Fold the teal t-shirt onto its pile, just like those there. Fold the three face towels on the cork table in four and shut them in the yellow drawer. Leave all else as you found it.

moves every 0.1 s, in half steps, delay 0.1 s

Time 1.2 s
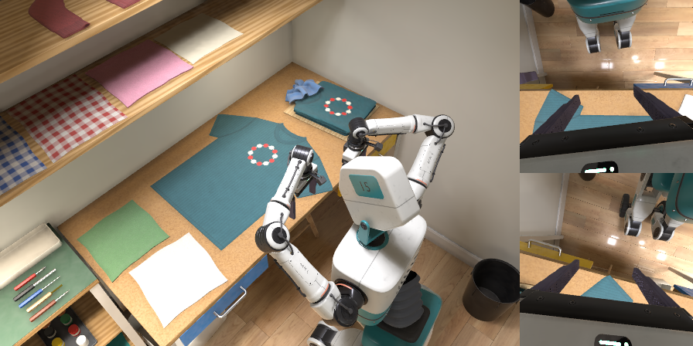C548 R570844542500600500440500420128e644786545 L516830499500600500440500420128e488776430

hold
B505500494
B518500479
B533499463
R499502504 B539498456
R500502502 B533499462
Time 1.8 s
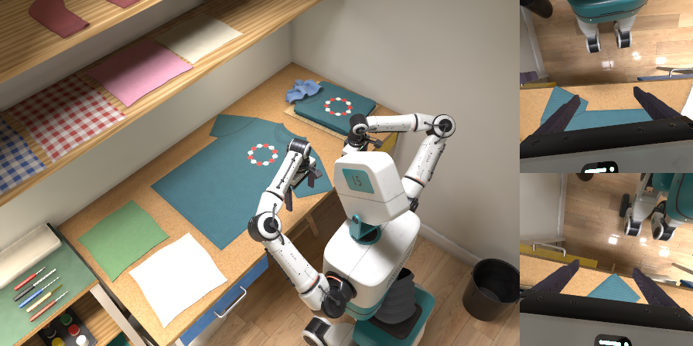C548 R571844549500600500434500425128e645786546 L513829510500600500434500425128e483776440

B518500479
hold
hold
hold
R498500500
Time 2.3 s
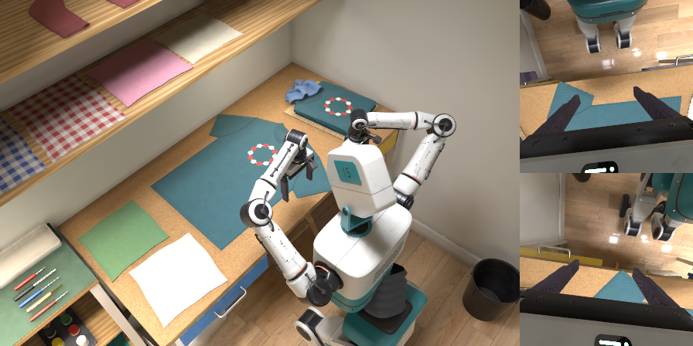C548 R572844554500600500430500428128e646786547 L512829517500600500430500428128e476776453

hold
hold
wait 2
R500500502500502500500
R501498504498504502500
R503498505495508505500
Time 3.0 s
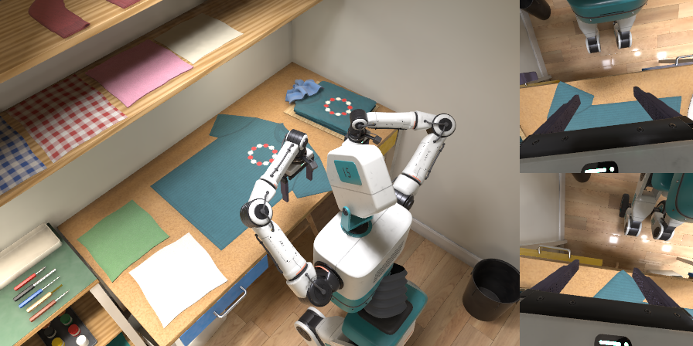C548 R572844554500600500429500429128e646786547 L512830517500600500430500428128e476776453

R504498507493512506500e514512497
R505498511492516508500e515512495
R505496515490520510500e520520496
R506498517488524511500e522528499
R506500517485526514500e522534499
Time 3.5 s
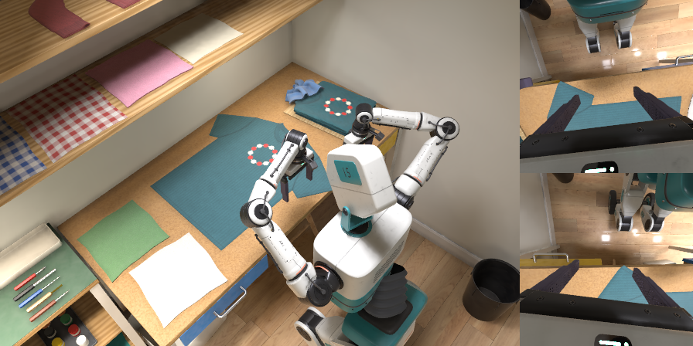C548 R573844557491599492420488441128e650790546 L512829517500600500430500428128e476776453

R504500518483526514500e522538499
R502500520479528515500e519542502
R500504520477528515500e517546504
R498508521475528516500e514554509
R494510520471526515500
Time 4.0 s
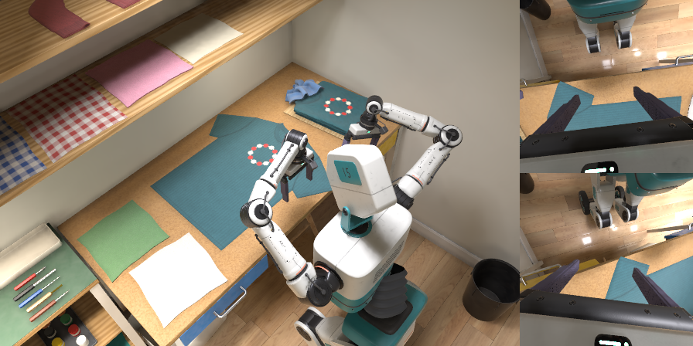C548 R573844562473594477411467468128e656802547 L512829517500600500430500428128e476776453

R488512519469524515500e503554514
R482514518468524513500e498558517
R475516516466522512500e489558523
R468518513465518510500e480554529
R461518511464514506500e470554531
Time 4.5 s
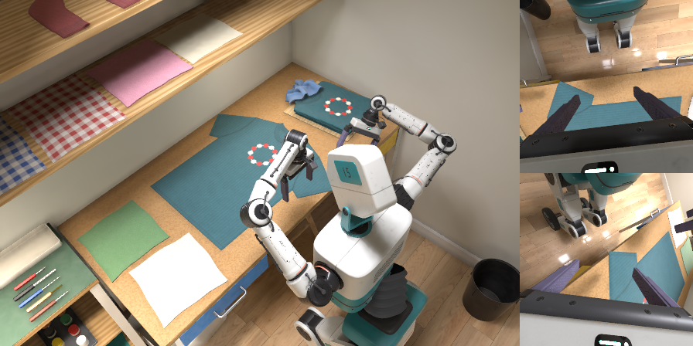C548 R568848567454578458413450502128e656817551 L512830517500600500430500428128e476776453

R455516508466512503500e462548533 Le500496500
R450516505467508501500e456536534 Le502498500
R445512502469506497500e451528536
R440510499472504492500e443518537
R438508497475502489500e436510537
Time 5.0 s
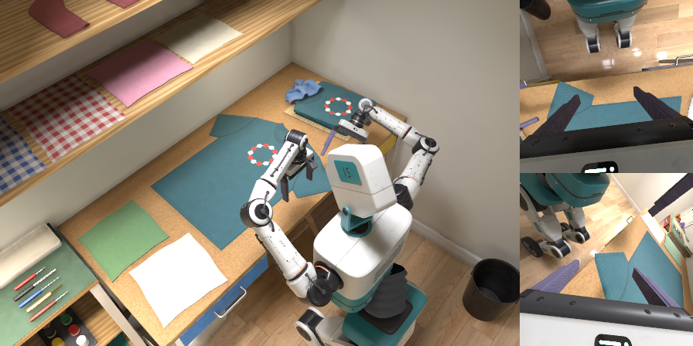C548 R555852568450561439414455525128e645829560 L512830517500600500430500428128e477776453

R438506497479500486500e436498533
R442504499484500483500e439486528
R445502500489502480500e436478526
R448502503493504479500e437470522 Le500500498
R450500507499504476500e440462517 Le500500498
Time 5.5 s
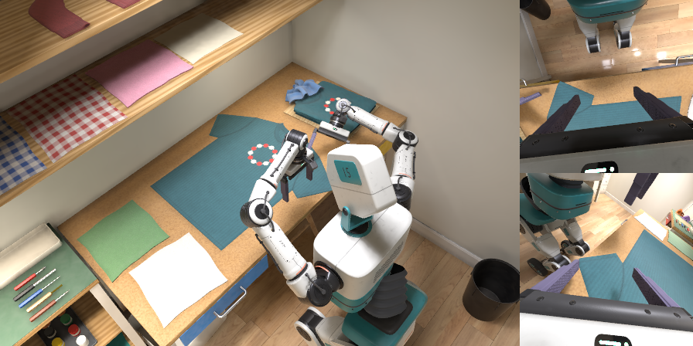C548 R538853568459558429409474532128e626828569 L512829517500600500430500428128e477776453

R456500514505506474500e438458514
R463504527512510471500e444450506
R472514549523516464500e441444503
R481516570534520460500e442442497
R490508582540522460500e443440492
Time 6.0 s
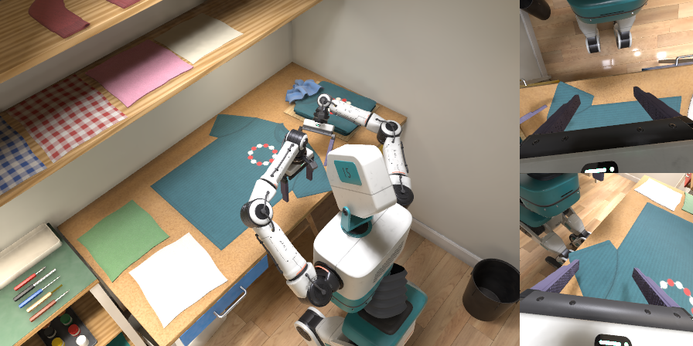C548 R528854577472576441408497540128e609815572 L512829517500600500430500428128e477776453

R498496584543524464500e450444489
R506482583540524469500e456448485
R511472577539522473500e463448482
R514464573538522477500e471452482
R517462566535520482500e476460485
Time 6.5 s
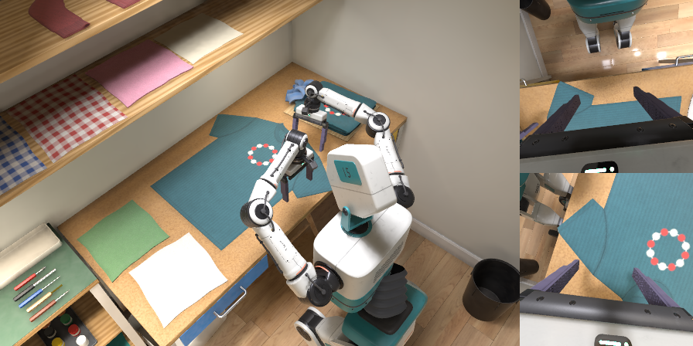C548 R529850599490597478420505560128e595800569 L512830517500600500430500428128e477776453

R516466554528516486500
R513476540520512489500
R510484526515508493500
R505490513
R501496504503500497500
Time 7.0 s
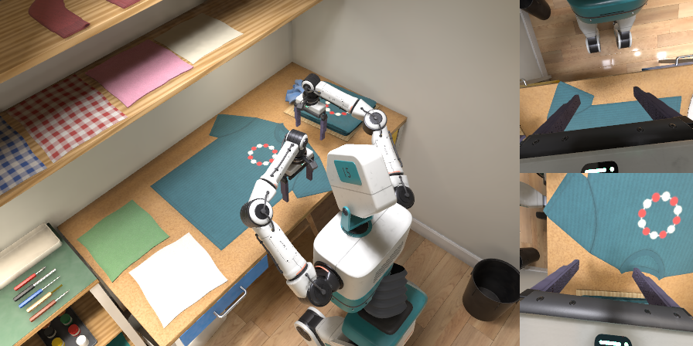C548 R532843610499600499428500570128e590793565 L512830517500600500430500428128e477776453

hold
R500502500500500500500
hold
L498500500
L489500498500504500500
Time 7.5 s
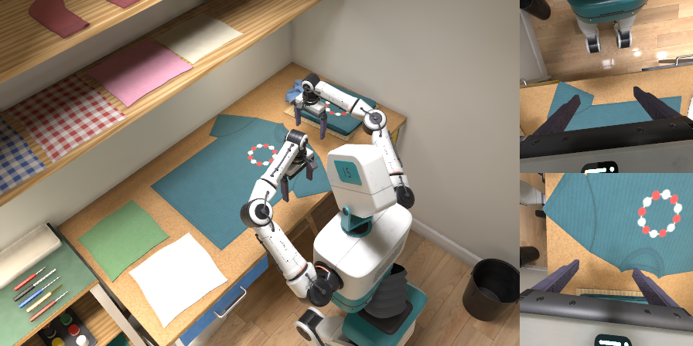C548 R532843611500600500428500570128e590793565 L512830517500600500430500428128e477776453

R500502500500500500494 L479502497500510500494
R498504500 L464504496500516500500
R498506502500500500488 L454504494500520500488
R498508502 L443506492500524500500
R498508500500500500494 L436508490500528500495
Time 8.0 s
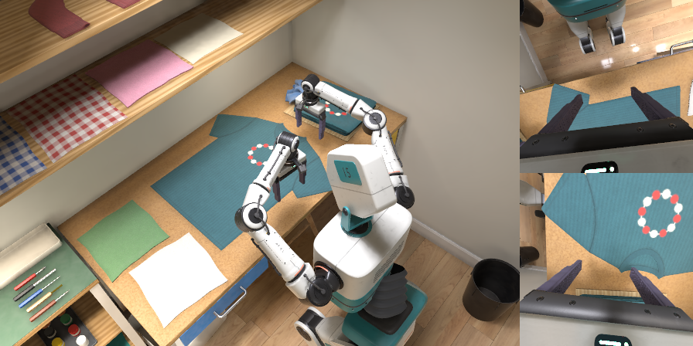C548 R532844611500600500428500570116e590793565 L503830516500600500421500438116e472778450

R498510500 L432510490500530500500
R498510500500500500495 L433510492500528500494
R500510502 L435512492500528500500
R500510502500500500494 L436514490498530502494
R498510500 L437516492500530502500
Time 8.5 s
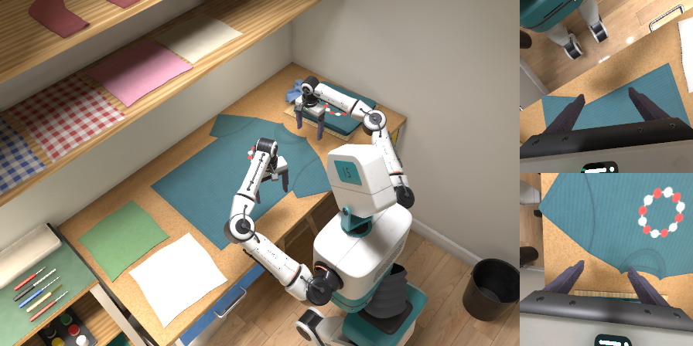C548 R532846611500600500428500570099e590794566 L485833513501600500407501463099e462784445

R498510500500500500494 L437516492500528500495e477516480
R498512502 L437516492500528500500e482512482
R498512502500500500495 L439516491500530502494
R498514502 L439518491500530502500
R500512500500500500494 L437518492500528502494
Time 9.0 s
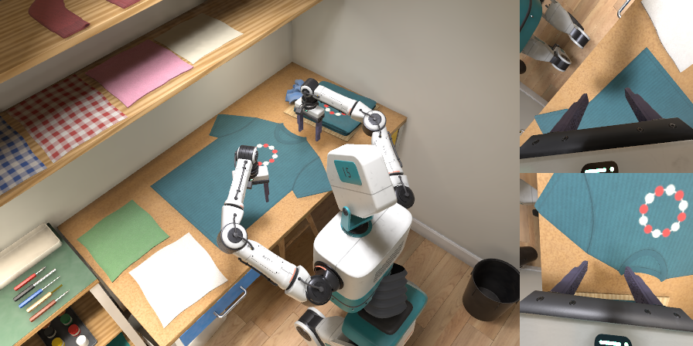C548 R531850612500600500428500570088e590795566 L468838511500600500400500490088e456790440

R500512500 L439518493500528500500
R498512502498500500495 L441518493500530500495
R498512502 L441520493500530502500
R498512500500500500494 L439520491500530502494
R500514500 L437522492500528500500
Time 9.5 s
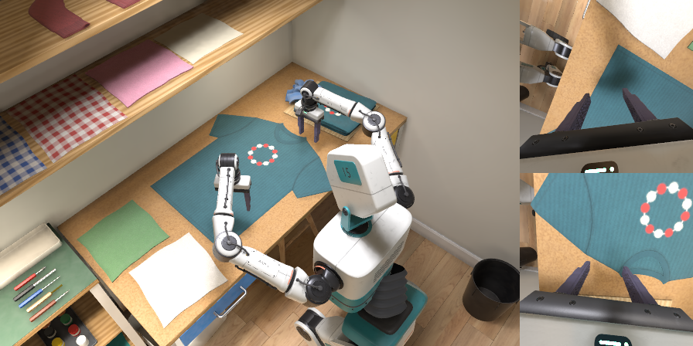C548 R531853612500600499428500570071e590797567 L451843508500600500402500518071e452796436

R500514502500500500495 L432524490500528500495
R500512502 L432526490500530502500e492512493
R498512502500500500494 L432526490500530502494
R498514500 L434528490500530502500
R498516500500500500494 L439532491500530502495
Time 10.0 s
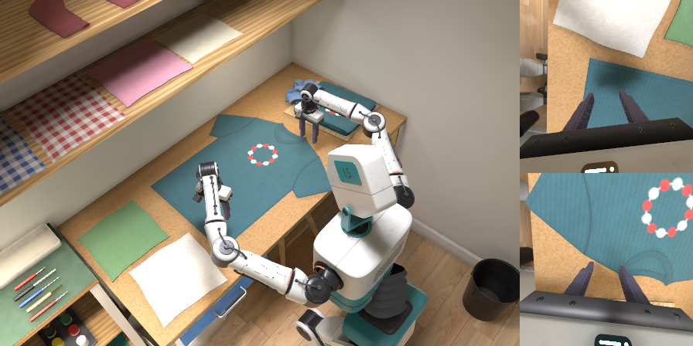C548 R531857612500600500428500570060e590798568 L433850506500600500411500545060e449800434

R500518502 L445534494500528500500
R500520502500500500496 L454538496500528500495
R500524500 L467542499500528502500
R500528500 L475544499500524502500
R500534500 L484546500
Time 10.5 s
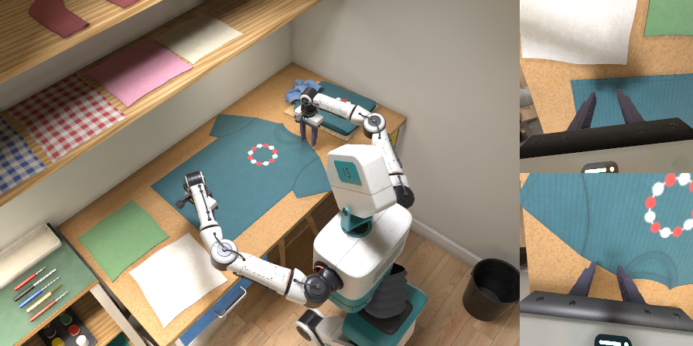C548 R531862612500600500428500570050e591801568 L420861504500600500426500567050e447807435

R500540500 L490548500
R500536500 L496540501e495512497
R500526500 L498528500
R500514500 L500514500
L500506500500502500500
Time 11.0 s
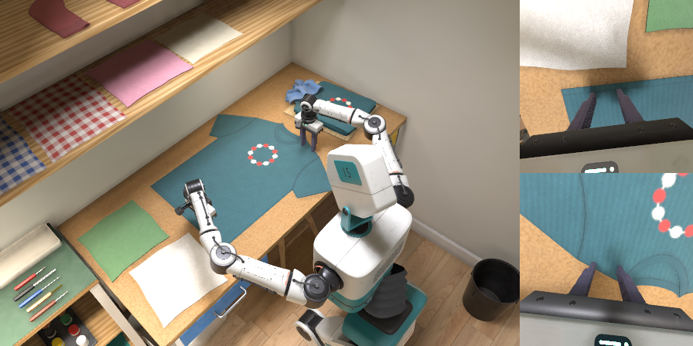C548 R531871612500600500428500570050e592804570 L418871504500600500428500569050e446811435

R500500500
hold
hold
R500502500 L500502500
R500506500
R500508500 L500504500
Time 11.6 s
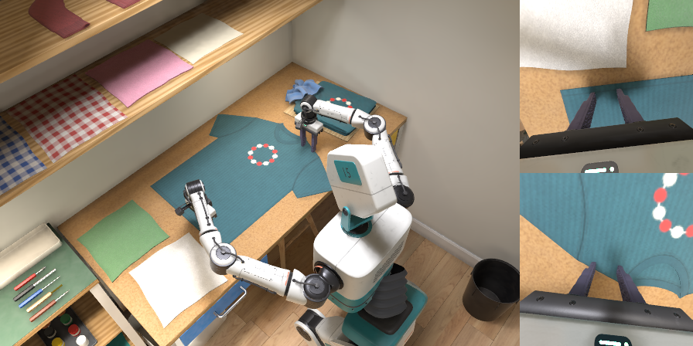C548 R531872612500600500428500570050e593804570 L418872504500600500429500570050e446812435

R500508500
R500508500 L500502500
R500510500 L500502500
R500510500 L500504500
R500512500
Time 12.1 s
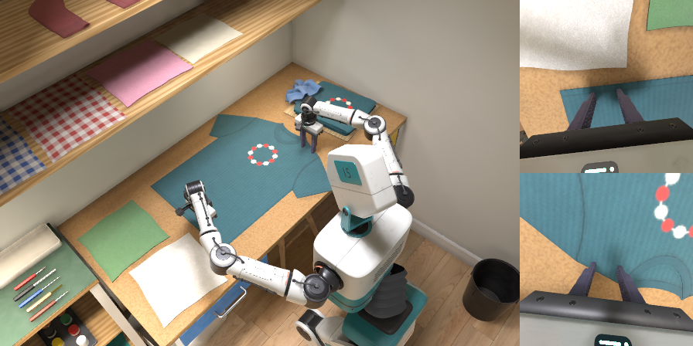C548 R531873612500600500428500570050e593805570 L418872504500600500429500570050e446812435

L500504500
hold
R500510500 L498504502
R500510500500500500494 L498504502500500500494
hold
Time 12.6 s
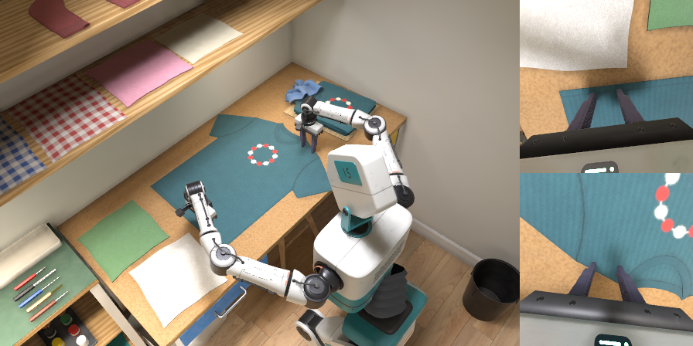C548 R531873612500600500428500570050e593805570 L418873504500600500429500570050e446813435

L500502500
L500504500
L500506500
hold
R502510500500500498494 L500506500498500500495
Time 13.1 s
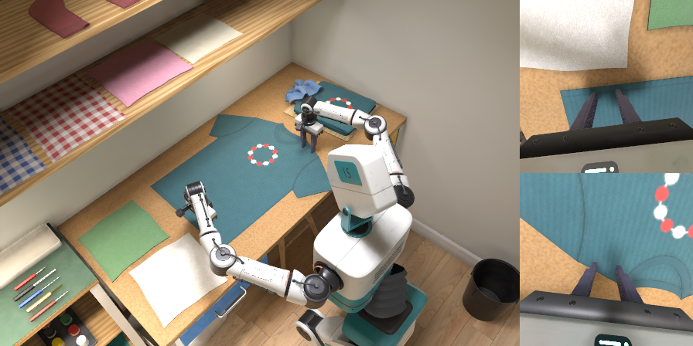C548 R531873612499600500428499570045e593805570 L418873504500600501428500570044e446813434

hold
R502510500498500498495 L500506500500500500494
hold
R502510500500500498494 L500506502500498500495
hold
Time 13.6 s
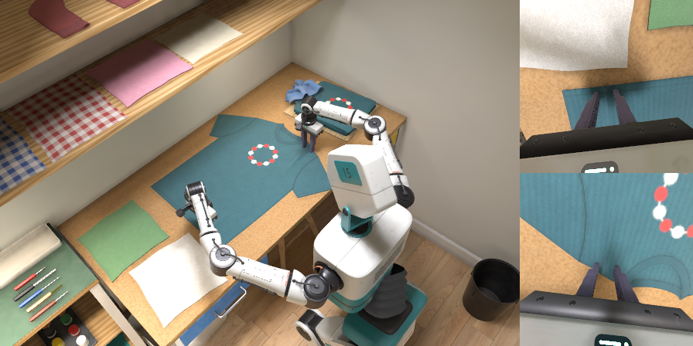C548 R531873612499600500428500570030e593805570 L418873504500600501428499570030e446813434

R502510500500500498494 L498506500500500498494
hold
R502510500500500498494 L500506500498500500495
L500508500
R502510500498500500494 L500508500500500500494
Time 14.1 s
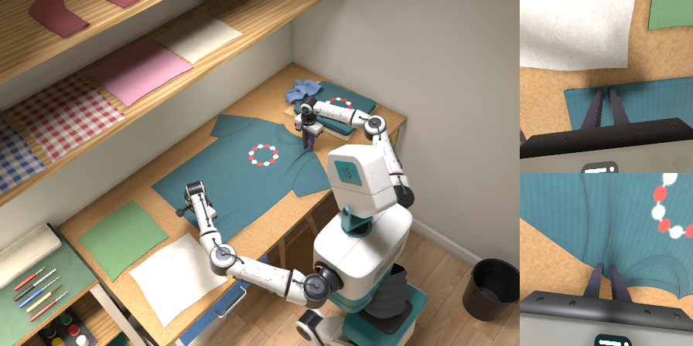C548 R531873612499600500428499570020e593805570 L418873504500600500428500570020e446813434

hold
R502512500500500498495 L500506500500500500495
hold
R502510500500500498497 L498506500498500500497
hold
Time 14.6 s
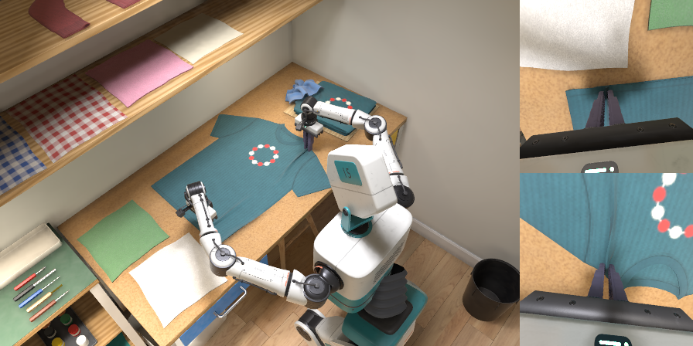C548 R530873612499600500428499570006e593805570 L418873504500600501428499570003e446813434

hold
hold
R502512502
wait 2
L500508500
hold
R502510500 L500506500
L500506500500500498500
R502512500
hold
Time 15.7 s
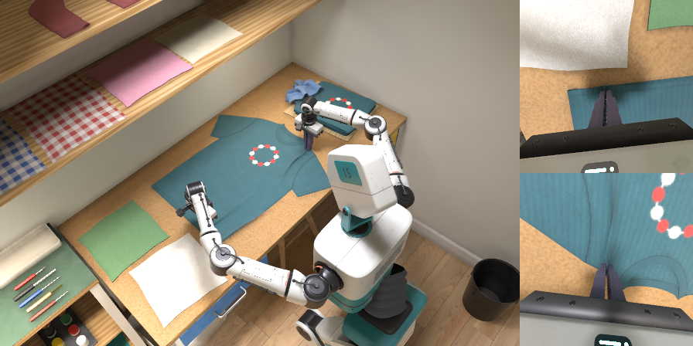C548 R530873612499600500428499570006e593805570 L418873504500600500428500570003e446813434

hold
hold
hold
hold
hold
R502510502 L500508500
hold
R502512500 L500506500
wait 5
L500508500
hold
hold
L500506500
hold
hold
hold
hold
L500508500
hold
hold
L500506500
hold
hold
hold
hold
L500508500
hold
hold
L500506500
hold
hold
hold
hold
L500508500
hold
hold
L500506500
hold
hold
hold
hold
L500502500
hold
L500502502500500500495
hold
hold
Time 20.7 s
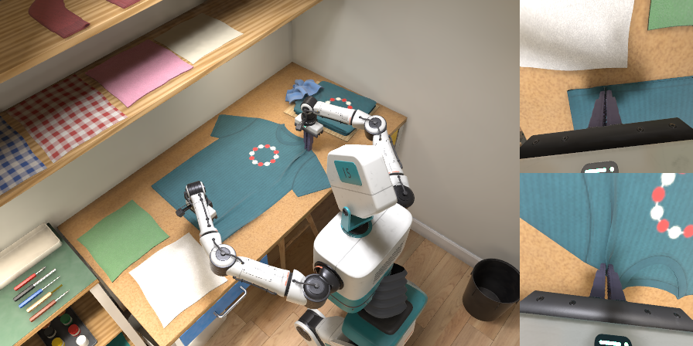C548 R530873612499600500428499570006e593805570 L418873504500600500428500570003e446813434

hold
L500502500
hold
L498502500500500500510
L498502500500500500508
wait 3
L500502502
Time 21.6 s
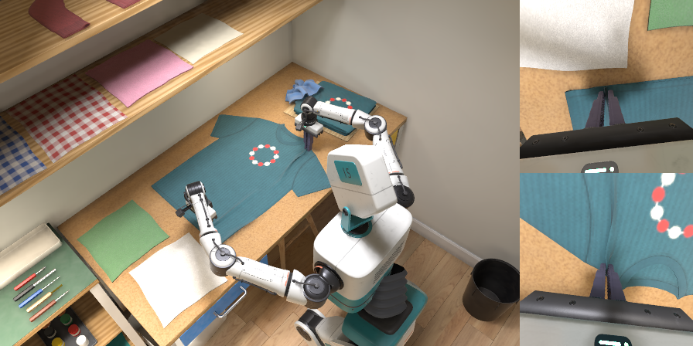C548 R530873612499600500428499570006e593805570 L418873504500600501428499570010e446813434

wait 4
L500502500500500500510
hold
hold
hold
L498502502500500500510
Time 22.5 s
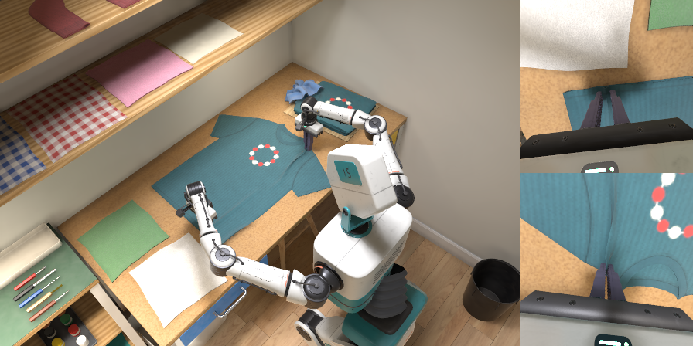C548 R530873612499600500428499570006e593805570 L418873504500600501428499570020e446813434

hold
L500502502498500500510
hold
L500502500500500500510
hold
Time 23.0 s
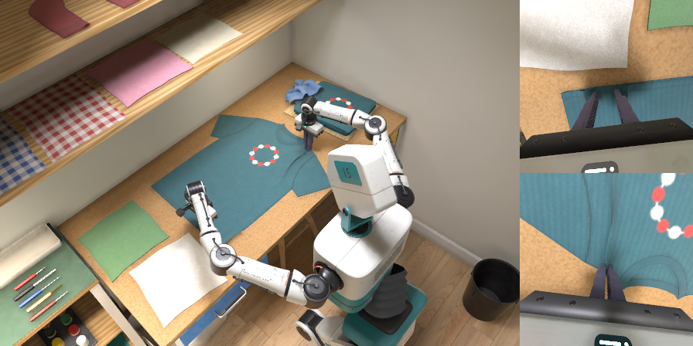C548 R530873612499600500428499570006e593805570 L418873504500600500428500570049e446813435

hold
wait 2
L500500500
L500496500498498498500
L498490500498496498500
L498484502500492500500
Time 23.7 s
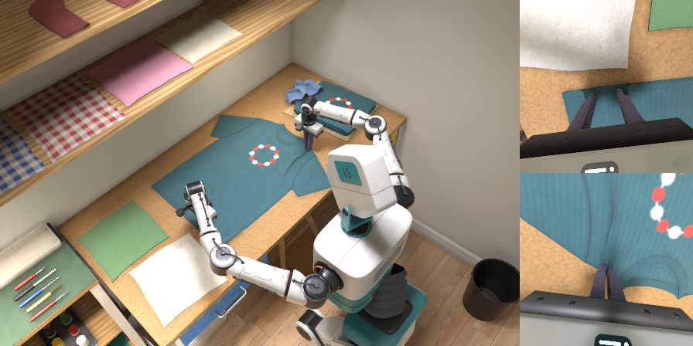C548 R530873612499600500428499570006e593805570 L418873504500600499428501569050e446813435

L498486502500484502500
L500494500500476500500
L500500500500472500500
L500502500500468500500
L500502502500466500500
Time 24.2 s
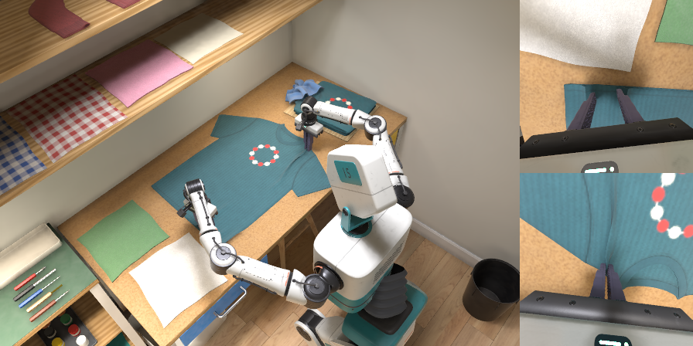C548 R530873612499600500428499570006e593805570 L418870504500600500415500553050e446812435

L498502502500466500500
L498500502500466500500
L500500500500466500500
L500502500500466500500e500492500
L500502500500468500500
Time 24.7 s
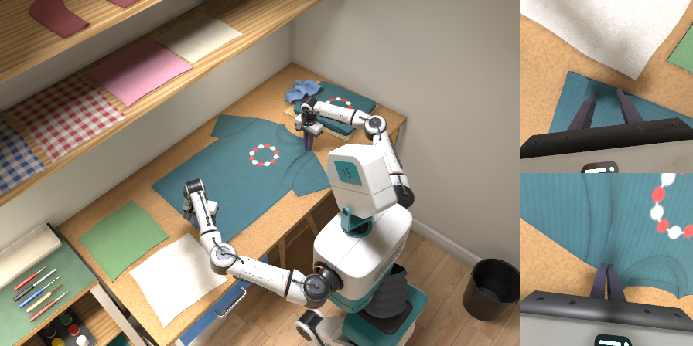C548 R530873612499600500428499570006e593805570 L418870504500600500403500523050e446812435

L500500502500468498500
L500500502500466498500
L500502502500466500500
L500502502498468500500
L498502500498466500500
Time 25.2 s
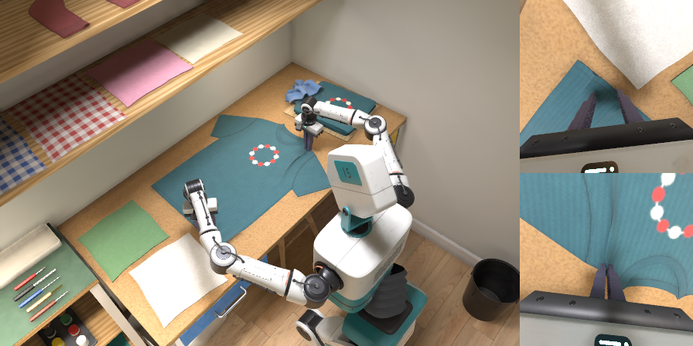C548 R530873612499600500428499570006e593805570 L418870504500600500400500491050e446811435

L500500502500466500500
L500500502500468500500
L500500502500468500500
L500502502500466500500
L500502500500466500500e500494500
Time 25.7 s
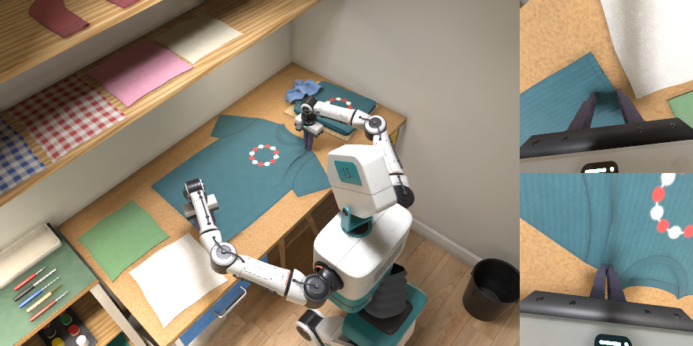C548 R530873612499600500428499570006e593805570 L418870504500600500409500460050e446811435

L500502500500466500500
L500502502500468500500
L501506504500472500500
L501508504500474500500
L500508502500480500500
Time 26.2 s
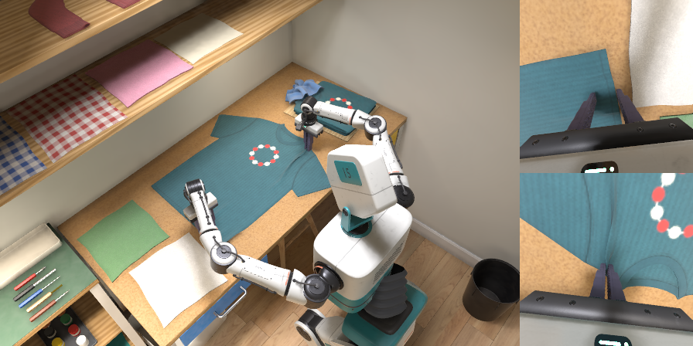C548 R530873612499600500428499570006e593805570 L418871504500600500425500434050e446811435

L500508500500488500500
hold
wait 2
L500502502
L500506502
L500508502
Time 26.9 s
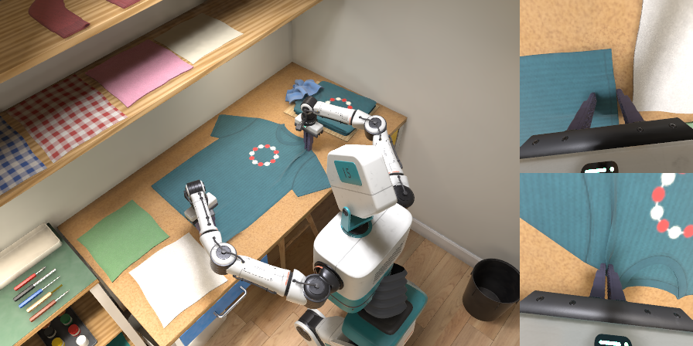C548 R530873612499600500428499570006e593805570 L418872504500600500430500428050e446812435

L498508500
L498508500
L500510500
hold
L498508500500500500495
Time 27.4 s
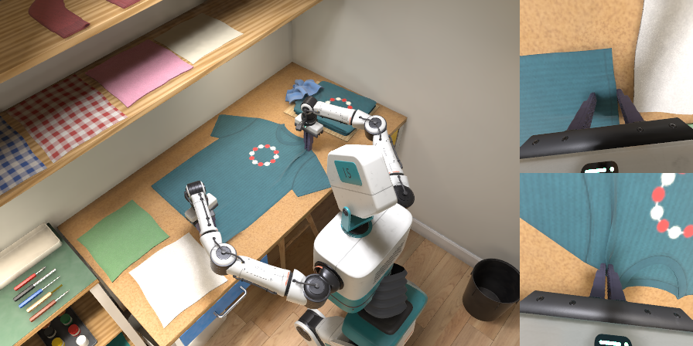C548 R530873612499600500428499570006e593805570 L419873504500600500430500428050e446812435

hold
L500510500500500498494
hold
L500510500498500500500
hold
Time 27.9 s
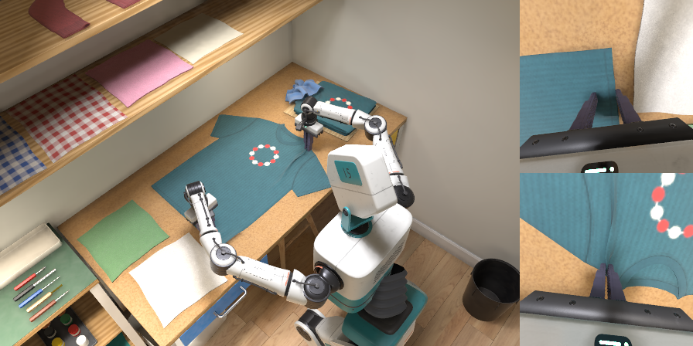C548 R530873612499600500428499570006e593805570 L418873504501600501430501428045e446812435

L498508500500500500496
hold
L498510500498500500497
hold
L498510500500500500496
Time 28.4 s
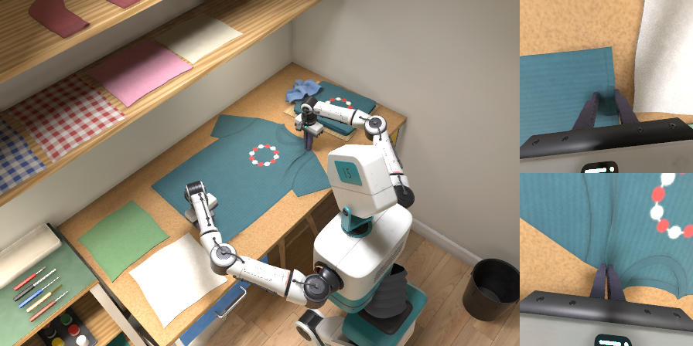C548 R530873612499600500428499570006e593805570 L419873504500600500430500428039e446812435

hold
L498508498498498500493
hold
L498510498498500500496
hold
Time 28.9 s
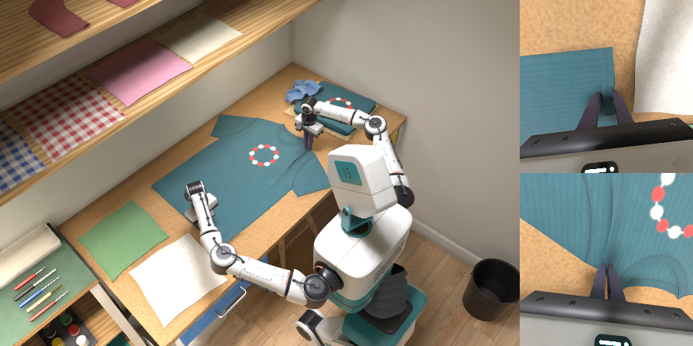C548 R530873612499600500428499570006e593805570 L419873505500600500431500428026e446812435

L498510498500500500493
hold
L498508498498500500496
L498510498
L498510498498500500497
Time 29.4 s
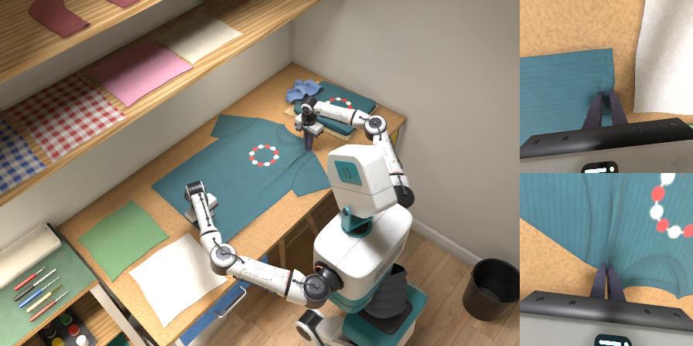C548 R530873612499600500428499570006e593805570 L419873505501600501430501428016e446813435

hold
L498510498498500500496
hold
L498510498498500500495
hold
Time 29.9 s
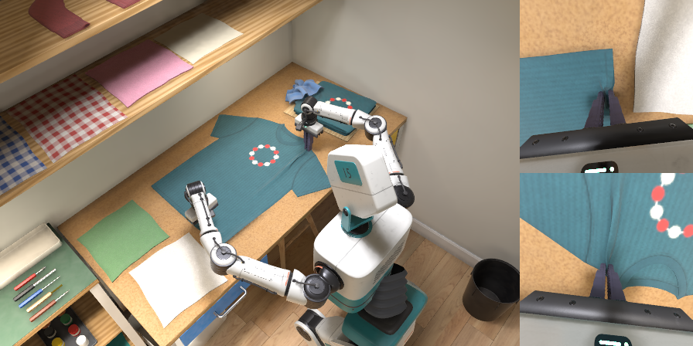C548 R530873612499600500428499570006e593805570 L419873505501600501430501428005e446813435

L497510497498498500495
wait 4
L495510497498500500500
hold
hold
L498502500500500500522
hold
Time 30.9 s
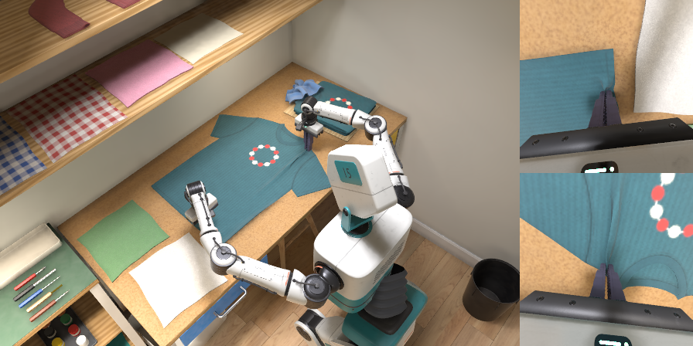C548 R530873612499600500428499570006e593805570 L419873505501600501430501428003e446813435

hold
hold
hold
L500502502
L500502502500500500525
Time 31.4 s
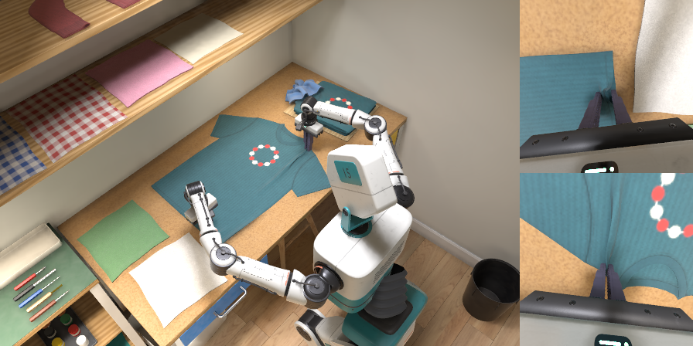C548 R530873612499600500428499570006e593805570 L419873505501600501430501428025e446813435

hold
hold
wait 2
L500500500498500500500
L498494498
L497484497498500502500
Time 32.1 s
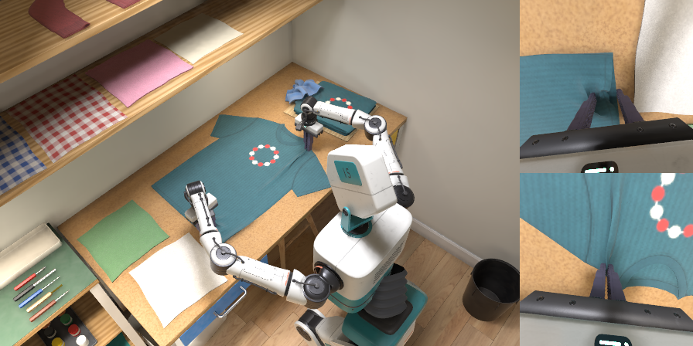C548 R530873612499600500428499570006e593805570 L419873505501600500430501428050e446813435

L499476496
L503482495
L508494492500500498500
L515500484
L521500477502500498500
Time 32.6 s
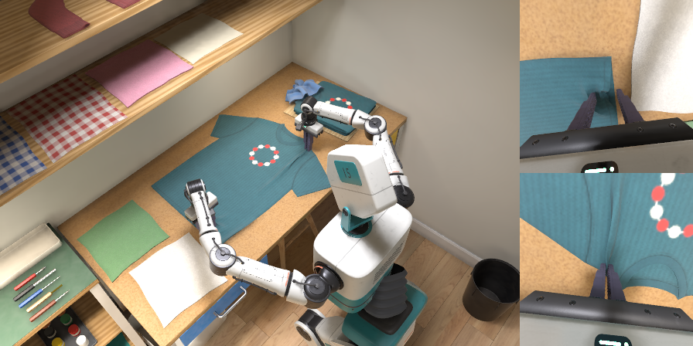C548 R530873612499600500428499570006e593805570 L420869502500600500431500428050e446811433

L528500471
L532500468502500498500
L532502468502500498500
L530502469501500496500e494496454
L529500473501500496500
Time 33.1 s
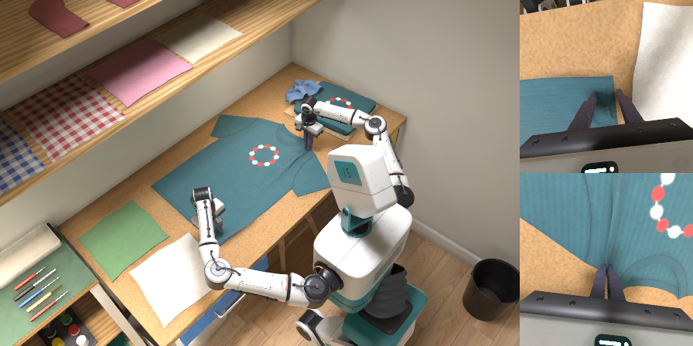C548 R530873612499600500428499570006e593805570 L428869494501600502430502428050e443811421

L524502478
L517508484502500498500
L510514490
L505516495
L504514499
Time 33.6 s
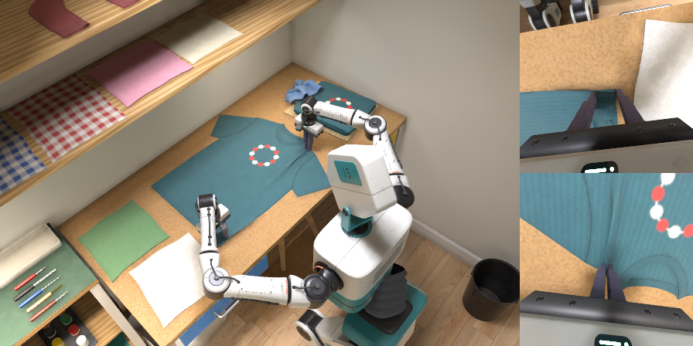C548 R530873612499600500428499570006e593805570 L433871489503600504431505428050e442812413

L502510500
hold
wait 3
L498500502
hold
hold
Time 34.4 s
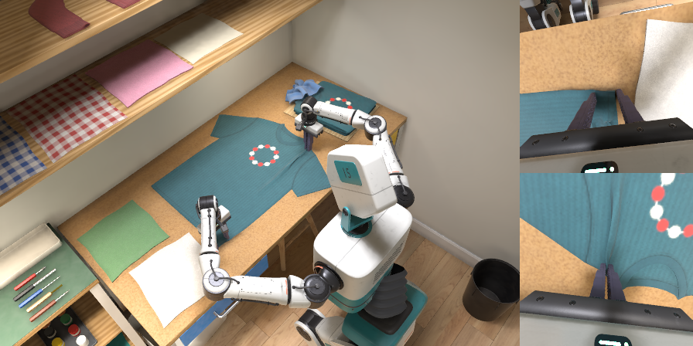C548 R530873612499600500428499570006e593805570 L433873489503600503431505428050e442813413

hold
L500502502
L500506502
L500508502
L498508502
L498508502
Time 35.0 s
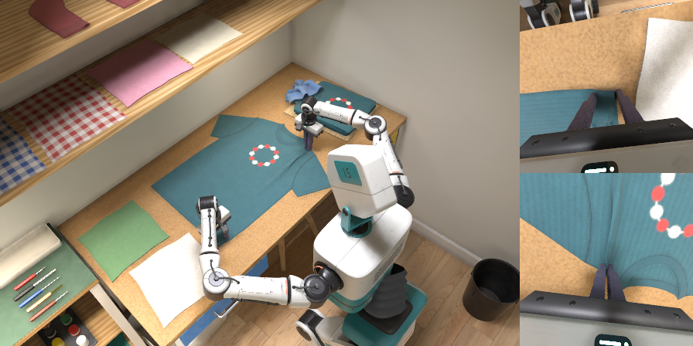C548 R530873612499600500428499570006e593805570 L433874489503600503431505428050e442813413

L500510500500500500496
hold
hold
hold
L501508504500500498493
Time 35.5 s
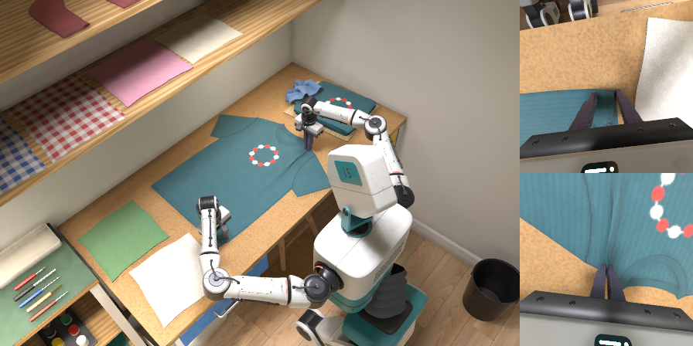C548 R530873612499600500428499570006e593805570 L433874489503600503431504428047e442813413

hold
L500508502500500500494
hold
L498510498500500500496
hold
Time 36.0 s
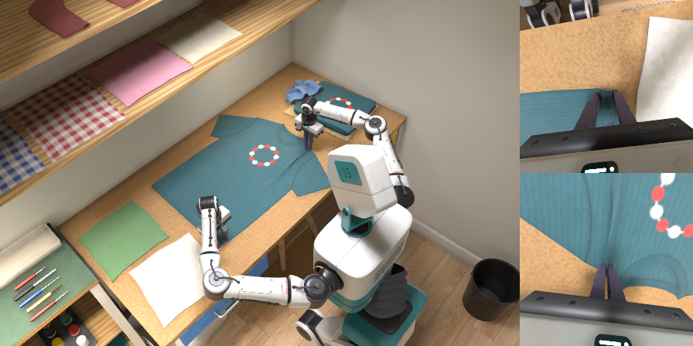C548 R530873612499600500428499570006e593805570 L433874490503600504430505428031e442813413

L497508497498500500497
hold
L497510497498500500497
hold
L497510497496498501497
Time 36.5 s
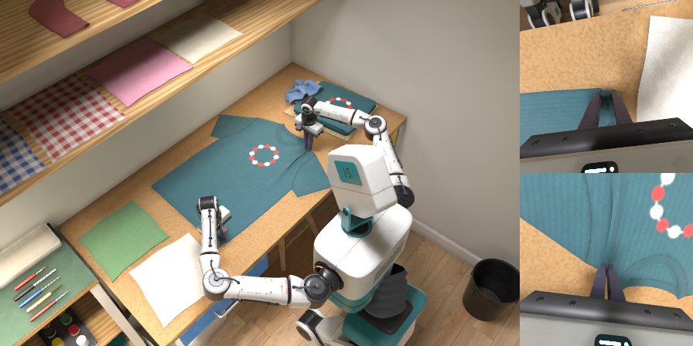C548 R530873612499600500428499570006e593805570 L433874490503600504430506429026e442813413

hold
L497510497498500500497
hold
L495512495496500501497
hold
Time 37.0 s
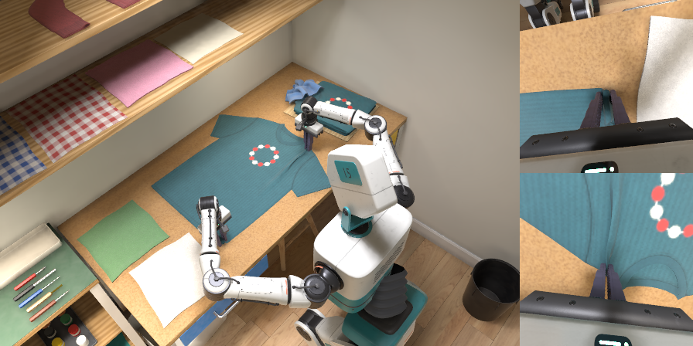C548 R530873612499600500428499570006e593805570 L434874490503600505430506429019e442813413

L495510495496500501496
hold
L495510495498498500493
hold
L497512497498500500496
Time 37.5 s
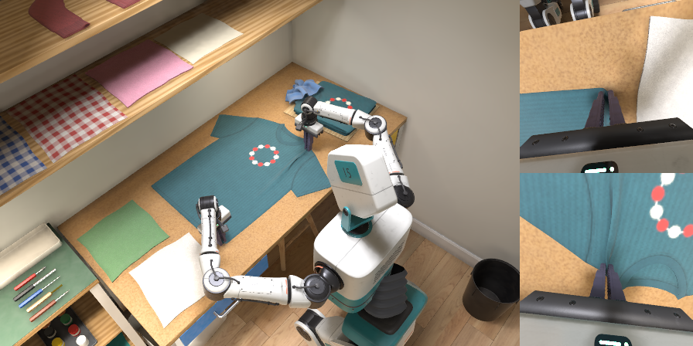C548 R530873612499600500428499570006e593805570 L433874490504600504430506428011e442813413

hold
L497510495496500501495
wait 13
R498502500500500500500
hold
R500502502500500500495 L497512495
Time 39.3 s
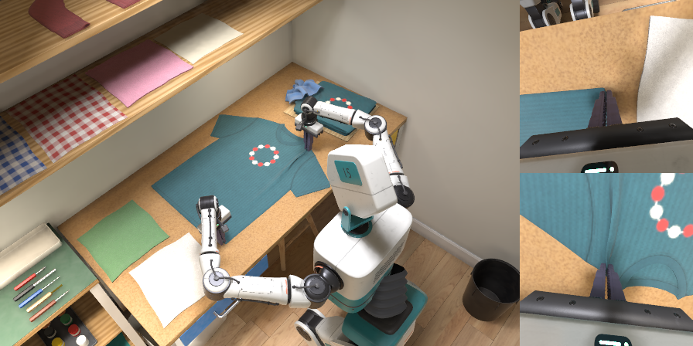C548 R530873612499600500428499570005e593805570 L434874490504600504430505429004e442813413

hold
R498502500
hold
hold
hold
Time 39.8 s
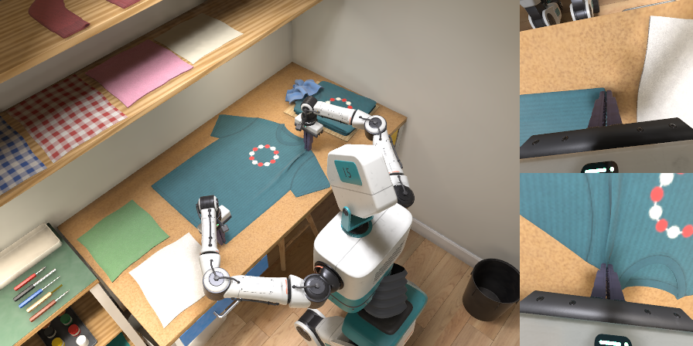C548 R530873612498600500428499570003e593805570 L434874490504600504430505429004e442813413

R500502500500500500510
hold
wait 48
R498500500500500500493
R498500500500500500493
R498502500500500500493
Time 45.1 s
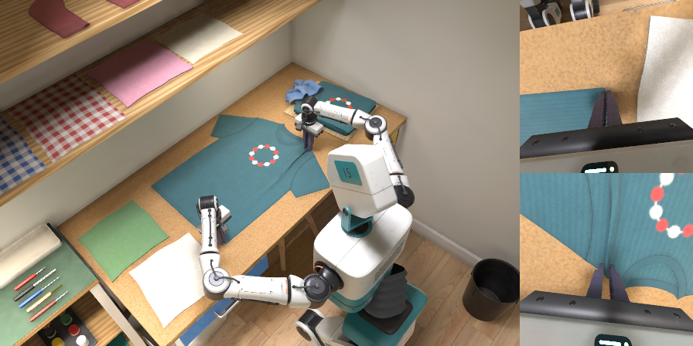C548 R530873612498600500428499570013e593805570 L434874490504600504430505429004e442813413

hold
R500502500
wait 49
R502502500500500498500 L497502495
R506500499 L497492495500498500500
R507490496500500500500 L499476496
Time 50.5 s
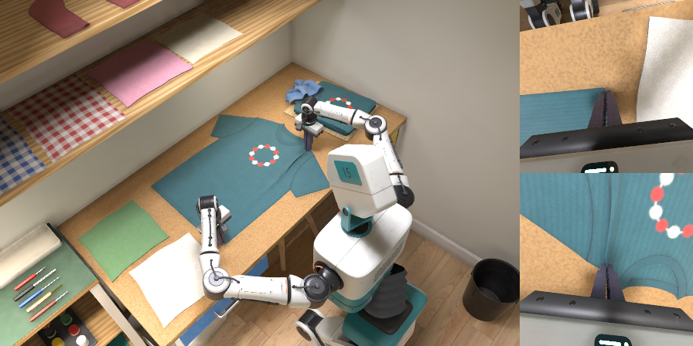C548 R530873612498600500428499570004e594805570 L433873490504600504430505428004e442813413

R509480496500500502500 L503462497504500501500
R507470494501500504500 L504450499504500501500
R507464492499500506500 L505446497504500501500
R508462492499500506500 L505444497506500501500
R510462492501500504500 L505444497506500499500
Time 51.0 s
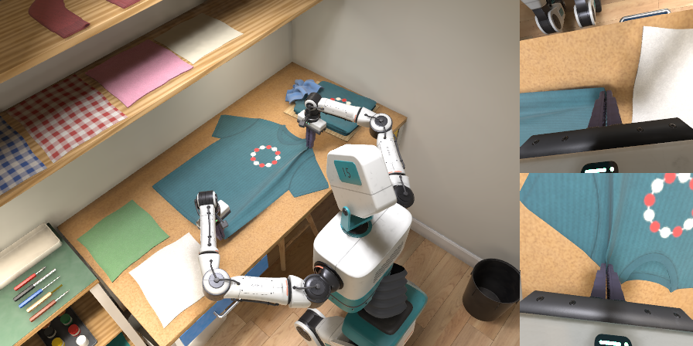C548 R532866611495600500428496570004e598803570 L434861489503600508431508428004e442810411

R510462490501500504500 L505444497506500499500
R510462492501500506500 L507444496506500501500e506474490
R510460492502500508500 L507444494509498502500
R510460490500500510500 L507444496511498502500
R510458488501500512500 L505444497510500500500
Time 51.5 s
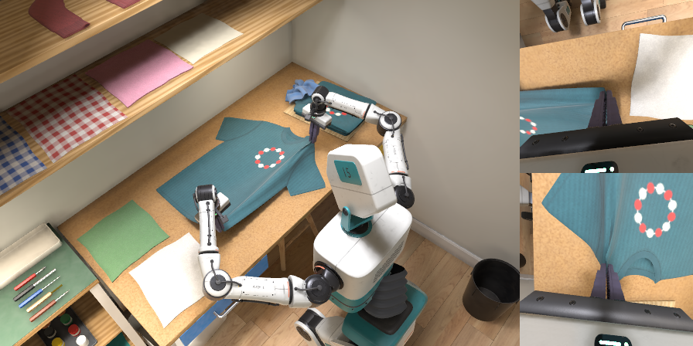C548 R535855608489599501429491570004e606800569 L436846488502599516431513429004e443804408

R512458489503500512500 L507444494510500500500
R512456489503500512500 L507444494511500502500
R511454487503500512500 L507444494513500501500
R513454487502500510500 L508444492513500501500
R513452487502500510500e530490489 L508444492511500502500
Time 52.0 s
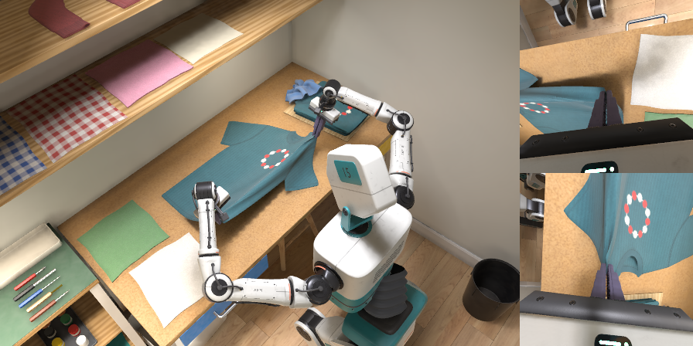C548 R538843605477597503431481569004e616799567 L438830487501596526431520431004e445801404

R513454487501500512500e532492489 L508444492511500502500
R515454486501500512500 L508444492513500501500
R515452484503500512500 L508444490513500501500e508482482
R515452484503500512500 L510446490511498502500
R517454486501500512500 L510446490513498501500
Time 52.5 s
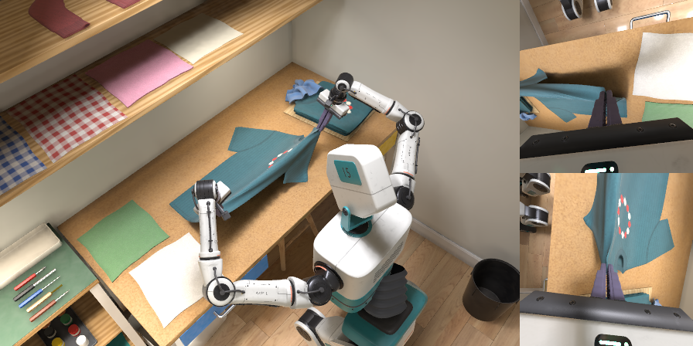C548 R542830601466594505433472569004e625798565 L440814484500593537430526433004e446797400

R517454486501500512500 L510446490512500499500
R516452482499498513500 L511446487512500499500
R516452482497498515500 L514446489514500499500
R518454482495498515500 L513448487514500499500
R520452481495498513500 L513448487514500499500
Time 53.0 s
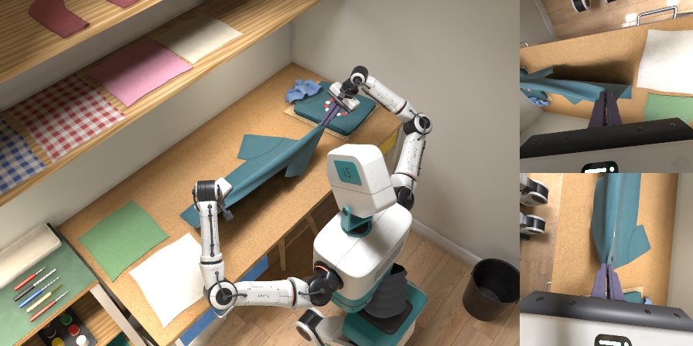C548 R547817596454589504437464569004e632799563 L444800481500588548431534436004e448794396

R520452479497498513500 L515446486514500499500
R520452479497500515500 L517448484514502499500e510490481
R522452479495500515500 L516448482514502499500
R522450479495498515500 L516448482516500498500
R522450479495498515500e518498490 L518448482516500497500
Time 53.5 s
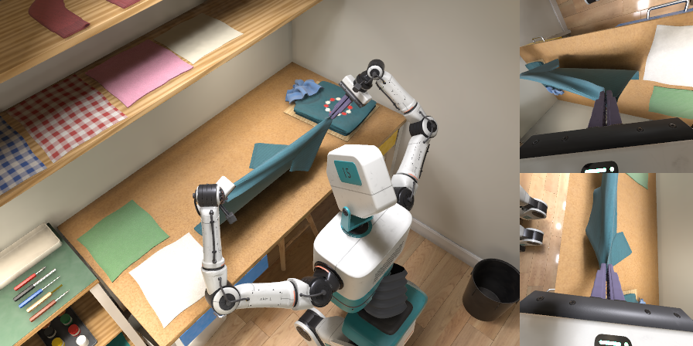C548 R553804591442581500442458570004e637800561 L448785477501581559431543442004e450791392

R524452478497498513500 L518448482514500497500
R524452478497498513500 L518450480514500499500
R524452478495498515500 L520450479514500499500
R524454478497500513500 L518454482512500499500
R520462481496500511500 L517460484510500500500
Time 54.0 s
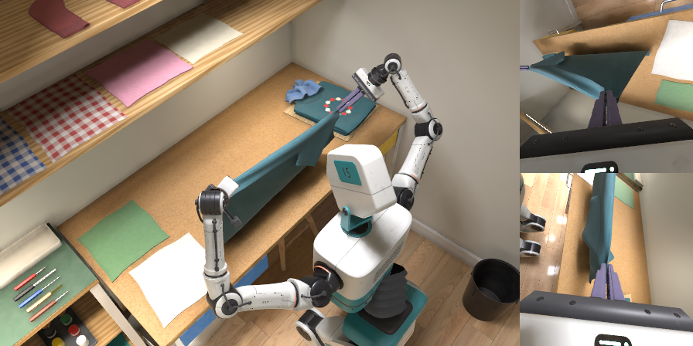C548 R559790584431572496447453571004e641801558 L454771472502572570431552449004e452789389

R513472487498498509500 L511472487508500498500
R510480492499498506500 L508480490506500499500
R505488495498500502500 L503490495504500499500
hold
hold
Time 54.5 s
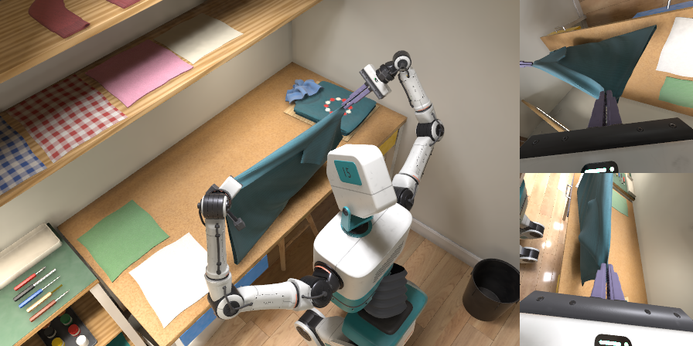C548 R562784582427568494449452571004e642801558 L456765469503568573432555452004e453788388

hold
hold
R502496500 L500496498e503494495
R502488500e503488497 L500488500e503486493
R500476500e503476497 L500476500e502476498
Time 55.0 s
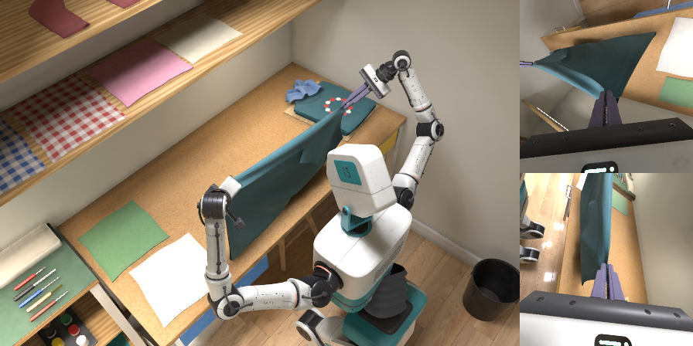C548 R562784582427568494449452571004e642801558 L456765469503568573432555452004e454787387

R500466500e502466500 L500466498e500466498
R500458500e500458500 L500456498e500458500
R502450500e498452498 L500448498e501452504
R500448502e496452499 L500448500e503452505
R500454502e498456500 L500454500e502456502
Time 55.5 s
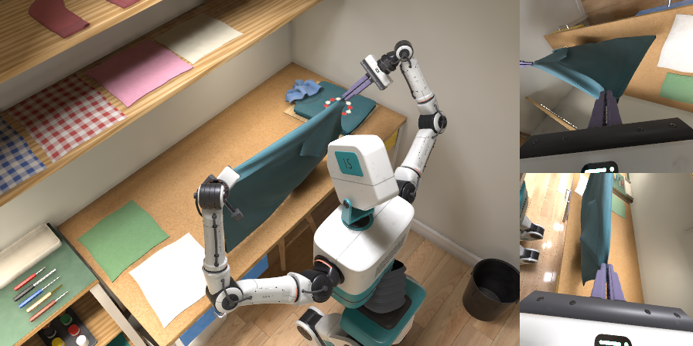C548 R562772582427568494449452571004e642790557 L456753469503568573432555452004e454777388

R500458500e500460500 L500458500e500460498
R500458500e502460500 L500458500e500460498
R500458500e502460500 L500458500e500460498
R500458500e502460500 L500458500e500460498
R502458500e502460500 L500458498e500460498
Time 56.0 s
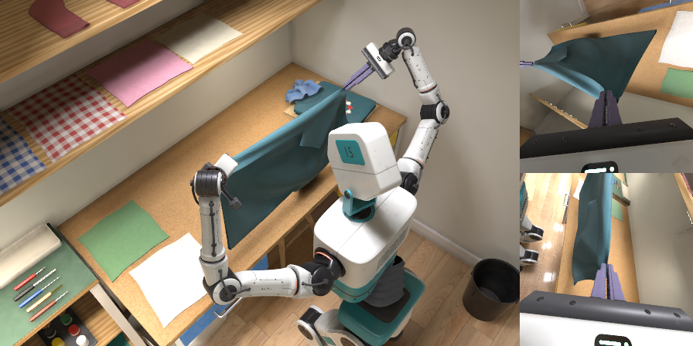C548 R562760582427568494449452571004e642778557 L456741469503568573432555452004e454765388

R502458500e502460500 L498458498e500460498
R500456500e500458500 L498456500e500458500
R500458502e500458500 L500456500e500458500
R500458502e502458500 L500458500e500458500
R500458500e502460500 L500458500e500460498
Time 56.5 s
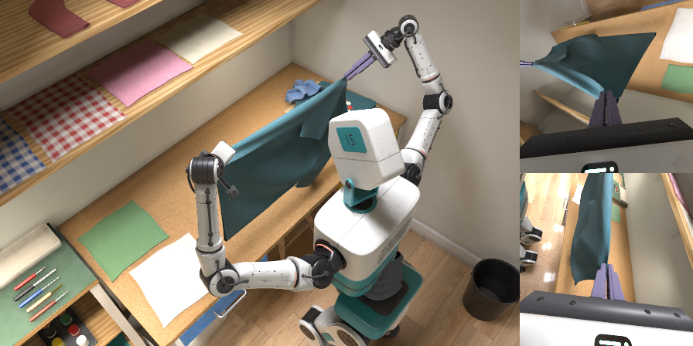C548 R562749582427569494449452571004e642766557 L456730469503568573432555452004e454753388

R500458500e502460500 L500458498e500460498
R500458500e502460500 L500458498e500460498
R502460500e504462499 L500460500e499460496
R502468500e508468498 L500468500e498466492
R500480502e506480499 L500480500e498478492
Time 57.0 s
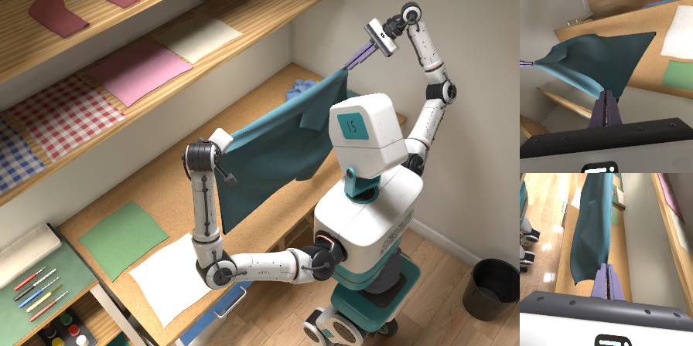C548 R562737582427568494449452571004e642755557 L456718469503568573432555452004e454742388

hold
R500498500
hold
L500496498
hold
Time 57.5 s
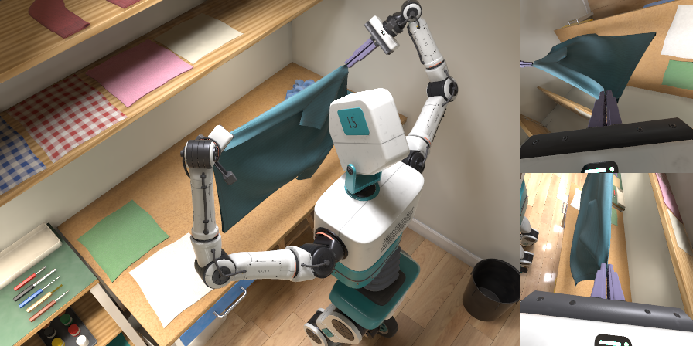C548 R562736582427568494449452571004e643752557 L456717469503568573432555452004e454739387

hold
hold
hold
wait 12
R505500495498500502500 L505500495502500500500
R512500489497498505500 L510502490503502497500
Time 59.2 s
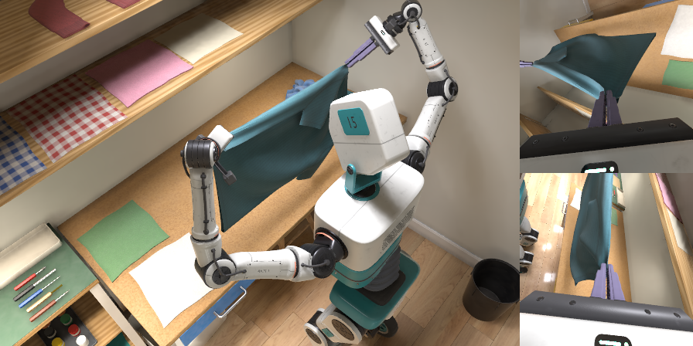C548 R562736581427568494449452571004e643752557 L456717469503568573432555452004e454739387

R521500483495498507500 L517504484507504492500
R523500476492498508500 L524504478508504490500
R528500471490496508500 L527506474510504490500
R534500468488494511500 L530506471512506489500
R533500466488494511500 L532506468511506487500
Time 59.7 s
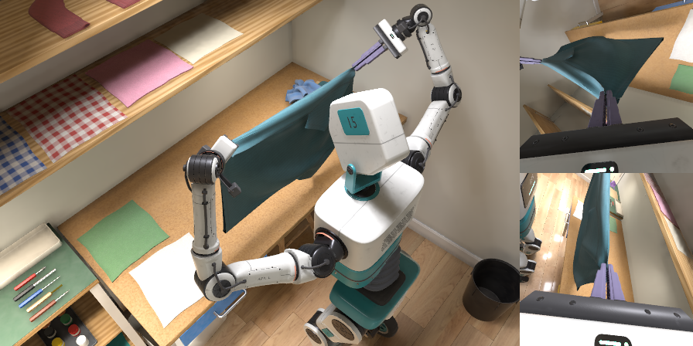C548 R568736575423562487450453573004e647758556 L462718464510562578434563458004e453744381

R533500466488496511500 L532508468510506488500
R533500466488496511500 L532508468510506488500
R534500468488494511500 L530506471511506487500
R530500471490494508500 L527506474510506490500
R525500476492496508500 L523504476508504490500
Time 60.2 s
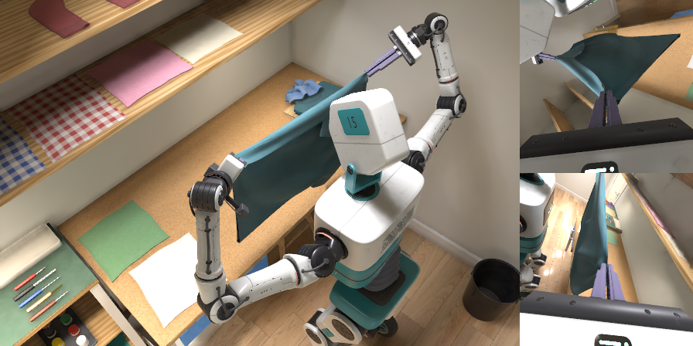C548 R578736566417552477452456576004e653767554 L471720456520552583440574469004e454754371

R520500481493498506500 L518502482507502492500
R515500486495498505500 L513502487505502495500
R507500494497498503500 L505502493
hold
hold
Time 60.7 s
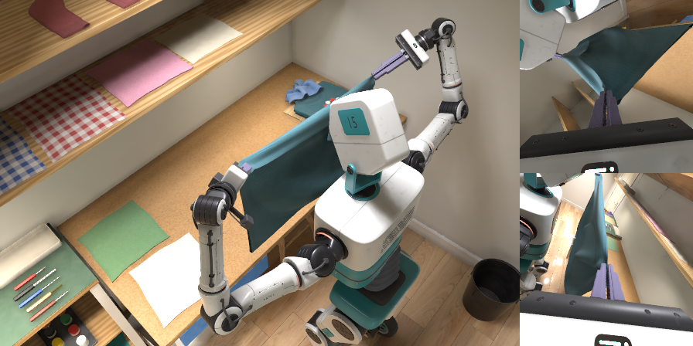C548 R582736563416547473452458577004e655772552 L474721452524547585443578473004e456759366

R500500500
hold
hold
L500498498
hold
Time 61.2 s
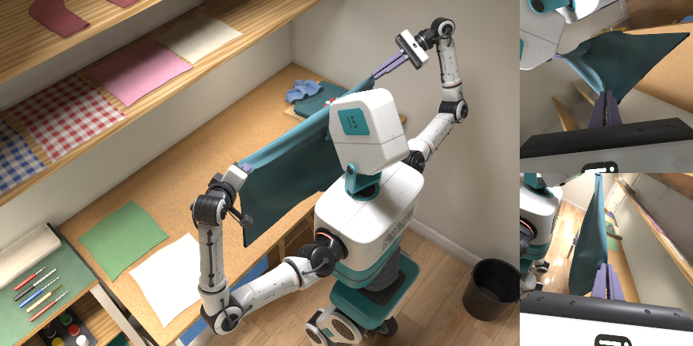C548 R582736563416547473452458577004e655772552 L474721452524547585443578473004e456759366

hold
hold
L500502498
R502510500e500510500 L500510498e503510495
R502524500e500526500 L500522498e503524497
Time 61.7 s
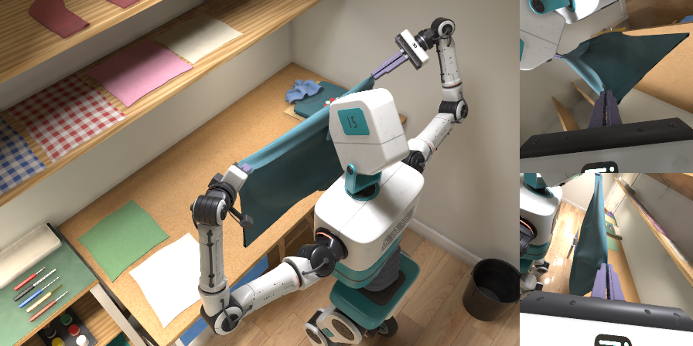C548 R582737563416547473452458577004e655772552 L474722452524547585443578473004e456759366

R500538502e500538500 L500536500e500538500
R500546502e502546498 L500548500e501546496
R500550500e503548497 L498550500e503548493
R500544498e502544498 L500542498e502544498
R500542500e500542500 L500542500e500542500
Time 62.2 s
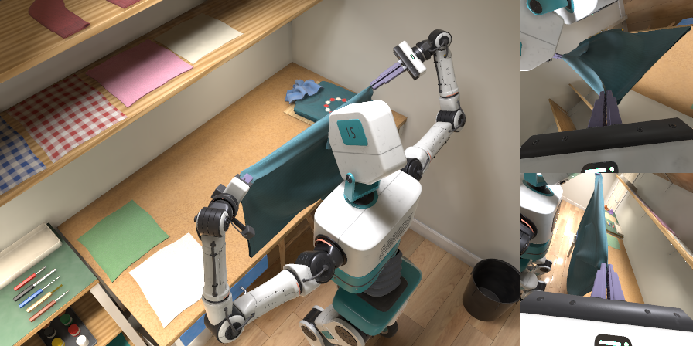C548 R582749562416547473452458577004e656783552 L474733452524547585443578473004e456770365

R500540502e500540500 L500540500e500542500
R502538502e500538500 L500538500e500540500
R502536500e500538500 L500536498e500538500
R500538500e500538500 L500538498e500540500
R500538500e500538500 L500538500e500540500
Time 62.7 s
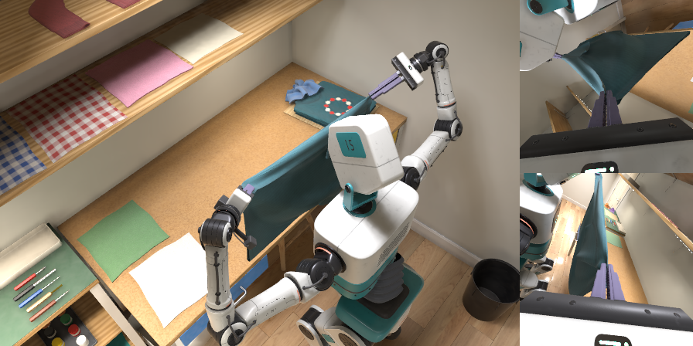C548 R582760563416547473452458577004e656794552 L474744452524547585443578473004e456781365

R500538500e500540500 L498538500e500540500
R500536500e498538502 L500536500e500538502
R500526500e495530505 L500528500e497532507
R502514500e497516503
L500502498
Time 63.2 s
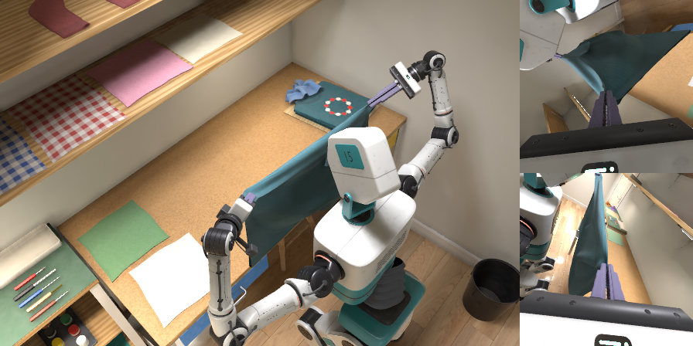C548 R582769563416547473452458577004e655804552 L474754452524547585443578473004e456791366

hold
hold
hold
R500500502
hold
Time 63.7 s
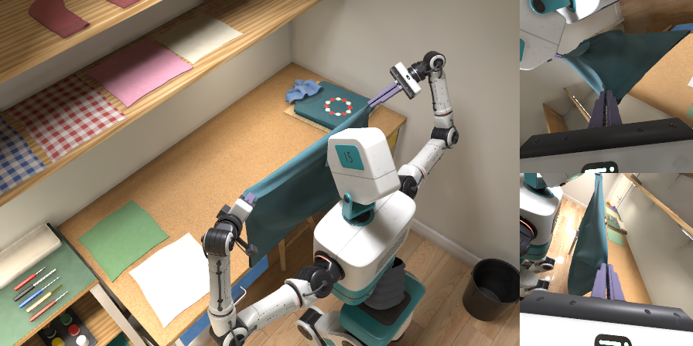C548 R582769563416547473452458577004e655805552 L474754452524547585443578473004e456791366

R500500500
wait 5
R493500508502502500500 L492504508498500502500
R485502516505502497500 L483510516497498505500
R475504526509504494500 L473518526496496509500
R466504532512506491500 L467524534492494512500
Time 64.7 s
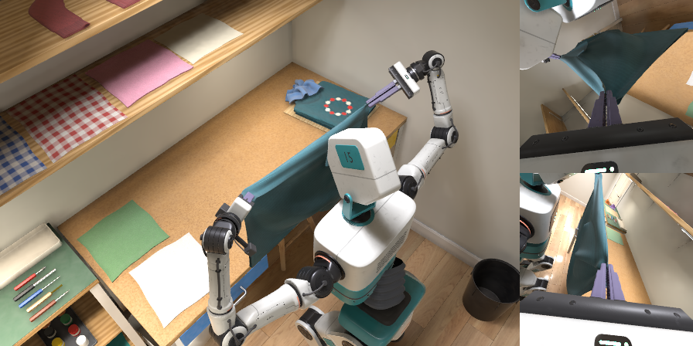C548 R580769564416548475452457577004e655804553 L473755453523549584442576472004e456791367

R460506540514508491500 L460530542491492514500
R455508545516508490500 L455534545491492516500
R455510545518508490500 L453538545490492519500
R455512545518508490500 L452538543490492519500
R457510546518508490500e481474508 L456538543489490517500
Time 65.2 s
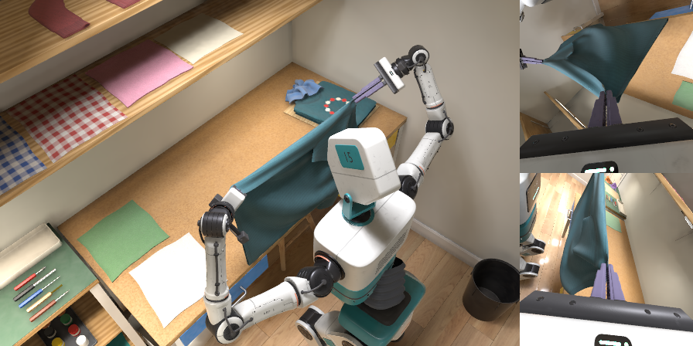C548 R569771575420559488453451573004e649796556 L461763465510558581434565462004e453789372

R459512544516508490500e483474506 L456540541489490517500
R460514540515508493500e487484505 L459540538493494514500e496496511
R460520540511506495500 L461542537494496511500
R461528537509506496500 L463542537496494509500
R464536539509506496500 L463546537496494509500
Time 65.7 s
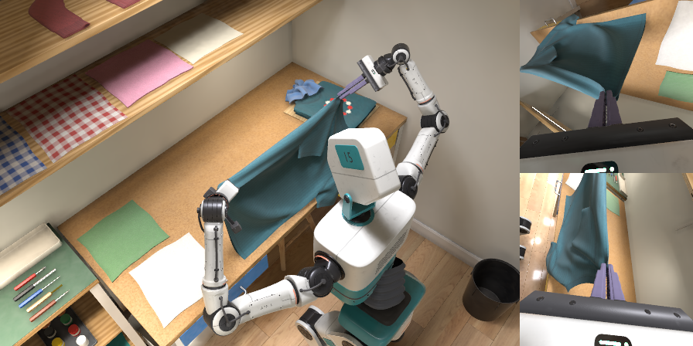C548 R557775586425566501453445569004e644791558 L450774476497565576429552452004e451788376

R463540537509504496500 L465546535496496509500
R463546537509504496500 L465546535494496510500
R465552535509504496500 L464548533494496510500
R467556536509504496500 L466548532496496509500
R467560536510504498500 L468550532496494509500
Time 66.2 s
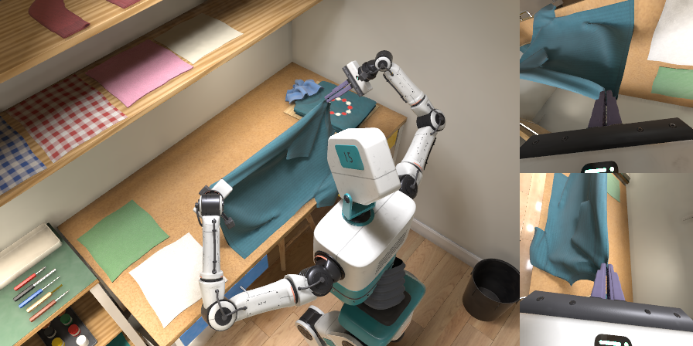C548 R546787597428569510453441566004e642792560 L440788486489569572427543447004e449790380

R465562536508506498500 L468550532494494510500
R465564535507506496500 L466550532494496510500e495502513
R465562535509504496500e495500503 L466550530496496509500
R467562534509504496500e489500507 L466550530496496509500
R467558536509504496500e484502510 L466550532496496509500
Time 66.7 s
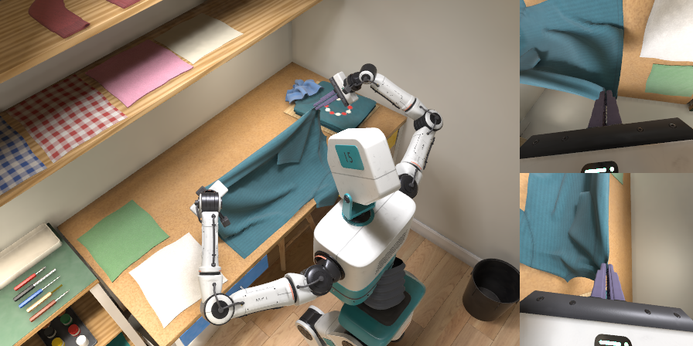C548 R536805606431570519454438563004e640794562 L430802494480571568426534442004e447792384

R465560536509504496500e482502510 L467550534496494509500
R465556535509504496500 L467550534494494510500
R465552535509504496500 L465550535493496508500
R463550537509506496500 L461548537493496506500
R463550537509506496500 L458546540493496506500
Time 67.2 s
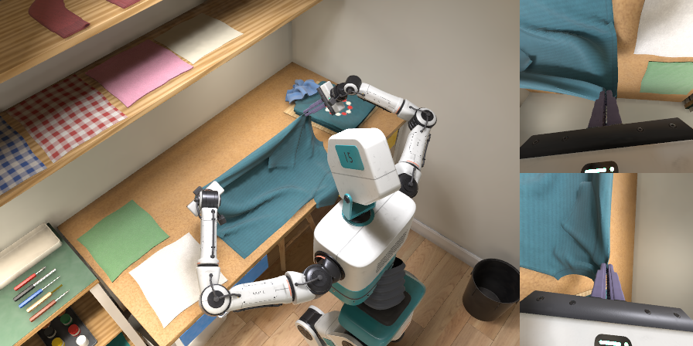C548 R527821616435571527453434559004e635794565 L421816504472573563426526438004e444794391

R465550536509504496500 L456546543493496508500
R465552536507504496500 L455546545493496508500
R463552537507504496500 L455546545493496506500
R461550537509504496500 L455546545493498506500e498502554
R463550537509504496500 L455546545493498506500
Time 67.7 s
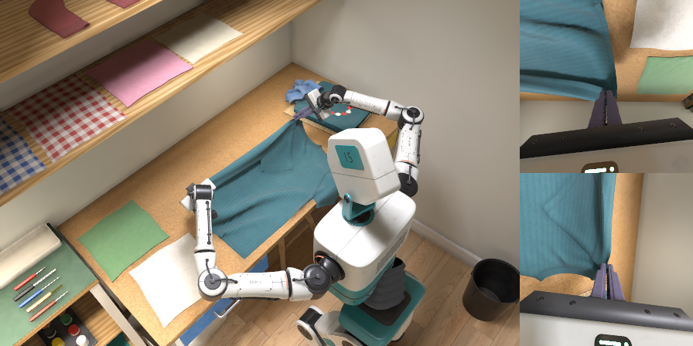C548 R516835626439571535453432556004e624795569 L409829516467575557427517434004e442796405

R463550537509504496500 L456546543493496506500
R463550537509504496500 L458548540493496506500
R465550535509504496500e443504511 L461548537493496508500
R465550536509504494500 L466550532492496508500
R465546536509504496500 L473552525491496506500
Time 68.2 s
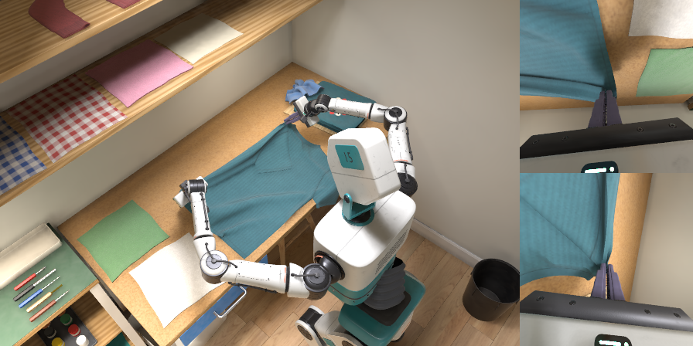C548 R506849636444571543451430552004e610796572 L397842527462578550428509431004e442799421

R467548536507504496500 L478554519493496506500
R469546534507504496500 L484556512493496506500
R468544532507504496500 L491558504493498504500e505516521
R472540529503504497500 L502556498491498498500e504514520
R477534526500502498500 L507554492490498492500e505516515
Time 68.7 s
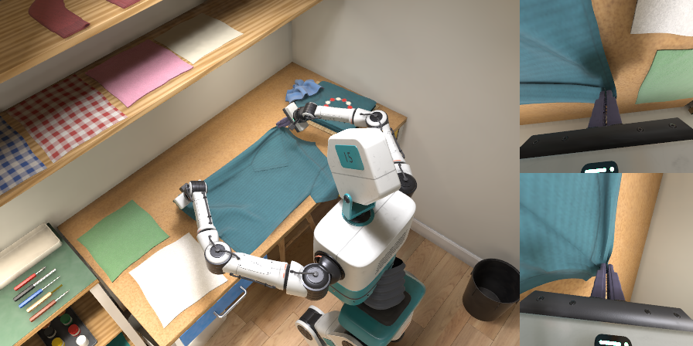C548 R496862645448570549450429549004e594802572 L392858532457579543430501429004e444804432

R484524520 L509542494492500493500e504510509
R489516513 L507530494495500495500
R493508506 L505514497
L502504498
hold
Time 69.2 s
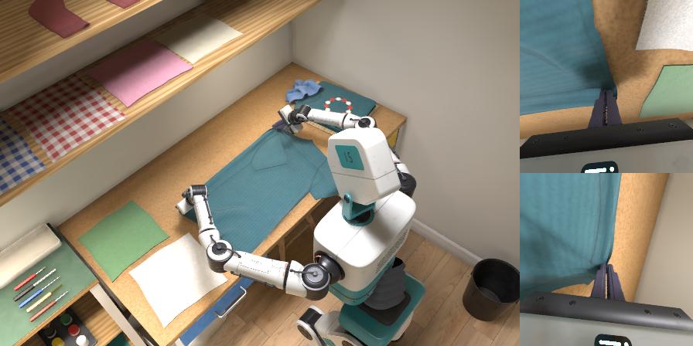C548 R492869650449571549450429550004e585807571 L393868531461584538430500429004e445807434

hold
hold
L500500500
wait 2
L502500498
L505498495498500498500
R500502502500500498500 L510498492495500497500
L514498489495500495500
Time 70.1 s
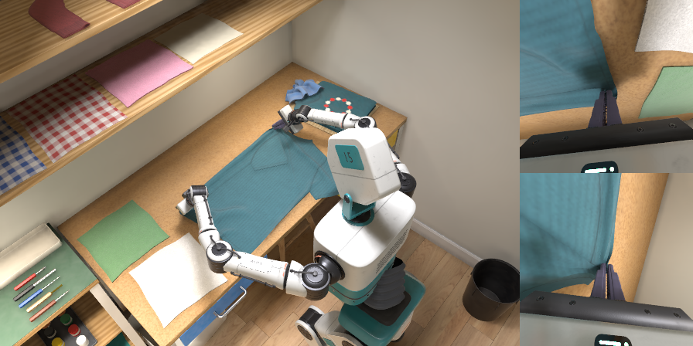C548 R492868650449571549450429549004e585807571 L394868530462584538430500428004e445807434

L515500486493500495500
R500502500 L517500484492500493500
R500504502500500498500 L517504484492500492500
R498504502 L517506484490500490500
L515510484490500492500
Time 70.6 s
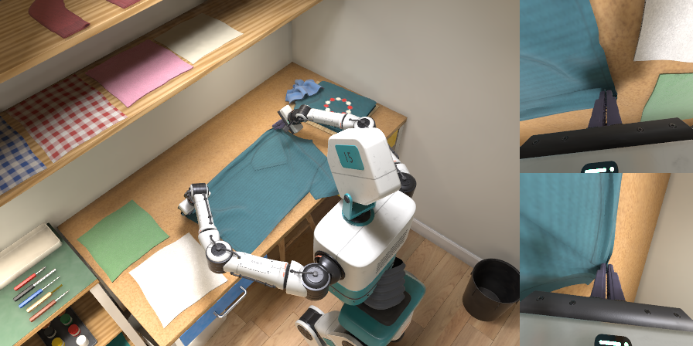C548 R492869650450572549449430550004e584807571 L398868526467589533430500429004e444806433

R500504502 L513512487492498493500
L510512490492498493500
L507510492495500495500
L503506497
hold
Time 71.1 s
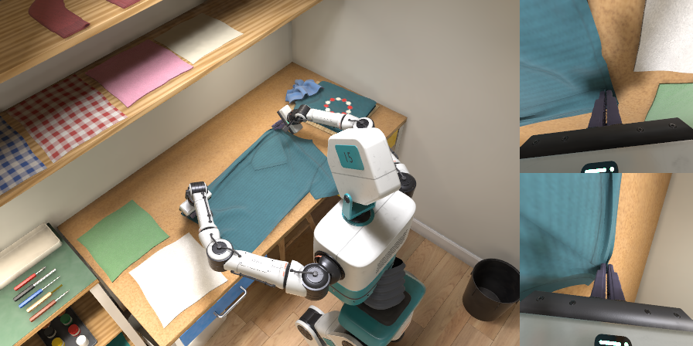C548 R492870650450572549449430550004e583808571 L402870523473593526430500428004e445806435

hold
R500500500500500498516 L500500500498500500516
L500498500500500500500
R500496502500500500520 L498496500500500500521
R500496502 L498496498
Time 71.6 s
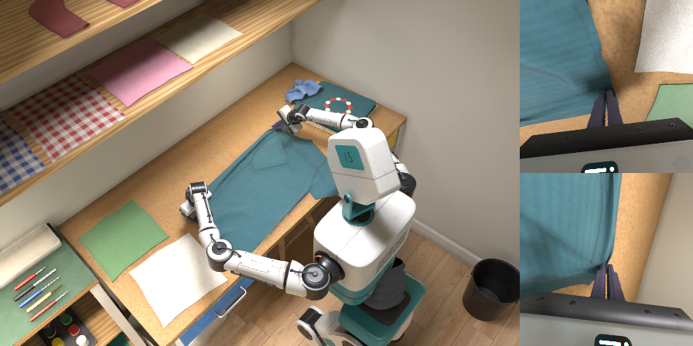C548 R492869650451572548448431550004e582808570 L402871523473593526430500428016e445806435

R500496502500500500524 L500496500500500500503
R500496500 L500496500
R500496498500500500506 L500494500500500500506
R500492498 L500490502
R500490498 L500488502
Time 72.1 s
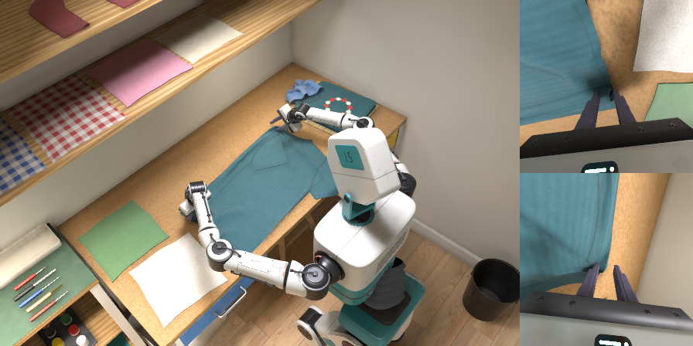C548 R492868650450572548448431550034e583807571 L401869523473593526430500428034e445806435

R500482500 L500482500
R500474500498500498500 L500474498
R502468498 L500468498
R502464498498500498500 L500466498
R502464500 L498464500
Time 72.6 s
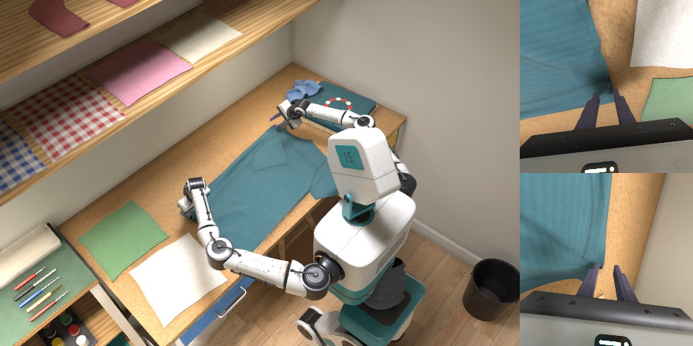C548 R492862650451573548447432551034e583805571 L401863523473593526430500428034e445803434

R500464498500500498500 L498464500
R500468498500500498500 L500470500
R502472498498500498500 L500474498e502480502
R502480500 L500478500
R500486500 L500484500
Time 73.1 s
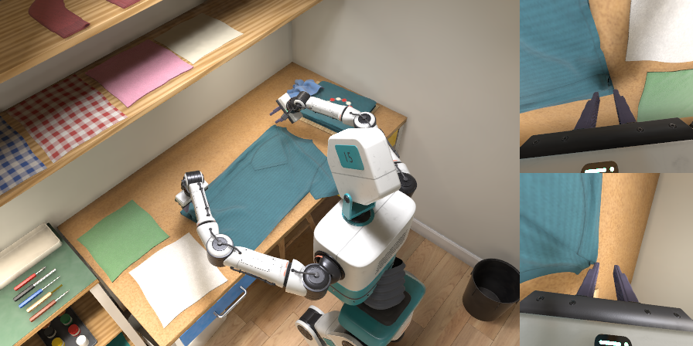C548 R492853649452575547447433552034e583800570 L401854523473593526430500428034e446799435

R498492500
hold
R500500500
hold
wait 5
R506500490498500498500 L505500495498504500500
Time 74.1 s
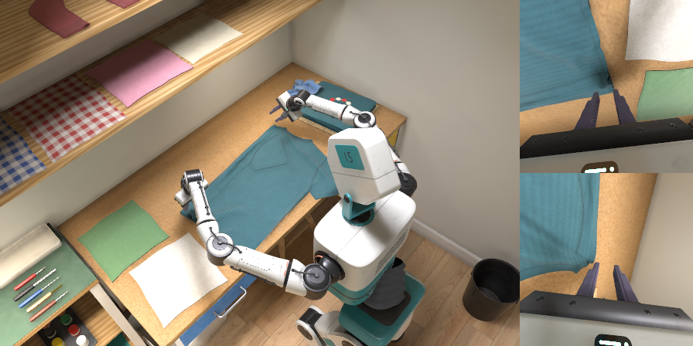C548 R492851650452575547447433552034e582799570 L401853523473593526430500428034e446797435

R512498481497500497500 L512500489496508501503
R521496473495500495500 L521496483494514499500
R529496465494500493500 L530496477492518500500
R535496453492500492500 L535496474492524500500
R538496449490500490503 L538498469490526500500
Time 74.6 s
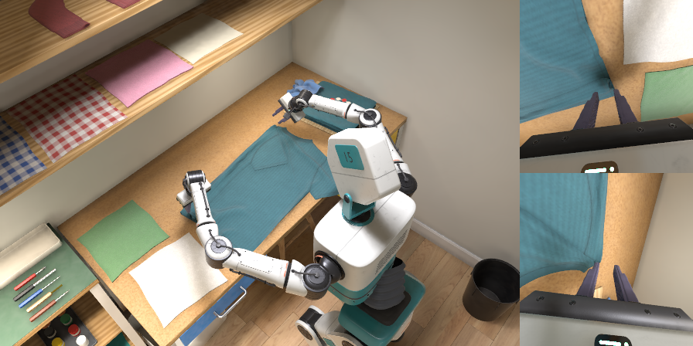C548 R497851644455578544444437554034e589796571 L406852519476594525423497436037e445797431

R539496446490500490500 L538498467490526500500
R539498446490500490500e538478498 L540498467490528500503
R541498446489500488500e534478497 L540498469487528499500
R539500446489500488500e530486497 L538500469487526499500
R540502448488500490500e532490497 L536500469490526500500
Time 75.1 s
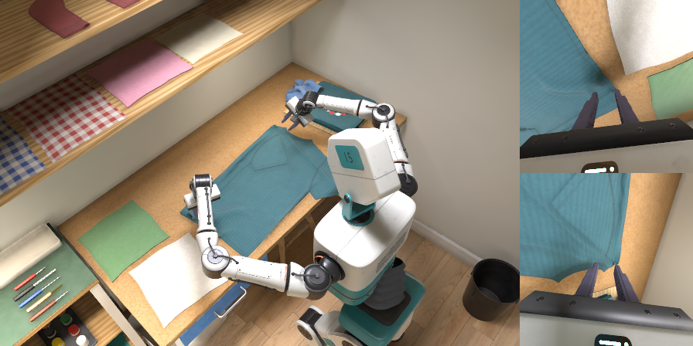C548 R508850629463585537439448559037e600791571 L416851510481596521410491458040e443796423

R540502448488500490500e532488495 L536500467490528500503
R539500446490498490503e530488495 L536500467488528501500
R539502446490498490500e530492495 L536500469487526499500
R540502448490500490500e526496496 L536500469489526498500
R540502448489500488500 L534500470490528500500
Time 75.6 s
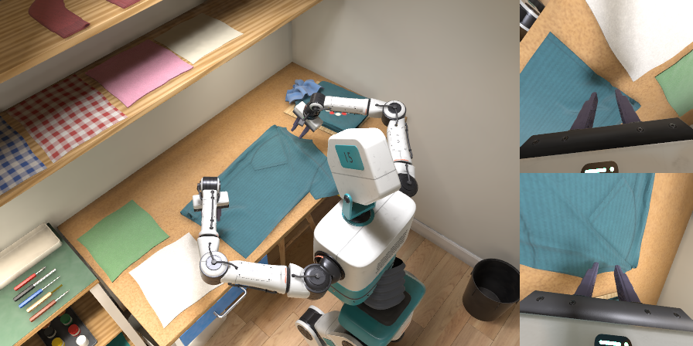C548 R519850615471591528434459563040e609788570 L427852502485598515402488484043e442795417

R540500448490500490500 L534502470490528500500e500492482
R540504448490500490500 L534504470492528500503
R542506448490500490500 L535504472494528499500
R540506448490500490500 L533504472495528497504
R540508450490500490500 L535508472495528497500
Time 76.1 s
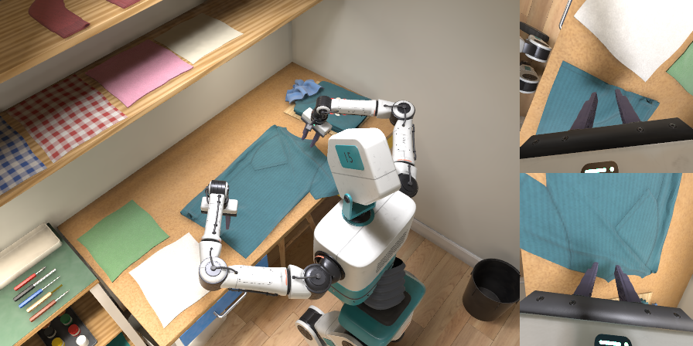C548 R530851600480596520431472567040e617788569 L436852494488599511402487512043e442795412

R540510448490500490500 L535510472494528499500
R540510448490500490500 L533510472494530499500
R540512450490500490503 L530512471493530497500
R540514450492500490500e521498493 L530514471493528497500
R540514448492500490500 L533514472494528499503
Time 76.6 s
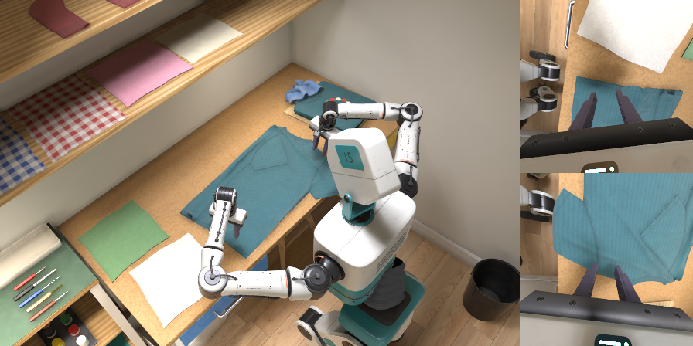C548 R541853586488599511429484569040e624790568 L445855486493599509409490539047e442796406

R542514448490500490500 L533516472496528499500
R540516450490500492500 L531516473496528499500
R535514455490500492500 L525514476494526499500e501496485
R531512462492500492500 L522512481494522499500e501496494
R525510472494500493500 L517510486496516499500
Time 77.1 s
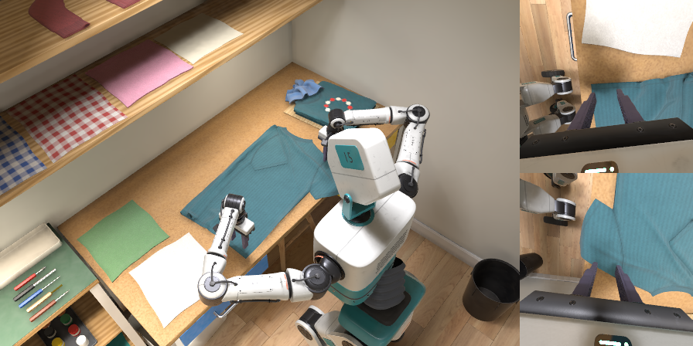C548 R552857573497600503428495569043e630791566 L454859478495600505422493562050e442798402

R516506478495500497500 L512508489498512498500
R508504488
R503502497500500498500 L502500498
L500500500
hold
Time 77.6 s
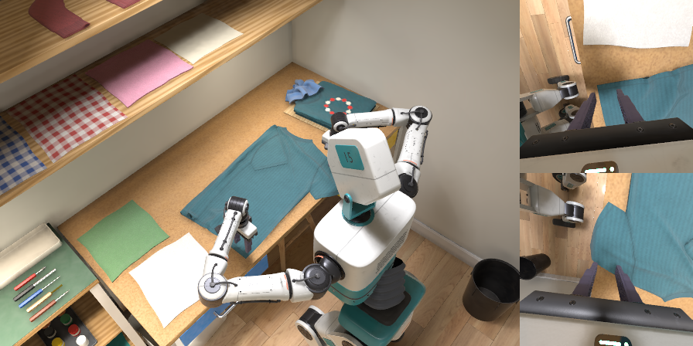C548 R556859568500600500428500570043e632792566 L457860476496600504428494570050e442798401

hold
R500504500 L500504500
R498508500 L500508500
R498514502 L500514500
R501520504 L500518500
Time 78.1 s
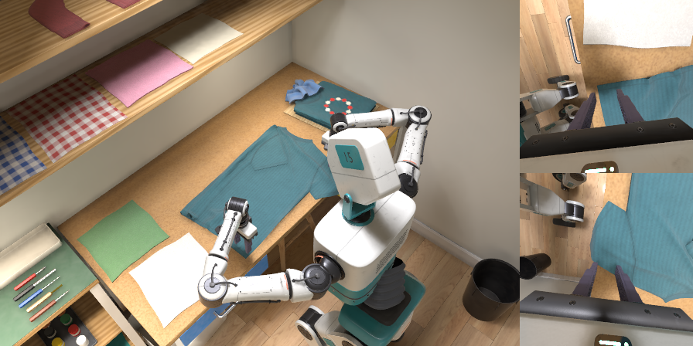C548 R556860568500600500428500570043e631793566 L457862476496600504428494569050e442799401

R501524504 L500520500
R501526504 L500522500
R501526504 L500524500
R501526504 L500524500
R501524504 L500522500
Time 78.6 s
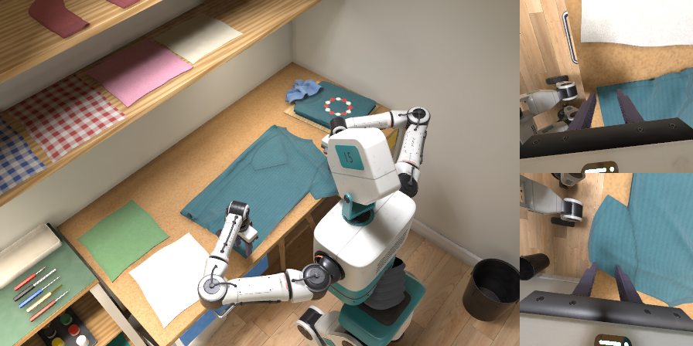C548 R556867569500600500428500570043e631795566 L457868476496600504428494569050e441801401

R500520502 L498518500
R498516502 L500514500
R500510502 L500510500
R500506502 L500506500
R500502500
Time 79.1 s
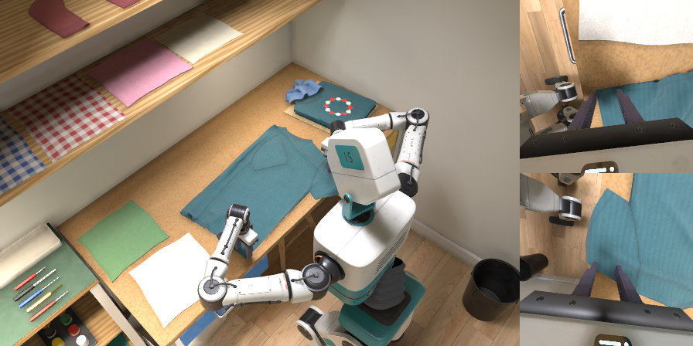C548 R557872570500600500428500570043e631796567 L456872476496600504428495569050e441803401

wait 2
R500500500
R500504500 L500502500
R500506500 L500504500
R500506500
R500506500 L500502500
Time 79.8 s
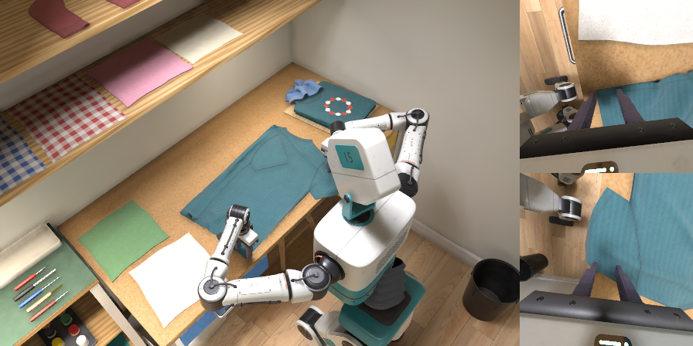C548 R557872570500600500428500570043e631796567 L456872476496600504428494569050e441803401

R500508500 L500502500
R500508500 L500504500
R500508500
R500508500498500500492 L500502502500500498490
L500502502500500498490
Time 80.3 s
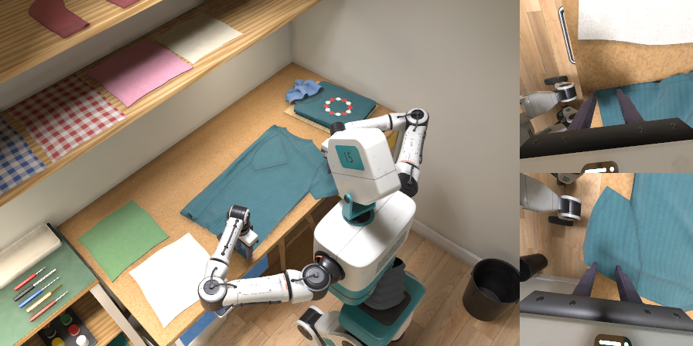C548 R556873570500600500428500570043e631797567 L456873476496600504428494569050e441803401

L500504502500500500490
hold
L500502500
L500504500
R502506500500500500492 L500504500500500500492
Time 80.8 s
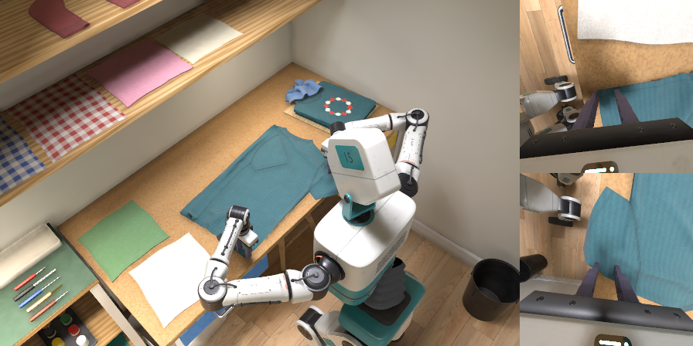C548 R556873570500600500428500570035e631797567 L456873476496600504428495569040e441804401

L500504500
R502508500
L500506500
hold
hold
R502508500500500498492 L500506500500500498491
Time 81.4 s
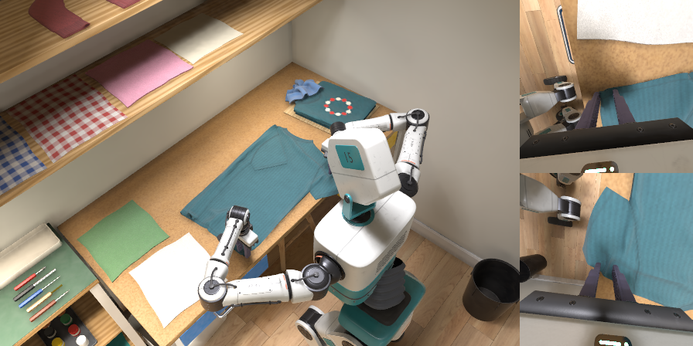C548 R556873570499600500428499570028e631797567 L456874476496600504428494569032e441804401

hold
hold
L502506498
R502508500500500498492 L502506498498500500492
hold
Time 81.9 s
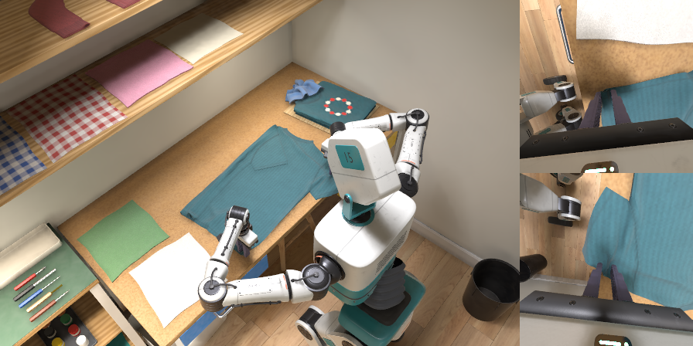C548 R556873570500600500428500569021e631797567 L456874477496600505428494569023e441804400

hold
hold
R502508500498500500494 L503506497498500498492
hold
hold
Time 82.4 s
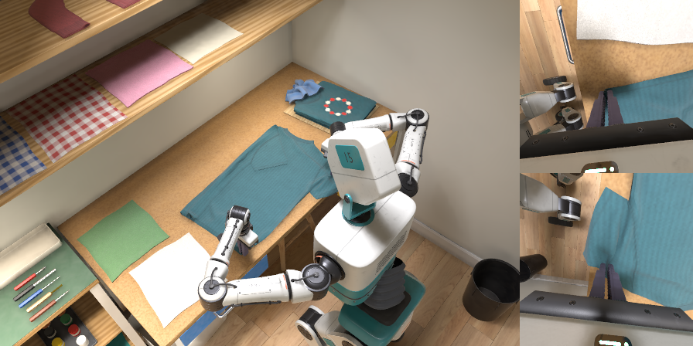C548 R556873570499600500428500569006e631797567 L456873476495600504428494569007e441804401

hold
R502508500500502498495
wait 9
R502506500
hold
R502508500
hold
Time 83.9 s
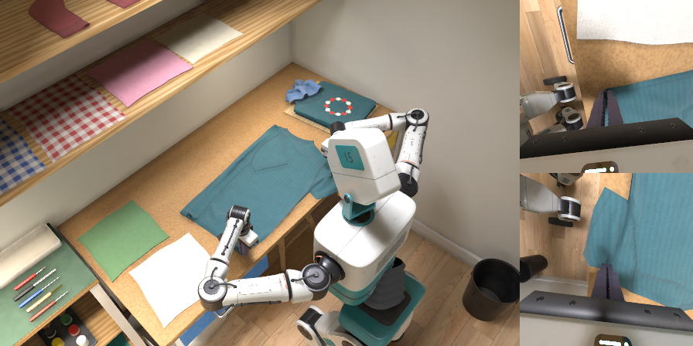C548 R556873570500600500429500570002e631797567 L456873476495600504428494569007e441804401

hold
hold
hold
hold
hold
R502506500
hold
R502508500
hold
hold
hold
hold
hold
hold
hold
R502506500
hold
R502508500
hold
hold
hold
hold
hold
hold
hold
R502506500
hold
R502508500
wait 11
R502506500
hold
hold
R502498500 L500502500
R500488502500500500500 L500496500
R495474505 L498486500499500496500
R491460506502500502500 L497476503500500498495
R488452509 L495472503500500498500
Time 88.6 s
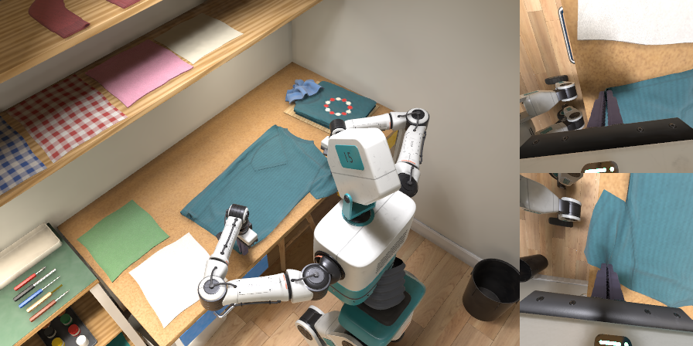C548 R556869571499600500429500570002e631796567 L456871477497600503428495569006e441803401

R485450514502500502500 L493470506
R483452514 L491472506498500498500
R481456515502500502500 L492474508
R479460517 L492478508
R478464519502500502500 L490482508500502498500
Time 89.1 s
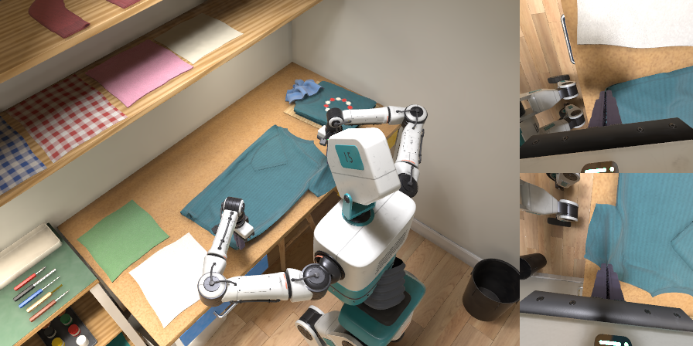C548 R551856574498600502428497570002e628792567 L454864478498600502428497569003e441801403

R474466520503500503500e480476500 L488484511
R470466523505500503500 L484486512498500498500
R467468526505500505500 L483486514
R464470531505500505500 L481486516
R460472533505500505500 L481486516
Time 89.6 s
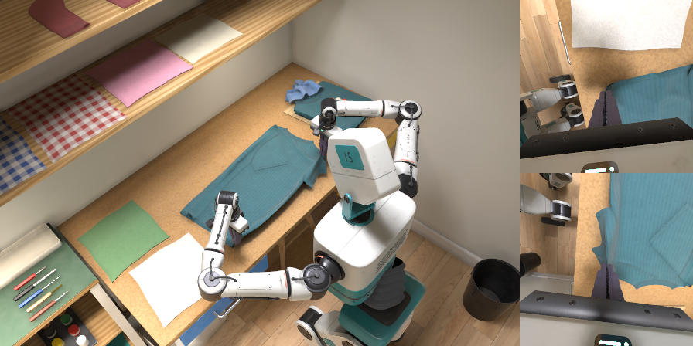C548 R543847581495600505429493570002e621787567 L450859482500600501429499570003e441799406

R458474532 L479488517498500500500
R458478534505500503500 L477492517498500498500
R458482534505500505500 L477494517
R458486534505500505500 L479496517
R458492534505500505500 L481498516500500500500e502492518
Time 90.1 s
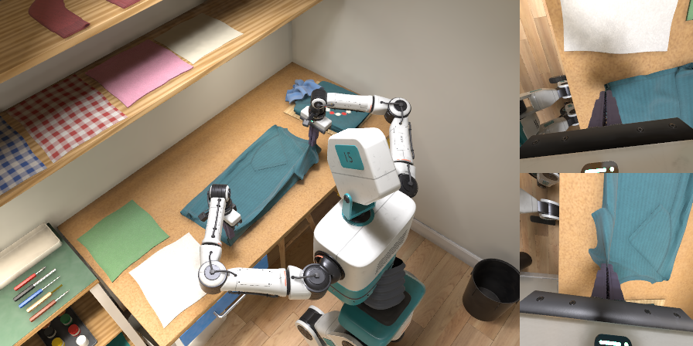C548 R531840590492599508429488569002e611783568 L444857486501600500429501570003e441798411

R460502531505500505500 L481500516
R460508531506500507500 L479502517
R458512534508500507500 L479506515
R459518536508500507500e469502501 L479508517
R458522534508500507500e471504500 L479510517
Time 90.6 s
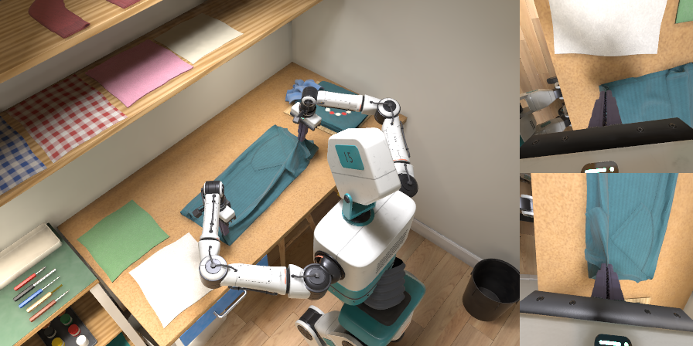C548 R520842599487598513429482568002e601783569 L439857491501600500429501570003e442798416

R458526534506500507500e472512502 L479512517
R460530533506500507500e474512502 L481512516
R464532531508500507500e478516503 L483514514
R467532528508500507500e480518502 L486514511
R471532525506500507500 L488514509
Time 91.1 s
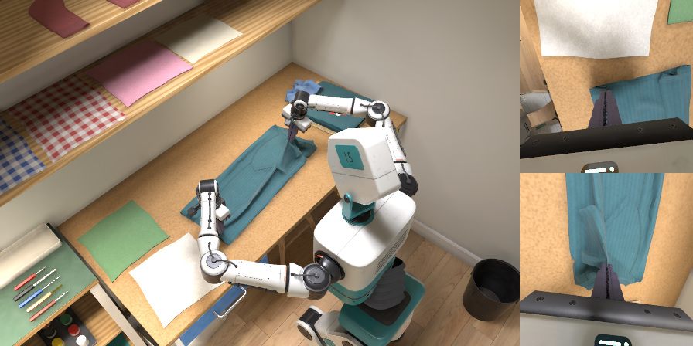C548 R509850607482597518431474567002e593786569 L433861495501600500429501570003e442799420

R474534522506500507500 L488516509
R478538519505500505500 L490518508
R479544517503500503500 L493520508
R481546516503500503500 L495522505
R485542514503500503500 L495522503
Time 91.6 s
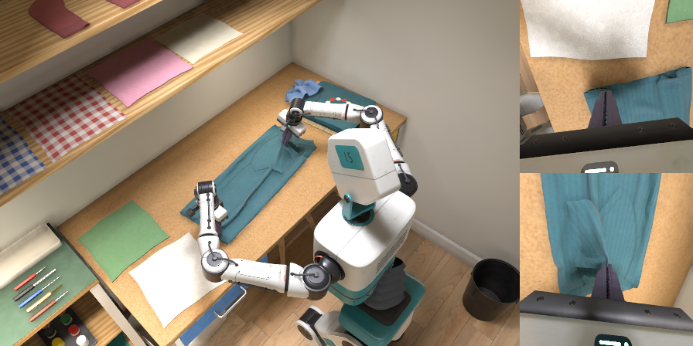C548 R502861613478595522432469566002e588792570 L431866497501600500429501570003e442801423

R488538511503500503500 L495520503
R491532506 L497516503
R495522503502500502500 L498510500
R497510503 L500504500
hold
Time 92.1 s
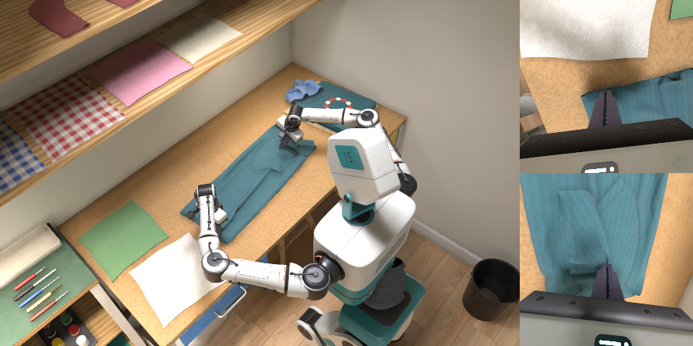C548 R500869615476594524432466565002e585797570 L430870498501600500429501570003e442803424

R500500500
hold
hold
hold
R500500500500500500523 L500500500500500500523
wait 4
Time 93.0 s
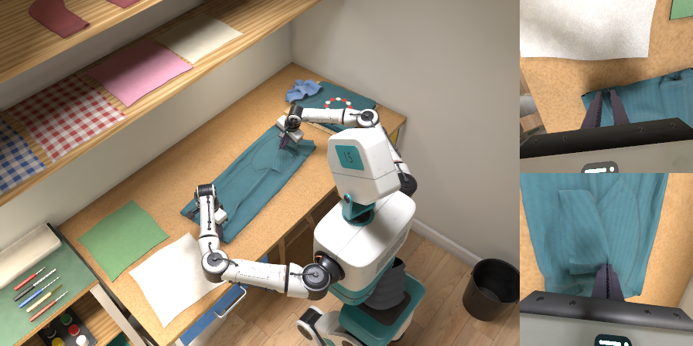C548 R500869615476594524432466565008e585797570 L430870498501600500429501570026e442804424

hold
hold
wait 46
R496494501 L495496505
R495486503 L488488511
R491474506500502500500 L485478516498498500500
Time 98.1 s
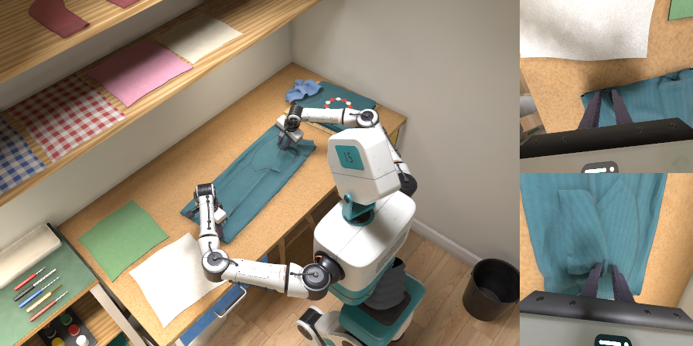C548 R499868615476594524432466565025e585797570 L429869499501600500429501570026e442803424

R492464508500502500503 L484468520498498502503
R489446507498506502500 L486450520500494502500e509474523
R490432502497510503505 L491434516500490500504e511464522
R489440496497514505500 L497440513500486500500
R489464496497518505506 L501462512502486500500
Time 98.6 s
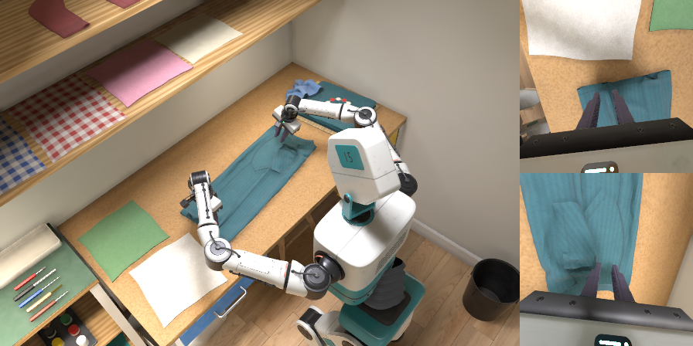C548 R497855616475594524437466570030e582792568 L426856503501600500424501566030e444798431

R487484495497524507500 L505482511504484499500
R486494493498530509500 L508494510504482499503
R488498492496532511500 L512500510506482499500
R486500491496532511503 L513502511505482497500
R483500489496532511500 L512500510505482497500
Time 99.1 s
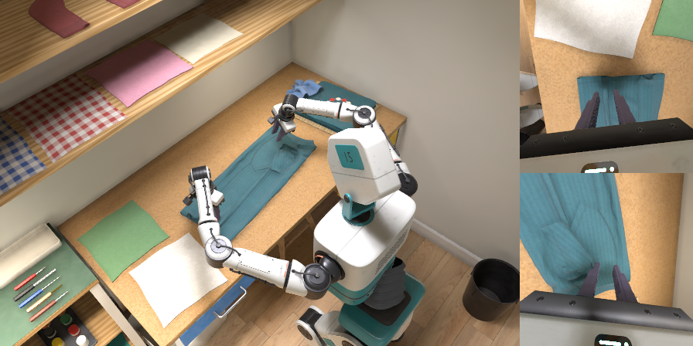C548 R493851615474593527460464584034e580789567 L428853506501600504415499552033e445796432

R483500487496532511500 L515500511506484499503
R482500485496532511500 L517500511506482499500
R480500484498532511503 L519500510505482497500
R480500482498532511500e484486491 L518500508505482497500
R480500482496534511500 L520502508505482497500
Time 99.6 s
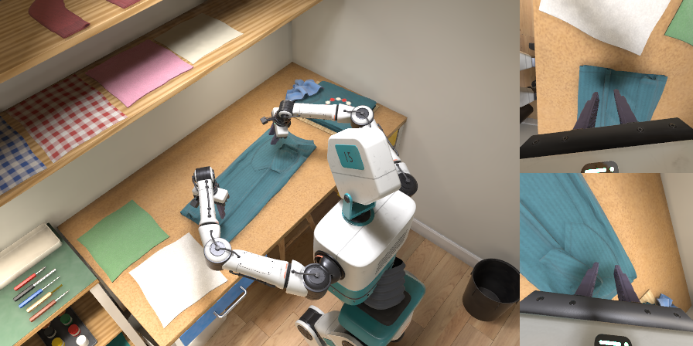C548 R488851611474591533492464593037e578788566 L432853509502600509407499537036e444797430

R479500480496534511500 L522500507506482499500
R479500478496532511503 L525500509506482499504
R476500475496532511500 L526500508505482497500e499494486
R476502475496532511500 L528502506505482497505
R474502473496532509500 L528500506505484497500
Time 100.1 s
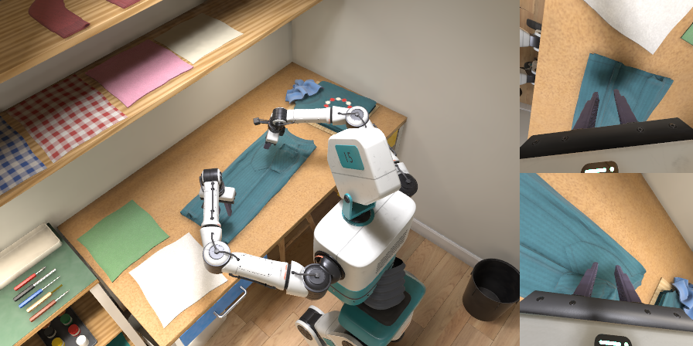C548 R482851604476590537525468592040e572786563 L439853511502599515402499520041e444796427

R473500471496532509500 L530500506505484497500
R473502469496534511500 L534500505506482499500
R473502469496534511504 L536500504506482499503
R472502465496532511500 L536500504505482497500
R471502463496532511505 L538502504505482497500
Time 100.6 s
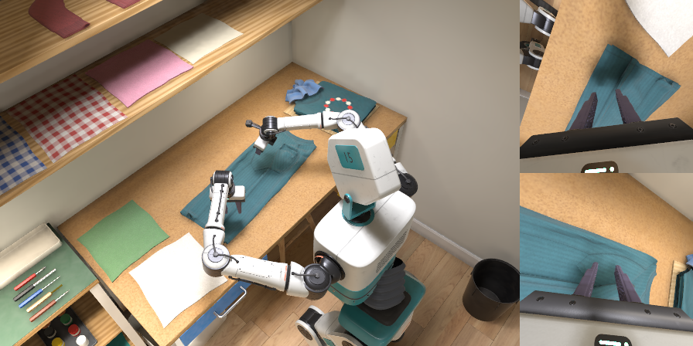C548 R475852596480589541555476580041e564785559 L448853513501598521400500503044e443796425

R469504462498532511500 L544502503505482497500
R467504462498532511500 L546502502505482497503
R466504458496532511500 L546502502505484497500
R466502456496532511503 L548500502505484497500
R466504456496532511500 L551500501506482499500
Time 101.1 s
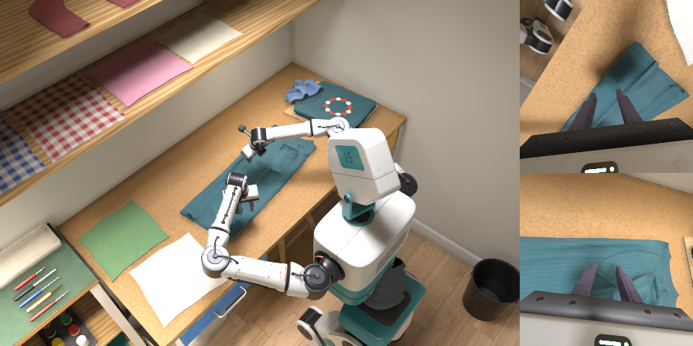C548 R466853585484588544579485560048e553786551 L460854514499597526401503486047e443796424

R465504454496532511500 L553502498506482499500
R468504456496530509500 L551504499505484497500e503488505
R470504459498526509500 L545502498503486497503e504486507
R477504468499520506500 L536500498503490497500e501496506
R483502479499514504500 L526502498502492498500e501500506
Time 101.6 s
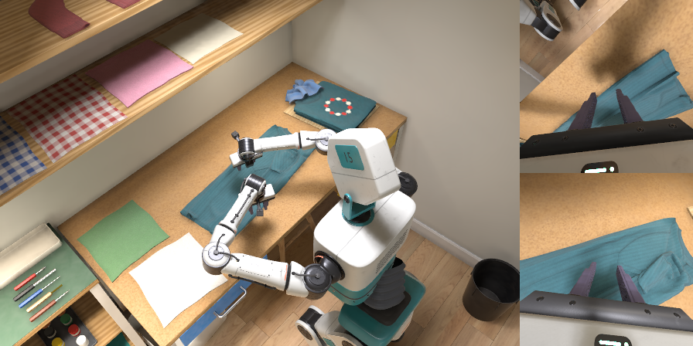C548 R457854573488588545593494536048e541790539 L473854514496595530404505471047e444794425

R491502488498508502500 L514502499
hold
hold
hold
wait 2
B500500498
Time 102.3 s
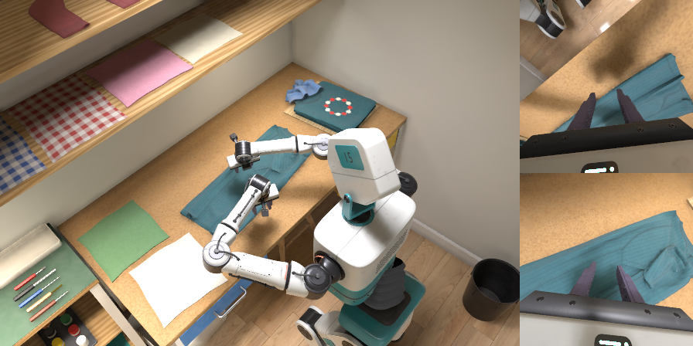C548 R456854571489589545595496531048e538791535 L476854513496595530405506469050e444794426

B500500489
B500500476
R503500503 L502500502 B500500461
B500500449
L502500502 B500500440
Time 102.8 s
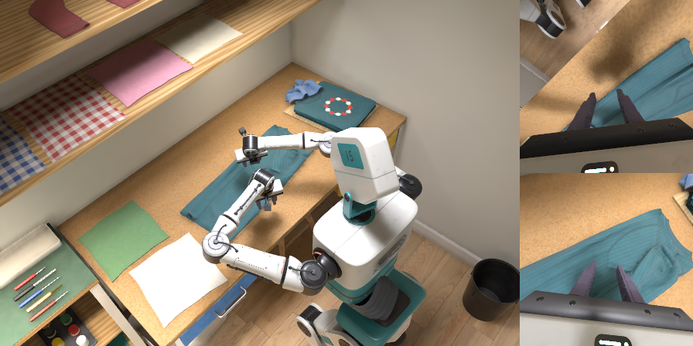C548 R468854581493588546597496522048e545791537 L482854521499595531403506478050e443794435

B500500433
B500500429
R502500502 L500500502 B500500428
B500500430
B500500436
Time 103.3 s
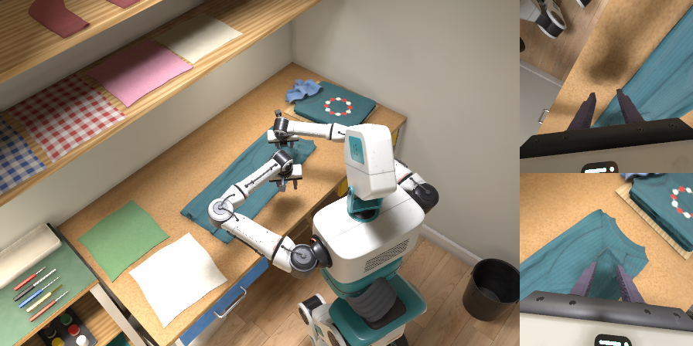C548 R507854603505589546600496496048e570791541 L506854542507595530400506504050e445794468

L500500498502500500500 B500500444
R498500498 B500500455
B500500467
R498500498 L498500500 B500500481
R498500498 B502500494
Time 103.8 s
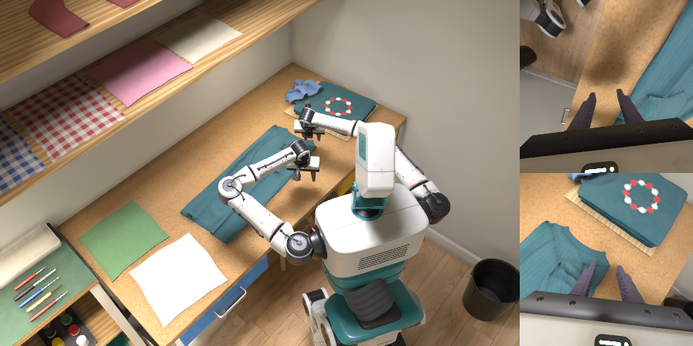C548 R537854611513589544598496479048e589791539 L525854551512595529402506521050e452794491

R496500499 L496500499 B512500500
B526500501
R501504504500500500500 B541500500
B551500500
B556500500
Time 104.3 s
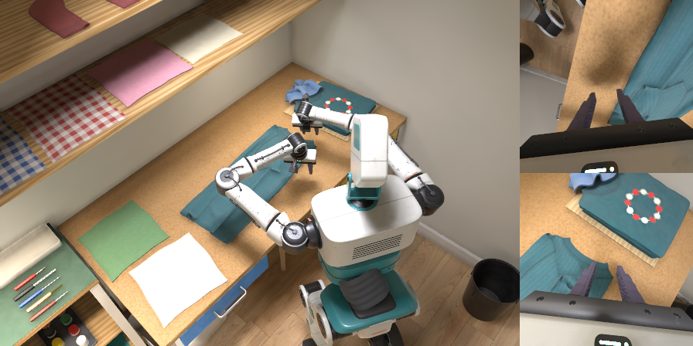C548 R533854624514588545598496478048e587791548 L521854564512595529403506522050e450794502

B555500500
B550500500
B541500500
L502498498 B528500500
R500498498 B512500500
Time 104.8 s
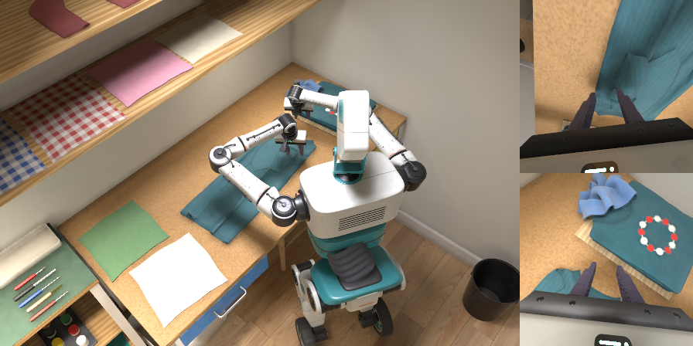C548 R526854650514589544598496478048e579791576 L514854590512595528403506522050e442794529

B502500503
B498500511
B499500520
R498500500 B500500529
L498500500 B500500537
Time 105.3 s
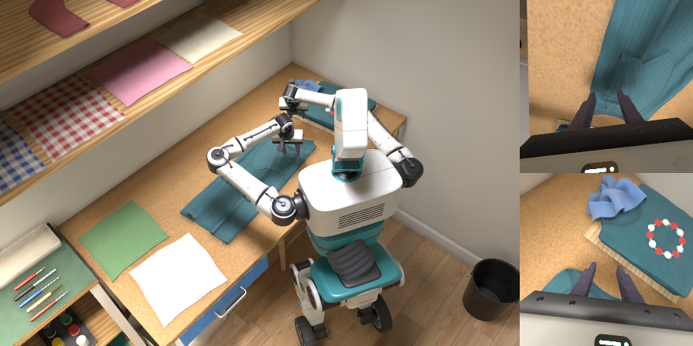C548 R519854650512588545598496483048e576791579 L509854589511595529402506517050e440794529

R498500498 B500500545
B501500553
B501500559
R498500500 L498500498 B500500565
L500500498 B500500570
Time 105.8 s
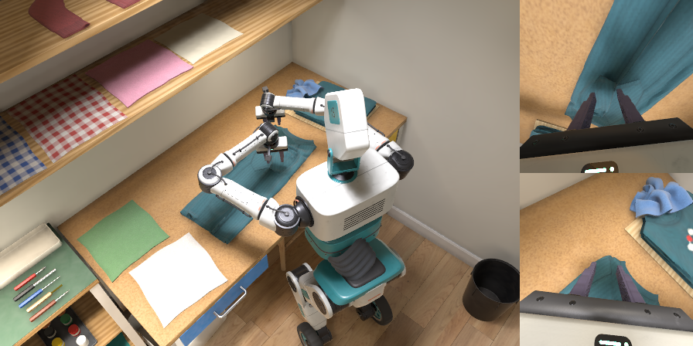C548 R487854639503589546600496502048e558791581 L489854578505595531400506498050e434794506

B500500574
B500500576
B500500579
R500500498 L500500498500498500500 B500500580
R498500498 B500500580
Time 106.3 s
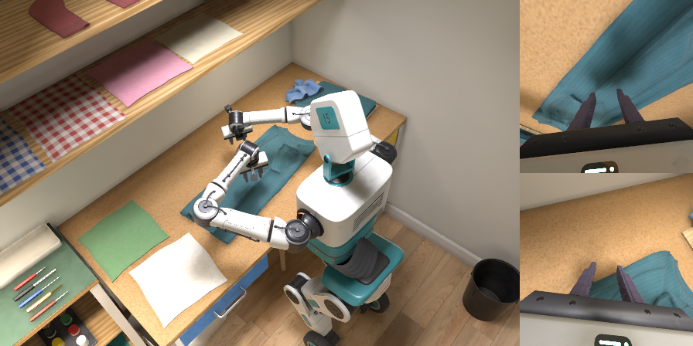C548 R445854611489588545595496531048e530791576 L465854553496595531405506469050e432794470

B500500579
R500500500 B500500577
B500500574
B500500570
B500500565
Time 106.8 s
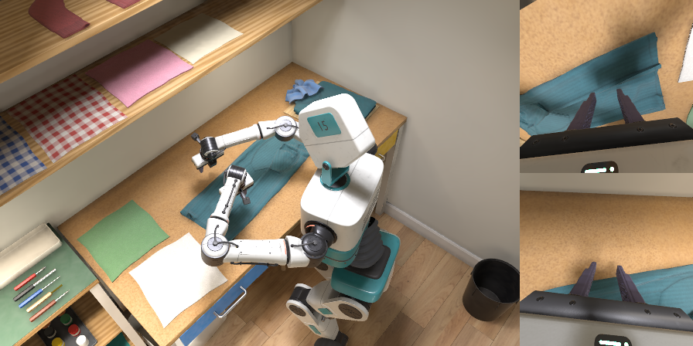C548 R412854572476588540582496557048e504792563 L448854523487595529419506442050e442794433

R500500502 B500500559
L500500502 B500500552
B500500545
B500500538
R500500502 B500500530
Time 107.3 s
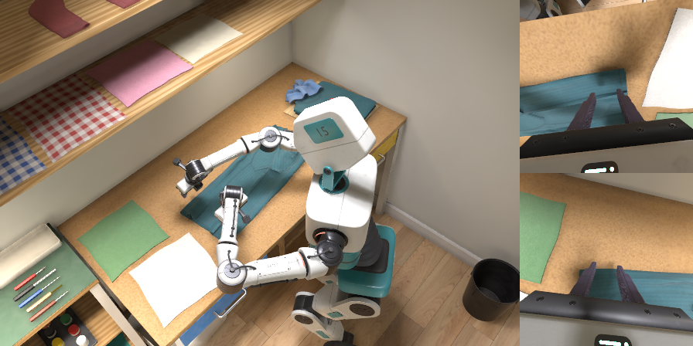C548 R397854540469588535568496573048e488791550 L443854500481595525432506427050e456794409

B500500521
L500500502 B500500511
R500500502 L500500502498502500500
hold
L500500502500500500500
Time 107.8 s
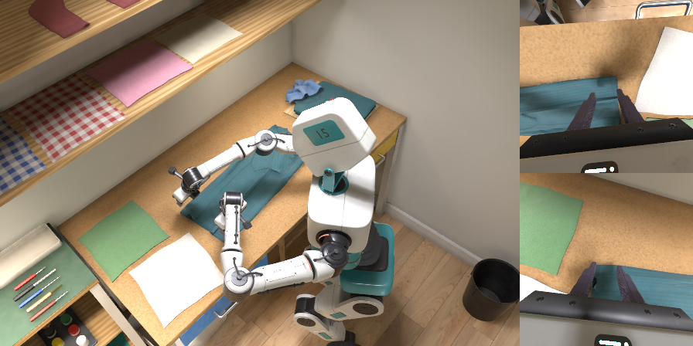C548 R395854532467588533564496576048e483791545 L442854494480595524436506424050e461794403

hold
L500500500
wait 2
R500506500 L498506500
R498512500500500498500 L498512500500500498500
R496518501 L496518501497500497500
R496524501500500498500 L494524501497500495500
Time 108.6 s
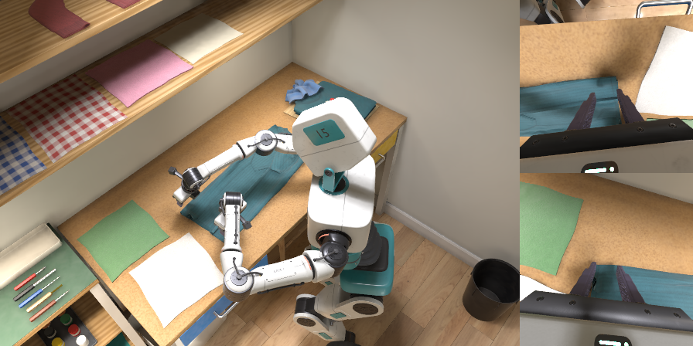C548 R395855532467589533564496576048e483792545 L442855494481595524436506423050e461795403

R494528501501500496500 L493530504497500495500
R494532501501502496500 L490534502496500493500
R494534499501502496500 L490536502496502493500
R494532501499500496500 L492536502497502495500
R496524499499500496500 L492530502499500494500
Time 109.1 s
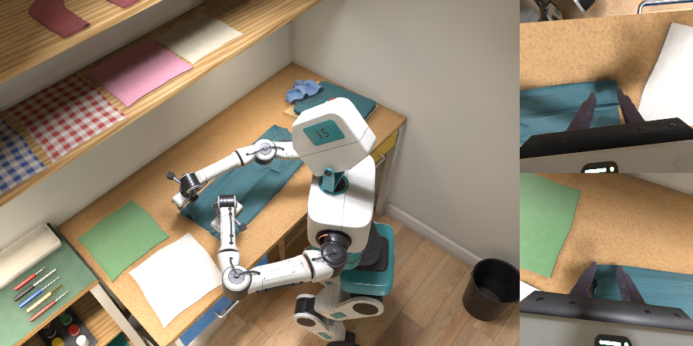C548 R393863533471590533565493576048e482799539 L440864495487597521436508424050e459799406

R496514501 L494526501499500494500
R498508500
L500504502
R500500500 L500500502500500500497
L500500500500500500509
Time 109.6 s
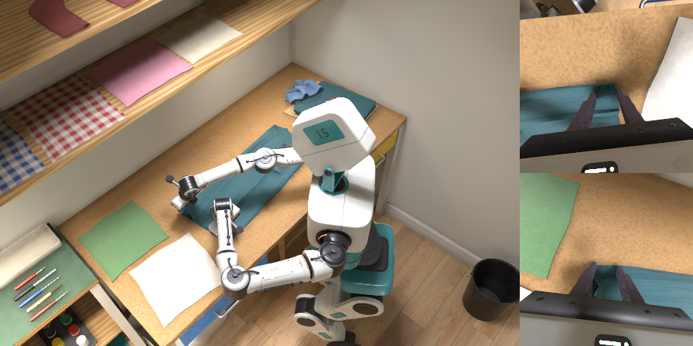C548 R392867533472590533565492576048e482804534 L439869495490598519436509424050e458802408

hold
hold
hold
hold
R501500504 L500500502 B500500501
R504500507 L499500506 B500500504
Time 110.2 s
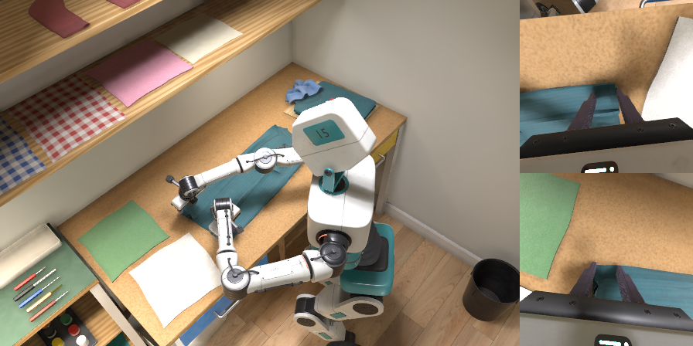C548 R392867533472590533565492576048e482804534 L439869495490598519436509424049e458802408

R505500511500502500500 L500500508500502500500 B500500508
R505500513 L502500508 B500500512
R504498518500504500500 L503500512500504500500 B500500516
R507498523500504500500 L502500518 B500500518
R508500529500506500500 L503500522500506500500 B500500519
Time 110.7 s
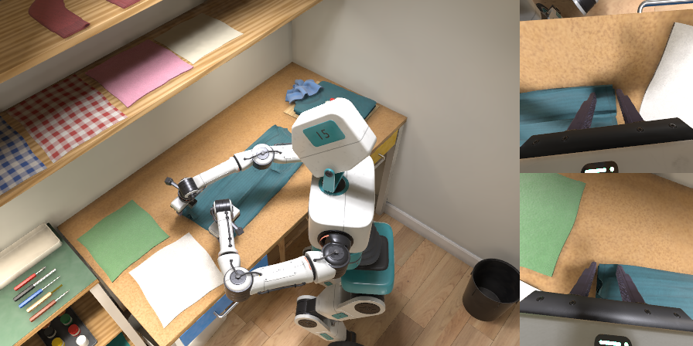C548 R391867529471590532563492577048e480802537 L438869492490598519437509422049e461802406

R510502537500506500500 L502500526500506500500 B500500520
R513500538500506500500 L502500528500506500500e494494528 B500500520
R513500540500506500500 L502500528500508500500e495494524 B500500518
R511500541500508498500 L502500528500508502500 B500500516
R510500537500508498500 L502500526500506500500 B500500513
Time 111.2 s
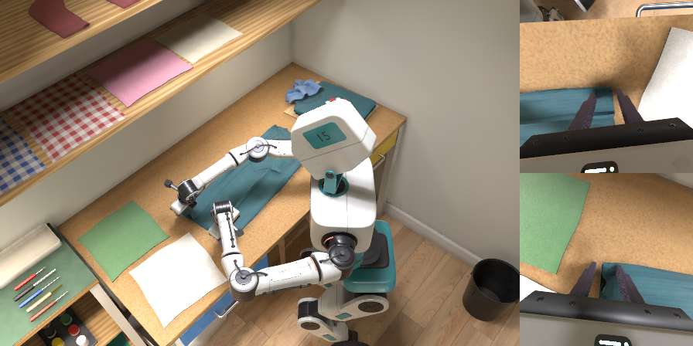C548 R391867527471590532562492578048e476797543 L438869491490598519438509422049e465801406

R509500531500506500500 L501500524500504500500 B500500509
R508500529500504500500 L502500520500504500500 B500500505
R508500525500504500500 L502500516500504500500
R506500519 L501500512500504500500
R503500512500502500500 L502500510
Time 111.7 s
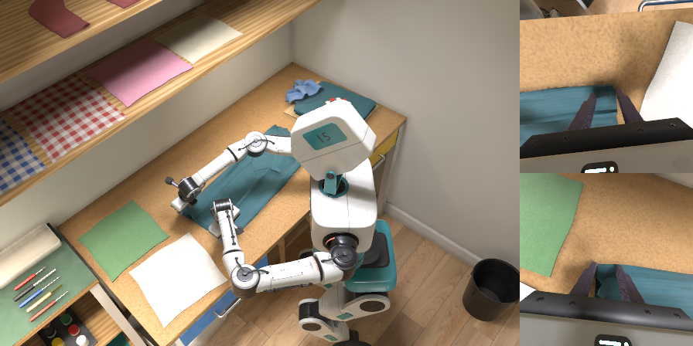C548 R392867531472590533564492576048e474795548 L438869494490598519437509423049e466802408

R501500506 L501500506
hold
hold
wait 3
R500508498497500497500 L500504498500500498500
R501514496497500495500 L499508496498500498500
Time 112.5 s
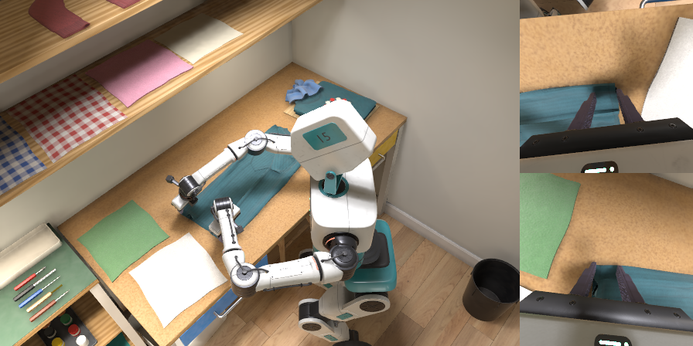C548 R392867533472590533565492576048e474795550 L439869495490598519436509423049e465802410

R501518496496500493500 L499510496498500498500
R501516496494502493500 L499508496497502497500
L500506498
L500502500500500500500
hold
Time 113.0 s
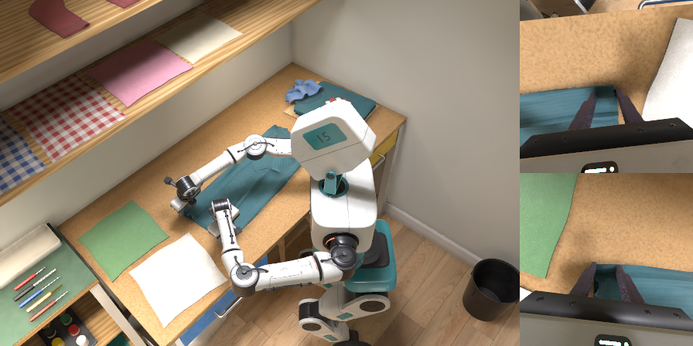C548 R393871532477593530565492576048e474799547 L438871494493598517436509424049e465803410

hold
R500502500
R498502498 L498502500
R497504497 L498504502
R497504495 L500506502
R498504498 L500508502
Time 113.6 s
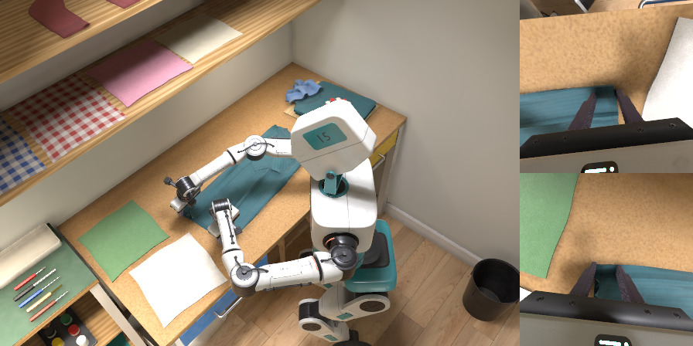C548 R392871531477593530565492576048e474799547 L438872494492598517436508424049e465803410

R498504500 L500508500
R498504502 L500508500
R498506500 L498508500
hold
R498506502502500500492 L498508502500500500490
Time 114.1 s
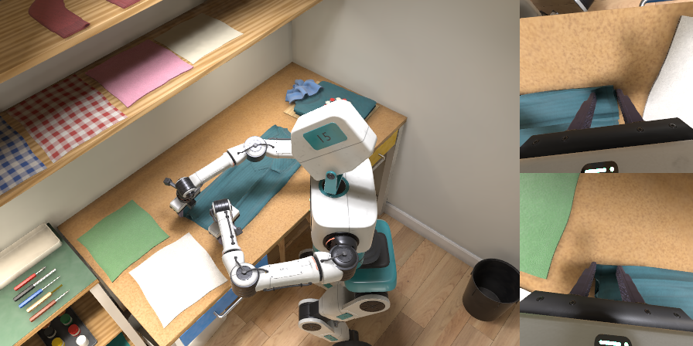C548 R392872531477593529565492576048e473800546 L438873494492598517436508424049e465804411

L498508502500500500490
L500508502502500500490
R500508502500500498500
hold
R501508504 L500508502
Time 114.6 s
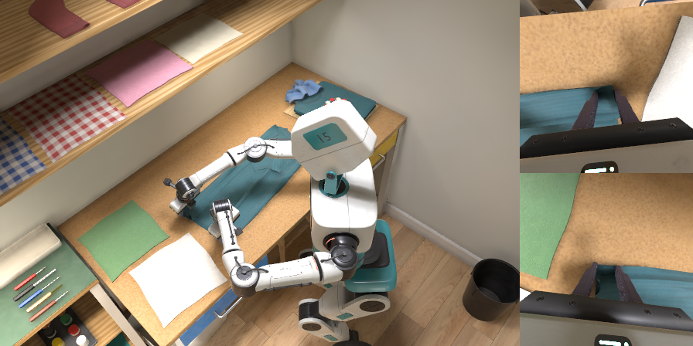C548 R392872531477593530565492576041e473800545 L438873494492598517436508423040e465804411

R501508504502500498490 L500508502500502498492
R501508504502500500490
R501508504
R501510504500500498500
hold
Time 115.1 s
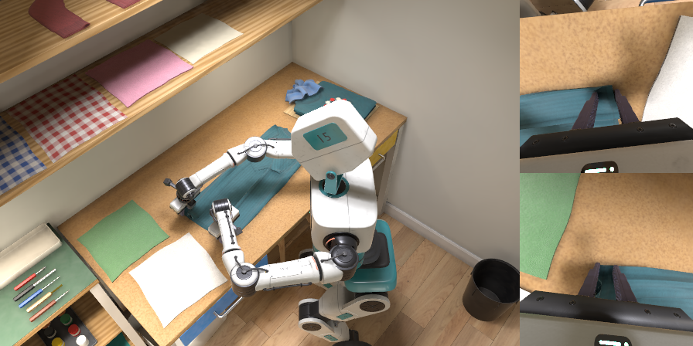C548 R391872531476592530565492576031e473800546 L438873494492598517436508424034e465804411

R501508504
R501508504502500498492 L500508500500500500490
L500508500500500500490
R501510504
hold
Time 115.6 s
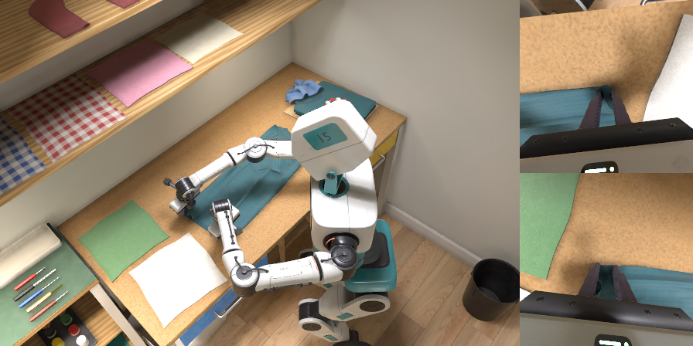C548 R391872531477593529565492576031e473800545 L438873495492598518436509424023e465804411

R500502500500500500500 L498502500500500500500
hold
L498502500500500500503
R500502500
hold
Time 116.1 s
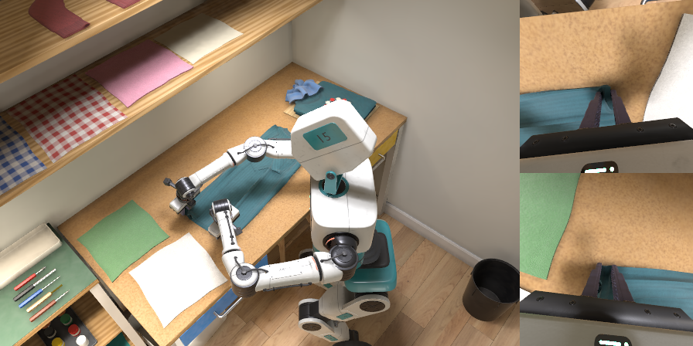C548 R391872531476593529565492576023e473800546 L438873495493598518436509424023e465804411

hold
L500502500500500500497
hold
L500502500500500500509
hold
R498504500 L500504500
R498506500 L500506500
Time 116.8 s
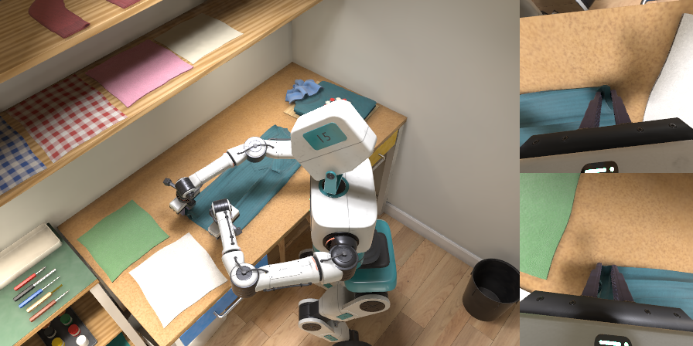C548 R391872531477593529565492576023e473800546 L438873495493598518436510424023e465804411

L498506500
R498506502500500500490 L500506500498500500490
R498506502500500500490 L500508500498500500490
R498506502500500500490 L500508500500500500490
R498508502
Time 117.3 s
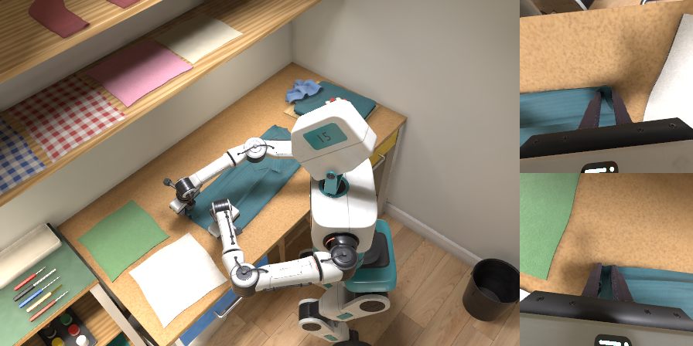C548 R391872531477593529565492576023e473800545 L438873495492598518436509424025e465804411

L497508497498500500492
R498508500500500498493 L497508497498500500492
R498508500500500498493 L498508498498500500492
R498508500500500500493
L495510497
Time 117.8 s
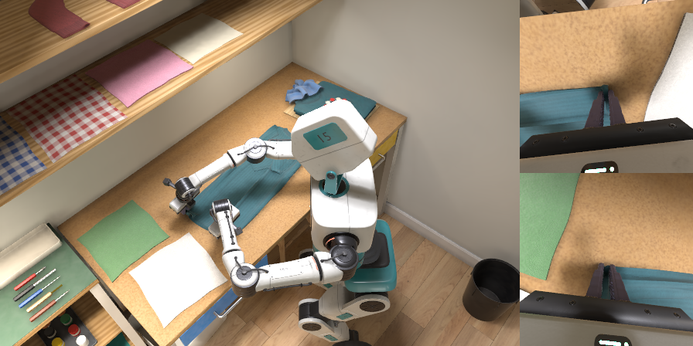C548 R391872531477593529565492576014e473801545 L439873495493598519436510424009e465804411

L495510497498500500495
L495508497498500500495
L495508497498500500495
hold
hold
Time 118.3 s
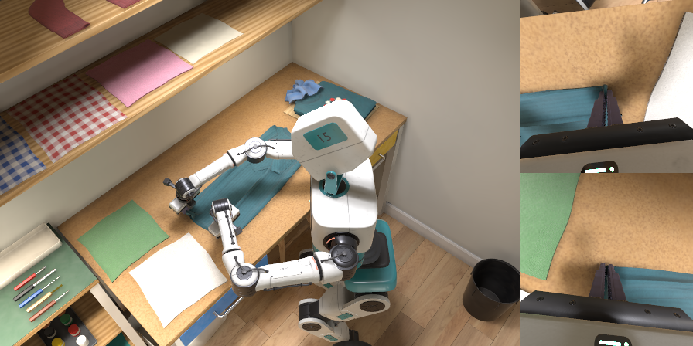C548 R391872531477593530565492576007e473801545 L439873495493598519435510424006e465804411

hold
hold
L497508495
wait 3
R500506500
hold
R498508500
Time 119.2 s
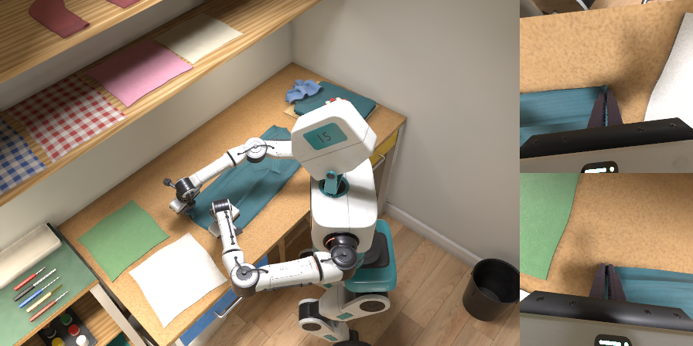C548 R391872531477593530565492576007e473800545 L439873495493598519435510424006e465804411

hold
hold
hold
hold
L497510497
hold
L497508497
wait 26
R500500502 L498500498
R501490506 L500490500
R504476509 L503476503
R508460508498500502500 L506462509500498502500
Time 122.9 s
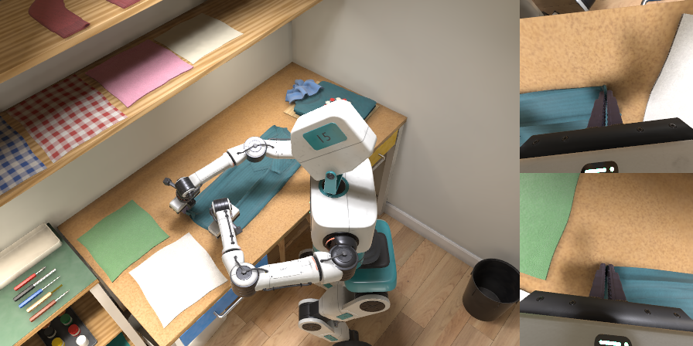C548 R391871532477593530565492576007e473800546 L439872495493598518436509424005e465804411

R511452512 L511454514
R514448517500500502500 L514450515
R516450519 L514448517
R516452519500500502500 L515450519
R517454521 L517452521
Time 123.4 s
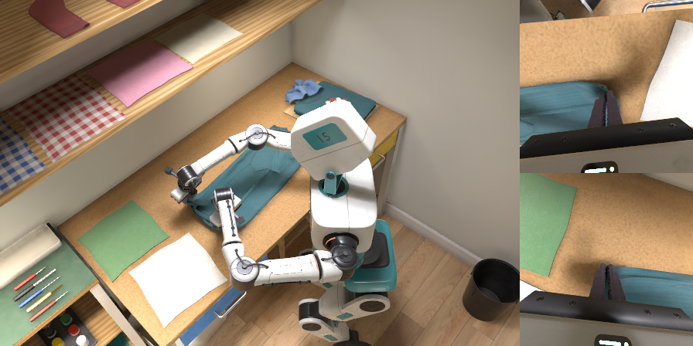C548 R395859536475592529564493576007e476790555 L442859499492598518436509424005e465798414

R520454524 L519454522502500502500e505470511
R522454526498500500500 L522454524504500501500
R522454526 L522454526504500499500
R525454529500500502500 L523456528504500499500
R525456531 L525458529504500499500
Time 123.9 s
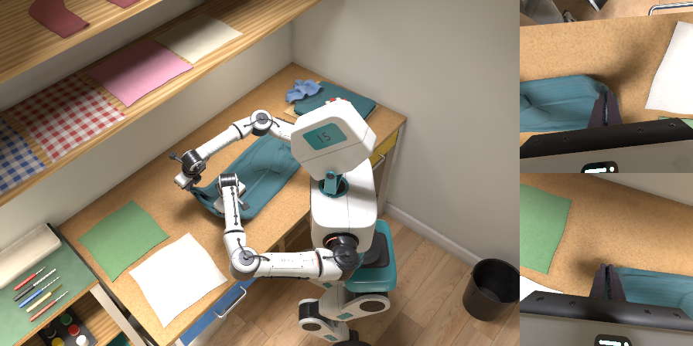C548 R400846542474592529565495576007e480782565 L447846505491598520436510424005e466791418

R528458533 L527458531504500499500
R528462533498500500500 L528460533504500499500
R528464535 L528464533504500499500
R528466535500500502500 L530466534504502499500
R530470534 L530472534504500499500
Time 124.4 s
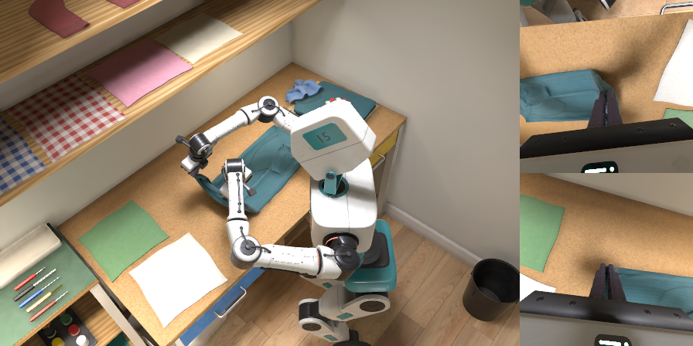C548 R408834551472592528564496576007e488775576 L454835514492597524436513424005e467785425

R531474536500500500500 L528474535504500499500e508482525
R531478536 L529478537506500499500e508482525
R531480536 L531480536505500497500
R531480538 L533480538505502497500
R531480540 L531480538505502497500
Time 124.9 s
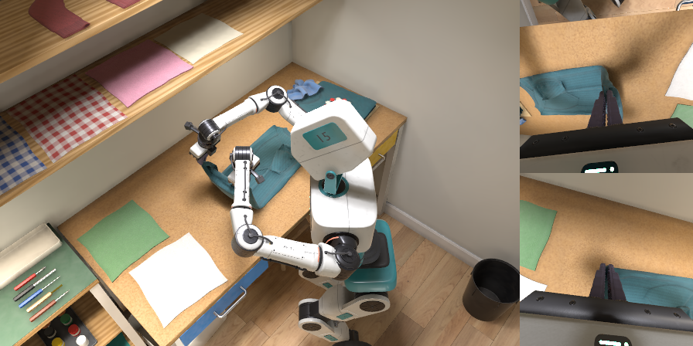C548 R416827561471592528564497577007e496772586 L462828524493596527436517425005e469781432

R534482542 L533482540505500497500
R534482542 L534482542505500497500
R536484541e540496532 L536484541505502497500
R536486543 L536486541505500497500
R537488545 L536488543505500497500
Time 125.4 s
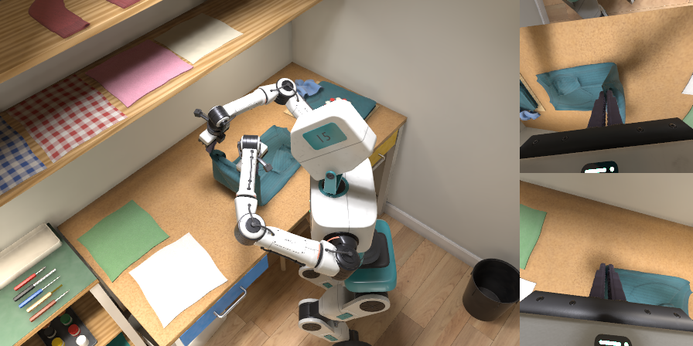C548 R425822573471592528564497577007e506771596 L472823535496595532436522426005e471779441

R537492545 L535490546505500497500
R534494542 L532492542505502497500e515490529
R528496535 L528494535e514490526
R522496526 L522498526504500499500
R516498519 L516500519
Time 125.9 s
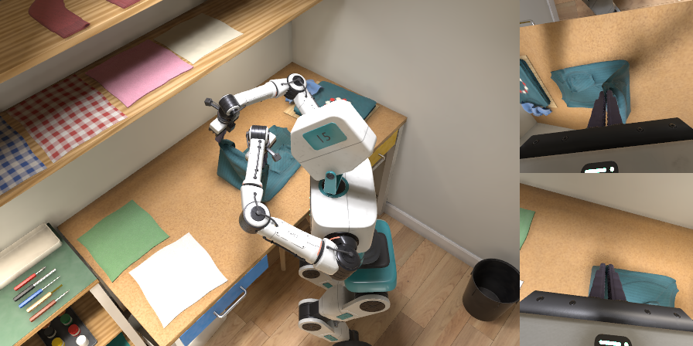C548 R434820584471592528564497577007e516774605 L481820546499594535436527428005e475777450

hold
R502500502
hold
L500500500
hold
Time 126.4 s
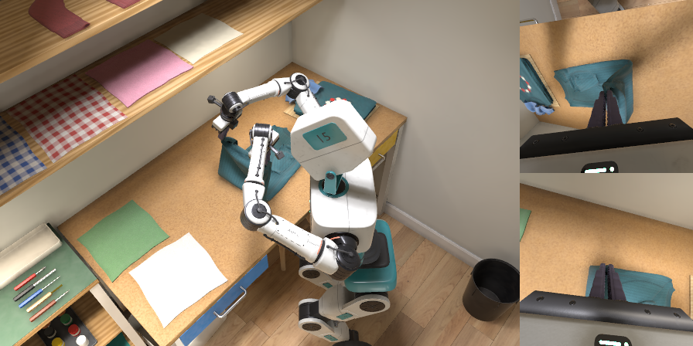C548 R437820587471592528564497577007e518775607 L483820549499593537437528428005e476777452

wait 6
R498500500
R498500498500498500500 B500500498
L498500498 B500500497
R497500497 B500500496
R495500495 L497500497500498500500 B500500494
R494500493500498500500 L497500495 B500500493
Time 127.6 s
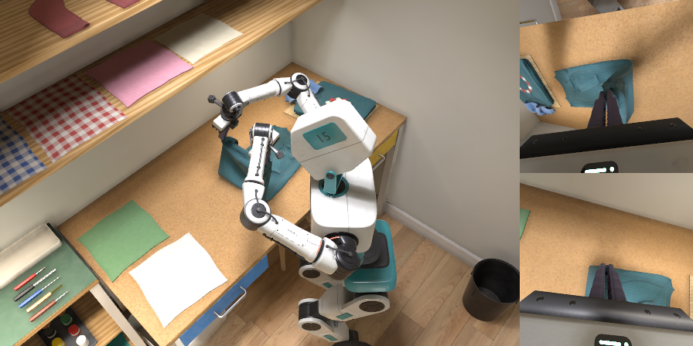C548 R437820587471592528564497576007e519775607 L483820549499593537436528428005e476777452

R494498491 L495498495500498500500 B500500492
R492498490500498500500 L494500493 B500500491
R489500488500496500500 L492500493500496500500 B500500489
R487502487 L492500492 B500500488
R486500485500496500500 L492500490500496500500 B500500487
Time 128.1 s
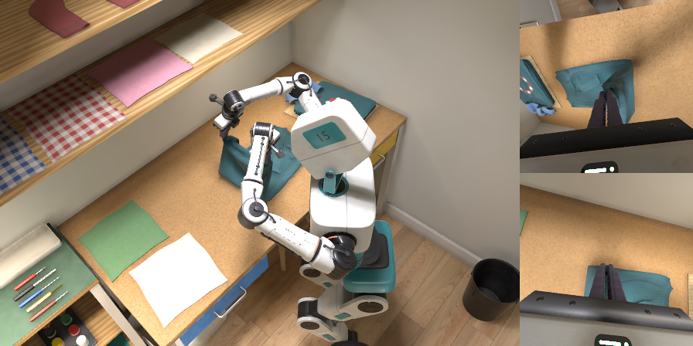C548 R438820589472592528565497576007e521774607 L484820550500593537435528429005e474777454

R484500481500496500500 L489500488500496500500 B500500486
R481500480500494500500 L489500488500496500500 B500500485
R481500478500494500500 L487500487500494498500 B500500484
R478500476500494502500 L486500485500494498500 B500500483
R476500475500494502500 L486500485500494500500 B500500482
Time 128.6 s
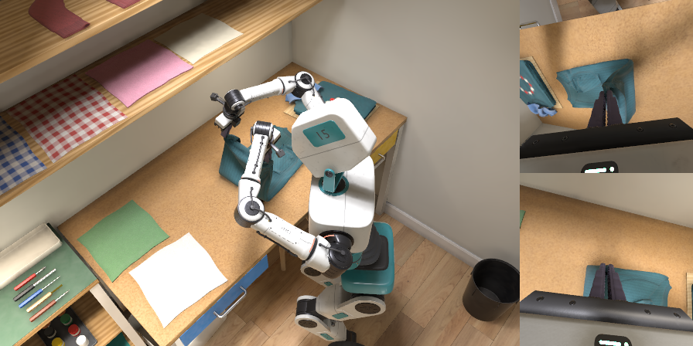C548 R440820590472592529566496575007e523773605 L484820551501593536435528429005e471777455

R475500473500494500500 L486500483500494500500 B500500481
R475500473500494500500 L484500483500494500500 B500500480
R475500471500492500500e479488480 L484500481500494500500 B500500480
R473500469500492500500 L484500481500492500500 B500500479
R472498467500492500500 L483500479500492500500 B500500478
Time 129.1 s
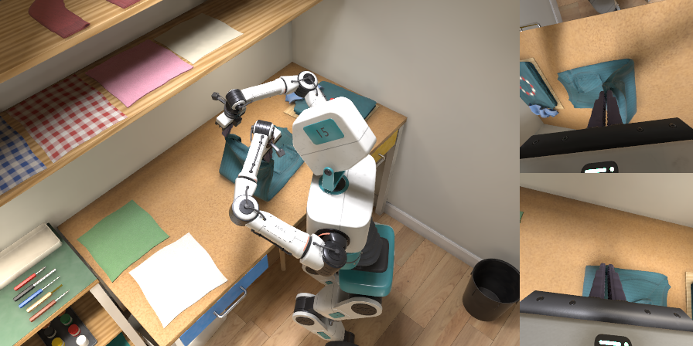C548 R441820591472592529567496574007e526771603 L485820552501593536434528430005e467777457

R470500468500492500500 L481500480500492500500 B500500477
R468500466500492502500 L481500480500492500500 B500500477
R467500464500492502500 L479500478500492500500 B500500477
R467500464500490500500 L478500476500492500500 B500500477
R467500462500490500500 L478500476500490500500e492494473 B500500476
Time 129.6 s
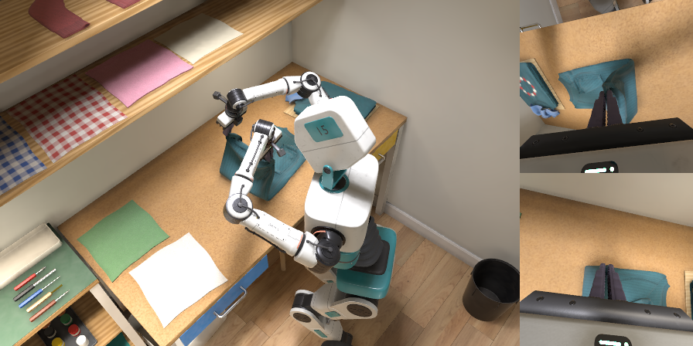C548 R441820592472591530568497574007e529770600 L486820552501593537433528431005e462777459

R467498462500492500500 L479500478500490500500e492494473 B500500475
R467500462500492500500 L481498478500492500500e492496475 B500500475
R465500463498490500500 L478500476500492500500 B500500476
R463500461498490502500 L476500477500490500500 B500500476
R463500461500490502500 L476500477500490500500 B500500476
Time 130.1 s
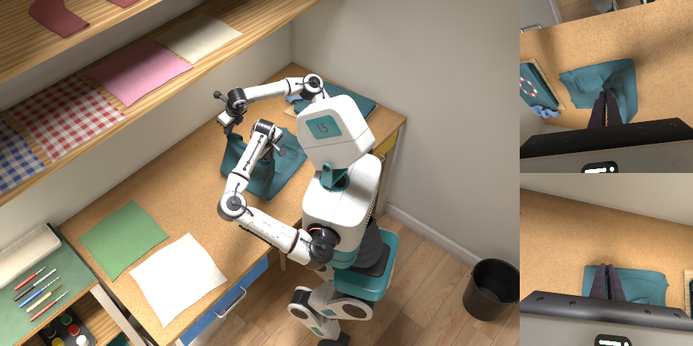C548 R442820593473592529568497573007e531770597 L486820553501593537433528431005e457776461

R465500463502490500500 L478500476500490500500 B500500476
R465500463500490500500 L478500476500492500500 B500500476
R467500462500492500500 L478500476500492500500 B500500476
R467500462500492500500 L478500476498490500500 B500500476
R465500463500490500500 L478500476498490500500 B500500477
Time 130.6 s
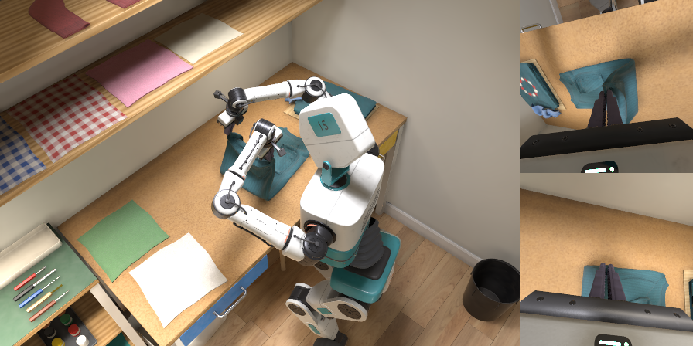C548 R443820593473592530568496573007e533770592 L487820553501593537433528432005e452776464

R465500465500490502500 L479500478500492500500 B500500478
R465500465500492502500 L479500478500492500500 B500500478
R467498464500492500500 L479500478500492498500 B500500478
R468500466500492500500 L481500480500492500500 B500500479
R468500466500492500500 L481500480500492500500 B500500480
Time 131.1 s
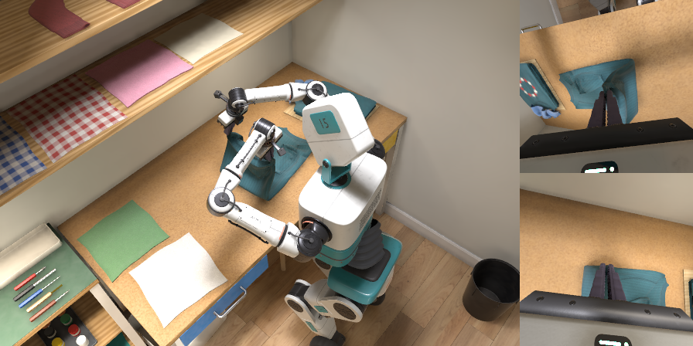C548 R443820594473592530569497573007e534771587 L486820553502593536433528432005e447777467

R470500466500492500500 L481500480500492500500e492494473 B500500481
R470500468500492500500 L481500480500492500500 B500500482
R471500470500492502500 L482498482500492500500 B500500483
R473500471500492500500 L484498483500492500500 B500500484
R476500475500492500500 L484500483500494500500 B500500485
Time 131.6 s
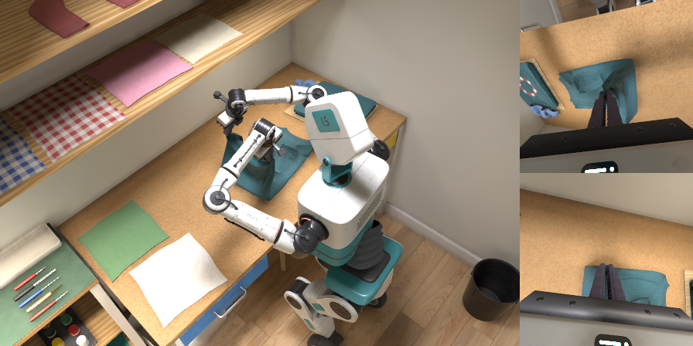C548 R442820593472591530568497573007e534772582 L486820553501593537433528431005e444776468

R476500475500494500500 L484500483500494500500 B500500486
R478498476500494500500 L486500485500494500500 B500500486
R479500478500494500500 L489500486500496500500 B500500488
R481500480500496502500 L489500488500496500500 B500500489
R481500480500496502500 L489500488500496500500 B500500490
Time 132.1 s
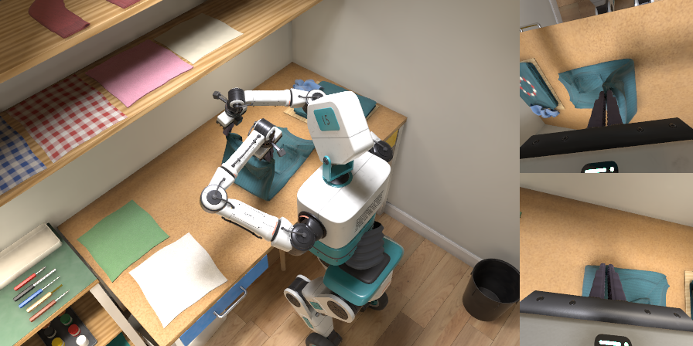C548 R441820592473592529567497574007e533774577 L486820552501593537433528431005e441777470

R484500483500496500500 L489500488500496500500 B500500491
R484500485500496500500 L490500490500496500500 B500500493
R487500487500496500500 L492500492500496500500 B500500495
R489500488 L494500493500496500500 B500500496
R492500490500498500500 L494500493 B500500496
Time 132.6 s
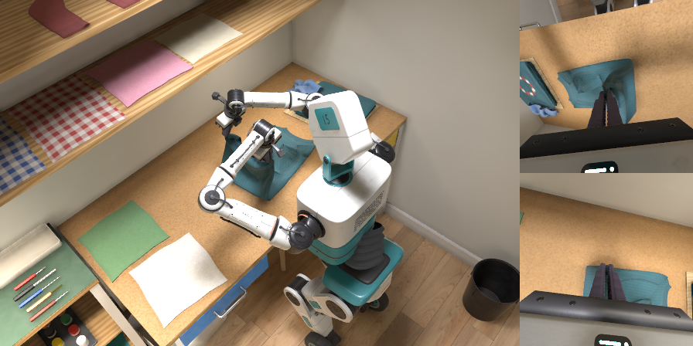C548 R440820591472592529567497574007e533775574 L485820552500593537434528430005e440777470

R494500493 L495500495
R495500495500498500500 L497500497
R495500495 L497500497500498500500
R495498495
hold
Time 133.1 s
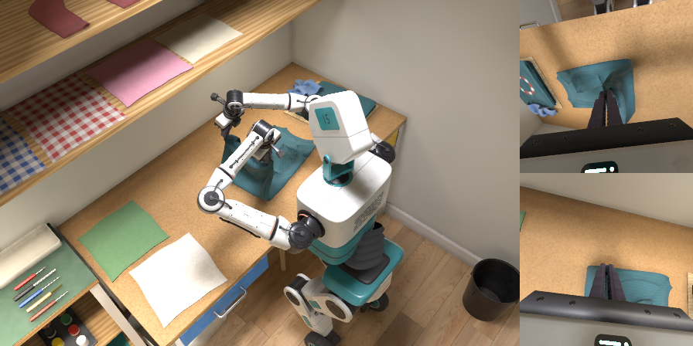C548 R439820590472592529566497575007e532775572 L484820551500593537435528430005e439777470

R500500500
L500500500
hold
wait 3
R505500505 L506500507
R511500514 L511500514502500498500
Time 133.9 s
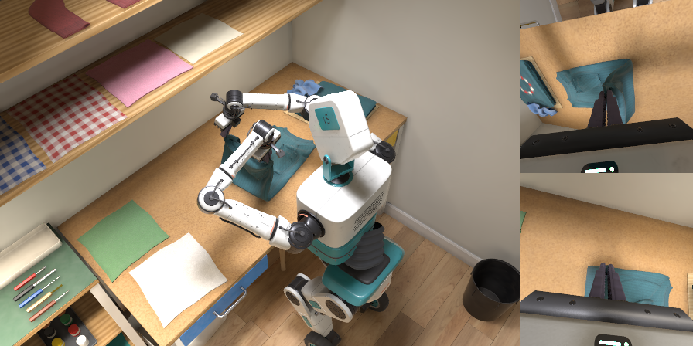C548 R439820590472592529566497575007e531775571 L484820551500593537435528430005e439777470

R519502522 L519502522503500497500
R525504527 L525502529505500495500
R530506534498498498500 L531504536507500494500
R533506538 L533506540507500492500
R535510537500498498500 L536508541507500492500
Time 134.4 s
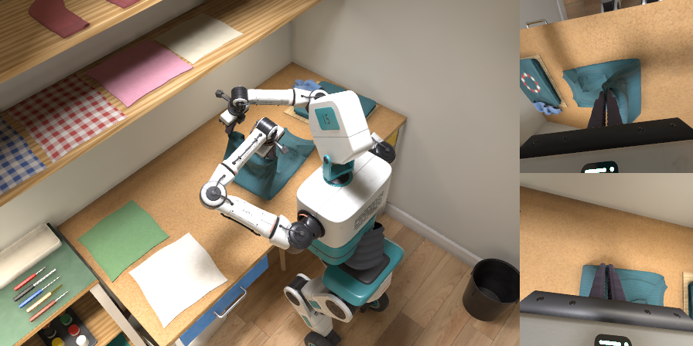C548 R445820596472592528566497575007e537774579 L490821557503592539436532430005e441778475

R535510537 L535510539507500492500
R533512538 L533512540507502494500
R533514538498498498500 L531512540507502494500
R533514538 L533512538507500492500e512506526
R531514538 L533514538507500492500e513502524
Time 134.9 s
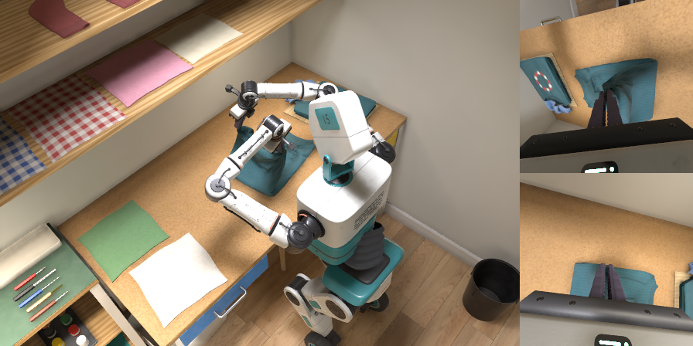C548 R454824607472592527565497576007e546775589 L499824569509589544437539433005e444780484

R531514536500500498500 L531514538507500492500e512508524
R531516536 L531514536507500494500
R531518536500498498500 L531516536505500495500
R530518534 L531518536505500495500
R528520535500500498500 L530520534
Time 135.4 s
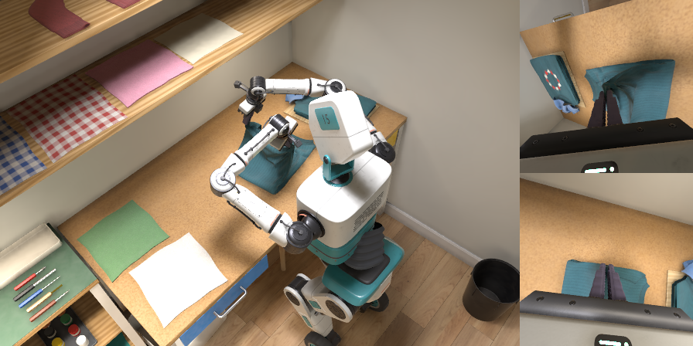C548 R462828617473593526564497577007e555777596 L508828579514586549440546435005e448782492

R528524535 L528522535502500498500
R528526535498500498500 L528526535501502496500
R528528535 L528528535
R528530533 L528530535502500498500
R528532533 L528532533502500498500
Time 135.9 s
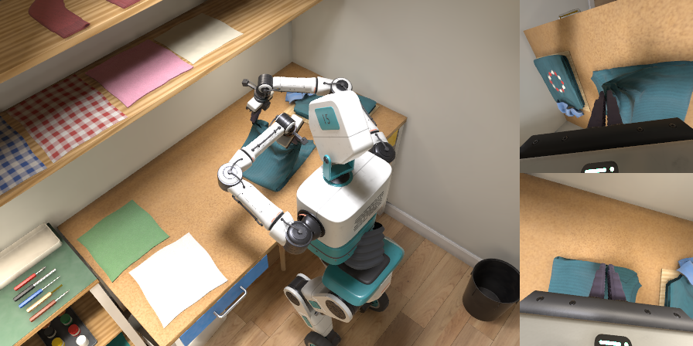C548 R470835627474593525564497577007e562781602 L516835589517585550441549436005e454786501

R526534533500500498500 L525534531502500498500
R525536531 L525534531501502496500e522516524
R523536530 L525534531
R523534528 L523534528503500497500
R522536526498500498500 L520536526503500497500
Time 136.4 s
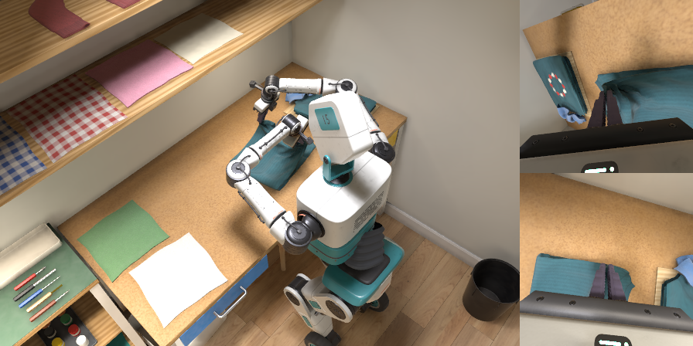C548 R477844636475594525564497577007e568786606 L523844598519585549442551436005e460791508

R520538524 L520538524502500498500
R518540525 L518540525502500498500
R515540523 L515540523502500498500
R513542522e511512506 L515542521
R515544521 L513544522502500498500
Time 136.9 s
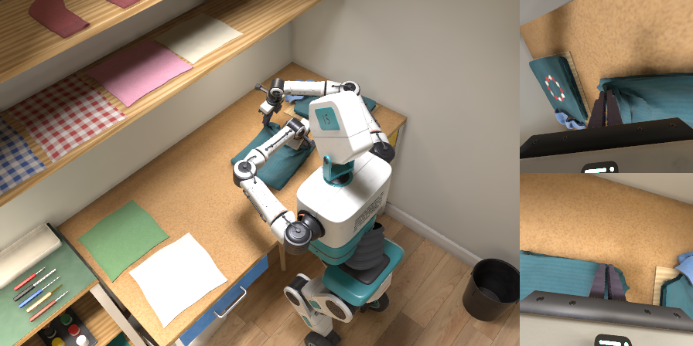C548 R482855643476594523564497577007e572791609 L528855605521584551443553437005e465798514

R513540520 L513542520
R508538517 L507536515
R505528511 L507526511
R504518507 L504520507500500498500
R503510503 L501510504
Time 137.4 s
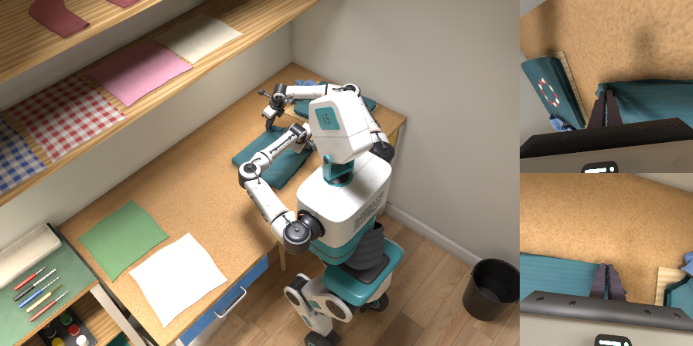C548 R485865647476594523564497577007e573796610 L531865609522583551443554437005e469805517

hold
hold
hold
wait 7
R500500500500500500517 L500500502500500500519
hold
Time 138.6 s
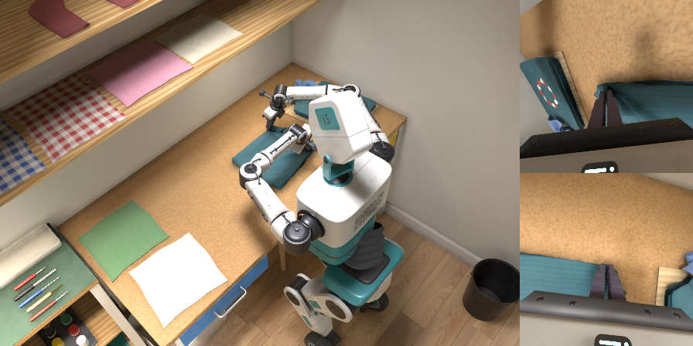C548 R485866648476594524564497577007e573796610 L531866610523583551444554437005e469806517

hold
hold
hold
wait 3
R500498502 L502498500
R503492503 L502494502
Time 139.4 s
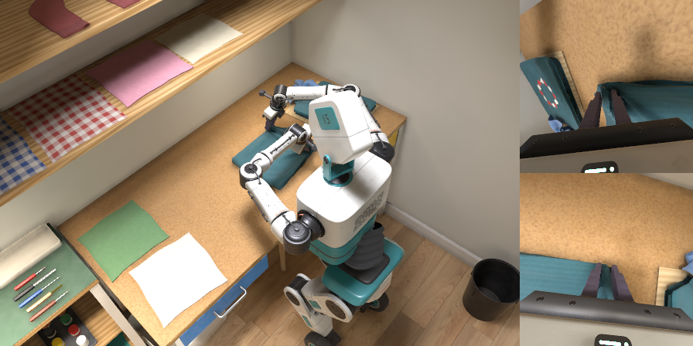C548 R485866648476594524564497577024e573796610 L531866610523583551444554437024e469806517

R508484507 L505486503
R510478510 L505480505e504482499
R513474511 L503472503502502500500
R513468513 L500468502
R513464513 L500466500500500500500
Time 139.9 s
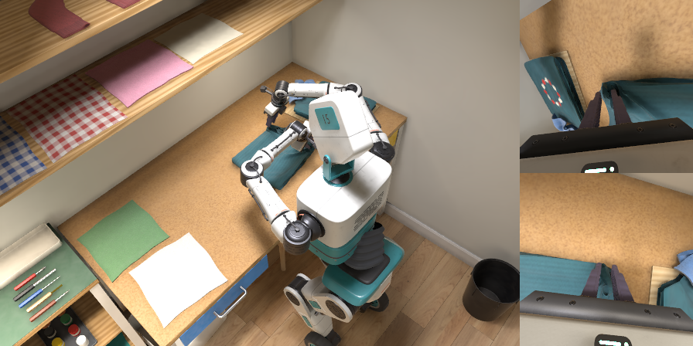C548 R487862650476594524564497577024e575795610 L532862611523583551443554438024e470803517

R515464513 L498464500
R515466513 L498464498
R515464513 L495462497
R513462511502500502500 L495462495
R513462511 L494464491
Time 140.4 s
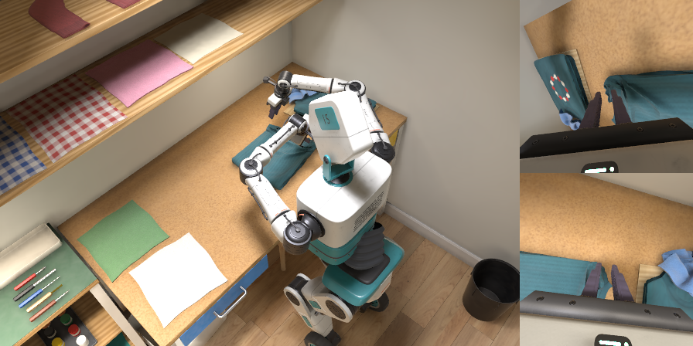C548 R491852654475594524564497577024e578791610 L532852611523583551443554438024e470798517

R512464510 L492466492
R510470510 L490468492
R508476507 L492474492
R505480505 L494480493
R505488503 L497488495
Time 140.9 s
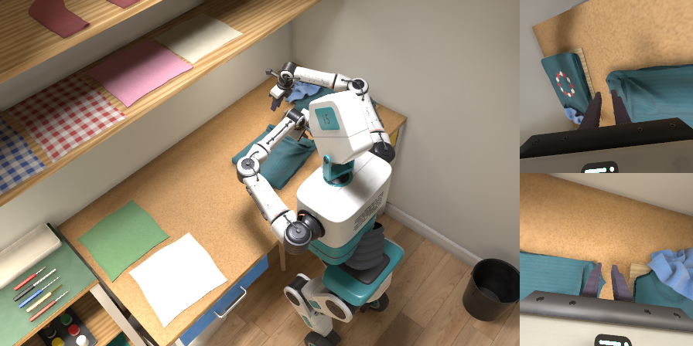C548 R494843656475594524564497577024e580788610 L529843608523583551443554438024e468794515

L498496498
R500500500
hold
hold
R505498505500502500500 L494498491e492490493
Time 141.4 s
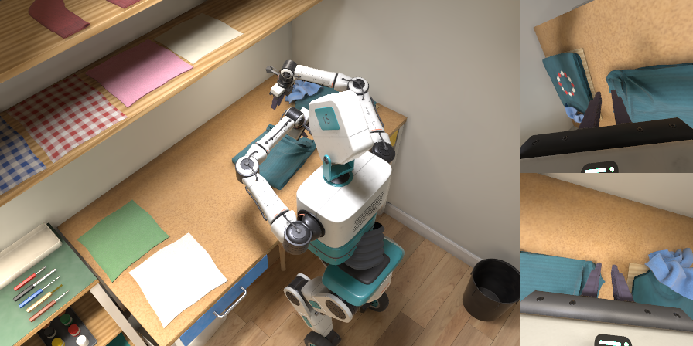C548 R495841656475594524564497577024e580788609 L529841608523583551443554438024e467794514

R510496510500504500504 L485496481498500502503
R516492515502504502500 L475492471497498505500
R521490520502504502507 L469490460495498505505
R528490525503506503500 L460488451495498507500
R531490528503506503511 L455488444493498508507
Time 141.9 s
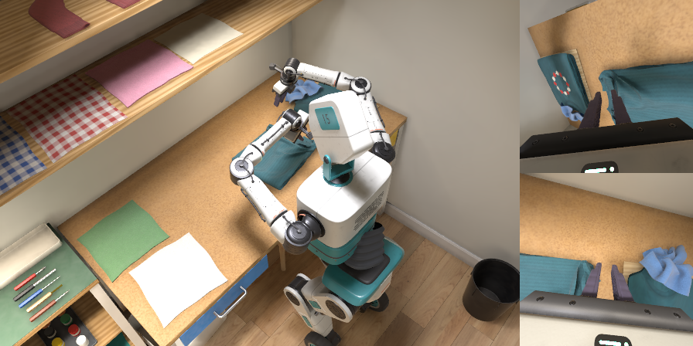C548 R499840660475593526566497575030e582787610 L523840600520585550442551436029e462791510

R533490529503506503500 L454488443494498510500e465478463
R533492529503506503503 L452490443494500510500e467476460
R533494529505506503500 L452492443492500508500
R535496529504508501504 L452490443492498508504
R533496529502508502500 L454490443494498510500
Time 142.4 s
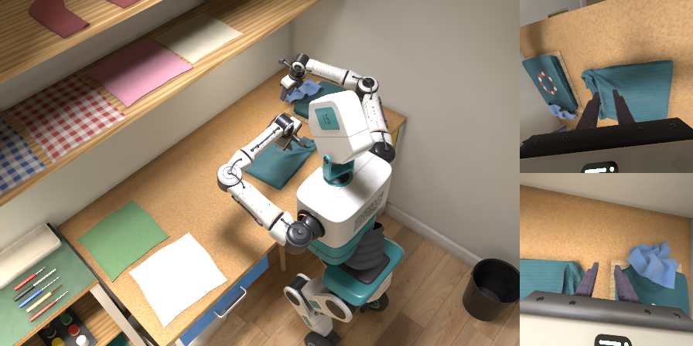C548 R508837669474591531571496570042e590788610 L510837584512588545439543433035e452786499

R533496529503506503503 L454492441494498510500
R535498529503506503500 L454494441493498508500
R536498531503506503504 L454494443493498508504e475486454
R536498531505506503500 L452494443494498510500e479484453
R536498531505508503503e522498497 L452496443492498510500e479490453
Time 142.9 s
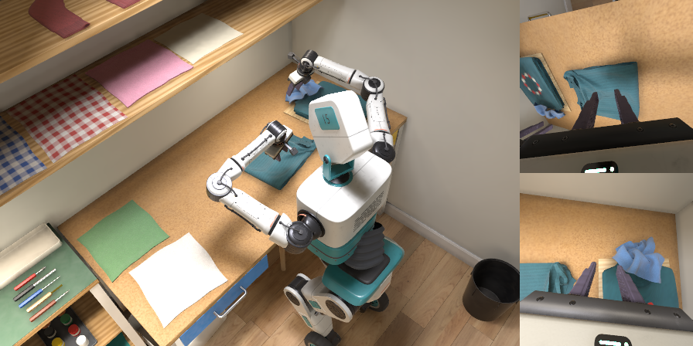C548 R518837677473590535575497566049e596789611 L497834568504591541437534430039e444782487

R536500531503508503500 L454498443491498506500e479494453
R535500529503506503503 L454500441491500504504
R538504531502506502500 L454500441491500504500
R536506531502506502503 L456500442491498504500
R536510531503506503500 L456500442491498504500
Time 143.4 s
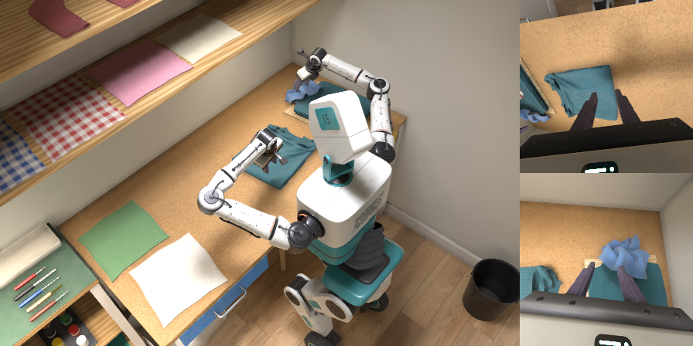C548 R527837686473588539579497561058e601790610 L485834551499594534437526427043e438782473

R538512533503506503504 L456502440490500502500
R538512533503506503500 L454500441490500502500
R538514533503506503503 L454500441489500505504
R540516532503506503500 L456500440489500505500
R540518532502506502503 L456500440490498502506e494506444
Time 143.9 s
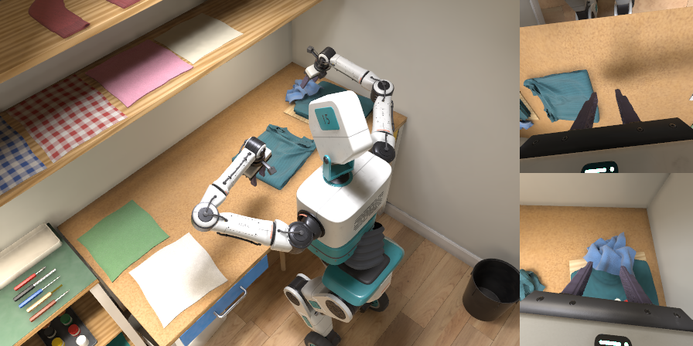C548 R538840694472586543583499556065e606793610 L473834535496596526436517425043e434784458

R538520531502506502500 L454500441490498502500e495506442
R538520531503506503503 L456500440491500504500e498508447
R537522529 L460500448491500504500e498510453
R530518526502504502500 L465500454492500502500e502508461
R521514520502504502500 L474502465494500501500
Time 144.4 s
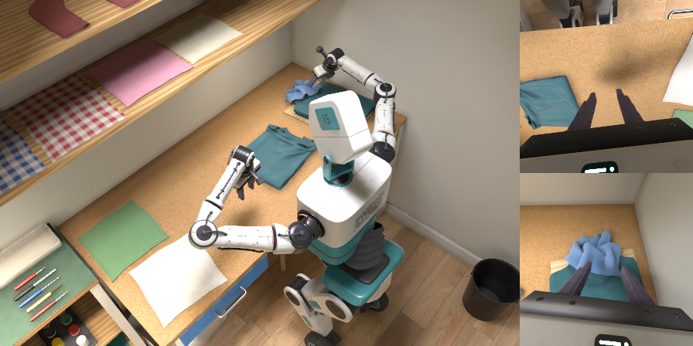C548 R548846703472585545585500552071e609797610 L461834519493598518436510424049e433787443

R515510513 L482502475496498501500
R510504506 L492500490
L498500498498500500500
hold
L500500500
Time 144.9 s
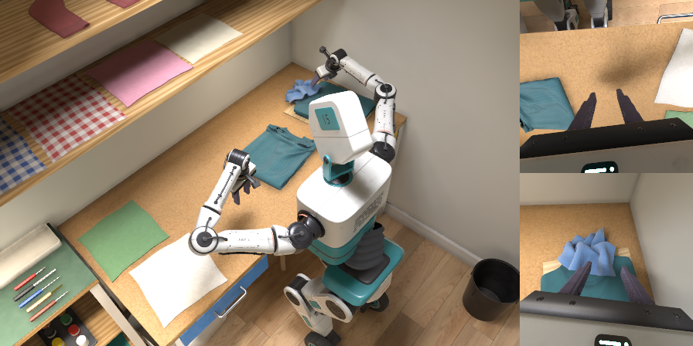C548 R551848705473584547586500551071e609798610 L458834515493599516436508423049e433788438

R500500500
R500504502
R501510504
R501516504
R501520504500500502500
R501522506
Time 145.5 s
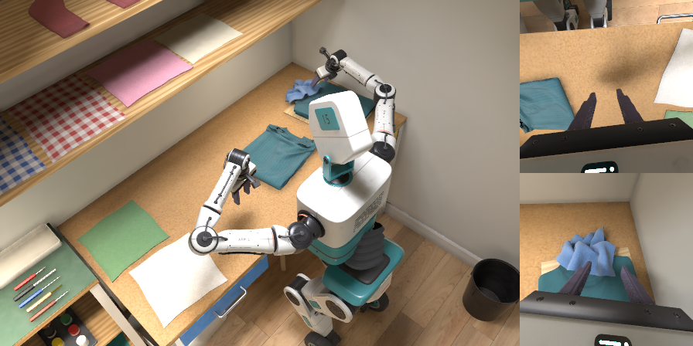C548 R551850706473584547586500551071e609799611 L458834515493599516436508423049e433788438

R500524508
R498526509
R498526509
R495524507
R493518508
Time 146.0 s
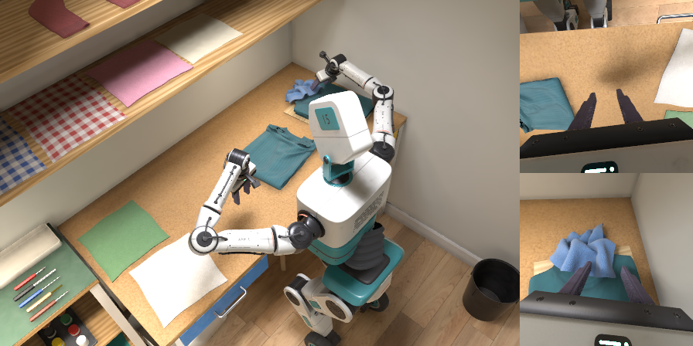C548 R551857708472584547586500551071e607801611 L458834515493599516436508423049e433788438

R495514505
R497510505
hold
hold
hold
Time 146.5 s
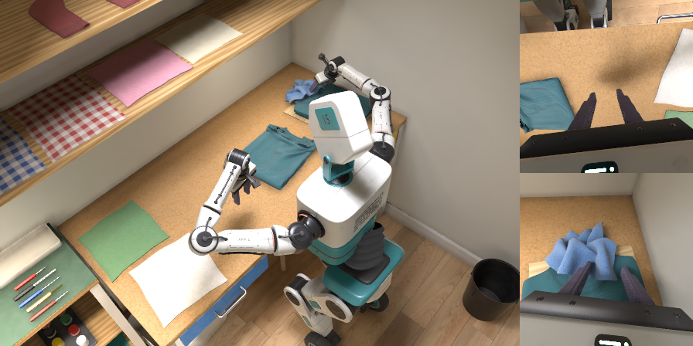C548 R550860709472584547586501551071e605803612 L458834515493599516436508423049e433788438

R500502500500500500460
R500502500500500500460
R498502502500500500460
hold
R500502500
R502502500500502498460
R504502501500502498490
R500502502500500500491
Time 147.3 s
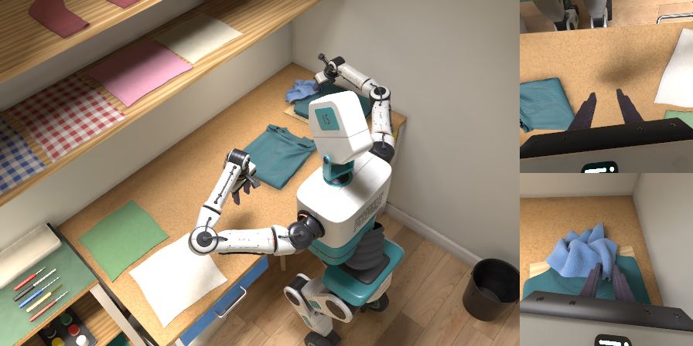C548 R550860709472584547586501551017e605803612 L458834514493599516437508423049e433788438

R502502502500500500492
R502502502500500500492
R498502500500500500490
R500502500500500500495
hold
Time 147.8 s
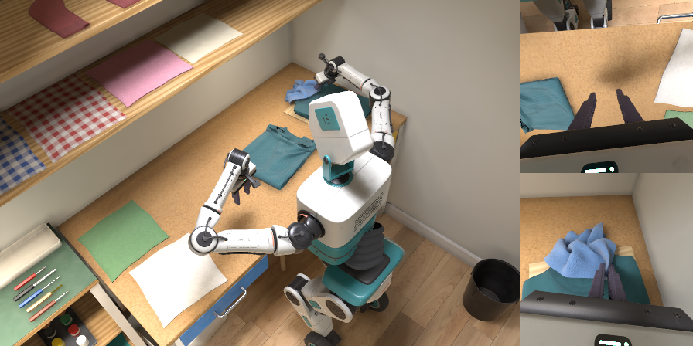C548 R550860709472584547586501551009e605803612 L458834514493599516436508423049e433788438

hold
R498502500500500500492
hold
hold
hold
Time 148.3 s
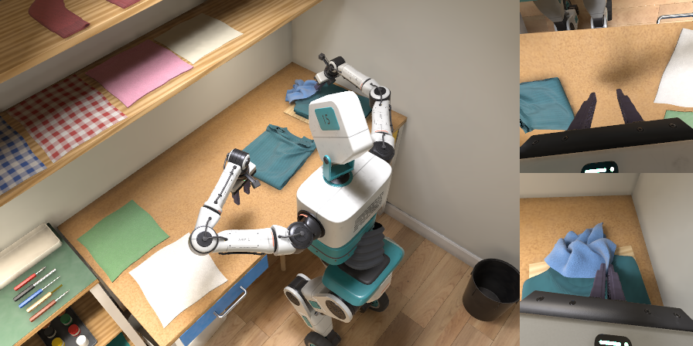C548 R550860709472584547586501551005e605803612 L458834514493599516436508423049e433788438

hold
hold
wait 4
R498492500
R498478500
R497462503502500500500
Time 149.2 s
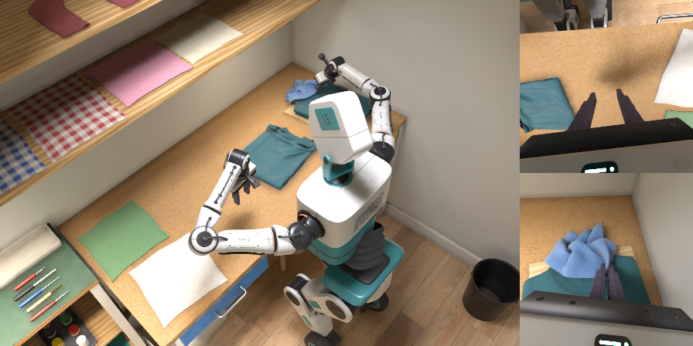C548 R550859709472584547586501551007e605803612 L458834515493599516436508423049e433788438

R497450503
R494442501502500500500
R494436499
R493434497502500502500
R495436497
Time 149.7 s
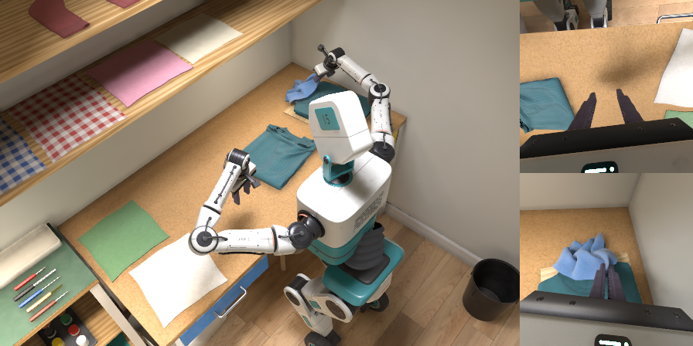C548 R549845710472583548586500551007e603798612 L458834515493599515437508423049e433788438

R495438497502500500500
R495438497502498500500e489468494
R495440495502498502500
R494442493505498503500
R491444488505498503500
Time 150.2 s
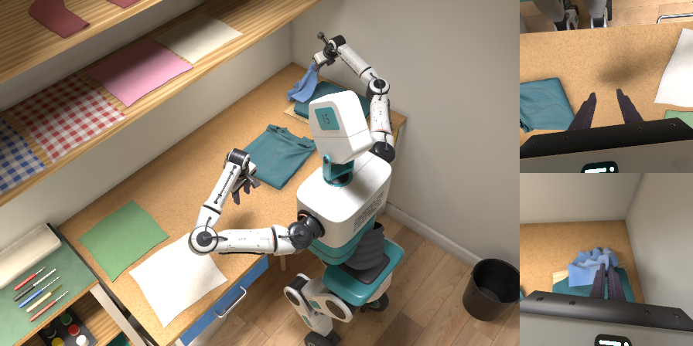C548 R547828708471582549586500551007e601790610 L458834515493599515436508423049e433788438

R488442482505498503500
R487442476507496503500
R483442471507496505500
R482444467507496505500
R482444463507496505500
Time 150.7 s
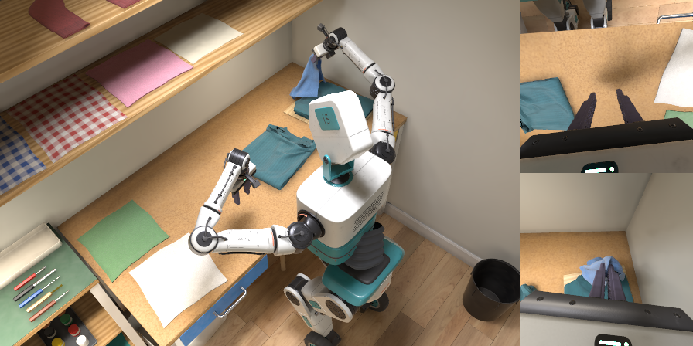C548 R544812703467578553584500554007e606786608 L458834515493599515436508423049e433788438

R481446459505496505500
R478448458505496505500
R478452458505496503500
R478454458505494503500
R480456457507494505500
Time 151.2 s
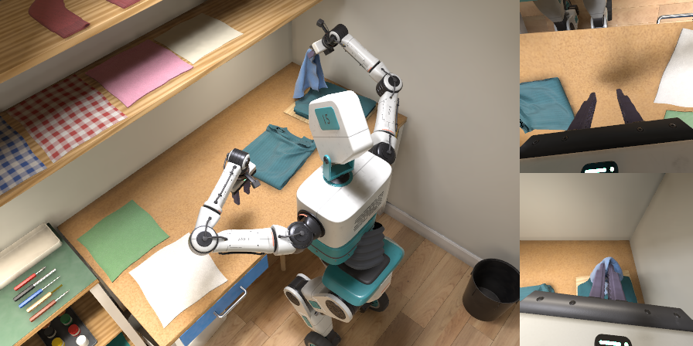C548 R539798692462573556583500556007e611783606 L458834515493599515437508423049e433788438

R480458457505496505500
R480460457503496505500
R480460457503494503500
R482462455505494503500
R481462453505494505500e512488491
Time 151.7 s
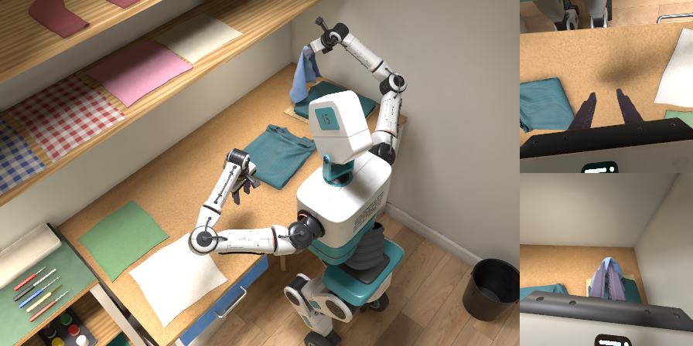C548 R533786680456569558580500560007e614781604 L458834515493599515437508423049e433788438

R483464451503494505500e512486489
R480464449503494505500
R480466447503494503500
R480466447503494503500
R482468445503494505500
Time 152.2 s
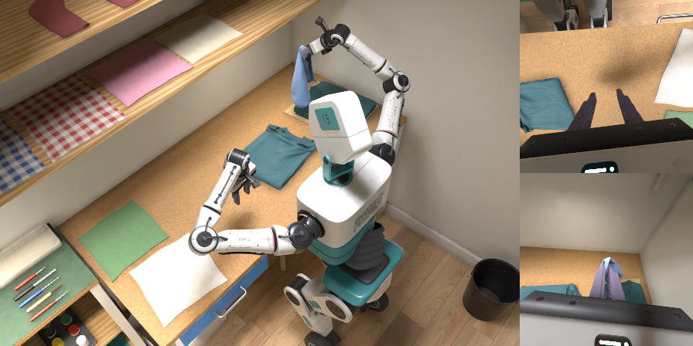C548 R528776666450564558577501564007e617778602 L458834515493599515437508423049e433788438

R482470445503494505500
R481470443503494505500
R481472443503494503500
R482476447503494503500
R483480452503496503500
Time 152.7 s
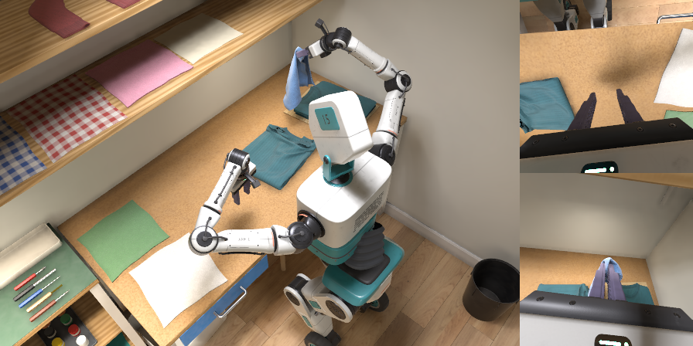C548 R523768651445560558573502568007e617775601 L458834515493599515436508423049e433788438

R488488464503496503500
R492492475
R497496488
hold
hold
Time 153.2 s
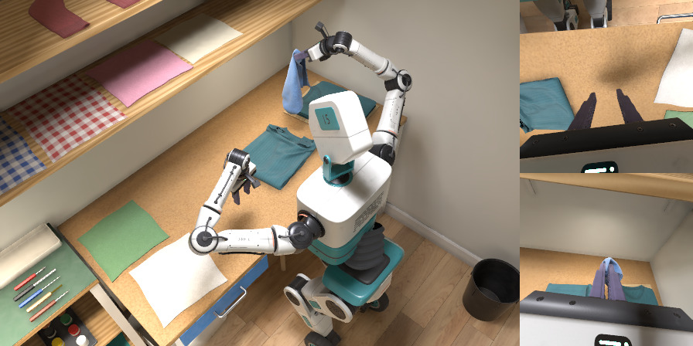C548 R521764642442558558572502570007e617774600 L458834515493599515436508423049e433788438

R500500500
hold
R497500497 L498500498
R490500492 L493500497
R482500484500498500500 L489500496500502502500
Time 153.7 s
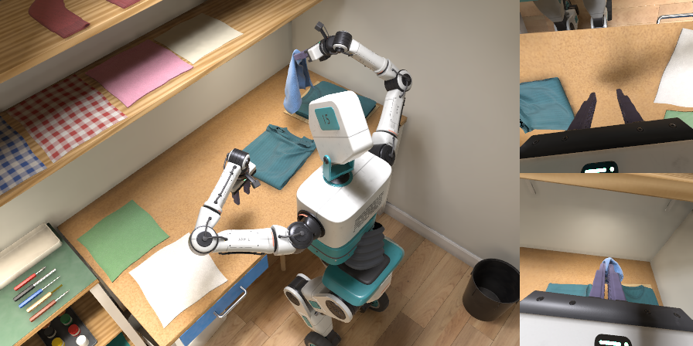C548 R520764642442558557571502570007e617774600 L458834514493599515436508423049e433788438

R474500475e491484496 L485500495500504502500
R468500468 L482498492500504500500
R463500461498498500500 L479498490500504500500
R458500460 L477498491500506500500
R456500461498498498500 L475498491500506500500
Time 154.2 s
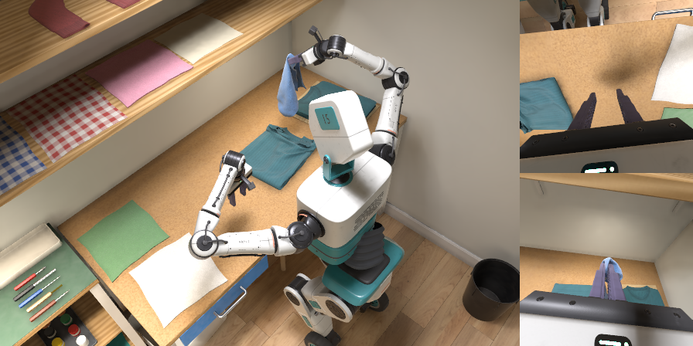C548 R513764634441558556571503571007e613770599 L453834513493598516434507425049e433789435

R456500459 L475498489500506500500
R458500458500498500500 L475498491500504500500
R458500458498496500500 L475498491500504500500
R458502458e469476489 L477498491500506500500
R456502459 L475500489500506500500
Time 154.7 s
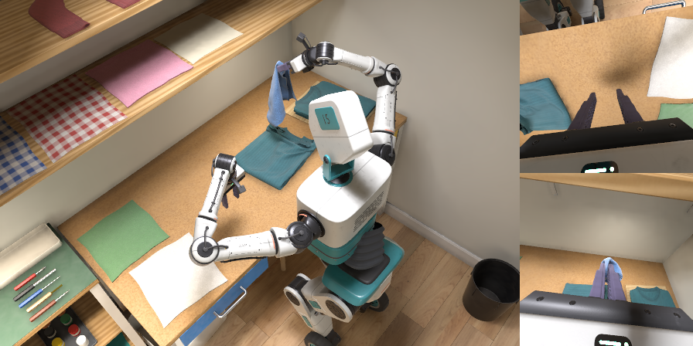C548 R501764623441559554569503572007e604764598 L447833510494598516430508429049e434792430

R458500458500498500500 L475500489500504502500
R458498458498498500500 L475498491500504502500
R458500460498498500500 L477498491500506500500
R456500459498496498500 L477498491500506500500
R456500459 L475498491500506500500
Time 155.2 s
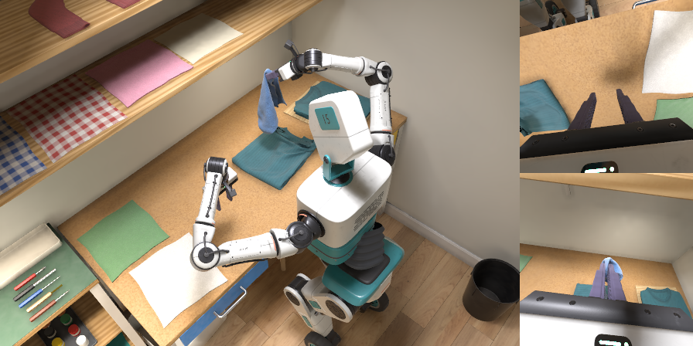C548 R489765611440560553569504573007e594758594 L440833507495598517427507433049e435794427

R458500460 L475498489
R458500460498498500500 L475498489500504500500
R458500458e464482477 L477500491500506500500
R458500458 L477500491498506500500
R457500456500498500500 L475498489498506502500
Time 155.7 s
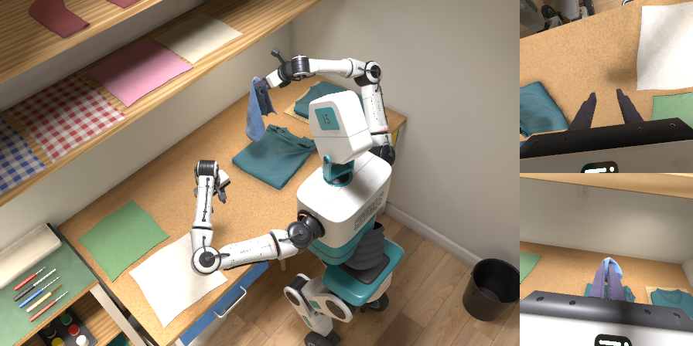C548 R478765600440562551567505574007e583753589 L433832505496598517423508436049e435795424

R456500459498496500500 L475498491500504502500
R456500461 L475498491500504500500
R458500458498498500500 L475498491500506500500
R458500458 L477498489500506500500
R458500458500498500500 L477498489500504500500
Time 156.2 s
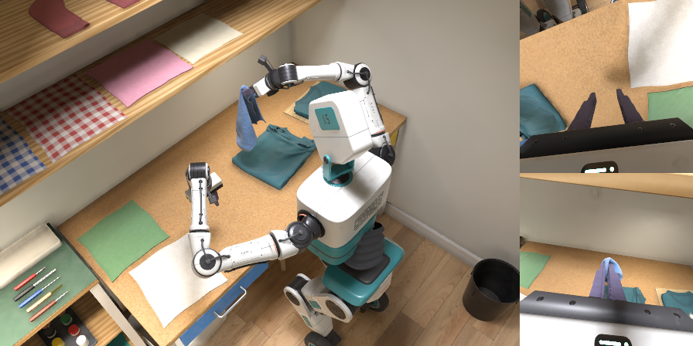C548 R466765588439563549566506575007e571750582 L427832502496599517420507441049e436796422

R458500458500496500500 L475498491500504500500
R458500460498496500500 L475498491500506502500
R459500462 L477500491500506502500
R464500465 L480500492500504500500
R469500470498498500500 L482498494
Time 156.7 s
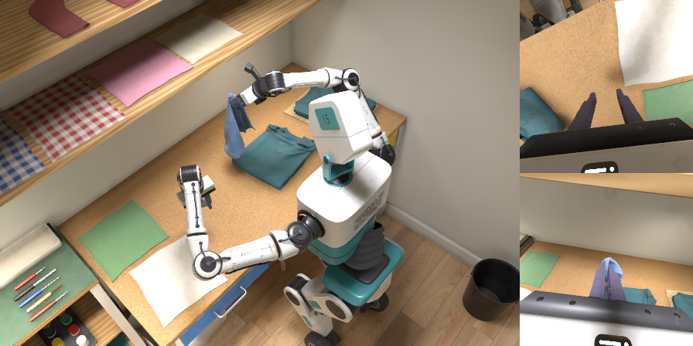C548 R454765577439564547565506576007e560749574 L420832499497598517417507445049e436797421

R479500480 L489498496500502500500
R487500489 L493500497
R494500493
hold
hold
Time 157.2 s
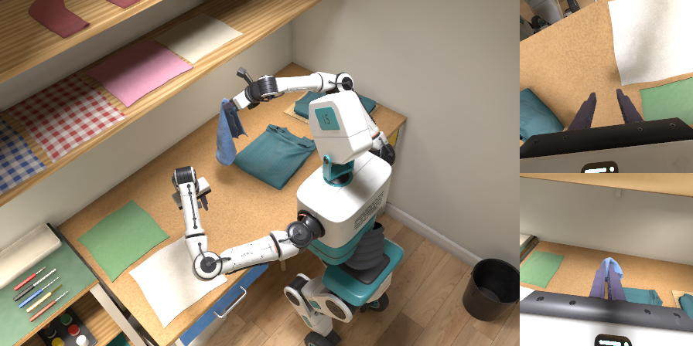C548 R449765571439564546564507576007e554749569 L417831498497598517416507446049e436798421

hold
B500500503
B500500514
B500500531
L500500498 B500500547
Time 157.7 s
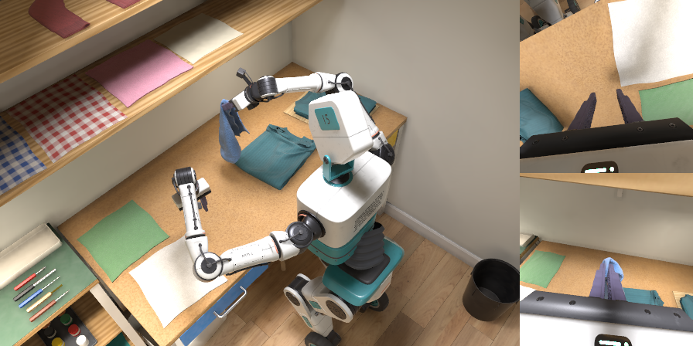C548 R448765570438564545563507577007e553749569 L417831496497598517417507445049e437798419

R497500497 L499500496 B500500558
B500500562
R500500498 B500500560
B500500551
B500500538
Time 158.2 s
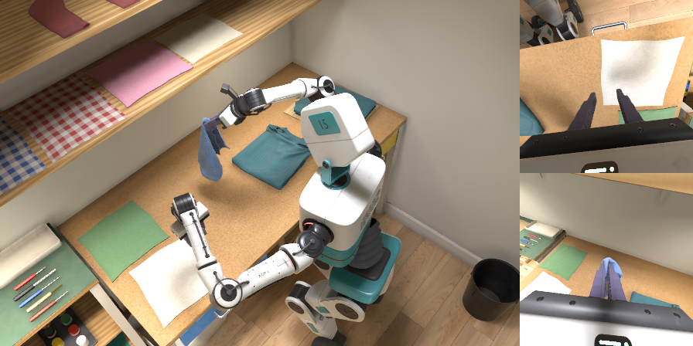C548 R432765544430564531545507589006e535749566 L418831465493598516431507428049e454798394

R500498502 B500500521
R501498504 L500500502
R501500504500500500500 L499500504
hold
L500500500
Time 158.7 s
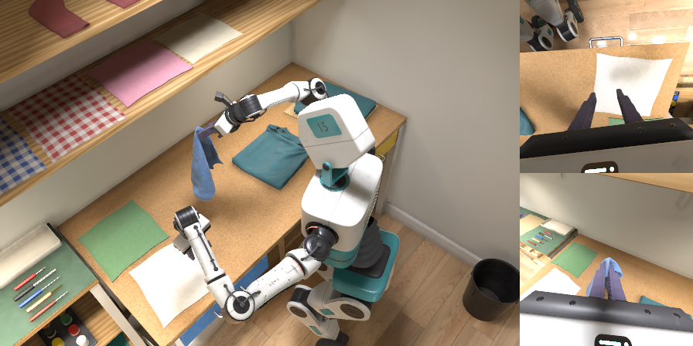C548 R428765535428564526539507592006e529749564 L419831455492598516436507424049e460798387

hold
hold
hold
hold
hold
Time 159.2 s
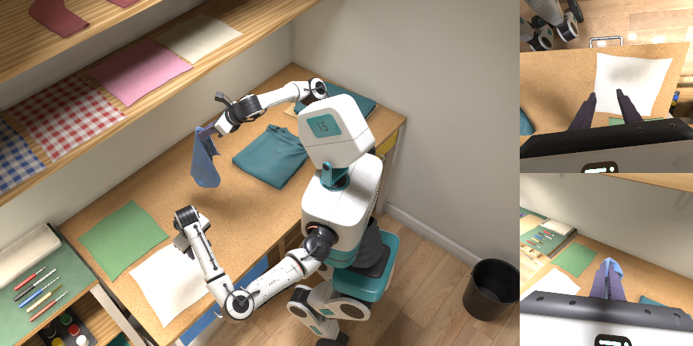C548 R428765535428564526539507592006e529749564 L419831455492598516436507424049e460798387

hold
hold
hold
hold
hold
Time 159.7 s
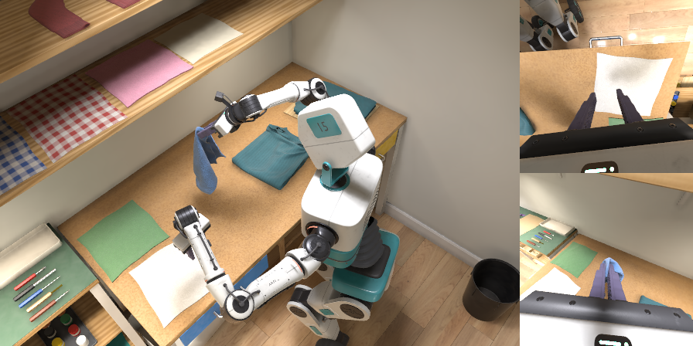C548 R428765535428564526539507592006e529749564 L419831455492598516436507424049e460798387

hold
hold
hold
hold
hold
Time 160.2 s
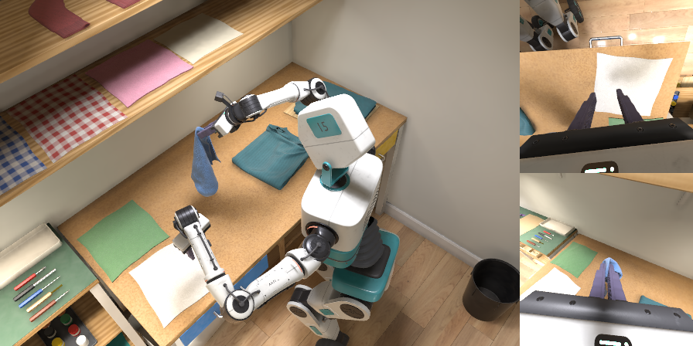C548 R428765535428564526539507592006e529749564 L419831455492598516436507424049e460798387

hold
hold
hold
hold
hold
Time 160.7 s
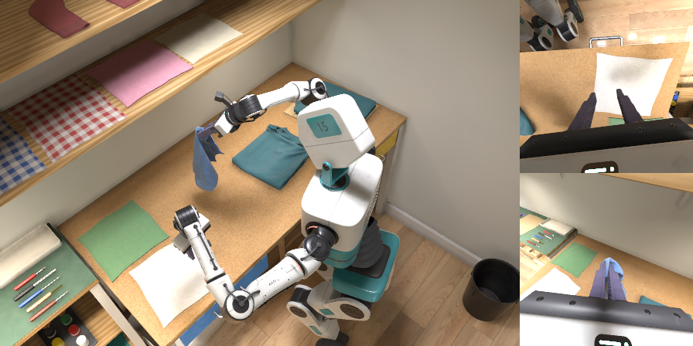C548 R428765535428564526539507592006e529749564 L419831455492598516436507424049e460798387

hold
hold
hold
hold
hold
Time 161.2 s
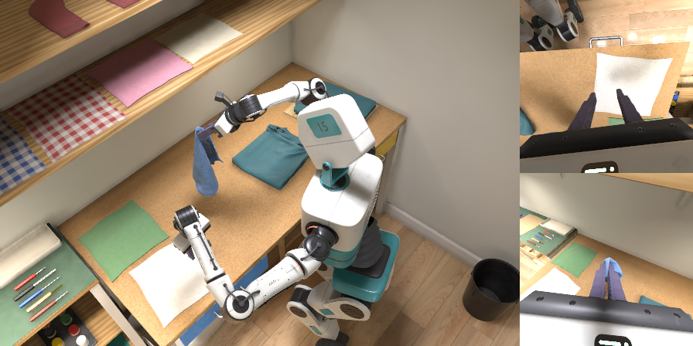C548 R428765535428564526539507592006e529749564 L419831455492598516436507424049e460798387

hold
hold
hold
hold
R513500503
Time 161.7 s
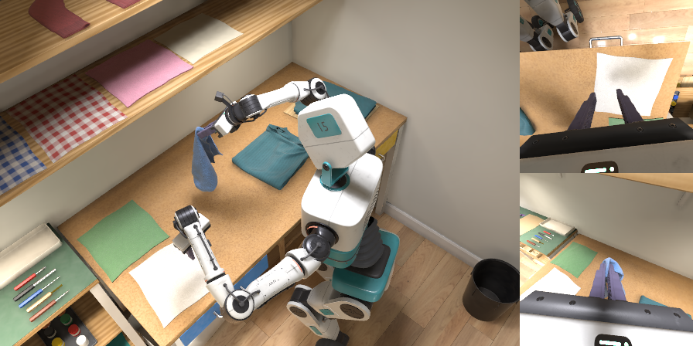C548 R428765535428564526539507592006e529749564 L419831455492598516436507424049e460798387

R528500506498498498500
R545500508496498499500
R558504512494498499500
R567506514491496498500
R571508513491496496500
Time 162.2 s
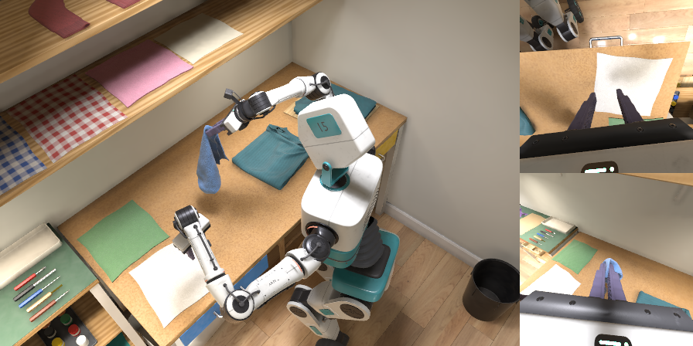C548 R437766537427565523538509592006e535748572 L419831455492598516436507424049e460798387

R570510509491496496500
R565512506491496496500
R561514505491496496500
R556516502493496495500
R551524497493496495500
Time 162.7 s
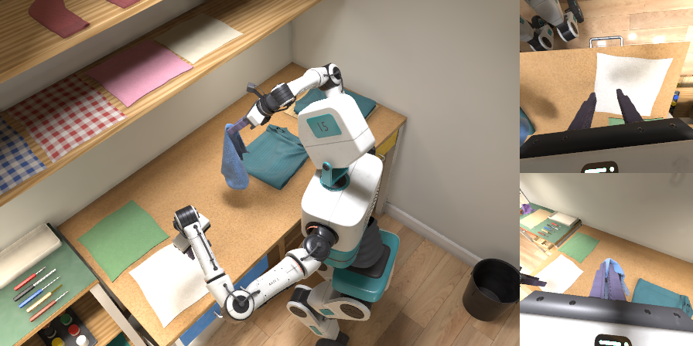C548 R455768539428568515534516593006e546750585 L419831455492598516436507424049e460798387

R547532492493496495500
R545546492494496493500
R543560490496496493500
R537566490496496493500e518516525
R527568492496496493500
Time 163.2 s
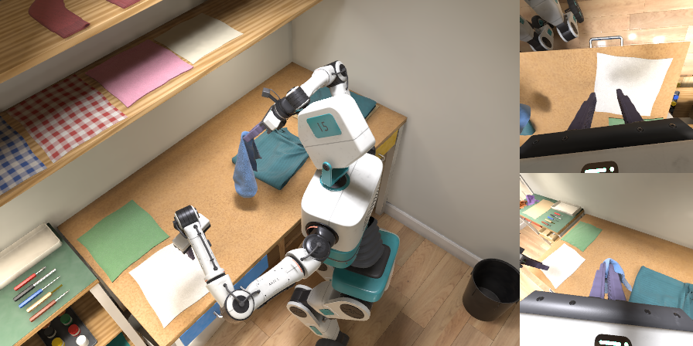C548 R469779538431572508532520593006e552754593 L419831455492598516436507424049e460798387

R511562495497494495500
R495556497499494496500
R483552498501496496500
R472550494502496498500
R464550494502496498500
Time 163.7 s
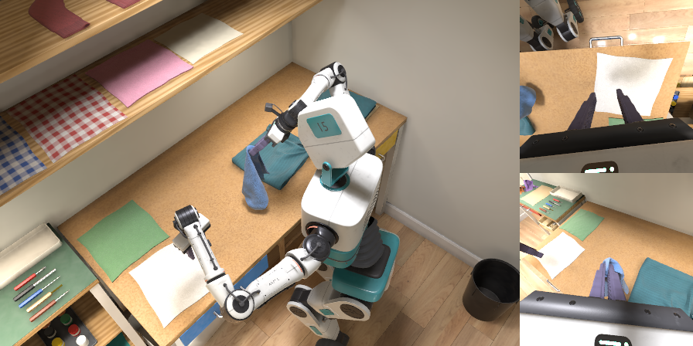C548 R470796537434575504529520594006e552759598 L419831455492598516436507424049e460798387

R457548493503496497500
R449546493503496497500
R445546492502496498500e460510486
R441546491502496498500
R439546491502496500500
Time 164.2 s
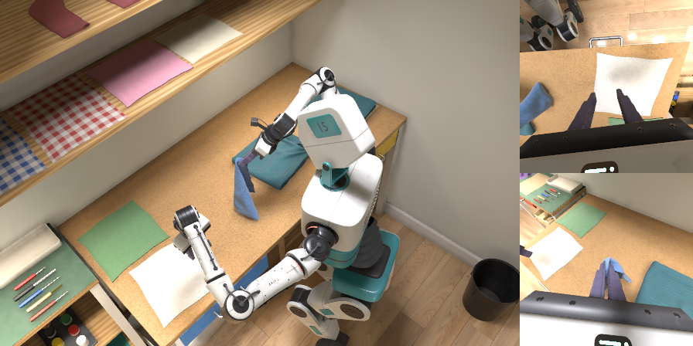C548 R458809534436577504526517595006e541762595 L419831455492598516436507424049e460798387

R437546492502496500500
R436544490502496498500
R438544489502496498500
R441546491502496500500
R443546492502496500500
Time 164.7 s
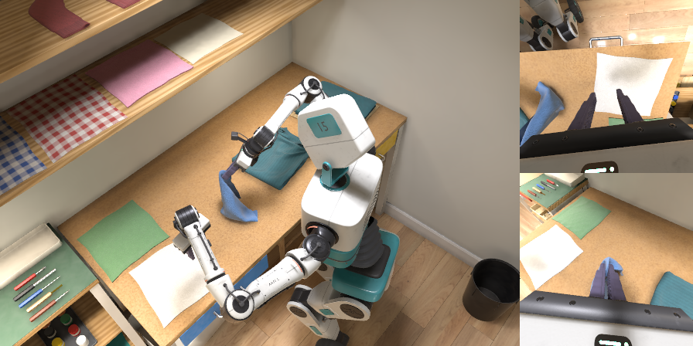C548 R440822532438579503523514596006e527768589 L419831455492598516436507424049e460798387

R447546491502496500500
R449548493502496500500
R452546494502496500500
R451546492
R451546492502498500500
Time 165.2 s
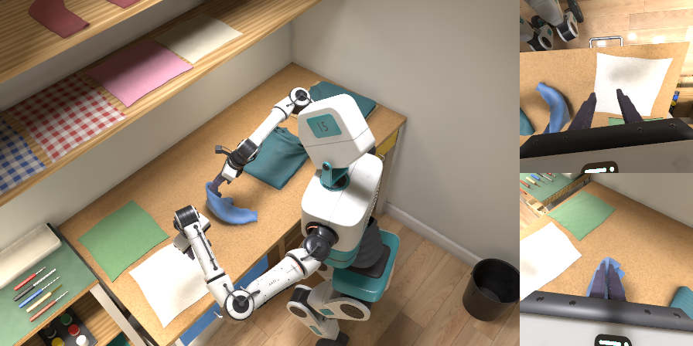C548 R426835529439579503520512597006e517776583 L419831455492598516436507424049e460798387

R451548492502496500500
R452548494e471528472
R452546494502498500500
R453546492502496500500
R453548492
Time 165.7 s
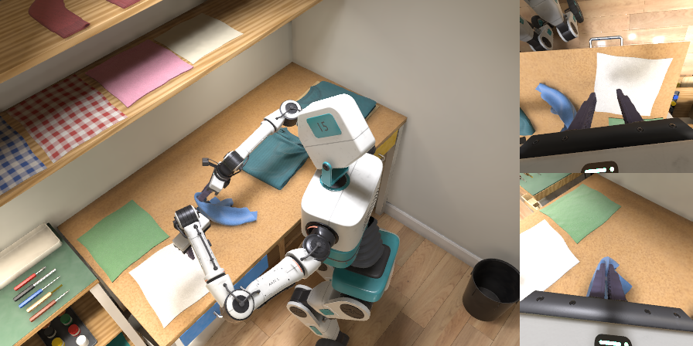C548 R412849527440580503518510598006e508785575 L419831455492598516436507424049e460798387

R452548494502498500500
R452546494502498500500
R453546492502496502500
R458542495
R462536496502498500500
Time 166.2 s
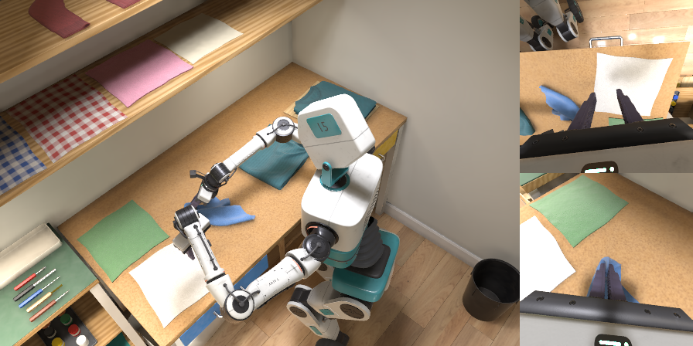C548 R399862525441581502515508599006e501797565 L419831455492598516436507424049e460798387

R470526496
R481518496
R489508498
hold
hold
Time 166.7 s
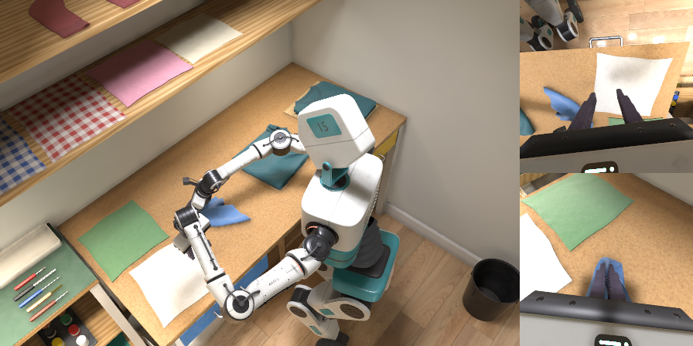C548 R392868524442581502514507599006e498804556 L419831455492598516436507424049e460798387

hold
R498500502500500500540
R500500502500500500540
R500500500500500500540
R500500500500500500540
R500500498500500500540
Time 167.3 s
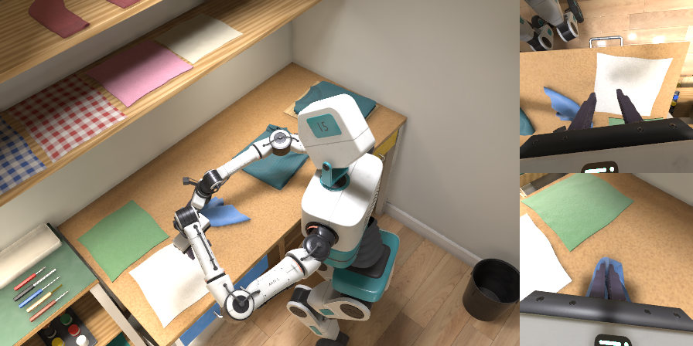C548 R392868525441581502514507599006e498804556 L419831455492598516436507424049e460798387

R500502500500500500528
hold
R500500500
hold
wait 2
R500490500502498500500 L500502502
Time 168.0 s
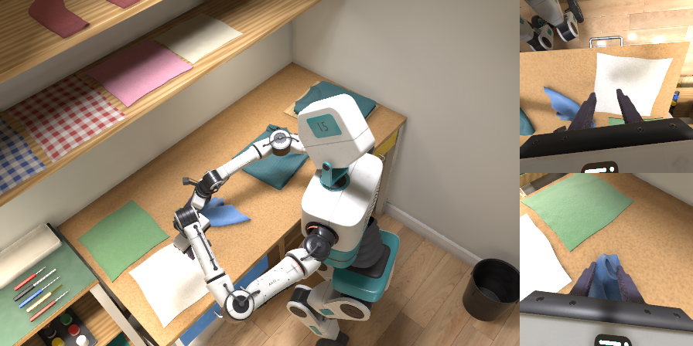C548 R392869524441581502514507599049e498804556 L419831455492598516436507424049e460798387

R502476502504496499500 L503502503
R505460503506496499500 L506502507
R505450505505494497500 L508504508
R506446509507492494500 L511506512
R509450512511488493500 L514506517
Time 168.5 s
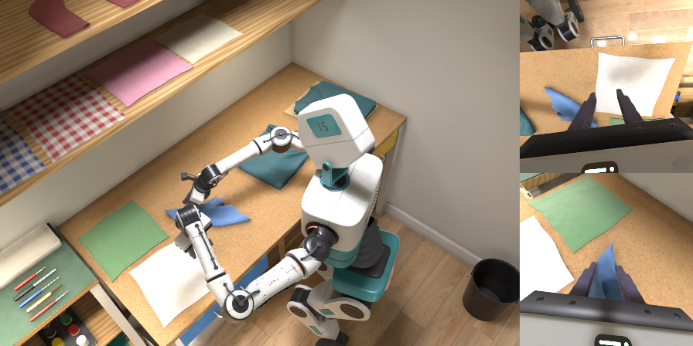C548 R393859525443582503510503599049e499799556 L421832457492598516436507423049e460798387

R513460511515482493500 L515506521
R514470517516476490500 L518506525500500498500
R515476521518472490500 L521504528
R517478523518470490500 L523504530
R520478524518470488500 L526506533
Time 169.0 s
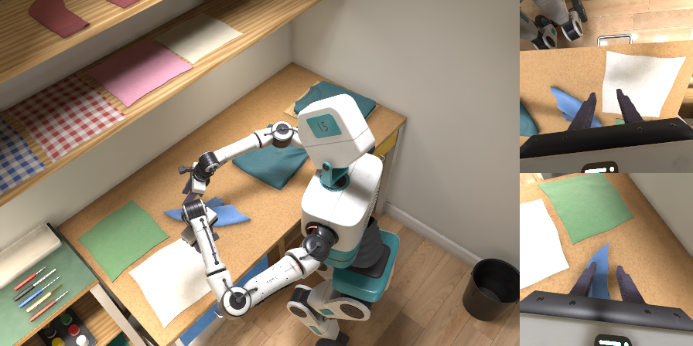C548 R397849530449586505488488599049e500794557 L426834464493599515436507423049e458797390

R523482530518470488500 L526506535
R524484534520470489500 L529506539502500500500
R524484536520470489500 L532506542
R524484536518472490500 L532504542
R526488535518472490500 L532504544e486486530
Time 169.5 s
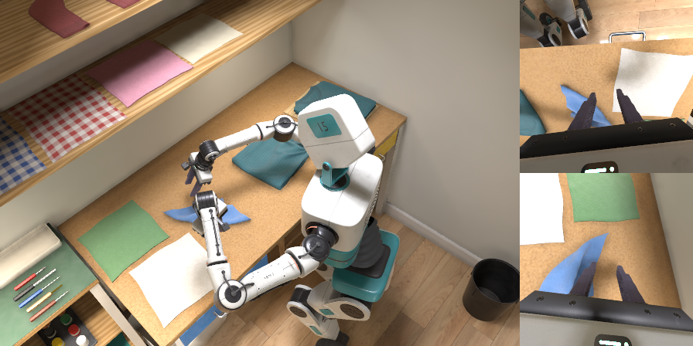C548 R403844539456590507459473587049e502790562 L434835474493598516436508423049e455796395

R527490537518472488500 L533506546e486486530
R527490537518470488500 L533506546e487486532
R527494537518470490500 L533506546502500498500e485490536
R527496537518472490500 L532506544
R518496525513482493500 L523504530
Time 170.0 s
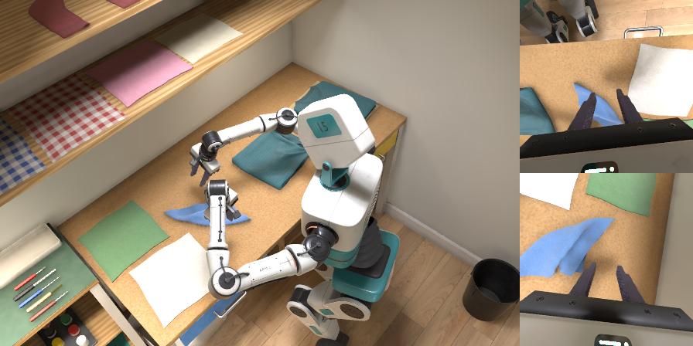C548 R410842549462592511434465567049e505787569 L443837487494599516436508423049e451793403

R506498509505494497500
hold
hold
R511502514507488494500 L515504519
R521500528514474491500 L527506539
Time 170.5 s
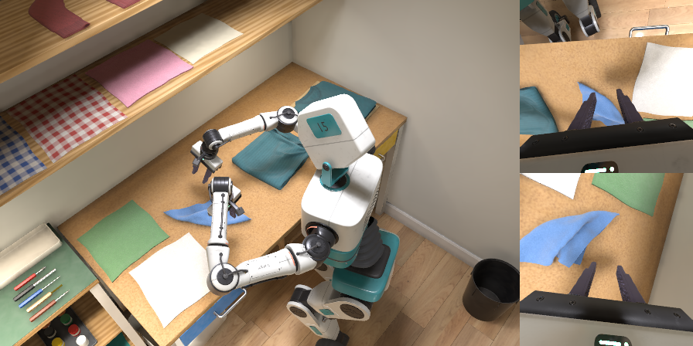C548 R412842551464592514429464560049e505786570 L445837490494598516437509423049e450793406

R524500536512468489500 L533506548
R526502533510468488500 L533508548
R525504531510466488500 L535508547500500498500
R525504531510466488500 L536508549
R526504533510468488500 L536508551
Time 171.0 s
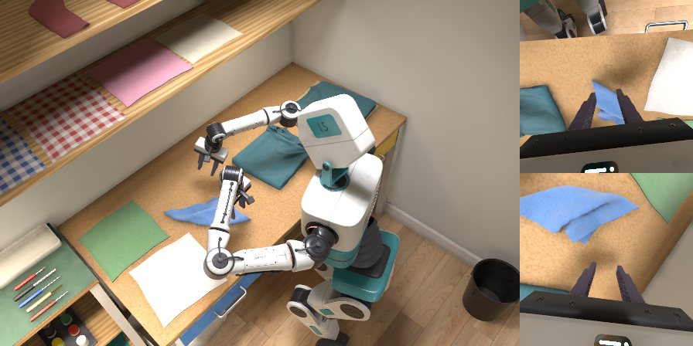C548 R419842560470594514411467531049e509785577 L454839503494599516436509423049e446791419

R525504531508468488500 L536508551502500498500e497486550
R527506531507468486500 L538508551
R528508533509468486500 L538508553
R526508533510466488500 L538510553
R526508533510466488500 L536510553502498500500
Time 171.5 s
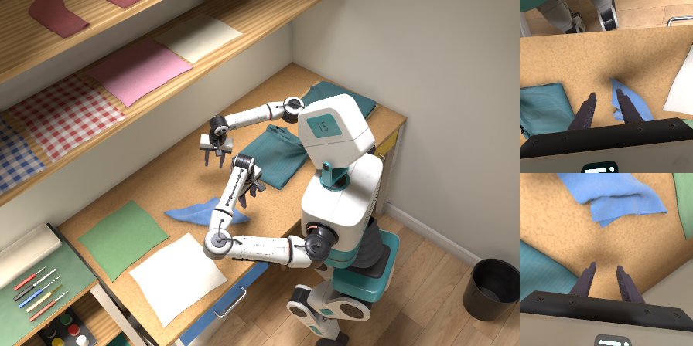C548 R426844569477596513403477499049e512786583 L464842517495599516437509423049e445788434

R526508533510468488500 L537512555
R526508533510468488500 L539512555
R526510535510468488500 L538512553502500498500
R526510533508466488500 L538512553
R526512533508466488500 L538514551
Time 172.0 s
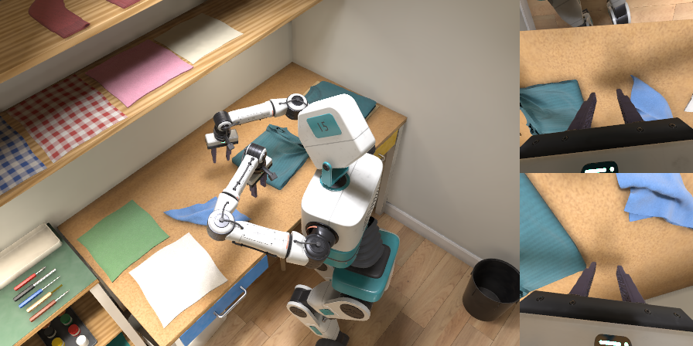C548 R433846579483597516406489467049e516786588 L475845532496599516438511423049e447787451

R526512533510468488500 L538516551e518498555
R526512533510468488500 L538518551e520498551
R525514531508468488500 L538518549502500500504e522502552
R525522531506470489500 L537524547e521508551
R525530529504470489500 L535532546500500500506e523512550
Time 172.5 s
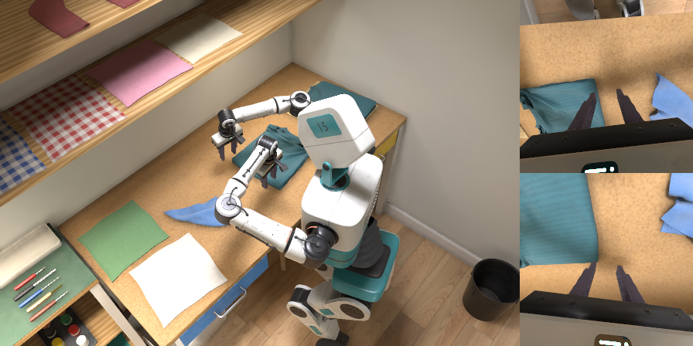C548 R440850588489598519421503439049e520788594 L485850546497599517438511423049e452788467

R523534528504474489500 L532534542e522514544
R521534522502478491507 L529530537
R516524515501482494500 L520524526
R511516512501488496500 L514516517
R503510505502494498500 L508508508
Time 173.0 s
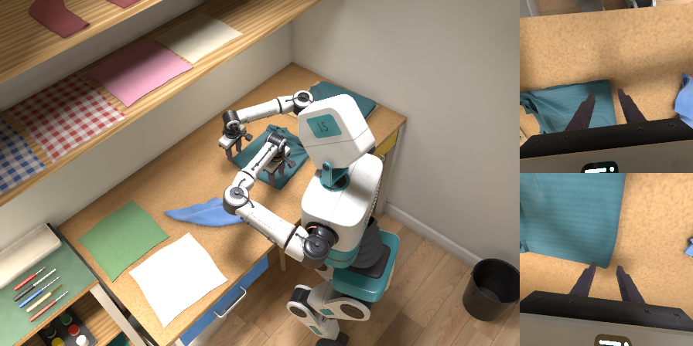C548 R445858594493598519437510423050e523791599 L492858556496599516438511423055e458791479

R500504502
hold
hold
L500500500
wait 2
R500502500 L500504500
R500506502 L500508502
R503514503 L501512504
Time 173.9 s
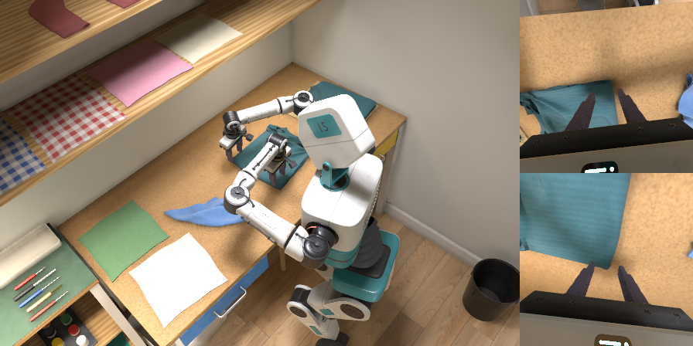C548 R446859595493598519438511422056e523792599 L493859557497599517438511423055e458792480

R503518503498502500500 L499516504500500498500
R503520503 L499520506
R503522503498502500500 L499524506
R505524503 L501524506498500500500
R505524505500504500500 L499522506
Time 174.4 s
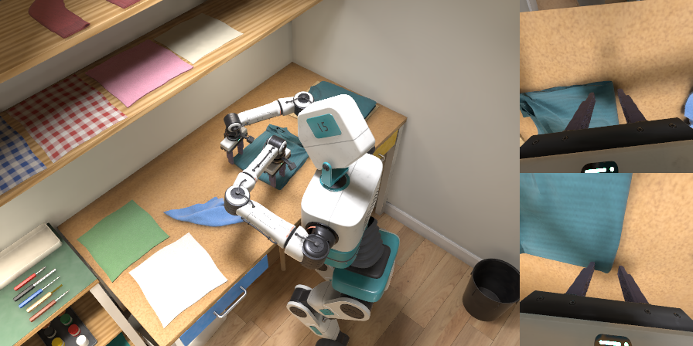C548 R446863595493598518437510423056e524794600 L493864558497599517438511423055e458795481

R503520503e505502503 L499520506
R503516503e505500503 L499518504
R502512502498500500500 L501514504
R500510502498502500500 L501510504
hold
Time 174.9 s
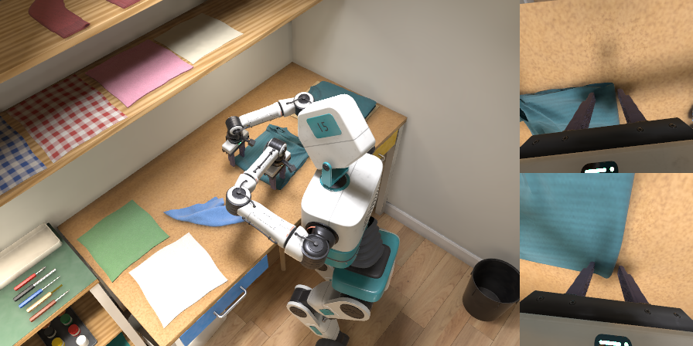C548 R447869596493598518435509424056e525796601 L493869560497599516438511422055e459798483

R500502500
hold
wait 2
R500502500 L500502500
R500504502 L500506500
R500506502 L500506500
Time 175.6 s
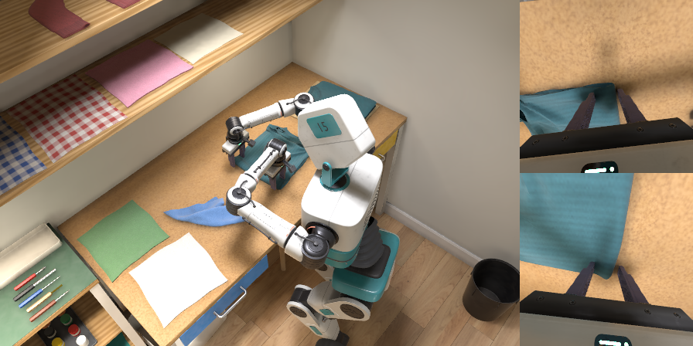C548 R447869596493598518435509425056e525796601 L493870560497599516438511422055e459798483

R500506502 L500506500
R500506502 L500506500
R500506502
R500506500 L500502502
R498504500 L500504502
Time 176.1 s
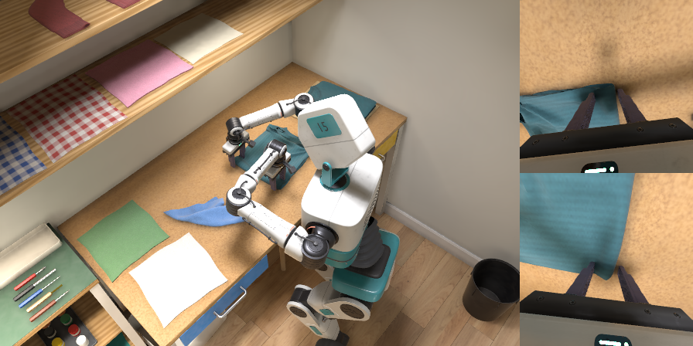C548 R447871597493598518435509425056e525797602 L493871560497599516438511422055e459799483

R498504500
R500504500500500500481 L500502500500500500483
L500502500
hold
hold
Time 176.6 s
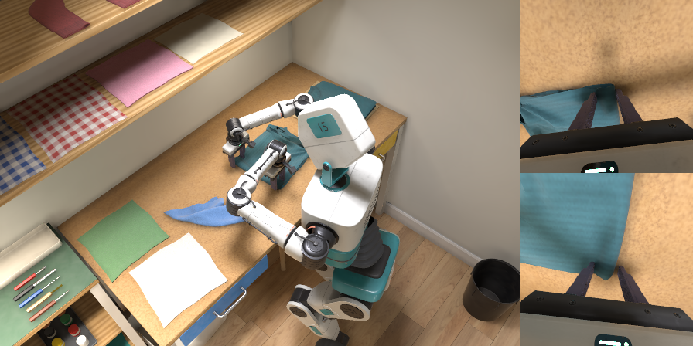C548 R447871597493598518435509425056e525797601 L493871560497599516438511422038e459799483

L498502500500500500497
R498502500 L498504500
R498504500500500500490 L500504500498500500490
R498506500500500500490 L500504500498500500490
R500506500500500500490 L500504500500500500491
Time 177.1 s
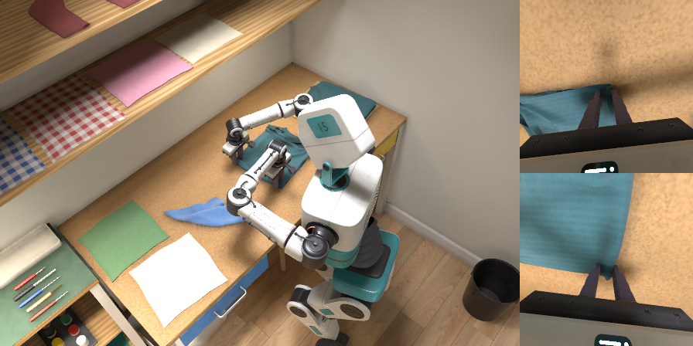C548 R447872597493598518435510425028e525797601 L493872560497599515438510422026e459799484

hold
R500506500 L498504500
R498508500 L498506500
hold
hold
R500508500498500500490 L498506500498500500491
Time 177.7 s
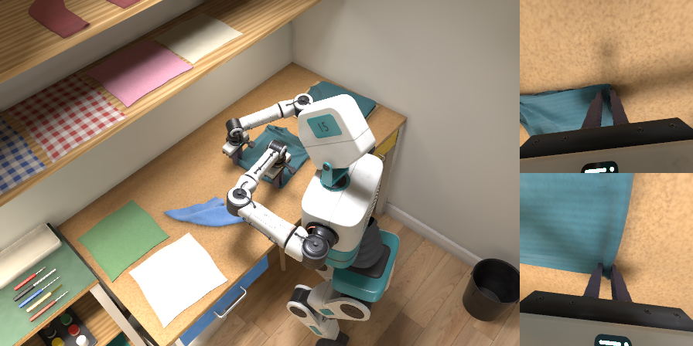C548 R447872597493598519435510425019e524797601 L493872560497599516438511423018e459799484

R500508500498498500490 L498504498498500500491
R500508500498498500490 L500506500500500500494
R498510500500500500500 L500506500500500500494
R500510500500500500494 L500506500498500498494
R500510500500500500494
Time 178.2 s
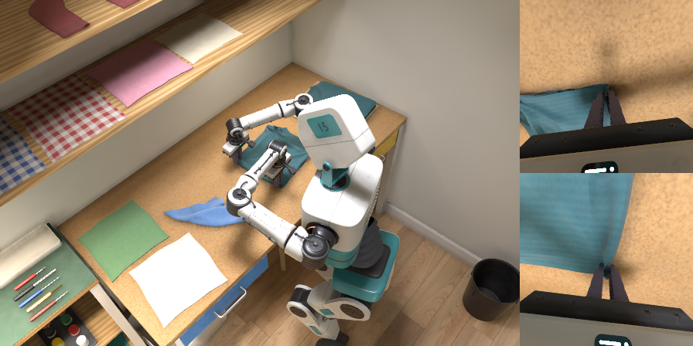C548 R447872597493598518435509425013e525798601 L493872560497599516438511423012e459799483

R500510500500500500495
R502510500498500498495 L500506500500500500500
R502512502498500498495
hold
hold
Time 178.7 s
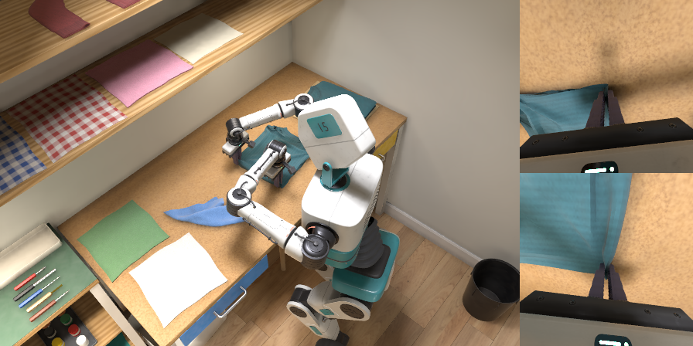C548 R447872597493598518435509425009e525797601 L493872560497599516438511423009e459799483

hold
R502502502500500500500 L500498502
R502492502 L501486504500500500500
R503478503502500500500 L503472503
R503462505 L503460503502502502500
R503448503502500502500 L503448505
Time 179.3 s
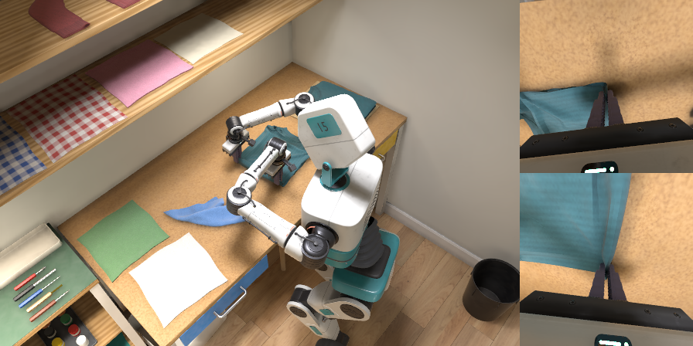C548 R447868598493598519435510425008e525796602 L493867561497599516437511423008e460798484

R503440505 L503442503502502502500
R505440505502500502500 L503440503
R506440507503500503500 L501440504504502501500
R506442507 L501440504e505468493
R506442509502500502500 L502442502502502502500e507466494
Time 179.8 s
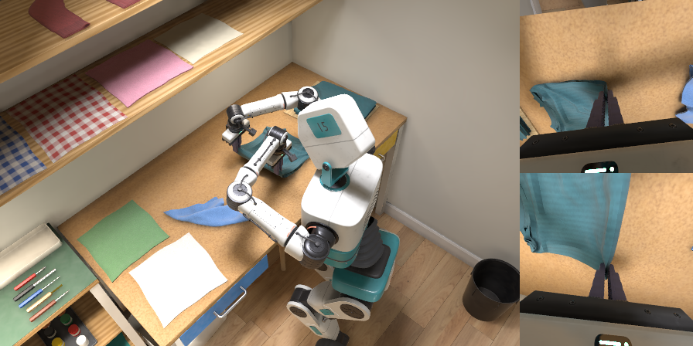C548 R449852599490597521435510425008e528789602 L494851562496598519436512424008e461791483

R505440511503502505500 L500442502504504501500e505470493
R505440511504506507500 L498442502506508501500e502474489
R507442511506508507500 L497440503507508503500
R507442513506508509500 L497440503507508503500
R508440517505508511500 L497440503507510503500
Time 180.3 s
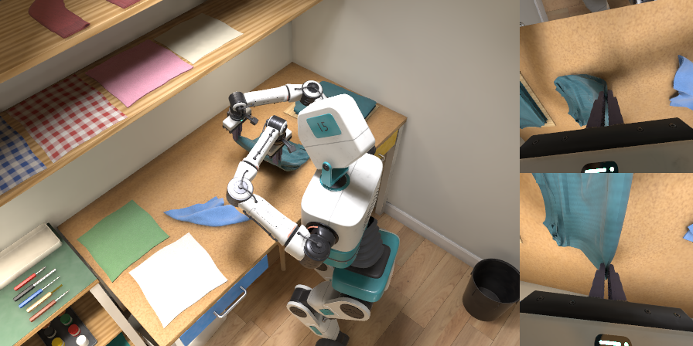C548 R450835602486596525431509428008e532782602 L493835562496597524432515429008e462783481

R508440519504508509500 L495442503507510503500
R508442517506508509500 L494442501507508503500
R508444517506508509500 L494442501507508503500
R510444518504508509500 L495444503509510502500
R510444518505510511500 L493446504509510502500
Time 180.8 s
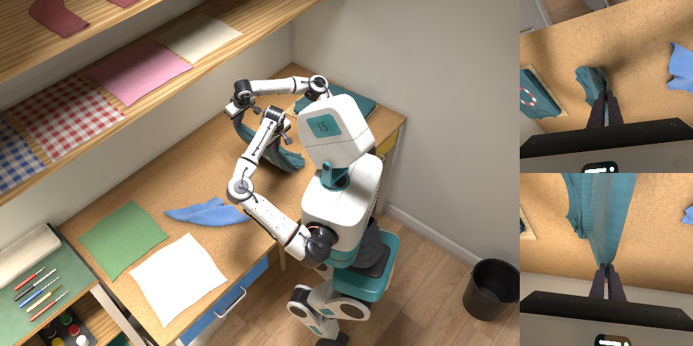C548 R452819607479593530425505434008e537776603 L492819563496595531425518436008e463777478

R508444517505510515500 L488444503508510507500
R506444517506512519500e530478504 L486442503510512510500e507472484
R506442519505514521500 L482442502511514512500
R506442519503514524500 L477442499511516514500
R506442519503514524500 L475442499513516513500
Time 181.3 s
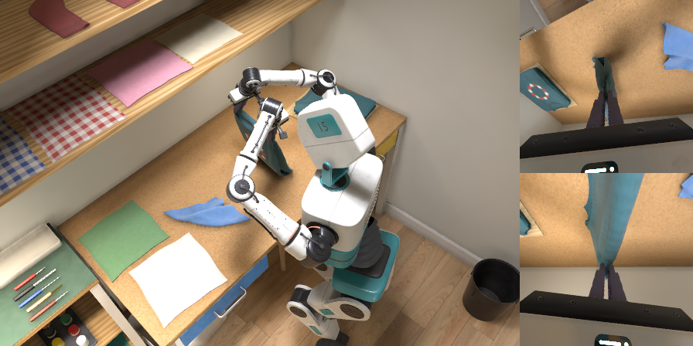C548 R455803612468587537418494443008e544771604 L488803564493592540417517447008e464771474

R508444519505514523500 L473442500513514513500
R508446517505512523500 L471446498511514514500
R506452519505512523500 L471452498511514514500
R506458519503514524500 L473458500513516513500
R505464515503514524500 L473464500512516516500
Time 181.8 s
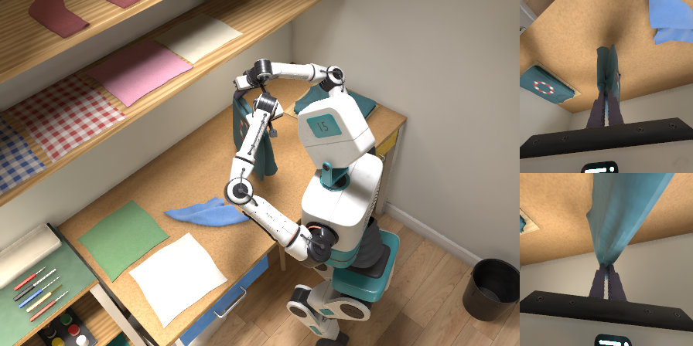C548 R457789617454577545415477452008e552768606 L480788563488585551408510461008e463767469

R505470513499510523500 L473472498508512519500
R505478511495508524500 L475476497505510521500
R505480511491506525500 L473476500503508524500e505482487
R506480509491506525500 L473478500502508526500
R506480507492506526500 L475478497504508526500
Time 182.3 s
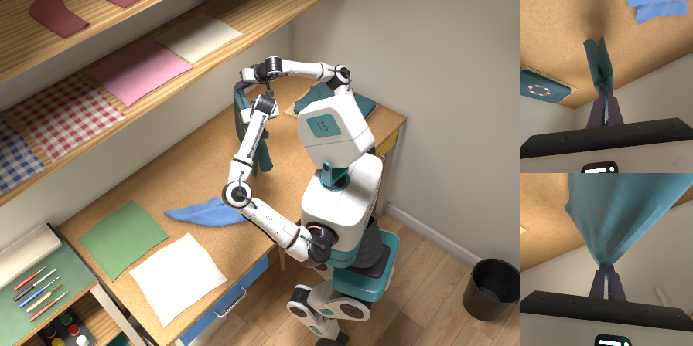C548 R458782620442567546419456461007e560770609 L473781563478579558404494472008e462765464

R505482505492506526500 L475480497503508524500
R507484505491506525500 L473482498503508524500
R508484507491506525500 L473484500503508524500
R507486505491504525500 L473486500504508526500
R507488503491504525500 L473486498502508526500
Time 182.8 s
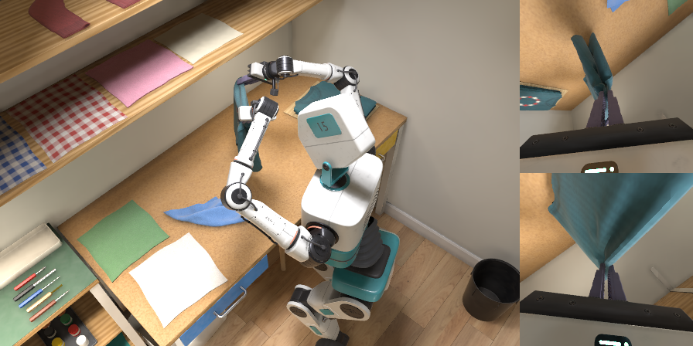C548 R460777621430555544430435470007e568776613 L466776563465570562406472479008e462763461

R507490503491506523500 L477490499501508522500
R507492503492506520500 L482492500502506518500
R504496501495504515500 L485496499503504514500
R502498502496502511500 L489498498502502510500
hold
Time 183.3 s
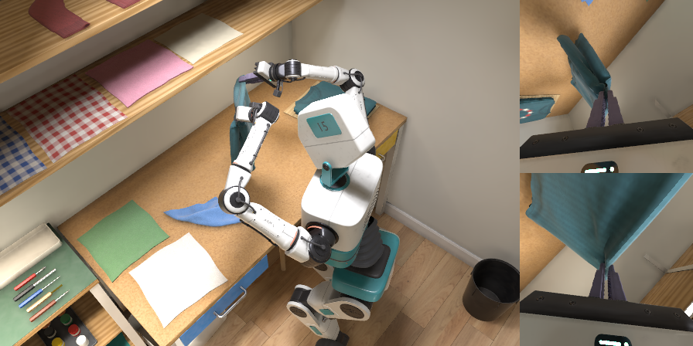C548 R461775622422545544442422478007e575781616 L460774563457562565412456483008e460764457

R500500500 L500500500500500502500
hold
hold
L500498500
hold
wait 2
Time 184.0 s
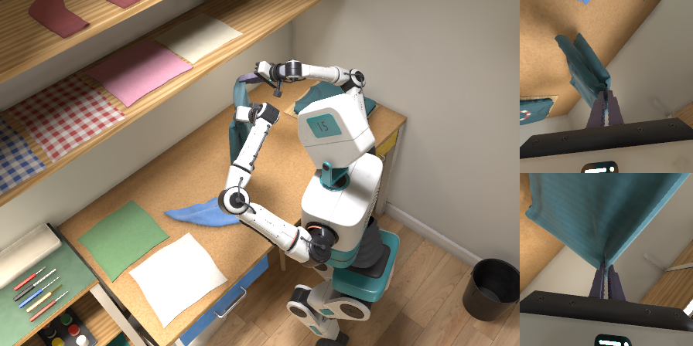C548 R461775622422544544443421478007e575781616 L460774563456562565412455483008e460764457

hold
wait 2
B498500504
B494500514
B489500527
R500498498 L501498496 B485499538
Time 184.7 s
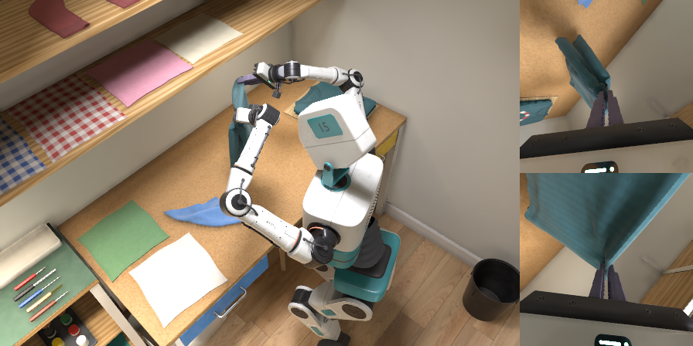C548 R459775618421545541444421477007e574781616 L459774560454562564413455481008e462764455

B481499548
L499498496 B477499557
R500498498 B474499565
B472498570
B470498574
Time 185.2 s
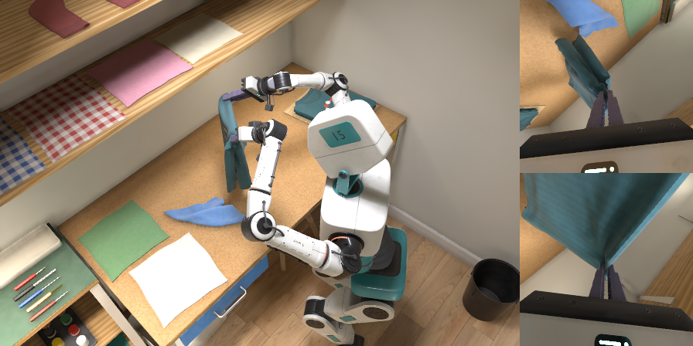C548 R444775589414545524450421465007e558781612 L457774532442562553419455463007e479764432

R500500500 B469498576
B469498576
B470498574
L500500500 B472498570
R500500502 B475498565
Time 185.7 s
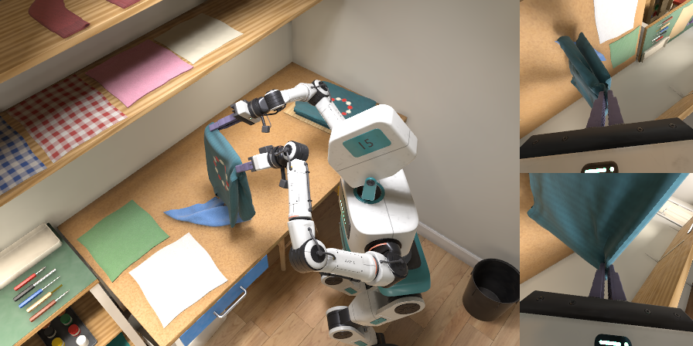C548 R435775547411545498461421453007e537781601 L463774495429562534433455442007e513764406

Re507498503 L500500500 B477498557
B481499548
R501498504 B485500538
B489500528
L498500502 B494500516
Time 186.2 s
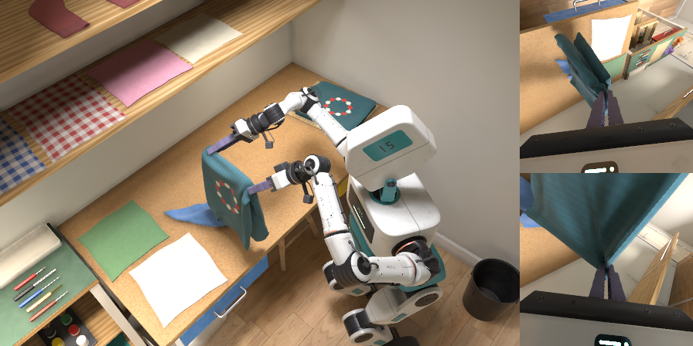C548 R435775519412545481471421446007e525781590 L473774473424562520445455430007e541764394

R499500504 L499500504500500500500 B498500504
R499502504 B500500494
B500500487
B500500480
L502498502 B500500472
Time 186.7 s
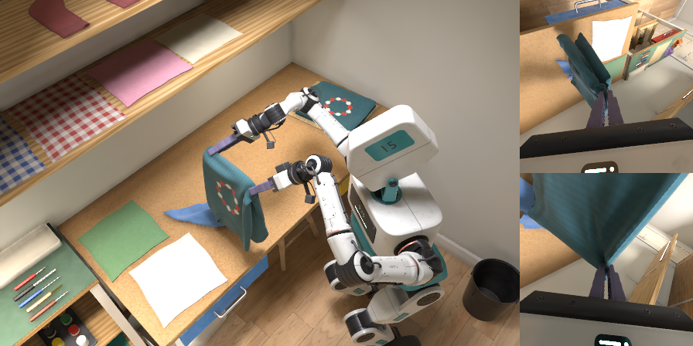C548 R436775521412544482471421446007e526781590 L473774475424562521444455430007e543764395

R500500502 B500500465
B500500458
R500498502 B500500452
B500500446
L500500502 B500500441
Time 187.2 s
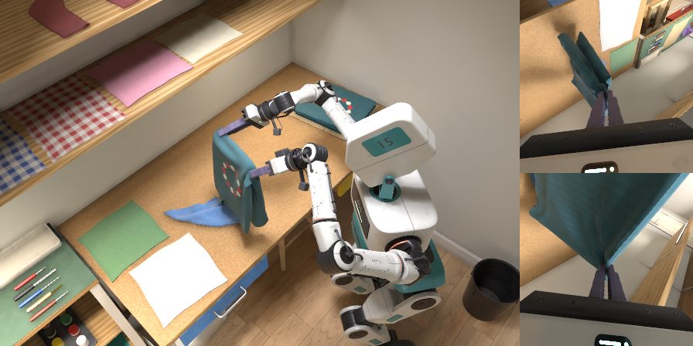C548 R445775546411544496463421452007e543781600 L474774495428562532434455440007e532764404

R500500502 B500500436
B500500431
B500500427
B500500424
B500500422
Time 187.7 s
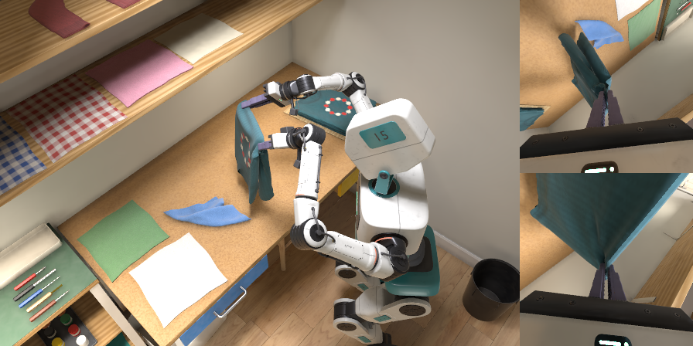C548 R467775584412544519452421463007e575781610 L483774527439562550421455459007e515764423

B500500420
R502500502 B500500418
R502500502500502500500 B500500417
L502498500500502500500 B500500418
B500500419
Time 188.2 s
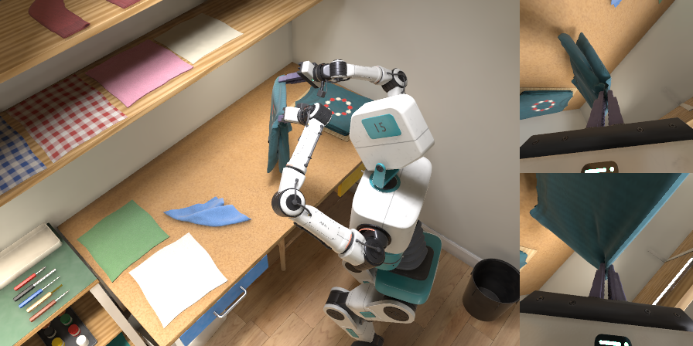C548 R507775620423544546443421480007e617781612 L503774561457562566412455486007e502764452

B500500421
B500500423
B500500425
B500500429
B500500433
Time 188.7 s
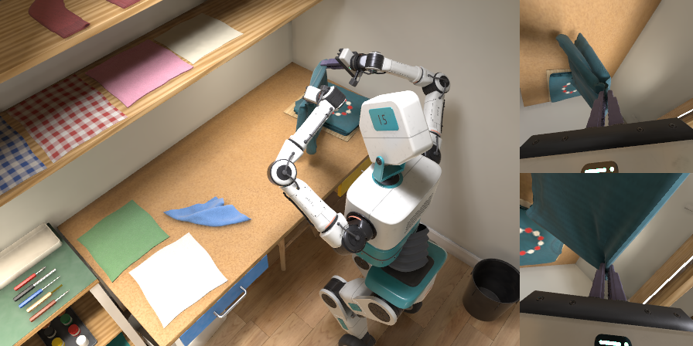C548 R552775641440544566439421497007e655781600 L532774586479562576412455513007e498764483

R498500500 B500500438
B500500443
L498500498 B500500449
B500500455
R498498500 B500500461
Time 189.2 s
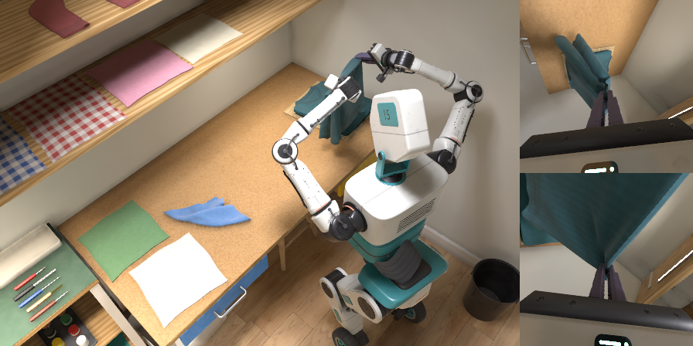C548 R589775648456544578440421511007e682781584 L557774598497562578417455532007e502764506

B500500468
B500500476
R498500498 B500500483
R496500499500500500500 L498498498 B500500490
R498500500 B503500497
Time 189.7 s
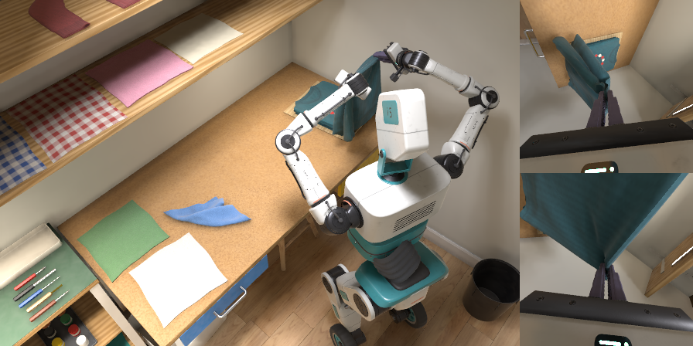C548 R605775648464544582441421517007e693781575 L569774602504562578420455540007e505764517

B513500500
L498500500500498500500 B529500500
B543500499
B550500499
L498502502 B550500499
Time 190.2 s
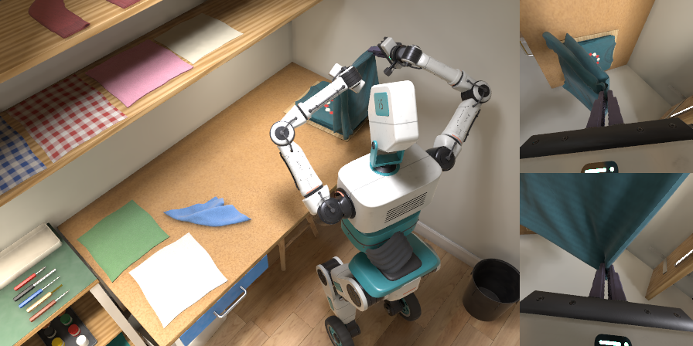C548 R599775660464544582442421517007e688781584 L563774614504562579420455539007e501764527

B543500499
B530500500
B513500500
hold
hold
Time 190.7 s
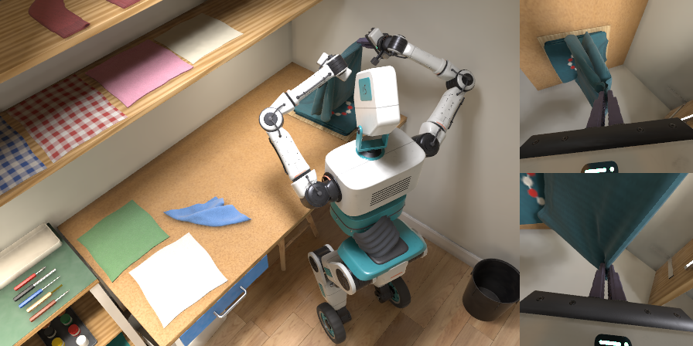C548 R592775676464544582441421517007e680781602 L555774630504562578420455540007e492764546

hold
hold
hold
hold
hold
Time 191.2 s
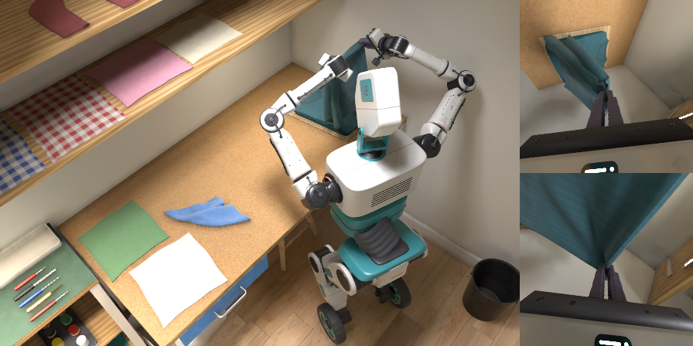C548 R593775675464544582442421517007e680781601 L556774629504562579420455540007e492764545

R500500500
hold
hold
hold
hold
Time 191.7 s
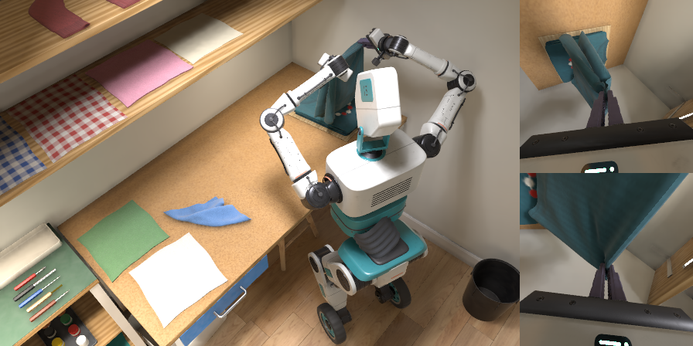C548 R593775675464544582442421517007e680781601 L556774629504562578420455540007e492764545

hold
hold
hold
hold
hold
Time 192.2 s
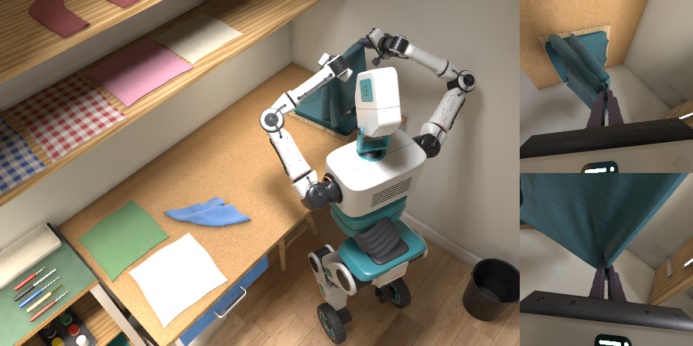C548 R593775675464544582442421517007e680781601 L556774629504562578420455540007e492764545

hold
hold
hold
hold
hold
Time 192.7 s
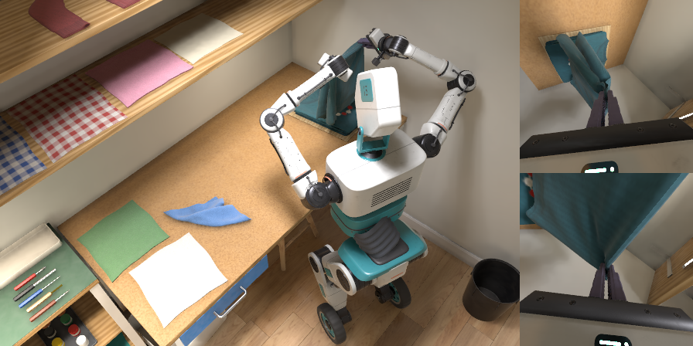C548 R593775675464544582442421517007e680781601 L556774629504562578420455540007e492764545

hold
hold
hold
hold
hold
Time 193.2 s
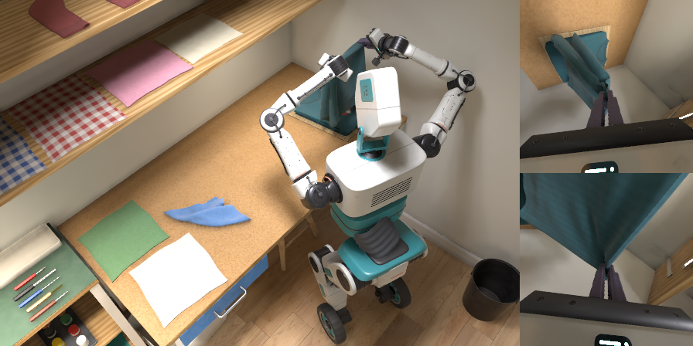C548 R593775675464544582442421517007e680781601 L556774629504562578420455540007e492764545

R499500506 L499500506500500502500
R497500515 L497500513
R495500524500500502500 L495500522503498503500
R492500528500498502500 L492498526505498505500
R491500535498498502500 L489498533505498505500
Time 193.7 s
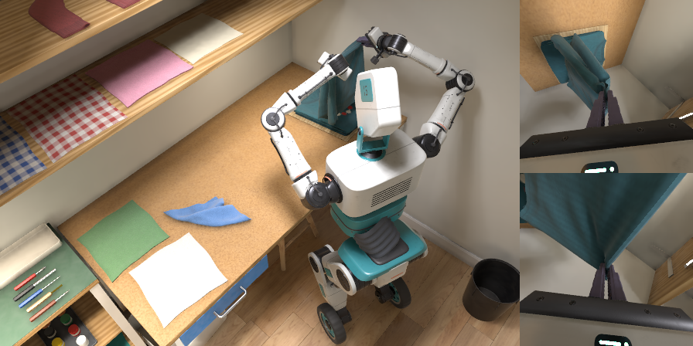C548 R592775679463544582442420517007e679781602 L555774633502561579421452538007e493764546

R488500539499500504500 L488500538505496505500
R486500540501498504500 L486500540506496507500
R488500539501498504500 L488498538506498507500
R488498539 L486500538506498507500
R484500538501500504500 L484500536506496507500
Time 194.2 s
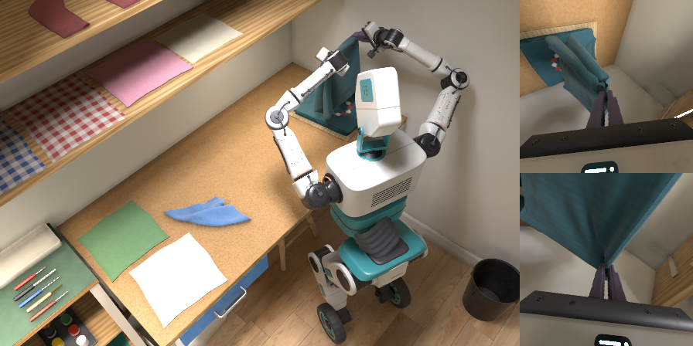C548 R588775689460543581444418516007e675781605 L551774643496557582423446534007e497765549

R484500538501498504500 L484500536506496507500
R485500536 L483500534508496507500
R483500534499498504500 L483502533508498507500
R479500533 L481500533506498507500e507500503
R479502533500500502500 L478500531506496507500
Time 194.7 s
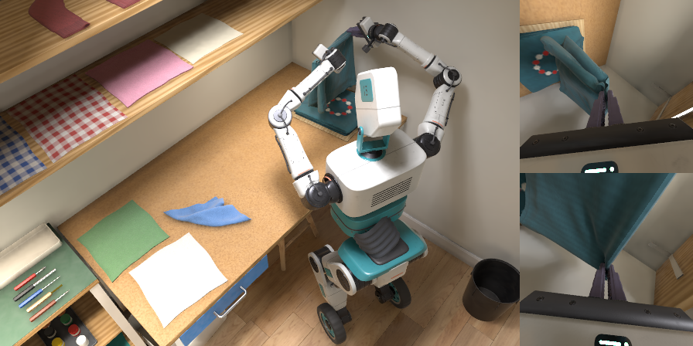C548 R583775700457542580447417515007e669781609 L547775653490553584425440529007e499767551

R480500531501498504500 L478498530506496507500
R477500528501498504500 L475502528506498507500
R475502526501500504500e475492508 L475502528506498507500
R473500525503500503500 L473502525505496505500
R472498523 L473502525505496505500
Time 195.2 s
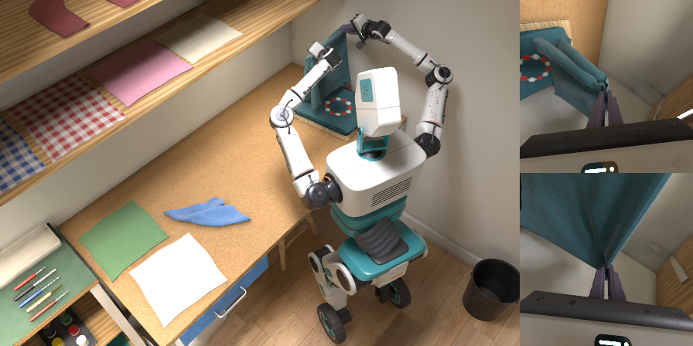C548 R577775708455541580449415514007e661780612 L540775661484548586429434524007e501768553

R473502525505500503500 L472502523505498505500
R471502525507500503500 L470502523
R470502523507502503500 L470504523503498503500
R470504523505502503500 L470506523503498505500
R471506525505502503500 L473506525505498505500
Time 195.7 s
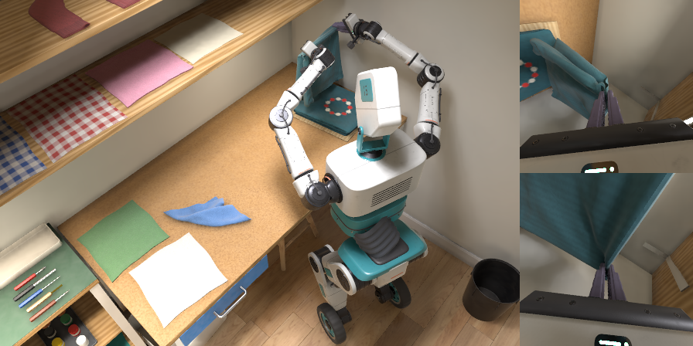C548 R568776714455536582450414510007e653780614 L532776668481545587431431520007e500771554

R471506525507502503500 L471504525505498503500
R470506523507500503500 L470504523503498503500
R470508523507500503500 L470506523503498503500
R471506525507502503500 L471508525505498503500
R469508525506502501500 L468508523505498503500e498506502
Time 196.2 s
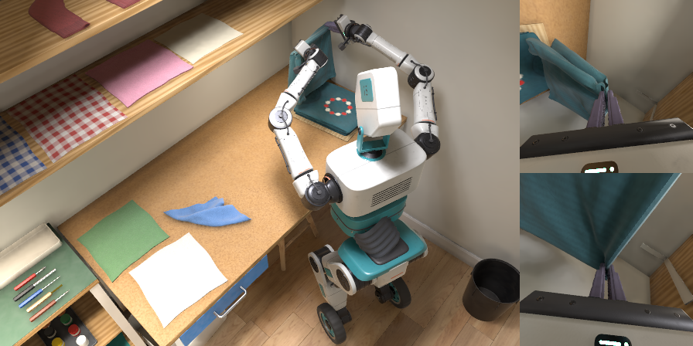C548 R560778721454530584452412506007e645782617 L524778675478542588433428517007e499774556

R469508525507500503500 L466508524503498503500
R470508523505500503500 L468504523503498503500
R474508522505502503500 L472506521503500503500
R475506518505502503500 L475506518503500503500
R483506514504502501500 L478504513503498503500
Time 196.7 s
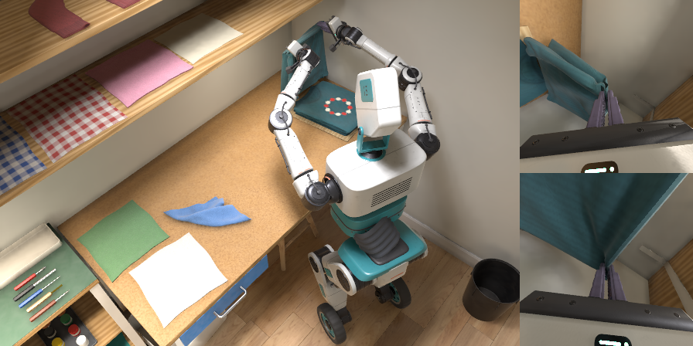C548 R552780727455526585454411502007e634785618 L515780681476539589435426515007e499776557

R490502510 L490502508
R495500505502500502500 L495500503
L498500500
hold
R500498500500500500500
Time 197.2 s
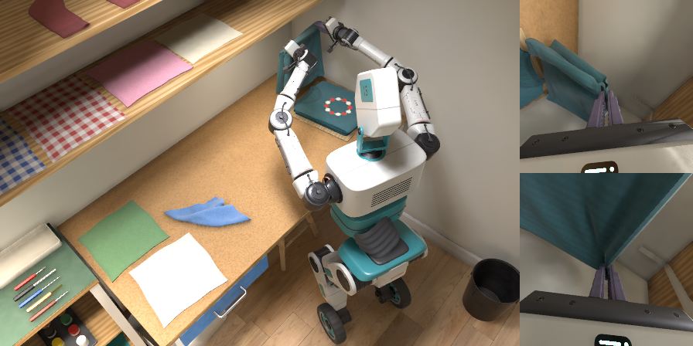C548 R550781729455524586454411500007e630786618 L513781683475538589436425514007e499778557

R500498500
hold
hold
hold
hold
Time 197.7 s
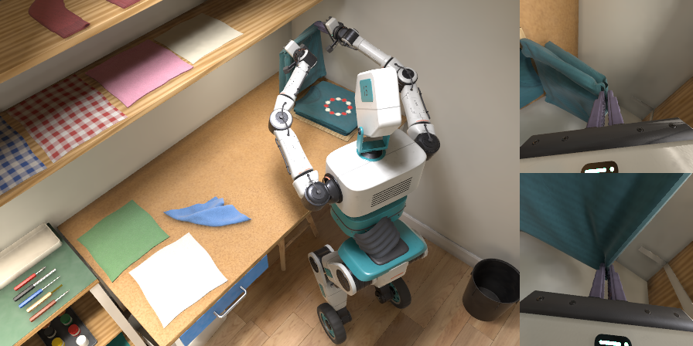C548 R550781729455524586454411500007e629786618 L513781683475538589436425514007e499778557

R502498500 L500498498
hold
hold
hold
hold
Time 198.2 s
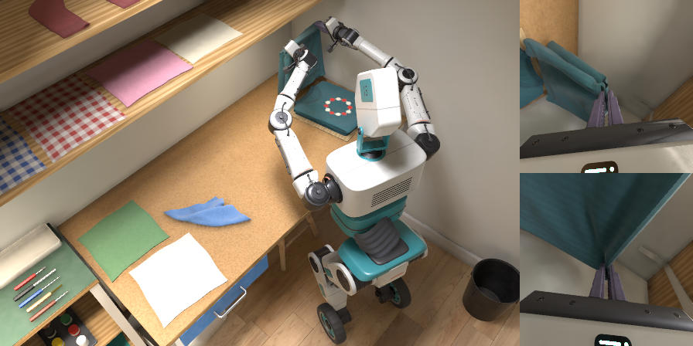C548 R550781729455524586454411500007e630786618 L513781682475538589436425514007e499778557

hold
hold
hold
hold
hold
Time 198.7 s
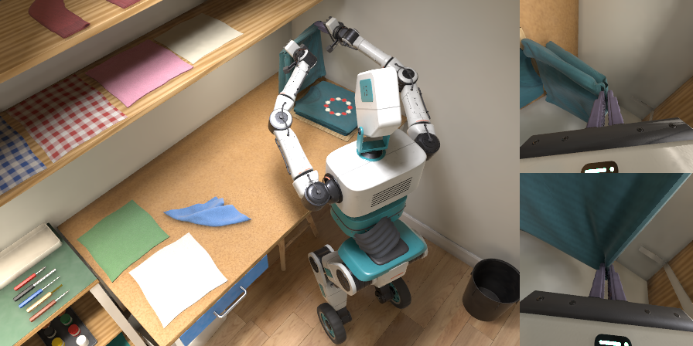C548 R550781729455524586454411500007e630786618 L513781682475538589436425514007e499778557

hold
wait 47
R502508500498500500500 L502506498
R504516499498500498500 L503514497
R505526497495500497500 L505526497498500498500
R509534494493500497500 L509534494496498499500
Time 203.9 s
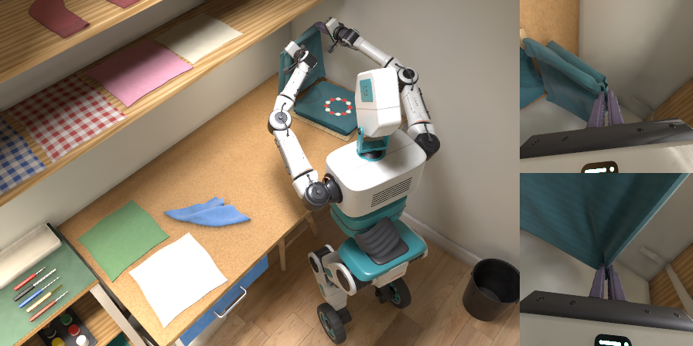C548 R550782729455525586454411501007e630786618 L513783682475538589435425514007e498778557

R510542492491500498500 L512538491496498499500
R514544491491500496500 L514542489496500499500
R516542488490500494500 L513544487493500497500e491504498
R517540486490502494500 L517540486493500497500
R519538485489502494500 L521536483493502497500
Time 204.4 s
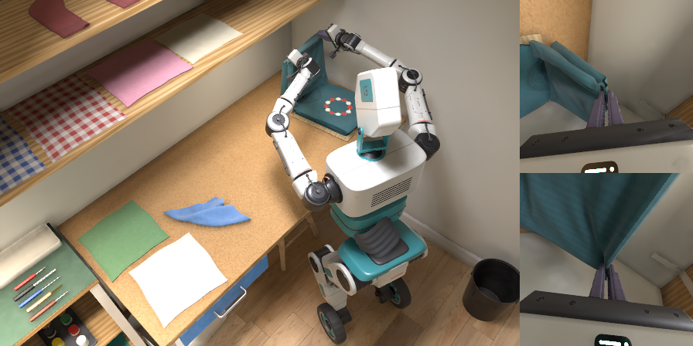C548 R553793726456534583450414508007e636788619 L516794680475543587434427517007e496781558

R521538483486500493500 L521538483491502496500
R522536481488500492500 L522534481490502494500
R526534480488502492500 L528534477490502494500
R530532479488502492500 L528534477491502496500
R530532477486500493500 L530534477491502496500
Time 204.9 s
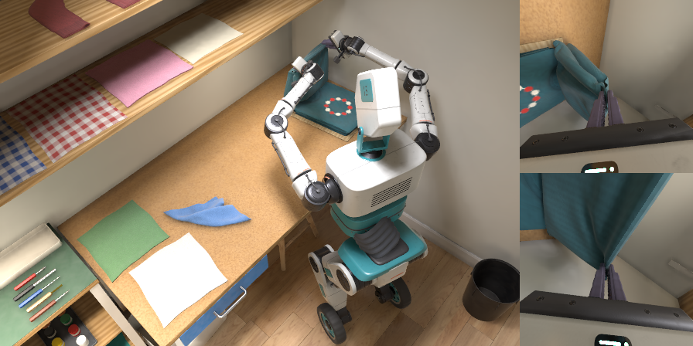C548 R559804721459545579444419518007e642789619 L523803675479550584431431524007e495783558

R531532475486500493500 L532532477491502496500
R531530475488502492500 L531530475490502494500
R531530475488502490500 L533530472492502493500
R533532474486502491500e523492493 L533530472493502495500
R535532472486502493500 L535530474491502496500
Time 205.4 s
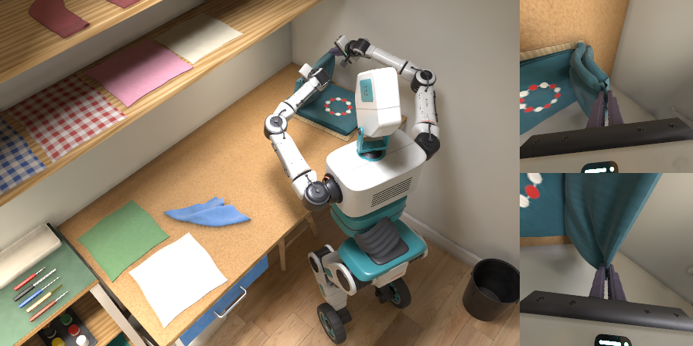C548 R568812715464557574439426527007e649789618 L531812668483558580428437530007e494785558

R535530472486500493500 L535530472490502494500
R535530474486500493500 L535530472490502494500e504500501
R533528474488502492500 L533530472491502496500
R533530472488502490500 L533528472491502496500
R533530474488500490500 L531530475490502494500
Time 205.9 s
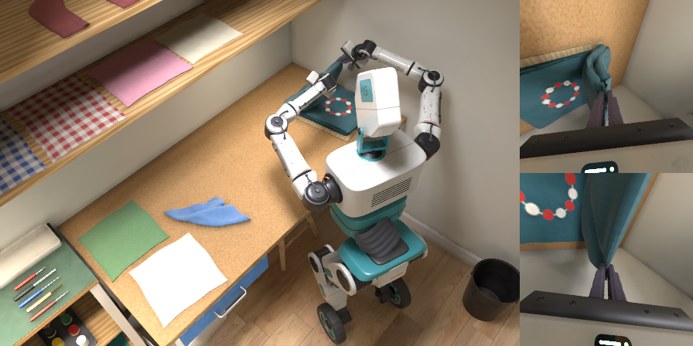C548 R577821707469567567434434536007e657789616 L541821661487565575426443536007e495785559

R531532475488500492500 L531530475493502495500
R531532475488502492500 L531532475493502495500
R531532475490502492500 L531532475493500495500
R530530477490502494500 L529530475493500495500
R532530477490502494500 L530530477495502497500
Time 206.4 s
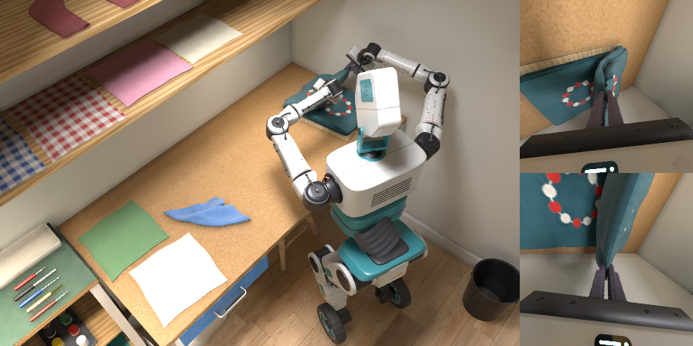C548 R586829700475576560430443542007e662791615 L550829654491570571424449541007e497788560

R531530475492502493500 L530530477495502497500
R529530475492500493500 L529530475495502497500e507504505
R530530477492500493500 L531530475495502497500
R531530475492502492500 L531528475495502495500
R531530475490502492500 L531530475493500495500
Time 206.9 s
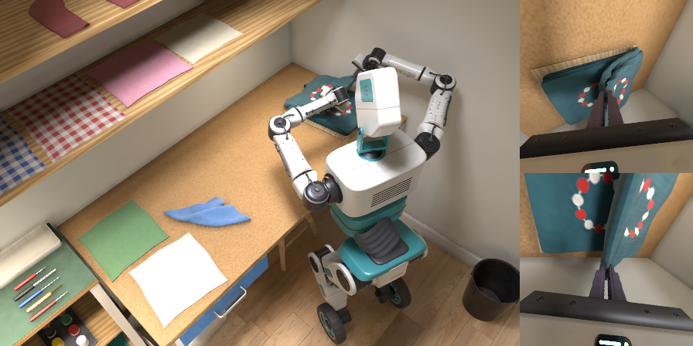C548 R595837694479581555427450547007e669793612 L558837647494573568423453544007e498790562

R530530477490502494500 L529530475493500497500
R530530477492502493500 L531530475495502497500
R529530475492500493500 L529530475495502497500
R531530475492500492500 L529530475495502497500
R532532477492502492500 L530532477495502497500
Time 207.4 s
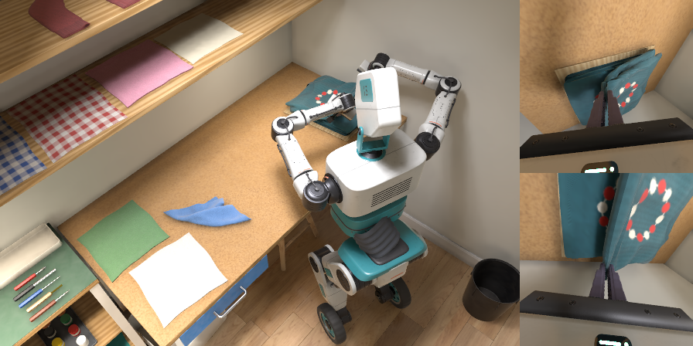C548 R603846687485586549425458551007e674795610 L566846640497577564422458547007e501794564

R528532477492502493500e516502490 L530530477495500497500
R526528478 L526528480495500497500
R522522481497500497500 L523524483
R517520486497500497500 L517518486
R510514492 L512512489498500500500
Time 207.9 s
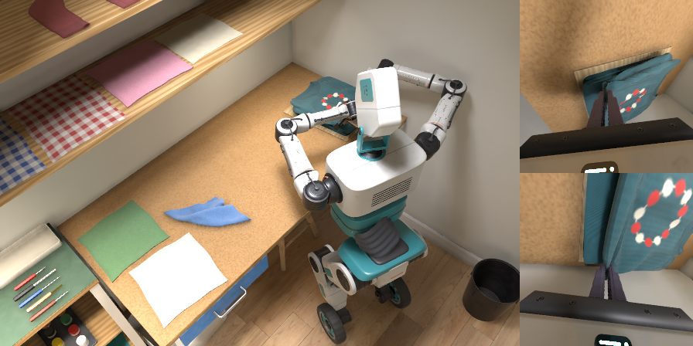C548 R610854681490589545423464553007e679797607 L574854635499579561422461549007e505798566

R505506497 L505506495
hold
hold
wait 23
R505502497 L503504497
R507504494 L507506496
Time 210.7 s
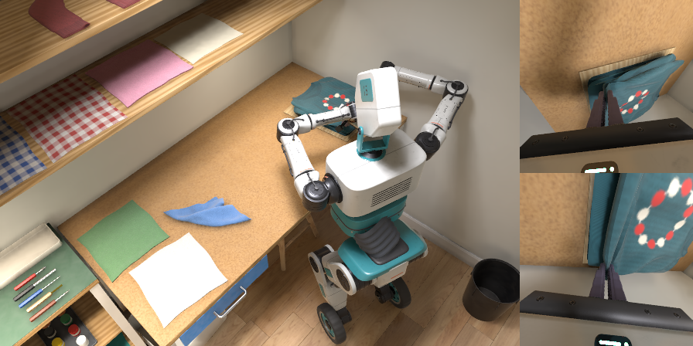C548 R612855680490589544423465554007e680798607 L575855633498580561422461549007e506798566

R509506494 L509506494
R509506494498502498500 L509506494498502498500e506494501
R509506494 L509506496e502496500
R509506494 L507504496
R509508496500500498500 L509506494
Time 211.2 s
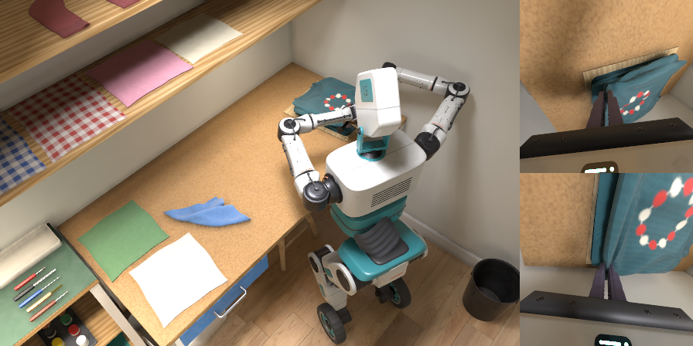C548 R614856679491589544424465554007e682799606 L577857632499580560422462550007e507798566

R509508496 L509506494
hold
L502504500
hold
hold
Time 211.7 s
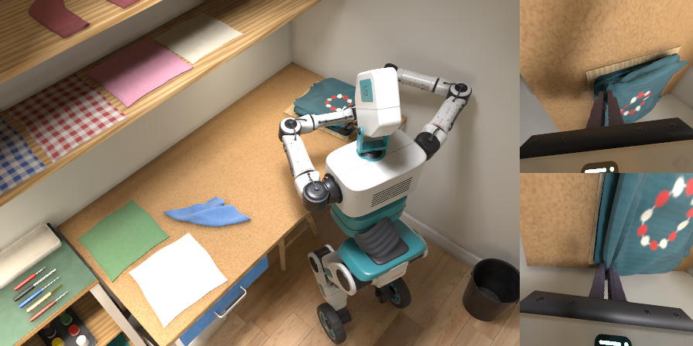C548 R615857678491589544423465554007e683799605 L578857631499580560422462549008e508798566

R500500500
hold
hold
hold
R502502500500500500517 L502502500500500498516
hold
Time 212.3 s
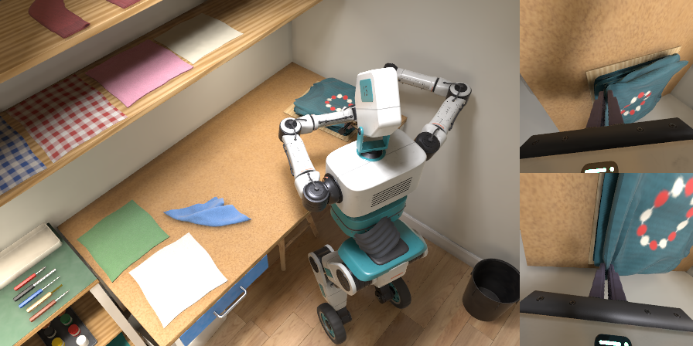C548 R615857678491589544423465554007e683799605 L579857631499580560422462549008e508798567

hold
hold
hold
hold
hold
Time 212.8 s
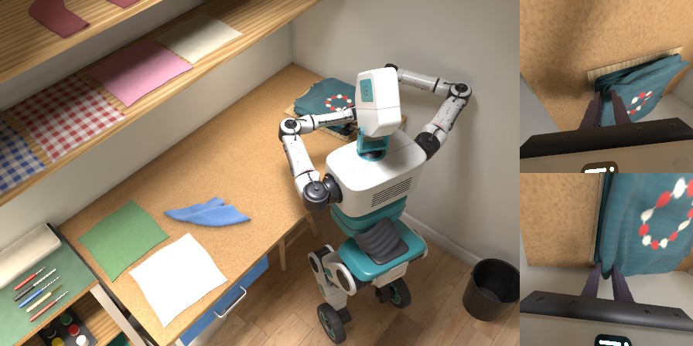C548 R615857678491589544424465554024e683799604 L579858631500580560422463550024e508799566

hold
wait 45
L500498500
R503498497 L502494498
R505494495 L503490495
R503488495 L503486495
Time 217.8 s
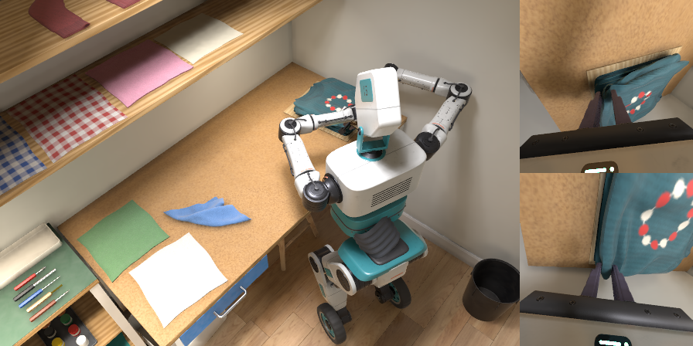C548 R616857677491589544423465554024e683799604 L579857631500580560422463550024e508798566

R503484493 L503484495
R505482493 L503482493
R507480492 L505480493
R507480492 L507478492
R505482495 L505480493
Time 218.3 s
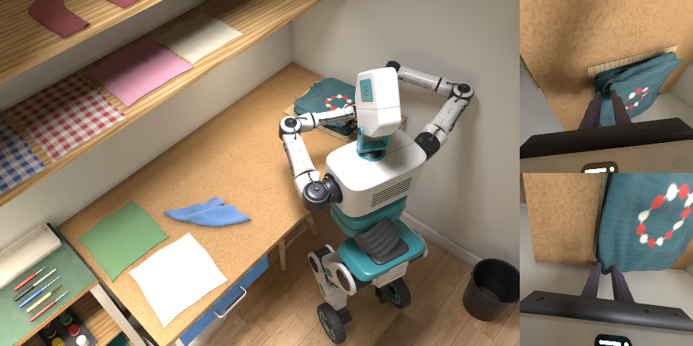C548 R617852675491589544424465554024e685799603 L580852629500580560422463550024e508796566

R503484495 L503484495
R501486496 L503486497
R501490496 L503490497
R502494498 L502496498
hold
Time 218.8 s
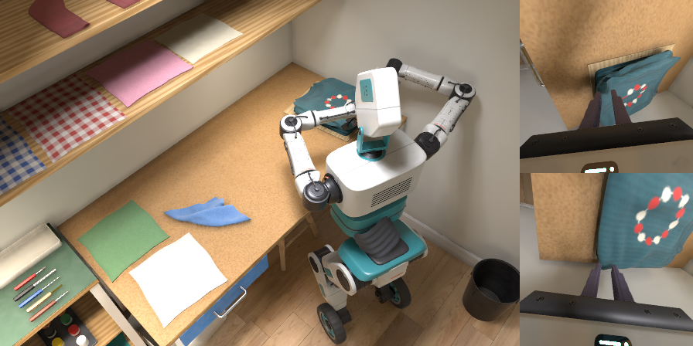C548 R618848674491589544423465554024e685798602 L581848628500580560422463550024e509794566

L500500500
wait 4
R498502500
hold
hold
L498500500
R498490498 L493492497498498498500
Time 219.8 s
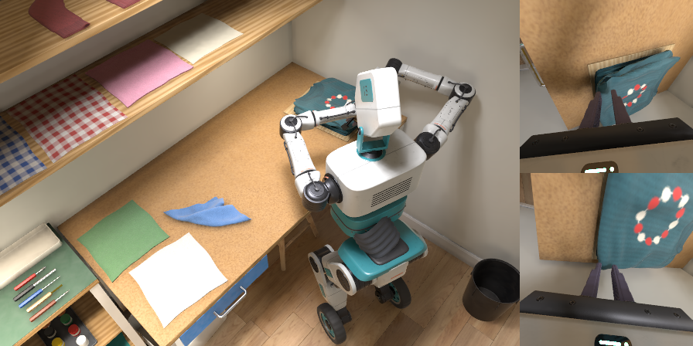C548 R618848674491589544423465554024e685798602 L581848628500580560422463550024e509794566

R493480497498500498500 L488480492495494497500
R487466495496498499500 L479466486495490495500
R484454493494498501500 L471454482494488493500
R481444490494500501500 L464446477492486492500
R479444488494500499500 L457446475490484490500e467472483
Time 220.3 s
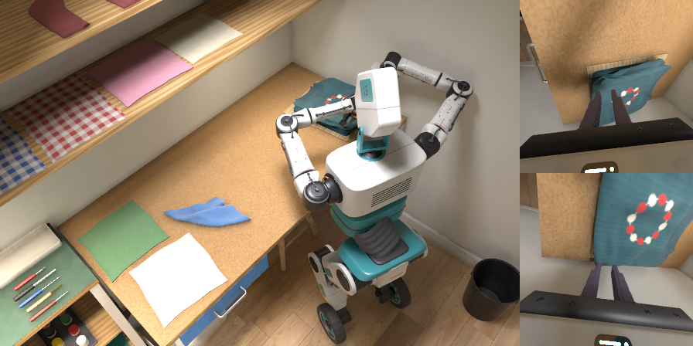C548 R615840673490591541423467555024e683795604 L576840625499583556416468545024e506791564

R479454486492498500500 L453456474490482490500
R480466482492498500503 L453466472490482490503
R482476482494500501500 L451478472490482492500
R483484479496500499504 L447486473492480493505
R485490477496498499500 L445490473492480493500
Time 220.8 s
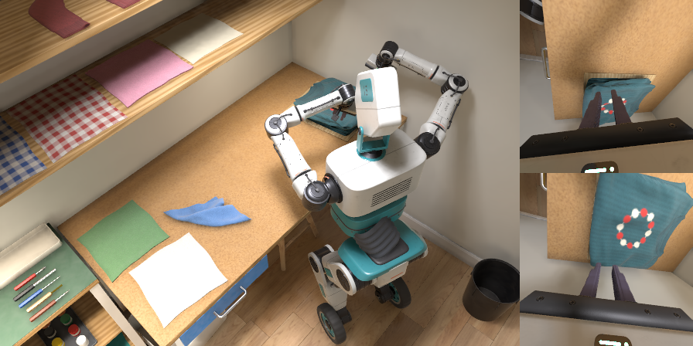C548 R609829668490593535423470556028e677790607 L562830617498587549407480532024e496786560

R484492475496498499500 L445490473493480495507
R482492475496498499500e488486503 L443492474491480496500
R482492475494498499505e490484500 L441492474491480496503
R482492475494498499500 L439492475493480495500
R482492473496498499500 L439492475493480495500e461494470
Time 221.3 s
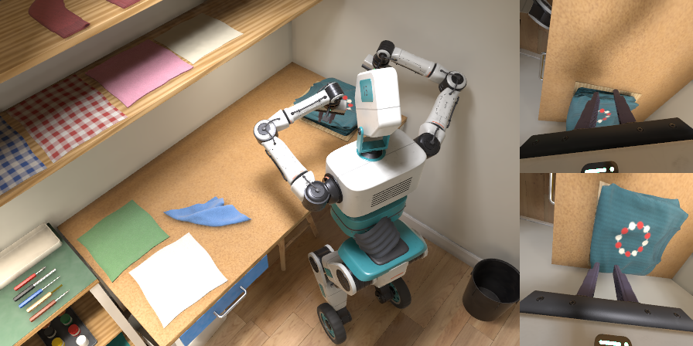C548 R605827661491595531421474556033e675787607 L547827609494591542402487515034e485787554

R482494473496498499500 L437494473493480495500e459488464
R481494471494498499505 L435494474491480496504e457480456
R481494471494498499500 L433496474491480496500e459486456
R481496469496498499500 L431494476493480495503e460498460
R481496469496498499500 L429496475492480493500
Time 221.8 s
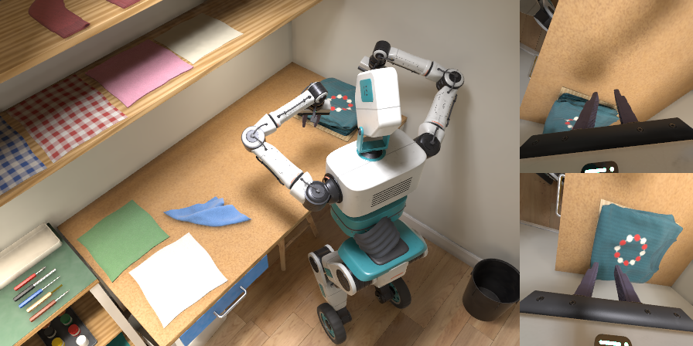C548 R600825654491596526420477556038e672784608 L529825602492594534400492497041e474784543

R479496470496498499504 L429496475490480494500
R479498468494498499500 L427498475491480496500e466492450
R480498467494498499503 L427498475493480495504e469486445
R480496466496498499500 L424496474493480495500e470498449
R478496464496498499500 L421496475493480495503
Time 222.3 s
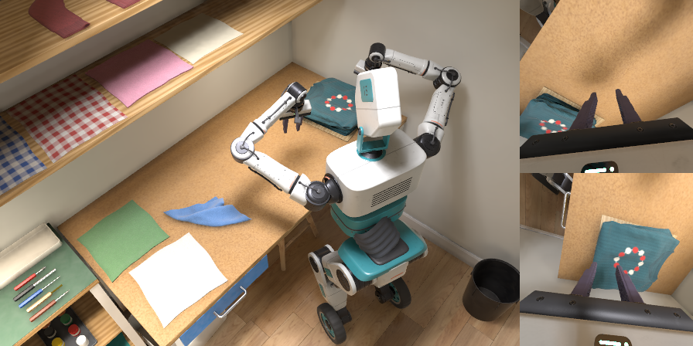C548 R594825645492597522419481555045e669782609 L509825595492596526402497478045e464784530

R478498464494498499500 L419498475493480495500
R480500464494498499504 L421500477493480495500e478504456
R482500465 L427500477493482495500e483500461
R483500471496500499500 L436500479493486497500e487504468
R487500476 L450500487496488499500
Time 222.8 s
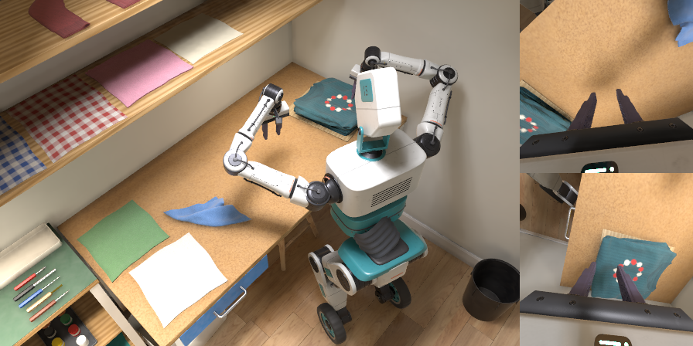C548 R589824635492598518418484555049e665780610 L488824588493598518408500461048e457786517

R490500484 L465500491498492498503
L483498496498496500500
R500500498
hold
L500500500
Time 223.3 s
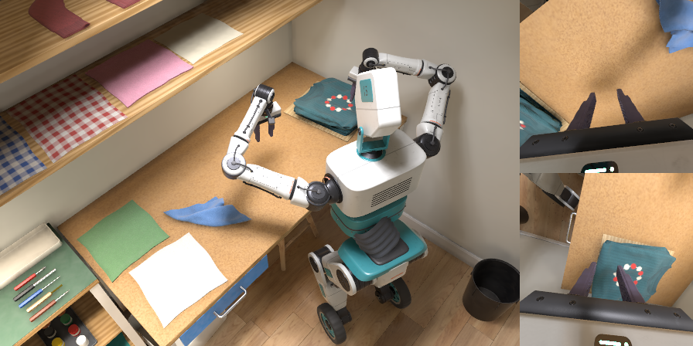C548 R587824632493598516418485555049e663779610 L481824586493599515410500457051e456787514

hold
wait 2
R500500510 L506502509502502500500
R501500522502500502496 L513506520502506500503
R500502537504500501500 L521508530502510500500
R500504547507502503491 L529510539504514499504
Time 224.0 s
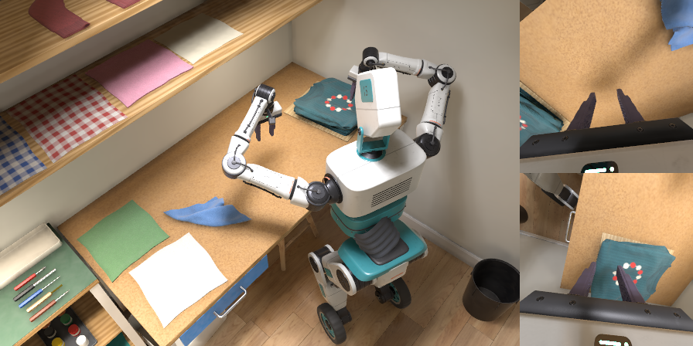C548 R587824634492598517418484555049e663780610 L482825588493598516409500458051e456787515

R500506557509502504500 L533512546506518499500
R500506564509502504496 L536514551506520501500
R498508566509502504500 L536516553508520500500
R498510566511502504495e497502503 L536518553508520498505
R498510564511502504500 L534516552506520499500
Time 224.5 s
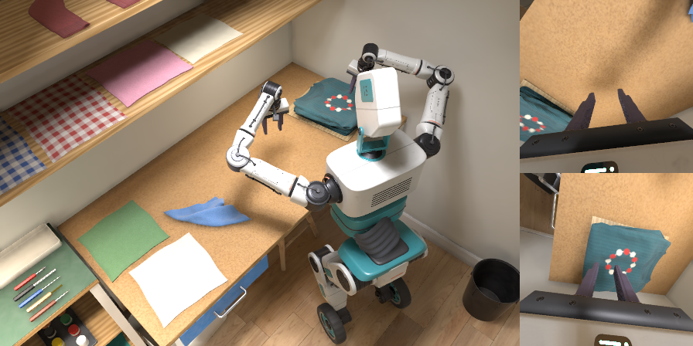C548 R587826650489597524419478555036e662782612 L491828601496597522403502474055e459788525

R498510564511502504496 L534516550506520501500
R498514564509502504500 L534518550508520500500e514506526
R498514564509502504495 L533518548508520498504e516504527
R497514562511502504500 L533518546508520498500
R497514562511502504496 L531518546508520498500
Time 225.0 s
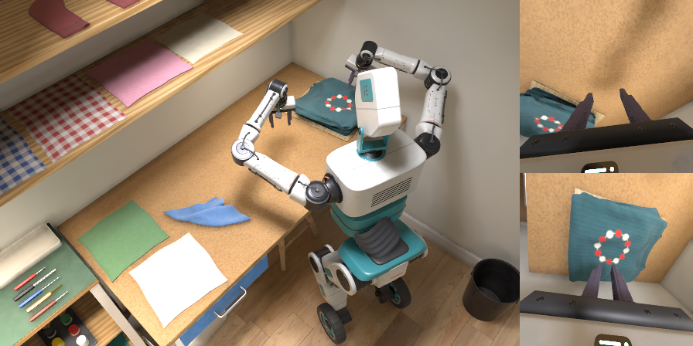C548 R586829668487594532421470554022e660784613 L501833615502596528400504494064e464790534

R497516562511502504500 L530518544506520501500
R497516562511502504496 L528518545506520501504
R495518561509502504500 L528520543508520498500
R495516559509502504495 L528520541508520498500
R495518559511502504500 L528520541508520500500
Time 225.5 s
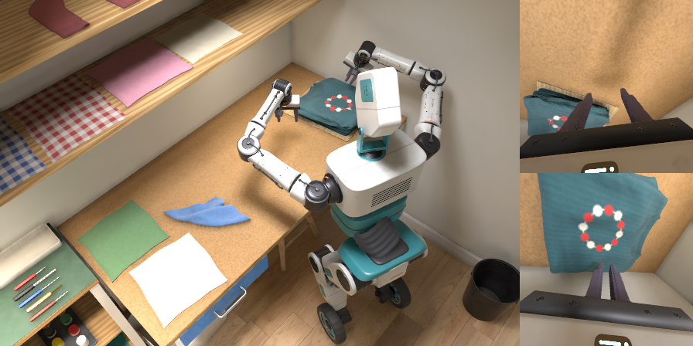C548 R585834685484590541423463552014e657788616 L509838628508594533401504513068e469794542

R497518560511502504500 L528520541508520500500
R495520562509502504500 L526520541506520501500
R492522567509500504500 L526520543506522501503
R491526570511500502500 L526518543507522503500
R491528570511500502503 L524520544507522503500
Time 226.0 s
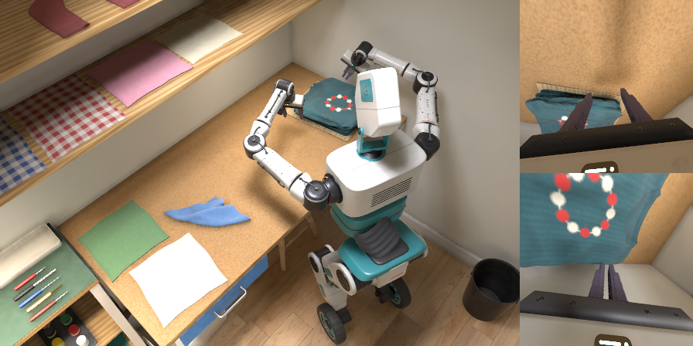C548 R583839702481586548425456550009e650792619 L516844639515592536406502533068e475799549

R490530568511500502503 L524520542507522503500
R492532563511502502491 L521524538505522503500e529506520
R494532555511502502500 L518526533507522503500e522510516
R495530544509500502500 L514526526507522503500
R496530528509500502500 L512534516504518501500
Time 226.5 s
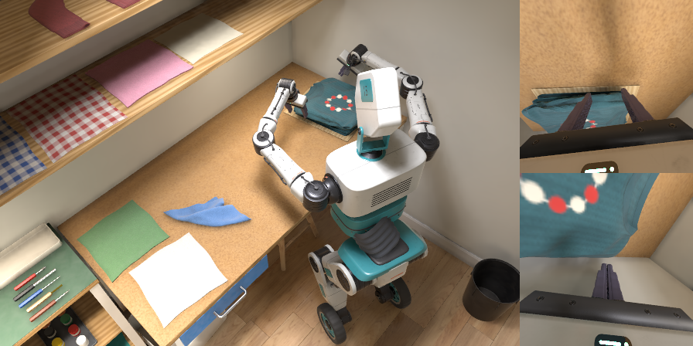C548 R581848720481581556426451546000e638799621 L522850650520591537415498553071e483802556

R499528515507500503500 L506540509504512501500
R503526505 L503544505
R503522503 L502546502
R500520502 L502540502500500500500
R500514500 L500530500
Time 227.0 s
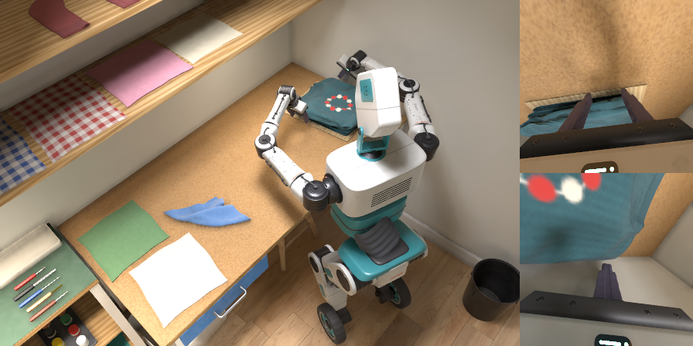C548 R581855724479578559427447544000e637803622 L524861653523590537421495561071e484809557

L500514500
hold
hold
hold
R500504500
R500510500
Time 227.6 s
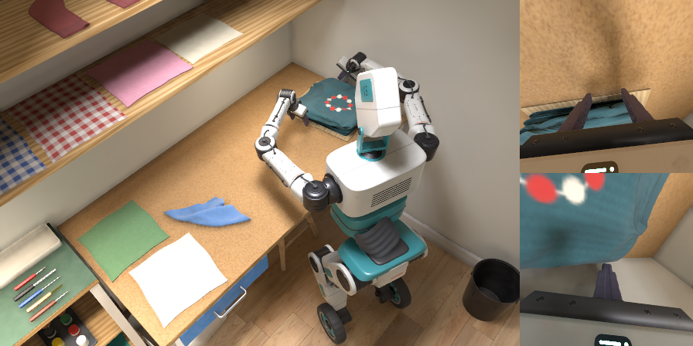C548 R581857724479578559427447544000e637804622 L524865653523590537421495561071e484811557

R500512500 L502500502
R498512498 L503500503
R498512498 L503498503
R500510498 L503498503
R500508498502502500500 L505500505
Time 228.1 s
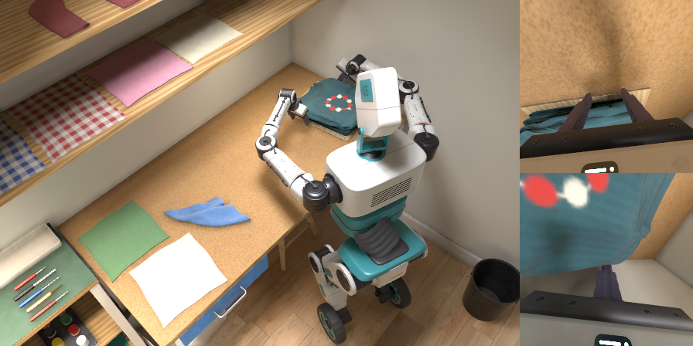C548 R581860724479578559427447544000e637806622 L525865653523590537421495561071e485811557

R498506498 L505500505
R498502498500500500500 L505500505
R497500497 L505500505
R497500495 L505500505
R495500495 L506500507
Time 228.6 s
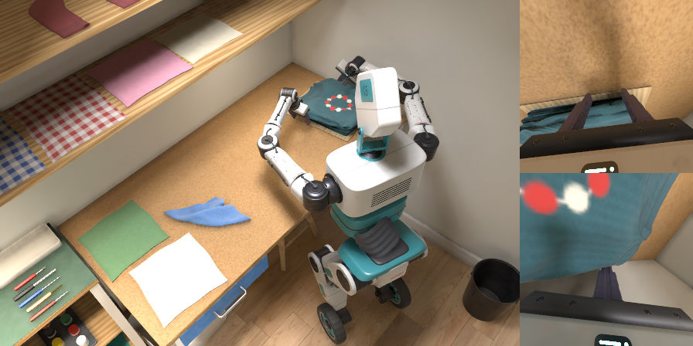C548 R580861723480578560427447544000e637806622 L526865655523590537421495561071e487811558

R495500495 L506500507
R492500493 L508500507
R492498493 L508500508
R492498492 L508500508
R492500492 L508500508
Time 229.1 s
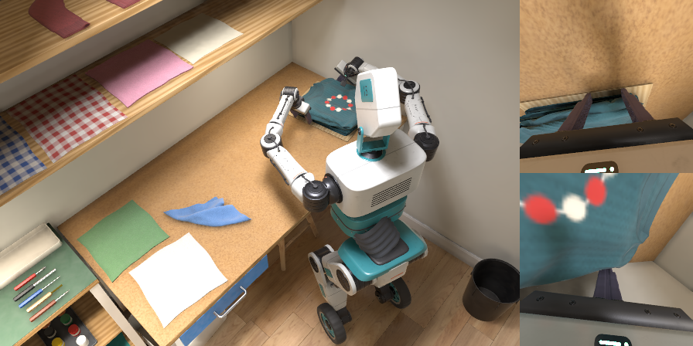C548 R578861721480578560427447544000e638805622 L528865657523590537421495561071e490811560

R494500491 L508500508500500500497
R492500492 L508500508
R492500492 L508500507
L505500505500500500496
hold
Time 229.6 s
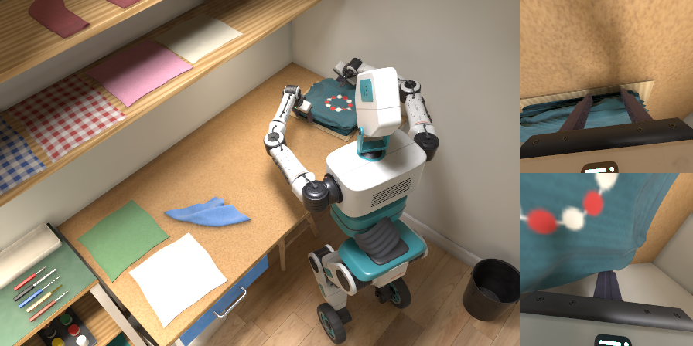C548 R576861719480578560428447544000e639805622 L530865659523590537421496561067e493810562

L502500502500500500503
hold
hold
hold
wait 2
R501502504 L495498495
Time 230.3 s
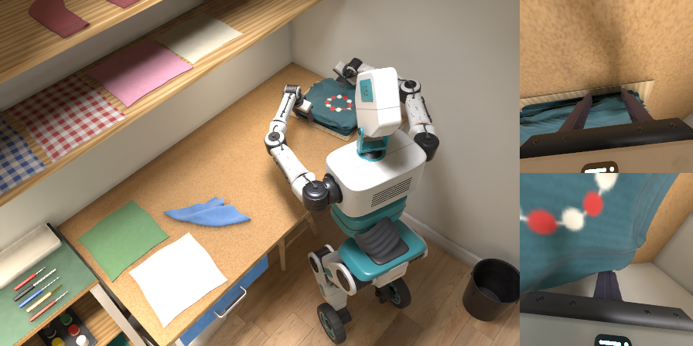C548 R577861719480578560428447544000e639805622 L530865659523590537420496560070e494810562

R506500509 L487498487502502498500
R511498512 L479494478e461494480
R513492511 L474490475502502500500
R511480504 L474476473
R511464493498500498500 L474464473
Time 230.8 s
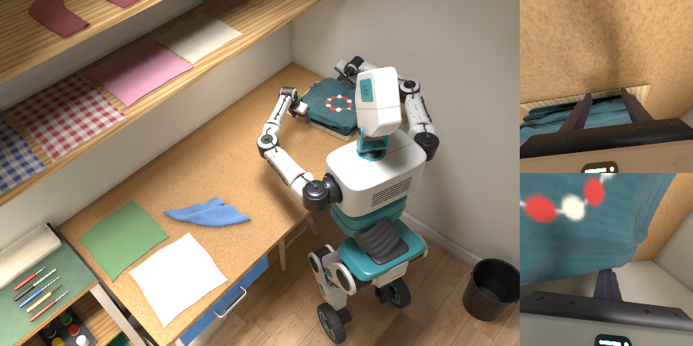C548 R579860721480578560427447544000e638805622 L525863654524589538421495561070e486809558

R511450485 L476450477
R513442483 L479446480
R516450480498500498500 L479452478498498500500
R516460478495500497510 L478458474498494498500
R513468475493498497507 L475466473496488499500
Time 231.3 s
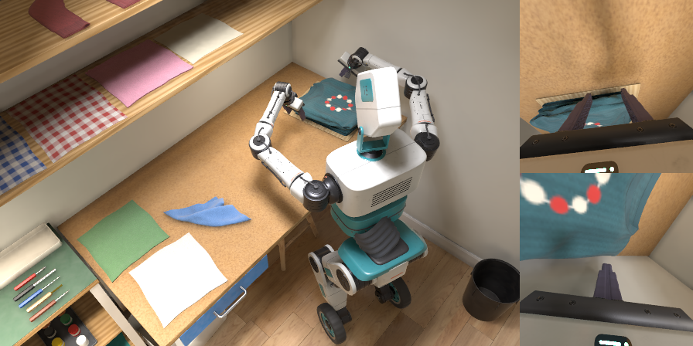C548 R582847717481579558427449545000e643799621 L519850648523590538420495560070e479804553

R510472473493498497509e513476495 L475472471494482499497
R512476471491500496500 L477474468494478499500
R511478467491500496512 L475474469494478499500
R509478465491498498500 L475476469494480499500e484474481
R508480463489498498504 L477476468494480499497
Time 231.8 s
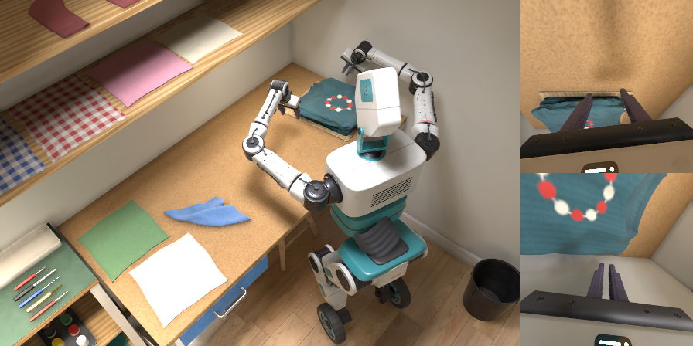C548 R585839709483584552425455548012e647793619 L512842639517591537411499545067e473800547

R507478459489498496500 L474476465494478499500
R505480458491498496504 L474476465494478499500
R505480456491498498500 L474478465492478502500
R506482452489498498503 L476478464492480502497
R505482450489500496500 L475478462494480499500
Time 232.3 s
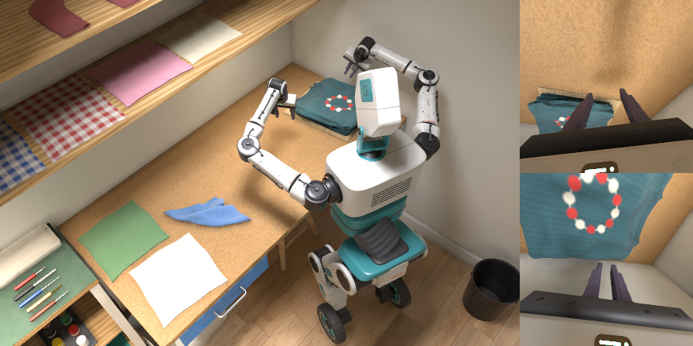C548 R587834697484588544423461550023e652789617 L505835629510593535403500525061e469794541

R503484448491500496504 L473480461494478499500
R500484445491498496500 L473480461494478499500
R501484442489498496504 L475482461494480499497
R501486438489498496500 L475482461494480499500
R500488436489498498504 L474484459494478499500
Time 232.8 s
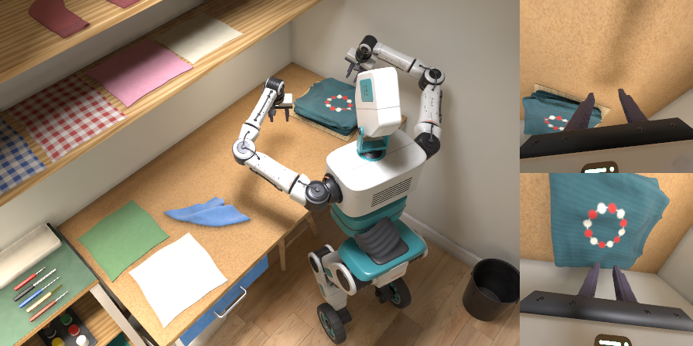C548 R588829682487592536421468552031e656786615 L498830619504595531400502506058e464791535

R500488434491500498500 L474486457494478499500e488484472
R499488433491500496503e512484489 L476486456494478499497
R497490431489498496500e510486492 L474488455494478499500
R496492429489498496504e512488491 L473490453494480499500
R498494425489498496500 L475492452492480500500
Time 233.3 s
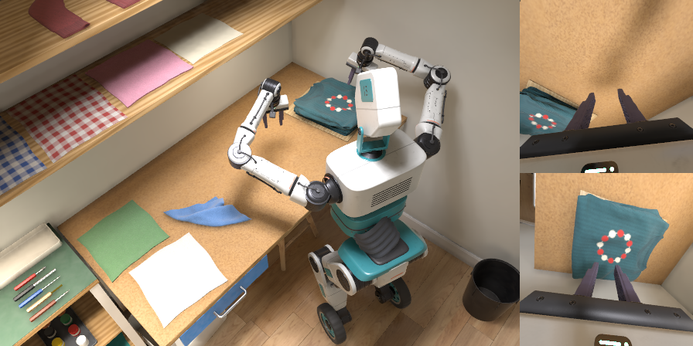C548 R588826663489595528420475554042e660783613 L491826606498596526401502484055e461787527

R497494423489498496504 L475490450492478500497
R495494421489498498500 L475492450494478501500
R494496419491498498503 L475496450494480501500
R496496425491498498500 L475496454494482499500
R496498435491500498500 L479498460494484499500
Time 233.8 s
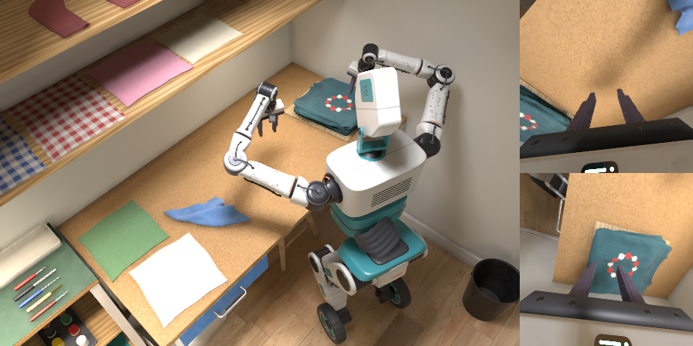C548 R587824642491598520418481554049e663781611 L484824593494598520406501465052e457787518

R497500449493500497500 L485500469496488499500
R498500466 L491500477498492500500
R498500482496500499500 L495500489498494500500
hold
hold
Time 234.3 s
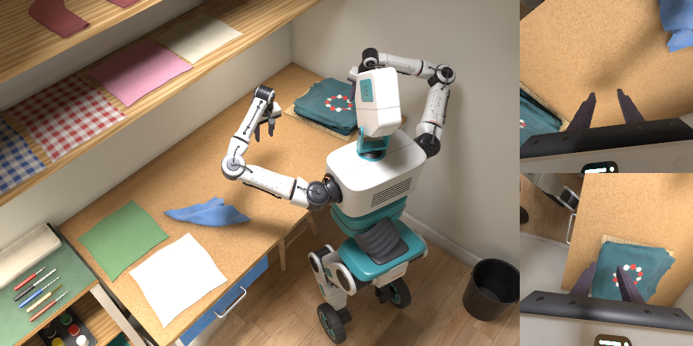C548 R586824632492598516418485555049e663779611 L481824586492598517410500456052e455787513

hold
hold
L500500500 B499500496
B497500488
B496500478
R502500500 B494500469
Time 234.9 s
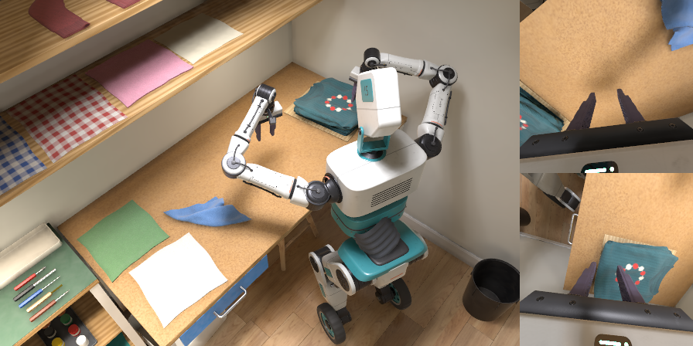C548 R590824631493599515419485557049e664779609 L483824588493598517409500459052e456787515

L502500502 B492500462
R502500500 L502500502500502500500 B490501454
B489501447
B488501441
R502500500 B487500435
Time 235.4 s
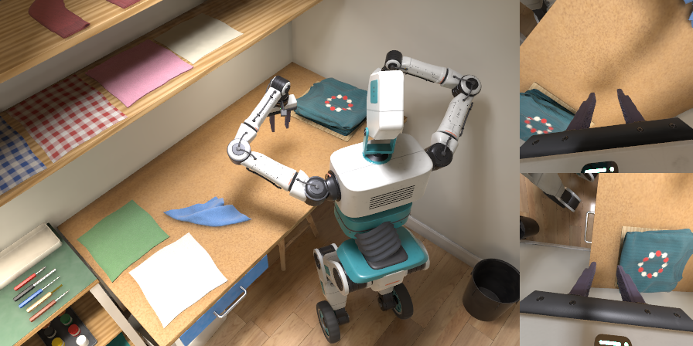C548 R613824624496599516430485570049e681780591 L501824600496598517403500476052e460787532

B486501430
B485501426
L500500500 B484501423
B484501421
B484501420
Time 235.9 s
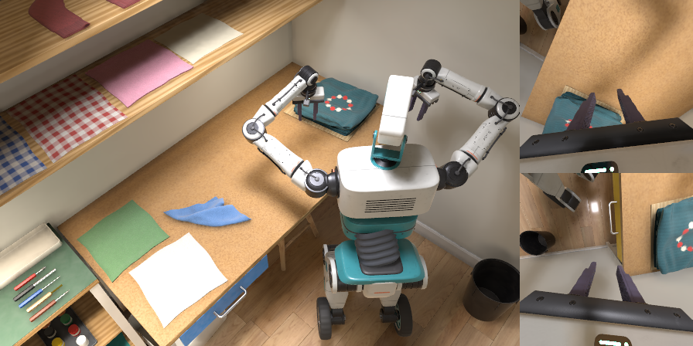C548 R647824604500599517452485587049e703780555 L533824612501598518400500504052e474787557

B484501420
B483501420
B484501422
B485501425
B486501429
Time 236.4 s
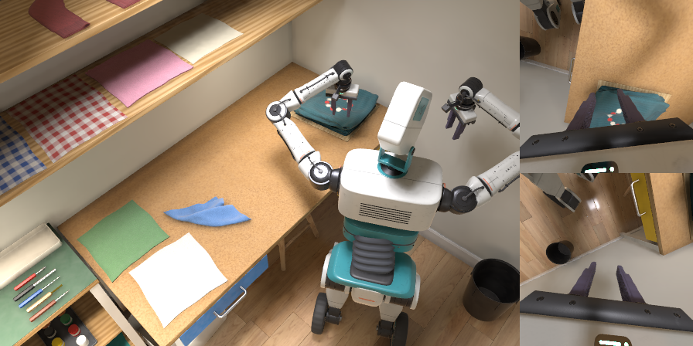C548 R676824572505599516481485597049e715780508 L570824615506598517406500534052e498787580

B486501434
B487501440
B489501446
B490501452
L498500500 B492500460
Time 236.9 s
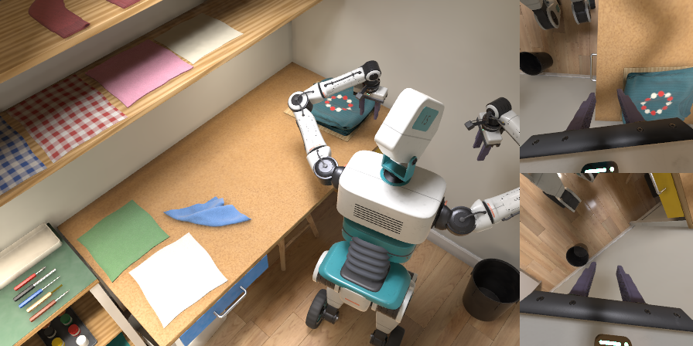C548 R691824543509599515504485599049e714780470 L598824609510598515416500555052e521787593

R498500500 B494500468
B495500476
B497500485
R498500502 L498500500 B498500494
B493500499
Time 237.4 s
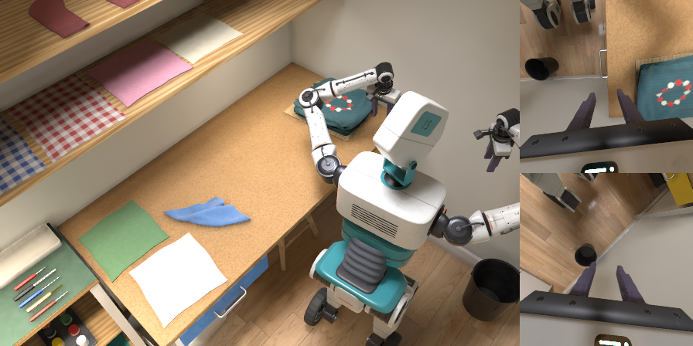C548 R695824530510599514513485598049e710780453 L609824605511598514422500563052e532787597

B481500501
B467500501
B455500500
B446500500
B441500500
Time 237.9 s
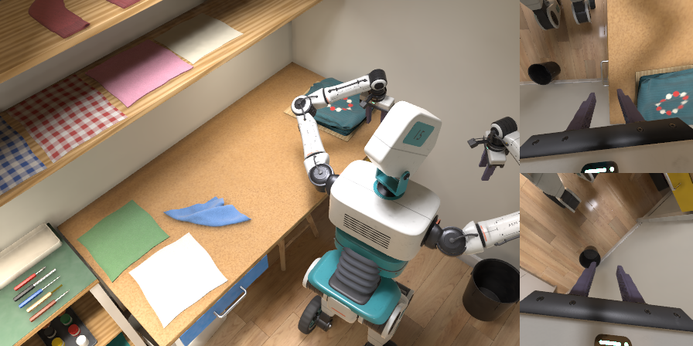C548 R685824518510599513513485598049e702780443 L598824593511598514422500562052e524787586

B440500501
B444500501
B451500500
B460500500
B473500500
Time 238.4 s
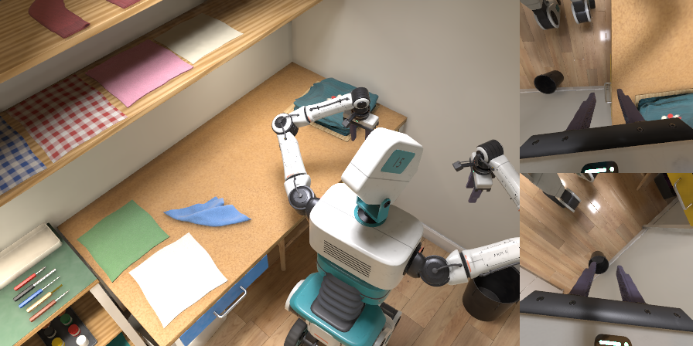C548 R666824494510599514513485598049e683780418 L579824569512598514422500562052e504787562

B487500500
B498500503
B502500508
B501500515
B500500522
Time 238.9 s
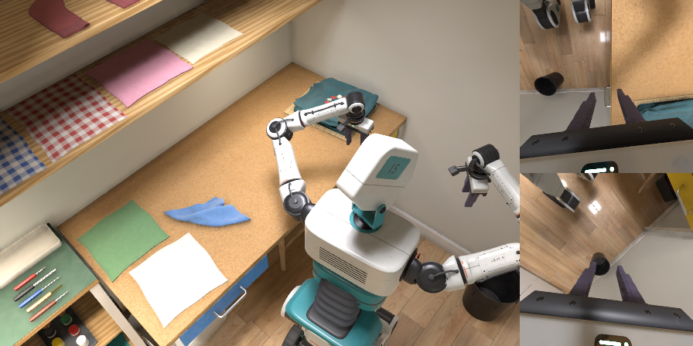C548 R663824492510599514512485598049e678780414 L574824565511598514421500561052e498787555

L498500500500498500500 B499500530
R500500502500498500500 B499500536
L498500500 B500500543
B500500549
B500500554
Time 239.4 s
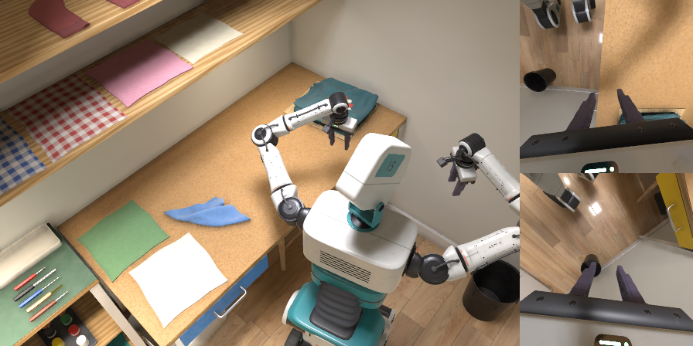C548 R654824507508599515497485599049e680780430 L556824567509598516413500549052e484787548

R498500500 B500500559
L498500498 B500500564
B500500569
B500500573
B500500576
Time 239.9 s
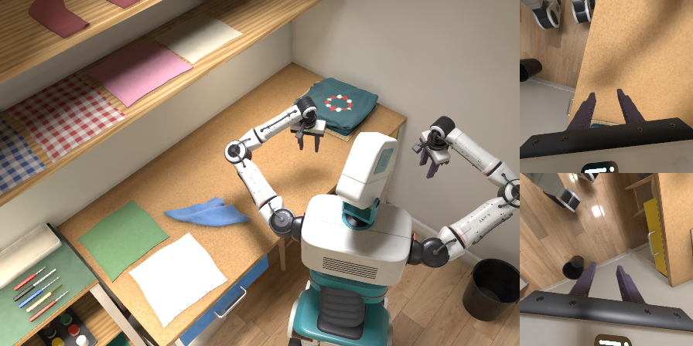C548 R633824530504599516473485595049e678780460 L524824564505598517404500526052e459787529

B500500578
R498500500 B500500580
B500500581
B500500582
B500500583
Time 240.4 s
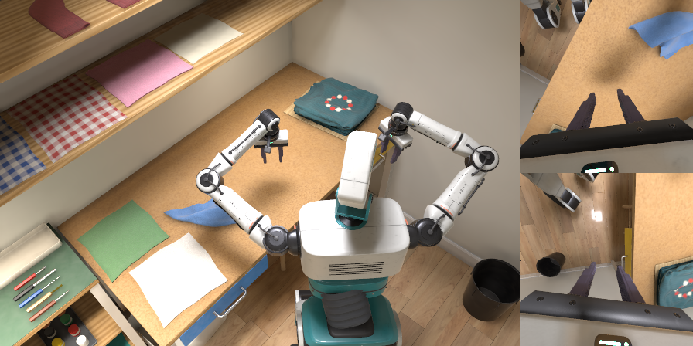C548 R600824550499599517446485583049e664780497 L486824550500598518400500496052e435787497

B500500582
B500500581
B500500579
B500500577
B500500573
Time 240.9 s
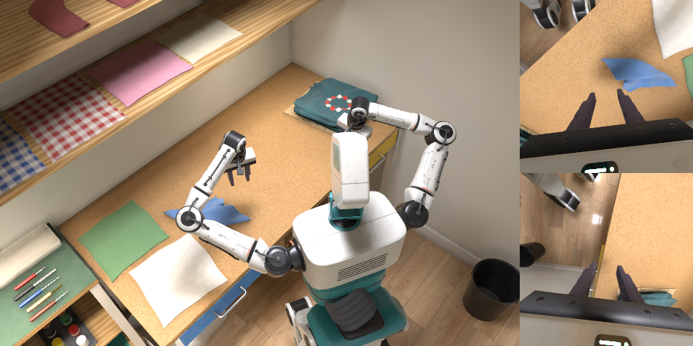C548 R563824560494599516423485562049e639780529 L454824524494598517406500465052e422787458

B500500570
B500500566
B500500561
B500500556
R502500502 B500500551
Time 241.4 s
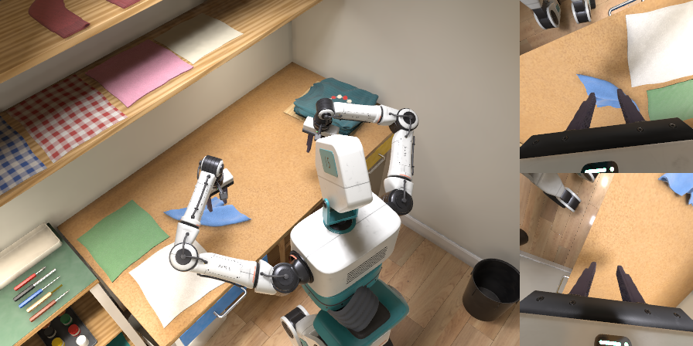C548 R531824559490599514410485541049e612780549 L434824497490598515418500443052e420787424

L500500502 B500500545
B500500538
B500500531
B500500525
R502500500 B500500518
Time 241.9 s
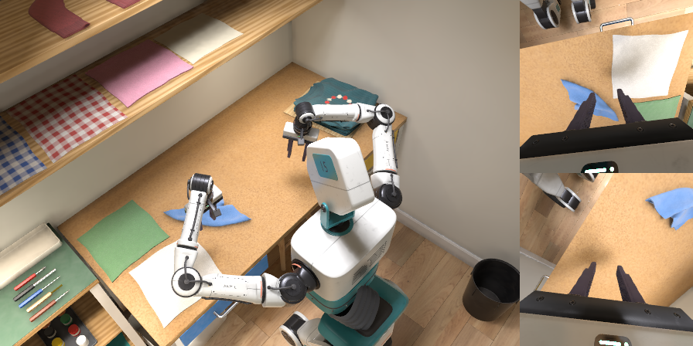C548 R512824554488599512405485526049e593780557 L426824479488598513428500431052e424787403

L500500502 B500500511
hold
hold
hold
B505500501
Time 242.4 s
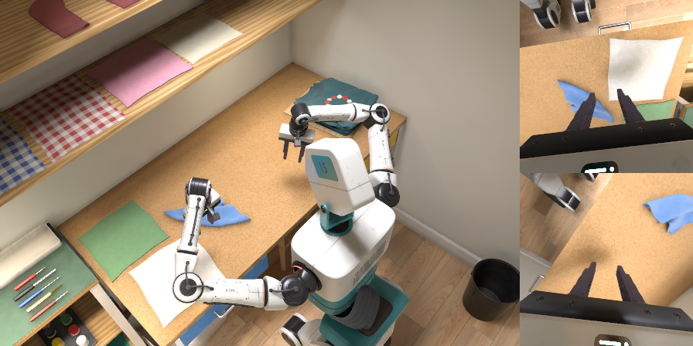C548 R509824553488599512404485524049e588780559 L425824475487598513430500429052e425787398

B518500501
B534500501
B545500500
B548500500
B543500501
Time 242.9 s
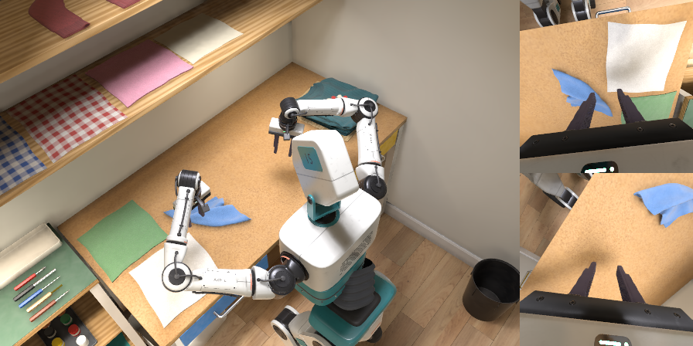C548 R498824564488599512404485524049e579780568 L414824486487598513430500429052e416787407

B530500501
B513500500
hold
hold
hold
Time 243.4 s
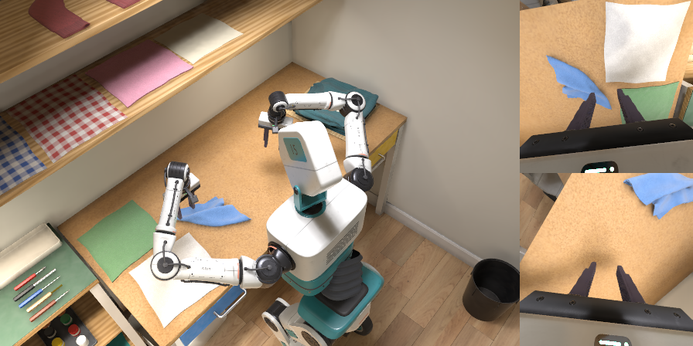C548 R491824571488599512404485523049e569780578 L407824493487598513430500429052e406787417

hold
hold
hold
R493502495498502500500 L497502503498504500500
R484504491498506502500 L493504508496510501500
R475506487497510503500 L492506512495518503500e502492510
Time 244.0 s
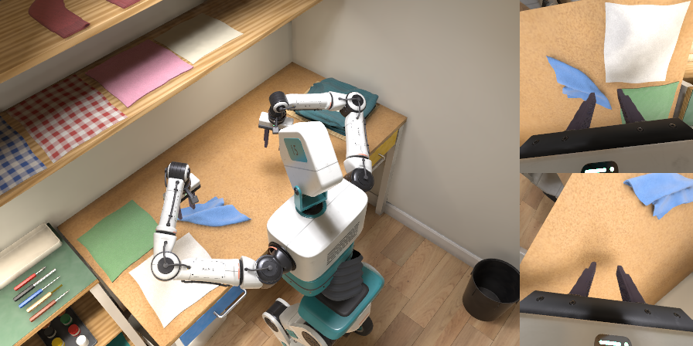C548 R490824571488599511404485524049e569780577 L407824493487598512429500430052e407787417

R469506482495514503500 L489508515495524503500e504486509
R462508478495516503500 L485508518493528504500e503488516
R457512475493518506500 L482510520493532506503
R456514475493520506500 L482512520491532506500
R456512477493520506500 L484512520491532506500
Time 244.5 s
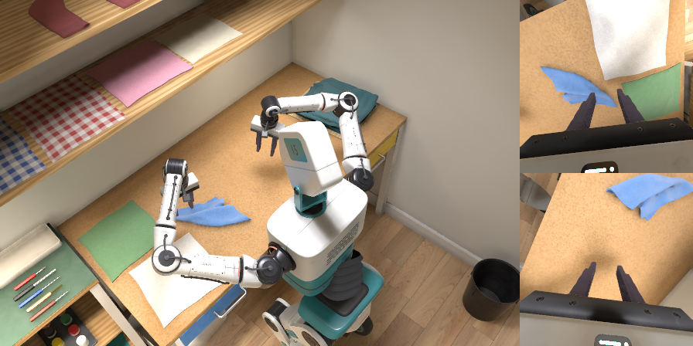C548 R481827566486599508409484538049e561779577 L403826498487599509415493448052e407785421

R458512477493518506500 L484512520491534506500
R458514477493518506500 L482514520491534504505
R460514478493518506500 L482516520491532504500
R460514478493518508500 L484516520493532506500
R460514478493520508500 L484514520493532506500
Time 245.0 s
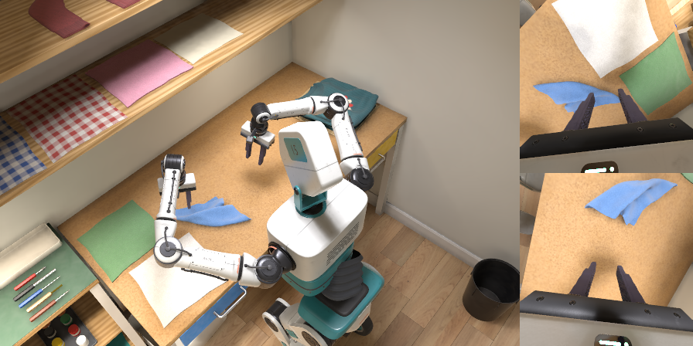C548 R469830559482598505418483555049e552779576 L398830503485599505403486478057e407786429

R460514478493520506497 L484514520491532506500
R463516480493518506500 L484516522491534506500
R465516481493518506500e478498493 L484518520491534506503
R465516481493518506500 L484518520491532506500e504500520
R466516483495518505500 L484518520493532504500e504498520
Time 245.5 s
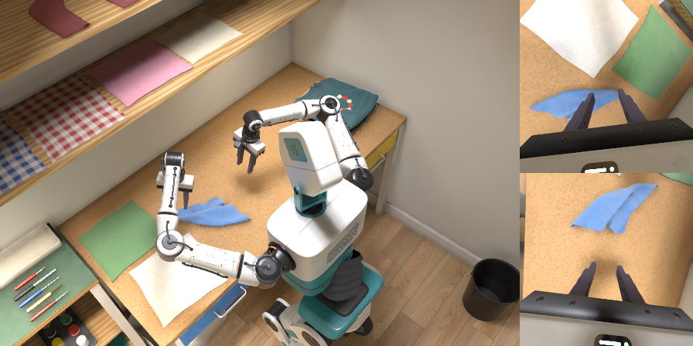C548 R459835553478598502431483570046e545779574 L394834509481598502403481511057e408788435

R467518483495516503500 L486516520492532502500
R467518483493514504500 L485520518490532502500
R467520483493514504500 L486520520490534502500
R470522484492514502500 L486520520490534502500
R470520484494514501500 L486522520490532502500
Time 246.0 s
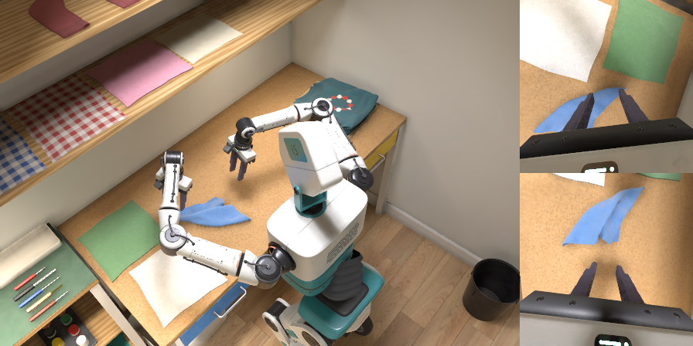C548 R450840548475597500443485581046e538781572 L390840514479598499411481543060e409789441

R470522484494514501500 L486522520490532500503
R472524484492514502500 L488522519490532500500
R472524484493514504500 L485524518490532502500
R472522486495514503500 L485524518490534502500
R472524486494514501500 L488524519490534502500
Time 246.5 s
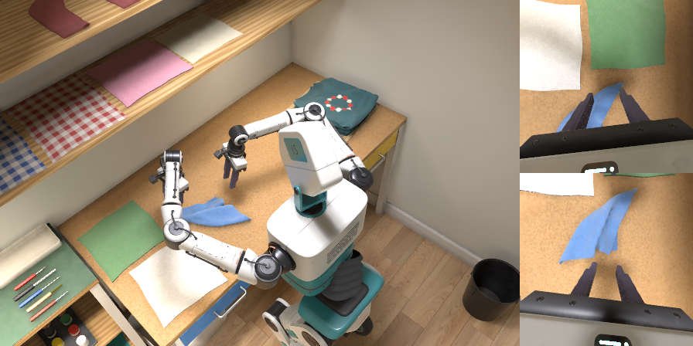C548 R442846544474596497455490589046e531784570 L386846519478597496429487569063e411792448

R475526487492514502500 L488526519490532502500
R475526487493514504500 L488528519490532502500
R475526487495514503500 L488528519490532500500
R477526487494512501500 L487528517490532500500
R479524490494512501500 L487524515492530502500
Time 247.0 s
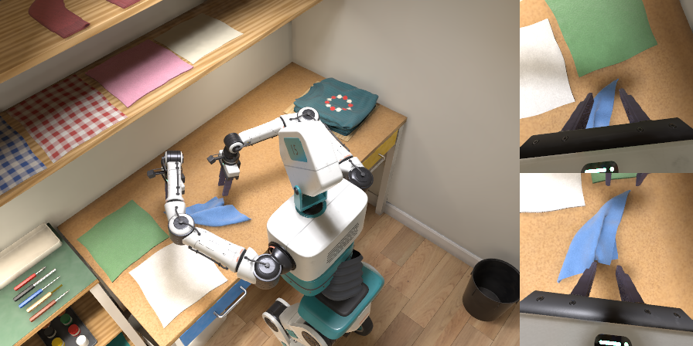C548 R434853540471596495467495594046e525787568 L382853525476597494455494589063e414795455

R484522491494510501500 L491522514494526501500e507504513
R486516493496508501500 L492516510494518501500
R491512496496506501500 L495510507496512501500
L497506505498508500500
hold
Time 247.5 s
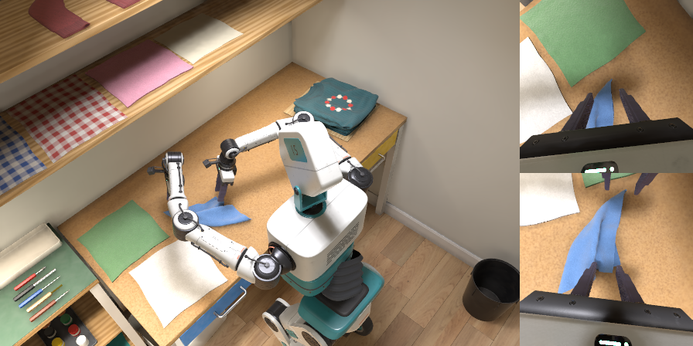C548 R430858538471595493475500597046e521791566 L380859528474596493475500597063e416797460

L500500500
hold
R500500498
hold
R500502500 L500502500
R500504502 L498504500
R498508502502500498497 L494510499500500500497
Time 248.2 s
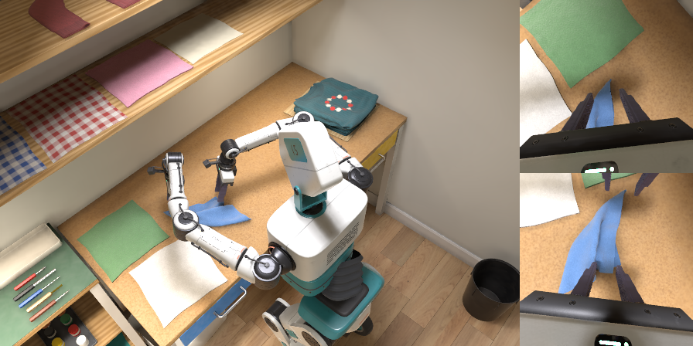C548 R430858538470595492476500597046e521791566 L380859528473596493476500597063e416797460

R498514502502498498500 L492514500
R498518500502496498500 L490518500502498500500
R498518502501498496500 L490520502502498498496
R498520502501498496500 L490522502502500498492
R498522502501496496500 L492524502
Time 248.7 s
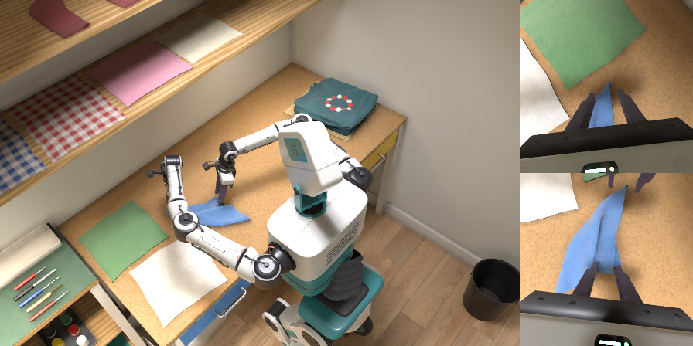C548 R430862538473596493474500597043e520793565 L377863528474596493475500597056e416800460

R497522503 L494522501
R496520501 L494522501
R498518500 L496524501
R498516500 L496522499
R498514500 L498516498
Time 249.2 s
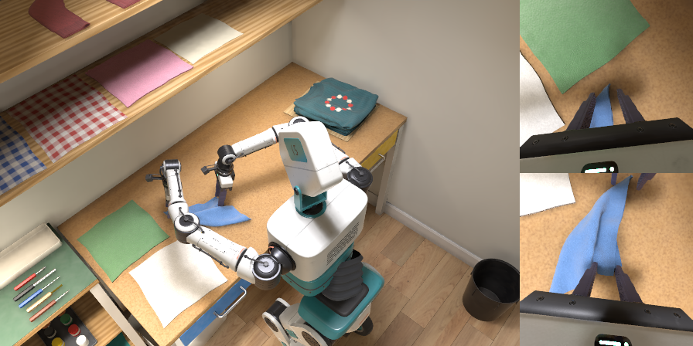C548 R429868539475597493472500596043e518796565 L376870528475597494475500597052e416803461

R498510500 L498512500
R500506498 L500508500
hold
R500502500500500500497 L500502500
hold
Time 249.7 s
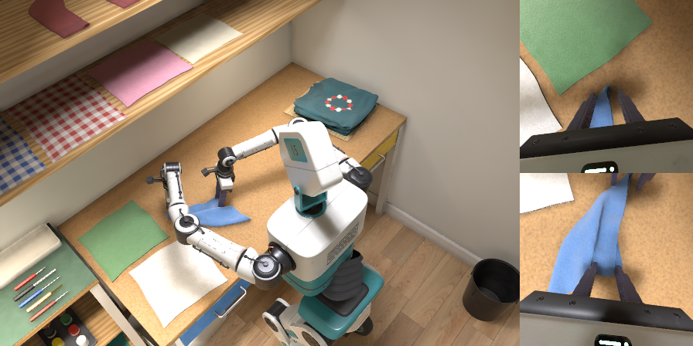C548 R429870538475596493472500596043e517797565 L375872528474596494475499597052e416805461

hold
hold
hold
R500500500500500500490 L500502500500500500468
R500500500500500500490
R500500500500500500490
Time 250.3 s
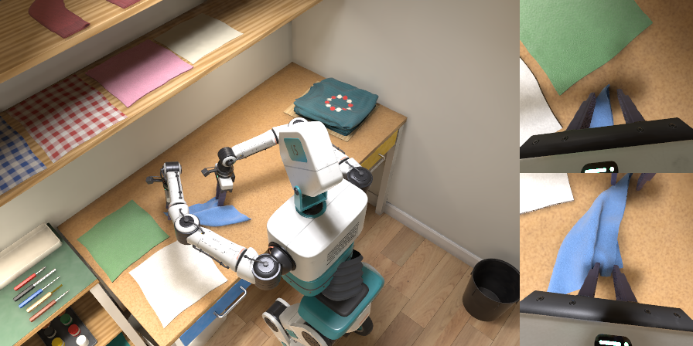C548 R429870538475596493472500596030e517797565 L375872528474596494475500597052e416805461

hold
hold
hold
hold
hold
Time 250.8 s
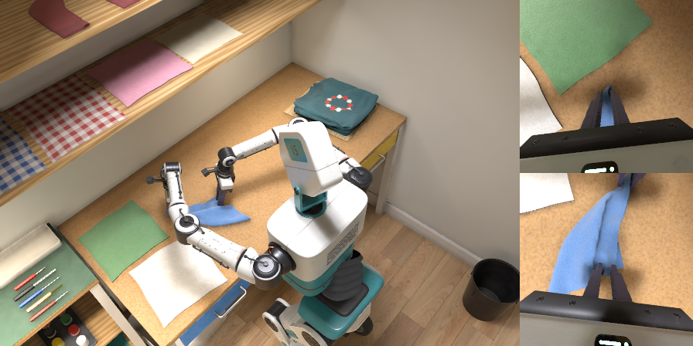C548 R429870538475596493472500596020e517797565 L375872528474596494475500597020e416805461

R500500500500500500490 L500502502500500500490
R500500500500500500490 L500502500500500500490
R498500502500500500495 L500502500500500500490
R498500502500500500495 L498502500502500500494
R500500500500500500495 L498502500500500500494
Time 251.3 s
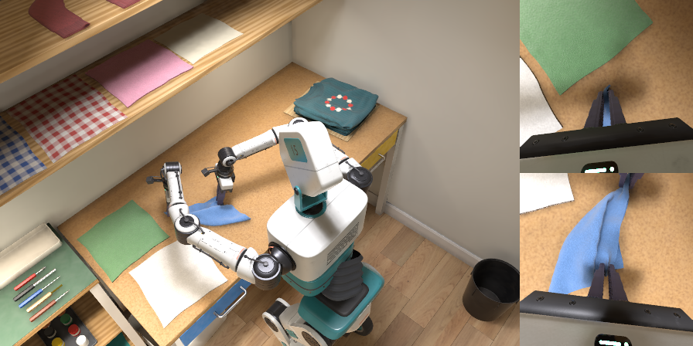C548 R429870539475596493472500596010e517797565 L375872528474596494475500597012e416805461

L500502500500500500494
hold
R500502500
hold
hold
R500500500500500500490
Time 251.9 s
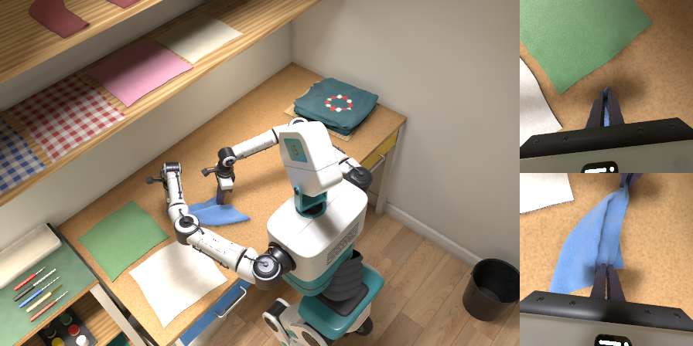C548 R429870538474596493472500596005e517797565 L375872528474596494476499597009e415805461

hold
hold
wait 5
R500494500 L500494502
R500486502500502500500 L500484502
R500474502 L500472500
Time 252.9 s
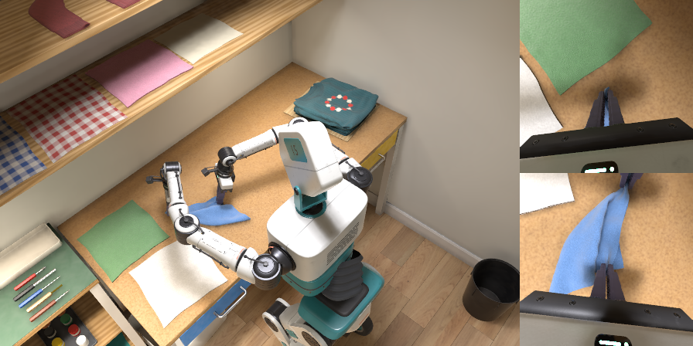C548 R429869538474596493472499596004e518797565 L375871528475597494476500597009e416805461

R501464504502502500500 L500462500502500500500
R501458506 L500452500
R501454506500502500500e505470497 L502448502502500500500e504468499
R502452508500504502500 L502448502
R504452509 L502448502502500502500
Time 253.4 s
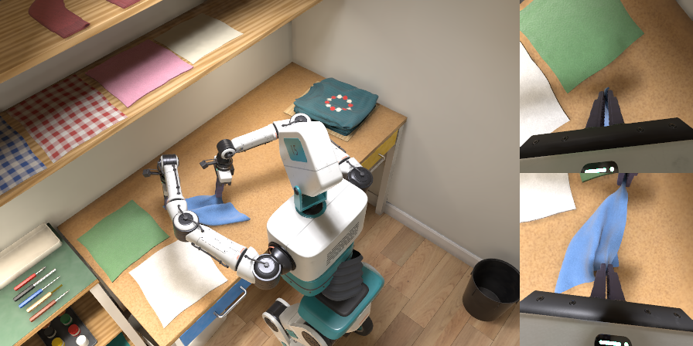C548 R429858540474596495474499597004e519791564 L376859529475597496476498597009e416799460

R504454509502502502500 L504448501
R503454512 L504450501504498501500
R501454514507496503500 L505450503509494502500
R500452518511492506500 L505452503511490504500
R503452522513490505500 L505452503513490503500
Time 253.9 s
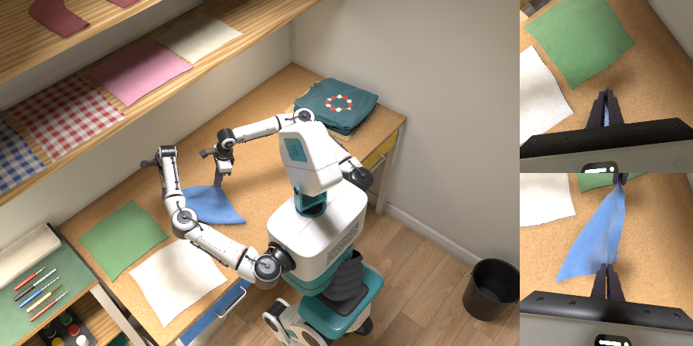C548 R430845543472596498473494596004e521785564 L377845529473596500473492596008e416792458

R501452524511490506500 L507454503513490503500
R500454529512490508500 L507454503513488505500
R501454531514490507500 L509454504513488505500e498474482
R501454531513488505500 L510454506513490505500
R501454533511488506500 L509454504513490505500
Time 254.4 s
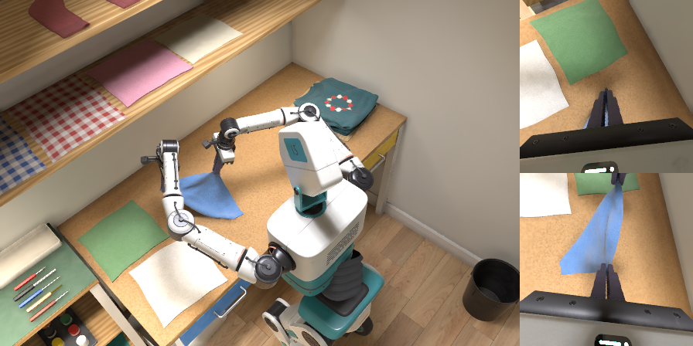C548 R430832551465594506465481592004e525779564 L379832530468594509464479591006e415786453

R499456533512490508500 L510456506513488503500
R499454533514490507500 L510456506513488503500
R499454533515488505500 L510456508515490503500
R497456533517488504500 L510456508518490500500
R497458533519488504500 L512458510522488497500
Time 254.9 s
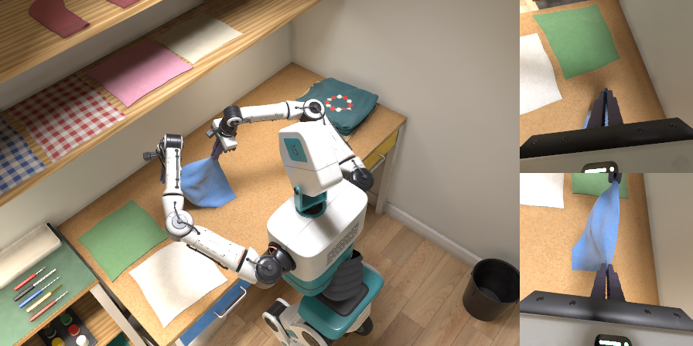C548 R430820560459590514457468584004e529775565 L382820532463591519456466583006e415782449

R498458535519488504500 L513458511522488497500
R496458538519488504500 L513458511522490497500
R496458538519488504500 L513458511522490497500e498486482
R496458538519490504500 L513458511522488497500e500484482
R496460538519490504500 L515458513522490497500
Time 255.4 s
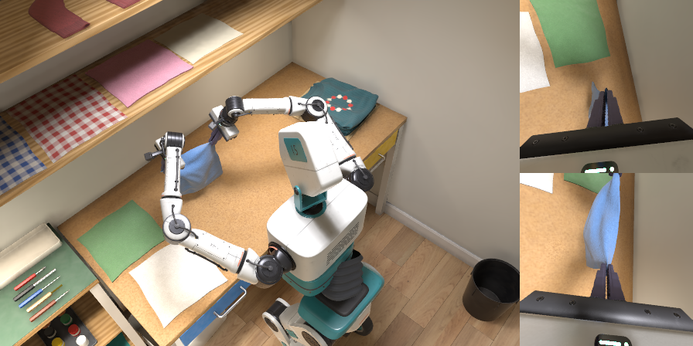C548 R429808570454585524449452572004e531771564 L385808535463587533447451569006e414779444

R496464536519490502500 L513464513520492496500
R494470530515490503500 L511470512518492496500
R495476522511492502500 L508478508514492497500
R498482517509496502500 L505484505508494498500
R498492509 L503492503504498501500
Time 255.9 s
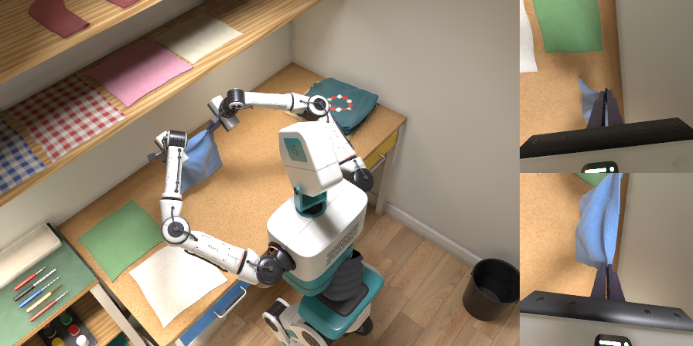C548 R427800578450581531445442560004e533769563 L388800538462582544440442556006e414777441

hold
L500500500
hold
hold
hold
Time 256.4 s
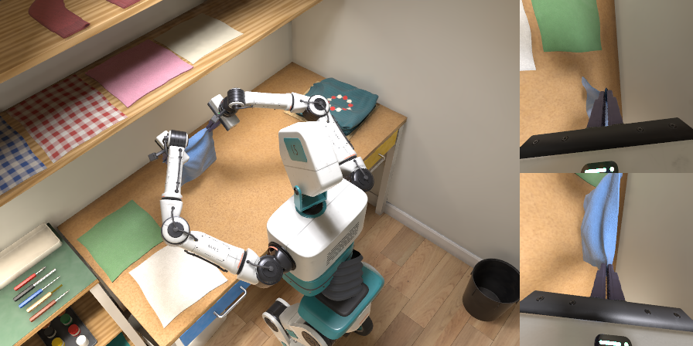C548 R427799579449580532445441560004e533769563 L388799538461581544440441555006e414777440

hold
hold
hold
hold
hold
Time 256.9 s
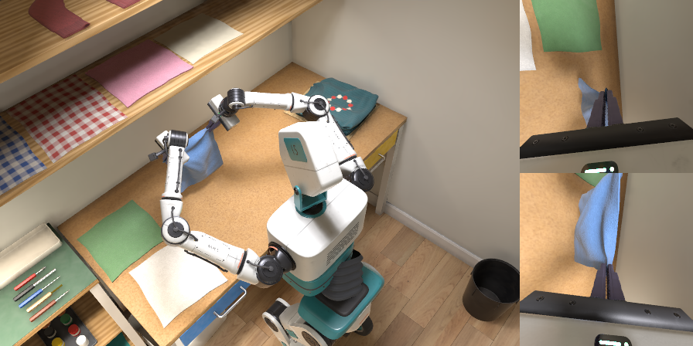C548 R427799579449580532445441560004e533769563 L388799538461581544440441555006e414777440

hold
hold
hold
hold
hold
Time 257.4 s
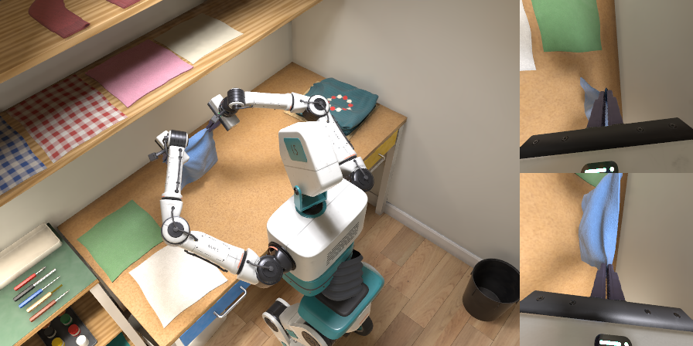C548 R427799579449580532445441560004e533769563 L388799538461581544440441555006e414777440

hold
hold
hold
hold
hold
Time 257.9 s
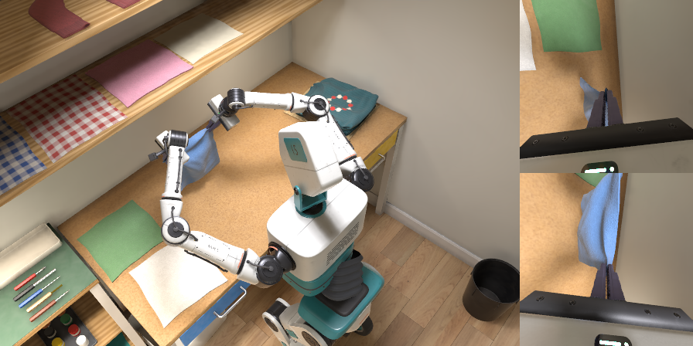C548 R427799579449580532445441560004e533769563 L388799538461581544440441555006e414777440

hold
hold
R502508500500498498500 L502508498500500498500
R503518497 L503518497
R507528494499500496500 L507528494498500498500
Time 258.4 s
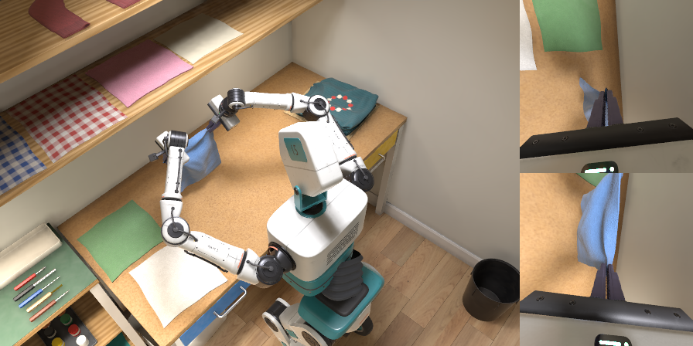C548 R428800578450580532444442559004e533769563 L389800538462581544440442555006e413777440

R511536493499500496500 L511536493495500497500
R514544491499500494500 L514544489495500495500
R518548488498498492500 L516548488495500495500
R519548485496498493500e510504508 L517548486495500495500
R521546483496500493500e510504508 L521544483494500493500e493510487
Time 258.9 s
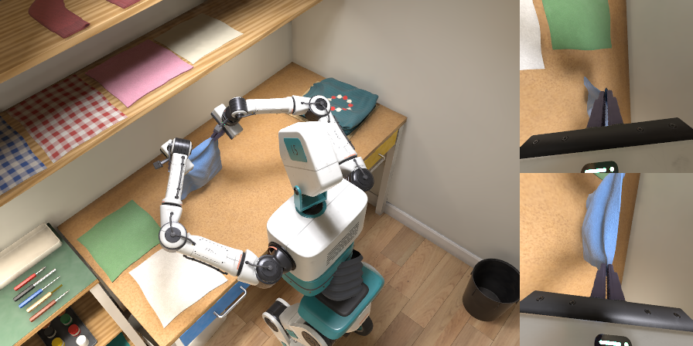C548 R431812576454583530441445560004e535772566 L392812536465584541438446558006e411781438

R522540481494500493500 L524542480494500491500
R526540478492498492500 L526540478494500491500
R529540475492498492500 L527540475494500491500
R531538473492498492500 L529536473494500491500
R531536473492500490500 L530536471492500492500
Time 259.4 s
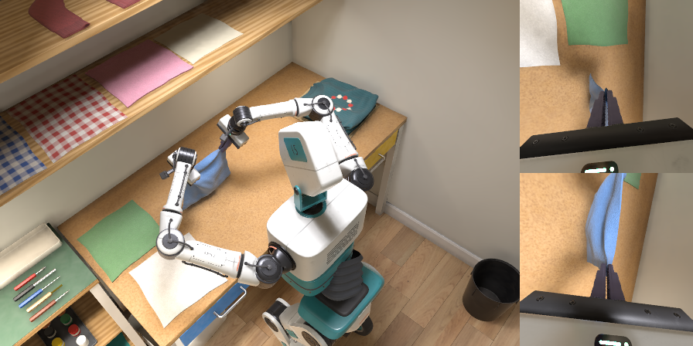C548 R438823570459588525438453563004e538774569 L399823530471589536435454560006e409785434

R532536470492500490500 L532536470492500492500
R534536468492498492500 L534536470494502491500
R534534468492498492500 L534534468494502491500
R534534468490500492500 L534534468492500492500e496506482
R534534468490500492500 L533534466492500492500
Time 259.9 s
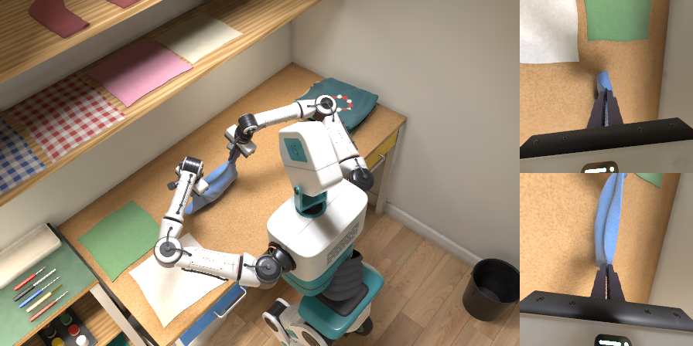C548 R447833562466592518434463565004e541776572 L408833521478592531432463563006e407789430

R536534467492498492500 L534532468494500491500
R534534468492498492500 L534534468494500491500
R532534470492500492500 L534534470492502492500
R532534470492500492500e507502503 L532534470492502492500
R532534470494500491500 L532532470494500491500
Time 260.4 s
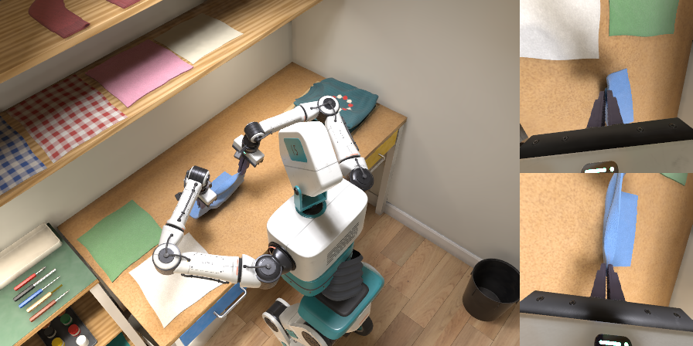C548 R457842553472595511432472567004e544780574 L418842513486596526430472566006e406792425

R532532468494500493500 L532532468494500491500
R532532468492500493500 L532532468494500491500
R532532470492498492500 L532532470494500493500
R532532470492498492500 L532532470494502493500e499504488
R534532468492500493500 L532532468492502492500
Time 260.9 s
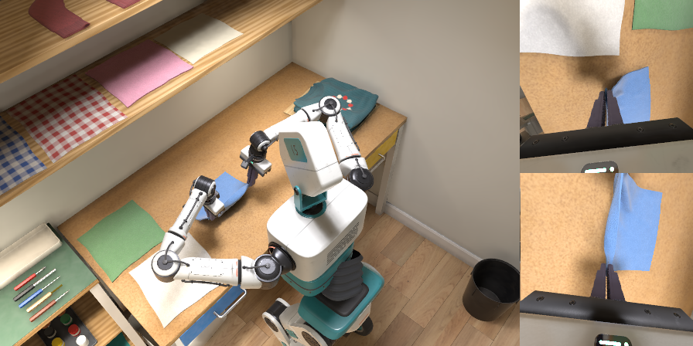C548 R466851545479598506429481568004e546781575 L427851504492597521428480567006e405796421

R534530468492500493500 L534530468494500491500
R532530468492500493500 L534532468494500491500
R528528471494500493500 L528528471494500493500
R525524476494500493500 L525524476494502493500
R520518481 L518518482495502495500
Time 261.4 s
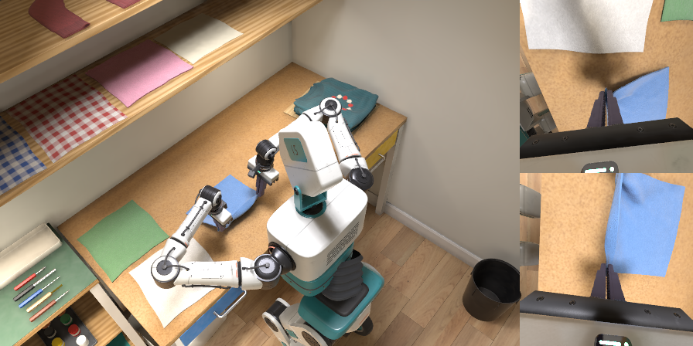C548 R474859536484599500429489569004e548785577 L435859496499599516428489568006e404799418

R513512487497498497500 L513512487497500497500
R507506494
L502502498
R502500500
hold
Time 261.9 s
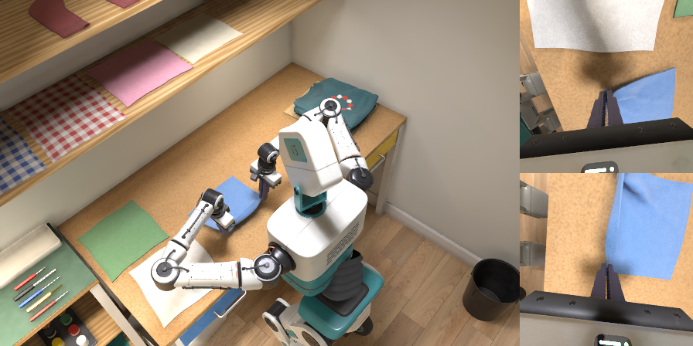C548 R477862534486599498428491569004e548786577 L438862494501599514428491569006e404800417

hold
R497494503 L497494505498500500500
R493488508500502498500 L493486508
R488480511 L490478510498500500500
R485474514500500498500 L485474514496500499500
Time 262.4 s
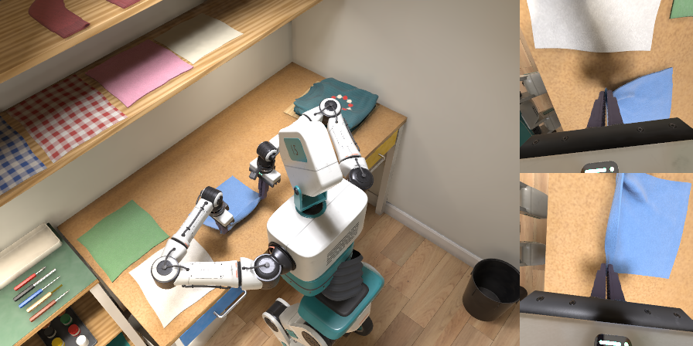C548 R476860535487599498429492570004e548785577 L437859495501599513428492569006e404800418

R483472516501500496500 L480470519496500499500
R480474521501500496500 L479470523496500501500
R478480521501500496500 L477478524494502501500
R477486524501502496500e482492492 L475486524
R475494526e482494492 L471492527498500502500
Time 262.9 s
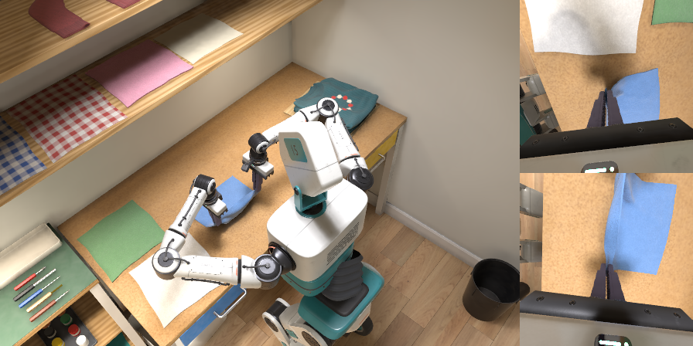C548 R470853540490600499428494569004e544783575 L431852501501600509428495570006e405796424

R473498526 L470498529498500502500
R472502529 L470502531498500502500
R470502531502500498500 L468502532e505492521
R470502531 L466502532498500502500
R470504531 L466500532
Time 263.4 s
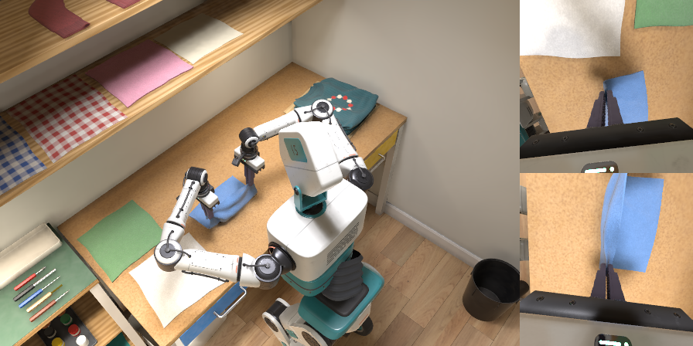C548 R463853548492600500429495570004e539784574 L422852509500600507428495570006e406795430

R470504531 L468502532
R470504529502500500500 L470502531500498502500
R473506526 L472504529
R477508524 L473506526498500502500
R477512524 L475512524
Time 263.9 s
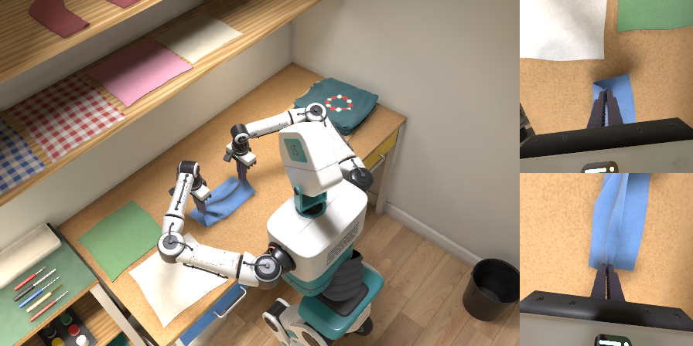C548 R455854556493600501429494570004e533786572 L414853517499600506428495569006e407795438

R477518524 L475518524
R478524521 L476526522
R478528521502500500500 L476530522
R480534521 L478536521500500502500
R480536519 L480538521
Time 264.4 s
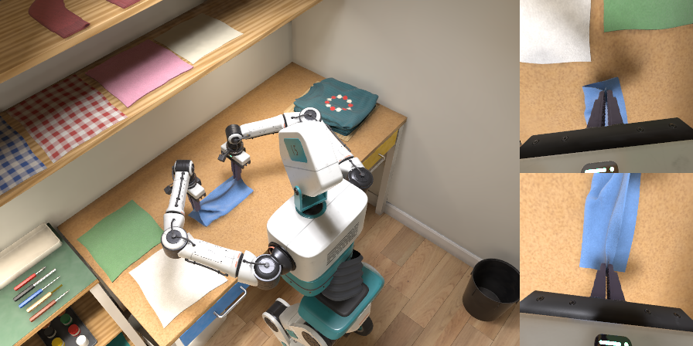C548 R448860562493600501429494570004e528790570 L407859523498600506428495569006e408798444

R483536516 L484536518
R487530515 L485534514e503512514
R490524510 L488526511e502508510
R493518506 L493518506e502504508
R497510503 L497510503
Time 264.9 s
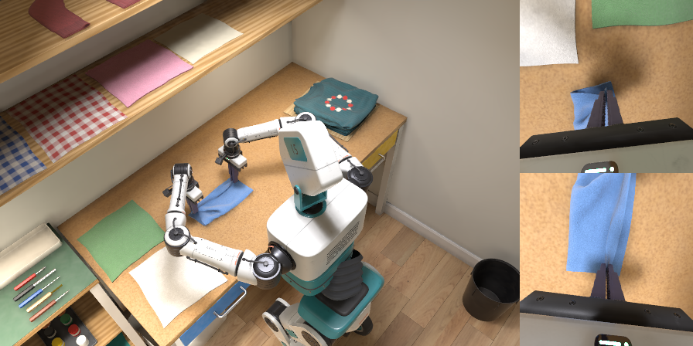C548 R444869566493600501429494570004e524795569 L403868527498600506428494569006e409802448

hold
hold
L500498500
hold
hold
L503502495
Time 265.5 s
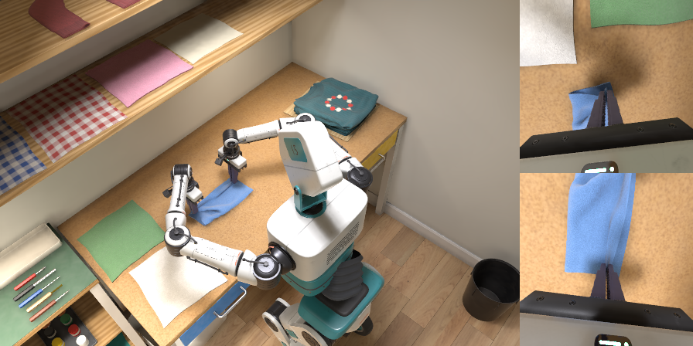C548 R444869566493600502429494570004e524796569 L403869527497600506428494569006e409803449

R500502500500500498500 L507502492500500502500
L506504490
R502504500 L506504490
L508504490
R500502502 L508504490
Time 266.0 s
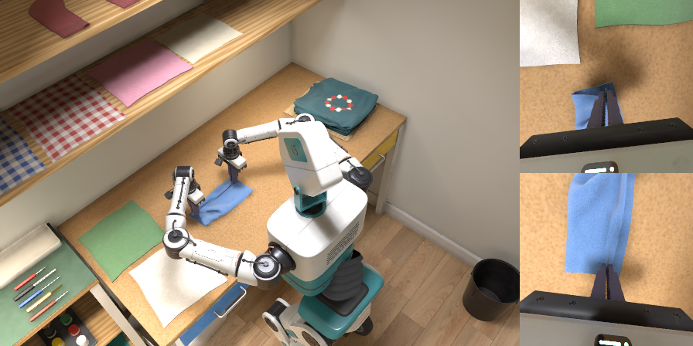C548 R444870566493600502429494570004e523796569 L404870525496600506428493569006e409803446

hold
R500500500500498498500
hold
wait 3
R502500500
hold
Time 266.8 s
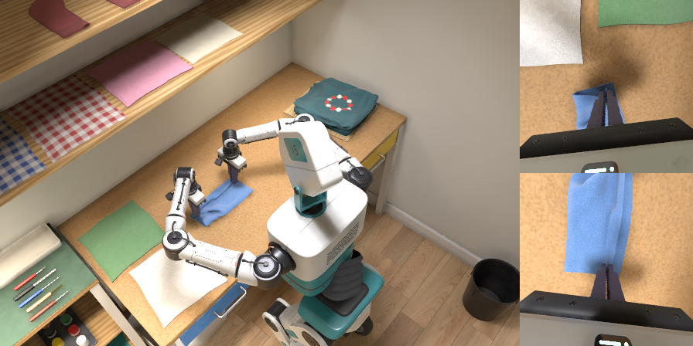C548 R444870566494600501428495569004e523796569 L405870525496600506428493569006e408803445

hold
hold
R502500500500500500524 L500500500500500500522
hold
R500500502
hold
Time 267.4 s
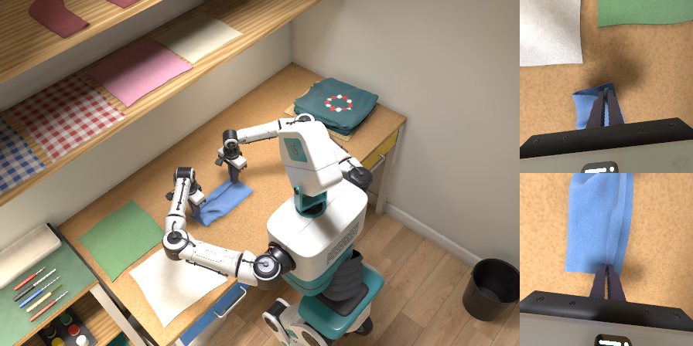C548 R444870566494600501428494569016e524796569 L405870525496600506428493569018e408803445

L500500500
hold
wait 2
R498494500 L500494500
R497482503500502500500 L498484500
R495470505500504502500 L496470501
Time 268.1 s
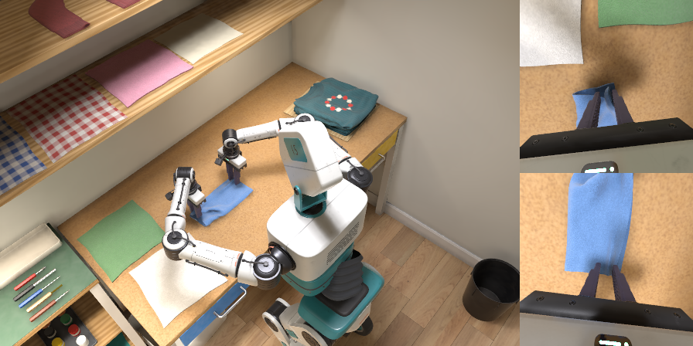C548 R444869566494600501428495569028e523796569 L405869524497600506428493569028e408803445

R493460506500506502500 L496460499
R495462505500512500504 L495456497502494498504
R498470500498522500500 L492456493503486497500
R502480498498530500505 L493458489505480497505
R505484497496532499500 L497460484505478497500
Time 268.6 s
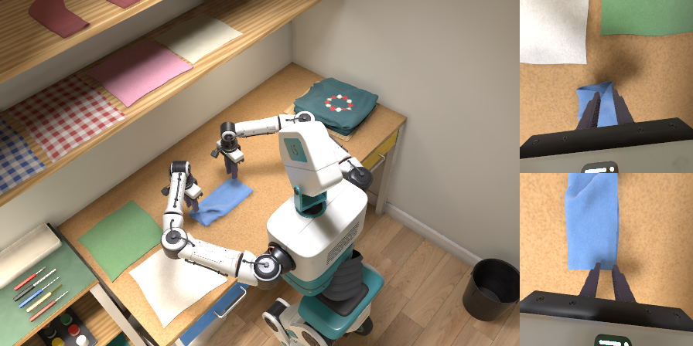C548 R443860567493600502438494579028e523792568 L404858524497600508424493564033e408799444

R505486495496532499507 L494462481505478497500e495478470
R505488495496532501500e506484499 L493466479505476497500e495480470
R507490494496534501500 L495468477505476497504
R507490494496534499500 L496470472505478495500
R509494494496532499503 L496472472505478495500
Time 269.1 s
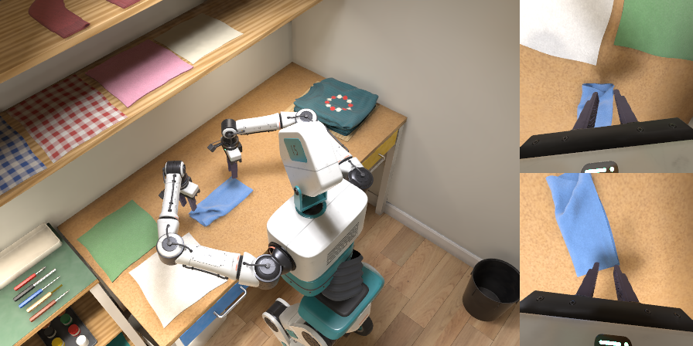C548 R445856566493600500466498594035e524789568 L402848518498599513411492545037e407795436

R509496494498532500500 L494476473503478497500
R507496494498532500500 L493478471503478497503
R507496496496532499500 L493480471505476497500
R507498494496534499504 L495482470505478495500
R507500494496534499500 L498484472503478493500
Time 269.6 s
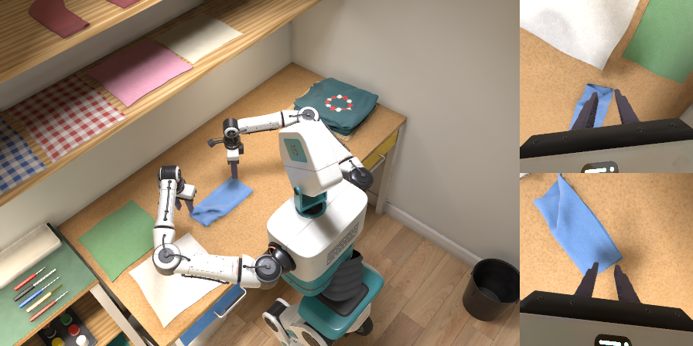C548 R447855565494600499497501600042e526787568 L401842510498598518403494524040e405793426

R505500495496532499500 L498484472503478493503
R505502497498532498500 L495484470503480493500
R505502495497532497503 L497486468503480493500
R505500495497532497500 L497486468503478493500
R505500495498532498500 L497488468503478495504
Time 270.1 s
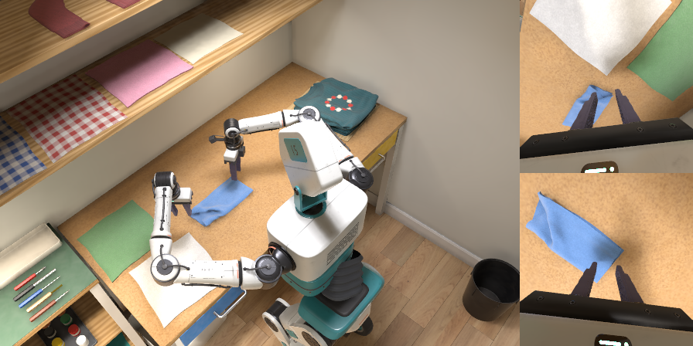C548 R448855563495600497528504596045e527786568 L400837501500598521400499504043e405794417

R507502494496534499500 L498488466503480495500
R505502495496534499503 L498490464503480493500
R505502497498532498500 L498492464503478493500
R505502497498530498500 L498494466503480493500e507500457
R505502495498528498500 L499494469503482493500
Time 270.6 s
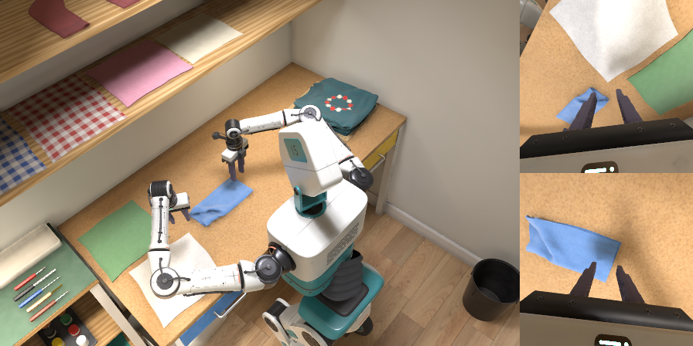C548 R450856562495600496557506582048e528785569 L400835492501597524402505483047e406795406

R503504495498522498500 L499498476503486495503
R502504498498516498500 L500500482502490498500
R502502500498510498503 L499500488500494498500
L501500496500498498500
L500500498
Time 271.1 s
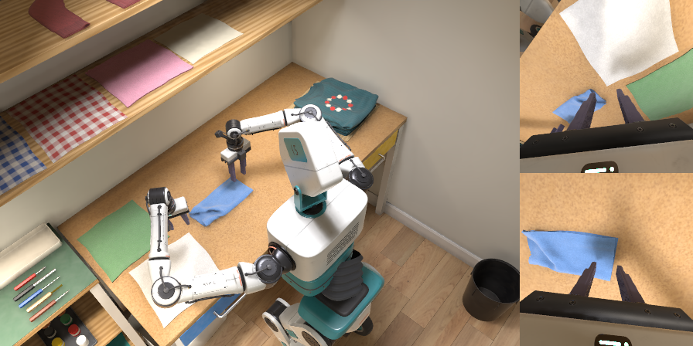C548 R451856561496600495570507571048e529785569 L400834486501597526404509473050e408795399

hold
R500500500500500500503
hold
hold
L502502510498504500500
L504504520498510502500
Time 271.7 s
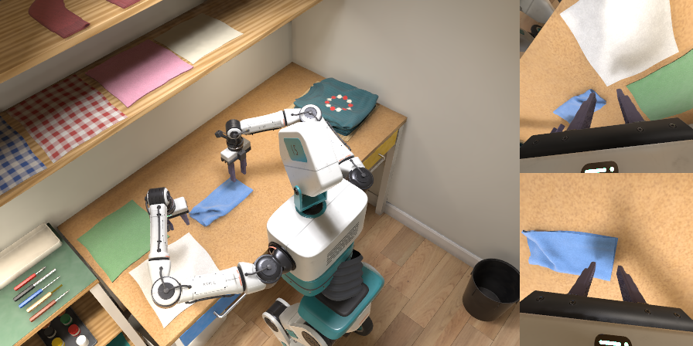C548 R451857561496600495570507571051e529785569 L400834486502597526404509474050e408795399

L507508531497518503500
R500502500 L511510539495524505500
R500504500 L512514544493528506500
R500504500 L513518548493530506503
R500506500 L513522548493532506500
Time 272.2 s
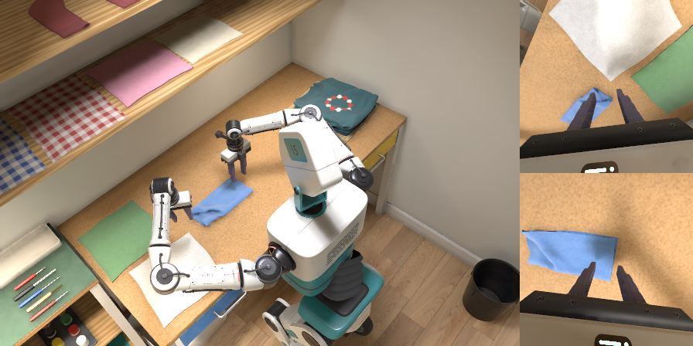C548 R451857561496600495570507571051e529785569 L402837496503598520400504494050e406794410

R500508498 L510524547495534505500
R500508498 L510526545495534505500
R498508500500498502500 L512528543493532508500e503498552
R498510500 L511530541493532508500e505498550
R500510500500500500500 L511530539493532506500e507500548
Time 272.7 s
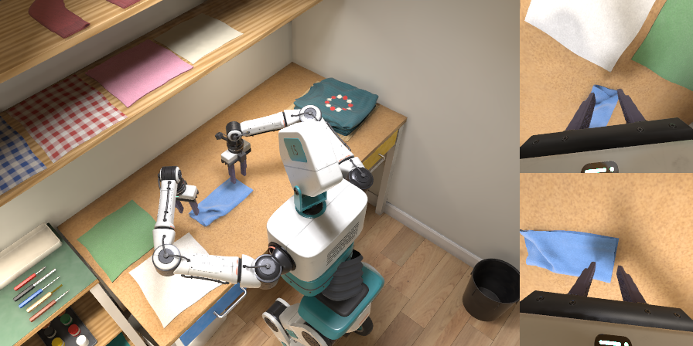C548 R450859561495600495569507572051e529786569 L405844509503599513403500526053e405794426

R500512498 L510534535493532506500e507508548
R500514500 L509536533495532505503e506512546
R500514500 L509534531495530505500
R500514500 L508536529495528505500
R500518498 L510542526495526503500
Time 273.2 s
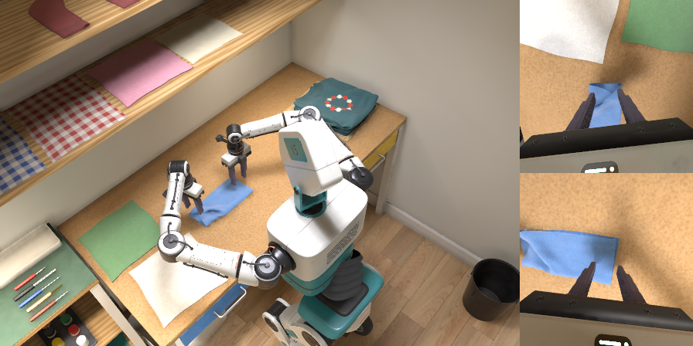C548 R450863561495600495569507572051e528787570 L408854518501600506416498553053e407796439

R500522498498500502500 L510544525495520503500
R500522500 L506544519496516501500
R500520500 L505538515496514501500
R500516500 L505530511498510500500
R500512500 L504522507498508500500
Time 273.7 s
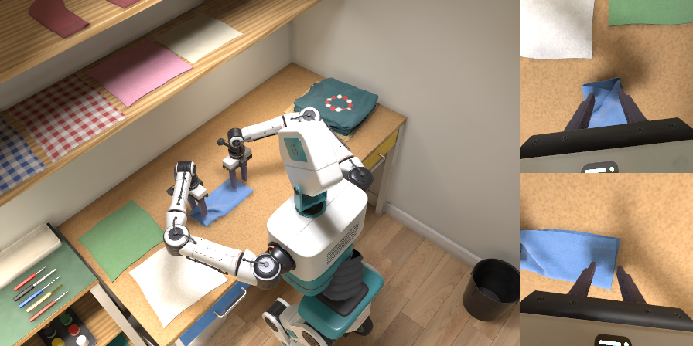C548 R450868561494600494569508572051e528790571 L410865524500600500426500568056e409801448

L501512504
hold
hold
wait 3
L500502500
hold
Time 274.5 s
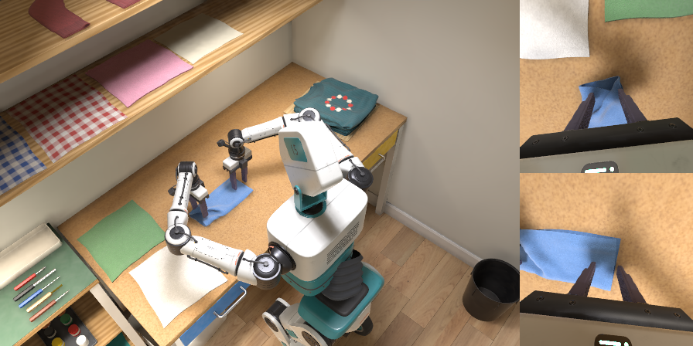C548 R450869561494600494569508572051e528791571 L410867525500600500428500569056e410802450

L500504498
L500504500
L500504500
L500504500
L500504500
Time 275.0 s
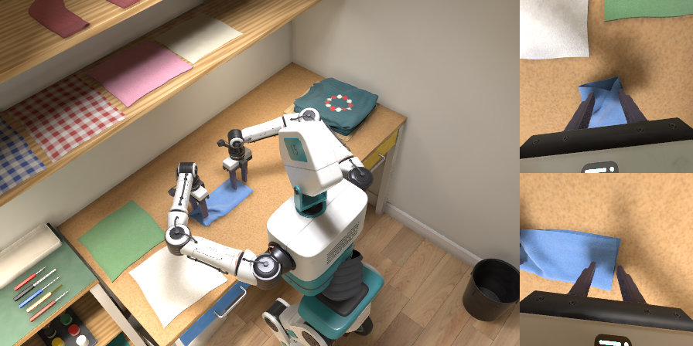C548 R450869561494600494569508572051e528791571 L410868524500600500428500569056e410803449

L500504500500500500506
L502502498
L503500495500500500512
L503500495
L503502497500500500518
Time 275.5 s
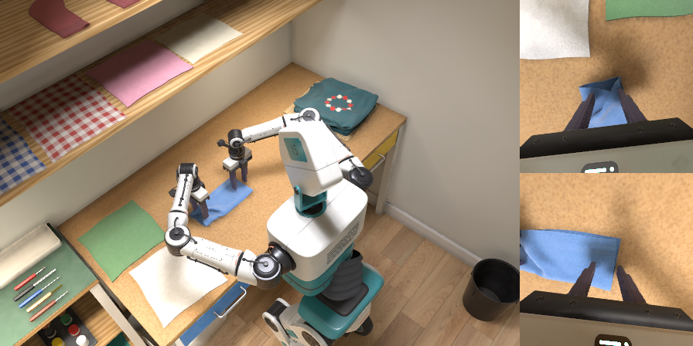C548 R450869561494600494569508572051e528791571 L410869524500600500428500569066e410803449

L505502497
L505502495500500500506
L503502495
L503502497500500500506
L505502497
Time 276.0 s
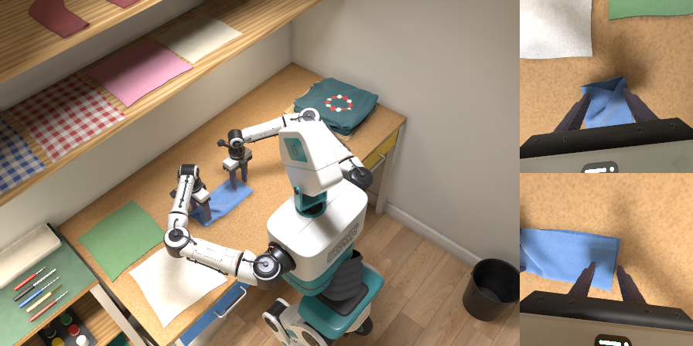C548 R450869561494600494569508572051e528791571 L411869523500600500428500569086e409803448

hold
L502502498
hold
hold
hold
L500488498500500500497
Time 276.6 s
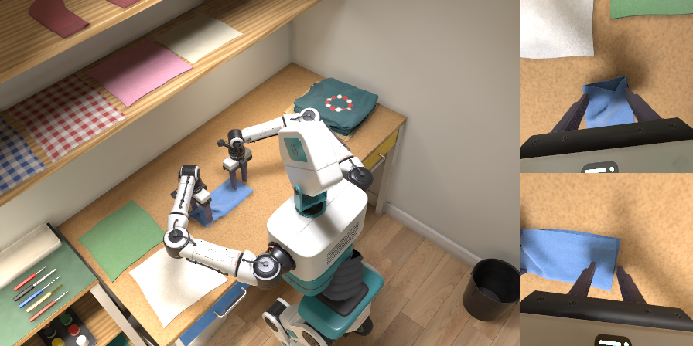C548 R450869561494600494569508572051e528791571 L412869522500600500428500569086e409803447

L499474496500500500504
L499456494
L496446493500500500490
L491446488502492500500
L488448484503484497500
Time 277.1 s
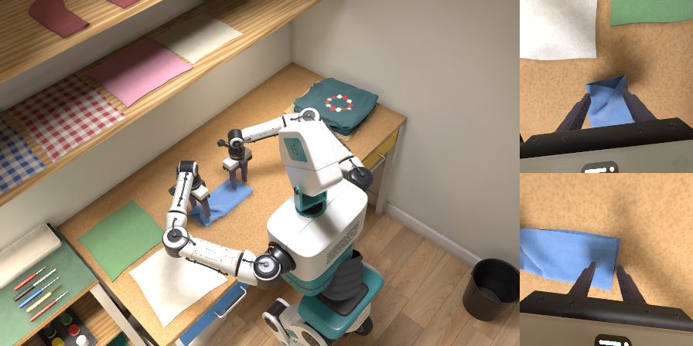C548 R450869561494600494569508572051e528791571 L412861521500600500428500569076e409800446

L489452478505476495500
L488454472505472497494
L486456466505472497500e492476455
L483458461505472497496e492482453
L481460453505470497500e491490443
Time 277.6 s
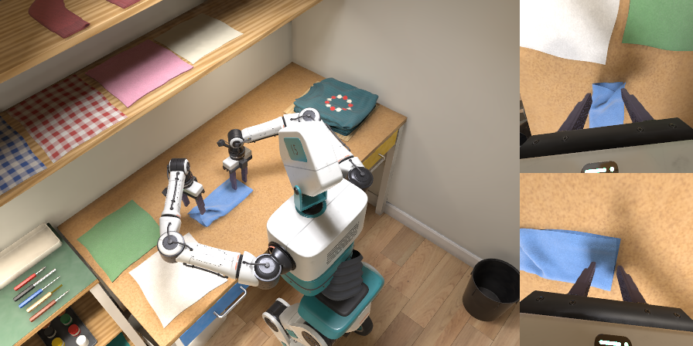C548 R450869561494600494569508572051e528791571 L408848514502600506414499552070e407795437

L480462445505470495496e492492438
L478464439505472495500
L475468436505472497496
R500502500 L474472430505472497500
L473476424505472495496
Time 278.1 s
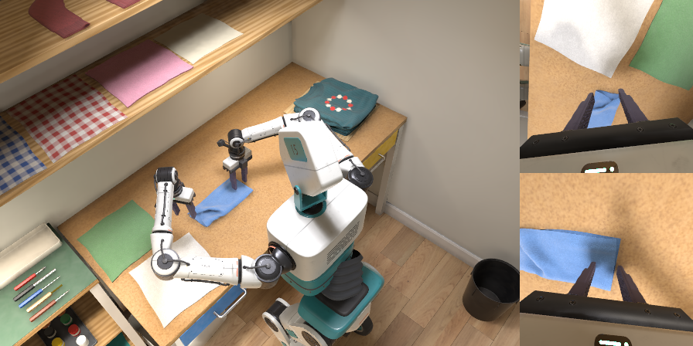C548 R450869561494600494569508572051e528790571 L402837499503599512403499526058e405793419

L469478417505470495500
L468482413505472497497
L471488416505474497500
L473494426503478497500
L479496443502484498500
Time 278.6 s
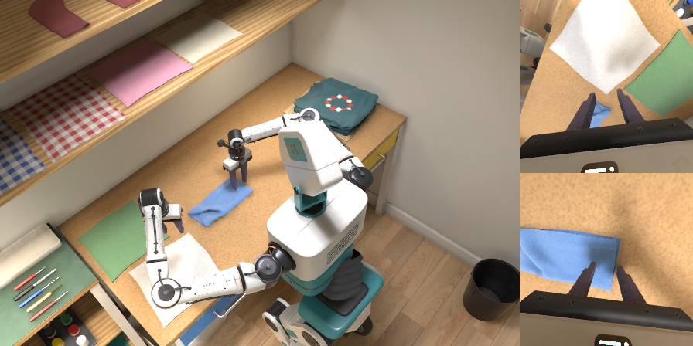C548 R450870561494600494569508572051e528791571 L395832476502598519400502499051e408797396

L485498458502488498500
L493500477
hold
hold
hold
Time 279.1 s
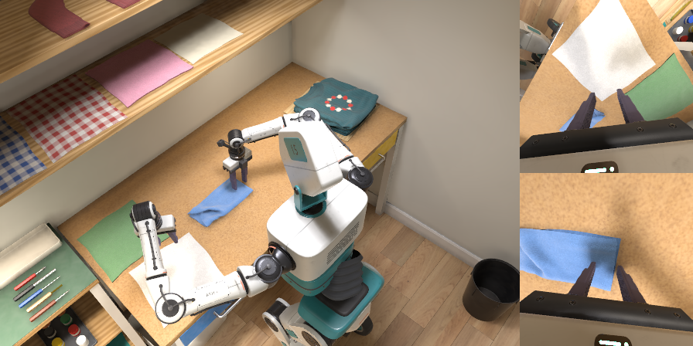C548 R450870561494600494569508572051e528791571 L391831467502598521401504490051e411799388

hold
R500504500
R500506500
R500508498
R500510498
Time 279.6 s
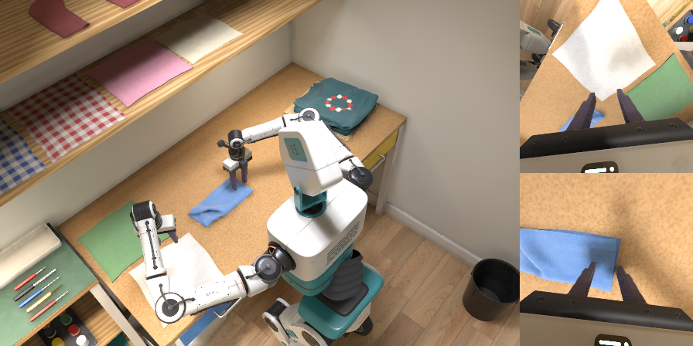C548 R450870561494600494569508572051e528791571 L391831467502598521401504490051e411799388

R500510500
R500508500
R498508500
R498508500
R500508500500500500497
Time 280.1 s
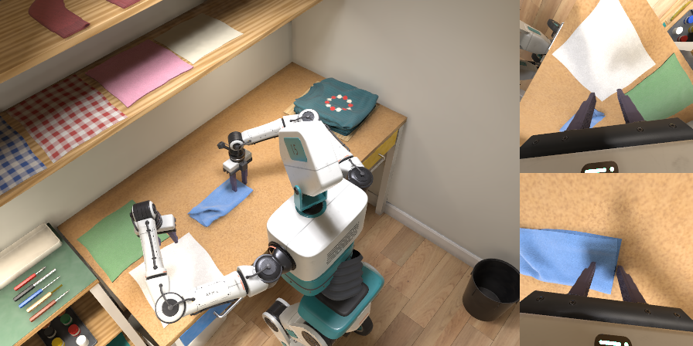C548 R450873560494600494569508572051e528792571 L391831467502598521401504490051e411799388

R500510498500500500490
R500510498500500500490
R500510502500500500490 L498502500
R503510503500500500490
hold
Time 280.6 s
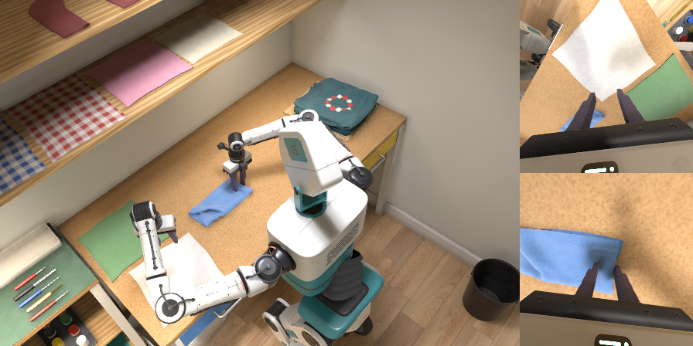C548 R449873560493600493569510572032e528793571 L391831467502598521401504490051e411799388

hold
R505512505501500496490
R505512505501500496490
R508512507503502497492
hold
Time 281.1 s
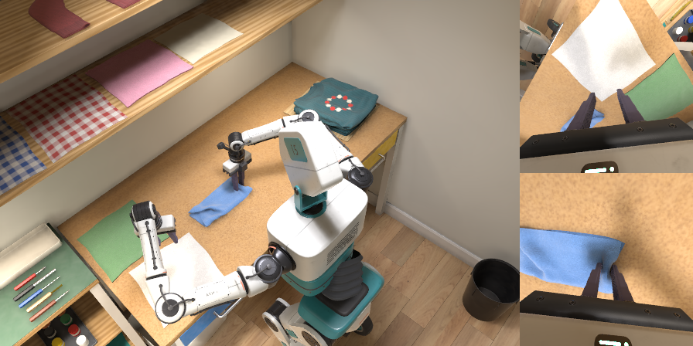C548 R449873560493599493568510572018e528793571 L391831467502598521401504490051e411799388

R507512505501500496491
R507512505501500496491
R507514505501500496492
R507514505502500498492
R507512505502500498492
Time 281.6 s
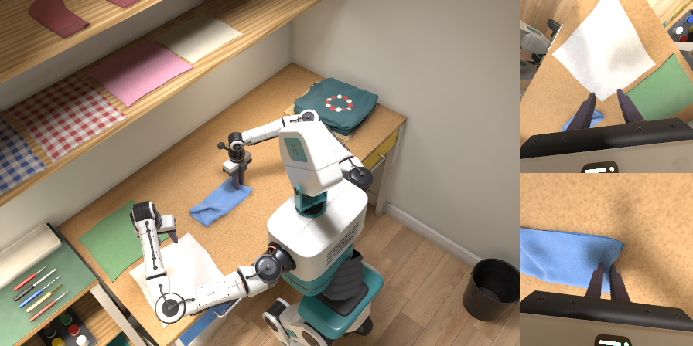C548 R449873560493599493569510572015e528793571 L391831467502598521401504490051e411799388

hold
R508514507501500496494
R508514507501500496494
R508514507501500496494
hold
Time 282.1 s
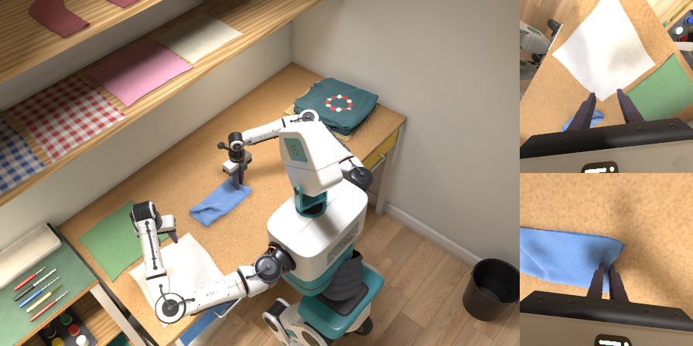C548 R449873560493599493569510572012e528793571 L391831466502598521401504490051e411799388

hold
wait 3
R503498503502500498500
R505494503
R502484500502502498500
R497466497
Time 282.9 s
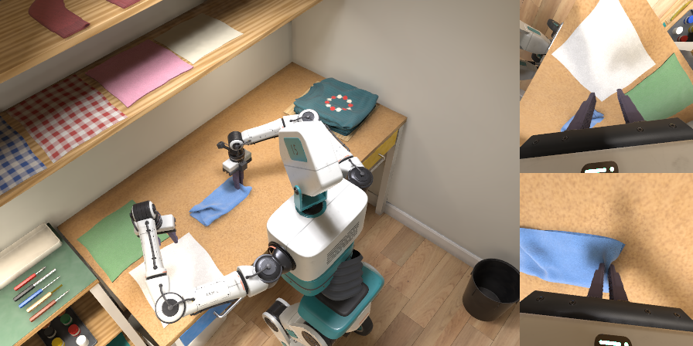C548 R449872560494600493569509572011e528792571 L391832467502598521401504490051e411799388

R492456492502500500500
R490454490
R487456489
R486460485500500498500
R484466483
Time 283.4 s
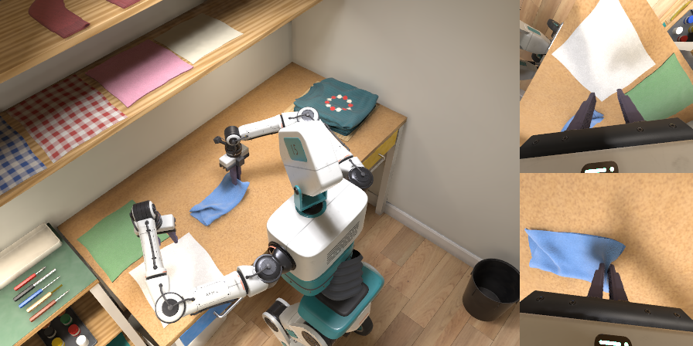C548 R447861558494600494569508572011e526787568 L391831467502598521401504490051e411799388

R484470483 L500500500
R481476480
R476480477
R472480474
R469482472498500502500
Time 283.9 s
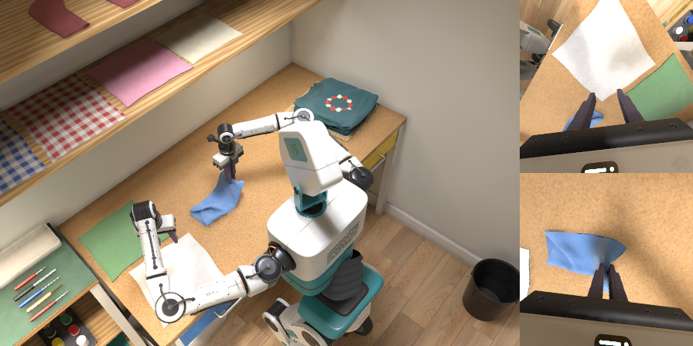C548 R442853552495600494569508572011e520784563 L391831467502598521401504490051e411799389

R468484468
R465486465498500502500
R465488465498500502500
R466492467498500502500
R466498469498500502500
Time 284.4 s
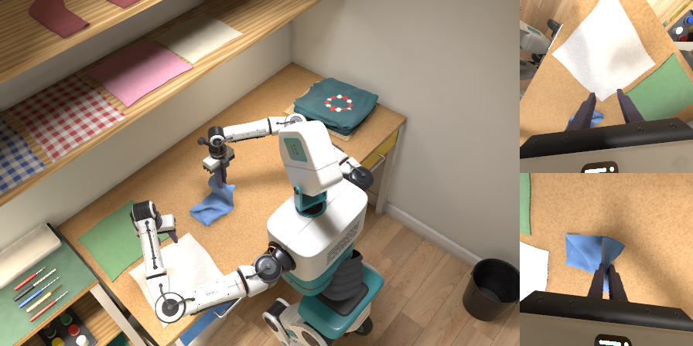C548 R433849543494600493569509571010e512784556 L391831467502598521401504490051e411799389

R468502468498500502500
R468510468497500505500
R466516469497500505500
R468522468497500505500
R469524470497500505500
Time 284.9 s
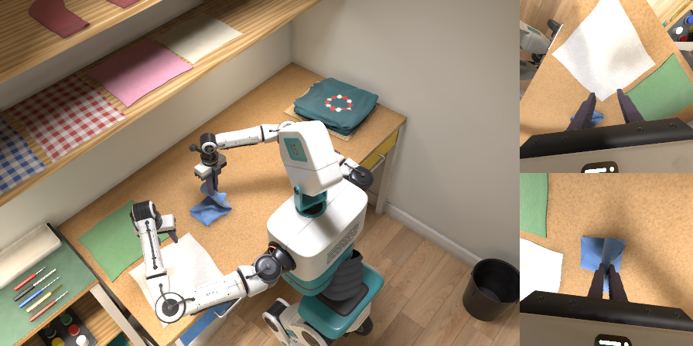C548 R425851534491599491569513571010e505787548 L391831467502598521401504490051e411799389

R472528474497500505500
R474530475497500503500
R477532479497500503500
R479534480
R484532483498500502500
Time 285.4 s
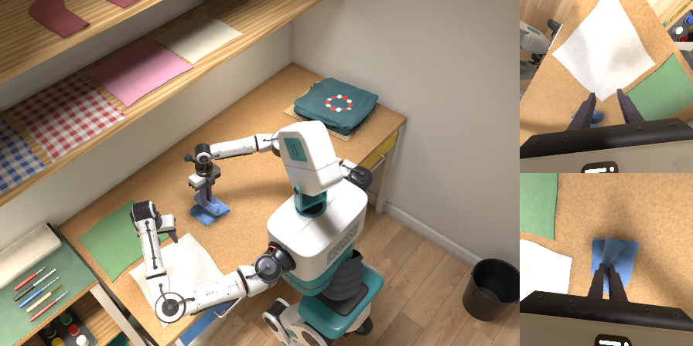C548 R417858527488598487569517571010e500793543 L391831467502598521401504490051e411799389

R489530488
R492524492
R495518495500500502500
R498510498
hold
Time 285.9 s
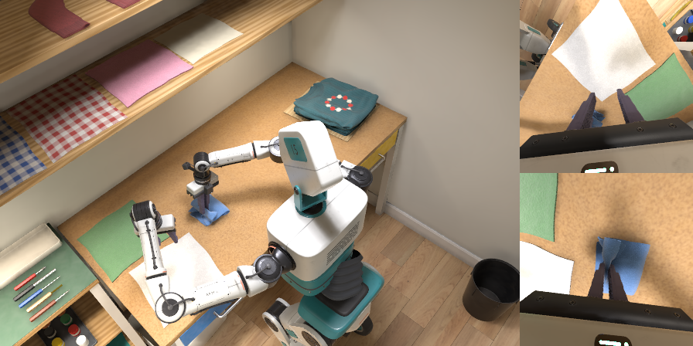C548 R414866523487598487568519570010e498797541 L391831467502598521401504490051e411799388

hold
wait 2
R498500500
R498500502
hold
hold
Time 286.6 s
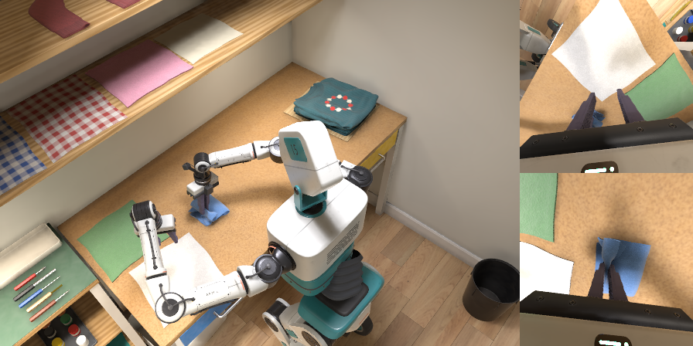C548 R414866524486598487568519570010e498797541 L391831467502598521401504490051e411799388

R498500500500500498530
hold
R500502498500500500500
hold
hold
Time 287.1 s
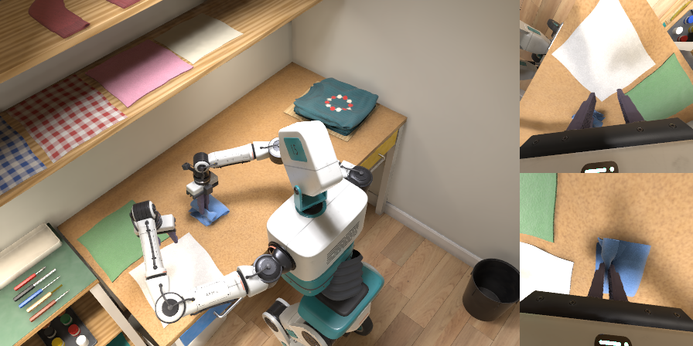C548 R414866524487598486569519570022e497798540 L391831467502598521401504490051e411799388

hold
hold
hold
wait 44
R498498498498500500500
R495498495497500503500
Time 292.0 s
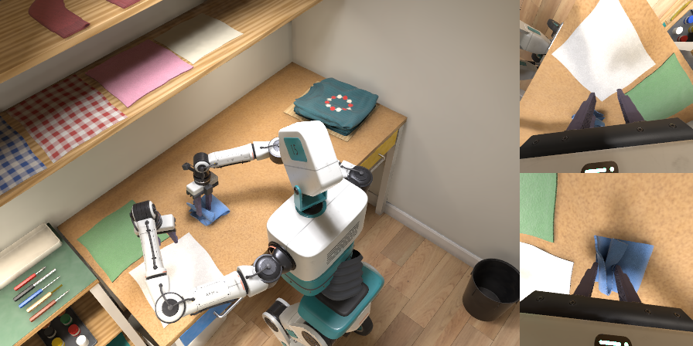C548 R414866524487598486569519570040e497797540 L391831467502598521401504490051e411799388

R492496490493500506500
R487492487490500510500
R482490484488498511500
R479488480488498511500
R478484476489500513500
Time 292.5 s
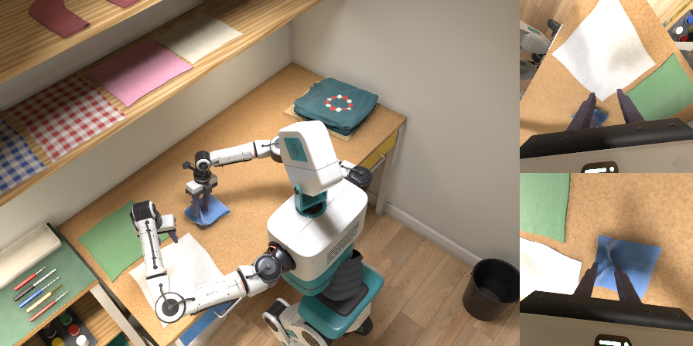C548 R410864520480596478566530569040e498798542 L391831467502598521401504490051e411799388

R479480478490502512500
R482480484492500510500
R487480489494500510500
R495478495
R500476500500500500500
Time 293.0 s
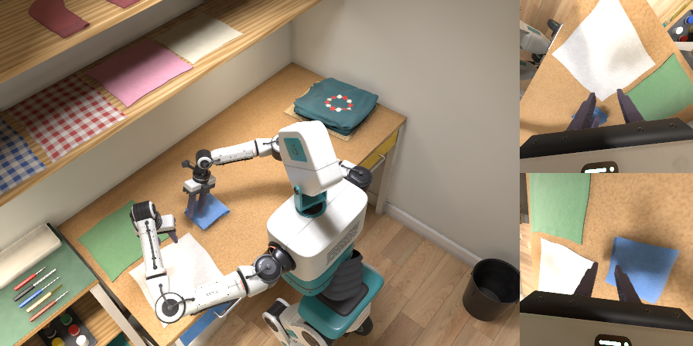C548 R406859515471591471563541566040e500798545 L391831467502598521401504490051e411799388

R502476502502500498500
R504474501502500498500
R507474503502500498500
R507476503503500497500
R505480503
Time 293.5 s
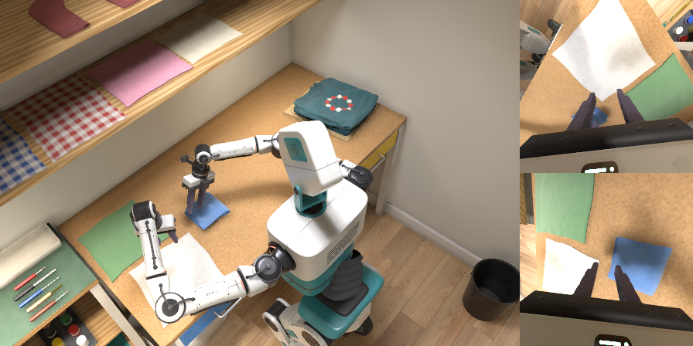C548 R407852516472592473564539566040e500794544 L391831467502598521401504490051e411799388

R505484503502500498500
R505490505
R502496502
hold
hold
R508498508500502500500
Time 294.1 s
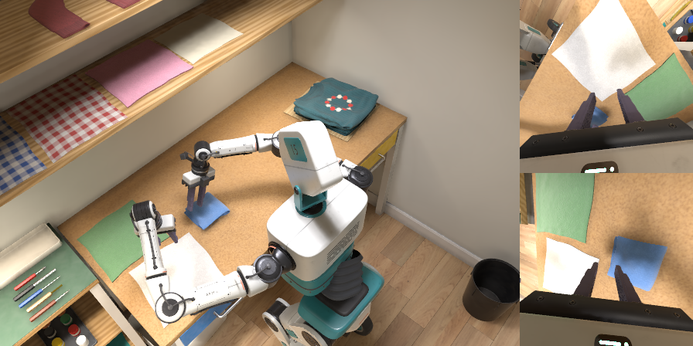C548 R408849517473593474564537567040e500792543 L391831467502598521401504490051e411799388

R519496520502504500500
R531490536503508497500
R541488544503512497497e538472543
R551486552503514497500
R558484559503514495500
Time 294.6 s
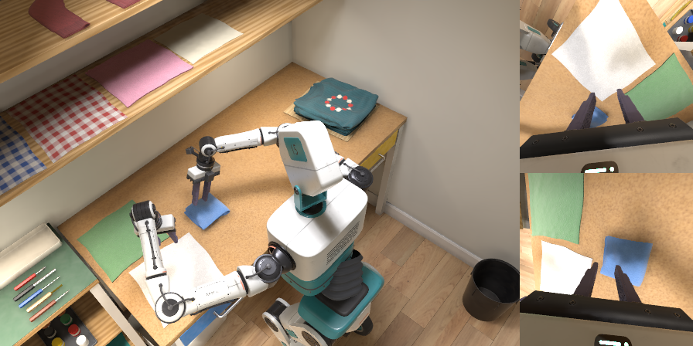C548 R414847524473594477569535563040e506788551 L391831467502598521401504490051e411799388

R559484563503516495500
R559486563505516495500
R561488560505516495500
R561488560505516495500
R561488560505516495500
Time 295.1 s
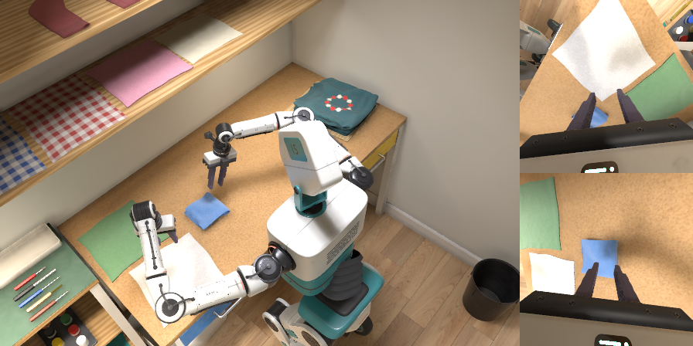C548 R430843541473595485579531553037e522782564 L391831467502598521401504490051e411799388

R563490560505516495500
R563492560503516495497
R561494560503516495500
R561496560505516495500e557488516
R563498560505516497500e558488514
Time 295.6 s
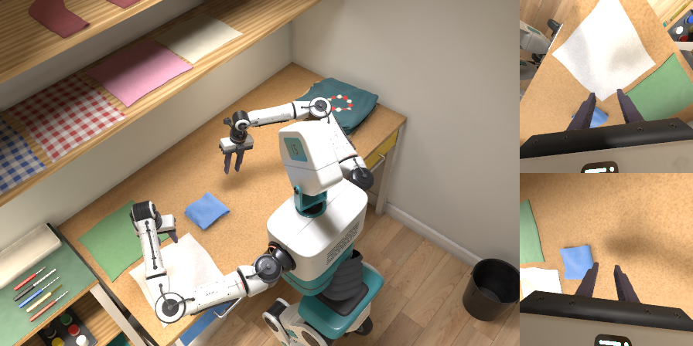C548 R447841558475596493587526541037e538778572 L391831467502598521401504490051e411799388

R562500558503516497500
R562500558502516498500
R562500556500514500500
R564500556500514500500
R564500557500516500500
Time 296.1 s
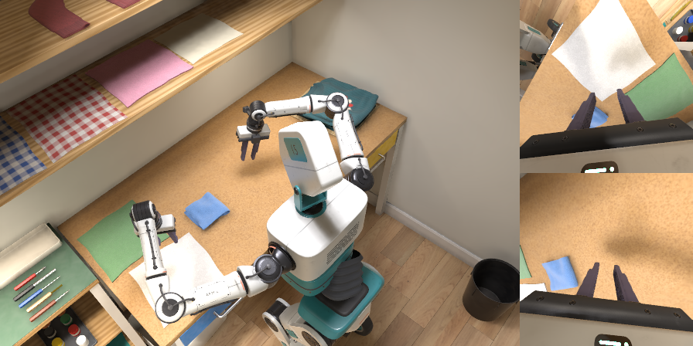C548 R464840574475597499593524528034e556778576 L391831467502598521401504490051e411799389

R564500557500516500497
R564502556500514500500
R564502556500514500500
R566502555500516500500e559510497
R565502553500516500500e556510496
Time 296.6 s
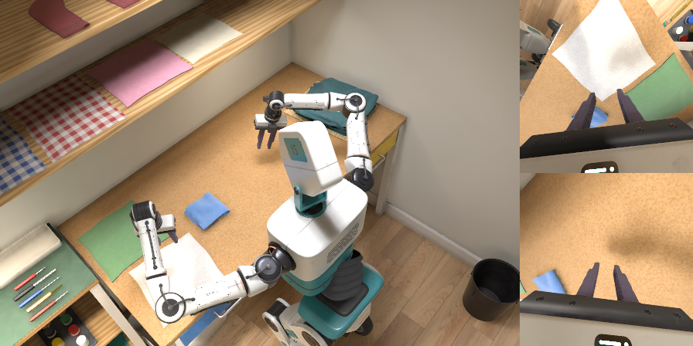C548 R481840590474597503596525515032e573782578 L391831467502598521401504490051e411799389

R565504553502516502500e552518497
R566506555502516500500e548520495
R566504555500516500500e547518492
R565504553500514500500e545516490
R559506546500512500500
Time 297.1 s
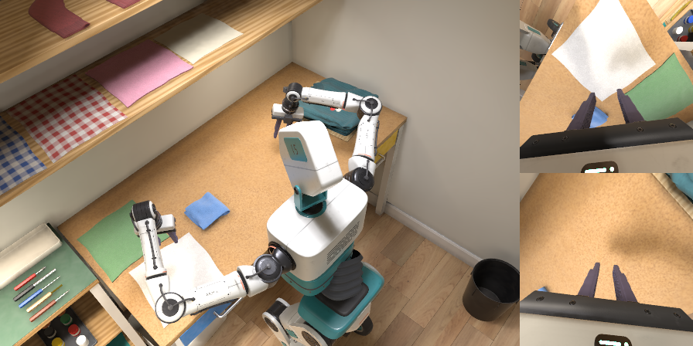C548 R499841605474596507597526500031e588787577 L391832467502598521401504490051e411799388

R552506542500512500500
R540504532500510500500
R527502521502506500500
R512500510502504500500
R503500503
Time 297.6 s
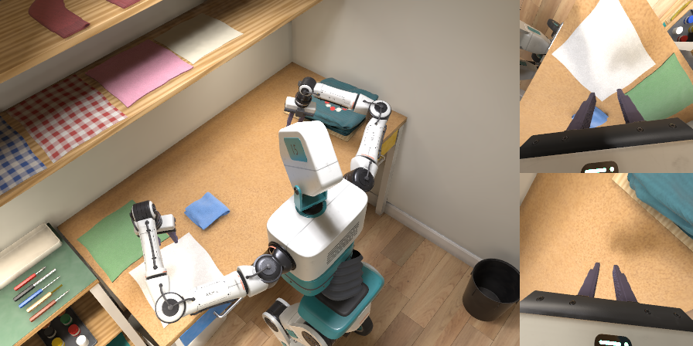C548 R512843615474596509596527491031e596791575 L391831467502598521401504490051e411799389

hold
hold
hold
B500500493
B500500482
B500500469
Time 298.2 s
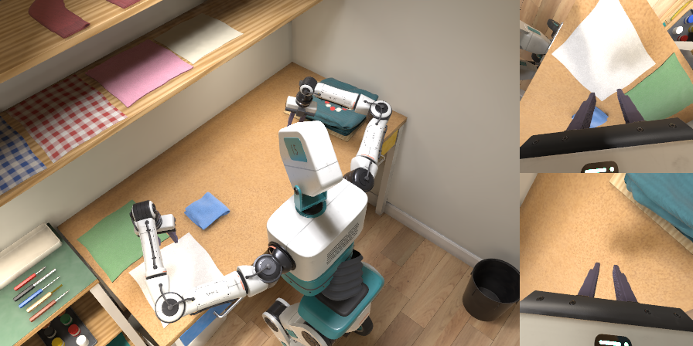C548 R514843615475596510596527489031e597791574 L391831468502598521401504491051e410799389

R502500500 L500500502 B500500457
R504500499 L500500502 B500500446
L500500502 B500500438
B500500432
L500500502 B500500427
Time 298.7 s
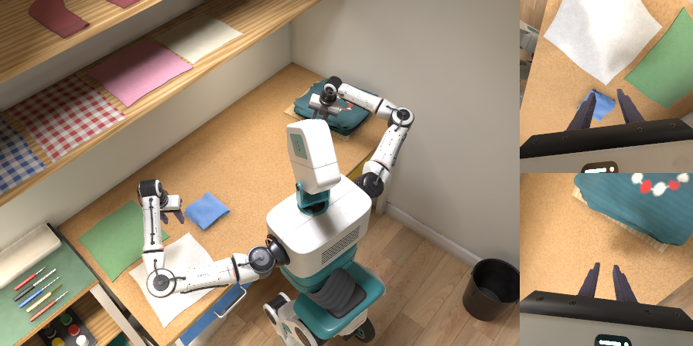C548 R543843616477596515593527473031e617791561 L396831492505598520400504508051e401799412

R502500500 B500500425
B500500426
R500500500 B500500429
B500500434
B500500441
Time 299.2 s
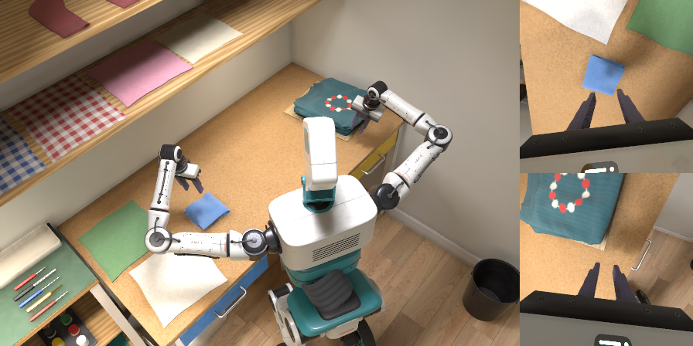C548 R588843607481596521581527448031e644791533 L412831529511598518407504536051e395799451

B500500450
R498500500 L500500498 B500500461
B500500473
R498500500 L498500498 B500500486
R497500503 L498500498
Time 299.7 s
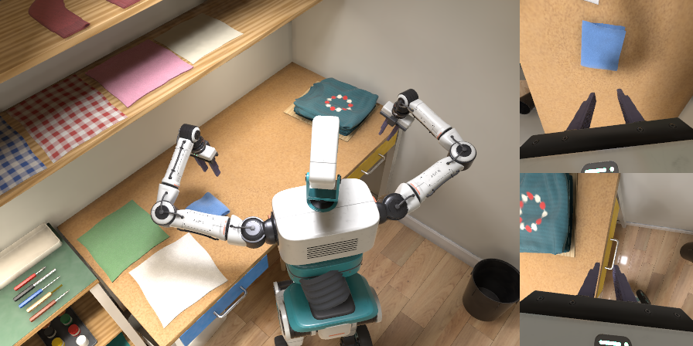C548 R613843595485596524571527435031e656791513 L427831549514598516414504551051e396799475

hold
R500500500
hold
hold
hold
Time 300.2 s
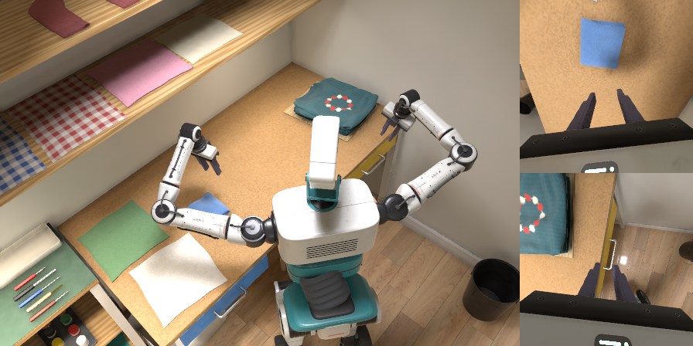C548 R614843595486596523571527434031e656791512 L428831549514598516415504552051e396799475

R500508500
R500518500
R500530502
R500538502
R500546502
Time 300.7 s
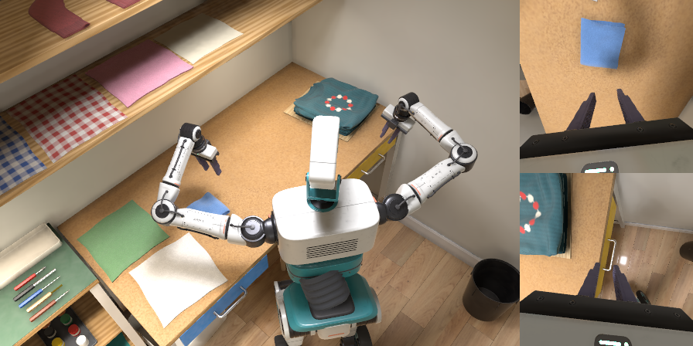C548 R614848595486596523571527434031e656792512 L428831549514598516415504552051e396799475

R500552502
R500556502
R498554502
R497554503
R497554505
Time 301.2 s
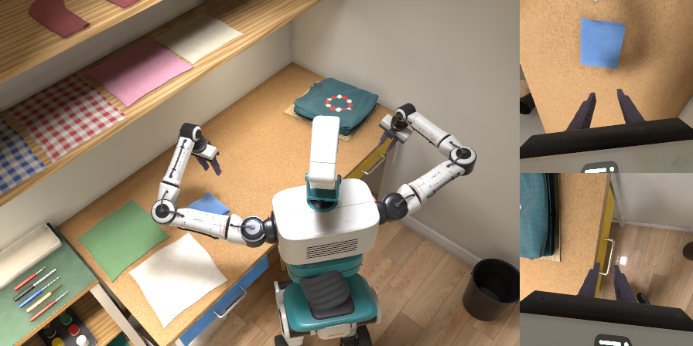C548 R614862596486596523571526434031e657796512 L428831549514598516415504552051e396799475

R495554505
R493552506e494506511
R493548506e494500510
R495540505e494506511
R497530505e497508507
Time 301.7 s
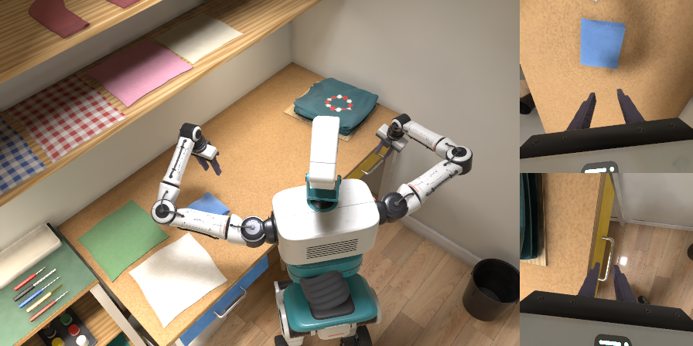C548 R612876597486596523571526434031e656798515 L428832549514598516415504552051e396799475

R497520503e497502505
R498510500
hold
hold
R500500500
hold
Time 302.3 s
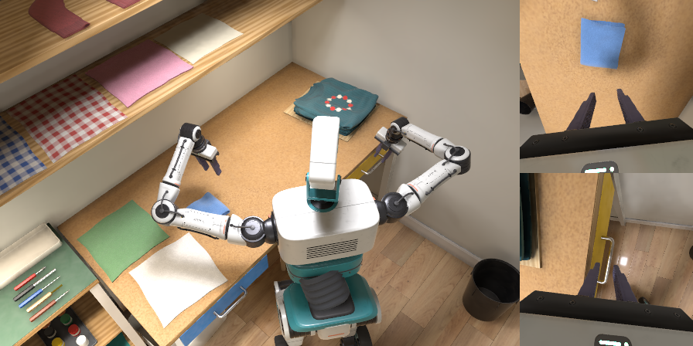C548 R612880597486596524571527434031e655799516 L428831549514598516415504552051e396799475

R500506500
R500510500
R502518500
R502524500
R502528500500502500500
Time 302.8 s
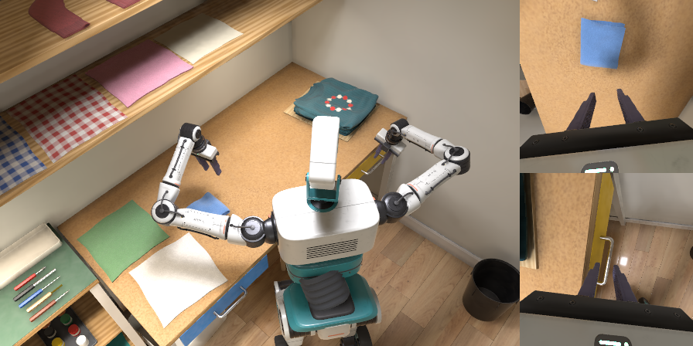C548 R612883597486596523571527434031e655800517 L428831549514598516415504552051e396799475

R502530502
R502532502
R502534502
R500532502
R498532502
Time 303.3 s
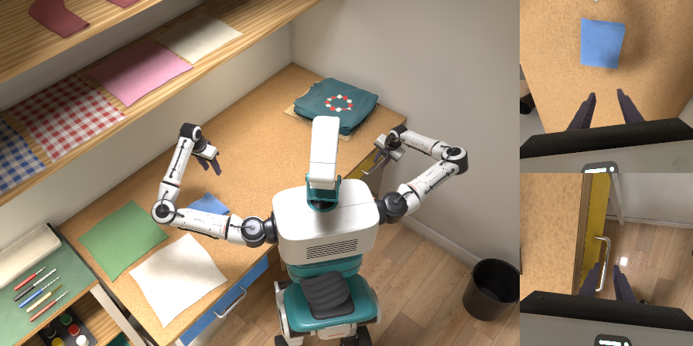C548 R613892598486596523570526434031e654802518 L428831549514598516415504552051e396799475

R495532503
R493530506
R493526508
R492522508
R493518506
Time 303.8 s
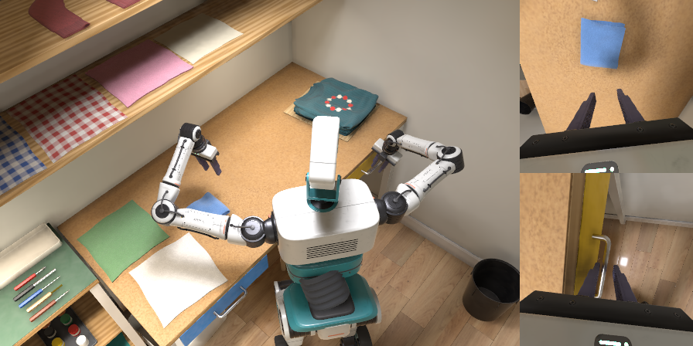C548 R611900599486596523570526434031e652805522 L428831549514598516415504552051e396799475

R497512503
R498506502
hold
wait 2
R500500500500500500469
hold
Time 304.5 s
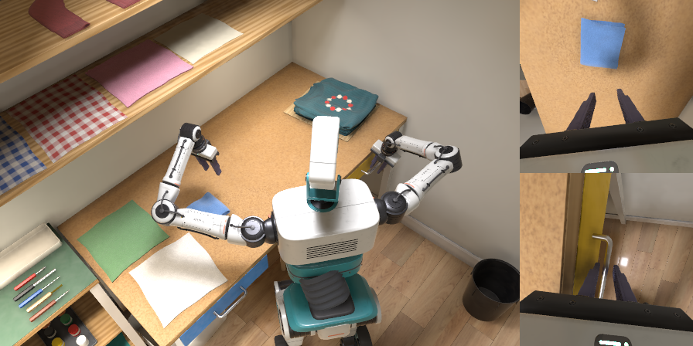C548 R610902600486596524570527434031e651806523 L428831549514598516415504552051e396799475

hold
hold
hold
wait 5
R505502495
R508502490
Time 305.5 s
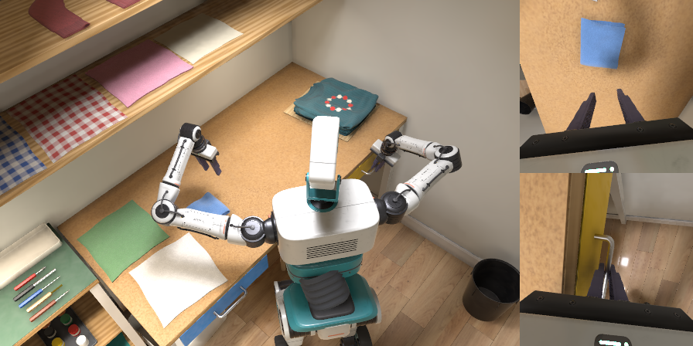C548 R610902600486596524569527433012e651806524 L428831549514598516415504552051e396799475

R515502484
R520502479
R525502474
R528502471
R530502469
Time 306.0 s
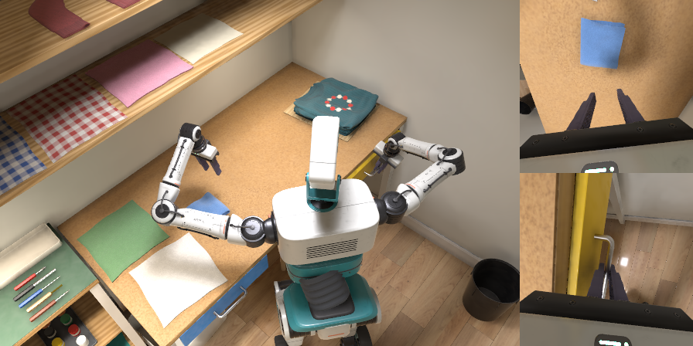C548 R613902597486596524569527433012e654806520 L428832550514598516415504552051e396799475

R530502469
R530502469
R532502468
R532502468
R530502469
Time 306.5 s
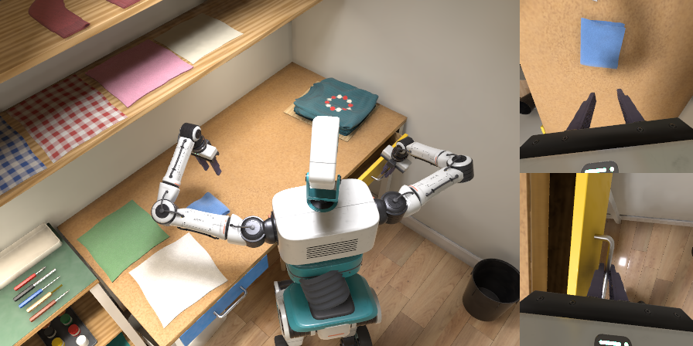C548 R620902590486596524569527433012e659807511 L428832550514598516415504552051e396799475

R530502469
R530502469498500498500
R532502468
R532502468
R532502468
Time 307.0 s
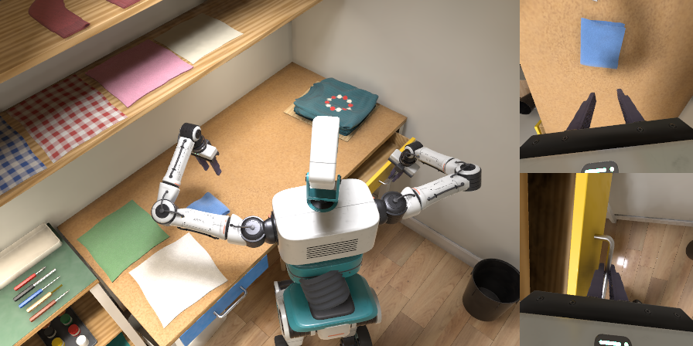C548 R628902583486596524569527433012e663808502 L428832550514598516415504552051e396799475

R530502469
R530502469
R532502468
R532502468
R532502468
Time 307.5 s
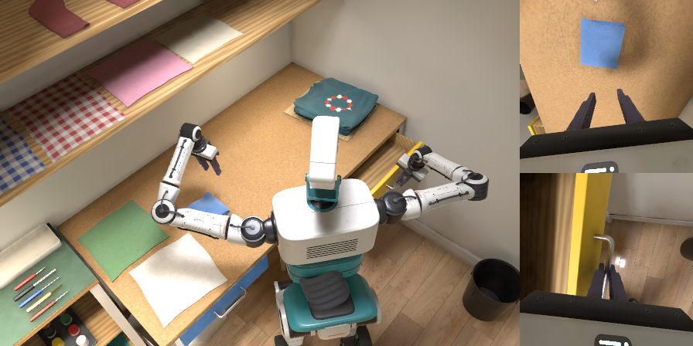C548 R635902575486596524569527433012e666810492 L428832550514598516415504552051e396799475

R530502469
R530502469
R530502471
R527502474
R524502478
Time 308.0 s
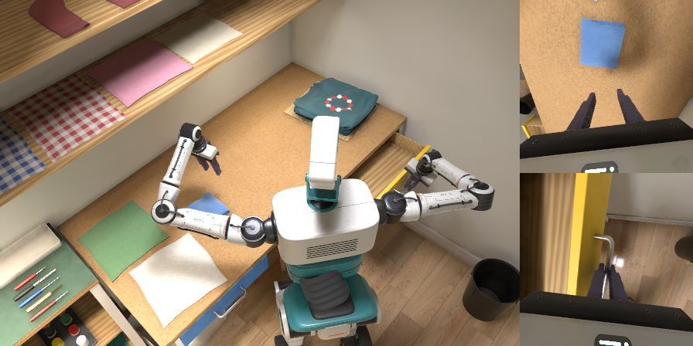C548 R642902568486596524569527433012e668812483 L428832549514598516415504552051e396799475

R518502482
R513502487
hold
hold
hold
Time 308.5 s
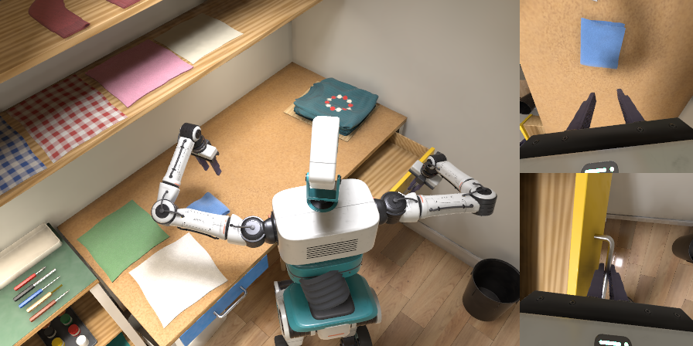C548 R645902565486596524569527433012e668813479 L428832549514598516415504552051e396799475

R507502494
R510502492
R514502489
R513502487
R514502489
R514502489
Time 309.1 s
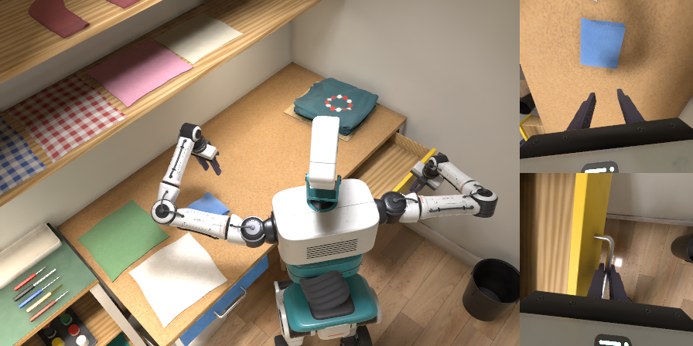C548 R647902564486596524569527433012e668813477 L428832549514598516415504552051e396799475

R513502487
R514502489
R512502489
R514502489
R513502487
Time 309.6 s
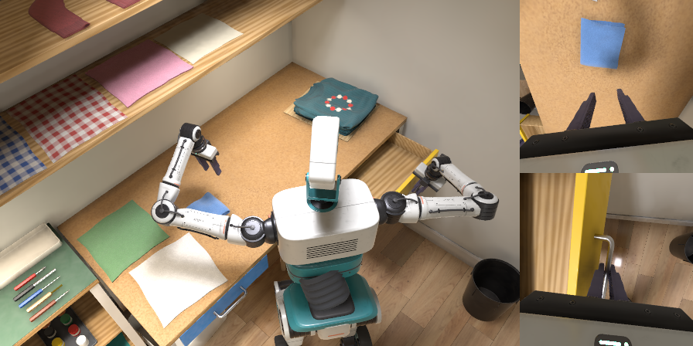C548 R649902561486596524569527433012e668813475 L428832549514598516415504552051e396799475

R513502487
R514502489
R514502489
R513502487
R513502487
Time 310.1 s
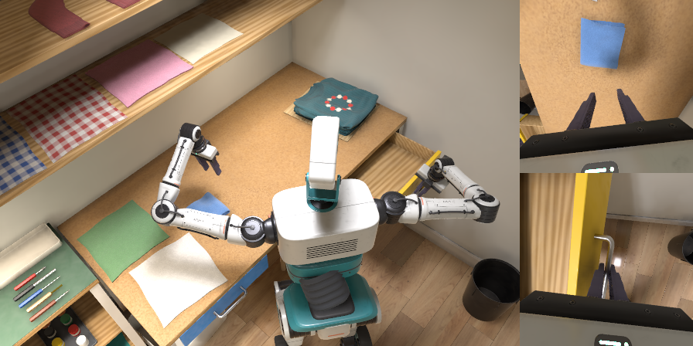C548 R651902559486596524569527433012e668813472 L428832549514598516415504552051e396799475

R514502489
R514502489
R513502487
R513502487
R513502487
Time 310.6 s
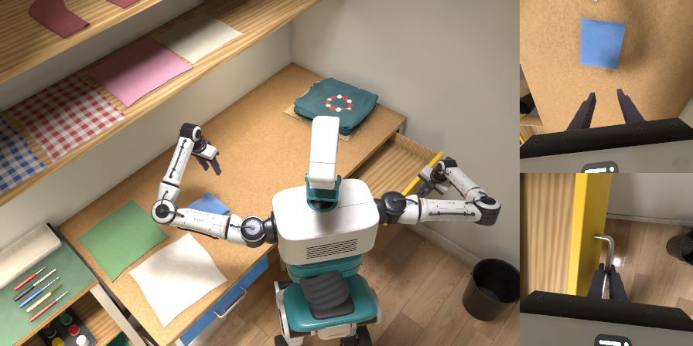C548 R653902557486596524569527433012e668814470 L428832549514598516415504552051e396799475

R513502487
R514502489
R514502489
R513502487
R513502487
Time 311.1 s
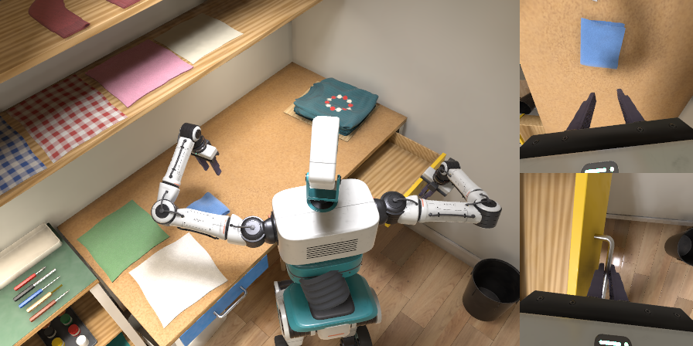C548 R655902555486596524569527433012e668814468 L428832549514598516415504552051e396799475

R514502489
R514502489
R514502489
R513502487
R513502487
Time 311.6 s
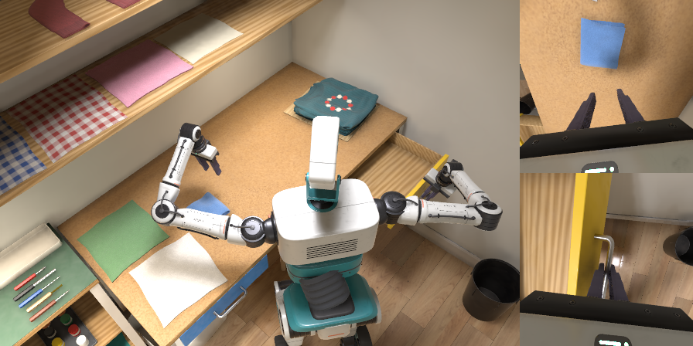C548 R658902553486596524569527433012e667814465 L428832549514598516415504552051e396799475

R514502489
R514502489498500500500
R514502489
R514502489
R514502489
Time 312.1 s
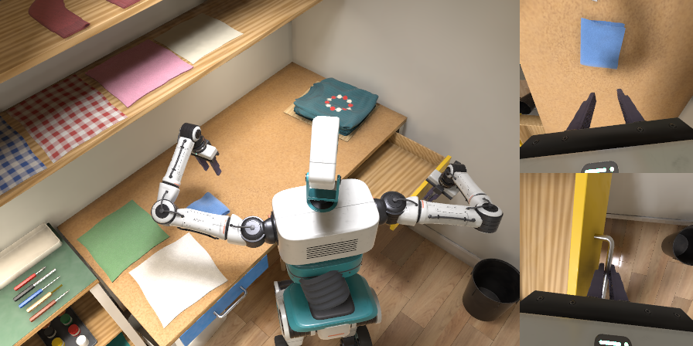C548 R660902550485596524569527433012e667814463 L428832549514598516415504552051e396799475

R513502487
R513502487
R514502489
R514502489
R515502486
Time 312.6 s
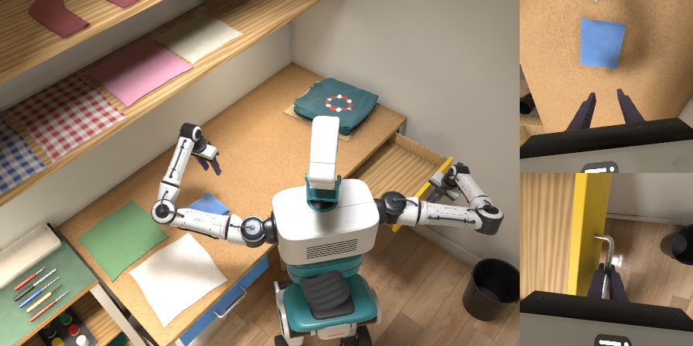C548 R662902548485596524569527433012e667814461 L428832549514598516415504552051e396799475

R515502486
R514502489
R514502489
R512502489
hold
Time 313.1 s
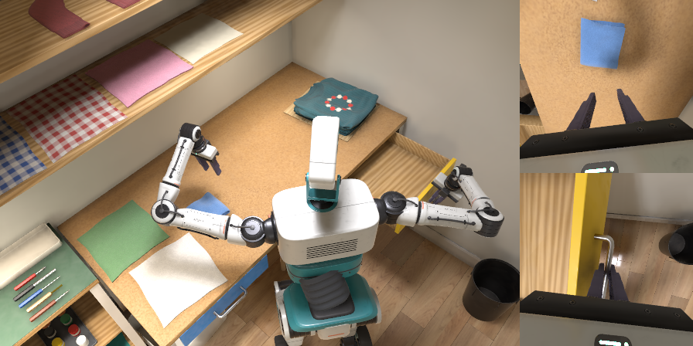C548 R664902546485596523569527433012e666814459 L428832549514598516415504552051e396799475

hold
R505502497
hold
R500500500500500500500
hold
hold
hold
R500500500500500500516
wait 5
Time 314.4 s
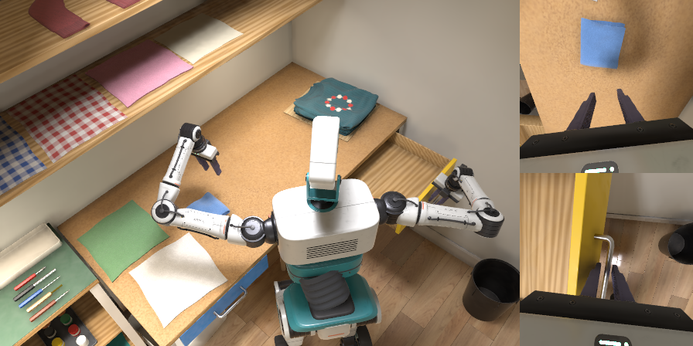C548 R665902546485596523569527433028e666814459 L428831549514598516415504552051e396799475

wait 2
R503496497
R509488494
R514476489498498498500
R515462486
R513448487
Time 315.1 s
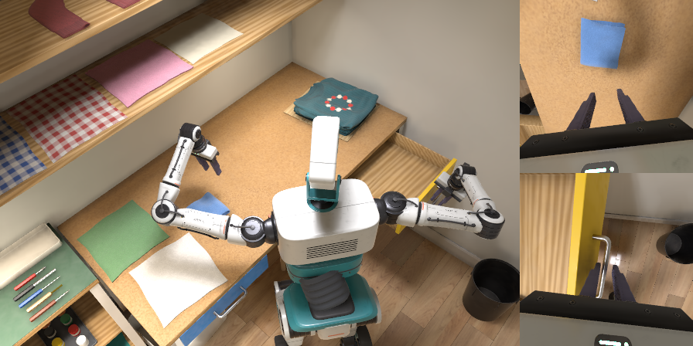C548 R667898544486596523570526433028e666814457 L428831549514598516415504552051e396799475

R511440487e493504479
R510436490500498500500
R507434494
R500434498500500498500
R491430506
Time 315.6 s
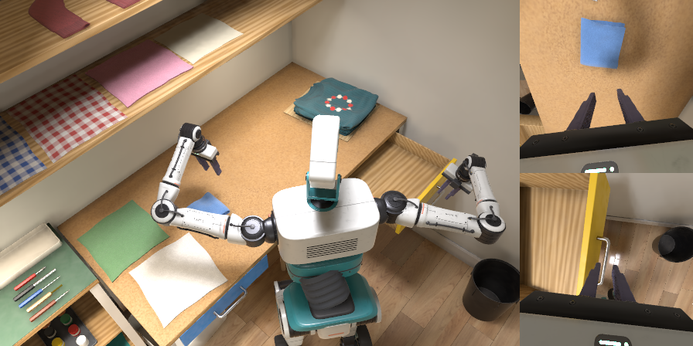C548 R669881541486596523570526434028e665813452 L428831549514598516415504552051e396798475

R484430512e505498511
R477432517e507502521
R472434521e508498525
R470440523e507494533
R468450523500498500500
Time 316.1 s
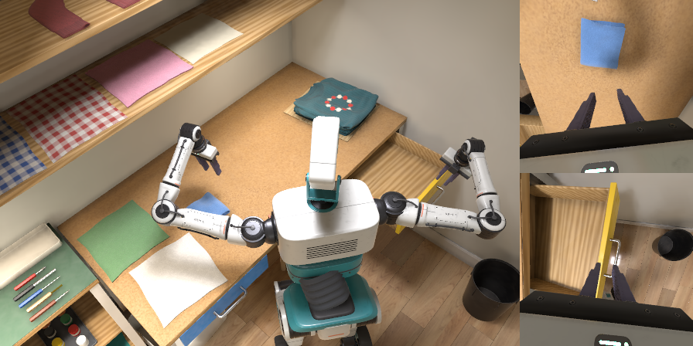C548 R664862545487596523570525434028e666812456 L428831549514598516415504552051e396799475

R467458526500494498500
R462466525498490498500
R459466530500490498500
R457468530499490496500
R454470531499488496500
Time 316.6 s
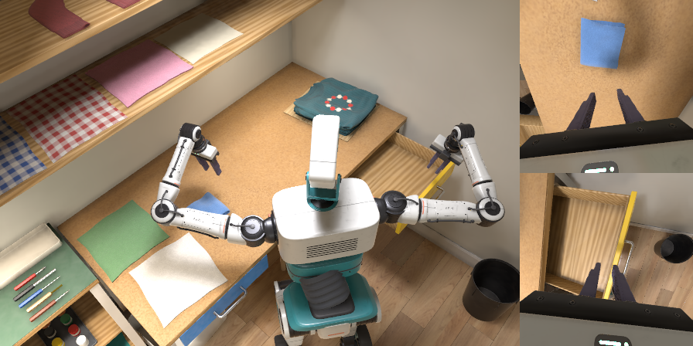C548 R654851553487597521575524439028e668810466 L428831549514598516415504552051e396798475

R451472536499488496500
R447476538499488496500e500496564
R441478540499490496500
R437480541499490496500
R438484543500490498500
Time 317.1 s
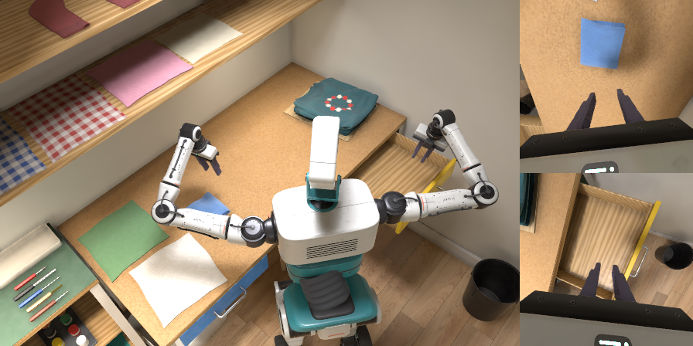C548 R638844563489598519582519447028e668808482 L428831549514598516415504552051e396799475

R443492539498490498500
R452496533500492498500
R462498525500494498500
R477498515
R490500508500498500500
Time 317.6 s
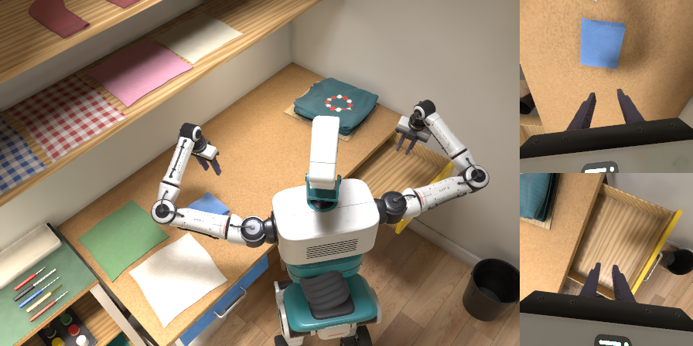C548 R625842571490598517587517453028e664805498 L428831549514598516415504552051e396799475

hold
hold
R488500501500498500500
R472502502500496500503
R454504504500494500500
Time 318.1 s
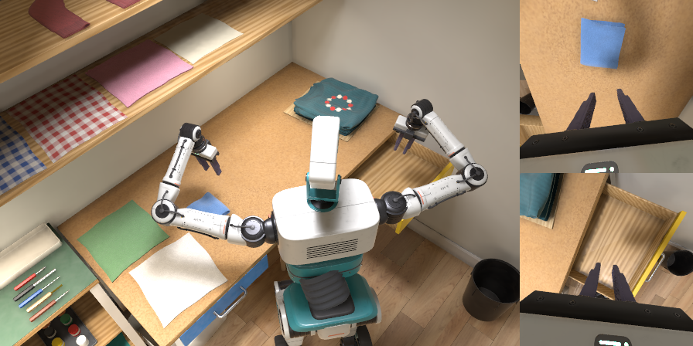C548 R623842572490598516587517454028e664805500 L428831549514598516415504552051e396799475

R440506507500492500505
R426506508500490500500
R418506508498490500507
R416508508498490500500
R414508511500488500500
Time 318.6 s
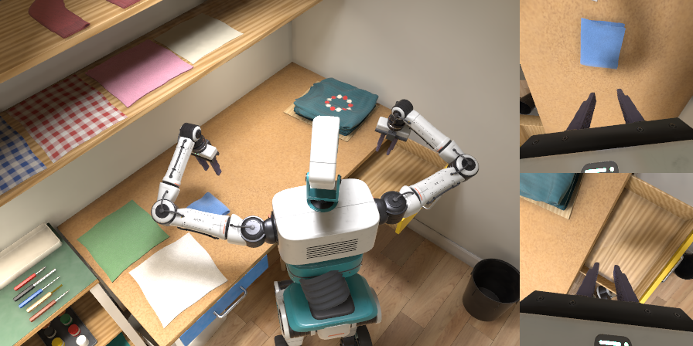C548 R604843574489598515591516462035e659804510 L428831549514598516415504552051e396799475

R414508509500488500500
R416506508498488500504e461488554
R416506508498488500500
R414506509500490500500
R414508509500490500500
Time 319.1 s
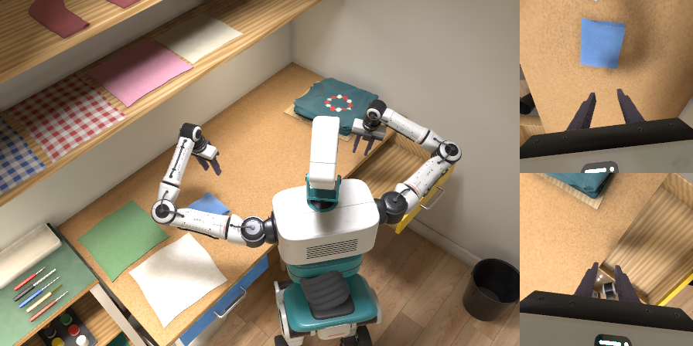C548 R580845576488599512595515472039e649802526 L428831549514598516415504552051e396799475

R416508508498488500504
R416508510498488500500
R414508511498488500500
R414508509500490502500
R416508508500490502505
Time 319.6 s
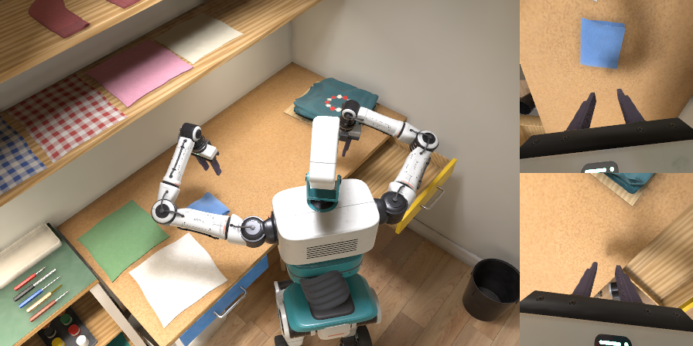C548 R556848579487599509597514482043e632801540 L428831549514598516415504552051e396799475

R416506508500488500500e430492534
R414506509500488500500e427492531
R414506509500488500500e426496527
R416508508498488502504e423498523
R416508510498490502500
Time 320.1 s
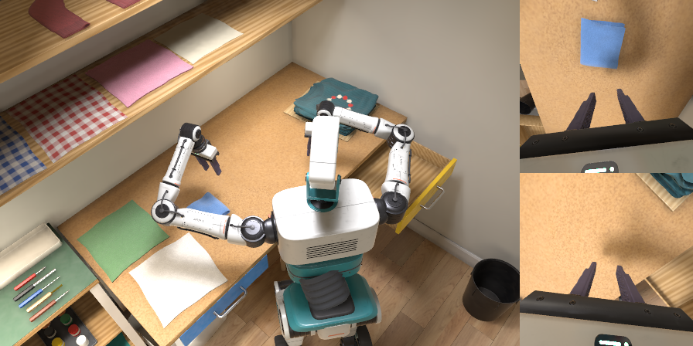C548 R533850581487599507599514493052e612799549 L428831549514598516415504552051e396799475

R416508510500490500500
R414506509500488500500
R416506508500488500504
R424508509500490500500
R434506508500492502500
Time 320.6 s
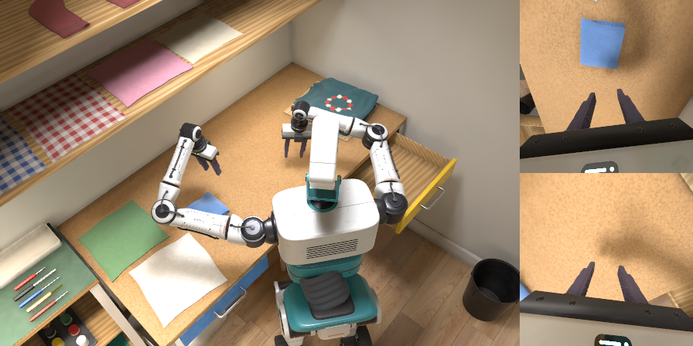C548 R509852583487599503599513503056e589799552 L428831549514598516415504552051e396799475

R450504505500494502500
R466502503502496502500
R484500502
R496500501
hold
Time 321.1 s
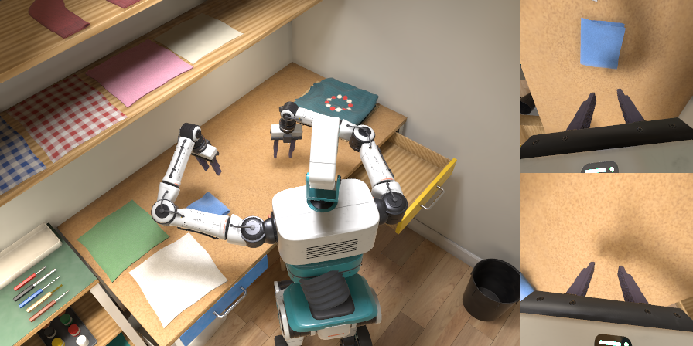C548 R500853584486599503599514507056e576799550 L428831549514598516415504552051e396799475

hold
B500500501
B500500507
B500500518
B500500531
R498500498 L498500498 B500500543
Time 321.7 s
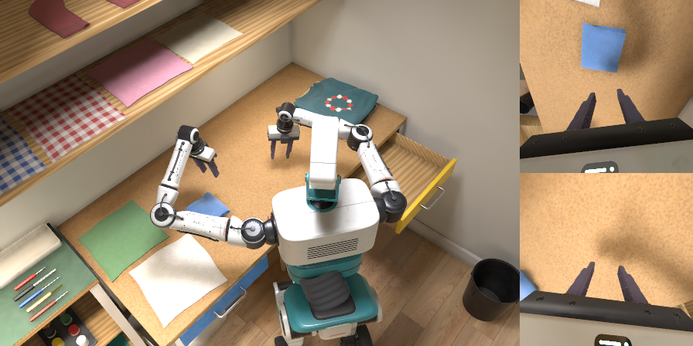C548 R495853583485599503598514511056e574799552 L424831546513598516413504549051e396799472

B500500553
R498500498 B500500562
R498500498500498500500 L500500498 B500500569
B500500573
L500500498 B500500574
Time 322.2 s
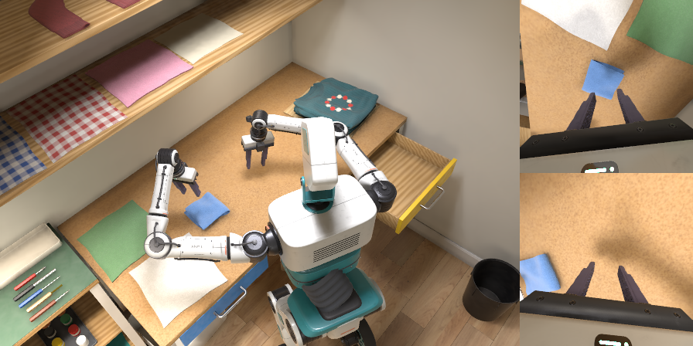C548 R466853570485599499593514534056e552799558 L406831518509598519404504528051e395799442

B500500574
B500500571
B500500566
B500500559
B500500550
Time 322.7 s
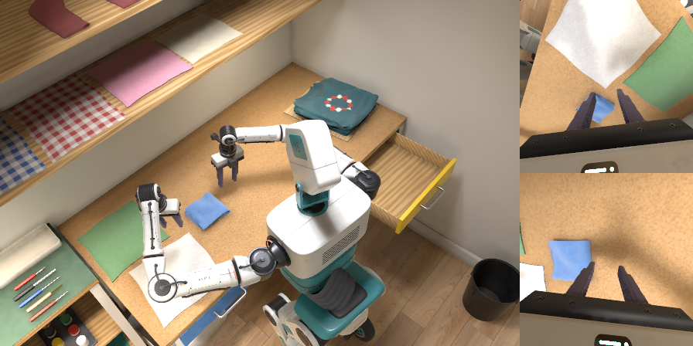C548 R437853548486599496581514558056e523799559 L393831482504598521400504501051e403799405

R500498502 L500500502 B500500539
B500500527
R500500502 B500500514
R503502503500502500500 L501500504
hold
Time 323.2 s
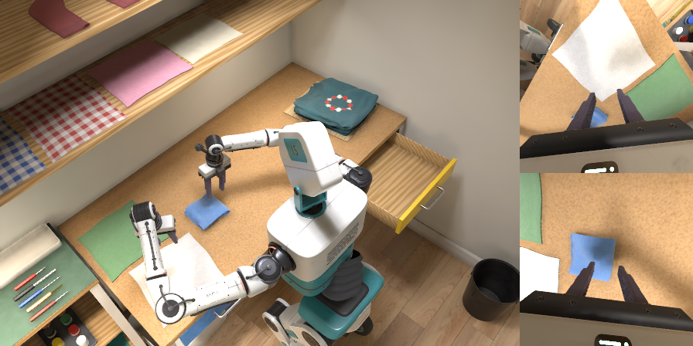C548 R427853537487599494574514566056e509799557 L391831466502598521401504490051e411799388

R500500500
hold
hold
hold
R500506500
R498514498500500498500
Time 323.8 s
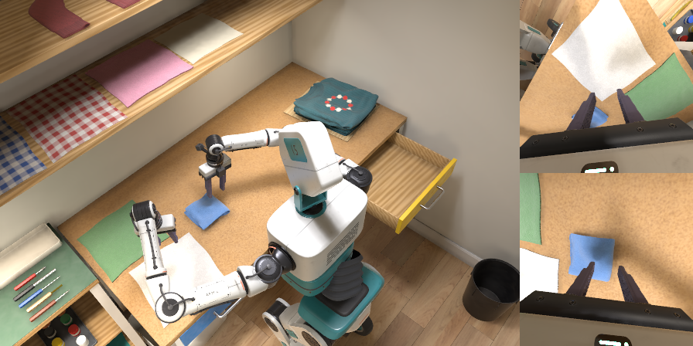C548 R428853538487599494574514565056e509799557 L391831467502598521401504490051e411799389

R495524497
R495530495499498496500
R495538495499498496500
R495542495499498496500
R493538495499498496500
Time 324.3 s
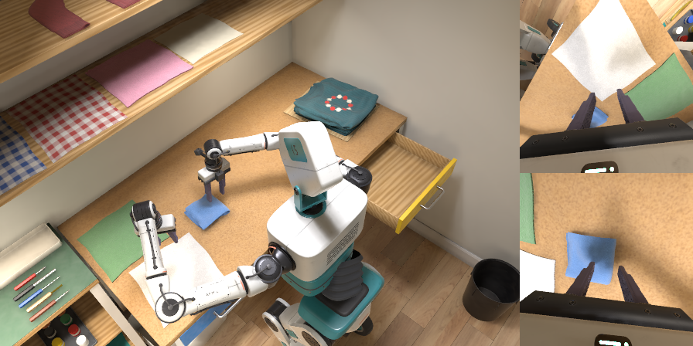C548 R427860537490599494574512566056e507802555 L391831467502598521401504490051e411799389

R495532495
R497524497500498498500
R498516498
R498508498
hold
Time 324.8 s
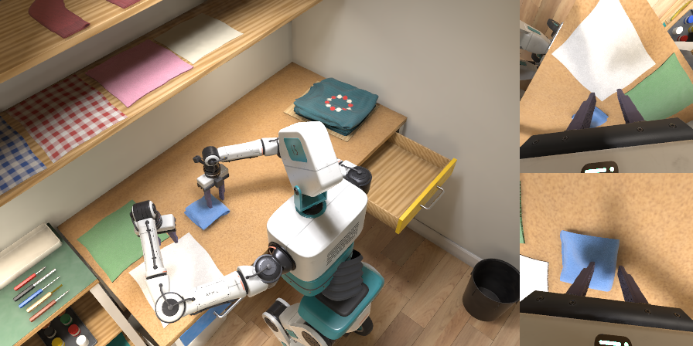C548 R426868536492599493573511567056e505806553 L391831467502598521401504490051e411799389

R500500500
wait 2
R500502500
R500504500
R500504500
R500504500
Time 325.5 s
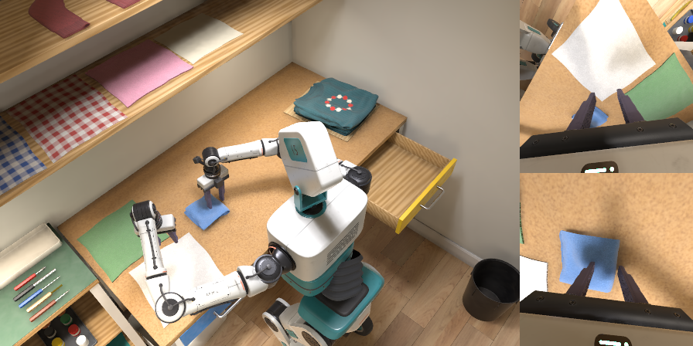C548 R425868536492599493573511567056e505807553 L391831467502598521401504490051e411799389

hold
R500502500
R500504500
hold
hold
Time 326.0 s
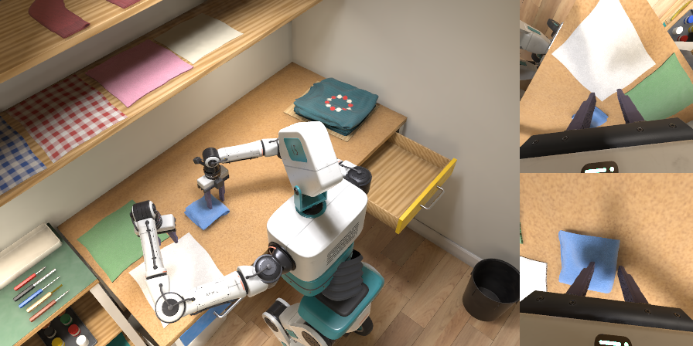C548 R425869536492599493573511567056e505807553 L391831467502598521401504490051e411799389

R498502500500500500482
hold
R500502498
hold
R500502500
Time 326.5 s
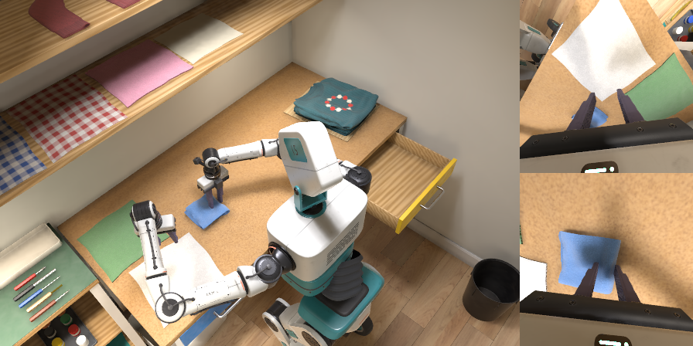C548 R425869535492599493573511567038e505807553 L391831467502598521401504490051e411799389

R500504500
hold
R500504500500500500497
R500504500500500500490
R500504500502500500490
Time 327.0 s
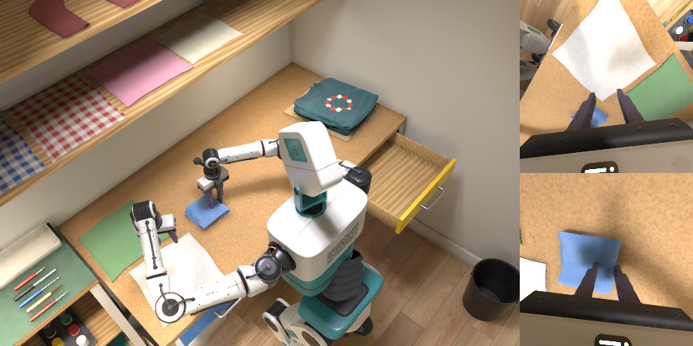C548 R425870535492599493573511567038e505807553 L391831467502598521401504490051e411799389

R500504500502500498490
R500504500500500498508
hold
hold
R500504498500500500490
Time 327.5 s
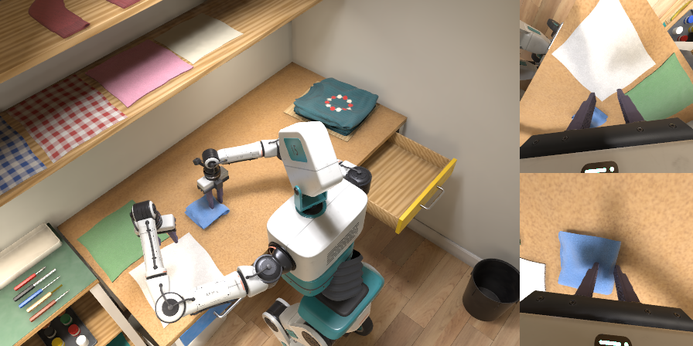C548 R425870536492599493573510567037e504808552 L391831467502598521401504490051e411799389

R500504498500500500490
R500504500500500500490
R500506500500500500490
R502506500500500500490
R502506500
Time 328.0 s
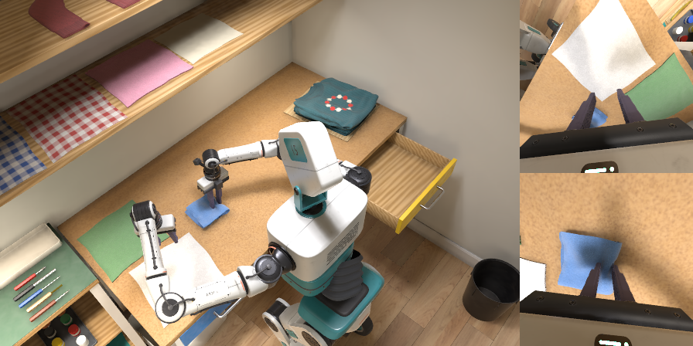C548 R425871535492599493573511567020e504808553 L391831467502598521401504490051e411799389

R502508500
hold
R502508502502500498490
R502508500502500498490
R502508502500500498493
R502508502500500498493
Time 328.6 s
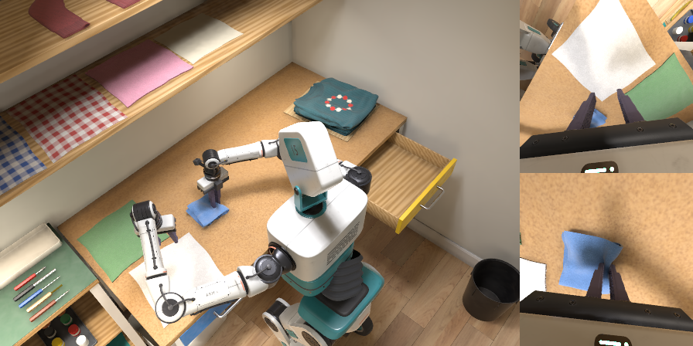C548 R425871535492599493573511567014e504808553 L391831467502598521401504490051e411799389

R502508502502500498493
R502508502502500498494
R503508503500500498494
R505508503500500498494
hold
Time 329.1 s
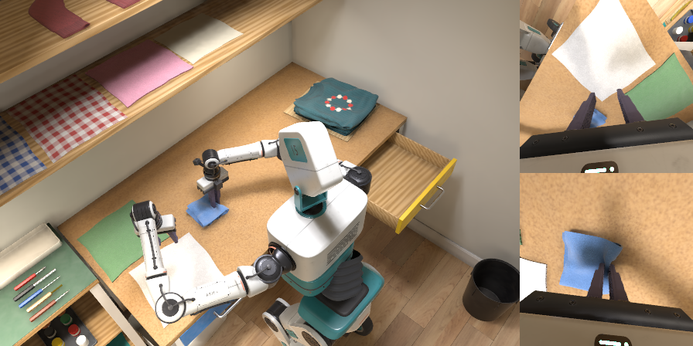C548 R425870535492599492574511567012e504808552 L391831467502598521401504490051e411799389

hold
hold
hold
R500494500503500497500
R500482498505500495500
R497466495505498495500
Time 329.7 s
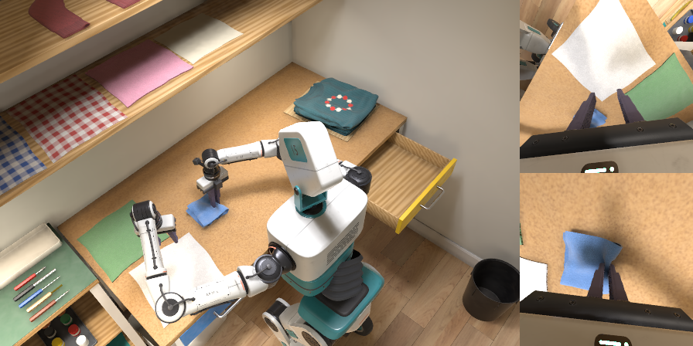C548 R425869535493600493574510567011e504807552 L391831467502598521401504490051e411799389

R495448495505498495500
R499430496507498494500
R504416501505496495500
R512408508505494495500
R517410511503494495500
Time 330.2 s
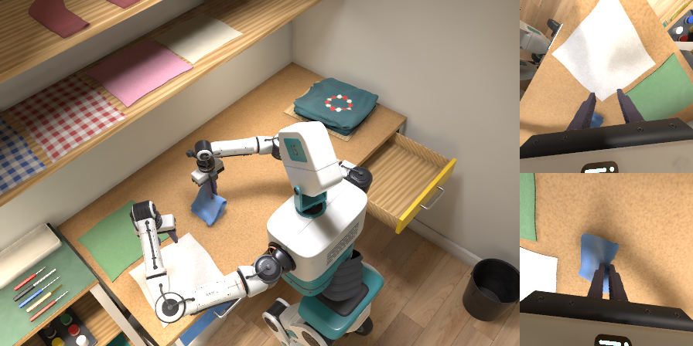C548 R425851534498600498572503569011e500798545 L391831467502598521401504490051e411799389

R521424512503494495500
R525444513503492495500
R531466520503490497500
R538484524502490500500
R548492530500490500500
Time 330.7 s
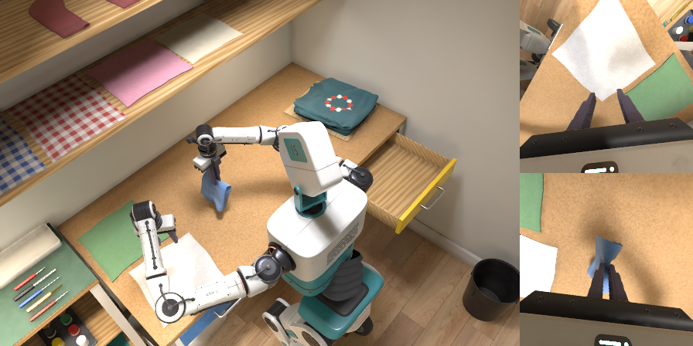C548 R432836539500600501567499574011e503788545 L391831467502598521401504490051e411799389

R557492536498490498500e554488560
R566492541498490498500e563482560
R572494546500490498500e574480557
R576496549500490498500e575482553
R579496550500490498500e575496551
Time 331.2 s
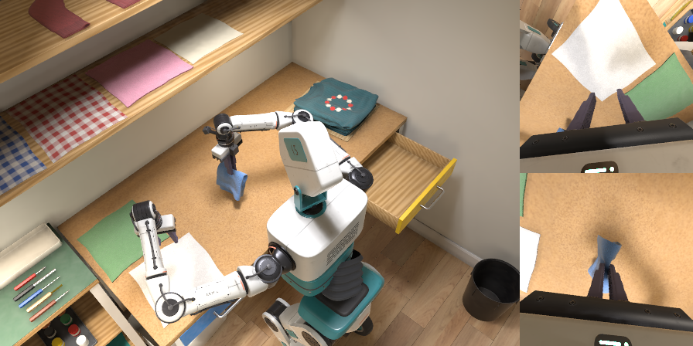C548 R449834550500600501560499580011e519784562 L391832467502598521401504490051e411799389

R579496550500488498500e578508548
R577498551500488498500e578498538
R574498547500490498500e576488528
R571498544500488500500e573494525
R569500542500488500500
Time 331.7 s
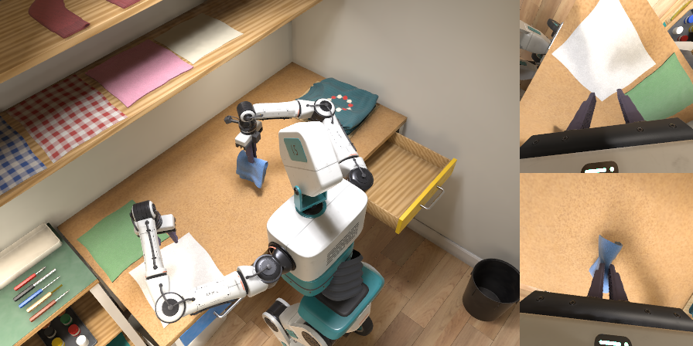C548 R470833564500600501552499585011e540783574 L391831467502598521401504490051e411799389

R568502540500488498500
R568500540500486498500
R568500540500486498500
R568500540500486498500
R566500541500486498500
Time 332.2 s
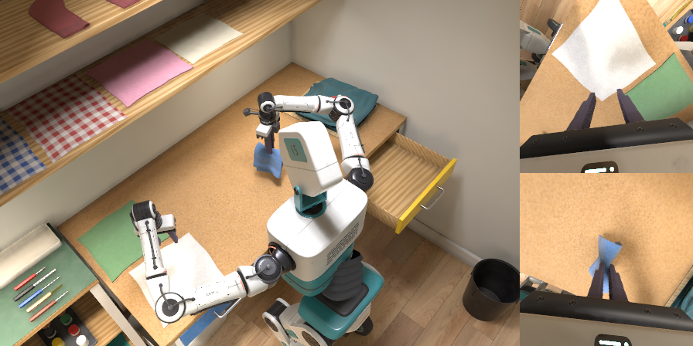C548 R489833575500600501542499591010e559786579 L391831467502598521401504490051e411799389

R566502541500486500500
R568502538500486500500
R561502536500488500500
R552502531502490498500
R540502524502492498500e534502495
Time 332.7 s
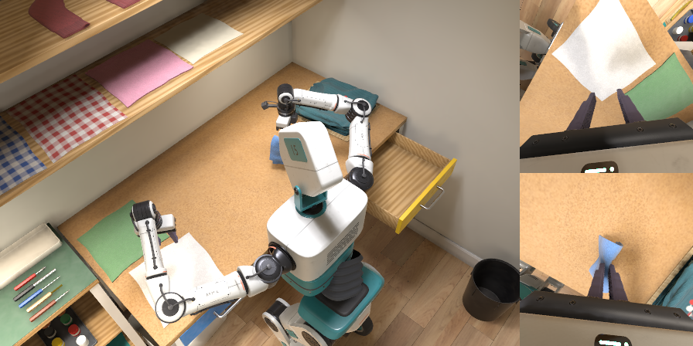C548 R507834586499600501531499595010e577791580 L391831467502598521401504490051e411799389

R528500514500494500500
R514500507
hold
R498500500500498498500
hold
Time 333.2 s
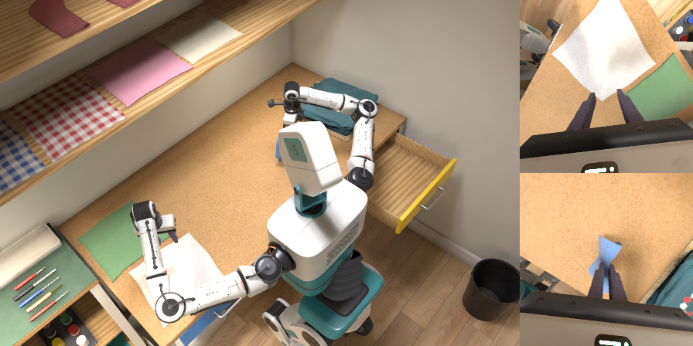C548 R512834589500600501528499596010e582791579 L391831467502598521401504490051e411799389

hold
hold
hold
hold
hold
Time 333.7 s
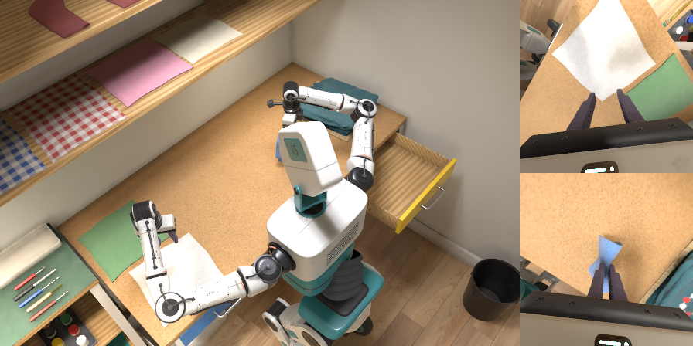C548 R512834589501600501528499596010e582791579 L391831467502598521401504490051e411799389

hold
hold
hold
hold
hold
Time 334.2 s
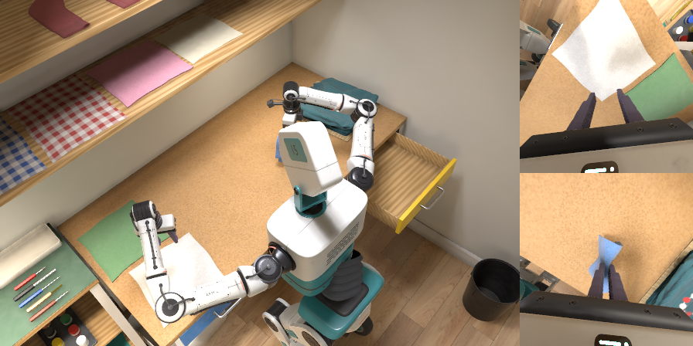C548 R512834589500600501528499596010e582791579 L391831467502598521401504490051e411799389

hold
hold
hold
hold
hold
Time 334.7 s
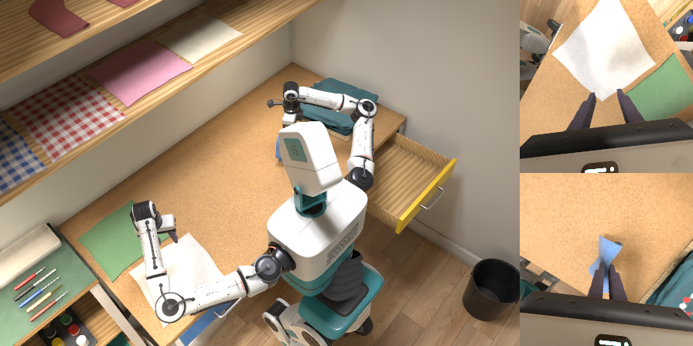C548 R512834589500600501528499596010e582791579 L391831467502598521401504490051e411799389

hold
hold
hold
hold
hold
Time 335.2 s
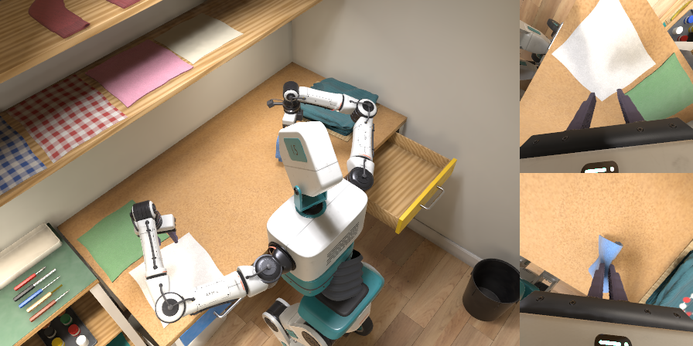C548 R512834589500600501528499596010e582791579 L391831467502598521401504490051e411799389

hold
hold
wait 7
B500500497
B500500488
B500500475
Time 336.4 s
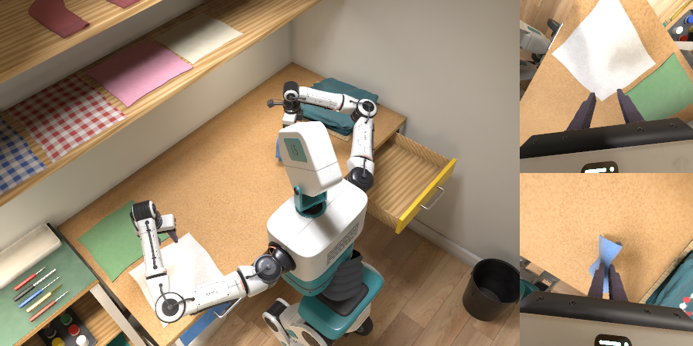C548 R512834589501600501528499596010e582791579 L391831467502598521401504490051e411799389

R502500500 L500500502 B500500462
B500500451
R502500500 L500500502 B500500442
R502500502 B500500435
R502500502500502500500 L500500502 B500500430
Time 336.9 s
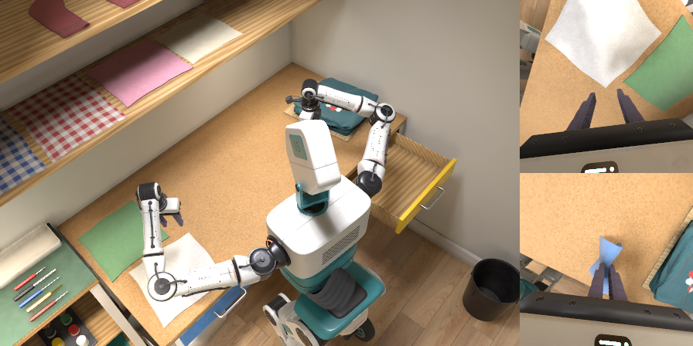C548 R533834590501600501542499591010e601791570 L395832489505598520400504506051e402799409

B500500426
B500500425
B500500428
B500500432
R500498498500502500500 B500500439
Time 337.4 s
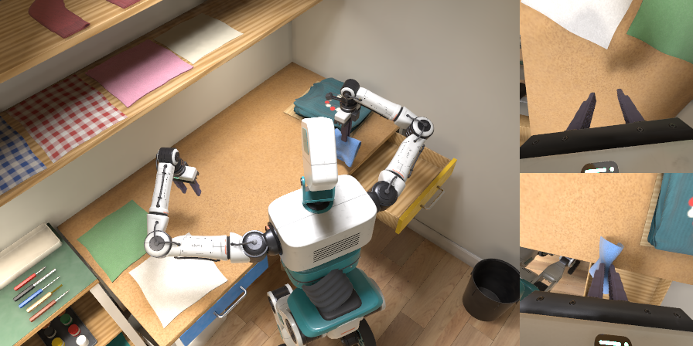C548 R571834585501600501566499575010e631791546 L410832526510598518406504533051e395799447

B500500447
R498500500 B500500457
L500500498 B500500469
B500500482
L498500498
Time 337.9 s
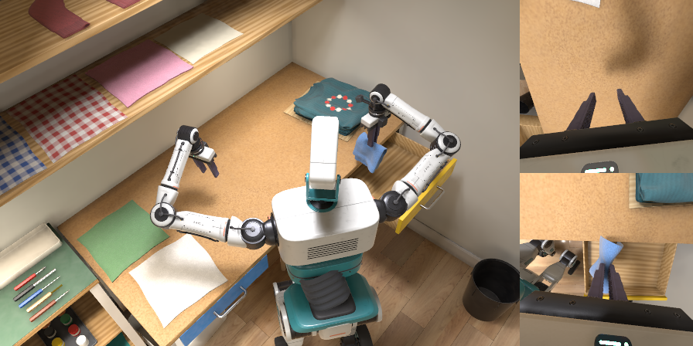C548 R595834575501600501579499561010e646791526 L426832548513598516414504550051e396799473

R498498500 L498500498
hold
hold
hold
hold
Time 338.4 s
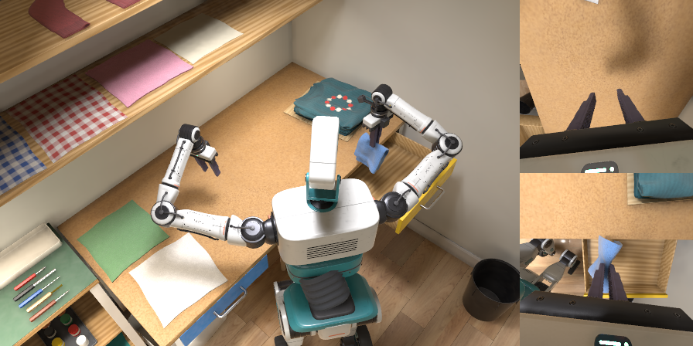C548 R596834575501600501580499561010e647791526 L427832548514598516414504551051e396799474

hold
hold
hold
hold
hold
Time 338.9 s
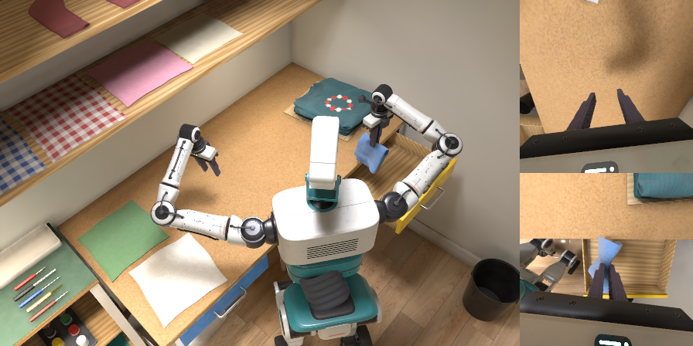C548 R596834575501600501580499561010e647791525 L427832548514598516414504551051e396799474

hold
R507504503500500500500
R515510505
R524518507500498500500
R530522508500496500500
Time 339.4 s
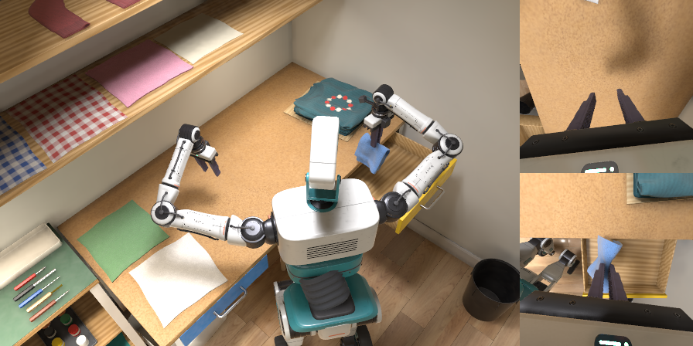C548 R598835575501600501579499561010e648792525 L427832548514598516414504551051e396799474

R537528510500496500500
R539534512500496500500
R538538514500496500500
R532538513500494500500
R528538516500494500500
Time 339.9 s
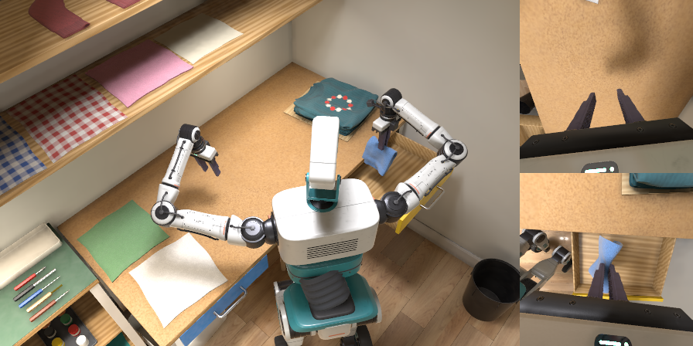C548 R607843578500600500576499565010e652797521 L427832548514598516414504551051e396799474

R522540518500496500500
R518544516500496500500
R514548515500496500500
R513550513500496500500
R513550513500496500500
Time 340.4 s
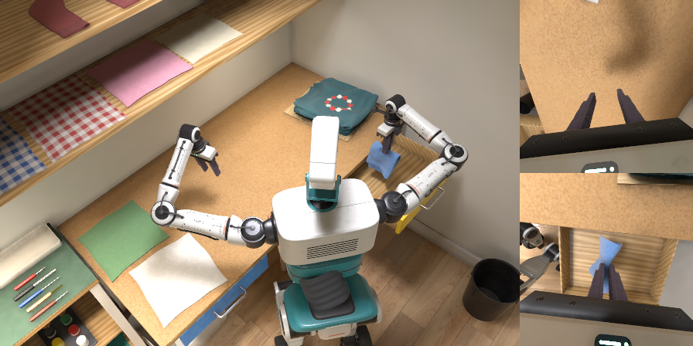C548 R613855583500600500573500568010e653801521 L427832548514598516414504551051e396799474

R511550514500496502500
R511550514500494502500
R512548516502494500500
R515546519502496500500
R517542521500496500500e494506510
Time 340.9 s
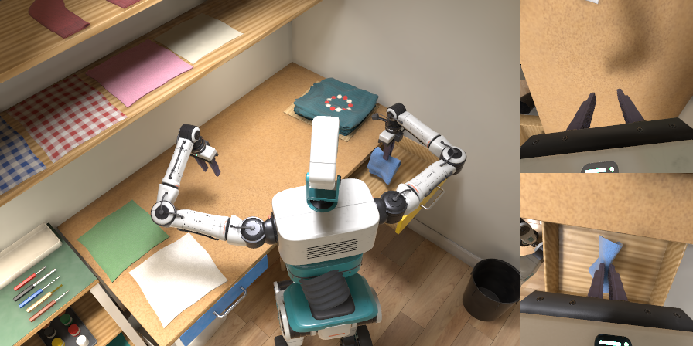C548 R617869587500600500570500571010e653805521 L427832548514598516414504551051e396799474

R520540524500496500500e492502510
R523536528500494500500
R523534532
R524534534502496500500
R526534533502494500500
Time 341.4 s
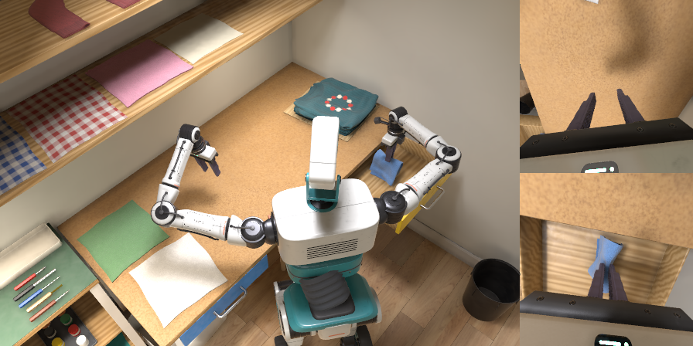C548 R622880594500600499568501574010e650807525 L427832548514598516414504551051e396799474

R526534533
R523536532500496500500
R521538532
R521538530
R521536532502498500500
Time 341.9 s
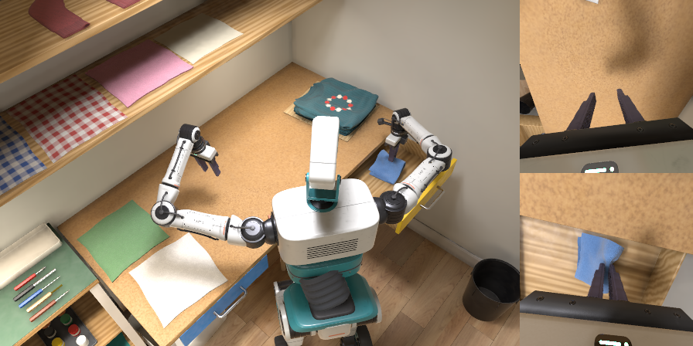C548 R629890603500600499565501576010e645811531 L427832548514598516414504551051e396799474

R522532534502496500500
R521526532
R521520528
R515514523
R512510516
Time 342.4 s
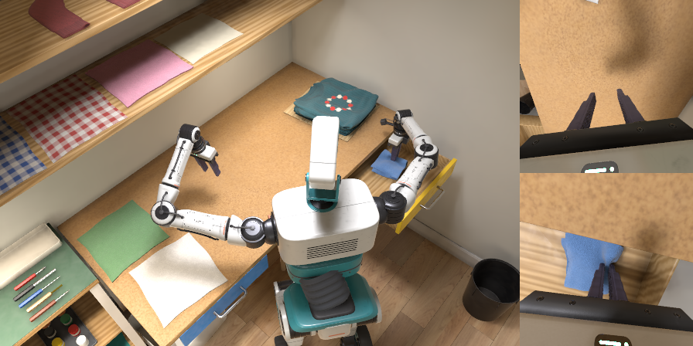C548 R635898612499600500564501577010e636816538 L427832548514598516414504551051e396799474

R506506509
hold
hold
hold
hold
R497500505
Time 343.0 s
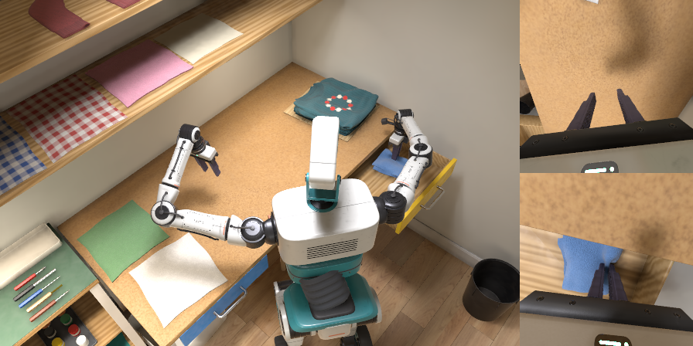C548 R636899614500600500564500577010e632817540 L427832548514598516414504551051e396799474

R496500509500502498500
R494502511500504498500
R494502511502506500500
R492502512502506500500
R492500512500504500500
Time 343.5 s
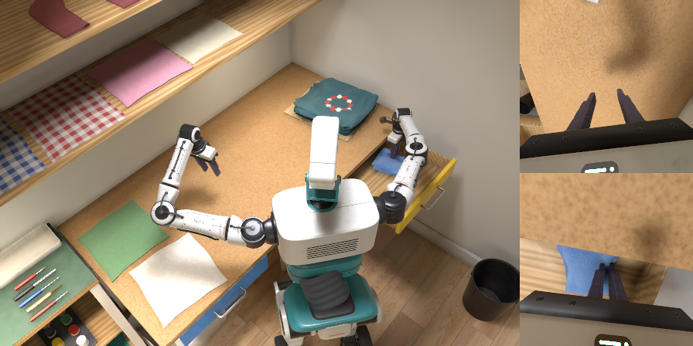C548 R635899616500600500567500574010e629818542 L427832548514598516414504551051e396799474

R492502512500504500500
R494502511
R497502507500502500500
R498500502500502500500
hold
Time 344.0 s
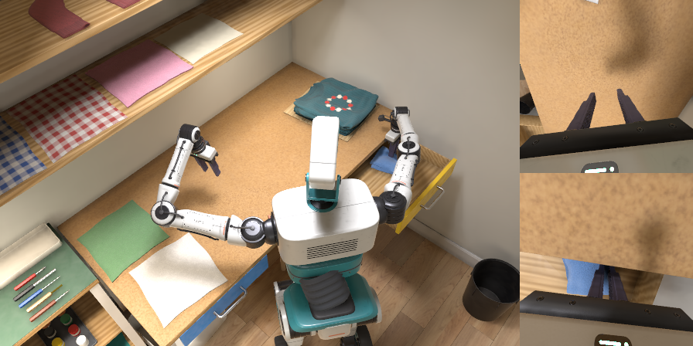C548 R633899618500600500569500572010e623819545 L427832548514598516414504551051e396799474

hold
R500502502500500500540
hold
R500502500
hold
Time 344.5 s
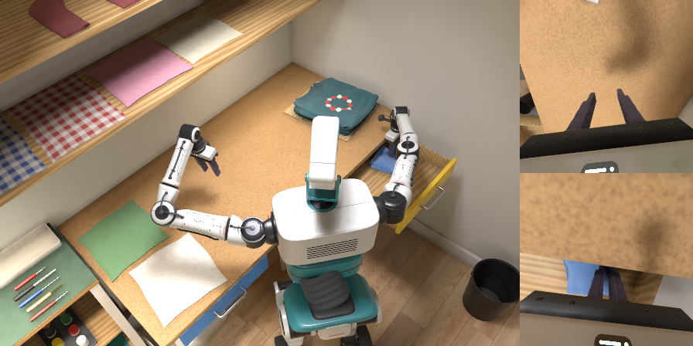C548 R633899618500600500569500572010e622819546 L427832548514598516414504551051e396799474

hold
hold
hold
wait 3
R500498500500500500508
R503492503502502500500
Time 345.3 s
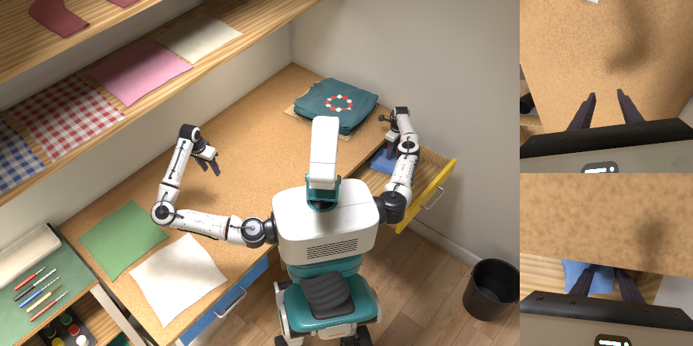C548 R633899618500600500569500572050e622819545 L427832548514598516414504551051e396799474

R507482505
R506468501500502500500
R502456498
R500446492
R499438488
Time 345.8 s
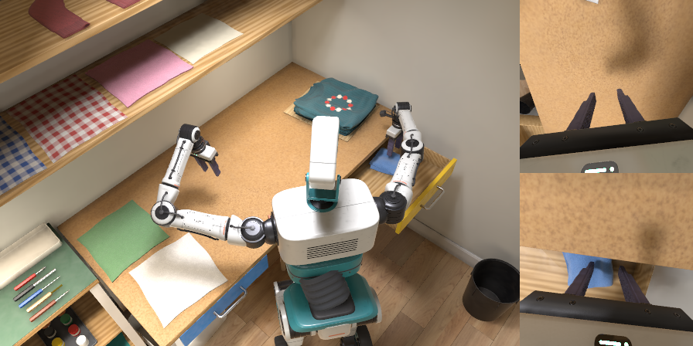C548 R634891619501600500570499571058e625815545 L427832548514598516414504551051e396799474

R498436484
R498438482500500500497
R497442478
R494444475
R493446471
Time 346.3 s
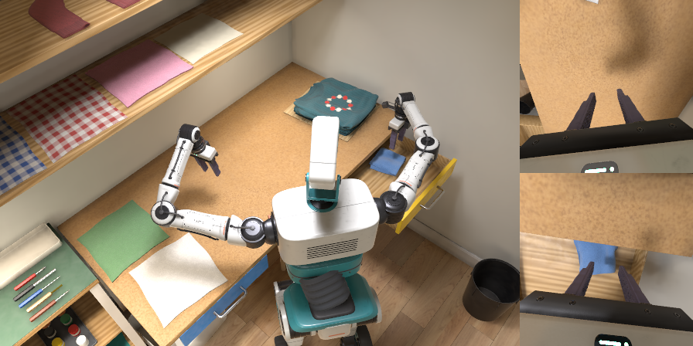C548 R634874614501600501571499571058e635806539 L427832548514598516414504551051e396799474

R493446467
R490446463
R489448459
R488450457
R488452456498500502497
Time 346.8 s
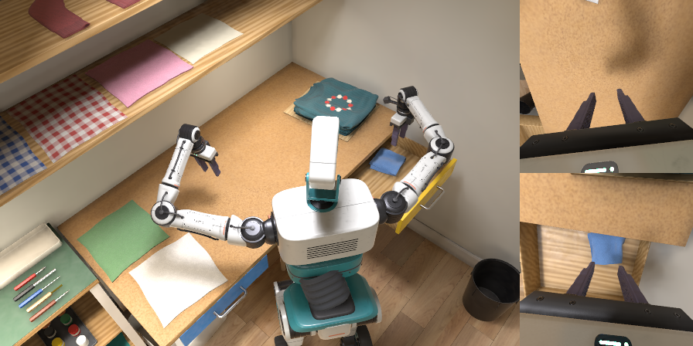C548 R631860604501600501571499571055e644801530 L427832548514598516414504551051e396799474

R488458456
R489466459e519486475
R491474469
R495482479
R497492488
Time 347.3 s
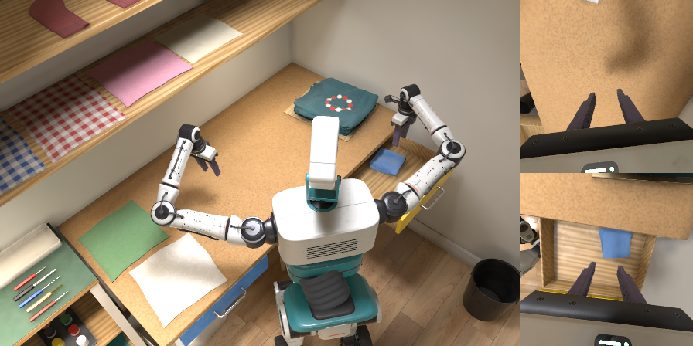C548 R629850593500600501570499571052e651797523 L427832548514598516414504551051e396799474

hold
hold
hold
R487500499500498500500 L507500505500504500500
R475498497500494500500 L514502509500508502500
R458496497500490500500 L522506516498514502500
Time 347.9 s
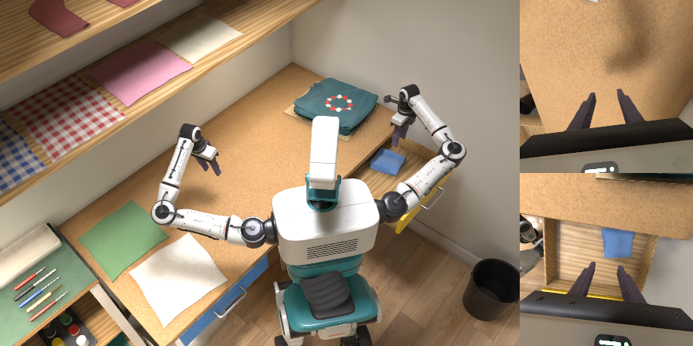C548 R627849592500600501570500572052e651797522 L428832549514598516415504553051e396799474

R446496496500488500500 L529506520499518504500
R433494494500486500500 L536508525499522504500
R425494494500484500500 L541508528499524504500
R421494493500484500500 L541508530499524504500
R421494493498484500500 L541508530499526504500
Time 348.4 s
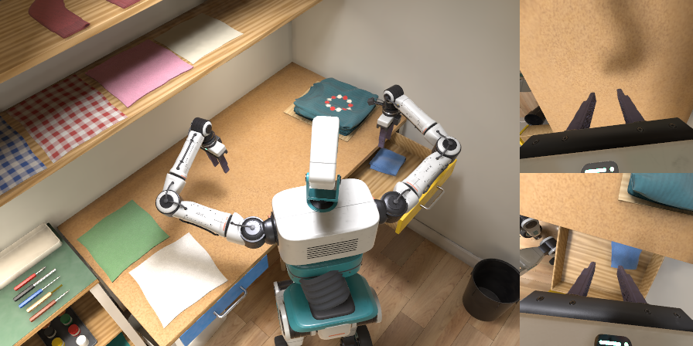C548 R609848591500600501560499580052e648796526 L437834556513599512427501568051e399798484

R423494493498484500500 L541508530499526504500
R423494493500484500497e469484525 L541508530499526506500
R423494493500484500500 L543508529499526506500
R421492493500482502500 L543508527499524504500e527488539
R421494493500482502500 L541508530499524504500
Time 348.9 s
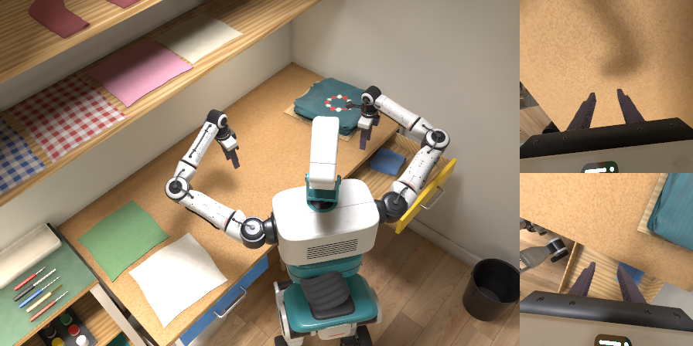C548 R588846588501600500546499589049e639793534 L449836564510599507446499584051e406796497

R423496493500484500500 L541506530499526504497
R423494495500484500500 L541508530499526504500
R423494495498484502500 L541508530501524504500
R423494493498484502500 L541508530501526504500
R421494493500484500500 L541508530499526504500
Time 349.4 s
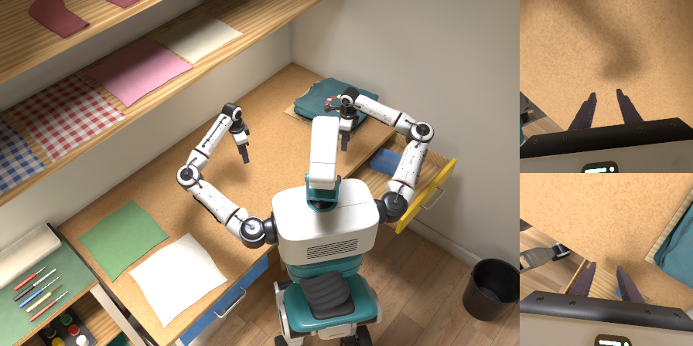C548 R566844586500600500532500595049e627791541 L460838572507600504468499595048e415794509

R421494495500484500500 L541508530499524506500
R423494493500484500500 L541508530499526506500
R423494493500484502500 L541508530499526504500
R423494495500484502500e441488513 L541508528499524504500
R431494495500484500500 L537508527501522504500
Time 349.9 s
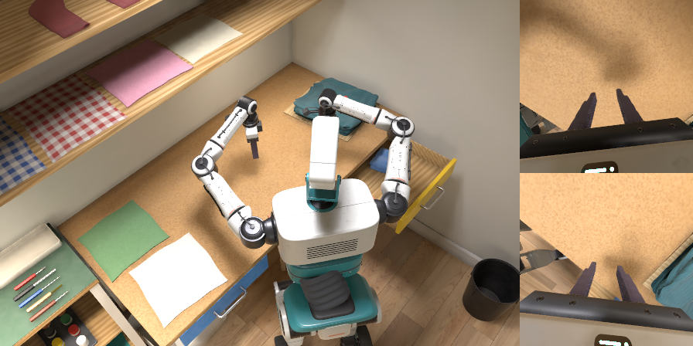C548 R545843584500600499517500599049e610789548 L471840580503600500492500600048e428793519

R441494495500486500500 L532506524501520504500
R454496496500490502500 L524504517500514502500
R469498497500494502500 L517502513500510502500
R483500498
R496500499 L502500502
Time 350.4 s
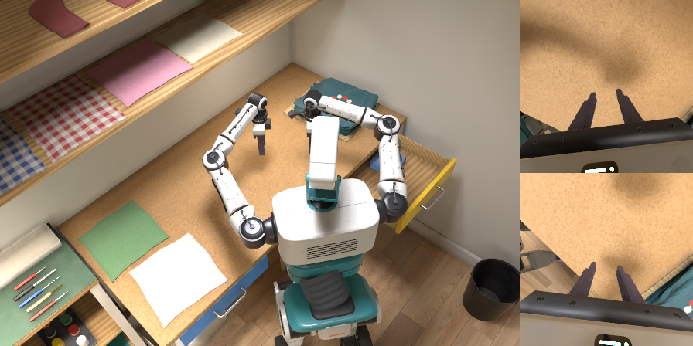C548 R532841583500600499507501600049e598787549 L478841585500600500507500600048e438793525

hold
hold
hold
B494500495
B485500485
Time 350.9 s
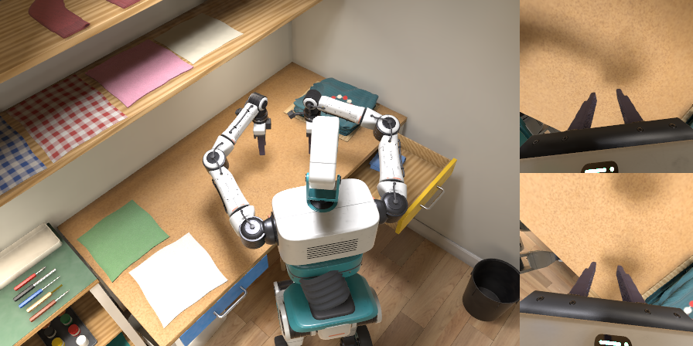C548 R532842583500600499507501600049e597787549 L479842585500600500507500600048e438793525

B474501475
L504498499 B464501465
B455502457
B447502449
R502498500 B441503443
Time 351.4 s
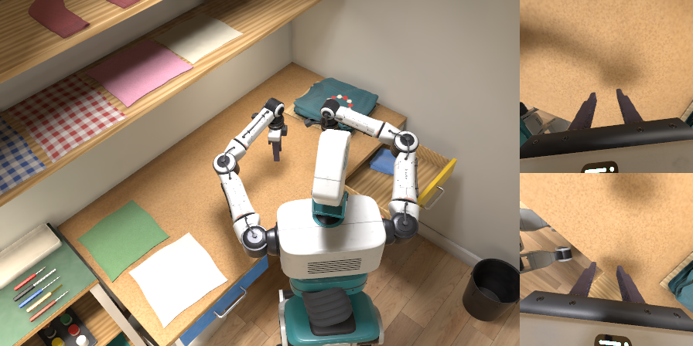C548 R549842564500600499519501598049e609787526 L497842573500600500519500598048e448793519

L502498498 B437503439
L502498500500502500500 B435504437
R500500498 B435504436
B436504437
L498500500 B438504440
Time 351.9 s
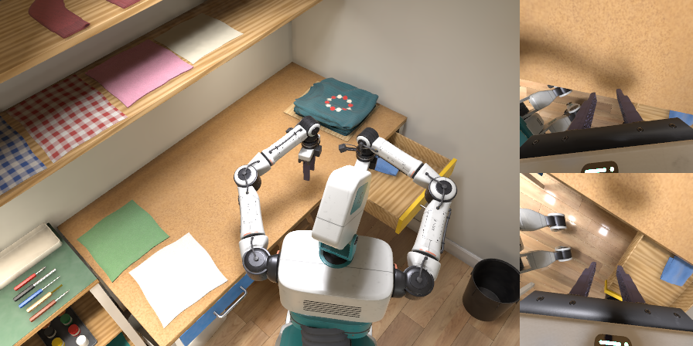C548 R577842521500600500542500591049e625787472 L528841542500600500543500590048e467793503

B443503445
B449502451
R500502502500500498500 B457502458
B466501466
R498500502 L498502502 B476501476
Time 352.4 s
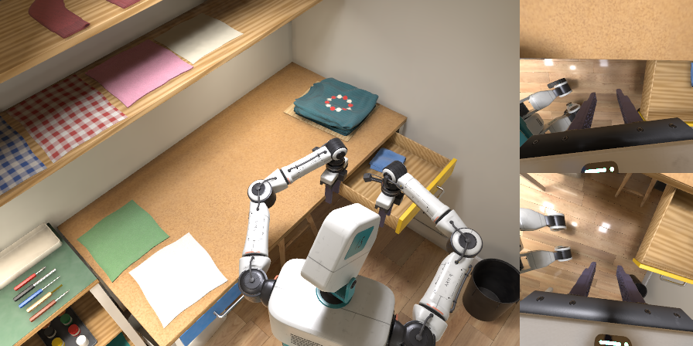C548 R590841483500600500559500581049e629787423 L547841513500600500559500581048e480793485

L498502502 B486500487
R497502505 L497502503 B496500497
B501500506
R500502502 B501500514
L500500500500498500500 B500500521
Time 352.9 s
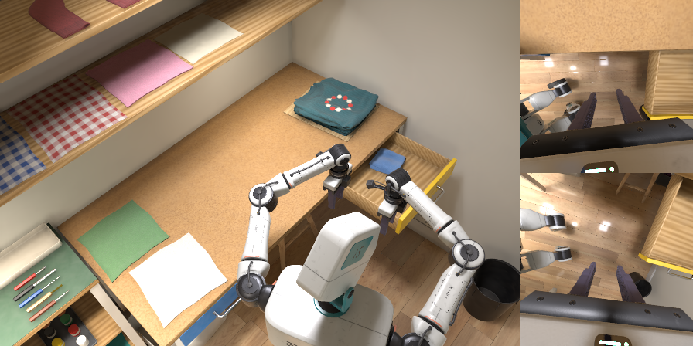C548 R590842477500600500560500580049e627787413 L547842508500600500561500579048e481793480

R500498498 B499500528
R498500500 L498500500 B499500535
B500500542
R498500500 B500500549
B500500555
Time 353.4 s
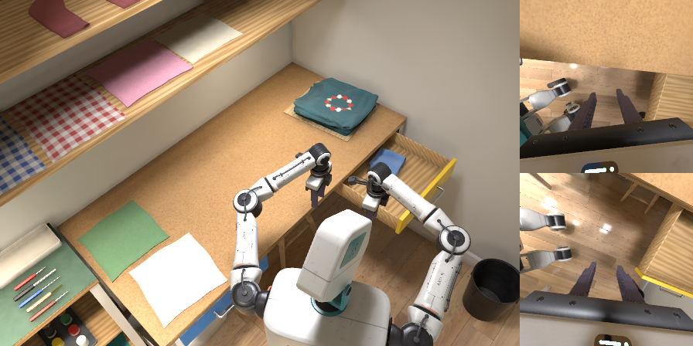C548 R575842485500600500549500587049e621787425 L529841510500600500549500587048e468793475

L498500500 B500500561
R498500500500498500500 Le498494498 B500500566
B500500570
B500500573
B500500576
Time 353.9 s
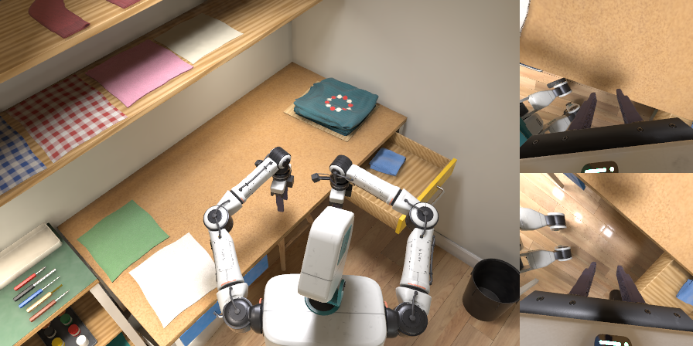C548 R544842495501600500526500597049e604787447 L493841508500600500526500596048e444792459

B500500579
L498500498 B500500581
B500500582
B500500582
B500500582
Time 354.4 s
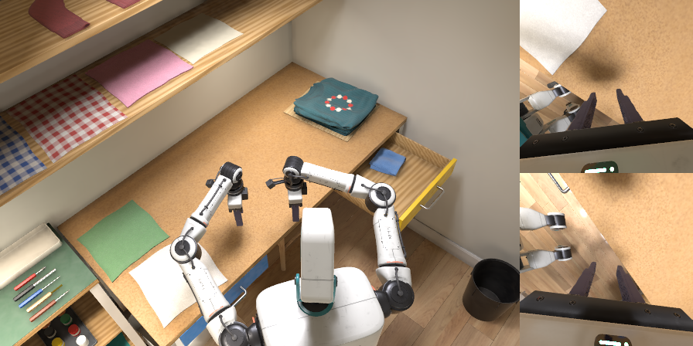C548 R504842497501600500495500600049e577787469 L451842493500600500496500600048e420792432

B500500580
B500500578
B500500576
B500500573
B500500568
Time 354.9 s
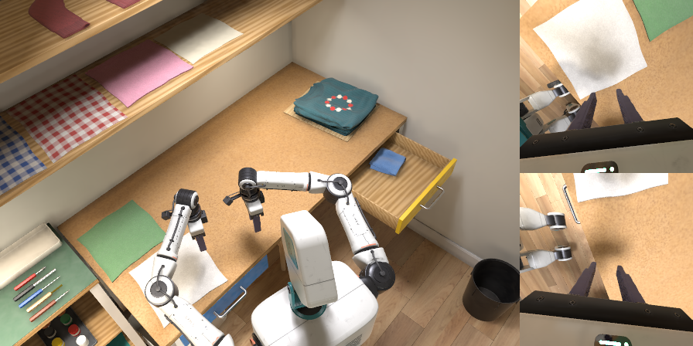C548 R467842486501600500465500594049e543787481 L417842467500600500466500594048e405792398

L502500502 B500500563
B500500559
B500500553
B500500547
B500500540
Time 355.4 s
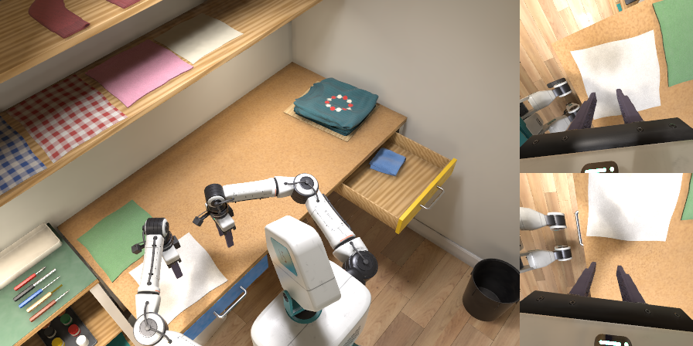C548 R441842471501600500445500583049e516787484 L398842441500600500445500584048e402792370

R502500502 B500500533
L500500502 B500500526
B500500518
B500500510
R500500502 L500500502 B502500504
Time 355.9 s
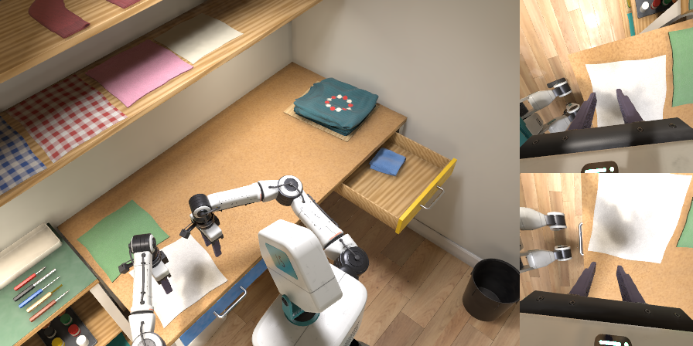C548 R432842462501600500437500577049e503787482 L391842428500600500437500578048e402792356

B510500501
R500500502500502500500 B524500499
B539500499
B550500500
B556500500
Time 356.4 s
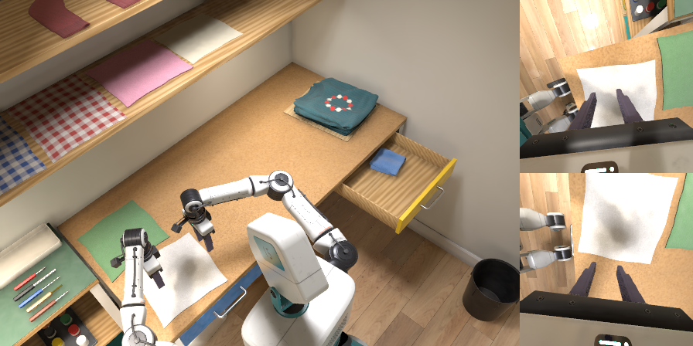C548 R422841470500600501437500578049e495787488 L381841436500600500437500578048e395792362

L500500500 B557500500
B553500500
B544500500
B532500500
B517500500
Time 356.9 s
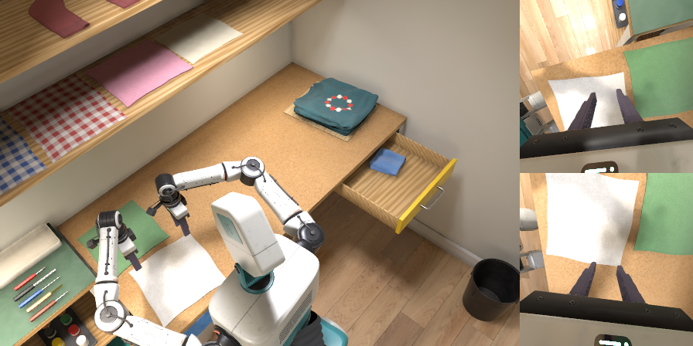C548 R399842487501600500437500578049e472787506 L359842453500600500437500578048e372792380

hold
hold
hold
hold
hold
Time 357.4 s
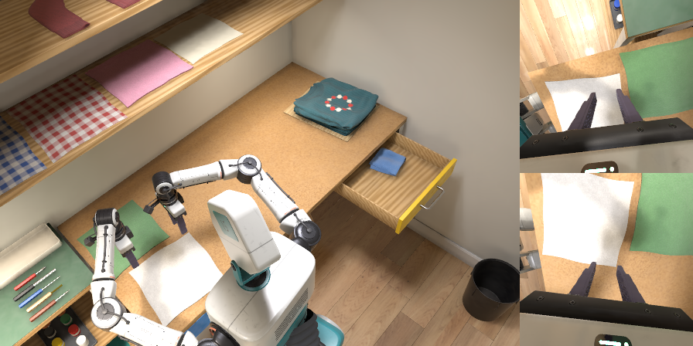C548 R398842489501600500437500578049e469787509 L357841454500600500437500578048e369792383

hold
R498506502 L499506504
R495516505 L496516509
R494526510498500498500 L491526514498500498500
R492534512 L490534519
R491542514498500498500 L490542521498500498500
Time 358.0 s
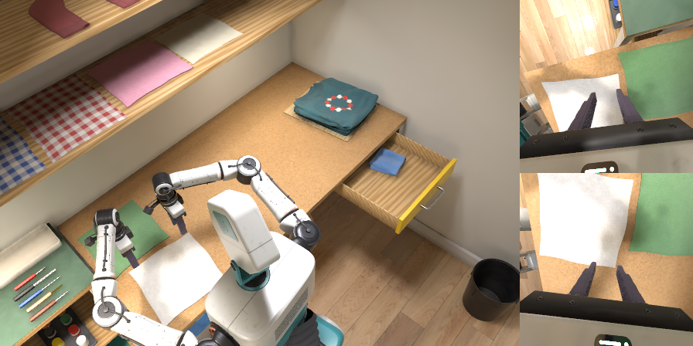C548 R397845490501600500437501578049e468789509 L356844456500600499437501577048e369794385

R490546512498500498500 L490548521498502498500
R492550510496500499500 L491550516497502497500
R495550507496502499500 L493550514
R497550507 L496550509
R499550504500500498500 L497550503498500500500
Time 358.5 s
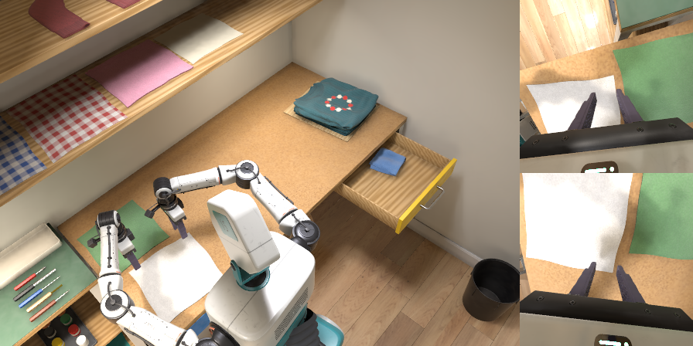C548 R395857493503600496437505578049e466796510 L354857461503600497438504578048e371800392

R498546502 L496548501
R498540502 L498542502
R500532502 L500530500e498510498
R502522500 L500520500e499504494
L500510500e499500496
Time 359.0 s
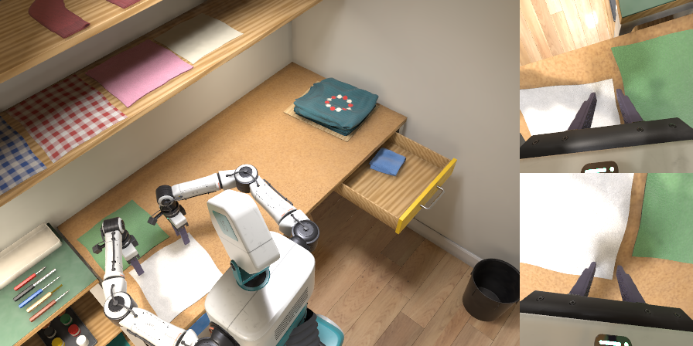C548 R395869494504600496437505578049e466801511 L353869462503600496438505578048e371806392

R500504500
hold
R500500500
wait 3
R500498498
hold
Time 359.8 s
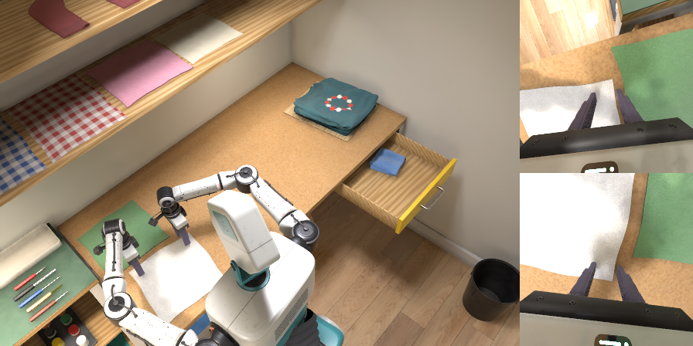C548 R395871494504600496438505578049e466802511 L353871462503600496438505578048e371806392

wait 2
R502502500 L500502500
R502504500 L500504500
R500508500 L500506500
R500508500 L500506500
R500506500 L500506500
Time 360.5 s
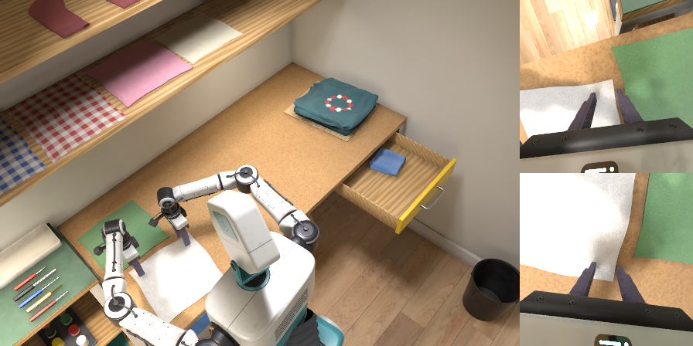C548 R395871493504600496438505578049e466802511 L353871462503600496438505578048e371806392

R500506502 L500506500
L500506500
R500502500 L500506500
R500502500500500500487 L500506500500500500488
hold
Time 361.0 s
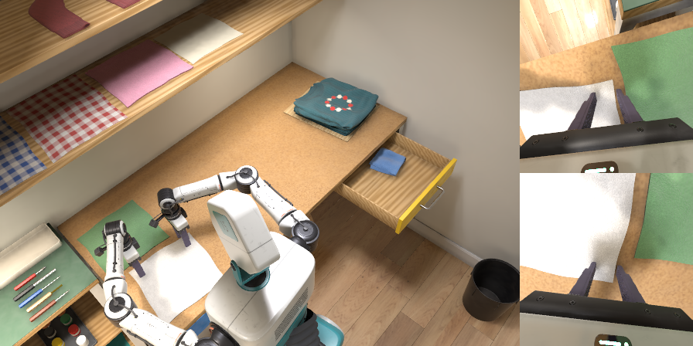C548 R395873493504600496438505578049e466803511 L353873462503600496438505578048e371807392

R500500500
hold
R500502500
R500504500
R500504500
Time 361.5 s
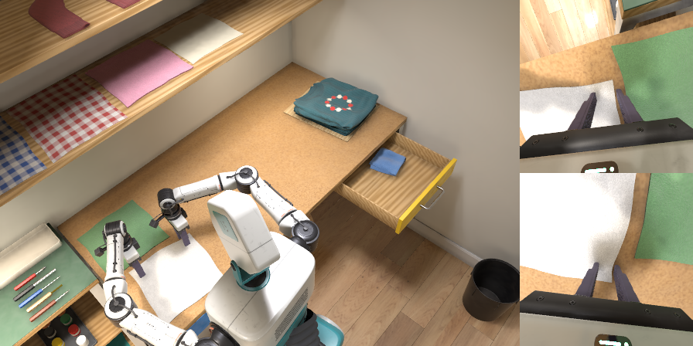C548 R395873493504600496438505578036e466803511 L353873462503600496438505578048e371807392

R500504500
hold
R500504500
R500506500 L500504500
L500506500
hold
L498506500
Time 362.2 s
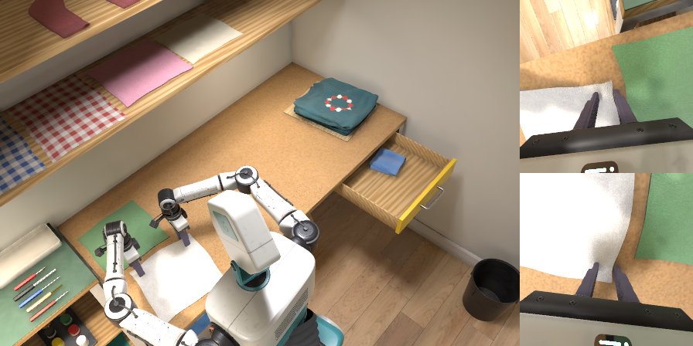C548 R395873493504600496438505578036e466804511 L353873462503600496438505578036e371808392

R500506500
hold
R500508500 L500508500
hold
R500506500
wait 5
L498506500
hold
hold
L500508500
hold
hold
hold
R500508500
hold
R500506500
hold
hold
L498506500
hold
R500508500
L500508500
R500506500
hold
hold
hold
hold
R500508500
hold
hold
R500506500
hold
R500506500500500500490 L498508500502500500490
R500508500500500500490 L498506500502500500490
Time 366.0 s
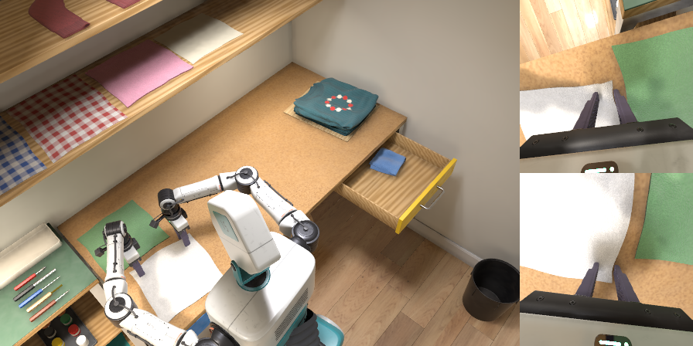C548 R395873493504600496438505578036e466804511 L353874462503600496438505578036e371808392

R500508500500500500490 L500508500500500500490
R500506500
R500506500500500500490 L498508502500500500497
hold
R497508503
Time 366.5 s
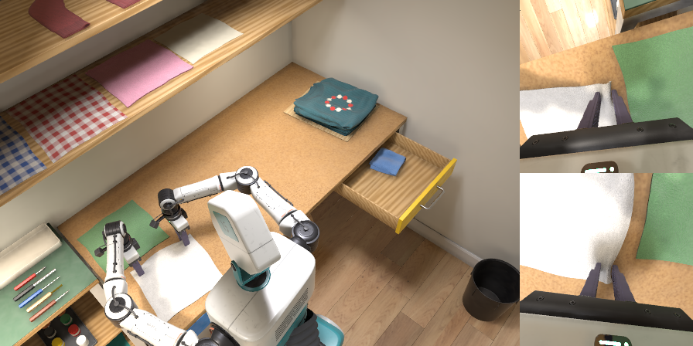C548 R395873493504600495437506578024e466804511 L354873461504600495438506578027e371808392

L498506502
hold
L497508503
R498506502500500502490 L497508503502500502490
R498506502500500502490 L498508502502500502490
R497508505502500502497 L497508503500498500496
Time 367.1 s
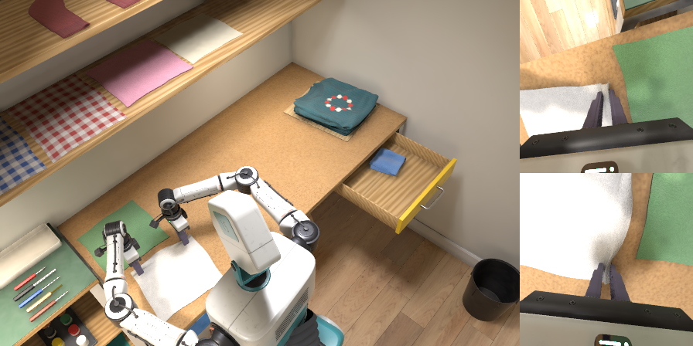C548 R395873493504600495437506578015e466804511 L354873461503600496438506578015e371808392

hold
hold
hold
hold
hold
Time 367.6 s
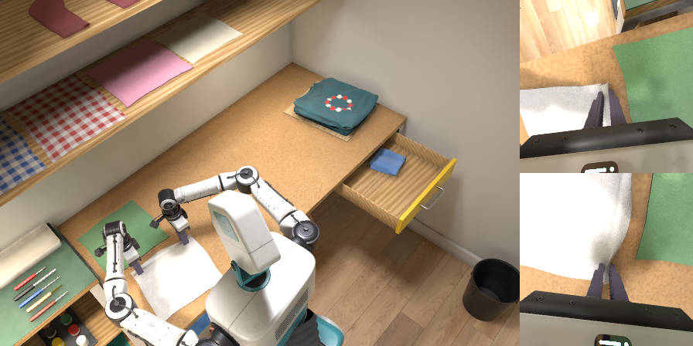C548 R395873493503600496437505578013e466804511 L354873461504600495437506578013e371808392

R499508504500500500494 L498506502502500502494
R499508504500500500494 L498508502502500502494
R497508505502502500494 L497508503
hold
hold
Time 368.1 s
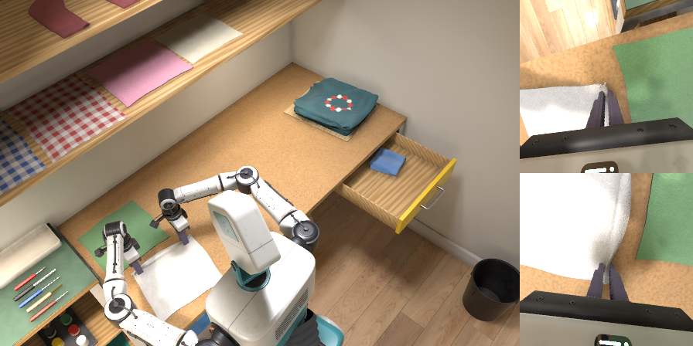C548 R395873493504600495437506578013e466804511 L354873461503600496437505578008e371808392

hold
hold
hold
hold
hold
R500508502500500500500
hold
R500510502
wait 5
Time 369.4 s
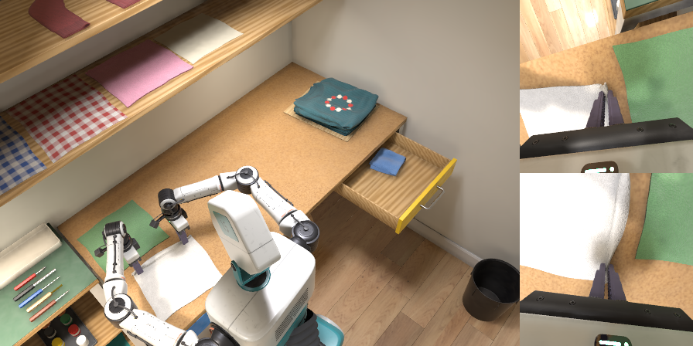C548 R395873493503600496438505578007e466804511 L354873461503600496437505578008e371808392

hold
hold
hold
hold
hold
R500508502
hold
hold
R500510502
hold
hold
hold
hold
hold
hold
hold
hold
hold
hold
R500508502
hold
R500510502
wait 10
R500508502
hold
R500510502
hold
hold
hold
R500502502 L498502500
R500494502 L498494500
R503484497502500500500 L500484498
R505472493 L503472495500502502500
R506464490502500502500 L506464490
R508464490 L508462488502500502500
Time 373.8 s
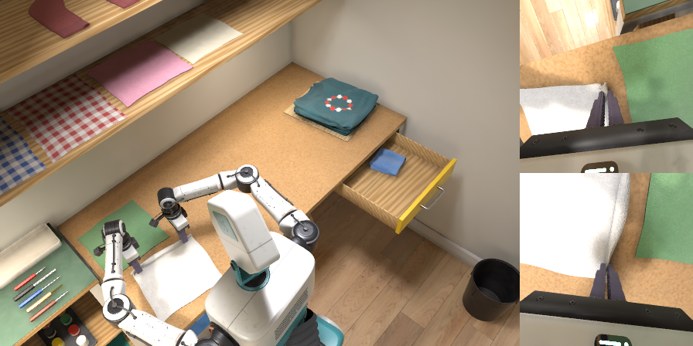C548 R395870492503600497438505578006e467802511 L354870461503600496438505578008e370806391

R510464488502500502500 L509464486
R513464483 L511464483502500502500
R514466480502500502500 L514466480
R516468478502500502500 L518468478502500502500
R517472476 L517470474e489484470
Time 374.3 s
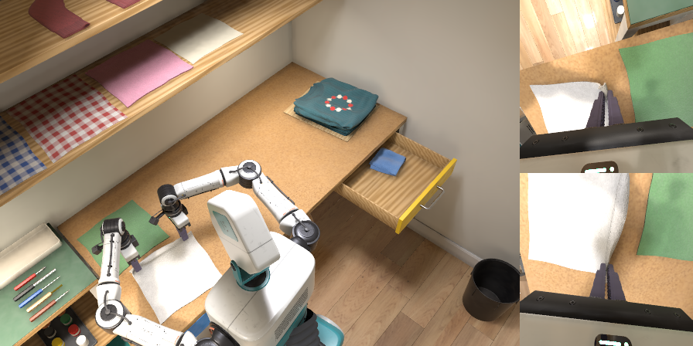C548 R398860488501600499438502578006e469796512 L357860457501600498438502578008e368802384

R519474473502500502500 L518474471502500502500e489482470
R520480471 L520480471
R522482469 L522484470
R522486469 L522486469
R523488466 L523488466
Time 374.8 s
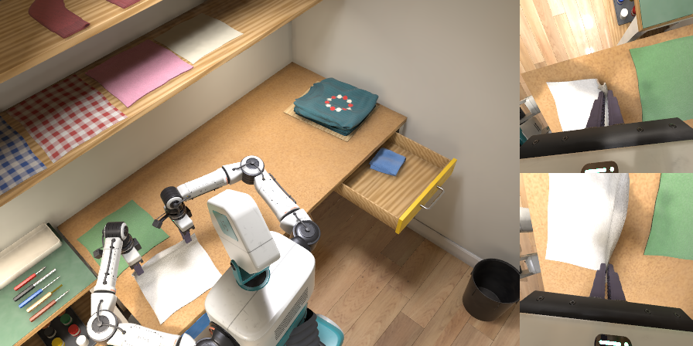C548 R404853481500600500438500578006e471792513 L362853449500600500438499578008e365799375

R525490466 L525490466
R523494466 L523494466500502500500
R523500466 L523500466
R523504464 L523504466
R523506464 L525508466
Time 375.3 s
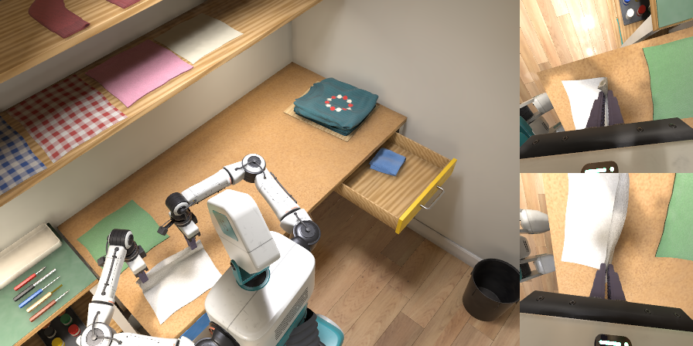C548 R410851471500600500438500578006e472790513 L369851440499600501438499579008e363799366

R523510466 L525510466e497500470
R523514466 L523512466e497502470
R524514468500502498500 L521514467e498504472
R524518468 L522518469
R522522469 L522522469
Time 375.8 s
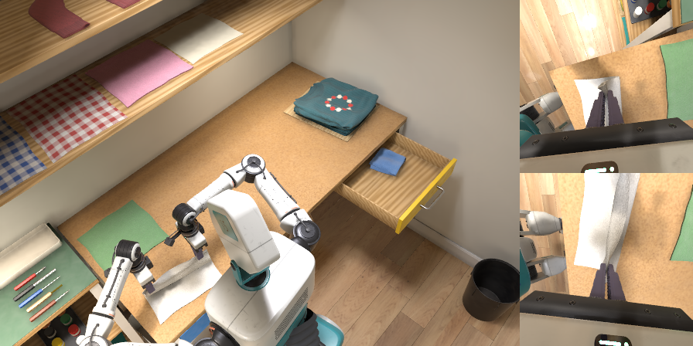C548 R417854462501600500438500579006e472791513 L375854431499600501438499579008e362800357

R518526471 L518526471
R517528476 L517528476
R516530478 L516532478498502498500
R514532480 L514532480
R511532485 L509532486
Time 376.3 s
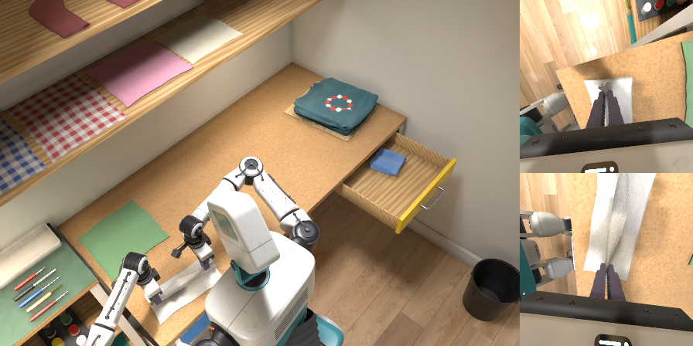C548 R422861455501600500438500579006e470793512 L381861423500600500439500579008e362803351

R508530490e495506497 L508530490
R505524493 L505524493
R501516496500500502500 L503516495
R502510500 L502508498
hold
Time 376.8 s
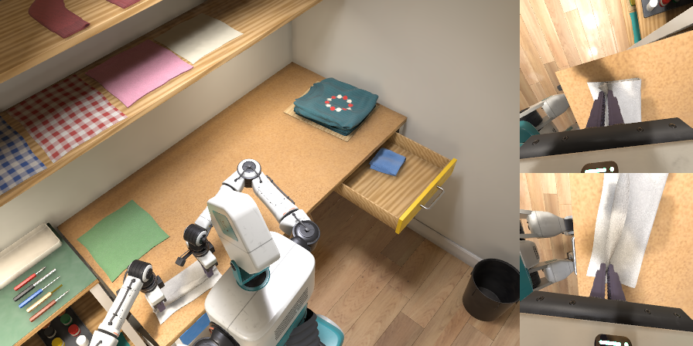C548 R424868452500600501438500579006e469795512 L383868420500600500439500579008e362807349

R500500500
L500500500
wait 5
R500500500500500500540 L500500500500500500540
R500500500500500500540 L500500500500500500540
R500500500500500500540 L500500500500500500540
R500500500500500500540 L500500500500500500540
R500500500500500500540 L500500500500500500540
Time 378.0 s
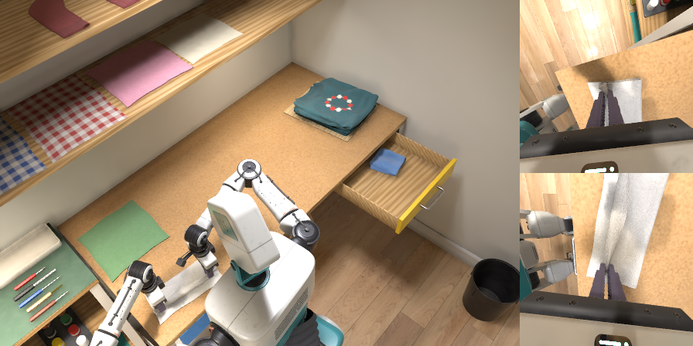C548 R424869452500600500438500579018e469796512 L383869420500600499439500579014e362807349

R500500500500500500521 L500500500500500500526
hold
hold
hold
hold
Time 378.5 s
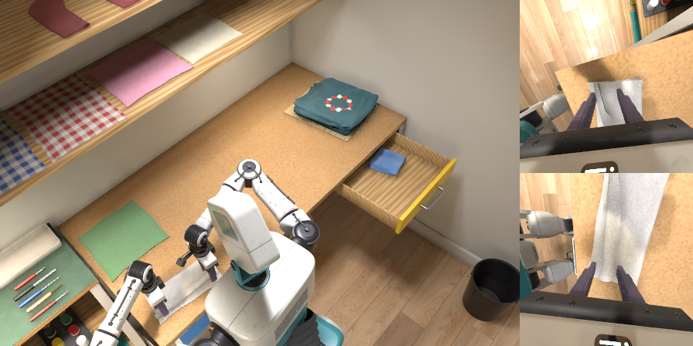C548 R424869452500600500438500579050e469796512 L383869420500600500439500579051e362807349

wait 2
L502500498
R503500495 L503500495
R505500493 L505502495502498500500
R505500493498502500500 L505502495
R503500495 L503500495
R502500498500500500500
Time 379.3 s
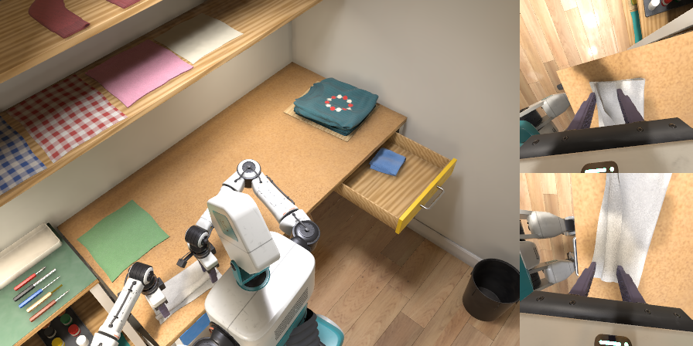C548 R425869451500600500439500579050e469796512 L384869419500600500438500579051e362807347

L500500500
hold
hold
R498504502
R497506505 L502502498
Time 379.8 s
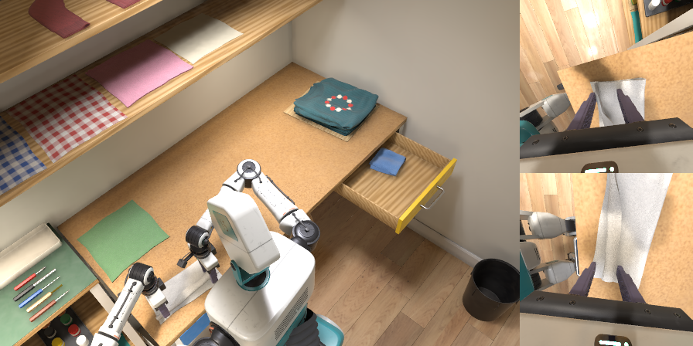C548 R425869450500600500439500579050e468796512 L384869419500600500438500579051e362807347

R495508505 L503502495
R495508505 L505504493500502502500
R500508500 L508504490
R505508495 L511504487
R508504490 L511502485
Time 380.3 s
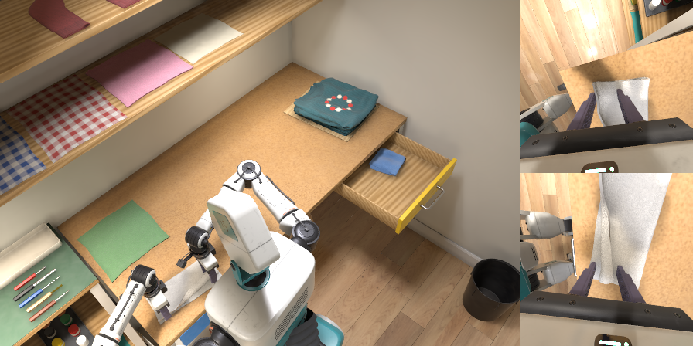C548 R425871451500600500439500579050e468797512 L385870417499600501439499579051e362807346

R510502488 L511500485
R511498485 L511500485
R513496483 L511500485
R513494483 L510500488
R511496485 L508500488
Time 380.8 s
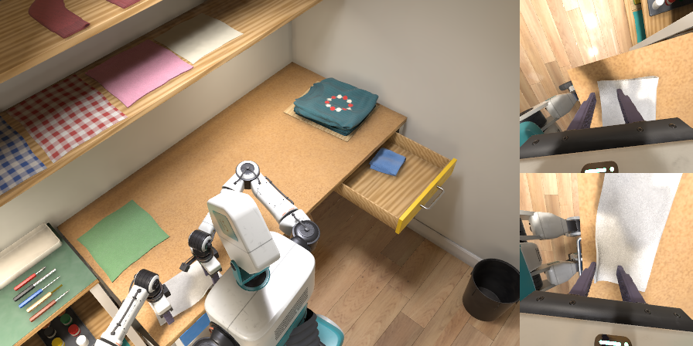C548 R428871447500600500439500579050e467797511 L388870413499600501439499579051e363808343

R511496485 L508500488
R513496485 L508500490e501494494
R513494485e498492498 L508498490e501492496
R511496485 L506498490
R511494485500500500500 L507498492
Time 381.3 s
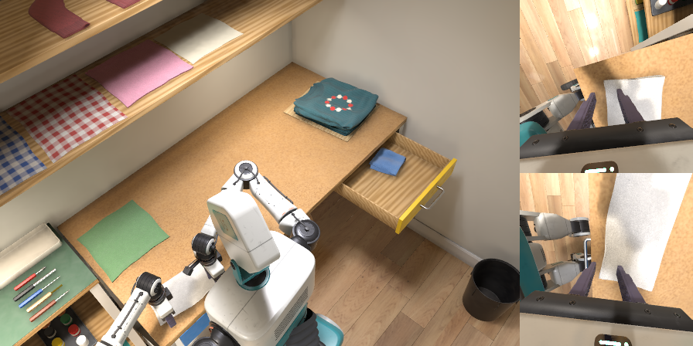C548 R431870443500600500439500579050e466795510 L391870410499600501439499579051e363807340

R509490486 L507494492
R510490488 L507490492
R510490488 L505488493
R508490490 L503488495
R507490492 L503488495
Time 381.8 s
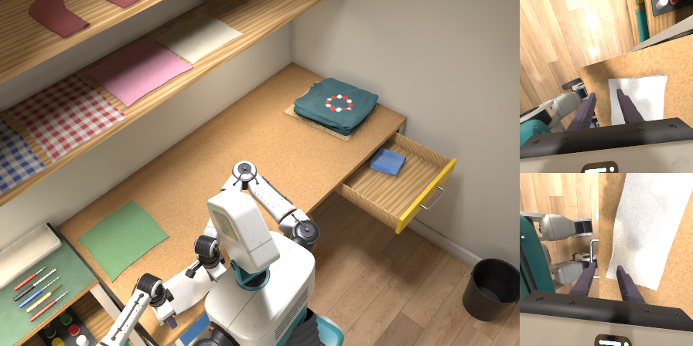C548 R434867440500600500439500579050e464793508 L392867408499600501439499579051e364806339

R505490495 L503488497
R503492495 L502492500
L500496500
hold
hold
hold
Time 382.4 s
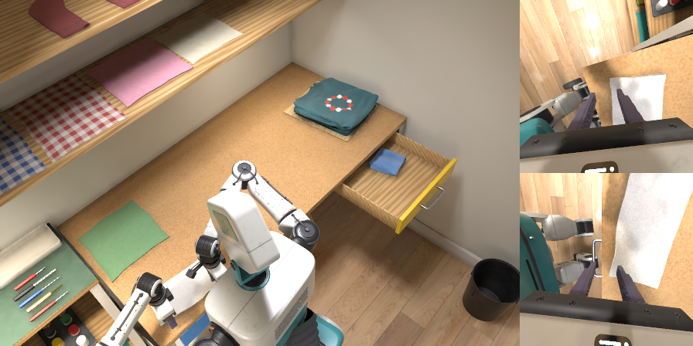C548 R434865438500600500439500579050e464792507 L392865408499600501439499579051e364805339

R500496502 L498496502500496498500
R501490504 L497492505500490498500
R500482508 L493488508500484500500
R501478512 L492486508498480500500
R500474518 L490482510498476500500
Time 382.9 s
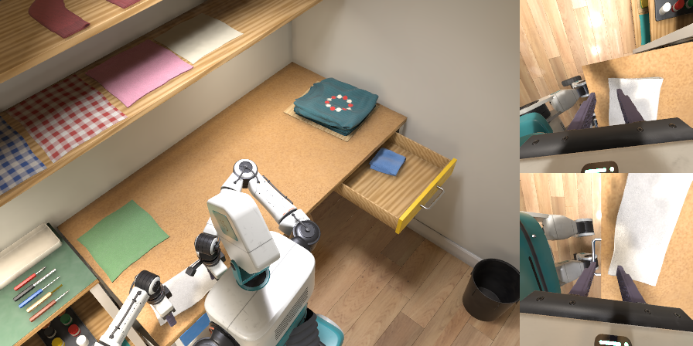C548 R435862440500600500439500579050e465791508 L391863409500600500432500573051e364804339

R497472521 L488480511500472500500
R497472523 L488484511500470500500
R495476524 L489488513500472500500
R494480526 L489492513500472500500
R494482528 L488496511500472498500
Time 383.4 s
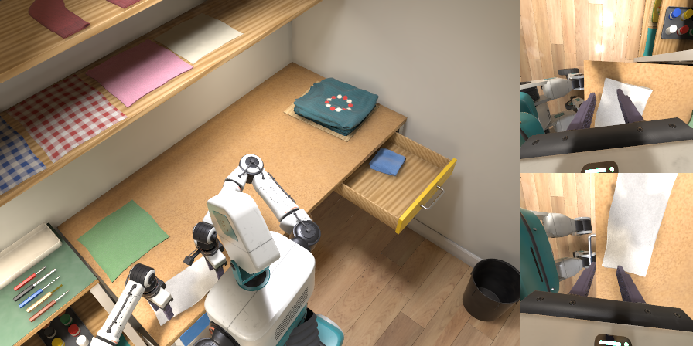C548 R434855446500600500439500579050e470789511 L388859412500600500415500553051e363802342

R492484530500498500500 L488500511500472498500e501490504
R489486535 L490502510500472498500e500490502
R488486538 L490500512502470500500e501496504
R486486540500498500500 L489500513502470500500e499502506
R483488543 L489500513500472498500
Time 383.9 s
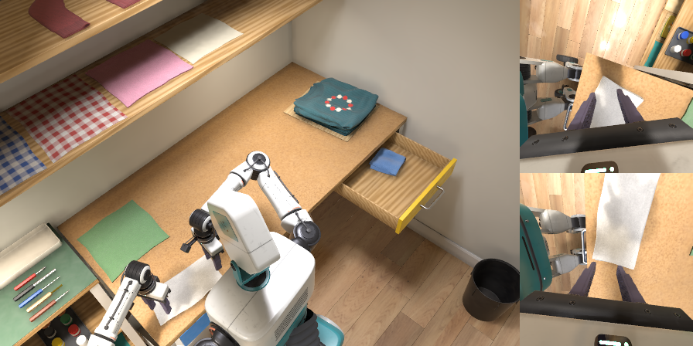C548 R431851455500600499438500578050e476789515 L385859415502600500404502527051e363801343

R481488545 L490502512500472498500
R480490548502498500500 L490504510500472498500
R478490548 L490504510502472498500
R476490550 L490504510502472500500
R474490551500498500500 L490502510500472500500
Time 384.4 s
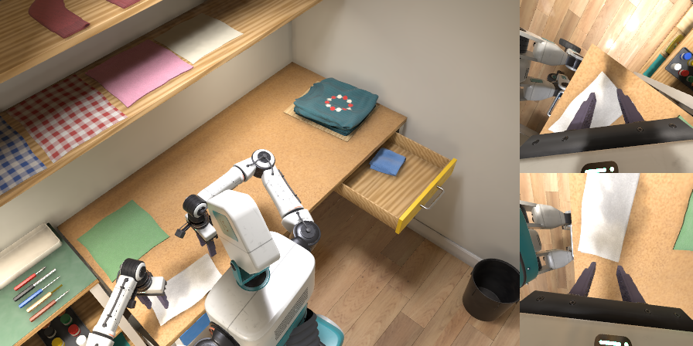C548 R425848468500600500437500577050e480790517 L382859418504600501400504500051e363801345

R474492551 L492502510500470498500
R473494553 L492504510500470498500
R472496551 L492504510502472498500
R472496551500498502500 L493504508502472500500
R471496552 L493504506500472500500
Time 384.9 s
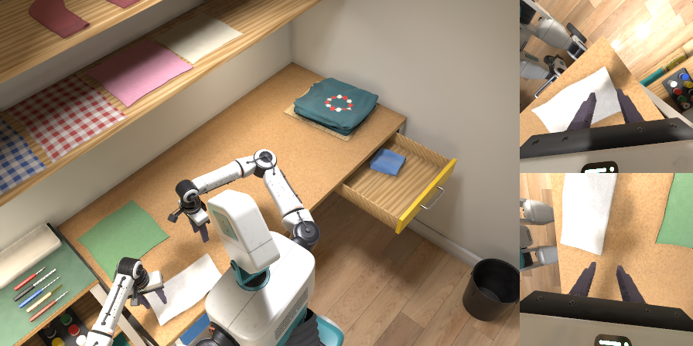C548 R418846482500600499436501577050e482791519 L380860421505600502404505473051e363802346

R470498550502498500500 L495506507500474498500
R468500548502498500500e490496494 L495510507500480498500
R468500548500498502500 L495514505500484498500e500498498
R466498551500496502500 L497520503502486498500
R464500549 L497524503502486498500
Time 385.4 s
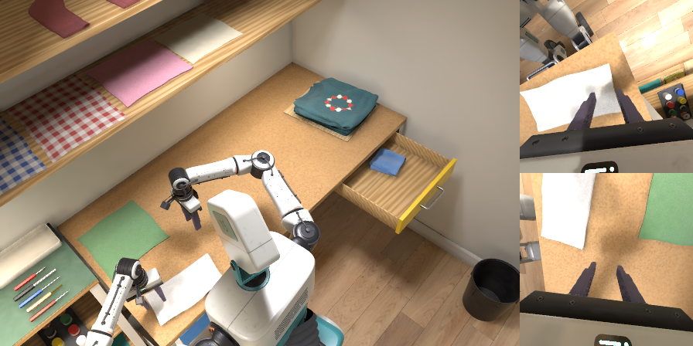C548 R409845496500600499434501575050e480791518 L379863423505600503412506454051e363802347

R465502545502498500500 L498526502500488498500
R470500539 L498522502500490500500
R478500531500498502500 L498516502500492500500
R484500522 L500512502500494500500
L500506502
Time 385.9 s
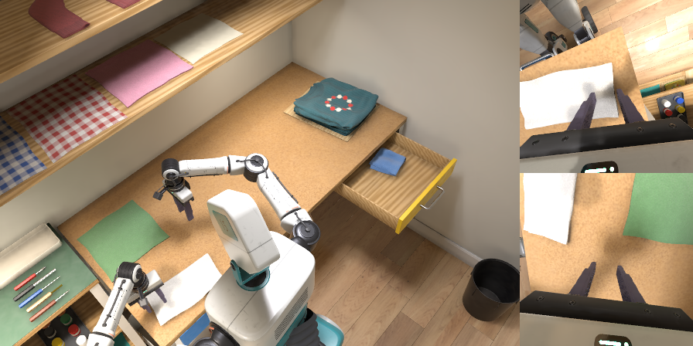C548 R401845507500600499432501573050e475792515 L378869423506600504417507445051e362805346

R497500503502500500500
hold
R500500500
hold
L500504498503500495500
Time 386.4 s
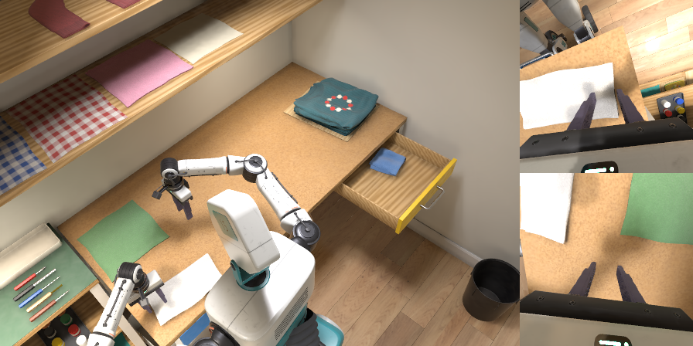C548 R400845507500600500432500573050e474792514 L378869423506600504417507444051e362805347

L498510498505500493500
L498510500505500495500
L500508502
L502506500
hold
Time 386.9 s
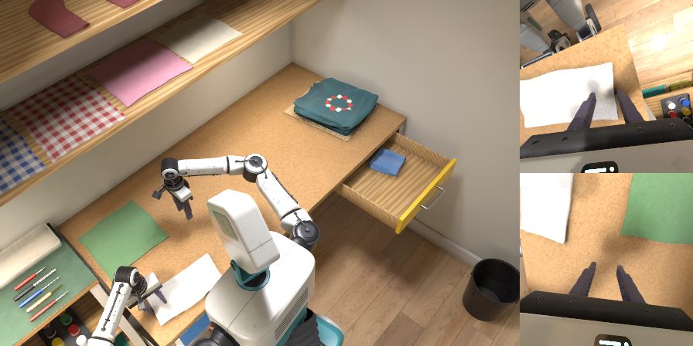C548 R400845507500600500432500573050e474792514 L378871423510599507418512445051e363807344

L500502500
L500504500500500500483
hold
hold
hold
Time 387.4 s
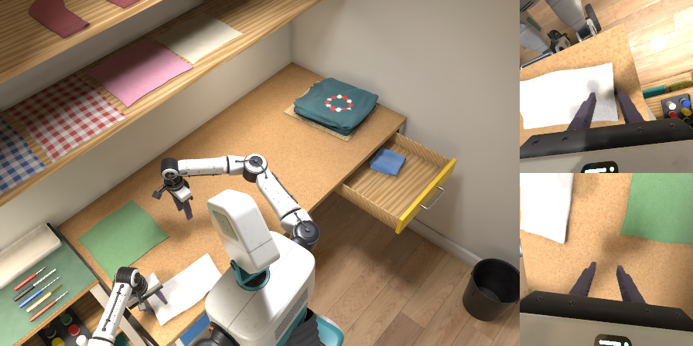C548 R400845507500600500432500573050e474792514 L378872423510599507417512445051e363807344

hold
hold
L500502500
L500506500
L500508500
L500506502
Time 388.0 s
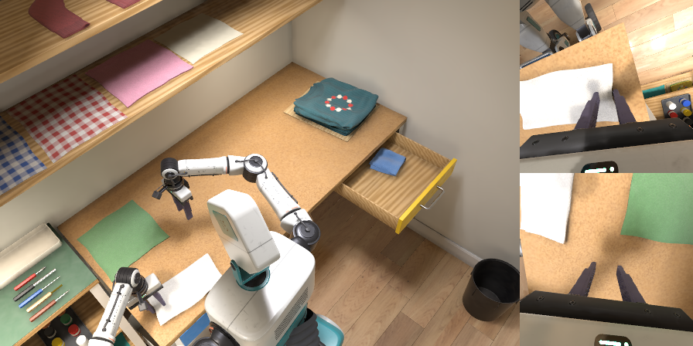C548 R400845507500600500432500573050e474792514 L378873423510599507417512445034e363807344

L500506502
hold
hold
L500506500
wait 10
L500506502
hold
L500506500
hold
L500506500498500500490
L500506500498500500490
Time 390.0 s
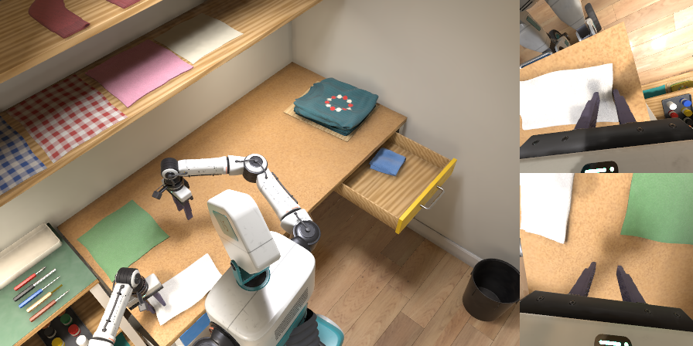C548 R400845507500600500432500573050e474792514 L378873423510599507417512445034e363808344

L500506500500498500490
L500506500500498500490
L498508498498500502490
L498508498498500502490
L498506498498500500490
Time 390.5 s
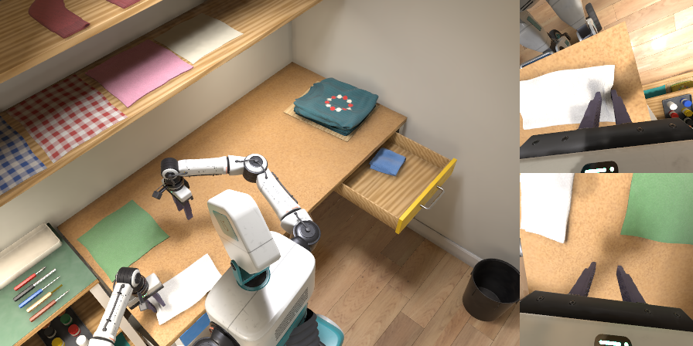C548 R400845507500600500432500573050e474792514 L379873424510599507418512445024e363808344

hold
L497508497498500502492
L497508497498500502492
L497508497498500500494
L497508497498500500494
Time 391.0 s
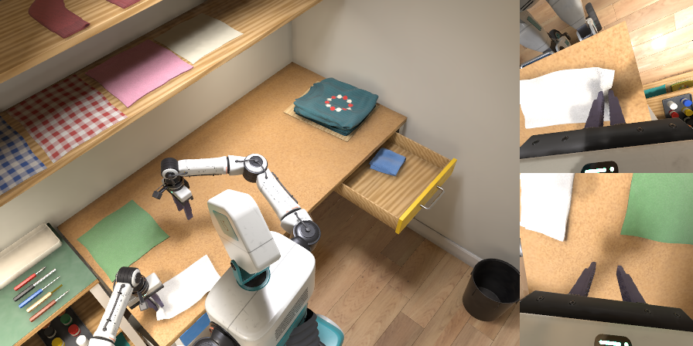C548 R400845507500600500432500573050e474792514 L379873424510599507417512445011e363808344

L497508497498500502494
hold
hold
L497508497498498500495
L497508497498498500495
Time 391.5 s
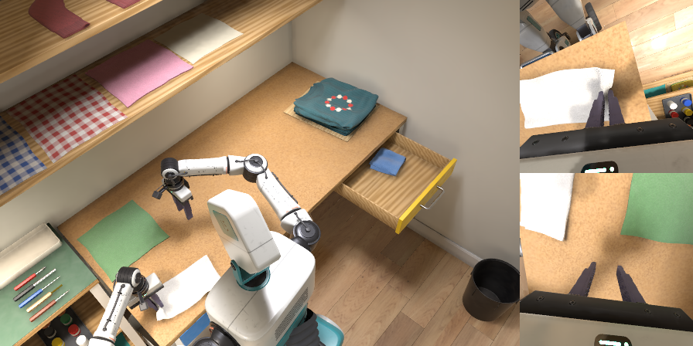C548 R400845507500600500432500573050e474792514 L379873424510599507417512445009e363808344

L497510497498500500495
hold
L497508497
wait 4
L500498498
L500492498497500503500
L504484499497500505500
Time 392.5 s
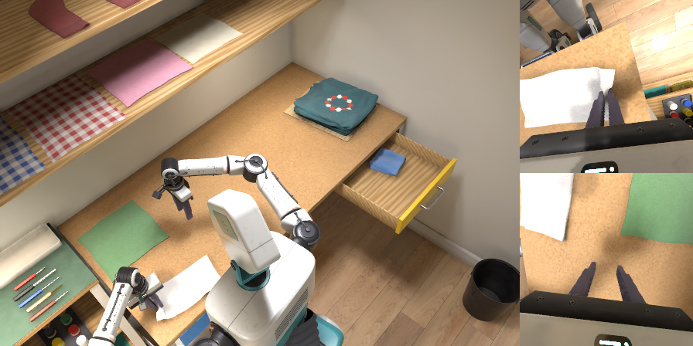C548 R400845507500600500432500573050e474792514 L379872424510599507418512445009e363808344

L506474501497500505500
L509466504497500503500
L512462508497500503500
L513462511495500505500
L515464511495500505500
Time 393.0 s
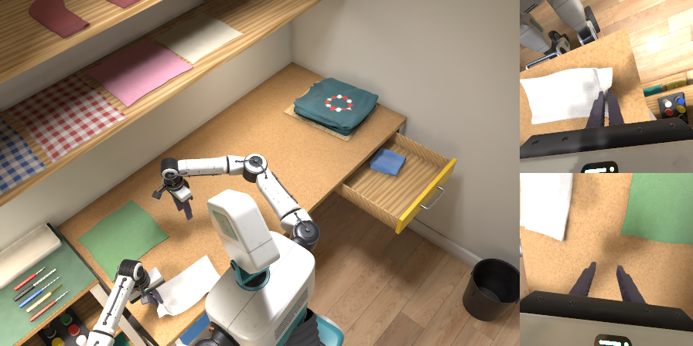C548 R400845507500600500432500573050e474792514 L380865425507600505417508444008e362804348

L520464514495500505500
L524466515497500505500
L526470517497500507500
L529474518497500505500
L529478520497500503500
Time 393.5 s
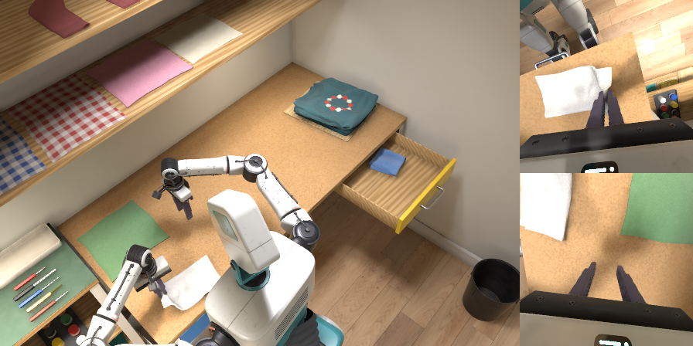C548 R400845507500600500432500573050e474792514 L386855429501600501417501444008e363798357

L530482522498500502500e509476539
L532484524
L534486523
L534490525
L536494525
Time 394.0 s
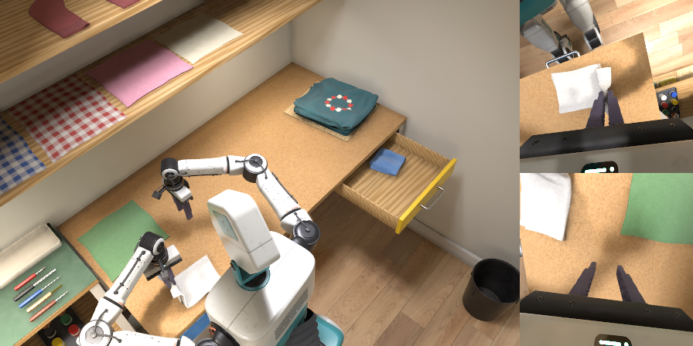C548 R400845507500600500432500573050e474792514 L395850435499600499417499444008e364793368

L536498525
L536502525500498500500
L534506525
L534508525
L534512523
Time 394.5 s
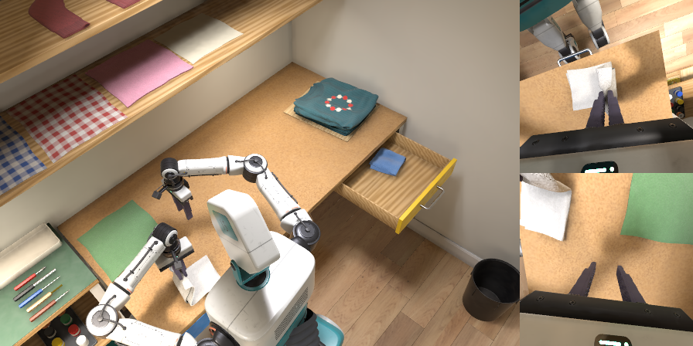C548 R400845507500600500432500573050e474792514 L404850442499600499418499443008e367792378

L534514523
L534516523
L532518524
L531522522
L529526520
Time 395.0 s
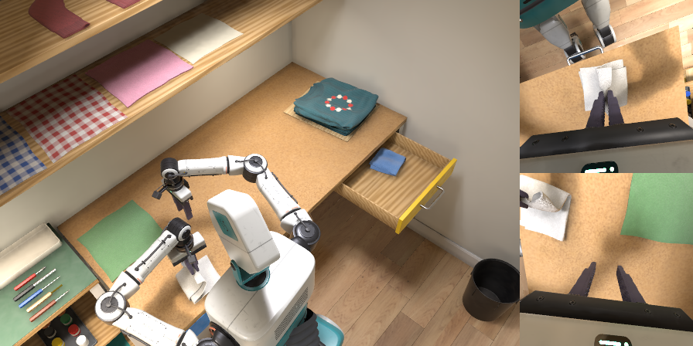C548 R400845507500600500432500573050e474792514 L414854449499600499418499443008e371793388

L524530517e512506524
L520532516
L517530513
L514530507
L509524504
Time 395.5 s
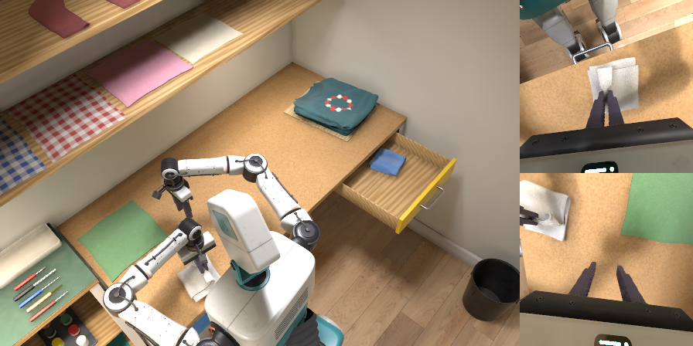C548 R400845507500600500432500573050e474792514 L420862453499600499418499443008e374795395

L505516503
L500508502
hold
L500500500
hold
L500500500500498500540
L500500500500498500540
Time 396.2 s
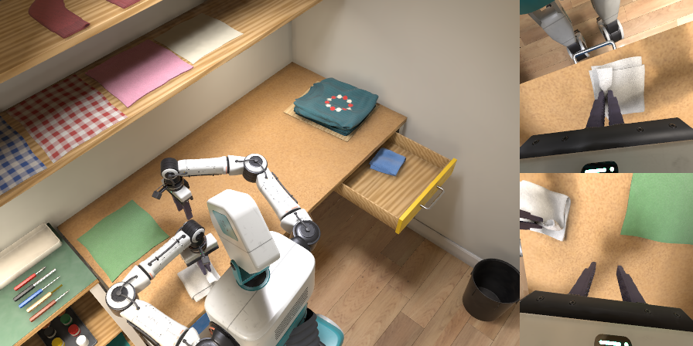C548 R400845507500600500432500573050e474792514 L422866454499600499418499443008e374798396

L500500500500500500540
L500500500500500500540
L500500500500500500526
hold
hold
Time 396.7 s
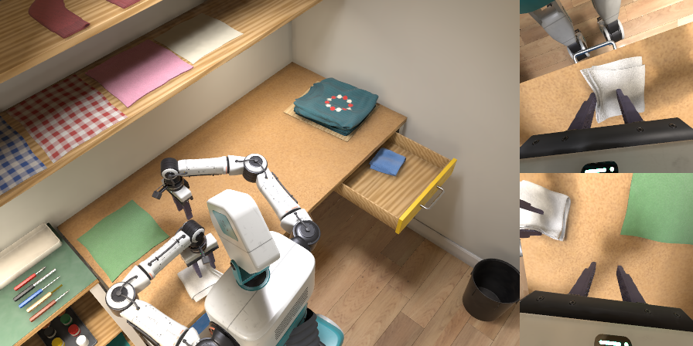C548 R400845507500600500432500573050e474792514 L422866454500600500418499443048e374798396

hold
hold
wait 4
L502502500
L502504502
L504506501
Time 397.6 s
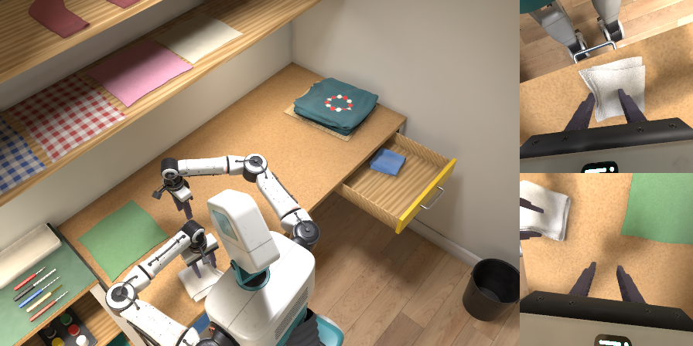C548 R400845507500600500432500573050e474792514 L422866454500600499418499443056e374798396

L504504501
L502502502
hold
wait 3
L505498503
L510494506502500498504
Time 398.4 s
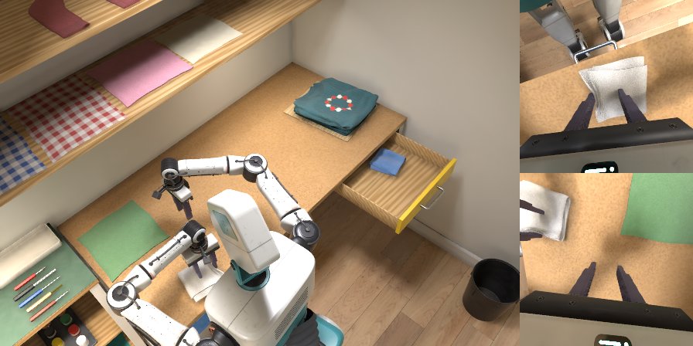C548 R400845507500600500432500573050e474792514 L422867455500600499418499443056e375798397

L512488508
L510482506
L503472505
L498464500500502500500
L493464497500506500500
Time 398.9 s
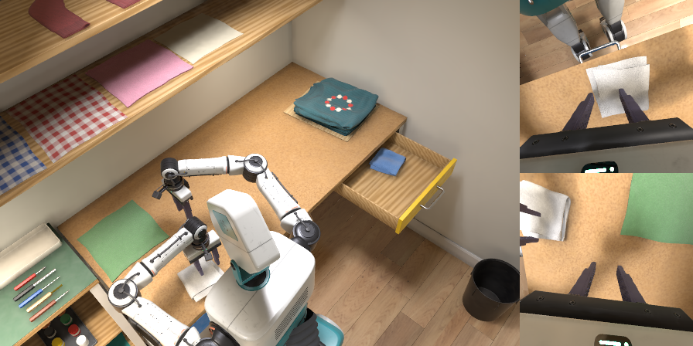C548 R400845507500600500432500573050e474792514 L424863456500600500418500443060e376796398

L487470497500510500497
L481472496500512500500
L476474495500512500500
L474478495500512500500
L474482495500512500500
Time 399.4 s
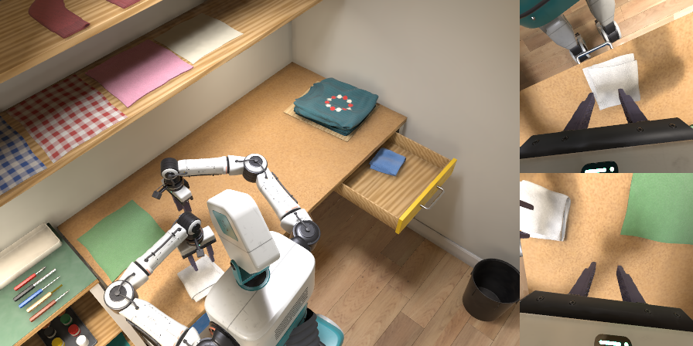C548 R400845507500600500432500573050e474792514 L421854455501600500413501450057e375793395

L478488495500508500500
L485492495500504500500
hold
hold
L500500500
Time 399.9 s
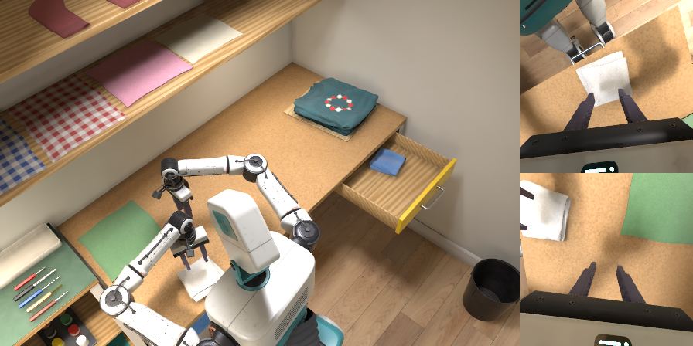C548 R400845507500600500432500573050e474792514 L416851454501600500410501456057e373792392

hold
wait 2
L491498496500506500500
R498500498 L481496490500510500497
R496500499 L470494484500516500500e488496474
R496502499 L459492480500520502500
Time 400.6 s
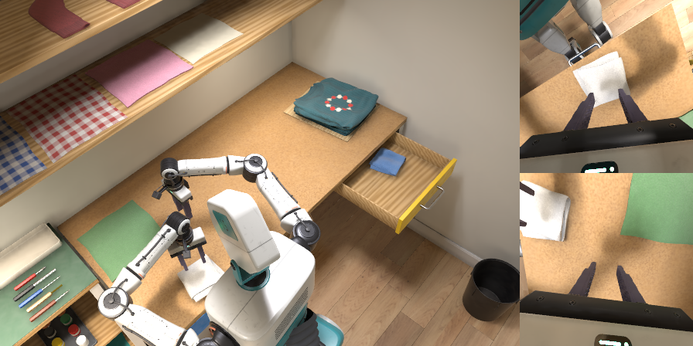C548 R400845507500600500432500573050e474792514 L413850452501600500408501461057e372793390

R493502497 L448492479500524502500
R493502495 L439492477498528500500
R490504494 L438494479498530500500
R488506492 L439496483500530500497
R488506490 L439496485500530502500
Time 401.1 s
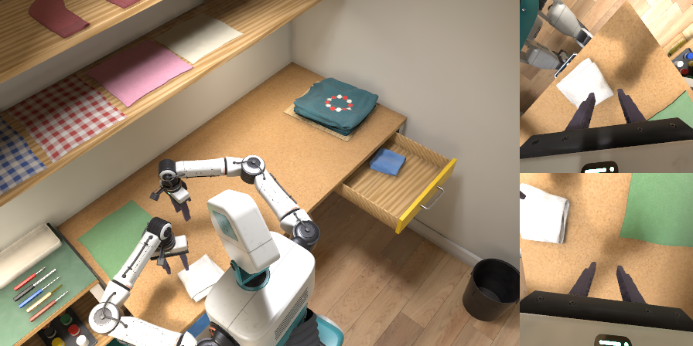C548 R398846506500600500432500573050e472792513 L398848447500600500401501486051e367794380

R486504491 L440498487500528502500
R486504491 L441498493498528502500
R486506491 L442498497498530500500
R486508491 L442500499500530502500
R483506489 L441502501500528502500
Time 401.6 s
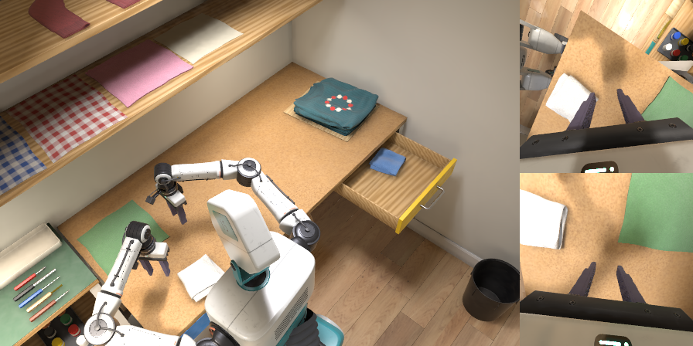C548 R394848504500600500432500573050e468793511 L381848444500600500401500514051e365796373

R481508488502498502500 L442504505500528502500e498500492
R480510486 L441506509503530503497e499498494
R478512484502500502500 L439508510503530503500
R476512483501500504500 L437514512501530504500
R473514479 L436516516501530504500
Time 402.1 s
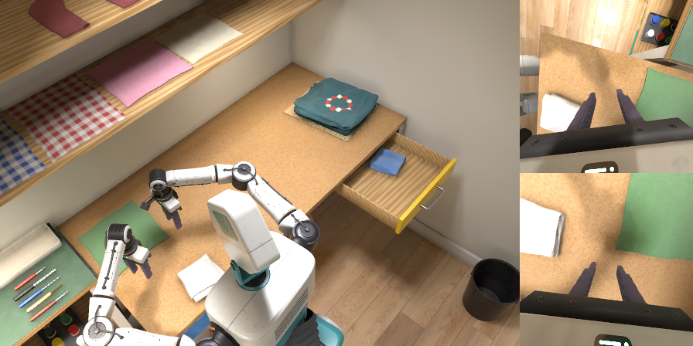C548 R389850500499600502432498573050e464794507 L365849445499600501409498540048e364797371

R472516477502500502500 L437516520503530503500
R470518476 L437518520503528503500
R470516476502498502500 L437520522501528504500
R473516479 L442518525501526504500
R475514481500500502500 L450516523503524503500
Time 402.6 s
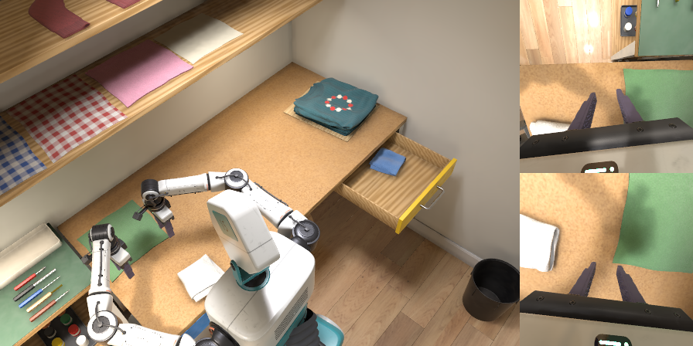C548 R381855493498600503431496572050e457796501 L347854451497600503423496564048e365800376

R482512484500500502500 L463514518502518502500
R487508489 L474510512500512502500
R493504495500500502500 L487504507
hold
hold
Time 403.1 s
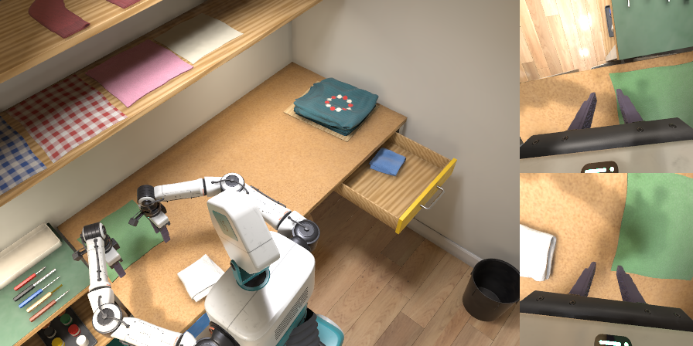C548 R377857490496600503431495572050e454797498 L340857454497600504431495572048e367802382

hold
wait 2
L500498502
L498498502
hold
hold
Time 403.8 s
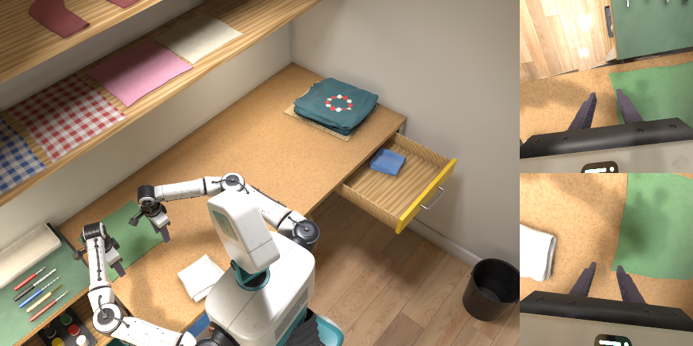C548 R377857490496600503431495572050e454797498 L339857455496600504431495572048e367801382

hold
B504500500
B515500500
B526500500
B528500500
B518500500
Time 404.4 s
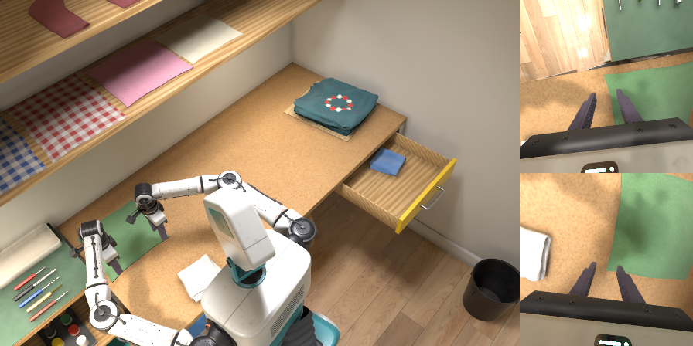C548 R372857494496600503431495572050e449797501 L335857458496600504431494572048e362801386

hold
hold
hold
hold
hold
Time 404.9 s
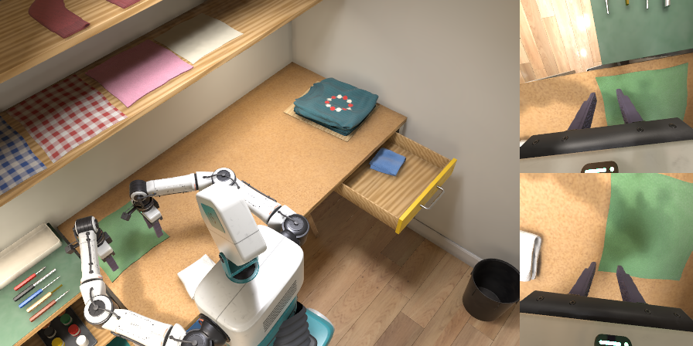C548 R369857496496600503431495572050e446797504 L331857461496600504431495572048e359801389

hold
R500506500 L500506500
R500514500 L500514500
R498522502 L500522500
R498528502500498500500 L498528500
R498534502 L498534500
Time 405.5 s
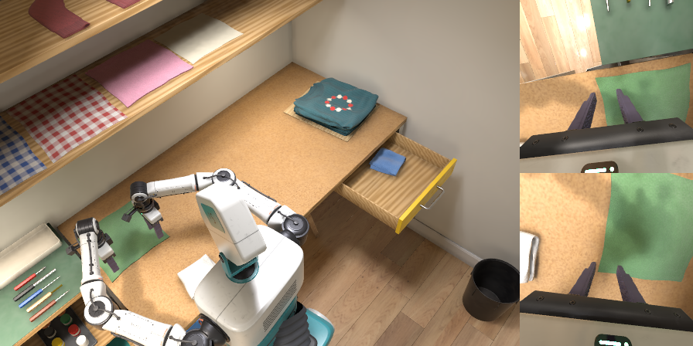C548 R369860497496600503431495572050e446798504 L331860461496600504431495572048e359803388

R498538502 L500538500
R498536502 L500536500
R498530502502498500500 L500532500
R498522502 L498524500
R498516500 L500516500
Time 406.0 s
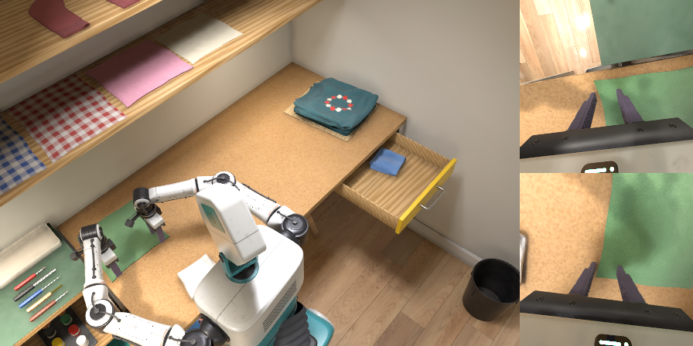C548 R368869497497600504430495571050e445803505 L331869461496600504431495572048e358808388

L500508500
hold
hold
R500500500
R500502500 L500502500
R500506500 L500504500
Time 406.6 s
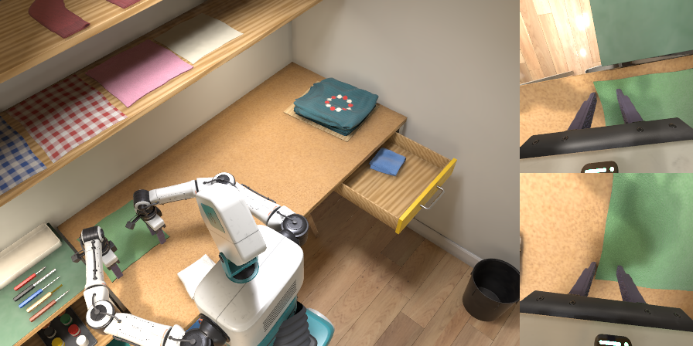C548 R368871497496600504430495571050e445804505 L331871461496600504431495572048e358809388

R500508500 L500506500
R500506500 L500506500
R500506500 L500508500
R500506500 L500508500
R500508500 L500506500
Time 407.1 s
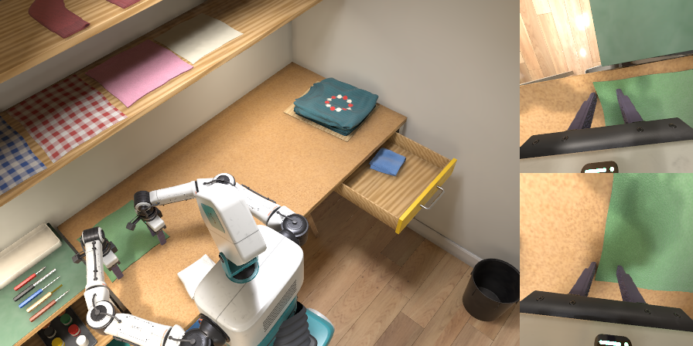C548 R368873497496600504430495571050e445805505 L331873461496600504431495572048e358810388

R500508500500500500490 L500506500500500500490
R498508500500500500490 L500508500500500500490
R498508500498500500490 L500508500500500498490
hold
R500508500500500498490 L500508500498500498492
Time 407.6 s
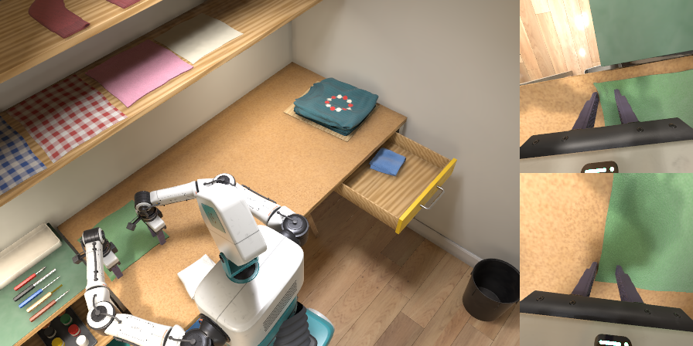C548 R368874498496600504430494571040e445805505 L331874461496600505431494572039e358810388

R502508500500500498490
R502508500500500498490
L502510498
R502508498500500498490 L503510497500500498490
R502508498498500498490 L503510497500500498490
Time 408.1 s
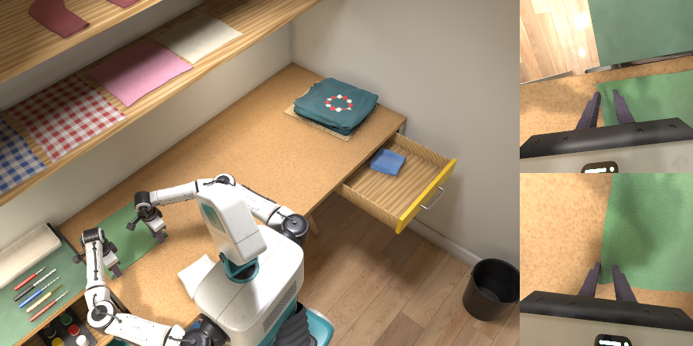C548 R368874498496600505430494571031e445805505 L330873462496600505431494572023e358810388

R503508497498500498490 L503510495498500498493
hold
hold
R503508497499500496493
hold
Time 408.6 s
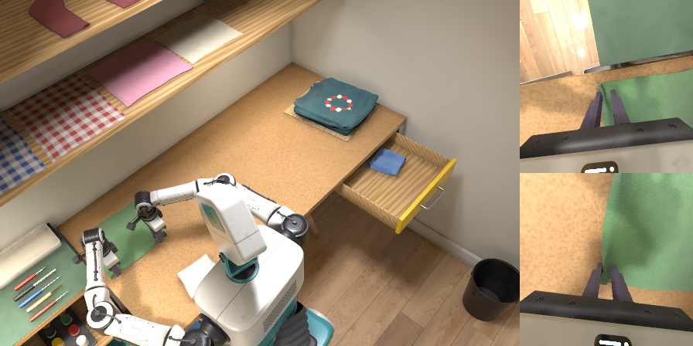C548 R368873498495600504430493571015e445805505 L330873462495600505431493572016e358810387

hold
R503510497498500498492 L503512497497500497492
R503510497498500498492 L503510497497500497492
L501512496498500498495
R503508497 L501512496498500498495
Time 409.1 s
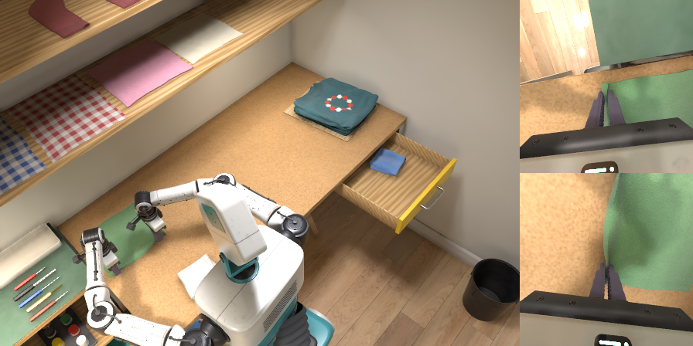C548 R368873498495600505430493571007e445805505 L331873462496600505431493572008e358810388

L501512496
hold
R502510498
L501510496
hold
R503508497
L501510496
hold
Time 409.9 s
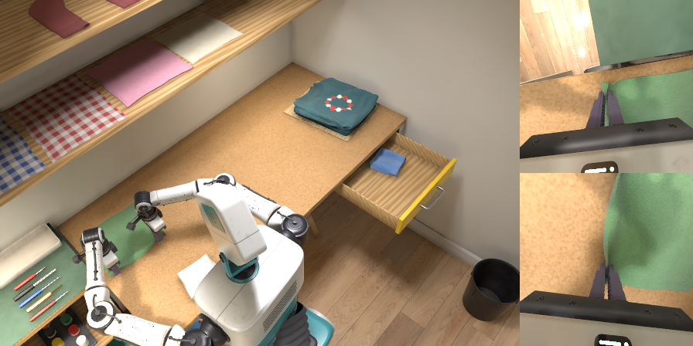C548 R368873498495600504430494571007e445805505 L331873462496600505431494572008e358810388

hold
hold
R502508498
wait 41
R503502495 L503502493
R507494492 L506496490496500499500
R510482490497498497500 L508486490495500497500
R512470489 L511476487
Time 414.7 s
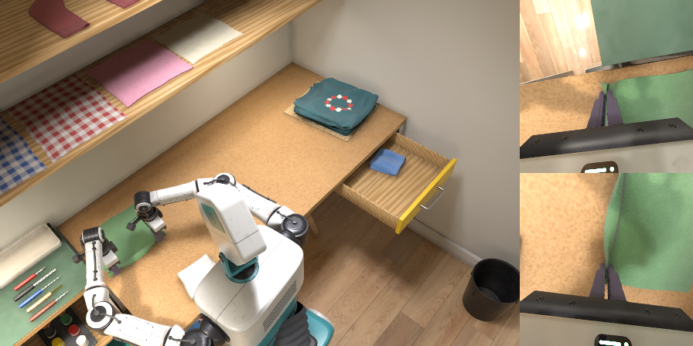C548 R369872497496600504430495571006e445805505 L331872461496600504431495572006e358810387

R515466486497500497500 L515470484497500497490
R519466484 L518466482495500497500
R520468479498500498500 L520468479
R523470476498500498500 L523470476
R527472475497502497500 L526472472498500498500
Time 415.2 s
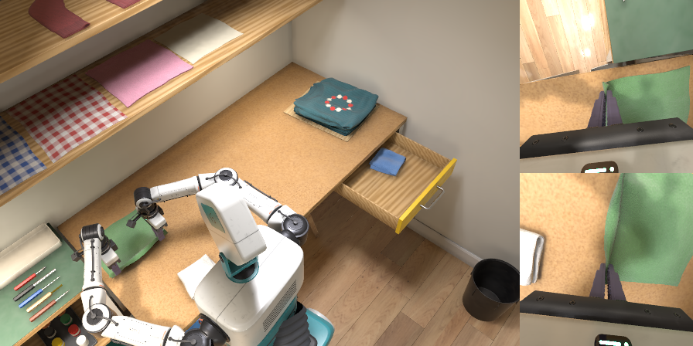C548 R373863492498600502429498571006e447800507 L336863456498600501431498572005e357806384

R527474474 L528474471
R528478471 L530476471497500497500
R530480471498502498500 L530478469
R530482471497502497500 L532484468497500497500e495488470
R530486471 L532486468
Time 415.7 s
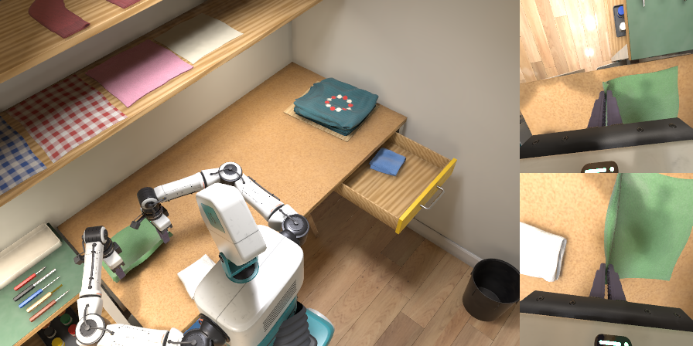C548 R381857485500600500431500572006e451797511 L344857448499600500431500572005e355804376

R530488471 L530488469
R530490471 L530490469
R530492469 L530492469
R532492468 L532494468
R532492468 L532494468
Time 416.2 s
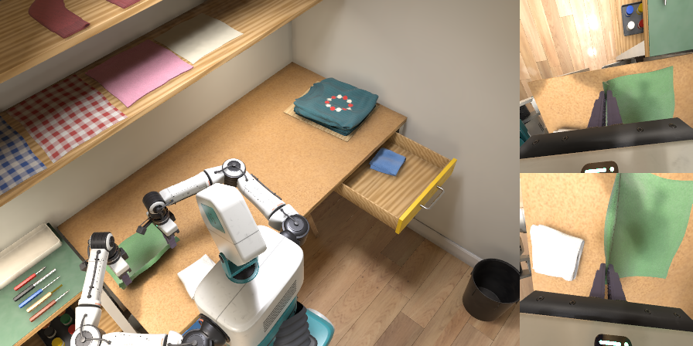C548 R390854476501600500431501572006e454795513 L353854439500600499431500572005e354803367

R532494468 L532494468
R528498471 L528496469
R525498474 L525498474
R520500479 L520500481
R513500487 L513500485
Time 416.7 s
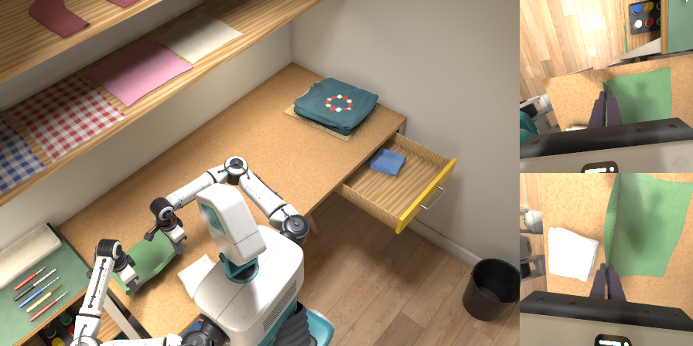C548 R398852468501600500431501572006e456794514 L361853432500600499431500572005e354803360

R507500492 L507500492
hold
hold
hold
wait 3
R498502502
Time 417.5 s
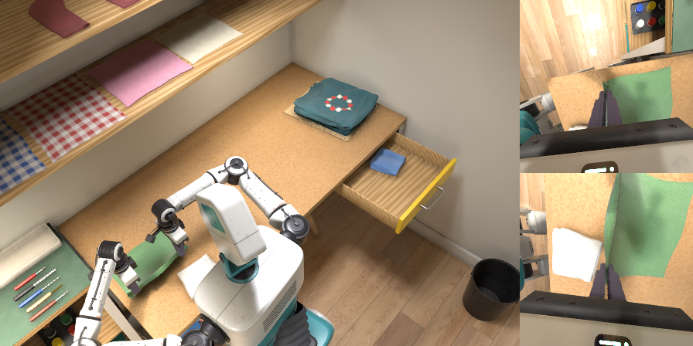C548 R399852467501600500431501572006e456794514 L362853430500600499431501572005e354803359

hold
R500500500
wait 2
R497498505 L497498505
R492494510 L492494510
R485490516 L485490518
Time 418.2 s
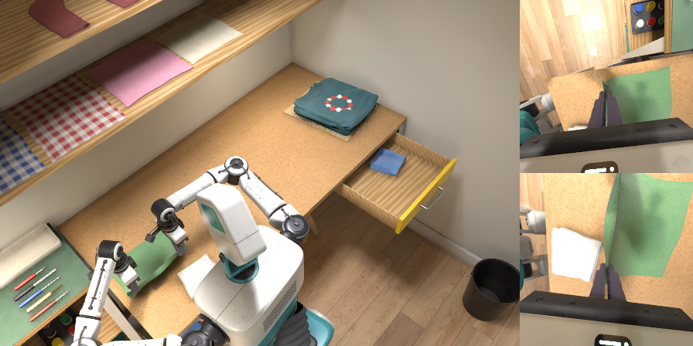C548 R398852468501600500431501572006e456794514 L362852431500600499431501572005e354803359

R480490521 L480490523e502478518
R477490526500500502500 L475490526e503472522
R474490530 L472490531e503478524
R472492531 L471494533
R472496531 L471496533
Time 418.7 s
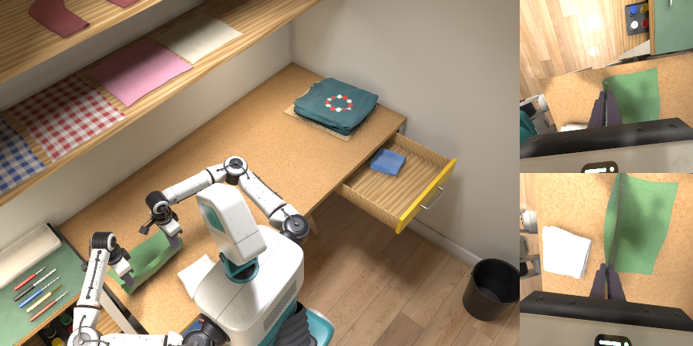C548 R392849474500600499431501572006e456793514 L355850438501600499431501572005e354799365

R472500531 L470500531
R472504531 L472504531502500502500
R472508531 L472508533
R474512530 L471510533
R474514530 L472514531
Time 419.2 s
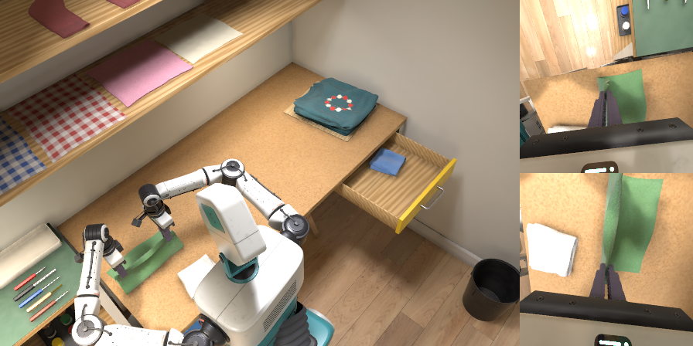C548 R384850483500600499431501572006e453794512 L347850447500600500431500572005e355799373

R474516530 L474516528
R474518528 L474520528
R475522528 L474522528
R477526526 L475526528
R479530523 L479530525
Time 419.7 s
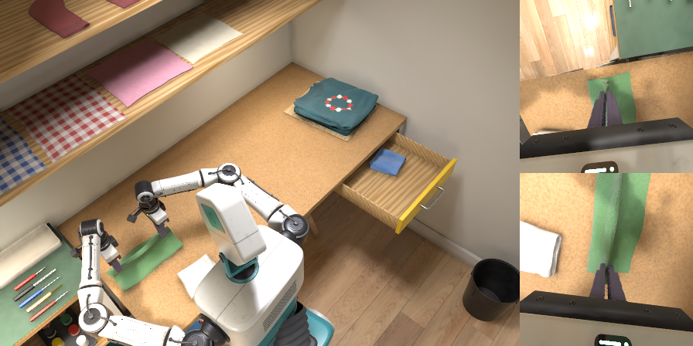C548 R377856491500600499431501572006e450796509 L340856455500600500431500572005e357801382

R482532520 L482532520
R485534518 L483532516
R487534513 L489534513e504508518
R490530510 L490532510
R493524508 L493524508
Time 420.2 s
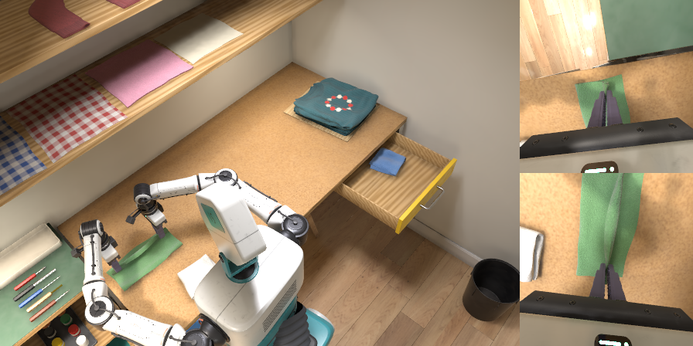C548 R373864495500600499431501572006e447801507 L335865460500600500431500572005e359804389

R497518503 L497516503
R498508500 L498508500
hold
hold
R503506497 L505506495
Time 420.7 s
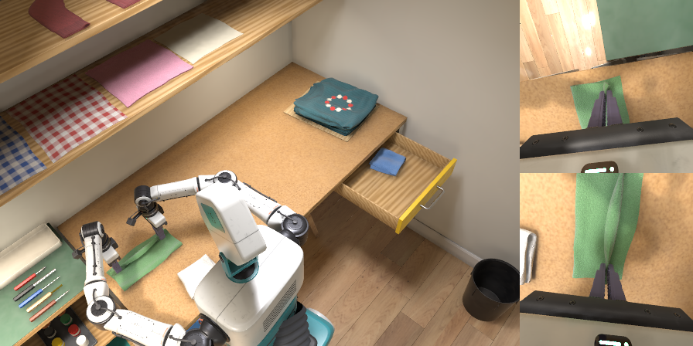C548 R372868496500600500431500572006e447803506 L334868461500600500431500572005e359806390

R507510494500500500540 L508512492500500500540
R505508495500500500540 L505508495500500500540
R502504500500500500540 L502502500500500500540
R500502500500500500540 L500500500500500500540
R500500500500500500522 L500500500500500498530
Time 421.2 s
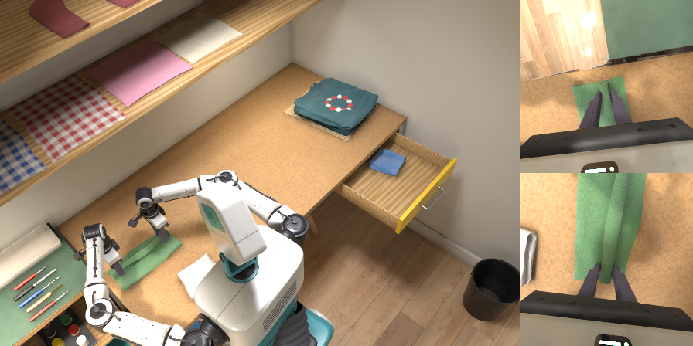C548 R373869495500600500431500572042e447804507 L336869460500600500431500572035e358806388

hold
hold
hold
hold
hold
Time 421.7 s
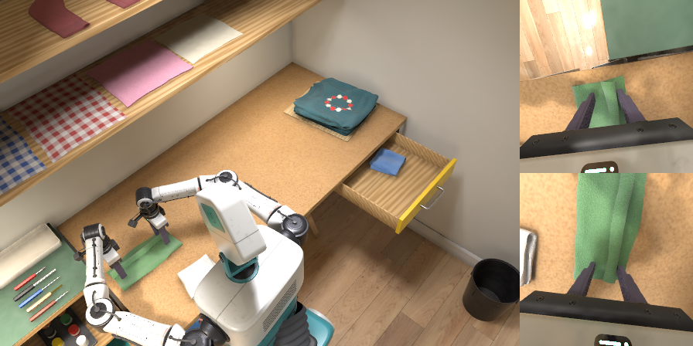C548 R373869495500600500431500572053e447804507 L336869460501600500431501572054e358806388

hold
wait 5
R498502502 L498502500500500502500
R495504505502500502500 L497504503501500504500
R493506506505500503500 L495506505503500505500
R490506508505500505500 L495506507505500505500
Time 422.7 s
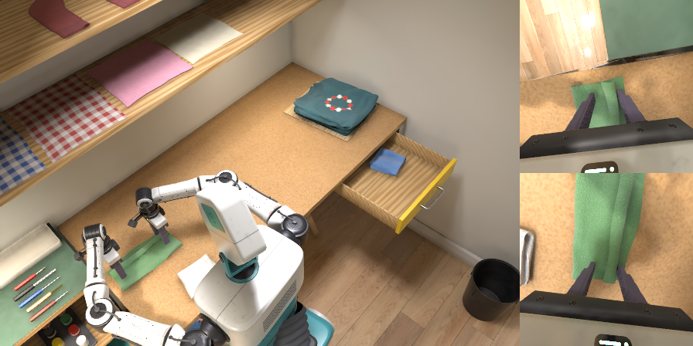C548 R372870496499600501431499572053e447804507 L335870460499600501431499572054e358807388

R489504513505502505500 L492504508505500503500
R489504515505502503500 L488502511505500503500
R487502513503500503500 L487500513503500503500
R485500514503500503500 L487500513503500503500
R485498514503500503500 L487498515505500503500
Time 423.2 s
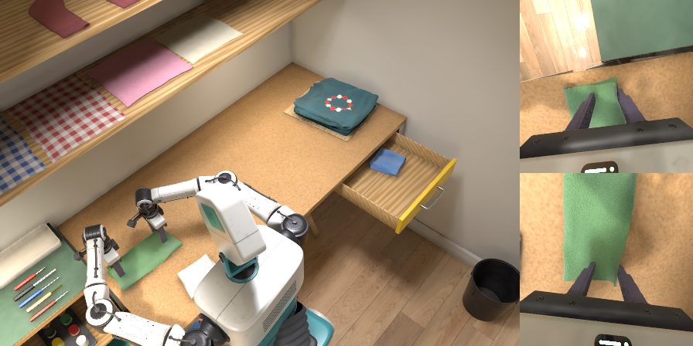C548 R369871499495600505431493572053e447804507 L332870463495600504431494572054e358807388

R485496514505500503500 L487496515505500505500
R487494513505500505500 L487496513503500505500
R487494513505500505500 L485494514503500505500
R487494515505500505500 L485494514505500503500
R485494514 L487494513505500503500
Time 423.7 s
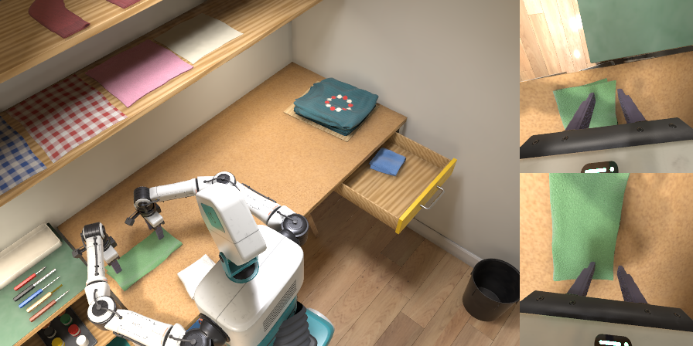C548 R365869503492599509432488572053e446803505 L328869467491599508431488572054e359807390

R487492513503500503500 L487494513505500505500
R487492513503500505500 L487492515
R487492513505500505500 L487490513503500503500
R489492513 L489490513505500503500
R490488508503500503500 L488490511505500503500
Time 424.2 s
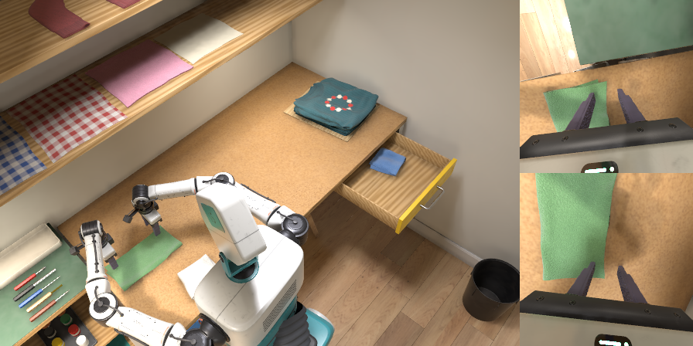C548 R361868507488599512432483571053e445803504 L325867470488599512432483571054e360806393

R490486508503500503500 L490488508503500503500
R492486510 L493486508
R493488508502500502500 L493488508502500502500
R495492503 L495490505502500502500
R497494503502500502500 L497492503
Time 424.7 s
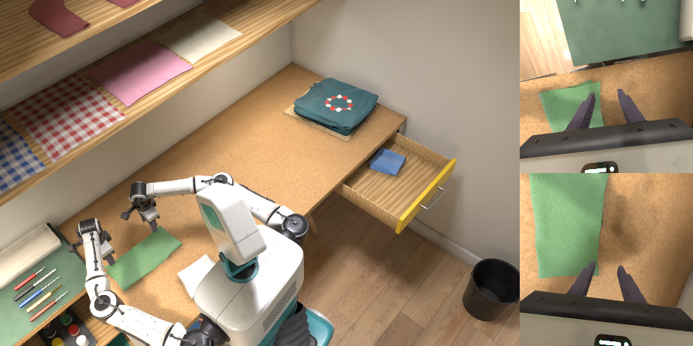C548 R359864509486598514433480571053e444801502 L322864473486598514432480571054e361805394

hold
hold
R500500500
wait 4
L500502498
hold
hold
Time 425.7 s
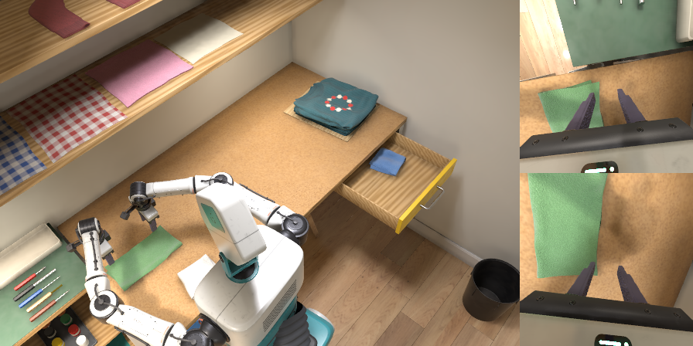C548 R359863509486598515433479571053e444801502 L322863473486598515432479571054e361805394

hold
R504494499498502498500 L503494497500496500500
R510488498498504498500 L505488495500492498500
R516478497496508499500 L508480490499486496500
R521472495493512497500 L510476490498480492500e503480497
R529470493493514497500 L511476487498476490500
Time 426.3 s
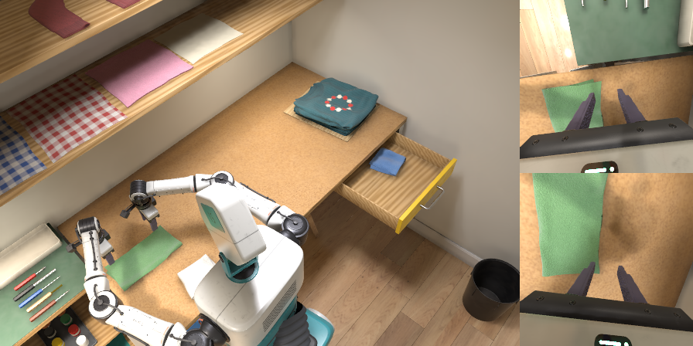C548 R361861509487598514435481574053e444799503 L323861471486598513428481566054e360804393

R533472491493516495500 L513480485498472490500
R533476491493518497500 L513488485498470492500
R532482489495520497500 L511498485499470494500
R535486490495520497500 L511502487499470494500
R535486490496520499500 L511502485499470494497
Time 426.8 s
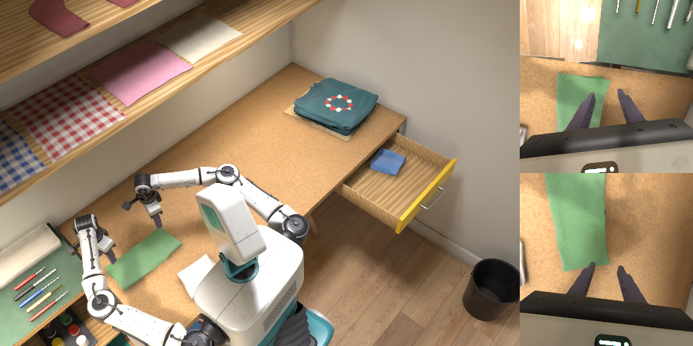C548 R369854507491599510447487584053e449796508 L326857468491599509412487545054e360801392

R537484490496522499500 L511502485501472494500
R539486489495522497500 L509502486501472494500
R537488490495520497500 L509502486499470494500
R537488490495520497500 L511502485499470494500
R538488487498520498500 L511502485501470494500
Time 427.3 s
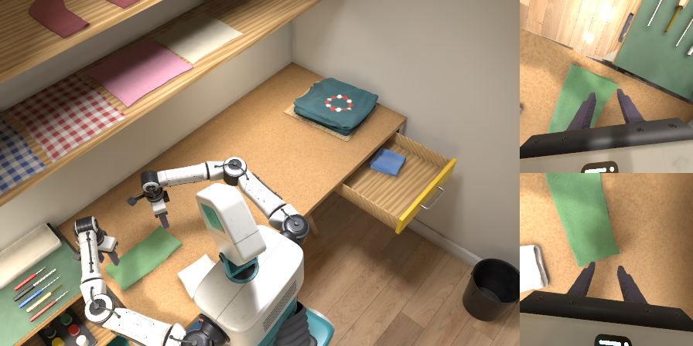C548 R379850504494600507465491593053e456793514 L329857464494600507402493518051e359802389

R538490487498522498500 L510502488501470494500
R540490487495522497500 L510502490499470494500
R540492485495520497500 L510504488499470494500e496496493
R537492483496520499500 L510504488501472494500
R537492483496520499500 L508502490501472494500
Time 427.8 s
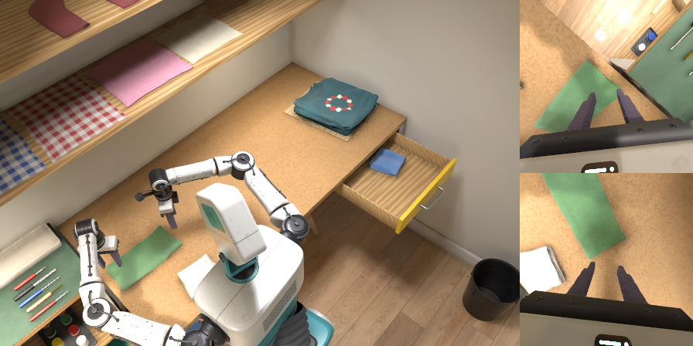C548 R390847500497600505485494599053e463792519 L332858460498600505401498489051e358802386

R537494483495520497500 L508504492499470494500
R537496482495522497500 L507506492499470494500
R536496480495522497500e523490509 L507506492501470494500
R534496478497520497500 L507504492501472494500
R534498478498522498500 L505504495499474494500
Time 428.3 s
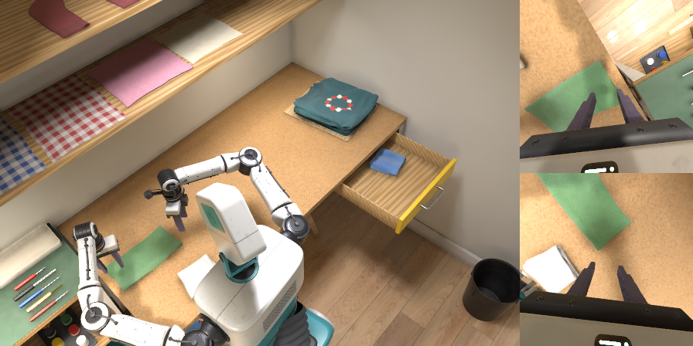C548 R400846495499600502505499600053e470791523 L334859458502600505408504461051e357803384

R534500476496524499500 L503504497499476496500
R534500476498526498500 L504506499500482498500
R533500474500528498500 L502508498500488498500
R533502474500530500500 L502510498502492498500
R533504474500530500500 L502510498502492498500
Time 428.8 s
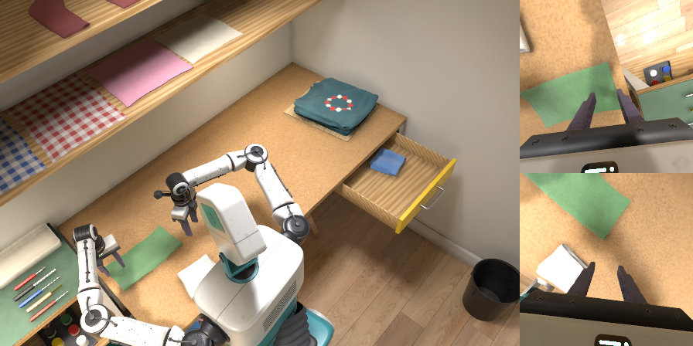C548 R410845489500600500528500596053e475789525 L335861457504600505417506444051e357805383

R535504472500530500500 L502512498500492498500
R535504472498532498500 L502514500499490496500
R535504474498532498500 L502516500502490498500
R535506474500530500500 L502514500502492498500e498502492
R537508471500530500500 L502514498500492498500
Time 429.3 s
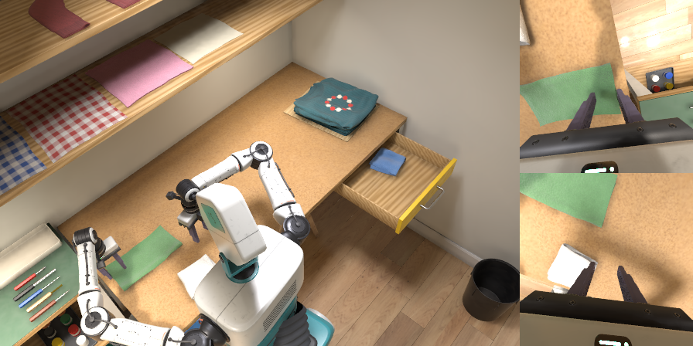C548 R419846482500600500556500583053e479788526 L336864457506600507423509437051e356807382

R535508472500530498503 L502516500500490498500
R531508475500526498500 L502516500502492498500
R528506477500522500500 L500514500502494498500
R523506483500518500500 L500510500500494498500
R514504489498512498500 L500506500
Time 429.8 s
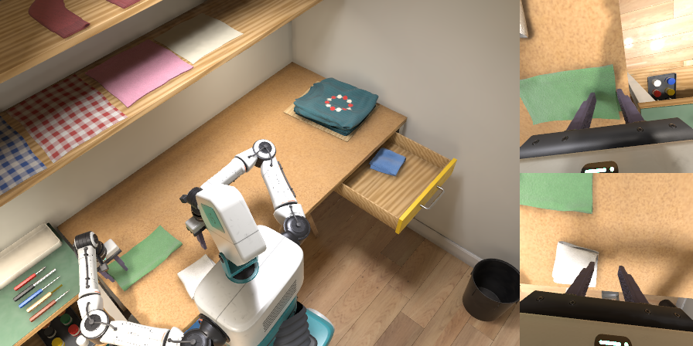C548 R428848474499600501575500566056e482786527 L336869456508599508428511432051e356808380

R507502494498506498500
R502502498500502500500 L500502500
hold
R500500500
hold
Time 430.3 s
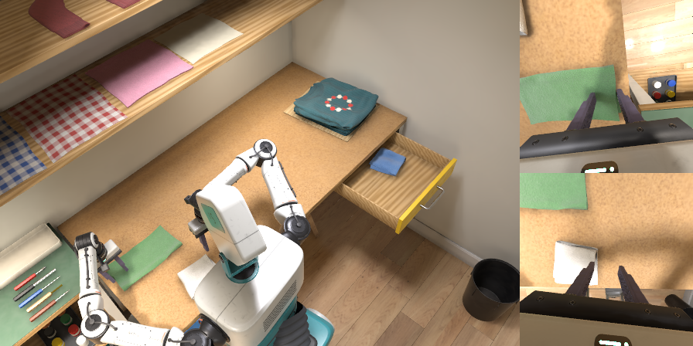C548 R430849473500600500579500561056e482786527 L336870456508599507429511430051e356809381

L497504497
L493510495502502500500
L495510497
L498506500
L500506500
L502508500
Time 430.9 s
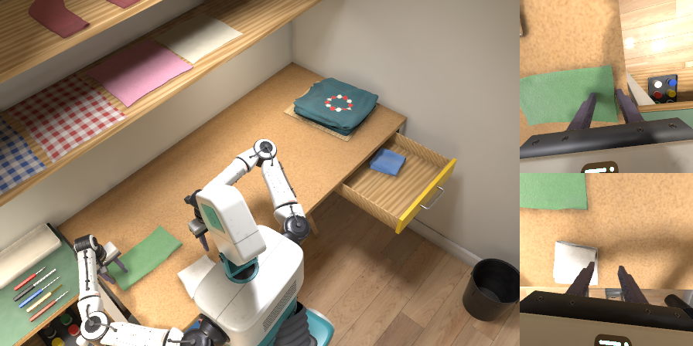C548 R430849473500600500579500561056e482786527 L335871456508599508428512431051e356810380

L502508500
L500506500500500500482
L500504500
hold
hold
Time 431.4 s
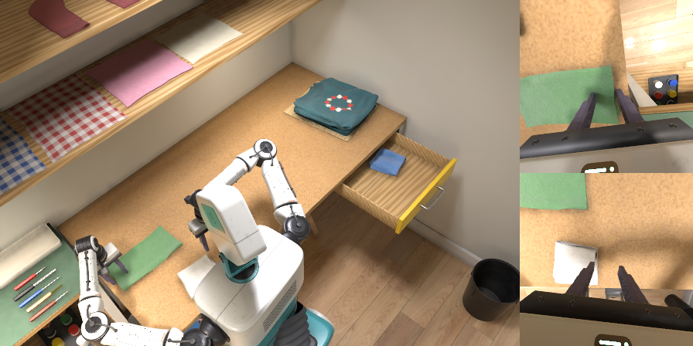C548 R430849473500600500579500561056e482786527 L335873456508599508428512431041e356811380

L500504500
hold
L500506500498500500490
L500506500498500500490
L498506498498500500490
L498506498500500500490
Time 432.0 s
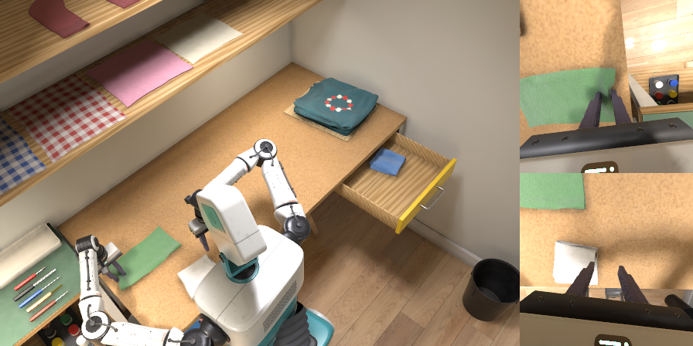C548 R430849473500600500579500561056e482786527 L336873456508599508428512431024e356811380

L497508497500500502492
L497508497498500502492
L497510497498498500495
L497508497498498500495
L497508497498500500500
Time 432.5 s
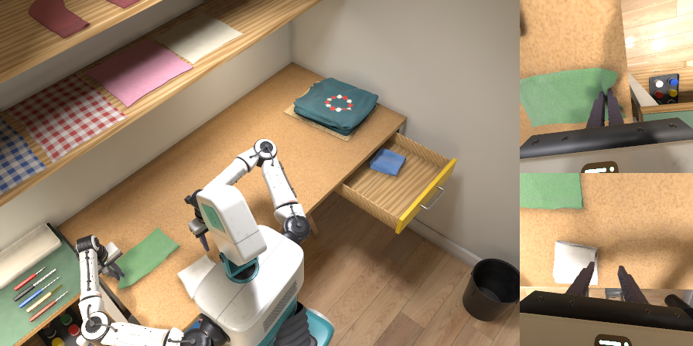C548 R431849473500600500579500561056e482786527 L336873456508599509428512431008e356811380

hold
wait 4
L498498498
L500492498
L502482500497500503500
L505472503497500503500
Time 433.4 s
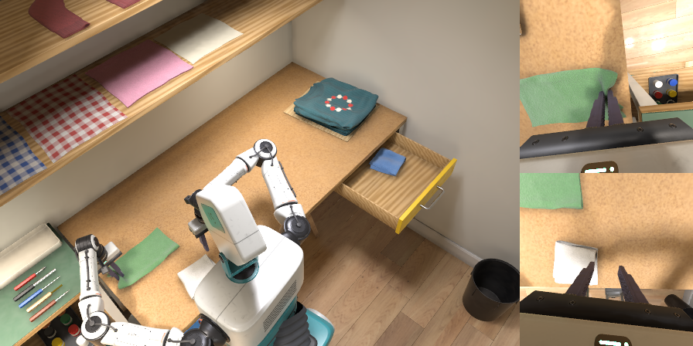C548 R430849473500600500579500561056e482786527 L336872456508599508428511431008e356810380

L508466508497498503500
L508462510495498503500
L511462512495500503500
L513464513495500503500
L518466516495500505500
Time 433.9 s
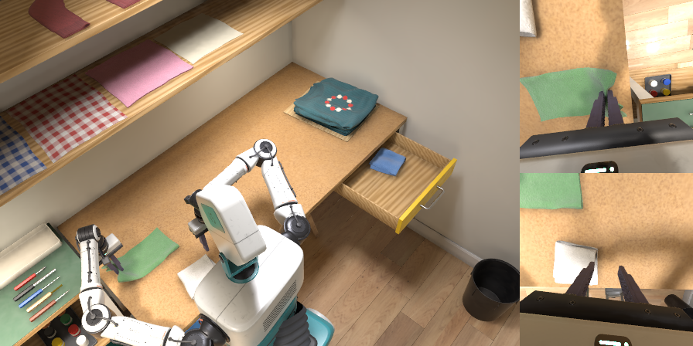C548 R430849473500600500579500561056e482786527 L338863458505600504429506430008e357805384

L518468518497500505500
L521472520497500505500
L523474521495500505500
L526478523
L526482525498500502500
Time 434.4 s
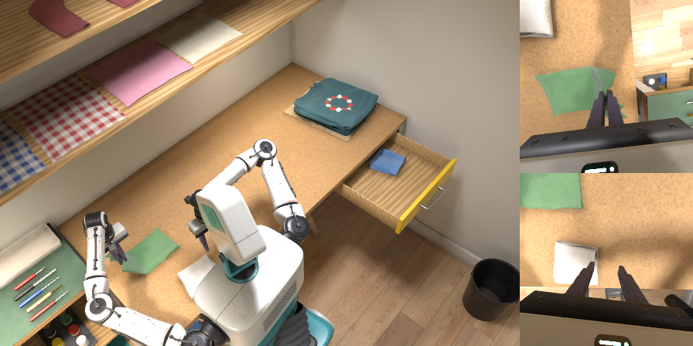C548 R430849473500600500579500561056e482786527 L343854463501600500428501430008e360800391

L526486527
L529486528e516482525
L531490528e516484525
L531492528
L529498530500498500500
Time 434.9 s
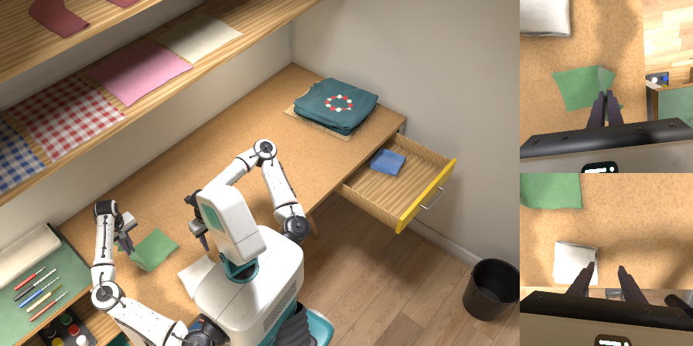C548 R430849473500600500579500561056e482786527 L351850471500600499428499430008e364797398

L529502530
L531506528
L531510528
L529512528
L529512528
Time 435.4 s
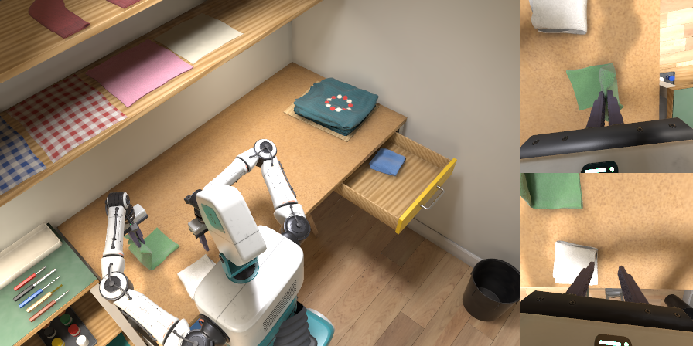C548 R430849473500600500579500561056e482786527 L359851479500600499429499430008e369797406

L528516526
L526520527
L526524525
L524526523
L521528520
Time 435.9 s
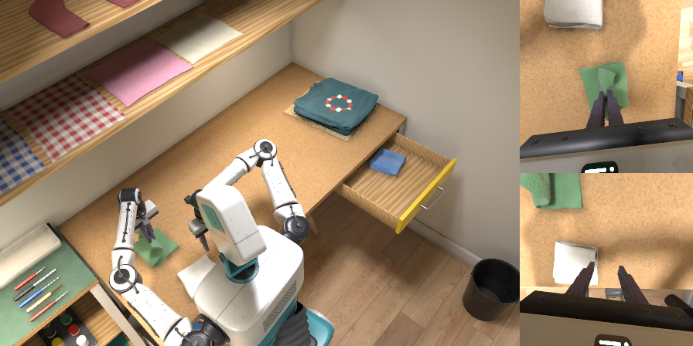C548 R430849473500600500579500561056e482786527 L367856486500600499429500430008e374800413

L516532517
L513532513
L510528510
L507524505
L503518503
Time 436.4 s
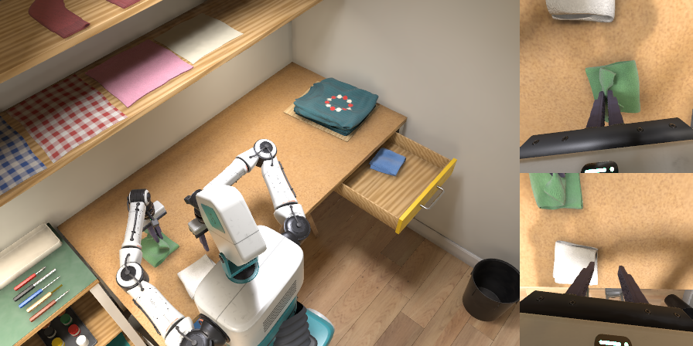C548 R430849473500600500579500561056e482786527 L371864491500600499429500430008e377804417

L500508502500498500500
hold
hold
L497504497
L495506495500500500540
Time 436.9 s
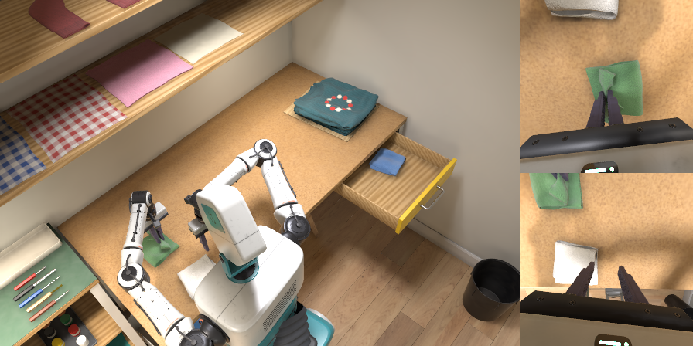C548 R430849473500600500579500561056e482786527 L372866491500600499430500429008e377805417

L497506497500500500540
L500502498500500500540
L500500500498500500535e500492500
Re500498500
L500500500e502496498
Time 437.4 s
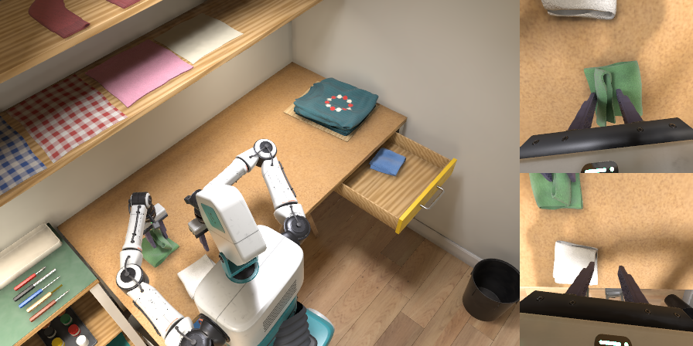C548 R430849473500600500579500561056e482785527 L371867490500600499430499429048e376805416

hold
hold
hold
hold
hold
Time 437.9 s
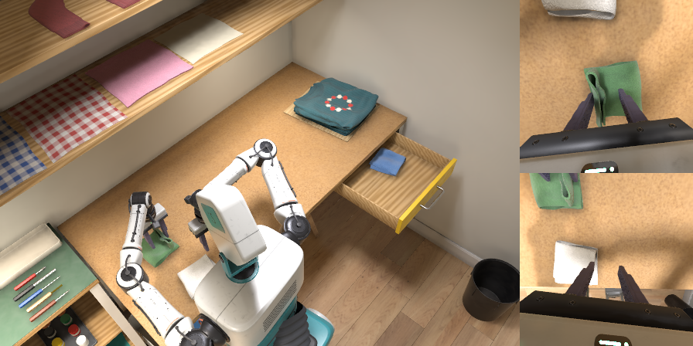C548 R430849473500600500579500561056e482786527 L371867490500600499429499429058e376805416

hold
hold
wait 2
L505500505502500500500
L510500510503500497500
L516500515503502497500
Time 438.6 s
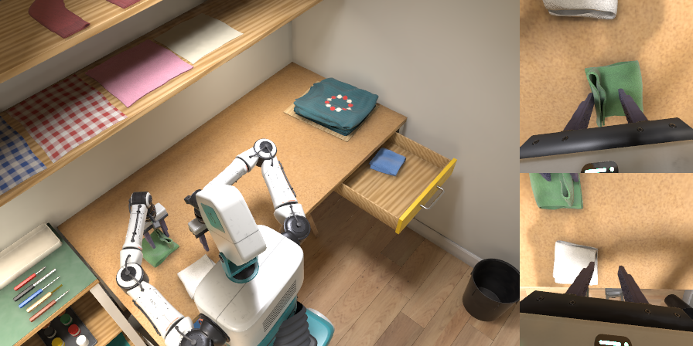C548 R430849473500600500579500561056e482786527 L372867491500600500429500429058e376805416

L518498518505502497500
L521494522505500497500
L522490524505500495500
L521482522
L516474515503500497500
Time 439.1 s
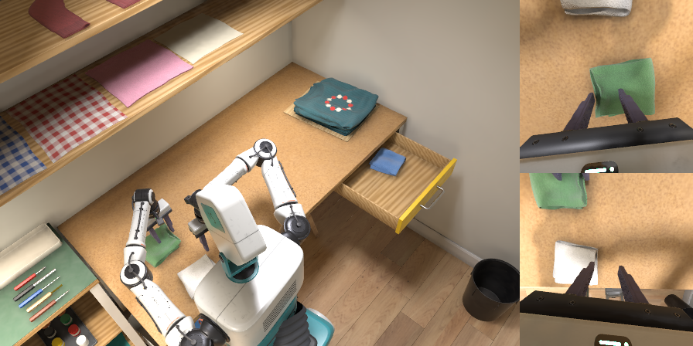C548 R430849473500600500579500561056e482786527 L377866497504600504429506430058e379805419

L505468505502500500500
L495466495
L489470488498500502500
L484478483
L482484484498500500500
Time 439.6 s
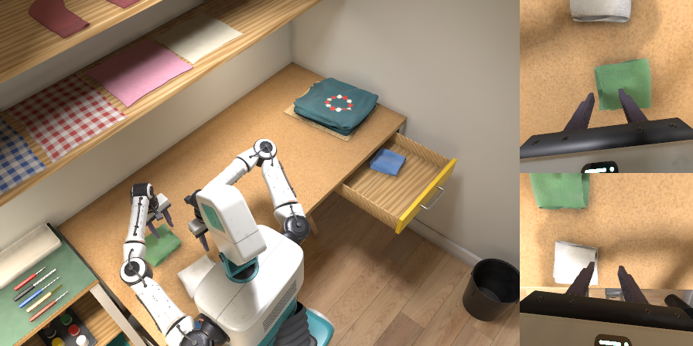C548 R430849473500600500579500561056e482786527 L377857496504600504429506430058e380801419

L480490482
L477492479
L476494475
L476496477
L479498478e483494479
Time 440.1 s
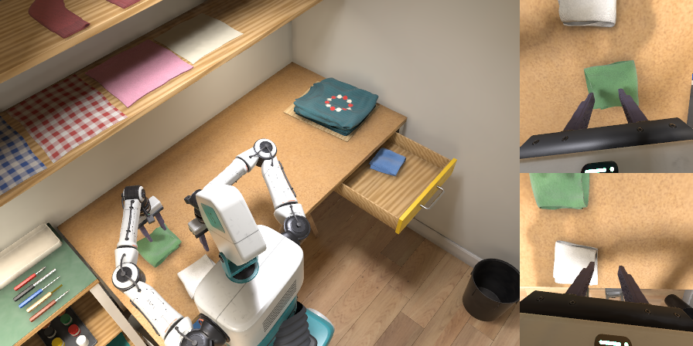C548 R430849473500600500579500561056e482786527 L371855490504600504429505430058e375800414

L482500484
L487500489
hold
L500500498
hold
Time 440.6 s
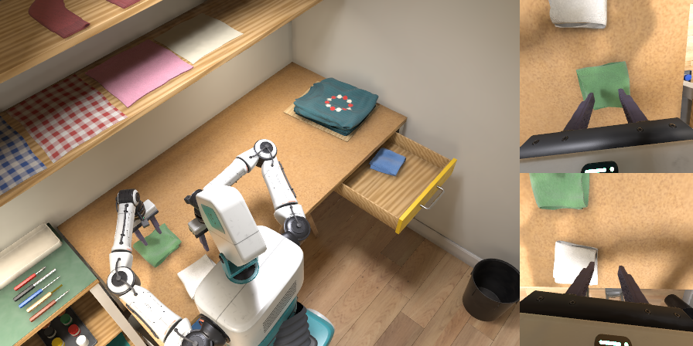C548 R430849473500600500579500561056e483786527 L368855487504600504429505430058e372800411

hold
R494500493 L498500498
R488500484500502498500
R480502474502502498500 L495500497502500500500
R474504465502502498500 L492502493
R468504458502504498500 L490502492502500498500
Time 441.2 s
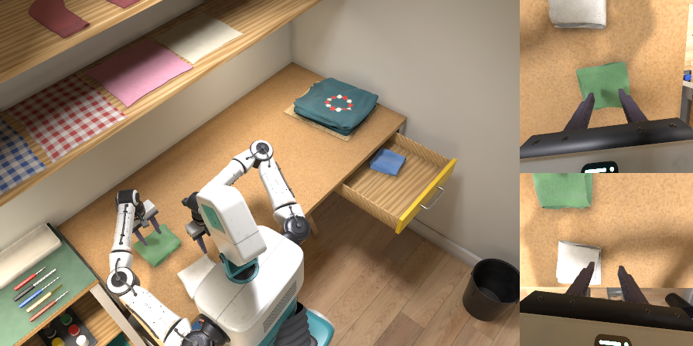C548 R428849470501600501579499561056e478786525 L367855487504600504429506430058e371800410

R467506454503506495500 L490502492
R467508454 L490504492502500498500
R466508456502504498500 L490504490
R468510456502506498500 L490504490
R468514456502504498500 L488506490502500498500
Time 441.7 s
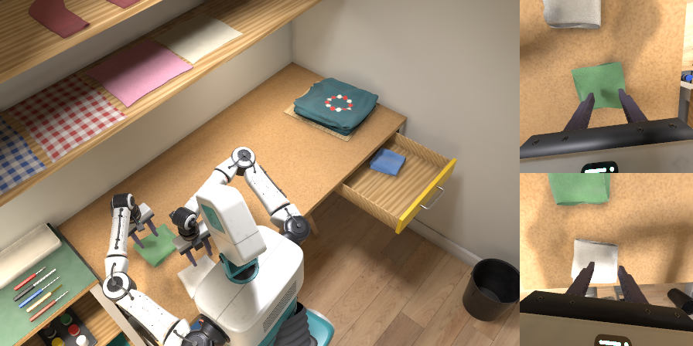C548 R419851457504600503582495557056e462784515 L364855484505600506429508430058e369801407

R468518456502504498500 L485508487
R467524454503506497500 L484512485502500498500
R470530459503504497500 L487518487
R476536466502504498500 L488524490502500500500
R485540481 L493530495
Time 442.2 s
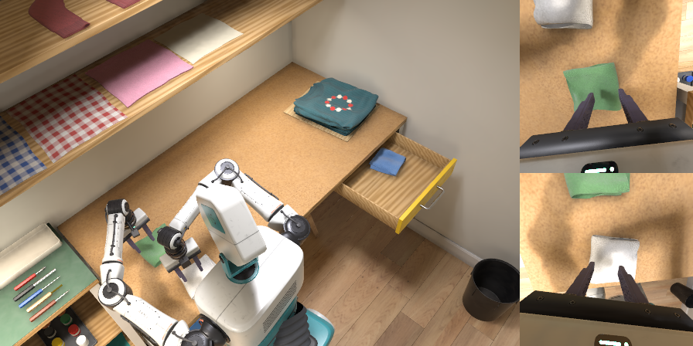C548 R410857445508600505584490553056e448785503 L361858481507600507429510430058e366803403

R494540493 L497534497
R498532498 L500530498
R500524498500500500500 L500524500
R500514500 L500512500
L500504500
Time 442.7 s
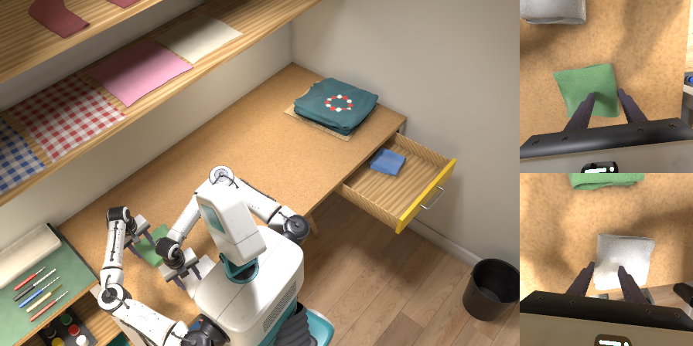C548 R409866442509599506585489552056e445790500 L360866480507599507429510430058e364808401

hold
hold
R498502498 L500504500
R493508495 L500512498
R493512495 L500516498
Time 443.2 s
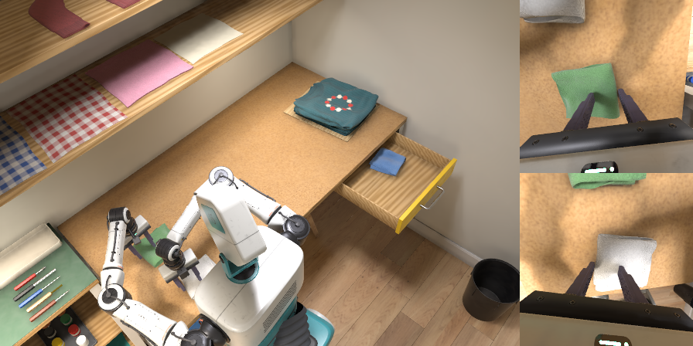C548 R408867442509599506585489552056e445790500 L360867480507599507429510430058e364808401

R497510497 L498512498
R500508498 L500506500
R500508500 L500506502
R500508502 L500508502
R502506502 L500508500
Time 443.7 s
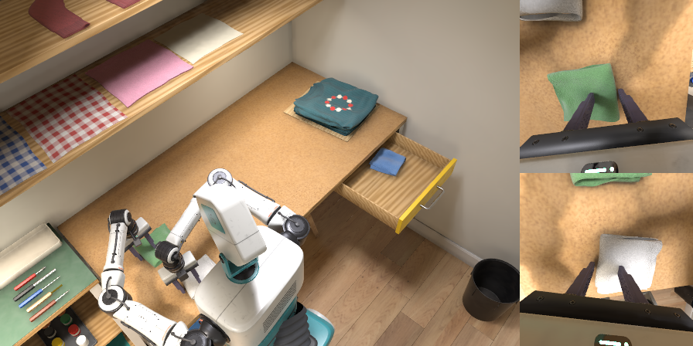C548 R407870442509599505585489552056e443791499 L360870480507599507429510430058e364810400

R502506500 L500506500
R500506500 L500508500
R500506500500500500481 L500508502500500500480
hold
hold
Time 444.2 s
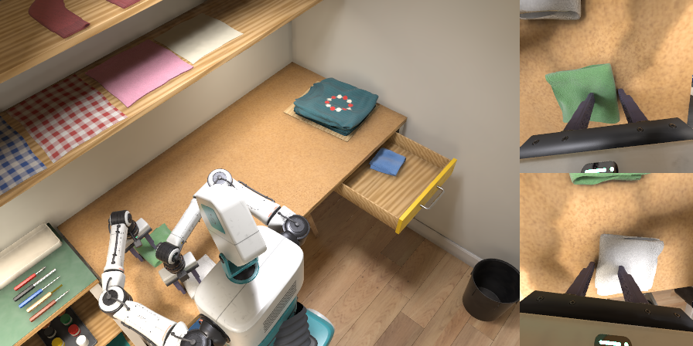C548 R407871442509599506585489552056e443792499 L360871480507599508429510430058e364811400

hold
R498502500 L497504497498498500497
R498504500 L497506497
R498506500 L500508498
R498508500
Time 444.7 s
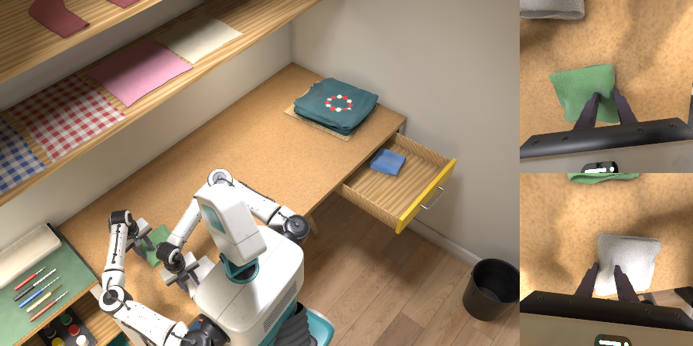C548 R408871442509599506585489552038e443792499 L360871480507599508430511430036e364811401

R498510500
L498508498
R498506500
hold
R498506500498500500490 L500510498500500500490
R498508500498500500490 L500508498500500500490
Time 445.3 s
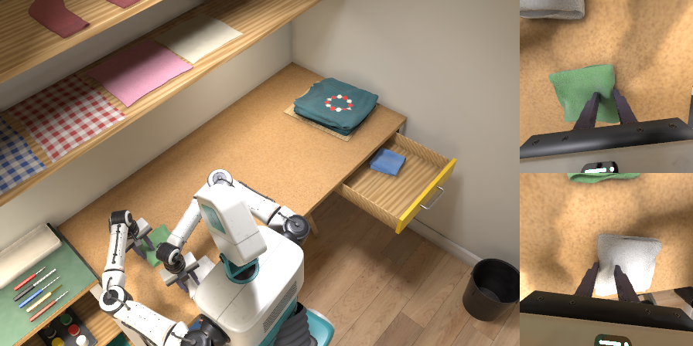C548 R408872442510599506585489552038e443792499 L360871480507599508430511430037e364811401

R498508500500500502490 L498508498498500500490
R498506500
R498506498498500502490
hold
L500510498498500500490
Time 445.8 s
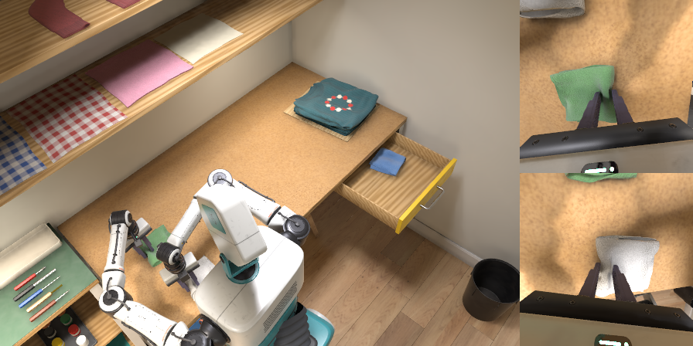C548 R408872442510599506585489552029e443792499 L360871480507599508430511430028e364811401

hold
hold
R493508497498500502495
R493508497498500502490 L500508498500500498490
R495506497498500502490 L500508498500500498490
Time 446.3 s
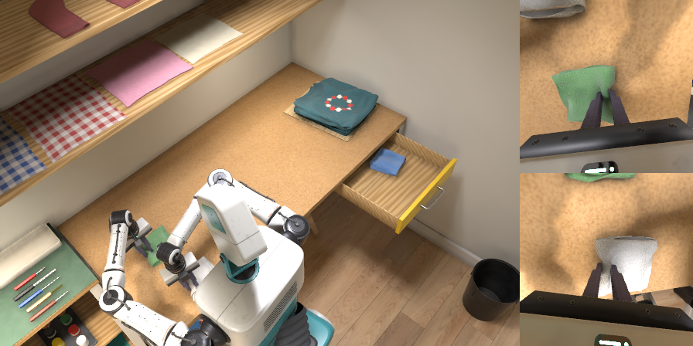C548 R408872442510599506585488552018e443792499 L360871480507599508429511430014e364811401

R493508497498500502491 L499512496498500498493
R493508497498500502491 L499510496498500500493
R493506497497500503492 L499510496498500500494
R493506497497500503492 L499510496498500498494
R496508499498500502493 L499510496498500498494
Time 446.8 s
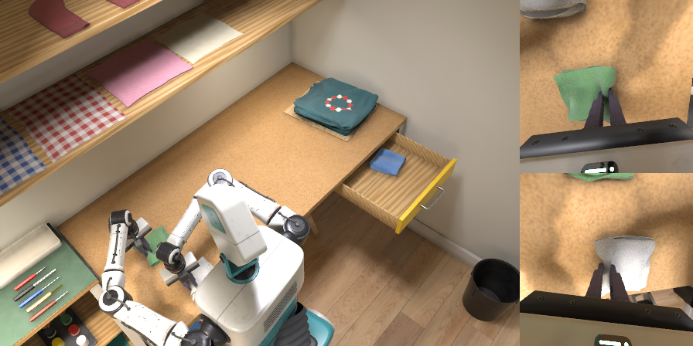C548 R408871442510599506585489552014e443792499 L360871480507599508429511430012e364811400

hold
L499508496
hold
R496506499 L500510498
hold
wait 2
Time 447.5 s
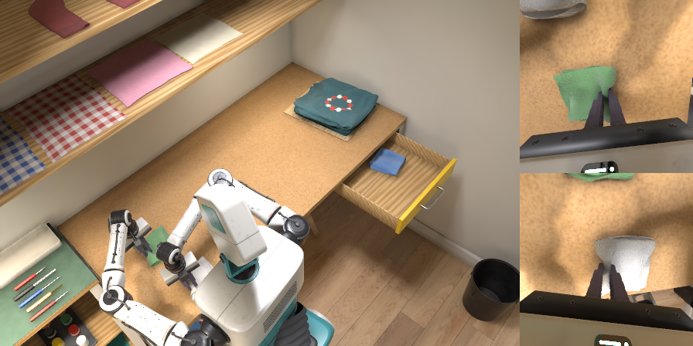C548 R408871442510599506585489552014e443792499 L360871480507599508429511430012e364811401

hold
R496498499 L502500498498500500500
R496486499497500503500 L502490500
R498472500495500505500 L502476500497500503500
R503460503497500505500 L502462502495500505500
R505450505497498505500 L502450502495500505500
R508444507497498505500 L502444500495500505500
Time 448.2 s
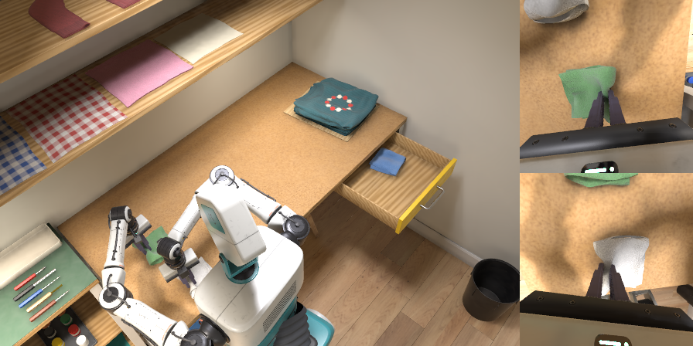C548 R408865442507600504585492552014e446789501 L360866480505600506429508430011e365808402

R510438508497496505500 L500438498497498503500
R512436510497494505500 L499436496497496503500e510458508
R513436513497492503500 L496436491497496503500
R518436516498492502500 L495438489497496503500
R521444520498492502500 L495444487497496503500
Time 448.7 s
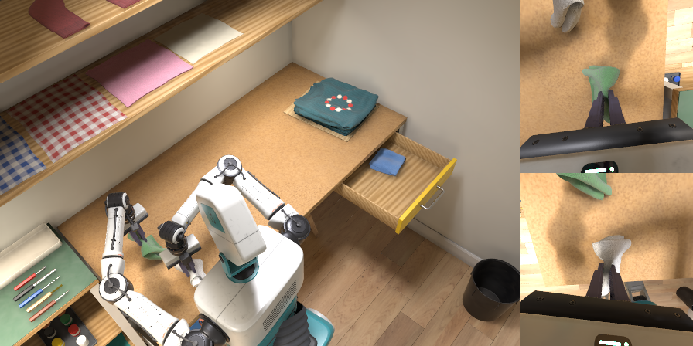C548 R411848445502600501583498556014e453781506 L360849479502600502430503428011e368797405

R519452520498490502500 L497450484497496503500
R520466524498488502500 L497464484497492503500
R519478531498484502500 L494478483497488503500
R521484540498478500500 L495486479498484500500
R521488549500474498500 L498488474500482500500e486484472
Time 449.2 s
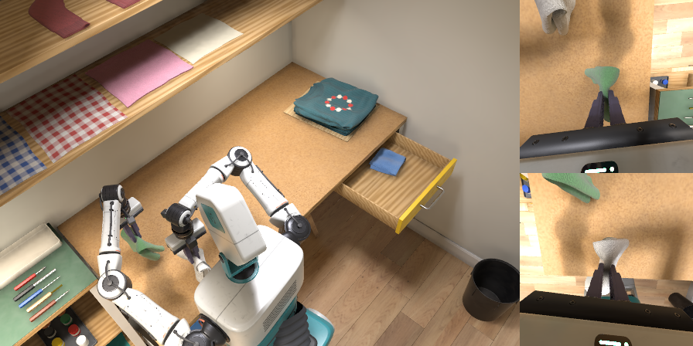C548 R416837451499600499576501565014e461778512 L359837475500600500435500424011e369791404

R519490559500472500500 L499490469500480500500e484480467
R519492566500472500500 L503490467500480500500e484484465
R516494570502474500500 L505492466500480500500e485482462
R512494571502474500500 L506494464498480498500e489478461
R507494570500472500500e548500520 L508494463498480498500
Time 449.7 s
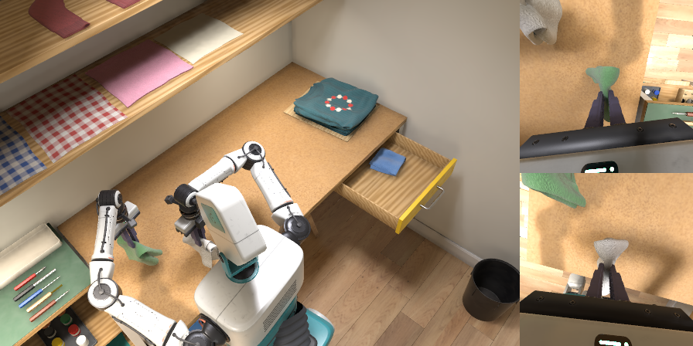C548 R421834468500600499558501581013e473783522 L359834467499600500449500414011e364787395

R503496567500472500500e542494515 L513496466500480500500
R495496559502472500500 L516496470500480500500
R489498552502472500500 L519498473500480498500
R481500545500472500500e507502503 L521500477500480498500
R476500540500472502500e506492499 L526500480500478500500
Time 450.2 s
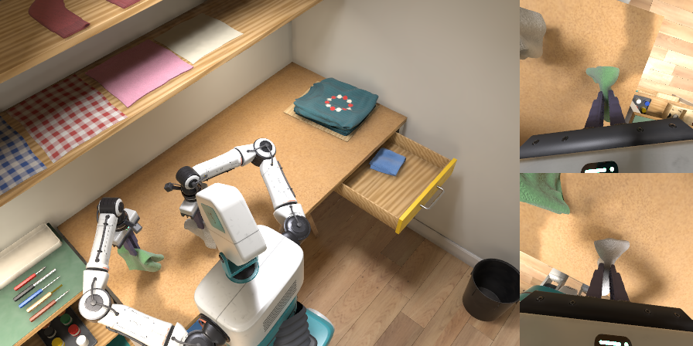C548 R421833485501600499536501593013e481784526 L363833458500600500466500406011e361785386

R472498539502472502500e497494497 L528500479498476500500
R470500539502472502500e489502496 L530500477498476498500
R466502540500472500500e485506497 L532500477500474498500
R460500542500472500500 L534500476500474500500
R459500544500472502500 L536500476500476500500
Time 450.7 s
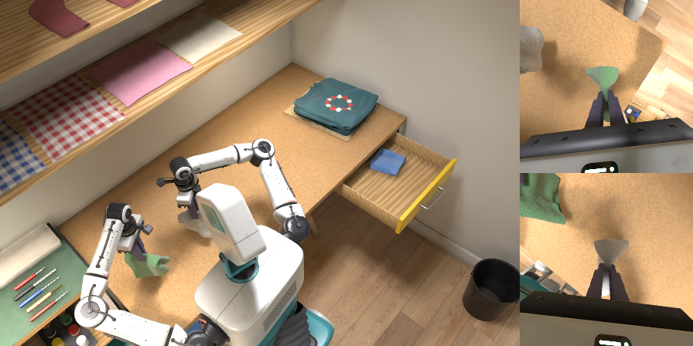C548 R413833497501600499510501599013e480784525 L371833452500600499487499401011e360784380

R457502544500472502500e477490487 L538500475500476498500
R453502545500472502500e474486483 L539500475500476498500
R448500544502472502500 L539502475500476500500
R452502541502474502500 L538502477500478500500
R457502536500478502500 L534502480500480498500
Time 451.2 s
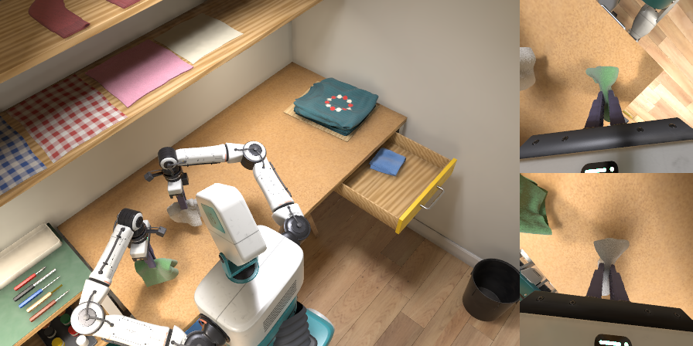C548 R400833509501600499485501599013e472783522 L381833445500600500509500400011e360783376

R467502526500482502500 L527502484500484498500
R477502517502488502500 L518500490500490500500
R488500511502494500500
L502500500
R500500500500498500500 L500500500500498498500
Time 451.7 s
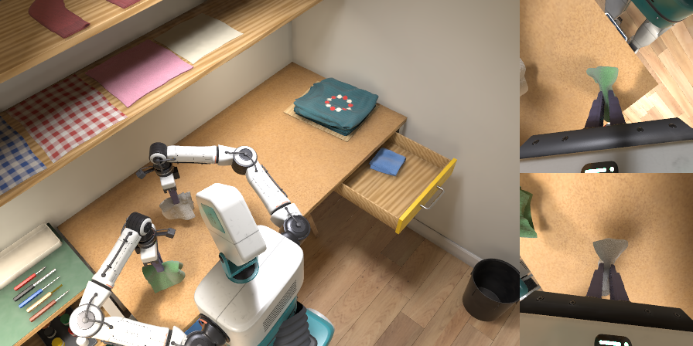C548 R392834515501600499472501596013e465784518 L388834442500600500520500402011e360781374

hold
L500500498500498500500
hold
hold
hold
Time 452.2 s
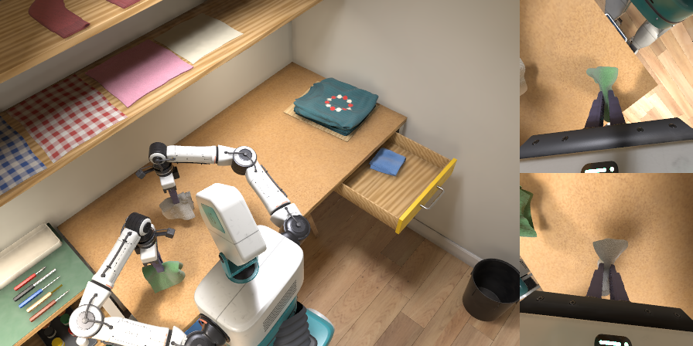C548 R392834515501600499471501596013e465784518 L388834441501600499521499402011e360782374

hold
hold
hold
hold
hold
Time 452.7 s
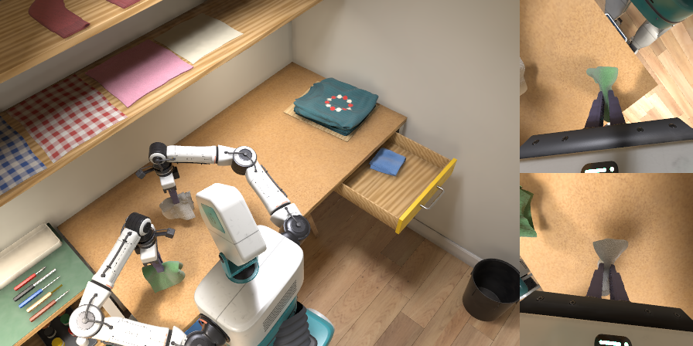C548 R392834515501600499471501596013e465784518 L388834441500600499520499402011e360782374

hold
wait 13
B498500498
B494500490
B487500480
R502498500500498502500 L502500502 B480501469
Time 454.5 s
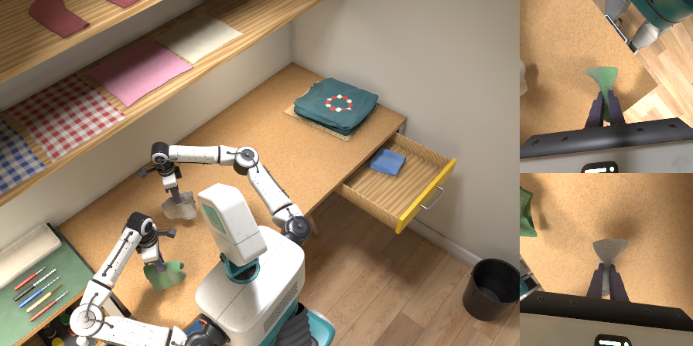C548 R396834516501600499473501596013e467784517 L390834442501600499519499402011e360782374

R504498499 B474501460
B469501451
R502500502 L502498502 B464502443
R502498502500502500500 B459503436
B455503430
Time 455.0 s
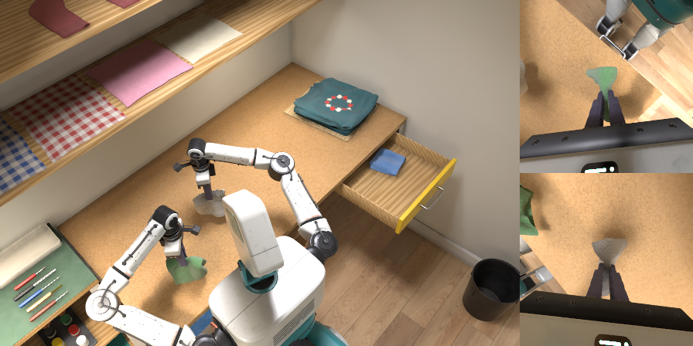C548 R431834518500600499490501599013e498785508 L411834447500600499502499400011e368782384

L500500498502504500500 B453503426
R502500500500502500500 L500500500 B451503424
B450503422
B450504422
B452504423
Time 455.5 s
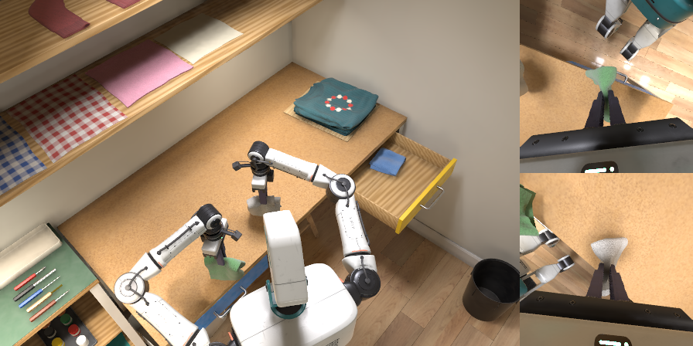C548 R485834507500600499520501598013e546785479 L445834445500600500472500404011e386782397

B454503427
R498500500 B456503431
R498500500500502498500 B459503436
B464502443
L498500500 B469501452
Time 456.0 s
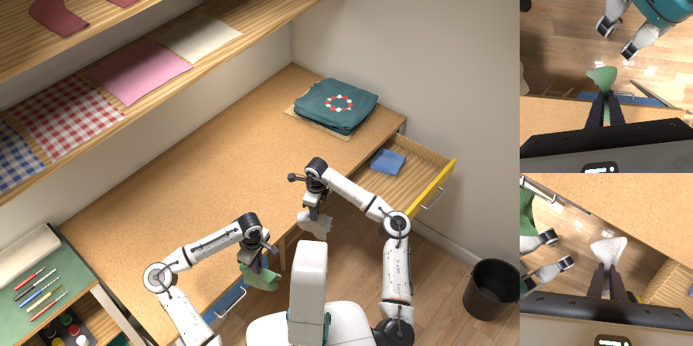C548 R529834484500600499545501589013e581785439 L475834434500600500447500415011e406782404

B475501461
B481501470
R496500501 L498500500 B488500480
B494500490
R498500502 L498500500 B499500495
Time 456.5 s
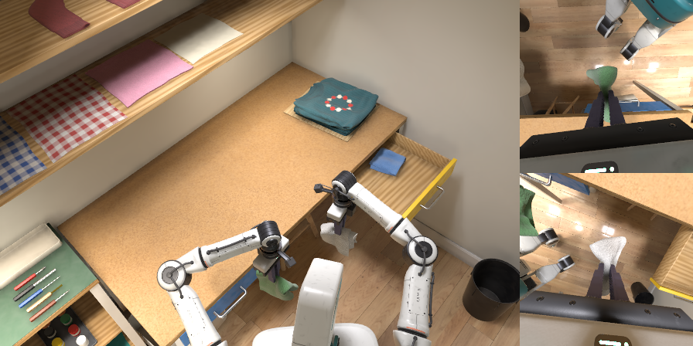C548 R547834470500600499556501583013e595784416 L487834427500600500437500422011e416782406

R498500502500500500500 B500500491
B500500482
B500500472
R504500499 L502500500 B500500464
B500500456
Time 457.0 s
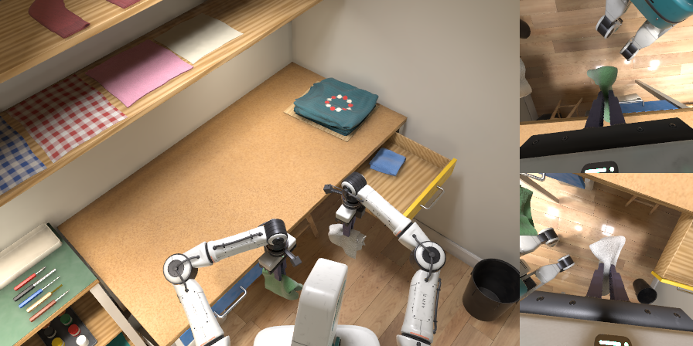C548 R556834468500600499561500579013e599784411 L493834429500600500432500426011e420782410

L502500500 B500500449
B500500443
B500500437
R502500498500502500500 B500500431
B500500427
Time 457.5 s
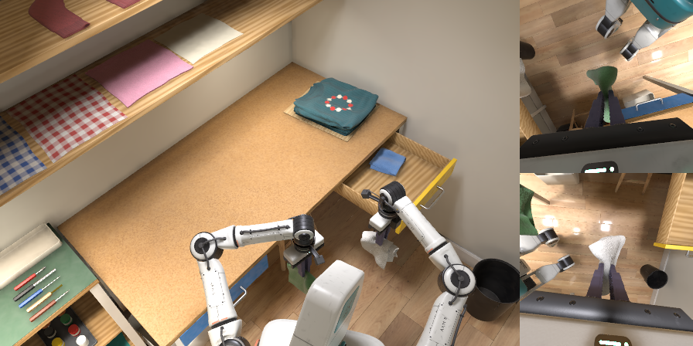C548 R584834455500600499576501564013e614785392 L515834431500600499418500443011e438782428

L502500500 B500500424
B500500422
B500500420
B500500419
B500500420
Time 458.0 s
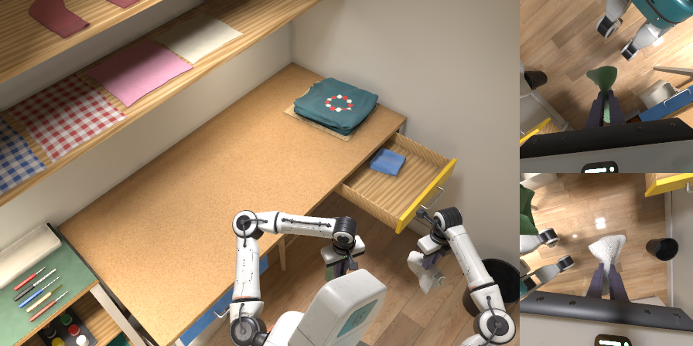C548 R618834428500600500592501539013e628785360 L544834426500600499405500469011e470782445

B500500421
B500500424
B500500427
B500500431
B500500436
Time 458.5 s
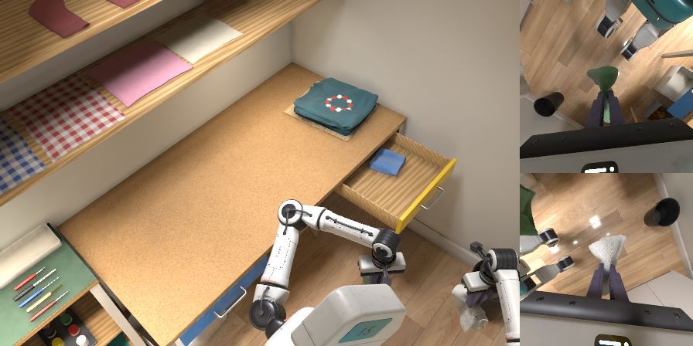C548 R642834394499600500599501510013e631785325 L570834413500600499400500499011e506782453

B500500443
B500500449
R498498502 B500500456
L498500502 B500500464
B500500472
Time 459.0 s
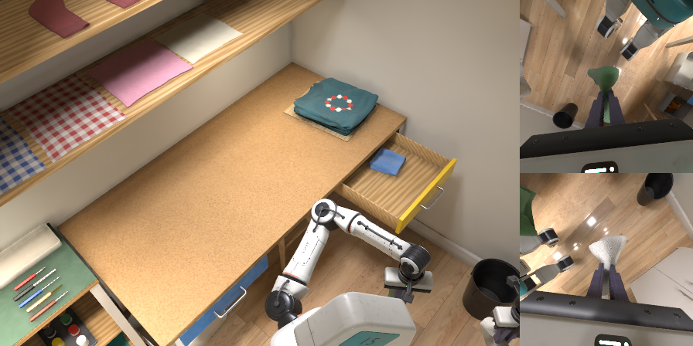C548 R651834367499600500600501490013e627785300 L585834400500600500402500519011e532782452

R500500502 B500500481
B500500490
B501499498
B506500505
B513500511
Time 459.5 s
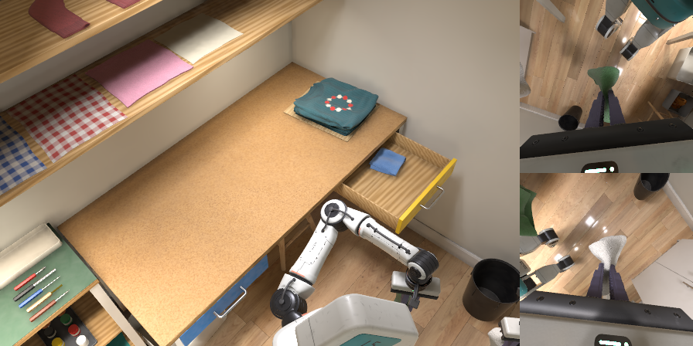C548 R653833361499600500599501485013e625784294 L589834396500600500403500523011e539782451

L500500502 B520500517
R500502502 B527500523
R500500502 B534501529
B540502534
L501502504500500502500 B546502539
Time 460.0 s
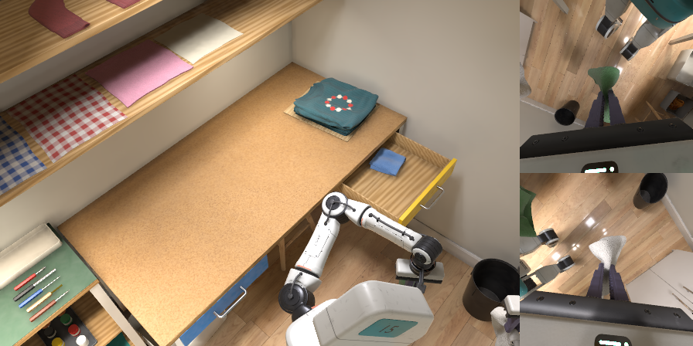C548 R663833379499600500600501493013e638784308 L595834409500600500401500515011e541782458

R498500502500498500500 B551502543
L500500500500498500500 B555502547
B559503551
B563503555
B566503557
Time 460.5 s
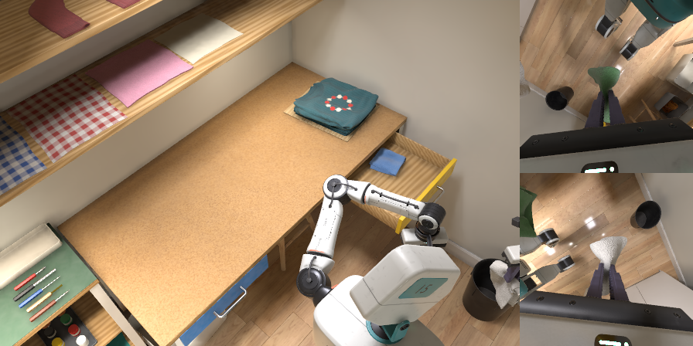C548 R677833421499600500599501512013e664784345 L605834439500600500400500497011e543782476

R500500502500498500500 B569504558
L498500500500498500500 B570504560
B571504561
B571504561
B570504560
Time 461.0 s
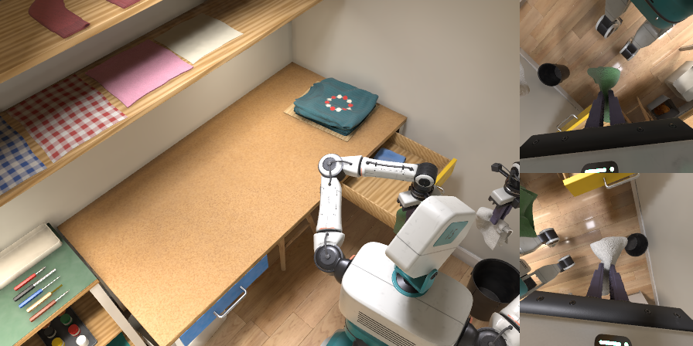C548 R684833478499600499594501535013e689784400 L611834478500600500403500474011e542782500

R500500500 B568504559
L500500500 B566504557
B564503554
B561503552
B556502549
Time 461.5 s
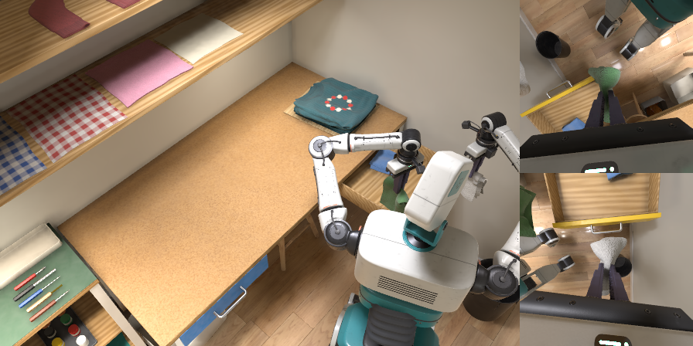C548 R679834532500600499584501554013e701784458 L607834516500600500411500454011e535782522

B551502544
B547502540
B541502535
R500500500 B535501530
B528500524
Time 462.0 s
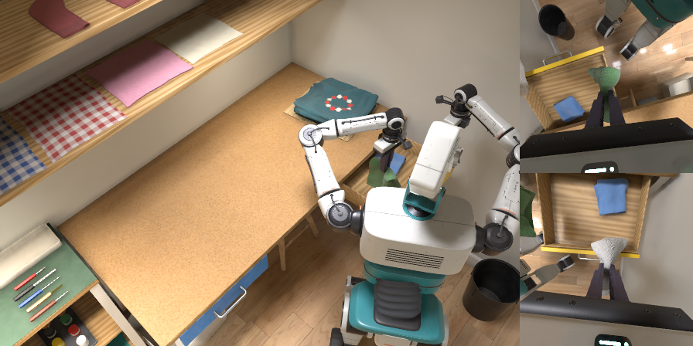C548 R668834569500600499574501567013e701784501 L599834542500600499420500440011e527782538

R502498498 B522500519
B515500513
R502498498 L502498500 B508500507
hold
hold
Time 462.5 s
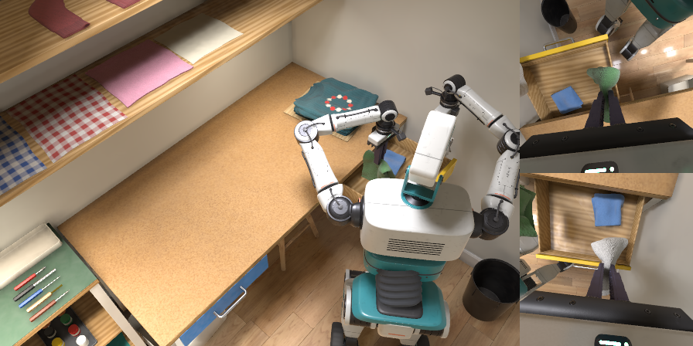C548 R664834581500600499571501571013e700784518 L596834551500600499423500436011e523782543

hold
hold
hold
hold
hold
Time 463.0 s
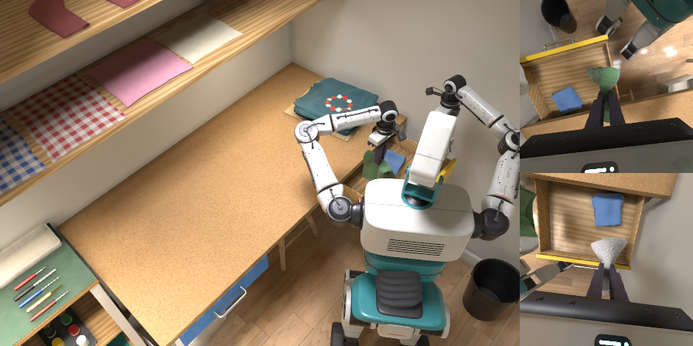C548 R664834580500600499571501571013e700784518 L596834550500600500423500436011e523782543

hold
hold
hold
hold
hold
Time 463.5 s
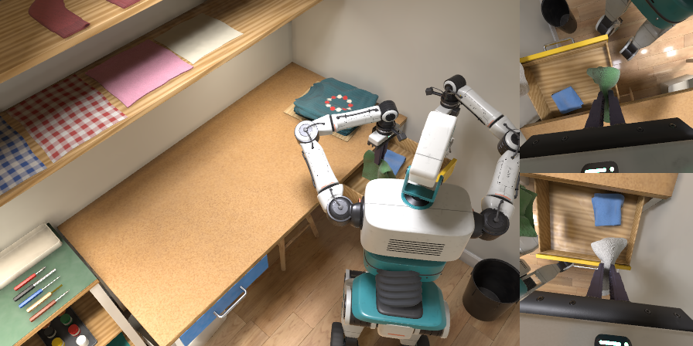C548 R664834581500600499571501571013e700784518 L596834550500600500423500436011e523782543

hold
hold
hold
hold
hold
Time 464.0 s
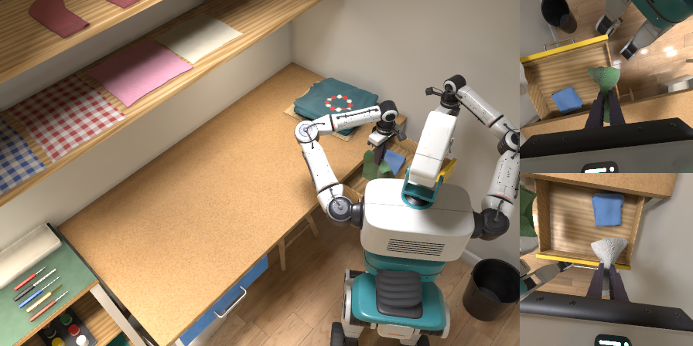C548 R664834581500600499571501571013e700784518 L596834550500600500423500436011e523782543

hold
hold
hold
hold
hold
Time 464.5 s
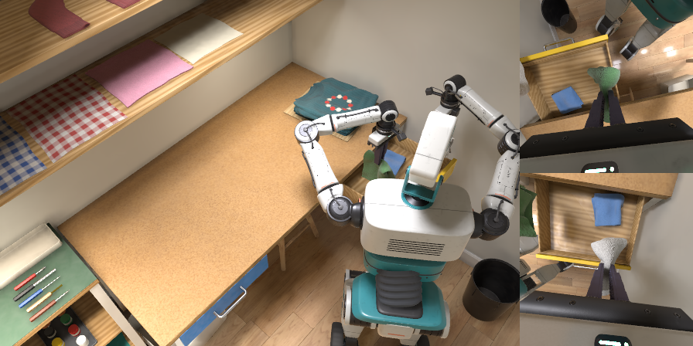C548 R664834581500600499571501571013e700784518 L596834550500600500423500436011e523782543

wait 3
R501506506502500500500
R501514512503500497500
R502522518505500495500
R501530522507500492500
R502538526508500492500
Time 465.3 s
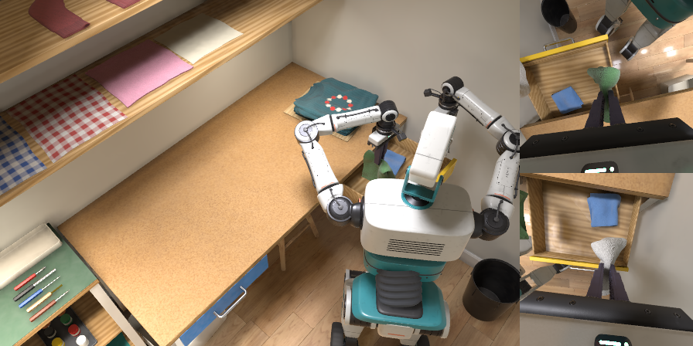C548 R664837584502600502571497570013e699785519 L596834550500600500423500436011e523782543

R503542530510500492500
R504544528512500489500
R505546523510500490500
R507546521510500492500
R508546519508500492500
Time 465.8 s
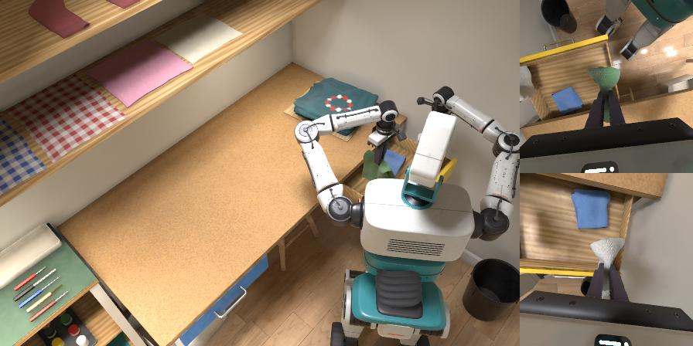C548 R665849591511599510571485569013e698790521 L596834550500600500423500436011e523782543

R509548514507500492500
R509550514507500494500
R509552512507498494500
R508550510507498494500
R506548509505498495500
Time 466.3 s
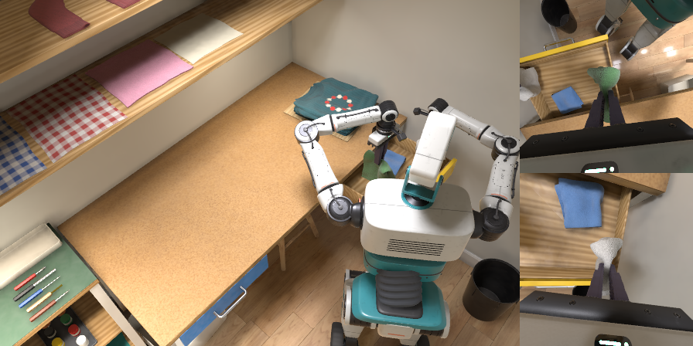C548 R667863595517597516569477568013e699796522 L596834550500600500423500436011e523782543

R504546507505498495500
R496544501
R488540492
R478538482500500500500
R472536474498502500500
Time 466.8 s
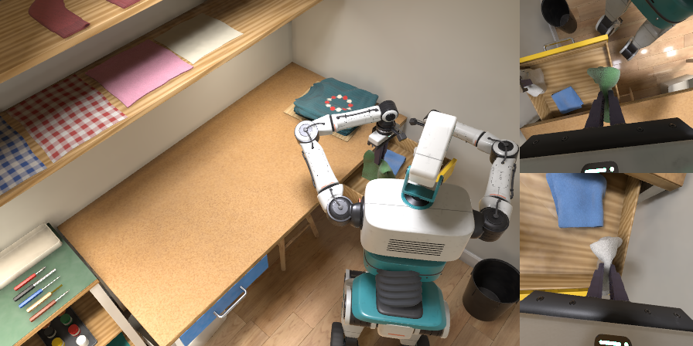C548 R666876594519596519568473568013e699801522 L596834550500600500423500436011e523782543

R467536471498500502500
R467536471498500502500
R471536472497500503500
R471538472493500506500
R472538474493500508500
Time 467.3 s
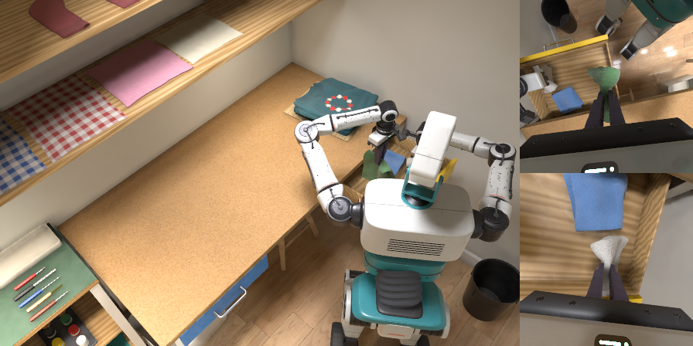C548 R658886586516597516569477569013e698806523 L596834550500600500423500436011e523782543

R472536474493500508500
R471536472493500508500
R469534472492500508500
R472528474492500508500
R474522477493500508500
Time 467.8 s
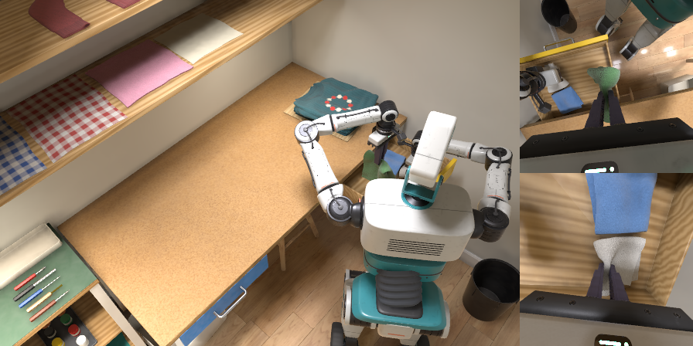C548 R650896579510599509571486569013e698811523 L596834550500600500423500436011e523782543

R479516480495500505500
R485510487497500505500
R492504493
hold
R500500500498500500500
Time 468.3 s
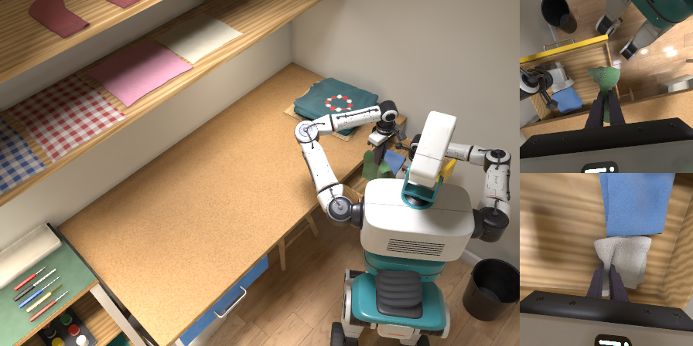C548 R646899575506600507571491570013e697814523 L596834550500600500423500436011e523782543

hold
hold
R500500498500500500539
hold
hold
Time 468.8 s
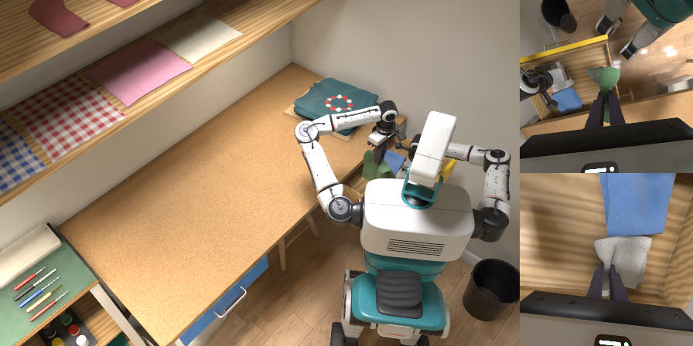C548 R646899575507600506571491570013e697814523 L596834550500600500423500436011e523782543

hold
hold
hold
hold
hold
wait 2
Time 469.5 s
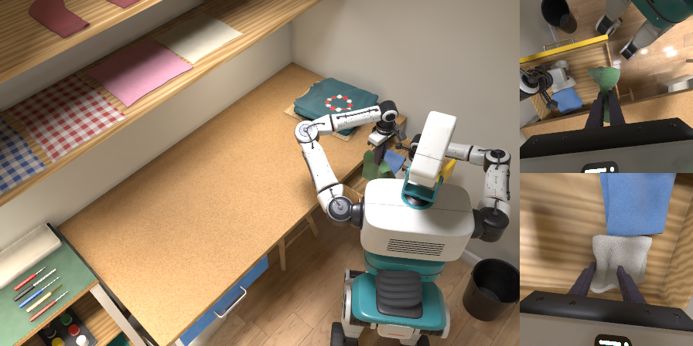C548 R646899575506600506571491570052e697814523 L596834550500600500423500436011e523782543

R500500500500500500506
R497494497498500502500
R492484492
R494470493498498502500
R500458498497498503500e506472499
R504446501497500503500
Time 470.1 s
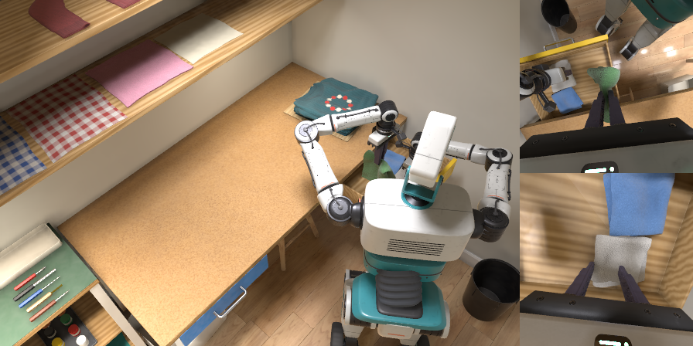C548 R645894574504600505571494570058e698813523 L596834550500600500423500436011e523782543

R507438503497500503500
R507434503
R508434500498500502500
R512434497501500504500
R517432494
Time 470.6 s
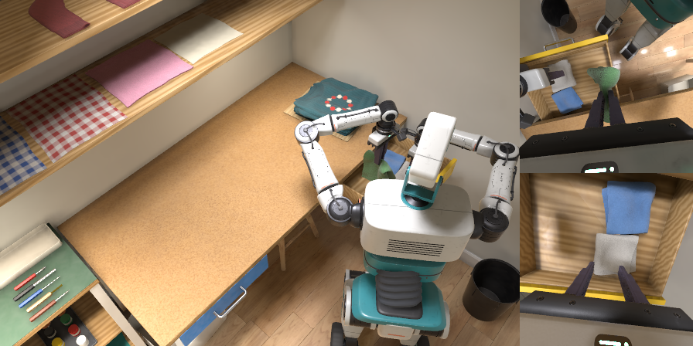C548 R647877574502600503571497571058e700804522 L596834550500600500423500436011e523782543

R520434489501500504500
R524438488501500504500
R528450486501500504500
R527460482501500504500
R530468477503500503500
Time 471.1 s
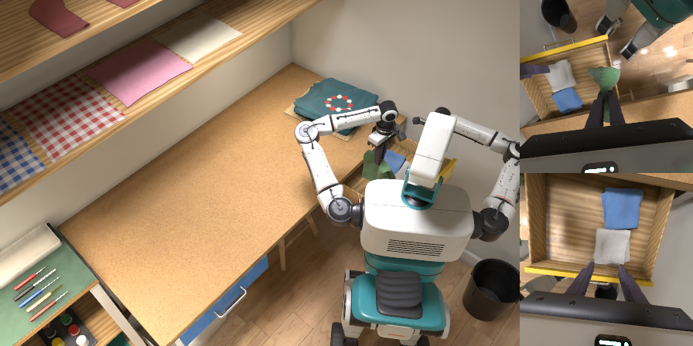C548 R653860571498600505571498571058e708797516 L596834550500600500423500436011e523782543

R535474472503500505500
R540478467503500505500
R545482463503500505500
R545486463503500505500
R542492466501500506500
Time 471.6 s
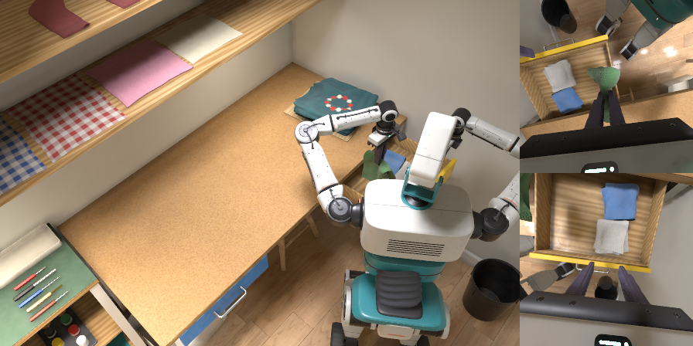C548 R664854562493599509571499570058e720796505 L596834550500600500423500436011e523782543

R533496472501500504500
R522498481
R510500492
R503500497
hold
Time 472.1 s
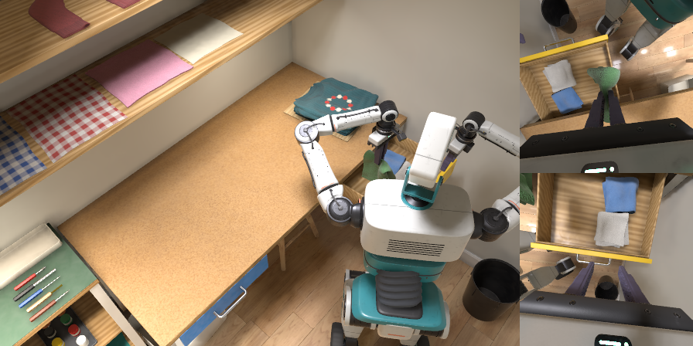C548 R670853557490599510571500570058e728797496 L596834550500600500423500436011e523782543

hold
L505504505
L513508511502498498500
L520514518503496495500
L526520523505496495500
L531526528507496494500
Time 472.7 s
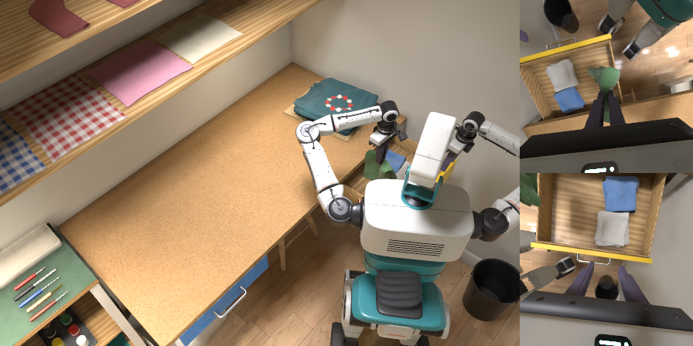C548 R670853557490599510571500570058e728797496 L599835553501600501424502435011e525783544

L534528531507498494500
L534530531507496492500
L531532530508496492500
L529532528508496492500
L529534528507496492500
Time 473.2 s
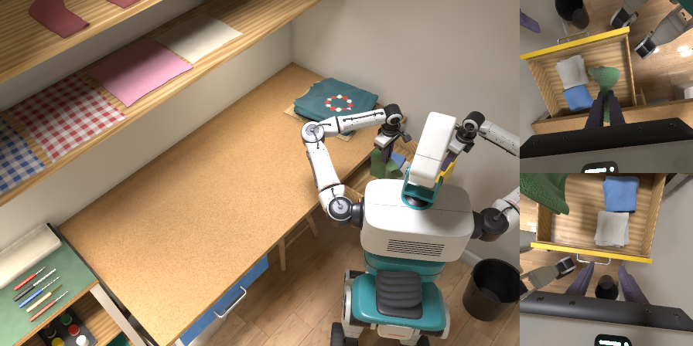C548 R670853557490599510571500570058e728797496 L607844561506600507426509434011e529787547

L526536527507498492500e508514507
L524538525507498492500e508514507
L524540525507498492500e508518507
L524544525505496493500
L524544525505496493500
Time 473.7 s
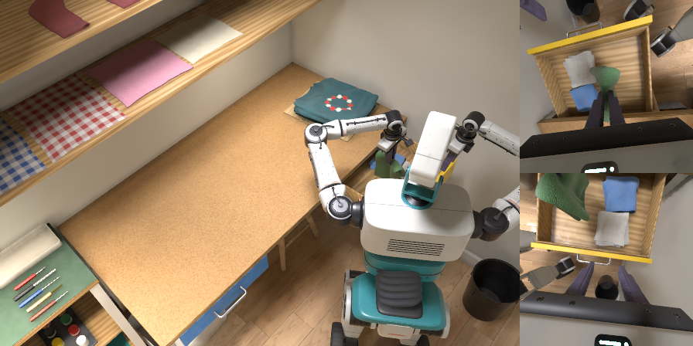C548 R670853557490599510571500570058e728797496 L615854568512599512428517433011e532792549

L524546523507498494500
L521546520507498494500
L516546517505498493500
L508546510503498495500
L503542503503498497500
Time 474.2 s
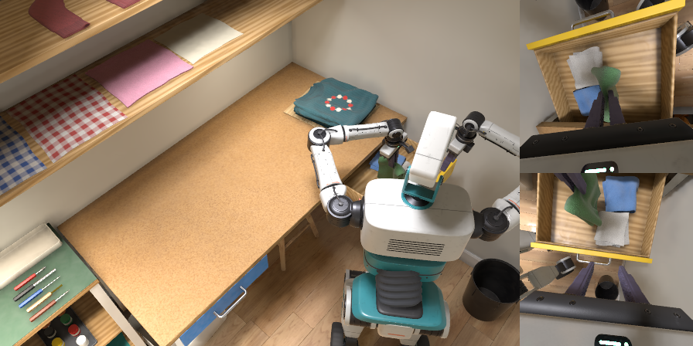C548 R670853557490599510571500570058e728797496 L620867574517597516430523432011e535799551

L492540492
L482540484498498500500
L474540475497500503500e481512498
L469540472497500503500e479508497
L469540470495500503500
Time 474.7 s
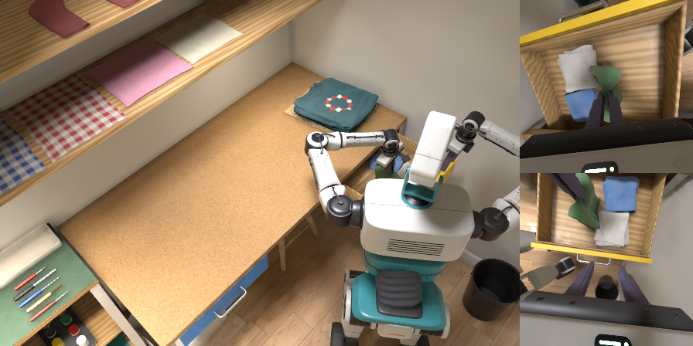C548 R670853557490599510571500570058e728796496 L617878571516597516431523432011e532804551

L471540472493500506500
L474540473493500508500
L472540475492500510500
L472540474490500510500
L472538474490498510500
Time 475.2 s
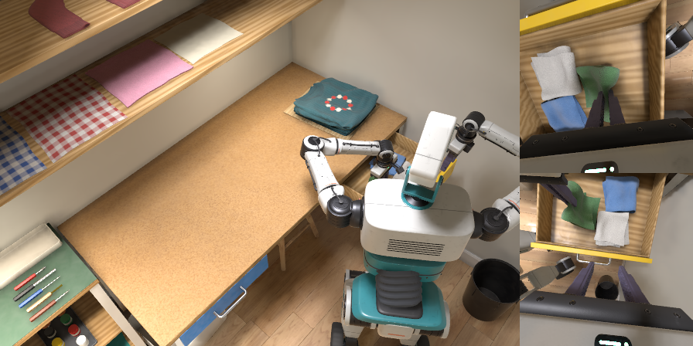C548 R670853557490599510571500570058e728797496 L609890564511599511429515431011e529809550

L474532473490498510500
L476526477490500510500
L482520482492500508500
L486512485493500506500
L492506492
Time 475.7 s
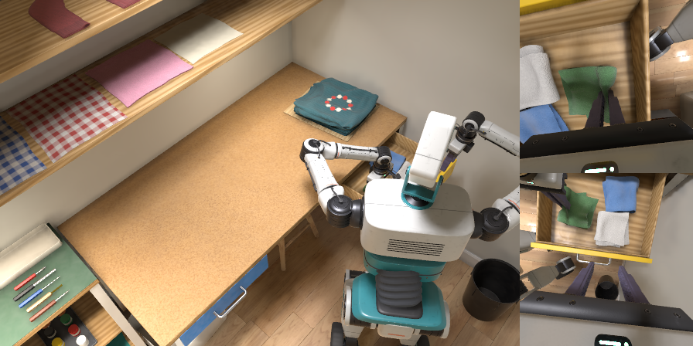C548 R670853557490599510571500570058e728797496 L603898557502600502429503430011e529812550

hold
hold
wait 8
L500500500500500500539
hold
hold
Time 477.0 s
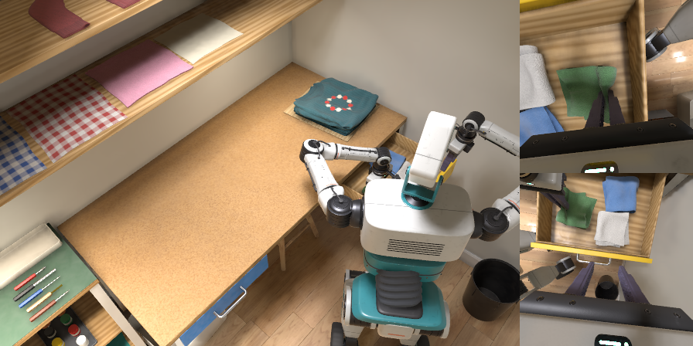C548 R670853557490599510571500570058e728797496 L602899556502600501429502430011e528813550

hold
hold
hold
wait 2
L498498500
L498490498500500502500
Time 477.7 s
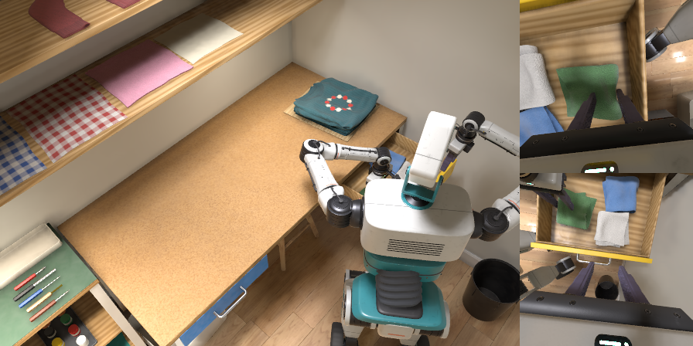C548 R670853557490599510571500570058e728797496 L602899556501600501429502430050e528813550

L495480497498502502503
L498466498498502502500e502474502
L500456500
L502448502
L502442502
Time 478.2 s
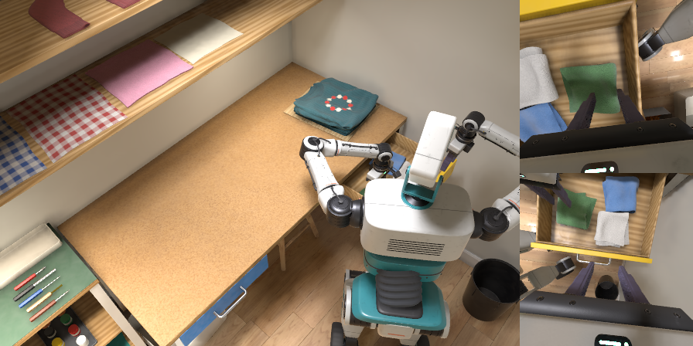C548 R670853557490599510571500570058e728797496 L601892556500600500428500430053e528808550

L500438502
L500438500
L498438498500502500500
L496438499500504500500
L491438498500504500500
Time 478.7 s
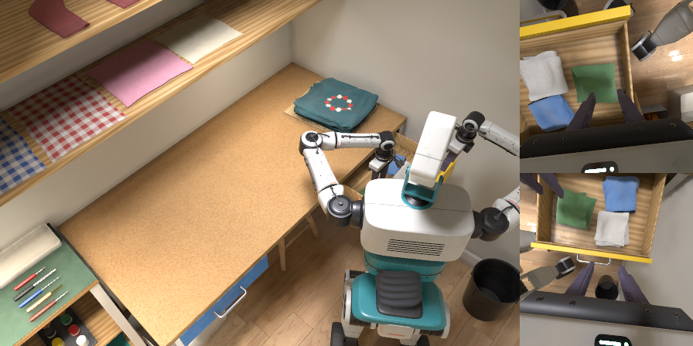C548 R670853557490599510571500570058e728797496 L602875556500600501428500431053e527801549

L489440496500504500500e490466492
L489442494500506500500e488466490
L486446493500506500500
L477450491502508498500
L472454486505508495500
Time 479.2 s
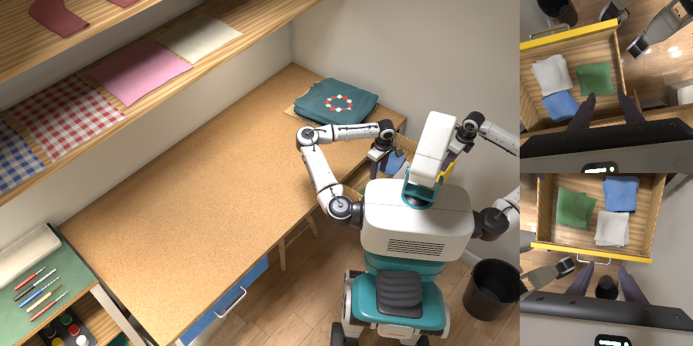C548 R670853557490599510571500570058e728797496 L599858555501600501425501434053e523792547

L469462482505508497500
L469468482503508497500
L476478485502506498500
L483486489502504498500
L491494496
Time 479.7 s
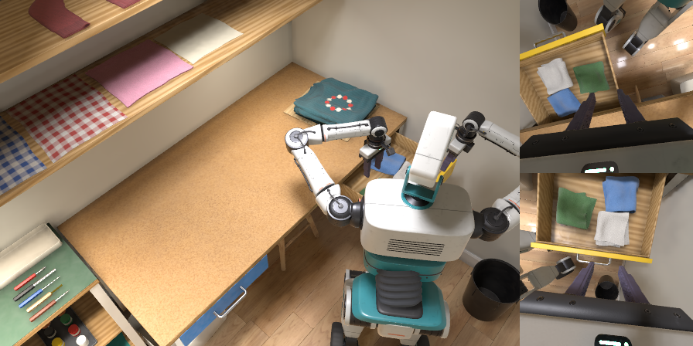C548 R670853557490599510571500570058e728797496 L591848550505600505420507440053e513789542

hold
hold
L502500502
L507502505498498502500
L515506511498498502496
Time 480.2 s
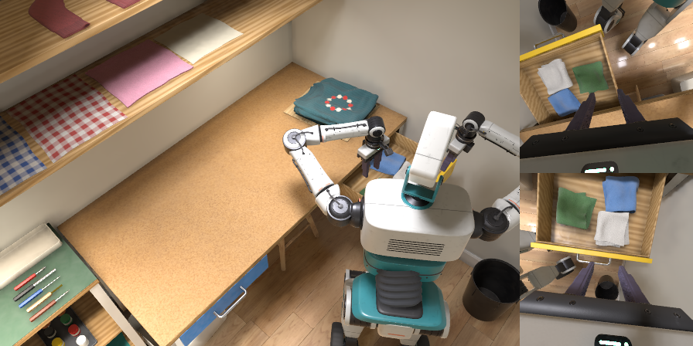C548 R670853557490599510571500570058e728797496 L590848550505600505420507441053e512789541

L525510519497498503500
L532512524497496505493
L539518528497494505500
L541522530495494505497
L541524530495494505500
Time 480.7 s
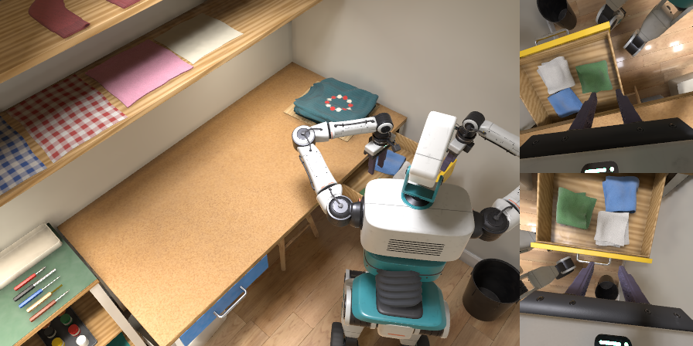C548 R670853557490599510571500570058e728797496 L597851555501600502422502438046e522790546

L539526528495494505500
L536530525495494505500
L534532523497496503496e549508510
L533534521497496503500
L533536521
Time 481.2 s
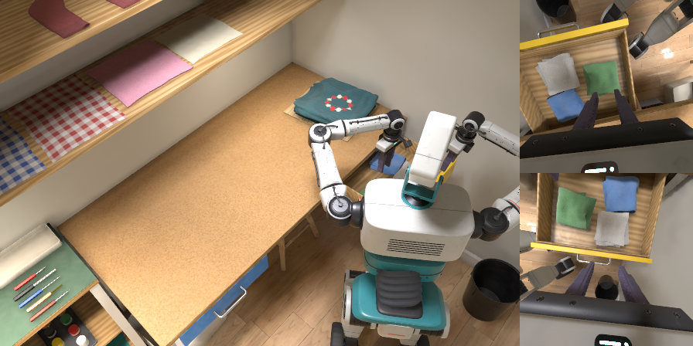C548 R670853557490599510571500570058e728797496 L608858563496600496425494434039e537793550

L531542520498498502500
L531546520498498502497
L531550518498498502500
L526552515498498502500
L521552512498498502500
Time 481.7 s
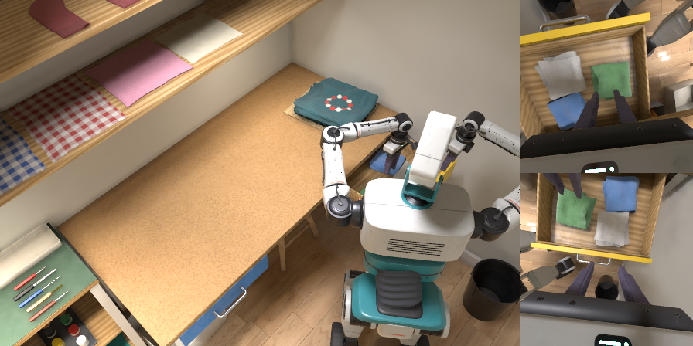C548 R670853557490599510571500570058e728797496 L616870568493600493427490432036e549799551

L517554511498498502500
L512554508498498502500
L507554505e520524500
L505554503500500500500e512522499
L502554502500500500500
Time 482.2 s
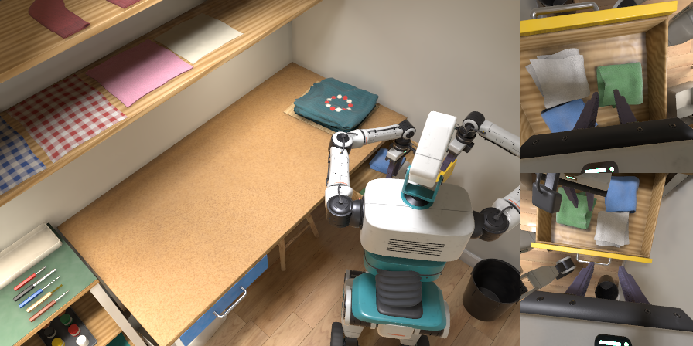C548 R670853557490599510571500570058e728797496 L620885571490599491428487431036e557808551

L502550502
L502546500498500500500
L500534500
L500524502
L500512500
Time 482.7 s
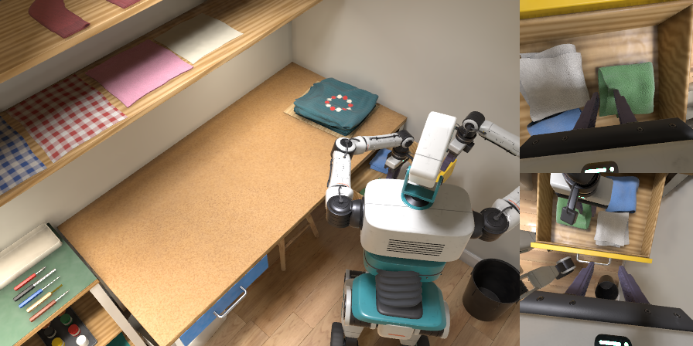C548 R670853557490599510571500570058e728797496 L621898571490599490428485432036e559815551

hold
hold
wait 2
L500502502
L503508503
L505514505
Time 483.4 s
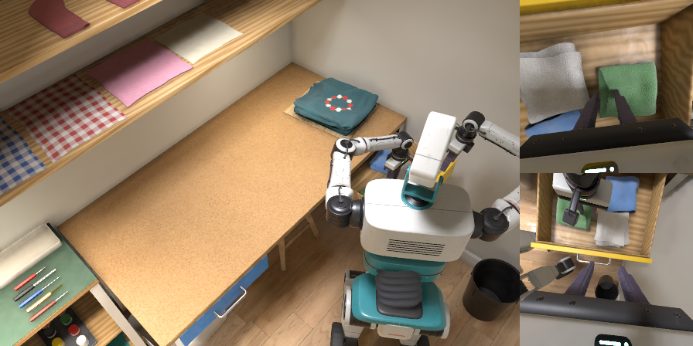C548 R670853557490599510571500570058e728797496 L621900571490599490428486432036e560816551

L505512503
L502508502
L500506500
L498506500
L498506500
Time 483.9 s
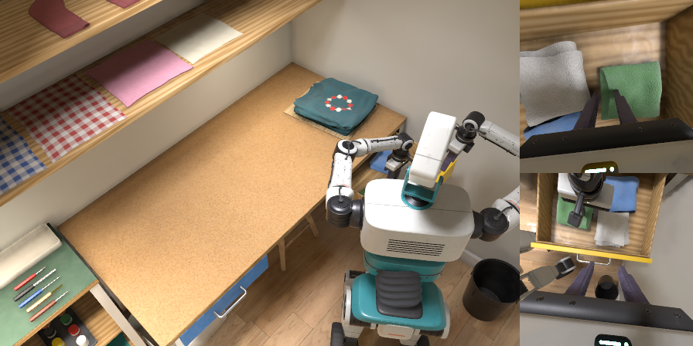C548 R670853557490599510571500570058e728797496 L622902572490599490428486432036e561817550

L500506500
hold
L500504500500500502487
hold
hold
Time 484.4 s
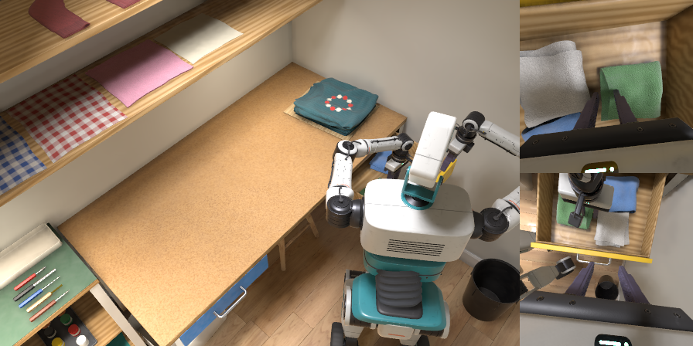C548 R670853557490599510571500570058e728797496 L621903572489599490429485432036e562818550

hold
L500504500
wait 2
L500506500
L500506500502500498490
L500506500502500498490
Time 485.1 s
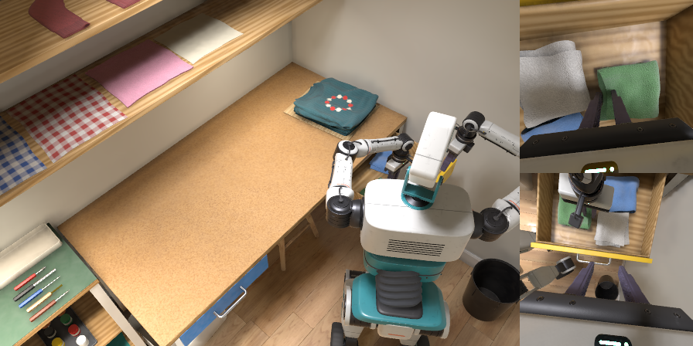C548 R670853557490599510571500570058e728797496 L621903572489599490429485432024e562818550

L500506500500500500490
hold
L500508502500500500496
hold
L500506500
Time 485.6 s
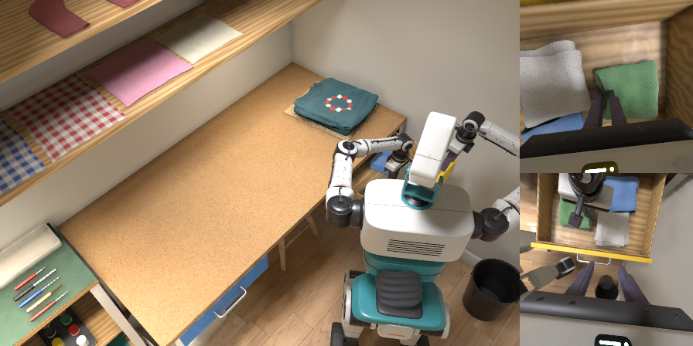C548 R670853557490599510571500570058e728797496 L621903572489599490429485432015e562818550

hold
L500508500502500498494
L500506500502500500494
L500508500500500500500
hold
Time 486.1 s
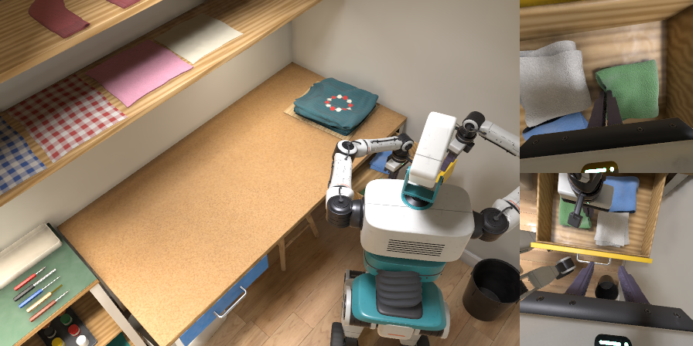C548 R670853557490599510571500570058e728797496 L621903572490599491428486432005e561818550

hold
hold
L498506498
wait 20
L500506498
hold
hold
hold
hold
hold
hold
hold
hold
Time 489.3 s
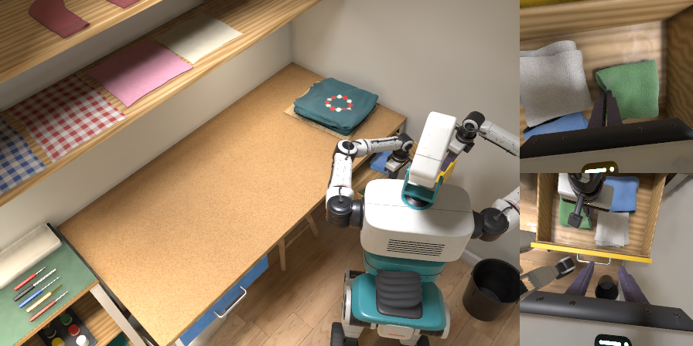C548 R670853557490599510571500570058e728797496 L622903572490599491428486432005e561818550

hold
hold
hold
hold
L500508498
hold
L500506498
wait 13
L500498498
L497496497
L497492497
L495484497500500498500
L495478495502500498500
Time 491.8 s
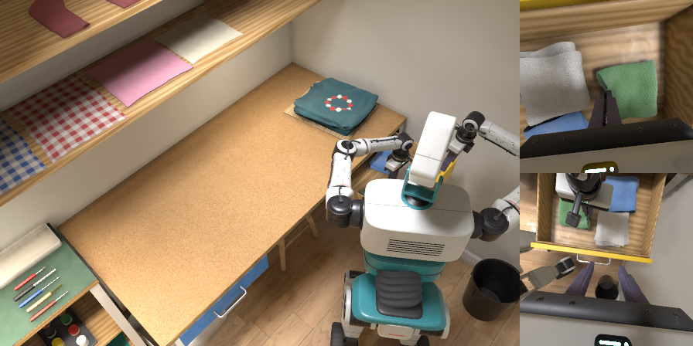C548 R670853557490599510571500570058e728797496 L621901571490599490428486432004e561817550

L494474493502500498500
L492474493
L490478492500498498500
L490480490502496498500
L489478488
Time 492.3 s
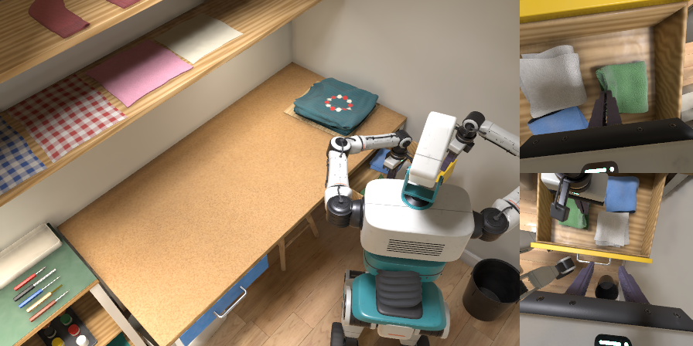C548 R670853557490599510571500570058e728797496 L619895569492599491429488431004e555814551

L487478487500498500500
L485482487500498500500
L482482485502496500500
L482482484
L484486485500498500500
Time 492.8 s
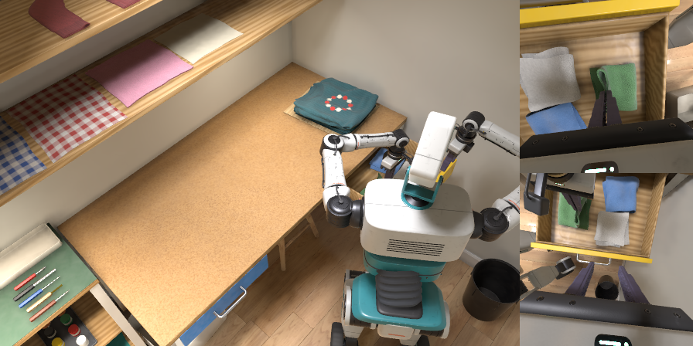C548 R670853557490599510571500570058e728797496 L615889565493600493431490429004e548810552

L486490485500498500500
L487492489e484490500
L490494492500498500500e485490499
Le494492499
hold
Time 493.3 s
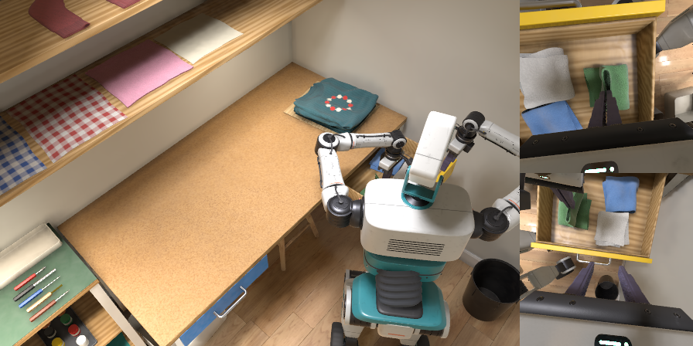C548 R670853557490599510571500570058e728797496 L611887562494600493432491427004e543807552

hold
hold
hold
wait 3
L500504500
L502508502
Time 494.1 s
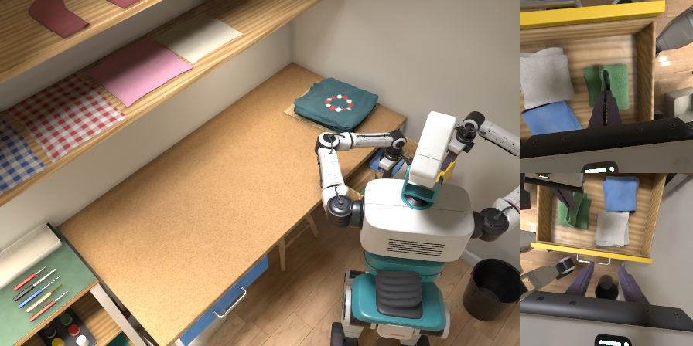C548 R670853557490599510571500570058e728797496 L612887562493600493432491427004e543807552

L503514503
L503516505498500500500
L505518505497500503500
L508520507
L508522507498502502500
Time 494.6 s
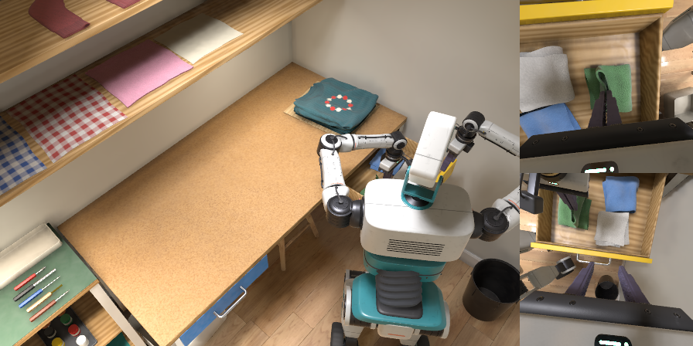C548 R670853557490599510571500570058e728797496 L613891563492599491432488428004e546809552

L508520508498500502500
L510518510497500503500
L510518510497500503500
L510516510498500502500
L510514510498500502500
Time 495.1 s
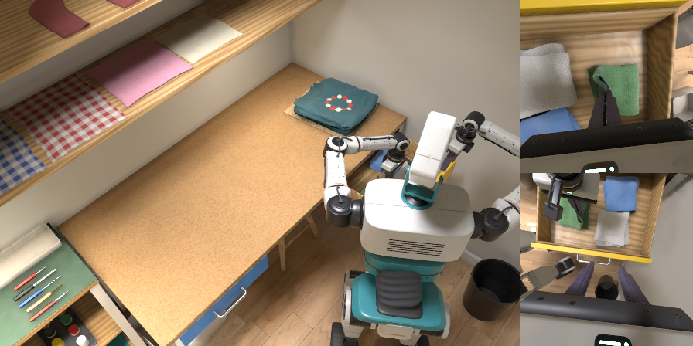C548 R670853557490599510571500570058e728797496 L615896566489599489432484428004e552813552

L508510507498500502500
L505506505
hold
hold
L500502500
hold
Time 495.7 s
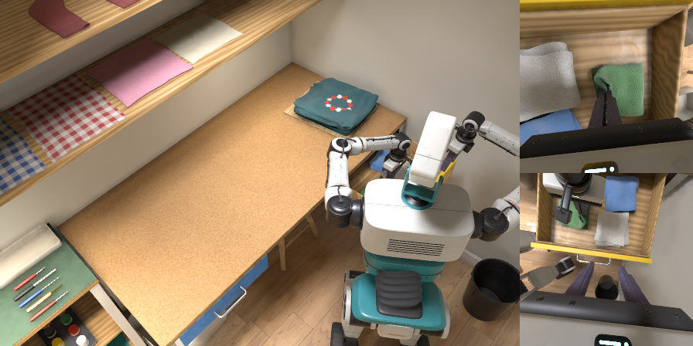C548 R670853557490599510571500570058e728797496 L617898567488599488432483429004e556815551

hold
hold
hold
L500500500500500500539
hold
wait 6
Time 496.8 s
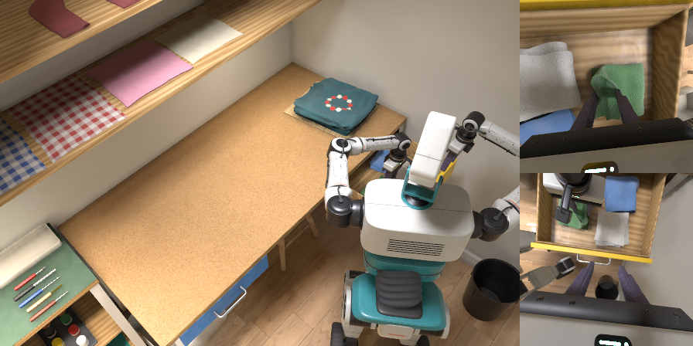C548 R670853557490599510571500570058e728797496 L617898567488599488432483429043e556815551

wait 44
L500498502
L505494505
L508486508500500500503
L508476507
L503468505503500497506
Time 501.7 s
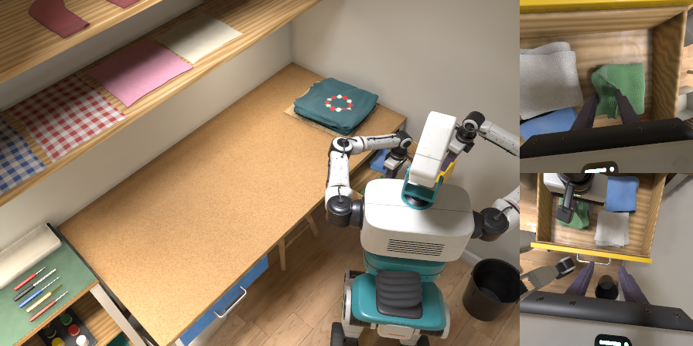C548 R670853557490599510571500570058e728797496 L618896569488599488432483428043e557814551

L501458504505502497500
L499452504505502495500
L498452500505502495500e480468502
L496454501505502495500e482468502
L493456497503502495500e478474501
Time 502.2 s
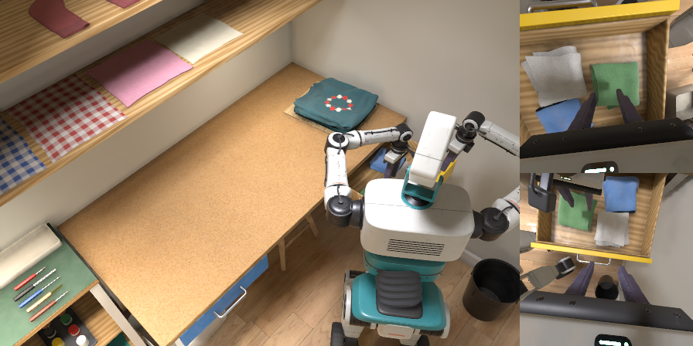C548 R670853557490599510571500570058e728797496 L618884569492599493430489429049e553808552

L489456494502504498503e480478500
L486456491502504498500e475476499
L483460487502502498500e471476498
L479460486502502498500
L476460483502504498500
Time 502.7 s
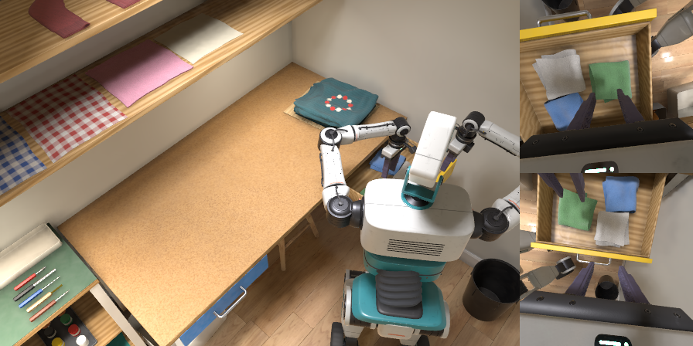C548 R670853557490599510571500570058e728797496 L614872567495600496428493431052e546801552

L478466482502504498500
L480474486502502498500
L485480489
L488486492
L495494497500500500500
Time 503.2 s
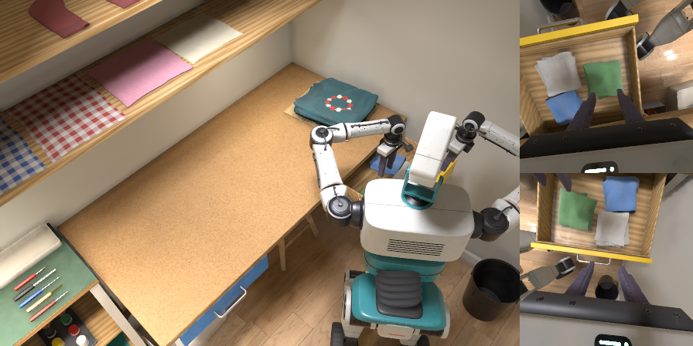C548 R670853557490599510571500570058e728797496 L609864563497600497427496432052e537797550

hold
hold
R502504489 L495494497500502500500
R505508476502500502500 L488484492
R511512465503500503500 L481472490502504498500
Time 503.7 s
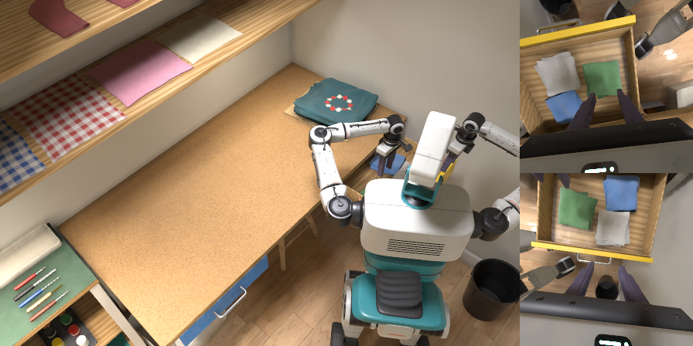C548 R671853555490599510571500571058e728797496 L608863563497600498426497433052e536796550

R513518456503500503500 L479466486502506498500
R512526452503500503500 L472460486502506498500
R510534453503500503497 L467458483502508498503
R505540460503500503500 L463460482502508500500
R501546469503500503500 L461464482500508500505
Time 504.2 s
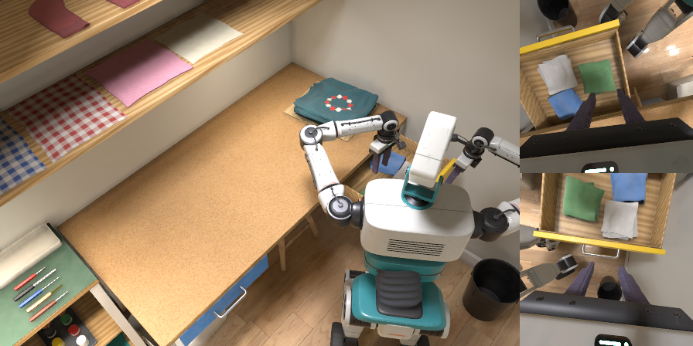C548 R674860543487598513571500571058e736801484 L600853558500600500422500437052e527792548

R501554475503500503500 L459466482500510500500
R500560480503498503500 L457468483500510500500e461484482
R498566484503498503500 L457470483498508500500e461484480
R497568488503498503500 L458472485498508500506
R499566494 L462476488500508502500
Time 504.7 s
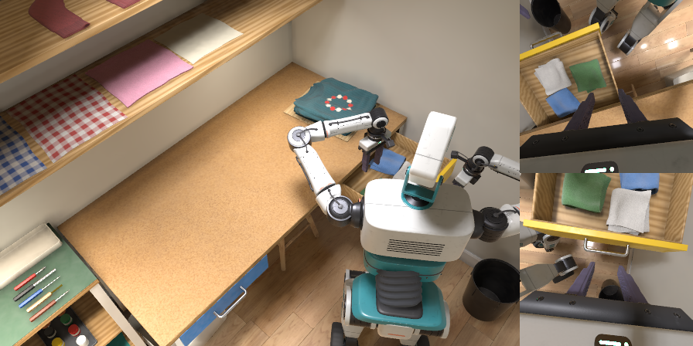C548 R673877538484597516570500571055e739808476 L589844553500600500417500444063e516788543

R498564498502500502500 L465482489500508502503
R497564503502500502500 L468484493498508500500
R495562505502500502500e498512509 L468486495498506500503
R493558506502500502500e496512511 L472490496500506500500
R493548508 L479492497
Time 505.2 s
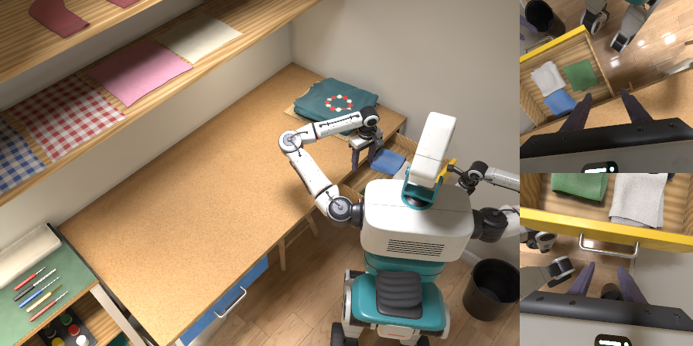C548 R673895538482597518570500572055e739813476 L580839551500600500413500450069e508788538

R493538506 L485494497500504502500
R495526505 L489498498
R497512503
hold
hold
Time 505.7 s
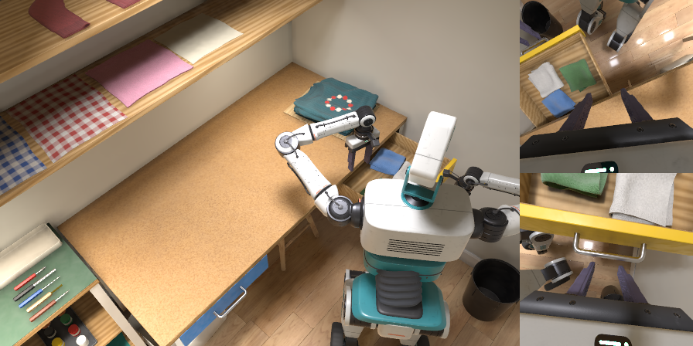C548 R671902539482597518570500572055e738817479 L577838551500600500412500452069e505788537

hold
hold
hold
R502498500
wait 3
R497500505
R492500508
R488500511500500502500
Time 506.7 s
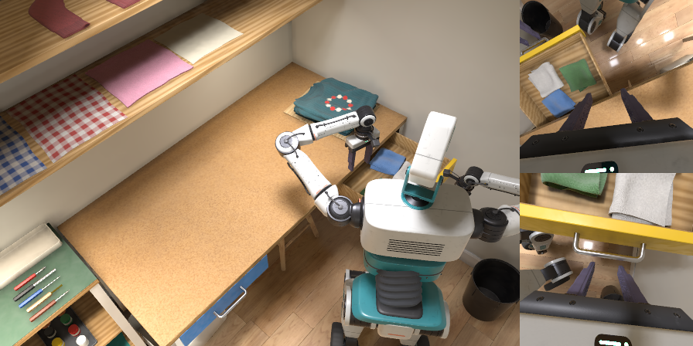C548 R671902539482597518570500572055e738817479 L577838551500600500412500452069e505788537

R488500511
R489500513
R485502516
R481502516
R478500521502500502500
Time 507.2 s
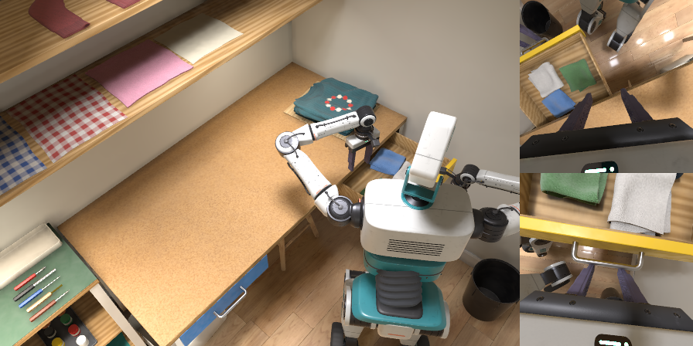C548 R668902543481597518570500572055e736818483 L577838551500600500412500452069e505788537

R473498526
R472498529
R470498529
R470498529502500502500
R470498529
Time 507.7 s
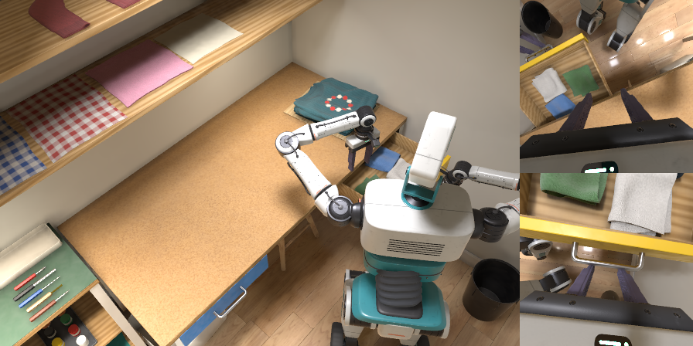C548 R662902548481596518570500572055e732819491 L577838551500600500412500452069e505788537

R470498529
R470498529502500502500
R470498529503500503500
R470498529e481498527
R470498529
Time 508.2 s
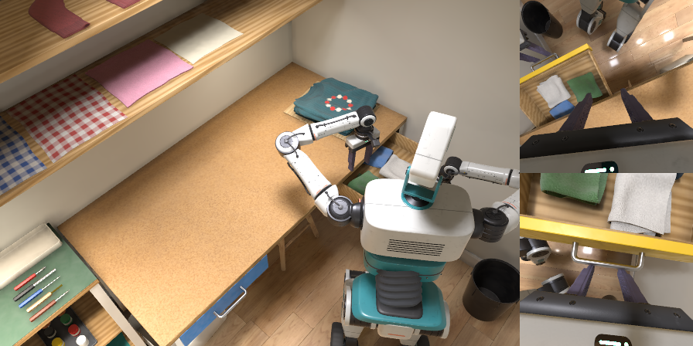C548 R655902555480596519570500572055e727820499 L577838551500600500412500452069e505788537

R470498529
R472498529502500502500
R470498529
R470498529
R470498529503500503500
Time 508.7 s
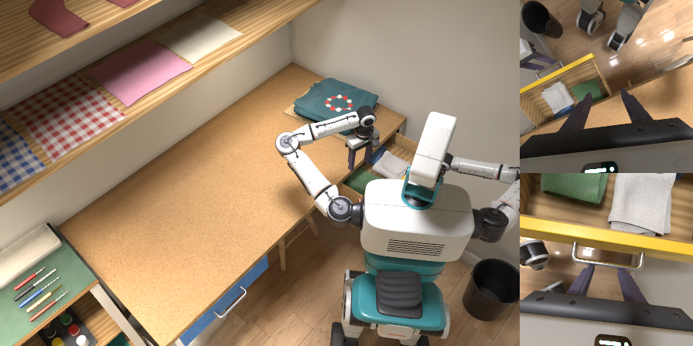C548 R648902562480596520570500572055e720821506 L577838551500600500412500452069e505788537

R470498529
R470498529
R470498529
R470498529502500502500
R470498529
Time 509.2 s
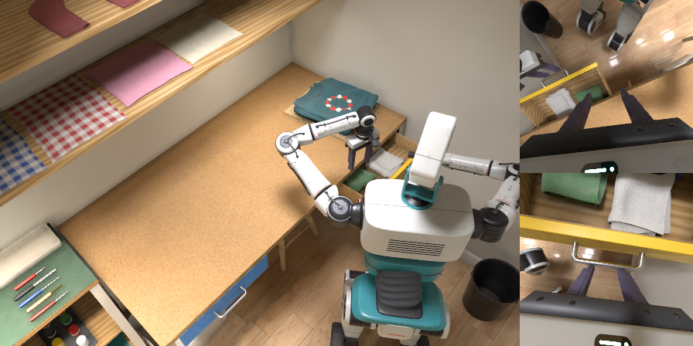C548 R641902569479596520570500572055e714822512 L577838551500600500412500452069e505788537

R469498527
R469496527503500503500
R470496529
R468496530
R468496530
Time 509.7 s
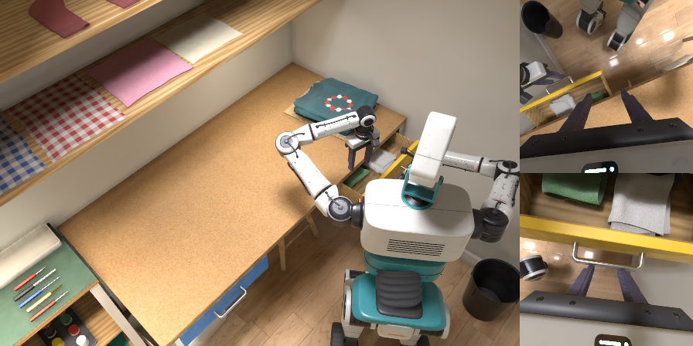C548 R634902576478595521570500572055e707823517 L577838551499600500412500452069e505788537

R470496529
R469496527
R470496529505500503500
R468498530
R470498529
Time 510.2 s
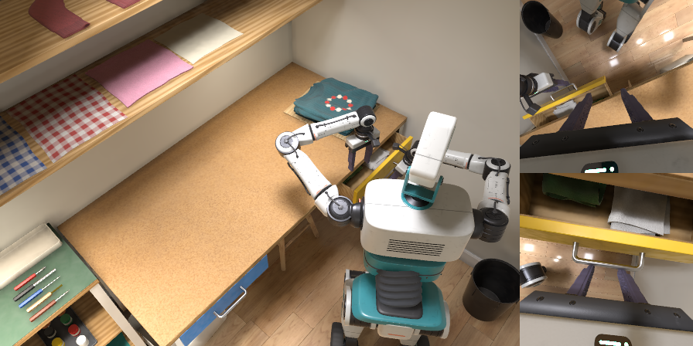C548 R626902583478595522570500572055e698824521 L577838551500600500412500452069e505788537

R471496527
R475496524
R476496520
R479496517
R483496514
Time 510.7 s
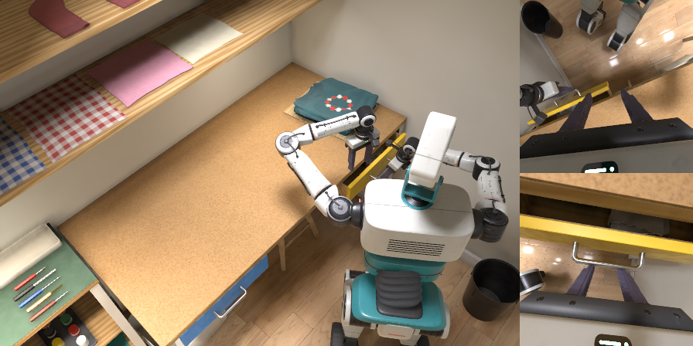C548 R620902589477595522570500572055e690825525 L577838551500600500412500452069e505788537

R486496511503500503500
R490496508
hold
hold
hold
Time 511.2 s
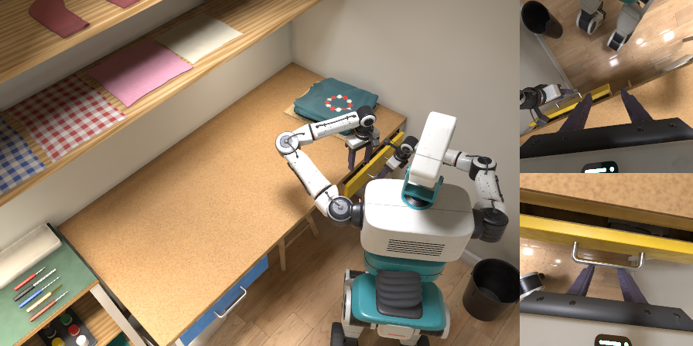C548 R618902591477595523570500572055e688825525 L577838551500600500412500452069e505788537

R495496503
R491496506
R488496509
R488496509
R488496509
R488496509
R488496509
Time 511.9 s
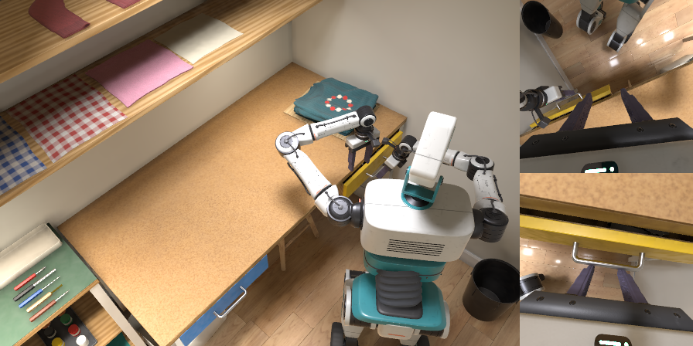C548 R617902593477595523570500572055e686825526 L577838551500600500412500452069e505788537

R488496509
R488496509
R488496509
R488496509
R488496509
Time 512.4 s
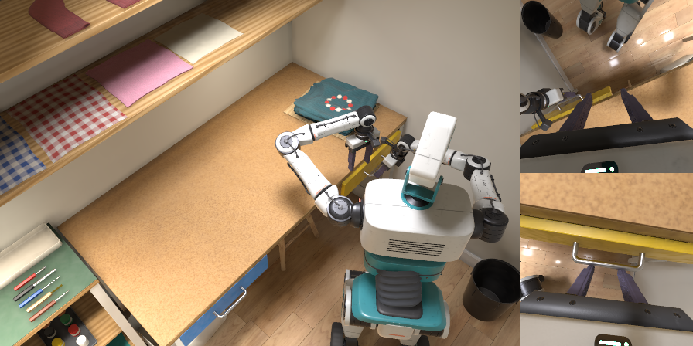C548 R615902595477595523570500572055e683826527 L577838551500600500412500452069e505788537

R488496509
R488496509
R488496509
R488496509
R488496509
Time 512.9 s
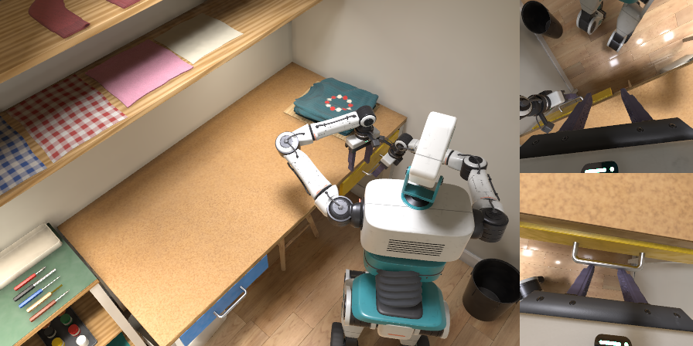C548 R613902596477595523570500572055e680826527 L577838551500600500412500452069e505788537

R488496509
R488496509
R488496509
R486496511
R485496514
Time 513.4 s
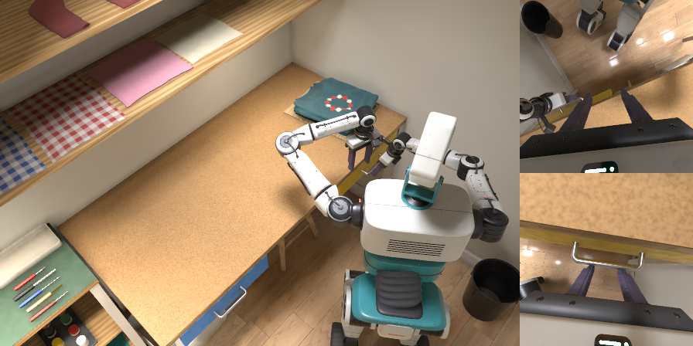C548 R612902597477595522570500572055e678826528 L577838550500600500412500452069e505788537

R498498500500500502500
R498498500502500502500
hold
hold
hold
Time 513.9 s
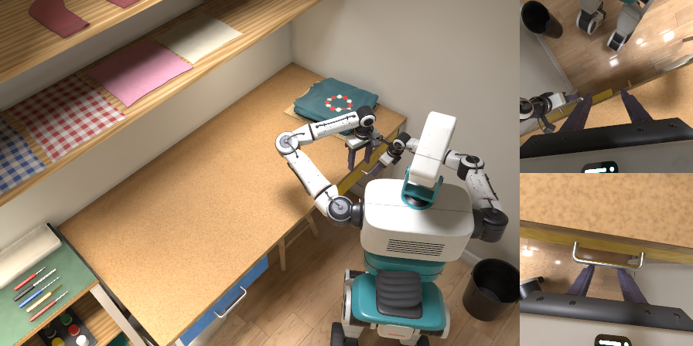C548 R612902597477595523570500572055e678826528 L577838551500600500412500452069e505788537

hold
R505496493
R513492485500500500503
R525492474
R533490466498500498506
R541484462495500497500
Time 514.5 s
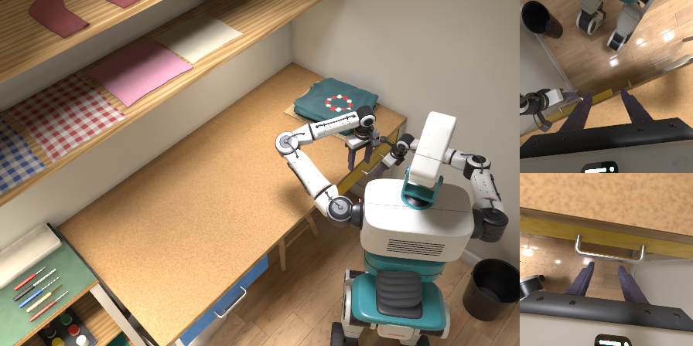C548 R616901593477595523570500572061e683825527 L577838551500600500412500452069e505788537

R543478462495500497503
R543474464495500497500
R542468466495500495504
R540460469492500493500
R538456469492500493503
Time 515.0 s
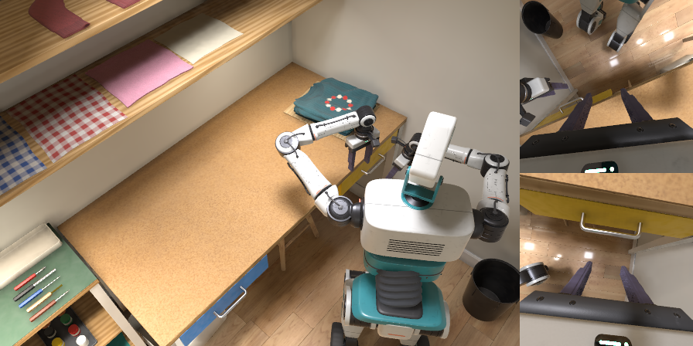C548 R627894583481596519570500571068e697820523 L577838551500600500412500452069e505788537

R538452469495500495500
R536448469495500495503
R537448471493500495500
R535448472493500495503
R535450472494500493500
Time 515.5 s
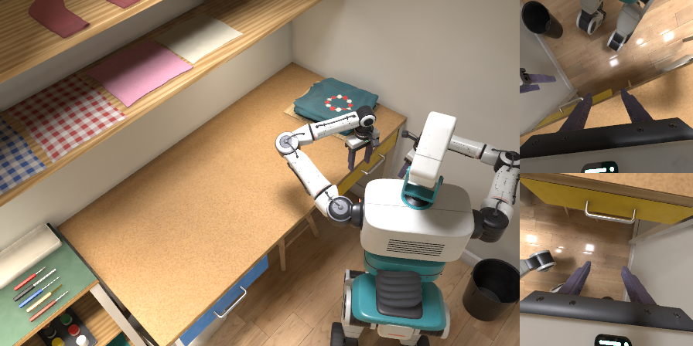C548 R638880575485598514570500571077e706812519 L577838551500600500412500452069e505788537

R535450472494500493503
R533450474493500495500
R533450474493500495500
R533450474495500495500
R532448477495500495504
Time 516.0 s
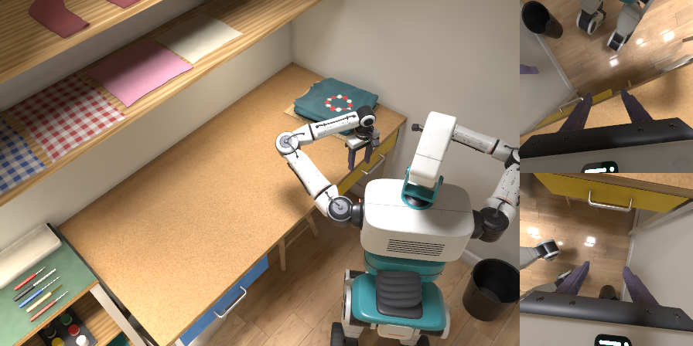C548 R647865568490599509570500571080e712805515 L577838551500600500412500452069e505788537

R528452479495500495500
R524460480495500495500
R519470485
R512478491497500497500
R505488497
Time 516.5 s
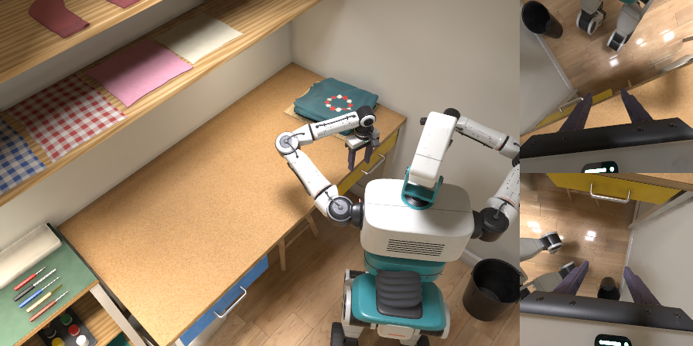C548 R654854563494600506570500571084e715799511 L577838551500600500412500452069e505788537

hold
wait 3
R500502500
hold
hold
hold
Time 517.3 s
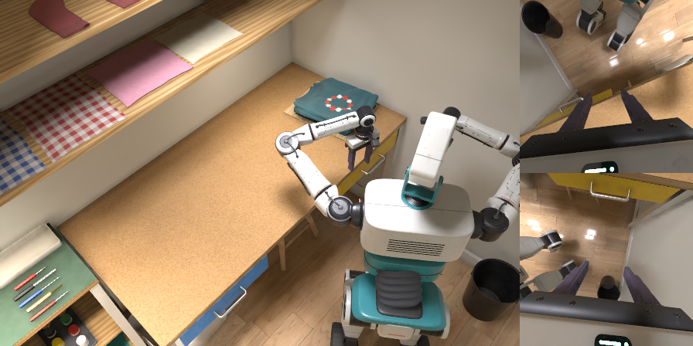C548 R654854563495600505570500571084e715798511 L577838551500600500412500452069e505788537

hold
hold
hold
hold
hold
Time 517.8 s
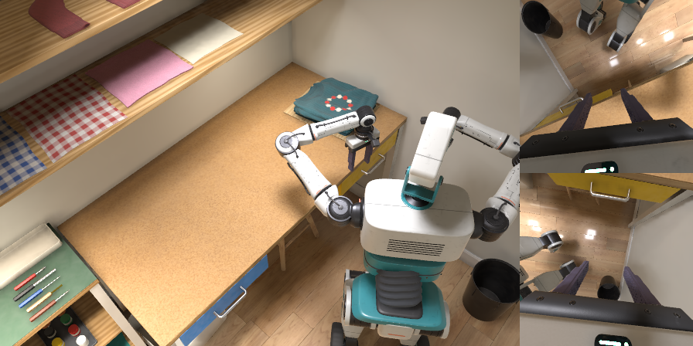C548 R654854563494600505570500571084e715798511 L577838551500600500412500452069e505788537

hold
hold
hold
hold
hold
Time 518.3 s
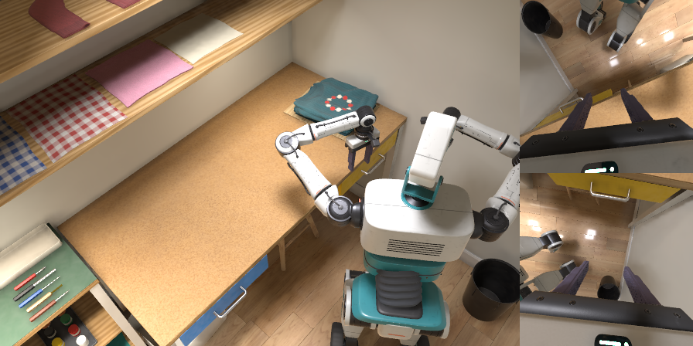C548 R654854563494600505570500571084e715798511 L577838551500600500412500452069e505788537

done
